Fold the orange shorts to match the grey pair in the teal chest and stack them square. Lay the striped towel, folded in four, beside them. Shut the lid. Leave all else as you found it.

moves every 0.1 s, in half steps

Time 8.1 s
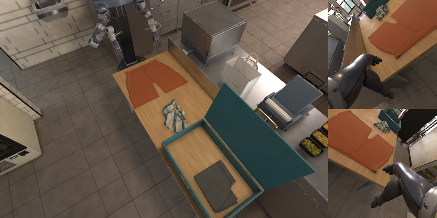C559 R380828619500600500546500411096t515488623i521606624m504606625r487607622l472604602e305822654 L474841666500600500455500589096t515512623i521394624m504394625r487393622l472396602e478839748

R499498502 L499498502
B500499501
L499500502 B500496502
B500493505
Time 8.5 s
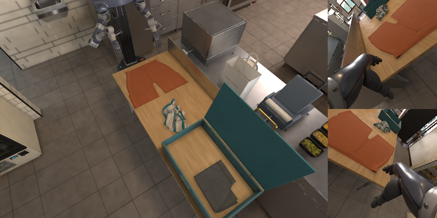C559 R380828618500600500546500411096t515488623i521606624m504606625r487607622l472604602e305822654 L474841666500600500454500589096t515512623i521394624m504394625r487393622l472396602e477839748

B500489508
B500486510
B500482512
R498500501 B500479515
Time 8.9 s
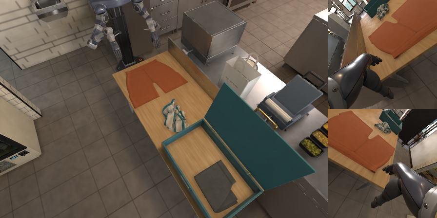C559 R379828616500600500548500413096t515488623i521606624m504606625r487607622l472604602e303822649 L471841666500600500452500588096t515512623i521394624m504394625r487393622l472396602e472839748

B501475518
B501472520
B501469522
B501466524
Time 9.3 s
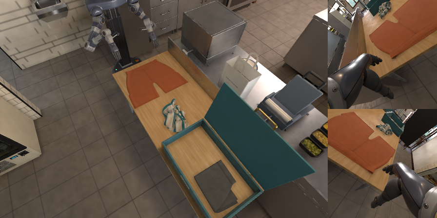C559 R376828609500600500554500416096t515488623i521606624m504606625r487607622l472604602e298822639 L464841666500600500446500584096t515512623i521394624m504394625r487393622l472396602e461839748

B501462526
B501459528
B501456530
B501454532
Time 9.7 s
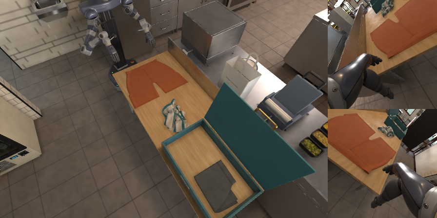C559 R372828601500600500562500421096t515488623i521606624m504606625r487607622l472604602e292822623 L455841665500600500438500579096t515512623i521394624m504394625r487393622l472396602e445839746

B501451535
B502448537
B502446538
B502444539
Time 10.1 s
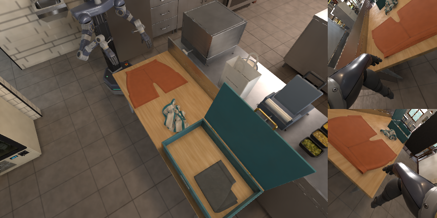C559 R369828590500600500570500429096t515488623i521606624m504606625r487607622l472604602e287822604 L444841663500600500430500571096t515512623i521394624m504394625r487393622l472396602e426839743

B502441541
B502439543
B502437544
B503435545
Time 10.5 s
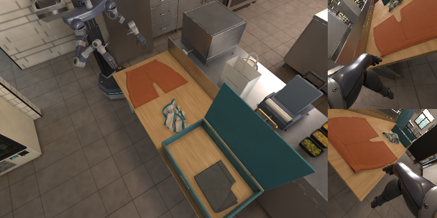C559 R367828576500600500579500439096t515488623i521606624m504606625r487607622l472604602e284822579 L431841659500600500421500561096t515512623i521394624m504394625r487393622l472396602e403839736

B503433546
B503432548
B503431549
B503430549
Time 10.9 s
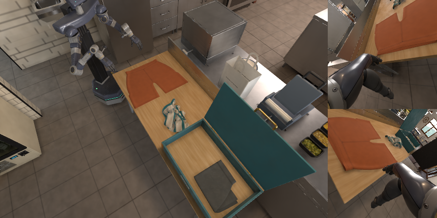C559 R366828561500600500587500451096t515488623i521606624m504606625r487607622l472604602e284822552 L418841652500600500413500549096t515512623i521394624m504394625r487393622l472396602e379839724

B503429550
B504428551
B504427551
B503426551
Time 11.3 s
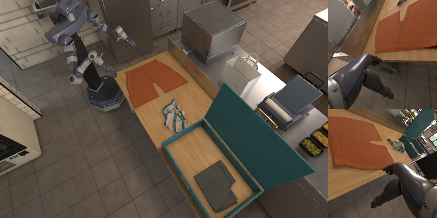C559 R369828545500600500594500466096t515488623i521606624m504606625r487607622l472604602e289822523 L405841643500600500406500534096t515512623i521394624m504394625r487393622l472396602e355839708

B503426552
B504426552
B504426552
B503426552
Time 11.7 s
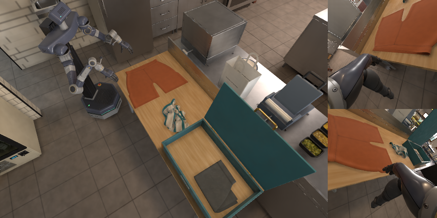C559 R373828529500600500598500481096t515488623i521606624m504606625r487607622l472604602e298822495 L394841632500600500402500519096t515512623i521394624m504394625r487393622l472396602e334839688

B503427551
B504427551
B504428551
B503429550
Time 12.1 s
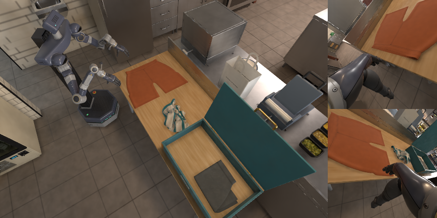C559 R381828514500600500600500497096t515488623i521606624m504606625r487607622l472604602e312822469 L384841619500600500400500503096t515512623i521394624m504394625r487393622l472396602e317839665

B503430549
B503431548
B503432548
B503433547
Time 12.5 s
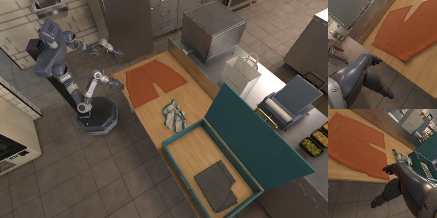C559 R389828502500600500599500512096t515488623i521606624m504606625r487607622l472604602e328822446 L377841606500600500401500488096t515512623i521394624m504394625r487393622l472396602e303839641

B503435545
B502438544
B502440543
B502441541
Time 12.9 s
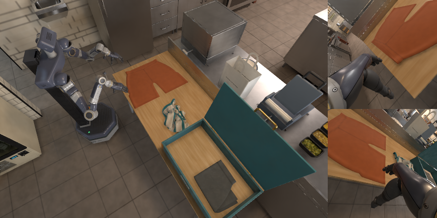C559 R399828492500600500597500525096t515488623i521606624m504606625r487607622l472604602e346822428 L373841594500600500403500475096t515512623i521394624m504394625r487393622l472396602e295839618

B502443539
B502446538
B502448536
B502451534
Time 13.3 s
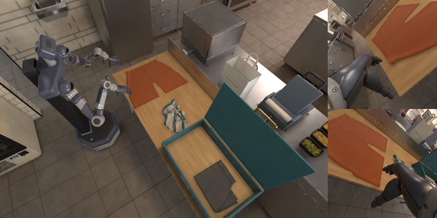C559 R408828484500600500593500536096t515488623i521606624m504606625r487607622l472604602e363822415 L371841582500600500407500464096t515512623i521394624m504394625r487393622l472396602e290839597

B501454532
B501457531
B501459529
B501462526
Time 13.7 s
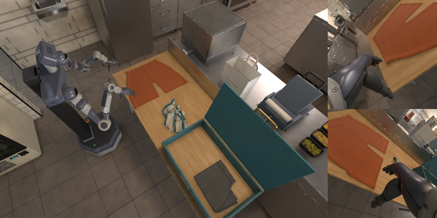C559 R416828479500600500589500545096t515488623i521606624m504606625r487607622l472604602e378822405 L370841573500600500410500455096t515512623i521394624m504394625r487393622l472396602e288839580

B501466524
B501469522
B500472520
B500476517
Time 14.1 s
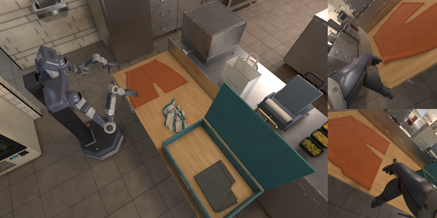C559 R422828476499600500587501550096t515488623i521606624m504606625r487607622l472604602e390822399 L370841567500600500413500450096t515512623i521394624m504394625r487393622l472396602e288839567

B500479514
B500482512
B500486510
B501490508
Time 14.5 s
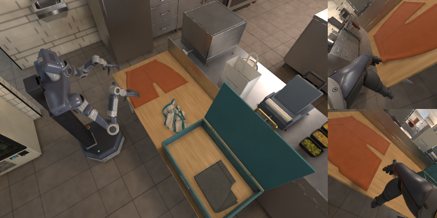C559 R425828474500600500585500553096t515488623i521606624m504606625r487607622l472604602e396822396 L370841563500600500415500447096t515512623i521394624m504394625r487393622l472396602e288839560

B500493505
hold
hold
hold
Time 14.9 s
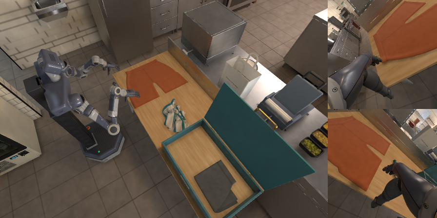C559 R426828473500600500584500554096t515488623i521606624m504606625r487607622l472604602e398822396 L370841562500600500416500446096t515512623i521394624m504394625r487393622l472396602e288839558

hold
hold
hold
hold
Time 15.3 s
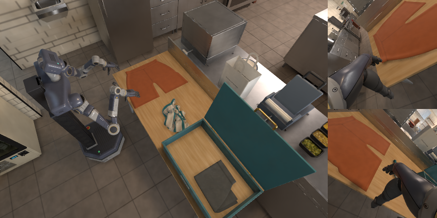C559 R426828474500600500584500554096t515488623i521606624m504606625r487607622l472604602e398822396 L369841563500600500416500446096t515512623i521394624m504394625r487393622l472396602e288839558

hold
R501494496500502500500
R504490493
R508480486499506502500
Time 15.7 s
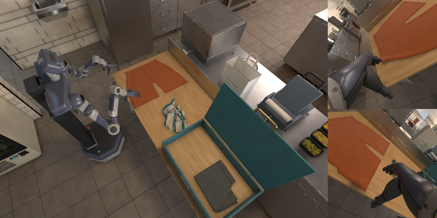C559 R427827473499600500585501553096t515488623i521606624m504606625r487607622l472604602e398822395 L369841563500600500416500446096t515512623i521394624m504394625r487393622l472396602e288839558

R512472478499510504500
R518462472499512504500
R523454467499514504500e521454483
R527448462499516504500e523428469
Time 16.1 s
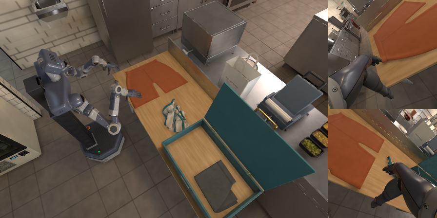C559 R431818466496600499590504544096t515488623i521606624m504606625r487607622l472604602e401815394 L369841563500600500416500446096t515512623i521394624m504394625r487393622l472396602e288839558

R529446460499516504500e517420459
R529446460498516506500e512416458
R527446460498518506500e507414465
R527444460498518506500e500414463
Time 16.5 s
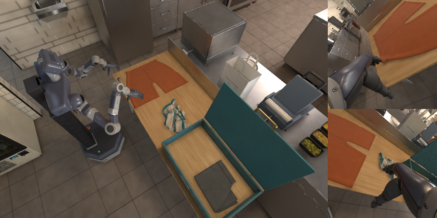C559 R438806457492600499595508531096t515488623i521606624m504606625r487607622l472604602e404797385 L369841563500600500416500446096t515512623i521394624m504394625r487393622l472396602e288839558

R529444460499516504500e494410469
R527444460499516504500e489414472
R527446460498518506500e489426480 Le499500498
R527446460498518506500e487430486
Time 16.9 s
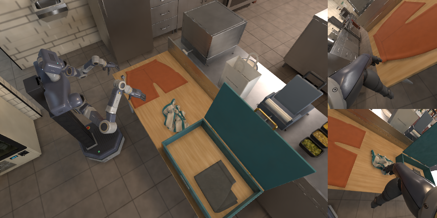C559 R444794448487599499597513519096t515488623i521606624m504606625r487607622l472604602e402778378 L369841563500600500416500446096t515512623i521394624m504394625r487393622l472396602e287839558

R529446460497516503500e488436492
R527448462497516503500e492450500
R524450465499516504500e505478512
R520458470499512504500e514498518
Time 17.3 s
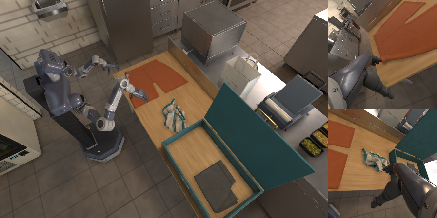C559 R451783440484599500598516507096t515488623i521606624m504606625r487607622l472604602e400768378 L369841563500600500416500446096t515512623i521394624m504394625r487393622l472396602e288839558

R515468477499510502500e515502521
R509480484499508502500e512506516
R505486491e511508513
hold
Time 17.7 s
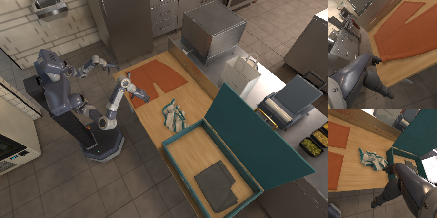C559 R453779437483598500598517502096t515488623i521606624m504606625r487607622l472604602e403769381 L370841563500600500416500446096t515512623i521394624m504394625r487393622l472396602e288839558

hold
hold
hold
hold
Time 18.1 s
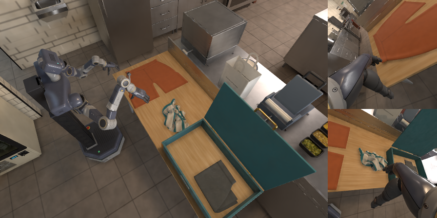C559 R453779437483598500598517502096t515488623i521606624m504606625r487607622l472604602e403769381 L369841563500600500416500446096t515512623i521394624m504394625r487393622l472396602e288839558

R496498499
hold
hold
hold
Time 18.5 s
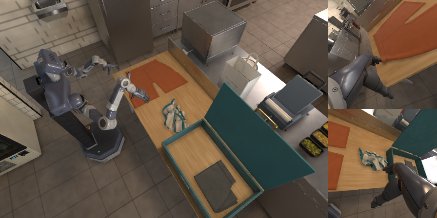C559 R453779437483598500598517502096t515488623i521606624m504606625r487607622l472604602e403769381 L369841563500600500416500446096t515512623i521394624m504394625r487393622l472396602e288839558

B500499500
R496498501 B500495500
B500489500
B500483500
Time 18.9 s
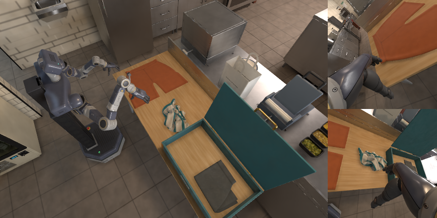C559 R454779435483599500598517502096t515488623i521606624m504606625r487607622l472604602e404769379 L371841560500600500416500446096t515512623i521394624m504394625r487393622l472396602e289839556

B499478499
B499472499
B499467499
B499462499
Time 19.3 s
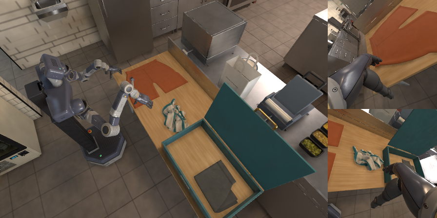C559 R461779423483598500598517502096t515488623i521606624m504606625r487607622l472604602e410769369 L378841549500600500416500446096t515512623i521394624m504394625r487393622l472396602e295839546

B499458499
B499453500
B499449499
B499445499
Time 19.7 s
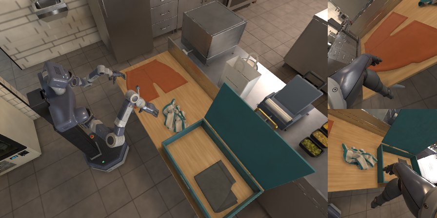C559 R472779404483598500598517502096t515488623i521606624m504606625r487607622l472604602e421769351 L389841530500600500415500447096t515512623i521394624m504394625r487393622l472396602e306839528

B499442499
B499439499
B498437498
B498435498
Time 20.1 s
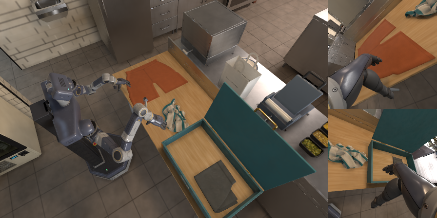C559 R484779383483598500598517502096t515488623i521606624m504606625r487607622l472604602e434769328 L402841509500600500415500447096t515512623i521394624m504394625r487393622l472396602e320839506

B498433499
B499432499
B499431499
B498431499
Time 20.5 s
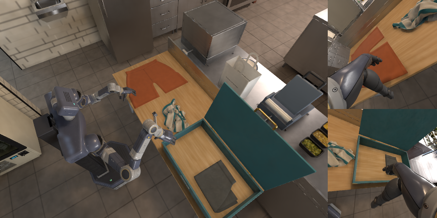C559 R501779353483598500598517501096t515488623i521606624m504606625r487607622l472604602e449769301 L420841480500600500415500447096t515512623i521394624m504394625r487393622l472396602e336839480

B498431499
B498432498
B499434498
B499436499
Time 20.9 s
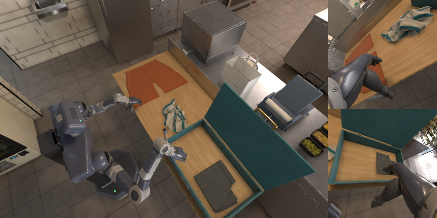C559 R516779326483598500598517501096t515488623i521606624m504606625r487607622l472604602e464769275 L436841453500600500415500448096t515512623i521394624m504394625r487393622l472396602e352839454

B498437499
B498440499
B499443499
B499447499
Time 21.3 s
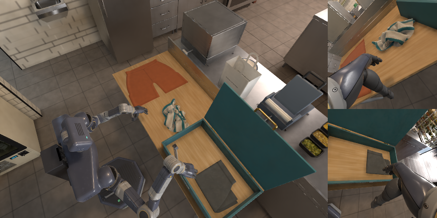C559 R530779303483598501598517500096t515488623i521606624m504606625r487607622l472604602e477769251 L449841430500600500415500448096t515512623i521394624m504394625r487393622l472396602e366839430

B499450499
B499455499
B499459499
B499464499
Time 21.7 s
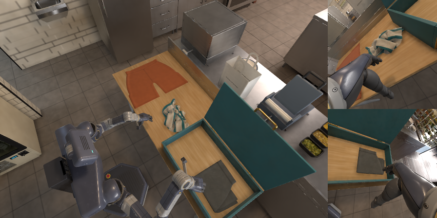C559 R539779286482598500598518500096t515488623i521606624m504606625r487607622l472604602e487769233 L459841413500600500414500448096t515512623i521394624m504394625r487393622l472396602e376839413

B499469499
B499474499
B500480500
B500486500
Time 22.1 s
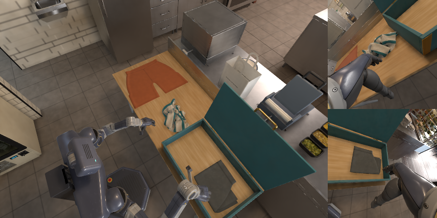C559 R545779276483598501598517500096t515488623i521606624m504606625r487607622l472604602e493769223 L465841404500600500414500448096t515512623i521394624m504394625r487393622l472396602e382839402

B500491500
hold
hold
hold
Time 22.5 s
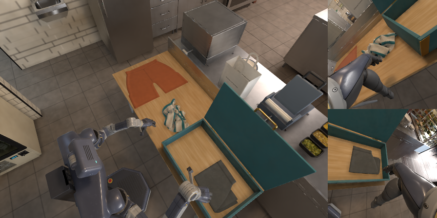C559 R545779275483598500598517500096t515488623i521606624m504606625r487607622l472604602e494769221 L465841403500600500414500448096t515512623i521394624m504394625r487393622l472396602e383839400

hold
B502504500
B505510500
B509516499
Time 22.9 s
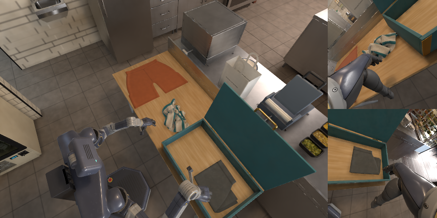C559 R545779276483598501598517500096t515488623i521606624m504606625r487607622l472604602e494769223 L465840404500600500414500448096t515512623i521394624m504394625r487393622l472396602e383839403

B511521499
B513526500
B516531500
B518535499
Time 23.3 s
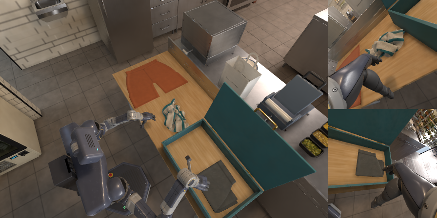C559 R544779292483598501598517500096t515488623i521606624m504606625r487607622l472604602e493769236 L465841420500600500414500448096t515512623i521394624m504394625r487393622l472396602e383839415

B520539499
B522544499
B524548499
B526551498
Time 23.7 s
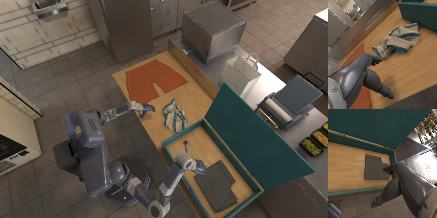C559 R543779310483598501598517499096t515488623i521606624m504606625r487607622l472604602e491769256 L464841438500600500414500449096t515512623i521394624m504394625r487393622l472396602e381839437

B528554498
B529557499
B530559499
B531561498
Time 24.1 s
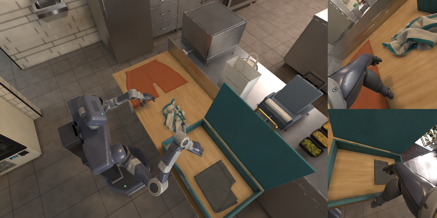C559 R541779342483598501598517499096t515488623i521606624m504606625r487607622l472604602e489769284 L462841470500600500414500449096t515512623i521394624m504394625r487393622l472396602e380839465

B532562498
B532563499
B533564499
B533565498
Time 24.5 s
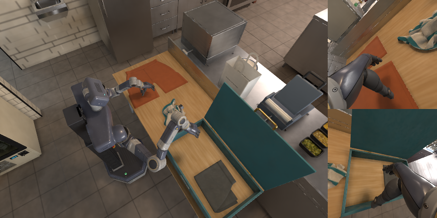C559 R539779369483598501598517499096t515488623i521606624m504606625r487607622l472604602e487769315 L461841497500600500414500450096t515512623i521394624m504394625r487393622l472396602e379839496

B533564498
B532563498
B532562499
B531561499
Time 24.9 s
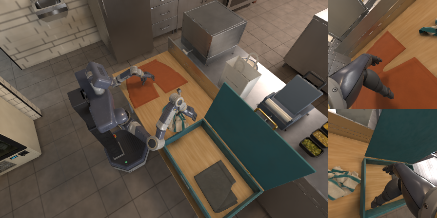C559 R537779403483598501598517498096t515488623i521606624m504606625r487607622l472604602e485769346 L459841532500600500413500450096t515512623i521394624m504394625r487393622l472396602e378839528

B530559499
B528556498
B527553498
B526550499
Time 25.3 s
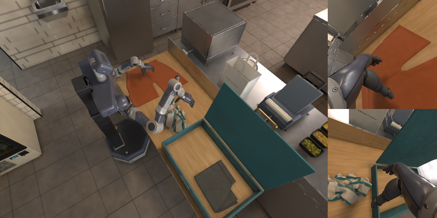C559 R535779430483598501598517497096t515488623i521606624m504606625r487607622l472604602e483769374 L458841560500600500413500450096t515512623i521394624m504394625r487393622l472396602e377839556

B524546499
B521542499
B519539499
B518535499
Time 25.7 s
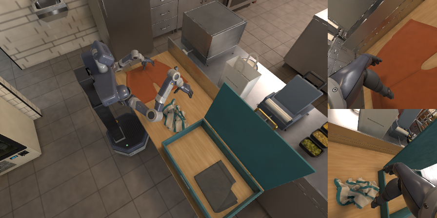C559 R534779450483598501598517497096t515488623i521606624m504606625r487607622l472604602e482769395 L458841580500600500413500451096t515512623i521394624m504394625r487393622l472396602e376839578

B515529499
B512524499
B510519500
B508514500
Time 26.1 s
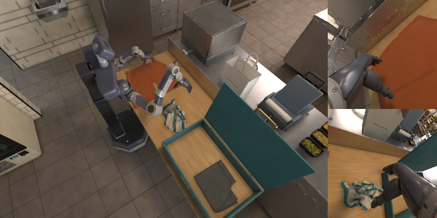C559 R533779462483598501598517497096t515488623i521606624m504606625r487607622l472604602e481769407 L457841591500600500413500451096t515512623i521394624m504394625r487393622l472396602e376839590

B505509500
hold
hold
hold
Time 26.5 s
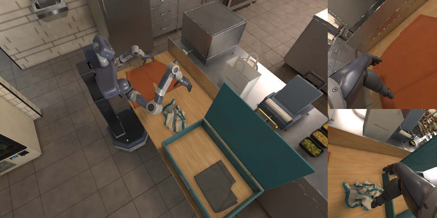C559 R533779463483598501598517497096t515488623i521606624m504606625r487607622l472604602e481769410 L457841593500600500413500451096t515512623i521394624m504394625r487393622l472396602e376839593

R499500504t500507501i500493501m500492500r500493500l500495503 Lt500493501i500507501m500508500r500508500l500505503
R502502517500498500500t500512501i500488501m500488500r500488500l500491505 L499500504t500489501i500512501m500512500r500512500l500509505
R502504530501496498500t500512501i500487501m500488500r500488500l501491504 L500500508t500488501i500513501m500512500r500512500l501509504
R504508540501494498500t500503500i500499500m500501500r500494500 L500500508t500496500i500501500m499500500r500506500
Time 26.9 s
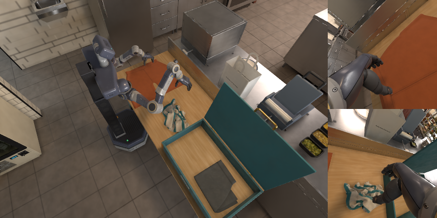C559 R534780467483599501599517499079t515500624i521593626m504594625r488594622l472595607e482769412 L458841593500600500413500451079t515500624i521407626m504406625r488406622l472405607e376839593

R506512553501492496500t500510501i500496501m500498500r500494500l500496502 L502500509t500490501i500504501m500502500r500506500l500504502
R509516565501490496500t500504500i500498500m500496500r500497500 L504498509t500497500i500502500m500504500r500503500
R509522573499488496500m500495500r500497500e521498537 L503498511t500497500m500505500r500503500
R510526577500488494500i500499499m500496500e519496536 L504500516i500501499m500504500r500501500
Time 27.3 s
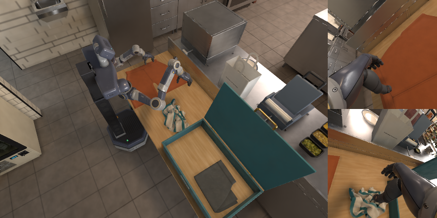C559 R537785482486599499599514507072t515504625i521591626m504592625r488590622l472592608e487770419 L459841596500600500413500451072t515496625i521409626m504409625r488410622l472408608e376838594

R510526577502488494500t500504500m500499500e517496536 L504500518500498500500t500496500m500501500
R509530575503488495500t500516500i500494501m500496500e517496538 L504500516t500484500i500506501m500504500
R510532571502488494500t500503500i500498500m500499500 L506500516t500497500i500502500m500502500
R510534569502488494500t500495500i500500499m500499500 L506500516t500505500i500500499m500501500
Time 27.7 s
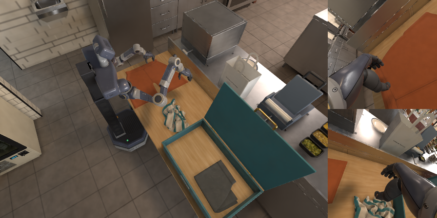C559 R540792498490599499598510516061t515512625i521587626m504589625r488590622l472592608e491770427 L461841600500600500413500450061t515488625i521413626m504412625r488410622l472408608e376837595

R508536569501488496500i500502500 L505500518i500498499m500499500
R509538567501488496500i500502500 L505500518
R508538562502488494500 L505500518501498498500
R507540560503488495500 L505500518
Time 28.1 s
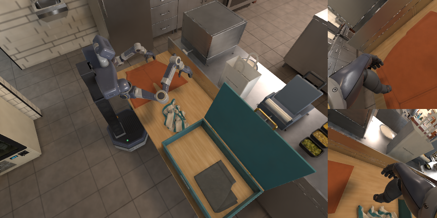C559 R543800513493600499596507526069t515505625i521590625m504589625r488590622l472592608e494775436 L462841604500600500414500450069t515495625i521411625m504411625r488410622l472408608e377837596

R507542558503488495500 L505500518
R508544556502488494500 L507502519
R507546552502488494500 L509502521
R507546552502488494500 L507502521
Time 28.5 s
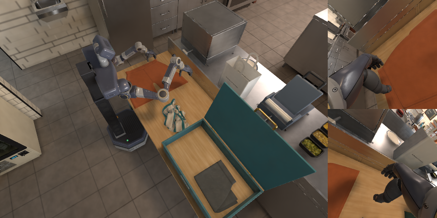C559 R545809524496600499594504534070t515505625i521590625m504589625r488590622l472592608e496780444 L464842608500600500414500450069t515495625i521411625m504411625r488410622l472408608e377836597

R505546549502488494500 L507500521
R506546545502488494500 L507500521500498500500
R505548543501490496500 L507502521
R505550543501490496500 L507504521
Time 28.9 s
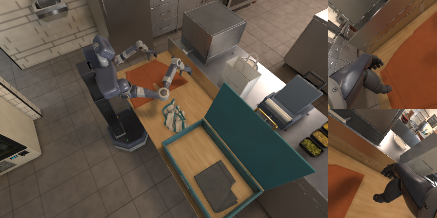C559 R547822536499600500590501543070t515505625i521590625m504589625r488590622l472592608e497786451 L466843613500600500414500449069t515495625i521411625m504411625r488410622l472408608e378834598

R506554539501492498500 L509510521
R505558536e495524532 L511514522
R505560536502496499500e495524532 L510520523
R503562534502494499500e494526529 L508526525
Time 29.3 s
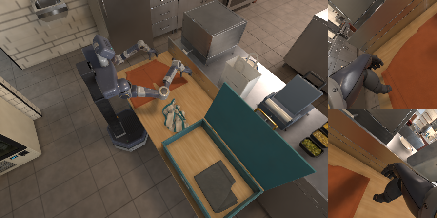C559 R549835545500600500588500547070t515505625i521590625m504589625r488590622l472592608e496792458 L469847619500600500414500449069t515495625i521411625m504411625r488410622l472408608e379834598

R504568532e491530533 L508532525
R504570530500496500500e490530537 L510534525
R503568526e489528534 L510534525
R502562521501496498500e488526528 L510532523
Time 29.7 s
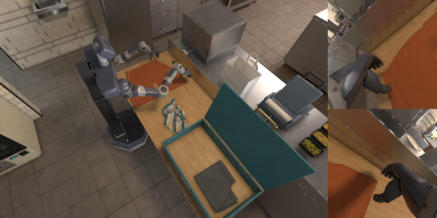C559 R550850551499600500587501549070t515505625i521590625m504589625r488590622l472592608e494798465 L471854625500600500414500449069t515495625i521411625m504411625r488410622l472408608e378835598

R500550516 L508526517
R499540510501498498500 L505520512
R500526506 L502512509
R499514504 L501506504
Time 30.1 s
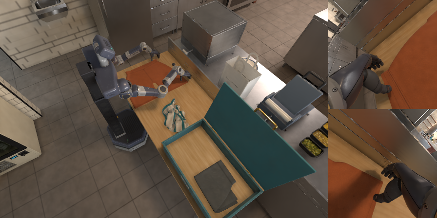C559 R551858554500600500586500551070t515505625i521590625m504589625r488590622l472592608e492802469 L473859627500600500414500449069t515495625i521411625m504411625r488410622l472408608e379835597

R498506499
hold
R499498498
L498498499
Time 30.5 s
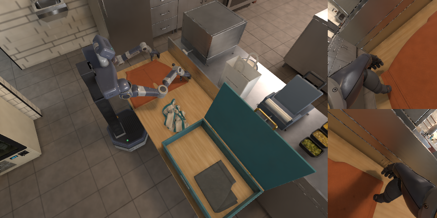C559 R551859554500600500586500551070t515505625i521590625m504589625r488590622l472592608e492802470 L473859628500600500414500449069t515495625i521411625m504411625r488410622l472408608e379835597

hold
hold
hold
R499496498 L499496498
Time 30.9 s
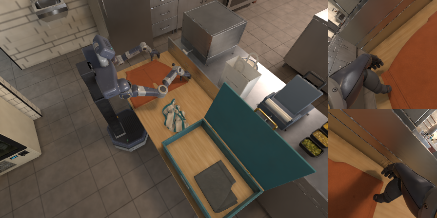C559 R551859554500600500586500551070t515505625i521590625m504589625r488590622l472592608e492802470 L473859628500600500414500449069t515495625i521411625m504411625r488410622l472408608e379835597

hold
R499498498
hold
hold
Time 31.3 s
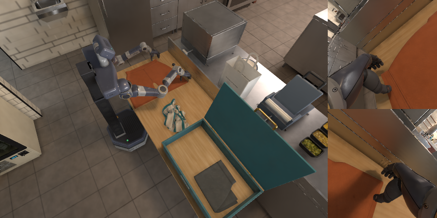C559 R551859554500600500586500551070t515505625i521590625m504589625r488590622l472592608e492802470 L473859628500600500414500449069t515495625i521411625m504411625r488410622l472408608e379835597

R499504498 L498504499
R499510498502498501500 L498510499
R498516499 L498518499e496500499
R501520498 L498522499
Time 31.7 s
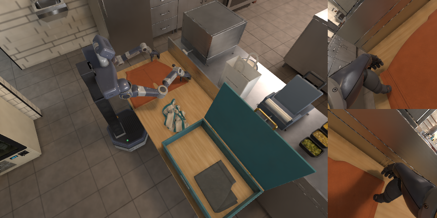C559 R551862554500600501586500551070t515505625i521590625m504589625r488590622l472592608e492803470 L473862628500600500414500449069t515495625i521411625m504411625r488410622l472408608e378835597

R500522500 L498522499
R500522500 L501522498
R500518500 L501518498
R501512498 L499512498
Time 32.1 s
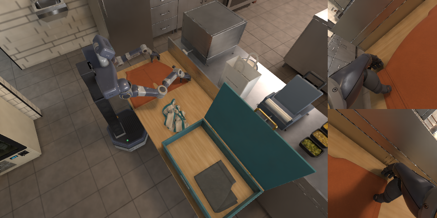C559 R551867554500600500586500551070t515505625i521590625m504589625r488590622l472592608e491805471 L473866628500600500414500449069t515495625i521411625m504411625r488410622l472408608e378837595

R498504499500500500500 L498504499
L498500499
hold
hold
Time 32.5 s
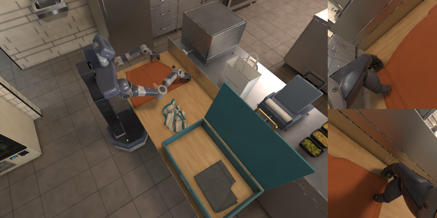C559 R551867555500600500586500551070t515505625i521590625m504589625r488590622l472592608e490806472 L473867628500600500414500449069t515495625i521411625m504411625r488410622l472408608e377837595

R499500498 L499500498
L499502498
R499502498 L499502498
R499502498 L499502498
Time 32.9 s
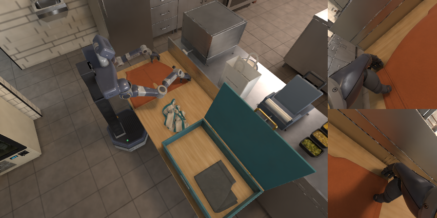C559 R551868555500600500586500551070t515505625i521590625m504589625r488590622l472592608e490806472 L473868628500600500414500449069t515495625i521411625m504411625r488410622l472408608e377837595

R499502498 L499504498
R497502497 L498506499
R496502499 L498506499
R499502498 L499508498t500501499
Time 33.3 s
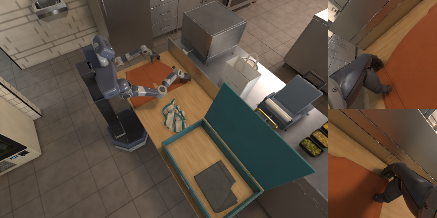C559 R551868554500600500586500551070t515505625i521590625m504589625r488590622l472592608e490806472 L473868628500600500414500449069t515495625i521411625m504411625r488410622l472408608e377837594

hold
R498502499
hold
Rt500499499
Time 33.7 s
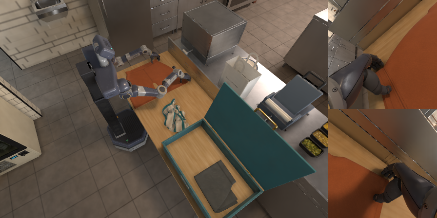C559 R551868555500600500586500551070t515505625i521590625m504589625r488590622l472592608e490806472 L473868628500600500414500449070t515496624i521411625m504411625r488410622l472408608e378837594

hold
Lt500500501
R499502498t500499500 L498506499
R499504498
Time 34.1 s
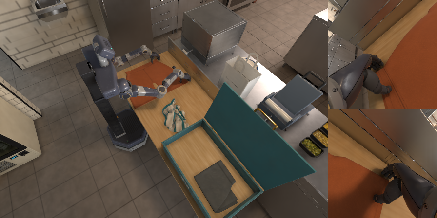C559 R551868554500600500586500551070t515505624i521590625m504589625r488590622l472592608e490806472 L473868628500600500414499449070t515496624i521411625m504411625r488410622l472408608e378837595

hold
R498506499
hold
hold
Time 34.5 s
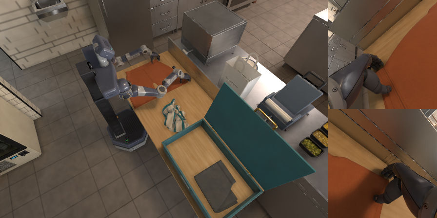C559 R551869555500600500586500551070t515504624i521590625m504589625r488590622l472592608e490806473 L473868628500600500414499449070t515496625i521411625m504411625r488410622l472408608e378837595

Lt501500500
Rt500499501
Rm500501500
hold
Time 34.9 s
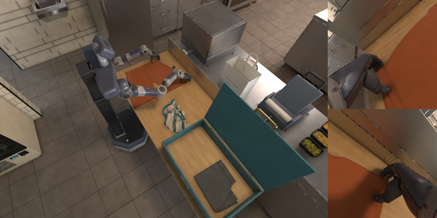C559 R551868555500600500586500551070t515504625i521590625m504589625r488590622l472592608e490806473 L473868628499600500414499449070t515496624i521411625m504411625r488410622l472408608e378837595

R497508497t500503500i500495500m500495500r500495500l500493501 L497508497t500495500i500506500m500505500r500505500l500507501
R495508495m500495500 L495508497
R493506494i500495500m500495500r500495500l500494500 L493506496t500495500i500506500m500505500r500505500l500506500
R493506494t501504500i500495500m500495500r500495500l500496500 L493506496t500495500i500506500m500505500r500505500l500504500
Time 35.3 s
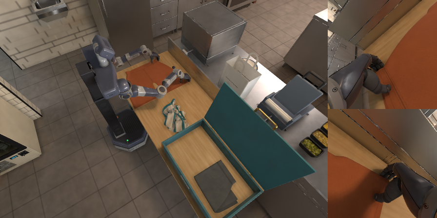C559 R551868554499600500586500551062t515508625i521584625m504584625r488584622l472584609e490807472 L472868628500600500414499449061t515492624i521417625m504416625r488416622l472416609e377838594

R493506494t500504500i500495500m500495500r500495500l500495500 L495508497t500495500i500506500m500505500r500505500l500505500
R493508494t500504500i500495500m500495500r500495500l500495500 L493508494t500495500i500505500m500505500r500505500l500505500
R493508494t500504500i500495500m500495500r500495500l500495500 L493508494t500494500i500505500m500505500r500505500l500505500
R493506494t500505500i500495500m500495500r500495500l500495500 L493508496t500495500i500505500m500505500r500505500l500505500
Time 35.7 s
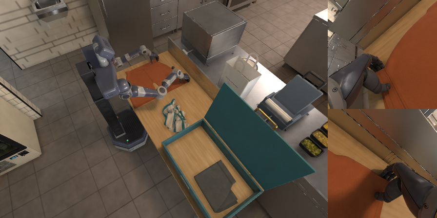C559 R549868553499600500586500551050t515513624i521578625m504578625r488578622l472578609e490807470 L471868627500600500414500449050t515488624i521424625m504423625r488422622l472422609e376838593

R493506494t500505500i500495500m500495500r500495500l500495500 L493508496t500495500i500504500m500505500r500505500l500505500
R493506494t500505500i500495500m500495500r500495500l500495500 L493508496t500495501i500504501m500505500r500505500l500505500
R495506495t500504500i500495500m500495500r500495500l500495500 L493508496t500495501i500504501m500506500r500505500l500505500
R495506495t501504500i500495500m500495500r500495500l500495500 L493508496t500495500i500505500m500506500r500505500l500505500
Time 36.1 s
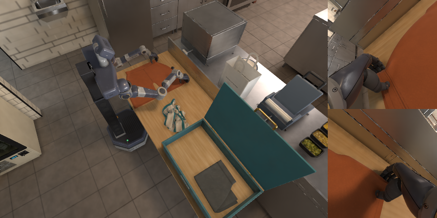C559 R548868553499600500586500551039t515518624i521572625m504571625r488571622l472571609e490808469 L470868627500600500414500449039t515483625i521429626m504429626r488428622l472429609e376839593

R495506495t501504500i500495500m500495500r500495500l501495500 L493508496t500495500i500508500m500506500r500505500l501505500
R493506494t500504500i500495500m500495500r500495500l501495500 L493508496t500495500i500508500m500506500r500505500l501505500
R493506494t500504500i500495500m500495500r500495500l500495500 L493508496t500495500i500507499m500506499r500505500l500505500
R495506497t500504501i500494500m500495500r500495500l500495500 L493508496t500495500i500508499m500506499r500505500l500505500
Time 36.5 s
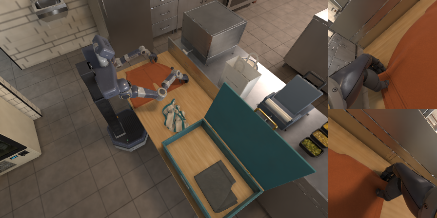C559 R547868552500600500586500551029t515522624i521566626m504566625r488566622l473565609e490808467 L469868626500600500414500449028t515479624i521436626m504435626r488434622l473435609e375840592

R495506497t500504501i500494500m500495500r500495500l500495500 L493506496t500495500i500507500m500506500r500505500l500505500
R493506494t500504500i500494500m500495500r500495500l500495500 L493506496t500495500i500505500r500505500l500505500
R493506494t500506500i500494500m500495500r500495500l500495500 L493508496t500495500i500507499m500505500r500505500l500505500
R493506494t500506500i500494500m500495500r500495500l500495500 L493508496t500494500i500507499m500506500r500505500l500505500
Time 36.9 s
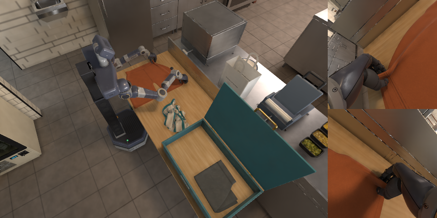C559 R546868551500600500586500551016t515528624i521558626m504559626r488559622l472558609e491808466 L468868625500600500414500449015t515473624i521444626m504443625r488441622l472442609e374840591

R493506494i500493500m500494500r500495500l500495500 L493508496t500494500i500506500r500505500l500505500
R495506495t500506500i500493500m500494500r500494500l500495500 L493508496t500494500i500506500m500505500r500505500l500505500
R495508495t500506500i500492499m500494500r500494500l500494500 L493508496t501494500i500506499m500506500r500505500l500505500
R493508494t500506500i500491498m500493499r500494500l500495500 L493508496t501494500i500506498m500506499r500505500l500505500
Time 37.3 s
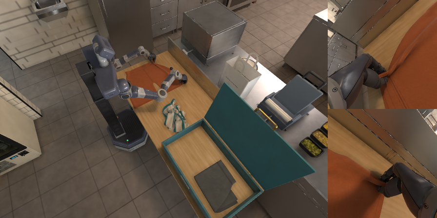C559 R545868551500600501586500551007t515532625i521554627m504554626r488553622l472552609e491809465 L467868624500600500414500449006t514469625i522449626m504448626r488447622l472447609e373841590

Rt500501500i500495499m500493499r500494500 L492510498t501493500i499503499m500506499r500506500
R497506497t501509497i499492497m500497498 Lt501491498i499506498m500504498
Rt502521493i498486495m501494497 L494510498t502480493i498514494m501507496
Rt503532487i497482492m501492495 Lt504469487i497520491m501511494r500502499
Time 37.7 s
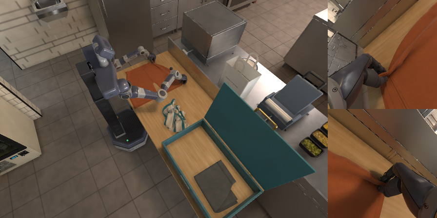C559 R545868551500600500586500551001t515534625i522550625m504550626r488547622l472549609e491809464 L466868624500600500414500449002t514466625i522449626m504449626r488452622l472451609e373841590

R499506498t504534485i497481491m501491495 L496508499t504467485i497521490m501512494
hold
Rm500490495
hold
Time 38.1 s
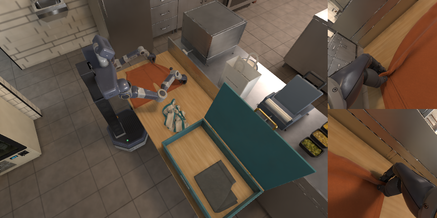C559 R545868551500600500586500551001t516535624i522550626m504551626r488547622l472549609e491809464 L466868624500600500414500449001t514466624i522449626m501450626r487453621l472451609e373841590

Rt503533485m500489494 Lt504467485
hold
hold
R499502498 L496506501
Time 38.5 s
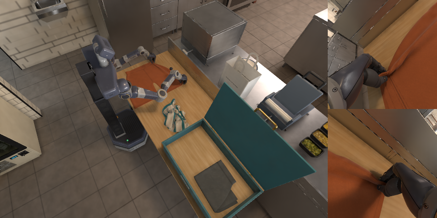C559 R544868551500600500586500551000t516535624i522550626m501550626r488547622l472549609e491809464 L466868624500600500414500449001t514466624i522449626m501450626r487453621l472451609e372841590

R499498498 L496504499
R499488498 L494498498
R497476495 L494494498
R493466494 L492486498
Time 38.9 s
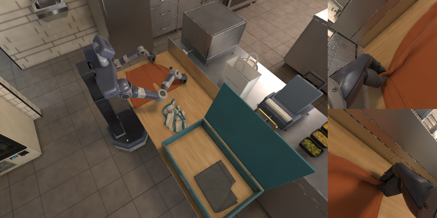C559 R544865550500600500586500551000t516535624i522550626m501550626r488547622l472549609e491808463 L466867624500600500414500449001t514466624i522449626m501450626r487453621l472451609e372841590

R491460494 L492480498
R490454491 L493478496
R488452491 L493478496
R488454492 L493478496
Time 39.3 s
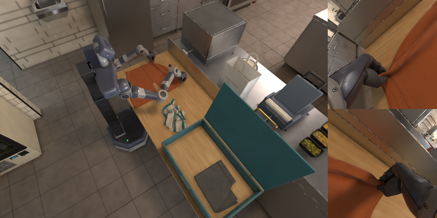C559 R542857549500600500586500551000t516535624i522550626m501550626r488547622l472549609e492806460 L465863623500600500414500449001t514466624i522449626m501450626r487453621l472451609e372841590

R486454490e509478490 L493480496
R484454490e509476490 L495480497
R484456490 L493482496
R482458489 L493482494
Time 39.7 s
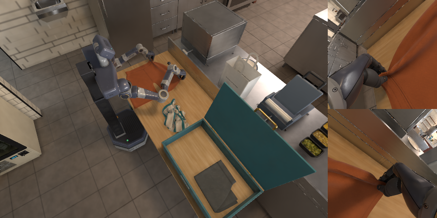C559 R539846547500600500586500551000t516535624i522550626m501550626r488547622l472549609e494801457 L464859623500600500414500449001t514466624i522449626m501450626r487453621l472451609e372840591

R479458486 L493484494
R477458485498500499500 L493484496
R477458485 L491484495
R474460483e506480487 L491484494
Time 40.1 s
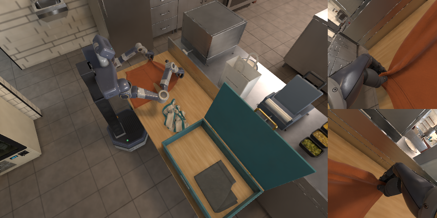C559 R534837544500600500586500551000t516535624i522550626m501550626r488547622l472549609e495799454 L462856622500600500414500449001t514466624i522449626m501450626r487453621l472451609e372840592

R472460480 L491486494
R472462482 L491486495
R472464482 L491486495
R470466481 L493486494
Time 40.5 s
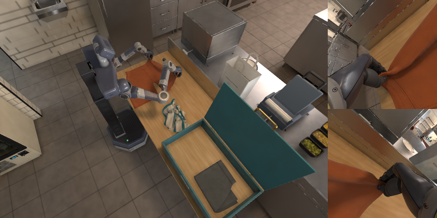C559 R528829540500600500586500551000t516535624i522550626m501550626r488547622l472549609e495795450 L461853621500600500414500449001t514466624i522449626m502450626r487453621l472451609e372840592

R468468481 L493486494
R468470479 L491486494
R466472478e501488482 L491486495
R465474478e501486482 L491488494
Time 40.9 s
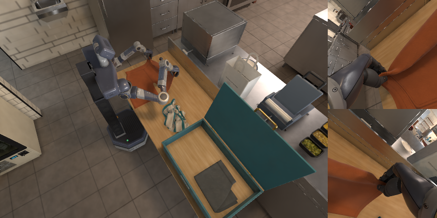C559 R520823536500600500586500551000t516535624i522550626m501550626r488547622l472549609e495793447 L459850620500600500414500449001t514466624i522449626m502450626r487453621l472451609e371839593

R465476478 L491488494
R464476480 L493488494
R468480481 L493488496
R474486483 L495490497
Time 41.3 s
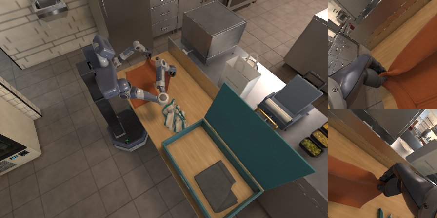C559 R513818532500600500586500551000t516535624i522550626m501550626r488547622l472549609e495791444 L458848619500600500414500449001t514466624i522449626m502450626r487453621l472451609e371839593

R477488485 L495492497
R484490490
R489494493
L498498499
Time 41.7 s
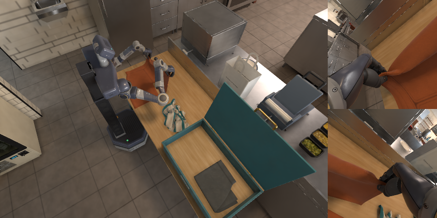C559 R510817530500600500586500551000t516535624i522550626m501550626r488547622l472549609e495791442 L458847618500600500414500449001t514466624i522449626m502450626r487453621l472451609e371839593

hold
hold
hold
hold
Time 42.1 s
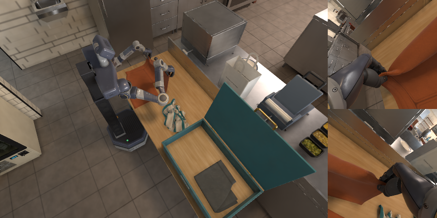C559 R510817531500600500586500551000t516535624i522550626m501550626r488547622l472549609e495791442 L458847619500600500414500449001t514466624i522449626m502450626r487453621l472451609e371839593

hold
B497500500
B486500500
B471500500
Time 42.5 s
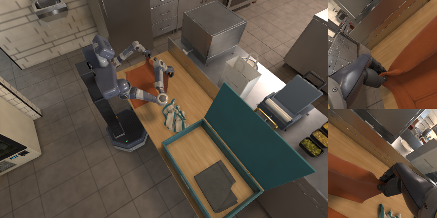C559 R509818530500600499586501551000t516535624i522550626m501550626r488547622l472549609e493791441 L456847618499600500414499449001t514466624i522449626m502450626r487453621l472451609e369839592

B458499500
L488492492 B449498499
B444498499
B444498500
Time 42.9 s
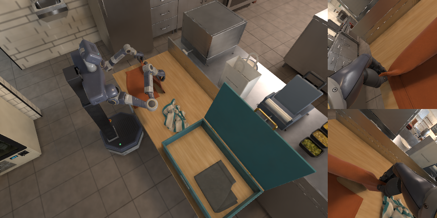C559 R487816516500600500586500551000t516535624i522550626m501550626r488547622l472549609e475791430 L434846604500600500414500449001t514466624i522449626m502450626r487453621l472451609e351839581

B449499500
B459499500
B472499499
R504502501 B486500500
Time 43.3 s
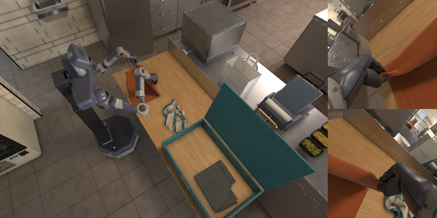C559 R473816508501600500586500551000t516535624i522550626m501550626r488547622l472549609e459791421 L420846596500600500414500449001t514466624i522449626m502450626r487453621l472451609e335839572

hold
hold
hold
hold
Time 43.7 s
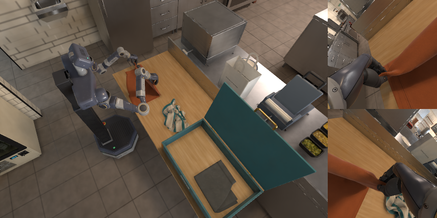C559 R474818509500600499586501551000t516535624i522550626m501550626r488547622l472549609e458791420 L421847597500600500414500449001t514466624i522449626m502450626r487453621l472451609e334839571

hold
hold
hold
hold
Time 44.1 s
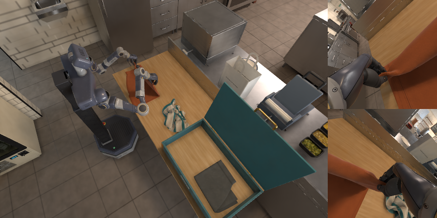C559 R473817508500600500586500551000t516535624i522550626m501550626r488547622l472549609e458791420 L420847596500600500414500449001t514466624i522449626m502450626r487453621l472451609e334839571

hold
hold
hold
hold
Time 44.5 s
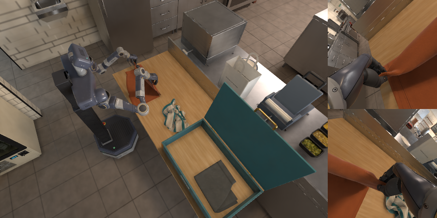C559 R473817508500600500586500551000t516535624i522550626m501550626r488547622l472549609e458791420 L421847596500600500414500449001t514466624i522449626m502450626r487453621l472451609e334839571

R501498498
R502498501 L502500501 B498500500
R506498502 L506498502 B496500500
R506498502 L508496502 B495501500
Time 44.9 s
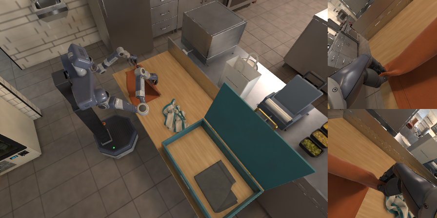C559 R474817508500600499586500551000t516535624i522550626m501550626r488547622l472549609e457791420 L421847596500600500414500449001t514466624i522449626m502450626r487453621l472451609e334839571

R508498502 L510498503 B494501500
R513498506 L513500506 B492501500
R517498507 L514500508 B491501500
R517498505 L517498507 B490501500
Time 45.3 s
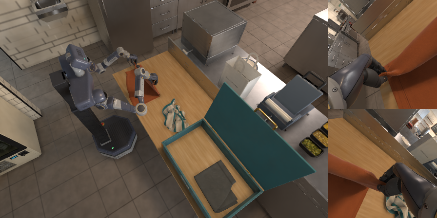C559 R474817508500600499586500551000t516535624i522550626m501550626r488547622l472549609e454791420 L421847596500600500414500449001t514466624i522449626m502450626r487453621l472451609e333837572

R519498507 L519498507 B488501500
R523498508 L523498508 B487502500
R523496508 L522498510 B487502500
R525498509 L524498511 B486502500
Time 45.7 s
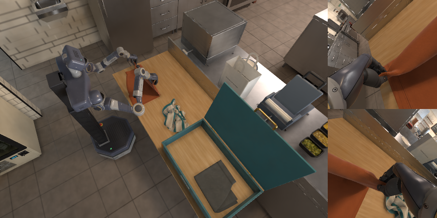C559 R473817508500600499586500551000t516535624i522550626m501550626r488547622l472549609e450791420 L421847596500600500414500449001t514466624i522449626m502450626r487453621l472451609e332835572

R528498512 L526498511 B485501500
R528498510e503490513 L528498512 B484502500
R527498509 L528498510 B484502500
R526498511 L528498510 B484502500
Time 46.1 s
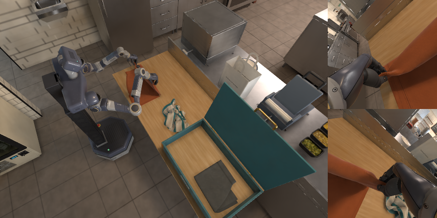C559 R474817508500600499586500551000t516535624i522550626m501550626r488547622l472549609e444790420 L421847596500600500414500449001t514466624i522449626m502450626r487453621l472451609e330832571

R528498512 L528498512 B484502500
R530498510 L528498512 B484502500
R528498510 L528498512 B484501500
R526498511 L526498511 B485501500
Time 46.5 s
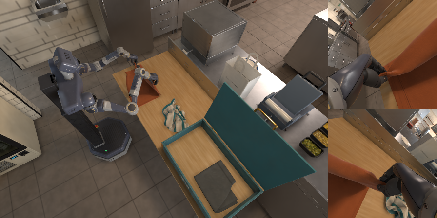C559 R474817508500600499586500551000t516535624i522550626m501550626r488547622l472549609e437789420 L421847596500600500414500449001t514466624i522449626m502450626r487453621l472451609e329828570

R527498509 L525498509e520480510 B485502500
R525498509 L526498511 B485502500
R522496510 L522498510 B486502500
R521496508 L520498510 B488501500
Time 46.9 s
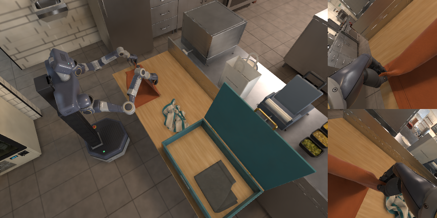C559 R474817509500600500586500551000t516535624i522550626m501550626r488547622l472549609e432788421 L421847596500600500414500449001t514466624i522449626m502450626r487453621l472451609e327825569

R519498505 L521498508 B489501500
R519500505 L519498507 B490501500
R517498505 L515498504 B491501500
R511498505 L511498505 B492501500
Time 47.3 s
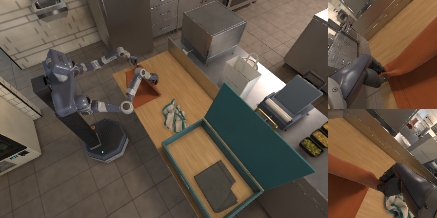C559 R474817508500600500586500551000t516535624i522550626m501550626r488547622l472549609e427788423 L421847596500600500414500449001t514466624i522449626m502450626r487453621l472451609e326822568

R510498503 L509498505 B493501500
R508498502 L508498502 B495501500
L504498501 B497500500
R502498499
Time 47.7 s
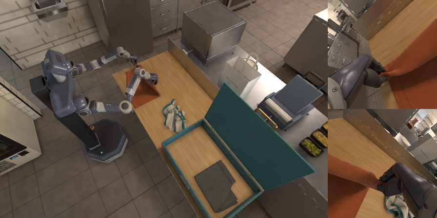C559 R474817508500600500586500551000t516535624i522550626m501550626r488547622l472549609e425787423 L421847596500600500414500449001t514466624i522449626m502450626r487453621l472451609e326821567

L500500500
hold
hold
hold
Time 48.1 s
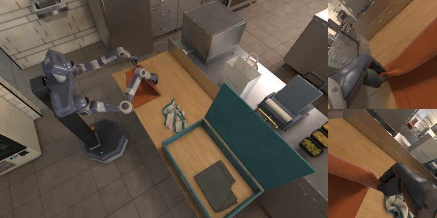C559 R474817508500600500586500551000t516535624i522550626m501550626r488547622l472549609e425787423 L421847596500600500414500449001t514466624i522449626m502450626r487453621l472451609e326821567

hold
hold
hold
hold
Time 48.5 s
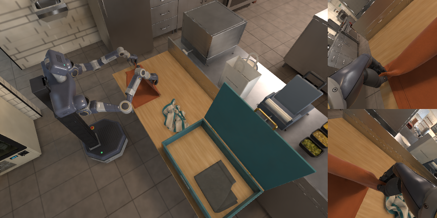C559 R474817508500600500586500551000t516535624i522550626m501550626r488547622l472549609e425787423 L421847596500600500414500449001t514466624i522449626m502450626r487453621l472451609e326821567

hold
hold
hold
hold
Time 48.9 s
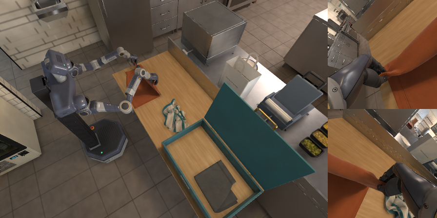C559 R474817508500600500586500551000t516535624i522550626m501550626r488547622l472549609e425787423 L421847596500600500414500449001t514466624i522449626m502450626r487453621l472451609e326821567

hold
hold
hold
hold
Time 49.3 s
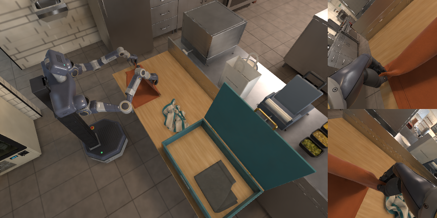C559 R474817508500600500586500551000t516535624i522550626m501550626r488547622l472549609e425787423 L421847596500600500414500449001t514466624i522449626m502450626r487453621l472451609e326821567

R495498497
R491500494501500498500 L497498497501500498500
R486502490503500497500 L495500497503500497500
R479504486503500495500 L493500496503500495500
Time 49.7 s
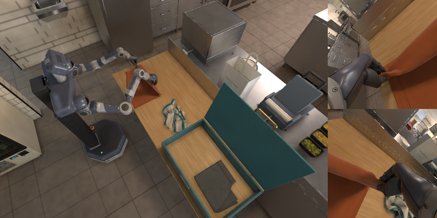C559 R473817508501600501586498551000t516535624i522550626m501550626r488547622l472549609e425789421 L421847596501600501414501449001t514466624i522449626m502450626r487453621l472451609e325822567

R472508480504500493500 L491500494504500493500
R467510477506500491500 L489504493506500491500
R463512476507500489500 L489506493507500489500
R461516475507500489500e492526461 L488506491505500489500
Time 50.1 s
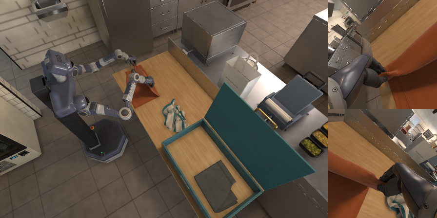C559 R466820503508600505586490551000t516535624i522550626m501550626r488547622l472549609e424794413 L420848595508600505414509449001t514465624i522449626m501450626r487453621l472451609e321827565

R461518475507500489500t503533485e490526460 L488506492507500489500
R463520476507500489500e489526464 L488506492508500488500
R465522478505500489500 L488506492508500488500
R465522478505500489500 L488506492507500489500
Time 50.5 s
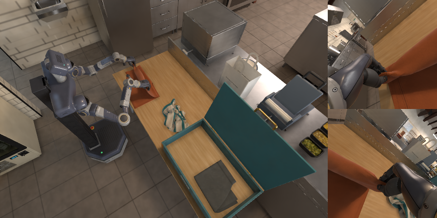C559 R457825498518598510584479550000t516535624i522550626m501550626r488547622l472549609e421800404 L417850594518598510416521450001t514465624i522449626m501450626r487453621l472451609e315833561

R466524478507500489500 L488508492508500488500
R466526478507500489500 L488510492508500488500
R466530478508500488500t503533485 L487510494508500488500
R468532479508500488500e473536470 L488512492508500488500
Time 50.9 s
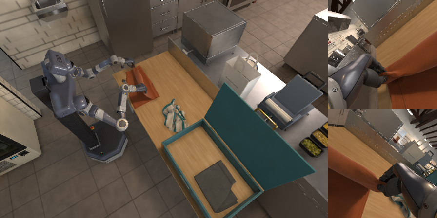C559 R451831495526595515582470549000t516535624i522551626m501550626r488547622l472549609e416809396 L415852593526595515418530452001t514465624i522448626m501450626r487453621l472451609e309839555

R470534481508500488500e473534470 L488512492508500488500
R470536481508500488500 L487512494508500488500
R472536482508500488500 L487512494508500488500
R475536485508500488500 L489512493508500488500
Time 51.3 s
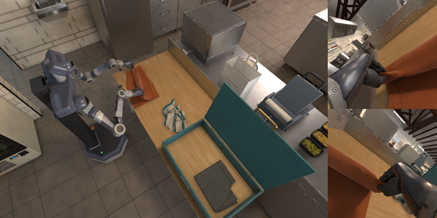C559 R445840491536591522578458546000t516536624i522551626m501550626r488547622l472549609e409818390 L413855591536591521422541454001t514465624i522448626m501450626r487453621l472451609e304845548

R477538485508500488500 L489512493508500488500
R479538486508500488500 L489512495508498488500
R478538488506500487500e458532478 L489512495508498488500
R480540488505500489500e458528480 L490514497508500488500
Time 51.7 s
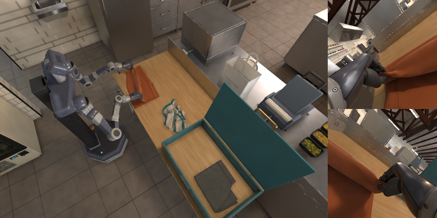C559 R441848488544586526574449544000t516536624i522551626m501550626r488547622l472549609e399827385 L411858590544586526426551456001t514465624i522448626m501450626r487453621l472451609e300849540

R483544487507500489500e453528481 L490514497508500488500
R484544490508500488500e455528482 L491514495508500488500
R486540490508500488500 L491512495508500488500
R488536491507500489500 L492510498507500489500
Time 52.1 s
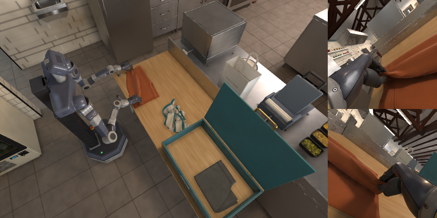C559 R438856487551581530569441541000t516536624i523551626m501550626r488547622l472549609e389833381 L410860590551581530431559459001t514465624i522448626m501450626r487453621l472451609e297852532

R491532494505500491500 L494508498505500491500
R493526496504500493500 L495508497504500493500
R494516498 L496506499
R497508497501500498500 L498502499501500498500
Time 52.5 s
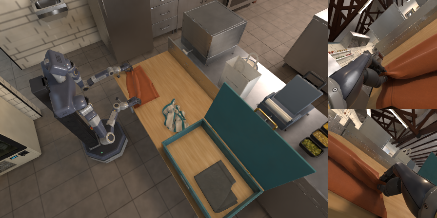C559 R437862486555577533566436539000t516536624i523551626m501550626r488547622l472549609e384835380 L410862590555577532434564461001t514465624i522448626m501450626r487453621l472451609e296853529

R499504498 L498500499501500498500
hold
hold
hold
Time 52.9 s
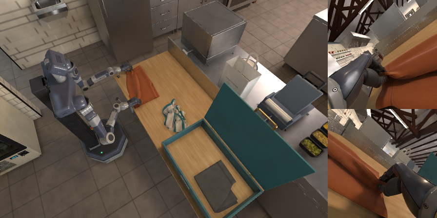C559 R437863486555577533566436539000t516536624i523551626m501550626r488547622l472549609e383836380 L410862590555577533434564461001t514465624i522448626m501450626r487453621l472451609e295853529

hold
hold
hold
hold
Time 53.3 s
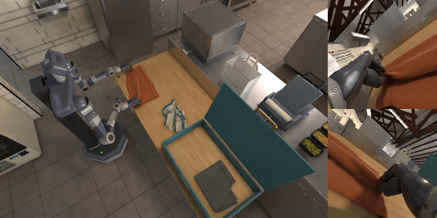C559 R437863486555577533566436539000t516536624i523551626m501550626r488547622l472549609e384836380 L410862590555577532434564461001t514465624i522448626m501450626r487453621l472451609e295853529

hold
hold
hold
hold
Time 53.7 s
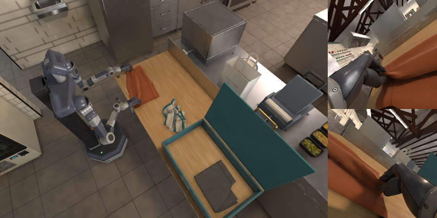C559 R437863486555577533566436539000t516536624i523551626m501550626r488547622l472549609e384836380 L410862590555577532434564461001t514465624i522448626m501450626r487453621l472451609e295853529

R500496500 L498498501
R504490501 L499496502
R507482504499500502500 L501496502499500502500
R512474508497500503500 L501494502499500504500
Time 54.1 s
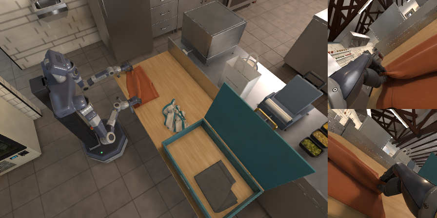C559 R438860487554578532567437539000t516536624i523551626m501550626r488547622l472549609e385835380 L410862590554578532433563461001t514465624i522448626m501450626r487453621l472451609e296853529

R518466509497500503500 L503490503497498503500
R522460512497500503500 L505488503497498503500
R524454513497500505500 L505486503497500505500
R527450516497500505500e548474521 L505486505496500507500
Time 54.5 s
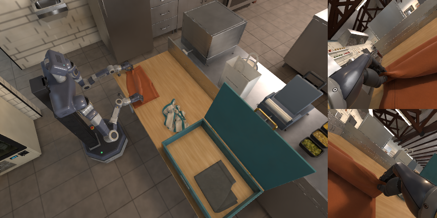C559 R443851489551581530569441541000t516536624i523551626m501550626r488547622l472549609e391833383 L411859591551580530431560459001t514465624i522448626m501450626r487453621l472451609e297852533

R528450518497500505500e551470524 L507486506498500506500
R530452519497500505500e551468524 L509486506498500506500
R530452519497500505500e549466526 L509486506496500507500
R532454519498500506500e547462525 L507484506497500505500
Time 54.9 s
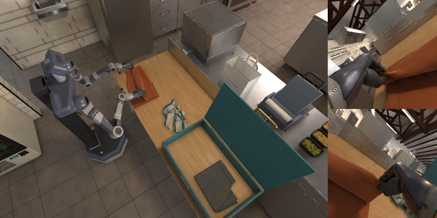C559 R450841494547584528572445543000t516536624i523551626m501550626r488547622l472549609e403826389 L413857592547584528428555457001t514465624i522448626m501450626r487453621l472451609e300850538

R532456519497500505500 L507484504497500505500
R532456519497500505500 L509484505496500507500
R534456520496500507500 L511484505496500507500e515480537
R536458520496500507500 L511482505496500507500
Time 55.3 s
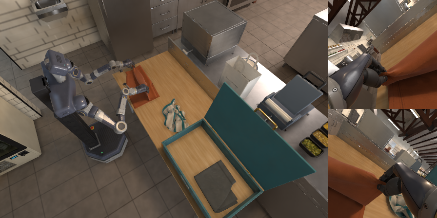C559 R458832498542587525575451545000t516536624i523551626m501550626r488547622l472549609e412816395 L416854593543587526425550456001t514465624i522448626m501450626r487453621l472451609e303847545

R537458523496500507500 L509482506496500507500
R537460523496500507500 L509482506496500507500
R537460523496500507500e528452533 L511482507494500507500
R537462523496500507500e526452534 L511482507494500507500
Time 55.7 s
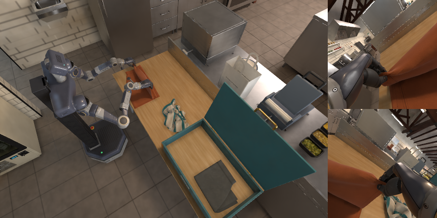C559 R467824504537590522578457546000t516536624i523551626m501550626r488547622l472549609e419806401 L418850595538590522423544454001t514465624i522449626m501450626r487453621l472451609e307842551

R537464523497500505500e522456535 L511484505496500507500
R534468522497500505500 L509484505496500507500
R527474516497500503500 L510484503497500505500
R520480512499500504500 L505488503499500504500
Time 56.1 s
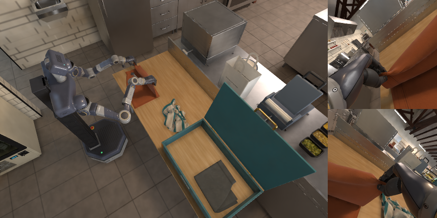C559 R474818508533592519579462547000t516536624i523551626m501550626r488547622l472549609e423798408 L421847596533592520421539453001t514465624i522449626m501450626r487453621l472451609e311838556

R514486508 L502492501499500502500
R507492504 L502494501499500502500
hold
R495502495 L496500499
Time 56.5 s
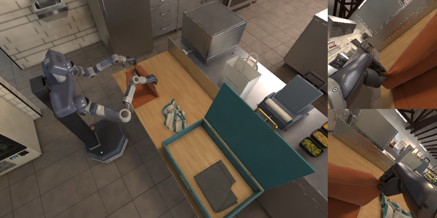C559 R476817509532593520580462547000t516536624i523551626m501550626r488547622l472549609e423797410 L421847596532593519420537453001t514465624i522449626m501450626r487453621l472451609e312837558

R490508491 L495502497501500498500
R486514490501500498500 L493502496501500496500
R482520489501500496500 L493504496503500497500
R478524488501500496500 L493506494503500497500
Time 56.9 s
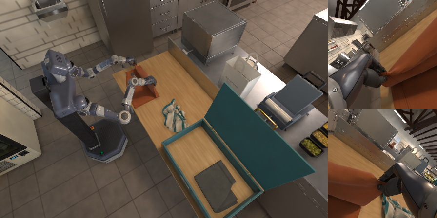C559 R473821507534592520579460547000t516536624i523551626m501550626r488547622l472549609e422800408 L420848596534592520421540453001t514465624i522449626m501450626r487453621l472451609e310838556

R477526485503500497500 L491508494503500497500
R476528483503500495500e489524480 L491508494503500495500
R476530483503500495500 L491508494503500495500
R476530483503500497500 L489508493503500495500
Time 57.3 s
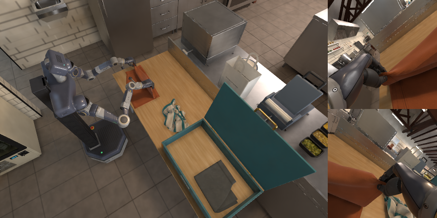C559 R468827504537590522577457546000t516536624i523551626m501550626r488547622l472549609e419806403 L419850595537590523423544454001t514465624i522449626m501450626r487453621l472451609e308841553

R476532483501500496500 L489510495
R473530484502500494500 L491510495501500496500
R473530484503500495500 L491508495503500495500
R476530483503500495500e480528482 L489508495503500495500
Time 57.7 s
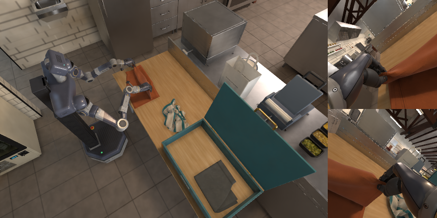C559 R463833501540588524576453545000t516536624i523551626m501550626r488547622l472549609e415814399 L417852594540589524424546455001t514465624i522449626m501450626r487453621l472451609e305844549

R474530483503500495500 L489508493503500495500
R473530484503500495500 L489508495504500493500
R473532484503500495500 L489510495504500493500
R476532483503500495500 L489510493503500495500
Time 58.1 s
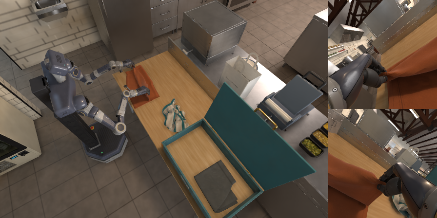C559 R457841498544586527574448544000t516536624i523551626m501550626r488547622l472549609e409821394 L415854593544586527426552457001t514465624i522448626m501450626r487453621l472451609e302847544

R476530483503500495500 L489510493503500495500
R476530483503500495500e469526483 L489510495503500495500
R473530484503500495500e469526483 L489510495503498495500
R475532485502500494500e465528484 L489510495504498493500
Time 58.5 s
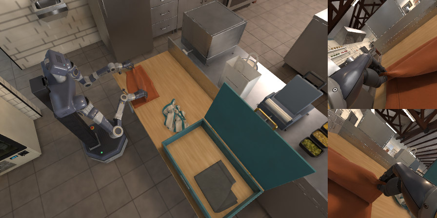C559 R452847495548583528572445542000t516536624i523551626m501550626r488547622l472549609e401828390 L413856592547583529428555457001t514465624i522448626m501450626r487453621l472451609e300850539

R475532485503500495500e461528485 L491512495504500493500
R475532485503500495500e461528485 L491510495503500495500
R477532485504500493500e460526487 L489512495503500495500
R477532485504500493500e460522487 L489512495503500495500
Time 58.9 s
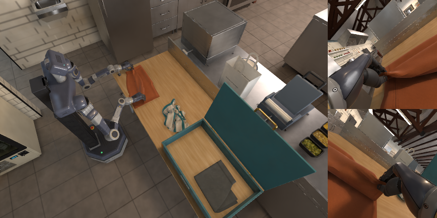C559 R447855491552580531568439541000t516536624i523551626m501550626r488547622l472549609e392834387 L411859591551580531431560459001t514465624i522448626m501450626r487453621l472451609e298851534

R479532486503500495500 L490510497503500495500
R480528488503500497500 L493510496502500494500
R484524491501500496500 L492508498502500494500
R488518492501500496500 L493506496503500497500
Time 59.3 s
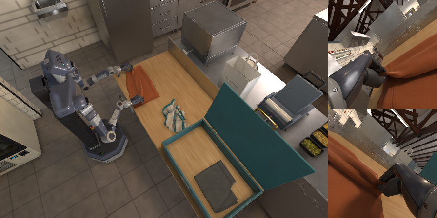C559 R443861489555577532566437540000t516536624i523551626m501550626r488547622l472549609e385838384 L410862590554577533434563460001t514465624i522448626m501450626r487453621l472451609e296852530

R491512494 L494504498502500499500
R495506497 L498502499
R496504499
R499500498
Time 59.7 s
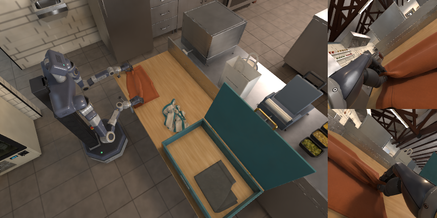C559 R442863489555577533566436539000t516536624i523551626m501550626r488547622l472549609e383838384 L410862590555577533434564461001t514465624i522448626m501450626r487453621l472451609e296853529

hold
hold
hold
hold
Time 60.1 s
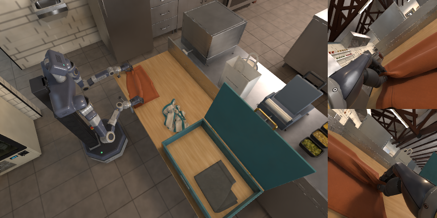C559 R442863489555577533566436539000t516536624i523551626m501550626r488547622l472549609e383838384 L410862590555577533434564461001t514465624i522448626m501450626r487453621l472451609e296853529

hold
R501500498
hold
hold
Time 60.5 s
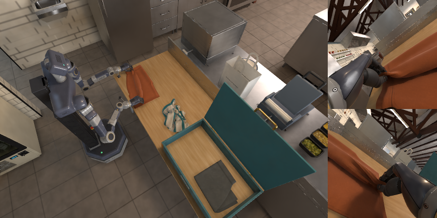C559 R443863489555577533566436539000t516536624i523551626m501550626r488547622l472549609e383838384 L410862590555577533434564461001t514465624i522448626m501450626r487453621l472451609e296853529

hold
hold
R498498499501500498500t502529488i497482492m503492496r500502500l500502500 L496498499t504472488i497518492m503509495r500498501l500498500
Rt500512495i498497498m502502498r499510500l499509501 L496498499501500498500t502487495i499503498m502498498r499489501l499491501
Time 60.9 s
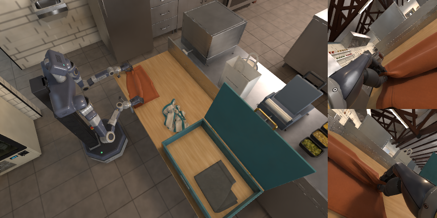C559 R443863489555577533566436539000t516536624i522552626m502550626r488547622l472550609e383838384 L410862590555577533434564461001t515465624i522449626m502450627r487452622l472450609e296853529

R497498497t499493500i500513500m500517501r499519500l499520501 L496496499t501506499i499486499m501485499r499480501l499480501
R497496497t499484500i501517499m501519499r500520500l500518500 L496496499t500513500i499483500m501484499r500480500l500479500
R497494497t499482501i500517499m502516499 L497494497t500516501i498481499m502487499l501487499
R496494499t500489500m501508499r501508500l501507499 Lt500510501i499490500m501490500r501493499l502493499
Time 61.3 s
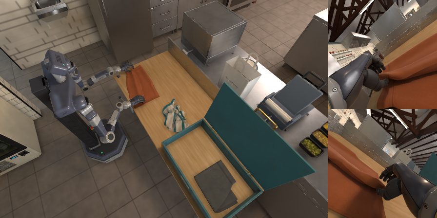C559 R442862488555577533566436539033t515523624i521571625m504570625r487569622l472570610e382838383 L409861590555576533434565461031t515477624i521430625m504432625r487430622l472428610e295853529

Rt500497500i500503499 Lt500503500m501495500
R496498499i500499500 L496498499t500499500m500498500
R494498498t500501500i500499500 L495498497i500501500
R495498497 L495498497
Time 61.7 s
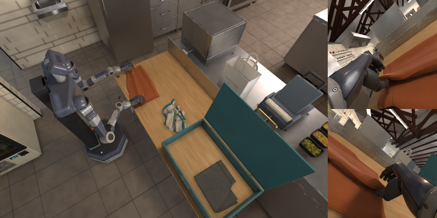C559 R442862488555577533566436539035t515522624i521571625m504572625r488572622l472573609e382838383 L409861590555576533434564461034t515478624i521428625m504428625r488428622l473426609e295853528

R491498495 L491496494498500501500
R486498492499502502500 L488496492
R482496489499502504500 L482494491499500504500
R478494488497500505500 L478494488497500505500
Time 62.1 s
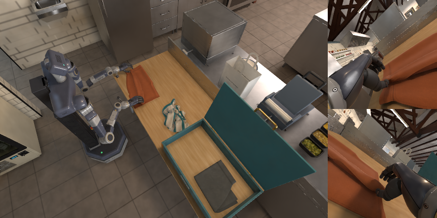C559 R439861487555577532567437539035t515522624i521571625m504572625r488572622l472573609e381838382 L407861588554578532433563460034t515478624i521429625m504429625r488428622l473426609e294853526

R476494487497500505500 L477494485497500505500
R475494485497500505500 L475494485497500505500
R475494485497500505500 L473492484497500505500
R473494484497500505500 L473490484496500507500e494502484
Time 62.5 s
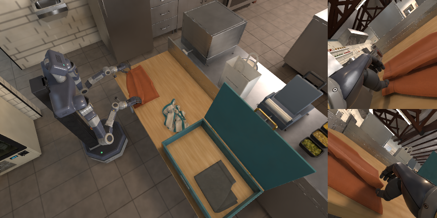C559 R433860483551581530570441541035t515522624i521571625m504572625r488572622l472573609e381836379 L401859585550581530430558458034t515478624i521429625m504429625r488428622l473426609e293854521

R473494484496500507500 L476492483496500507500
R473492484497500505500 L475492485496500507500
R473492484497500505500 L475490485496502507500
R474492483497500505500 L473488486496500507500
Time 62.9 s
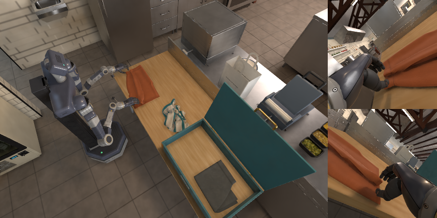C559 R427859480547584528572445542035t515522624i521571625m504572625r488572622l472573609e381834376 L395857581546585527427553457034t515478624i521429625m504429625r488428622l473426609e293855516

R475490485497500505500 L475488487496500507500
R477490485497500505500 L475488487496500507500
R478488488496500507500 L477488485494500509500
R482486491496500507500 L477486485494500509500
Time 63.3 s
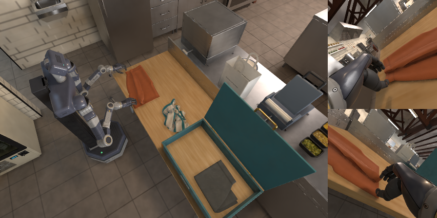C559 R423857477544586526574449543035t515522624i521571625m504572625r488572622l472573609e381832373 L391855579541588524425548455034t515478624i521429625m504429625r488428622l473426609e294855512

R484484491496500507500 L478484488496500507500
R484482491496500507500 L478484488496500507500
R486478492496500507500 L478482488496500507500
R488476492496500507500 L480480488495500509500
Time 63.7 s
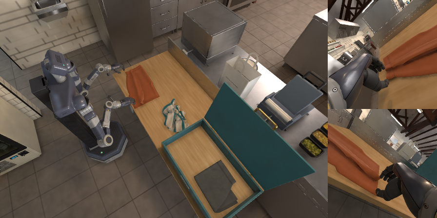C559 R420853475539589523577455545035t515522624i521571625m504572625r488572622l472573609e382831373 L386852576536591522422542453034t515478624i521429625m504429625r488428622l473426609e294855512

R489476493494500507500 L482478489494500509500
R489476495494500507500e516498509 L484480491494500507500
R490480497497498505500 L485484494497500505500
R494484498499500504500 L489486493
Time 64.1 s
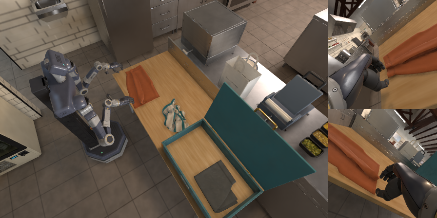C559 R418848474534592520579461547035t515522624i521571625m504572625r488572622l472573609e385830374 L382848574531593518420536452034t515478624i521429625m504429625r488428622l473426609e292854518

R497488497499500504500 L493490494499500502500
R497492497 L495494497499500502500
R498496499
hold
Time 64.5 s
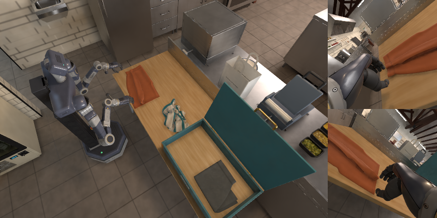C559 R417847474532593520580462547035t515522624i521571625m504572625r488572622l472573609e385831375 L381847573530594518420535452034t515478624i521429625m504429625r488428622l473426609e292854520

hold
hold
hold
hold
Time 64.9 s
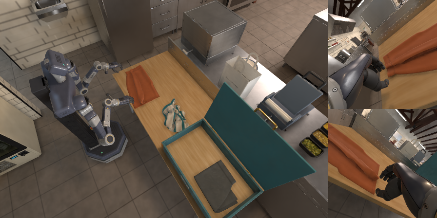C559 R417847474533593520580462547035t515522624i521571625m504572625r488572622l472573609e385831375 L382847573530594518420535452034t515478624i521429625m504429625r488428622l473426609e292854520

hold
hold
R501498502498502501500t500491500i500509500m500509500r500509500l501510500 L503498497498502501500t500509500i500491500m500492500r500492500l500492500
R504498507497502503500t500482500i500518500m500516500r500516500l501515500 L510498492497502503500t500517500i500483500m500484500r500487501l500483499
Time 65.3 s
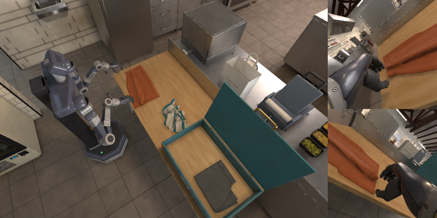C559 R418847474532593518580463547044t515517624i521576625m504577625r488577622l472579610e386831376 L382847573529594517419534452043t515482624i521424626m504424625r488423622l473421610e292854521

R510498517496502507500t500476500i500524500m500519501r500523499l500519497 L520498489496502507500t500524500i500477500m500477500r500479500l499479496
R516496525495504511500t500479500i500521500m500522500r500524500l500517494 L531498484495504511500t500524500i500475499m500475500r500478500l499480493
R522496533494508515500t500485500i500513500m500519500r500518499l500512495 L543498480494506515500t500518499i500482499m500481500r500483499l499486494e518468602
R524496540491508518500t500490499r500510499l500508496 L552496477491506518500t500510498r500491499
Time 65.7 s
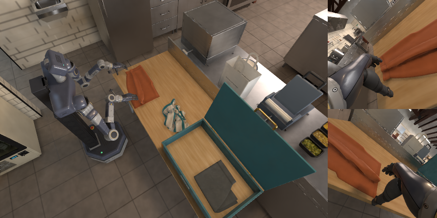C559 R422846480523596513585473545096t515491624i521602625m504603625r488604622l472600604e391835387 L390847569520597512415523454096t515510624i521395624m504396626r487398622l471397603e293850538

R527496545490508522500i500505499 L556494476488508520500r500493500
R531496546489510524500t500497499 L558494476488508520500
R534496544490510522500l500501500 L557496480490508522500
R532496544490510522500 L554496484490510522500
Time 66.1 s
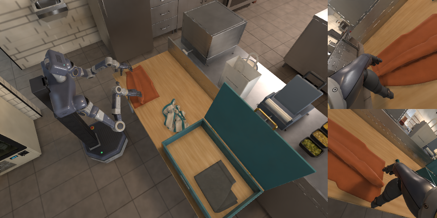C559 R429846490506600503591493540096t515488623i521604625m504606625r488606621l472603603e403833405 L403846564504600503409505458096t515512623i521395625m504394626r487393622l471396602e308839556

R530496541489510524500 L550496491488510522500
R529496539489510524500l500501499 L545496496488508522500
R529498537490508522500e532460556 L541498503490508522500
R530500535490508522500e529460553 L537500508490506522500
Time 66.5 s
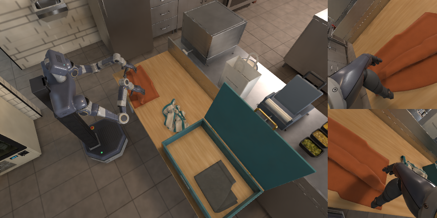C559 R435846499487599495593514533096t515488623i521604625m504606625r488606621l473601604e411825419 L412846564485599495408484464096t515512623i521395625m504394626r487393622l471396602e324827563

R532506534491506525500e521464551 L538508514490504522500
R534516534491502527500 L538516519489502524500
R531526531491500527500 L535526518491500525500
R524534525493500525500 L527534514491500525500
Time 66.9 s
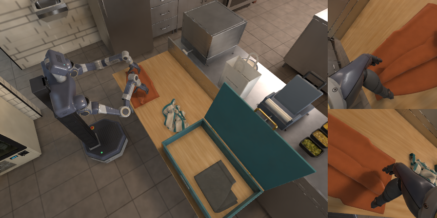C559 R441850506466593488588536529096t515488623i521604625m504606625r488606621l473601604e415817431 L420851567466593487413464468096t515512623i521395625m504394626r487393622l471396602e337817563

R513538514496500515500 L512536508493500517500
R503536505498500508500 L499536502498500508500
R492532498 L492532498499500502500
R491526495500500500500 L489528495
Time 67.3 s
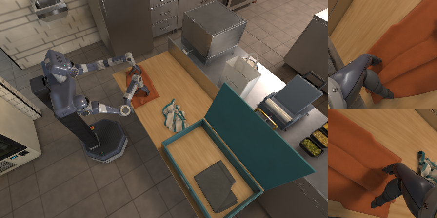C559 R442857508460591486586542529096t515488623i521604625m504606625r488606621l473601604e414818434 L420857568460590485415457469096t515512623i521395625m504394626r487393622l471396602e342815561

R493520496 L491520495
R495512497 L494512498
R497506497
R499500498 L497500497
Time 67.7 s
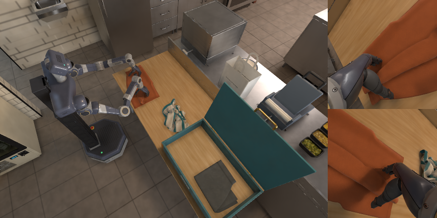C559 R441861507460591486586542529096t515488623i521604625m504606625r488606621l473601604e413820433 L419861567461591485415458469096t515512623i521395625m504394626r487393622l471396602e340818561

hold
hold
hold
hold
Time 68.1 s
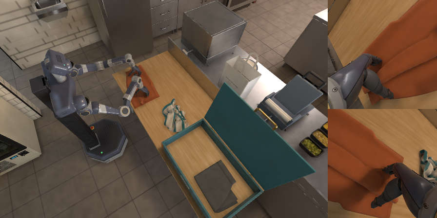C559 R441861507460591486586542529096t515488623i521604625m504606625r488606621l473601604e413820433 L419861567461591485415458469096t515512623i521395625m504394626r487393622l471396602e340818561

hold
hold
hold
hold
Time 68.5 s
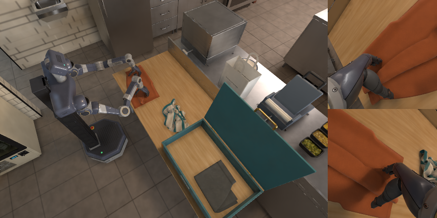C559 R441861507460591486586542529096t515488623i521604625m504606625r488606621l473601604e413820433 L419861567461591485415458469096t515512623i521395625m504394626r487393622l471396602e340818561

hold
hold
hold
hold
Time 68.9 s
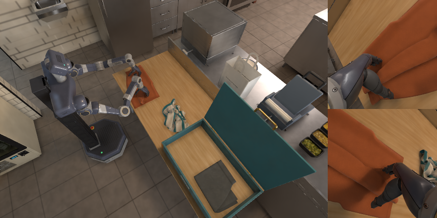C559 R441861507460591486586542529096t515488623i521604625m504606625r488606621l473601604e413820433 L419861567461591485415458469096t515512623i521395625m504394626r487393622l471396602e340818561

hold
hold
hold
hold
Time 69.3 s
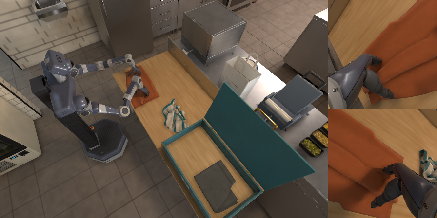C559 R441861507460591486586542529096t515488623i521604625m504606625r488606621l473601604e413820433 L419861567461591485415458469096t515512623i521395625m504394626r487393622l471396602e340818561

hold
hold
hold
hold
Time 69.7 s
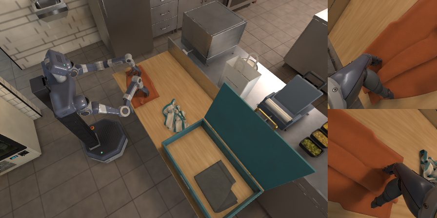C559 R441861507460591486586542529096t515488623i521604625m504606625r488606621l473601604e413820433 L419861567461591485415458469096t515512623i521395625m504394626r487393622l471396602e340818561

hold
hold
hold
hold
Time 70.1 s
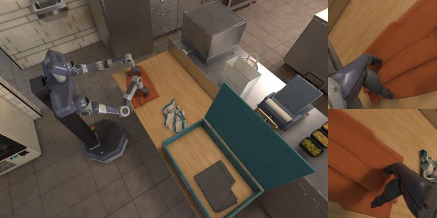C559 R441861507460591486586542529096t515488623i521604625m504606625r488606621l473601604e413820433 L419861567461591485415458469096t515512623i521395625m504394626r487393622l471396602e340818561

R497498497
R495498497 L494498498
R493500496 L491498495
R489500495 L489498495e495498505
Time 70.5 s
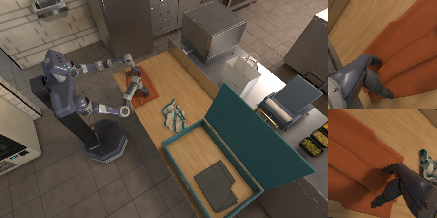C559 R440861507460591486586542529096t515488623i521604625m504606625r488606621l473601604e412820433 L418861567461591485415458469096t515512623i521395625m504394626r487393622l471396602e339818561

R483498493 L485500494
R481498495 L483498495
R479500492 L479498492501498502500
R477498492 L479498492
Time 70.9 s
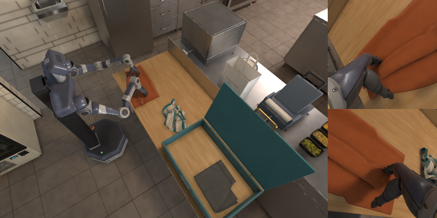C559 R436861505460591486586542529096t515488623i521604625m504606625r488606621l473601604e411822431 L414861565460590485415457468096t515512623i521395625m504394626r487393622l471396602e336820562

R477498492 L481498493500500500500
R479500492 L481498493
R480498490502500501500 L481498493
R477494492e501504490 L481496493501500498500
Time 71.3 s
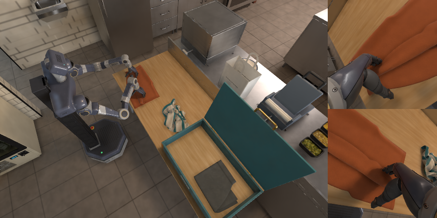C559 R431860504460591487586542529096t515488623i521604625m504606625r488606621l473601604e410824429 L410860564461591485415458468096t515512623i521395625m504394626r487393622l471396602e333822562

R477492492501500498500 L481494493
R480490490 L483492493
R479490492501500498500 L483492493502500499500
R479490492 L483492493
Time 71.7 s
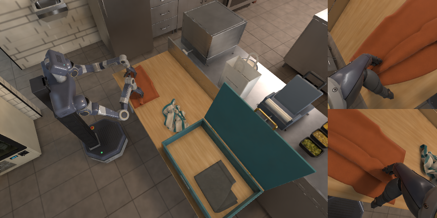C559 R427858503462592488587540529096t515488623i521604625m504606625r488606621l473601604e410825427 L407859563462591486415460467096t515512623i521395625m504394626r487393622l471396602e330824562

R477490492501500498500 L483490493501500498500
R479488492501500496500 L484488491501500496500
R479488492501500496500 L484488491501500496500
R480488490 L483490493501500496500
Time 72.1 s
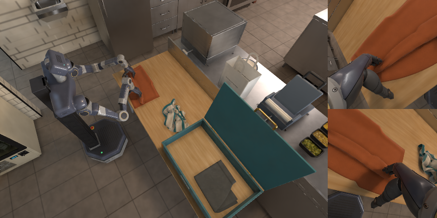C559 R422856501464593488588538529096t515488623i521604625m504606625r488606621l473601604e409827426 L404857562464593487414462467096t515512623i521395625m504394626r487393622l471396602e326826562

R479490492501500496500 L483492493
R479492492 L483492493501500498500
R479496492501500498500 L483494493501500496500
R477498492501500496500 L481498493501500496500e483506502
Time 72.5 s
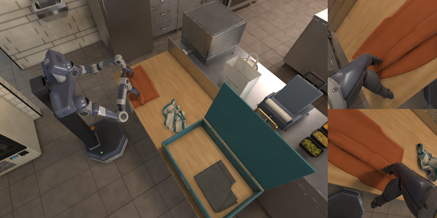C559 R418855500466594489589535530096t515488623i521604625m504606625r488606621l473601604e408828425 L400856561467594487413465467096t515512623i521395625m504394626r487393622l471396602e323829562

R477500492 L479500492
R477502492501500496500 L480500490501500498500
R477502492 L480502490503500497500
R477504492501500498500 L479502492503500497500
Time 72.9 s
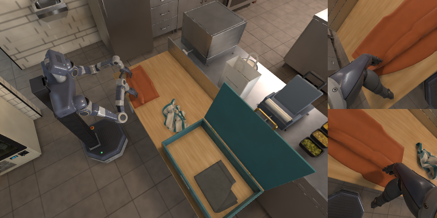C559 R414855498469594489590533530096t515488623i521604625m504606625r488606621l473601604e406831424 L396856559469594488412467466096t515512623i521395625m504394626r487393622l471396602e318831562

R477504492503500497500e496506491 L481502493501500496500
R477504492 L482502491
R478504490501500496500 L479502492501500498500
R477506492 L479504494503500497500
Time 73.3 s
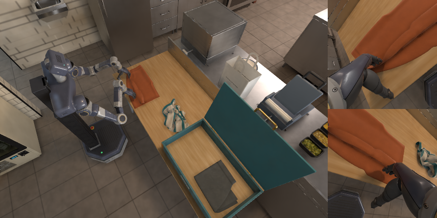C559 R409857497471595491590530530096t515488623i521604625m504606625r488606621l473601604e404833422 L392857558471595489411469466096t515512623i521395625m504394626r487393622l471396602e314834560

R475506491501500496500 L479506494503500497500
R475508491501500496500 L480506490501500496500
R477508492501500496500 L481506493501500496500
R479506492501500496500 L483506493501500496500
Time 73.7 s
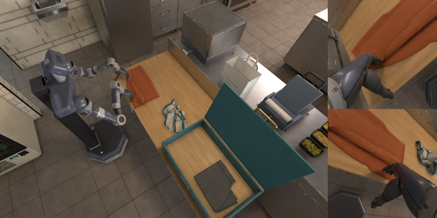C559 R404859495474596492591527530096t515488623i521604625m504606625r488606621l473601604e402835421 L388859557474596490410473466096t515512623i521395625m504394626r487393622l471396602e309838557

R481504493501500496500 L485502494501500496500
R485500494501500496500 L485498494501500496500
R487494494501500496500 L485494494503500497500
R487490494502500494500 L487490494503500495500
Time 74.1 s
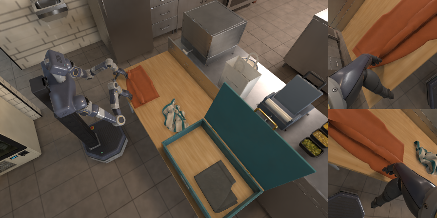C559 R401858494477597492592524531096t515488623i521604625m504606625r488606621l473601604e400836420 L385858556477597492409476465096t515512623i521395625m504394626r487393622l471396602e306840555

R487486494502500494500 L489484495502500494500
R489480495502500494500 L489480495502500494500
R492476498503500495500 L491476495
R493476496501500496500 L492476498501500496500e497490510
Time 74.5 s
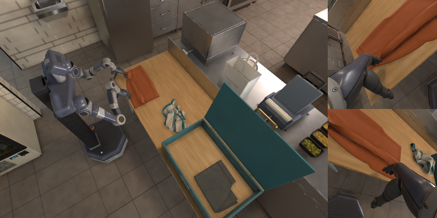C559 R399854494482598494593519531096t515488623i521604625m504606625r488606621l473601604e401836421 L383854555481598493409480465096t515512623i521395625m504394626r487393622l471396602e304841554

R495478497501498496500 L495478497501502496500
R496482499 L497482497
R498488499501500498500 L497486497502500499500
R499492498 L498492499
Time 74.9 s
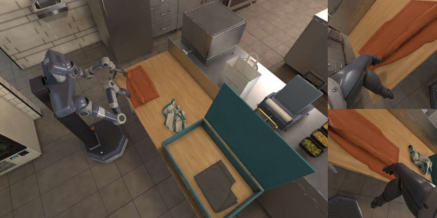C559 R399851494484598494593517532096t515488623i521604625m504606625r488606621l473601604e402835423 L383851555483598494408482465096t515512623i521395625m504394626r487393622l471396602e304840555

L499496498
hold
hold
hold
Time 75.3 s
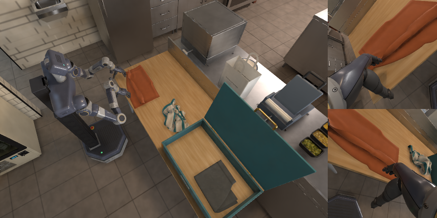C559 R399851493484598494593517531096t515488623i521604625m504606625r488606621l473601604e402834423 L383850555483598494408482465096t515512623i521395625m504394626r487393622l471396602e304840555

hold
hold
hold
hold
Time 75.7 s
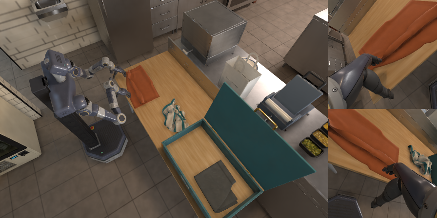C559 R399851493484598494593517531096t515488623i521604625m504606625r488606621l473601604e402834423 L383850555483598494408482465096t515512623i521395625m504394626r487393622l471396602e304840555

hold
hold
hold
hold
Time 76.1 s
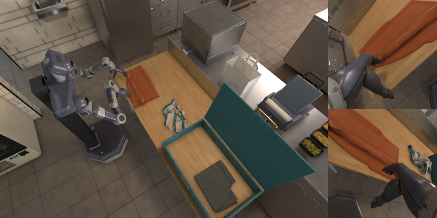C559 R399851493483598494593517531096t515488623i521604625m504606625r488606621l473601604e402834423 L383850555483598494408482465096t515512623i521395625m504394626r487393622l471396602e304840555

hold
hold
hold
hold
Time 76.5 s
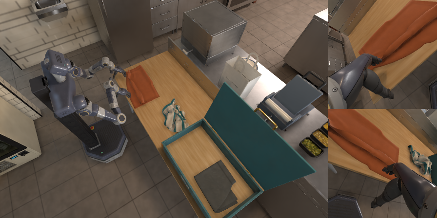C559 R399851493483598494593517531096t515488623i521604625m504606625r488606621l473601604e402834423 L383850555483598494408482465096t515512623i521395625m504394626r487393622l471396602e304840555

hold
hold
hold
hold
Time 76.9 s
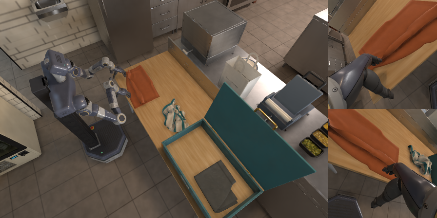C559 R399851493484598494593517531096t515488623i521604625m504606625r488606621l473601604e402834423 L383850555483598494408482465096t515512623i521395625m504394626r487393622l471396602e304840555

hold
hold
hold
hold
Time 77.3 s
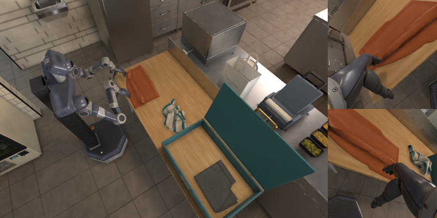C559 R399851493484598494593517531096t515488623i521604625m504606625r488606621l473601604e402834423 L383850555483598494408482465096t515512623i521395625m504394626r487393622l471396602e304840555

hold
hold
hold
hold
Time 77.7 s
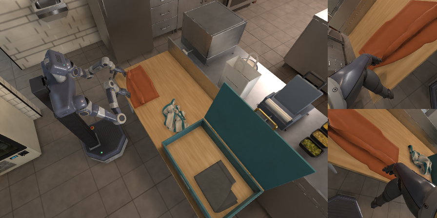C559 R399851493483598494593517531096t515488623i521604625m504606625r488606621l473601604e402834423 L383850555483598494408482465096t515512623i521395625m504394626r487393622l471396602e304840555

hold
hold
hold
hold
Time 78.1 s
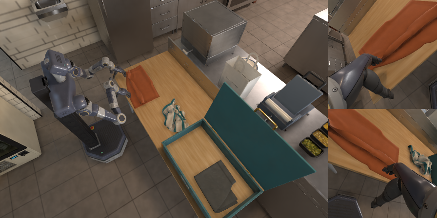C559 R399851493484598494593517531096t515488623i521604625m504606625r488606621l473601604e402834423 L383850555483598494408482465096t515512623i521395625m504394626r487393622l471396602e304840555

hold
hold
hold
hold
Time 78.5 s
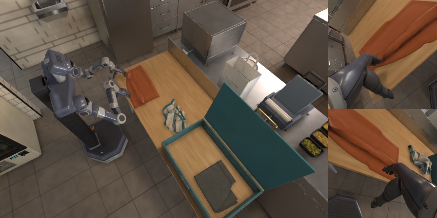C559 R399851493484598494593517531096t515488623i521604625m504606625r488606621l473601604e402834423 L383850555483598494408482465096t515512623i521395625m504394626r487393622l471396602e304840555

hold
hold
hold
hold
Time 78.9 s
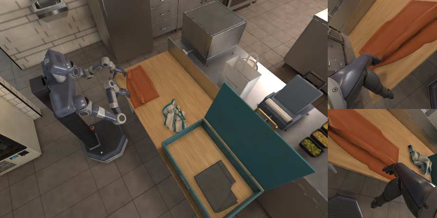C559 R399851493484598494593517531096t515488623i521604625m504606625r488606621l473601604e402834423 L383850555483598494408482465096t515512623i521395625m504394626r487393622l471396602e304840555

hold
hold
hold
hold
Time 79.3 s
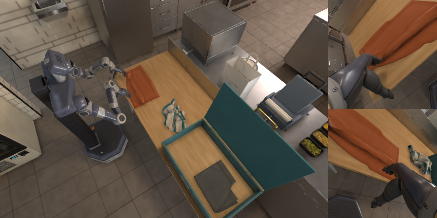C559 R399851493484598494593517531096t515488623i521604625m504606625r488606621l473601604e402834423 L383850555483598494408482465096t515512623i521395625m504394626r487393622l471396602e304840555

hold
hold
hold
hold
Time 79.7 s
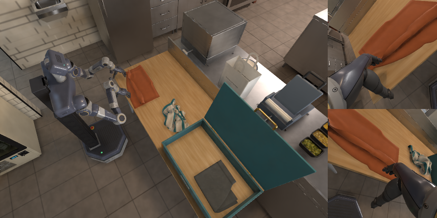C559 R399851493484598494593517531096t515488623i521604625m504606625r488606621l473601604e402834423 L383850555483598494408482465096t515512623i521395625m504394626r487393622l471396602e304840555

hold
hold
hold
hold
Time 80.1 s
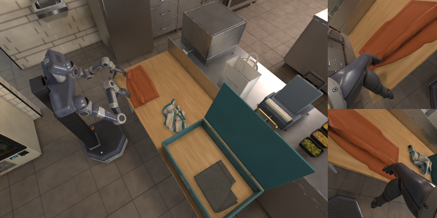C559 R399851493484598494593517531096t515488623i521604625m504606625r488606621l473601604e402834423 L383850555483598494408482465096t515512623i521395625m504394626r487393622l471396602e304840555

hold
hold
hold
hold
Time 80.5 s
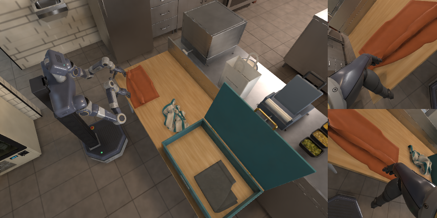C559 R399851493484598494593517531096t515488623i521604625m504606625r488606621l473601604e402834423 L383850555483598494408482465096t515512623i521395625m504394626r487393622l471396602e304840555

hold
hold
hold
hold
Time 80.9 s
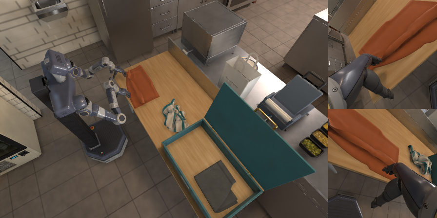C559 R399851493484598494593517531096t515488623i521604625m504606625r488606621l473601604e402834423 L383850555483598494408482465096t515512623i521395625m504394626r487393622l471396602e304840555

hold
hold
hold
hold
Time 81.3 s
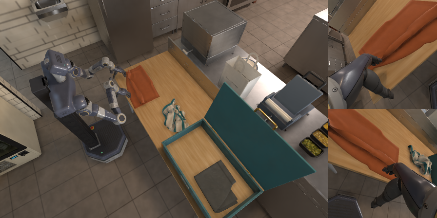C559 R399851493484598494593517531096t515488623i521604625m504606625r488606621l473601604e402834423 L383850555483598494408482465096t515512623i521395625m504394626r487393622l471396602e304840555

hold
hold
hold
hold
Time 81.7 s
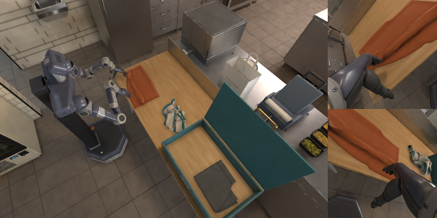C559 R399851493484598494593517531096t515488623i521604625m504606625r488606621l473601604e402834423 L383850555483598494408482465096t515512623i521395625m504394626r487393622l471396602e304840555

hold
hold
hold
hold
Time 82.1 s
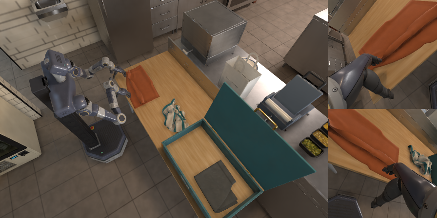C559 R399851493484598494593517531096t515488623i521604625m504606625r488606621l473601604e402834423 L383850555483598494408482465096t515512623i521395625m504394626r487393622l471396602e304840555

hold
hold
hold
hold
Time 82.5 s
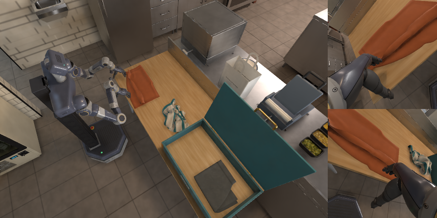C559 R399851493484598494593517531096t515488623i521604625m504606625r488606621l473601604e402834423 L383850555483598494408482465096t515512623i521395625m504394626r487393622l471396602e304840555

hold
hold
hold
hold
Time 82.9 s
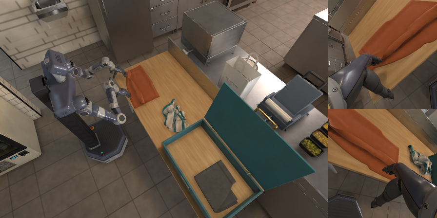C559 R399851493484598494593517531096t515488623i521604625m504606625r488606621l473601604e402834423 L383850555483598494408482465096t515512623i521395625m504394626r487393622l471396602e304840555

hold
hold
hold
hold
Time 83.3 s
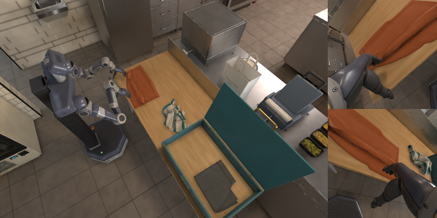C559 R399851493484598494593517531096t515488623i521604625m504606625r488606621l473601604e402834423 L383850555483598494408482465096t515512623i521395625m504394626r487393622l471396602e304840555

R502498499 L502498499
R509498498 L505498495
R518498496500498500500 L513498491500498500500
R524498496500494500500e512490485 L520498489
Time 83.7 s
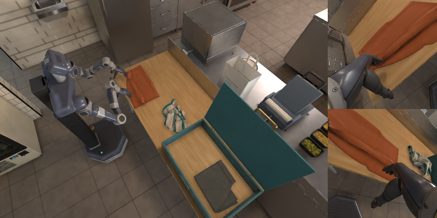C559 R402850493483598494593518533096t515488623i521604625m504606625r488606621l473601604e402834422 L385850554483598494408482464096t515512623i521395625m504394626r487393622l471396602e305839556

R534496497500494500500 L526496486498498499500
R543496495499494502500 L533496484498498499500
R547496496499492502500 L538496481499496502500
R549498497499490502500 L538496481499496502500
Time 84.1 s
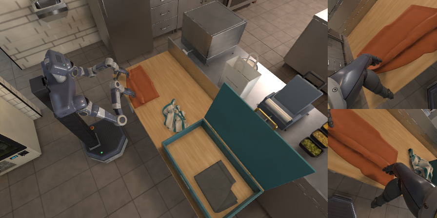C559 R411850493483598492591519538096t515488623i521604625m504606625r488606621l473601604e405832418 L393850550482598493409481463096t515512623i521395625m504394626r487393622l471396602e313837558

R551498497500490500500 L538498483500496500500
R550498499500492500500 L535498485500496500500
R548498499499492502500 L534498489
R548498500499492502500 L534498490500496500500
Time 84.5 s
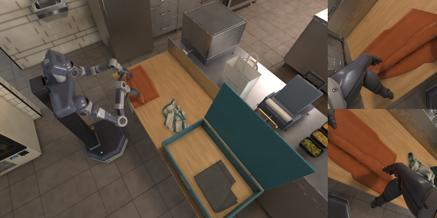C559 R423850492482598490587521544096t515488623i521604625m504606625r488606621l473601604e407829415 L401850548482598492410480460096t515512623i521395625m504394626r487393622l471396602e320833558

R547500502499494502500e515482492 L533500492498496501500
R549502503499494502500 L533502492497498503500
R553508504498496506500 L535508495497500505500
R554516506496500507500 L534516497496500507500
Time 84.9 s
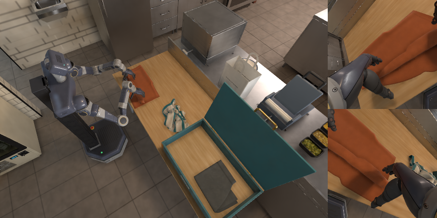C559 R434851493478597488585525547096t515488623i521604625m504606625r488606621l473601604e410826415 L409851546478597489412475460096t515512623i521395625m504394626r487393622l471396602e328830558

R549524509496500507500 L532524498498500508500
R542530507496500507500 L527530499498500508500
R522530502 L515530500497500505500
R507528498499500502500 L501528498e500502500
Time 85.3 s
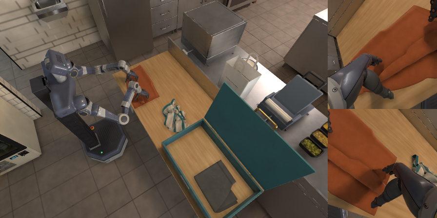C559 R442858494473595486584530546096t515488623i521604625m504606625r488606621l473601604e411824418 L414858546472595487413470460096t515512623i521395625m504394626r487393622l471396602e333828557

R495528495499500502500 L491526495500500500500
R489524493 L487524494
R489516495 L491518494
R491510495 L493510496
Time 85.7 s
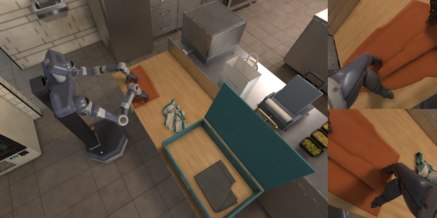C559 R440862494473595485583531546096t515488623i521604625m504606625r488606621l473601604e409827417 L412862545472595487413470460096t515512623i521395625m504394626r487393622l471396602e330830556

hold
hold
hold
Rm501501500
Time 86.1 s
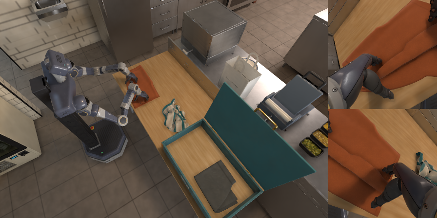C559 R440863493473595485583531546096t515488623i521604625m504606625r488606621l473601604e409827416 L412863545473595487413470460096t515512623i521395625m504394625r487393622l471396602e330831556

hold
L498500499
hold
R496500499 L496500499
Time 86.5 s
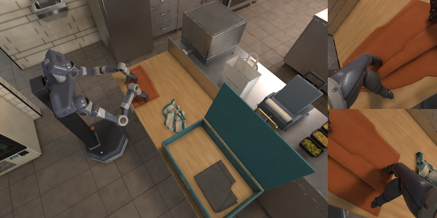C559 R440863493473595485583531546096t515488623i521604625m504607625r488606621l473601604e409827416 L412863545473595487413470460096t515512623i521395625m504394625r487393622l471396602e330831556

hold
R493500496 L493498496
R488498492e500498492 L489498493
R484498491m499499500 L486500492
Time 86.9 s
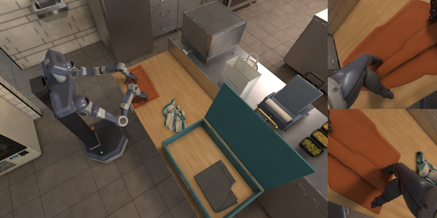C559 R438863492473595485583531546096t515488623i521604625m505607625r488606621l473601604e409828415 L410863544473595487413470460096t515512623i521395625m504394625r487393622l471396602e329831556

R482498489 L484500491
R478500488 L482500491
R476500487501500498500 L482500491
R476500487 L480500490
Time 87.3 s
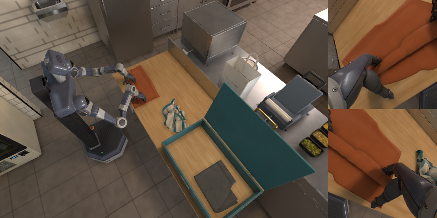C559 R434863490474595486584530546096t515488623i521604625m504607625r488606621l473601604e407830413 L407863543473595487413470460096t515512623i521395625m504393625r487393622l471396602e326833555

R476500487 L480500488
R478498488m501500500 L482500489
R478498488 L482500491
R476500487 L480500490
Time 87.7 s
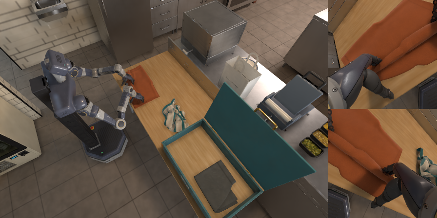C559 R429863488474595486584530546096t515487623i521604625m504607625r488606621l473601604e404832410 L403863541473595487413470460096t515512623i521395625m504393625r487393622l471396602e324836554

R476500487 L482500491
R477500485501500498500 L482500491500500500500
R477500485 L482500491
R476500487 L482500491501500498500
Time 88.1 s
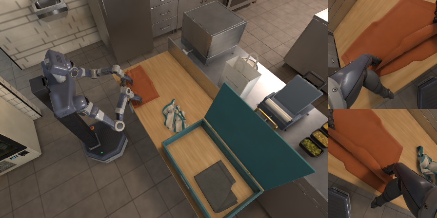C559 R424863485475596486584529546096t515487623i521604625m504607625r488606621l473601604e401835408 L399863539473596487413471460096t515512623i521395625m504393625r487393622l471396602e321838553

R478500488501500498500e493504488 L484500491m499502500
R476500487 L483500493
R477500485501500498500 L483500493502500501500
R476502487501500496500 L485500494502500499500m500501500
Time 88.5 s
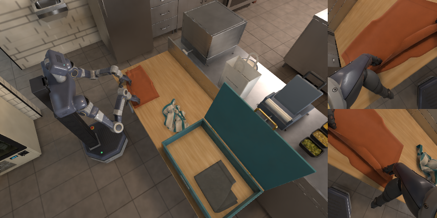C559 R420863482477596487585527546096t515487623i521604625m504607625r488606621l473601604e398837405 L396863537474596488413472460096t515512623i521395625m503394625r487393622l471396602e318840552

R476502487501500496500 L486498492501500498500
R475502487503500497500i500502499 L485498494501500498500
R477500485 L485500494501500498500e487504501
R477500485501500496500i500503499 L483500493501500498500m501499500
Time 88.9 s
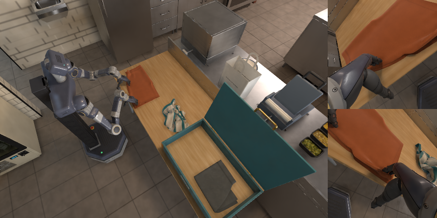C559 R415864479479597489585524546096t515487623i521603625m504607625r488606621l473601604e393840402 L393863536476596489412473460096t515512623i521395625m503394625r487393622l471396602e315841551

R476500487501500496500i500503499 L482498491501500498500
R475500487503500497500 L478500490501500498500
R475500485503500495500 L476500489503500497500
R473500484504500493500 L474498489503500497500
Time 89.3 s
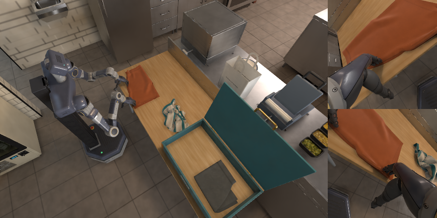C559 R410864477483598491586519547096t515487623i521608623m504607625r488606621l473601604e388843399 L388863534478597490412476459096t515512623i521395625m504393625r487393622l471396602e311844549

R473498484502500492500e476506481 L473496486501500496500
R476500487502500494500i500498501e482502483 L476496487501500496500
R482500491503500495500e483504485 L481496493503500495500
R488494492504500493500 L483492493503500495500
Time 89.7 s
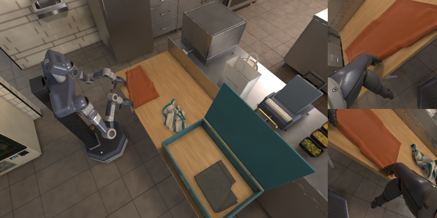C559 R406864474489599494587513547096t515487623i521606624m504607625r488606621l473601604e382844395 L384863532482598492411480459096t515512623i521395625m504393625r487393622l471396602e305846545

R491486494504500493500 L485486494502500494500
R493480496503500495500 L486480496502500494500
R493478496503500495500 L488478499503500497500
R494480498502500494500 L492480500503500497500
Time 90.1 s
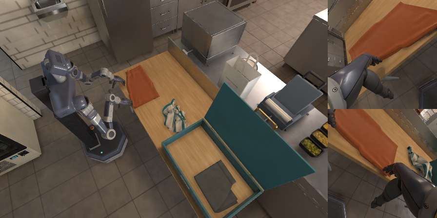C559 R404860474493600497588507548096t515487623i521605624m504607625r488606621l473601604e381844394 L382858532486599493410484458096t515512623i521395625m504393625r487393622l471396602e303847543

R497484497501500496500 L494482500
R499488498501500496500 L496488501501500498500
R498492499 L498492499
hold
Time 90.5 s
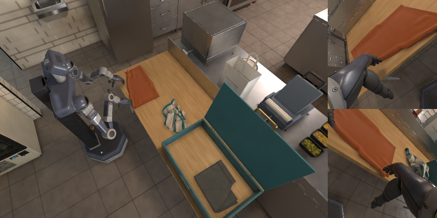C559 R404857474496600497588505547096t515487623i521605624m504607625r488606621l473601604e382844394 L381856532487599494410486458096t515512623i521395625m504393625r487393622l471396602e304847544

R498498499
hold
hold
hold
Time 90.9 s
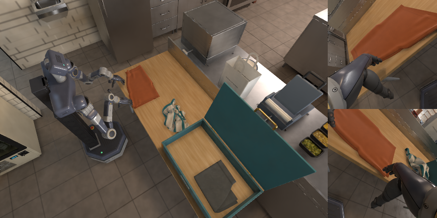C559 R404857474496600497588505548096t515487623i521605624m504607625r488606621l473601604e382844394 L381856532487599494410485458096t515512623i521395625m504393625r487393622l471396602e304847544

hold
R498500499
hold
hold
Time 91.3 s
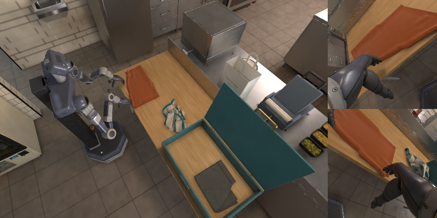C559 R404857474496600497588505548096t515487623i521605624m504607625r488606621l473601604e382844394 L381856532487599494410485458096t515512623i521395625m504393625r487393622l471396602e304847544

hold
hold
hold
hold
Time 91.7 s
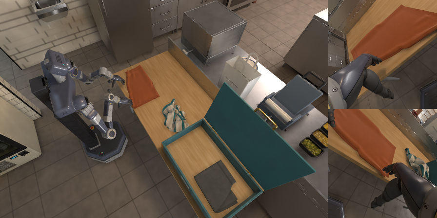C559 R404857474496600497588505548096t515487623i521605624m504607625r488606621l473601604e382844394 L381856532487599494410485458096t515512623i521395625m504393625r487393622l471396602e304847544

hold
hold
hold
hold
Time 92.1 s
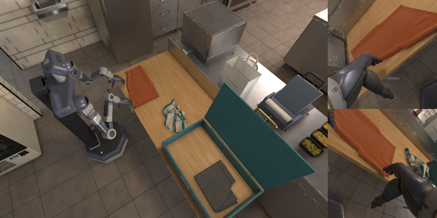C559 R404857474496600497588505548096t515487623i521605624m504607625r488606621l473601604e382844394 L381856532487599494410485458096t515512623i521395625m504393625r487393622l471396602e304847544

hold
hold
hold
B504500500
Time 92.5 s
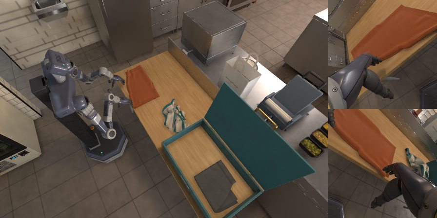C559 R404857474496600497588505548096t515487623i521605624m504607625r488606621l473601604e382844394 L381856532487599494410485458096t515512623i521395625m504393625r487393622l471396602e304847544

B514501501
B526502502
B537504503
B546504503
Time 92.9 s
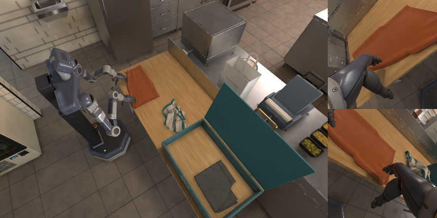C559 R415857481496600497587505548096t515487623i521605624m504607625r488606621l473601604e391844401 L391856539487599494410486458096t515512623i521395625m504393625r487393622l471396602e312847550

B551504504
B553505504
B552505504
B549504503
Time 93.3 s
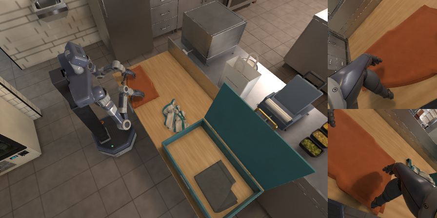C559 R432858495495600497587506549096t515487623i521605624m504607625r488606621l473601604e411844415 L408856552487599494411485457096t515512623i521395625m504393625r487393622l471396602e330847563

B542504503
B532503502
B521502502
B509501501
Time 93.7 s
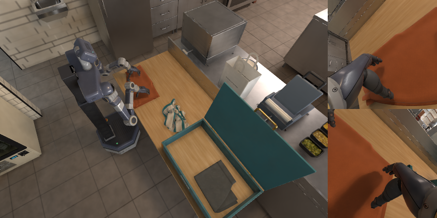C559 R444858504495600497587506550096t515487623i521605624m504607625r488606621l473601604e423844424 L420856562487599493411485456096t515512623i521395625m504393625r487393622l471396602e341847571

hold
hold
hold
hold
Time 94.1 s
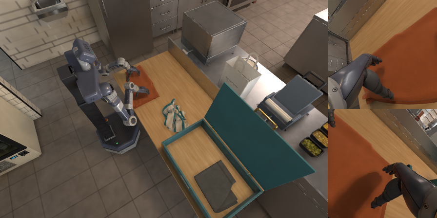C559 R443857504496600497587505550096t515487623i521605624m504607625r488606621l473601604e424844424 L419856561487599494411486456096t515512623i521395625m504393625r487393622l471396602e341847572

hold
hold
hold
hold
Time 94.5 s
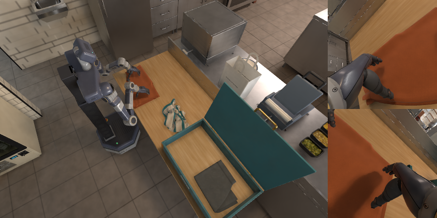C559 R444857504496600497587505550096t515487623i521605624m504607625r488606621l473601604e424844424 L419856562487599493411485456096t515512623i521395625m504393625r487393622l471396602e342847572

hold
hold
hold
hold
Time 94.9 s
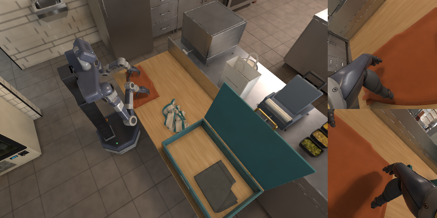C559 R444857504496600497587505550096t515487623i521605624m504607625r488606621l473601604e424844424 L419856562487599493411485456096t515512623i521395625m504393625r487393622l471396602e342847572

hold
hold
hold
hold
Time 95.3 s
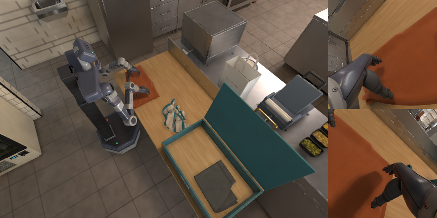C559 R444857504496600497587505550096t515487623i521605624m504607625r488606621l473601604e424844424 L419856562487599493411485456096t515512623i521395625m504393625r487393622l471396602e342847572

hold
hold
hold
hold
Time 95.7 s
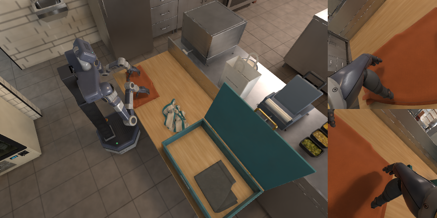C559 R444857504496600497587505550096t515487623i521605624m504607625r488606621l473601604e424844424 L419856562487599493411485456096t515512623i521395625m504393625r487393622l471396602e342847572

hold
hold
hold
hold
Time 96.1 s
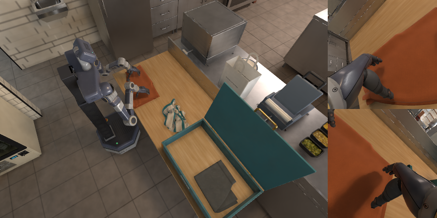C559 R444857504496600497587505550096t515487623i521605624m504607625r488606621l473601604e424844424 L419856562487599493411485456096t515512623i521395625m504393625r487393622l471396602e342847572

hold
hold
hold
hold
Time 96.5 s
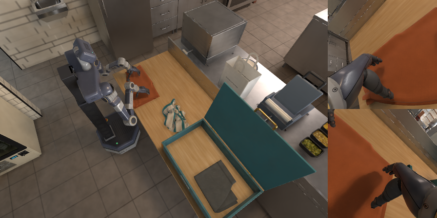C559 R444857504496600497587505550096t515487623i521605624m504607625r488606621l473601604e424844424 L419856562487599493411485456096t515512623i521395625m504393625r487393622l471396602e342847572

hold
hold
hold
hold
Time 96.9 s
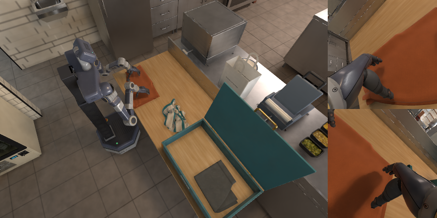C559 R444857504496600497587505550096t515487623i521605624m504607625r488606621l473601604e424844424 L419856562487599493411485456096t515512623i521395625m504393625r487393622l471396602e342847572

hold
hold
hold
hold
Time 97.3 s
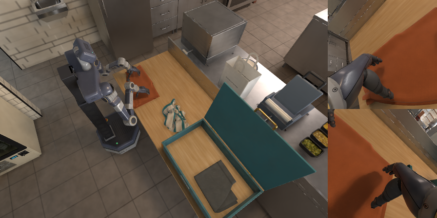C559 R444857504496600497587505550096t515487623i521605624m504607625r488606621l473601604e424844424 L419856562487599493411485456096t515512623i521395625m504393625r487393622l471396602e342847572

hold
hold
hold
hold
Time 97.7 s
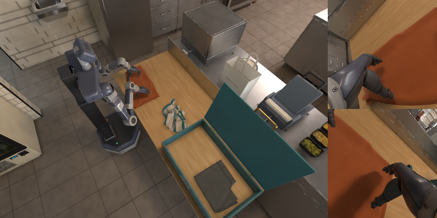C559 R444857504496600497587505550096t515487623i521605624m504607625r488606621l473601604e424844424 L419856562487599493411485456096t515512623i521395625m504393625r487393622l471396602e342847572

hold
Rt500503501i500499500m500499500r500498500l499501500
R499498504500498500500t500514501i500491501m500490500r500490500l500491504 L497498503
R499496510500496500500t500511501i500488500m500487500r500487500l500490505 L494496507
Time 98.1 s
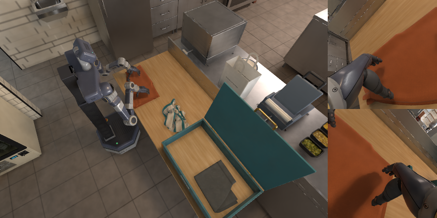C559 R444857505496600497586505551088t515496625i521598626m505601625r488600621l472596606e424844425 L419856562487599493411485456096t515512623i521395625m504393625r487393622l471396602e341847572

R499492520500492500500t500512500i500490500m500487500r500487500 L490494514501500498500
R497490528501488498500t500511500i500490500m499488500r500487500l500491502 L485492519
R496488538502482499500t500513500i500488500m499488500r500487500l500488501 L480490528503500497500
R497484549502478499500t500513500i500489500m500488500r500488500 L477488533503502497500
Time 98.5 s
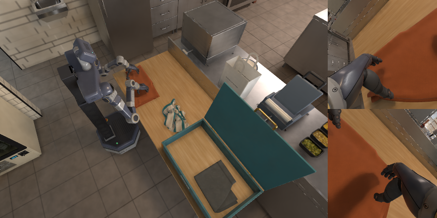C559 R444855512496600497580505560058t515511624i521583626m504584625r488583621l473581611e429843429 L416854568489599495411488456096t515512623i521395625m504393625r487393622l471396602e338848571

R497484557502476499500t500499500i500495500m500493500r500497500l500498498 L474486536501502496500
R494484561502474499500t500507500i500497500m500498500r500497500l500501499 L471486540502500494500
R494484561502472499500t500501500i500497500m500497500r500498500l500499500 L470486542503500495500
R492486560502472499500t500504500i500496500m500497500r500497500e540474538 L471486540503502497500e475498500
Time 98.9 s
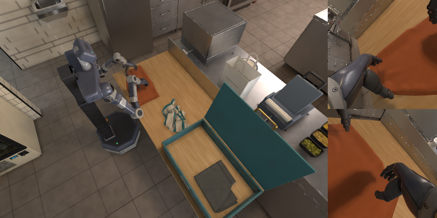C559 R443852524498600497568504573049t515516625i521579626m504579625r488579621l473580609e438839439 L411852575492600496410491457096t515512623i521395625m504393625r487393622l471396602e332849568

R492488560502472499500t500505500i500496500l500499500e536474537 L473486540503502497500e477496502
R491490558504472499500t501517497i500491498m500496499e527476536 L473488540503500497500e478500496
R487490557504474499500t500504500i500498500m500499500 L473490538502500494500e481500493
R487492557502474499500t500495500i500502500 L474490536502500494500e481500493
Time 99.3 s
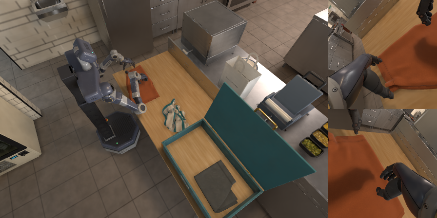C559 R441850539499600498549502587035t515525624i521573625m504575625r488577621l473579609e445833447 L404849586496600498410496457096t515512623i521395625m504393625r487393622l471396602e327849567

R485494556502472499500 L476492537503500497500e484500491
R483494554502472499500t500495500 L476494535503502497500e486500492
R480496552502474499500i500501500 L477496533503502497500
R476498551502474499500 L477496533503500497500
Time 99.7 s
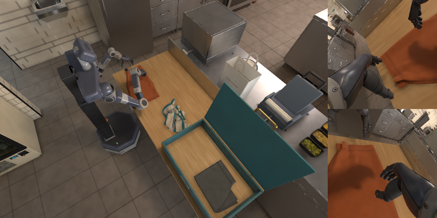C559 R437849552500600499529501596044t515517624i521576625m504576625r488577621l473579609e448828456 L400848594499600500409499458096t515512623i521395625m504393625r487393622l471396602e324849565

R474500549502472501500 L477498533501502496500
R474500549500472500500 L477498533
R474502551500474500500 L477498533500502500500
R472504550500474500500 L478498534
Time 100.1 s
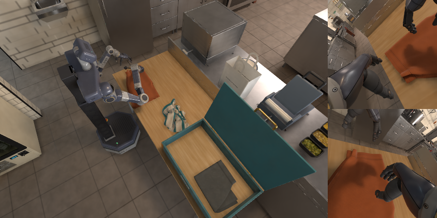C559 R432850563500600498509502600044t515517624i521576625m504576625r488577621l473579609e449824466 L395848602500600500409500460096t515512623i521395625m504393625r487393622l471396602e321848565

R472506548498474499500 L479500532500502500500
R472508548498472499500e498474547 L480498530
R472510548500472500500 L480498530502502501500
R474510549500474500500 L480498530502502501500e484490514
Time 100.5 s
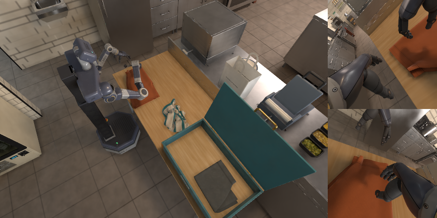C559 R426851573501600497490503599044t515517624i521576625m504576625r488577621l473579609e449819476 L391848608500600500408500461096t515512623i521395625m504393625r487393622l471396602e319847567

R472512550498474499500 L480498528500502500500
R472514550498472499500 L480498528500502500500
R472516548500472500500 L483500526500504500500
R473518547500474500500 L483498526
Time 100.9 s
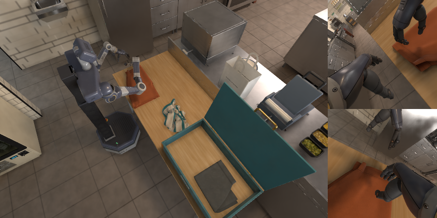C559 R421855585502600495469505595044t515517624i521576625m504576625r488577621l473579609e444815488 L387848615500600500407500463096t515512623i521395625m504393625r487393622l471396602e316845569

R473518545498476499500 L484498522
R476516541498478499500 L484498521500502500500
R480514534501482498500 L488498515
R485510525501486498500 L491498512
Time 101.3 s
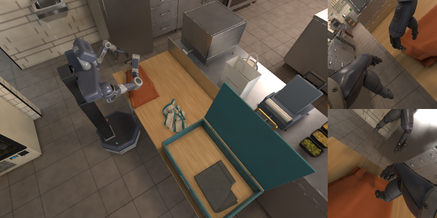C559 R415859596504600494453507588044t515517624i521576625m504576625r488577621l473579609e436811499 L384848621500600499407500464096t515512623i521395625m504393625r487393622l471396602e315843572

R490506516500490500500 L494498507
R494504509502494501500 L497498503
hold
L499498498
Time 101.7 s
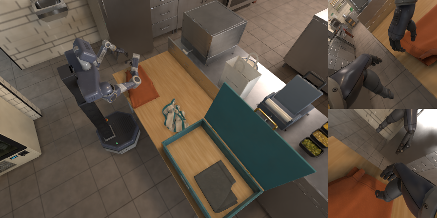C559 R414860598504600494449507586044t515517624i521576625m504576625r488577621l473579609e433810503 L383848622500600500407500464096t515512623i521395625m504393625r487393622l471396602e315843572

R499498496500500500500
hold
hold
hold
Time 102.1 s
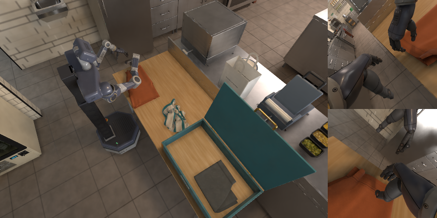C559 R414860598504600494449507586044t515517624i521576625m504576625r488577621l473579609e433810502 L383848622500600500407500464096t515512623i521395625m504393625r487393622l471396602e315843572

L501498496
R501498496
hold
hold
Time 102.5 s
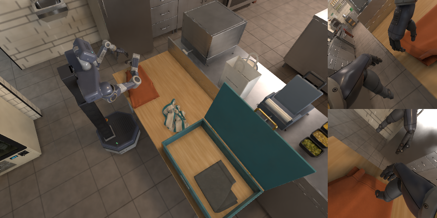C559 R414860598504600494449507586044t515517624i521576625m504576625r488577621l473579609e433810502 L383848622500600500407500464096t515512623i521395625m504393625r487393622l471396602e315843572

hold
hold
hold
hold
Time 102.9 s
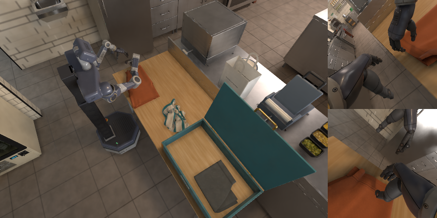C559 R414860598504600494449507586044t515517624i521576625m504576625r488577621l473579609e433810502 L383848622500600500407500464096t515512623i521395625m504393625r487393622l471396602e315843572

hold
hold
hold
hold
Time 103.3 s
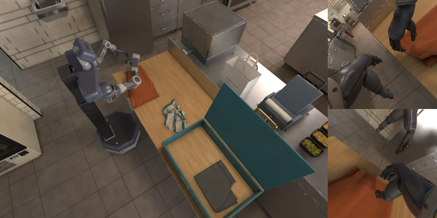C559 R414860598504600494449507586044t515517624i521576625m504576625r488577621l473579609e433810502 L383848622500600500407500464096t515512623i521395625m504393625r487393622l471396602e315843572

hold
hold
hold
hold
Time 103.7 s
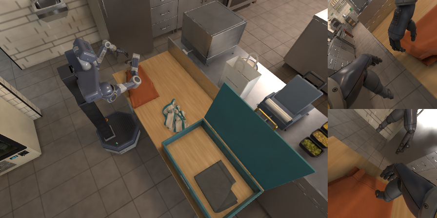C559 R414860598504600494449507586044t515517624i521576625m504576625r488577621l473579609e433810502 L383848622500600500407500464096t515512623i521395625m504393625r487393622l471396602e315843572

hold
hold
hold
hold
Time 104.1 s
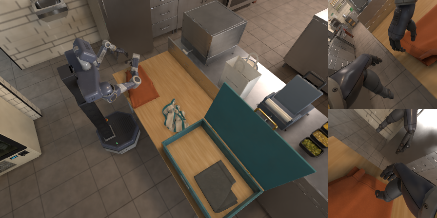C559 R414860598504600494449507586044t515517624i521576625m504576625r488577621l473579609e433810502 L383848622500600500407500464096t515512623i521395625m504393625r487393622l471396602e315843572

hold
hold
hold
hold
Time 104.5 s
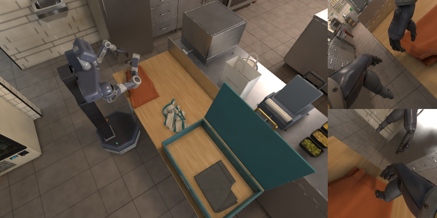C559 R414860598504600494449507586044t515517624i521576625m504576625r488577621l473579609e433810502 L383848622500600500407500464096t515512623i521395625m504393625r487393622l471396602e315843572

hold
hold
hold
hold
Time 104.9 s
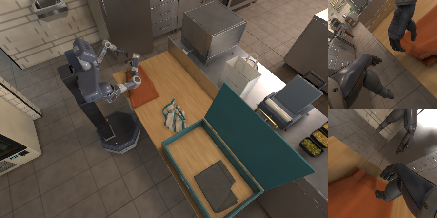C559 R414860598504600494449507586044t515517624i521576625m504576625r488577621l473579609e433810502 L383848622500600500407500464096t515512623i521395625m504393625r487393622l471396602e315843572

hold
R499502498
R499508498
R499514498
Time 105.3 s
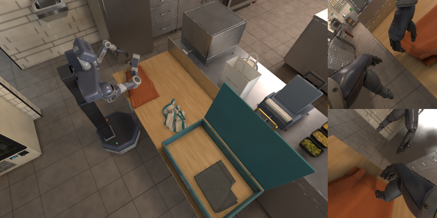C559 R414861598504600494449507586044t515517624i521576625m504576625r488577621l473579609e433810502 L383848622500600500407500464096t515512623i521395625m504393625r487393622l471396602e315843572

R499518498
R499518498
R501518498
R501514498
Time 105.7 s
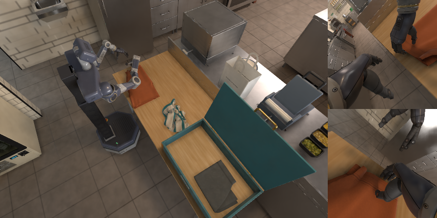C559 R414866598504600494449507586044t515517624i521576625m504576625r488577621l473579609e431812502 L383848622500600500407500464096t515512623i521395625m504393625r487393622l471396602e315843572

R499510498
hold
R499500498
hold
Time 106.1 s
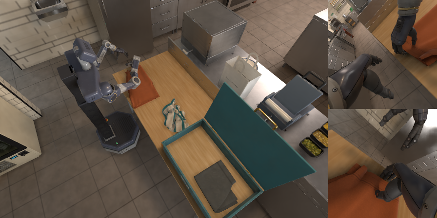C559 R414867598504600494449507586044t515517624i521576625m504576625r488577621l473579609e431812503 L383848622500600500407500464096t515512623i521395625m504393625r487393622l471396602e315843572

hold
hold
hold
R499500498
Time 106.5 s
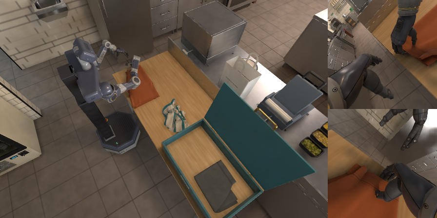C559 R414867598504600494449507586044t515517624i521576625m504576625r488577621l473579609e431812503 L383848622500600500407500464096t515512623i521395625m504393625r487393622l471396602e315843572

R499504498
R499506496
R499506496
R501506496
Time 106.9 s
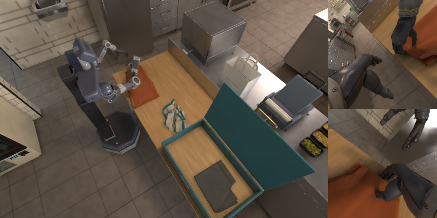C559 R414868598504600494449507586044t515517624i521576625m504576625r488577621l473579609e431813503 L383848621500600500407500464096t515512623i521395625m504393625r487393622l471396602e315843572

R501508496
hold
hold
Rt500501501i500501501
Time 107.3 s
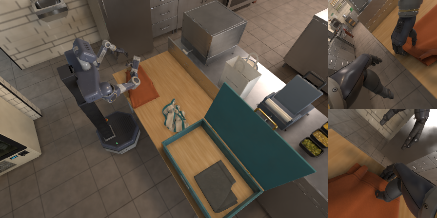C559 R414868598504600495449507586044t515517624i521576625m504576625r488577621l473579609e430813503 L383848621500600500407500464096t515512623i521395625m504393625r487393622l471396602e315843572

hold
hold
Ri500502500
hold
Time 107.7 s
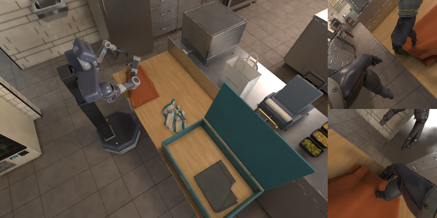C559 R414868598504600494449507586044t515517625i521575625m504576625r488577621l473579609e430813503 L383848621500600500407500464096t515512623i521395625m504393625r487393622l471396602e315843572

hold
Rt501501500i500502500
hold
Rt500506499i500496500m500495500r500495500l500496500
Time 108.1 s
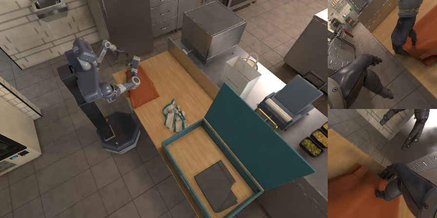C559 R414868598504600494449507586043t515518625i521576625m504576625r488577621l473579609e430813503 L383848621500600500407500464096t515512623i521395625m504393625r487393622l471396602e315843572

R502508494
R502508492t500506500m500495500r500495500l500496500
R503506490t500501500i500495500m500495500r500496500l500496500
R503506488i500495500m500495500r500496500l500496500
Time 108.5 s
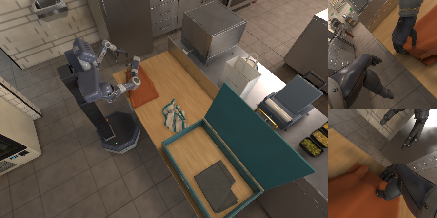C559 R415868597504600494449507586034t515521624i521571625m504569625r488570621l473573609e431813502 L383848622500600500407500464096t515512623i521395625m504393625r487393622l471396602e315843572

R503506490t500499500i500495500m500495500r500496500l500495500
R503506490i500495500m500495500r500496500l500495500
R505506489i500495500m500495500r500496500l500495500
R505506489i500495500m500495500r500496500l500495500
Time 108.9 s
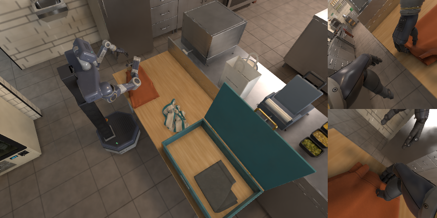C559 R415868596504600494449507586029t514522624i521566625m504564626r488566621l472568609e432814501 L383848622500600500407500464096t515512623i521395625m504393625r487393622l471396602e315843572

R505506489i500495500m500494500r500496500l500495500
R505506489i500494500m500494500r500496500l500495500
R505506489i500494499m500494499r500496500l500495500
R505506489i500494499m500493499r500496500l500495500
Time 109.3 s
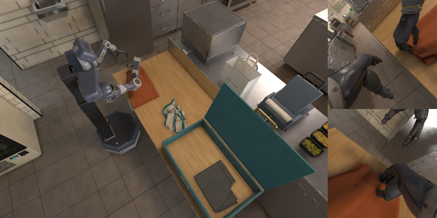C559 R416868595504600494449507586023t514521624i521560626m504558626r488561621l472561609e433814500 L383848622500600500407500464096t515512623i521395625m504393625r487393622l471396602e315843572

R505508489i500494499m500494499r500495500l500494500
R505506489i500495500m500495500r500495500l500494500
R505506489i500495500m500495500r500495500l500494500
Ri500495500m500495500r500495500l500494500
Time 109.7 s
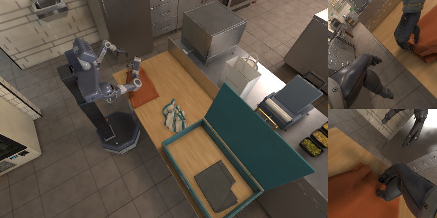C559 R416868594504600494449507586019t515520624i521555626m504551626r488554622l472553610e434815499 L383848622500600500407500464096t515512623i521395625m504393625r487393622l471396602e315843572

R503508490i500494499m500494499r500495500l501495500
Ri500493499r500495500
R502506492t501504500m500499500r500495500
R502506494t502519497i499493497m501496498
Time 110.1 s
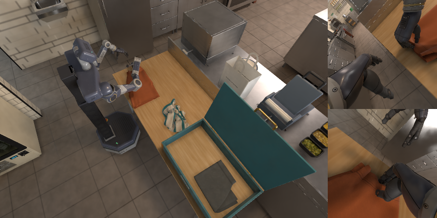C559 R417868594504600494449507586014t514520625i521550626m504548626r487549622l473549610e434815498 L383848622500600500407500464096t515512623i521395625m504393625r487393622l471396602e315843572

Rt503531492i498487494m501493496
Rt504538487i498483492m501491495
Rt503533488
hold
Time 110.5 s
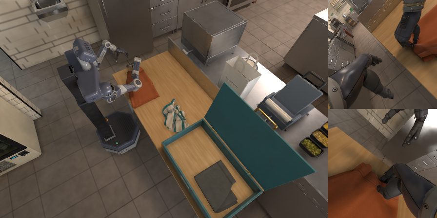C559 R417868593504600494449507586001t516531623i520549625m502546625r488547622l473549610e434815498 L383848621500600500407500464096t515512623i521395625m504393625r487393622l471396602e315843572

Rt502528489i498482492
Rt502529489
Ri498482491
Rt502530488
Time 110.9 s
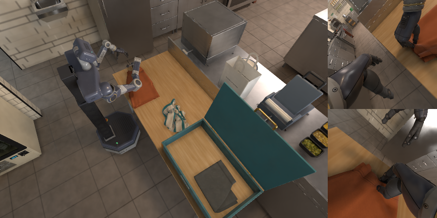C559 R417868594504600494449507586000t517532623i521549625m503546625r488547622l473549610e434815498 L383848621500600500407500464096t515512623i521395625m504393625r487393622l471396602e315843572

hold
hold
Ri498481491
hold
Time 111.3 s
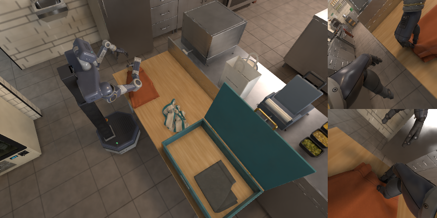C559 R417868594504600494449507586000t516533623i521549625m502546625r488547622l473549610e434815498 L383848621500600500407500464096t515512623i521395625m504393625r487393622l471396602e315843572

hold
hold
hold
hold
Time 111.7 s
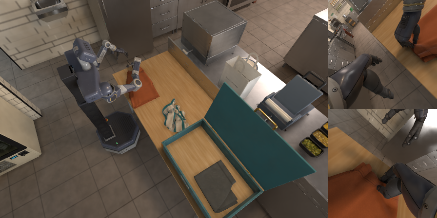C559 R417868594504600494449507586000t516532623i521549625m502546625r488547622l473549610e434815498 L383848621500600500407500464096t515512623i521395625m504393625r487393622l471396602e315843572

hold
hold
hold
hold
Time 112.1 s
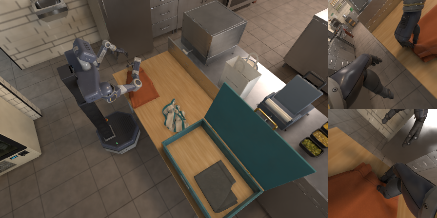C559 R417868594504600494449507586000t516532623i521549625m502546625r488547622l473549610e434815498 L383848621500600500407500464096t515512623i521395625m504393625r487393622l471396602e315843572

hold
hold
hold
hold
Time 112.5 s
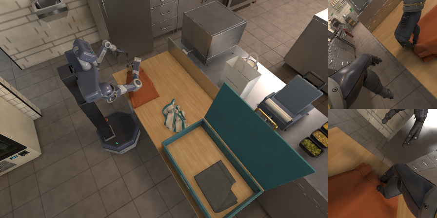C559 R417868594504600494449507586000t516532623i521549625m502546625r488547622l473549610e434815498 L383848621500600500407500464096t515512623i521395625m504393625r487393622l471396602e315843572

hold
hold
hold
hold
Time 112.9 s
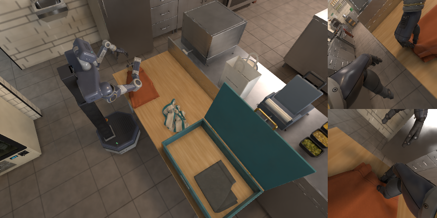C559 R417868594504600494449507586000t516532623i521549625m502546625r488547622l473549610e434815498 L383848621500600500407500464096t515512623i521395625m504393625r487393622l471396602e315843572

hold
hold
hold
hold
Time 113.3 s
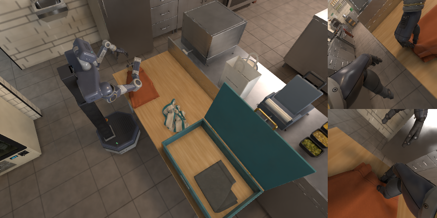C559 R417868594504600494449507586000t516532623i521549625m502546625r488547622l473549610e434815498 L383848621500600500407500464096t515512623i521395625m504393625r487393622l471396602e315843572

hold
hold
hold
hold
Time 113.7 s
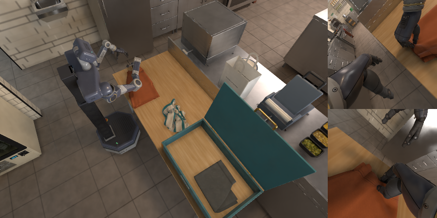C559 R417868594504600494449507586000t516532623i521549625m502546625r488547622l473549610e434815498 L383848621500600500407500464096t515512623i521395625m504393625r487393622l471396602e315843572

hold
hold
hold
hold
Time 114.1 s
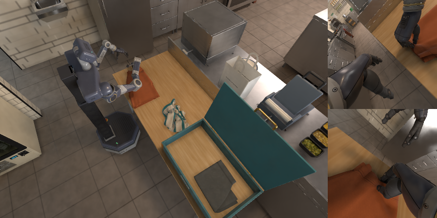C559 R417868594504600494449507586000t516532623i521549625m502546625r488547622l473549610e434815498 L383848621500600500407500464096t515512623i521395625m504393625r487393622l471396602e315843572

hold
hold
hold
hold
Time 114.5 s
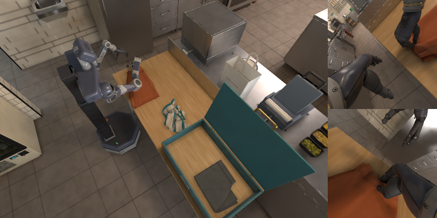C559 R417868594504600494449507586000t516532623i521549625m502546625r488547622l473549610e434815498 L383848621500600500407500464096t515512623i521395625m504393625r487393622l471396602e315843572

hold
hold
hold
hold
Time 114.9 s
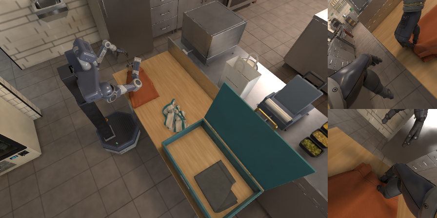C559 R417868594504600494449507586000t516532623i521549625m502546625r488547622l473549610e434815498 L383848621500600500407500464096t515512623i521395625m504393625r487393622l471396602e315843572

hold
R499500496
R500498494
R502494492
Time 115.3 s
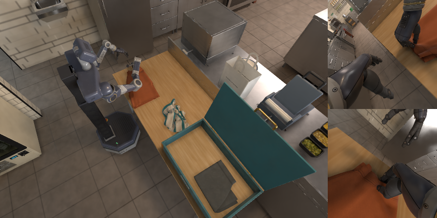C559 R417868593504600494449507586000t516533623i521549625m502546625r488547622l473549610e434815498 L383848622500600500407500464096t515512623i521395625m504393625r487393622l471396602e315843572

R503486490501500502500
R503478490
R503474490
R504474493502500501500
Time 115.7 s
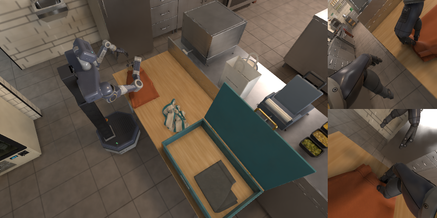C559 R418863592503600495449506586000t516533623i521549625m502546625r488547622l473549610e436815497 L383848622500600500407500464096t515512623i521395625m504393625r487393622l471396602e315843572

R504476493
R505476491
R503474490501500502500
R502476492
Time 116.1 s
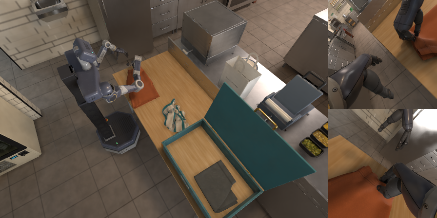C559 R418858590502600496449504586000t516533623i521549625m502546625r488547622l473549610e438814495 L383848622500600500407500464096t515512623i521395625m504393625r487393622l471396602e315843572

R502478492
R502484494
R501490496
R499494496502500501500
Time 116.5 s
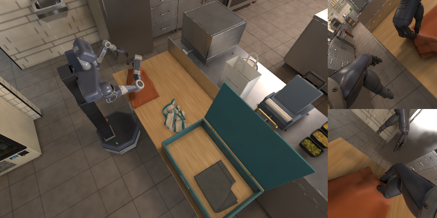C559 R419856590501600496449504586000t516533623i521549625m502546625r488547622l473549610e439814495 L383848622500600500407500464096t515512623i521395625m504393625r487393622l471396602e315843572

hold
hold
hold
hold
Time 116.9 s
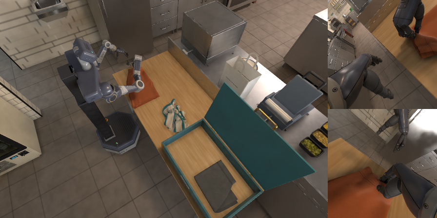C559 R419855590501600497449503586000t516533623i521549625m502546625r488547622l473549610e439814494 L383848622500600500407500464096t515512623i521395625m504393625r487393622l471396602e315843572

hold
hold
hold
hold
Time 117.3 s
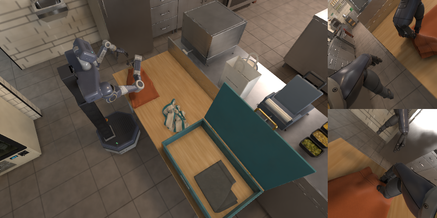C559 R419855590501600497449503586000t516533623i521549625m502546625r488547622l473549610e439814494 L383848622500600500407500464096t515512623i521395625m504393625r487393622l471396602e315843572

hold
hold
hold
hold
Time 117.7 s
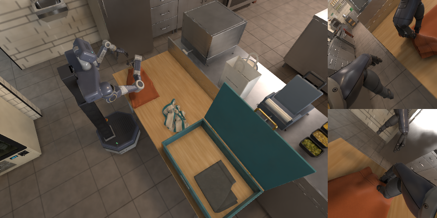C559 R419855590501600497449503586000t516533623i521549625m502546625r488547622l473549610e439814494 L383848622500600500407500464096t515512623i521395625m504393625r487393622l471396602e315843572

hold
hold
hold
hold
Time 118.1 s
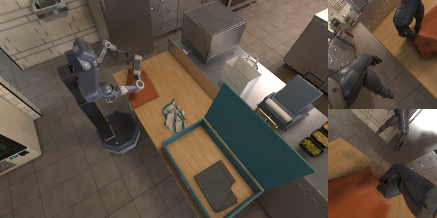C559 R419855590501600497449503586000t516533623i521549625m502546625r488547622l473549610e439814494 L383848622500600500407500464096t515512623i521395625m504393625r487393622l471396602e315843572

hold
hold
hold
hold
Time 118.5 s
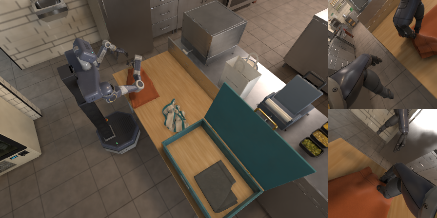C559 R419855590501600497449503586000t516533623i521549625m502546625r488547622l473549610e439814494 L383848622500600500407500464096t515512623i521395625m504393625r487393622l471396602e315843572

hold
hold
hold
hold
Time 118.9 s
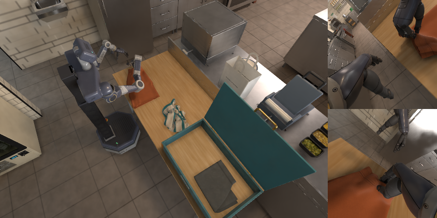C559 R419855590501600497449503586000t516533623i521549625m502546625r488547622l473549610e439814494 L383848622500600500407500464096t515512623i521395625m504393625r487393622l471396602e315843572

hold
hold
hold
hold
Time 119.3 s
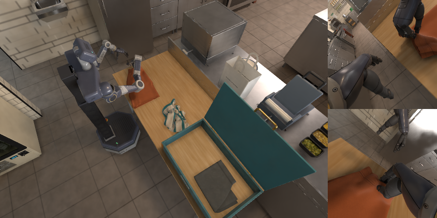C559 R419855590501600497449503586000t516533623i521549625m502546625r488547622l473549610e439814494 L383848622500600500407500464096t515512623i521395625m504393625r487393622l471396602e315843572

hold
hold
R501496496
R502490494
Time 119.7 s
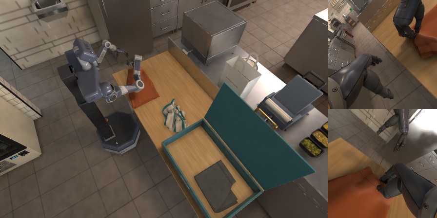C559 R419855590501600497449504586000t516533623i521549625m502546625r488547622l473549610e439814494 L383848622500600500407500464096t515512623i521395625m504393625r487393622l471396602e315843572

R505482489
R509476484502500501500
R510470480504500501500
R511464476504500501500
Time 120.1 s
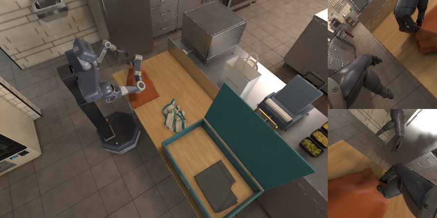C559 R421850586501600499449502586000t516533623i521549625m502546625r488547622l473549610e442814491 L383848622500600500407500464096t515512623i521395625m504393625r487393622l471396602e315843572

R514460471503500503500e523494477
R517458467503500503500e525492476
R519458468504500501500
R519460468504500501500
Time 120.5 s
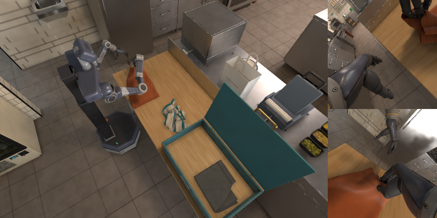C559 R425841580500600502449498586000t516533623i521549625m502546625r488547622l473549610e447813486 L383848622500600500407500464096t515512623i521395625m504393625r487393622l471396602e315843572

R520460466503500503500
R518462463503500503500
R521464462503500503500
R521464460505500503500
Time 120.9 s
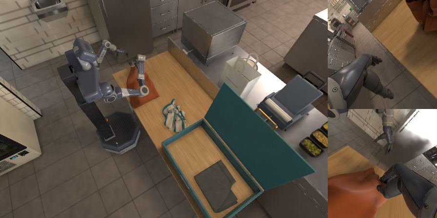C559 R429833573497600505449494586000t516533623i521549625m502546625r488547622l473549610e450814479 L383848622500600500407500464096t515512623i521395625m504393625r487393622l471396602e315843572

R521464460505500503500
R521466460503500503500
R524468459503500503500
R524468459505500503500e513498466
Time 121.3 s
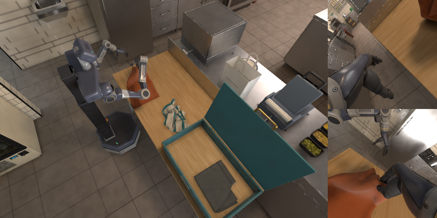C559 R434827565495600508450490586000t516533623i521549625m502546625r488547622l473549610e453815473 L383848622500600500407500464096t515512623i521395625m504393625r487393622l471396602e315843572

R524472457505500503500e514500464
R525476455505500503500
R525480455505500503500
R525482455
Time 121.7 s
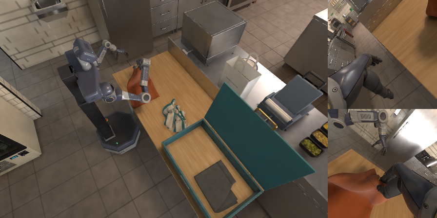C559 R440821555492599513450485585000t516533623i521549625m502546625r488547622l473549610e455816464 L383848622500600500407500464096t515512623i521395625m504393625r487393622l471396602e315843572

R525484455504500501500
R525484455505500503500
R525486453505500503500
R526488451505500503500
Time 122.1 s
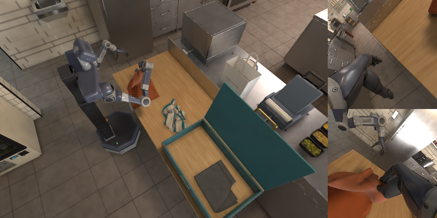C559 R445818547491598517450481585000t516533623i521549625m502546625r488547622l473549610e455819457 L383848622500600500407500464096t515512623i521395625m504393625r487393622l471396602e315843572

R525490453505500503500
R524492459e498506468
R520494466501498502500e501500473
R514496473503498503500
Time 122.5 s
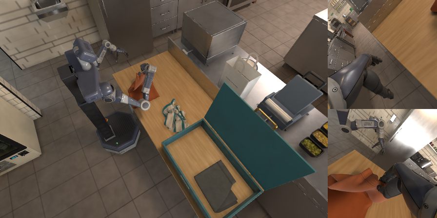C559 R450817537488597520450477584000t516533623i521549625m502546625r488547622l473549610e455820450 L383848621500600500407500464096t515512623i521395625m504393625r487393622l471396602e315843572

R510498480
R506498487
hold
hold
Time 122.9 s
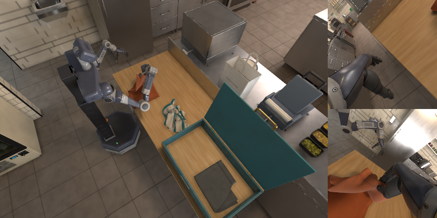C559 R451817535488597521450476583000t516533623i521549625m502546625r488547622l473549610e454821448 L383848621500600500407500464096t515512623i521395625m504393625r487393622l471396602e315843572

hold
hold
hold
hold
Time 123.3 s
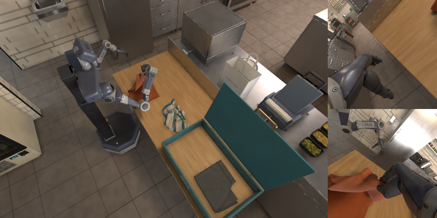C559 R451817535488597520450476583000t516533623i521549625m502546625r488547622l473549610e454821448 L383848621500600500407500464096t515512623i521395625m504393625r487393622l471396602e315843572

hold
hold
hold
hold
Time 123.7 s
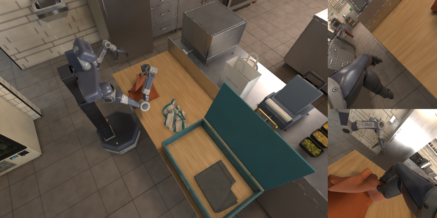C559 R451817535488597520450476583000t516533623i521549625m502546625r488547622l473549610e454821448 L383848621500600500407500464096t515512623i521395625m504393625r487393622l471396602e315843572

hold
hold
hold
hold
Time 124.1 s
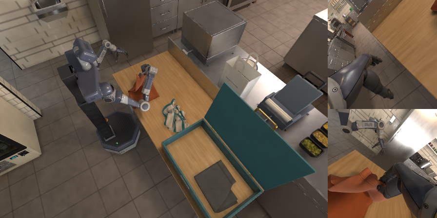C559 R451817535488597520450476583000t516533623i521549625m502546625r488547622l473549610e454821448 L383848621500600500407500464096t515512623i521395625m504393625r487393622l471396602e315843572

hold
hold
hold
hold
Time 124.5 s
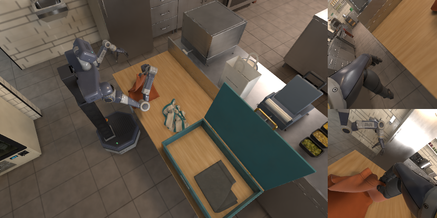C559 R451817535488597520450476583000t516533623i521549625m502546625r488547622l473549610e454821448 L383848621500600500407500464096t515512623i521395625m504393625r487393622l471396602e315843572

hold
hold
L499498498
hold
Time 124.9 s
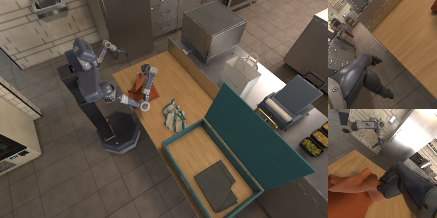C559 R451817535488597520450476583000t516533623i521549625m502546625r488547622l473549610e454821448 L383848621500600500407500464096t515512623i521395625m504393625r487393622l471396602e315843572

hold
hold
hold
hold
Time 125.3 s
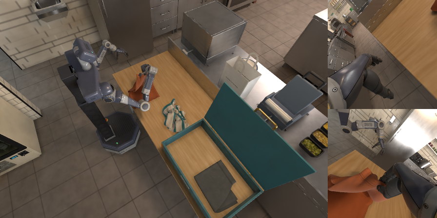C559 R451817535488597520450476583000t516533623i521549625m502546625r488547622l473549610e454821448 L383848621500600500407500464096t515512623i521395625m504393625r487393622l471396602e315843572

hold
hold
hold
hold
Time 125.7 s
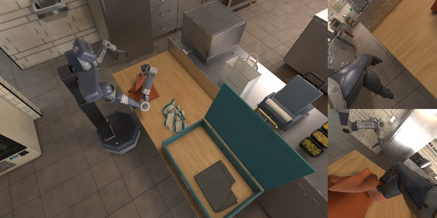C559 R451817535488597520450476583000t516533623i521549625m502546625r488547622l473549610e454821448 L383848621500600500407500464096t515512623i521395625m504393625r487393622l471396602e315843572

hold
hold
hold
hold
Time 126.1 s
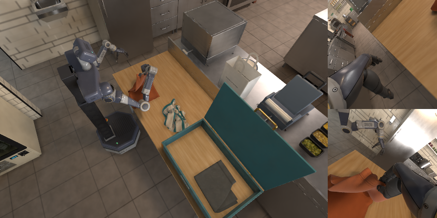C559 R451817535488597520450476583000t516533623i521549625m502546625r488547622l473549610e454821448 L383848621500600500407500464096t515512623i521395625m504393625r487393622l471396602e315843572

hold
hold
hold
hold
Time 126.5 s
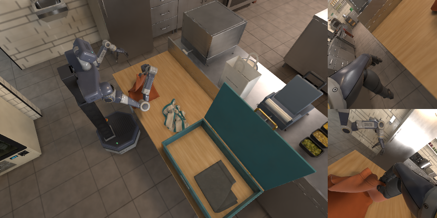C559 R451817535488597520450476583000t516533623i521549625m502546625r488547622l473549610e454821448 L383848621500600500407500464096t515512623i521395625m504393625r487393622l471396602e315843572

hold
hold
hold
hold
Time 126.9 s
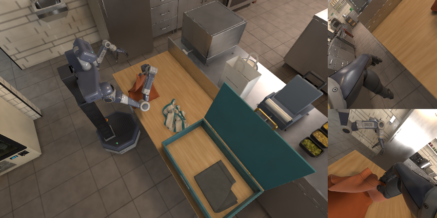C559 R451817535488597520450476583000t516533623i521549625m502546625r488547622l473549610e454821448 L383848621500600500407500464096t515512623i521395625m504393625r487393622l471396602e315843572

hold
hold
hold
hold
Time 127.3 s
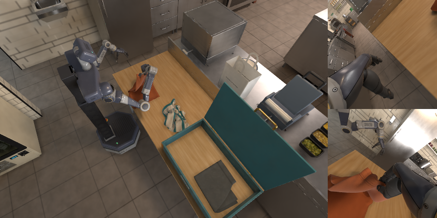C559 R451817535488597520450476583000t516533623i521549625m502546625r488547622l473549610e454821448 L383848621500600500407500464096t515512623i521395625m504393625r487393622l471396602e315843572

hold
hold
hold
hold
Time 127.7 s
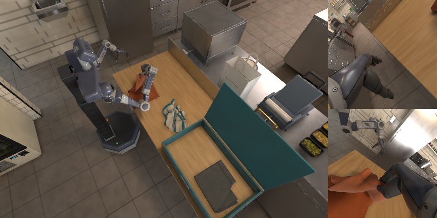C559 R451817535488597520450476583000t516533623i521549625m502546625r488547622l473549610e454821448 L383848621500600500407500464096t515512623i521395625m504393625r487393622l471396602e315843572

hold
hold
hold
hold
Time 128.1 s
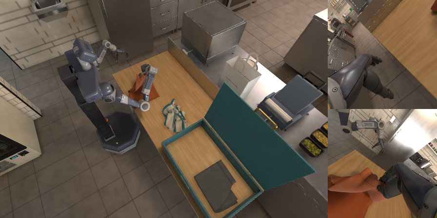C559 R451817535488597520450476583000t516533623i521549625m502546625r488547622l473549610e454821448 L383848621500600500407500464096t515512623i521395625m504393625r487393622l471396602e315843572

hold
hold
hold
hold
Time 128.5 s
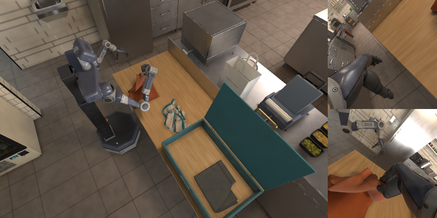C559 R451817535488597520450476583000t516533623i521549625m502546625r488547622l473549610e454821448 L383848621500600500407500464096t515512623i521395625m504393625r487393622l471396602e315843572

hold
hold
hold
hold
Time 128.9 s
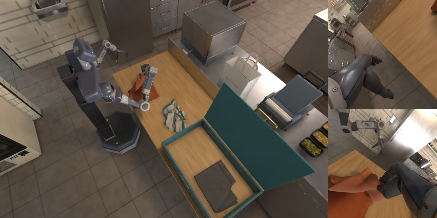C559 R451817535488597520450476583000t516533623i521549625m502546625r488547622l473549610e454821448 L383848621500600500407500464096t515512623i521395625m504393625r487393622l471396602e315843572

hold
hold
hold
hold
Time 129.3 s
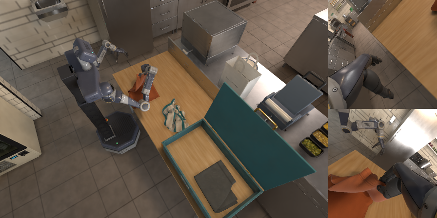C559 R451817535488597520450476583000t516533623i521549625m502546625r488547622l473549610e454821448 L383848621500600500407500464096t515512623i521395625m504393625r487393622l471396602e315843572

hold
hold
hold
hold
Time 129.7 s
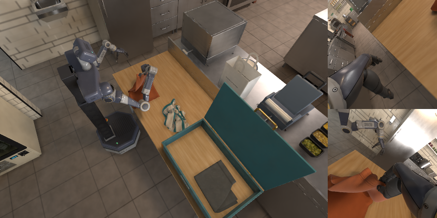C559 R451817535488597520450476583000t516533623i521549625m502546625r488547622l473549610e454821448 L383848621500600500407500464096t515512623i521395625m504393625r487393622l471396602e315843572

hold
hold
hold
hold
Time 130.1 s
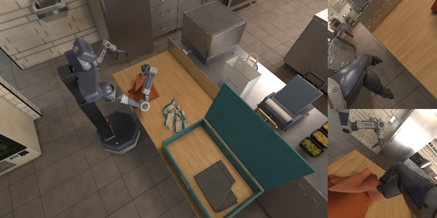C559 R451817535488597520450476583000t516533623i521549625m502546625r488547622l473549610e454821448 L383848621500600500407500464096t515512623i521395625m504393625r487393622l471396602e315843572

hold
hold
hold
hold
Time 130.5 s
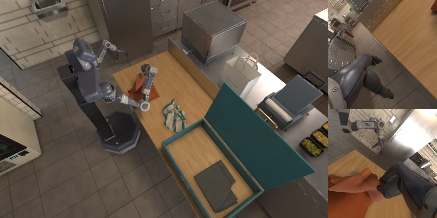C559 R451817535488597520450476583000t516533623i521549625m502546625r488547622l473549610e454821448 L383848621500600500407500464096t515512623i521395625m504393625r487393622l471396602e315843572

hold
hold
hold
hold
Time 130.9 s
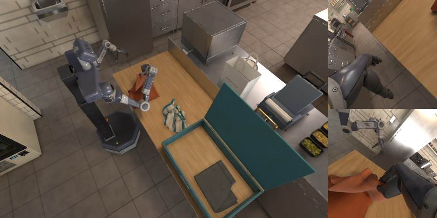C559 R451817535488597520450476583000t516533623i521549625m502546625r488547622l473549610e454821448 L383848621500600500407500464096t515512623i521395625m504393625r487393622l471396602e315843572

hold
hold
hold
R499500496
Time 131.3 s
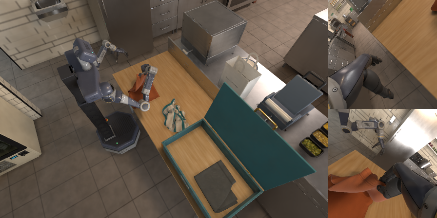C559 R451817535488597520450476583000t516533623i521549625m502546625r488547622l473549610e454821448 L383848621500600500407500464096t515512623i521395625m504393625r487393622l471396602e315843572

R502502492
R506504487502500501500
R507506483
R510508478502500501500
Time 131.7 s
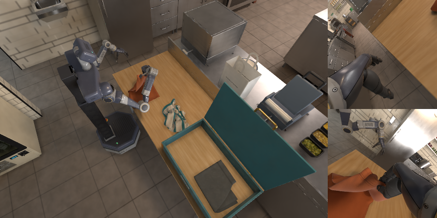C559 R453818533487597521450475583000t516533623i521549625m502546625r488547622l473549610e453822447 L383848621500600500407500464096t515512623i521395625m504393625r487393622l471396602e315843572

R513510475502500501500
R514514471504500501500
R517518469
R517518469501500502500
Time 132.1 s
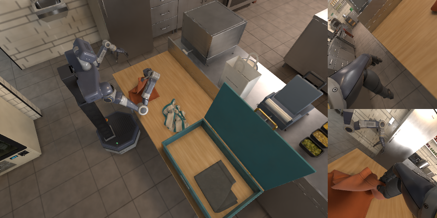C559 R456822527487596523451473583000t516533623i521549625m502546625r488547622l473549610e451826442 L383848621500600500407500464096t515512623i521395625m504393625r487393622l471396602e315843572

R517518469503500503500
R515520469
R514520471502500501500
R516520471502500501500
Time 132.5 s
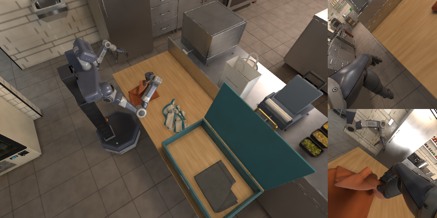C559 R460826521485595526451470582000t516533623i521549625m502546625r488547622l473549610e447830438 L383848621500600500407500464096t515512623i521395625m504393625r487393622l471396602e315843572

R516520473504500501500
R514522473503500503500e487510480
R514522473503500503500
R514524473504500501500
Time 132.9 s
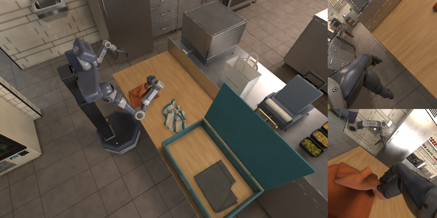C559 R463832515483594528452467581000t516533623i521549625m502546625r488547622l473549610e444832435 L383848621500600500407500464096t515512623i521395625m504393625r487393622l471396602e315843572

R514524473504500501500
R513526475503500503500
R513526475503500503500
R513526475503500503500
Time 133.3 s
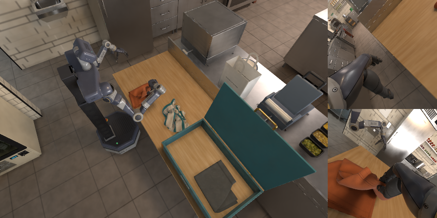C559 R466838510482593531453464580000t516533623i521549625m502546625r488547622l473549610e440835432 L383848621500600500407500464096t515512623i521395625m504393625r487393622l471396602e315843572

R513526476504500501500
R513528476504500501500
R513528476503500503500
R511528476
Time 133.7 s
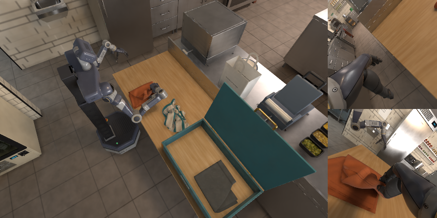C559 R469844505480592534453460579000t516533623i521549625m502546625r488547622l473549610e437837431 L383848621500600500407500464096t515512623i521395625m504393625r487393622l471396602e315843572

R511528476504500501500
R512528478504500501500
R512528478504500501500
R510530478503500503500
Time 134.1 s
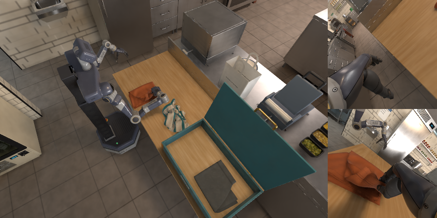C559 R472850501479591536454458578000t516533623i521549625m502546625r488547622l473549610e435839430 L383848621500600500407500464096t515512623i521395625m504393625r487393622l471396602e315843572

R510530478503500503500
R509528482504500501500
R509526484504500501500
R506520485504500501500
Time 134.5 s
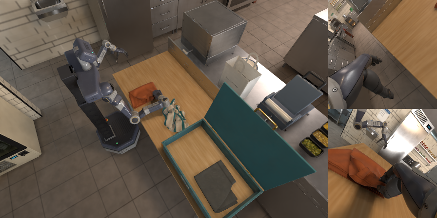C559 R474857497477589540455454577000t516533623i521549625m502546625r488547622l473549610e433840429 L383848621500600500407500464096t515512623i521395625m504393625r487393622l471396602e315843572

R505516489
R502510492
R502506494500500500500e504496493
hold
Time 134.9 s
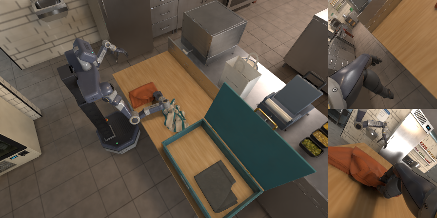C559 R475859495477589540455454576000t516533623i521549625m502546625r488547622l473549610e433840429 L383848621500600500407500464096t515512623i521395625m504393625r487393622l471396602e315843572

hold
hold
hold
hold
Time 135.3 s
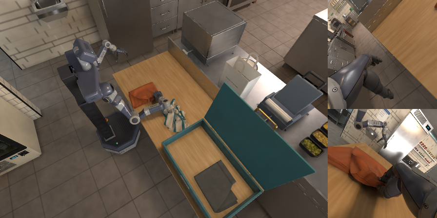C559 R475859495477589540455454576000t516533623i521549625m502546625r488547622l473549610e433840428 L383848621500600500407500464096t515512623i521395625m504393625r487393622l471396602e315843572

R498498499
hold
hold
R498500499
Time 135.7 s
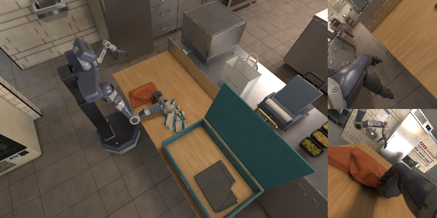C559 R475859496477589540455454576000t516533623i521549625m502546625r488547622l473549610e433840428 L383848621500600500407500464096t515512623i521395625m504393625r487393622l471396602e315843572

hold
hold
hold
hold
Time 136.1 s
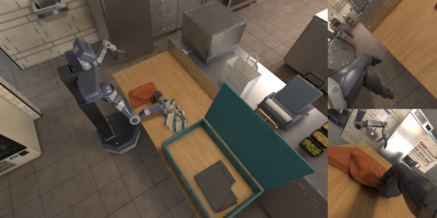C559 R475859496477589540455454576000t516533623i521549625m502546625r488547622l473549610e433840428 L383848621500600500407500464096t515512623i521395625m504393625r487393622l471396602e315843572

hold
hold
hold
hold
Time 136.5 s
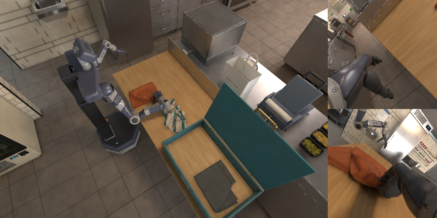C559 R475859496477589540455454576000t516533623i521549625m502546625r488547622l473549610e433840428 L383848621500600500407500464096t515512623i521395625m504393625r487393622l471396602e315843572

hold
hold
hold
hold
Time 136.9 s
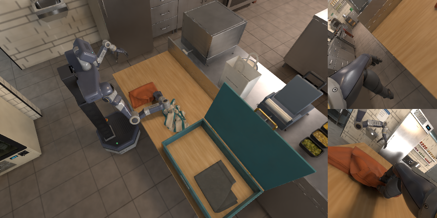C559 R475859496477589540455454576000t516533623i521549625m502546625r488547622l473549610e433840428 L383848621500600500407500464096t515512623i521395625m504393625r487393622l471396602e315843572

hold
hold
hold
hold
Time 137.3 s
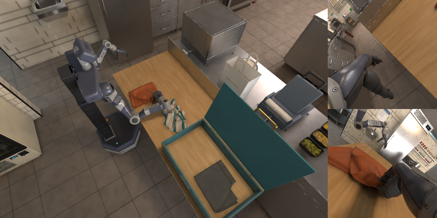C559 R475859496477589540455454576000t516533623i521549625m502546625r488547622l473549610e433840428 L383848621500600500407500464096t515512623i521395625m504393625r487393622l471396602e315843572

hold
hold
hold
hold
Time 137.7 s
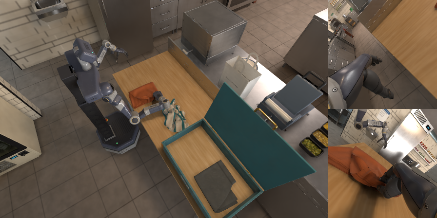C559 R475859496477589540455454576000t516533623i521549625m502546625r488547622l473549610e433840428 L383848621500600500407500464096t515512623i521395625m504393625r487393622l471396602e315843572

hold
hold
hold
hold
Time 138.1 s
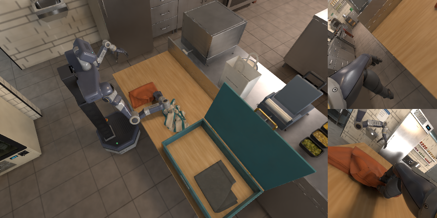C559 R475859496477589540455454576000t516533623i521549625m502546625r488547622l473549610e433840428 L383848621500600500407500464096t515512623i521395625m504393625r487393622l471396602e315843572

hold
hold
hold
hold
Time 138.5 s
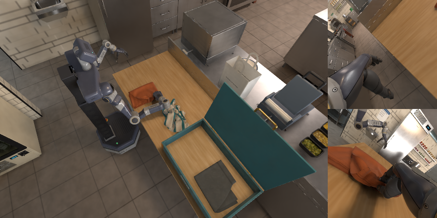C559 R475859496477589540455454576000t516533623i521549625m502546625r488547622l473549610e433840428 L383848621500600500407500464096t515512623i521395625m504393625r487393622l471396602e315843572

hold
hold
hold
hold
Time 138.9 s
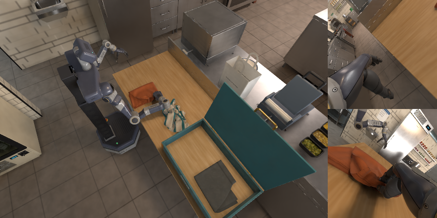C559 R475859496477589540455454576000t516533623i521549625m502546625r488547622l473549610e433840428 L383848621500600500407500464096t515512623i521395625m504393625r487393622l471396602e315843572

hold
hold
hold
hold
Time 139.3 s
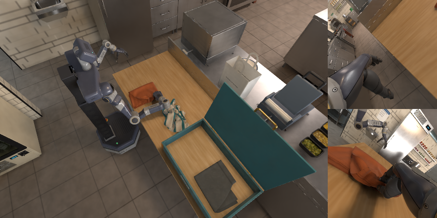C559 R475859496477589540455454576000t516533623i521549625m502546625r488547622l473549610e433840428 L383848621500600500407500464096t515512623i521395625m504393625r487393622l471396602e315843572

hold
R499502496501500502500
R502506494503500503500
R502510492505500503500
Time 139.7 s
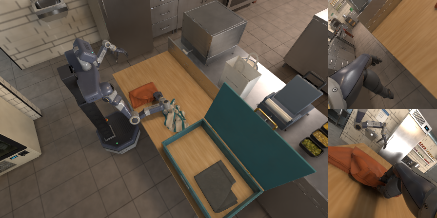C559 R475860495476588541456452576000t516533623i521549625m502546625r488547622l473549610e433840429 L383848621500600500407500464096t515512623i521395625m504393625r487393622l471396602e315843572

R503514490505500503500
R505516489505500503500
R505516491505498503500
R502512492
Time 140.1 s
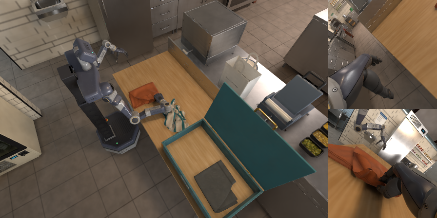C559 R476863494473585545457448573000t516533623i521549625m502546625r488547622l473549610e434839429 L383848621500600500407500464096t515512623i521395625m504393625r487393622l471396602e315843572

R502508492502500501500
hold
hold
hold
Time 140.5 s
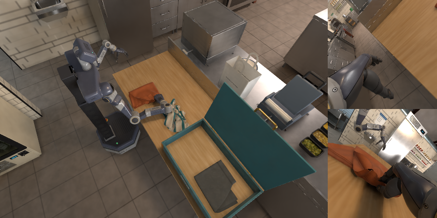C559 R476865493473585546457447573000t516533623i521549625m502546625r488547622l473549610e434839429 L383848621500600500407500464096t515512623i521395625m504393625r487393622l471396602e315843572

hold
Rt502527489
R501500498t501523491i498486493m502495496r499503500l498503500
R501500498496500499500t500507498i500503499m501510500r499512501l496513501
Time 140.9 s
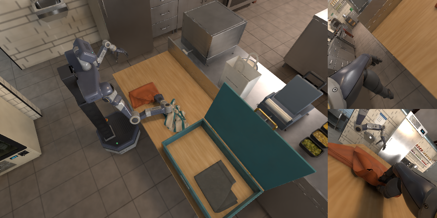C559 R477865493473585545457447573000t517534623i526549625m503547625r487549622l472551609e434839429 L383848621500600500407500464096t515512623i521395625m504393625r487393622l471396602e315843572

R501498498495500497500t498488501i498519501m499525502r500525501l498525501
R501498496493500494500t498482502i495526501m501526501r500525500l501523500
Rt499480501i497523499m502519499r501516499l502513499
R499498498495500497500t500491500i499511499m502509499r501507499l502508499
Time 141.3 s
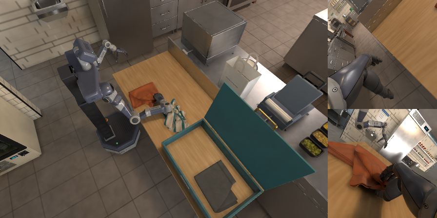C559 R477865492475587542455451575040t515519625i521573626m504573626r487574622l472574610e434839428 L383848621500600500407500464096t515512623i521395625m504393625r487393622l471396602e315843572

Rt500498500
R498498499497500497500t500501500m500501500
R499500498495500497500
R499500498491500495500t500501500
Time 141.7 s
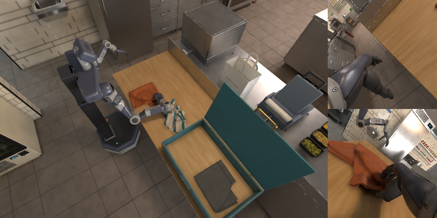C559 R477865492478590538454456577045t515517624i521577625m504576625r488576622l473579610e434839428 L383848621500600500407500464096t515512623i521395625m504393625r487393622l471396602e315843572

R499498498488500492500
R501498496486500490500
R502500494484500490500
R502500494482500489500
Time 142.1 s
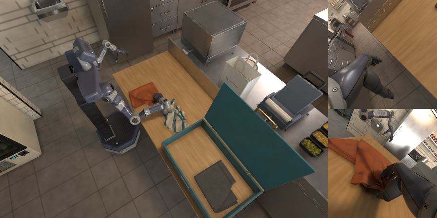C559 R478865491484595527451469582045t515517624i521577625m504576625r488576622l473579610e434838427 L383848621500600500407500464096t515512623i521395625m504393625r487393622l471396602e315843572

R502500494480500488500
R502500494480500488500
R502500492482500489500
R502500492482500489500
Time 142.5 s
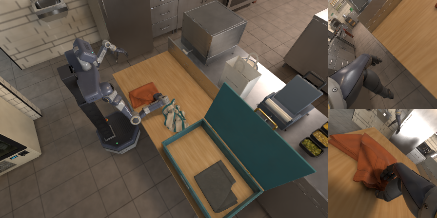C559 R479866489491599514450483585045t515517624i521577625m504577625r488576622l473579610e435837426 L383848621500600500407500464096t515512623i521395625m504393625r487393622l471396602e315843572

R502502492482500489500e508490492
R502502492482500489500
R505502491482500489500
R505502491482500489500i500499500
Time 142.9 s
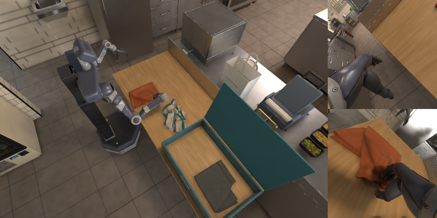C559 R480866487501600499449501586045t515517624i521577625m504576625r488576622l473579610e437836425 L383848621500600500407500464096t515512623i521395625m504393625r487393622l471396602e315843572

R505502489486500492500
R506500487489500493500
R509498482493500496500
R510498478495500497500
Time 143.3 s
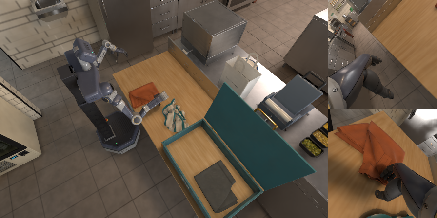C559 R482866483505599491449510586045t515517624i521577625m504577625r488576622l473579610e438834424 L383848621500600500407500464096t515512623i521395625m504393625r487393622l471396602e315843572

R510500478497500497500
R509500482497500497500
R508498486
R505498489498500499500
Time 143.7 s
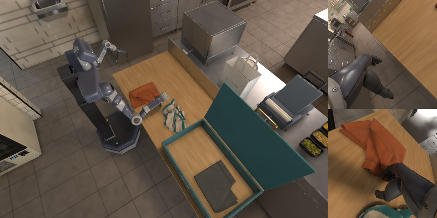C559 R485866480507599489450513585044t515517624i521576625m504577625r488576622l473579610e438833423 L383848621500600500407500464096t515512623i521395625m504393625r487393622l471396602e315843572

R502496492498500499500
R502492494
R502488494
R502486494
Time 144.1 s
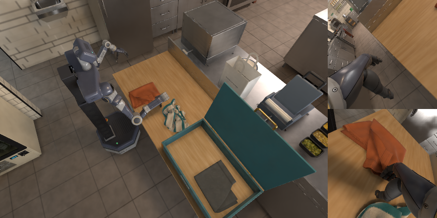C559 R485865478507599488450513585044t515517624i521576625m504577625r488576622l473579610e439833423 L383848621500600500407500464096t515512623i521395625m504393625r487393622l471396602e315843572

R501484496
R499480496
R499476496
R499476496
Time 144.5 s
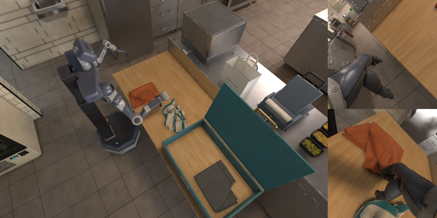C559 R486860478507599488450513585044t515517624i521576625m504577625r488576622l473579610e440831422 L383848621500600500407500464096t515512623i521395625m504393625r487393622l471396602e315843572

R501476498e513482491
R500476500e514478487
R499480498e511482489
R499484498e509486490
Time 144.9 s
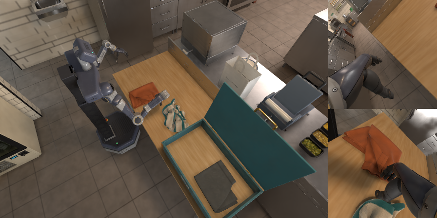C559 R486856477507599488450514585044t515517624i521576625m504577625r488576622l473579610e442828420 L383848621500600500407500464096t515512623i521395625m504393625r487393622l471396602e315843572

R498488499
R498492499
R498496499
hold
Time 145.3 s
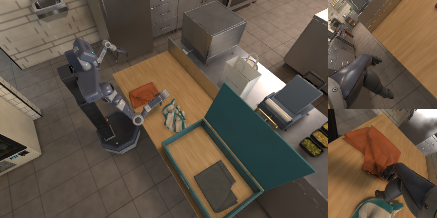C559 R486854477507599488450513585044t515517624i521576625m504577625r488576622l473579610e443827419 L383848621500600500407500464096t515512623i521395625m504393625r487393622l471396602e315843572

hold
hold
hold
hold
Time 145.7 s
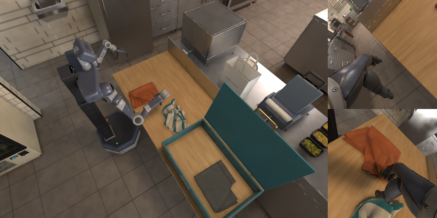C559 R486854477507599488450513585044t515517624i521576625m504577625r488576622l473579610e443827419 L383848621500600500407500464096t515512623i521395625m504393625r487393622l471396602e315843572

hold
hold
hold
hold
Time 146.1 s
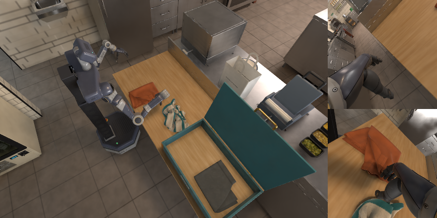C559 R486854477507599488450513585044t515517624i521576625m504577625r488576622l473579610e443827419 L383848621500600500407500464096t515512623i521395625m504393625r487393622l471396602e315843572

hold
hold
hold
hold
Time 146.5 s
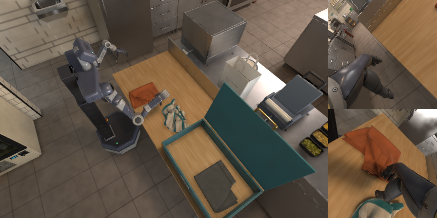C559 R486854477507599488450513585044t515517624i521576625m504577625r488576622l473579610e443827419 L383848621500600500407500464096t515512623i521395625m504393625r487393622l471396602e315843572

hold
hold
hold
hold
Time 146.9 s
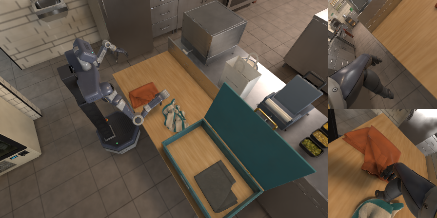C559 R486854477507599488450513585044t515517624i521576625m504577625r488576622l473579610e443827419 L383848621500600500407500464096t515512623i521395625m504393625r487393622l471396602e315843572

hold
hold
hold
hold
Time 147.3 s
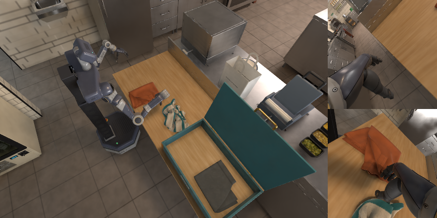C559 R486854477507599488450513585044t515517624i521576625m504577625r488576622l473579610e443827419 L383848621500600500407500464096t515512623i521395625m504393625r487393622l471396602e315843572

hold
hold
hold
hold
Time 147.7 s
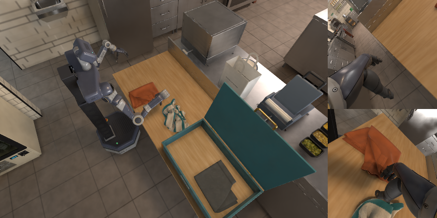C559 R486854477507599488450513585044t515517624i521576625m504577625r488576622l473579610e443827419 L383848621500600500407500464096t515512623i521395625m504393625r487393622l471396602e315843572

hold
hold
hold
hold
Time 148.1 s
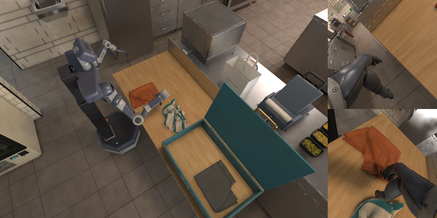C559 R486854477507599488450513585044t515517624i521576625m504577625r488576622l473579610e443827419 L383848621500600500407500464096t515512623i521395625m504393625r487393622l471396602e315843572

hold
hold
hold
hold
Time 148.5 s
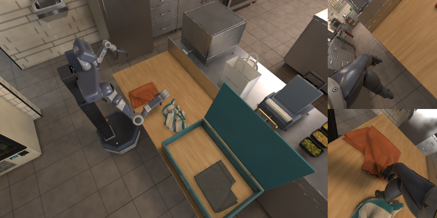C559 R486854477507599488450513585044t515517624i521576625m504577625r488576622l473579610e443827419 L383848621500600500407500464096t515512623i521395625m504393625r487393622l471396602e315843572

hold
hold
hold
hold
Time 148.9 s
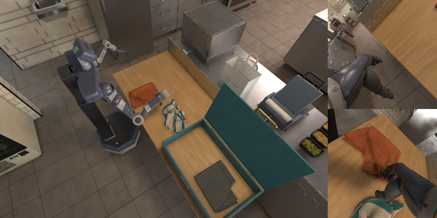C559 R486854477507599488450513585044t515517624i521576625m504577625r488576622l473579610e443827419 L383848621500600500407500464096t515512623i521395625m504393625r487393622l471396602e315843572

hold
hold
hold
hold
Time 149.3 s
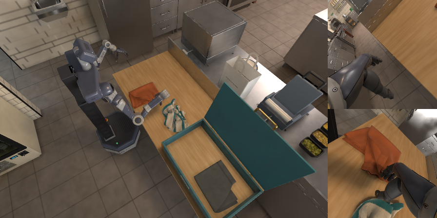C559 R486854477507599488450513585044t515517624i521576625m504577625r488576622l473579610e443827419 L383848621500600500407500464096t515512623i521395625m504393625r487393622l471396602e315843572

hold
hold
hold
hold
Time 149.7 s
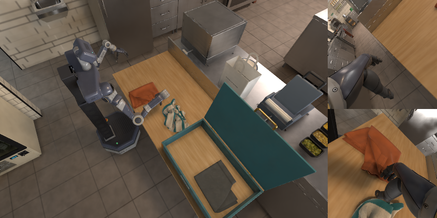C559 R486854477507599488450513585044t515517624i521576625m504577625r488576622l473579610e443827419 L383848621500600500407500464096t515512623i521395625m504393625r487393622l471396602e315843572

R498496501t500493500i500508500m500507500r500508500l500508500
R495494503498502499500t500484500i500516500m500516500r500515500l500512499e504490493
R492490506499506498500t500479500i500523500m500520501r500520500l500516496e505486489
R489486509497508497500t500478499i500522499m500522500r500520500l500516493e505488491
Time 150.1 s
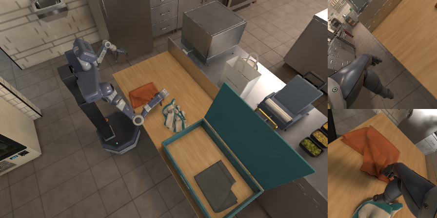C559 R485853479507599487452515587082t515499625i521597626m504595626r488595622l472594607e444825418 L383848621500600500407500464096t515512623i521395625m504393625r487393622l471396602e315843572

R486482515496510499500t500485498l500512494e506492500
R482478520496512499500m500508499r500508500l500507497e507496504
R479478523495512497500r500504500l499505497
R477480525493514496500
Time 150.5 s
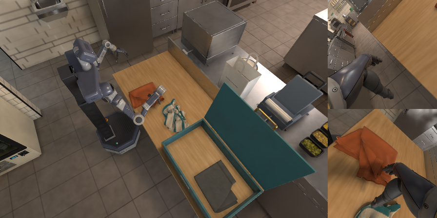C559 R481848483508598482461520590096t515488623i521606624m504606625r488606622l472603603e445824418 L383848621500600500407500464096t515512623i521395625m504393625r487393622l471396602e315843572

R477482525492516498500
R477486525492516498500l500500501
R477492525495514497500l500499501
R477496525495514497500l500500501
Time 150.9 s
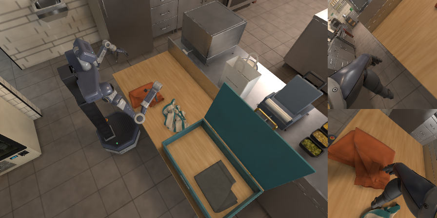C559 R477846488507597477471524592096t515488623i521606624m504606625r488607622l472604603e446824421 L383848621500600500407500464096t515512623i521395625m504393625r487393622l471396602e315843572

R474500526492514498500
R471502530492512498500
R471506531492512498500
R470508533492512500500
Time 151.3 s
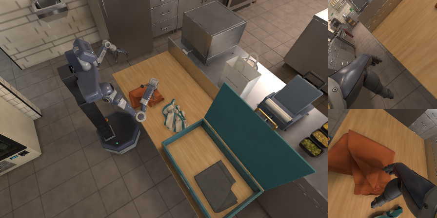C559 R470847496506595469482531593096t515488623i521606624m504606625r488607622l472603603e448825425 L383848621500600500407500464096t515512623i521395625m504393625r487393622l471396602e315843572

R468510533492512500500
R469512529492512498500e507498521
R473516524492512498500
R478516521492512498500
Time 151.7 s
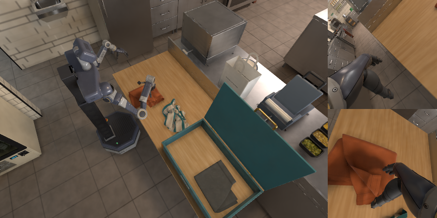C559 R464850502503593462491538592096t515488623i521606624m504606625r488607622l472603603e449825430 L383848621500600500407500464096t515512623i521395625m504393625r487393622l471396602e315843572

R482518514494510498500
R484520504494510498500
R488522497496508499500
R493524494498504499500
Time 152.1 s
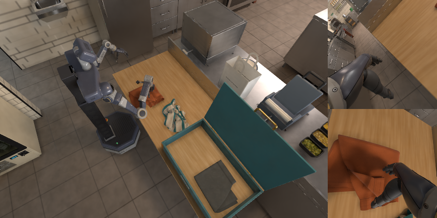C559 R461855503502591459497541591096t515488623i521606624m504606625r488607622l472603603e448827432 L383848621500600500407500464096t515512623i521395625m504393625r487393622l471396602e315843572

R496524493498504499500
R496522491
R498514493
R499508496500502500500
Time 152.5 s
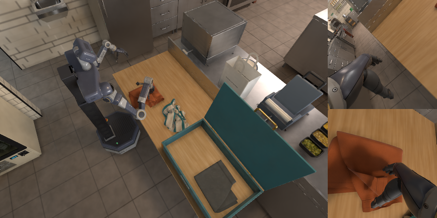C559 R461859502501591458499542591096t515488623i521606624m504606625r488607622l472603603e446829431 L383848621500600500407500464096t515512623i521395625m504393625r487393622l471396602e315843572

hold
hold
hold
hold
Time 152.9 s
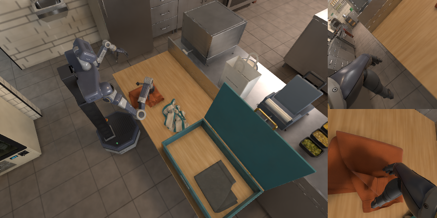C559 R461859501501591458499542591096t515488623i521606624m504606625r488607622l472603603e445829431 L383848621500600500407500464096t515512623i521395625m504393625r487393622l471396602e315843572

hold
R499498496
R500498494
R499500489
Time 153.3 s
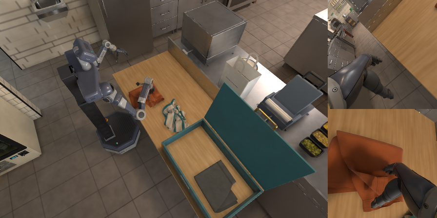C559 R461859501501591458499542591096t515488623i521606624m504606625r488607622l472603603e445829430 L383848621500600500407500464096t515512623i521395625m504393625r487393622l471396602e315843572

R500500485
R499500481
R498498479
R499498475
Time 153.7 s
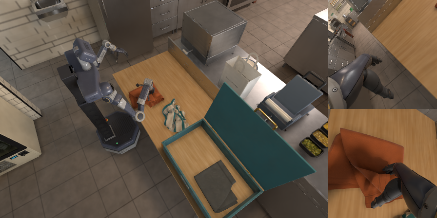C559 R461859497501591458499542591096t515488623i521606624m504606625r488607622l472603603e443830428 L383848621500600500407500464096t515512623i521395625m504393625r487393622l471396602e315843572

R499500473
R500500471502498501500
R500500471
R500500471e489500478
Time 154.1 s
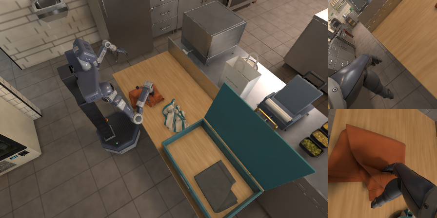C559 R461859491501591459498541591096t515488623i521606624m504606625r488607622l472603603e440832423 L383848621500600500407500464096t515512623i521395625m504393625r487393622l471396602e315843572

R499500473502500501500e489500478
R502500471
R500500471502500501500
R499500473
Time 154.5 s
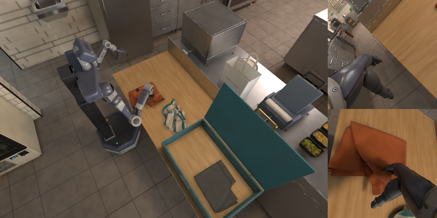C559 R461859486501592460498540592096t515488623i521606624m504606625r488607622l472603603e436832418 L383848621500600500407500464096t515512623i521395625m504393625r487393622l471396602e315843572

R499500473502500501500
R499500473504500501500
R500500471
R500500471502500499500
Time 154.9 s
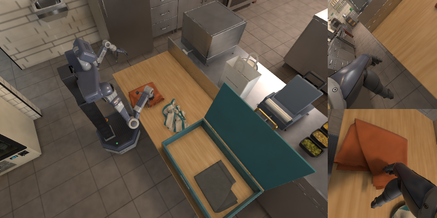C559 R461860480500592462498538592096t515488623i521606624m504606625r488607622l472603603e432834414 L383848621500600500407500464096t515512623i521395625m504393625r487393622l471396602e315843572

R499502473
R499502473502500501500
R500500471
R500500471502500501500
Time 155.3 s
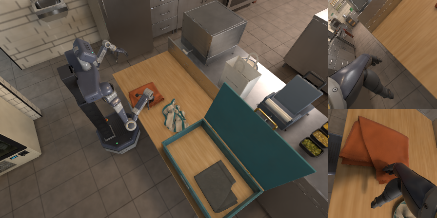C559 R461860473500593463498537593096t515488623i521606624m504606625r488607622l472603603e427835411 L383848621500600500407500464096t515512623i521395625m504393625r487393622l471396602e315843572

R499502473
R499502473502502499500
R502502471
R502502471502500501500
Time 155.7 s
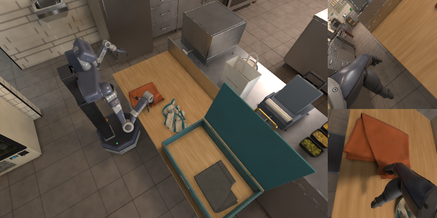C559 R462861467501594465499535594096t515488623i521606624m504606625r488607622l472603603e422836408 L383848621500600500407500464096t515512623i521395625m504393625r487393622l471396602e315843572

R500502471
R500500469502500501500
R500500469504500499500e479498484
R502502469504500499500
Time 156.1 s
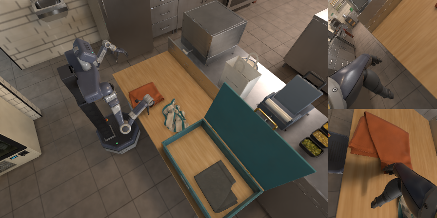C559 R462861462500594467499533594096t515488623i521606624m504606625r488607622l472603603e417837405 L383848621500600500407500464096t515512623i521395625m504393625r487393622l471396602e315843572

R500502471504500501500
R500500477504500501500
R501496482504500499500
R500492485504500499500
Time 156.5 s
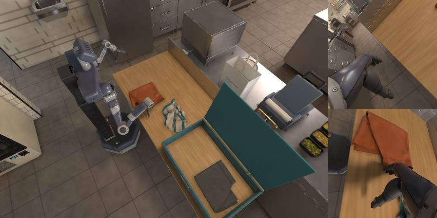C559 R462861456501596471499529596096t515488623i521606624m504606625r488607622l472603603e413837403 L383848621500600500407500464096t515512623i521395625m504393625r487393622l471396602e315843572

R499486489506500500500
R499478489506500500500
R500472492506500502500
R500470494506500502500
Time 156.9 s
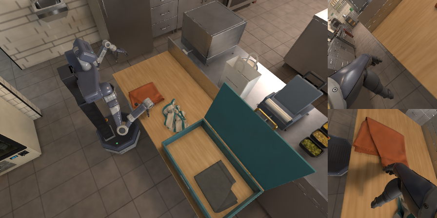C559 R462857455500597475499525597096t515488623i521606624m504606625r488607622l472603603e413836402 L383848621500600500407500464096t515512623i521395625m504393625r487393622l471396602e315843572

R500472494506500500500
R499474496506500500500
R499478498
R499484498502500501500e507486489
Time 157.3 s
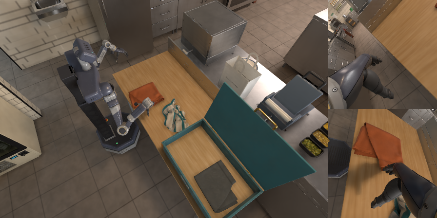C559 R462851454500598479498521598096t515488623i521606624m504606625r488607622l472603603e414835401 L383848621500600500407500464096t515512623i521395625m504393625r487393622l471396602e315843572

R499490498e504484485
Re501490490
hold
hold
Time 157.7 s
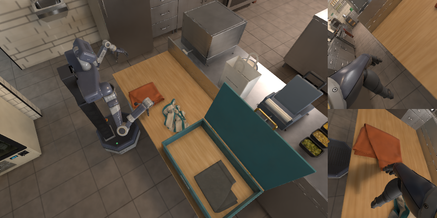C559 R462850454500598479498521598096t515488623i521606624m504606625r488607622l472603603e414832399 L383848621500600500407500464096t515512623i521395625m504393625r487393622l471396602e315843572

hold
hold
hold
hold
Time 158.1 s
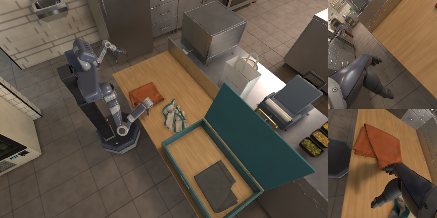C559 R462850454500598479498521598096t515488623i521606624m504606625r488607622l472603603e414833399 L383848621500600500407500464096t515512623i521395625m504393625r487393622l471396602e315843572

hold
hold
hold
hold
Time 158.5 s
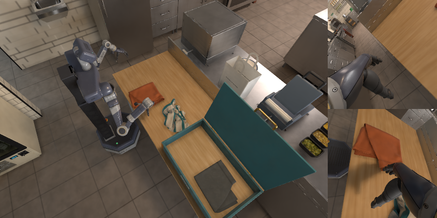C559 R462850454500598479498521598096t515488623i521606624m504606625r488607622l472603603e414833399 L383848621500600500407500464096t515512623i521395625m504393625r487393622l471396602e315843572

hold
hold
hold
B499501498
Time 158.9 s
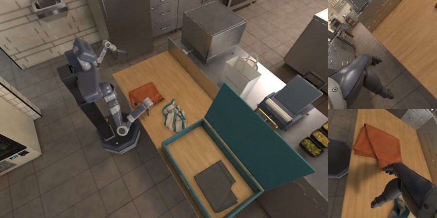C559 R462850454500598479499521598096t515488623i521606624m504606625r488607622l472603603e414833399 L383848621500600500407500464096t515512623i521395625m504393625r487393622l471396602e315843572

B497503491
B492508479
B487513465
B483518452
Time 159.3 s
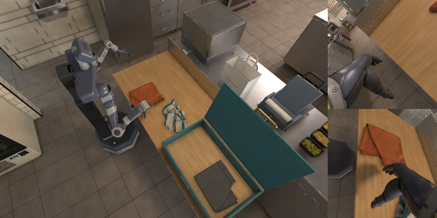C559 R454850446498598479506521598096t515488623i521606624m504606625r488607622l472603603e404833396 L389848619500600500404500472096t515512623i521395625m504393625r487393622l471396602e316843575

B480521443
B477524435
B476527430
B475528427
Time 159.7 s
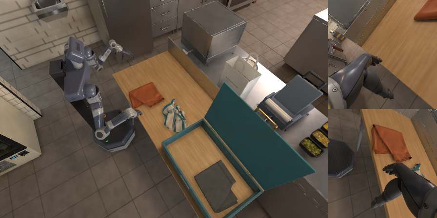C559 R434850432495598480523521595096t515488623i521606624m504606625r488607622l472603603e373833391 L400847614500600500401500489096t515512623i521395625m504393625r487393622l471396602e321843584

B475528427
B476526430
B478524435
B480521443
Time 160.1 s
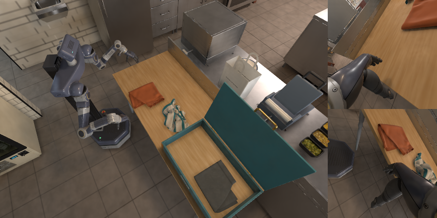C559 R406850420491598482543521588096t515488623i521606624m504606625r488607622l472603603e338833393 L412848605500600500401500511096t515512623i521395625m504393625r487393622l471396602e329843593

B483518453
B488513465
R500500500 B492508478
B496503490
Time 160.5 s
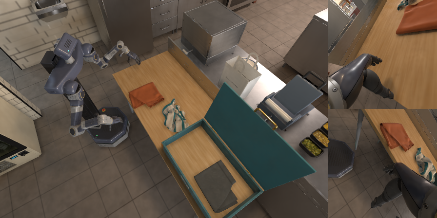C559 R390850416489598483553521582096t515488623i521606624m504606625r488607622l472603603e320833397 L417848600500600500402500522096t515512623i521395625m504393625r487393622l471396602e333843596

B497503492
B494506482
L498498501501502498500 B489511468
B485515456
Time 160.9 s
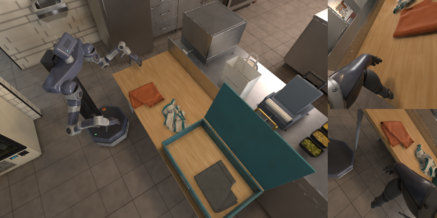C559 R381850414487598484559521578096t515488623i521606624m504606625r488607622l472603603e311833400 L421848595500600500405500530096t515512623i521395625m504393625r487393622l471396602e336843598

B481519446
L498500501 B478522437
B477525431
B476526427
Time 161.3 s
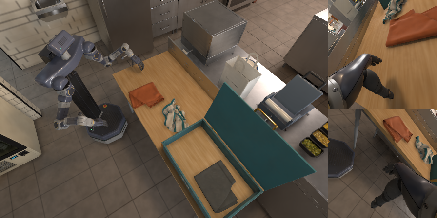C559 R352850413484598487573521565096t515488623i521606624m504606625r488607622l472603603e283833412 L428847582500600500412500548096t515512623i521395625m504393625r487393622l471396602e344843602

B476526426
B476526428
B477524432
B480521439
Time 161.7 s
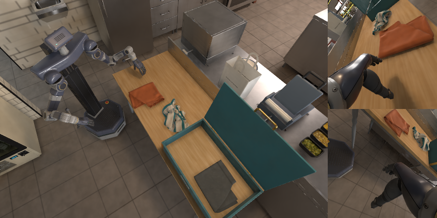C559 R323850418482598490585521548096t515488623i521606624m504606625r488607622l472603603e254833432 L433848567500600500425500566096t515512623i521395625m504393625r487393622l471396602e356843604

B483518448
B486515458
B490510470
B494506483
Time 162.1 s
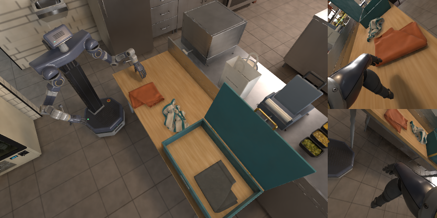C559 R308850424481598492590521537096t515488623i521606624m504606625r488607622l472603603e240833447 L434848559500600500433500574096t515512623i521395625m504393625r487393622l471396602e363843604

hold
hold
hold
hold
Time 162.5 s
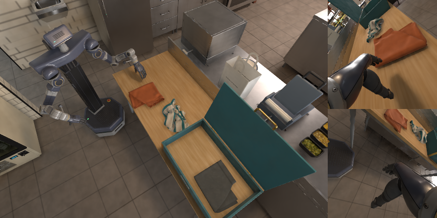C559 R308850423481598492590521537096t515488623i521606624m504606625r488607622l472603603e239833448 L434848558500600500433500574096t515512623i521395625m504393625r487393622l471396602e363843604

hold
hold
hold
hold
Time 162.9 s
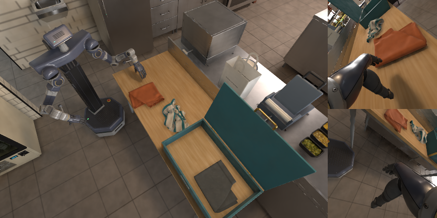C559 R307850424481598492590521537096t515488623i521606624m504606625r488607622l472603603e239833448 L434848558500600500433500574096t515512623i521395625m504393625r487393622l471396602e363843604

hold
hold
hold
hold
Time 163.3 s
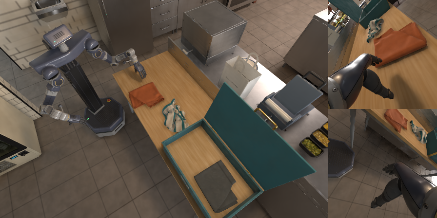C559 R307850424481598492590521537096t515488623i521606624m504606625r488607622l472603603e239833448 L434848558500600500433500574096t515512623i521395625m504393625r487393622l471396602e363843604

hold
hold
hold
hold
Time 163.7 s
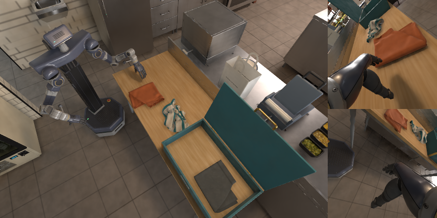C559 R307850424481598492590521537096t515488623i521606624m504606625r488607622l472603603e239833448 L434848558500600500433500574096t515512623i521395625m504393625r487393622l471396602e363843604

hold
hold
hold
hold
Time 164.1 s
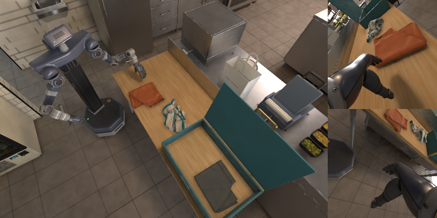C559 R307850424481598492590521537096t515488623i521606624m504606625r488607622l472603603e239833448 L434848558500600500433500574096t515512623i521395625m504393625r487393622l471396602e363843604

hold
hold
hold
hold
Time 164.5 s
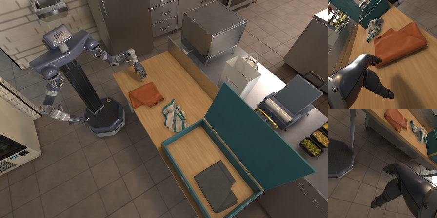C559 R307850424481598492590521537096t515488623i521606624m504606625r488607622l472603603e239833448 L434848558500600500433500574096t515512623i521395625m504393625r487393622l471396602e363843604

hold
hold
hold
hold
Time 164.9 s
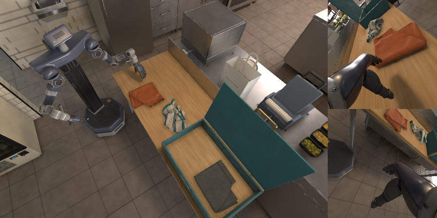C559 R307850424481598492590521537096t515488623i521606624m504606625r488607622l472603603e239833448 L434848558500600500433500574096t515512623i521395625m504393625r487393622l471396602e363843604

hold
hold
hold
hold
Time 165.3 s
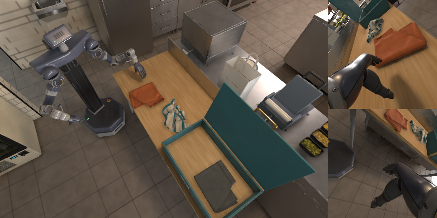C559 R307850424481598492590521537096t515488623i521606624m504606625r488607622l472603603e239833448 L434848558500600500433500574096t515512623i521395625m504393625r487393622l471396602e363843604

hold
hold
hold
hold
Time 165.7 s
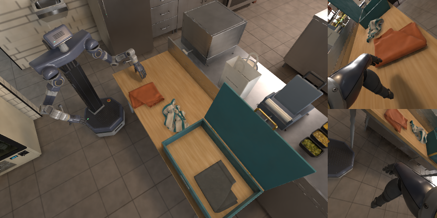C559 R307850424481598492590521537096t515488623i521606624m504606625r488607622l472603603e239833448 L434848558500600500433500574096t515512623i521395625m504393625r487393622l471396602e363843604

hold
hold
hold
hold
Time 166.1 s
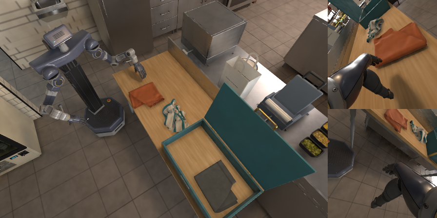C559 R307850424481598492590521537096t515488623i521606624m504606625r488607622l472603603e239833448 L434848558500600500433500574096t515512623i521395625m504393625r487393622l471396602e363843604

hold
hold
hold
hold
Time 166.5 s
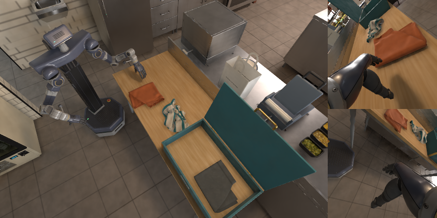C559 R307850424481598492590521537096t515488623i521606624m504606625r488607622l472603603e239833448 L434848558500600500433500574096t515512623i521395625m504393625r487393622l471396602e363843604

hold
hold
hold
hold
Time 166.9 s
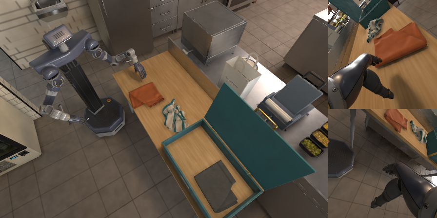C559 R307850424481598492590521537096t515488623i521606624m504606625r488607622l472603603e239833448 L434848558500600500433500574096t515512623i521395625m504393625r487393622l471396602e363843604

hold
hold
hold
hold
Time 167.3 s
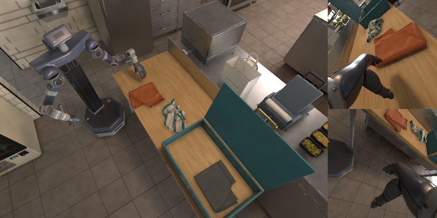C559 R307850424481598492590521537096t515488623i521606624m504606625r488607622l472603603e239833448 L434848558500600500433500574096t515512623i521395625m504393625r487393622l471396602e363843604

hold
hold
hold
hold
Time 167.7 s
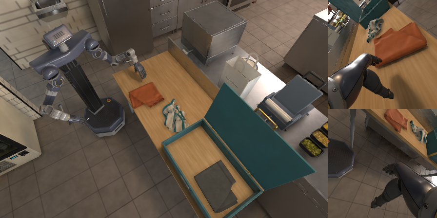C559 R307850424481598492590521537096t515488623i521606624m504606625r488607622l472603603e239833448 L434848558500600500433500574096t515512623i521395625m504393625r487393622l471396602e363843604

hold
hold
hold
hold
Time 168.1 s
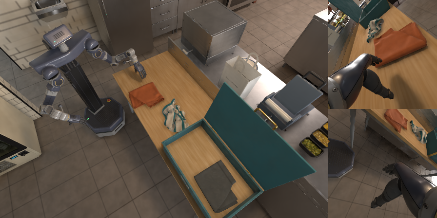C559 R307850424481598492590521537096t515488623i521606624m504606625r488607622l472603603e239833448 L434848558500600500433500574096t515512623i521395625m504393625r487393622l471396602e363843604

hold
hold
hold
hold
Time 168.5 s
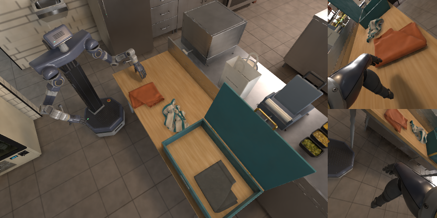C559 R307850424481598492590521537096t515488623i521606624m504606625r488607622l472603603e239833448 L434848558500600500433500574096t515512623i521395625m504393625r487393622l471396602e363843604

R505498503500502500500t500508501i500494501m500496500r500497500l500497502 L500500500t500492502i500504501m500504500r500504500l501502501
R512498508501504498500t500516501i500484501m500488500r500488500l500490505 L504500499t500483502i500512501m500512500r500512500l501509504
R521498514501508498500t500515501i500485501m500487500 L508500500498502499500t500484501m500513500l501508504
R532496521499510496500t500513500i500488500m500488500r500490499l500491504 L511500499499504498500t500489500i500508499m500512500r500510499
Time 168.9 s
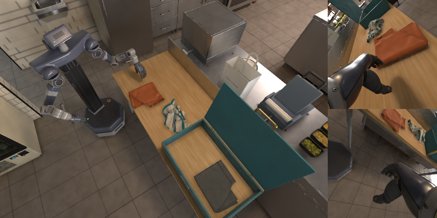C559 R311850426481598494592520533074t515503624i521590625m504594625r488595622l472594608e240833448 L436848558501600499434501575074t515496625i521408626m504406625r487404622l472403606e364842604

R546492529500514494500t500513500i500488500m500488500r500489500l500489502 L516500496499506498500t500490499i500508499m500512500r500511500l500507503
R557492534500518494500t500507500i500495500m500488500r500489500l500489501 L520502495496506499500t500494500i500510500m500512500r500511500l500513503
R564492540502520494500t500506500i500495500m500495500r500489500l500495500 L524502496497506497500t500494500i500510500m500506500r500511500l500511502
R567492545502522494500i500497500m500495500r500495500l500498500 L524502496497508497500t500496500i500505500m500505500r500505500l500507500
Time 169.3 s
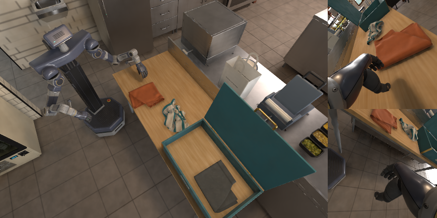C559 R323848432484599496596516522055t515512624i521582625m504583625r488583622l472583609e247836447 L440848557502600498437503578056t515489624i521418626m504417625r487416622l473415609e367841605

R568492547500524492500t500503500m499500500r500496500e538510490 L522502496497508497500t501500500i501500500m499500500r500504500l500503500
R567494549500524492500t501511499i500494500m500497500 L522502496497508497500t500493500i500503500m500503500
R567494549500524492500t500502500i500498500m500499500 L520502495497508497500t500499500i500501500m500502500
R567494549500524492500t500497500i500501500m500498500 L520504495497508497500t500494500i500504500
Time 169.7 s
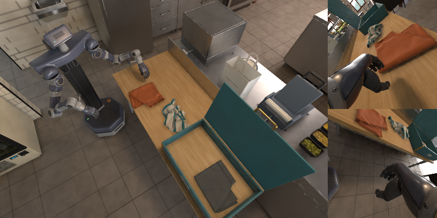C559 R340847444489599499599511502045t515519624i521577625m504580625r488580622l473582609e256838444 L446849555504600495443506582048t515484624i521421626m504420625r488420622l472418609e370839605

R566494549500522492500 L518504495495508497500t500502500i501500500
R566496549500522492500 L516502494495506497500i500499500
R563498550501524490500t500499500 L514502495497506497500i500499500
R563498552500524492500e562498492 L514502495497508497500
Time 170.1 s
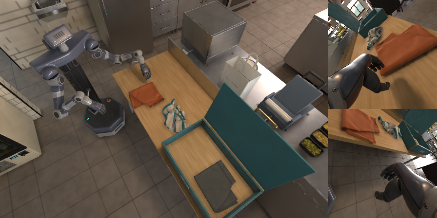C559 R356847455495600500599505484050t515514624i521579625m504580625r488580622l473582609e269840442 L450850554505600492448510585049t515485624i521421626m504421625r488420622l472418609e373838605

R563498552500520494500e570492488 L512502493497506497500
R563498552498520493500e576492494 L510504492499504498500
R561500556498520491500e580494503 L508504494498504499500
R561500558498518493500e581490507 L508502494498504499500
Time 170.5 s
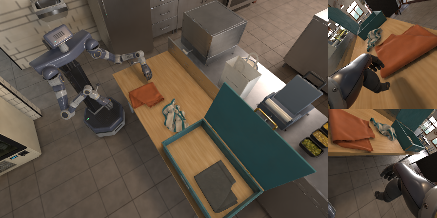C559 R370847467500600499595500469050t515514624i521579625m504580625r488580622l473582609e286838440 L453851552505599489451512586050t515485624i521421626m504421625r488420622l472418609e375837604

R559500559498518493500e583486514 L508500494499506498500
R558500561498520493500e583484522 L507500496497504497500
R557500565498520493500e583484529 L507502496496504499500
R555500565496518493500e582482535 L506504493498504499500
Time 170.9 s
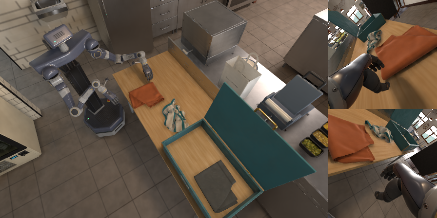C559 R384847481504600497589495456050t515514624i521579625m504580625r488580622l473582609e306834445 L455852551506599487454514588050t515485624i521421626m504421625r488420622l472418609e376836604

R555502565496518493500e578480542 L506502493499504498500
R553500564498520493500e574478547 L506502493499504498500
R553500564498520493500e570476554 L506502493498504499500
R551502564498518493500e565474559 L506504493496506499500
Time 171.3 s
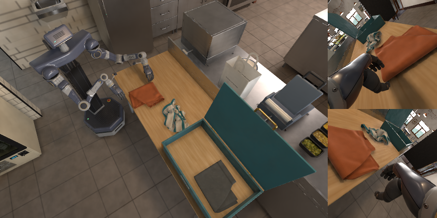C559 R397847495507599493581490443050t515514624i521579625m504580625r488580622l473582609e323829456 L457853549506599486458516589050t515485624i521421626m504421625r488420622l472418609e378836603

R552502562498518493500e558474561 L506504493
R550504559498518493500e553472566 L505504491499504498500
R550510559496516493500e546472568 L507508489497506497500
R549518557496514493500 L507510489497506497500
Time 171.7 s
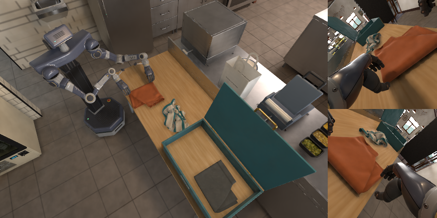C559 R408849506510599490574485434050t515514624i521579625m504580625r488580622l473582609e335823470 L459855548507598483461518590050t515485624i521421626m504421625r488420622l472418609e379835602

R544528553496514493500 L507512489496504499500
R537534547495512495500 L505512489496504499500
R531532537497510495500 L505512491498504499500
R524526527499508496500 L502508492
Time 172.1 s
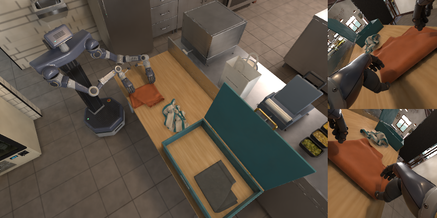C559 R417856517512598485566481428050t515514624i521579625m504580625r488580622l473582609e340819485 L461858546507598481464520591050t515485624i521421626m504421625r488420622l472418609e380835601

R514518518499504498500 L502504494499502498500
R505510512499502498500
R503502505 L498500499
hold
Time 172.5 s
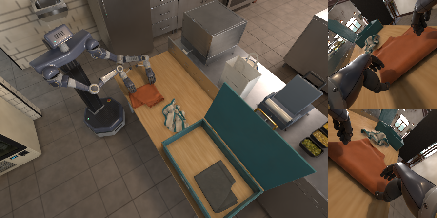C559 R420859520514598484564479426050t515514624i521579625m504580625r488580622l473582609e341817490 L461859545508598480465521591050t515485624i521421626m504421625r488420622l472418609e381836600

hold
hold
hold
hold
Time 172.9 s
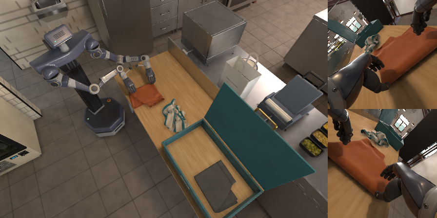C559 R420859519514598484564479426050t515514624i521579625m504580625r488580622l473582609e341817490 L461859545508598480465521591050t515485624i521421626m504421625r488420622l472418609e381836600

R494498498
hold
hold
hold
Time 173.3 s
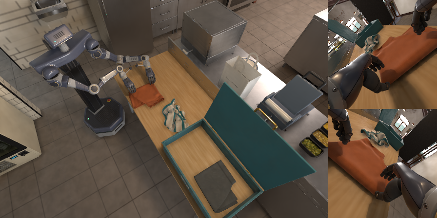C559 R419858519514598484564479426050t515514624i521579625m504580625r488580622l473582609e340817490 L461859545508598480465521591050t515485624i521421626m504421625r488420622l472418609e381836600

R498502499 L498500499
R498506499 L496506499
R498512499 L497512497
R496518499 L499516498
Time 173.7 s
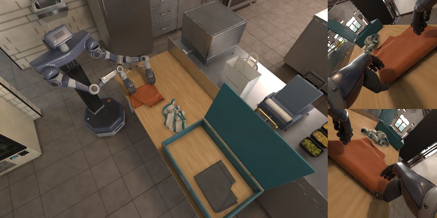C559 R420861519514598484564479426050t515514624i521579625m504580625r488580622l473582609e340818490 L461861545508598480465521591050t515485624i521421626m504421625r488420622l472418609e380836600

R496520499 L499516498
R498520499 L497516497
R498518501 L497518497
R496516501 L499518498
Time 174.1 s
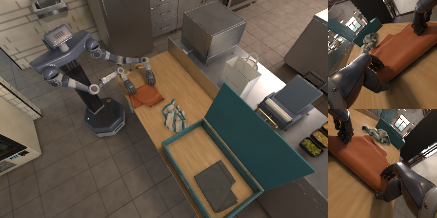C559 R420865519513598484564479426050t515514624i521579625m504580625r488580622l473582609e339819491 L461865544508598480465521591050t515485624i521421626m504421625r488420622l472418609e379837599

R496512499 L499512498
R498508499 L499506498
R498504499 L496502499
hold
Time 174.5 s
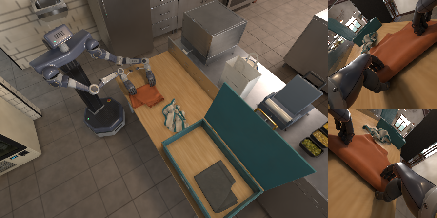C559 R420867519514598484564479426050t515515624i521579625m504580625r488580622l473582609e339820491 L461867544508598480465521591050t515485624i521421626m504421625r488420622l472418609e379838598

L498500499502500501500
hold
Rt500504500i500496500m500496500r500496500l500497500 Lt500496500i500504500m500504500r500504500l500504500
R499500498t500505500i500495500m500495500r500495500l500496500 Lt500495500i500505500m500505500r500505500l500505500
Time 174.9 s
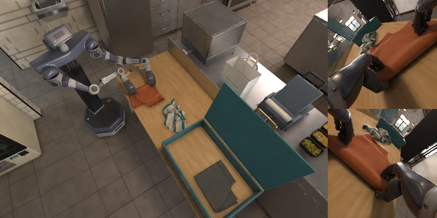C559 R420867519514598484564479426047t515516624i521577625m504578625r488578622l473580609e339820491 L462867544507598481465520591046t515484624i521423626m504423625r488422622l472421609e379838598

R499500496i500495500m500495500r500495500l500496500 L499500496i500506500m500505500r500505500l500505500
R502500494t500504500i500495500m500495500r500495500l500496500 L500500494t500496500i500506500m500505500r500505500l500505500
R502500494t500504500i500495500m500495500r500495500l500496500 L500500494t500496500i500506500m500505500r500506500l500505500
R502500494i500495500m500495500r500495500l500496500 L500500494t500496500i500506500m500505500r500505500l500505500
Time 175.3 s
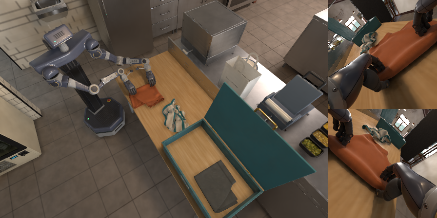C559 R420867518513598484564479426036t515520624i521572626m504572625r488571622l473575609e339820491 L462867543507598481465520591036t515480625i521430626m504429625r488429622l472427609e380837598

R502502494t500504500i500494500m500495500r500495500l500496500 L502500494t500496500i500507500m500505500r500506500l500505500e505494503
R502502494t500504500i500494500m500495500r500495500l500496500 L502500494t500495500i500507500m500505500r500506500l500505500
R502502492t500504500i500494500m500495500r500495500l500495500 L500500494t499495500i500507499m500505500r500506500l500505500
R502502492t500505500i500494500m500495500r500494500l500495500 L500500492t499495500i500508499m500505500r500506500l500505500
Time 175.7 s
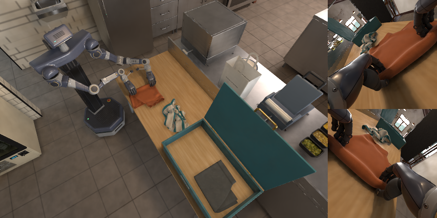C559 R421867517514598484564479426029t515522624i521566626m504566626r488565622l473569609e339820491 L462867541507598481465520591025t515476625i521436626m504435625r488436622l472434609e381837598

R502502492t500505500i500493500m500494500r500494500l500495500 L502502494t499494500i500508499m500505500r500506500l500505500
R502502494t500505500i500493500m500495500r500494500l500495500 L502502494t500493500m500505500r500506500l500505500
R502502494t500505500i500493499m500494500r500494500l500494500 L500502494t500492499i500507499m500505500r500506499l500505500
R502502494t500506500i500492499m500494500r500494500l500494500 L500502492t500496499i500507500m500505500r500506499l500505500
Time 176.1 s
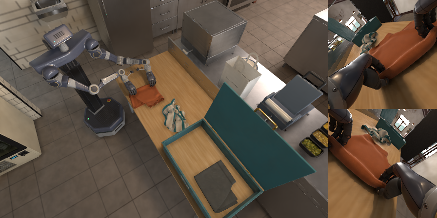C559 R422867516514598484564479426020t515526625i521560626m504561626r488558622l473564609e339819491 L463867540507598481465520591019t515474625i521441626m504439626r487442622l472439609e381836598

R502504494t500507499i500492499m500494499r500494500l500494500 L502504492m500505500r500506500l500506500
R502504492t500503499i500493499m500494499r500494499l500494500 L502504492i500508499m500506500r500505500l501506500
R502506492i500492499m500494499r500494499l500494500 L500506492i500509498m500506499r500505500l501506500
R502506492i500497499m500494500r500494500l500494500 L500506494m500506499r500506499l500506500
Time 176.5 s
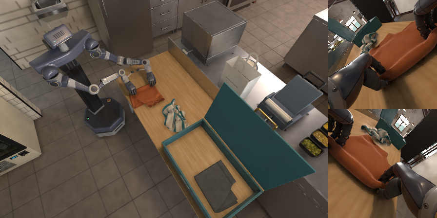C559 R423867515514598484564479426016t516524625i521554626m504555626r488551622l472556610e339819490 L464867539508598481465521591017t516478625i522447626m504445626r487448622l472446609e382836597

R500506494i500499499m500494500l500494500 L499506496i499505499m500506500
Ri500500499m500494499l500495500 Li499501500m500506500
Rt499508499i500499500m500498499 Lt500490499i499503499m500501499
Rt500520496i499491497m501496498 L499508498t501477495i499509497m500504497
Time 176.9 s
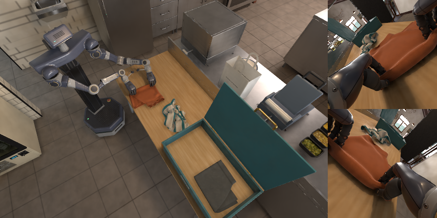C559 R423867515514598484564479426014t516522625i521551626m503552626r488547622l472549610e340819490 L464867538508598481465521591016t516479626i521449626m504447626r487452621l472451609e382836597

Rt502531491i499485494m501493496 Lt502466490i498515494m500508496
Rt503538486i498481491m501490495 Lt503460485i498519491m501510495
Rt502536486i497481491m501490495 Lm501510495
Ri496482491 Lt502465486i501519491
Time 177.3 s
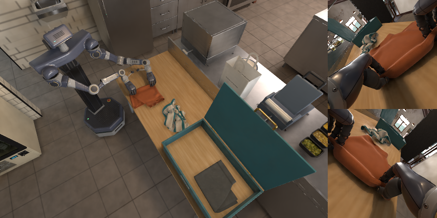C559 R423867515514598484564479426006t518529624i522549625m505550625r488548622l472549610e340819490 L464867538508598481465521591007t519471625i520450626m504448626r487452621l472451609e382836597

Rm501490496 Lm500510495
hold
Lt500465486
Rt501533486
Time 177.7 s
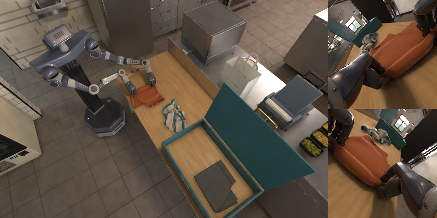C559 R423867515514598484564479426005t518530624i520550626m506549625r488547622l472549610e340819490 L464867538508598481465521591006t519471625i522450626m503449625r487452621l472451609e382836597

hold
Lm501510496
hold
Lm502510495
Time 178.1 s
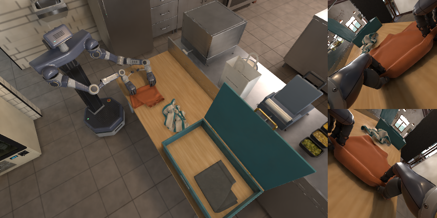C559 R423867515514598484564479426005t518530624i520550626m506549625r488547622l472549610e340819490 L464867538508598481465521591006t519470625i522450626m502449626r487452622l472451609e382836597

Lt500465486m502510495
hold
hold
R497504495 L500506500
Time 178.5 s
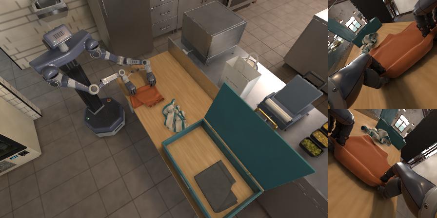C559 R423867515514598484564479426005t518530624i520550626m506549625r488547622l472549610e340819490 L464866538508598481465521591005t520470625i522450626m502450626r487452621l472451609e382836597

R498500493 L502502499t500465485
R501492490 L503494497
R501482488 L503482495m502510495
R500472485e509488488 L506470493
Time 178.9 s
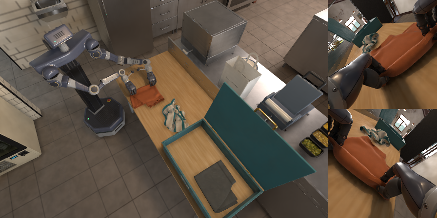C559 R424864513513598484564479426004t518531624i520550626m506549626r488547622l472549610e340818489 L465864537507598481465520591003t520469625i522449626m502452625r487453621l472451609e384835597

R502464486500502500500e510482486 L506462491
R504456485 L505456489t499466486
R505452483t501532487 L505452489
R503454482 L508452488498502499500
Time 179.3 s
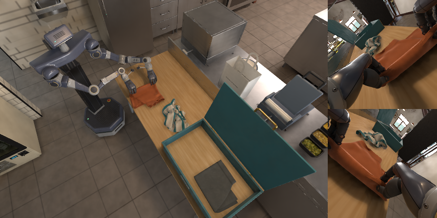C559 R426855510513598484564479426004t518531624i520551626m506549626r488547622l472549610e342815486 L467855535507598481465520591002t520468625i522449626m502452625r487453621l472451609e388832597

R505454481498500499500 L507452483496502499500t499466485m503508496
R505454481496500499500t501532487i498479490 L507452481496500499500
R505454481497500497500 L507454481497500497500e521478499
R505454481497500497500 L507454481m500509495
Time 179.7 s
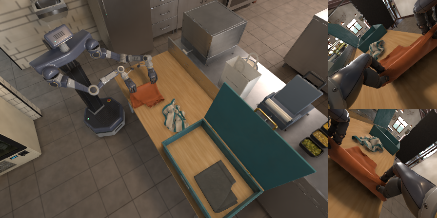C559 R427846506515597482563477426004t518531624i522551626m506549626r488547622l472549610e343812483 L469846531508597479466523591003t520468625i522449626m506452626r487453621l472451609e392827596

R505454481497500497500 L507452481496500499500
R507452483 L507452481496500499500
R505454483499500498500 L507454483497500497500
R504454485497500497500 L504454485
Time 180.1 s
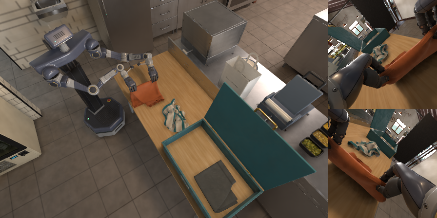C559 R430835502517597480563474427004t518531624i522551626m506550626r488547622l472549610e345808481 L471835527509597476466526591003t520468625i522449626m506452626r487453621l472451609e396823595

R502454484497500497500 L502452486496500499500
R502452486 L501450488496498499500
R502452486499498498500e509474490 L501452490496498499500
R500452485497498497500 L499452489497498497500
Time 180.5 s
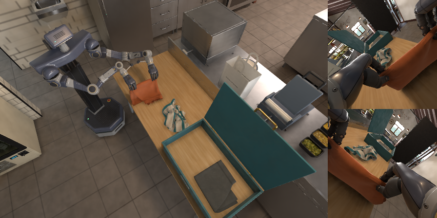C559 R431826499518596479563472427004t518531624i522551626m506550626r488547622l472549610e346803479 L472826524510596474465528590003t520468625i522449626m506452626r487453621l472451609e400819594

R498450485497498497500 L497452489497498497500e514476502
R497450487497496497500 L496450491496498499500
R495452486 L494450492496496499500
R495452486499498498500 L492450490
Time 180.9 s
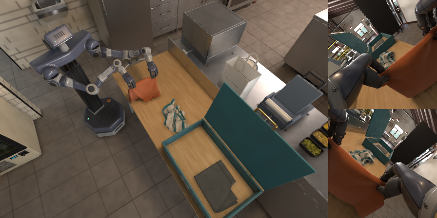C559 R431814495520595477564469429004t518531624i522551626m506550626r488547622l472549610e347799476 L471814521512595471464531588003t520468625i522449626m506452626r487453621l472451609e402814594

R493450488497498497500 L492452490499498498500
R492454490497498497500 L492452492497498497500
R492458490499498498500 L491458495496498499500
R494466492498498499500 L491466495
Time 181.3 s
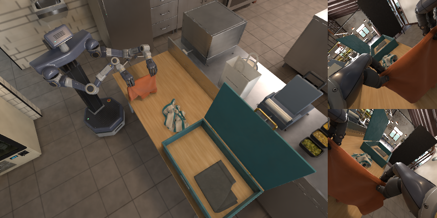C559 R430806493522594476565467431004t519531624i522551626m506550626r488547622l472549610e348796474 L471806520513594470463533587003t520468625i522449626m506452626r487453621l472451609e404811593

R493472494498498499500 L493472496498498499500
R495482497 L494480498
R495490497 L496488499
R496494499 L496494499
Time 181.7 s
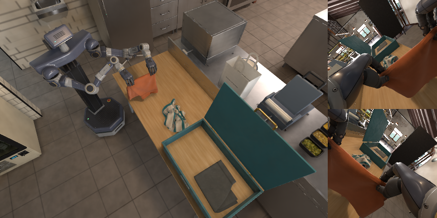C559 R430802492523594475565467432004t519531624i522551626m506550626r488547622l472549610e348794474 L470802519513594469462534586003t520468625i522449626m506452626r487453621l472451609e405809593

hold
hold
hold
hold
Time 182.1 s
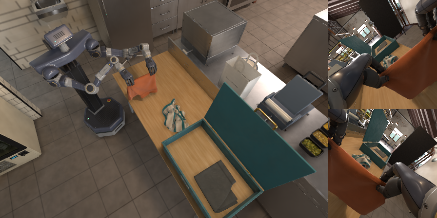C559 R430802492523594475565467432004t519531624i522551626m506550626r488547622l472549610e348794474 L470802519513594469462534586003t520468625i522449626m506452626r487453621l472451609e405809593

hold
hold
hold
hold
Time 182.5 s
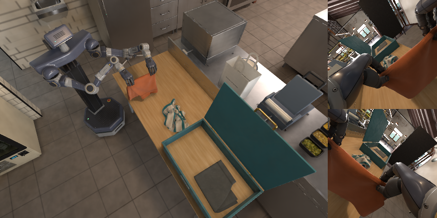C559 R430802492523594475565467432004t519531624i522551626m506550626r488547622l472549610e348794474 L470802519513594469462534586003t520468625i522449626m506452626r487453621l472451609e405809593

hold
hold
hold
hold
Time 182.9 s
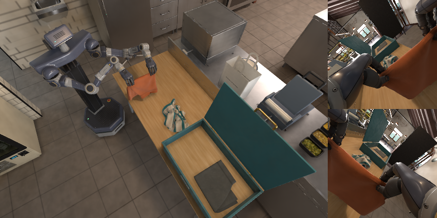C559 R430802492523594475565467432004t519531624i522551626m506550626r488547622l472549610e348794474 L470802519513594469462534586003t520468625i522449626m506452626r487453621l472451609e405809593

hold
hold
hold
hold
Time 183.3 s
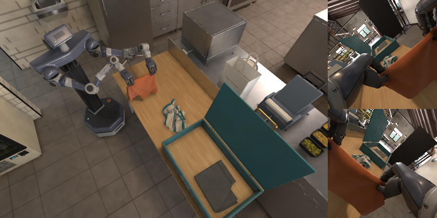C559 R430802492523594475565467432004t519531624i522551626m506550626r488547622l472549610e348794474 L470802519513594469462534586003t520468625i522449626m506452626r487453621l472451609e405809593

hold
hold
hold
hold
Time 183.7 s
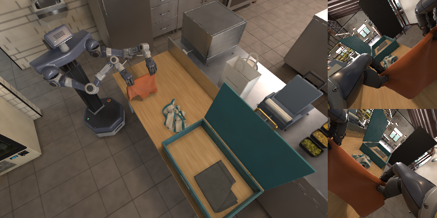C559 R430802492523594475565467432004t519531624i522551626m506550626r488547622l472549610e348794474 L470802519513594469462534586003t520468625i522449626m506452626r487453621l472451609e405809593

hold
hold
hold
hold
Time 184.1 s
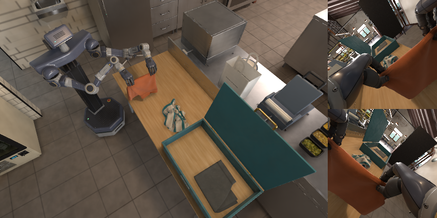C559 R430802492523594475565467432004t519531624i522551626m506550626r488547622l472549610e348794474 L470802519513594469462534586003t520468625i522449626m506452626r487453621l472451609e405809593

hold
hold
hold
hold
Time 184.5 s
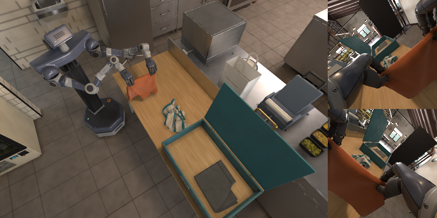C559 R430802492523594475565467432004t519531624i522551626m506550626r488547622l472549610e348794474 L470802519513594469462534586003t520468625i522449626m506452626r487453621l472451609e405809593

hold
hold
hold
hold
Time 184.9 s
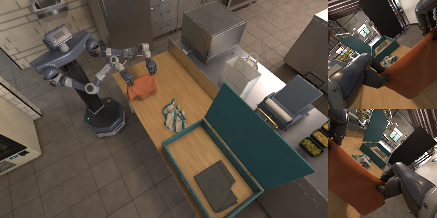C559 R430802492523594475565467432004t519531624i522551626m506550626r488547622l472549610e348794474 L470802519513594469462534586003t520468625i522449626m506452626r487453621l472451609e405809593

hold
hold
hold
hold
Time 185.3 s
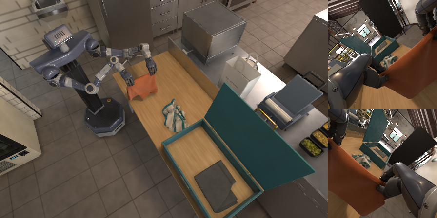C559 R430802492523594475565467432004t519531624i522551626m506550626r488547622l472549610e348794474 L470802519513594469462534586003t520468625i522449626m506452626r487453621l472451609e405809593

hold
hold
hold
R493494496 L494494498
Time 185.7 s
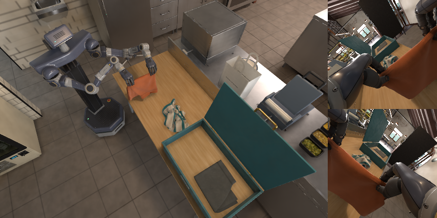C559 R430802492523594475565467432004t519531624i522551626m506550626r488547622l472549610e348794474 L470802519513594469462534586003t520468625i522449626m506452626r487453621l472451609e405809593

R491492494499498498500 L491490495
R487488488 L486486492499498498500
R482482481499498498500e496494476 L481480487497496497500
R478476475499496498500 L474476483496496499500
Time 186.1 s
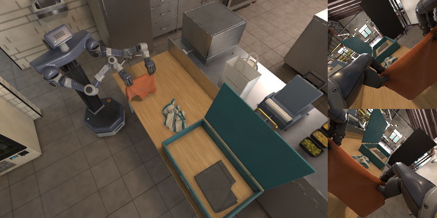C559 R428799489525593475566465433004t519531624i522551626m506550626r488547622l472549610e347794470 L467799517515594468461535585003t520468625i522449626m506452626r487453621l472451609e405809593

R472472472499494498500 L468472479498496499500e501494502
R469470469499494498500 L463468476499494498500e503492503
R466468466497494497500 L462466473497494497500e502496501
R464468463497494497500 L460466473494494498500
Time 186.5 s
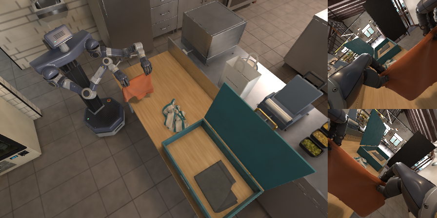C559 R422792482528592474568462437004t519531624i522551626m506550626r488547622l472549610e344794461 L460792511517593467458538582003t520468625i522449626m506452626r487453621l472451609e406808594

R466470464497494497500 L458468472496494499500
R466472466497494497500 L458470472497494497500
R464474465499494498500 L457474474497494497500
R462476465499494498500 L457476474497494497500
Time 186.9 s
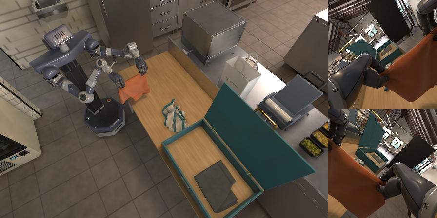C559 R415787474531591474570459441004t519531624i522551626m506550626r488547622l472549610e341795453 L451787505521591465454541579003t520468625i522449626m506452626r487453621l472451609e406807592

R462478465497492497500 L455478473496494499500
R462480465497492497500e474506460 L455478475496494499500
R461482467499494498500e474500460 L455480475497494497500
R461482467499494498500 L453482475499494498500
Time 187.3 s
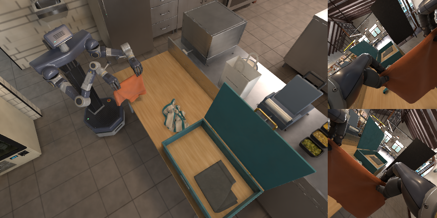C559 R407783467535590474572457446004t519531624i522551626m506550626r488547622l472549610e335796444 L442783500524590464451543576003t520468625i522449626m506452626r487453621l472451609e408806590

R461482467499494498500 L453484475498494499500e510482486
R462484465500494500500 L453482473498494499500
R460484464500494500500 L453484473498494499500
R459486466499494498500 L452484472499494498500
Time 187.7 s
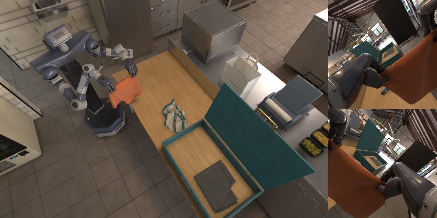C559 R399779459537590475574455450004t519531624i522551626m506550626r488547622l472549610e329797438 L432779494526589464448545573003t520468625i522449626m506452626r487453621l472451609e410802586

R457486466499494498500 L451486474499492498500
R457486466498494499500 L449486474
R457486466498494499500 L449486474500494500500
R457490466501494498500 L451488474498492499500e511470468
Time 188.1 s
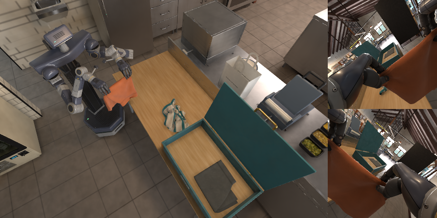C559 R390777452539589476576454454004t519531624i522551626m506550626r488547622l472549610e322800432 L422777488528589465444545569003t520468625i522449626m506451626r487453621l472451609e412797579

R457492468501494498500 L451490474499494498500e509470467
R460492471498494499500 L452492477499494498500e507474465
R464492474498494499500 L454492477e506476462
R469496477 L463494482500496500500
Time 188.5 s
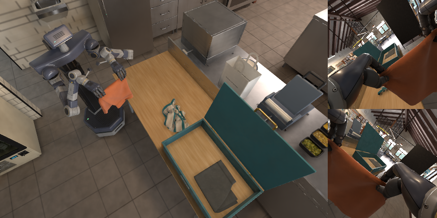C559 R382776445541588477577453458004t519531624i522551626m506549626r488547622l472549610e315803428 L412776483531588465442547567003t519468625i522449626m506451626r487453621l472451609e414791572

R474496483500498500500e476508487 L470496488500496500500
R482496489500498500500e482504491 L479498492
R489498495e489506495 L486498496
Re495504497
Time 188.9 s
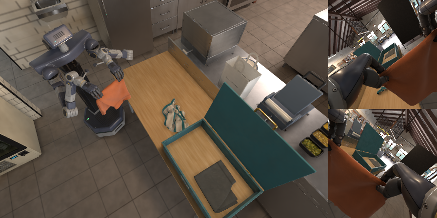C559 R379776443542588478578453459004t519531624i522551626m506549626r488547622l472549610e311804426 L409775481531588465441547566003t519468625i522449626m506451626r487453621l472451609e414789568

R498498501
hold
hold
hold
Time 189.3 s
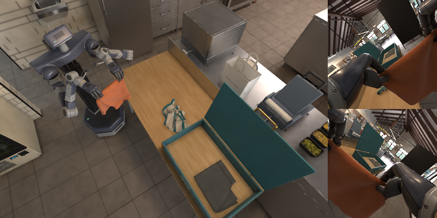C559 R379776443541588478578453458004t519531624i522551626m506549626r488547622l472549610e311804426 L409775481531588465441547566003t519468625i522449626m506451626r487453621l472451609e414788568

hold
R497498503
hold
hold
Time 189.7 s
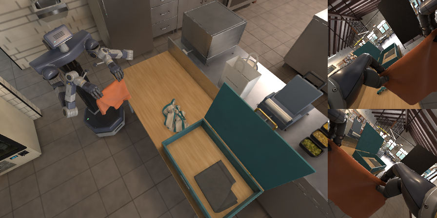C559 R379776443541588478578453458004t519531624i522551626m506549626r488547622l472549610e311804426 L409775481531588465441547566003t519468625i522449626m506451626r487453621l472451609e414788568

hold
hold
hold
hold
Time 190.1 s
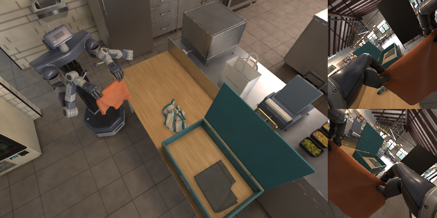C559 R379776443541588478578453458004t519531624i522551626m506549626r488547622l472549610e311804426 L409775481531588465441547566003t519468625i522449626m506451626r487453621l472451609e414789568

hold
hold
B501499501
B505495505
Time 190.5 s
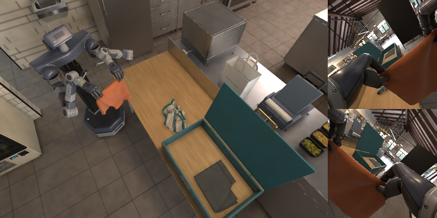C559 R379775443542588478578453459004t519531624i522551626m506549626r488547622l472549610e311804426 L409775481531588465441547566003t519468625i522449626m506451626r487453621l472451609e414789568

L498498501 B510489509
L499500498500498500500 B515483514
R498500493501498498500 B520479519
R497500495 B525474523
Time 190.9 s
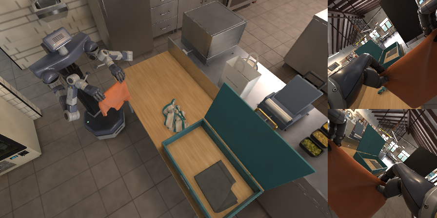C559 R385775437543588480580452463004t519531624i522551626m506549626r488547622l472549610e316805417 L413775476533588467437547562003t519468625i522449626m506451626r487453621l472451609e414789563

R498498499500500500500 B529470527
B533466530
B536462534
B540459537
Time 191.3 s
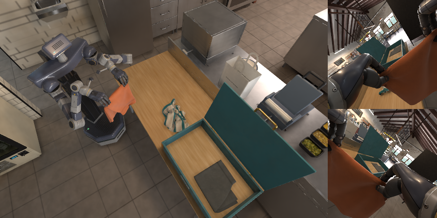C559 R398775425545588484583453471004t519531624i522551626m506549626r488547622l472549610e330804400 L421775467536588470431547556003t519468625i522449626m506451626r487453621l472451609e414789554

B543456540
B545454541
R498500499 B547452543
B549451545
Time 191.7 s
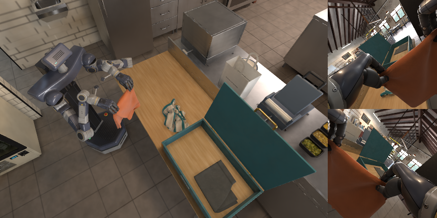C559 R416776411546588490586453482004t520531624i522551626m506549626r488547622l472549610e352804378 L434775455540588475425547546003t519468625i522449626m506451626r487453621l472451609e415789542

B549450546
B549450546
B550450545
B549451544
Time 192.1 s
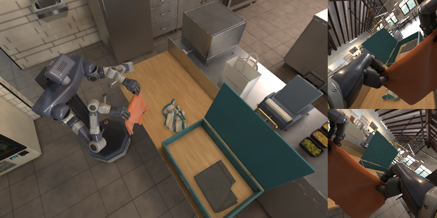C559 R435776400547588496588453493004t520531624i522551626m506549626r488547622l472549610e379804357 L447775446543588481420547537003t518468625i522449626m506451626r487453621l472451609e419788528

B547452543
B545454542
B543456540
B540459537
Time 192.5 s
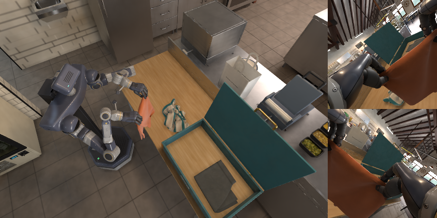C559 R456776391547588503588453504004t520531624i522551626m506549626r488547622l472549610e406804341 L463775438545588486416547526003t518468625i522449626m506451626r487453621l472451609e423788516

B537462534
B533466531
B529470527
B525474523
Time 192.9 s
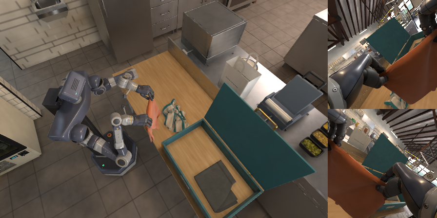C559 R475776386547588508587453513004t520531624i522551626m506549626r488547622l472549610e428804332 L476775434546588491413547517003t518468625i522449626m506451626r487453621l472451609e428788508

B520479519
B515484515
B510489510
B505494505
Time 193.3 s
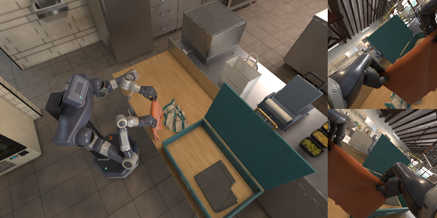C559 R481776385546588509587453517004t520531624i522551626m506549626r488547622l472549610e439804328 L481775432546588493413547514003t518468625i522449626m506451626r487453621l472451609e430788504

B502497502
B501495502
B503491503
B505486505
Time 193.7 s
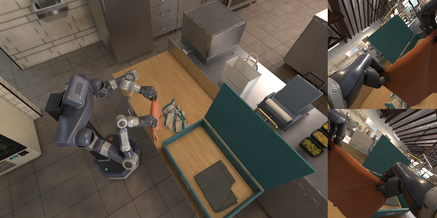C559 R482775384547588509586453518003t520531624i522551626m506549626r488547622l472549610e440804327 L481775432547588493413547513003t518468625i522449626m506451626r487453621l472451609e431788502

B507480507
B508475509
B510471510
B511467512
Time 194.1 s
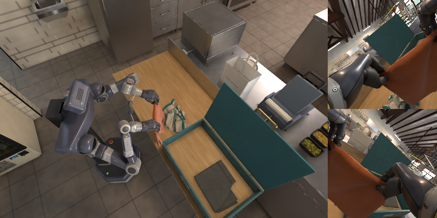C559 R487776377546588511586453520003t520531624i522551626m506549626r488547622l472549610e446805318 L484775424547588494412547511003t518468625i522449626m506451626r487453621l472451609e432788494

B513463514
B514459515
B516455516
B517451518
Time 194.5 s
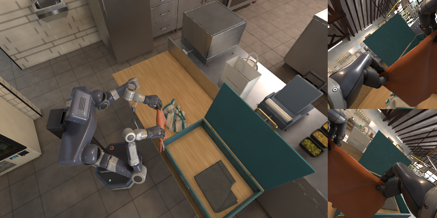C559 R496776364546588513585453524003t520531624i522551626m506549626r488547622l472549610e457804305 L491775411547588497412547506003t517468625i522449626m506451626r487453621l472451609e435788479

B518447519
B519444520
B521442521
B522440522
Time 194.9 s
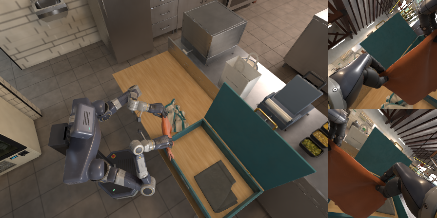C559 R506776350545588516583453529003t520532624i522551626m506549626r488547622l472549610e472804288 L498775397547588499412547501003t517468625i522449626m506451626r487453621l472451609e439788460

B522437523
Rm499491495 B523435524
B523434524
B524433524
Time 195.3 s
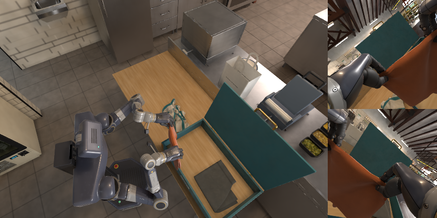C559 R523776331543588519581453536003t520532624i522551626m507549626r488547622l472549610e492804268 L511775377547588503412547494003t517468625i522449626m506450626r487453621l472451609e446788438

B524431525
B524431525
B524431525
B525432525
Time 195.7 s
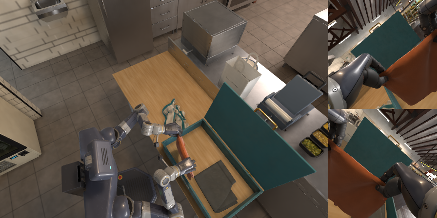C559 R540776314542588523578453542003t521532624i522551626m507549626r488547622l472549610e514804249 L525775359546588507413547487003t517468625i522449626m506450626r487453621l472451609e455788415

Rm498491495 B525432525
B524433524
B523434524
Rt499533486m501491495 B522436524
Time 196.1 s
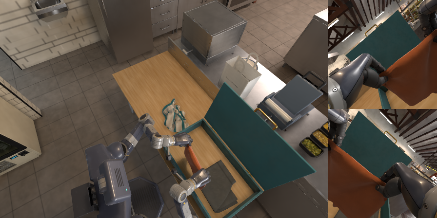C559 R556776301540588525575453547003t520532624i522551626m503548626r488547622l472549610e537804233 L538775345546588510414547481003t517468625i522449626m506450626r487452621l472451609e466788394

B522438523
B521440521
Rm502491495 B520442521
B519446520
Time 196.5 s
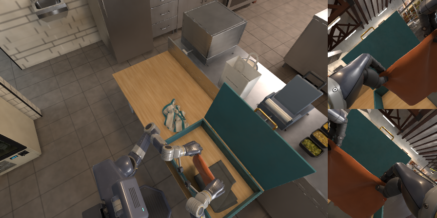C559 R575776287538588528571453552003t521532624i522551626m504548625r488547622l472549610e559804219 L554775330545588514415547475003t517468625i522449626m506450626r487452621l472451609e477788375

B518449519
B517452517
B515456516
B514460514
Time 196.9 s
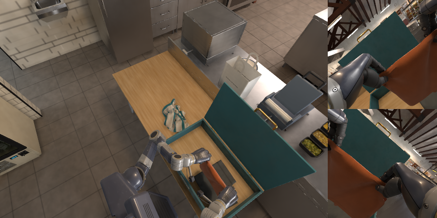C559 R589776278536588530568453556003t521532624i522551626m504548625r488547622l472549610e577804210 L565775320544588516417547470003t517468625i522449626m506450626r487452621l472451609e486788360

B512464513
B511468512
B509473510
B508478508
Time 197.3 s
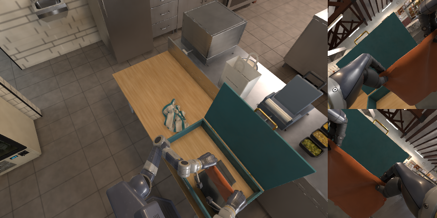C559 R597776274535588531566453558003t521532624i522551626m504548625r488547622l472549610e589804204 L572775315544588517418547468003t516468625i522449626m506450626r487452621l472451609e493788351

B506483506
B504487505
B502492503
hold
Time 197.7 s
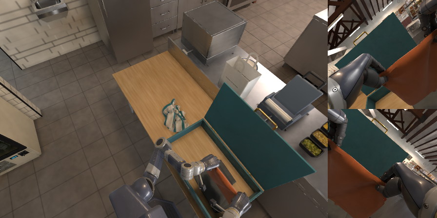C559 R601776271535588532565453559003t521532624i522551626m504548625r488547622l472549610e594804201 L576775312543588518418547467003t516468625i522449626m506450626r487452621l472451609e496788347

hold
hold
hold
hold
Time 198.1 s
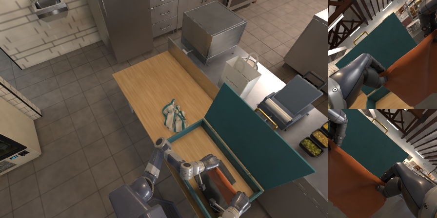C559 R601776272535588532565453559003t521532624i522551626m504548625r488547622l472549610e594804201 L575775313543588518418547467003t516468625i522449626m506450626r487452621l472451609e496788347

hold
hold
hold
hold
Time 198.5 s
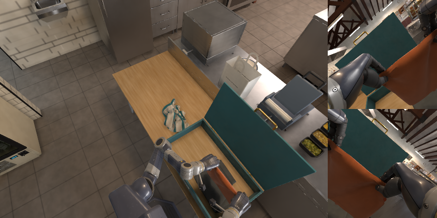C559 R601776272535588532565453559003t521532624i522551626m504548625r488547622l472549610e594804201 L576775312543588518418547467003t516468625i522449626m506450626r487452621l472451609e496788347

hold
hold
hold
hold
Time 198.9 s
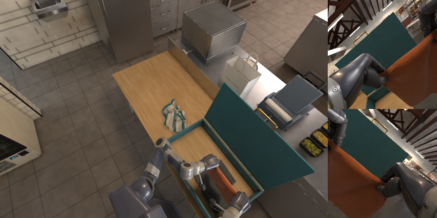C559 R601776272535588532565453559003t521532624i522551626m504548625r488547622l472549610e594804201 L576775312543588518418547467003t516468625i522449626m506450626r487452621l472451609e496788347

hold
hold
hold
hold
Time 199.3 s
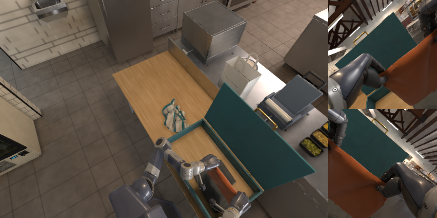C559 R601776272535588532565453559003t521532624i522551626m504548625r488547622l472549610e594804201 L576775312543588518418547467003t516468625i522449626m506450626r487452621l472451609e496788347

hold
hold
hold
hold
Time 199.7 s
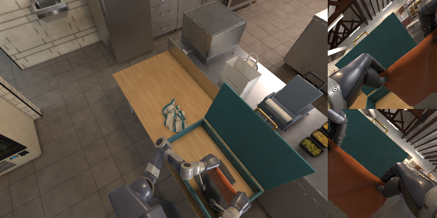C559 R601776272535588532565453559003t521532624i522551626m504548625r488547622l472549610e594804201 L576775312543588518418547467003t516468625i522449626m506450626r487452621l472451609e496788347

hold
hold
hold
hold
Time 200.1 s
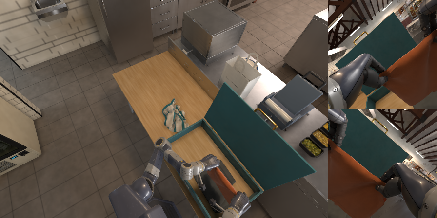C559 R601776272535588532565453559003t521532624i522551626m504548625r488547622l472549610e594804201 L576775312543588518418547467003t516468625i522449626m506450626r487452621l472451609e496788347

hold
hold
hold
hold
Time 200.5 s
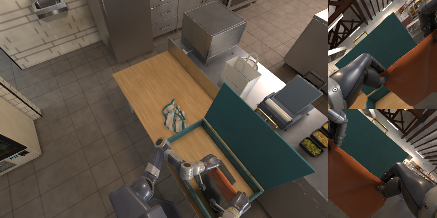C559 R601776272535588532565453559003t521532624i522551626m504548625r488547622l472549610e594804201 L576775312543588518418547467003t516468625i522449626m506450626r487452621l472451609e496788347

hold
hold
hold
hold
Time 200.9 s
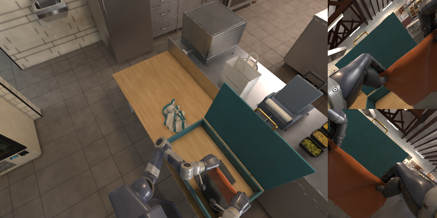C559 R601776272535588532565453559003t521532624i522551626m504548625r488547622l472549610e594804201 L576775312543588518418547467003t516468625i522449626m506450626r487452621l472451609e496788347

hold
hold
hold
hold
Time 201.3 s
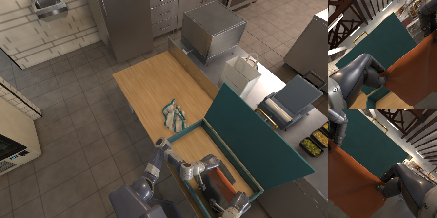C559 R601776272535588532565453559003t521532624i522551626m504548625r488547622l472549610e594804201 L576775312543588518418547467003t516468625i522449626m506450626r487452621l472451609e496788347

hold
hold
hold
hold
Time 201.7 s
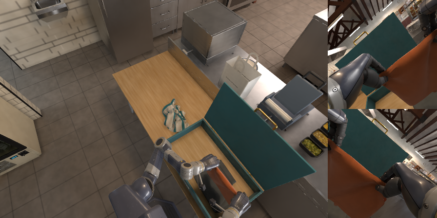C559 R601776272535588532565453559003t521532624i522551626m504548625r488547622l472549610e594804201 L576775312543588518418547467003t516468625i522449626m506450626r487452621l472451609e496788347

hold
hold
hold
R500498500 L500498500
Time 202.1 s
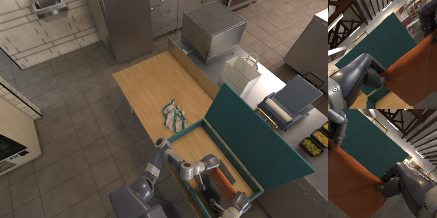C559 R601776272535588532565453559003t521532624i522551626m504548625r488547622l472549610e594804201 L576775312543588518418547467003t516468625i522449626m506450626r487452621l472451609e496788347

R503498503 L505498503
R509498506 L511498507
R516500510499500502500 L515498512499500502500
R521500514498502501500 L522500516499502502500
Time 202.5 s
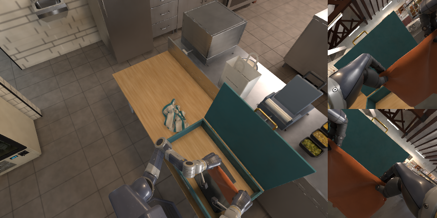C559 R603776274534588532566453559003t521532624i522551626m504548625r488547622l472549610e594804202 L578775314543589518418546466003t516468625i522449626m506450626r487452621l472451609e497789347

R526500519 L528500520
R529500522499500502500 L531500523499502502500
R531500523499502502500 L532502525
R532502521499502502500 L533502523
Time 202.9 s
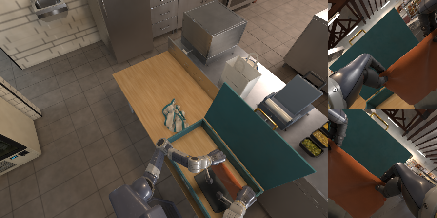C559 R611776279533589530567455559003t521532624i522551626m504548625r488547622l472549610e594804203 L587776320541590516417545468003t516468625i522449626m506450626r487452621l472451609e498790346

R530504520 L531504523498500501500e507500496
R530504520498502501500 L532504521499502502500e504498499
R530504520 L532504521499502502500e507500498
R530504520 L532506521e509500496
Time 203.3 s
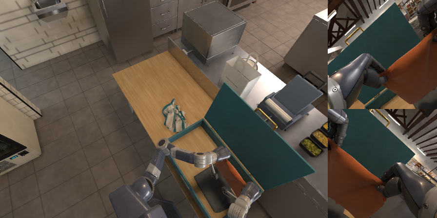C559 R617778284533590528568457559003t521532624i522551626m504548625r488547622l472549610e594803205 L593778325540590515415543468003t516468625i522449626m506450626r487452621l472451609e499790346

R530506519499500502500 L530506520499502502500e512504493
R529508516498502501500 L530506519499502502500e514502493
R527506516498502501500 L531506517e512498495
R529508516 L529508516499500502500
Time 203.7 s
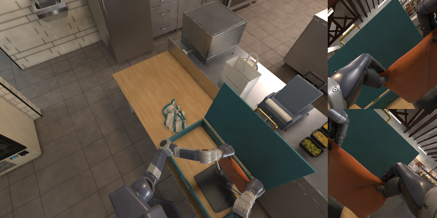C559 R624780288531591526570459559003t521532624i522551626m504548625r488547622l472549610e594802207 L601780329538591514414541469003t516468625i522449626m506450626r487452621l472451609e502789345

R529508516499500502500 L527508516
R527514514 L527514514499500502500
R527516514499500502500 L527518516498500501500
R525522513497500503500 L527522514497500503500
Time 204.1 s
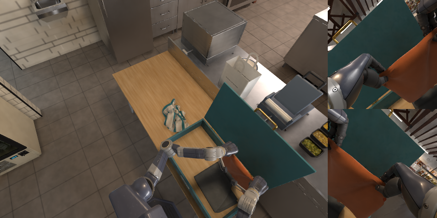C559 R632784292529592525570461560003t521532624i522551626m504548625r488547622l472549610e593802208 L608784333536592513413538468003t516468625i522449626m506450626r487452621l472451609e505790343

R525524513 L525524513
R525528513498500501500e498504499 L525528513499500502500
R524530513e500500500 L524530513499500502500
R522528510499502502500e497506503 L522528512499500502500
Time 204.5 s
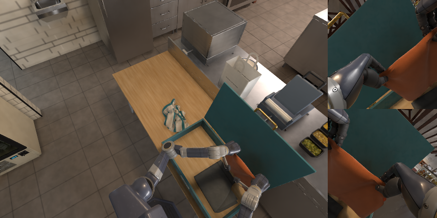C559 R638791295528593523571464560003t521532624i522551626m504548625r488547622l472549610e593803208 L614791337534593512412536468003t516468625i522449626m506450626r487452621l472451609e508792341

R520528510499500504500 L518526509499500502500
R516524509 L515522506499500502500
R511518505 L511518505
R506510502498500499500 L505510503
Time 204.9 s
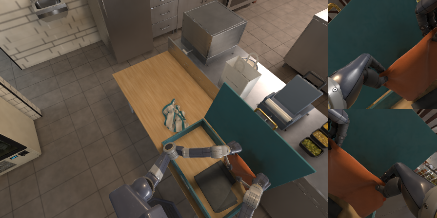C559 R642796297526594522572465560003t521532624i522551626m504548625r488547622l472549610e592804209 L618796338533594512412535468003t516468625i522449626m506450626r487452621l472451609e509793339

R502506501 L501504502500500500500
hold
hold
L499498498
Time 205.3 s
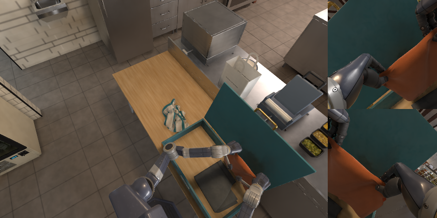C559 R642797298527594522572466561003t521532624i522551626m504548625r488547622l472549610e592804209 L618797339532594511412534468003t516468625i522449626m506450626r487452621l472451609e510794339

hold
hold
hold
hold
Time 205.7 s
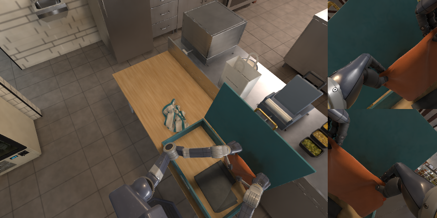C559 R642797297527594522572466561003t521532624i522551626m504548625r488547622l472549610e592804209 L618797339532594511412534468003t516468625i522449626m506450626r487452621l472451609e510794339

hold
L496498499
R497500497 L496500499
R497502497 L497504497
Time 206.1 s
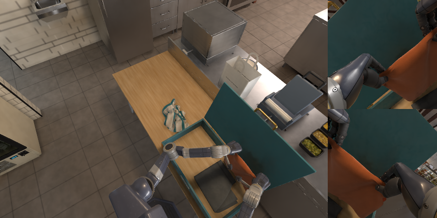C559 R642797297527594522572466561003t521532624i522551626m504548625r488547622l472549610e592805209 L618797339532594511412534468003t516468625i522449626m506450626r487452621l472451609e510794339

R497508497 L495508497499500502500
R497514497499500502500 L495514497
R495520497 L493520496
R491524494 L491524495
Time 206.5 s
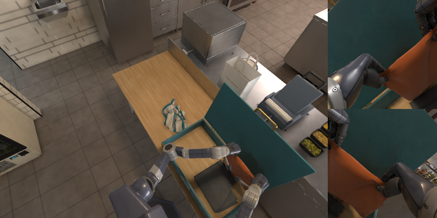C559 R641801297526594522572466561003t521532624i522551626m504548625r488547622l472549610e591807209 L617801338532594511411534468003t516468625i522449626m506450626r487452621l472451609e509796339

R489528493499500502500 L489526495499500502500e493510502
R489528493 L489528495
R488528492499502502500 L488528492499500502500
R486526490 L486528492
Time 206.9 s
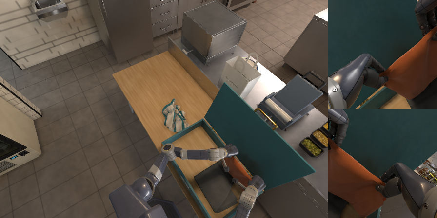C559 R639808296525595521573467560003t521532624i522551626m504548625r488547622l472549610e590812207 L615808337530595511411532468003t516468625i522449626m506450626r487452621l472451609e506800340

R482526489498500501500 L482526491499500502500
R480526488 L480524488
R478524488499500502500 L479524486499500502500
R479524486499500502500e494518484 L477524485
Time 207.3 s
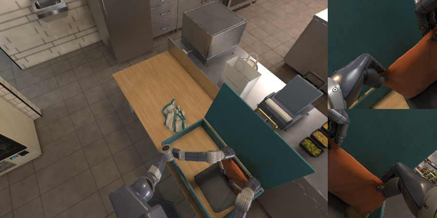C559 R635814294524595520573469561003t521532624i522551626m504548625r488547622l472549610e588817204 L611814335529595510411531468003t516468625i522449626m506450626r487452621l472451609e503805340

R477524485 L476524487499500502500
R477524485498500501500 L477524485
R477522485 L477524485499500502500e485512502
R477522485499500502500 L476524487499500504500
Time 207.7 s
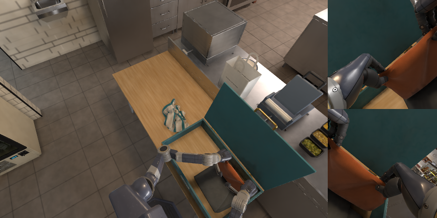C559 R630819291523595520573470561003t521532624i522551626m504548625r488547622l472549610e585822201 L606820332528595510410530467003t516468625i522449626m506450626r487452621l472451609e499809340

R477524485499500504500 L476522487
R479524486 L477524485499500502500
R479524486498500501500 L479524486499500502500
R477522485 L479522486499500502500
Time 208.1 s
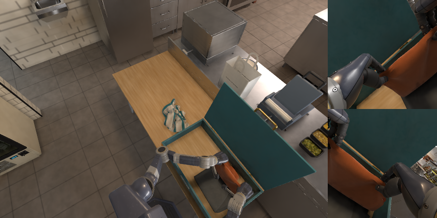C559 R626825288522596519574471561003t521532624i522551626m504548625r488547622l472549610e582827198 L602825329527596510410528467003t516468625i522449626m506450626r487452621l472451609e496813340

R476522487498500501500 L477522485499500504500
R476522487 L477524485
R477522485499500504500 L476522487
R479522486 L477522485499500502500
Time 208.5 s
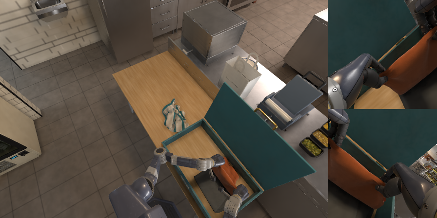C559 R621830286520596518574473561003t521532624i522551626m504548625r488547622l472549610e579831196 L597830327525596509409527467003t516468625i522449626m506450626r487452621l472451609e492817339

R479522486498498501500 L477522485
R477522485 L477522485499500504500
R477522485498500501500 L477522485e484510498
R477522485 L477522485499500502500
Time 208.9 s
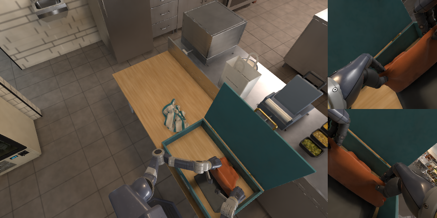C559 R616836282519597516574475562003t521532624i522551626m504548625r488547622l472549610e575835193 L592836324523597509409525467003t516468625i522449626m506450626r487452621l472451609e488821338

R477522485499500502500e485514486 L477522485499500502500
R477522485499500504500 L477524485
R477522485 L479522486499500504500
R477522485498500501500 L477522485
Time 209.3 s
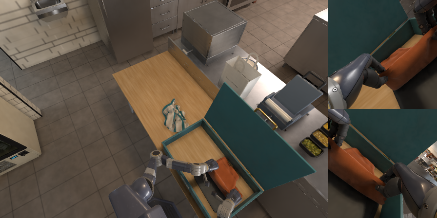C559 R611841280518597516575476562003t521532624i522551626m504548625r488547622l472549610e570839190 L587841321521597508408523467003t516468625i522449626m506450626r487452621l472451609e484825336

R477522485498500501500 L476522487
R477522485498500501500 L477522485499500502500
R476522487497500503500 L477522485499500504500
R478522488 L477522485499500504500
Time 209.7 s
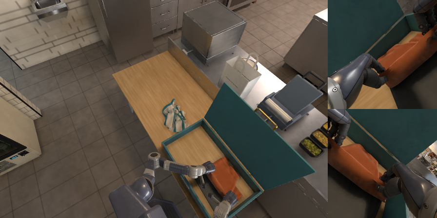C559 R606846277516598514575479563003t521532624i522551626m504548625r488547622l472549610e565843188 L582846318520598508408521467003t516468625i522449626m506450626r487452621l472451609e480829334

R479522486498500501500 L477522485e481510493
R477524485 L479522486499500502500
R477522485499500502500 L477522485497500503500
R477522485499500504500 L477522485
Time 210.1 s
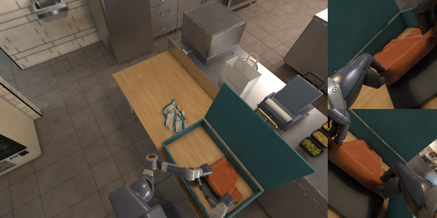C559 R602851274515598513575480563003t521532624i522551626m504548625r488547622l472549610e558847186 L578851315518598507408519467003t516468625i522449626m506450626r487452621l472451609e475832332

R477524485 L479522486499500502500
R479524486498500501500 L479524486
R481520487 L478522488499500502500
R480518488e473510491 L480518488
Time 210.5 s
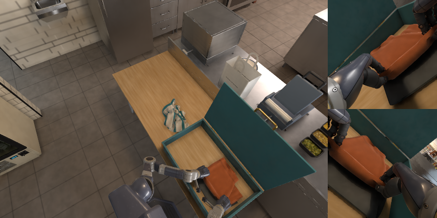C559 R597856272514598512576482563003t521532624i522551626m504548625r488547622l472549610e550850184 L574856313517598506408518466003t516468625i522449626m506450626r487452621l472451609e471836328

R484516491499500502500 L484516490499500502500
R488514492 L488514491
R491508494 L491508494
R493506494 L493506496499500502500
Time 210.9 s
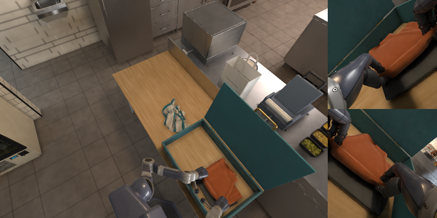C559 R595859270513598512576482563003t521531624i522551626m504548625r488547622l472549610e545852183 L571859311517598506408518466003t517468625i522449626m506450626r487452621l472451609e468838326

hold
hold
hold
R496500499 L497502497
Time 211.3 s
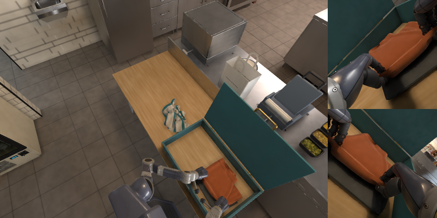C559 R595859270513598512576482563003t521531624i522551626m504548625r488547622l472549610e545852182 L571859311517598506408518466003t517468625i522449626m506450626r487452621l472451609e468838326

R496498499498500499500 L495500497
R495494497 L493498494
R491490495498502501500 L491494494e498494508
R489492495 L489494495499502502500
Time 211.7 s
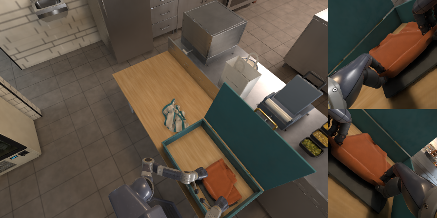C559 R593858269513599510576483563003t521531624i522551626m504548625r488547622l472549610e546852183 L570858310516599506407517467003t517468625i522449626m506450626r487452621l472451609e468837327

R489494495 L489496495
R489496495498500501500 L489498495499502502500
R489498495 L489498495497500503500
R487500494499500502500 L487500494
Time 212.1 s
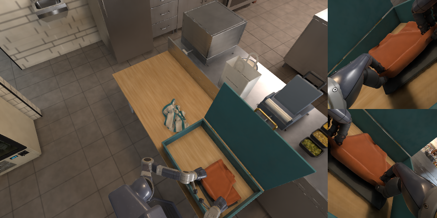C559 R591858269512599509576484563003t521531624i522551626m504548625r488547622l472549610e545852183 L568858310514599505407515467003t517468625i522449626m506450626r487452621l472451609e466837327

R486502492499502504500 L487500494499502502500
R486502492 L487502494499502502500
R487500494498500501500 L487502494499500504500
R491500495
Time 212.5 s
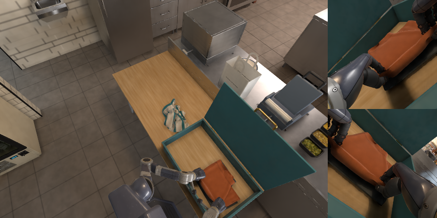C559 R588858268511599508577486563003t521531624i522551626m504548625r488547622l472549610e543852183 L565858309513599504406513467003t517468625i522449626m506450626r487452621l472451609e465837327

R495502497 L494500498
R497502497
L497500497
hold
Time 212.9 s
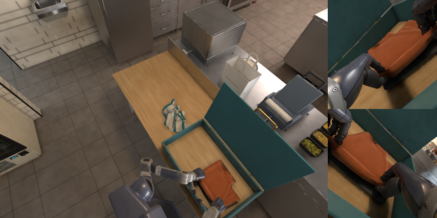C559 R588858267511599508577486563003t521531624i522551626m504548625r488547622l472549610e542852183 L565858309513599504406513467003t517468625i522449626m506450626r487452621l472451609e465837326

hold
Rt498532487i497480491 Lt502467486
Rt497522492i498490496m500499498r499507501l499505501 Lt501477492i498511495m498503497r500494501l499494501
R497500497499500502500t495503499i500508500m500509499r499518501l498517501 L496500499499500502500t499498498i499492500m498486501r499486501l498485501
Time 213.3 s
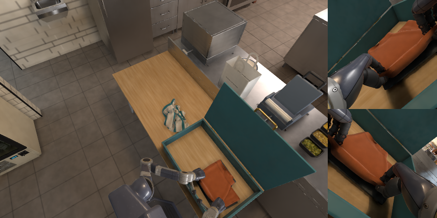C559 R588858267511599508577487563004t520531625i521550626m504549625r488548622l472550610e542852183 L565858309513599504406513467004t517468625i522448626m506450626r487451622l472449610e465837326

R497500497499500504500t495489500i500521500m500522501r499527501l499524500 L496500499499502504500t498512500i500480500m498475501r499479500l500478500
R499498498497500503500t495486500i500523499m500524500r501517499l500518499 L498498499499502504500t498516500i499481499m500481499r500479500l502480499
R498498499497500503500t497485500i499518499r501507498l501508499 L498498499499500504500t499516500i499482498m500488498r501487499l502487499
Rt499494499i500507499m500507499r501504499l501506499 Lt500506500i499493500r501493500
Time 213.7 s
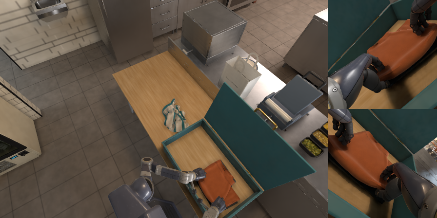C559 R588858267508599506577490563040t515519624i521574625m504573625r488571622l471573610e545852183 L564859309510599503406510468039t515481624i521427625m504427625r487427622l472425610e466837327

R499498498499500504500t500499500i500501500m500501500 L499498498499500502500t500501500i500498500r501498500
R497498497t500502500i500499500r500503500 L497496497499500504500t500498500
R497498497498500501500 L497498497499500504500i500501500
R499500498498500501500
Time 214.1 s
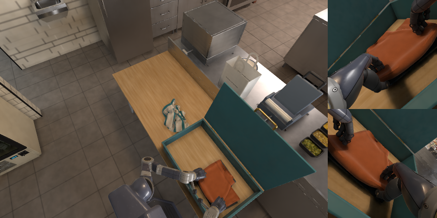C559 R587858267506600505577492563041t515519624i521575625m504575625r488575622l472577609e546851184 L564858308507600502406508468041t515481624i521425625m504425625r488425622l472424609e467836328

R499500498499500502500 L498498499499500502500m500501500
R495498497499502504500 L495498497499500504500
R491496494497502505500 L489498495498500506500
R490496491495500505500 L487496494498500506500
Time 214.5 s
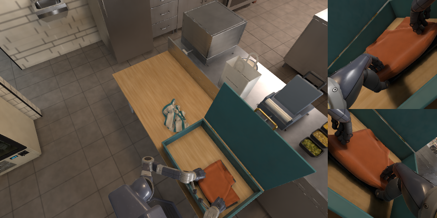C559 R586858266503600503578496562041t515519624i521575625m504575625r488575622l472577609e548851184 L562858308504600501405504468040t515481624i521425625m504426625r488425622l472424609e468835329

R491496494495500505500 L489496495498498506500
R491496494497500505500 L491496494498498506500
R491498494 L491496494499500504500
R493494494 L489494495499500502500
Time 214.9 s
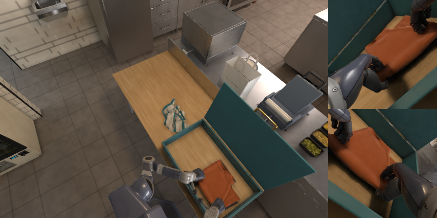C559 R585857265500600501578500562041t515519624i521575625m504575625r488575622l472577609e549850185 L561858307501600501406501467040t515481624i521425625m504426625r488425622l472424609e469835329

R493490494 L489492495
R495488495 L491490495
R495488495 L493488496
R497490497 L496488499
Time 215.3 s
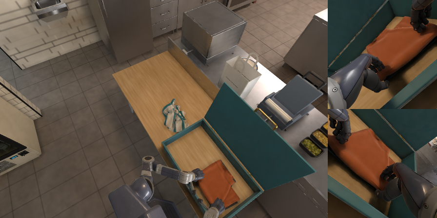C559 R583855264500600501578499562040t515519624i521575625m504575625r488575622l472577609e550850185 L559855306500600500406500467040t515481624i521425625m504426625r488425622l472424609e468835329

R499490498 L499488498
R501482498 L499482498
R501474498 L498474499e514486516
R501466498 L498464499
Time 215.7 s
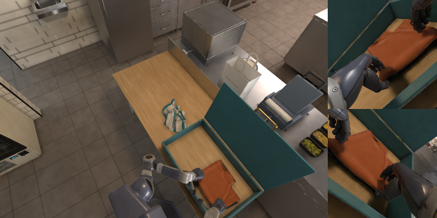C559 R584851264500600501578499562040t515519624i521575625m504575625r488575622l472577609e554849186 L559851306500600500406501467040t515481624i521425625m504426625r488425622l472424609e470833331

R501458498 L498458501
R502454499e549472517 L499454502
R504452499e549470517 L499454502
R507452498 L499454502
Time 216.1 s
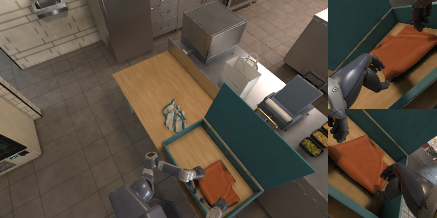C559 R585841264500600501578499562040t515519624i521575625m504575625r488575622l472577609e564844190 L559841307500600500406500467040t515481624i521425625m504426625r488425622l472424609e475829335

R506454500499498502500 L501454504500502500500
R508454500 L505454505
R512454501500498500500 L508454508
R516456500 L510454509500502500500
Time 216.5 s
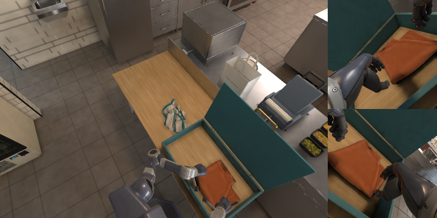C559 R587831264500600500577500563040t515519624i521575625m504575625r488575622l472577609e572838194 L560831309500600500405500468040t515481624i521425625m504426625r488425622l472424609e481823338

R518456501500496500500 L511456511e524464519
R520456503 L513456514500502500500
R521456506500498500500 L515456514
R524460504500498500500 L517460515
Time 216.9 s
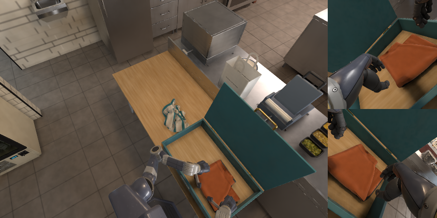C559 R592821265499600500576500565040t515519624i521575625m504575625r488575622l472577609e579831199 L564821312500600500405500469040t515481624i521425625m504426625r488425622l472424609e486816342

R524462502 L517462513500502500500
R520468503501498498500 L516468510
R515476504e516476500 L512474509
R510484501e516480494 L507482506
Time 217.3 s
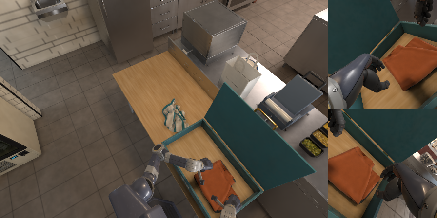C559 R597815266500600500575500566040t515519624i521575625m504575625r488575622l472577609e583825200 L567815315500600500405500470040t515481624i521425625m504426625r488425622l472424609e490810343

R506490500e512486493 L503490503
R502494499
hold
hold
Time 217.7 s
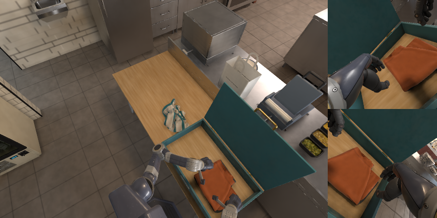C559 R598814266500600500575500566040t515519624i521575625m504575625r488575622l472577609e585823200 L568814315500600500405500470040t515481624i521425625m504426625r488425622l472424609e491810343

L498498499
B500503500
B501509500
B501516500
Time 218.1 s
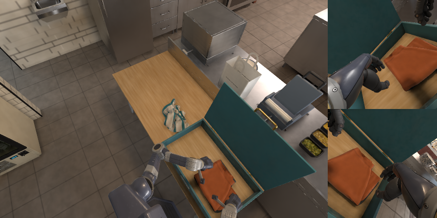C559 R597814268500600501575500566040t515519624i521575625m504575625r488575622l472577609e584823201 L567814317500600501405500470040t515481624i521425625m504426625r488425622l472424609e490809345

B501523500
B501529499
B502535499
B503540499
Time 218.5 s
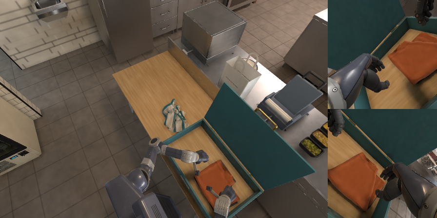C559 R591814278500600500575500566040t515519624i521575625m504575625r488575622l472577609e578823212 L561814327500600500405500470040t515481624i521425625m504426625r488425622l472424609e484809356

B503545500
B503550500
B503554499
B503558499
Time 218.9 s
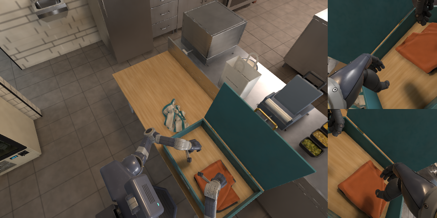C559 R579814300500600500576500565040t515519624i521575625m504575625r488575622l472577609e568823231 L549814349500600500404500470040t515481624i521425625m504426625r488425622l472424609e474809375

B504562499
B504565499
B504567499
B504568499
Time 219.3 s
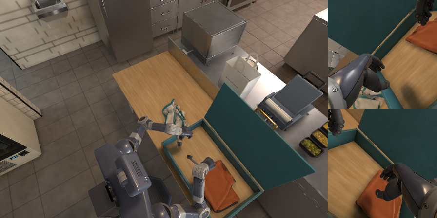C559 R565814325500600500576500565040t515519624i521575625m504575625r488575622l472577609e554823255 L536814375500600500404500471040t515481624i521425625m504426625r488425622l472424609e461809400

B504570499
B504570499
B504570499
B504569499
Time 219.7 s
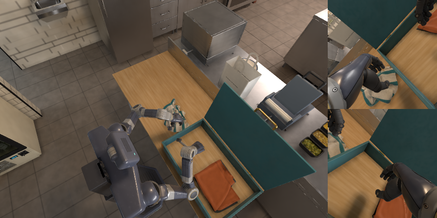C559 R552814349500600500576500565040t515519624i521575625m504575625r488575622l472577609e539823282 L523814398500600500404500471040t515481624i521425625m504426625r488425622l472424609e446809427

B504568499
B504566499
B504563499
B504560499
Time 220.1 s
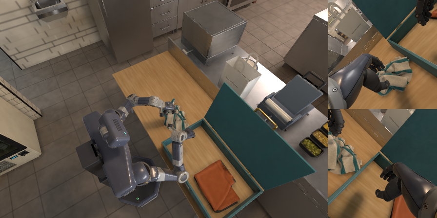C559 R537814378500600500576500565040t515519624i521575625m504575625r488575622l472577609e525823308 L508814427500600500404500471040t515481624i521425625m504426625r488425622l472424609e433809453

B503556499
B503552499
B503547499
B503542500
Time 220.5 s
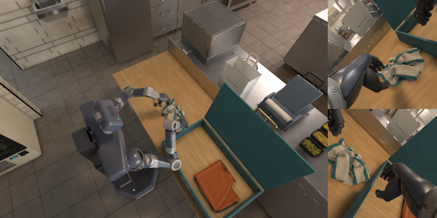C559 R527814397500600500576500565040t515519624i521575625m504575625r488575622l472577609e514823329 L497814447500600500404500472040t515481624i521425625m504426625r488425622l472424609e422809474

R501500496 B502537500
B502531499
B501525499
B501519500
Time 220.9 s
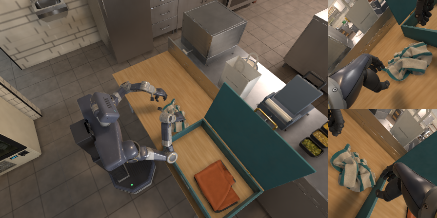C559 R521814409500600500576500564040t515519624i521575625m504575625r488575622l472577609e508823341 L491814458500600500404500472040t515481624i521425625m504426625r488425622l472424609e416809486

B501513500
hold
hold
hold
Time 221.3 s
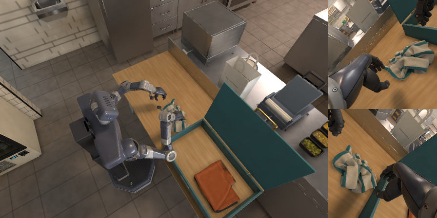C559 R520814410500600500576500564040t515519624i521575625m504575625r488575622l472577609e506823344 L491814460500600500404500472040t515481624i521425625m504426625r488425622l472424609e414809489

hold
hold
hold
hold
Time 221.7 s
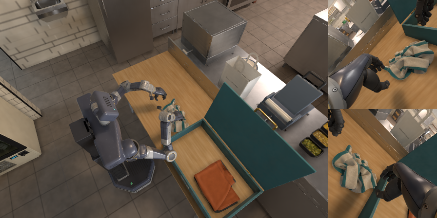C559 R520814410500600500576500564040t515519624i521575625m504575625r488575622l472577609e506823344 L490814460500600500404500472040t515481624i521425625m504426625r488425622l472424609e414809489

hold
hold
L502500501500498500500i500501500r500502500l500502500
L507502506t500494500i500503500m500501500
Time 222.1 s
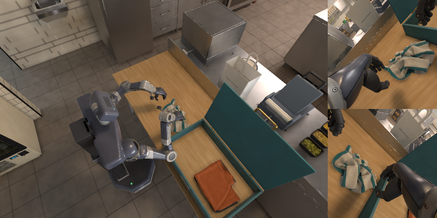C559 R520814410500600500576500564040t515519624i521575625m504575625r488575622l472577609e506823344 L491814460500600500404500471040t515481624i521426625m504426625r488426622l472424609e414809489

L513506514499494502500t500497500i500502500m500502500l500501500
L520510520499490502500t500494499i500503499
L528516526499488502500t500501500i501500500
L533522532497486503500i500499500
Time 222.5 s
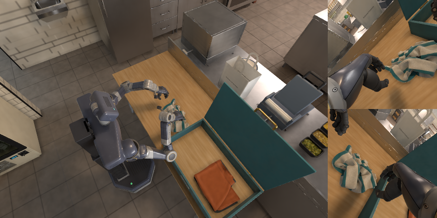C559 R520814410500600500576500564040t515519624i521575625m504575625r488575622l472577609e506823344 L495817464498600499406498465033t515476624i521429625m504428625r488427622l472425609e416809489

L536526537497482505500
L538528537497482503500
L538530537499482504500
L536534537499480504500e518494495
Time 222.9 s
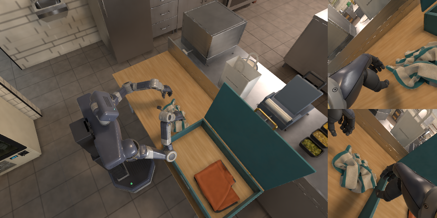C559 R520814410500600500576500564040t515519624i521575625m504575625r488575622l472577609e506823344 L505824474494600496413493451036t515478624i521427625m504428625r488427622l472425609e420810487

L534536534497480503500
L532536534497480503500
L531538531499480504500
L529540531499480504500
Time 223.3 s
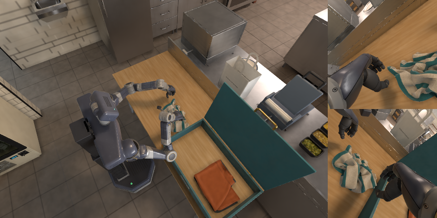C559 R520814410500600500576500564040t515519624i521575625m504575625r488575622l472577609e506823344 L512832480492599493421489440036t515478624i521427625m504428625r488427622l472425609e424809485

L526542528497482505500
L526542528497482503500
L524544527497482503500
L520548524497482503500
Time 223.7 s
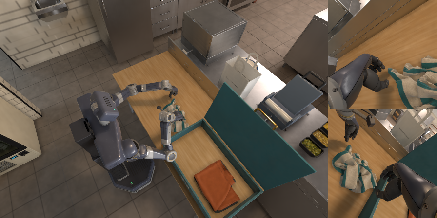C559 R520814410500600500576500564040t515519624i521575625m504575625r488575622l472577609e506823344 L518842487489599489430484430036t515478624i521427625m504428625r488427622l472425609e429810482

L517548521497484503500
L514544518497486503500e518498488
L510536515498488501500
L508528510498492501500
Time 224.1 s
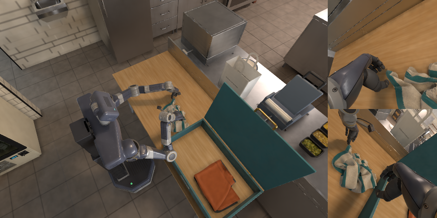C559 R520814410500600500576500564040t515519624i521575625m504575625r488575622l472577609e506823344 L522853491487598484440480423036t515478624i521427625m504428625r488427622l472425609e433810479

L505520505498494501500
L501512502500496500500
hold
L498500499
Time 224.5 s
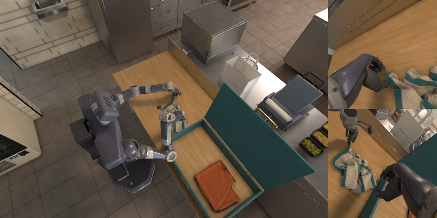C559 R520814410500600500576500564040t515519624i521575625m504575625r488575622l472577609e506823344 L522855492487598483442479422036t515478624i521427625m504428625r488427622l472425609e434810478

L498498499
hold
hold
L498502499500502500500
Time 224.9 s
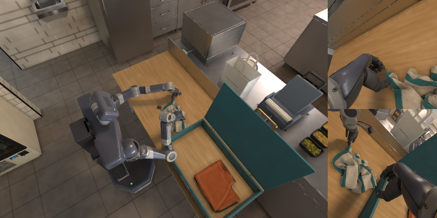C559 R520814410500600500576500564040t515519624i521575625m504575625r488575622l472577609e506823344 L522855492487598484442479422036t515478624i521427625m504428625r488427622l472425609e434810478

L500506500501506498500
L502512499502510499500
L502518499503514497500
L501520498503518497500
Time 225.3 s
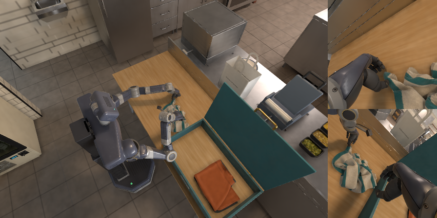C559 R520814410500600500576500564040t515519624i521575625m504575625r488575622l472577609e506823344 L523859492488598486434481427036t515478624i521427625m504428625r488427622l472425609e433812478

L501522498503516497500
L501522498501510498500
L498522499
L497522497500502500500
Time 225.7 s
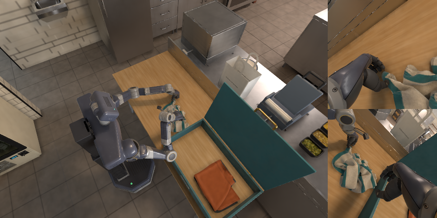C559 R520814410500600500576500564040t515519624i521575625m504575625r488575622l472577609e506823344 L523863492488598487430482431036t515478624i521427625m504428625r488427622l472425609e432815477

L495520497
L497514497
L496508499
hold
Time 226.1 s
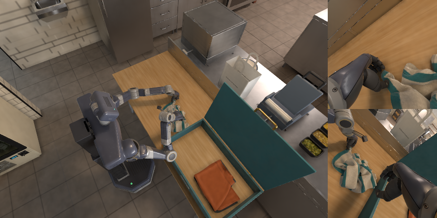C559 R520814410500600500576500564040t515519624i521575625m504575625r488575622l472577609e506823344 L523867492487598488429482432036t515478624i521427625m504428625r488427622l472425609e431816476

hold
hold
L499498498t500496500i500504500m500504500r500505500l500504500
L497498497
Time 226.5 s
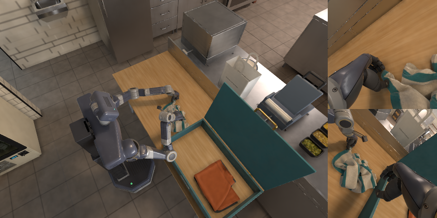C559 R520814410500600500576500564040t515519624i521575625m504575625r488575622l472577609e506823344 L523867492487598488429482432032t515477624i521429625m504430625r488430622l472427609e431816476

Lt500496500i500504500m500504500r500505500l500505500
L495500497t500496500i500504500m500504500r500506500l500505500
Li500504500m500504500l500505500
L497500497t500497500i500504500m500504500r500506500l500506500
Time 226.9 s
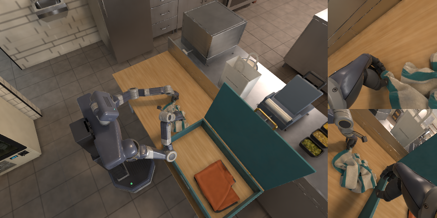C559 R520814410500600500576500564040t515519624i521575625m504575625r488575622l472577609e506823344 L522867492487598488429482432023t515472624i521434625m504435625r488436622l472433609e431817476

L497498497t500496500i500505500m500504500r500506500l500506500
L495498497t500496500i500505500m500504500r500506500l501506500
Lt500496500i500505500m500504500r500506500l501506500
L497498497t500496500i500505500m500505500r500506500l500506500
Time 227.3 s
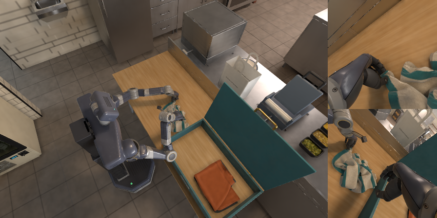C559 R520814410500600500576500564040t515519624i521575625m504575625r488575622l472577609e506823344 L522867491487598488429482432014t515469624i521440625m504439625r488443622l473440610e430817477

L497498497t500496500i500505500m500505500r500506500l500506500
L497498497t500496500i500505500m500505500r500506500l500506500
Lt500495500i500505500m500505500r500506499l500506500
Lt500495500i500506500m500505500l500505500
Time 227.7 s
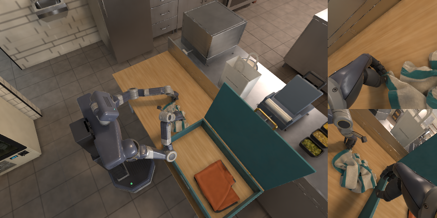C559 R520814410500600500576500564040t515519624i521575625m504575625r488575622l472577609e506823344 L522867491487598488429482432003t515464625i521446626m504446625r488452622l472449610e430817477

Lt500495500i500506499m500505500
Lt500494500i500507498m500505500r500501500
Lt500492499m500506499
Lt501490497i499506498m500503498
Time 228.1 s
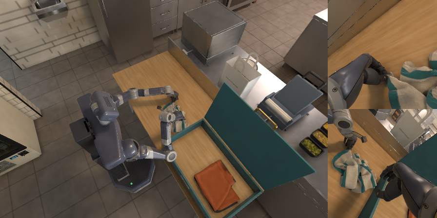C559 R520814410500600500576500564040t515519624i521575625m504575625r488575622l472577609e506823344 L522867491487598488429482432000t515463626i521448626m504449627r488453621l472451610e430817477

Lt502477491i498513495m500506496
Lt504467485i498519492m501509495
Lt505465483i498521491m501510495
hold
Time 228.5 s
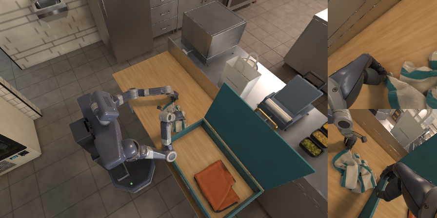C559 R520814410500600500576500564040t515519624i521575625m504575625r488575622l472577609e506823344 L522867491487598488429482432000t514462625i521449626m504451625r488453621l472451610e430817477

Lt505465483
hold
Lm501508496
hold
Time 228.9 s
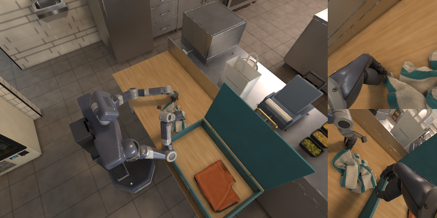C559 R520814410500600500576500564040t515519624i521575625m504575625r488575622l472577609e506823344 L522867491487598488429482432000t515461625i522449626m504453625r488453621l472451610e430817477

L496496499
L496494499502500499500
L498488501t504465483
L497480503503500497500e498490508
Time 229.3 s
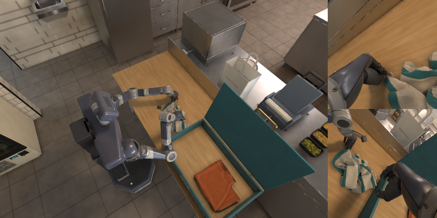C559 R520814410500600500576500564040t515519624i521575625m504575625r488575622l472577609e506823344 L521865491488599489429484431000t514461625i522449626m503453625r488453621l472451610e429817477

L497476505
L495478505503500497500
L495478503503500497500
L495478503503500497500
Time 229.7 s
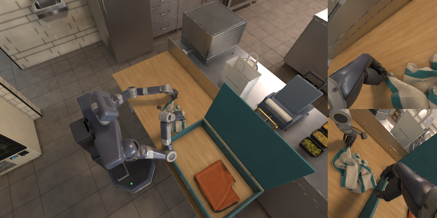C559 R520814410500600500576500564040t515519624i521575625m504575625r488575622l472577609e506823344 L521861493491599491429487431000t514461625i522449626m503453625r488453621l472451610e428816479

L497478503
L495480505502498499500
L497482503
L498488501502500499500
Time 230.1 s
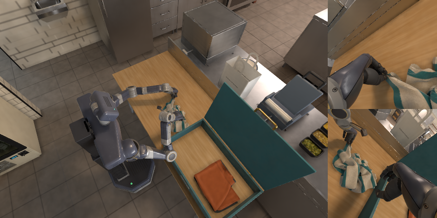C559 R520814410500600500576500564040t515519624i521575625m504575625r488575622l472577609e506823344 L521857494492599493429489430000t514461625i522449626m503453625r488453621l472451610e427815480

L498494499
hold
hold
L498496499
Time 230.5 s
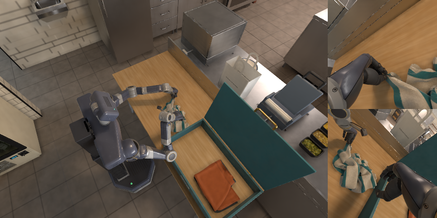C559 R520814410500600500576500564040t515519624i521575625m504575625r488575622l472577609e506823344 L520857494492599493429490430000t514461625i522449626m503453625r488453621l472451610e427815480

L496492501501500498500
L492488506
L487486509501500498500
L484480512503500497500
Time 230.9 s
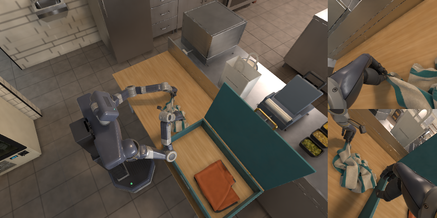C559 R520814410500600500576500564040t515519624i521575625m504575625r488575622l472577609e506823344 L519854496494600494429491430000t514461625i522449626m503453625r488453621l472451610e425815481

L483476516503500497500
L480474520503500497500
L478472521505500495500
L475474522505500495500e477494517
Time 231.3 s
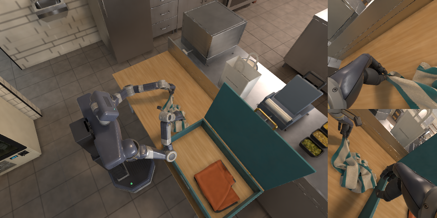C559 R520814410500600500576500564040t515519624i521575625m504575625r488575622l472577609e506823344 L515849500497600497429495430000t514461625i522449626m503453625r488453621l472451610e421815483

L476476520503500497500
L475478522503500497500
L473480522503502497500
L473484522
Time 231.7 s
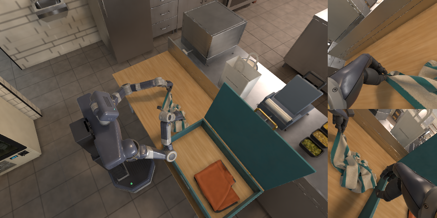C559 R520814410500600500576500564040t515519624i521575625m504575625r488575622l472577609e506823344 L510844506500600499428499431000t514461625i522449626m503453625r488453621l472451610e415815486

L473486522501500498500
L473486524
L471486523
L471486523
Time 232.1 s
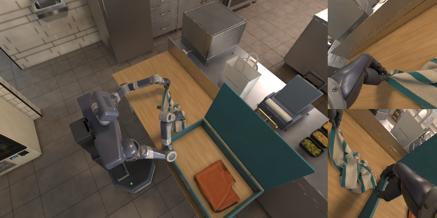C559 R520814410500600500576500564040t515519624i521575625m504575625r488575622l472577609e506823344 L504842511500600499428500430000t514461625i522449626m503453625r488453621l472451610e410815488

L470488525
L470488525e477494508
L469488523
L467490524
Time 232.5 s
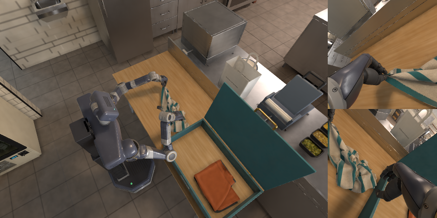C559 R520814410500600500576500564040t515519624i521575625m504575625r488575622l472577609e506823344 L497839517500600499428500430000t514461625i522449626m503453625r488453621l472451610e405815490

L467492524
L469492523
L469494523
L467496522
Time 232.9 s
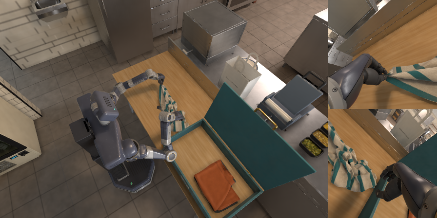C559 R520814410500600500576500564040t515519624i521575625m504575625r488575622l472577609e506823344 L491838522500600499428500430000t514461625i522449626m503453625r488453621l472451610e400815490

L467496522
L467496522e476496504
L469498523
L467498522
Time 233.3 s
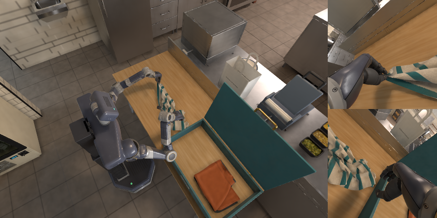C559 R520814410500600500576500564040t515519624i521575625m504575625r488575622l472577609e506823344 L483838528500600499428500430000t514461625i522449626m503453625r488453621l472451610e394815491

L467498522
L468498520
L466498520
L466498520
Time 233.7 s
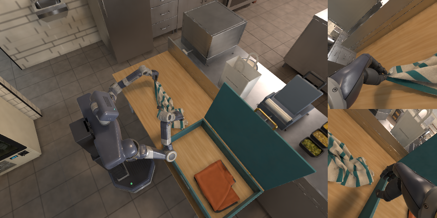C559 R520814410500600500576500564040t515519624i521575625m504575625r488575622l472577609e506823344 L477838533500600499428500430000t514461625i522449626m503453625r488453621l472451610e389816490

L466498520
L468500518
L471498515
L476498512
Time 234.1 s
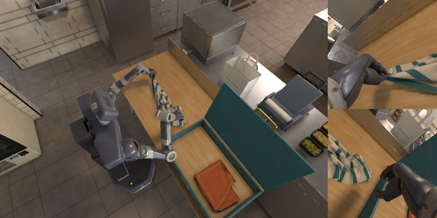C559 R520814410500600500576500564040t515519624i521575625m504575625r488575622l472577609e506823344 L470838538500600499428500430000t514461625i522449626m503453625r488453621l472451610e385817489

L481498509
L486498505e491496502
L491498502e493494502
hold
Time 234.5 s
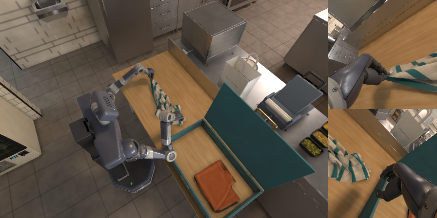C559 R520814410500600500576500564040t515519624i521575625m504575625r488575622l472577609e506823344 L467838539500600499428500430000t514461625i522449626m503453625r488453621l472451610e383817489

hold
hold
hold
hold
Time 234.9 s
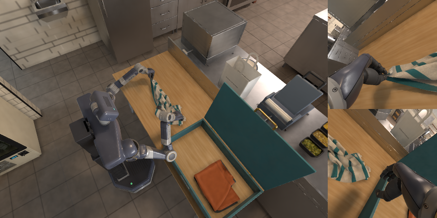C559 R520814410500600500576500564040t515519624i521575625m504575625r488575622l472577609e506823344 L467838539500600499428500430000t514461625i522449626m503453625r488453621l472451610e383817489

L501496498
hold
hold
hold
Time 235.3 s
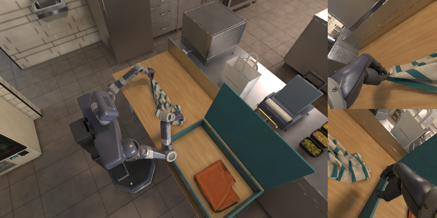C559 R520814410500600500576500564040t515519624i521575625m504575625r488575622l472577609e506823344 L467838539500600499428500430000t514461625i522449626m503453625r488453621l472451610e383817490

hold
R496500501
R494500507e507490498
R488502515e514482495
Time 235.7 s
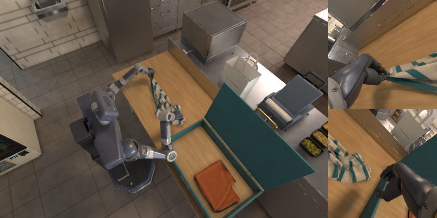C559 R519814412500600500577500564040t515519624i521575625m504575625r488575622l472577609e507822344 L467838539500600499428500430000t514461625i522449626m503453625r488453621l472451610e383817490

R484504521500502500500e515478500
R477508531e512480508
R471510538502502501500e505484520
R468512543500504500500
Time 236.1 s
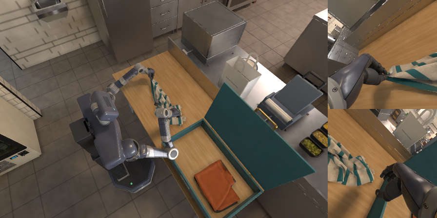C559 R515816418500600500577500563040t515519624i521575625m504575625r488575622l472577609e509818346 L467838539500600499428500430000t514461625i522449626m503453625r488453621l472451610e383817490

R465514546500504500500
R463516546
R463518544502502501500
R464518542502504501500 L499498496
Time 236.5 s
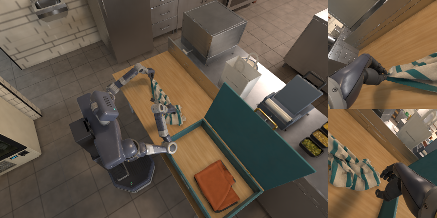C559 R506820430500600500579500561040t515519624i521575625m504575625r488575622l472577609e507817355 L467838539500600499428500430000t514461625i522449626m503453625r488453621l472451610e383817490

R464518542500504500500
R464520542
R464520542500502500500
R462522540500504500500e485498533
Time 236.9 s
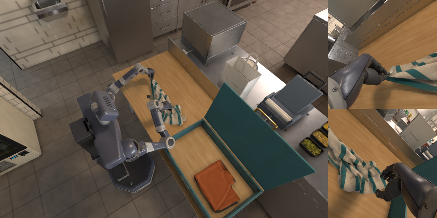C559 R498825440500600499581501559040t515519624i521575625m504575625r488575622l472577609e503817364 L467838539500600499428500430000t514461625i522449626m503453625r488453621l472451610e383817490

R463524538502506499500e483496533
R463524538502506499500
R461526537500504500500
R461528535500504500500
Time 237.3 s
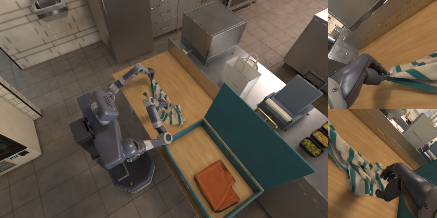C559 R490831449500600499583500556040t515519624i521575625m504575625r488575622l472577609e499817371 L467838539500600499428500430000t514461625i522449626m503453625r488453621l472451610e383817490

R462530533502506501500
R463530529
R466528526500504500500
R471524521500504500500
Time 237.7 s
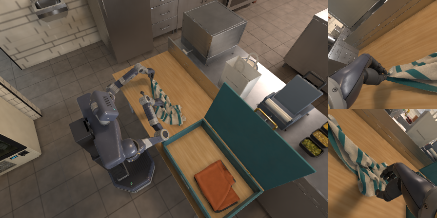C559 R482838456500600500585500553040t515519624i521575625m504575625r488575622l472577609e493819378 L467838539500600499428500430000t514461625i522449626m503453625r488453621l472451610e383817490

R477518515
R485512508502502501500
R493506504
hold
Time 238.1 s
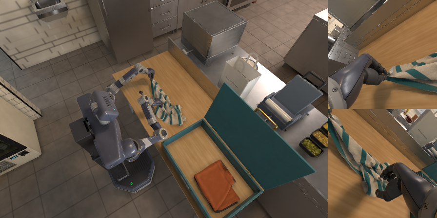C559 R480840459500600500586500552040t515519624i521575625m504575625r488575622l472577609e490819380 L467838539500600499428500430000t514461625i522449626m503453625r488453621l472451610e383817490

R499498498
R499498498
hold
hold
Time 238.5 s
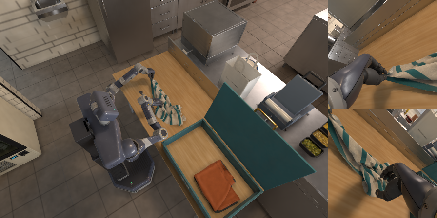C559 R480840459500600500585500552040t515519624i521575625m504575625r488575622l472577609e490819380 L467838539500600499428500430000t514461625i522449626m503453625r488453621l472451610e383817490

L499494498502500499500
R499498496501498498500 L499490496
R497496495501494498500 L500484494503500497500
R495496495502492499500 L500476494505500495500
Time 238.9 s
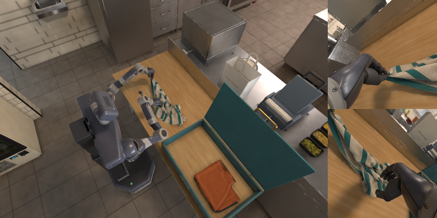C559 R479840459501600501584499554040t515519624i521575625m504575625r488575622l472577609e490819379 L468836539502600501428503430000t514461625i522449626m503453625r488453621l472451610e383817489

R493494494503490497500e511498491 L498470491506502493500
R494494492503488495500 L498464491508502492500
R494494492505486495500 L496458491508502492500
R492494492505484497500 L497456489508502492500
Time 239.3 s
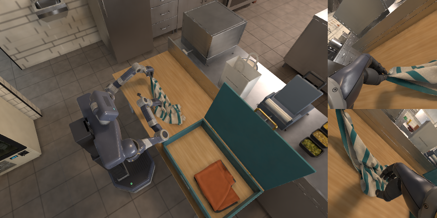C559 R478839458504600504578494562040t515519624i521575625m504575625r488575622l472577609e492820377 L467828537508599507428511432000t514461625i522449626m503453625r488453621l472451610e381817489

R494492492505484497500 L499454487509500490500
R492494492505484495500 L499454489509500490500
R493494494505484495500 L499454489511502491500e489494503
R493494494505484495500 L499454489511502491500e489492503
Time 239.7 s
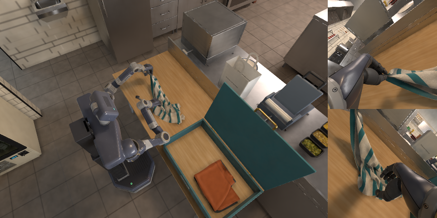C559 R477838457506600508571490570040t515519624i521575625m504575625r488575622l472577609e494821373 L468819536515598514428520433000t514461625i522449626m503453625r488453621l472451610e379816489

R494492492505484495500 L499454489509502490500
R492492492503484495500 L496454491509502490500
R493494494503484495500 L497456489509502490500
R493494494505484497500 L499454489509502490500
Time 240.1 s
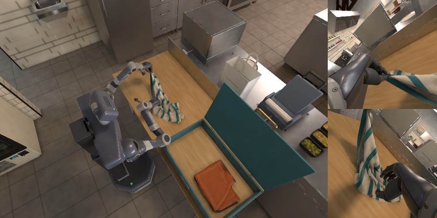C559 R475836456509599512560485579040t515519624i521575625m504575625r488575622l472577609e496822370 L468808534524595521429531436000t514461625i522449626m503453625r488453621l472451610e377815489

R493494494505484497500 L498454491509502490500
R494494492505484495500 L498454491509500490500
R494494492505484495500 L498454491511500491500t505465483e495490505
R493494494505484495500 L496456491511502491500
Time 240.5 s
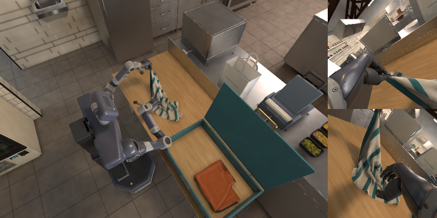C559 R474835455510598517549480585040t515519624i521575625m504575625r488575622l472577609e497824366 L468798533531591528432541440000t514461625i522449626m503453625r488453621l472451610e377814490

R495494495505486497500e512500480 L496454491509502490500
R495494495506486500500 L496454491506502491500
R495494495506486500500 L498454491508502492500
R493494494507486498500 L498456491509500490500
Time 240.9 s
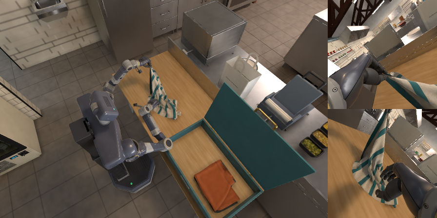C559 R473834455509597523539476589040t515519624i521575625m504575625r488575622l472577609e499824361 L467788532537587533434549443000t514461625i522449626m503453625r488453621l472451610e376812491

R493494494507486498500 L498454493509500490500
R495494495506486500500 L498454493508502492500
R495494495506486500500 L498454491506502491500
R495494495507486498500 L496456491507500489500e498486506
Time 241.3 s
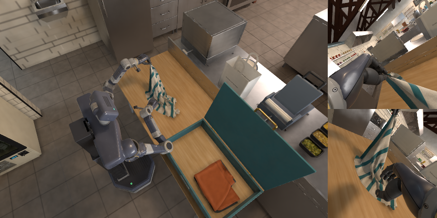C559 R472833455508596528530471591040t515519624i521575625m504575625r488575622l472577609e500826357 L467780531543583536437556446000t514461625i522449626m503453625r488453621l472451610e377810492

R495494497507486498500 L496454493509500490500
R495494497506486500500 L496454493508502492500
R493496494506486500500 L498454491508502492500
R498496493506486500500 L500456492509500490500
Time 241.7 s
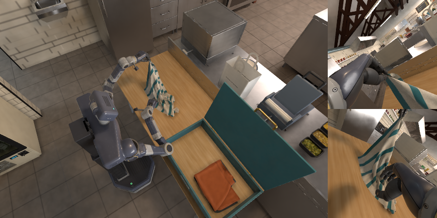C559 R470832455506594533520467592040t515519624i521575625m504575625r488575622l472577609e501827353 L466770531548577541441563450000t514461625i522449626m503453625r488453621l472451610e376807493

R498496493506486500500 L501456490509500490500
R497494497506486500500 L498454491508502492500
R498498499500500500500 L500508500498500501500
hold
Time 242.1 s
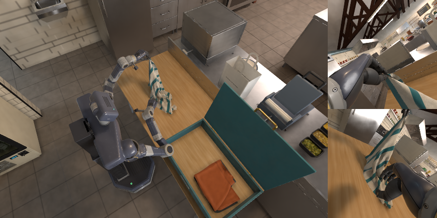C559 R471832454505594535516465592040t515519624i521575625m504575625r488575622l472577609e501827351 L467766530551575542443566452000t514461625i522449626m503453625r488453621l472451610e377806494

hold
R501500498
hold
hold
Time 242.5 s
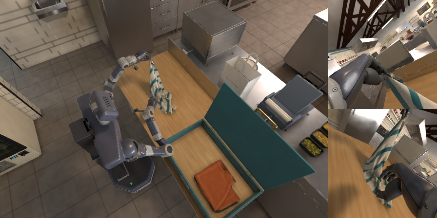C559 R471832454505594534516465592040t515519624i521575625m504575625r488575622l472577609e501827351 L467766531551575542443566452000t514461625i522449626m503453625r488453621l472451610e377807493

hold
L499498496
hold
hold
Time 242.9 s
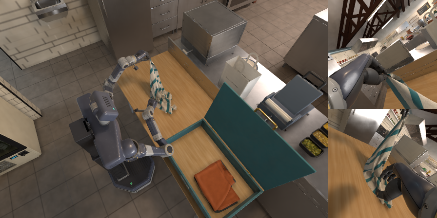C559 R471832454505594534516465592040t515519624i521575625m504575625r488575622l472577609e501827351 L467766530551575542443566452000t514461625i522449626m503453625r488453621l472451610e377807493

hold
hold
hold
Re508490500
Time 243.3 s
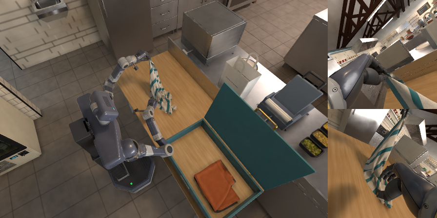C559 R470832454505594534516465592040t515519624i521575625m504575625r488575622l472577609e501827351 L467766530551575542443566452000t514461625i522449626m503453625r488453621l472451610e377807493

R499498498e525468499
Re538450498
Re540442498
Re540436498
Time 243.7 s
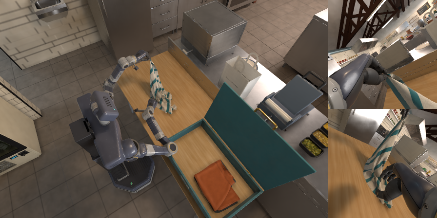C559 R471832454505594534516465592040t515519624i521575625m504575625r488575622l472577609e508818351 L467766530551575542443566452000t514461625i522449626m503453625r488453621l472451610e377807493

Re535434501
Re527442501
hold
hold
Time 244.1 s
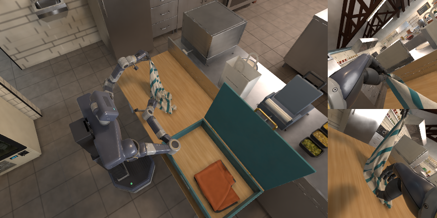C559 R471832454505594535516465592040t515519624i521575625m504575625r488575622l472577609e513807351 L467766530551575542443566452000t514461625i522449626m503453625r488453621l472451610e377807493

hold
hold
hold
hold
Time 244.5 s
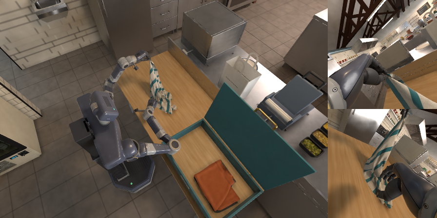C559 R471832454505594534516465592040t515519624i521575625m504575625r488575622l472577609e513807351 L467766530551575542443566452000t514461625i522449626m503453625r488453621l472451610e377807493

hold
hold
hold
L499498496
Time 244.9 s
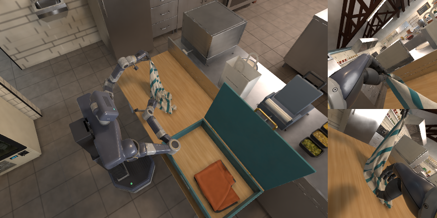C559 R471832454505594534516465592040t515519624i521575625m504575625r488575622l472577609e513807351 L467766530551575542443566452000t514461625i522449626m503453625r488453621l472451610e377807493

L500498494 B500501500
L502498492 B500502500
L502498492 B500503500
L502498492 B500503500
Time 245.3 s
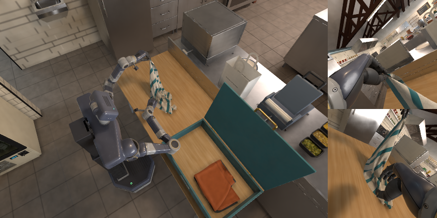C559 R470832455505594534516465592040t515519624i521575625m504575625r488575622l472577609e513807352 L467766530551575542443566452000t514461625i522449626m503453625r488453621l472451610e377807494

L503498488 B500504500
L506498487 B500505500
L506498487 B500506500
L506498485 B500507500
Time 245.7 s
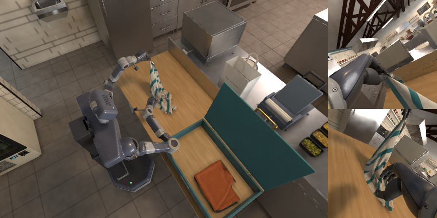C559 R469832457505594534516465592040t515519624i521575625m504575625r488575622l472577609e512807354 L467766530551575542443566452000t514461625i522449626m503453625r488453621l472451610e377807496

L507498483 B500508500
L507498483 B500508500
L509496482e501492504 B500509500
L510496478e507492504 B500509500
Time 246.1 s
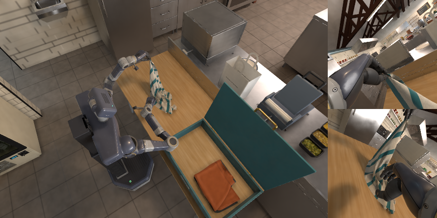C559 R467832460505594534516465592040t515519624i521575625m504575625r488575622l472577609e510807357 L467766530551575543443566452000t514461625i522449626m503453625r488453621l472451610e376806500

L510498478e510496503 B500510500
L512498478 B500511500
L512498478 B500512500
L511498476 B500512501
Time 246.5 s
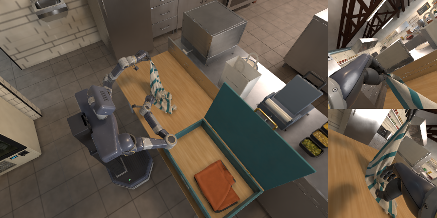C559 R464832465505594534516465592040t515519624i521575625m504575625r488575622l472577609e507807361 L467766530551575542443566452000t514461625i522449626m503453625r488453621l472451610e376805504

L511498474 B500513501
L514498473 B500513500
L514498473 B500514500
L516498471 B500514500
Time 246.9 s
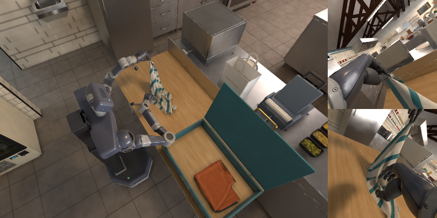C559 R461832470505594534516465592040t515519624i521575625m504575625r488575622l472577609e504807366 L467766530551575543443566452000t514461625i522449626m503453625r488453621l472451610e376804510

L516498471 B500515500
L514498471 B500515500
L515496469e515486506 B500516500
L517498469 B500516500
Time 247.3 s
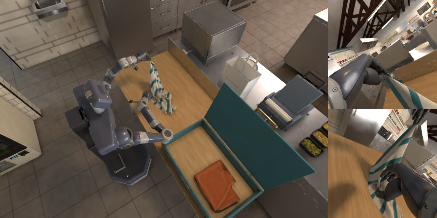C559 R458832476505594534516465592040t515519624i521575625m504575625r488575622l472577609e501807372 L467766530551575543443566452000t514461625i522449626m503453625r488453621l472451610e376802517

L517498469 B500516500
L517498467 B500516500
L517498467 B500517500
L517498467 B500517500
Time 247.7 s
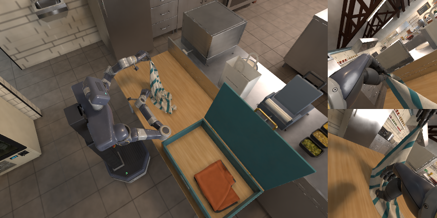C559 R454832481505594534516465592040t515519624i521575625m504575625r488575622l472577609e497807378 L467766530551575543443566452000t514461625i522449626m503453625r488453621l472451610e377800524

L517498467 B500517500
L517498467 B500517500
L517498467 B500517500
L518498465e522482502 B500517501
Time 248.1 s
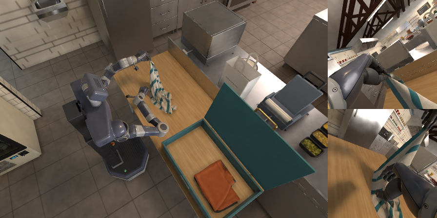C559 R450832488505594534516465592040t515519624i521575625m504575625r488575622l472577609e493807385 L467766530551575543443566452000t514461625i522449626m503453625r488453621l472451610e379798530

L517498467e523480500 B500517501
L517498469 B500517500
L517498467 B500517500
L517498467 B500517500
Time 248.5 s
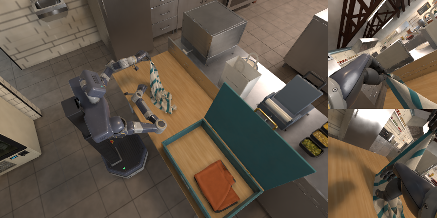C559 R446832495505594534516465592040t515519624i521575625m504575625r488575622l472577609e489807391 L467766530551575543443566451000t514461625i522449626m503453625r488453621l472451610e381794536

L517498467 B500516500
L517498469 B500516500
L517498469 B500516500
L515498469 B500516500
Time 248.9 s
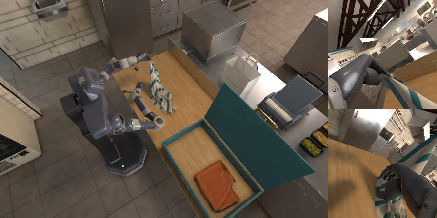C559 R442832501505594534516465592040t515519624i521575625m504575625r488575622l472577609e485807398 L468766529551575543443566451000t514461625i522449626m503453625r488453621l472451610e384792541

L514498471 B500516500
L514498471e522482496 B500515500
L514498473e522482494 B500514500
L514498471 B500514500
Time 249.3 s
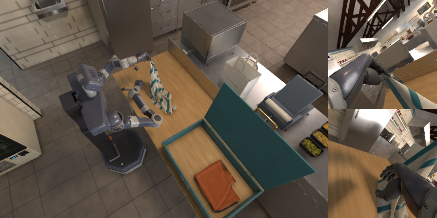C559 R439832507505594534516465592040t515519624i521575625m504575625r488575622l472577609e482807403 L468766529551575543443566451000t514461625i522449626m503453625r488453621l472451610e386789546

L514498473 B500514500
L513498476 B500513500
L513498476 B500512500
L511498476 B500512500
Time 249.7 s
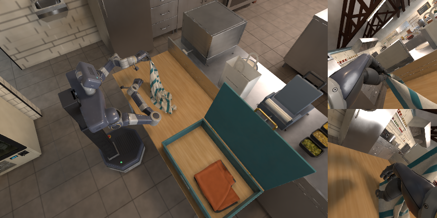C559 R436832512505594534516465592040t515519624i521575625m504575625r488575622l472577609e479807408 L468766529551575543443566451000t514461625i522449626m503453625r488453621l472451610e388787549

L511498476 B500512501
L510498478 B500511501
L509498482 B500510500
L509498482 B500509500
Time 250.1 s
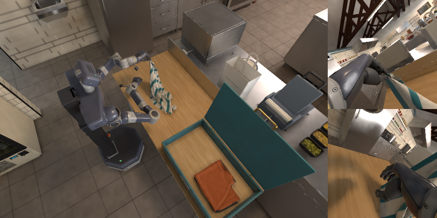C559 R433832516505594534516465592040t515519624i521575625m504575625r488575622l472577609e476807413 L467766530551575543443566451000t514461625i522449626m503453625r488453621l472451610e390786551

L507498481 B500508500
L507498483 B500508500
L506500485e507494498 B500507500
L506500487 B500506500
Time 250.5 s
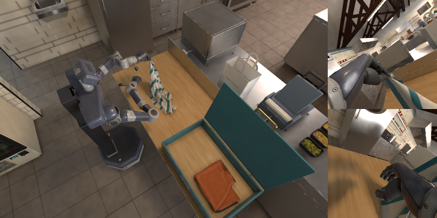C559 R432832518504594534516465592040t515519624i521575625m504575625r488575622l472577609e474807416 L468766529551575543443566451000t514461625i522449626m503453625r488453621l472451610e390784552

L505498489 B500505500
L503496488 B500505500
L503498490 B500504500
L502498492 B500503500
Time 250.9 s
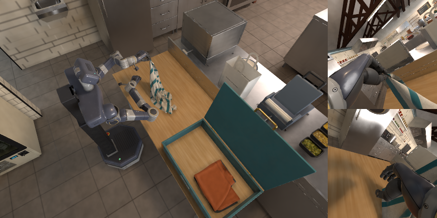C559 R430832520505594534516465592040t515519624i521575625m504575625r488575622l472577609e473807418 L468766529551575543443566451000t514461625i522449626m503453625r488453621l472451610e391783553

B500502500
L500498494
hold
hold
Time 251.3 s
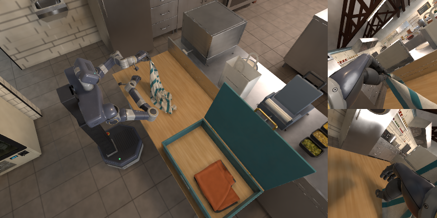C559 R430832521504594535516465592040t515519624i521575625m504575625r488575622l472577609e473807418 L468766529551575543443566451000t514461625i522449626m503453625r488453621l472451610e392783553

hold
hold
L500500500
L502502501
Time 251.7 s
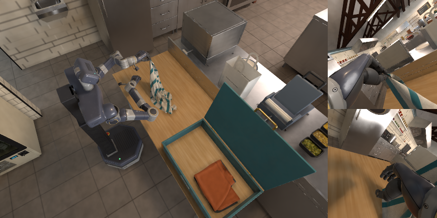C559 R430832520504594535516465592040t515519624i521575625m504575625r488575622l472577609e473807418 L468766529551575543443566451000t514461625i522449626m503453625r488453621l472451610e392783553

L507508504
L512512509
L515516512
L519518515
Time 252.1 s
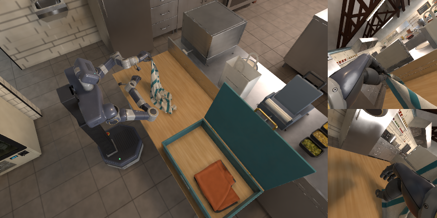C559 R430832520504594535516465592040t515519624i521575625m504575625r488575622l472577609e473807418 L471770532550575543443566451000t514461625i522449626m503453625r488453621l472451610e391786553

L522522518
L524524519499498502500
L526526519
L526526519e493514502
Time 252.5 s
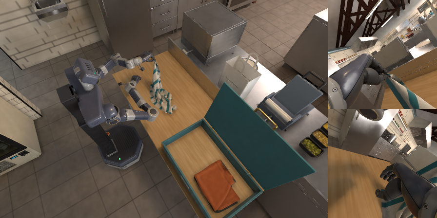C559 R430832520504594535516465592040t515519624i521575625m504575625r488575622l472577609e473807418 L477776536549576543443565451000t514461625i522449626m503453625r488453621l472451610e390790553

L523524521e491512504
L523524523e491514504
L523524523498500499500
L523524521
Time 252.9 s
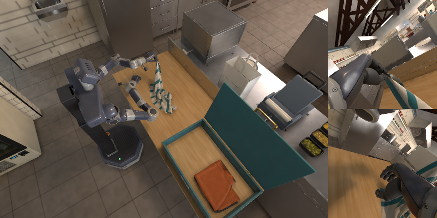C559 R430832520504594534516465592040t515519624i521575625m504575625r488575622l472577609e473807418 L483781542549576542443565450000t514461625i522449626m503453625r488453621l472451610e388792554

L523524521
L523524523
L523524523500498500500
L523524523
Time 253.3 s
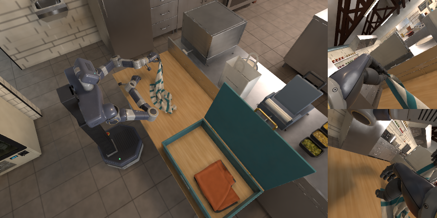C559 R430832520504594535516465592040t515519624i521575625m504575625r488575622l472577609e473807418 L489787547549576542443565449000t514461625i522449626m503453625r488453621l472451610e388796553

L523522521499500502500
L521524522e500500500
L521524522497500503500e500500500
L522522525497500503500
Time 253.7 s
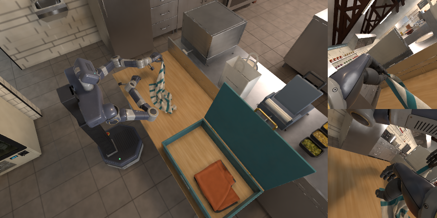C559 R430832520505594535516465592040t515519624i521575625m504575625r488575622l472577609e473807418 L494793553547578541441562448000t514461625i522449626m503453625r488453621l472451610e388797553

L522522525497500503500
L520522526497500503500
L520522526497500503500
L520522526498500501500
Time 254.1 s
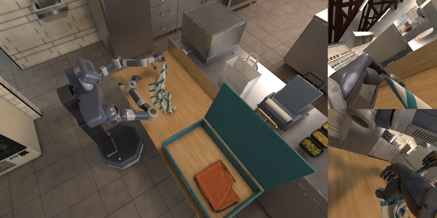C559 R430832520504594535516465592040t515519624i521575625m504575625r488575622l472577609e473807418 L499798559544581539439559447000t514461625i522449626m503453625r488453621l472451610e390798552

L520522526498500501500
L520522526497500503500
L520522526497500503500
L519522528497500503500e509492496
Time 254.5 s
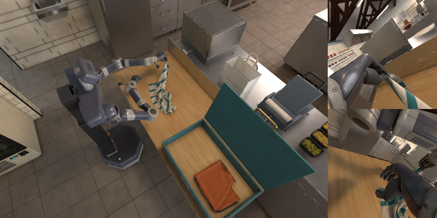C559 R430832520504594535516465592040t515519624i521575625m504575625r488575622l472577609e473807418 L504804565542583537438556445000t514461625i522449626m503453625r488453621l472451610e391799551

L519522530497500503500
L519520530497500503500
L519520528497500503500
L517520528498500501500
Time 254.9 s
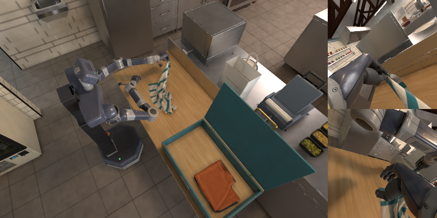C559 R430832520504594535516465592040t515519624i521575625m504575625r488575622l472577609e473807418 L508809572539585535436553444000t514461625i522449626m503453625r488453621l472451610e394797549

L515518527498500501500
L514518525497500503500
L511514520
L508510515498500501500
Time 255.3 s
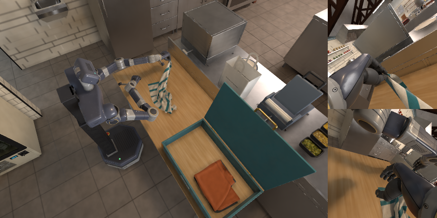C559 R430832520504594535516465592040t515519624i521575625m504575625r488575622l472577609e473807418 L512813577538586533435550443000t514461625i522449626m503453625r488453621l472451610e397797547

L504506509
L501502504
L500500500
hold
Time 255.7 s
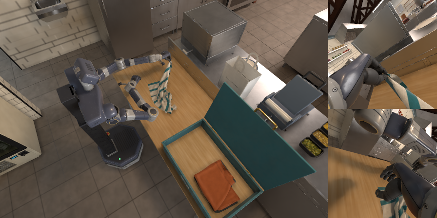C559 R430832520504594535516465592040t515519624i521575625m504575625r488575622l472577609e473807418 L512814578538587533435550443000t514461625i522449626m503453625r488453621l472451610e397797547

hold
hold
hold
R500500500500502500500t500504500i500496500m500496500r500496500l500496500
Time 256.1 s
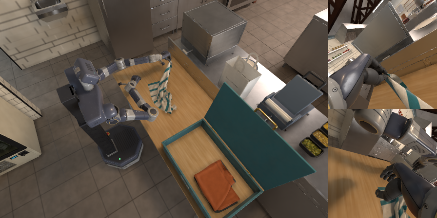C559 R430832521505594534516465592040t515519624i521574625m504574625r488575622l472577609e473807418 L512814578538587533435550443000t514461625i522449626m503453625r488453621l472451610e397797547

R502504501500504500500i500498500m500499500 L499498498500502500500
R506508502498506501500t501514498i500494499m500496499 L498498499500504500500
R511512505496510501500t500502500i500499500m500499500 L498498499500506500500
R514514508496514501500t501509498i500494499m500496499 L496498499500506500500
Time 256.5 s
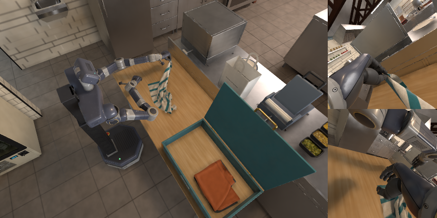C559 R432834522506595532522467592028t515528623i521570625m504571625r488571622l472573609e472808419 L513814578539587531433550445000t514461625i522449626m503453625r488453621l472451610e397797547

R516518510496516501500t500495501i500501500m500499500 L496498499502508501500
R518522511495518503500 L498498499500510500500
R522522512493520502500i500503501m500501501 L499496498501510498500
R521522514493520502500i500501501 L499496498501510498500
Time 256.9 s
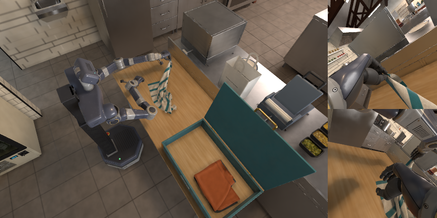C559 R437839524508596527535472589031t515524624i521571625m504570625r488571622l472573609e470810423 L513814578541586529430550450000t514461625i522449626m503453625r488453621l472451610e395797548

R521522514493522502500 L496498499500510500500
R520522512494522500500e489500524 L496498499500510500500
R518520511496520501500e489498524 L499496498500510500500
R519520513495520503500 L499496498500510500500
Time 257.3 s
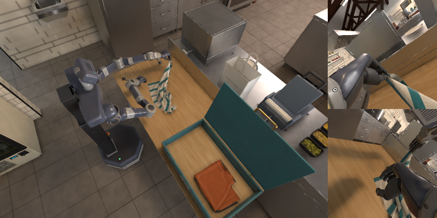C559 R442844527511597521550477584032t515524624i521571626m504570626r488571622l472573609e468811429 L512814579543587526426550455000t514461625i522449626m503453625r488453621l472451610e393797550

R519520513493522502500 L498498499500510500500
R517518513493522502500 L498498499500510500500
R517518513493520502500 L499498498500510500500
R518518511495520503500 L499496498500510500500
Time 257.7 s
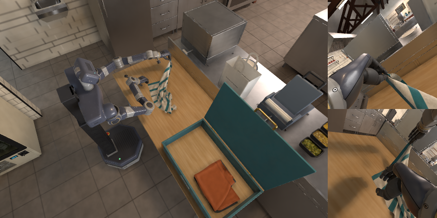C559 R446849531511598513563483575032t515524624i521571626m504570626r488571622l472573609e464811435 L513814579545587522422550461000t514461625i522449626m503453625r488453621l472451610e392797551

R516516510497520503500 L497496497500508500500
R515514512497522503500 L497496497501508498500
R517514513497522503500 L499498498501508498500
R515514512497520503500e485494523 L498498499500508500500e499492504
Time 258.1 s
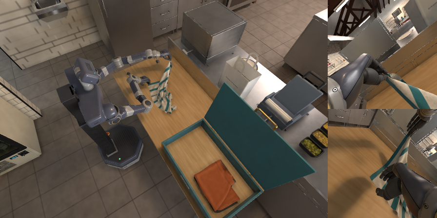C559 R450852533510599510574486566032t515524624i521571626m504570626r488571622l472573609e461812440 L512814579546586520421550466000t514461625i522449626m503453625r488453621l472451610e391797551

R515516512497520505500e485494525 L499498498500508500500
R513514514498522506500e481498526 L497498497500508500500
R513514514499522504500e478498527 L497498495500508500500
R513514514497522503500 L499496498500508500500
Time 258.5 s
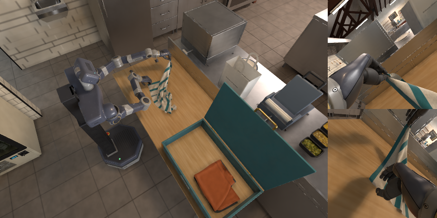C559 R453856537507600506585491551032t515524624i521571626m504570626r488571622l472573609e457811446 L512814579547586517418550471000t514461625i522449626m503453625r488453621l472451610e390796552

R513512514497520503500 L499496498500510500500
R511512513497520503500 L499498496500510500500
R511512513498522506500 L499498496500508500500
R509510513498520506500 L499498496500506500500
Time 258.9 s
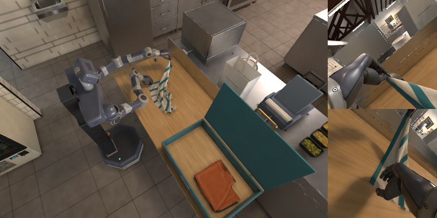C559 R456859540504600503592495539032t515524624i521571626m504570626r488571622l472573609e451810452 L513813579548587514417550476000t514461625i522449626m503453625r488453621l472451610e390796552

R509508511497518503500 L497498497502506501500
R506506508498514501500 L497498497502506501500
R505504505499510502500 L499498498500504500500
R503502503499508502500 L499498496500504500500
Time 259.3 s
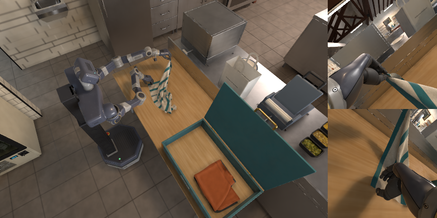C559 R457861543502600500596498528032t515524624i521571626m504570626r488571622l472573609e447808457 L512813579549587512416550480000t514461625i522449626m503453625r488453621l472451610e390797552

R502500501
hold
hold
hold
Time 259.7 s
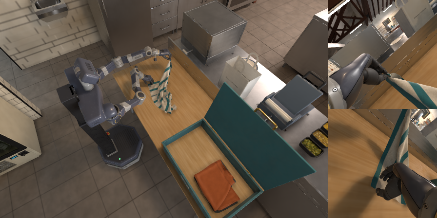C559 R457861543502600500596498526032t515524624i521571626m504570626r488571622l472573609e446808458 L512813579549587512416550481000t514461625i522449626m503453625r488453621l472451610e390797552

hold
hold
L497496495
hold
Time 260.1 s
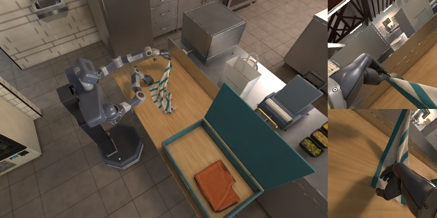C559 R457861543502600500596498527032t515524624i521571626m504570626r488571622l472573609e446808458 L512813579549587512416550481000t514461625i522449626m503453625r488453621l472451610e390797552

hold
hold
R502506499
R505512497
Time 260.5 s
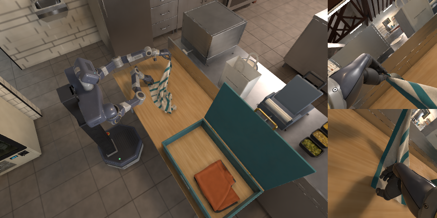C559 R458862543502600500596498527032t515524624i521571626m504570626r488571622l472573609e445808458 L512813579549587512416550481000t514461625i522449626m503453625r488453621l472451610e390797552

R505518495
R507520496
R505518497
R503514497
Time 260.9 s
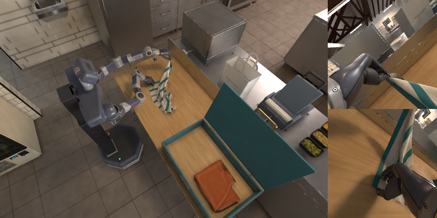C559 R459866543502600500596498527032t515524624i521571626m504570626r488571622l472573609e445810457 L512813579549587512416550481000t514461625i522449626m503453625r488453621l472451610e390797552

R503508497502502501500
hold
hold
hold
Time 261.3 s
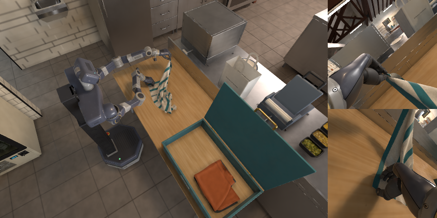C559 R459867543501600501597498526032t515524624i521571626m504570626r488571622l472573609e445810457 L512813579549587512416550481000t514461625i522449626m503453625r488453621l472451610e390797552

hold
R499502498
hold
R499502498
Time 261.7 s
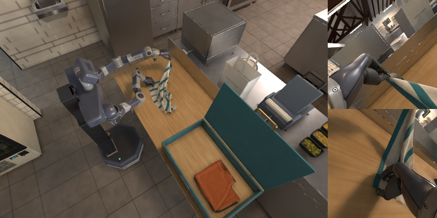C559 R459868543501600501597499526032t515524624i521571626m504570626r488571622l472573609e445811457 L512813579549587512416550481000t514461625i522449626m503453625r488453621l472451610e390797552

hold
R499502496
R499504496
R501504498
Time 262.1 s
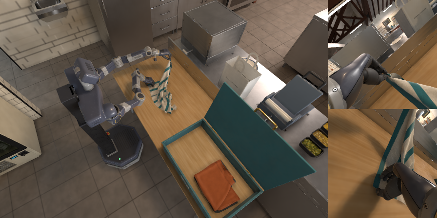C559 R459868543502600501597498526032t515524624i521570626m504570625r488571622l472573609e444811457 L512813579549587512416550481000t514461625i522449626m503453625r488453621l472451610e390797552

R499506498
hold
Rt500499500
hold
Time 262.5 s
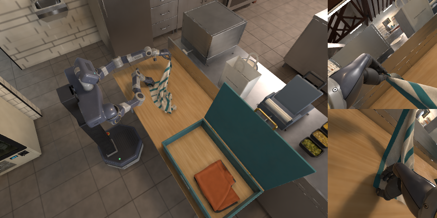C559 R459868543502600501597498526032t515524624i521570625m504570625r488571622l472573609e444811457 L512813579549587512416550481000t514461625i522449626m503453625r488453621l472451610e390797552

Ri501500500
hold
hold
R501504496t500504500i500495500m500495500r500495500l500495500
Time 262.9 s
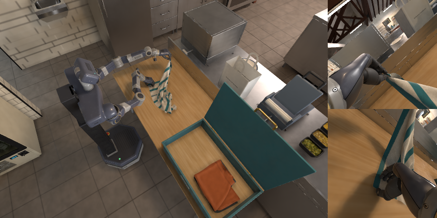C559 R459868543502600501597498526032t515523624i521570625m504570625r488571622l472573609e444811457 L512813579549587512416550481000t514461625i522449626m503453625r488453621l472451610e390797552

R503504497
R505504497i500495500m500495500r500495500l500495500
R505506497t500504500i500495500m500495500r500495500l500495500 L499498496
R507504498t500504500i500495500m500495500r500495500l500495500
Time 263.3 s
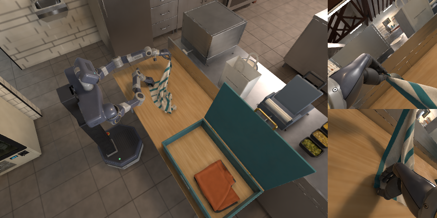C559 R460868543501600501597498526023t515525624i521563626m504563625r488564622l472566609e444811457 L512813579549587512416550481000t514461625i522449626m503453625r488453621l472451610e390797552

R507506498t500505500i500495500m500495500r500495500l500495500
R505506497t500505500i500494500m500495500r500495500l500495500
R505506497t500506500i500495500m500495500r500495500l500495500
R507506498t501507500i500494500m500495500r500495500l501495500
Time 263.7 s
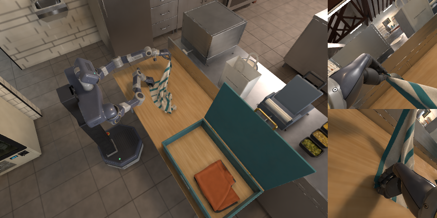C559 R461868544501600501597499526014t514528625i521557626m504557625r488557622l472559609e444810457 L512813579549587512416550481000t514461625i522449626m503453625r488453621l472451610e390797552

R507504498t500507500i500494500m500495500r500495500l501495500
R507506496t501509500i500494500m500495500r500495500l500495500
R507506498t500509499i500493499m500495500r500495500l500495500
R507506496t500510499i500494499m500494500r500494500l500495500
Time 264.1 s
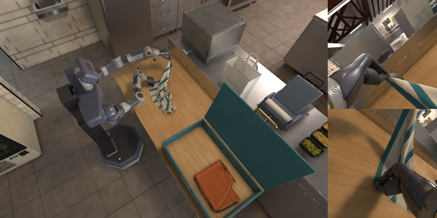C559 R463868544501600501597499526001t515534626i521550626m504551626r488551622l472553609e444810458 L512813579549587512416550481000t514461625i522449626m503453625r488453621l472451610e390797552

Rt500510499l500495500
R503504495i499498499m500498499
R502506494t502519494i499492497m500495498
Rt503531488i498485494m501492496
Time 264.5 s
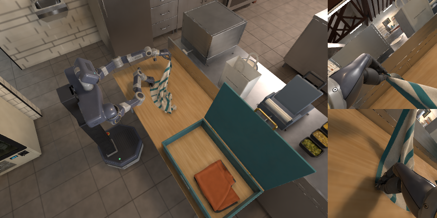C559 R463868544501600501597499526000t515535626i521549625m504549626r488548622l472549609e444810458 L512813579549587512416550481000t514461625i522449626m503453625r488453621l472451610e390797552

Rt505539482i497481491m501489494r500499500
hold
hold
hold
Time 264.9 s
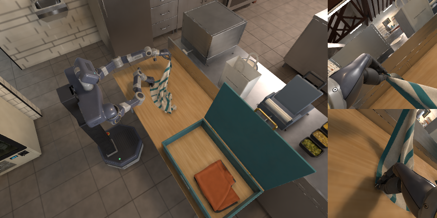C559 R463868544501600501597498526000t514536626i522549625m504549626r488547622l472549609e444810457 L512813579549587512416550481000t514461625i522449626m503453625r488453621l472451610e390797552

hold
R501498496
R501496496
R501488496
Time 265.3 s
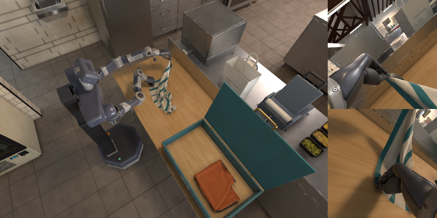C559 R463868544501600501597499526000t514537626i522548625m504548626r488547622l472549609e444810458 L512813579549587512416550481000t514461625i522449626m503453625r488453621l472451610e390797552

R501476496499498498500
R501470498
R501470498
R501470498
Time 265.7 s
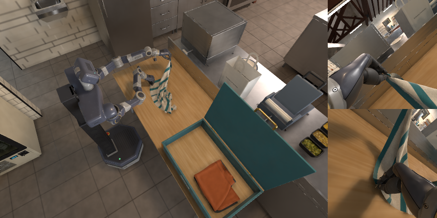C559 R464862544502600500596498527000t514537626i522548625m504548626r488547622l472549609e446808458 L512813579549587512416550481000t514461625i522449626m503453625r488453621l472451610e390797552

R499474498
R499480498
R501486498
R501492498
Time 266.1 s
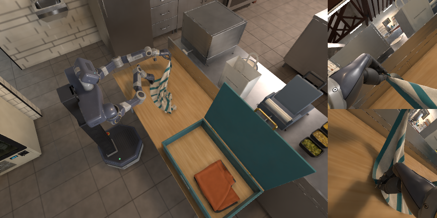C559 R464858544502600500596498527000t514537626i522548625m504548626r488547622l472549609e446806458 L512813579549587512416550481000t514461625i522449626m503453625r488453621l472451610e390797552

R499496498
hold
hold
hold
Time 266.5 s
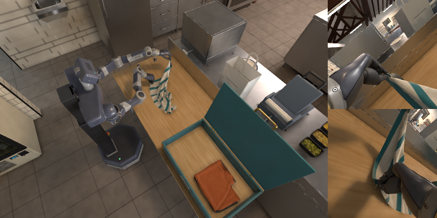C559 R464858544502600500596498527000t514537626i522548625m504548626r488547622l472549609e446806458 L512813579549587512416550481000t514461625i522449626m503453625r488453621l472451610e390797552

R502494492 L494494498
R504490486501498498500 L487490501501500498500
R508484477501496496500 L480482505501498496500
R513478468502494494500 L471476509
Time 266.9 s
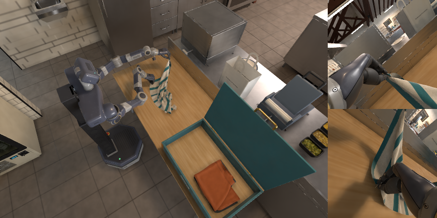C559 R465855541504600501596496529000t514537626i522548625m504548626r488547622l472549609e449807455 L509811580550586512417551480000t514461625i522449626m503453625r488453621l472451610e388797553

R517468461504492493500 L461468512501498496500
R521460454505492489500e547500455 L453462514502496494500
R521452452503490488500 L449458513500496492500
R518446455504488486500 L449456513500496492500
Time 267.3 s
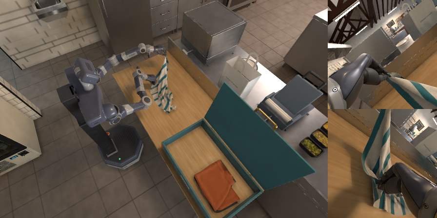C559 R470846532512599505593487535000t514537626i522548625m504548626r488547622l472549609e459808445 L499803584554583514420556478000t514461625i522449626m503453625r488453621l472451610e379798558

R516440457506490487500 L451458512502496492500
R515436461508490486500 L454460508504498493500e461496514
R514432462508488486500 L455462506502498494500
R512430464506488485500e531476463 L455462504502498494500
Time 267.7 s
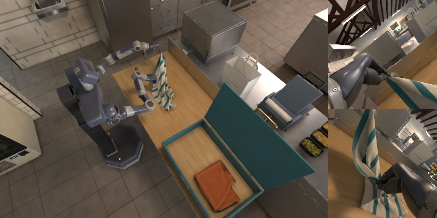C559 R473834525522597511588476541000t514538626i522548625m504548626r488547622l472549609e467806436 L491795587557580517423560477000t514461625i522449626m503453625r488453621l472451610e369798561

R511426468508490486500e528472466 L458462503502498492500
R510426470508490486500e523476469 L458464501502498492500
R510426472508490486500e520476472 L458466501502496494500
R507424473506490485500e520472472 L458464501502496494500
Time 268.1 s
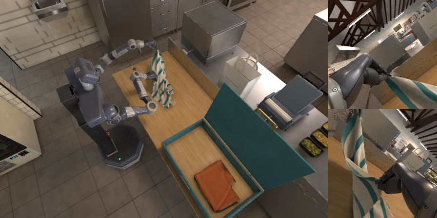C559 R476815518532593520580462547000t514538626i522548625m504549626r488547622l472549609e472800428 L480786588561576520427564476000t514461625i522449626m503453625r488453621l472451610e361799562

R506424477508488486500e517472474 L457460499502498492500
R505426481509488488500e516476473 L455460496503498495500
R505426481509486488500e514478473 L454460496502498494500
R507424483509486488500e514476471 L452458495502498494500
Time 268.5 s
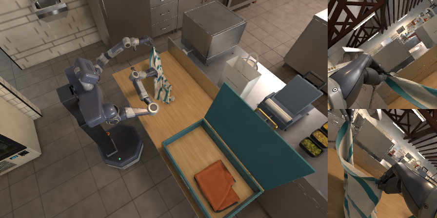C559 R478799515539587529571451552000t514538626i522548625m504549626r488547622l472549609e476794422 L470778588565573522431569476000t514461625i522449626m503453625r488453621l472451610e353798563

R509424484511486489500e512478470 L450458495501498496500
R506424485511486489500e513478466 L448458494503500497500
R506422485511486489500e510478472 L446456494503500495500
R506422485511484491500e507480473 L444458493502498494500
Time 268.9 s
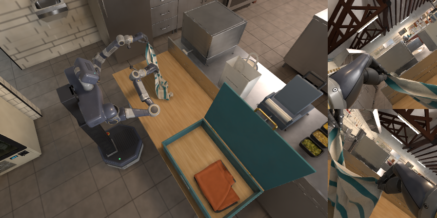C559 R479784513542582539561442554000t514538626i522548625m504549626r488547622l472549609e478789416 L460770588567570524433571477000t514461625i522449626m503453625r488453621l472451610e345797563

R508422486511484491500e508484469 L444456491501498496500
R508422488513486489500e505480474 L447454490501498496500
R505422489513486489500 L449452488502498494500
R506424487511486489500 L449454488502498494500
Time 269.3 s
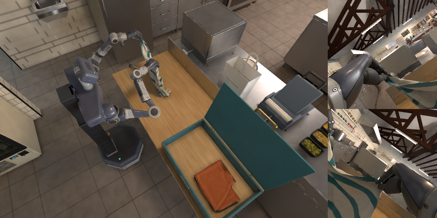C559 R481764511543574552549432555000t514538626i522548625m504549626r488547622l472549609e479784410 L447759586569567526437574476000t514461625i522449626m503453625r488453621l472451610e337795563

R505426489511486489500 L452452487501498496500
R505424489511486489500e503482482 L455448484503498497500
R503426490511486491500e502480484 L460446481503500495500e489488501
R501426490511490491500e501480490 L462444479502500494500e485478500
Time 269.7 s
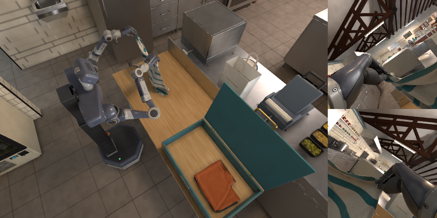C559 R482750510543567561538425554000t514538626i522548625m504549626r488547622l472549609e480780406 L439749584571564528440576477000t514461625i522449626m503453625r488453621l472451610e332792562

R495426488510494492500e501474498 L466442480502500492500e482472499
R490428485510498494500e498466499 L466438480505500491500
R480430482510500494500e497466503 L466436480505500491500
R475428479510500494500 L468432479502500492500
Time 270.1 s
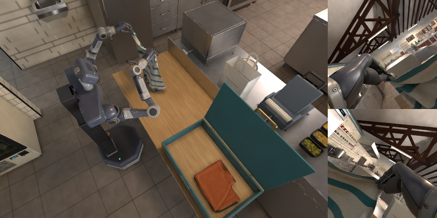C559 R479731507545559567533419549000t514538626i522548625m504549626r488547622l472549609e480773406 L431734580575559529445581479000t514461625i522449626m503453625r488453621l472451610e329786562

R469430475508500494500 L470430481502500492500
R468432475508500494500 L470428480505500491500
R465436476507500496500e498482506 L474430483505500491500e496464499
R465442476507500496500e491462502 L478436484504500493500
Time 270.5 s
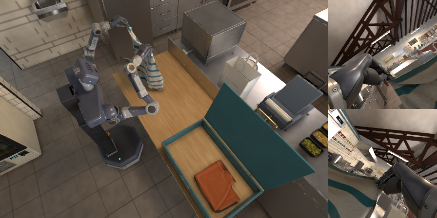C559 R473718503547554570529416545000t514538626i522548625m504549626r488547622l472549609e478765409 L425720577579554530450584480000t514461625i522449626m503453625r488453621l472451610e328779562

R470452480505502497500e492462498 L481446487502500492500
R478462484505500497500e494472500 L485456488502500494500
R486476490 L490470491
R492486492502500499500 L496482493502500499500
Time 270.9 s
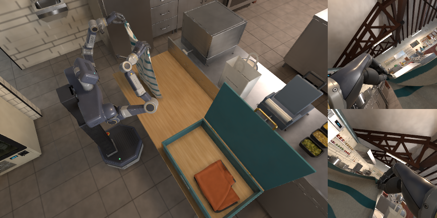C559 R468710501548551572528414542000t514538626i522548625m504549626r488547622l472549609e477758408 L422710575580551531453586482000t514461625i522449626m503453625r488453621l472451610e327773561

hold
L499496498
R499498496
hold
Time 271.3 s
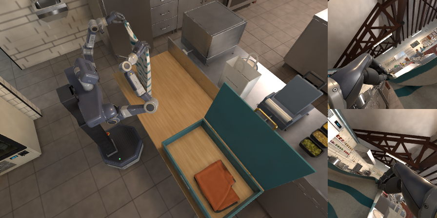C559 R468709500548550572528413542000t514538626i522548625m504549626r488547622l472549609e476758408 L422709575581550531453587482000t514461625i522449626m503453625r488453621l472451610e327773561

hold
hold
hold
R500498494 L499498496
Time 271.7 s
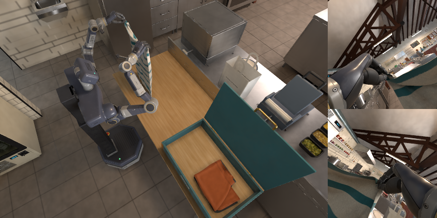C559 R468709500548550572528413542000t514538626i522548625m504549626r488547622l472549609e476758408 L422709575581550531453587482000t514461625i522449626m503453625r488453621l472451610e327773561

hold
hold
hold
hold
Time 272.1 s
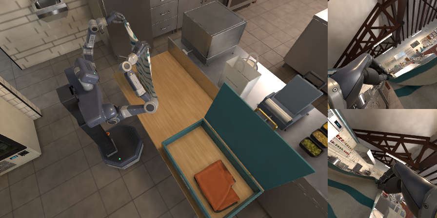C559 R468709500548550572528413542000t514538626i522548625m504549626r488547622l472549609e476758408 L422709575581550531453587482000t514461625i522449626m503453625r488453621l472451610e327773561

hold
hold
hold
hold
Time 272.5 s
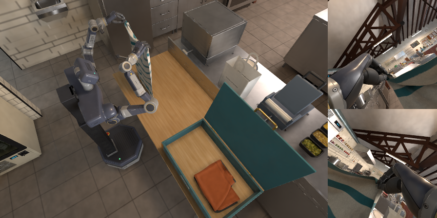C559 R468709500548550572528413542000t514538626i522548625m504549626r488547622l472549609e476758408 L422709575581550531453587482000t514461625i522449626m503453625r488453621l472451610e327773561

hold
hold
hold
hold
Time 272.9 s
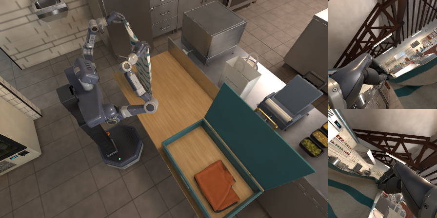C559 R468709500548550572528413542000t514538626i522548625m504549626r488547622l472549609e476758408 L422709575581550531453587482000t514461625i522449626m503453625r488453621l472451610e327773561

hold
hold
hold
hold
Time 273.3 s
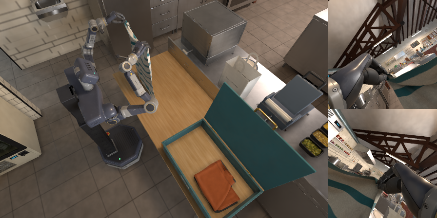C559 R468709500548550572528413542000t514538626i522548625m504549626r488547622l472549609e476758408 L422709575581550531453587482000t514461625i522449626m503453625r488453621l472451610e327773561

hold
hold
hold
hold
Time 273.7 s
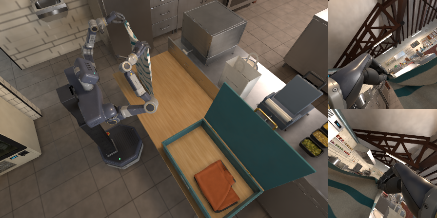C559 R468709500548550572528413542000t514538626i522548625m504549626r488547622l472549609e476758408 L422709575581550531453587482000t514461625i522449626m503453625r488453621l472451610e327773561

hold
hold
hold
hold
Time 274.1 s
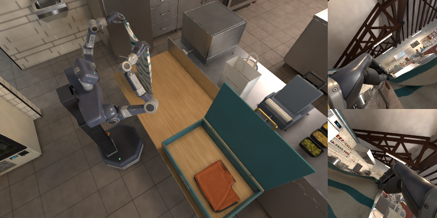C559 R468709500548550572528413542000t514538626i522548625m504549626r488547622l472549609e476758408 L422709575581550531453587482000t514461625i522449626m503453625r488453621l472451610e327773561

hold
hold
hold
hold
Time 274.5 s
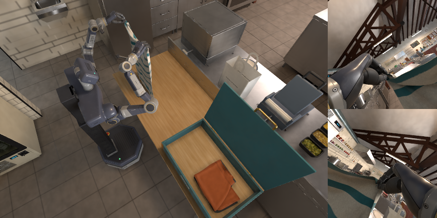C559 R468709500548550572528413542000t514538626i522548625m504549626r488547622l472549609e476758408 L422709575581550531453587482000t514461625i522449626m503453625r488453621l472451610e327773561

hold
hold
hold
hold
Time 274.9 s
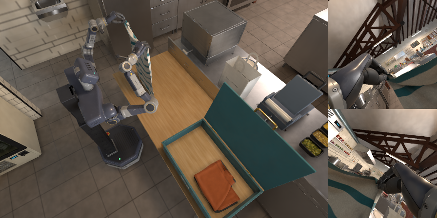C559 R468709500548550572528413542000t514538626i522548625m504549626r488547622l472549609e476758408 L422709575581550531453587482000t514461625i522449626m503453625r488453621l472451610e327773561

hold
R496496493e500504506 L493494494
R491492489502502499500e498504514 L488490491501500498500
R482484481e499504520 L479482484501500496500
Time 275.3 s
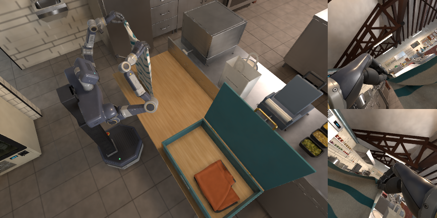C559 R467708499549549572528413541000t514538626i522548625m504549626r488547622l472549609e476759410 L421708574581549531454587482000t514461625i522449626m503453625r488453621l472451610e327772561

R472476474503502497500e495494519 L470476480502500494500
R461474467505504495500e493492525 L460472473502500494500
R455476461507504496500e492492529 L451474468504500493500
R451486460507504496500e491496533 L445482464504500493500
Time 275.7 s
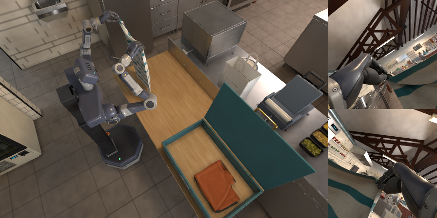C559 R458703492552545573526411536000t514538626i522548625m504549626r488547622l472549609e475757415 L411703569584544532459590484000t514461625i522449626m503453625r488453621l472451610e323772560

R449496459505504495500e491498533 L445494464502500492500
R446500461505502495500e488496536 L445500464502500492500
R446502463505502495500e485498548 L445502464503500495500
R453504467505502497500e482500551 L453502469503500495500
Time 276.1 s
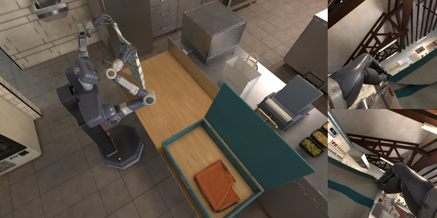C559 R448703485554540574523408533000t514538626i522548625m504549626r488547622l472549609e472756424 L401703563585540534463592485000t514461625i522449626m503453625r488453621l472451610e316776557

R462502473505502497500e482498543 L461504475
R474502483e485498531 L474502481501500498500
R485502488e490500520 L485500488
R498504493e497500503 L498504493
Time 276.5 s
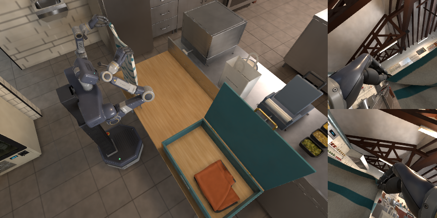C559 R442704482555538574522407530000t514538626i522548625m504549626r488547622l472549609e469756431 L394704559586538534465593486000t514461625i522449626m503453625r488453621l472451610e313779555

R506506500498500501500e507502489 L506506500499500502500
R515512506497500503500e509510488 L515512504499500504500
R522518510495500503500 L522518510498502506500
R531524517493500504500 L531522517498502508500
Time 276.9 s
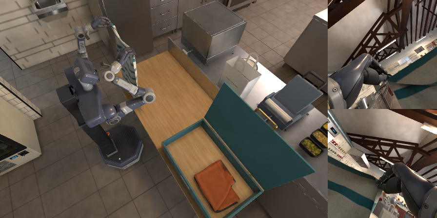C559 R446707484555541573524409533000t514538626i522548625m504549626r488547622l472549609e471758429 L398707561585541533462591485000t514461625i522449626m503453625r488453621l472451610e314780556

R538526521492500506500 L538526521495500509500
R542526522492498506500 L541526524495498509500
R542526522493498504500 L542524522497500510500
R544524522495496505500 L542522522498500508500
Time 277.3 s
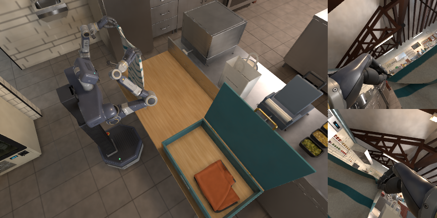C559 R455714490552548571528412539000t514538626i522548625m504549626r488547622l472549609e474767428 L408713567582548531455588482000t514461625i522449626m503453625r488453621l472451610e318780558

R544522522495496505500 L541520524498500508500e520496510
R544520522493496504500 L543520524498500508500e518494509
R544520522493498504500 L543518524498500508500e519494507
R538516519495498505500 L538514519496500507500
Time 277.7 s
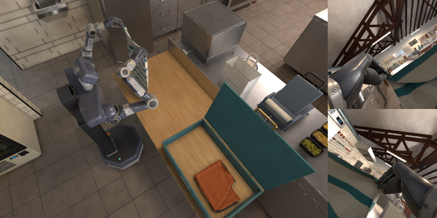C559 R465719495548554569530416545000t514538626i522548625m504549626r488547622l472549609e475774427 L418718573579554530450584480000t514461625i522449626m503453625r488453621l472451610e323779560

R531510517497498505500 L529508514
R520504510 L519504507499498502500
R510502503498498499500 L509502505499498502500
R502500499 L504500499
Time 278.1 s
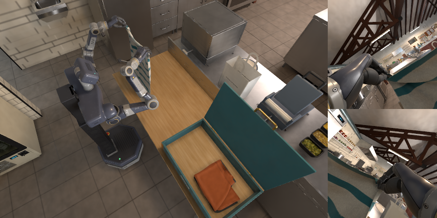C559 R469720498546556569531417547000t514538626i522548625m504549626r488547622l472549609e475777427 L422720576577556530448583479000t514461625i522449626m503453625r488453621l472451610e326778561

R499500496500500500500
hold
R499498496
hold
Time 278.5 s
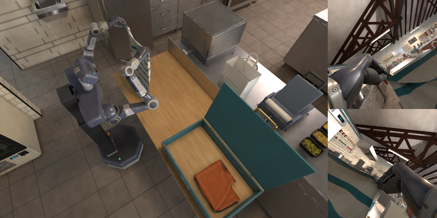C559 R469720498546556569531417547000t514538626i522548625m504549626r488547622l472549609e475777427 L422720576577556530448583479000t514461625i522449626m503453625r488453621l472451610e326778561

hold
hold
hold
hold
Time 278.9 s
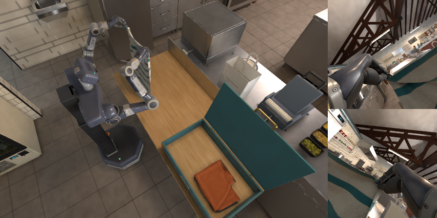C559 R469720498546556569531417547000t514538626i522548625m504549626r488547622l472549609e475777427 L422720576577556530448583479000t514461625i522449626m503453625r488453621l472451610e326778561

hold
hold
hold
hold
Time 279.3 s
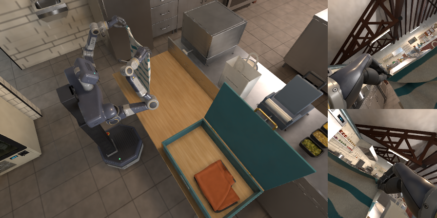C559 R469720498546556569531417547000t514538626i522548625m504549626r488547622l472549609e475777427 L422720576577556530448583479000t514461625i522449626m503453625r488453621l472451610e326778561

hold
hold
hold
hold
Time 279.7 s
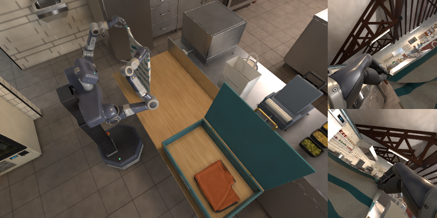C559 R469720498546556569531417547000t514538626i522548625m504549626r488547622l472549609e475777427 L422720576577556530448583479000t514461625i522449626m503453625r488453621l472451610e326778561

hold
hold
hold
hold
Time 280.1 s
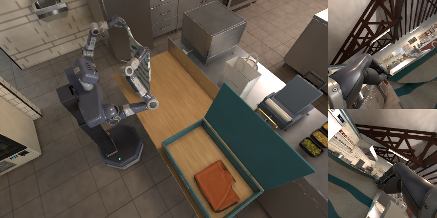C559 R469720498546556569531417547000t514538626i522548625m504549626r488547622l472549609e475777427 L422720576577556530448583479000t514461625i522449626m503453625r488453621l472451610e326778561

hold
hold
hold
hold
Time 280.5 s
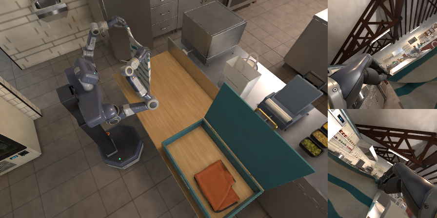C559 R469720498546556569531417547000t514538626i522548625m504549626r488547622l472549609e475777427 L422720576577556530448583479000t514461625i522449626m503453625r488453621l472451610e326778561

hold
R502500499 L502500499
R510502503 L508500502
R519504507 L516504509
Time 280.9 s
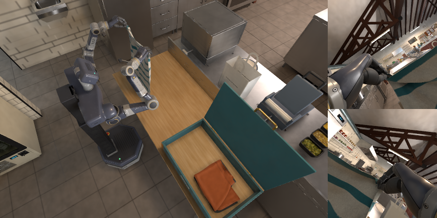C559 R471720499546556569531417547000t514538626i522548625m504549626r488547622l472549609e475778427 L423720577577556530448583479000t514461625i522449626m503453625r488453621l472451610e327778561

R526508511499500502500 L525506513501500502500
R535512518e502516492 L537510518
R541516524 L544516522499502502500
R549520526498500501500 L547520527499500502500
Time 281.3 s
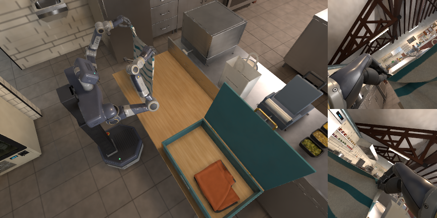C559 R478723503546557568532418547000t514538626i522548625m504549626r488547622l472549609e476782426 L430723581577557529447582479000t514461625i522449626m503453625r488453621l472451610e332779563

R551524526 L548522528501500502500e529506508
R548526528 L548526528501500502500e529504508
R547528525499500502500 L547528527499500502500e531508506
R547532525498500501500 L545530525499500504500e533508507
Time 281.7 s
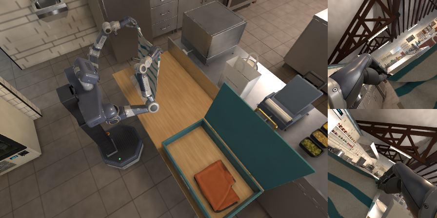C559 R490730511545559567533419549000t514538626i522548625m504549626r488547622l472549609e476787426 L443730589575559529444580479000t514461625i522449626m503453625r488453621l472451610e338780564

R545534525498500501500 L545534525e532510505
R543538524498500501500 L545536525499500502500
R544540522498500501500 L543540524499500504500
R542542522498500501500 L542544522499498504500
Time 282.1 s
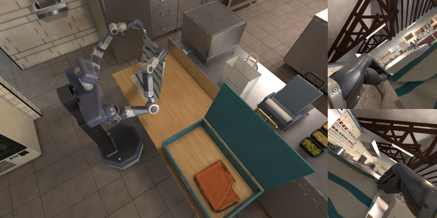C559 R500739517544562566534421551000t514538626i522548625m504549626r488547622l472549609e475792426 L453739595573562529442578478000t514461625i522449626m503453625r488453621l472451610e345783565

R541544524497500503500 L540544521499498504500
R539546523 L540546521499500504500
R538548521498500501500 L538544521499500502500
R538546521498500501500 L538546521499500504500e527512499
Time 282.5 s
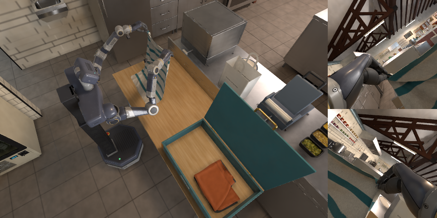C559 R508749522543564564535423553000t514538626i522548625m504549626r488547622l472549609e474798426 L461749600572564528440577477000t514461625i522449626m503453625r488453621l472451610e351787565

R538546521497500503500 L538546521499500504500e527508499
R538548519495500503500 L538546521499500504500
R538548519 L536546520499500504500
R536548520498502501500e498506501 L536548520499500504500
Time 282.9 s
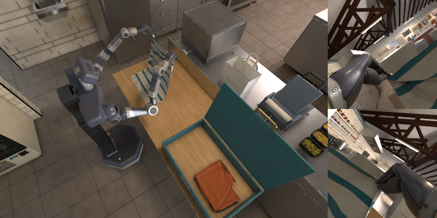C559 R517760527541566562537425555000t514538626i522548625m504549626r488547622l472549609e473801427 L469760605569567527438575477000t514461625i522449626m503453625r488453621l472451610e357790565

R534550520497502503500e497504503 L536550520499498504500
R535552518495500503500 L535552518499498504500
R531554517495500503500 L531552517499500504500
R527552514497500503500 L529552514498500506500
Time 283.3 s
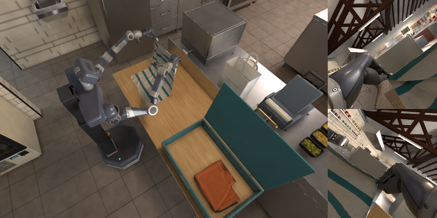C559 R525772532540570560539428558000t514538626i522548625m504549626r488547622l472549609e472802428 L477772610567569526435572475000t514461625i522449626m503453625r488453621l472451610e364793563

R525554513497498503500 L525554513498500506500
R524556513495498503500 L524554513498498506500
R522558510493496502500 L522556510497496505500e522508494
R518554509493496502500 L519554507496496507500
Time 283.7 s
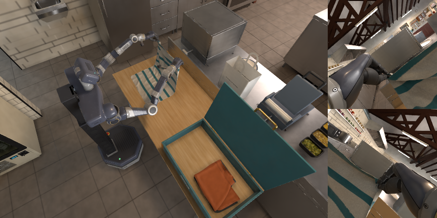C559 R531786535537574557539432562000t514538626i522548625m504549626r488547622l472549609e471804429 L484787614563574525432568472000t514461625i522449626m503453625r488453621l472451610e369796561

R515550506495496503500 L515550506498496508500
R511542505497496503500 L509540505
R508532502497498503500 L506532502499498504500
R502520499498498501500 L504520499
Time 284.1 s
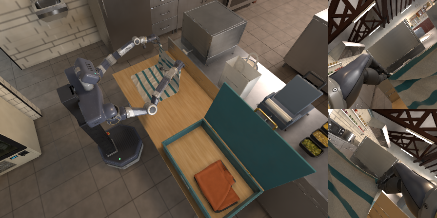C559 R534795537533576556539435565000t514538626i522548625m504549626r488547622l472549609e470805430 L486795615559576526430565470000t514461625i522449626m503453625r488453621l472451610e372798560

R501512498 L503510497
L499504496
R499500498
hold
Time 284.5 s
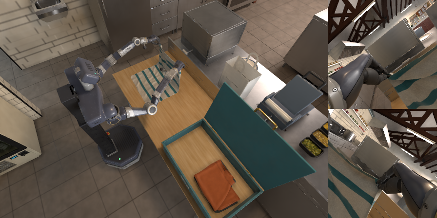C559 R534797537533576556539435565000t514538626i522548625m504549626r488547622l472549609e470805430 L486797615559576526430565470000t514461625i522449626m503453625r488453621l472451610e372799560

L499496498
hold
hold
hold
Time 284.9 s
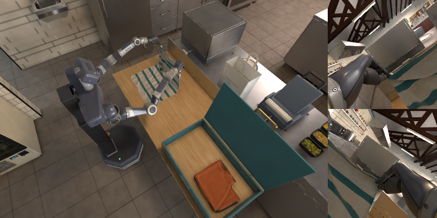C559 R534796537533576556539435565000t514538626i522548625m504549626r488547622l472549609e470805430 L486797615559576526430565470000t514461625i522449626m503453625r488453621l472451610e372799560

R497498495
hold
hold
hold
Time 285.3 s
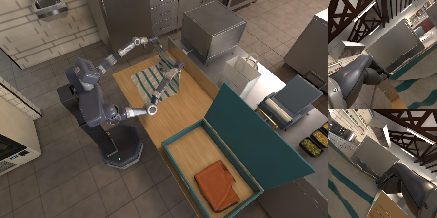C559 R534796537533576556539435565000t514538626i522548625m504549626r488547622l472549609e470805430 L486797615559576526430565470000t514461625i522449626m503453625r488453621l472451610e372799560

hold
hold
hold
R495496495498498501500 L495496495498498501500
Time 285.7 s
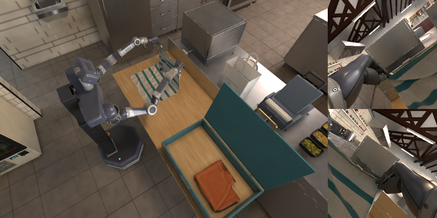C559 R534796537533576556539435565000t514538626i522548625m504549626r488547622l472549609e470805430 L486797615559576526430565470000t514461625i522449626m503453625r488453621l472451610e372799560

R490494491 L490492491495498503500
R483490485498496501500 L483488487491496502500
R476488481495492503500 L476484483485494500500
R468486475493488502500 L468480479481492501500
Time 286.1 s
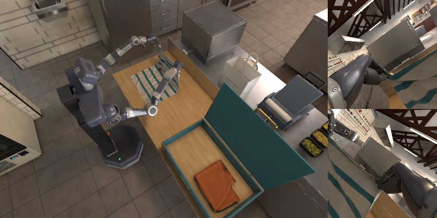C559 R531795535530578555538438569000t514538626i522548625m504549626r488547622l472549609e470805428 L483795614558579522430561463000t514461625i522449626m503453625r488453621l472451610e369798561

R460486471491486504500 L465480478476490504500e475480510
R459488468488486505500 L461482477472488505500
R458488470488484505500e512488480 L459484476470488504500
R462492471490484506500 L461490477470486502500
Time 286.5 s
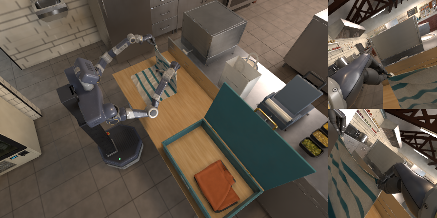C559 R521793528521584551531445578000t514538626i522548625m504549626r488547622l472549609e472805423 L473791608554584509433548444000t514461625i522449626m503453625r488453621l472451610e362794563

R466496474490484506500 L465496478470486502500
R467504477491486504500 L467502483471484500500
R469508475491488502500 L469508483472484497500
R471514476491488502500 L471514484472482497500
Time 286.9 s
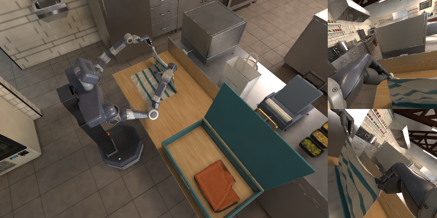C559 R514794524514587547525451584000t514538625i522548625m504549626r488547622l472549609e473806420 L467792605554584498440537429000t514461625i522449626m503453625r488453621l472451610e358795564

R473518478491488502500 L471518486472482497500
R475524479491488504500 L473522486472484497500
R476526481491488504500 L475526487472484497500
R476528481491488502500 L475528487472482497500e485518496
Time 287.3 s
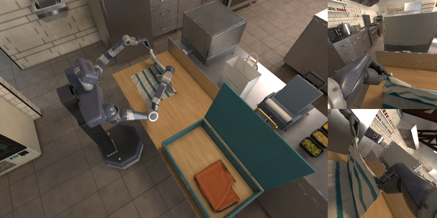C559 R508800519508591541517458589000t514539625i522548625m504549626r488547622l472549609e473808418 L461798602558580486453519413000t514461625i522449626m503453625r488453621l472451610e354800563

R476528481491488502500 L475530485472482497500e485516496
R474528481491488502500 L473528486472484497500
R476528481491488502500 L473528486472484497500
R476526481491488502500 L473528486472482497500
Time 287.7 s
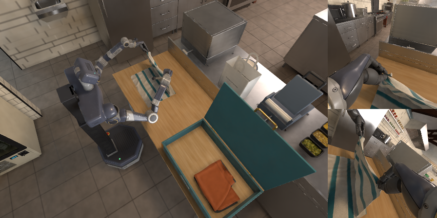C559 R502807515503593536509464593000t514539625i522548625m504549626r488547622l472549609e472811415 L455805599562575477466500406000t514460625i522449626m503453625r488453621l472451610e349805561

R475526479491488502500 L473526484474480497500
R475526479492488500500 L473524484476478498500
R476524481494490500500 L473524484476478498500
R476524481494490500500 L474526483476478498500
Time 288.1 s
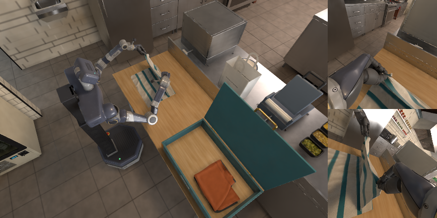C559 R497813511500595530501470595000t514539625i522548625m504549626r488547622l472549609e471814413 L449811596568568474482482403000t514460625i522449626m503453625r488453621l472451610e346811559

R476526481492490500500 L471526484478476498500e484518491
R476526481492490500500 L471526484478476498500
R474526481494488500500e497508487 L473526484476478498500
R476526481494488500500 L473526484476478498500
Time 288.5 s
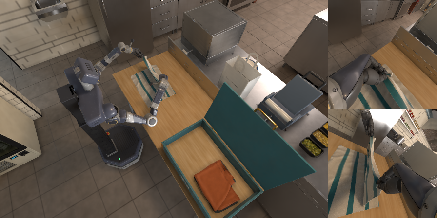C559 R491819507498597525493475597000t514539625i522548625m504549626r488547622l472549609e470817411 L444817593574562475499465406000t514460625i522449626m503452625r488453621l472451610e342815556

R476526481494490498500 L471528484478476498500
R474528481494490498500 L471528484478476498500
R474530481492490500500 L472528482476478498500
R476530481492490500500 L472530482476478498500
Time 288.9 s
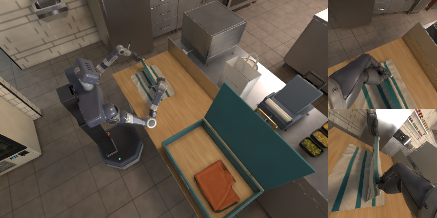C559 R487825504497598520486480597000t514539625i522548625m504549626r488547622l472549609e469820408 L438822590579558478513450414000t514460625i522449626m503452625r488453621l472451610e340821552

R475532479494490500500 L471532484478476498500
R473532478494490500500 L470532481480474499500e487524480
R472532480494490498500 L468532479480474499500
R473534478494490498500 L468534481480474499500
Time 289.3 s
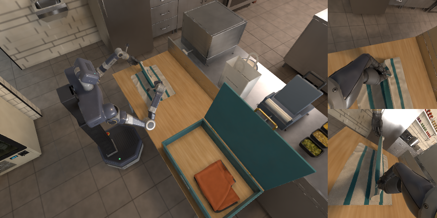C559 R480833499497599515478485596000t514539625i522548625m504549626r488547622l472549609e466824406 L431831586584553486529435429000t514460625i522449626m503452625r488453621l472451610e337828547

R473536478494492498500t505534483 L470534481480474499500
R471536478494492498500 L468536481481472501500
R471538478494492498500 L466538480481472501500
R471540476494492498500 L466538480482474499500e490526468
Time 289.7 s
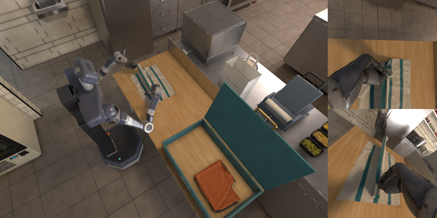C559 R474842495497599511472489595000t514540625i522548625m504550626r488547622l472549609e462829403 L425839582586551496542426447000t514460625i522449626m503452625r488453621l472451610e335835540

R471540476492492498500 L466538480482474499500
R473538478492492498500 L467536483481474501500
R475536479494492498500e486514484 L471534484483476502500
R480530480496494499500 L475528487487480501500
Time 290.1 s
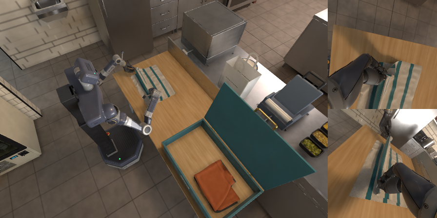C559 R467850491497600506466493594000t514540625i522548625m504550627r488547622l472549609e458834400 L418847579586551505550420466000t513460625i522449626m503452625r488453621l472451610e334841532

R486522484496496499500 L478520490492484500500
R491516489 L485514496494490500500
R496510493498498499500 L490508499496494501500
R500504494 L491502502
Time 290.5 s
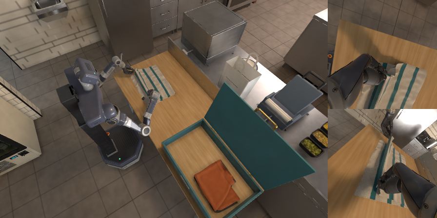C559 R465853489497600505464495593000t514541625i522548625m504551627r488547622l472549609e456836398 L416850577585551508551419473000t513460625i522449626m503452625r488453621l472451610e334843528

L495498503500498500500
hold
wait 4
R505494497501502498500 L498492506
R510486501 L504486507502500499500
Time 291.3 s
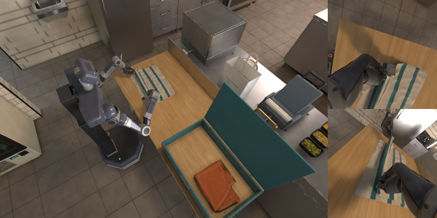C559 R466853489498600505464495593000t514541625i522548625m504551627r488547622l472549609e456836398 L416850577585551508552418474000t513460625i522449626m503452625r488453621l472451610e334843528

R517476505501502496500 L511476511505500497500
R523468506503502495500 L521466514505500497500
R532456511506502493500 L530454519505500495500e512472547
R539446515506504491500 L537444523506500493500e517466552
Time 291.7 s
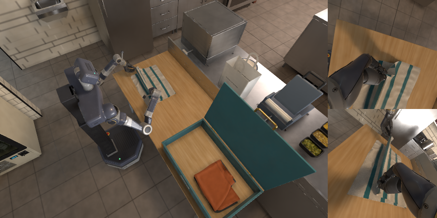C559 R469848491500600507464494593000t514541625i522548625m504551627r488547622l472549609e460832400 L420845579586550508550418472000t513460625i522449626m503452625r488453621l472451610e336840534

R547438519507504489500 L545438527508500492500e525462552
R550434522507504489500 L548434528508502492500e532460550
R554432523508504488500 L550434528508502492500e534458549
R554434523509504488500 L552434531509502490500e536456545
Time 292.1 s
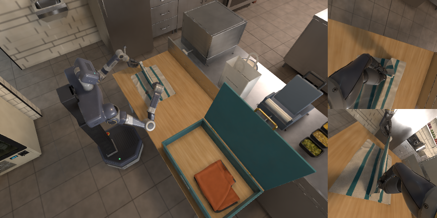C559 R481833497509599513466491594000t514541625i522548625m504551627r488547622l472549609e467823405 L432831585589544510545417467000t513460625i522449626m503452625r488453621l472451610e342831545

R553434525509504488500 L554434531509502490500
R555434525509506488500 L554434531511504491500
R557436526509506488500 L556434532511504491500
R557436526510504486500 L555434534513506491500
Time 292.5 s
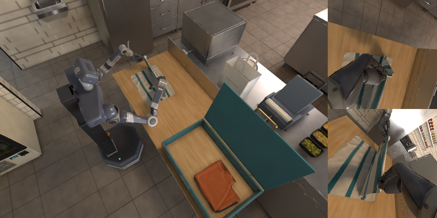C559 R493819504518597519468487594000t514541625i522548625m504551627r488547622l472549609e472814410 L445817592592537510538416461000t513460625i522449626m503452625r488453621l472451610e351822553

R557438526510504486500 L555436534513506491500e538452527
R559440528512504487500 L557438534513506491500e539450525
R560446531512504487500 L559444535513506491500e543456518
R564452532512504487500 L561450535513504491500e544460512
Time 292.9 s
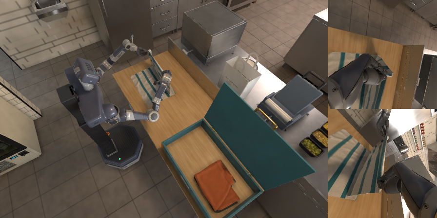C559 R506807511527593526469483594000t514541625i522548625m504551627r488547622l472549609e475804416 L458805599595531508531418452000t513460625i522449626m503452625r488453621l472451610e360812558

R566460532512506487500 L562456538513504491500e545460508
R566464532514506485500 L564460540515506492500e546460506
R563470534514506485500 L560466539515506492500
R560474533514506485500 L555472536515506492500m502509495
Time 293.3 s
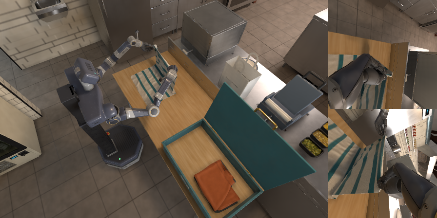C559 R521800519536587533470477593000t514541624i522548625m504551627r488547622l472549609e475797423 L472797607597525506524421443000t513460625i522449626m503452626r488453621l472451610e369804559

R551480526512506487500 L545478531512504493500
R540486521509504490500 L535482524510504494500
R527490514506502493500 L522486516507502496500
R515492504503502495500 L512490509
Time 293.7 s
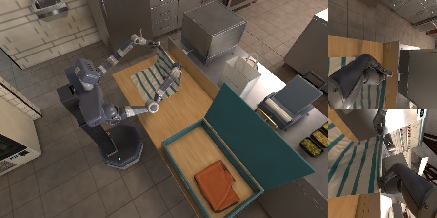C559 R530797525543582537471474592000t514542624i522548625m504551627r488547622l472549609e474792428 L481794613598521504519424438000t514460625i523449626m507451626r488453621l472451610e376800558

R503494497 L501492502
R494496492500502500500 L493494496
R483496485497500503500 L482494491500500500500
R475496479497498505500e505504481 L475494487498498501500
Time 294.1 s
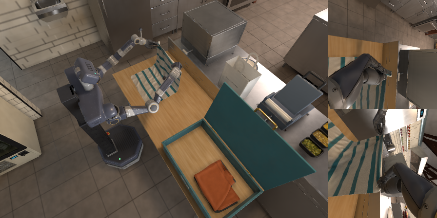C559 R529797524543582537471474592000t514542624i522548625m504551627r488547622l472549609e474793427 L480794612598521505519424438000t514460625i523449626m507451626r488453621l472451610e375800558

R466498472497498505500 L466494480497498503500
R461498469494498507500 L461496475495498503500e473506507
R457502468492498508500 L457500474493496504500
R457508468492498508500 L453506473493496504500
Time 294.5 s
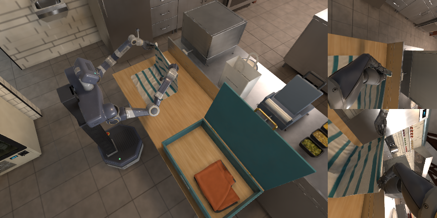C559 R520797519538586534470477592000t514542624i522548625m504551627r488547622l472549609e475796422 L472794607597523506522422442000t514460625i523449626m507451626r488453621l472451610e369803559

R459522468491498510500 L455518473494498507500
R460534471491498510500 L457530476494498507500
R462544471492500508500 L459542476492496506500
R464550472494500509500 L459548474492496506500
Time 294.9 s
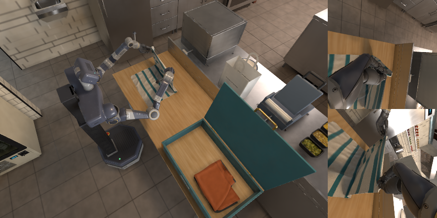C559 R512803514533590530469480593000t514542624i522548625m504551627r488547622l472549609e475803417 L464800603596528507527420446000t514460625i523449626m507451626r488453621l472451610e363810558

R464548472494498509500 L459548476492496506500e468534489
R462546471492498508500 L457544476493496504500e468530489
R462542471492498508500 L457540476493496504500
R462538471492498508500e492526477 L457538476492496506500
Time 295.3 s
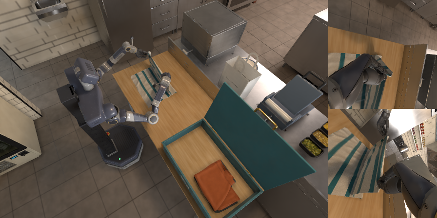C559 R502815508526593525469483594000t514542624i522548625m504551627r488547622l472549609e473811412 L454812596594532508532418452000t514460625i523449626m507451626r488453621l472451610e356818555

R462538471492498506500e492524477 L455538475492494506500
R462538471492498506500e489526478 L455536473492494506500
R462538471492500508500 L457536474492494506500
R462540473492498508500 L457538476492496506500
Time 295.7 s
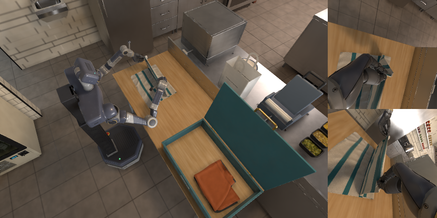C559 R493824502521596520468487594000t514542624i522548625m504551627r488547622l472549609e470817407 L445821591592537510537417459000t514460625i523449626m507451626r488453621l472451610e350825551

R462540473492498506500 L457538476493496504500
R462540471492498506500 L457538476493494504500e473526476
R462540471492498506500 L457538476494494507500
R464540472495498505500 L459538476494496507500
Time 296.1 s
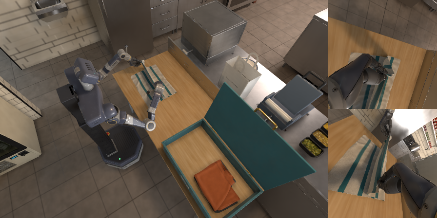C559 R485832498516597516467490594000t514542624i522548625m504551627r488547622l472549609e466824403 L437829586591540511541416465000t514460625i523449626m507451626r488453621l472451610e344831545

R464542474495498505500m501487493 L459540476495496505500
R464544474495498505500 L458540478495496505500
R466544474495498505500 L458540478495498505500
R466544474495498505500 L460540479497496505500e476524465
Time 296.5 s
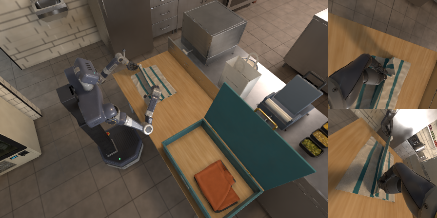C559 R477841493513598513466492594000t513542624i522547625m503551627r488547622l472549609e460832399 L428839581589544511545416470000t514460625i523449626m507451626r488453621l472451610e339839536

R468542475495498505500 L462538479497496505500
R471538476495498503500e480518482 L465534482497498505500
R478530482495498503500 L471530486497498505500
R483524485 L476522487497498503500
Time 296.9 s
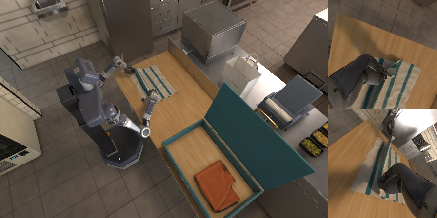C559 R469851488509599510464494593000t513542624i522547625m503551627r488547622l472549609e455836395 L420848576587548511549417474000t514460625i523449626m507451626r488453621l472451610e335844528

R489516489498500501500 L483514493499498502500
R494510490498500501500 L488508497499498502500
R500504494
hold
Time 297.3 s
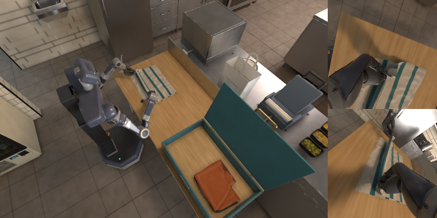C559 R467853487508599509463495593000t513542624i522547625m503551627r488547622l472549609e453838394 L418850574586549512550417476000t514460625i523449626m507451626r488453621l472451610e335845525

L497498503
hold
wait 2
R501502496 L496500501
R500506494 L494504500
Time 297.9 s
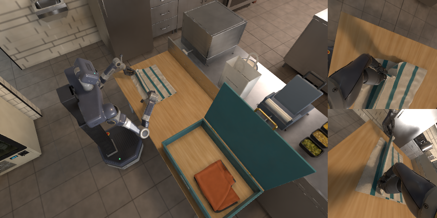C559 R467854487508599509463495593000t513542624i522547625m503551627r488547622l472549609e453838394 L418851574586549512550417476000t514460625i523449626m507451626r488453621l472451610e335845525

R496510493498500501500 L488510499
R492516492 L485516496499498502500
R491520489498500501500 L483518493
R491520489496500501500 L481520495
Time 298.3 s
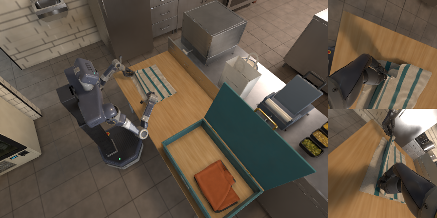C559 R465857485507599508463495593000t513542624i522547625m503551627r488547622l472549609e450840394 L416855573586550512551417477000t514460625i523449626m507451626r488453621l472451610e334848520

R491522489496498501500 L481520493500500500500
R491522489498498501500 L479520492e495508474
R491520489498500501500 L479520494499498502500e495508474
R491520489496500501500 L477520492
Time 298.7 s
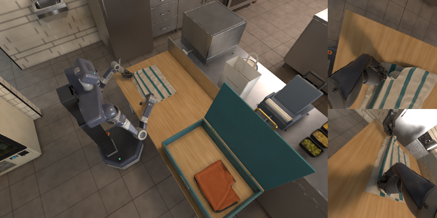C559 R462863484505600505462497592000t513542624i522547625m503551627r488547622l472549609e447842393 L411860571586550512552417478000t514460625i523449626m507451626r488453621l472451610e333850513

R492518490496498501500 L479518492499500502500
R492518492496498501500 L481514493
R494512492 L485510496501500502500
R498508493 L488506499
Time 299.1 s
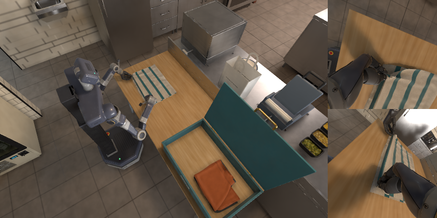C559 R460866483504600503460499592000t513542624i522547625m503551627r488547622l472549609e445844392 L409863569585551511552418478000t514460625i523449626m507451626r488453621l472451610e335852506

L492502500499500502500
hold
hold
hold
R499498498500500500500 L499498498500500500500
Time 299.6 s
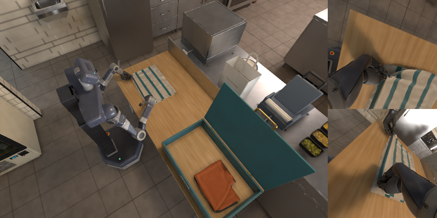C559 R460866482504600503460499592000t513542624i522547625m503551627r488547622l472549609e445844392 L408864568585551511553418478000t514460625i523449626m507451626r488453621l472451610e335853505

hold
R501500498
hold
R499498498500500500500 L499498498500500500500
R499498498
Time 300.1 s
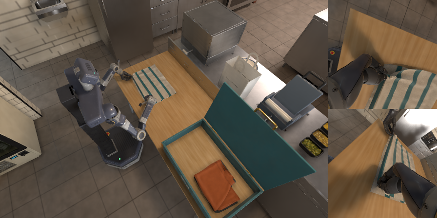C559 R460866483504600503460499592000t513542624i522547625m503551627r488547622l472549609e445844392 L408864568585551511552418479000t514460625i523449626m507451626r488453621l472451610e335853505

hold
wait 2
Rt505525488i497488494m502491495r499504500l499503500 Lt504472487i497515493m498507495r499497501l499497500
Rt503506496i499503500m501506499r499513501l498512501 Lt502492496i498499499m498494499r499489501l498487501
Rt502484500i499522502m501518499r499522501l499524501 Lt502514500i500482500m498480500r499478502l499475501
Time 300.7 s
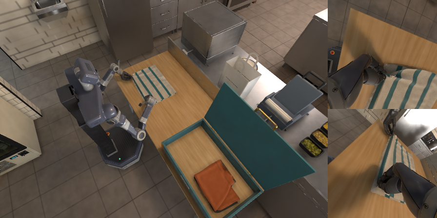C559 R459866483504600503460499592000t513542624i523548625m504553627r487551622l471553610e445844392 L408863568585551511552418479000t512459624i519447626m504449626r487449622l471447610e335853505

Rt502477501i499526502m500521499r500522500l501524500 Lt503522500i502479499m500477499r500478501l500480500
Rt502475501i498520500m500517499r501514499 Lt502524500i501480499m500481499r501487499l501490499
Rt500488500i499510498m500508499r501508499 Lt501512500i500491500m500490500r501494499l502494498
Rt500497500i499503499 L498504499t500503500m500491501r501494499
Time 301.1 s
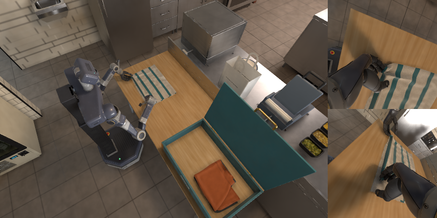C559 R460866482504600503460499592041t515519624i521573626m504575625r487573622l472577610e445844392 L409863568585551511552418479038t515481624i521425625m504431624r487431622l471427610e335853505

Lm499490502r500492499
Lm499489502r500491499
Rm500499500 Lm499489502r500490500
Lm499488502r500490501
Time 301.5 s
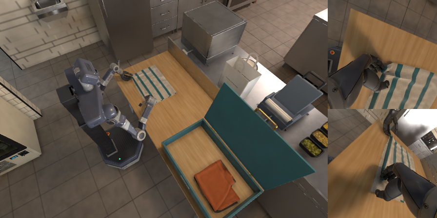C559 R460866482504600503460499592040t515519625i521574626m504574625r488575622l472577610e445844392 L409862568585551511552418479038t515481624i521425626m504429624r488429620l472423609e335852506

Lm499488502r500490501
Lm499488502r499490501
L496508501m499488502r499489501
R500498500 L493508504m499487502r499489502
R502496499498502499500 L487508509502500501500r499489502
R502492499 L480506513
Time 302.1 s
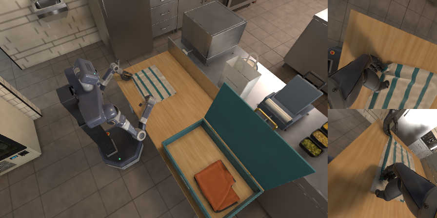C559 R460866482504600503461499592040t515519625i521574626m504574625r488575622l472577610e445844392 L408862568585551511553418478040t515481624i521425626m504427625r488426621l472423609e335852506

R502488501 L475504514m500487501r499489501
R499480502498500499500 L469502514504502501500e509506482
R502472501498500501500 L462496517506508500500r499492500e517510474
R504466501497500503500 L457490515509514496500m500492501e518508472
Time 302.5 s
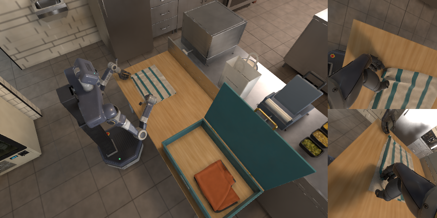C559 R461862482504600502461500592040t515519625i521574626m504574625r488575622l472577610e448842393 L402861571585552510552418475043t515481624i521425626m504421626r487420622l472423609e336853504

R504460499497500505500 L455484515514518495500m500495501r500497500e513506475
R507460498 L459480514516520496500m500500501r500502500e510504484
R507464496499500504500 L470478511517522498500m500507499r501507500e507502496
R507466498 L481478507518524501500m500509499r501507499e505500503
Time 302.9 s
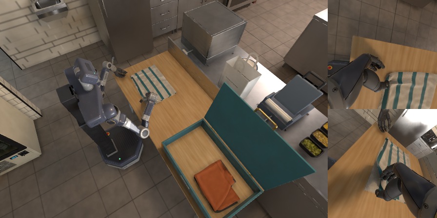C559 R462854482501600500461500592040t515519625i521574626m504574625r488575622l472577610e454838395 L394857574587549503546421459044t515481624i521425626m504418627r487420622l472423609e338854500

R507468498 L486478507518526503500m500507499e504498509
R509470498 L488478507517526505500r500502500e503498513
R509472498 L490478508519526505500
R506474500 L490478506519526505500
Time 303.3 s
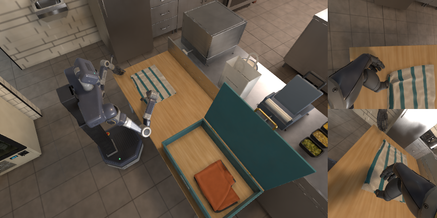C559 R464847482500600500461500592040t515519625i521575626m504574625r488575622l472577610e457834396 L391853576585552492538429440041t515481624i521425626m504425626r488425622l472423609e338854503

R508474500 L490478506519526505500
R509474498 L492478506520526503500
R511476499 L493478504520526503500
R511478499 L493478502519526505500
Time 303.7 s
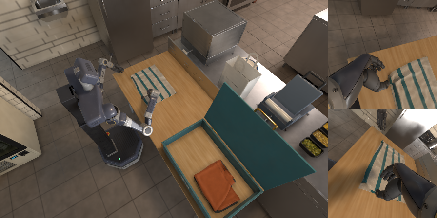C559 R467842482500600500461500592040t515519625i521575626m504574625r488575622l472577610e461831397 L390848577581556484526441424041t515481624i521425626m504425626r488425622l472423609e335852506

R510480501 L495478503519526505500
R510482501 L497478503517524505500
R510484501 L498480501515522504500
R508490500 L498484499514520504500
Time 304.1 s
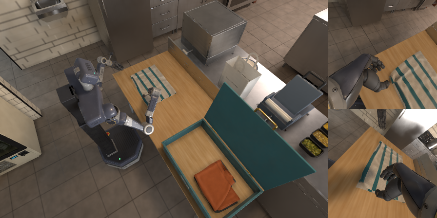C559 R469838482500600500461500592040t515519625i521575626m504574625r488575622l472577610e463828399 L389844578575562477513453413041t515481624i521425626m504425626r488425622l472423609e333851510

R506492500 L498486499512516501500
R504494499 L501490498508512500500
L501494498506508502500
R501498498 L499496498
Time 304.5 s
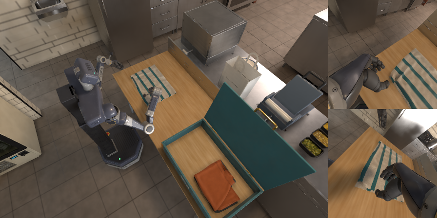C559 R470837483500600500461500592040t515519625i521575626m504574625r488575622l472577610e464827399 L389842578571565474504459409041t515481624i521425626m504425626r488425622l472423609e331850512

hold
hold
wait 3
R498500499 L500500500
hold
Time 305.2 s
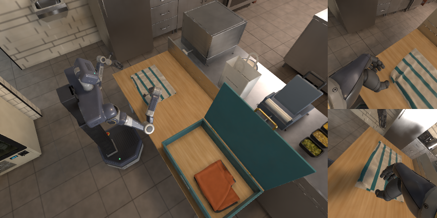C559 R470836483500600500461500592040t515519625i521575626m504574625r488575622l472577610e464827399 L389842578571565474504459409041t515481624i521425626m504425626r488425622l472423609e331850512

hold
hold
B504502504
B513509513
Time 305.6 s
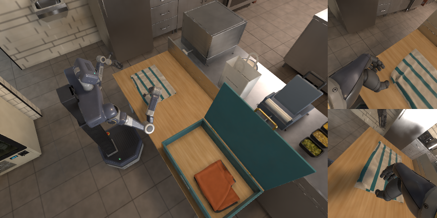C559 R470836484500600500460500592040t515519625i521575626m504574625r488575622l472577610e465827400 L388841579572565475505459409041t515481624i521425626m504425626r488425622l472423609e331850512

B524518525
B534526535
B542531543
B546534547
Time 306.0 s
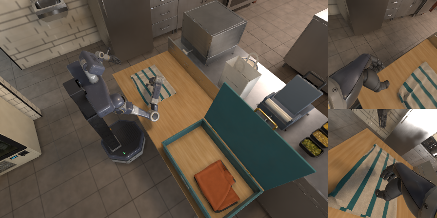C559 R471837516500600500450500587040t515519625i521575626m504574625r488575622l472577610e474827427 L379842600574565483516459410040t515481624i521425626m504425626r488425622l472423609e330850525

B545534547
B541532544
B535527537
B526519527
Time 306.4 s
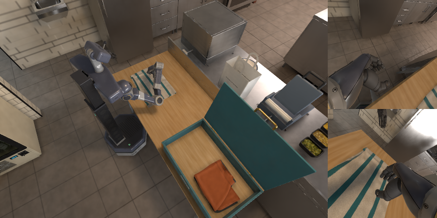C559 R468837547500600499440501580040t515519625i521575626m504574625r488575622l472577610e482827464 L366842620575565491526459413040t515481624i521425626m504425626r488425622l472423609e326850542

B515510515
hold
hold
hold
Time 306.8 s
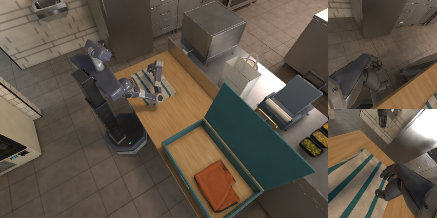C559 R467836553500600500438500579040t515519625i521575626m504574625r488575622l472577610e483827471 L363841623576565494528459413040t515481624i521425626m504425626r488425622l472423609e325850545

hold
hold
hold
hold
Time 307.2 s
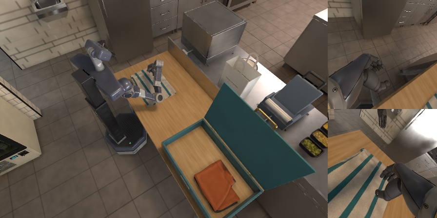C559 R467837554500600500438500579040t515519625i521575626m504574625r488575622l472577610e483827471 L363842624576565494528459413040t515481624i521425626m504425626r488425622l472423609e325850545

hold
hold
hold
Rt500503499i500498499r500498500l500498500 L501498498501502502500t500508500i500493499m500493499r500493500l500493500
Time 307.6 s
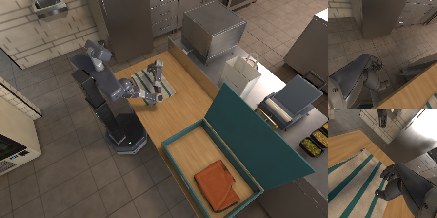C559 R467837553500600500438500579040t515519625i521574626m504574625r488575622l472577610e483827471 L363842624575565494528459413041t515481624i521425626m504425626r488425622l472423609e325850545

R500500500t500508499i500496499m500499500 L501498498501504502500t500513500i500487499m500488499r500487500l500488500
R500498500t500503500i500499500m500499500 L503498497503508505500i500489500m500489500
R499498502t500506499i500497500m500498500 L505496495504510509500
R499500504500502500500t500497500i500501500m500499500 L508494494507514514500
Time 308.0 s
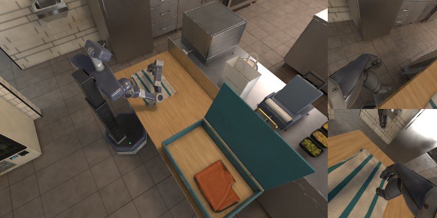C559 R467837554500600500439500579031t515526624i521571625m504573625r488573622l472575610e483827471 L364842623571570490525463410065t515493624i521413626m504413625r488412622l472411609e324849547

R498500506 L510494494508518517500l500499500
R500500508500502500500 L513494491510522517500
R500500508 L516494488509524519500
R499500510500502500500 L518494486509524521500
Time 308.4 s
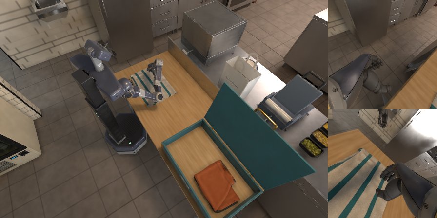C559 R467837556500600500440501580036t515522624i521573625m504572625r488573622l472575610e483826473 L366841622560579485515471406066t515494624i521413626m504413625r488412622l472411609e322847550

R499500512502504501500 L518494486511524522500
R499500512 L521496483511524520500
R501500513500502500500 L522496481509522519500
R501500513500502500500 L522494481509522519500
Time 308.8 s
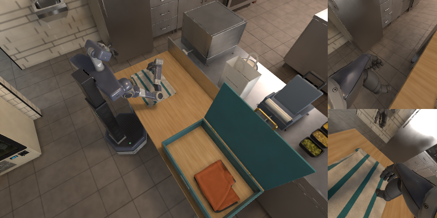C559 R467837560500600500441500581036t515522624i521573625m504572625r488573622l472575610e483826475 L371841618542589482500481402066t515494624i521413626m504413625r488412622l472411609e320846553

R500502515500502500500 L524496480509524519500e487486519
R500502515500502500500 L525498478509524521500
R498502514 L525496478511524522500
R498502516502502499500 L527496476511524520500
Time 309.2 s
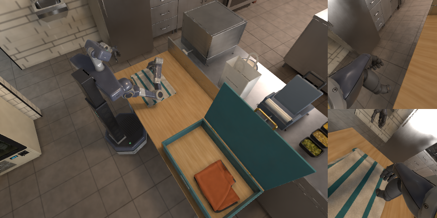C559 R467838564500600500442500582036t515522624i521573625m504572625r488573622l472575610e483825477 L376840614524596484484487402066t515494624i521413626m504413625r488412622l472411609e318843558

R500502516502504499500 L528496474509524519500
R500502516500504500500 L528498474509522519500
R499502518 L528498474509522519500
R499502518500502500500 L530498473509524521500
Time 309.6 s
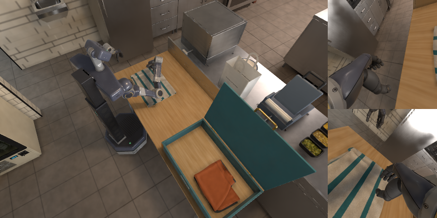C559 R467839567500600500444500583036t515522624i521573625m504572625r488573622l472575610e482824480 L381840609509599487471490405066t515494624i521413626m504413625r488412622l472411609e319841563

R501502519 L531498471509524519500
R499502518502504501500 L531500471505526514500
R499504518 L531500469501530511500e505484526
R501504521500504500500 L536502466498532506500e508486525
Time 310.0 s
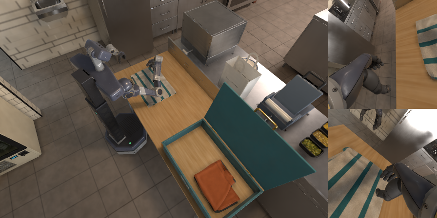C559 R467840572500600500446500584036t515522624i521573625m504572625r488573622l472575610e482823483 L387841603494599491453490412066t515494624i521413626m504413625r488412622l472411609e320837569

R500504525500506500500 L542504462497532503500e515490523
R501504527 L546506459495532505500
R501506527501504498500 L549506455495532505500
R501506527501506498500 L550508451497530503500
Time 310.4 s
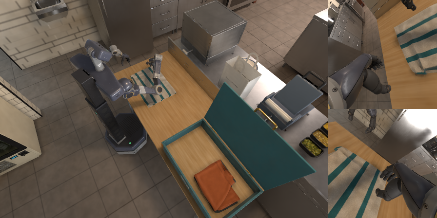C559 R468841579500600500450501586036t515522624i521573625m504572625r488573622l472575610e481821488 L398842593488599490431484429066t515494624i521413626m504413625r488412622l472411609e324835574

R501506527 L551510450497532503500
R500506529502504501500 L551510450495532503500
R500508531502506501500 L551512450495532505500e535490524
R500508531500506500500 L550514451497532505500e535488524
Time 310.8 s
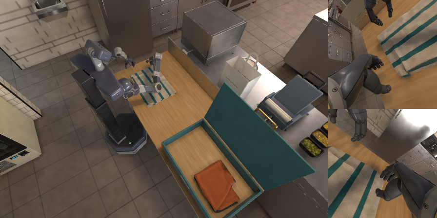C559 R468843587500600500453500588036t515522624i521573625m504572625r488573622l472575610e480819492 L409845582481598491417480449066t515494624i521413626m504413625r488412622l472411609e332834579

R500508531500504500500 L546514452497532503500e537492518
R498510531502504501500 L542514453495532503500e535496516
R496510530502504501500 L537514456495530503500
R496510530501504498500 L529516460497530503500
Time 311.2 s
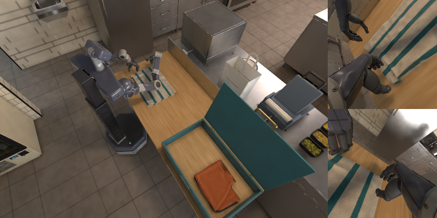C559 R468845594500600500456500590036t515522624i521573625m504572625r488573622l472575610e478817497 L418848573476597493408476471066t515494624i521413626m504413625r488412622l472411609e340833583

R496512530501506498500 L524518465497532503500
R494514531500506500500 L517520467497532503500
R492516531502506501500 L515522469499532504500
R492520531502506499500 L510526472501532504500
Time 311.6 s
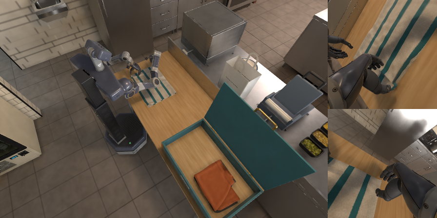C559 R466848600500600500459500591036t515522624i521573625m504572625r488573622l472575610e474815503 L421853567472596498404472492066t515494624i521413626m504413625r488412622l472411609e344832584

R492524531501506498500 L505528472501532504500
R491522527500506500500 L502530478499528504500
R492522523502506501500 L496532484499524504500
R493520517 L488530492499514502500e481504493
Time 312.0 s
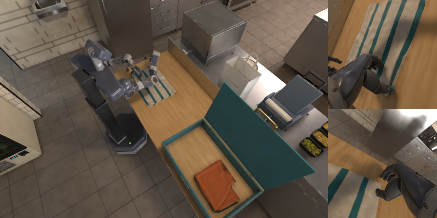C559 R465855608500600500464500593036t515522624i521573625m504572625r488573622l472575610e470814508 L422860563469595504406469514066t515494624i521413626m504413625r488412622l472411609e345833583

R495518511 L482524497
R495512505 L482518499
R498506501 L488510499
R498502499500500500500 L494504498
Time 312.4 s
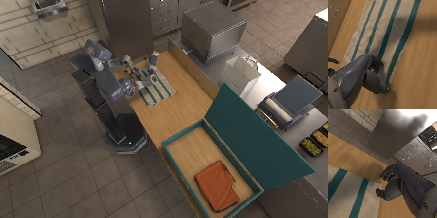C559 R464857609500600500464500593036t515522624i521573625m504572625r488573622l472575610e468813509 L419864563470595504406469515066t515494624i521413626m504413625r488412622l472411609e340835580

hold
hold
hold
L492500500
L484500500
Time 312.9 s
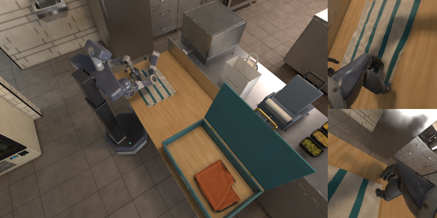C559 R464857609500600500464500593036t515522624i521573625m504572625r488573622l472575610e468813509 L418864563469595505406469514066t515494624i521413626m504413625r488412622l472411609e339835580

L473500501
L464500503
L462502504
L462500504
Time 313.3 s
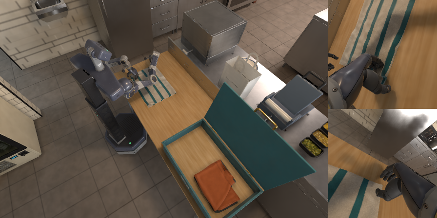C559 R464857609500600500464500593036t515522624i521573625m504572625r488573622l472575610e468813509 L412865564470595505406469514066t515494624i521413626m504413625r488412622l472411609e331836576

L462500504
L462500502
L462500502
L460500504
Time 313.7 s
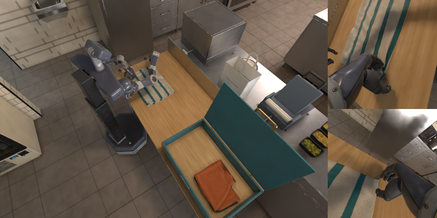C559 R464857609500600500464500593036t515522624i521573625m504572625r488573622l472575610e468813509 L402865565470595505406470514066t515494624i521413626m504413625r488412622l472411609e322837572

L460500504
L462500504r500501500
L470500502
L479500501
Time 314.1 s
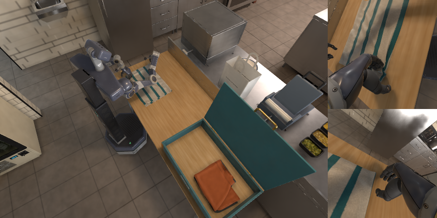C559 R464857609500600500464500593036t515522624i521573625m504572625r488573622l472575610e468813509 L395865566470595504406470514066t515494624i521412626m504413625r488412622l472411609e314835567

L490500499
L496500499
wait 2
Li500501499
hold
L498498499t500491500i500508500m500508500r500508500l500507500
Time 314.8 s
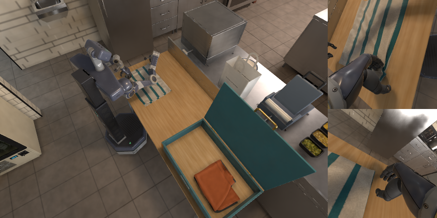C559 R464857609500600500464500593036t515522624i521573625m504572625r488573622l472575610e468813509 L393865567470595504406469515066t515494624i521413625m504413625r488412622l472411609e313835566

L496496501500502500500t500489500i500507501m500511500r500511500
L493490504501508498500t500495500i500506501m500505500r500505500l500505500
L489484509500514494500t500497500i500505500m500504500r500504500l500504500
L486480513498518491500t500498500i500502500r500505500l500506500
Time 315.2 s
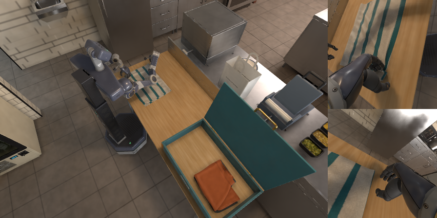C559 R464857609500600500464500593036t515522624i521573625m504572625r488573622l472575610e468813509 L392863568472596506406471520050t515486624i521421626m504421626r488421622l472418609e311834566

L485478517498522491500t501488499i500506499m500505499l500506500
L488480515496526491500t500498500i500502500m500501500l500503500
L492484508496528491500t501490498i500508499m500504499r500505500l500505500
L499490504496528491500t500504500i500499500m500499500r500498500l500497500
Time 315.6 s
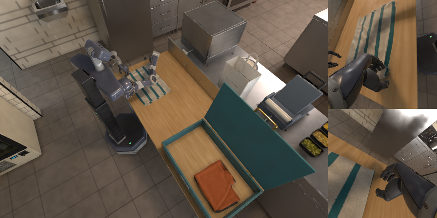C559 R464857609500600500464500593036t515522624i521573625m504572625r488573622l472575610e468813509 L389859572480598508410479538038t515478624i521426625m504425625r488427622l472425609e307831566

L505494503494526492500
L511496505494526492500
L519496507494528492500
L525496509494528492500
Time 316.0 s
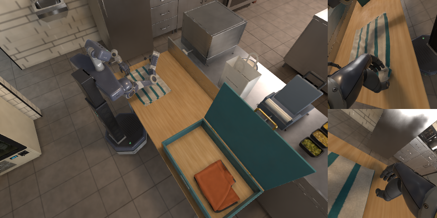C559 R464857609500600500464500593036t515522624i521573625m504572625r488573622l472575610e468813509 L392858573488599507419487557043t515482624i521424625m504424625r488424622l472421609e309830570

L530498512494526492500e527488538
L536498514494526492500
L539498515494526492500
L540498513494524492500
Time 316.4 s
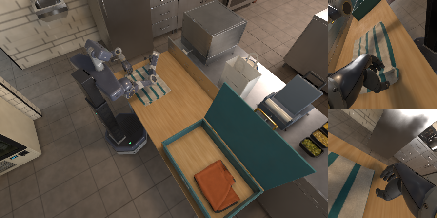C559 R464857609500600500464500593036t515522624i521573625m504572625r488573622l472575610e468813509 L400858577495600503432494573043t515482624i521424625m504424625r488424622l472421609e317827579

L537498510496520493500
L528498505497514495500
L516500502499510498500
L508500500
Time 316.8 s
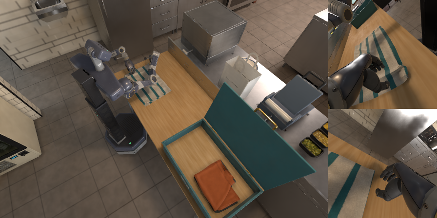C559 R464857609500600500464500593036t515522624i521573625m504572625r488573622l472575610e468813509 L407858579499600500441499581043t515482624i521424625m504424625r488424622l472421609e323826583

hold
L501498498500500500500
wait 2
R496498499 L497500497
R490498499500498500500 L492500498
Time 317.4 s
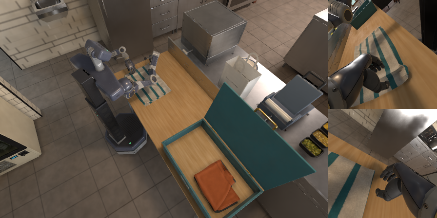C559 R464857609500600500464500593036t515522624i521573625m504572625r488573622l472575610e468813509 L407858579499600500442499581043t515482624i521424625m504424625r488424622l472421609e324826583

R479500502500496500500 L487500501
R470502504500494500500 L483502502
R467506506500494500500 L480506499501500498500
R467508506500494500500 L480508499
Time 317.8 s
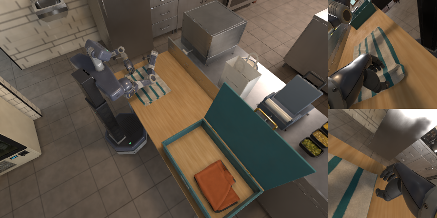C559 R458858611500600500460500592036t515522624i521573625m504572625r488573622l472575610e466813511 L403859579500600500442500581043t515482624i521424625m504424625r488424622l472421609e321827581

R470512504500492500500 L482510499
R472514505502492501500 L484512498500502500500
R476516504502494501500 L486514496
R479518501500496500500 L486516496
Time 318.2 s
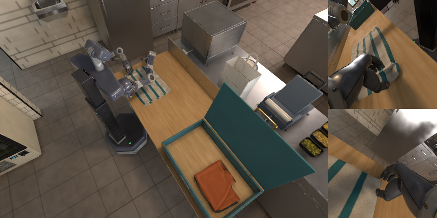C559 R452862613500600500455500589036t515522624i521573625m504572625r488573622l472575610e462814513 L400862580500600500442500582043t515482624i521424625m504424625r488424622l472421609e318828578

R484520500 L488520497
R487522501 L491524495e492504492
R492518500e495498503 L495520497
R496510499 L497512497
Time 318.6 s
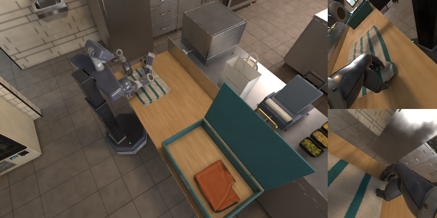C559 R449867613500600500454500589036t515522624i521573625m504572625r488573622l472575610e460815514 L398866579500600500442500582043t515482624i521424625m504424625r488424622l472421609e316830576

hold
R499500496
hold
hold
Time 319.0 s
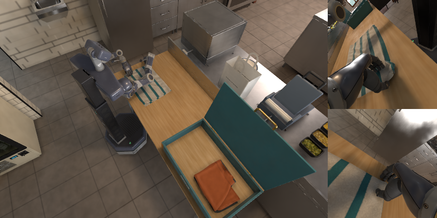C559 R449867613500600500455500589036t515522624i521573625m504572625r488573622l472575610e460815514 L397867579500600500442500582043t515482624i521424625m504424625r488424622l472421609e316830575

hold
hold
hold
R501496496
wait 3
R499500498 L501500498
R499502498 L501502498
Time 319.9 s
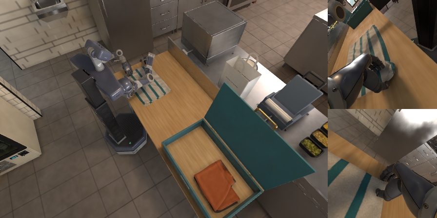C559 R449867613500600500455500589036t515522624i521573625m504572625r488573622l472575610e460815514 L398867579500600500442500582043t515482624i521424625m504424625r488424622l472421609e316830575

R499504496 L501504498
R499504496 L501504498
R501504496 L499504496
L499504496
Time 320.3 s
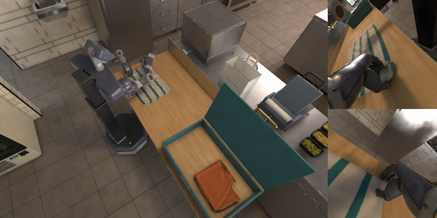C559 R449868613500600500455500589036t515522624i521573625m504572625r488573622l472575610e460815514 L398868579500600500442500582043t515482624i521424625m504424625r488424622l472421609e316830575

R499502498 L501504498
hold
R501502498t500499501
Li500499501m500499501
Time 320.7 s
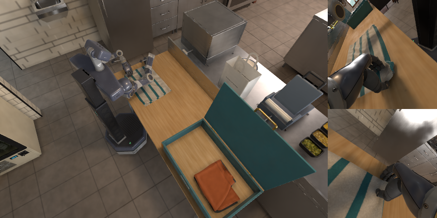C559 R449868613500600500455500589036t515522624i521573625m504572625r488573622l472575610e460815514 L398868579501600500442500582043t515482624i521424625m504424625r488424622l472421609e316830575

R499504496
R499504496t499500500
hold
Li500498500
hold
R501504496t500505500i500497500m500496500r500495500l500497500 L501504498t500495500i500505500m500505500r500506500l500506500
R504504493 L502504494
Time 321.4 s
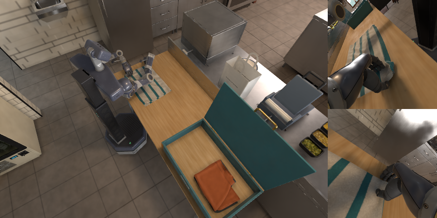C559 R449868613500600500455500589035t515522624i521572625m504571625r488572622l472575610e460815514 L398868579501600500442501582041t515481624i521425625m504425625r488425622l472422609e316830575

R505504491i500497500m500496500r500495500l500496500 L504504493i500505500m500505500r500506500l500506500
R502504492t500505500i500497500m500496500r500495500l500496500 L503504495t500497500i500506500m500505500r500506500l500506500
R502504492t500504500m500496500r500495500l500495500 L502504494t500497500i500505500m500505500r500506500l500505500
R503506490t500504500i500497500m500496500r500495500l500495500 L502504494t500497500i500505500m500505500r500506500l500505500
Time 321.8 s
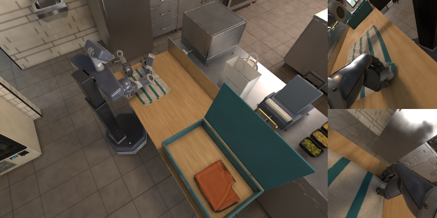C559 R449868612500600500455500589025t515527624i521568625m504566625r488565622l472569610e461816513 L399868578501600500442501582030t515477624i521432625m504432625r488433622l472431609e317831575

R503506490t500505500i500497501m500495500r500495500l500494500 L503504497t500497500i500505500m500505500r500506500l501505500
R505506491r500495500l500494499 L503504495t500496500i500505500m500505500r500506500l501505500
R505506491t500504500i500496500m500495500r500495500l500494499 L503504495i500505500m500505500r500506500l500505500
R503508490t500504500i500494500m500495500r500495500l500494500 L503506495t500496500i500506500m500505500r500506500l500505500
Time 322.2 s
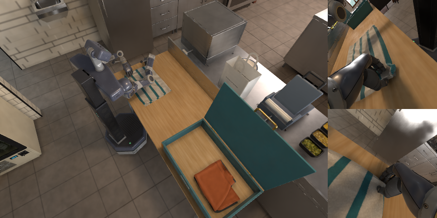C559 R450868611500600500455500589016t515532624i521565626m504561625r488559622l472562609e462817512 L399868577501600500442500582021t515474624i521437626m504438625r488441622l473437609e317831575

R503508490t500504500i500494500m500495500r500495500 L503506495t500495500i500505500m500505500r500506500l500505500
R505508491t500504500i500494500m500495500r500494500l500495500 L501504496t500495500i500506500m500505500r500506499l500505500
R505508491t500504500i500493500m500495500r500494500l500494500 L501504496t500495500i500506500m500505500r500506499l500505500
R503508490t499504500i500493500m500495500r500494500l500494500 L503506495t500495500i500506500m500505500r500506500l500505500
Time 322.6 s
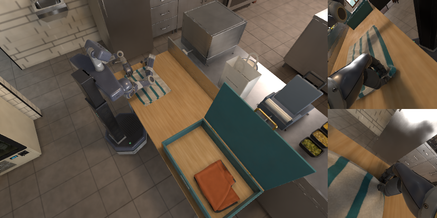C559 R451868610500600500455500589004t516537624i521558626m504555626r488552622l472555609e463818511 L400868575501600500442500582011t515469624i521443626m504444625r488449621l472443609e317831575

R503508490t499504500i500493499m500494500r500495500l500495500 L503506495t500494500i500507500m500505500l500505500
Rt500505500i500492498m500494499l500496500 L503506495t500494500i500506499m500506500l500505500
Rt500501500m500493499 Lt500493500i500507499m500506500l500505500
Rt501514496i500490497m501494497 Lt500496499i500502499m500501499
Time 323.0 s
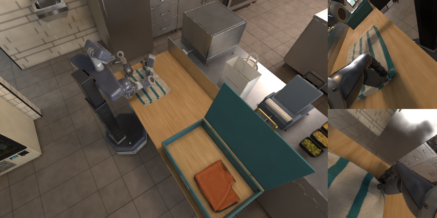C559 R451868610500600501454499589002t515537625i521555626m503553627r487547622l472550610e463818510 L401868575500600500442500582002t515467625i521449626m504449626r488453622l472449609e318832575

Rt502526489i499483494m501491495 L501504498t501483495i499508497m501504498
Rt504535483i498479491m501489493 Lt503472489i498513494m501508496
Rm501488494 Lt504465484i498516492m501510495
hold
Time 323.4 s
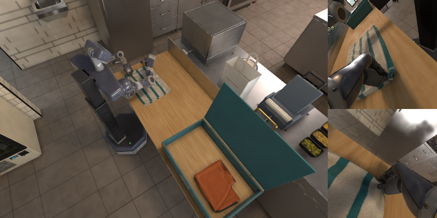C559 R450868609500600500454500589000t515538625i521553627m502552626r488547622l472549609e463818510 L401868575500600501442500582000t513457623i520456623m504453624r488453622l472451609e318832575

hold
Rt504534483i498478490
Lt506476488
R503508495 L501500498
R504504493 L501496496
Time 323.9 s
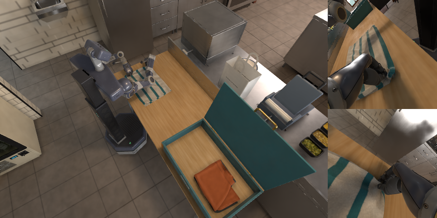C559 R451868609500600500454500589000t515538625i522554627m502552627r487547622l472549609e463818510 L401868575500600501442500582000t513454622i522455624m504452625r488453622l472451609e318832575

R505498491 L503488495
R505488491 L504480493
R505476491 L502474492
R503470490 L502474492498500499500
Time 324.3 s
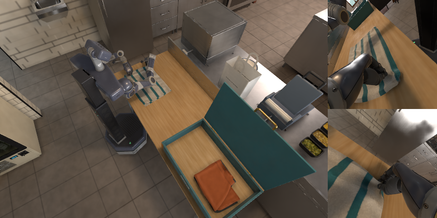C559 R452865608500600500455500589000t515538625i522553627m502552627r487547622l472549609e465818509 L401864574500600500442500582000t513454622i522455624m504451625r488453622l472451609e318831576

R503472490 L503474490
R505474491 L504474493i498512494m501507496r500497500l500498500
R504474493 L504474493i498511494l500496500
R504474493500498500500 L505474491r500497500
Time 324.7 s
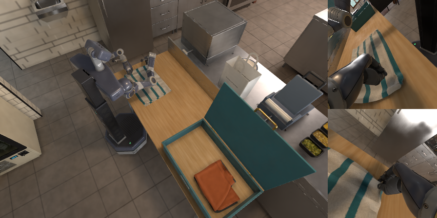C559 R452860607500600500455500589000t515538625i522553627m502552627r487547622l472549609e467817508 L402859572500600499442501582000t512453622i520453624m504450625r488451622l472450609e319830578

R502478492 L502478492t506484493i500509496m501506497
R502484494 L502486494t504493496i501504498m500503498
R502490494 L501492496t502502500i501499501m499500500
Lt501505500i500498501m499499500
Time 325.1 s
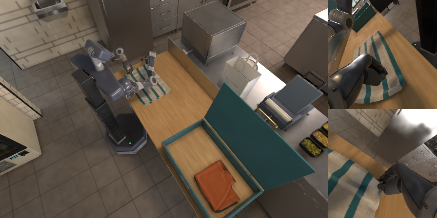C559 R453857606500600500454500589000t515538625i522553627m502552627r487547622l472549609e468816508 L403856572500600499442501582000t513455622i522451625m503450625r488449622l472447609e320829579

R499498498 Li500498501
hold
hold
hold
L498500499t501502501i501497501m500499500r500498500l500498500
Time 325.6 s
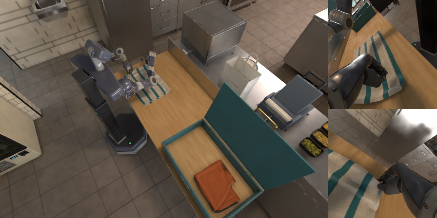C559 R453857606500600500454500589000t515538625i522553627m502552627r487547622l472549609e468816508 L403856572500600499442501582000t513458622i522450626m503449626r488449622l472447609e320829579

L496500501t501510502i501489502m500491501r500492500l499491501
L492502506498500499500t500518502i501483502m500483501r500482500l500484501
L491506510497498497500t500519501i501481500m501480501l500483500
L488508513495498497500t500512500i499484499m501488499r500491499l501490499
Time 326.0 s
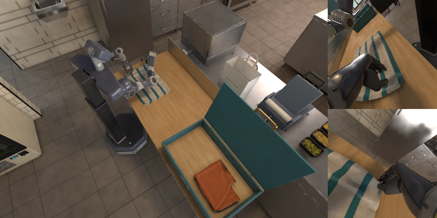C559 R453857606500600500454500589000t515538625i522553627m502552627r487547622l472549609e468816508 L401857573501600498442503581025t514474624i523436629m503433627r488434622l472432610e319829578

L486510513495500497500i498495497m501494499r500493500l501493499
L488512513497500497500t501501500i498496498
L489514511497500497500t501500501i499499499
L489516509497500497500r500499500e493500494
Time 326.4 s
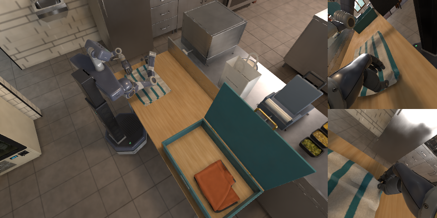C559 R453857606500600500454500589000t515538625i522553627m502552627r487547622l472549609e468816508 L398860577504600494442508581036t514479624i521428626m504427626r488427622l473426609e317831575

L492518508497500497500m500501500
L495520505
L498522501498500499500
L498518499
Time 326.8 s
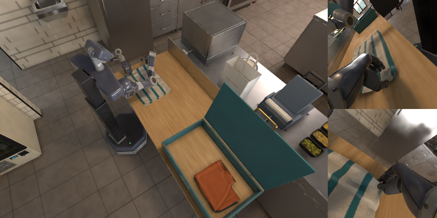C559 R453857606500600500454500589000t515538625i522553627m502552627r487547622l472549609e468816508 L397865578505599492442510581036t515479625i521428625m504428626r487427622l473426609e316832573

L501516498
L501512498
L501506498
hold
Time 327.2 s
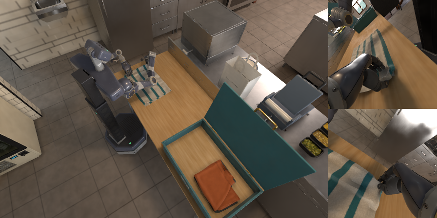C559 R453857606500600500454500589000t515538625i522553627m502552627r487547622l472549609e468816508 L397867578506599492442510581036t515479625i521428625m504428626r487427622l473426609e316833572

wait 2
L499502498
L499504496
L501504496
L501502498
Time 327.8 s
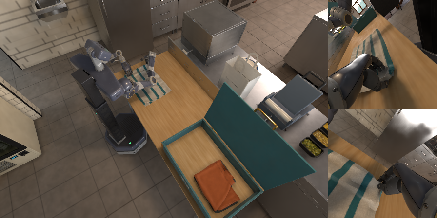C559 R453857606500600500454500589000t515538625i522553627m502552627r487547622l472549609e468816508 L397868578506600492442510581036t515479624i521428625m504428626r487427622l473426609e316833572

L501502498
L501504498
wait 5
L501504496t500495500i500505500m500505500r500505500l500505500
L502504494497500497500
L502504492i500506500m500506500r500505500l500505500
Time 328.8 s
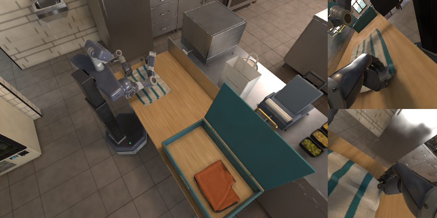C559 R453857606500600500454500589000t515538625i522553627m502552627r487547622l472549609e468816508 L397868578506599492442510581031t515478625i521432626m504432626r488431622l472429609e316833572

L505504491t500494500i500506500m500506500r500505500l500505500
L505502491496500499500t500494500i500506500m500506500r500505500l500505500
L505502491495500497500t500494500i500506500m500506500r500505500l500505500
L505502491t500493500i500506500m500506500r500505500l500505500
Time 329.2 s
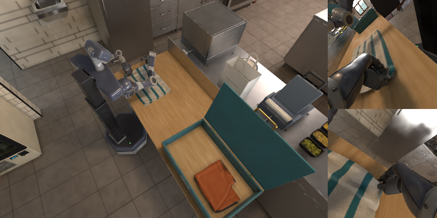C559 R453857606500600500454500589000t515538625i522553627m502552627r487547622l472549609e468816508 L398868577507599490442512581019t515473625i521439626m504439626r488437622l472435609e316834571

L505502491497500497500t500493500i500506500m500506500r500505500l500505500
L505502491t500493500i500506500m500506500r500505500l500505500
L504502493496502499500t500493499i500506499m500506499r500506500l500505500
L505500491497502497500t500493499i500507499m500506499r500506500l500505500
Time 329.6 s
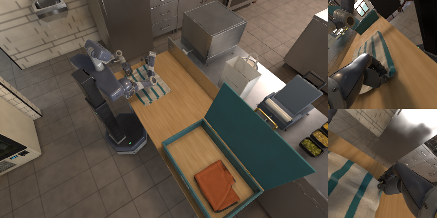C559 R453857606500600500454500589000t515538625i522553627m502552627r487547622l472549609e468816508 L399868576508599488442514580007t515467625i521445626m504446626r487442622l472441609e317834571

L505502491t500493499i500506499m500505499r500506500l500505500
L502502492499500498500i500505499m500505500r500506500l501505500
L502502492496500499500i500505499r500506500l501505500
L504504493t502485495i499507497m500503498l500505500
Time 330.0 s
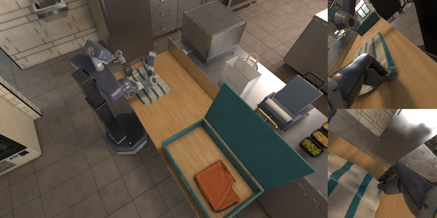C559 R453857606500600500454500589000t515538625i522553627m502552627r487547622l472549609e468816508 L400868575510599486443517580000t514466625i522450626m504451626r487451622l472448609e317835570

Lt503473490i498513495m500506496l500503500
Lt504463484i497517492m501509495
hold
hold
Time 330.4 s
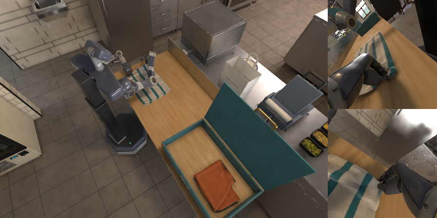C559 R453857606500600500454500589000t515538625i522553627m502552627r487547622l472549609e468816508 L400868575510599486443517580000t515464625i522450626m505450626r487453622l472451609e317835570

L499502496t504465483
Lt504464483i496519491m500511495
hold
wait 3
L501496496502500501500
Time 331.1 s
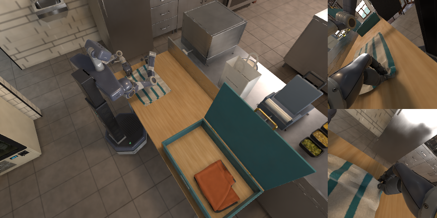C559 R453857606500600500454500589000t515538625i522553627m502552627r487547622l472549609e468816508 L400868575510598485443517580000t515464625i522450626m506451626r487453622l472451609e317835570

L502492494
L502484494503500503500
L502476492505500503500
L502472492507500504500
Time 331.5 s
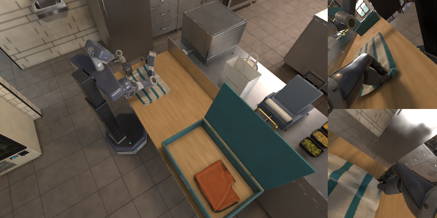C559 R453857606500600500454500589000t515538625i522553627m502552627r487547622l472549609e468816508 L400865574508599488443514581000t515464625i522450626m506451626r487453622l472451609e317834571

L502470492507500504500
L502470492505500503500
L504474493505500503500
L503480495505500503500
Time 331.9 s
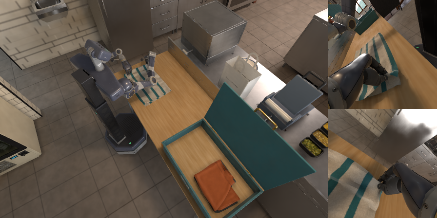C559 R453857606500600500454500589000t515538625i522553627m502552627r487547622l472549609e468816508 L401859573505600493442509581000t516464625i522450626m506451626r487453622l472451609e318832575

L502486494
L499492496
hold
hold
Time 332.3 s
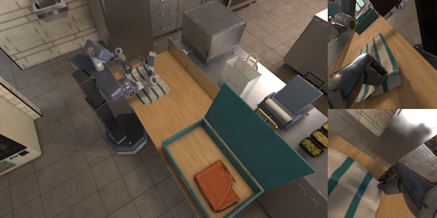C559 R453857606500600500454500589000t515538625i522553627m502552627r487547622l472549609e468816508 L401857573504600494442507581000t516464625i522450626m506451626r487453622l472451609e318831576

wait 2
L500502500
L497504503502500501500
L494510507
L491514510503500503500
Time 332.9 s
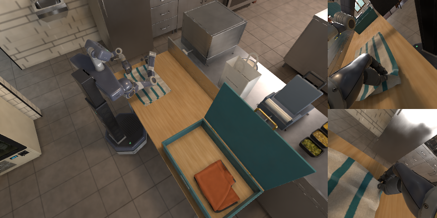C559 R453857606500600500454500589000t515538625i522553627m502552627r487547622l472549609e468816508 L400858574504600495442507581000t516464625i522450626m506451626r487453622l472451609e318831575

L489516511
L488516513
L490518514502502501500
L491518512e495494503
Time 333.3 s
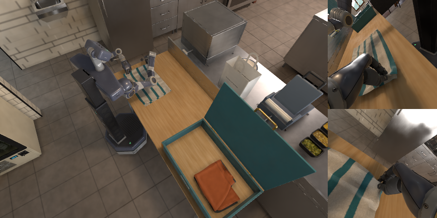C559 R453857606500600500454500589000t515538625i522553627m502552627r487547622l472549609e468816508 L398862577503600496442505581000t516464625i522450626m506451626r487453622l472451609e317831574

L491518512502500501500
L491516512
L494512507
L495506503
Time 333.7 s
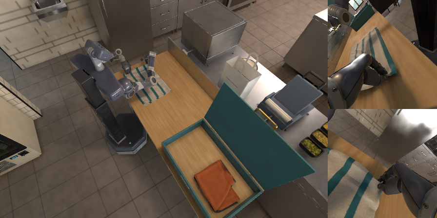C559 R453857606500600500454500589000t515538625i522553627m502552627r487547622l472549609e468816508 L396866580503600497443504582000t516464625i522450626m506451626r487453622l472451609e316831574

L498502501
hold
hold
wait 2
L501498496t504465483
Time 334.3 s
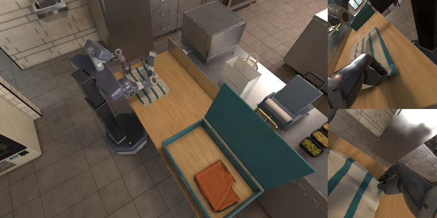C559 R453857606500600500454500589000t515538625i522553627m502552627r487547622l472549609e468816508 L396866581503600497442504582000t516464625i522450626m506451626r487453622l472451609e316831573

L502498494t502476490i498509496m498502497r499493501l498494501
L502496492t500500498i499489501m498486500r499482501l497483501
L504496493t499518500i500477500m498474502r500475500l499476501
L504498493t500522500i499478499m500479500r500482500l502478499
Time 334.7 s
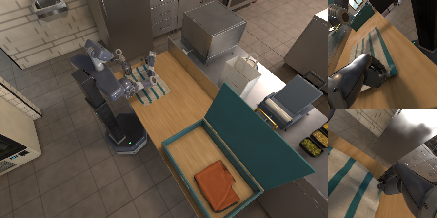C559 R453857606500600500454500589000t515538625i522553627m502552627r487547622l472549609e468816508 L396866580503600497443504582022t515471625i522435626m504432627r487432623l470431611e316831574

L502498492t500518500m500488498r501492499l502488499
L502498492t500506499m500496498r501494499l502495499
L504498493i500498500
L504500493
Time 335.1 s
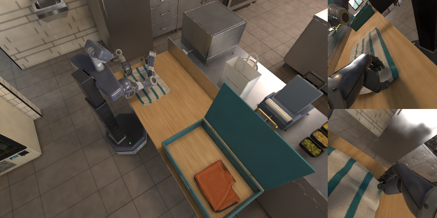C559 R453857606500600500454500589000t515538625i522553627m502552627r487547622l472549609e468816508 L397866579503600497442504582042t515482624i521425625m504425625r488425622l473423610e316832573

L504500493
L502498492
L502498492
L504500493
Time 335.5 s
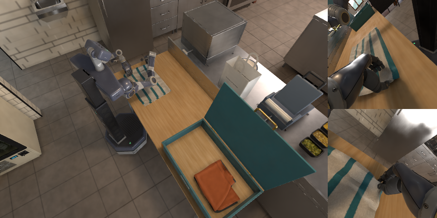C559 R453857606500600500454500589000t515538625i522553627m502552627r487547622l472549609e468816508 L398866578503600497442504582042t515482624i521425625m504425625r488424622l473423610e316832573

hold
hold
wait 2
L502502494
L502506492
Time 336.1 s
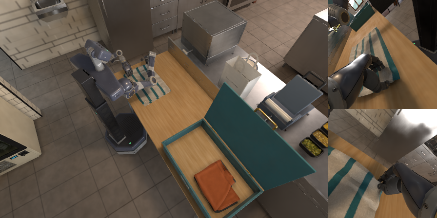C559 R453857606500600500454500589000t515538625i522553627m502552627r487547622l472549609e468816508 L398866577503600497442504582042t515482624i521425625m504425625r488424622l473423610e317832573

L503506490500498500500
L502504492
L501502496500500500500
hold
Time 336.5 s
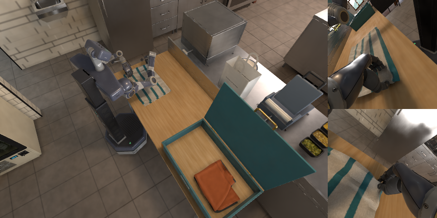C559 R453857606500600500454500589000t515538625i522553627m502552627r487547622l472549609e468816508 L399868576503600496442504581042t515482624i521425625m504425625r488424622l473423610e317833572

hold
L499500498
L499502498
L501504496
L501506496
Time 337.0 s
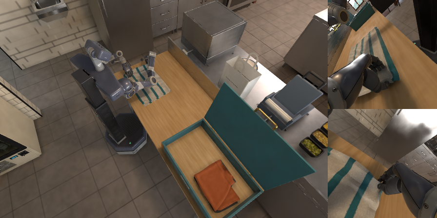C559 R453857606500600500454500589000t515538625i522553627m502552627r487547622l472549609e468816508 L399868576503600496442504581042t515482624i521425625m504425625r488424622l473423610e317833572

hold
L501504498t500500501
hold
L501506498
hold
hold
L499504498
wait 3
L501504496t500496500i500504500m500504500r500504500l500502500
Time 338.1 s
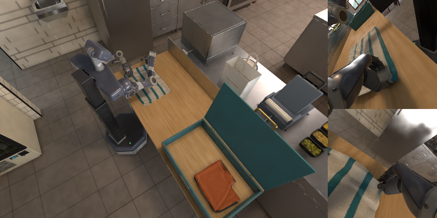C559 R453857606500600500454500589000t515538625i522553627m502552627r487547622l472549609e468816508 L398868576502600497442504581041t515481625i521425625m504425625r488424622l473423610e317833572

L502506494498500499500t500495500i500505500m500505500r500505500l500503500
L504504493i500505500m500505500r500505500l500503500
L505504491496500499500t500494500i500505500m500505500r500505500l500503500
L505506491i500505500m500505500r500505500l500504500
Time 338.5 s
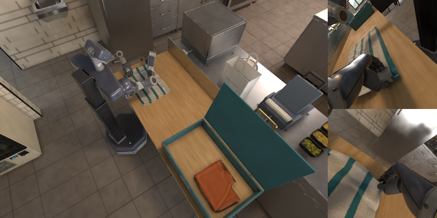C559 R453857606500600500454500589000t515538625i522553627m502552627r487547622l472549609e467816508 L399868576502600497442504581035t515480625i521430625m504430625r488429622l473426610e317833572

L505506491t501494500i500505500m500505500r500505500
L505506491497500497500t501492499i500505500m500505500r500505500l500504500
L505504491i500505500m500505500r500505500l500505500
L505504489t501492499i500505500m500505500r500505500l500505500
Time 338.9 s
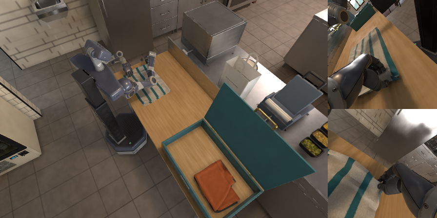C559 R453857606500600500454500589000t515538625i522553627m502552627r487547622l472549609e468816508 L399868575503600496442505581025t515477625i521437625m504437625r488436622l472431610e317834572

L505504489t500494500i500505500m500505500r500505500l500506500
L505504491497500497500t500495500i500505500m500505500r500505500l500506500
L505506491t500494500i500505500m500505500r500505500l500506500
L504506493t500492500i500506500m500505500r500505500l500506500
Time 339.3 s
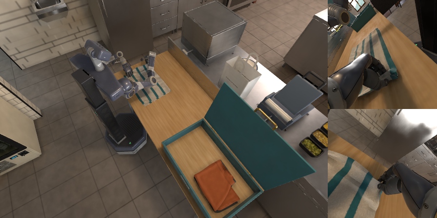C559 R453857606500600500454500589000t515538625i522553627m502552627r487547622l472549609e468816508 L400868574504600495442507581017t515475625i521443626m504444625r488443622l472439610e318834571

L506506491i500506500m500505500r500505500l500506500
L506504491t500490499i500506499m500505500r500505500l500506500
L505506491497502497500t500490499i500507499m500505500r500505500l500506500
L505504491t500494499m500506500r500505500l500506499
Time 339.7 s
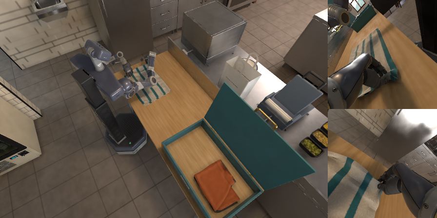C559 R453857606500600500454500589000t515538625i522553627m502552627r487547622l472549609e468816508 L401868573504600494442508581008t515472626i521449626m504449626r488449622l472446610e318835571

Lt501482495i499507497m500503498r500504500
Lt503470490i498513495m501506496l501503500
L501506496t505461484i498518492m501508495
hold
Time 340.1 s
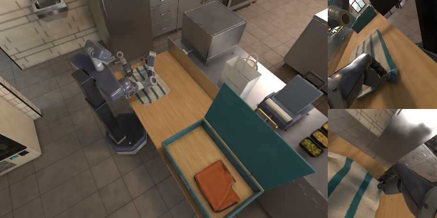C559 R453857606500600500454500589000t515538625i522553627m502552627r487547622l472549609e468816508 L401868572505600493442508581001t514466625i520450626m504450625r488452622l472451610e318835571

hold
Lm501510495
Lt505466485i499519491
hold
Lm500511495
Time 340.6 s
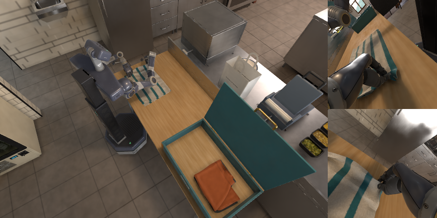C559 R453857606500600500454500589000t515538625i522553627m502552627r487547622l472549609e468816508 L401868572505600493442508581001t515465625i521450626m505450626r488452622l473451610e318835571

hold
L501498498500500500500
hold
L501500496499500502500
L500490494501500502500
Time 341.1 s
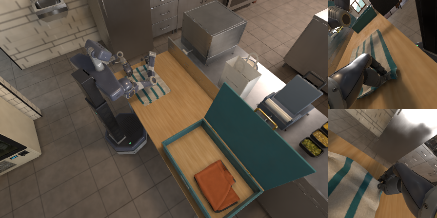C559 R453857606500600500454500589000t515538625i522553627m502552627r487547622l472549609e468816508 L402867572505600493442508581000t515464625i521449626m505450627r488453622l473451610e319835571

L500478494
L502472494502500501500
L503470495503500503500
L502472494
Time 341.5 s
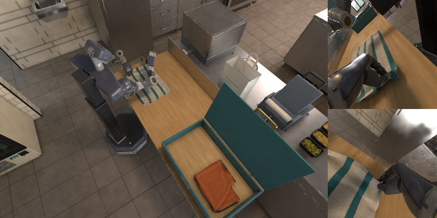C559 R453857606500600500454500589000t515538625i522553627m502552627r487547622l472549609e468816508 L402862572503600495442506581000t515464625i521449626m505450627r488453622l473451610e319833574

L501474496501500502500
L501478496
L501484496502500501500
hold
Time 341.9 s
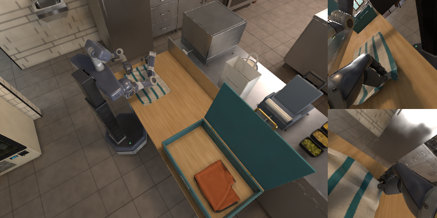C559 R453857606500600500454500589000t515538625i522553627m502552627r487547622l472549609e468816508 L402857571502600496442504581000t515464625i521449626m505450627r488453622l473451610e320832576

hold
hold
hold
R502496494 L501496496
R505492491 L504492493502500501500
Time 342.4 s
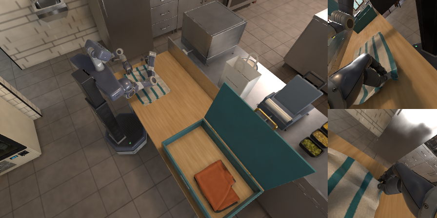C559 R453856606500600500454500589000t515538625i522553627m502552627r487547622l472549609e468816508 L402857571502600496442504581000t515464625i521449626m505450627r488453622l473451610e320831576

R508484488 L506486487
R511478482502500501500 L509478482502500501500
R515472475 L513470476503502503500
R517466469502500501500 L516466473505502503500
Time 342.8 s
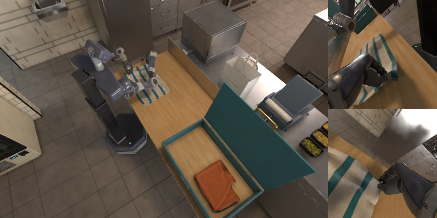C559 R456851602500600501454499589000t515538625i522553627m502552627r487547622l472549609e470817505 L405852567500600499443501582000t515464625i521449626m505450627r488453622l473451610e322830579

R520462466503500503500 L519464468e523480531
R522460465503500503500 L522460466503500503500e528476535
R523460463503498503500 L522460465505500503500
R523460463 L523460463506500502500
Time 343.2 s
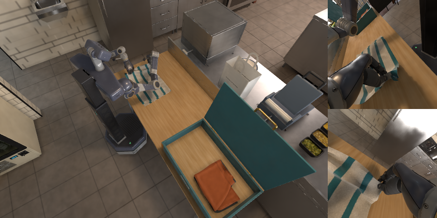C559 R460844596498600504453496588000t515538625i522553627m502552627r487547622l472549609e475818499 L408844561498600502443497582000t515464625i521449626m505450627r488453622l473451610e329825586

R523460463502500501500 L523462463506500502500
R524460463504500501500 L523464463505502503500
R525462461503498503500 L521464460503502503500
R526462459503498503500 L524464459505500503500
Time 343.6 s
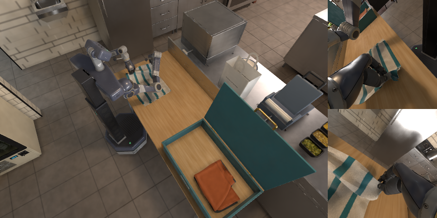C559 R466834587497600506453493588000t515538625i522553627m502552627r487547622l472549609e479819493 L414835552496600506444492582000t515464625i521449626m505450627r488453622l473451610e339820593

R524460459503500503500 L526462459505500503500
R526458459505500503500e520494472 L526462459507500504500
R526458459505500503500 L526462457507500504500
R526460457505500503500 L527462455507500504500e572450517
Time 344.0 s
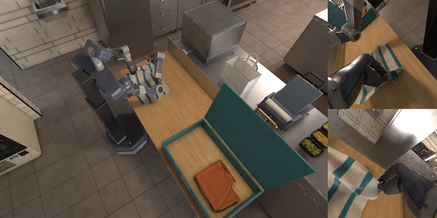C559 R471825578494599511453488588000t515538625i522553627m502552627r487547622l472549609e483818487 L420827544492599512444486582000t515464625i521449626m505450627r488453622l473451610e355811598

R526464457505500503500 L527466455505500503500
R526468457505500503500 L526472457505500505500
R524478457506500502500 L524480457507500506500
R524488459505500503500t504534484 L524490459507500504500
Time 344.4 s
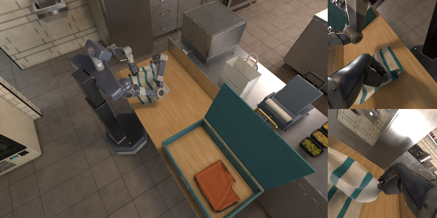C559 R477819569492599515454483587000t515538625i522554627m502552627r487547622l472549609e485820481 L426821534488598517445480581000t515464625i521449626m505450627r488453622l473451610e371801598

R524504459505500503500 L523506461507500504500
R523520461507500504500m503487493 L523520461507500504500
R525534461509500505500 L521532462509500505500
R525542461509500505500 L520540464509500505500e543496479
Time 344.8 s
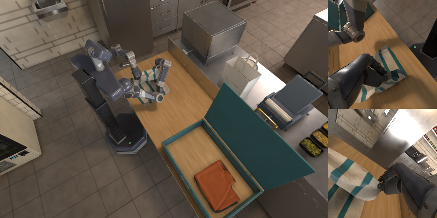C559 R482824561490597520454477586000t515539625i522554627m502553627r487547622l472549609e483826472 L430825527485596522446473580000t515464625i521450626m505450627r488453622l473451610e383798594

R523542461507500504500 L521542462507500504500e542498476
R523538463507498504500 L520540464507500504500e543500472
R523538463509498505500 L520538464507500504500e540500474
R523538463509500506500 L520536464507500504500e541502470
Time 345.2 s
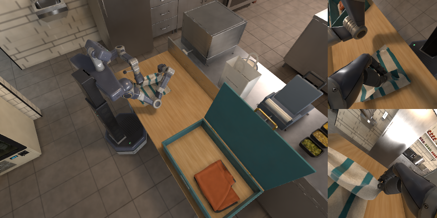C559 R487833553486595527455470584000t515539625i522554627m503553627r487547622l472549609e477834464 L435835519481594528447466578000t515464625i521450626m505450627r488453622l473451610e392797589

R521536462507500506500 L520534464509500505500
R521538462507500504500 L520536466509500506500
R521538462507500504500 L520536466507500504500
R521536462509500505500 L520534464507500504500
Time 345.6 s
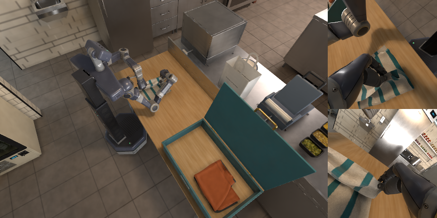C559 R493842544482592534456462581000t515539625i522554627m503553627r487547622l472549609e472840459 L441844511476591535449458575000t515464625i521450626m505450627r488453622l473451610e401798580

R523536463509500505500 L520534464507500504500
R523536463507500504500e485510479 L520534464507500504500
R523534463507500504500e487506480 L520534466509500505500
R522536465509500505500e488506484 L520534466509500505500
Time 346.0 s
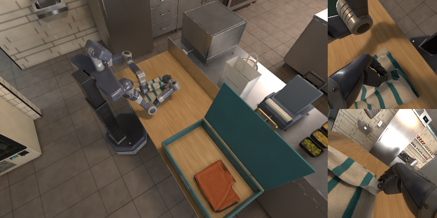C559 R498850536478589540458455579000t515539625i522554627m503553627r487547622l472549609e467843454 L445851503472587541451451572000t515464625i521450626m505450627r488453622l473451610e409799570

R520534466509500505500 L519532468507500504500
R517530469507500504500 L516530471507500504500
R513524475507500504500 L513524476507500504500
R512518480506500502500 L509516482505500503500
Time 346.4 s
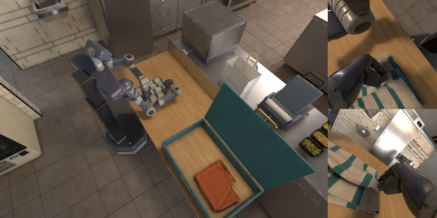C559 R502857530476586546460448576000t515539625i522554627m503553627r487547622l472549609e465844452 L449858498469583546453445569000t515464625i521450626m505450627r488453622l473451610e415800560

R508512488504500501500 L506510487
R502508492 L502506492
L501502498500500500500
hold
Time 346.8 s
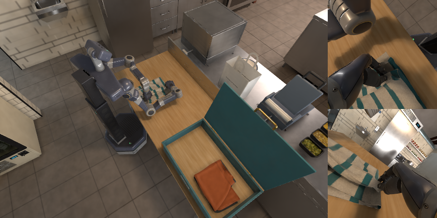C559 R503858528475585547460447575000t515539625i522554627m503553627r487547622l472549609e464844451 L450859496468583546454444568000t515464625i521450626m505450627r488453622l473451610e416801557

hold
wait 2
R496498501 L496498501
R495498503
hold
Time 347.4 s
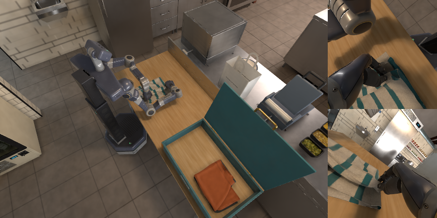C559 R503858529475585546460447575000t515539625i522554627m503553627r487547622l472549609e464844452 L450859496468583546453444568000t515464625i521450626m505450627r488453622l473451610e416801558

hold
hold
R499502496502500501500 L499502498
R502506492 L500506494
R505510489502500501500 L503510490502500501500
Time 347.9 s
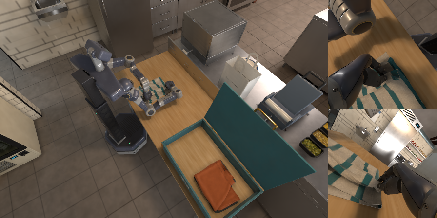C559 R503859528475585547460447575000t515539625i522554627m503553627r487547622l472549609e464845451 L450859496468583546453444569000t515464625i521450626m505450627r488453622l473451610e416801557

R508514488504500501500 L506514487
R508516486503500503500 L504514486e510498480
R508516486 L503514488502500501500
R505512489502498501500 L503510488
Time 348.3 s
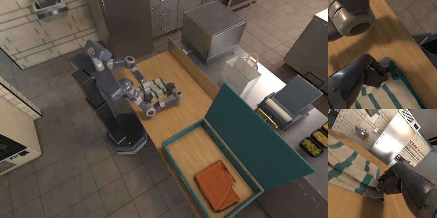C559 R506863525474583549461445573000t515539625i522554627m503553627r487547622l472549609e465844451 L452863493467582547454442568000t515464625i521450626m505450627r488453622l473451610e417801553

R503508490 L502506492
L499502496
hold
hold
Ri497478490m502487493 Ll500499500
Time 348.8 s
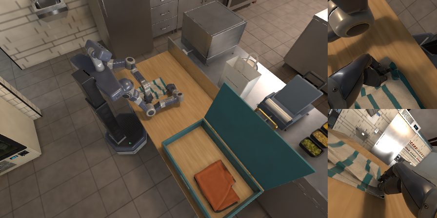C559 R506864524473583549460444573000t515539625i522554627m503553627r487547622l472549609e465844451 L452864492467582547454442568000t515464625i521450626m505450627r488453622l473451610e418801552

Rt502518492i499491496m501499497r499508501l497509502 Lt502481492i499507497m499500497r499491501l498493501
Rt500489500i499516501m501516500r498527503l498521503 Lt500506499i500484501m498484500r499477502l497476502
Rt500467500i500534500m500535500r498535501l500537500 Lt500526501i500467501m499470500r499469500l499468501
Rt500463500i499534498m502529499r500531498 Lt500532501i500472500m500474500r500477499
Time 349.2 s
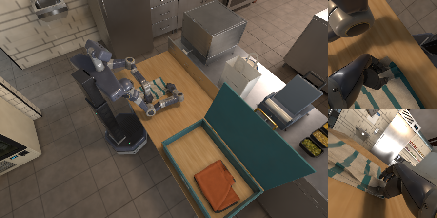C559 R506864524473583549460444573026t515529625i522569628m503570628r485572625l469572613e465844451 L452864492467582547454442568020t515470624i521435627m504434627r487432624l470429612e418801552

Ri499519497m502515498r502516497l501516497 Lt500522500m500486498r501489498
R498500499t499486499i499506498m501507498r502508498l502508498 Lt500507499i500493498m500492498r501492499l502493498
Rt499488499 Li500495499m500495500
Rt499487499 Li500495499
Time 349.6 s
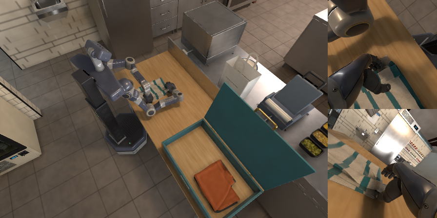C559 R506863524473583549460444573063t516511624i521589625m504589625r487589622l472591609e465844451 L452864492468582547454443568059t515491624i521418625m504417625r487416622l472414609e418801552

Rt499486499m500501500r500501500
Rt499486499 Li500496500m500499500
Rt499486499 Li500496500
Rt499486499
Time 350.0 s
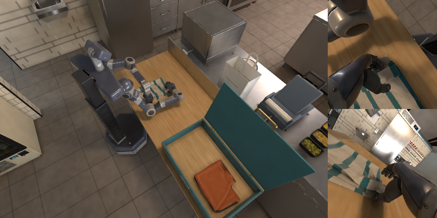C559 R506863524473583549460444573067t515508624i521589625m504589625r487590622l473591608e465844451 L452863492468582547454443568059t515491624i521416625m504416625r488416622l473414609e418801552

R501502498t499486499 L501496498501500498500m500499500
R502496494498502499500t499485499 L502490494499500498500
R502488492495502497500t499486499 L503482490495500497500
R503480490491500495500 L503474490491500494500i500501500
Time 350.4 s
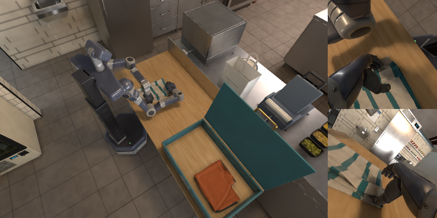C559 R507862523475584548460446574076t515498624i521589625m504589625r487590622l473591608e466844450 L453862491469583546453445569061t515491624i521413625m504416625r488416622l473414609e418801552

R503472490486500492500t499495499 L502470492488500491500i500502500
R502468492480500488500t500507501 L502468492485500488500
R502468494480500488500t501510501 L502470494481500487500i500502500
R499472496480500490500t501509501 L499474496481500487500
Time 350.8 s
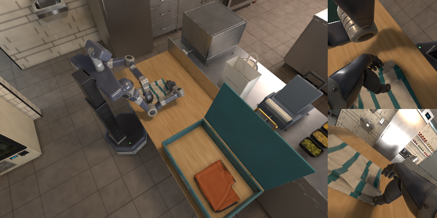C559 R509855521482592534457461581074t515501624i521589625m504589625r487590622l473591608e469841449 L454855488478591534448459575060t515491624i521415625m504416625r488416622l473413609e416801558

R496476499478500490500 L498476499482500489500
R495476503478502488500t500502500 L498478501482500489500e480506534
R493476502480502488500 L497480503483498487500e478506535
R489478503480502488500t500501500 L494480507483498487500
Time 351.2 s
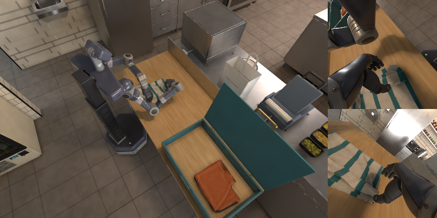C559 R508851520490598519455479587071t515504624i521589625m504589625r487590622l473591608e472839449 L455850488486597521445475579060t515491624i521416625m504416625r488416622l473413609e411802565

R488480505478502488500 L494482509482498489500
R486480507478502490500e524482502 L494482509483498487500
R486482507480502490500e524480502 L493484511485498488500
R483484508480502488500 L492486512484498490500
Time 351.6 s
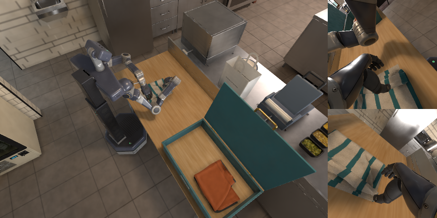C559 R506847521497600504455495589070t515504624i521589625m504589625r487590622l473591608e477835450 L454847490494599510442489581060t515491624i521416625m504416625r488416622l473413609e405807573

R483486508482500489500 L492490512486500490500
R483490508488500492500 L493494511490500491500
R488494505491500495500 L494496507493498496500
R493496504494500498500 L495496505495500497500
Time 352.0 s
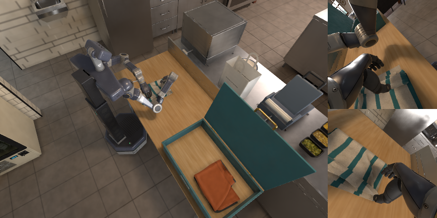C559 R504845523503600493456508589070t515504624i521589625m504589625r487590622l473591608e479833452 L453845492500600501441499581060t515491624i521416625m504416625r488416622l473413609e399811577

hold
L496500499500500500500
hold
hold
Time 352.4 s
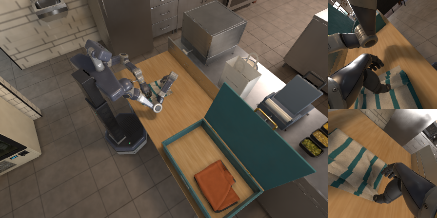C559 R504845523503600492456508589070t515504624i521589625m504589625r487590622l473591608e480832452 L453845492500600500441500581060t515491624i521416625m504416625r488416622l473413609e398811577

R496500499 L498500506500498500500t500495500i500505500m500504500r500504500l500504500
R494500498499500498500 L497500510500496500500i500506500m500510500r500505500l500510500
R490500497 L498502516500494500500t500495500i500506500m500505500r500505500l500504500
R486500496496500499500 L498504524498492499500t500496500i500505500m500505500r500505500l500504500
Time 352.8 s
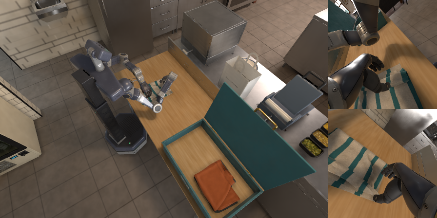C559 R503845522504600492456509589070t515504624i521589625m504589625r487590622l473591608e479833452 L453846495500600500438500579048t515486624i521422625m504423625r488421622l473420609e397812579

R483502495496500499500 L499508533499488498500t500496500i500504500m500503500r500505500l500502500
R479504494495500497500 L501510542499486498500t500496500e472504519
R475506491495500497500e497500487 L500512546498484499500m500501500
R472506490495498497500e501496480 L501512550500482500500t501491499i500505500m500503500
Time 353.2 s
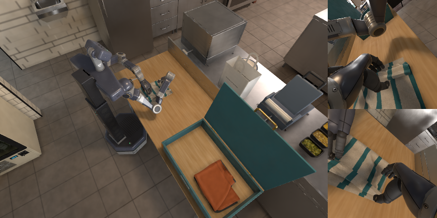C559 R498847521506599488456514589070t515504624i521589625m504589625r487590622l473591608e478834450 L454848504501600499430502571041t515481624i521426625m504426625r488425622l472423609e390814583

R470508490495498497500e498500483 L501514550500482500500t500498500i500501500m500501500
R470510490495498497500e496500482 L501516550499482498500t500501500i500499500m500499500
R468510489495500497500e499498479 L501516550499480498500
R466510489495500497500e496500482 L500516552500480500500m500499500
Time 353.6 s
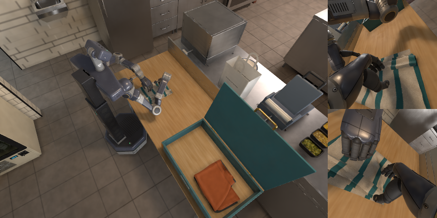C559 R492849518509598484456519588070t515504624i521589625m504589625r487590622l473591608e477834446 L455852515503600498420503560040t515480624i521426625m504425625r488425622l472423609e381817587

R464512486493500496500e496500484 L500516552500482500500
R462514486493498496500e497498481 L502516552500480500500
R457514484492498498500e492502483 L502516554500478500500
R453516483492498498500e493502481 L502518554501478498500
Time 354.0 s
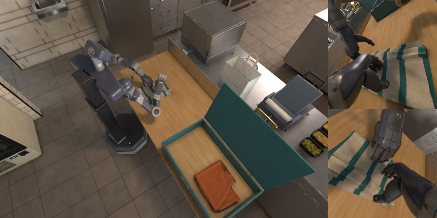C559 R483853515512597478455525586070t515504624i521589625m504589625r487590622l473591608e476834441 L456856527503600498412503547040t515481624i521426625m504425625r488425622l472423609e373819589

R453520483493498496500e496498478 L503520551501478498500
R457520484493500496500e492502483 L502522546500480500500
R466522487495500497500 L501524535500484500500
R476524489494498498500 L500526523500488500500
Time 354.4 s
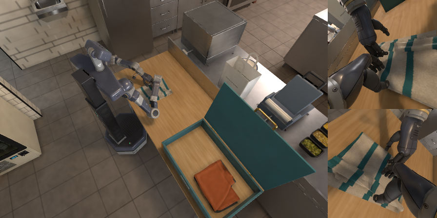C559 R475858511515595474455530584070t515504624i521589625m504589625r487590622l473591608e473835438 L457861536503600498406504534040t515481624i521426625m504425625r488425622l472423609e366823589

R484522491 L499528512502494501500
R492520492500500500500 L498526508502498501500
R495514495 L497520503
R497508497 L498512501
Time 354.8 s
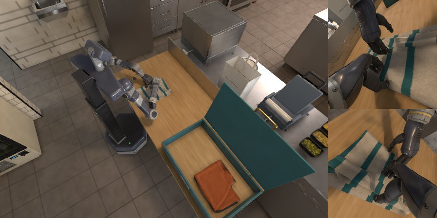C559 R474862510515595473455531584070t515504624i521589625m504589625r487590622l473591608e470837436 L457866538503600499405503532040t515481624i521426625m504425625r488425622l472423609e364825588

hold
hold
hold
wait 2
L498502499
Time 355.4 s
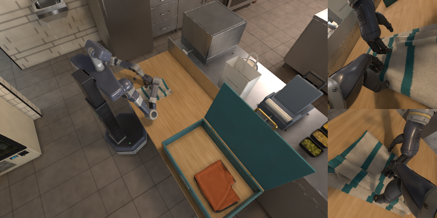C559 R474862510515595473455531584070t515504624i521589625m504589625r487590622l473591608e469838436 L457867538503600499405503532040t515481624i521426625m504425625r488425622l472423609e364826588

R498500499
L498504499
L498504499
L498504499
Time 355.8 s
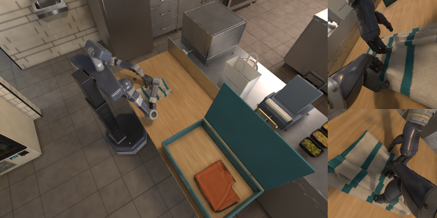C559 R474862510515595473455531584070t515504624i521589625m504589625r487590622l473591608e469838436 L457868538503600499405503532040t515481624i521426625m504425625r488425622l472423609e364826587

L499504498
hold
L498504499
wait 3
R501504496
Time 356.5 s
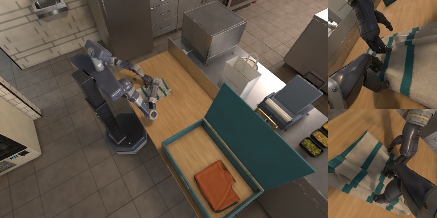C559 R474862510515595473455531584070t515504624i521589625m504589625r487590622l473591608e469838436 L457868538503600499405503532040t515481624i521426625m504426625r488425622l472423609e364826587

R502508492 Lt500500501i500500501
R506508487
R510508480
R512504478 Lt499500500i501500500
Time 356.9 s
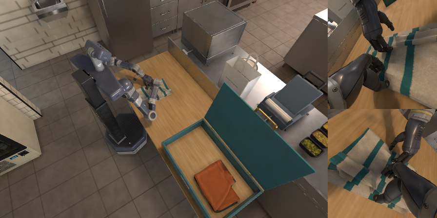C559 R475864507515595473455531584070t515504624i521589625m504589625r487590622l473591608e467839433 L457868538503600499405503532040t515481625i521426626m504426625r488425622l472423609e364826587

R513500476
R515500475
R513500475
R513498475 Li500499500
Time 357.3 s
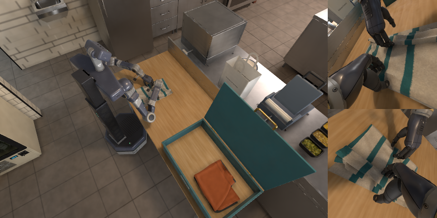C559 R479864502515595473455531584070t515504624i521589625m504589625r487590622l473591608e464839430 L457868538503600499405503532040t515481625i521426626m504426625r488425622l472423609e364826587

R515498475 L498502499
R516500473
R514500473 L498504499
R513498475 Li500499499
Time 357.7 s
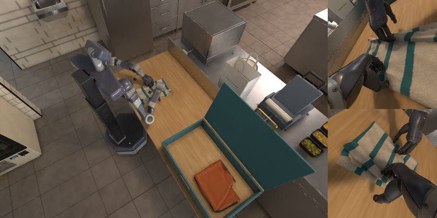C559 R482864496515595473455531584070t515504624i521589625m504589625r487590622l473591608e462838426 L457868538503600499405503532040t515481625i521426626m504426625r488425622l472423609e364826587

R513498476
R515500475 Li499499500
R515502475 Li499500500
R515500475e498492483 Lm499500500
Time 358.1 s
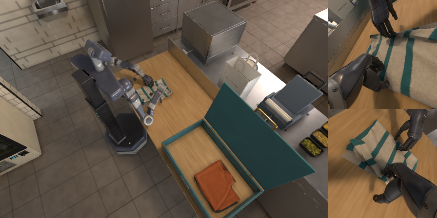C559 R485864491515595473455530584071t515504624i521591625m504590625r488590622l473591608e460838423 L457868538503600499405503532040t515481625i521425625m504425625r488425622l472423609e364826587

R513502475498500499500 Li500501500
R513502475i501498501
R513500475
R515500475i500499500
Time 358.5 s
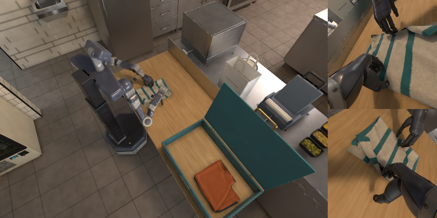C559 R489865485515595473455531584071t515504624i521590626m504590625r487590622l473591608e459837420 L457868538503600499405503532040t515481625i521426625m503426625r488425622l472423609e364826587

R513500476 Lm501500500
R509500482 L498502499
R505500489 Lt500500499
R502498494i500501500 L498504499
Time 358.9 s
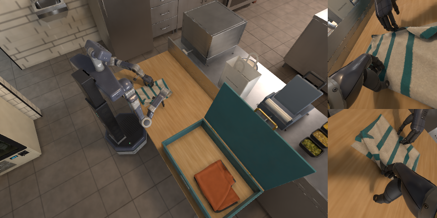C559 R491865481515595473455531584070t515504624i521589625m504590625r487590622l473591608e458836418 L457868538503600499405503532040t515481624i521426625m504426625r488425622l472423609e364826587

R499498498
hold
Lt500498500i500501500m500501500r500505500l500506500
Lt500493500i500503500m500502500
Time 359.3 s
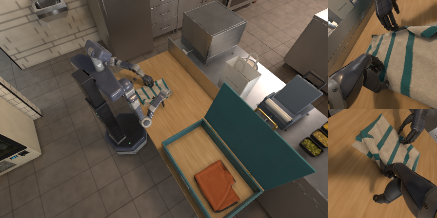C559 R491865481515595473455531584071t515504624i521589625m504590625r487590622l473591608e458836418 L457868538503600499405503532040t515481624i521426625m504426625r488426622l472424609e364826587

L498504499t501491499i500504499
R498498499 Li500504499m500502499r500503500l500502500
R499492502 Lt500496500i500503500m500502500r500503500l500502500
R503482503 Lt500500501
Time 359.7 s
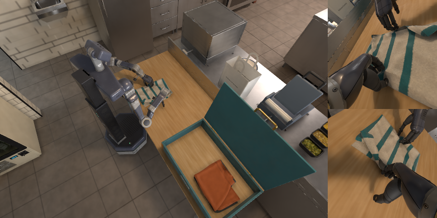C559 R492864481515595473455531584071t515504624i521589625m504590625r487590622l473591608e458836418 L457868538503600499405503532030t515474623i521429625m504428625r488431622l472429609e364826587

R507468506 Lt500502501i500500501
R510458509e541466494 L496504499i500501500m500502500r500502500l500502500
R513462512e549452488 Lr500502500l500503500
R514470516e548452490 Lr500502500
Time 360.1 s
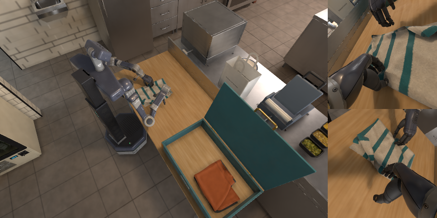C559 R494857483515595473455531584071t515504624i521589625m504590625r487590622l473591608e466829417 L457868538503600499405504532030t515474624i521430625m504429625r488434622l472432609e364826587

R514476525e546458500
R512480532e541470515
R509482542e538480529 Lt500502500
R507486550e538486537
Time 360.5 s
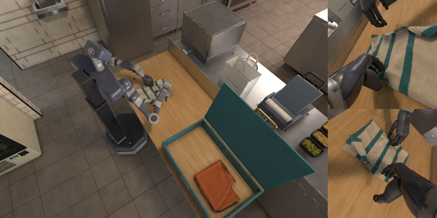C559 R497852490515595472455531584071t515504624i521589625m504590625r487590622l473591608e475822419 L457868538503600499405503532030t515475624i521430625m504429625r488435622l472433609e364826587

R506490553e537488541 L496506499
R504492553e533490540
R502494540 Lt500502501
R500498523
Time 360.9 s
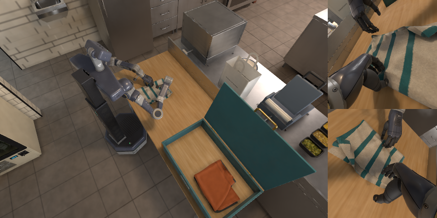C559 R499851501515595472455531584071t515504624i521589625m504590625r487590622l473591608e482820427 L457868538503600499405504532030t515475624i521430625m504429625r488435622l472433609e364826587

R499500510 L496504499
hold
hold
hold
R495498505500498500500
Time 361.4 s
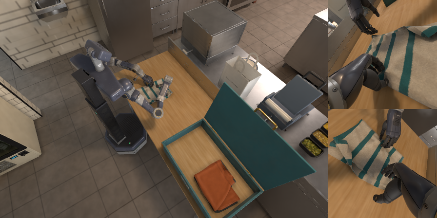C559 R499851502515595473455531584071t515504624i521589625m504590625r487590622l473591608e483820428 L457868538503600499405503532030t515475624i521430625m504429625r488435622l472433609e364826587

R492498512500496500500
R489500526500494500500
R486504536500492500500
R483508539500490500500
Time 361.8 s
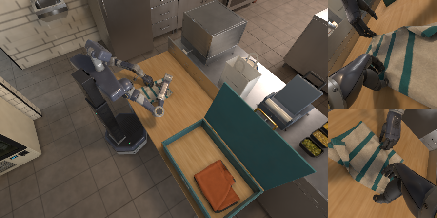C559 R498851506515595473452531582071t515504624i521589625m504590625r487590622l473591608e485819432 L457868538503600499405503532030t515475624i521430625m504429625r488435622l472433609e364826587

R483510541500490500500
R485514539500488500500
R489518534502488501500
R492522529502492499500
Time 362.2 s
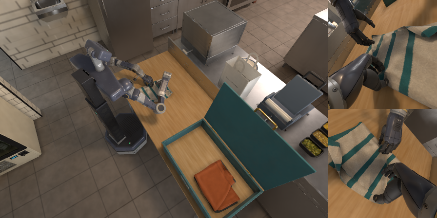C559 R495855516517595475444531577071t515504624i521589625m504590625r487590622l473591608e487820440 L457868538503600499405503532030t515475624i521430625m504429625r488435622l472433609e364826587

R496524524501494498500
R499530518500496500500
R503534513e498506508
R512528501
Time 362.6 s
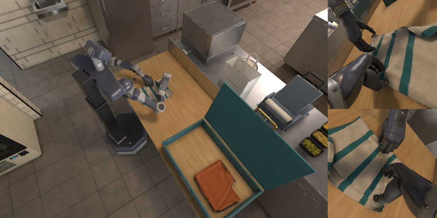C559 R495860520518595475442531575071t515504624i521589625m504590625r487590622l473591608e487821443 L457868538503600499405503532030t515475624i521430625m504429625r488435622l472433609e364826587

R519516491
R518508488
R513504489
R511500491
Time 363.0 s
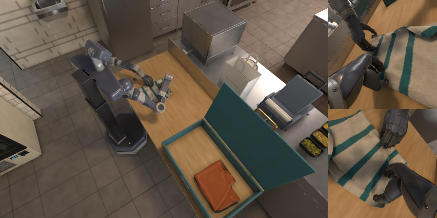C559 R499864518519595476442531576071t515504624i521589625m504590625r487590622l473591608e486822441 L457868538503600499405503532030t515475624i521430625m504429625r488435622l472433609e364826587

R513498491
R518498486
R525498484
R528498483
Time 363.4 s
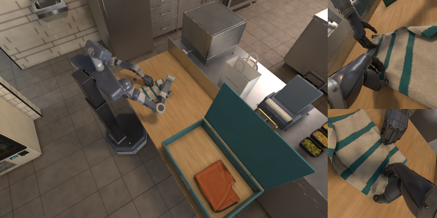C559 R504864515518595476442531576071t515504624i521589625m504590625r487590622l473591608e486821440 L457868538503600499405503532030t515475624i521430625m504429625r488435622l472433609e364826587

R528498483
R526500482
R526500482
R526498480e504488493
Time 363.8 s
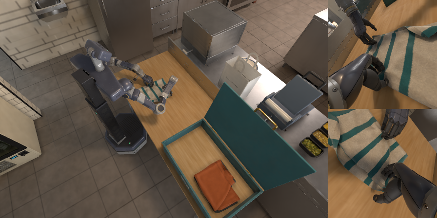C559 R509864512518595476442531576071t515504624i521589625m504590625r487590622l473591608e487820438 L457868538503600499405503532030t515475624i521430625m504429625r488435622l472433609e364826587

R526498480e506486493
R526500482
R526500482
R524498480
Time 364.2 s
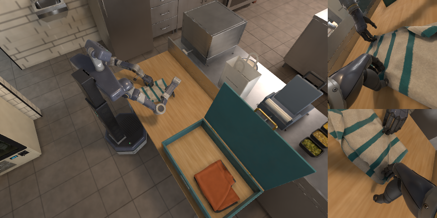C559 R516864507518595476442530576071t515504624i521589625m504590625r487590622l473591608e487818437 L457868538503600499405503532030t515475624i521430625m504429625r488435622l472433609e364826587

R525498478
R527500478
R526500480
R524500480
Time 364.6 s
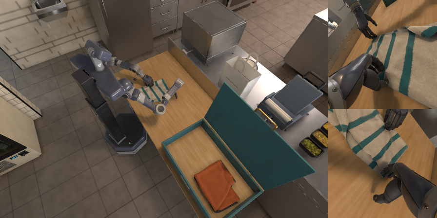C559 R522864502518595476442530576071t515504624i521589625m504590625r487590622l473591608e487817436 L457868538503600499405503532030t515475624i521430625m504429625r488435622l472433609e364826587

R522500481
R519500484
R513498489
R505498495
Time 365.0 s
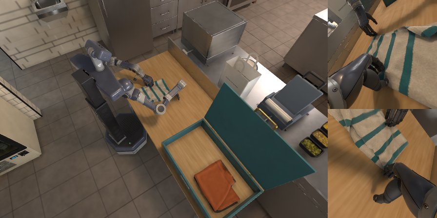C559 R527865499518595476442530576071t515504624i521589625m504590625r487590622l473591608e488816435 L457868538503600499405503532030t515475624i521430625m504429625r488435622l472433609e364826587

hold
hold
R496492499t500505500i500495500m500496500r500496500l500494501
R496484499m500490500r500490500l500493501
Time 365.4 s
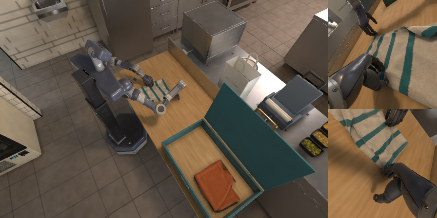C559 R527864499519595476442531576069t515505624i521588625m504589625r487589622l473589609e488816435 L457868538503600499405503532030t515475624i521430625m504429625r488435622l472433609e364826587

R498472499t500505500i500495500m500495500r500495500l500494500
R498462501t500505500i500495500m500495500r500495500l500496500e511480499
R498460501t500505500i500495500m500497500r500497500e511478497
R496466501502504501500t500501500i500499500m500499500
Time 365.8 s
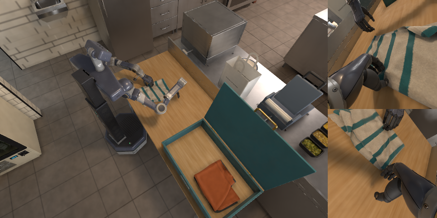C559 R527856499519595476442530576053t515512624i521581625m504580625r487581622l473582609e490812434 L457868538503600499405503532030t515475624i521430625m504429625r488435622l472433609e364826587

R485476508505512503500t500507500i500496500m500497500
R473486515507516504500t500502500i500499500m500499500
R458492526509518505500t500506500i500496500m500497500
R445494535509520505500t500499500i500501500m500501500
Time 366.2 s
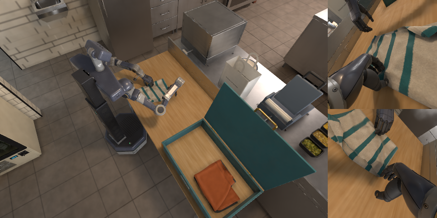C559 R520854503513597480452524584047t515517624i521578625m504578625r487580622l473582609e488815433 L457868538503600499405503532030t515475624i521430625m504429625r488435622l472433609e364826587

R437494541509520505500i500501500m500501500e482526497
R430494543511518505500i500501500e482526497
R426496544511518505500
R424498542511520505500
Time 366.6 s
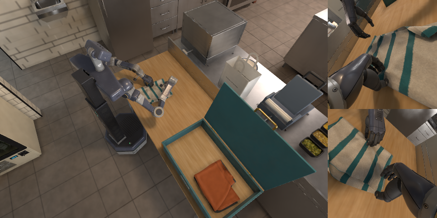C559 R507853512507599485462517591050t515515624i521579625m504580625r487580622l473582609e483821432 L457868538503600499405503532030t515475624i521430625m504429625r488435622l472433609e364826587

R430498535511520505500
R436500528511520505500
R435506524511522505500e465536493 L496504499
R435512520512524503500
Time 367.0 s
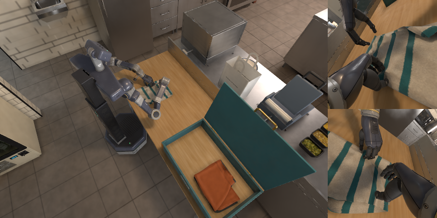C559 R490854520502600494480506598050t515515624i521579625m504580625r487580622l473582609e476830432 L457868538503600499405503532030t515475624i521430625m504429625r488435622l472433609e364826587

R440518515514526502500
R445524512514524502500
R459528507510518501500
R472532505506512502500
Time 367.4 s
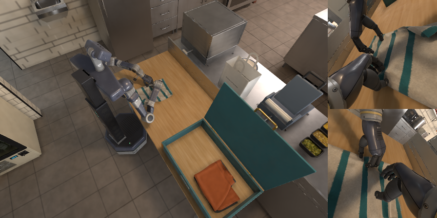C559 R481859523500600502495498600050t515515624i521579625m504580625r487580622l473582609e462840430 L457868538503600499405503532030t515475624i521430625m504429625r488435622l472433609e364826587

R483534502504506501500
R489534501
R494526500
R498516499
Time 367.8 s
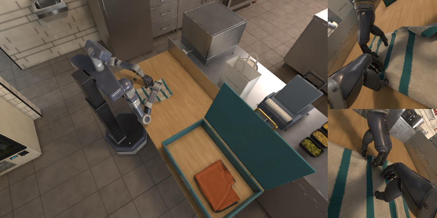C559 R478866523500600504497496600050t515515624i521579625m504580625r487580622l473582609e454844430 L457868538503600499405503532030t515475624i521430625m504429625r488435622l472433609e364826587

hold
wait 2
R498500499
hold
R498502499
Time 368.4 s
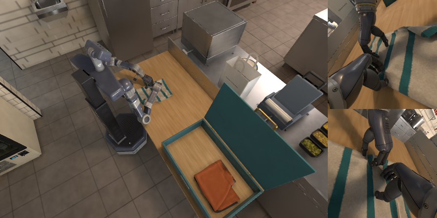C559 R478867523500600504497496600050t515515624i521579625m504580625r487580622l473582609e453845430 L457868538503600499405503532030t515475624i521430625m504429625r488435622l472433609e364826587

R498502499
R498502499
R498502499
R498502499
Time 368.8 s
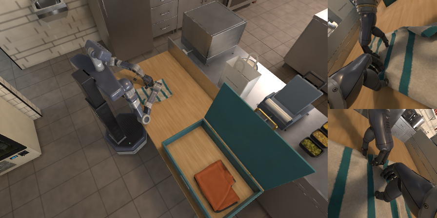C559 R478868523500600504497496600050t515515624i521579625m504580625r487580622l473582609e453845429 L457868538503600499405503532030t515475624i521430625m504429625r488435622l472433609e364826587

R498504499
hold
hold
Rt500499500
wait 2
L496496499t500495499i500503500m500503500
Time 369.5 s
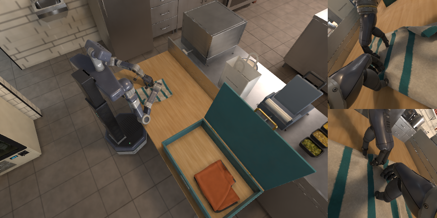C559 R478868523500600503497497600050t515514624i521579625m504580625r487580622l473582609e453845430 L457868538503600499405503532030t515475624i521430625m504429625r488435622l472433609e364826587

L494490498t501485496i500509498m500506499
L493480496t502474492i500514497m500508498r500501500l500501500
L491470494t503475491i500514496m500508498r500502500l500502500
L488470491498500499500i500510497m500507498r500504500l500504500
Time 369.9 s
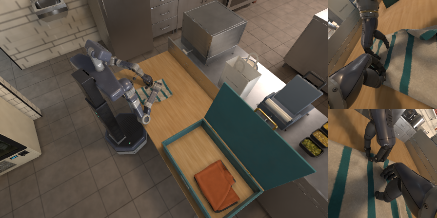C559 R478868523500600503497497600050t515514624i521579625m504580625r487580622l473582609e453845430 L456864537503600499405503532000t517453618i521443622m504437623r488436622l472434609e364825588

L485478486t501491497i500508498m500506499r500505500l500505500
R498504499 L484488481496500499500t498517507i500493503m500496503r500503500l500503500
Lt499506504i500500501m500498502r500499500l500499500
R499502498 Lt499515505i500497502m500498502r500498500
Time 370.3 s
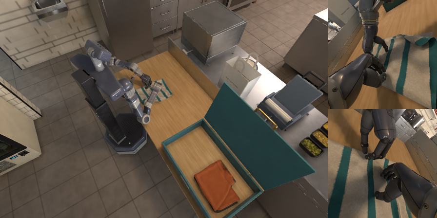C559 R478868523500600503497497600050t515514624i521579625m504580625r487580622l473582609e453845430 L453861534504600497405504532003t516457621i521440624m504439624r488440622l472438609e363826588

hold
Rt500499501 L499498498
L496498493
L491498487498500499500
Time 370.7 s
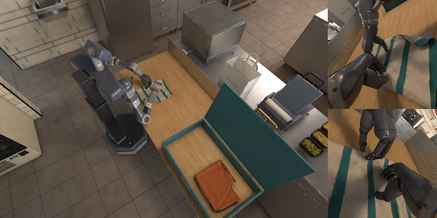C559 R478868523500600503497497600050t515515625i521579625m504580625r487580622l473582609e453845429 L453861534503600497405504532013t515467624i521439626m504439625r488438622l472436609e363826587

L485498477496500499500
R498502499 L484498469496500501500
L481498462496500501500
Rt501499500 L481498455494500500500
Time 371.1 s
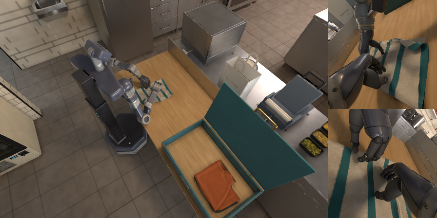C559 R478868523500600503497497600050t515515625i521579625m504580625r487580622l473582609e453845430 L450861528503600493405505532014t515468624i521439626m504439625r488438622l472436609e363829586

L483500456494500500500
L484500458494502500500
L486500459
Rt501498500 L488504460496500499500e509510488
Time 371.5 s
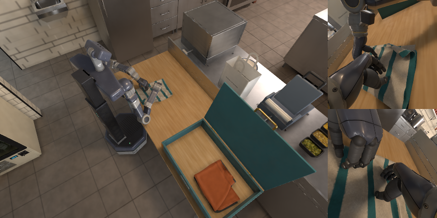C559 R478868523500600503497497600050t515515625i521579625m504580625r487580622l473582609e453845430 L447861518503599489406506532014t515468624i521439626m504439625r488438622l472436609e364832582

Rt501498499 L491512458
L492518461
L495522465
L497522472
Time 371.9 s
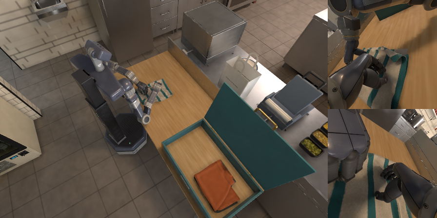C559 R478868523500600503497497600050t515514624i521579625m504580625r487580622l473582609e453845430 L445864510503599488405507532014t515468624i521439626m504439625r488438622l472436609e365835578

R498500499 L497516481
Rt501499501 L497508489
L499504489
L502502486
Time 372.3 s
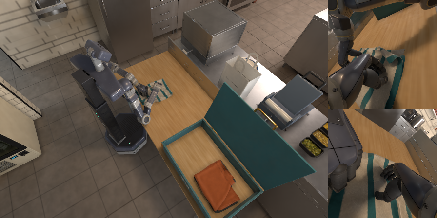C559 R478868523500600503497497600050t515514624i521579625m504580625r487580622l473582609e453845430 L445867506503599488405507532014t515468624i521439626m504439625r488438622l472436609e366837576

R499502498 L506502479
L507502473
R498502499 L506500469
L506500469
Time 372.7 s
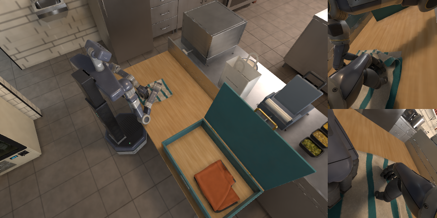C559 R478868523500600503497497600050t515515624i521579625m504580625r487580622l473582609e453845430 L447867501503599488405507532014t515468624i521439626m504439625r488438622l472436609e370838573

L506500469
R498500499 L506500471t500500501
L506500471
L506500469
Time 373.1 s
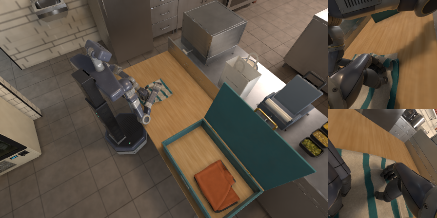C559 R478868523500600503497497600051t516514625i521579625m504580625r487580622l473582609e453845430 L449867494503599488405507532014t514468625i521439626m504439625r488438622l472436609e376839569

Rt500499500 L506500469t501499500e526496486
L505500468
L506500469
Rt499501500 L506500471t502500500
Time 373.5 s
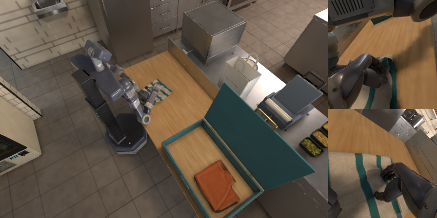C559 R478868523500600503497497600052t516513625i521579625m504580625r487580622l473582609e453845430 L450867487503599488405507532013t514467625i521439626m504439625r488438622l472436609e381838566

L506500471
L506502471t503500500
Rt499502500 L505502468
L506500469t503501500
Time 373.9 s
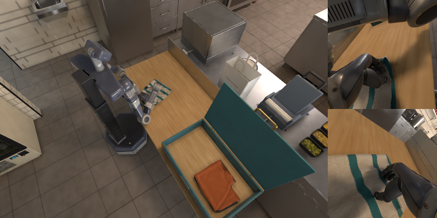C559 R478868523500600503497497600052t516512625i521579625m504580625r487580622l473582609e453845430 L452868482503599488405507532013t514467624i521439626m504439625r488438622l472436609e386838561

Rt498503500 L505502468
Rt498504500 L505502468t504501500
L505502468t504501500
Rt498505499 L504504470t505502501m500499500
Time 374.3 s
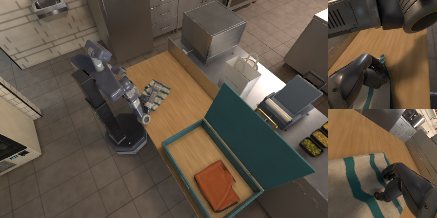C559 R478868523500600503497497600053t516512625i521579625m504580625r487580622l473582609e453845430 L454868475503599488405507532013t514467624i521439626m504439625r488438622l472436609e391837557

Rt498505499 L502502476
Rt498505499 L502500486e512492495
L500492494t499500500
Rt499503500 L498482499t498499500
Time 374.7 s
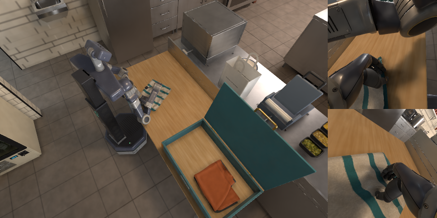C559 R478868523500600503497497600049t514515624i521579625m504580625r487580622l473582609e453845430 L455868471503599488405507532015t518469625i521439626m504439625r488438622l472436609e394835555

R498502499 L497468503t498499500
L498458506
L499458510502496501500t499500500
Rt500501501 L498462516504494499500
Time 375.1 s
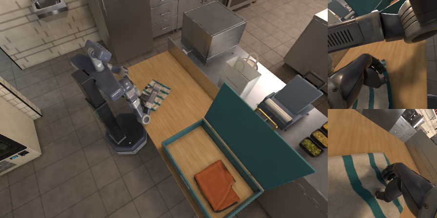C559 R478868523500600503497497600049t514516624i521579625m504580625r487580622l473582609e453845429 L455860472503599488405507531014t516468625i521439626m504438625r488438622l472436609e396833555

Rt501501501 L496466524504492499500
R498500501t501500500 L497472532504490499500
Rt501500500 L499474541507490498500
Rt501500500 L499476549507490498500e498488524
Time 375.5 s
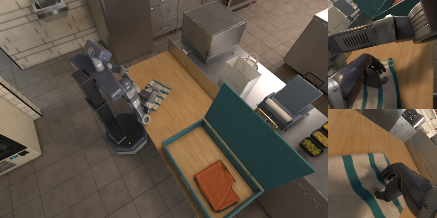C559 R478868523500600503497497600049t514515624i521579625m504580625r487580622l473582609e453845430 L455854478505600492403507525014t515468625i521439626m504438625r488438622l472436609e397831557

Rt501500500 L499480558506490500500
L498484562506490500500
L498488562504492499500
Rt501500500 L499494556504492499500
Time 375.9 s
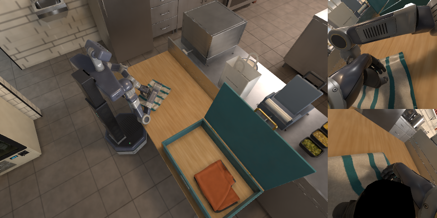C559 R478868523500600503497497600049t515515624i521579625m504580625r487580622l473582609e453845430 L455849493506600497402507518014t515468625i521439626m504438625r488438622l472436609e393831564

L500498539
Rt501499500 L498500522502498499500
hold
L498498501
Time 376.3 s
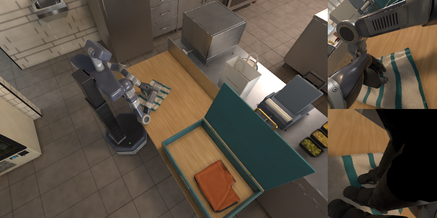C559 R478868523500600503497497600050t515515624i521579625m504580625r487580622l473582609e453845430 L455849499507600499401507515014t515468625i521439626m504438625r488438622l472436609e390831567

hold
hold
R498500499t501500500m500499500r500495500l500495500 L497500503500498500500t500505500i500495500m500495500r500495500l501495500
R498498499t501512499i500494500m500497500r500494500l500494500 L495500509499494502500t500514500i500486500m500487500r500487500l500487500
R498492499t502523496i500488499m500493499 L495498517499490502500m500487500r500487500l500487500
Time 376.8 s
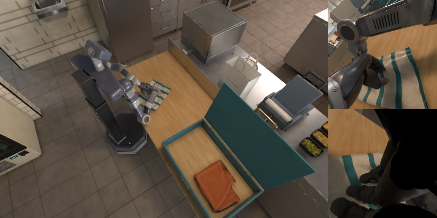C559 R478868523500600503497497600047t515517624i521578625m504578625r487576622l473578609e453845430 L455849500507600499401507513025t515473625i521433626m504433625r488432622l472430610e390831567

R498488499t503531492i500484497m500491498r500497500l500497500 L495496526500486500500m500492500
R498484501t499493501i500502500m500499500r500501500l500501500 L495496534502482501500e493498511
R498480501 L497498543501478502500
R498484499500502500500 L498498539499480502500
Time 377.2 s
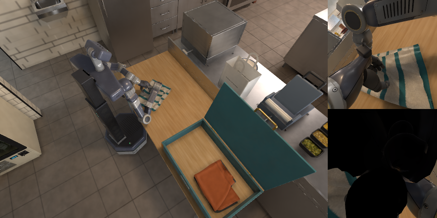C559 R478865523500600503497497600033t515526623i521572625m504574625r487575622l473577609e455844430 L455849507506600500400506500042t515482625i521425626m504425625r488424622l472422610e388831568

R498492499 L497498520
hold
hold
R500496500 L495498503
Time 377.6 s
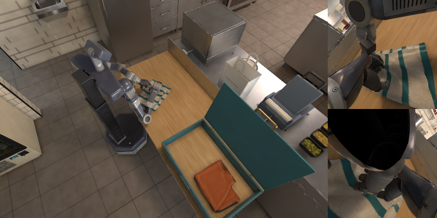C559 R478864523500600503498497600041t514519624i521575625m504575625r487575622l473577609e455844430 L455849510505600500400505495042t515482625i521425626m504425625r488424622l472422610e387832569

R502494501 L493500511500498500500
R504490499 L489500518500496500500
R508486500498502499500 L483500524500494500500
R516482500498504499500 L478500534499490502500
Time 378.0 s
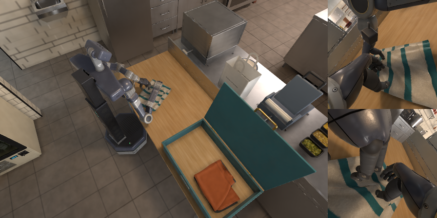C559 R481861523500600503499497600042t514519624i521575625m504575625r487575622l473577609e458843430 L452849514505600500400505491042t515482625i521425626m504425625r488424622l472422610e384833570

R520480501 L474500541499488502500
R524480504498504499500 L476502543501486502500
R525482507498506499500 L478502544501484502500
R529486508498506499500 L487502546499478502500e478502511
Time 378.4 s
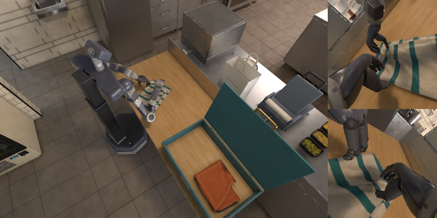C559 R486858524500600502502498600042t514519624i521575625m504575625r487575622l473577609e464840432 L448849523503600501402503482042t515482625i521425626m504425625r488424622l472422610e377836572

R533488509498506499500 L499504549499474502500
R535490509500508500500 L513504553499472502500
R536490512500510500500 L522504556499470502500
R534492513501510498500 L529506555499470504500
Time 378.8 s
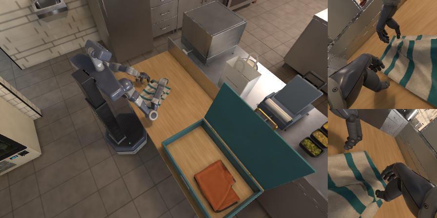C559 R494856526500600501508499600042t514519624i521575625m504575625r487575622l473577609e470836434 L451850535502600500408502461042t515482625i521425626m504425625r488424622l472422610e375836573

R532494513499508498500 L531506552499472502500
R530498512498508499500 L533506546500472500500e517488505
R525500513500506500500 L532510542500474500500
R522504512500506500500 L531514539500476500500
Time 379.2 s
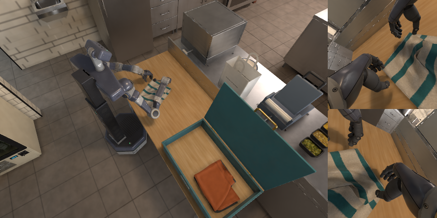C559 R502855529500600500514500599042t514519624i521575625m504575625r487575622l473577609e474834437 L459853546500600499419500441042t515482625i521425626m504425625r488424622l472422610e379833573

R518506511500506500500 L531518539500476500500
R516510510501504498500 L530520535500478500500
R514512508499504498500 L529520531500480500500
R509512506 L525518521500484500500
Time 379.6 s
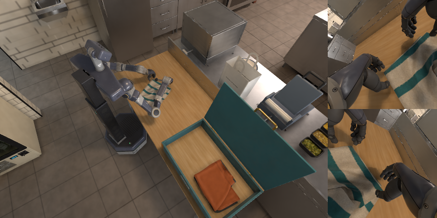C559 R506858532500600499518501598042t514519624i521575625m504575625r487575622l473577609e475834439 L466857554499600499430499428042t515482625i521425626m504425625r488424622l472422610e383832572

R505508505500502500500 L521514516500488500500
R503506503500502500500 L513510512502492499500
L507506506502494499500
R498500499 L501502502
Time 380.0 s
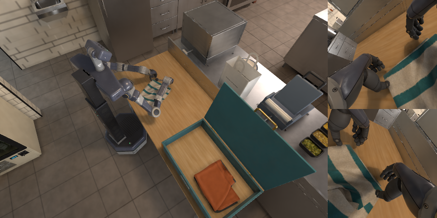C559 R507859532500600499519501598042t514519624i521575625m504575625r487575622l473577609e476834440 L470860556499600500435499424042t515482625i521425626m504425625r488424622l472422610e385832571

hold
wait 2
R498504501 L496504501
R497508503 L496510501
R495514503 L498516501e495500505
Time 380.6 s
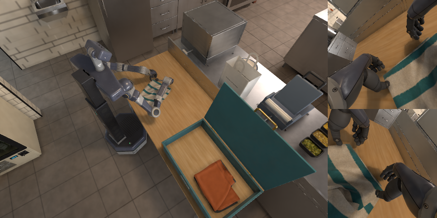C559 R507860532500600499519501598042t514519624i521575625m504575625r487575622l473577609e475834440 L469860556499600500435500424042t515482625i521425626m504425625r488424622l472422610e385832571

R495518503 L497520503498500499500
R495522503500502500500e496504499 L497520503
R495522505 L496520501
R497516503 L496516501
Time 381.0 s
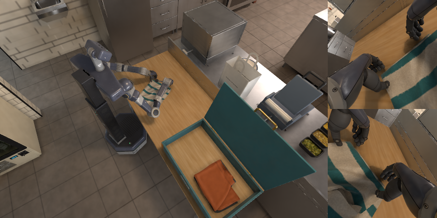C559 R506865533500600499520501598042t514519624i521575625m504575625r487575622l473577609e474836440 L469865557499600499435499424042t515482625i521425626m504425625r488424622l472422610e383833571

R495510503 L498512501
hold
L498500501
R498500499
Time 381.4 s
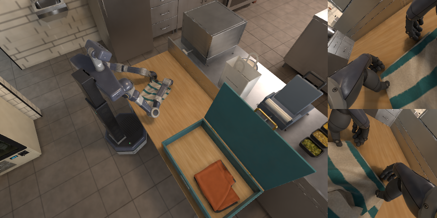C559 R506867534500600499519501598042t514519624i521575625m504575625r487575622l473577609e473836440 L469867557499600499435499424042t515482625i521425626m504425625r488424622l472422610e382834571

hold
R498498499 Lt500500499
hold
R498500499
R498502499 L498502499
R498506499 L498504499
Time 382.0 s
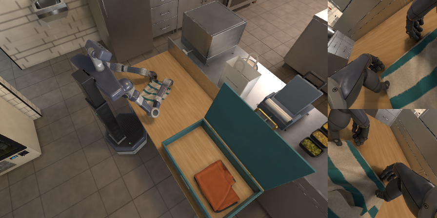C559 R506867534500600499520501598042t515519624i521575625m504575625r487575622l473577609e473836440 L469867557500600499435499424042t515482624i521425626m504425625r488424622l472422610e382834570

R498506501 Lt500500501
R496506501 L496502501
R496506499t501500500 L496504501t499500501
R498506499
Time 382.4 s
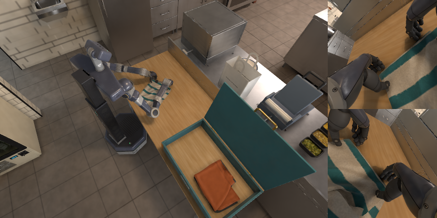C559 R506868534500600499520501598042t514518624i521575625m504575625r487575622l473577609e473837440 L469868557500600499435499424042t516482625i521425626m504425625r488424622l472422610e382834570

R498506499 L500502500t499499500
L500506500
L498508501
L498508501
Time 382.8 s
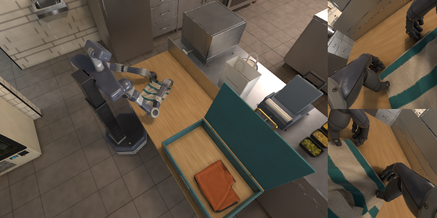C559 R506868534500600499520501598042t514518624i521575625m504575625r487575622l473577609e473836440 L469868557500600499435499424043t515483625i521425626m504425625r488424622l472422610e382834570

hold
Rt502500501 Lt499498499
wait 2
R496506499t501505500i500496500m500495500r500494500l500496500 L496508499t500495500i500506500m500505500r500505500l500504500
R497506497 L494508498
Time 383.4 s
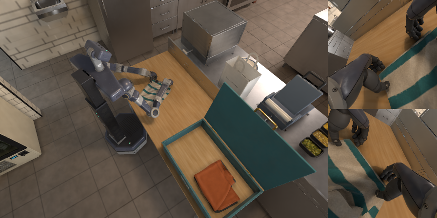C559 R506868533500600499520501598040t515519625i521574625m504574625r487574622l473576609e473836440 L469868557499600498435498424041t515482624i521426626m504426625r488425622l472423610e382834570

R495506495502500501500t500506500i500496500m500495500r500494500l500496500 L495506497i500506500m500505500r500505500l500504500
R495506495i500496500m500495500r500494500l500496500 L495508497t500496500i500506500m500505500r500505500l500504500
R495506495t501505500i500496500m500495500r500494500l500496500 L493508496t500496500i500506500m500505500r500505500l500505500
R497506495t501505500i500496500m500495500r500494500l500495500 L493508496i500506499m500505500r500505500l500505500
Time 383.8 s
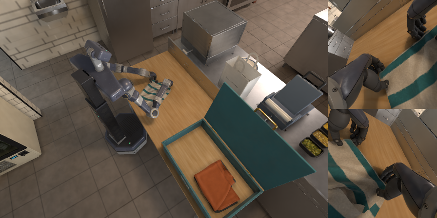C559 R506868532500600499520501598029t514524624i521569625m504567625r487566622l473571609e472837439 L468868556500600499435499424030t515478624i521434626m504433625r488432622l472429610e382835570

R497506495t501505500i500496500m500495500r500494500l500495500 L493508496t500497501i500507500m500505500r500505500l501506500
R498506493t501505500i500495500m500495500r500494500l500495500 L493508494t500497501m500505500r500505500l501506500
R496506493t501505500i500495500m500495500r500494500l500495500 L493508494t500496500i500505500m500505500r500505500l500506500
R495506495t501505500i500495500m500495500r500494500l500495500 L493508494t500495500i500507500m500505500r500505500l500506500
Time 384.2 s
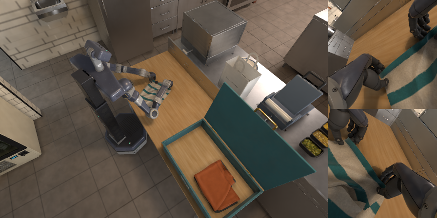C559 R505868531500600499520501598019t514529624i521564626m504561625r487558622l473564609e471837438 L468868555500600499435499424019t515474624i521441626m504439625r488438622l473436610e381835570

R497506495t501505500i500494500m500495500r500494500l500495500 L493508494t500495500i500507499m500505500r500505500l500506500
R498506493t501505500i500494500m500494500r500494499l500494500 L491508494i500508499m500505500r500506500l500506500
R496508493t501506500i500493500m500494500r500494499l500494500 L491508494t500494500i499509499m500506500r500506500l500506500
R496506493t500506499i500492499m500494499r500494500l500494500 L491510494t500494500i499504499m500507499r500506500l500506500
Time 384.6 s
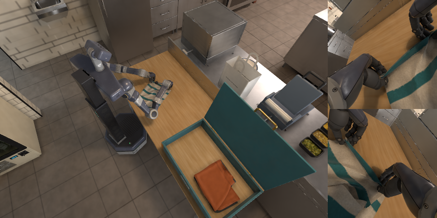C559 R505868530500600500520500598010t515533625i521560627m504556626r487551621l473557610e470838438 L467868554500600499435499424013t515472625i522445627m504443626r488445622l472444610e381836569

Rt500506500i500491499m500493499l500494500 L491510495t500497500m500507499r500506500l500506500
R499508496t500507500i500491499m500493499r500498500l500494500 Lt501490498i499508497m500504498r500506500l500505499
Rt501508498i499493498m501495498l500495500 Lt502478493i499514494m500507496
R499508496t502522492i498485494m501490495 Lt503467487i498519492m500509495
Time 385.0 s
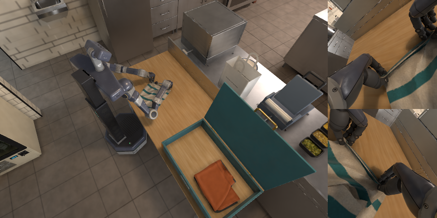C559 R505868530500600500519500598005t515535626i522555627m504554627r487547622l472550610e470838437 L467868554500600499435499424006t515469625i521450625m504446625r488452622l472451609e381836569

Rt504533485i498479491m501487493 L495508497t504466485i498519491m501510495
Rt504534484i498478491m501486494
R502506494 Lt504470487i497519491
R502506494 L494508498
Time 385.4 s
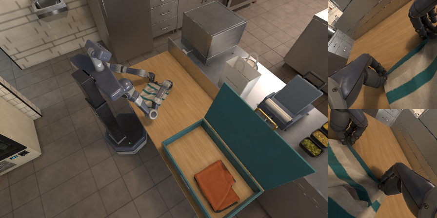C559 R505868530500600500519500598000t514538625i520553626m503553627r487547622l473549610e469838437 L467868554500600499435499424000t515464623i521450626m505448625r488453622l472451609e381836569

hold
Rm501487493 Lm500509496
hold
R499504496 L494506498
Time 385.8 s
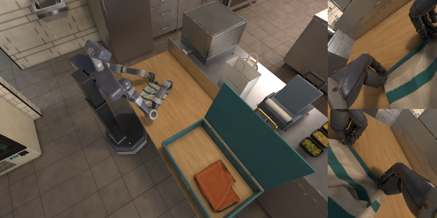C559 R505868530500600500520500598000t515538625i521553626m502552627r487547622l473549610e469838437 L467868554500600499435500424000t515463624i522450626m505448625r488453622l472451609e381836569

R499500496 L494502498
R499492496 L495494497
R497480495 L493482496
R497470495 L493472496
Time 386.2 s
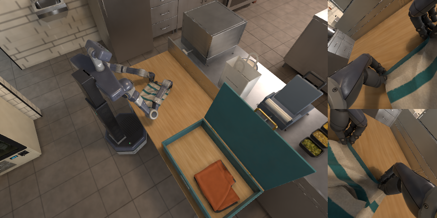C559 R504866529499600500519501598000t515538625i521553626m501552627r487547622l473549610e470838437 L466866553500600499435499424000t515463624i522450626m505448625r488453622l472451609e381836569

R497466495498500499500 L495468497
R495466497 L495468497499502502500
R497468497 L495470497
R497468497 L497468497
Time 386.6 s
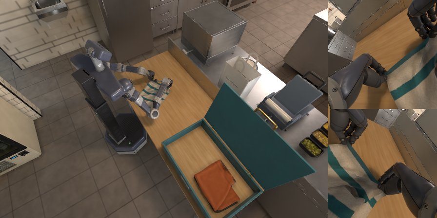C559 R504858528499600499520501598000t515538625i521553626m501552627r487547622l473549610e473835437 L466859552499600499434498425000t515463624i522450626m505448625r488453622l472451609e384834570

R497468497 L497468497502500501500
R497474497 L495474497
R497482497 L496482499
R496488499498498499500 L496490499
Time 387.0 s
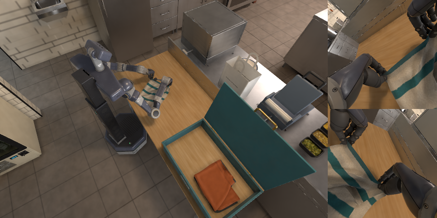C559 R503853528500600499519502598000t515538625i521553626m501552627r487547622l473549610e475834437 L465854552498600500434499425000t515463624i522450626m505448625r488453622l472451609e386832570

hold
hold
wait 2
R497494497 L496496499
R495488497502500499500 L492490498501500498500
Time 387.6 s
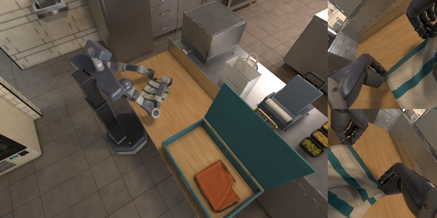C559 R503853528500600498519502598000t515538625i521553626m501552627r487547622l473549610e476833437 L465853552498600500434499425000t515463624i522450626m505448625r488453622l472451609e386831570

R491480495504502499500 L488478497e502490509
R486470492504502499500 L485470496503500497500
R480458490507500498500e505492489 L481458493505500495500
R478450488507500498500e506490487 L479450492505500495500
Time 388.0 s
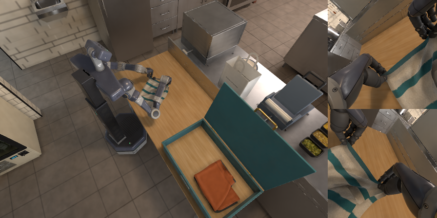C559 R501846527501600502519498598000t515538625i521553626m501552627r487547622l473549610e475833435 L463847551501600502434502425000t515463624i522450626m505448625r488453622l472451609e387830572

R476444487509502498500e506490491 L477442492505502495500
R476440489509502498500e506490493 L475438493506502493500
R476438489509500498500e510488494 L475438493508500494500
R474436489509500498500e512484495 L478436496508500494500e520444534
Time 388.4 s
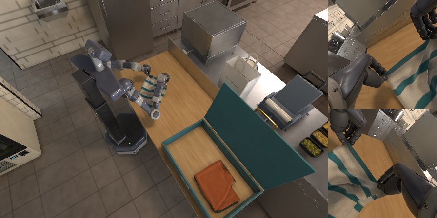C559 R496834524502600509520491598000t515539625i521553626m501552627r487547622l473549610e477830433 L458834549506600507434509426000t515463624i522450626m505448625r488453622l472451609e390825573

R473438491509504498500e515484498 L478436498506504493500e516404564
R472438497509504498500e518482503 L474436503506504493500e506390568
R468438502511504499500e523480508 L471438509508504494500e496400555
R468438504511506497500e524474511 L472438513508506494500e488412542
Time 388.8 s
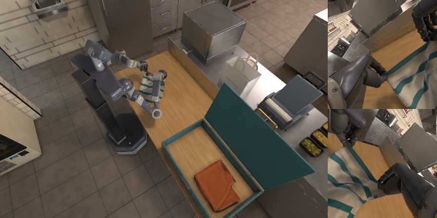C559 R490820524504599516523483596000t515539625i521553626m501552627r487547622l473549610e480826434 L454820550512599512433517428000t515463624i522450626m505448625r488453622l472451609e392804586

R467438508509506496500 L471440515505506495500e482426537
R468438510509504498500 L471440517506504493500e477434531
R470440513511504499500 L472440519508504494500e471428531
R469440514511504499500 L473440522508506494500e460426533
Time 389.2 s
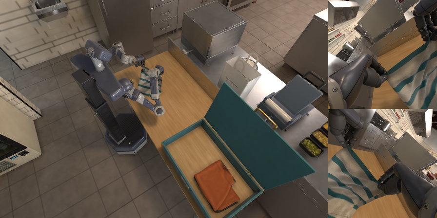C559 R484806526507597524527475593000t515539625i521553627m501552627r487547622l473549610e487819437 L448807554518597517431524432000t515463624i522450626m505448625r488453622l472451609e388788593

R469442514509504498500 L475440524506506493500
R471442515509506496500 L477442525506506493500e444424524
R470444519509506496500 L476444527506506493500e427406524
R470444521509504496500 L473444530506504493500e421420518
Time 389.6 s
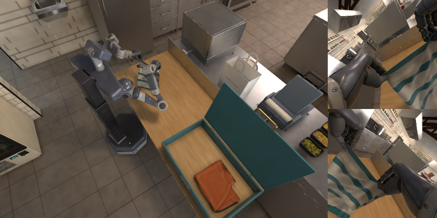C559 R479795530510595529529469590000t515539625i521553627m501552627r487547622l473549610e494809444 L444795559523595521429531436000t515463624i521450626m505448625r488453622l472451609e376771599

R468446525509504496500 L473446532506504491500e422444512
R470448527509506498500 L475448532506506491500e430478512
R472450528509506498500 L477452533506506493500e441498511
R474456526509504496500 L477458533505504495500
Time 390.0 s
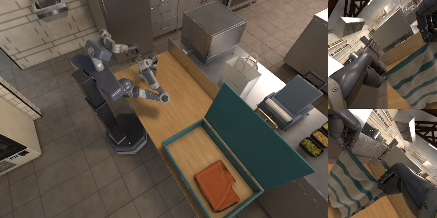C559 R472782537513592536532462587000t515539625i521553627m501552627r487547622l473549610e499796454 L439782567529592524429538441000t515463624i521450626m505448625r488453622l472451609e361763602

R478464521507502498500 L480464528503504495500
R483472516504502499500 L484472521503502495500
R489482509502502499500 L490482514503502497500
R493490504502502499500 L494488507
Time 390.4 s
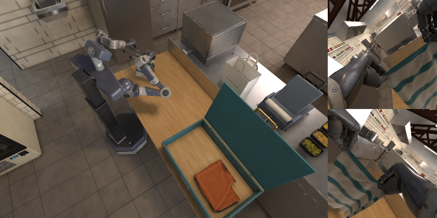C559 R469776541515591539533458585000t515539625i521553627m501552627r487547622l473549610e500789460 L436777572533591526429542443000t515463624i521450626m505448625r488453622l472451609e353765603

R496494501
R498498499
hold
hold
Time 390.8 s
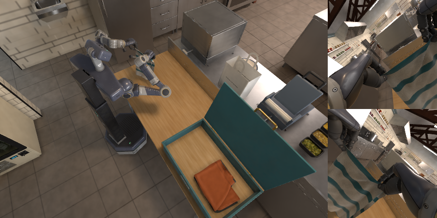C559 R468776541516591539534458584000t515539625i521553627m501552627r487547622l473549610e500789461 L436776573533591526429542444000t515463624i521450626m505448625r488453622l472451609e353765603

hold
hold
hold
R499498496
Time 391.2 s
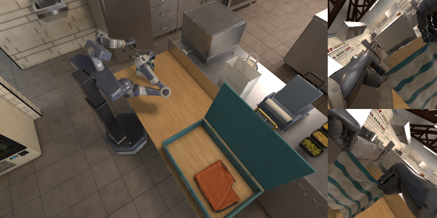C559 R468776541516591539534458584000t515539625i521553627m501552627r487547622l473549610e500789461 L436776573533591526429542444000t515463624i521450626m505448625r488453622l472451609e353765603

hold
hold
hold
hold
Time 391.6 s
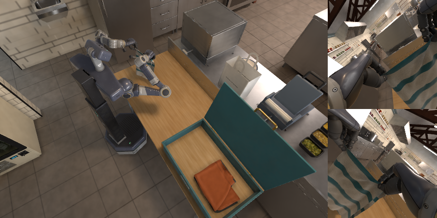C559 R468775541516591539534458584000t515539625i521553627m501552627r487547622l473549610e500789461 L436776573533591526429542444000t515463624i521450626m505448625r488453622l472451609e353765603

hold
L496496499
R499486498e501488498 L497486497e498486499
R499470498e501470498 L499470498e498470499
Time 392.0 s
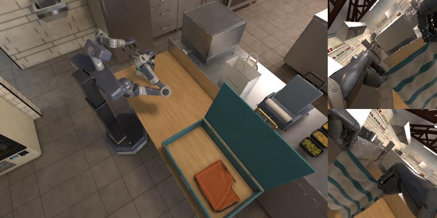C559 R468774541516591539534458584000t515539625i521553627m501552627r487547622l473549610e500788461 L436774573533591526429542444000t515463624i521450626m505448625r488453622l472451609e353764603

R499456498e500458500 L498456499e500462500
R499448498e499454502 L496450499e500460500
R498454499e499458502 L496456499e500460500
R498458499e500462500 L498458499e500460500
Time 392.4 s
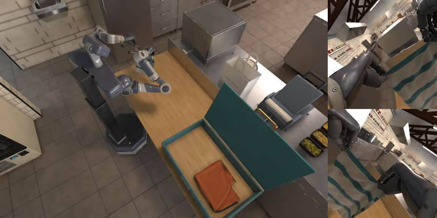C559 R468763541516591539534458584000t515539625i521553627m501552627r487547622l473549610e500778461 L436763573533591526429542444000t515463624i521450626m505448625r488453622l472451609e353755602

R499458498e500460500 L499458498e500460500
R497462497e500464500 L499462498e500464500
R497464497e500468500 L497464497e499466502
R499472498e499474496 L496472499e497468503
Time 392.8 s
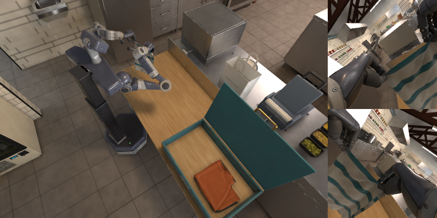C559 R468755541516591539534458584000t515539625i521553627m501552627r487547622l473549610e500769461 L436755573533591526429542444000t515463624i521450626m505448625r488453622l472451609e353746602

R499486498 L498488499
L498498499
hold
hold
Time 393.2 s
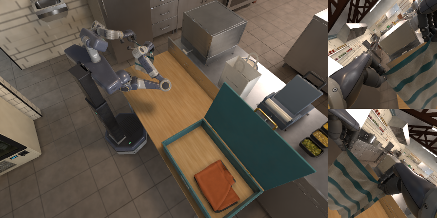C559 R468754541516591539534458584000t515539625i521553627m501552627r487547622l473549610e500768460 L436755573533591526429542444000t515463624i521450626m505448625r488453622l472451609e353744603

hold
hold
hold
hold
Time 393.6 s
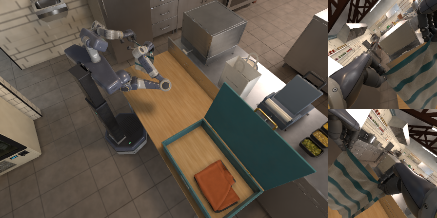C559 R468754541516591539534458584000t515539625i521553627m501552627r487547622l473549610e500767460 L436754573533591526429542444000t515463624i521450626m505448625r488453622l472451609e353744603

hold
hold
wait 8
Le516522502
Le532542505
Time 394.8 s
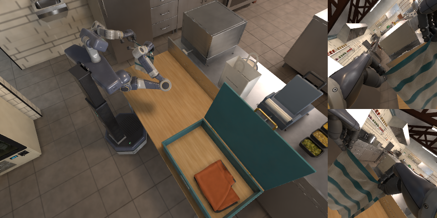C559 R468754541516591539534458584000t515539625i521554627m501552627r487547622l473549610e500767460 L436754573533591526429542444000t515463624i521450626m505448625r488453622l472451609e354746603

Le528536503
hold
hold
hold
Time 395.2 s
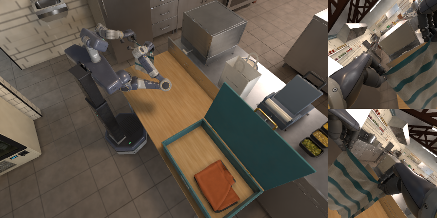C559 R468754541516591539534458584000t515539625i521553627m501552627r487547622l473549610e500767460 L436755573533591526429542444000t515463624i521450626m505448625r488453622l472451609e358750603

hold
B496496497
B488488492
B479480486
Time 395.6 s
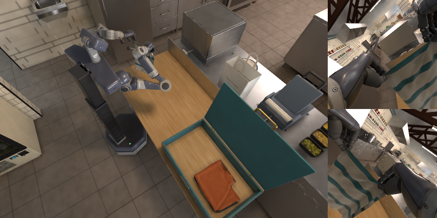C559 R469755540516591539534458584000t515539625i521553627m501552627r487547622l473549610e500767456 L436755572533591525428542444000t515463624i521450626m505448625r488453622l472451609e359750600

B471473480
R501496482 B464467475
B459462472
B455459470
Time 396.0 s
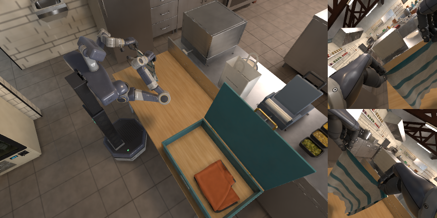C559 R472754513519591538540458581000t515539625i521553627m501552627r487547622l473549610e497767426 L442754547535591523425542449000t515463624i521450626m505448625r488453622l472451609e368749580

B453457469
B453457468
B455459469
B458462471
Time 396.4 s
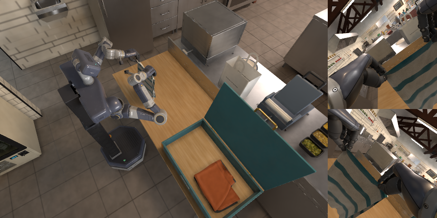C559 R474754476522591536547457577000t515539625i521553627m501552627r487547622l473549610e491767387 L447754512537591520420542457000t515463624i521450626m505448625r488453622l472451609e376750553

B463465474
B469471479
B476478484
B484485489
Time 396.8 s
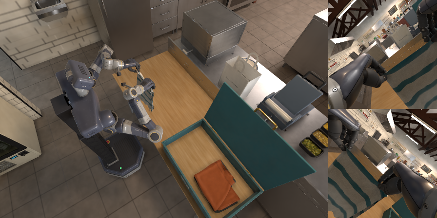C559 R473754444525590535553457573000t515539625i521553627m501552627r487547622l473549610e484768360 L449754483538591517417542463000t515463624i521450626m505448625r488453622l472451609e381750533

B493493495
B499496499
B501492500
B500485500
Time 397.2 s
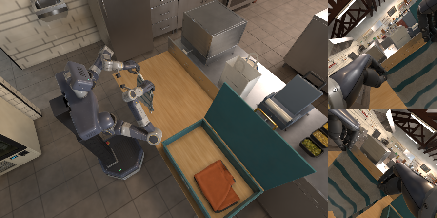C559 R473754442525591534554458573000t515539625i521553627m501552627r487547622l473549610e484768355 L450755481539591516417542463000t515463624i521450626m505448625r488453622l472451609e382750529

B499477500
B499470499
B499464499
B499458499
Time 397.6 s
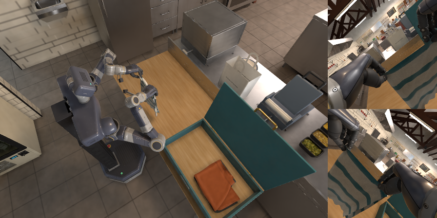C559 R480754429526590534554457572000t515539625i521553627m501552627r487547622l473549610e490768343 L456754468539591517417542464000t515463624i521450626m505448625r488453622l472451609e389750518

B499453500
B498449500
B498445499
B498440499
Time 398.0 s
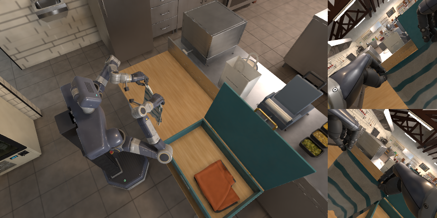C559 R491754411525591534554458573000t515539625i521553627m501552627r487547622l473549610e501767324 L468755450539591516417542464000t515463624i521450626m505448625r488453622l472451609e400750499

B498437499
B498436499
B498435498
B498433499
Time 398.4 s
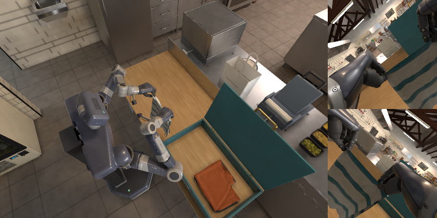C559 R504754388525591534554457572000t515539625i521553627m501552627r487547622l473549610e515767299 L480754427539591516417542464000t515463624i521450626m505448625r488453622l472451609e415750474

B499433499
B499435499
B498437499
B498439499
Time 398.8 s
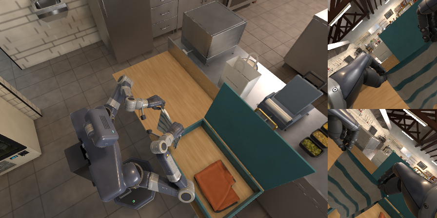C559 R519754362525591534555458572000t515539625i521553627m501552627r487547622l473549610e529767273 L495754401539591516416542465000t515463624i521450626m505448625r488453622l472451609e430750449

B498442499
B498446499
B499451499
B499456499
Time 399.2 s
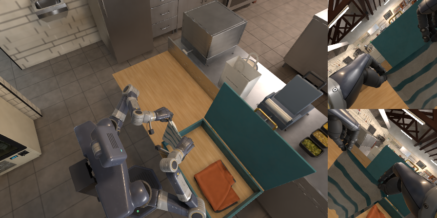C559 R532754337526590534555457572000t515539625i521553627m501552627r487547622l473549610e541767252 L509754377539591516416542465000t515463624i521450626m505448625r488453622l472451609e442750428

B499461499
B499467500
B499473500
B499480499
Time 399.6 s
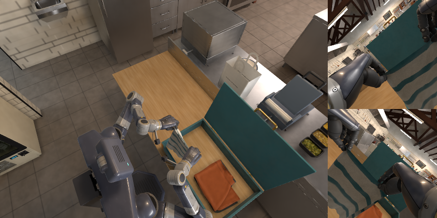C559 R539754325526591534555458572000t515539625i521553627m501552627r487547622l473549610e548767239 L516754365539591516416542465000t515463624i521450626m505448625r488453622l472451609e450750414

B500488499
B500495500
hold
hold
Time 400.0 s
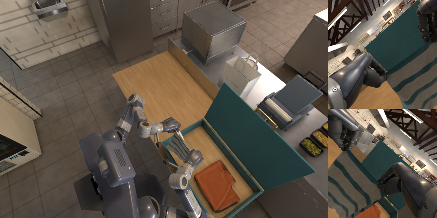C559 R541754322526591534555458572000t515539625i521553627m501552627r487547622l473549610e550767236 L518755361539591516416542465000t515463624i521450626m505448625r488453622l472451609e451750412

hold
hold
hold
hold
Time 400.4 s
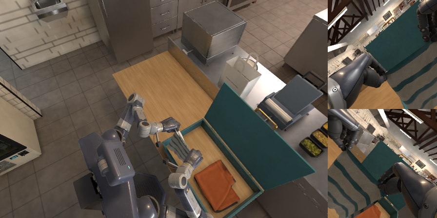C559 R541754322526591534555458572000t515539625i521553627m501552627r487547622l473549610e550767236 L518754361539591516416542465000t515463624i521450626m505448625r488453622l472451609e451750411

hold
hold
hold
hold
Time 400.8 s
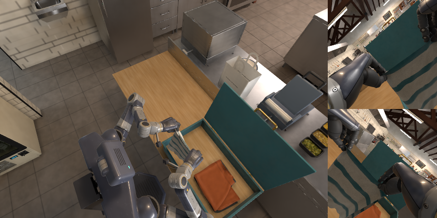C559 R541754322526591534555458572000t515539625i521553627m501552627r487547622l473549610e550767236 L518754361539591516416542465000t515463624i521450626m505448625r488453622l472451609e451750411

hold
hold
hold
hold
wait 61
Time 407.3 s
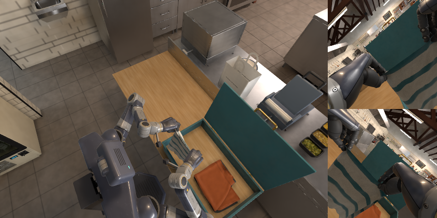C559 R541754322526591534555458572000t515539625i521553627m501552627r487547622l473549610e550767236 L518754361539591516416542465000t515463624i521450626m505448625r488453622l472451609e451750411

R499500502 L499500502e494496500
R500500506 L500500506e482492505
R503502513498500501500 L505502514499500502500e477494508
R504506518 L507506521e478500506
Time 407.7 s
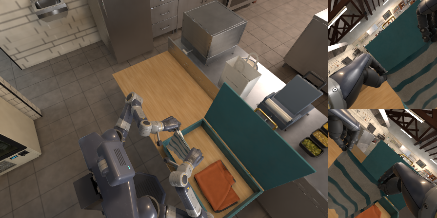C559 R542755323525591533555458572000t515539625i521553627m501552627r487547622l473549610e550767237 L519755363538591516416541465000t515463624i521450626m505448625r488453622l472451609e449748412

R506510522498500501500 L510510525499500504500e479510509
R508514525495498503500 L510514523497500505500e483516508
R505518518495498503500 L506518516497500505500
R500522508495500503500 L502522509499498504500
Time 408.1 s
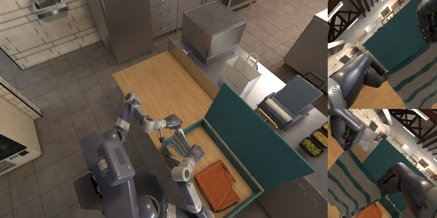C559 R544759329523593530556462574000t515539625i521553627m501552627r487547622l473549610e551768240 L522759368534593514414537464000t515463624i521450626m505448625r488453622l472451609e445751414

R498530501495500505500 L499528502499498504500
R497534497 L499534498498500506500
R497538497497500503500 L497538497497500505500
R495540497495500503500 L496540499497500505500
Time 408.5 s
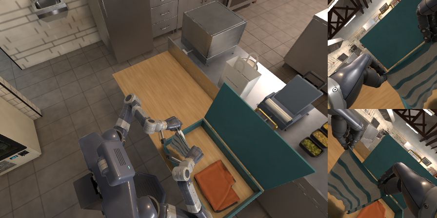C559 R543767328520594527557467575000t515539625i521553626m501552627r487547622l473549610e550772239 L521767368530594513413533463000t515463624i521450626m505448625r488453622l472451609e445755414

R493540496495500503500 L496540499
R493536496495500503500 L495536497499500504500e495516503
R489534495495500503500 L489534495498500506500e493510504
R486532492497500503500 L486532492
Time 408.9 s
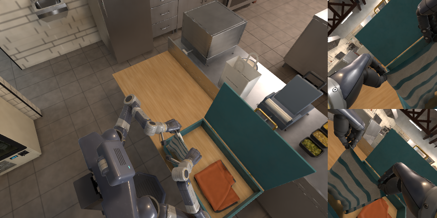C559 R541776328518596523557471576000t515539625i521553626m501552627r487547622l473549610e548777238 L520776367527596512412529462000t515463624i521450626m505448625r488453622l472451609e443759415

R484528490497500503500e495512488 L482530489499500504500
R482526489 L482526489499500504500
R482520489498500501500 L482520489497500503500
R486516490498500501500 L486514492
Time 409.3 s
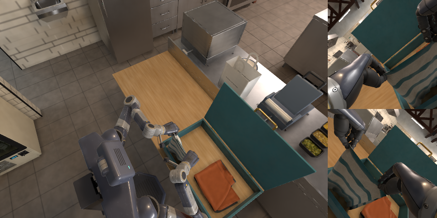C559 R538781326516596522558473577000t515539625i521553626m501552627r487547622l473549610e547780236 L517781365525596510412527462000t515463624i521450626m505448625r488453622l472451609e443762415

R491510494498500501500 L489510493499500502500
R493506496 L493506496
R496506499 L498506499
R500506500 L500506500
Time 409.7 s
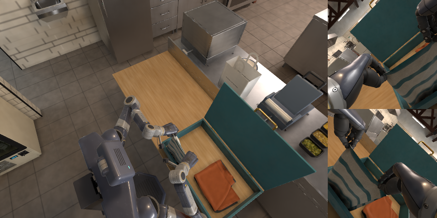C559 R537783325516597521558474577000t515539625i521553626m501552627r487547622l473549610e547782236 L516783365524597510411526462000t515463624i521450626m505448625r488453622l472451609e443763415

R505510503498500499500 L503512503499500502500
R509518505 L509518505
R514524508499500502500 L512522508
R518524511 L516524510
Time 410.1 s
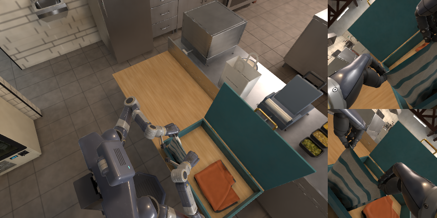C559 R540788327515597520558475577000t515539625i521553626m501552627r487547622l473549610e546785235 L519788366523597510411525462000t515463624i521450626m505448625r488453622l472451609e442766415

R520524512498500499500 L518524511499500502500
R520522512498500499500 L518522511
R522520512 L520520512e499526498
R523518515 L521520514
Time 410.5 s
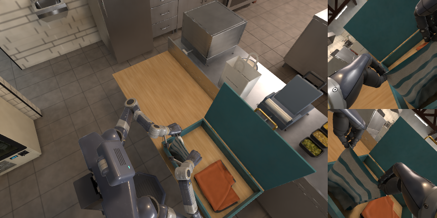C559 R545793330515597519558476578000t515539625i521553626m501552627r487547622l473549610e544788234 L523793369522597509411524462000t515463624i521450626m505448625r488453622l472451609e442770414

R525518515 L521518514
R525518515e498506499 L523516515
R525516515 L525516515
R527512516 L525514515
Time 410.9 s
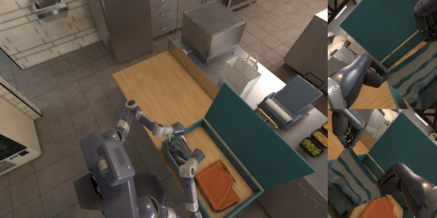C559 R551796333515597519558476578000t515539625i521553626m501552627r487547622l473549610e544789235 L528796372522597509411524462000t515463624i521450626m505448625r488453622l472451609e442773414

R523510515 L523510515
R520508512 L518508511
R512504508 L511504507
R507500504 L507500504
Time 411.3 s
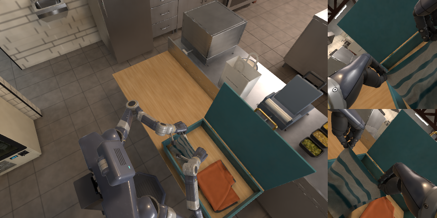C559 R556799336515597519558476578000t515539625i521553626m501552627r487547622l473549610e543790236 L533799375522597509411524462000t515463624i521450626m505448625r488453622l472451609e443775413

R502500501
hold
hold
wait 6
R500500500 L499502502
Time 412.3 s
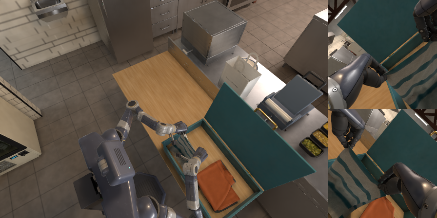C559 R556799336515597519558476578000t515539625i521553626m501552627r487547622l473549610e543791236 L533798375522597510411524462000t515463624i521450626m505448625r488453622l472451609e443775413

R504502501 L503504503e497494503
R509508505 L509508506e499496502
R514512508502502499500 L514512510502500499500
R521518514 L519518513
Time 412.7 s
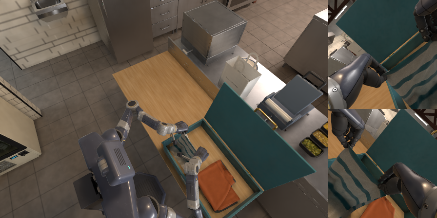C559 R558801338515597520559475577000t515539625i521553626m501552627r487547622l473549610e543792236 L536801377522597510411525462000t515463624i521450626m505448625r488453622l472451609e443775413

R524522517 L523522515502500499500
R528524518502502499500e498506506 L526526517502500499500
R530526519 L528528520502500499500
R530530519502502499500 L528528520505500497500
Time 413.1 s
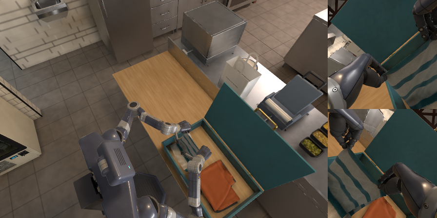C559 R565806342516597521559474576000t515539625i521553626m501552627r487547622l473549610e543793238 L542806381523597512411526462000t515463624i521450626m505448625r488453622l472451609e444778412

R530530519503502497500 L528530518
R528530518 L528530518502500499500
R528530518502502499500 L528530520503498497500e510512492
R528532518502502499500 L526532519503498497500e510506494
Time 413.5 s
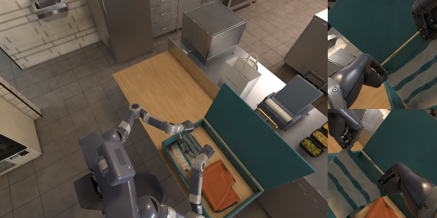C559 R571812346517596522560472575000t515539625i521553626m501552627r487547622l473549610e541796241 L548812385524596514411527463000t515463624i521450626m505448625r488453622l472451609e446781411

R528532518503502497500 L524532517502500499500e510510492
R526532517503502497500 L524534517504500499500e513514491
R525532515502502499500 L524534517505500497500
R525534515502504499500 L524534517503500497500
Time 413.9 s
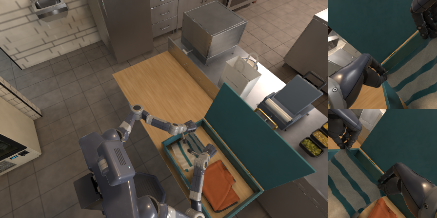C559 R578821351519596523561470574000t515539625i521553626m501552627r487547622l473549610e540799243 L555821389525595517412530463000t515463624i521450626m505448625r488453622l472451609e449783409

R524534517503504497500 L524534519503498497500
R524534517503502497500 L524536519505498497500
R523536515503502497500e496508515 L522536516
R523538515503502497500e496506515 L522536516503500497500
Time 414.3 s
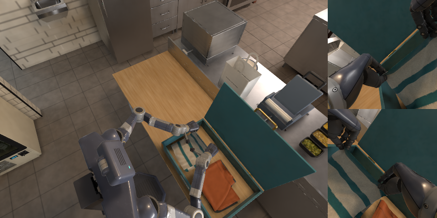C559 R584829355521595524561468572000t515539625i521553626m501552627r487547622l473549610e539801247 L561829394526595519413532463000t515463624i521450626m505448625r488453622l472451609e451787406

R523538515505502497500e495508517 L523538515503500497500
R523538515505504497500 L523538515505498497500
R521538514 L521538514505498497500
R521538514502502499500 L521538516503500497500
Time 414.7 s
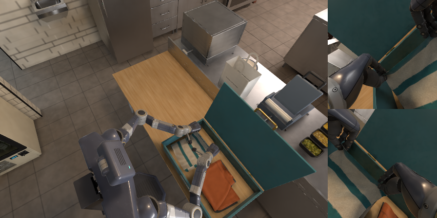C559 R589837358523594526562466570000t515539625i521553626m501552627r487547622l473549610e538803251 L566837397528594522413534464000t515463624i521450626m505448625r488453622l472451609e455791403

R521538514503502497500 L519538513503500497500e519512484
R519538513503504497500 L519538513503498497500e519510482
R520538512503504497500 L519540513503498497500e520516479
R520540512503502497500 L519540513503500495500e519520476
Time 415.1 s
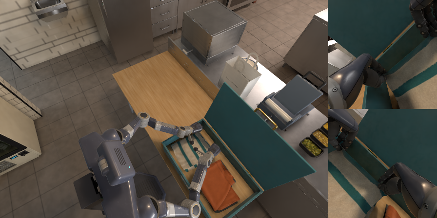C559 R594846361524593527563463568000t515539625i521553626m501552627r487547622l473549610e536805256 L571846400529593524414536464000t515463624i521450626m505448625r488453622l472451609e458794399

R518542511503502497500 L517540513503500495500e519518476
R518540511503504495500 L518540511503500497500
R516540510505504495500 L516540510503500497500
R514540508 L514538510503498497500
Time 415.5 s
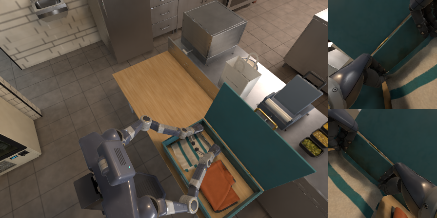C559 R599857365528591529564460566000t515539625i521553626m501552627r487547622l473549610e534807263 L576857403532591526415540465000t515463624i521450626m505448625r488453622l472451609e462798393

R512536508 L512536508503498497500
R511526507503500497500 L511528507501500496500
R507522504 L505522503
R502516501i498479491 L503514503501500498500
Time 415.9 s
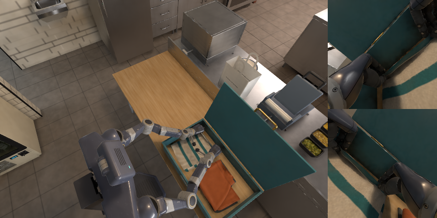C559 R602863367529590531563457565000t515539625i521553626m501552627r487547622l473549610e532808268 L579863405534590527416542465000t515463624i521450626m505448625r488453622l472451609e466801388

R501512498 L501512502t504471487
R503510497 L499510502
hold
Lm500510495
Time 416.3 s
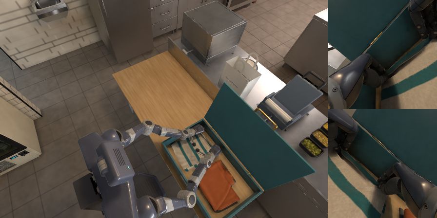C559 R602864367529590532563457565000t515539625i523552626m501552627r487547622l473549610e532807270 L580864405534590527417542465000t515463624i521450626m505448626r488453622l472451609e467801387

Rm504487494
Rm504488494 Lt504472487
Rt502523490i497489496m501494496r500505501l499505500 L497506503t502480492i498511495m501504497r499495500l499495501
R497504497t499504497i498502499m497504498r500510500l498511501 L497504505t501496498i500494500m501494499r500488500l499488501
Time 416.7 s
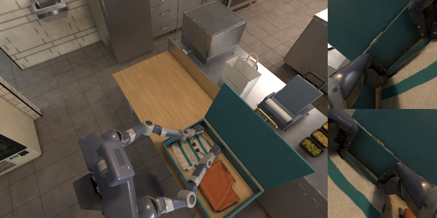C559 R603864367529590531563457565000t517539625i522553626m506553627r487548622l472550610e532807270 L580864405534590527416542465000t515463624i521450626m503448626r487452622l472450609e467801387

R497500497498502499500t498490499i499512499m498512498r500521502l499516500 L495502505t500508500i500486500m501489499r500484501l501486501
R497498495t499487500i500514499m500514500r500514500l501514500 L495498505t501512501i501485500m500488500r501490500l501487500
R495494497t499485501i500509497m500510500r500509499l501509499 L494494500t500514502i500487499m500490500r500492499l501494499
R495492495t499488501i500506499m500504500l501505499 L492492498t500512502i500495500m500495501r500495499l500495499
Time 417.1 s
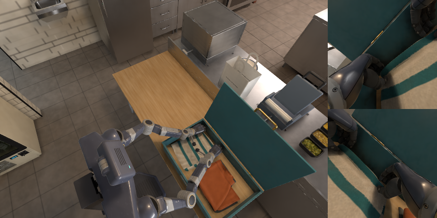C559 R602864367530590530563457565020t515531623i521565625m504566626r487566622l472567610e531809269 L579864406534590527417542465020t516469623i521434625m504434625r488437622l472434609e466801388

R495494495498500501500t499490501i500502500m500500499 L494494498t499510501m500499500
R497496497i500501501 L496494499i500501500
R498494499 L496492499t499506501m500501500
R496490499 L496490499t499504501i500501500
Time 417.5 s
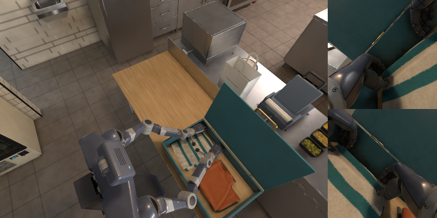C559 R602863366529591530564459565028t515524624i521567626m504566625r487567621l473569609e532808268 L579863405534590527417542465028t516477624i521433625m504433625r487434621l472432609e465801389

R497480497498500501500t500498501 L497480497499500502500t499502501
R495470497t500502501 L497470495497500503500t499499500e504478516
R493458496497500503500t500505500e520480487 L495460495497500503500t500495500e501472521
R489454493497500505500t500505500e523476485 L491454494495502505500t500495499
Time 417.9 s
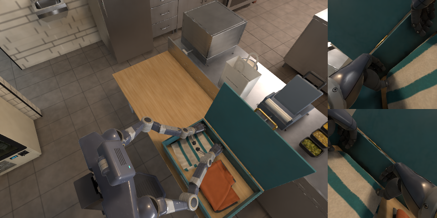C559 R601857366528592528564461566028t515524625i521567626m504566625r487567621l473569609e535806265 L578857405532591526416540464028t515477625i521434625m504434625r487433621l472432609e464798393

R486448490495500505500e521476483 L486448490494502507500t500496499
R480448488494500507500e519478482 L480446488494502507500
R475446487492500506500e517480482 L477446485492502506500t500499500
R473446484492500506500e515482483 L474448483492500508500
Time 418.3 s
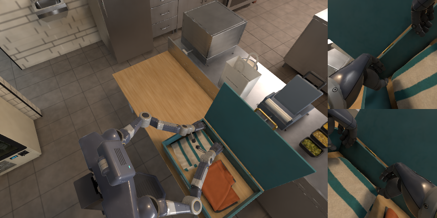C559 R598846363524594523566467567025t515527625i521567626m504566625r487567621l473569609e539802260 L574846402528594521414534463024t515473624i521434625m504434625r487433621l472431609e461791399

R474448483494500507500e515480483 L472450482492500508500
R472452482494500507500 L474450481494502509500
R474452481492500506500 L474452481494502509500
R477452479492500506500 L474454481494502507500
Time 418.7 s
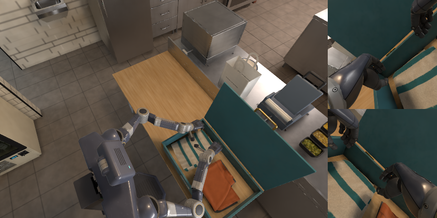C559 R592835359519596519568473569025t515527625i521567626m504566625r487567621l473569609e541798255 L568835398523596515411527462024t515473624i521434625m504434625r487433621l472431609e458785404

R478454475494500507500 L474456481494500507500
R481456470494500507500 L474456481494500507500
R482458466494500507500 L475456479494500507500e497470512
R483458462494500507500 L475458477494500507500
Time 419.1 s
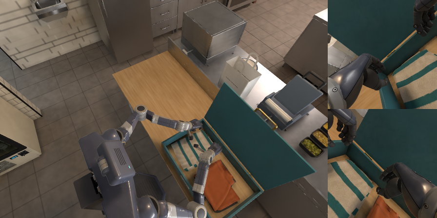C559 R587826353515598514569480570025t515527625i521567626m504566625r487567621l473569609e543795251 L563826394518598511410521461024t515473624i521434625m504434625r487433621l472431609e456780407

R484458460494500507500 L475458477494502507500
R486460459494500507500e511476476 L473460476494502509500
R489462458494498507500 L475464477494500507500
R488468460495498505500 L479468480497500505500
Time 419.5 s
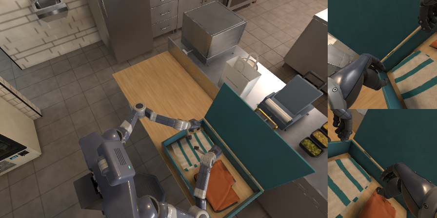C559 R585818345511599510569485570025t515527625i521567626m504566625r487567621l473569609e545790245 L558818390513599507409515461024t515473624i521434625m504434625r487433621l472431609e454775409

R490474466495500505500 L482474483497500505500
R493480473 L485480486497500505500
R495486482498500501500 L488486491
R495492488 L491492494
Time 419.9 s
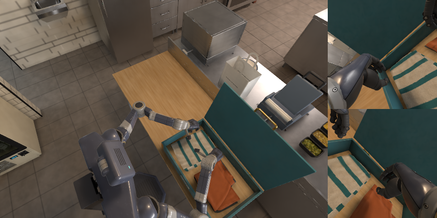C559 R583813338508599508570489571025t515527625i521567626m504566625r487567621l473569609e545789241 L554813386510599505409511461024t515473624i521434625m504434625r487433621l472431609e454773409

hold
L498498499
hold
hold
R499492498t500492500i500508500m500508501r500508500l500508500 L497498497498500501500
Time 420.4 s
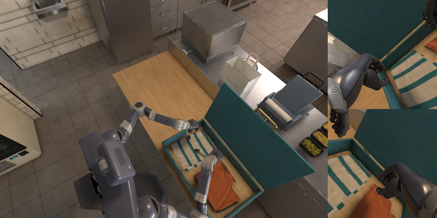C559 R583812337507599507570490571025t515527625i521567626m504567625r487567621l473569609e545789241 L554813385510599505409511461024t515473624i521434625m504434625r487433621l472431609e454773409

R497484495502502499500t500487500i500513500m500513501r501511500l500510500 L493498496
R495474495505502495500m500511500r500511500l500509500 L486496492499500504500
R494464492506504491500l500506500 L481496487498498506500e501488502
R494448490509504490500r500503500e504488486 L478494484496498507500
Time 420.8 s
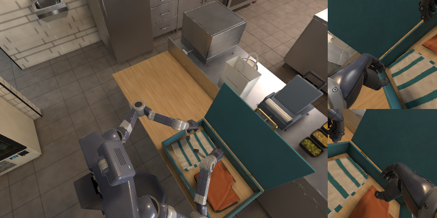C559 R582807336511599510570485569049t515515625i521579626m504579625r487579621l473580609e545788240 L551812384507600503409508460024t515473624i521434625m504434625r487433621l472431609e454771410

R495438488512504487500e504482486 L474496483495498509500
R495430488514506485500 L472494480495498509500
R494430490514506485500 L470494480495498511500
R496428491514506485500 L472494482495498511500
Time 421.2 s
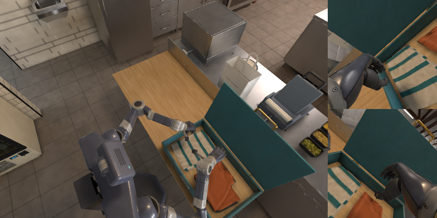C559 R582792334522596519571471564050t515514625i521580626m504579625r488580621l473582609e546785236 L545811380500600500409499459024t515473624i521434625m504434625r487433621l472431609e454770410

R498430491514506485500 L474496481495498511500
R500430492512506485500e505480495 L476496481495498509500
R500428494513508483500e507478496 L478496484496498507500
R501428496513508483500e508480502 L477496485496498507500
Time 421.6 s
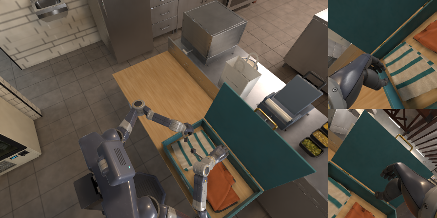C559 R583775333536589528569454556051t515514625i521580626m504579625r488580621l473582609e547781235 L539811375492600496410491457024t515473624i521434625m504434625r487433621l472431609e454769410

R503430497513506483500e507482504 L477496485495498509500
R505430497513506483500e507482506 L479496486495498509500
R505430497513508483500e507484506 L481496487496498507500
R507432498513508483500e506484508 L481496487496498507500
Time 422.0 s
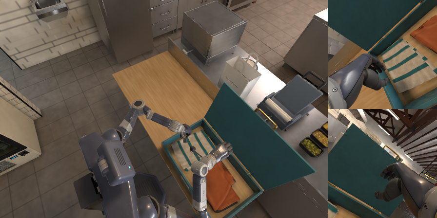C559 R585759333549580534565440547051t515514625i521580626m504579625r488580621l473582609e548777236 L535810372486599492412484456024t515473624i521434625m504434625r487433621l472431609e455768410

R508438500513508483500e506484510 L482496489498498508500
R506446502510506486500 L486496492498500506500
R504458501507504489500 L489498493497500503500
R504472499506502493500 L493498496497498503500
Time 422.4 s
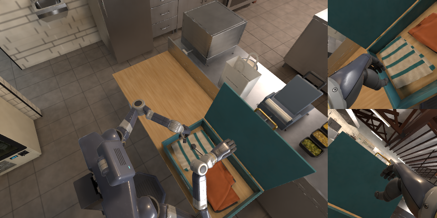C559 R587748333558573537561431540051t515514625i521580626m504579625r488580621l473582609e549774238 L532809371482598490413480456024t515473624i521434625m504434625r487433621l472431609e455768410

R502484499503502495500 L495498497
hold
R498498499
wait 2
R496498499
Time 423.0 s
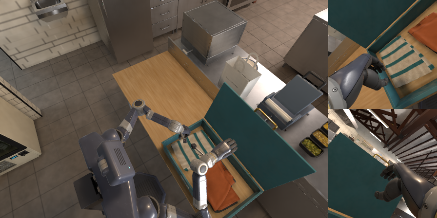C559 R588747333559571538560430539051t515514625i521580626m504579625r488580621l473582609e550773239 L532809370482598490413479455024t515473624i521434625m504434625r487433621l472431609e455768410

R496492499 L498494499
R498482499e500484500 L498484499e502482501
R498472499e499472498 L498470499e502468501
R497462497e499462498 L498462499e502460499
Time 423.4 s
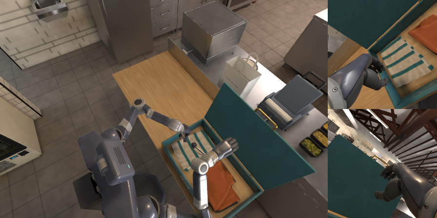C559 R588742333559571538560430539051t515514625i521580626m504579625r488580621l473582609e550770238 L532805371482598490413479455024t515473624i521434625m504434625r487433621l472431609e455764410

R497454497e500456500 L496454499e502458499
R496444499e501450502 L496446499e502452499
R498444499e503450505 L498444499e504452499
R498456499e501460502 L498456499e504460499
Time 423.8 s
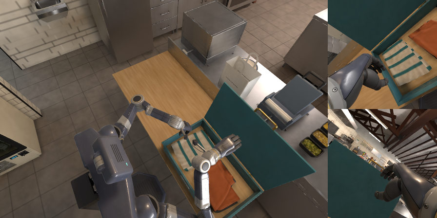C559 R588731333559571538560430539051t515514625i521580626m504579625r488580621l473582609e550759239 L532793371482598490413479455024t515473624i521434625m504434625r487433621l472431609e455753410

R496468501e499470502 L498468499e502468499
R496464499e499466502 L498464499e502464499
R496462499e500464500 L498462499e502462499
R498458499e499462502 L496460499e502462499
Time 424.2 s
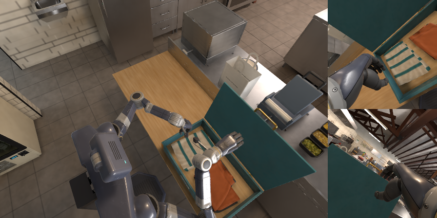C559 R588723333559571538560430539051t515514625i521580626m504579625r488580621l473582609e550751239 L532786371481598490413479455024t515473624i521434625m504434625r487433621l472431609e455745410

R498456499e499460502 L496458499e502460499
R496456499e500460500 L498456499e502458499
R496458499e500460500 L498458499e502460499
R498456499e500458500 L499456498e502458499
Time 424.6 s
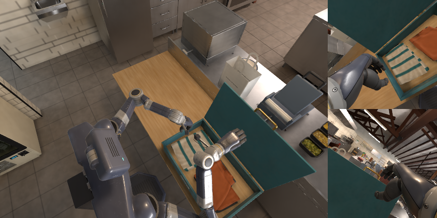C559 R588715333559571538560430539051t515514625i521580626m504579625r488580621l473582609e550742239 L532777371481598490413479455024t515473624i521434625m504434625r487433621l472431609e455736410

R498456499e500458500 L499454498e502456499
R496456499e500460500 L496456499e502458499
R496458499e500460500 L496458499e502460499
R496456499e499460502 L498456499e502458499
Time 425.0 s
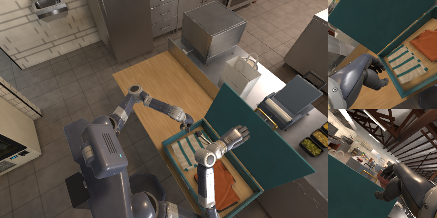C559 R588704333559571538560430539051t515514625i521580626m504579625r488580621l473582609e550732239 L532767370481598490413479455024t515473624i521434625m504434625r487433621l472431609e455727410

R496458499e500460500 L498460499e502458499
R496468499e499466498 L498468499e500464500
R498480499e499478498 L496480499e501476498
R499490498
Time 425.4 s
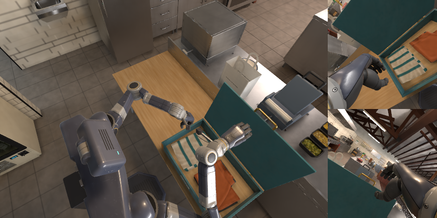C559 R588698333559571538560430539051t515514625i521580626m504579625r488580621l473582609e550725238 L532761370482598490413479455024t515473624i521434625m504434625r487433621l472431609e455719410

hold
hold
R498496499 L498496499
hold
hold
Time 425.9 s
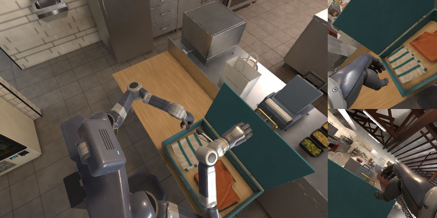C559 R588698333559571538560430539051t515514625i521580626m504579625r488580621l473582609e550724238 L532761371482598490413479455024t515473624i521434625m504434625r487433621l472431609e455719410

B506500500
B517500500
B526500500
B527500501
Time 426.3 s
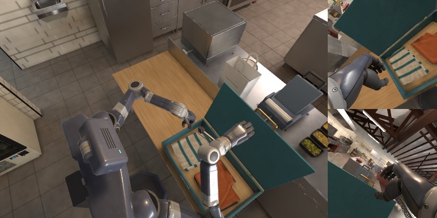C559 R592697335560571538559429539051t515514625i521580626m504579625r488580621l473582609e555724242 L536760373482598490413480455024t515473624i521434625m504434625r487433621l472431609e461719413

B520500501
hold
R478488488502500499500
hold
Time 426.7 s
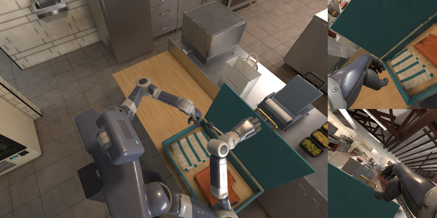C559 R601700341558572537560431539051t515514625i521580626m504579625r488580621l473582609e560724244 L545762378481598489413478455024t515473624i521434625m504434625r487433621l472431609e465719416

hold
hold
L514506510499500502500
R514508510 L512506509
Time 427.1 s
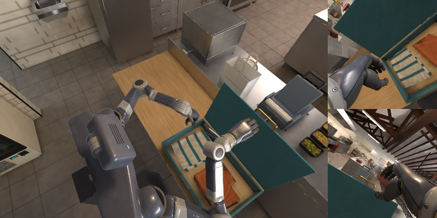C559 R597698339559571538560430538051t515514625i521580626m504579625r488580621l473582609e559725244 L541760376482598490413479455024t515473624i521434625m504434625r487433621l472431609e465719416

hold
hold
hold
R491496495 L493496496e503514497
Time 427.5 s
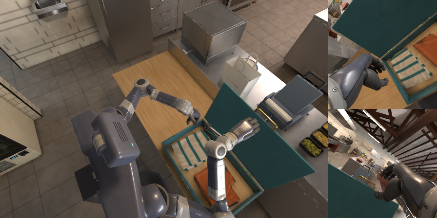C559 R598698339559571538560430539051t515514625i521580626m504579625r488580621l473582609e559725244 L542761377481598490413479455024t515473624i521434625m504434625r487433621l472431609e465719416

Le509544488
Le514570479
Le516578471
Le515572469
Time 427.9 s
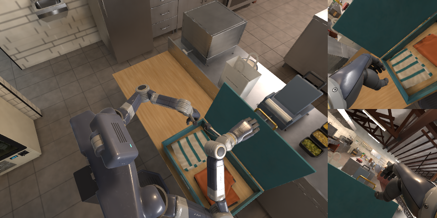C559 R598698339559571538560430539051t515514625i521580626m504579625r488580621l473582609e559725245 L542761377481598490413479455024t515473624i521434625m504434625r487433621l472431609e467732412

Le516566465
Le517562459
Le518558455
Le519554453
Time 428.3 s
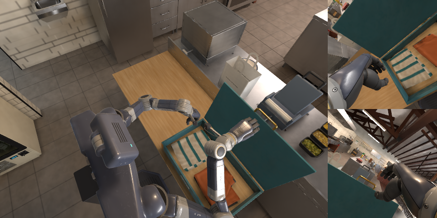C559 R598698340559571538560430539051t515514625i521580626m504579625r488580621l473582609e559725244 L542761377481598490413479455024t515473624i521434625m504434625r487433621l472431609e470746403

Rt500503500i500498500m500498500r500498500l500498500 Le517548451
R501500502t500512500i500490500m500490500r500490500l500490500 L496500501
R505502503t500513500i500488500m500488500r500488500l500488500 L489500501
R510504509501500498500t500505499i500494500m500495500r500494500l500494500 L478498504503500497500
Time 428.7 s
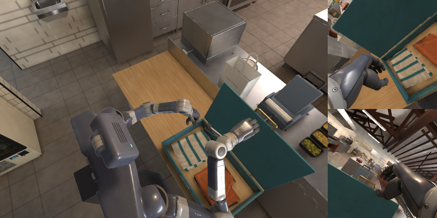C559 R599699340559571538560430538033t515523625i521571626m504571625r488571622l473573609e559725245 L541761377481598490413479455024t515473624i521434625m504434625r487433621l472431609e471752397

R515506514503500497500t501511497i500494498m500497499r500495500l500495500 L467498506503500495500
R525510521503502495500t500503500i500496500m500497500 L454500508504500493500
R534514526503502495500t501509498i500494499m500497499r500497500 L445500510505502491500
R540516529504502493500t502517495i500490498m500495499 L438502514505502489500
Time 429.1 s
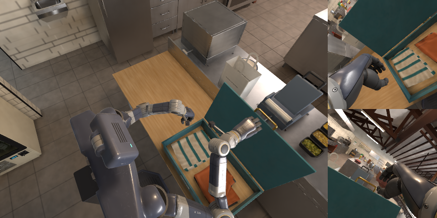C559 R605701344561569539558427537020t515530624i521565625m504567625r488567622l473568609e559728248 L533761379487599493412485455024t515473624i521434625m504434625r487433621l472431609e464757398

R544518530504502493500t500499500i500500501m500500501e500512523 L433502517505502489500
R542518530504502493500t500502500i500499500m500499500e500510523 L431502517505502489500
R540518529505502491500t499489503i500505501m500501500e498514522 L431504519507502489500
R538520527505502491500t499493502 L431504519507500489500
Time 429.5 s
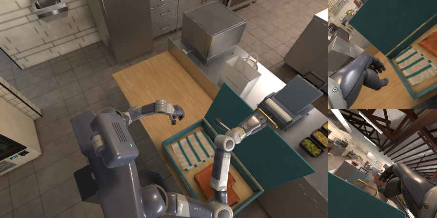C559 R615705351566564540555423534014t516535623i521562625m504565625r488566622l473568609e559731252 L518762383496600498410496456024t515473624i521434625m504434625r487433621l472431609e448766397

R537518524506502493500m500500501 L431504519507500489500e424534475
R535518522 L432506523507502489500e423536465
R534520522503500497500 L434508523505502489500e424542444
R532520521 L434510522505500489500e432544423
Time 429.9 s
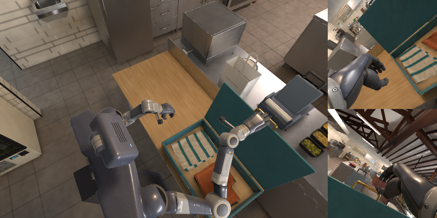C559 R624710357568561541552421531021t515529624i521565625m504565626r488566622l473568609e559733257 L504763389505600502410506456024t515473624i521434625m504434625r487433621l472431609e431775388

R530518520501500496500 L435510524506500487500e441544403
R530518520501500496500 L435510524508500488500e462542382
R528518518503500497500 L435512526507500489500e498536363
R525518515 L439512525507500489500
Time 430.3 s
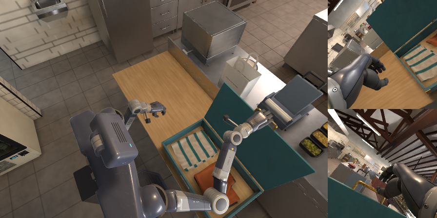C559 R631714362569559542550419530021t515529624i521565625m504565626r488566622l473568609e558734263 L490766395515599507411517457024t515473624i521434625m504434625r487433621l472431609e423784361

R524518513502500499500 L446512525507500489500
R518514511 L453512520506500491500
R512510509501500498500 L460512518503500495500
R507506506 L472508513503500497500
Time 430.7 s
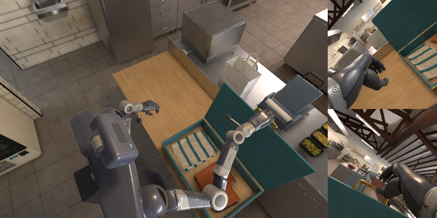C559 R636718365570558542550418530021t515529624i521565625m504565626r488566622l473568609e557735266 L481768400523597511413525457024t515473624i521434625m504434625r487433621l472431609e433785341

R501502502501500498500 L481504507
L489502503
L494500500500500500500
R499498498
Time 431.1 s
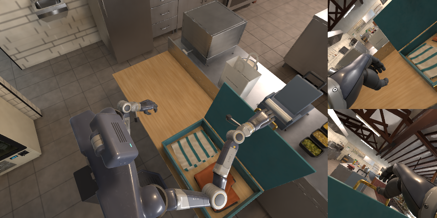C559 R636718365570557542549418530021t515529624i521565625m504565626r488566622l473568609e557736267 L479769401523597512413526458024t515473624i521434625m504434625r487433621l472431609e435785340

hold
hold
hold
R498502499
R501506502
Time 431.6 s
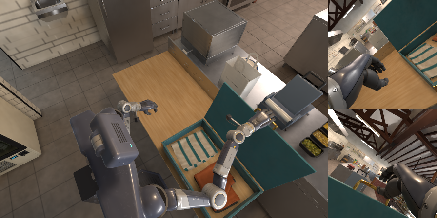C559 R637718365570557542549418530021t515529624i521565625m504565626r488566622l473568609e557736267 L479769401523597512413526458024t515473624i521434625m504434625r487433621l472431609e435785340

R507510506
R511516507
R512518508
R514516508
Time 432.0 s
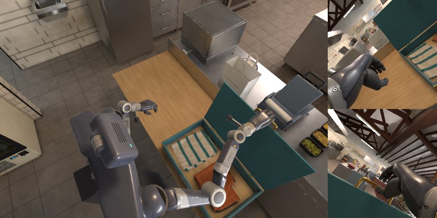C559 R639721367570557542549418530021t515529624i521565625m504565626r488566622l473568609e556736270 L479769401523597512413526458024t515473624i521434625m504434625r487433621l472431609e435785340

R514516510
R514514510
R514514508
R514512508
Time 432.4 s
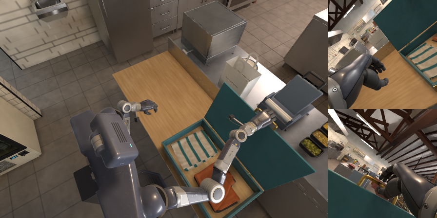C559 R643725369570557542549418530021t515529624i521565625m504565626r488566622l473568609e556737274 L479769401523597512413526458024t515473624i521434625m504434625r487433621l472431609e435785340

R511508505
R505504503
hold
hold
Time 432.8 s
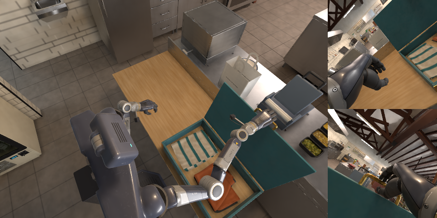C559 R645727371570557542549418530021t515529624i521565625m504565626r488566622l473568609e555736276 L479769401523597512413526458024t515473624i521434625m504434625r487433621l472431609e435785340

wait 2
Rt500505500i500497500m500495500r500496500l500496500
Ri500496500r500495500l500495500
Rt500505500i500496500m500494500r500495500l500495500
Rt500505500i500496500m500494500r500495500l500495500
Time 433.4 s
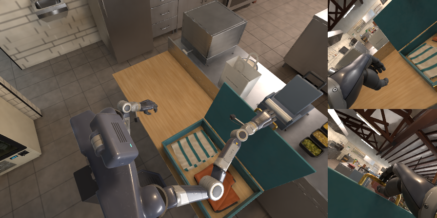C559 R645727371570557542549418530014t515533624i521562625m504561626r488562622l473564609e555736276 L479769401523597512413526458024t515473624i521434625m504434625r487433621l472431609e435785340

Rt500504500i500496500m500494500r500495500l500495500
Rt500505500i500495500m500494499r500495500l500495500
Rt500500499i500495500m500494500r500495500l500495500
Rt500499500i500495500m500496500r500495500l500495500
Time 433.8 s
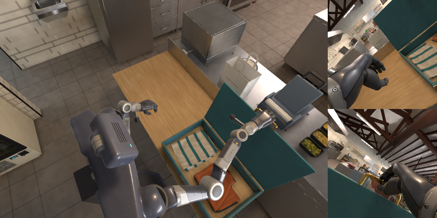C559 R645727371570557542549418530004t515536625i521557625m504553625r488556622l473558609e555736276 L479769401523597512413526458024t515473624i521434625m504434625r487433621l472431609e435785340

Ri500495500r500496500l500496500
R498496499t500506498i500498499m500499499r500494500l500494500
Rt502519493i499493496m500496497l500499499
R499498498t503529488i499489494m500494496l501497499
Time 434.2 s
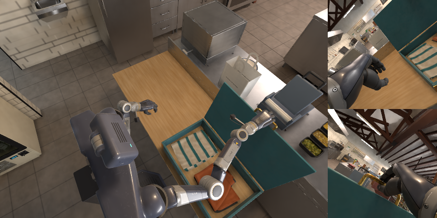C559 R646727371570557542549418530000t515537624i521550624m504549624r487550623l472553610e555736276 L479769401523597512413526458024t515473624i521434625m504434625r487433621l472431609e435785340

R499498498502502501500t504530486i499489494m501494496r501494497l501497499
R499494498i499490495m501496498r501494497l501497499
Rt503527487l501495499
Rt503526488r501496498
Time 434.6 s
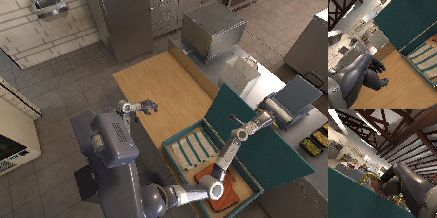C559 R646728371571557542549418530000t515540623i520549623m505547623r487548622l472555610e555736277 L479769401523597512413526458024t515473624i521434625m504434625r487433621l472431609e435785340

hold
Rm500496498l502494498
L497500497
Rt503527487
hold
Rr501497499
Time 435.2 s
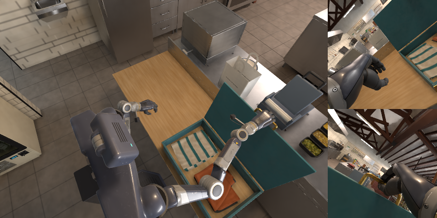C559 R646728371571557542549418530000t515539623i519549623m505546623r487548621l472554610e555736276 L479769401523597512413526458024t515473624i521434625m504434625r487433621l472431609e435785340

Re495502509
Re489514518
Re485520523
Re485518525
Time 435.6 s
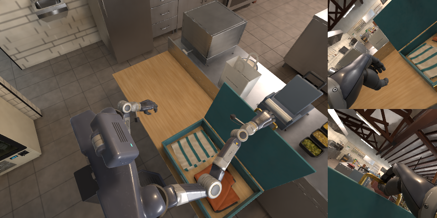C559 R646728371571557542549418530000t515539623i519548623m505546623r488548622l472554610e553740279 L479769401523597512413526458024t515473624i521434625m504434625r487433621l472431609e435785340

Re483516526
Re483514526
R493492494e487512519
R489490493e494508507
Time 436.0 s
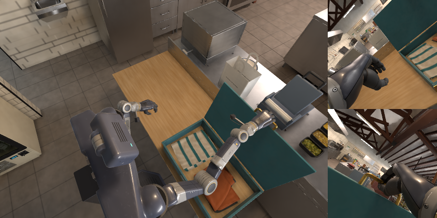C559 R646728371571557542549418530000t515539623i519548623m505546623r488548622l472554610e550744283 L479769401523597512413526458024t515473624i521434625m504434625r487433621l472431609e435785339

R482488489
R474486483
R463484476
R455482469
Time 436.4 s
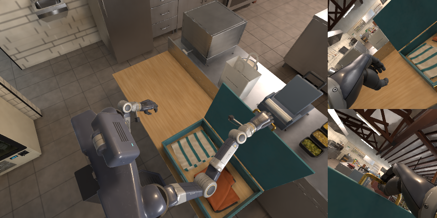C559 R642727369571557542549418530000t515539623i519548623m505546623r488548622l472554610e549747279 L479769401523597512413526458024t515473624i521434625m504434625r487433621l472431609e435785340

R449482466504500501500
R443480464
R442482463l502495498
R442484463r500498499
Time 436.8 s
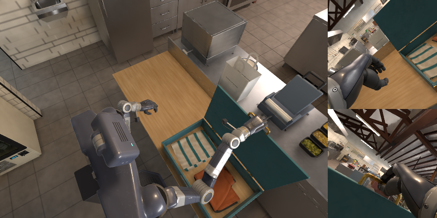C559 R631725362571557542549418529000t515538624i519548623m505545623r488548622l472553610e546755272 L479769402523597512413526458024t515473624i521434625m504434625r487433621l472431609e435785340

R442486463
R440488463502500499500
R440490463t503529487e478528473
R440492463e478526475
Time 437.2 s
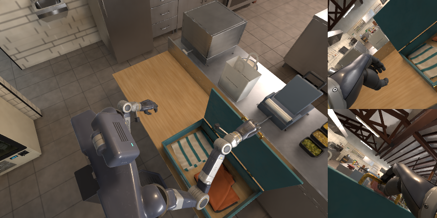C559 R620726355571556543548417529000t515538624i519548622m505545623r488547622l472553610e541762266 L479769401523597512413526458024t515473624i521434625m504434625r487433621l472431609e435785340

R440494463e475526479
R440496463502500501500e473528478
R442498463l501497499e470528480
R441500465502500501500e468528481
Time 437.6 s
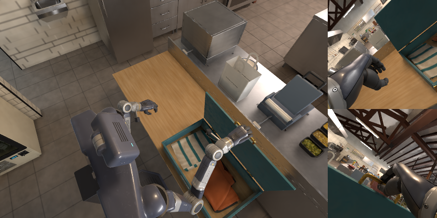C559 R610727349571555543547417528000t515537624i519548622m505545622r488547622l473553609e533769262 L479769401523597512413526458024t515473624i521434625m504434625r487433621l472431609e435785339

R441504465e463528482
R439504465502500501500e459528483
R441506465e457528482
R441508465502500501500e451528483
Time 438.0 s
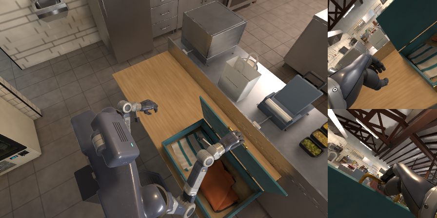C559 R598730342572554543547416528000t516538624i519548622m505545622r488547622l473553610e523776257 L479769401523597512413526458024t515473624i521434625m504434625r487433621l472431609e435785339

R441510465t503529486e444528485
R441512465502500501500e440526486
R443514466e433526488
R442516468r500499500e424524492
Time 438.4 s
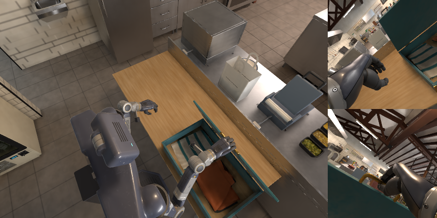C559 R587735335572554543546416527000t516538624i519548622m505545622r488547622l473553610e508782254 L479769401523597512413526458024t515473624i521434625m504434625r487433621l472431609e435785339

R442518468e415520493
R442520468502500501500m500498499e403514499
R444522468e391508506
R444522470e385500512
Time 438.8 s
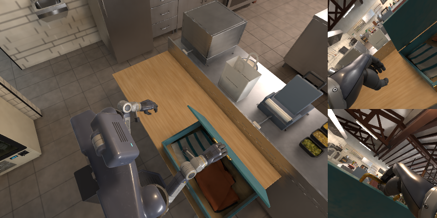C559 R577741329573553543546415527000t516538624i519548622m505545622r487547622l473554610e485785255 L479769401523597512413526458024t515473624i521434625m504434625r487433621l472431609e435785339

R444526470502498501500r500500499e380488513
R448526471
R445528473t503528487
R448530471r501498499
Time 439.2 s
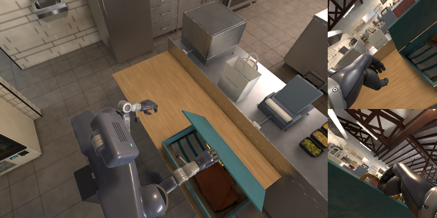C559 R567749324573553543545415527000t515538624i519548622m505545622r487548621l472554610e460781256 L479769401523597512413526458024t515473624i521434625m504434625r487433621l472431609e435785340

R448532471
R449532474502500501500r500499500l500496499
R452532477
R456530478504498501500
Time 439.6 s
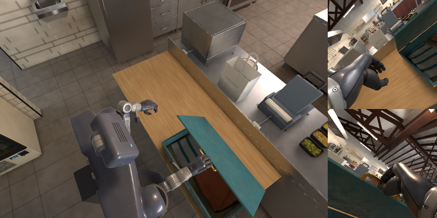C559 R559757318574552543545415527000t515538624i519548622m505545623r487548622l472554610e445772249 L479769401523597512413526458024t515473624i521434625m504434625r487433621l472431609e435785340

R460526481504498501500r501498499l501495498
R467520485
R474512489
R479506492
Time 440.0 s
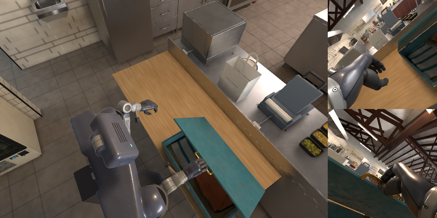C559 R554763315574551544544414527000t515538624i519548622m505545623r488548622l472553610e439767244 L479769401523597512413526458024t515473624i521434625m504434625r487433621l472431609e435785340

R483502495r500499500
Rl502495499
hold
hold
R488496499l502494498
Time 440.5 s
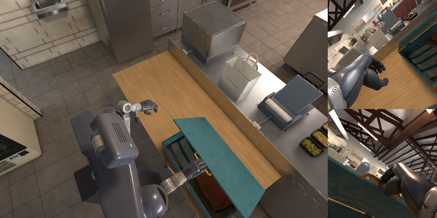C559 R553764315574551544544414527000t515538624i519548622m505545623r488548622l472553610e439766243 L479769401523597512413526458024t515473624i521434625m504434625r487433621l472431609e435785340

R486500496t504528487
R481506495
R477514492
R473522491l503494498
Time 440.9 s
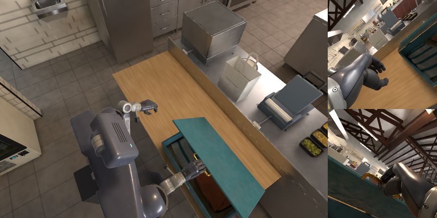C559 R551766314574551544544414527000t515538624i519548622m505545623r488547622l472553610e437764242 L479769401523597512413526458024t515473624i521434625m504434625r487433621l472431609e435785340

R472528490505498503500
R468534489i500491496
R466536487503500503500r501496498
R466540487t504529486l501495498
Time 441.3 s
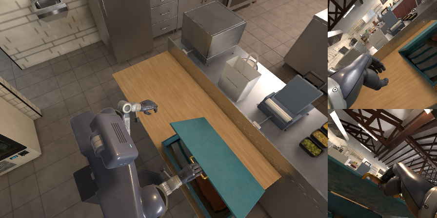C559 R547773311574551544543414526000t515539624i519548623m505545623r488546622l472553610e434760239 L479769401523597512413526458024t515473624i521434625m504434625r487433621l472431609e435785340

R468540489503500503500
R468540489
R468542489503500503500r500498499
R468542489
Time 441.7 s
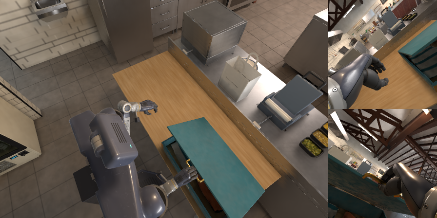C559 R542782308574550545543413526000t514539623i519548623m505545623r488545621l471553610e432757238 L479769401523597512413526458024t515473624i521434625m504434625r487433621l472431609e435785340

R470542490
R470542490504500501500
R469544492
R471544492
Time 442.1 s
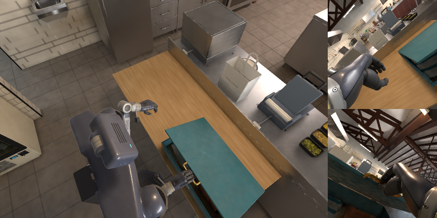C559 R537791306575549545542413525000t514539623i519548623m505545623r488545621l471553610e431756237 L479769401523597512413526458024t515473624i521434625m504434625r487433621l472431609e435785340

R471544492
R471546492
R473546493
R473546493
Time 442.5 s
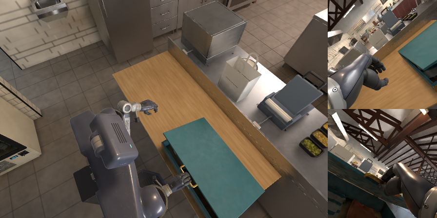C559 R534801304575549545542413525000t514539623i519548623m505545623r488545621l470553610e432758237 L479769401523597512413526458024t515473624i521434625m504434625r487433621l472431609e435785340

R472546495501500502500
R474548495
R476548496
R476548496m500497498
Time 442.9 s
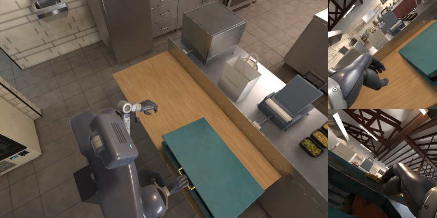C559 R531811302575548546542413525000t514539623i519548623m505545623r488545621l470553610e435761238 L479769401523597512413526458024t515473624i521434625m504434625r487433621l472431609e435785340

R476548496504500501500
R478550496
R478550498
R480550499
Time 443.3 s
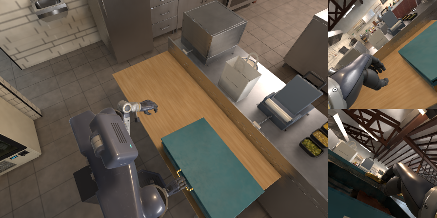C559 R529820301575547546541412524000t514539623i519548623m505545622r488545621l470553610e439765240 L479769401523597512413526458024t515473624i521434625m504434625r487433621l472431609e435785340

R480548499
R482546499
R484542500501502502500
R484536500
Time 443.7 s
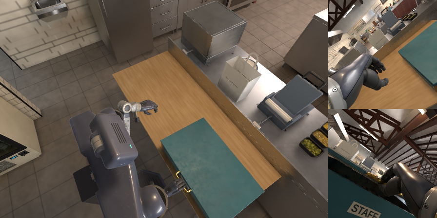C559 R528831301575547546540412524000t514540623i519548623m505545622r488545621l470553610e444770243 L479769401523597512413526458024t515473624i521434625m504434625r487433621l472431609e435785340

R484528500
R485520500
R485514500
hold
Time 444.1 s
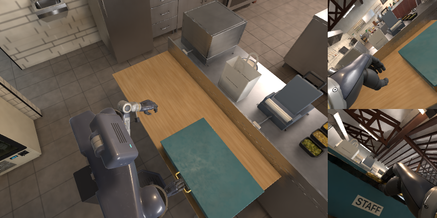C559 R527835301576547546540412523000t514540623i519548623m505545622r488545621l469553610e446772244 L479769401523597512413526458024t515473624i521434625m504434625r487433621l472431609e435785340

hold
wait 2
R487504501
R487508501
R487510501
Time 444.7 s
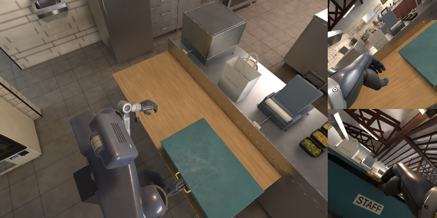C559 R527837301576547546541412523000t514540623i519548623m505545622r488545621l469553610e447773244 L479769401523597512413526458024t515473624i521434625m504434625r487433621l472431609e435785340

R487510501
R487508501
R487508501
R487508501
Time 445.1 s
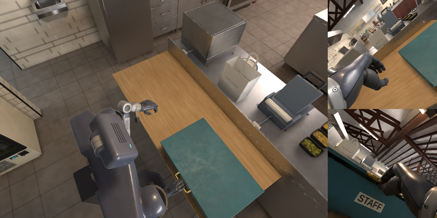C559 R527838301576547546541412523000t514540623i519548623m505545622r488544621l470553610e448774245 L479769401523597512413526458024t515473624i521434625m504434625r487433621l472431609e435785340

R487508501
R487510501
R487510501
R487508501
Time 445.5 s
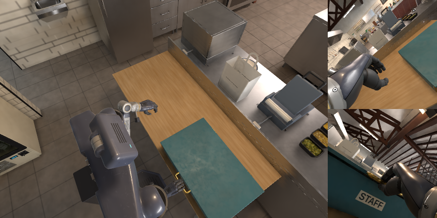C559 R527840301576547546541412523000t514540623i519548623m505545622r488544621l470553610e449774246 L479769401523597512413526458024t515473624i521434625m504434625r487433621l472431609e435785340

R487508501
R487510501
R487510501
R487508501
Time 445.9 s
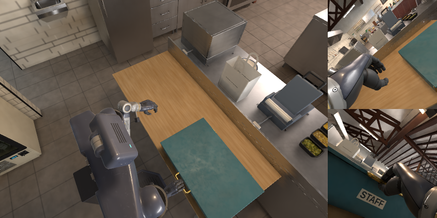C559 R527841301576547546540412523000t514540623i519548623m505546623r488544620l470553610e451775246 L479769401523597512413526458024t515473624i521434625m504434625r487433621l472431609e435785340

R487510501
R487512501
R488514499
R497494497500500500500i501489495
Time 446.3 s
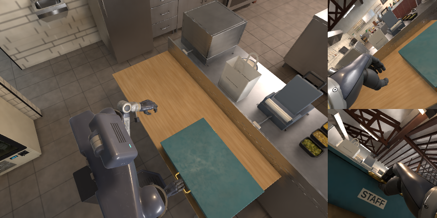C559 R527842301576546546540411523000t514542623i519550624m505546623r488544620l469554610e452776247 L479769401523597512413526458024t515473624i521434625m504434625r487433621l472431609e435785340

R497492497l504495498
hold
hold
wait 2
R497494497500500500500
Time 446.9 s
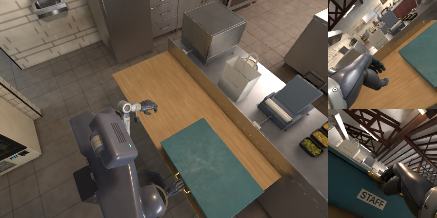C559 R527841301576546546540411524000t515541623i522549623m505546623r488544620l470553610e451776246 L479769401523597512413526458024t515473624i521434625m504434625r487433621l472431609e435785340

hold
hold
Rl502497499
R497494497500500500500
hold
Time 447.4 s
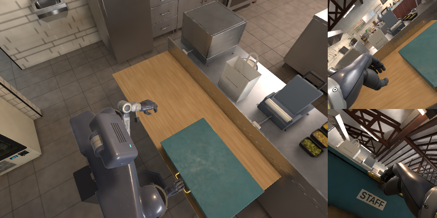C559 R527841301575546547539411524000t515541623i522549623m505546623r488544620l471553610e451775246 L479769401523597512413526458024t515473624i521434625m504434625r487433621l472431609e435785340

hold
Rt503526487
R498502499t503525487i499491495
Rt502515492i499498498m499504501r499507501l500502500
R496504499501504502500t500493499i500514502m499514502r498519503l500514501
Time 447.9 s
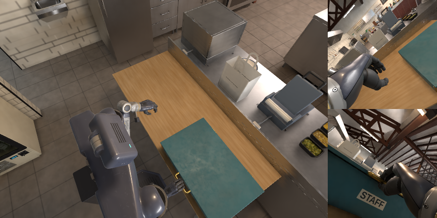C559 R527841301576546547539411524000t515542622i523550623m505547623r488545620l470554610e452776246 L478769401523597512413526458024t515473624i521434625m504434625r487433621l472431609e435785340

Rt499475502i501522503m499527504r498531503l501523500
Rt499471503i500525503m500526502r500521501
Rt499479501i500517501r501510499
Rt500493500i500516500m500511500r501506498l501506499
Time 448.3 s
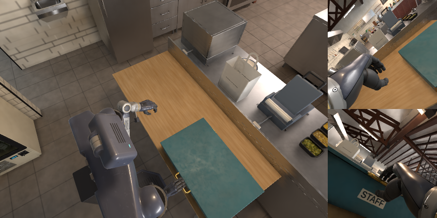C559 R527841301576546546540411523043t514516624i522573626m504574626r487572622l471576610e451776246 L478769401523597512413526458024t515473624i521434625m504434625r487433621l472431609e435785340

Ri499506500m500504500
Rt500502500i499501500m500501500
Rm500499500
Rt500501500i500498500
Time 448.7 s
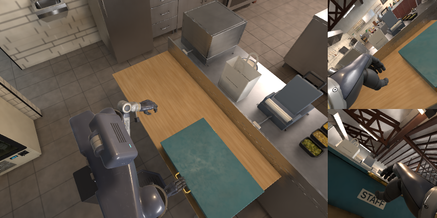C559 R527841301576546546540411523047t515516624i521578626m504578625r487577621l472579609e452776246 L479769401523597512413526458024t515473624i521434625m504434625r487433621l472431609e435785340

hold
R499502498
R499502498
hold
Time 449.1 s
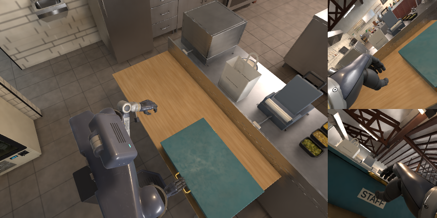C559 R527842301576546546540411523046t515516624i521577626m504577625r487577621l472580609e452776247 L478769401523597512413526458024t515473624i521434625m504434625r487433621l472431609e435785340

R498500499
R498502499
hold
hold
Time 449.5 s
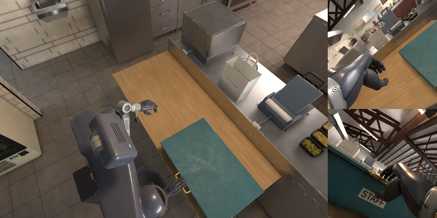C559 R527842301576546546540411523046t515516624i521577626m504577625r487577621l472580609e452776247 L478769401523597512413526458024t515473624i521434625m504434625r487433621l472431609e435785340

R497498497
R493498494
R488496492
R482492489
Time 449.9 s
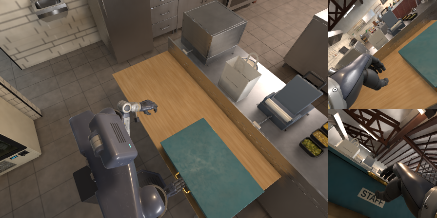C559 R525841300576546546540411523046t515516624i521577626m504577625r487577621l472580609e451775246 L478769401523597512413526458024t515473624i521434625m504434625r487433621l472431609e435785340

R477488485
R472484482
R472478482
R472476482498500501500
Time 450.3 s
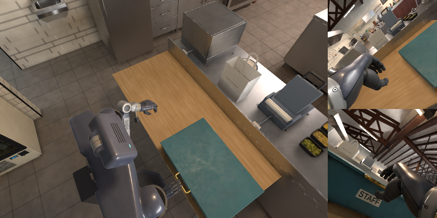C559 R520838297576546546540411523046t515516624i521577626m504577625r487577621l472580609e446771243 L478769401523597512413526458024t515473624i521434625m504434625r487433621l472431609e435785340

R474472481497500505500
R475466479496500507500
R477462479496500507500
R480460482496500507500
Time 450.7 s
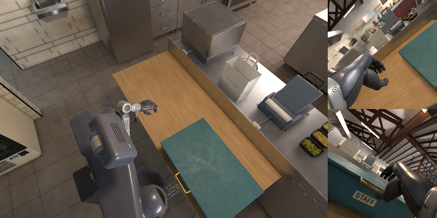C559 R514830292573552544545415526046t515516624i521577626m504577625r487577621l472580609e437763238 L478769401523597512413526458024t515473624i521434625m504434625r487433621l472431609e435785340

R484460483496500507500
R488458484494502507500
R494458490494502507500
R500458494496500507500
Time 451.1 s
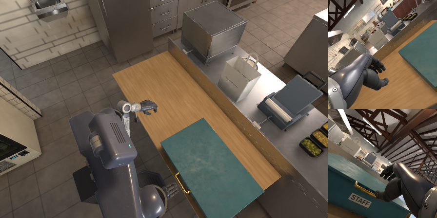C559 R511821289570558541550419530046t515516624i521577626m504577625r487577621l472580609e429752234 L478769401523597512413526458024t515473624i521434625m504434625r487433621l472431609e435785340

R503458495495500509500
R503456495495500509500
R505456497495500509500
R506456500494500509500
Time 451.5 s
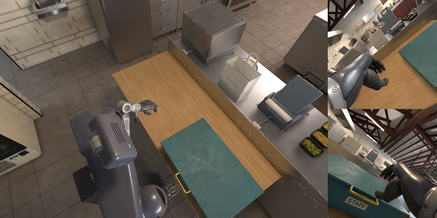C559 R512812288565565539556424533046t515516624i521577626m504577625r487577621l472580609e425743231 L478769401523597512413526458024t515473624i521434625m504434625r487433621l472431609e435785340

R508456500494500507500
R508458500496500507500e496466478
R513460499499502504500e531482430
R510472501499500504500e570496386
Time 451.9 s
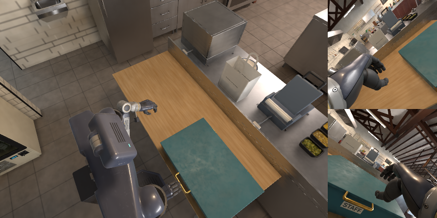C559 R514803289562569537560427534046t515516624i521577626m504577625r487577621l472580609e426736223 L478769401523597512413526458024t515473624i521434625m504434625r487433621l472431609e435785340

R504488501497500505500e562502415
R502494501497500503500e528500464
R500496500e506498491
Re501498498
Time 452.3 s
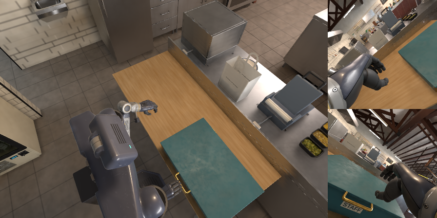C559 R515802289560571536561430536046t515516624i521577626m504577625r487577621l472580609e434736211 L479769401523597512413526458024t515473624i521434625m504434625r487433621l472431609e434785340

hold
hold
hold
hold
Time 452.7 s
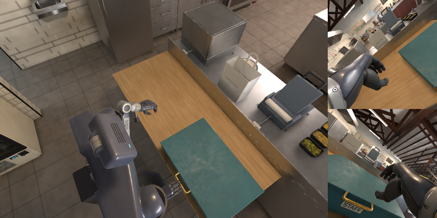C559 R515802289560571536561430536046t515516624i521577626m504577625r487577621l472580609e434736211 L478769401523597512413526458024t515473624i521434625m504434625r487433621l472431609e435785340

R502500499
hold
R502500501
hold
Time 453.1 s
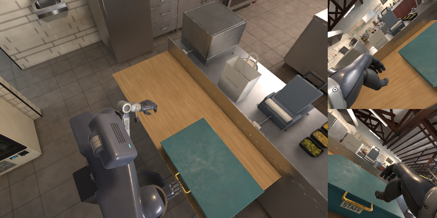C559 R515802289560571536561430536046t515516624i521577626m504577625r487577621l472580609e434736211 L478769401523597512413526458024t515473624i521434625m504434625r487433621l472431609e435785340

hold
hold
hold
hold
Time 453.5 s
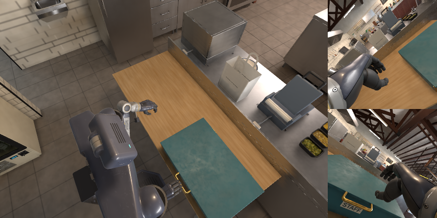C559 R515802289560571536561430536046t515516624i521577626m504577625r487577621l472580609e434736211 L478769401523597512413526458024t515473624i521434625m504434625r487433621l472431609e435785340

hold
hold
hold
hold
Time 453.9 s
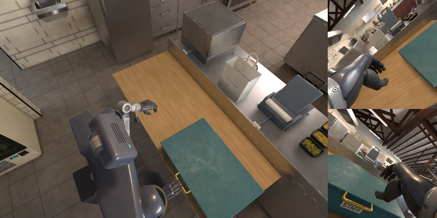C559 R515802289560571536561430536046t515516624i521577626m504577625r487577621l472580609e434736211 L478769401523597512413526458024t515473624i521434625m504434625r487433621l472431609e435785340

done
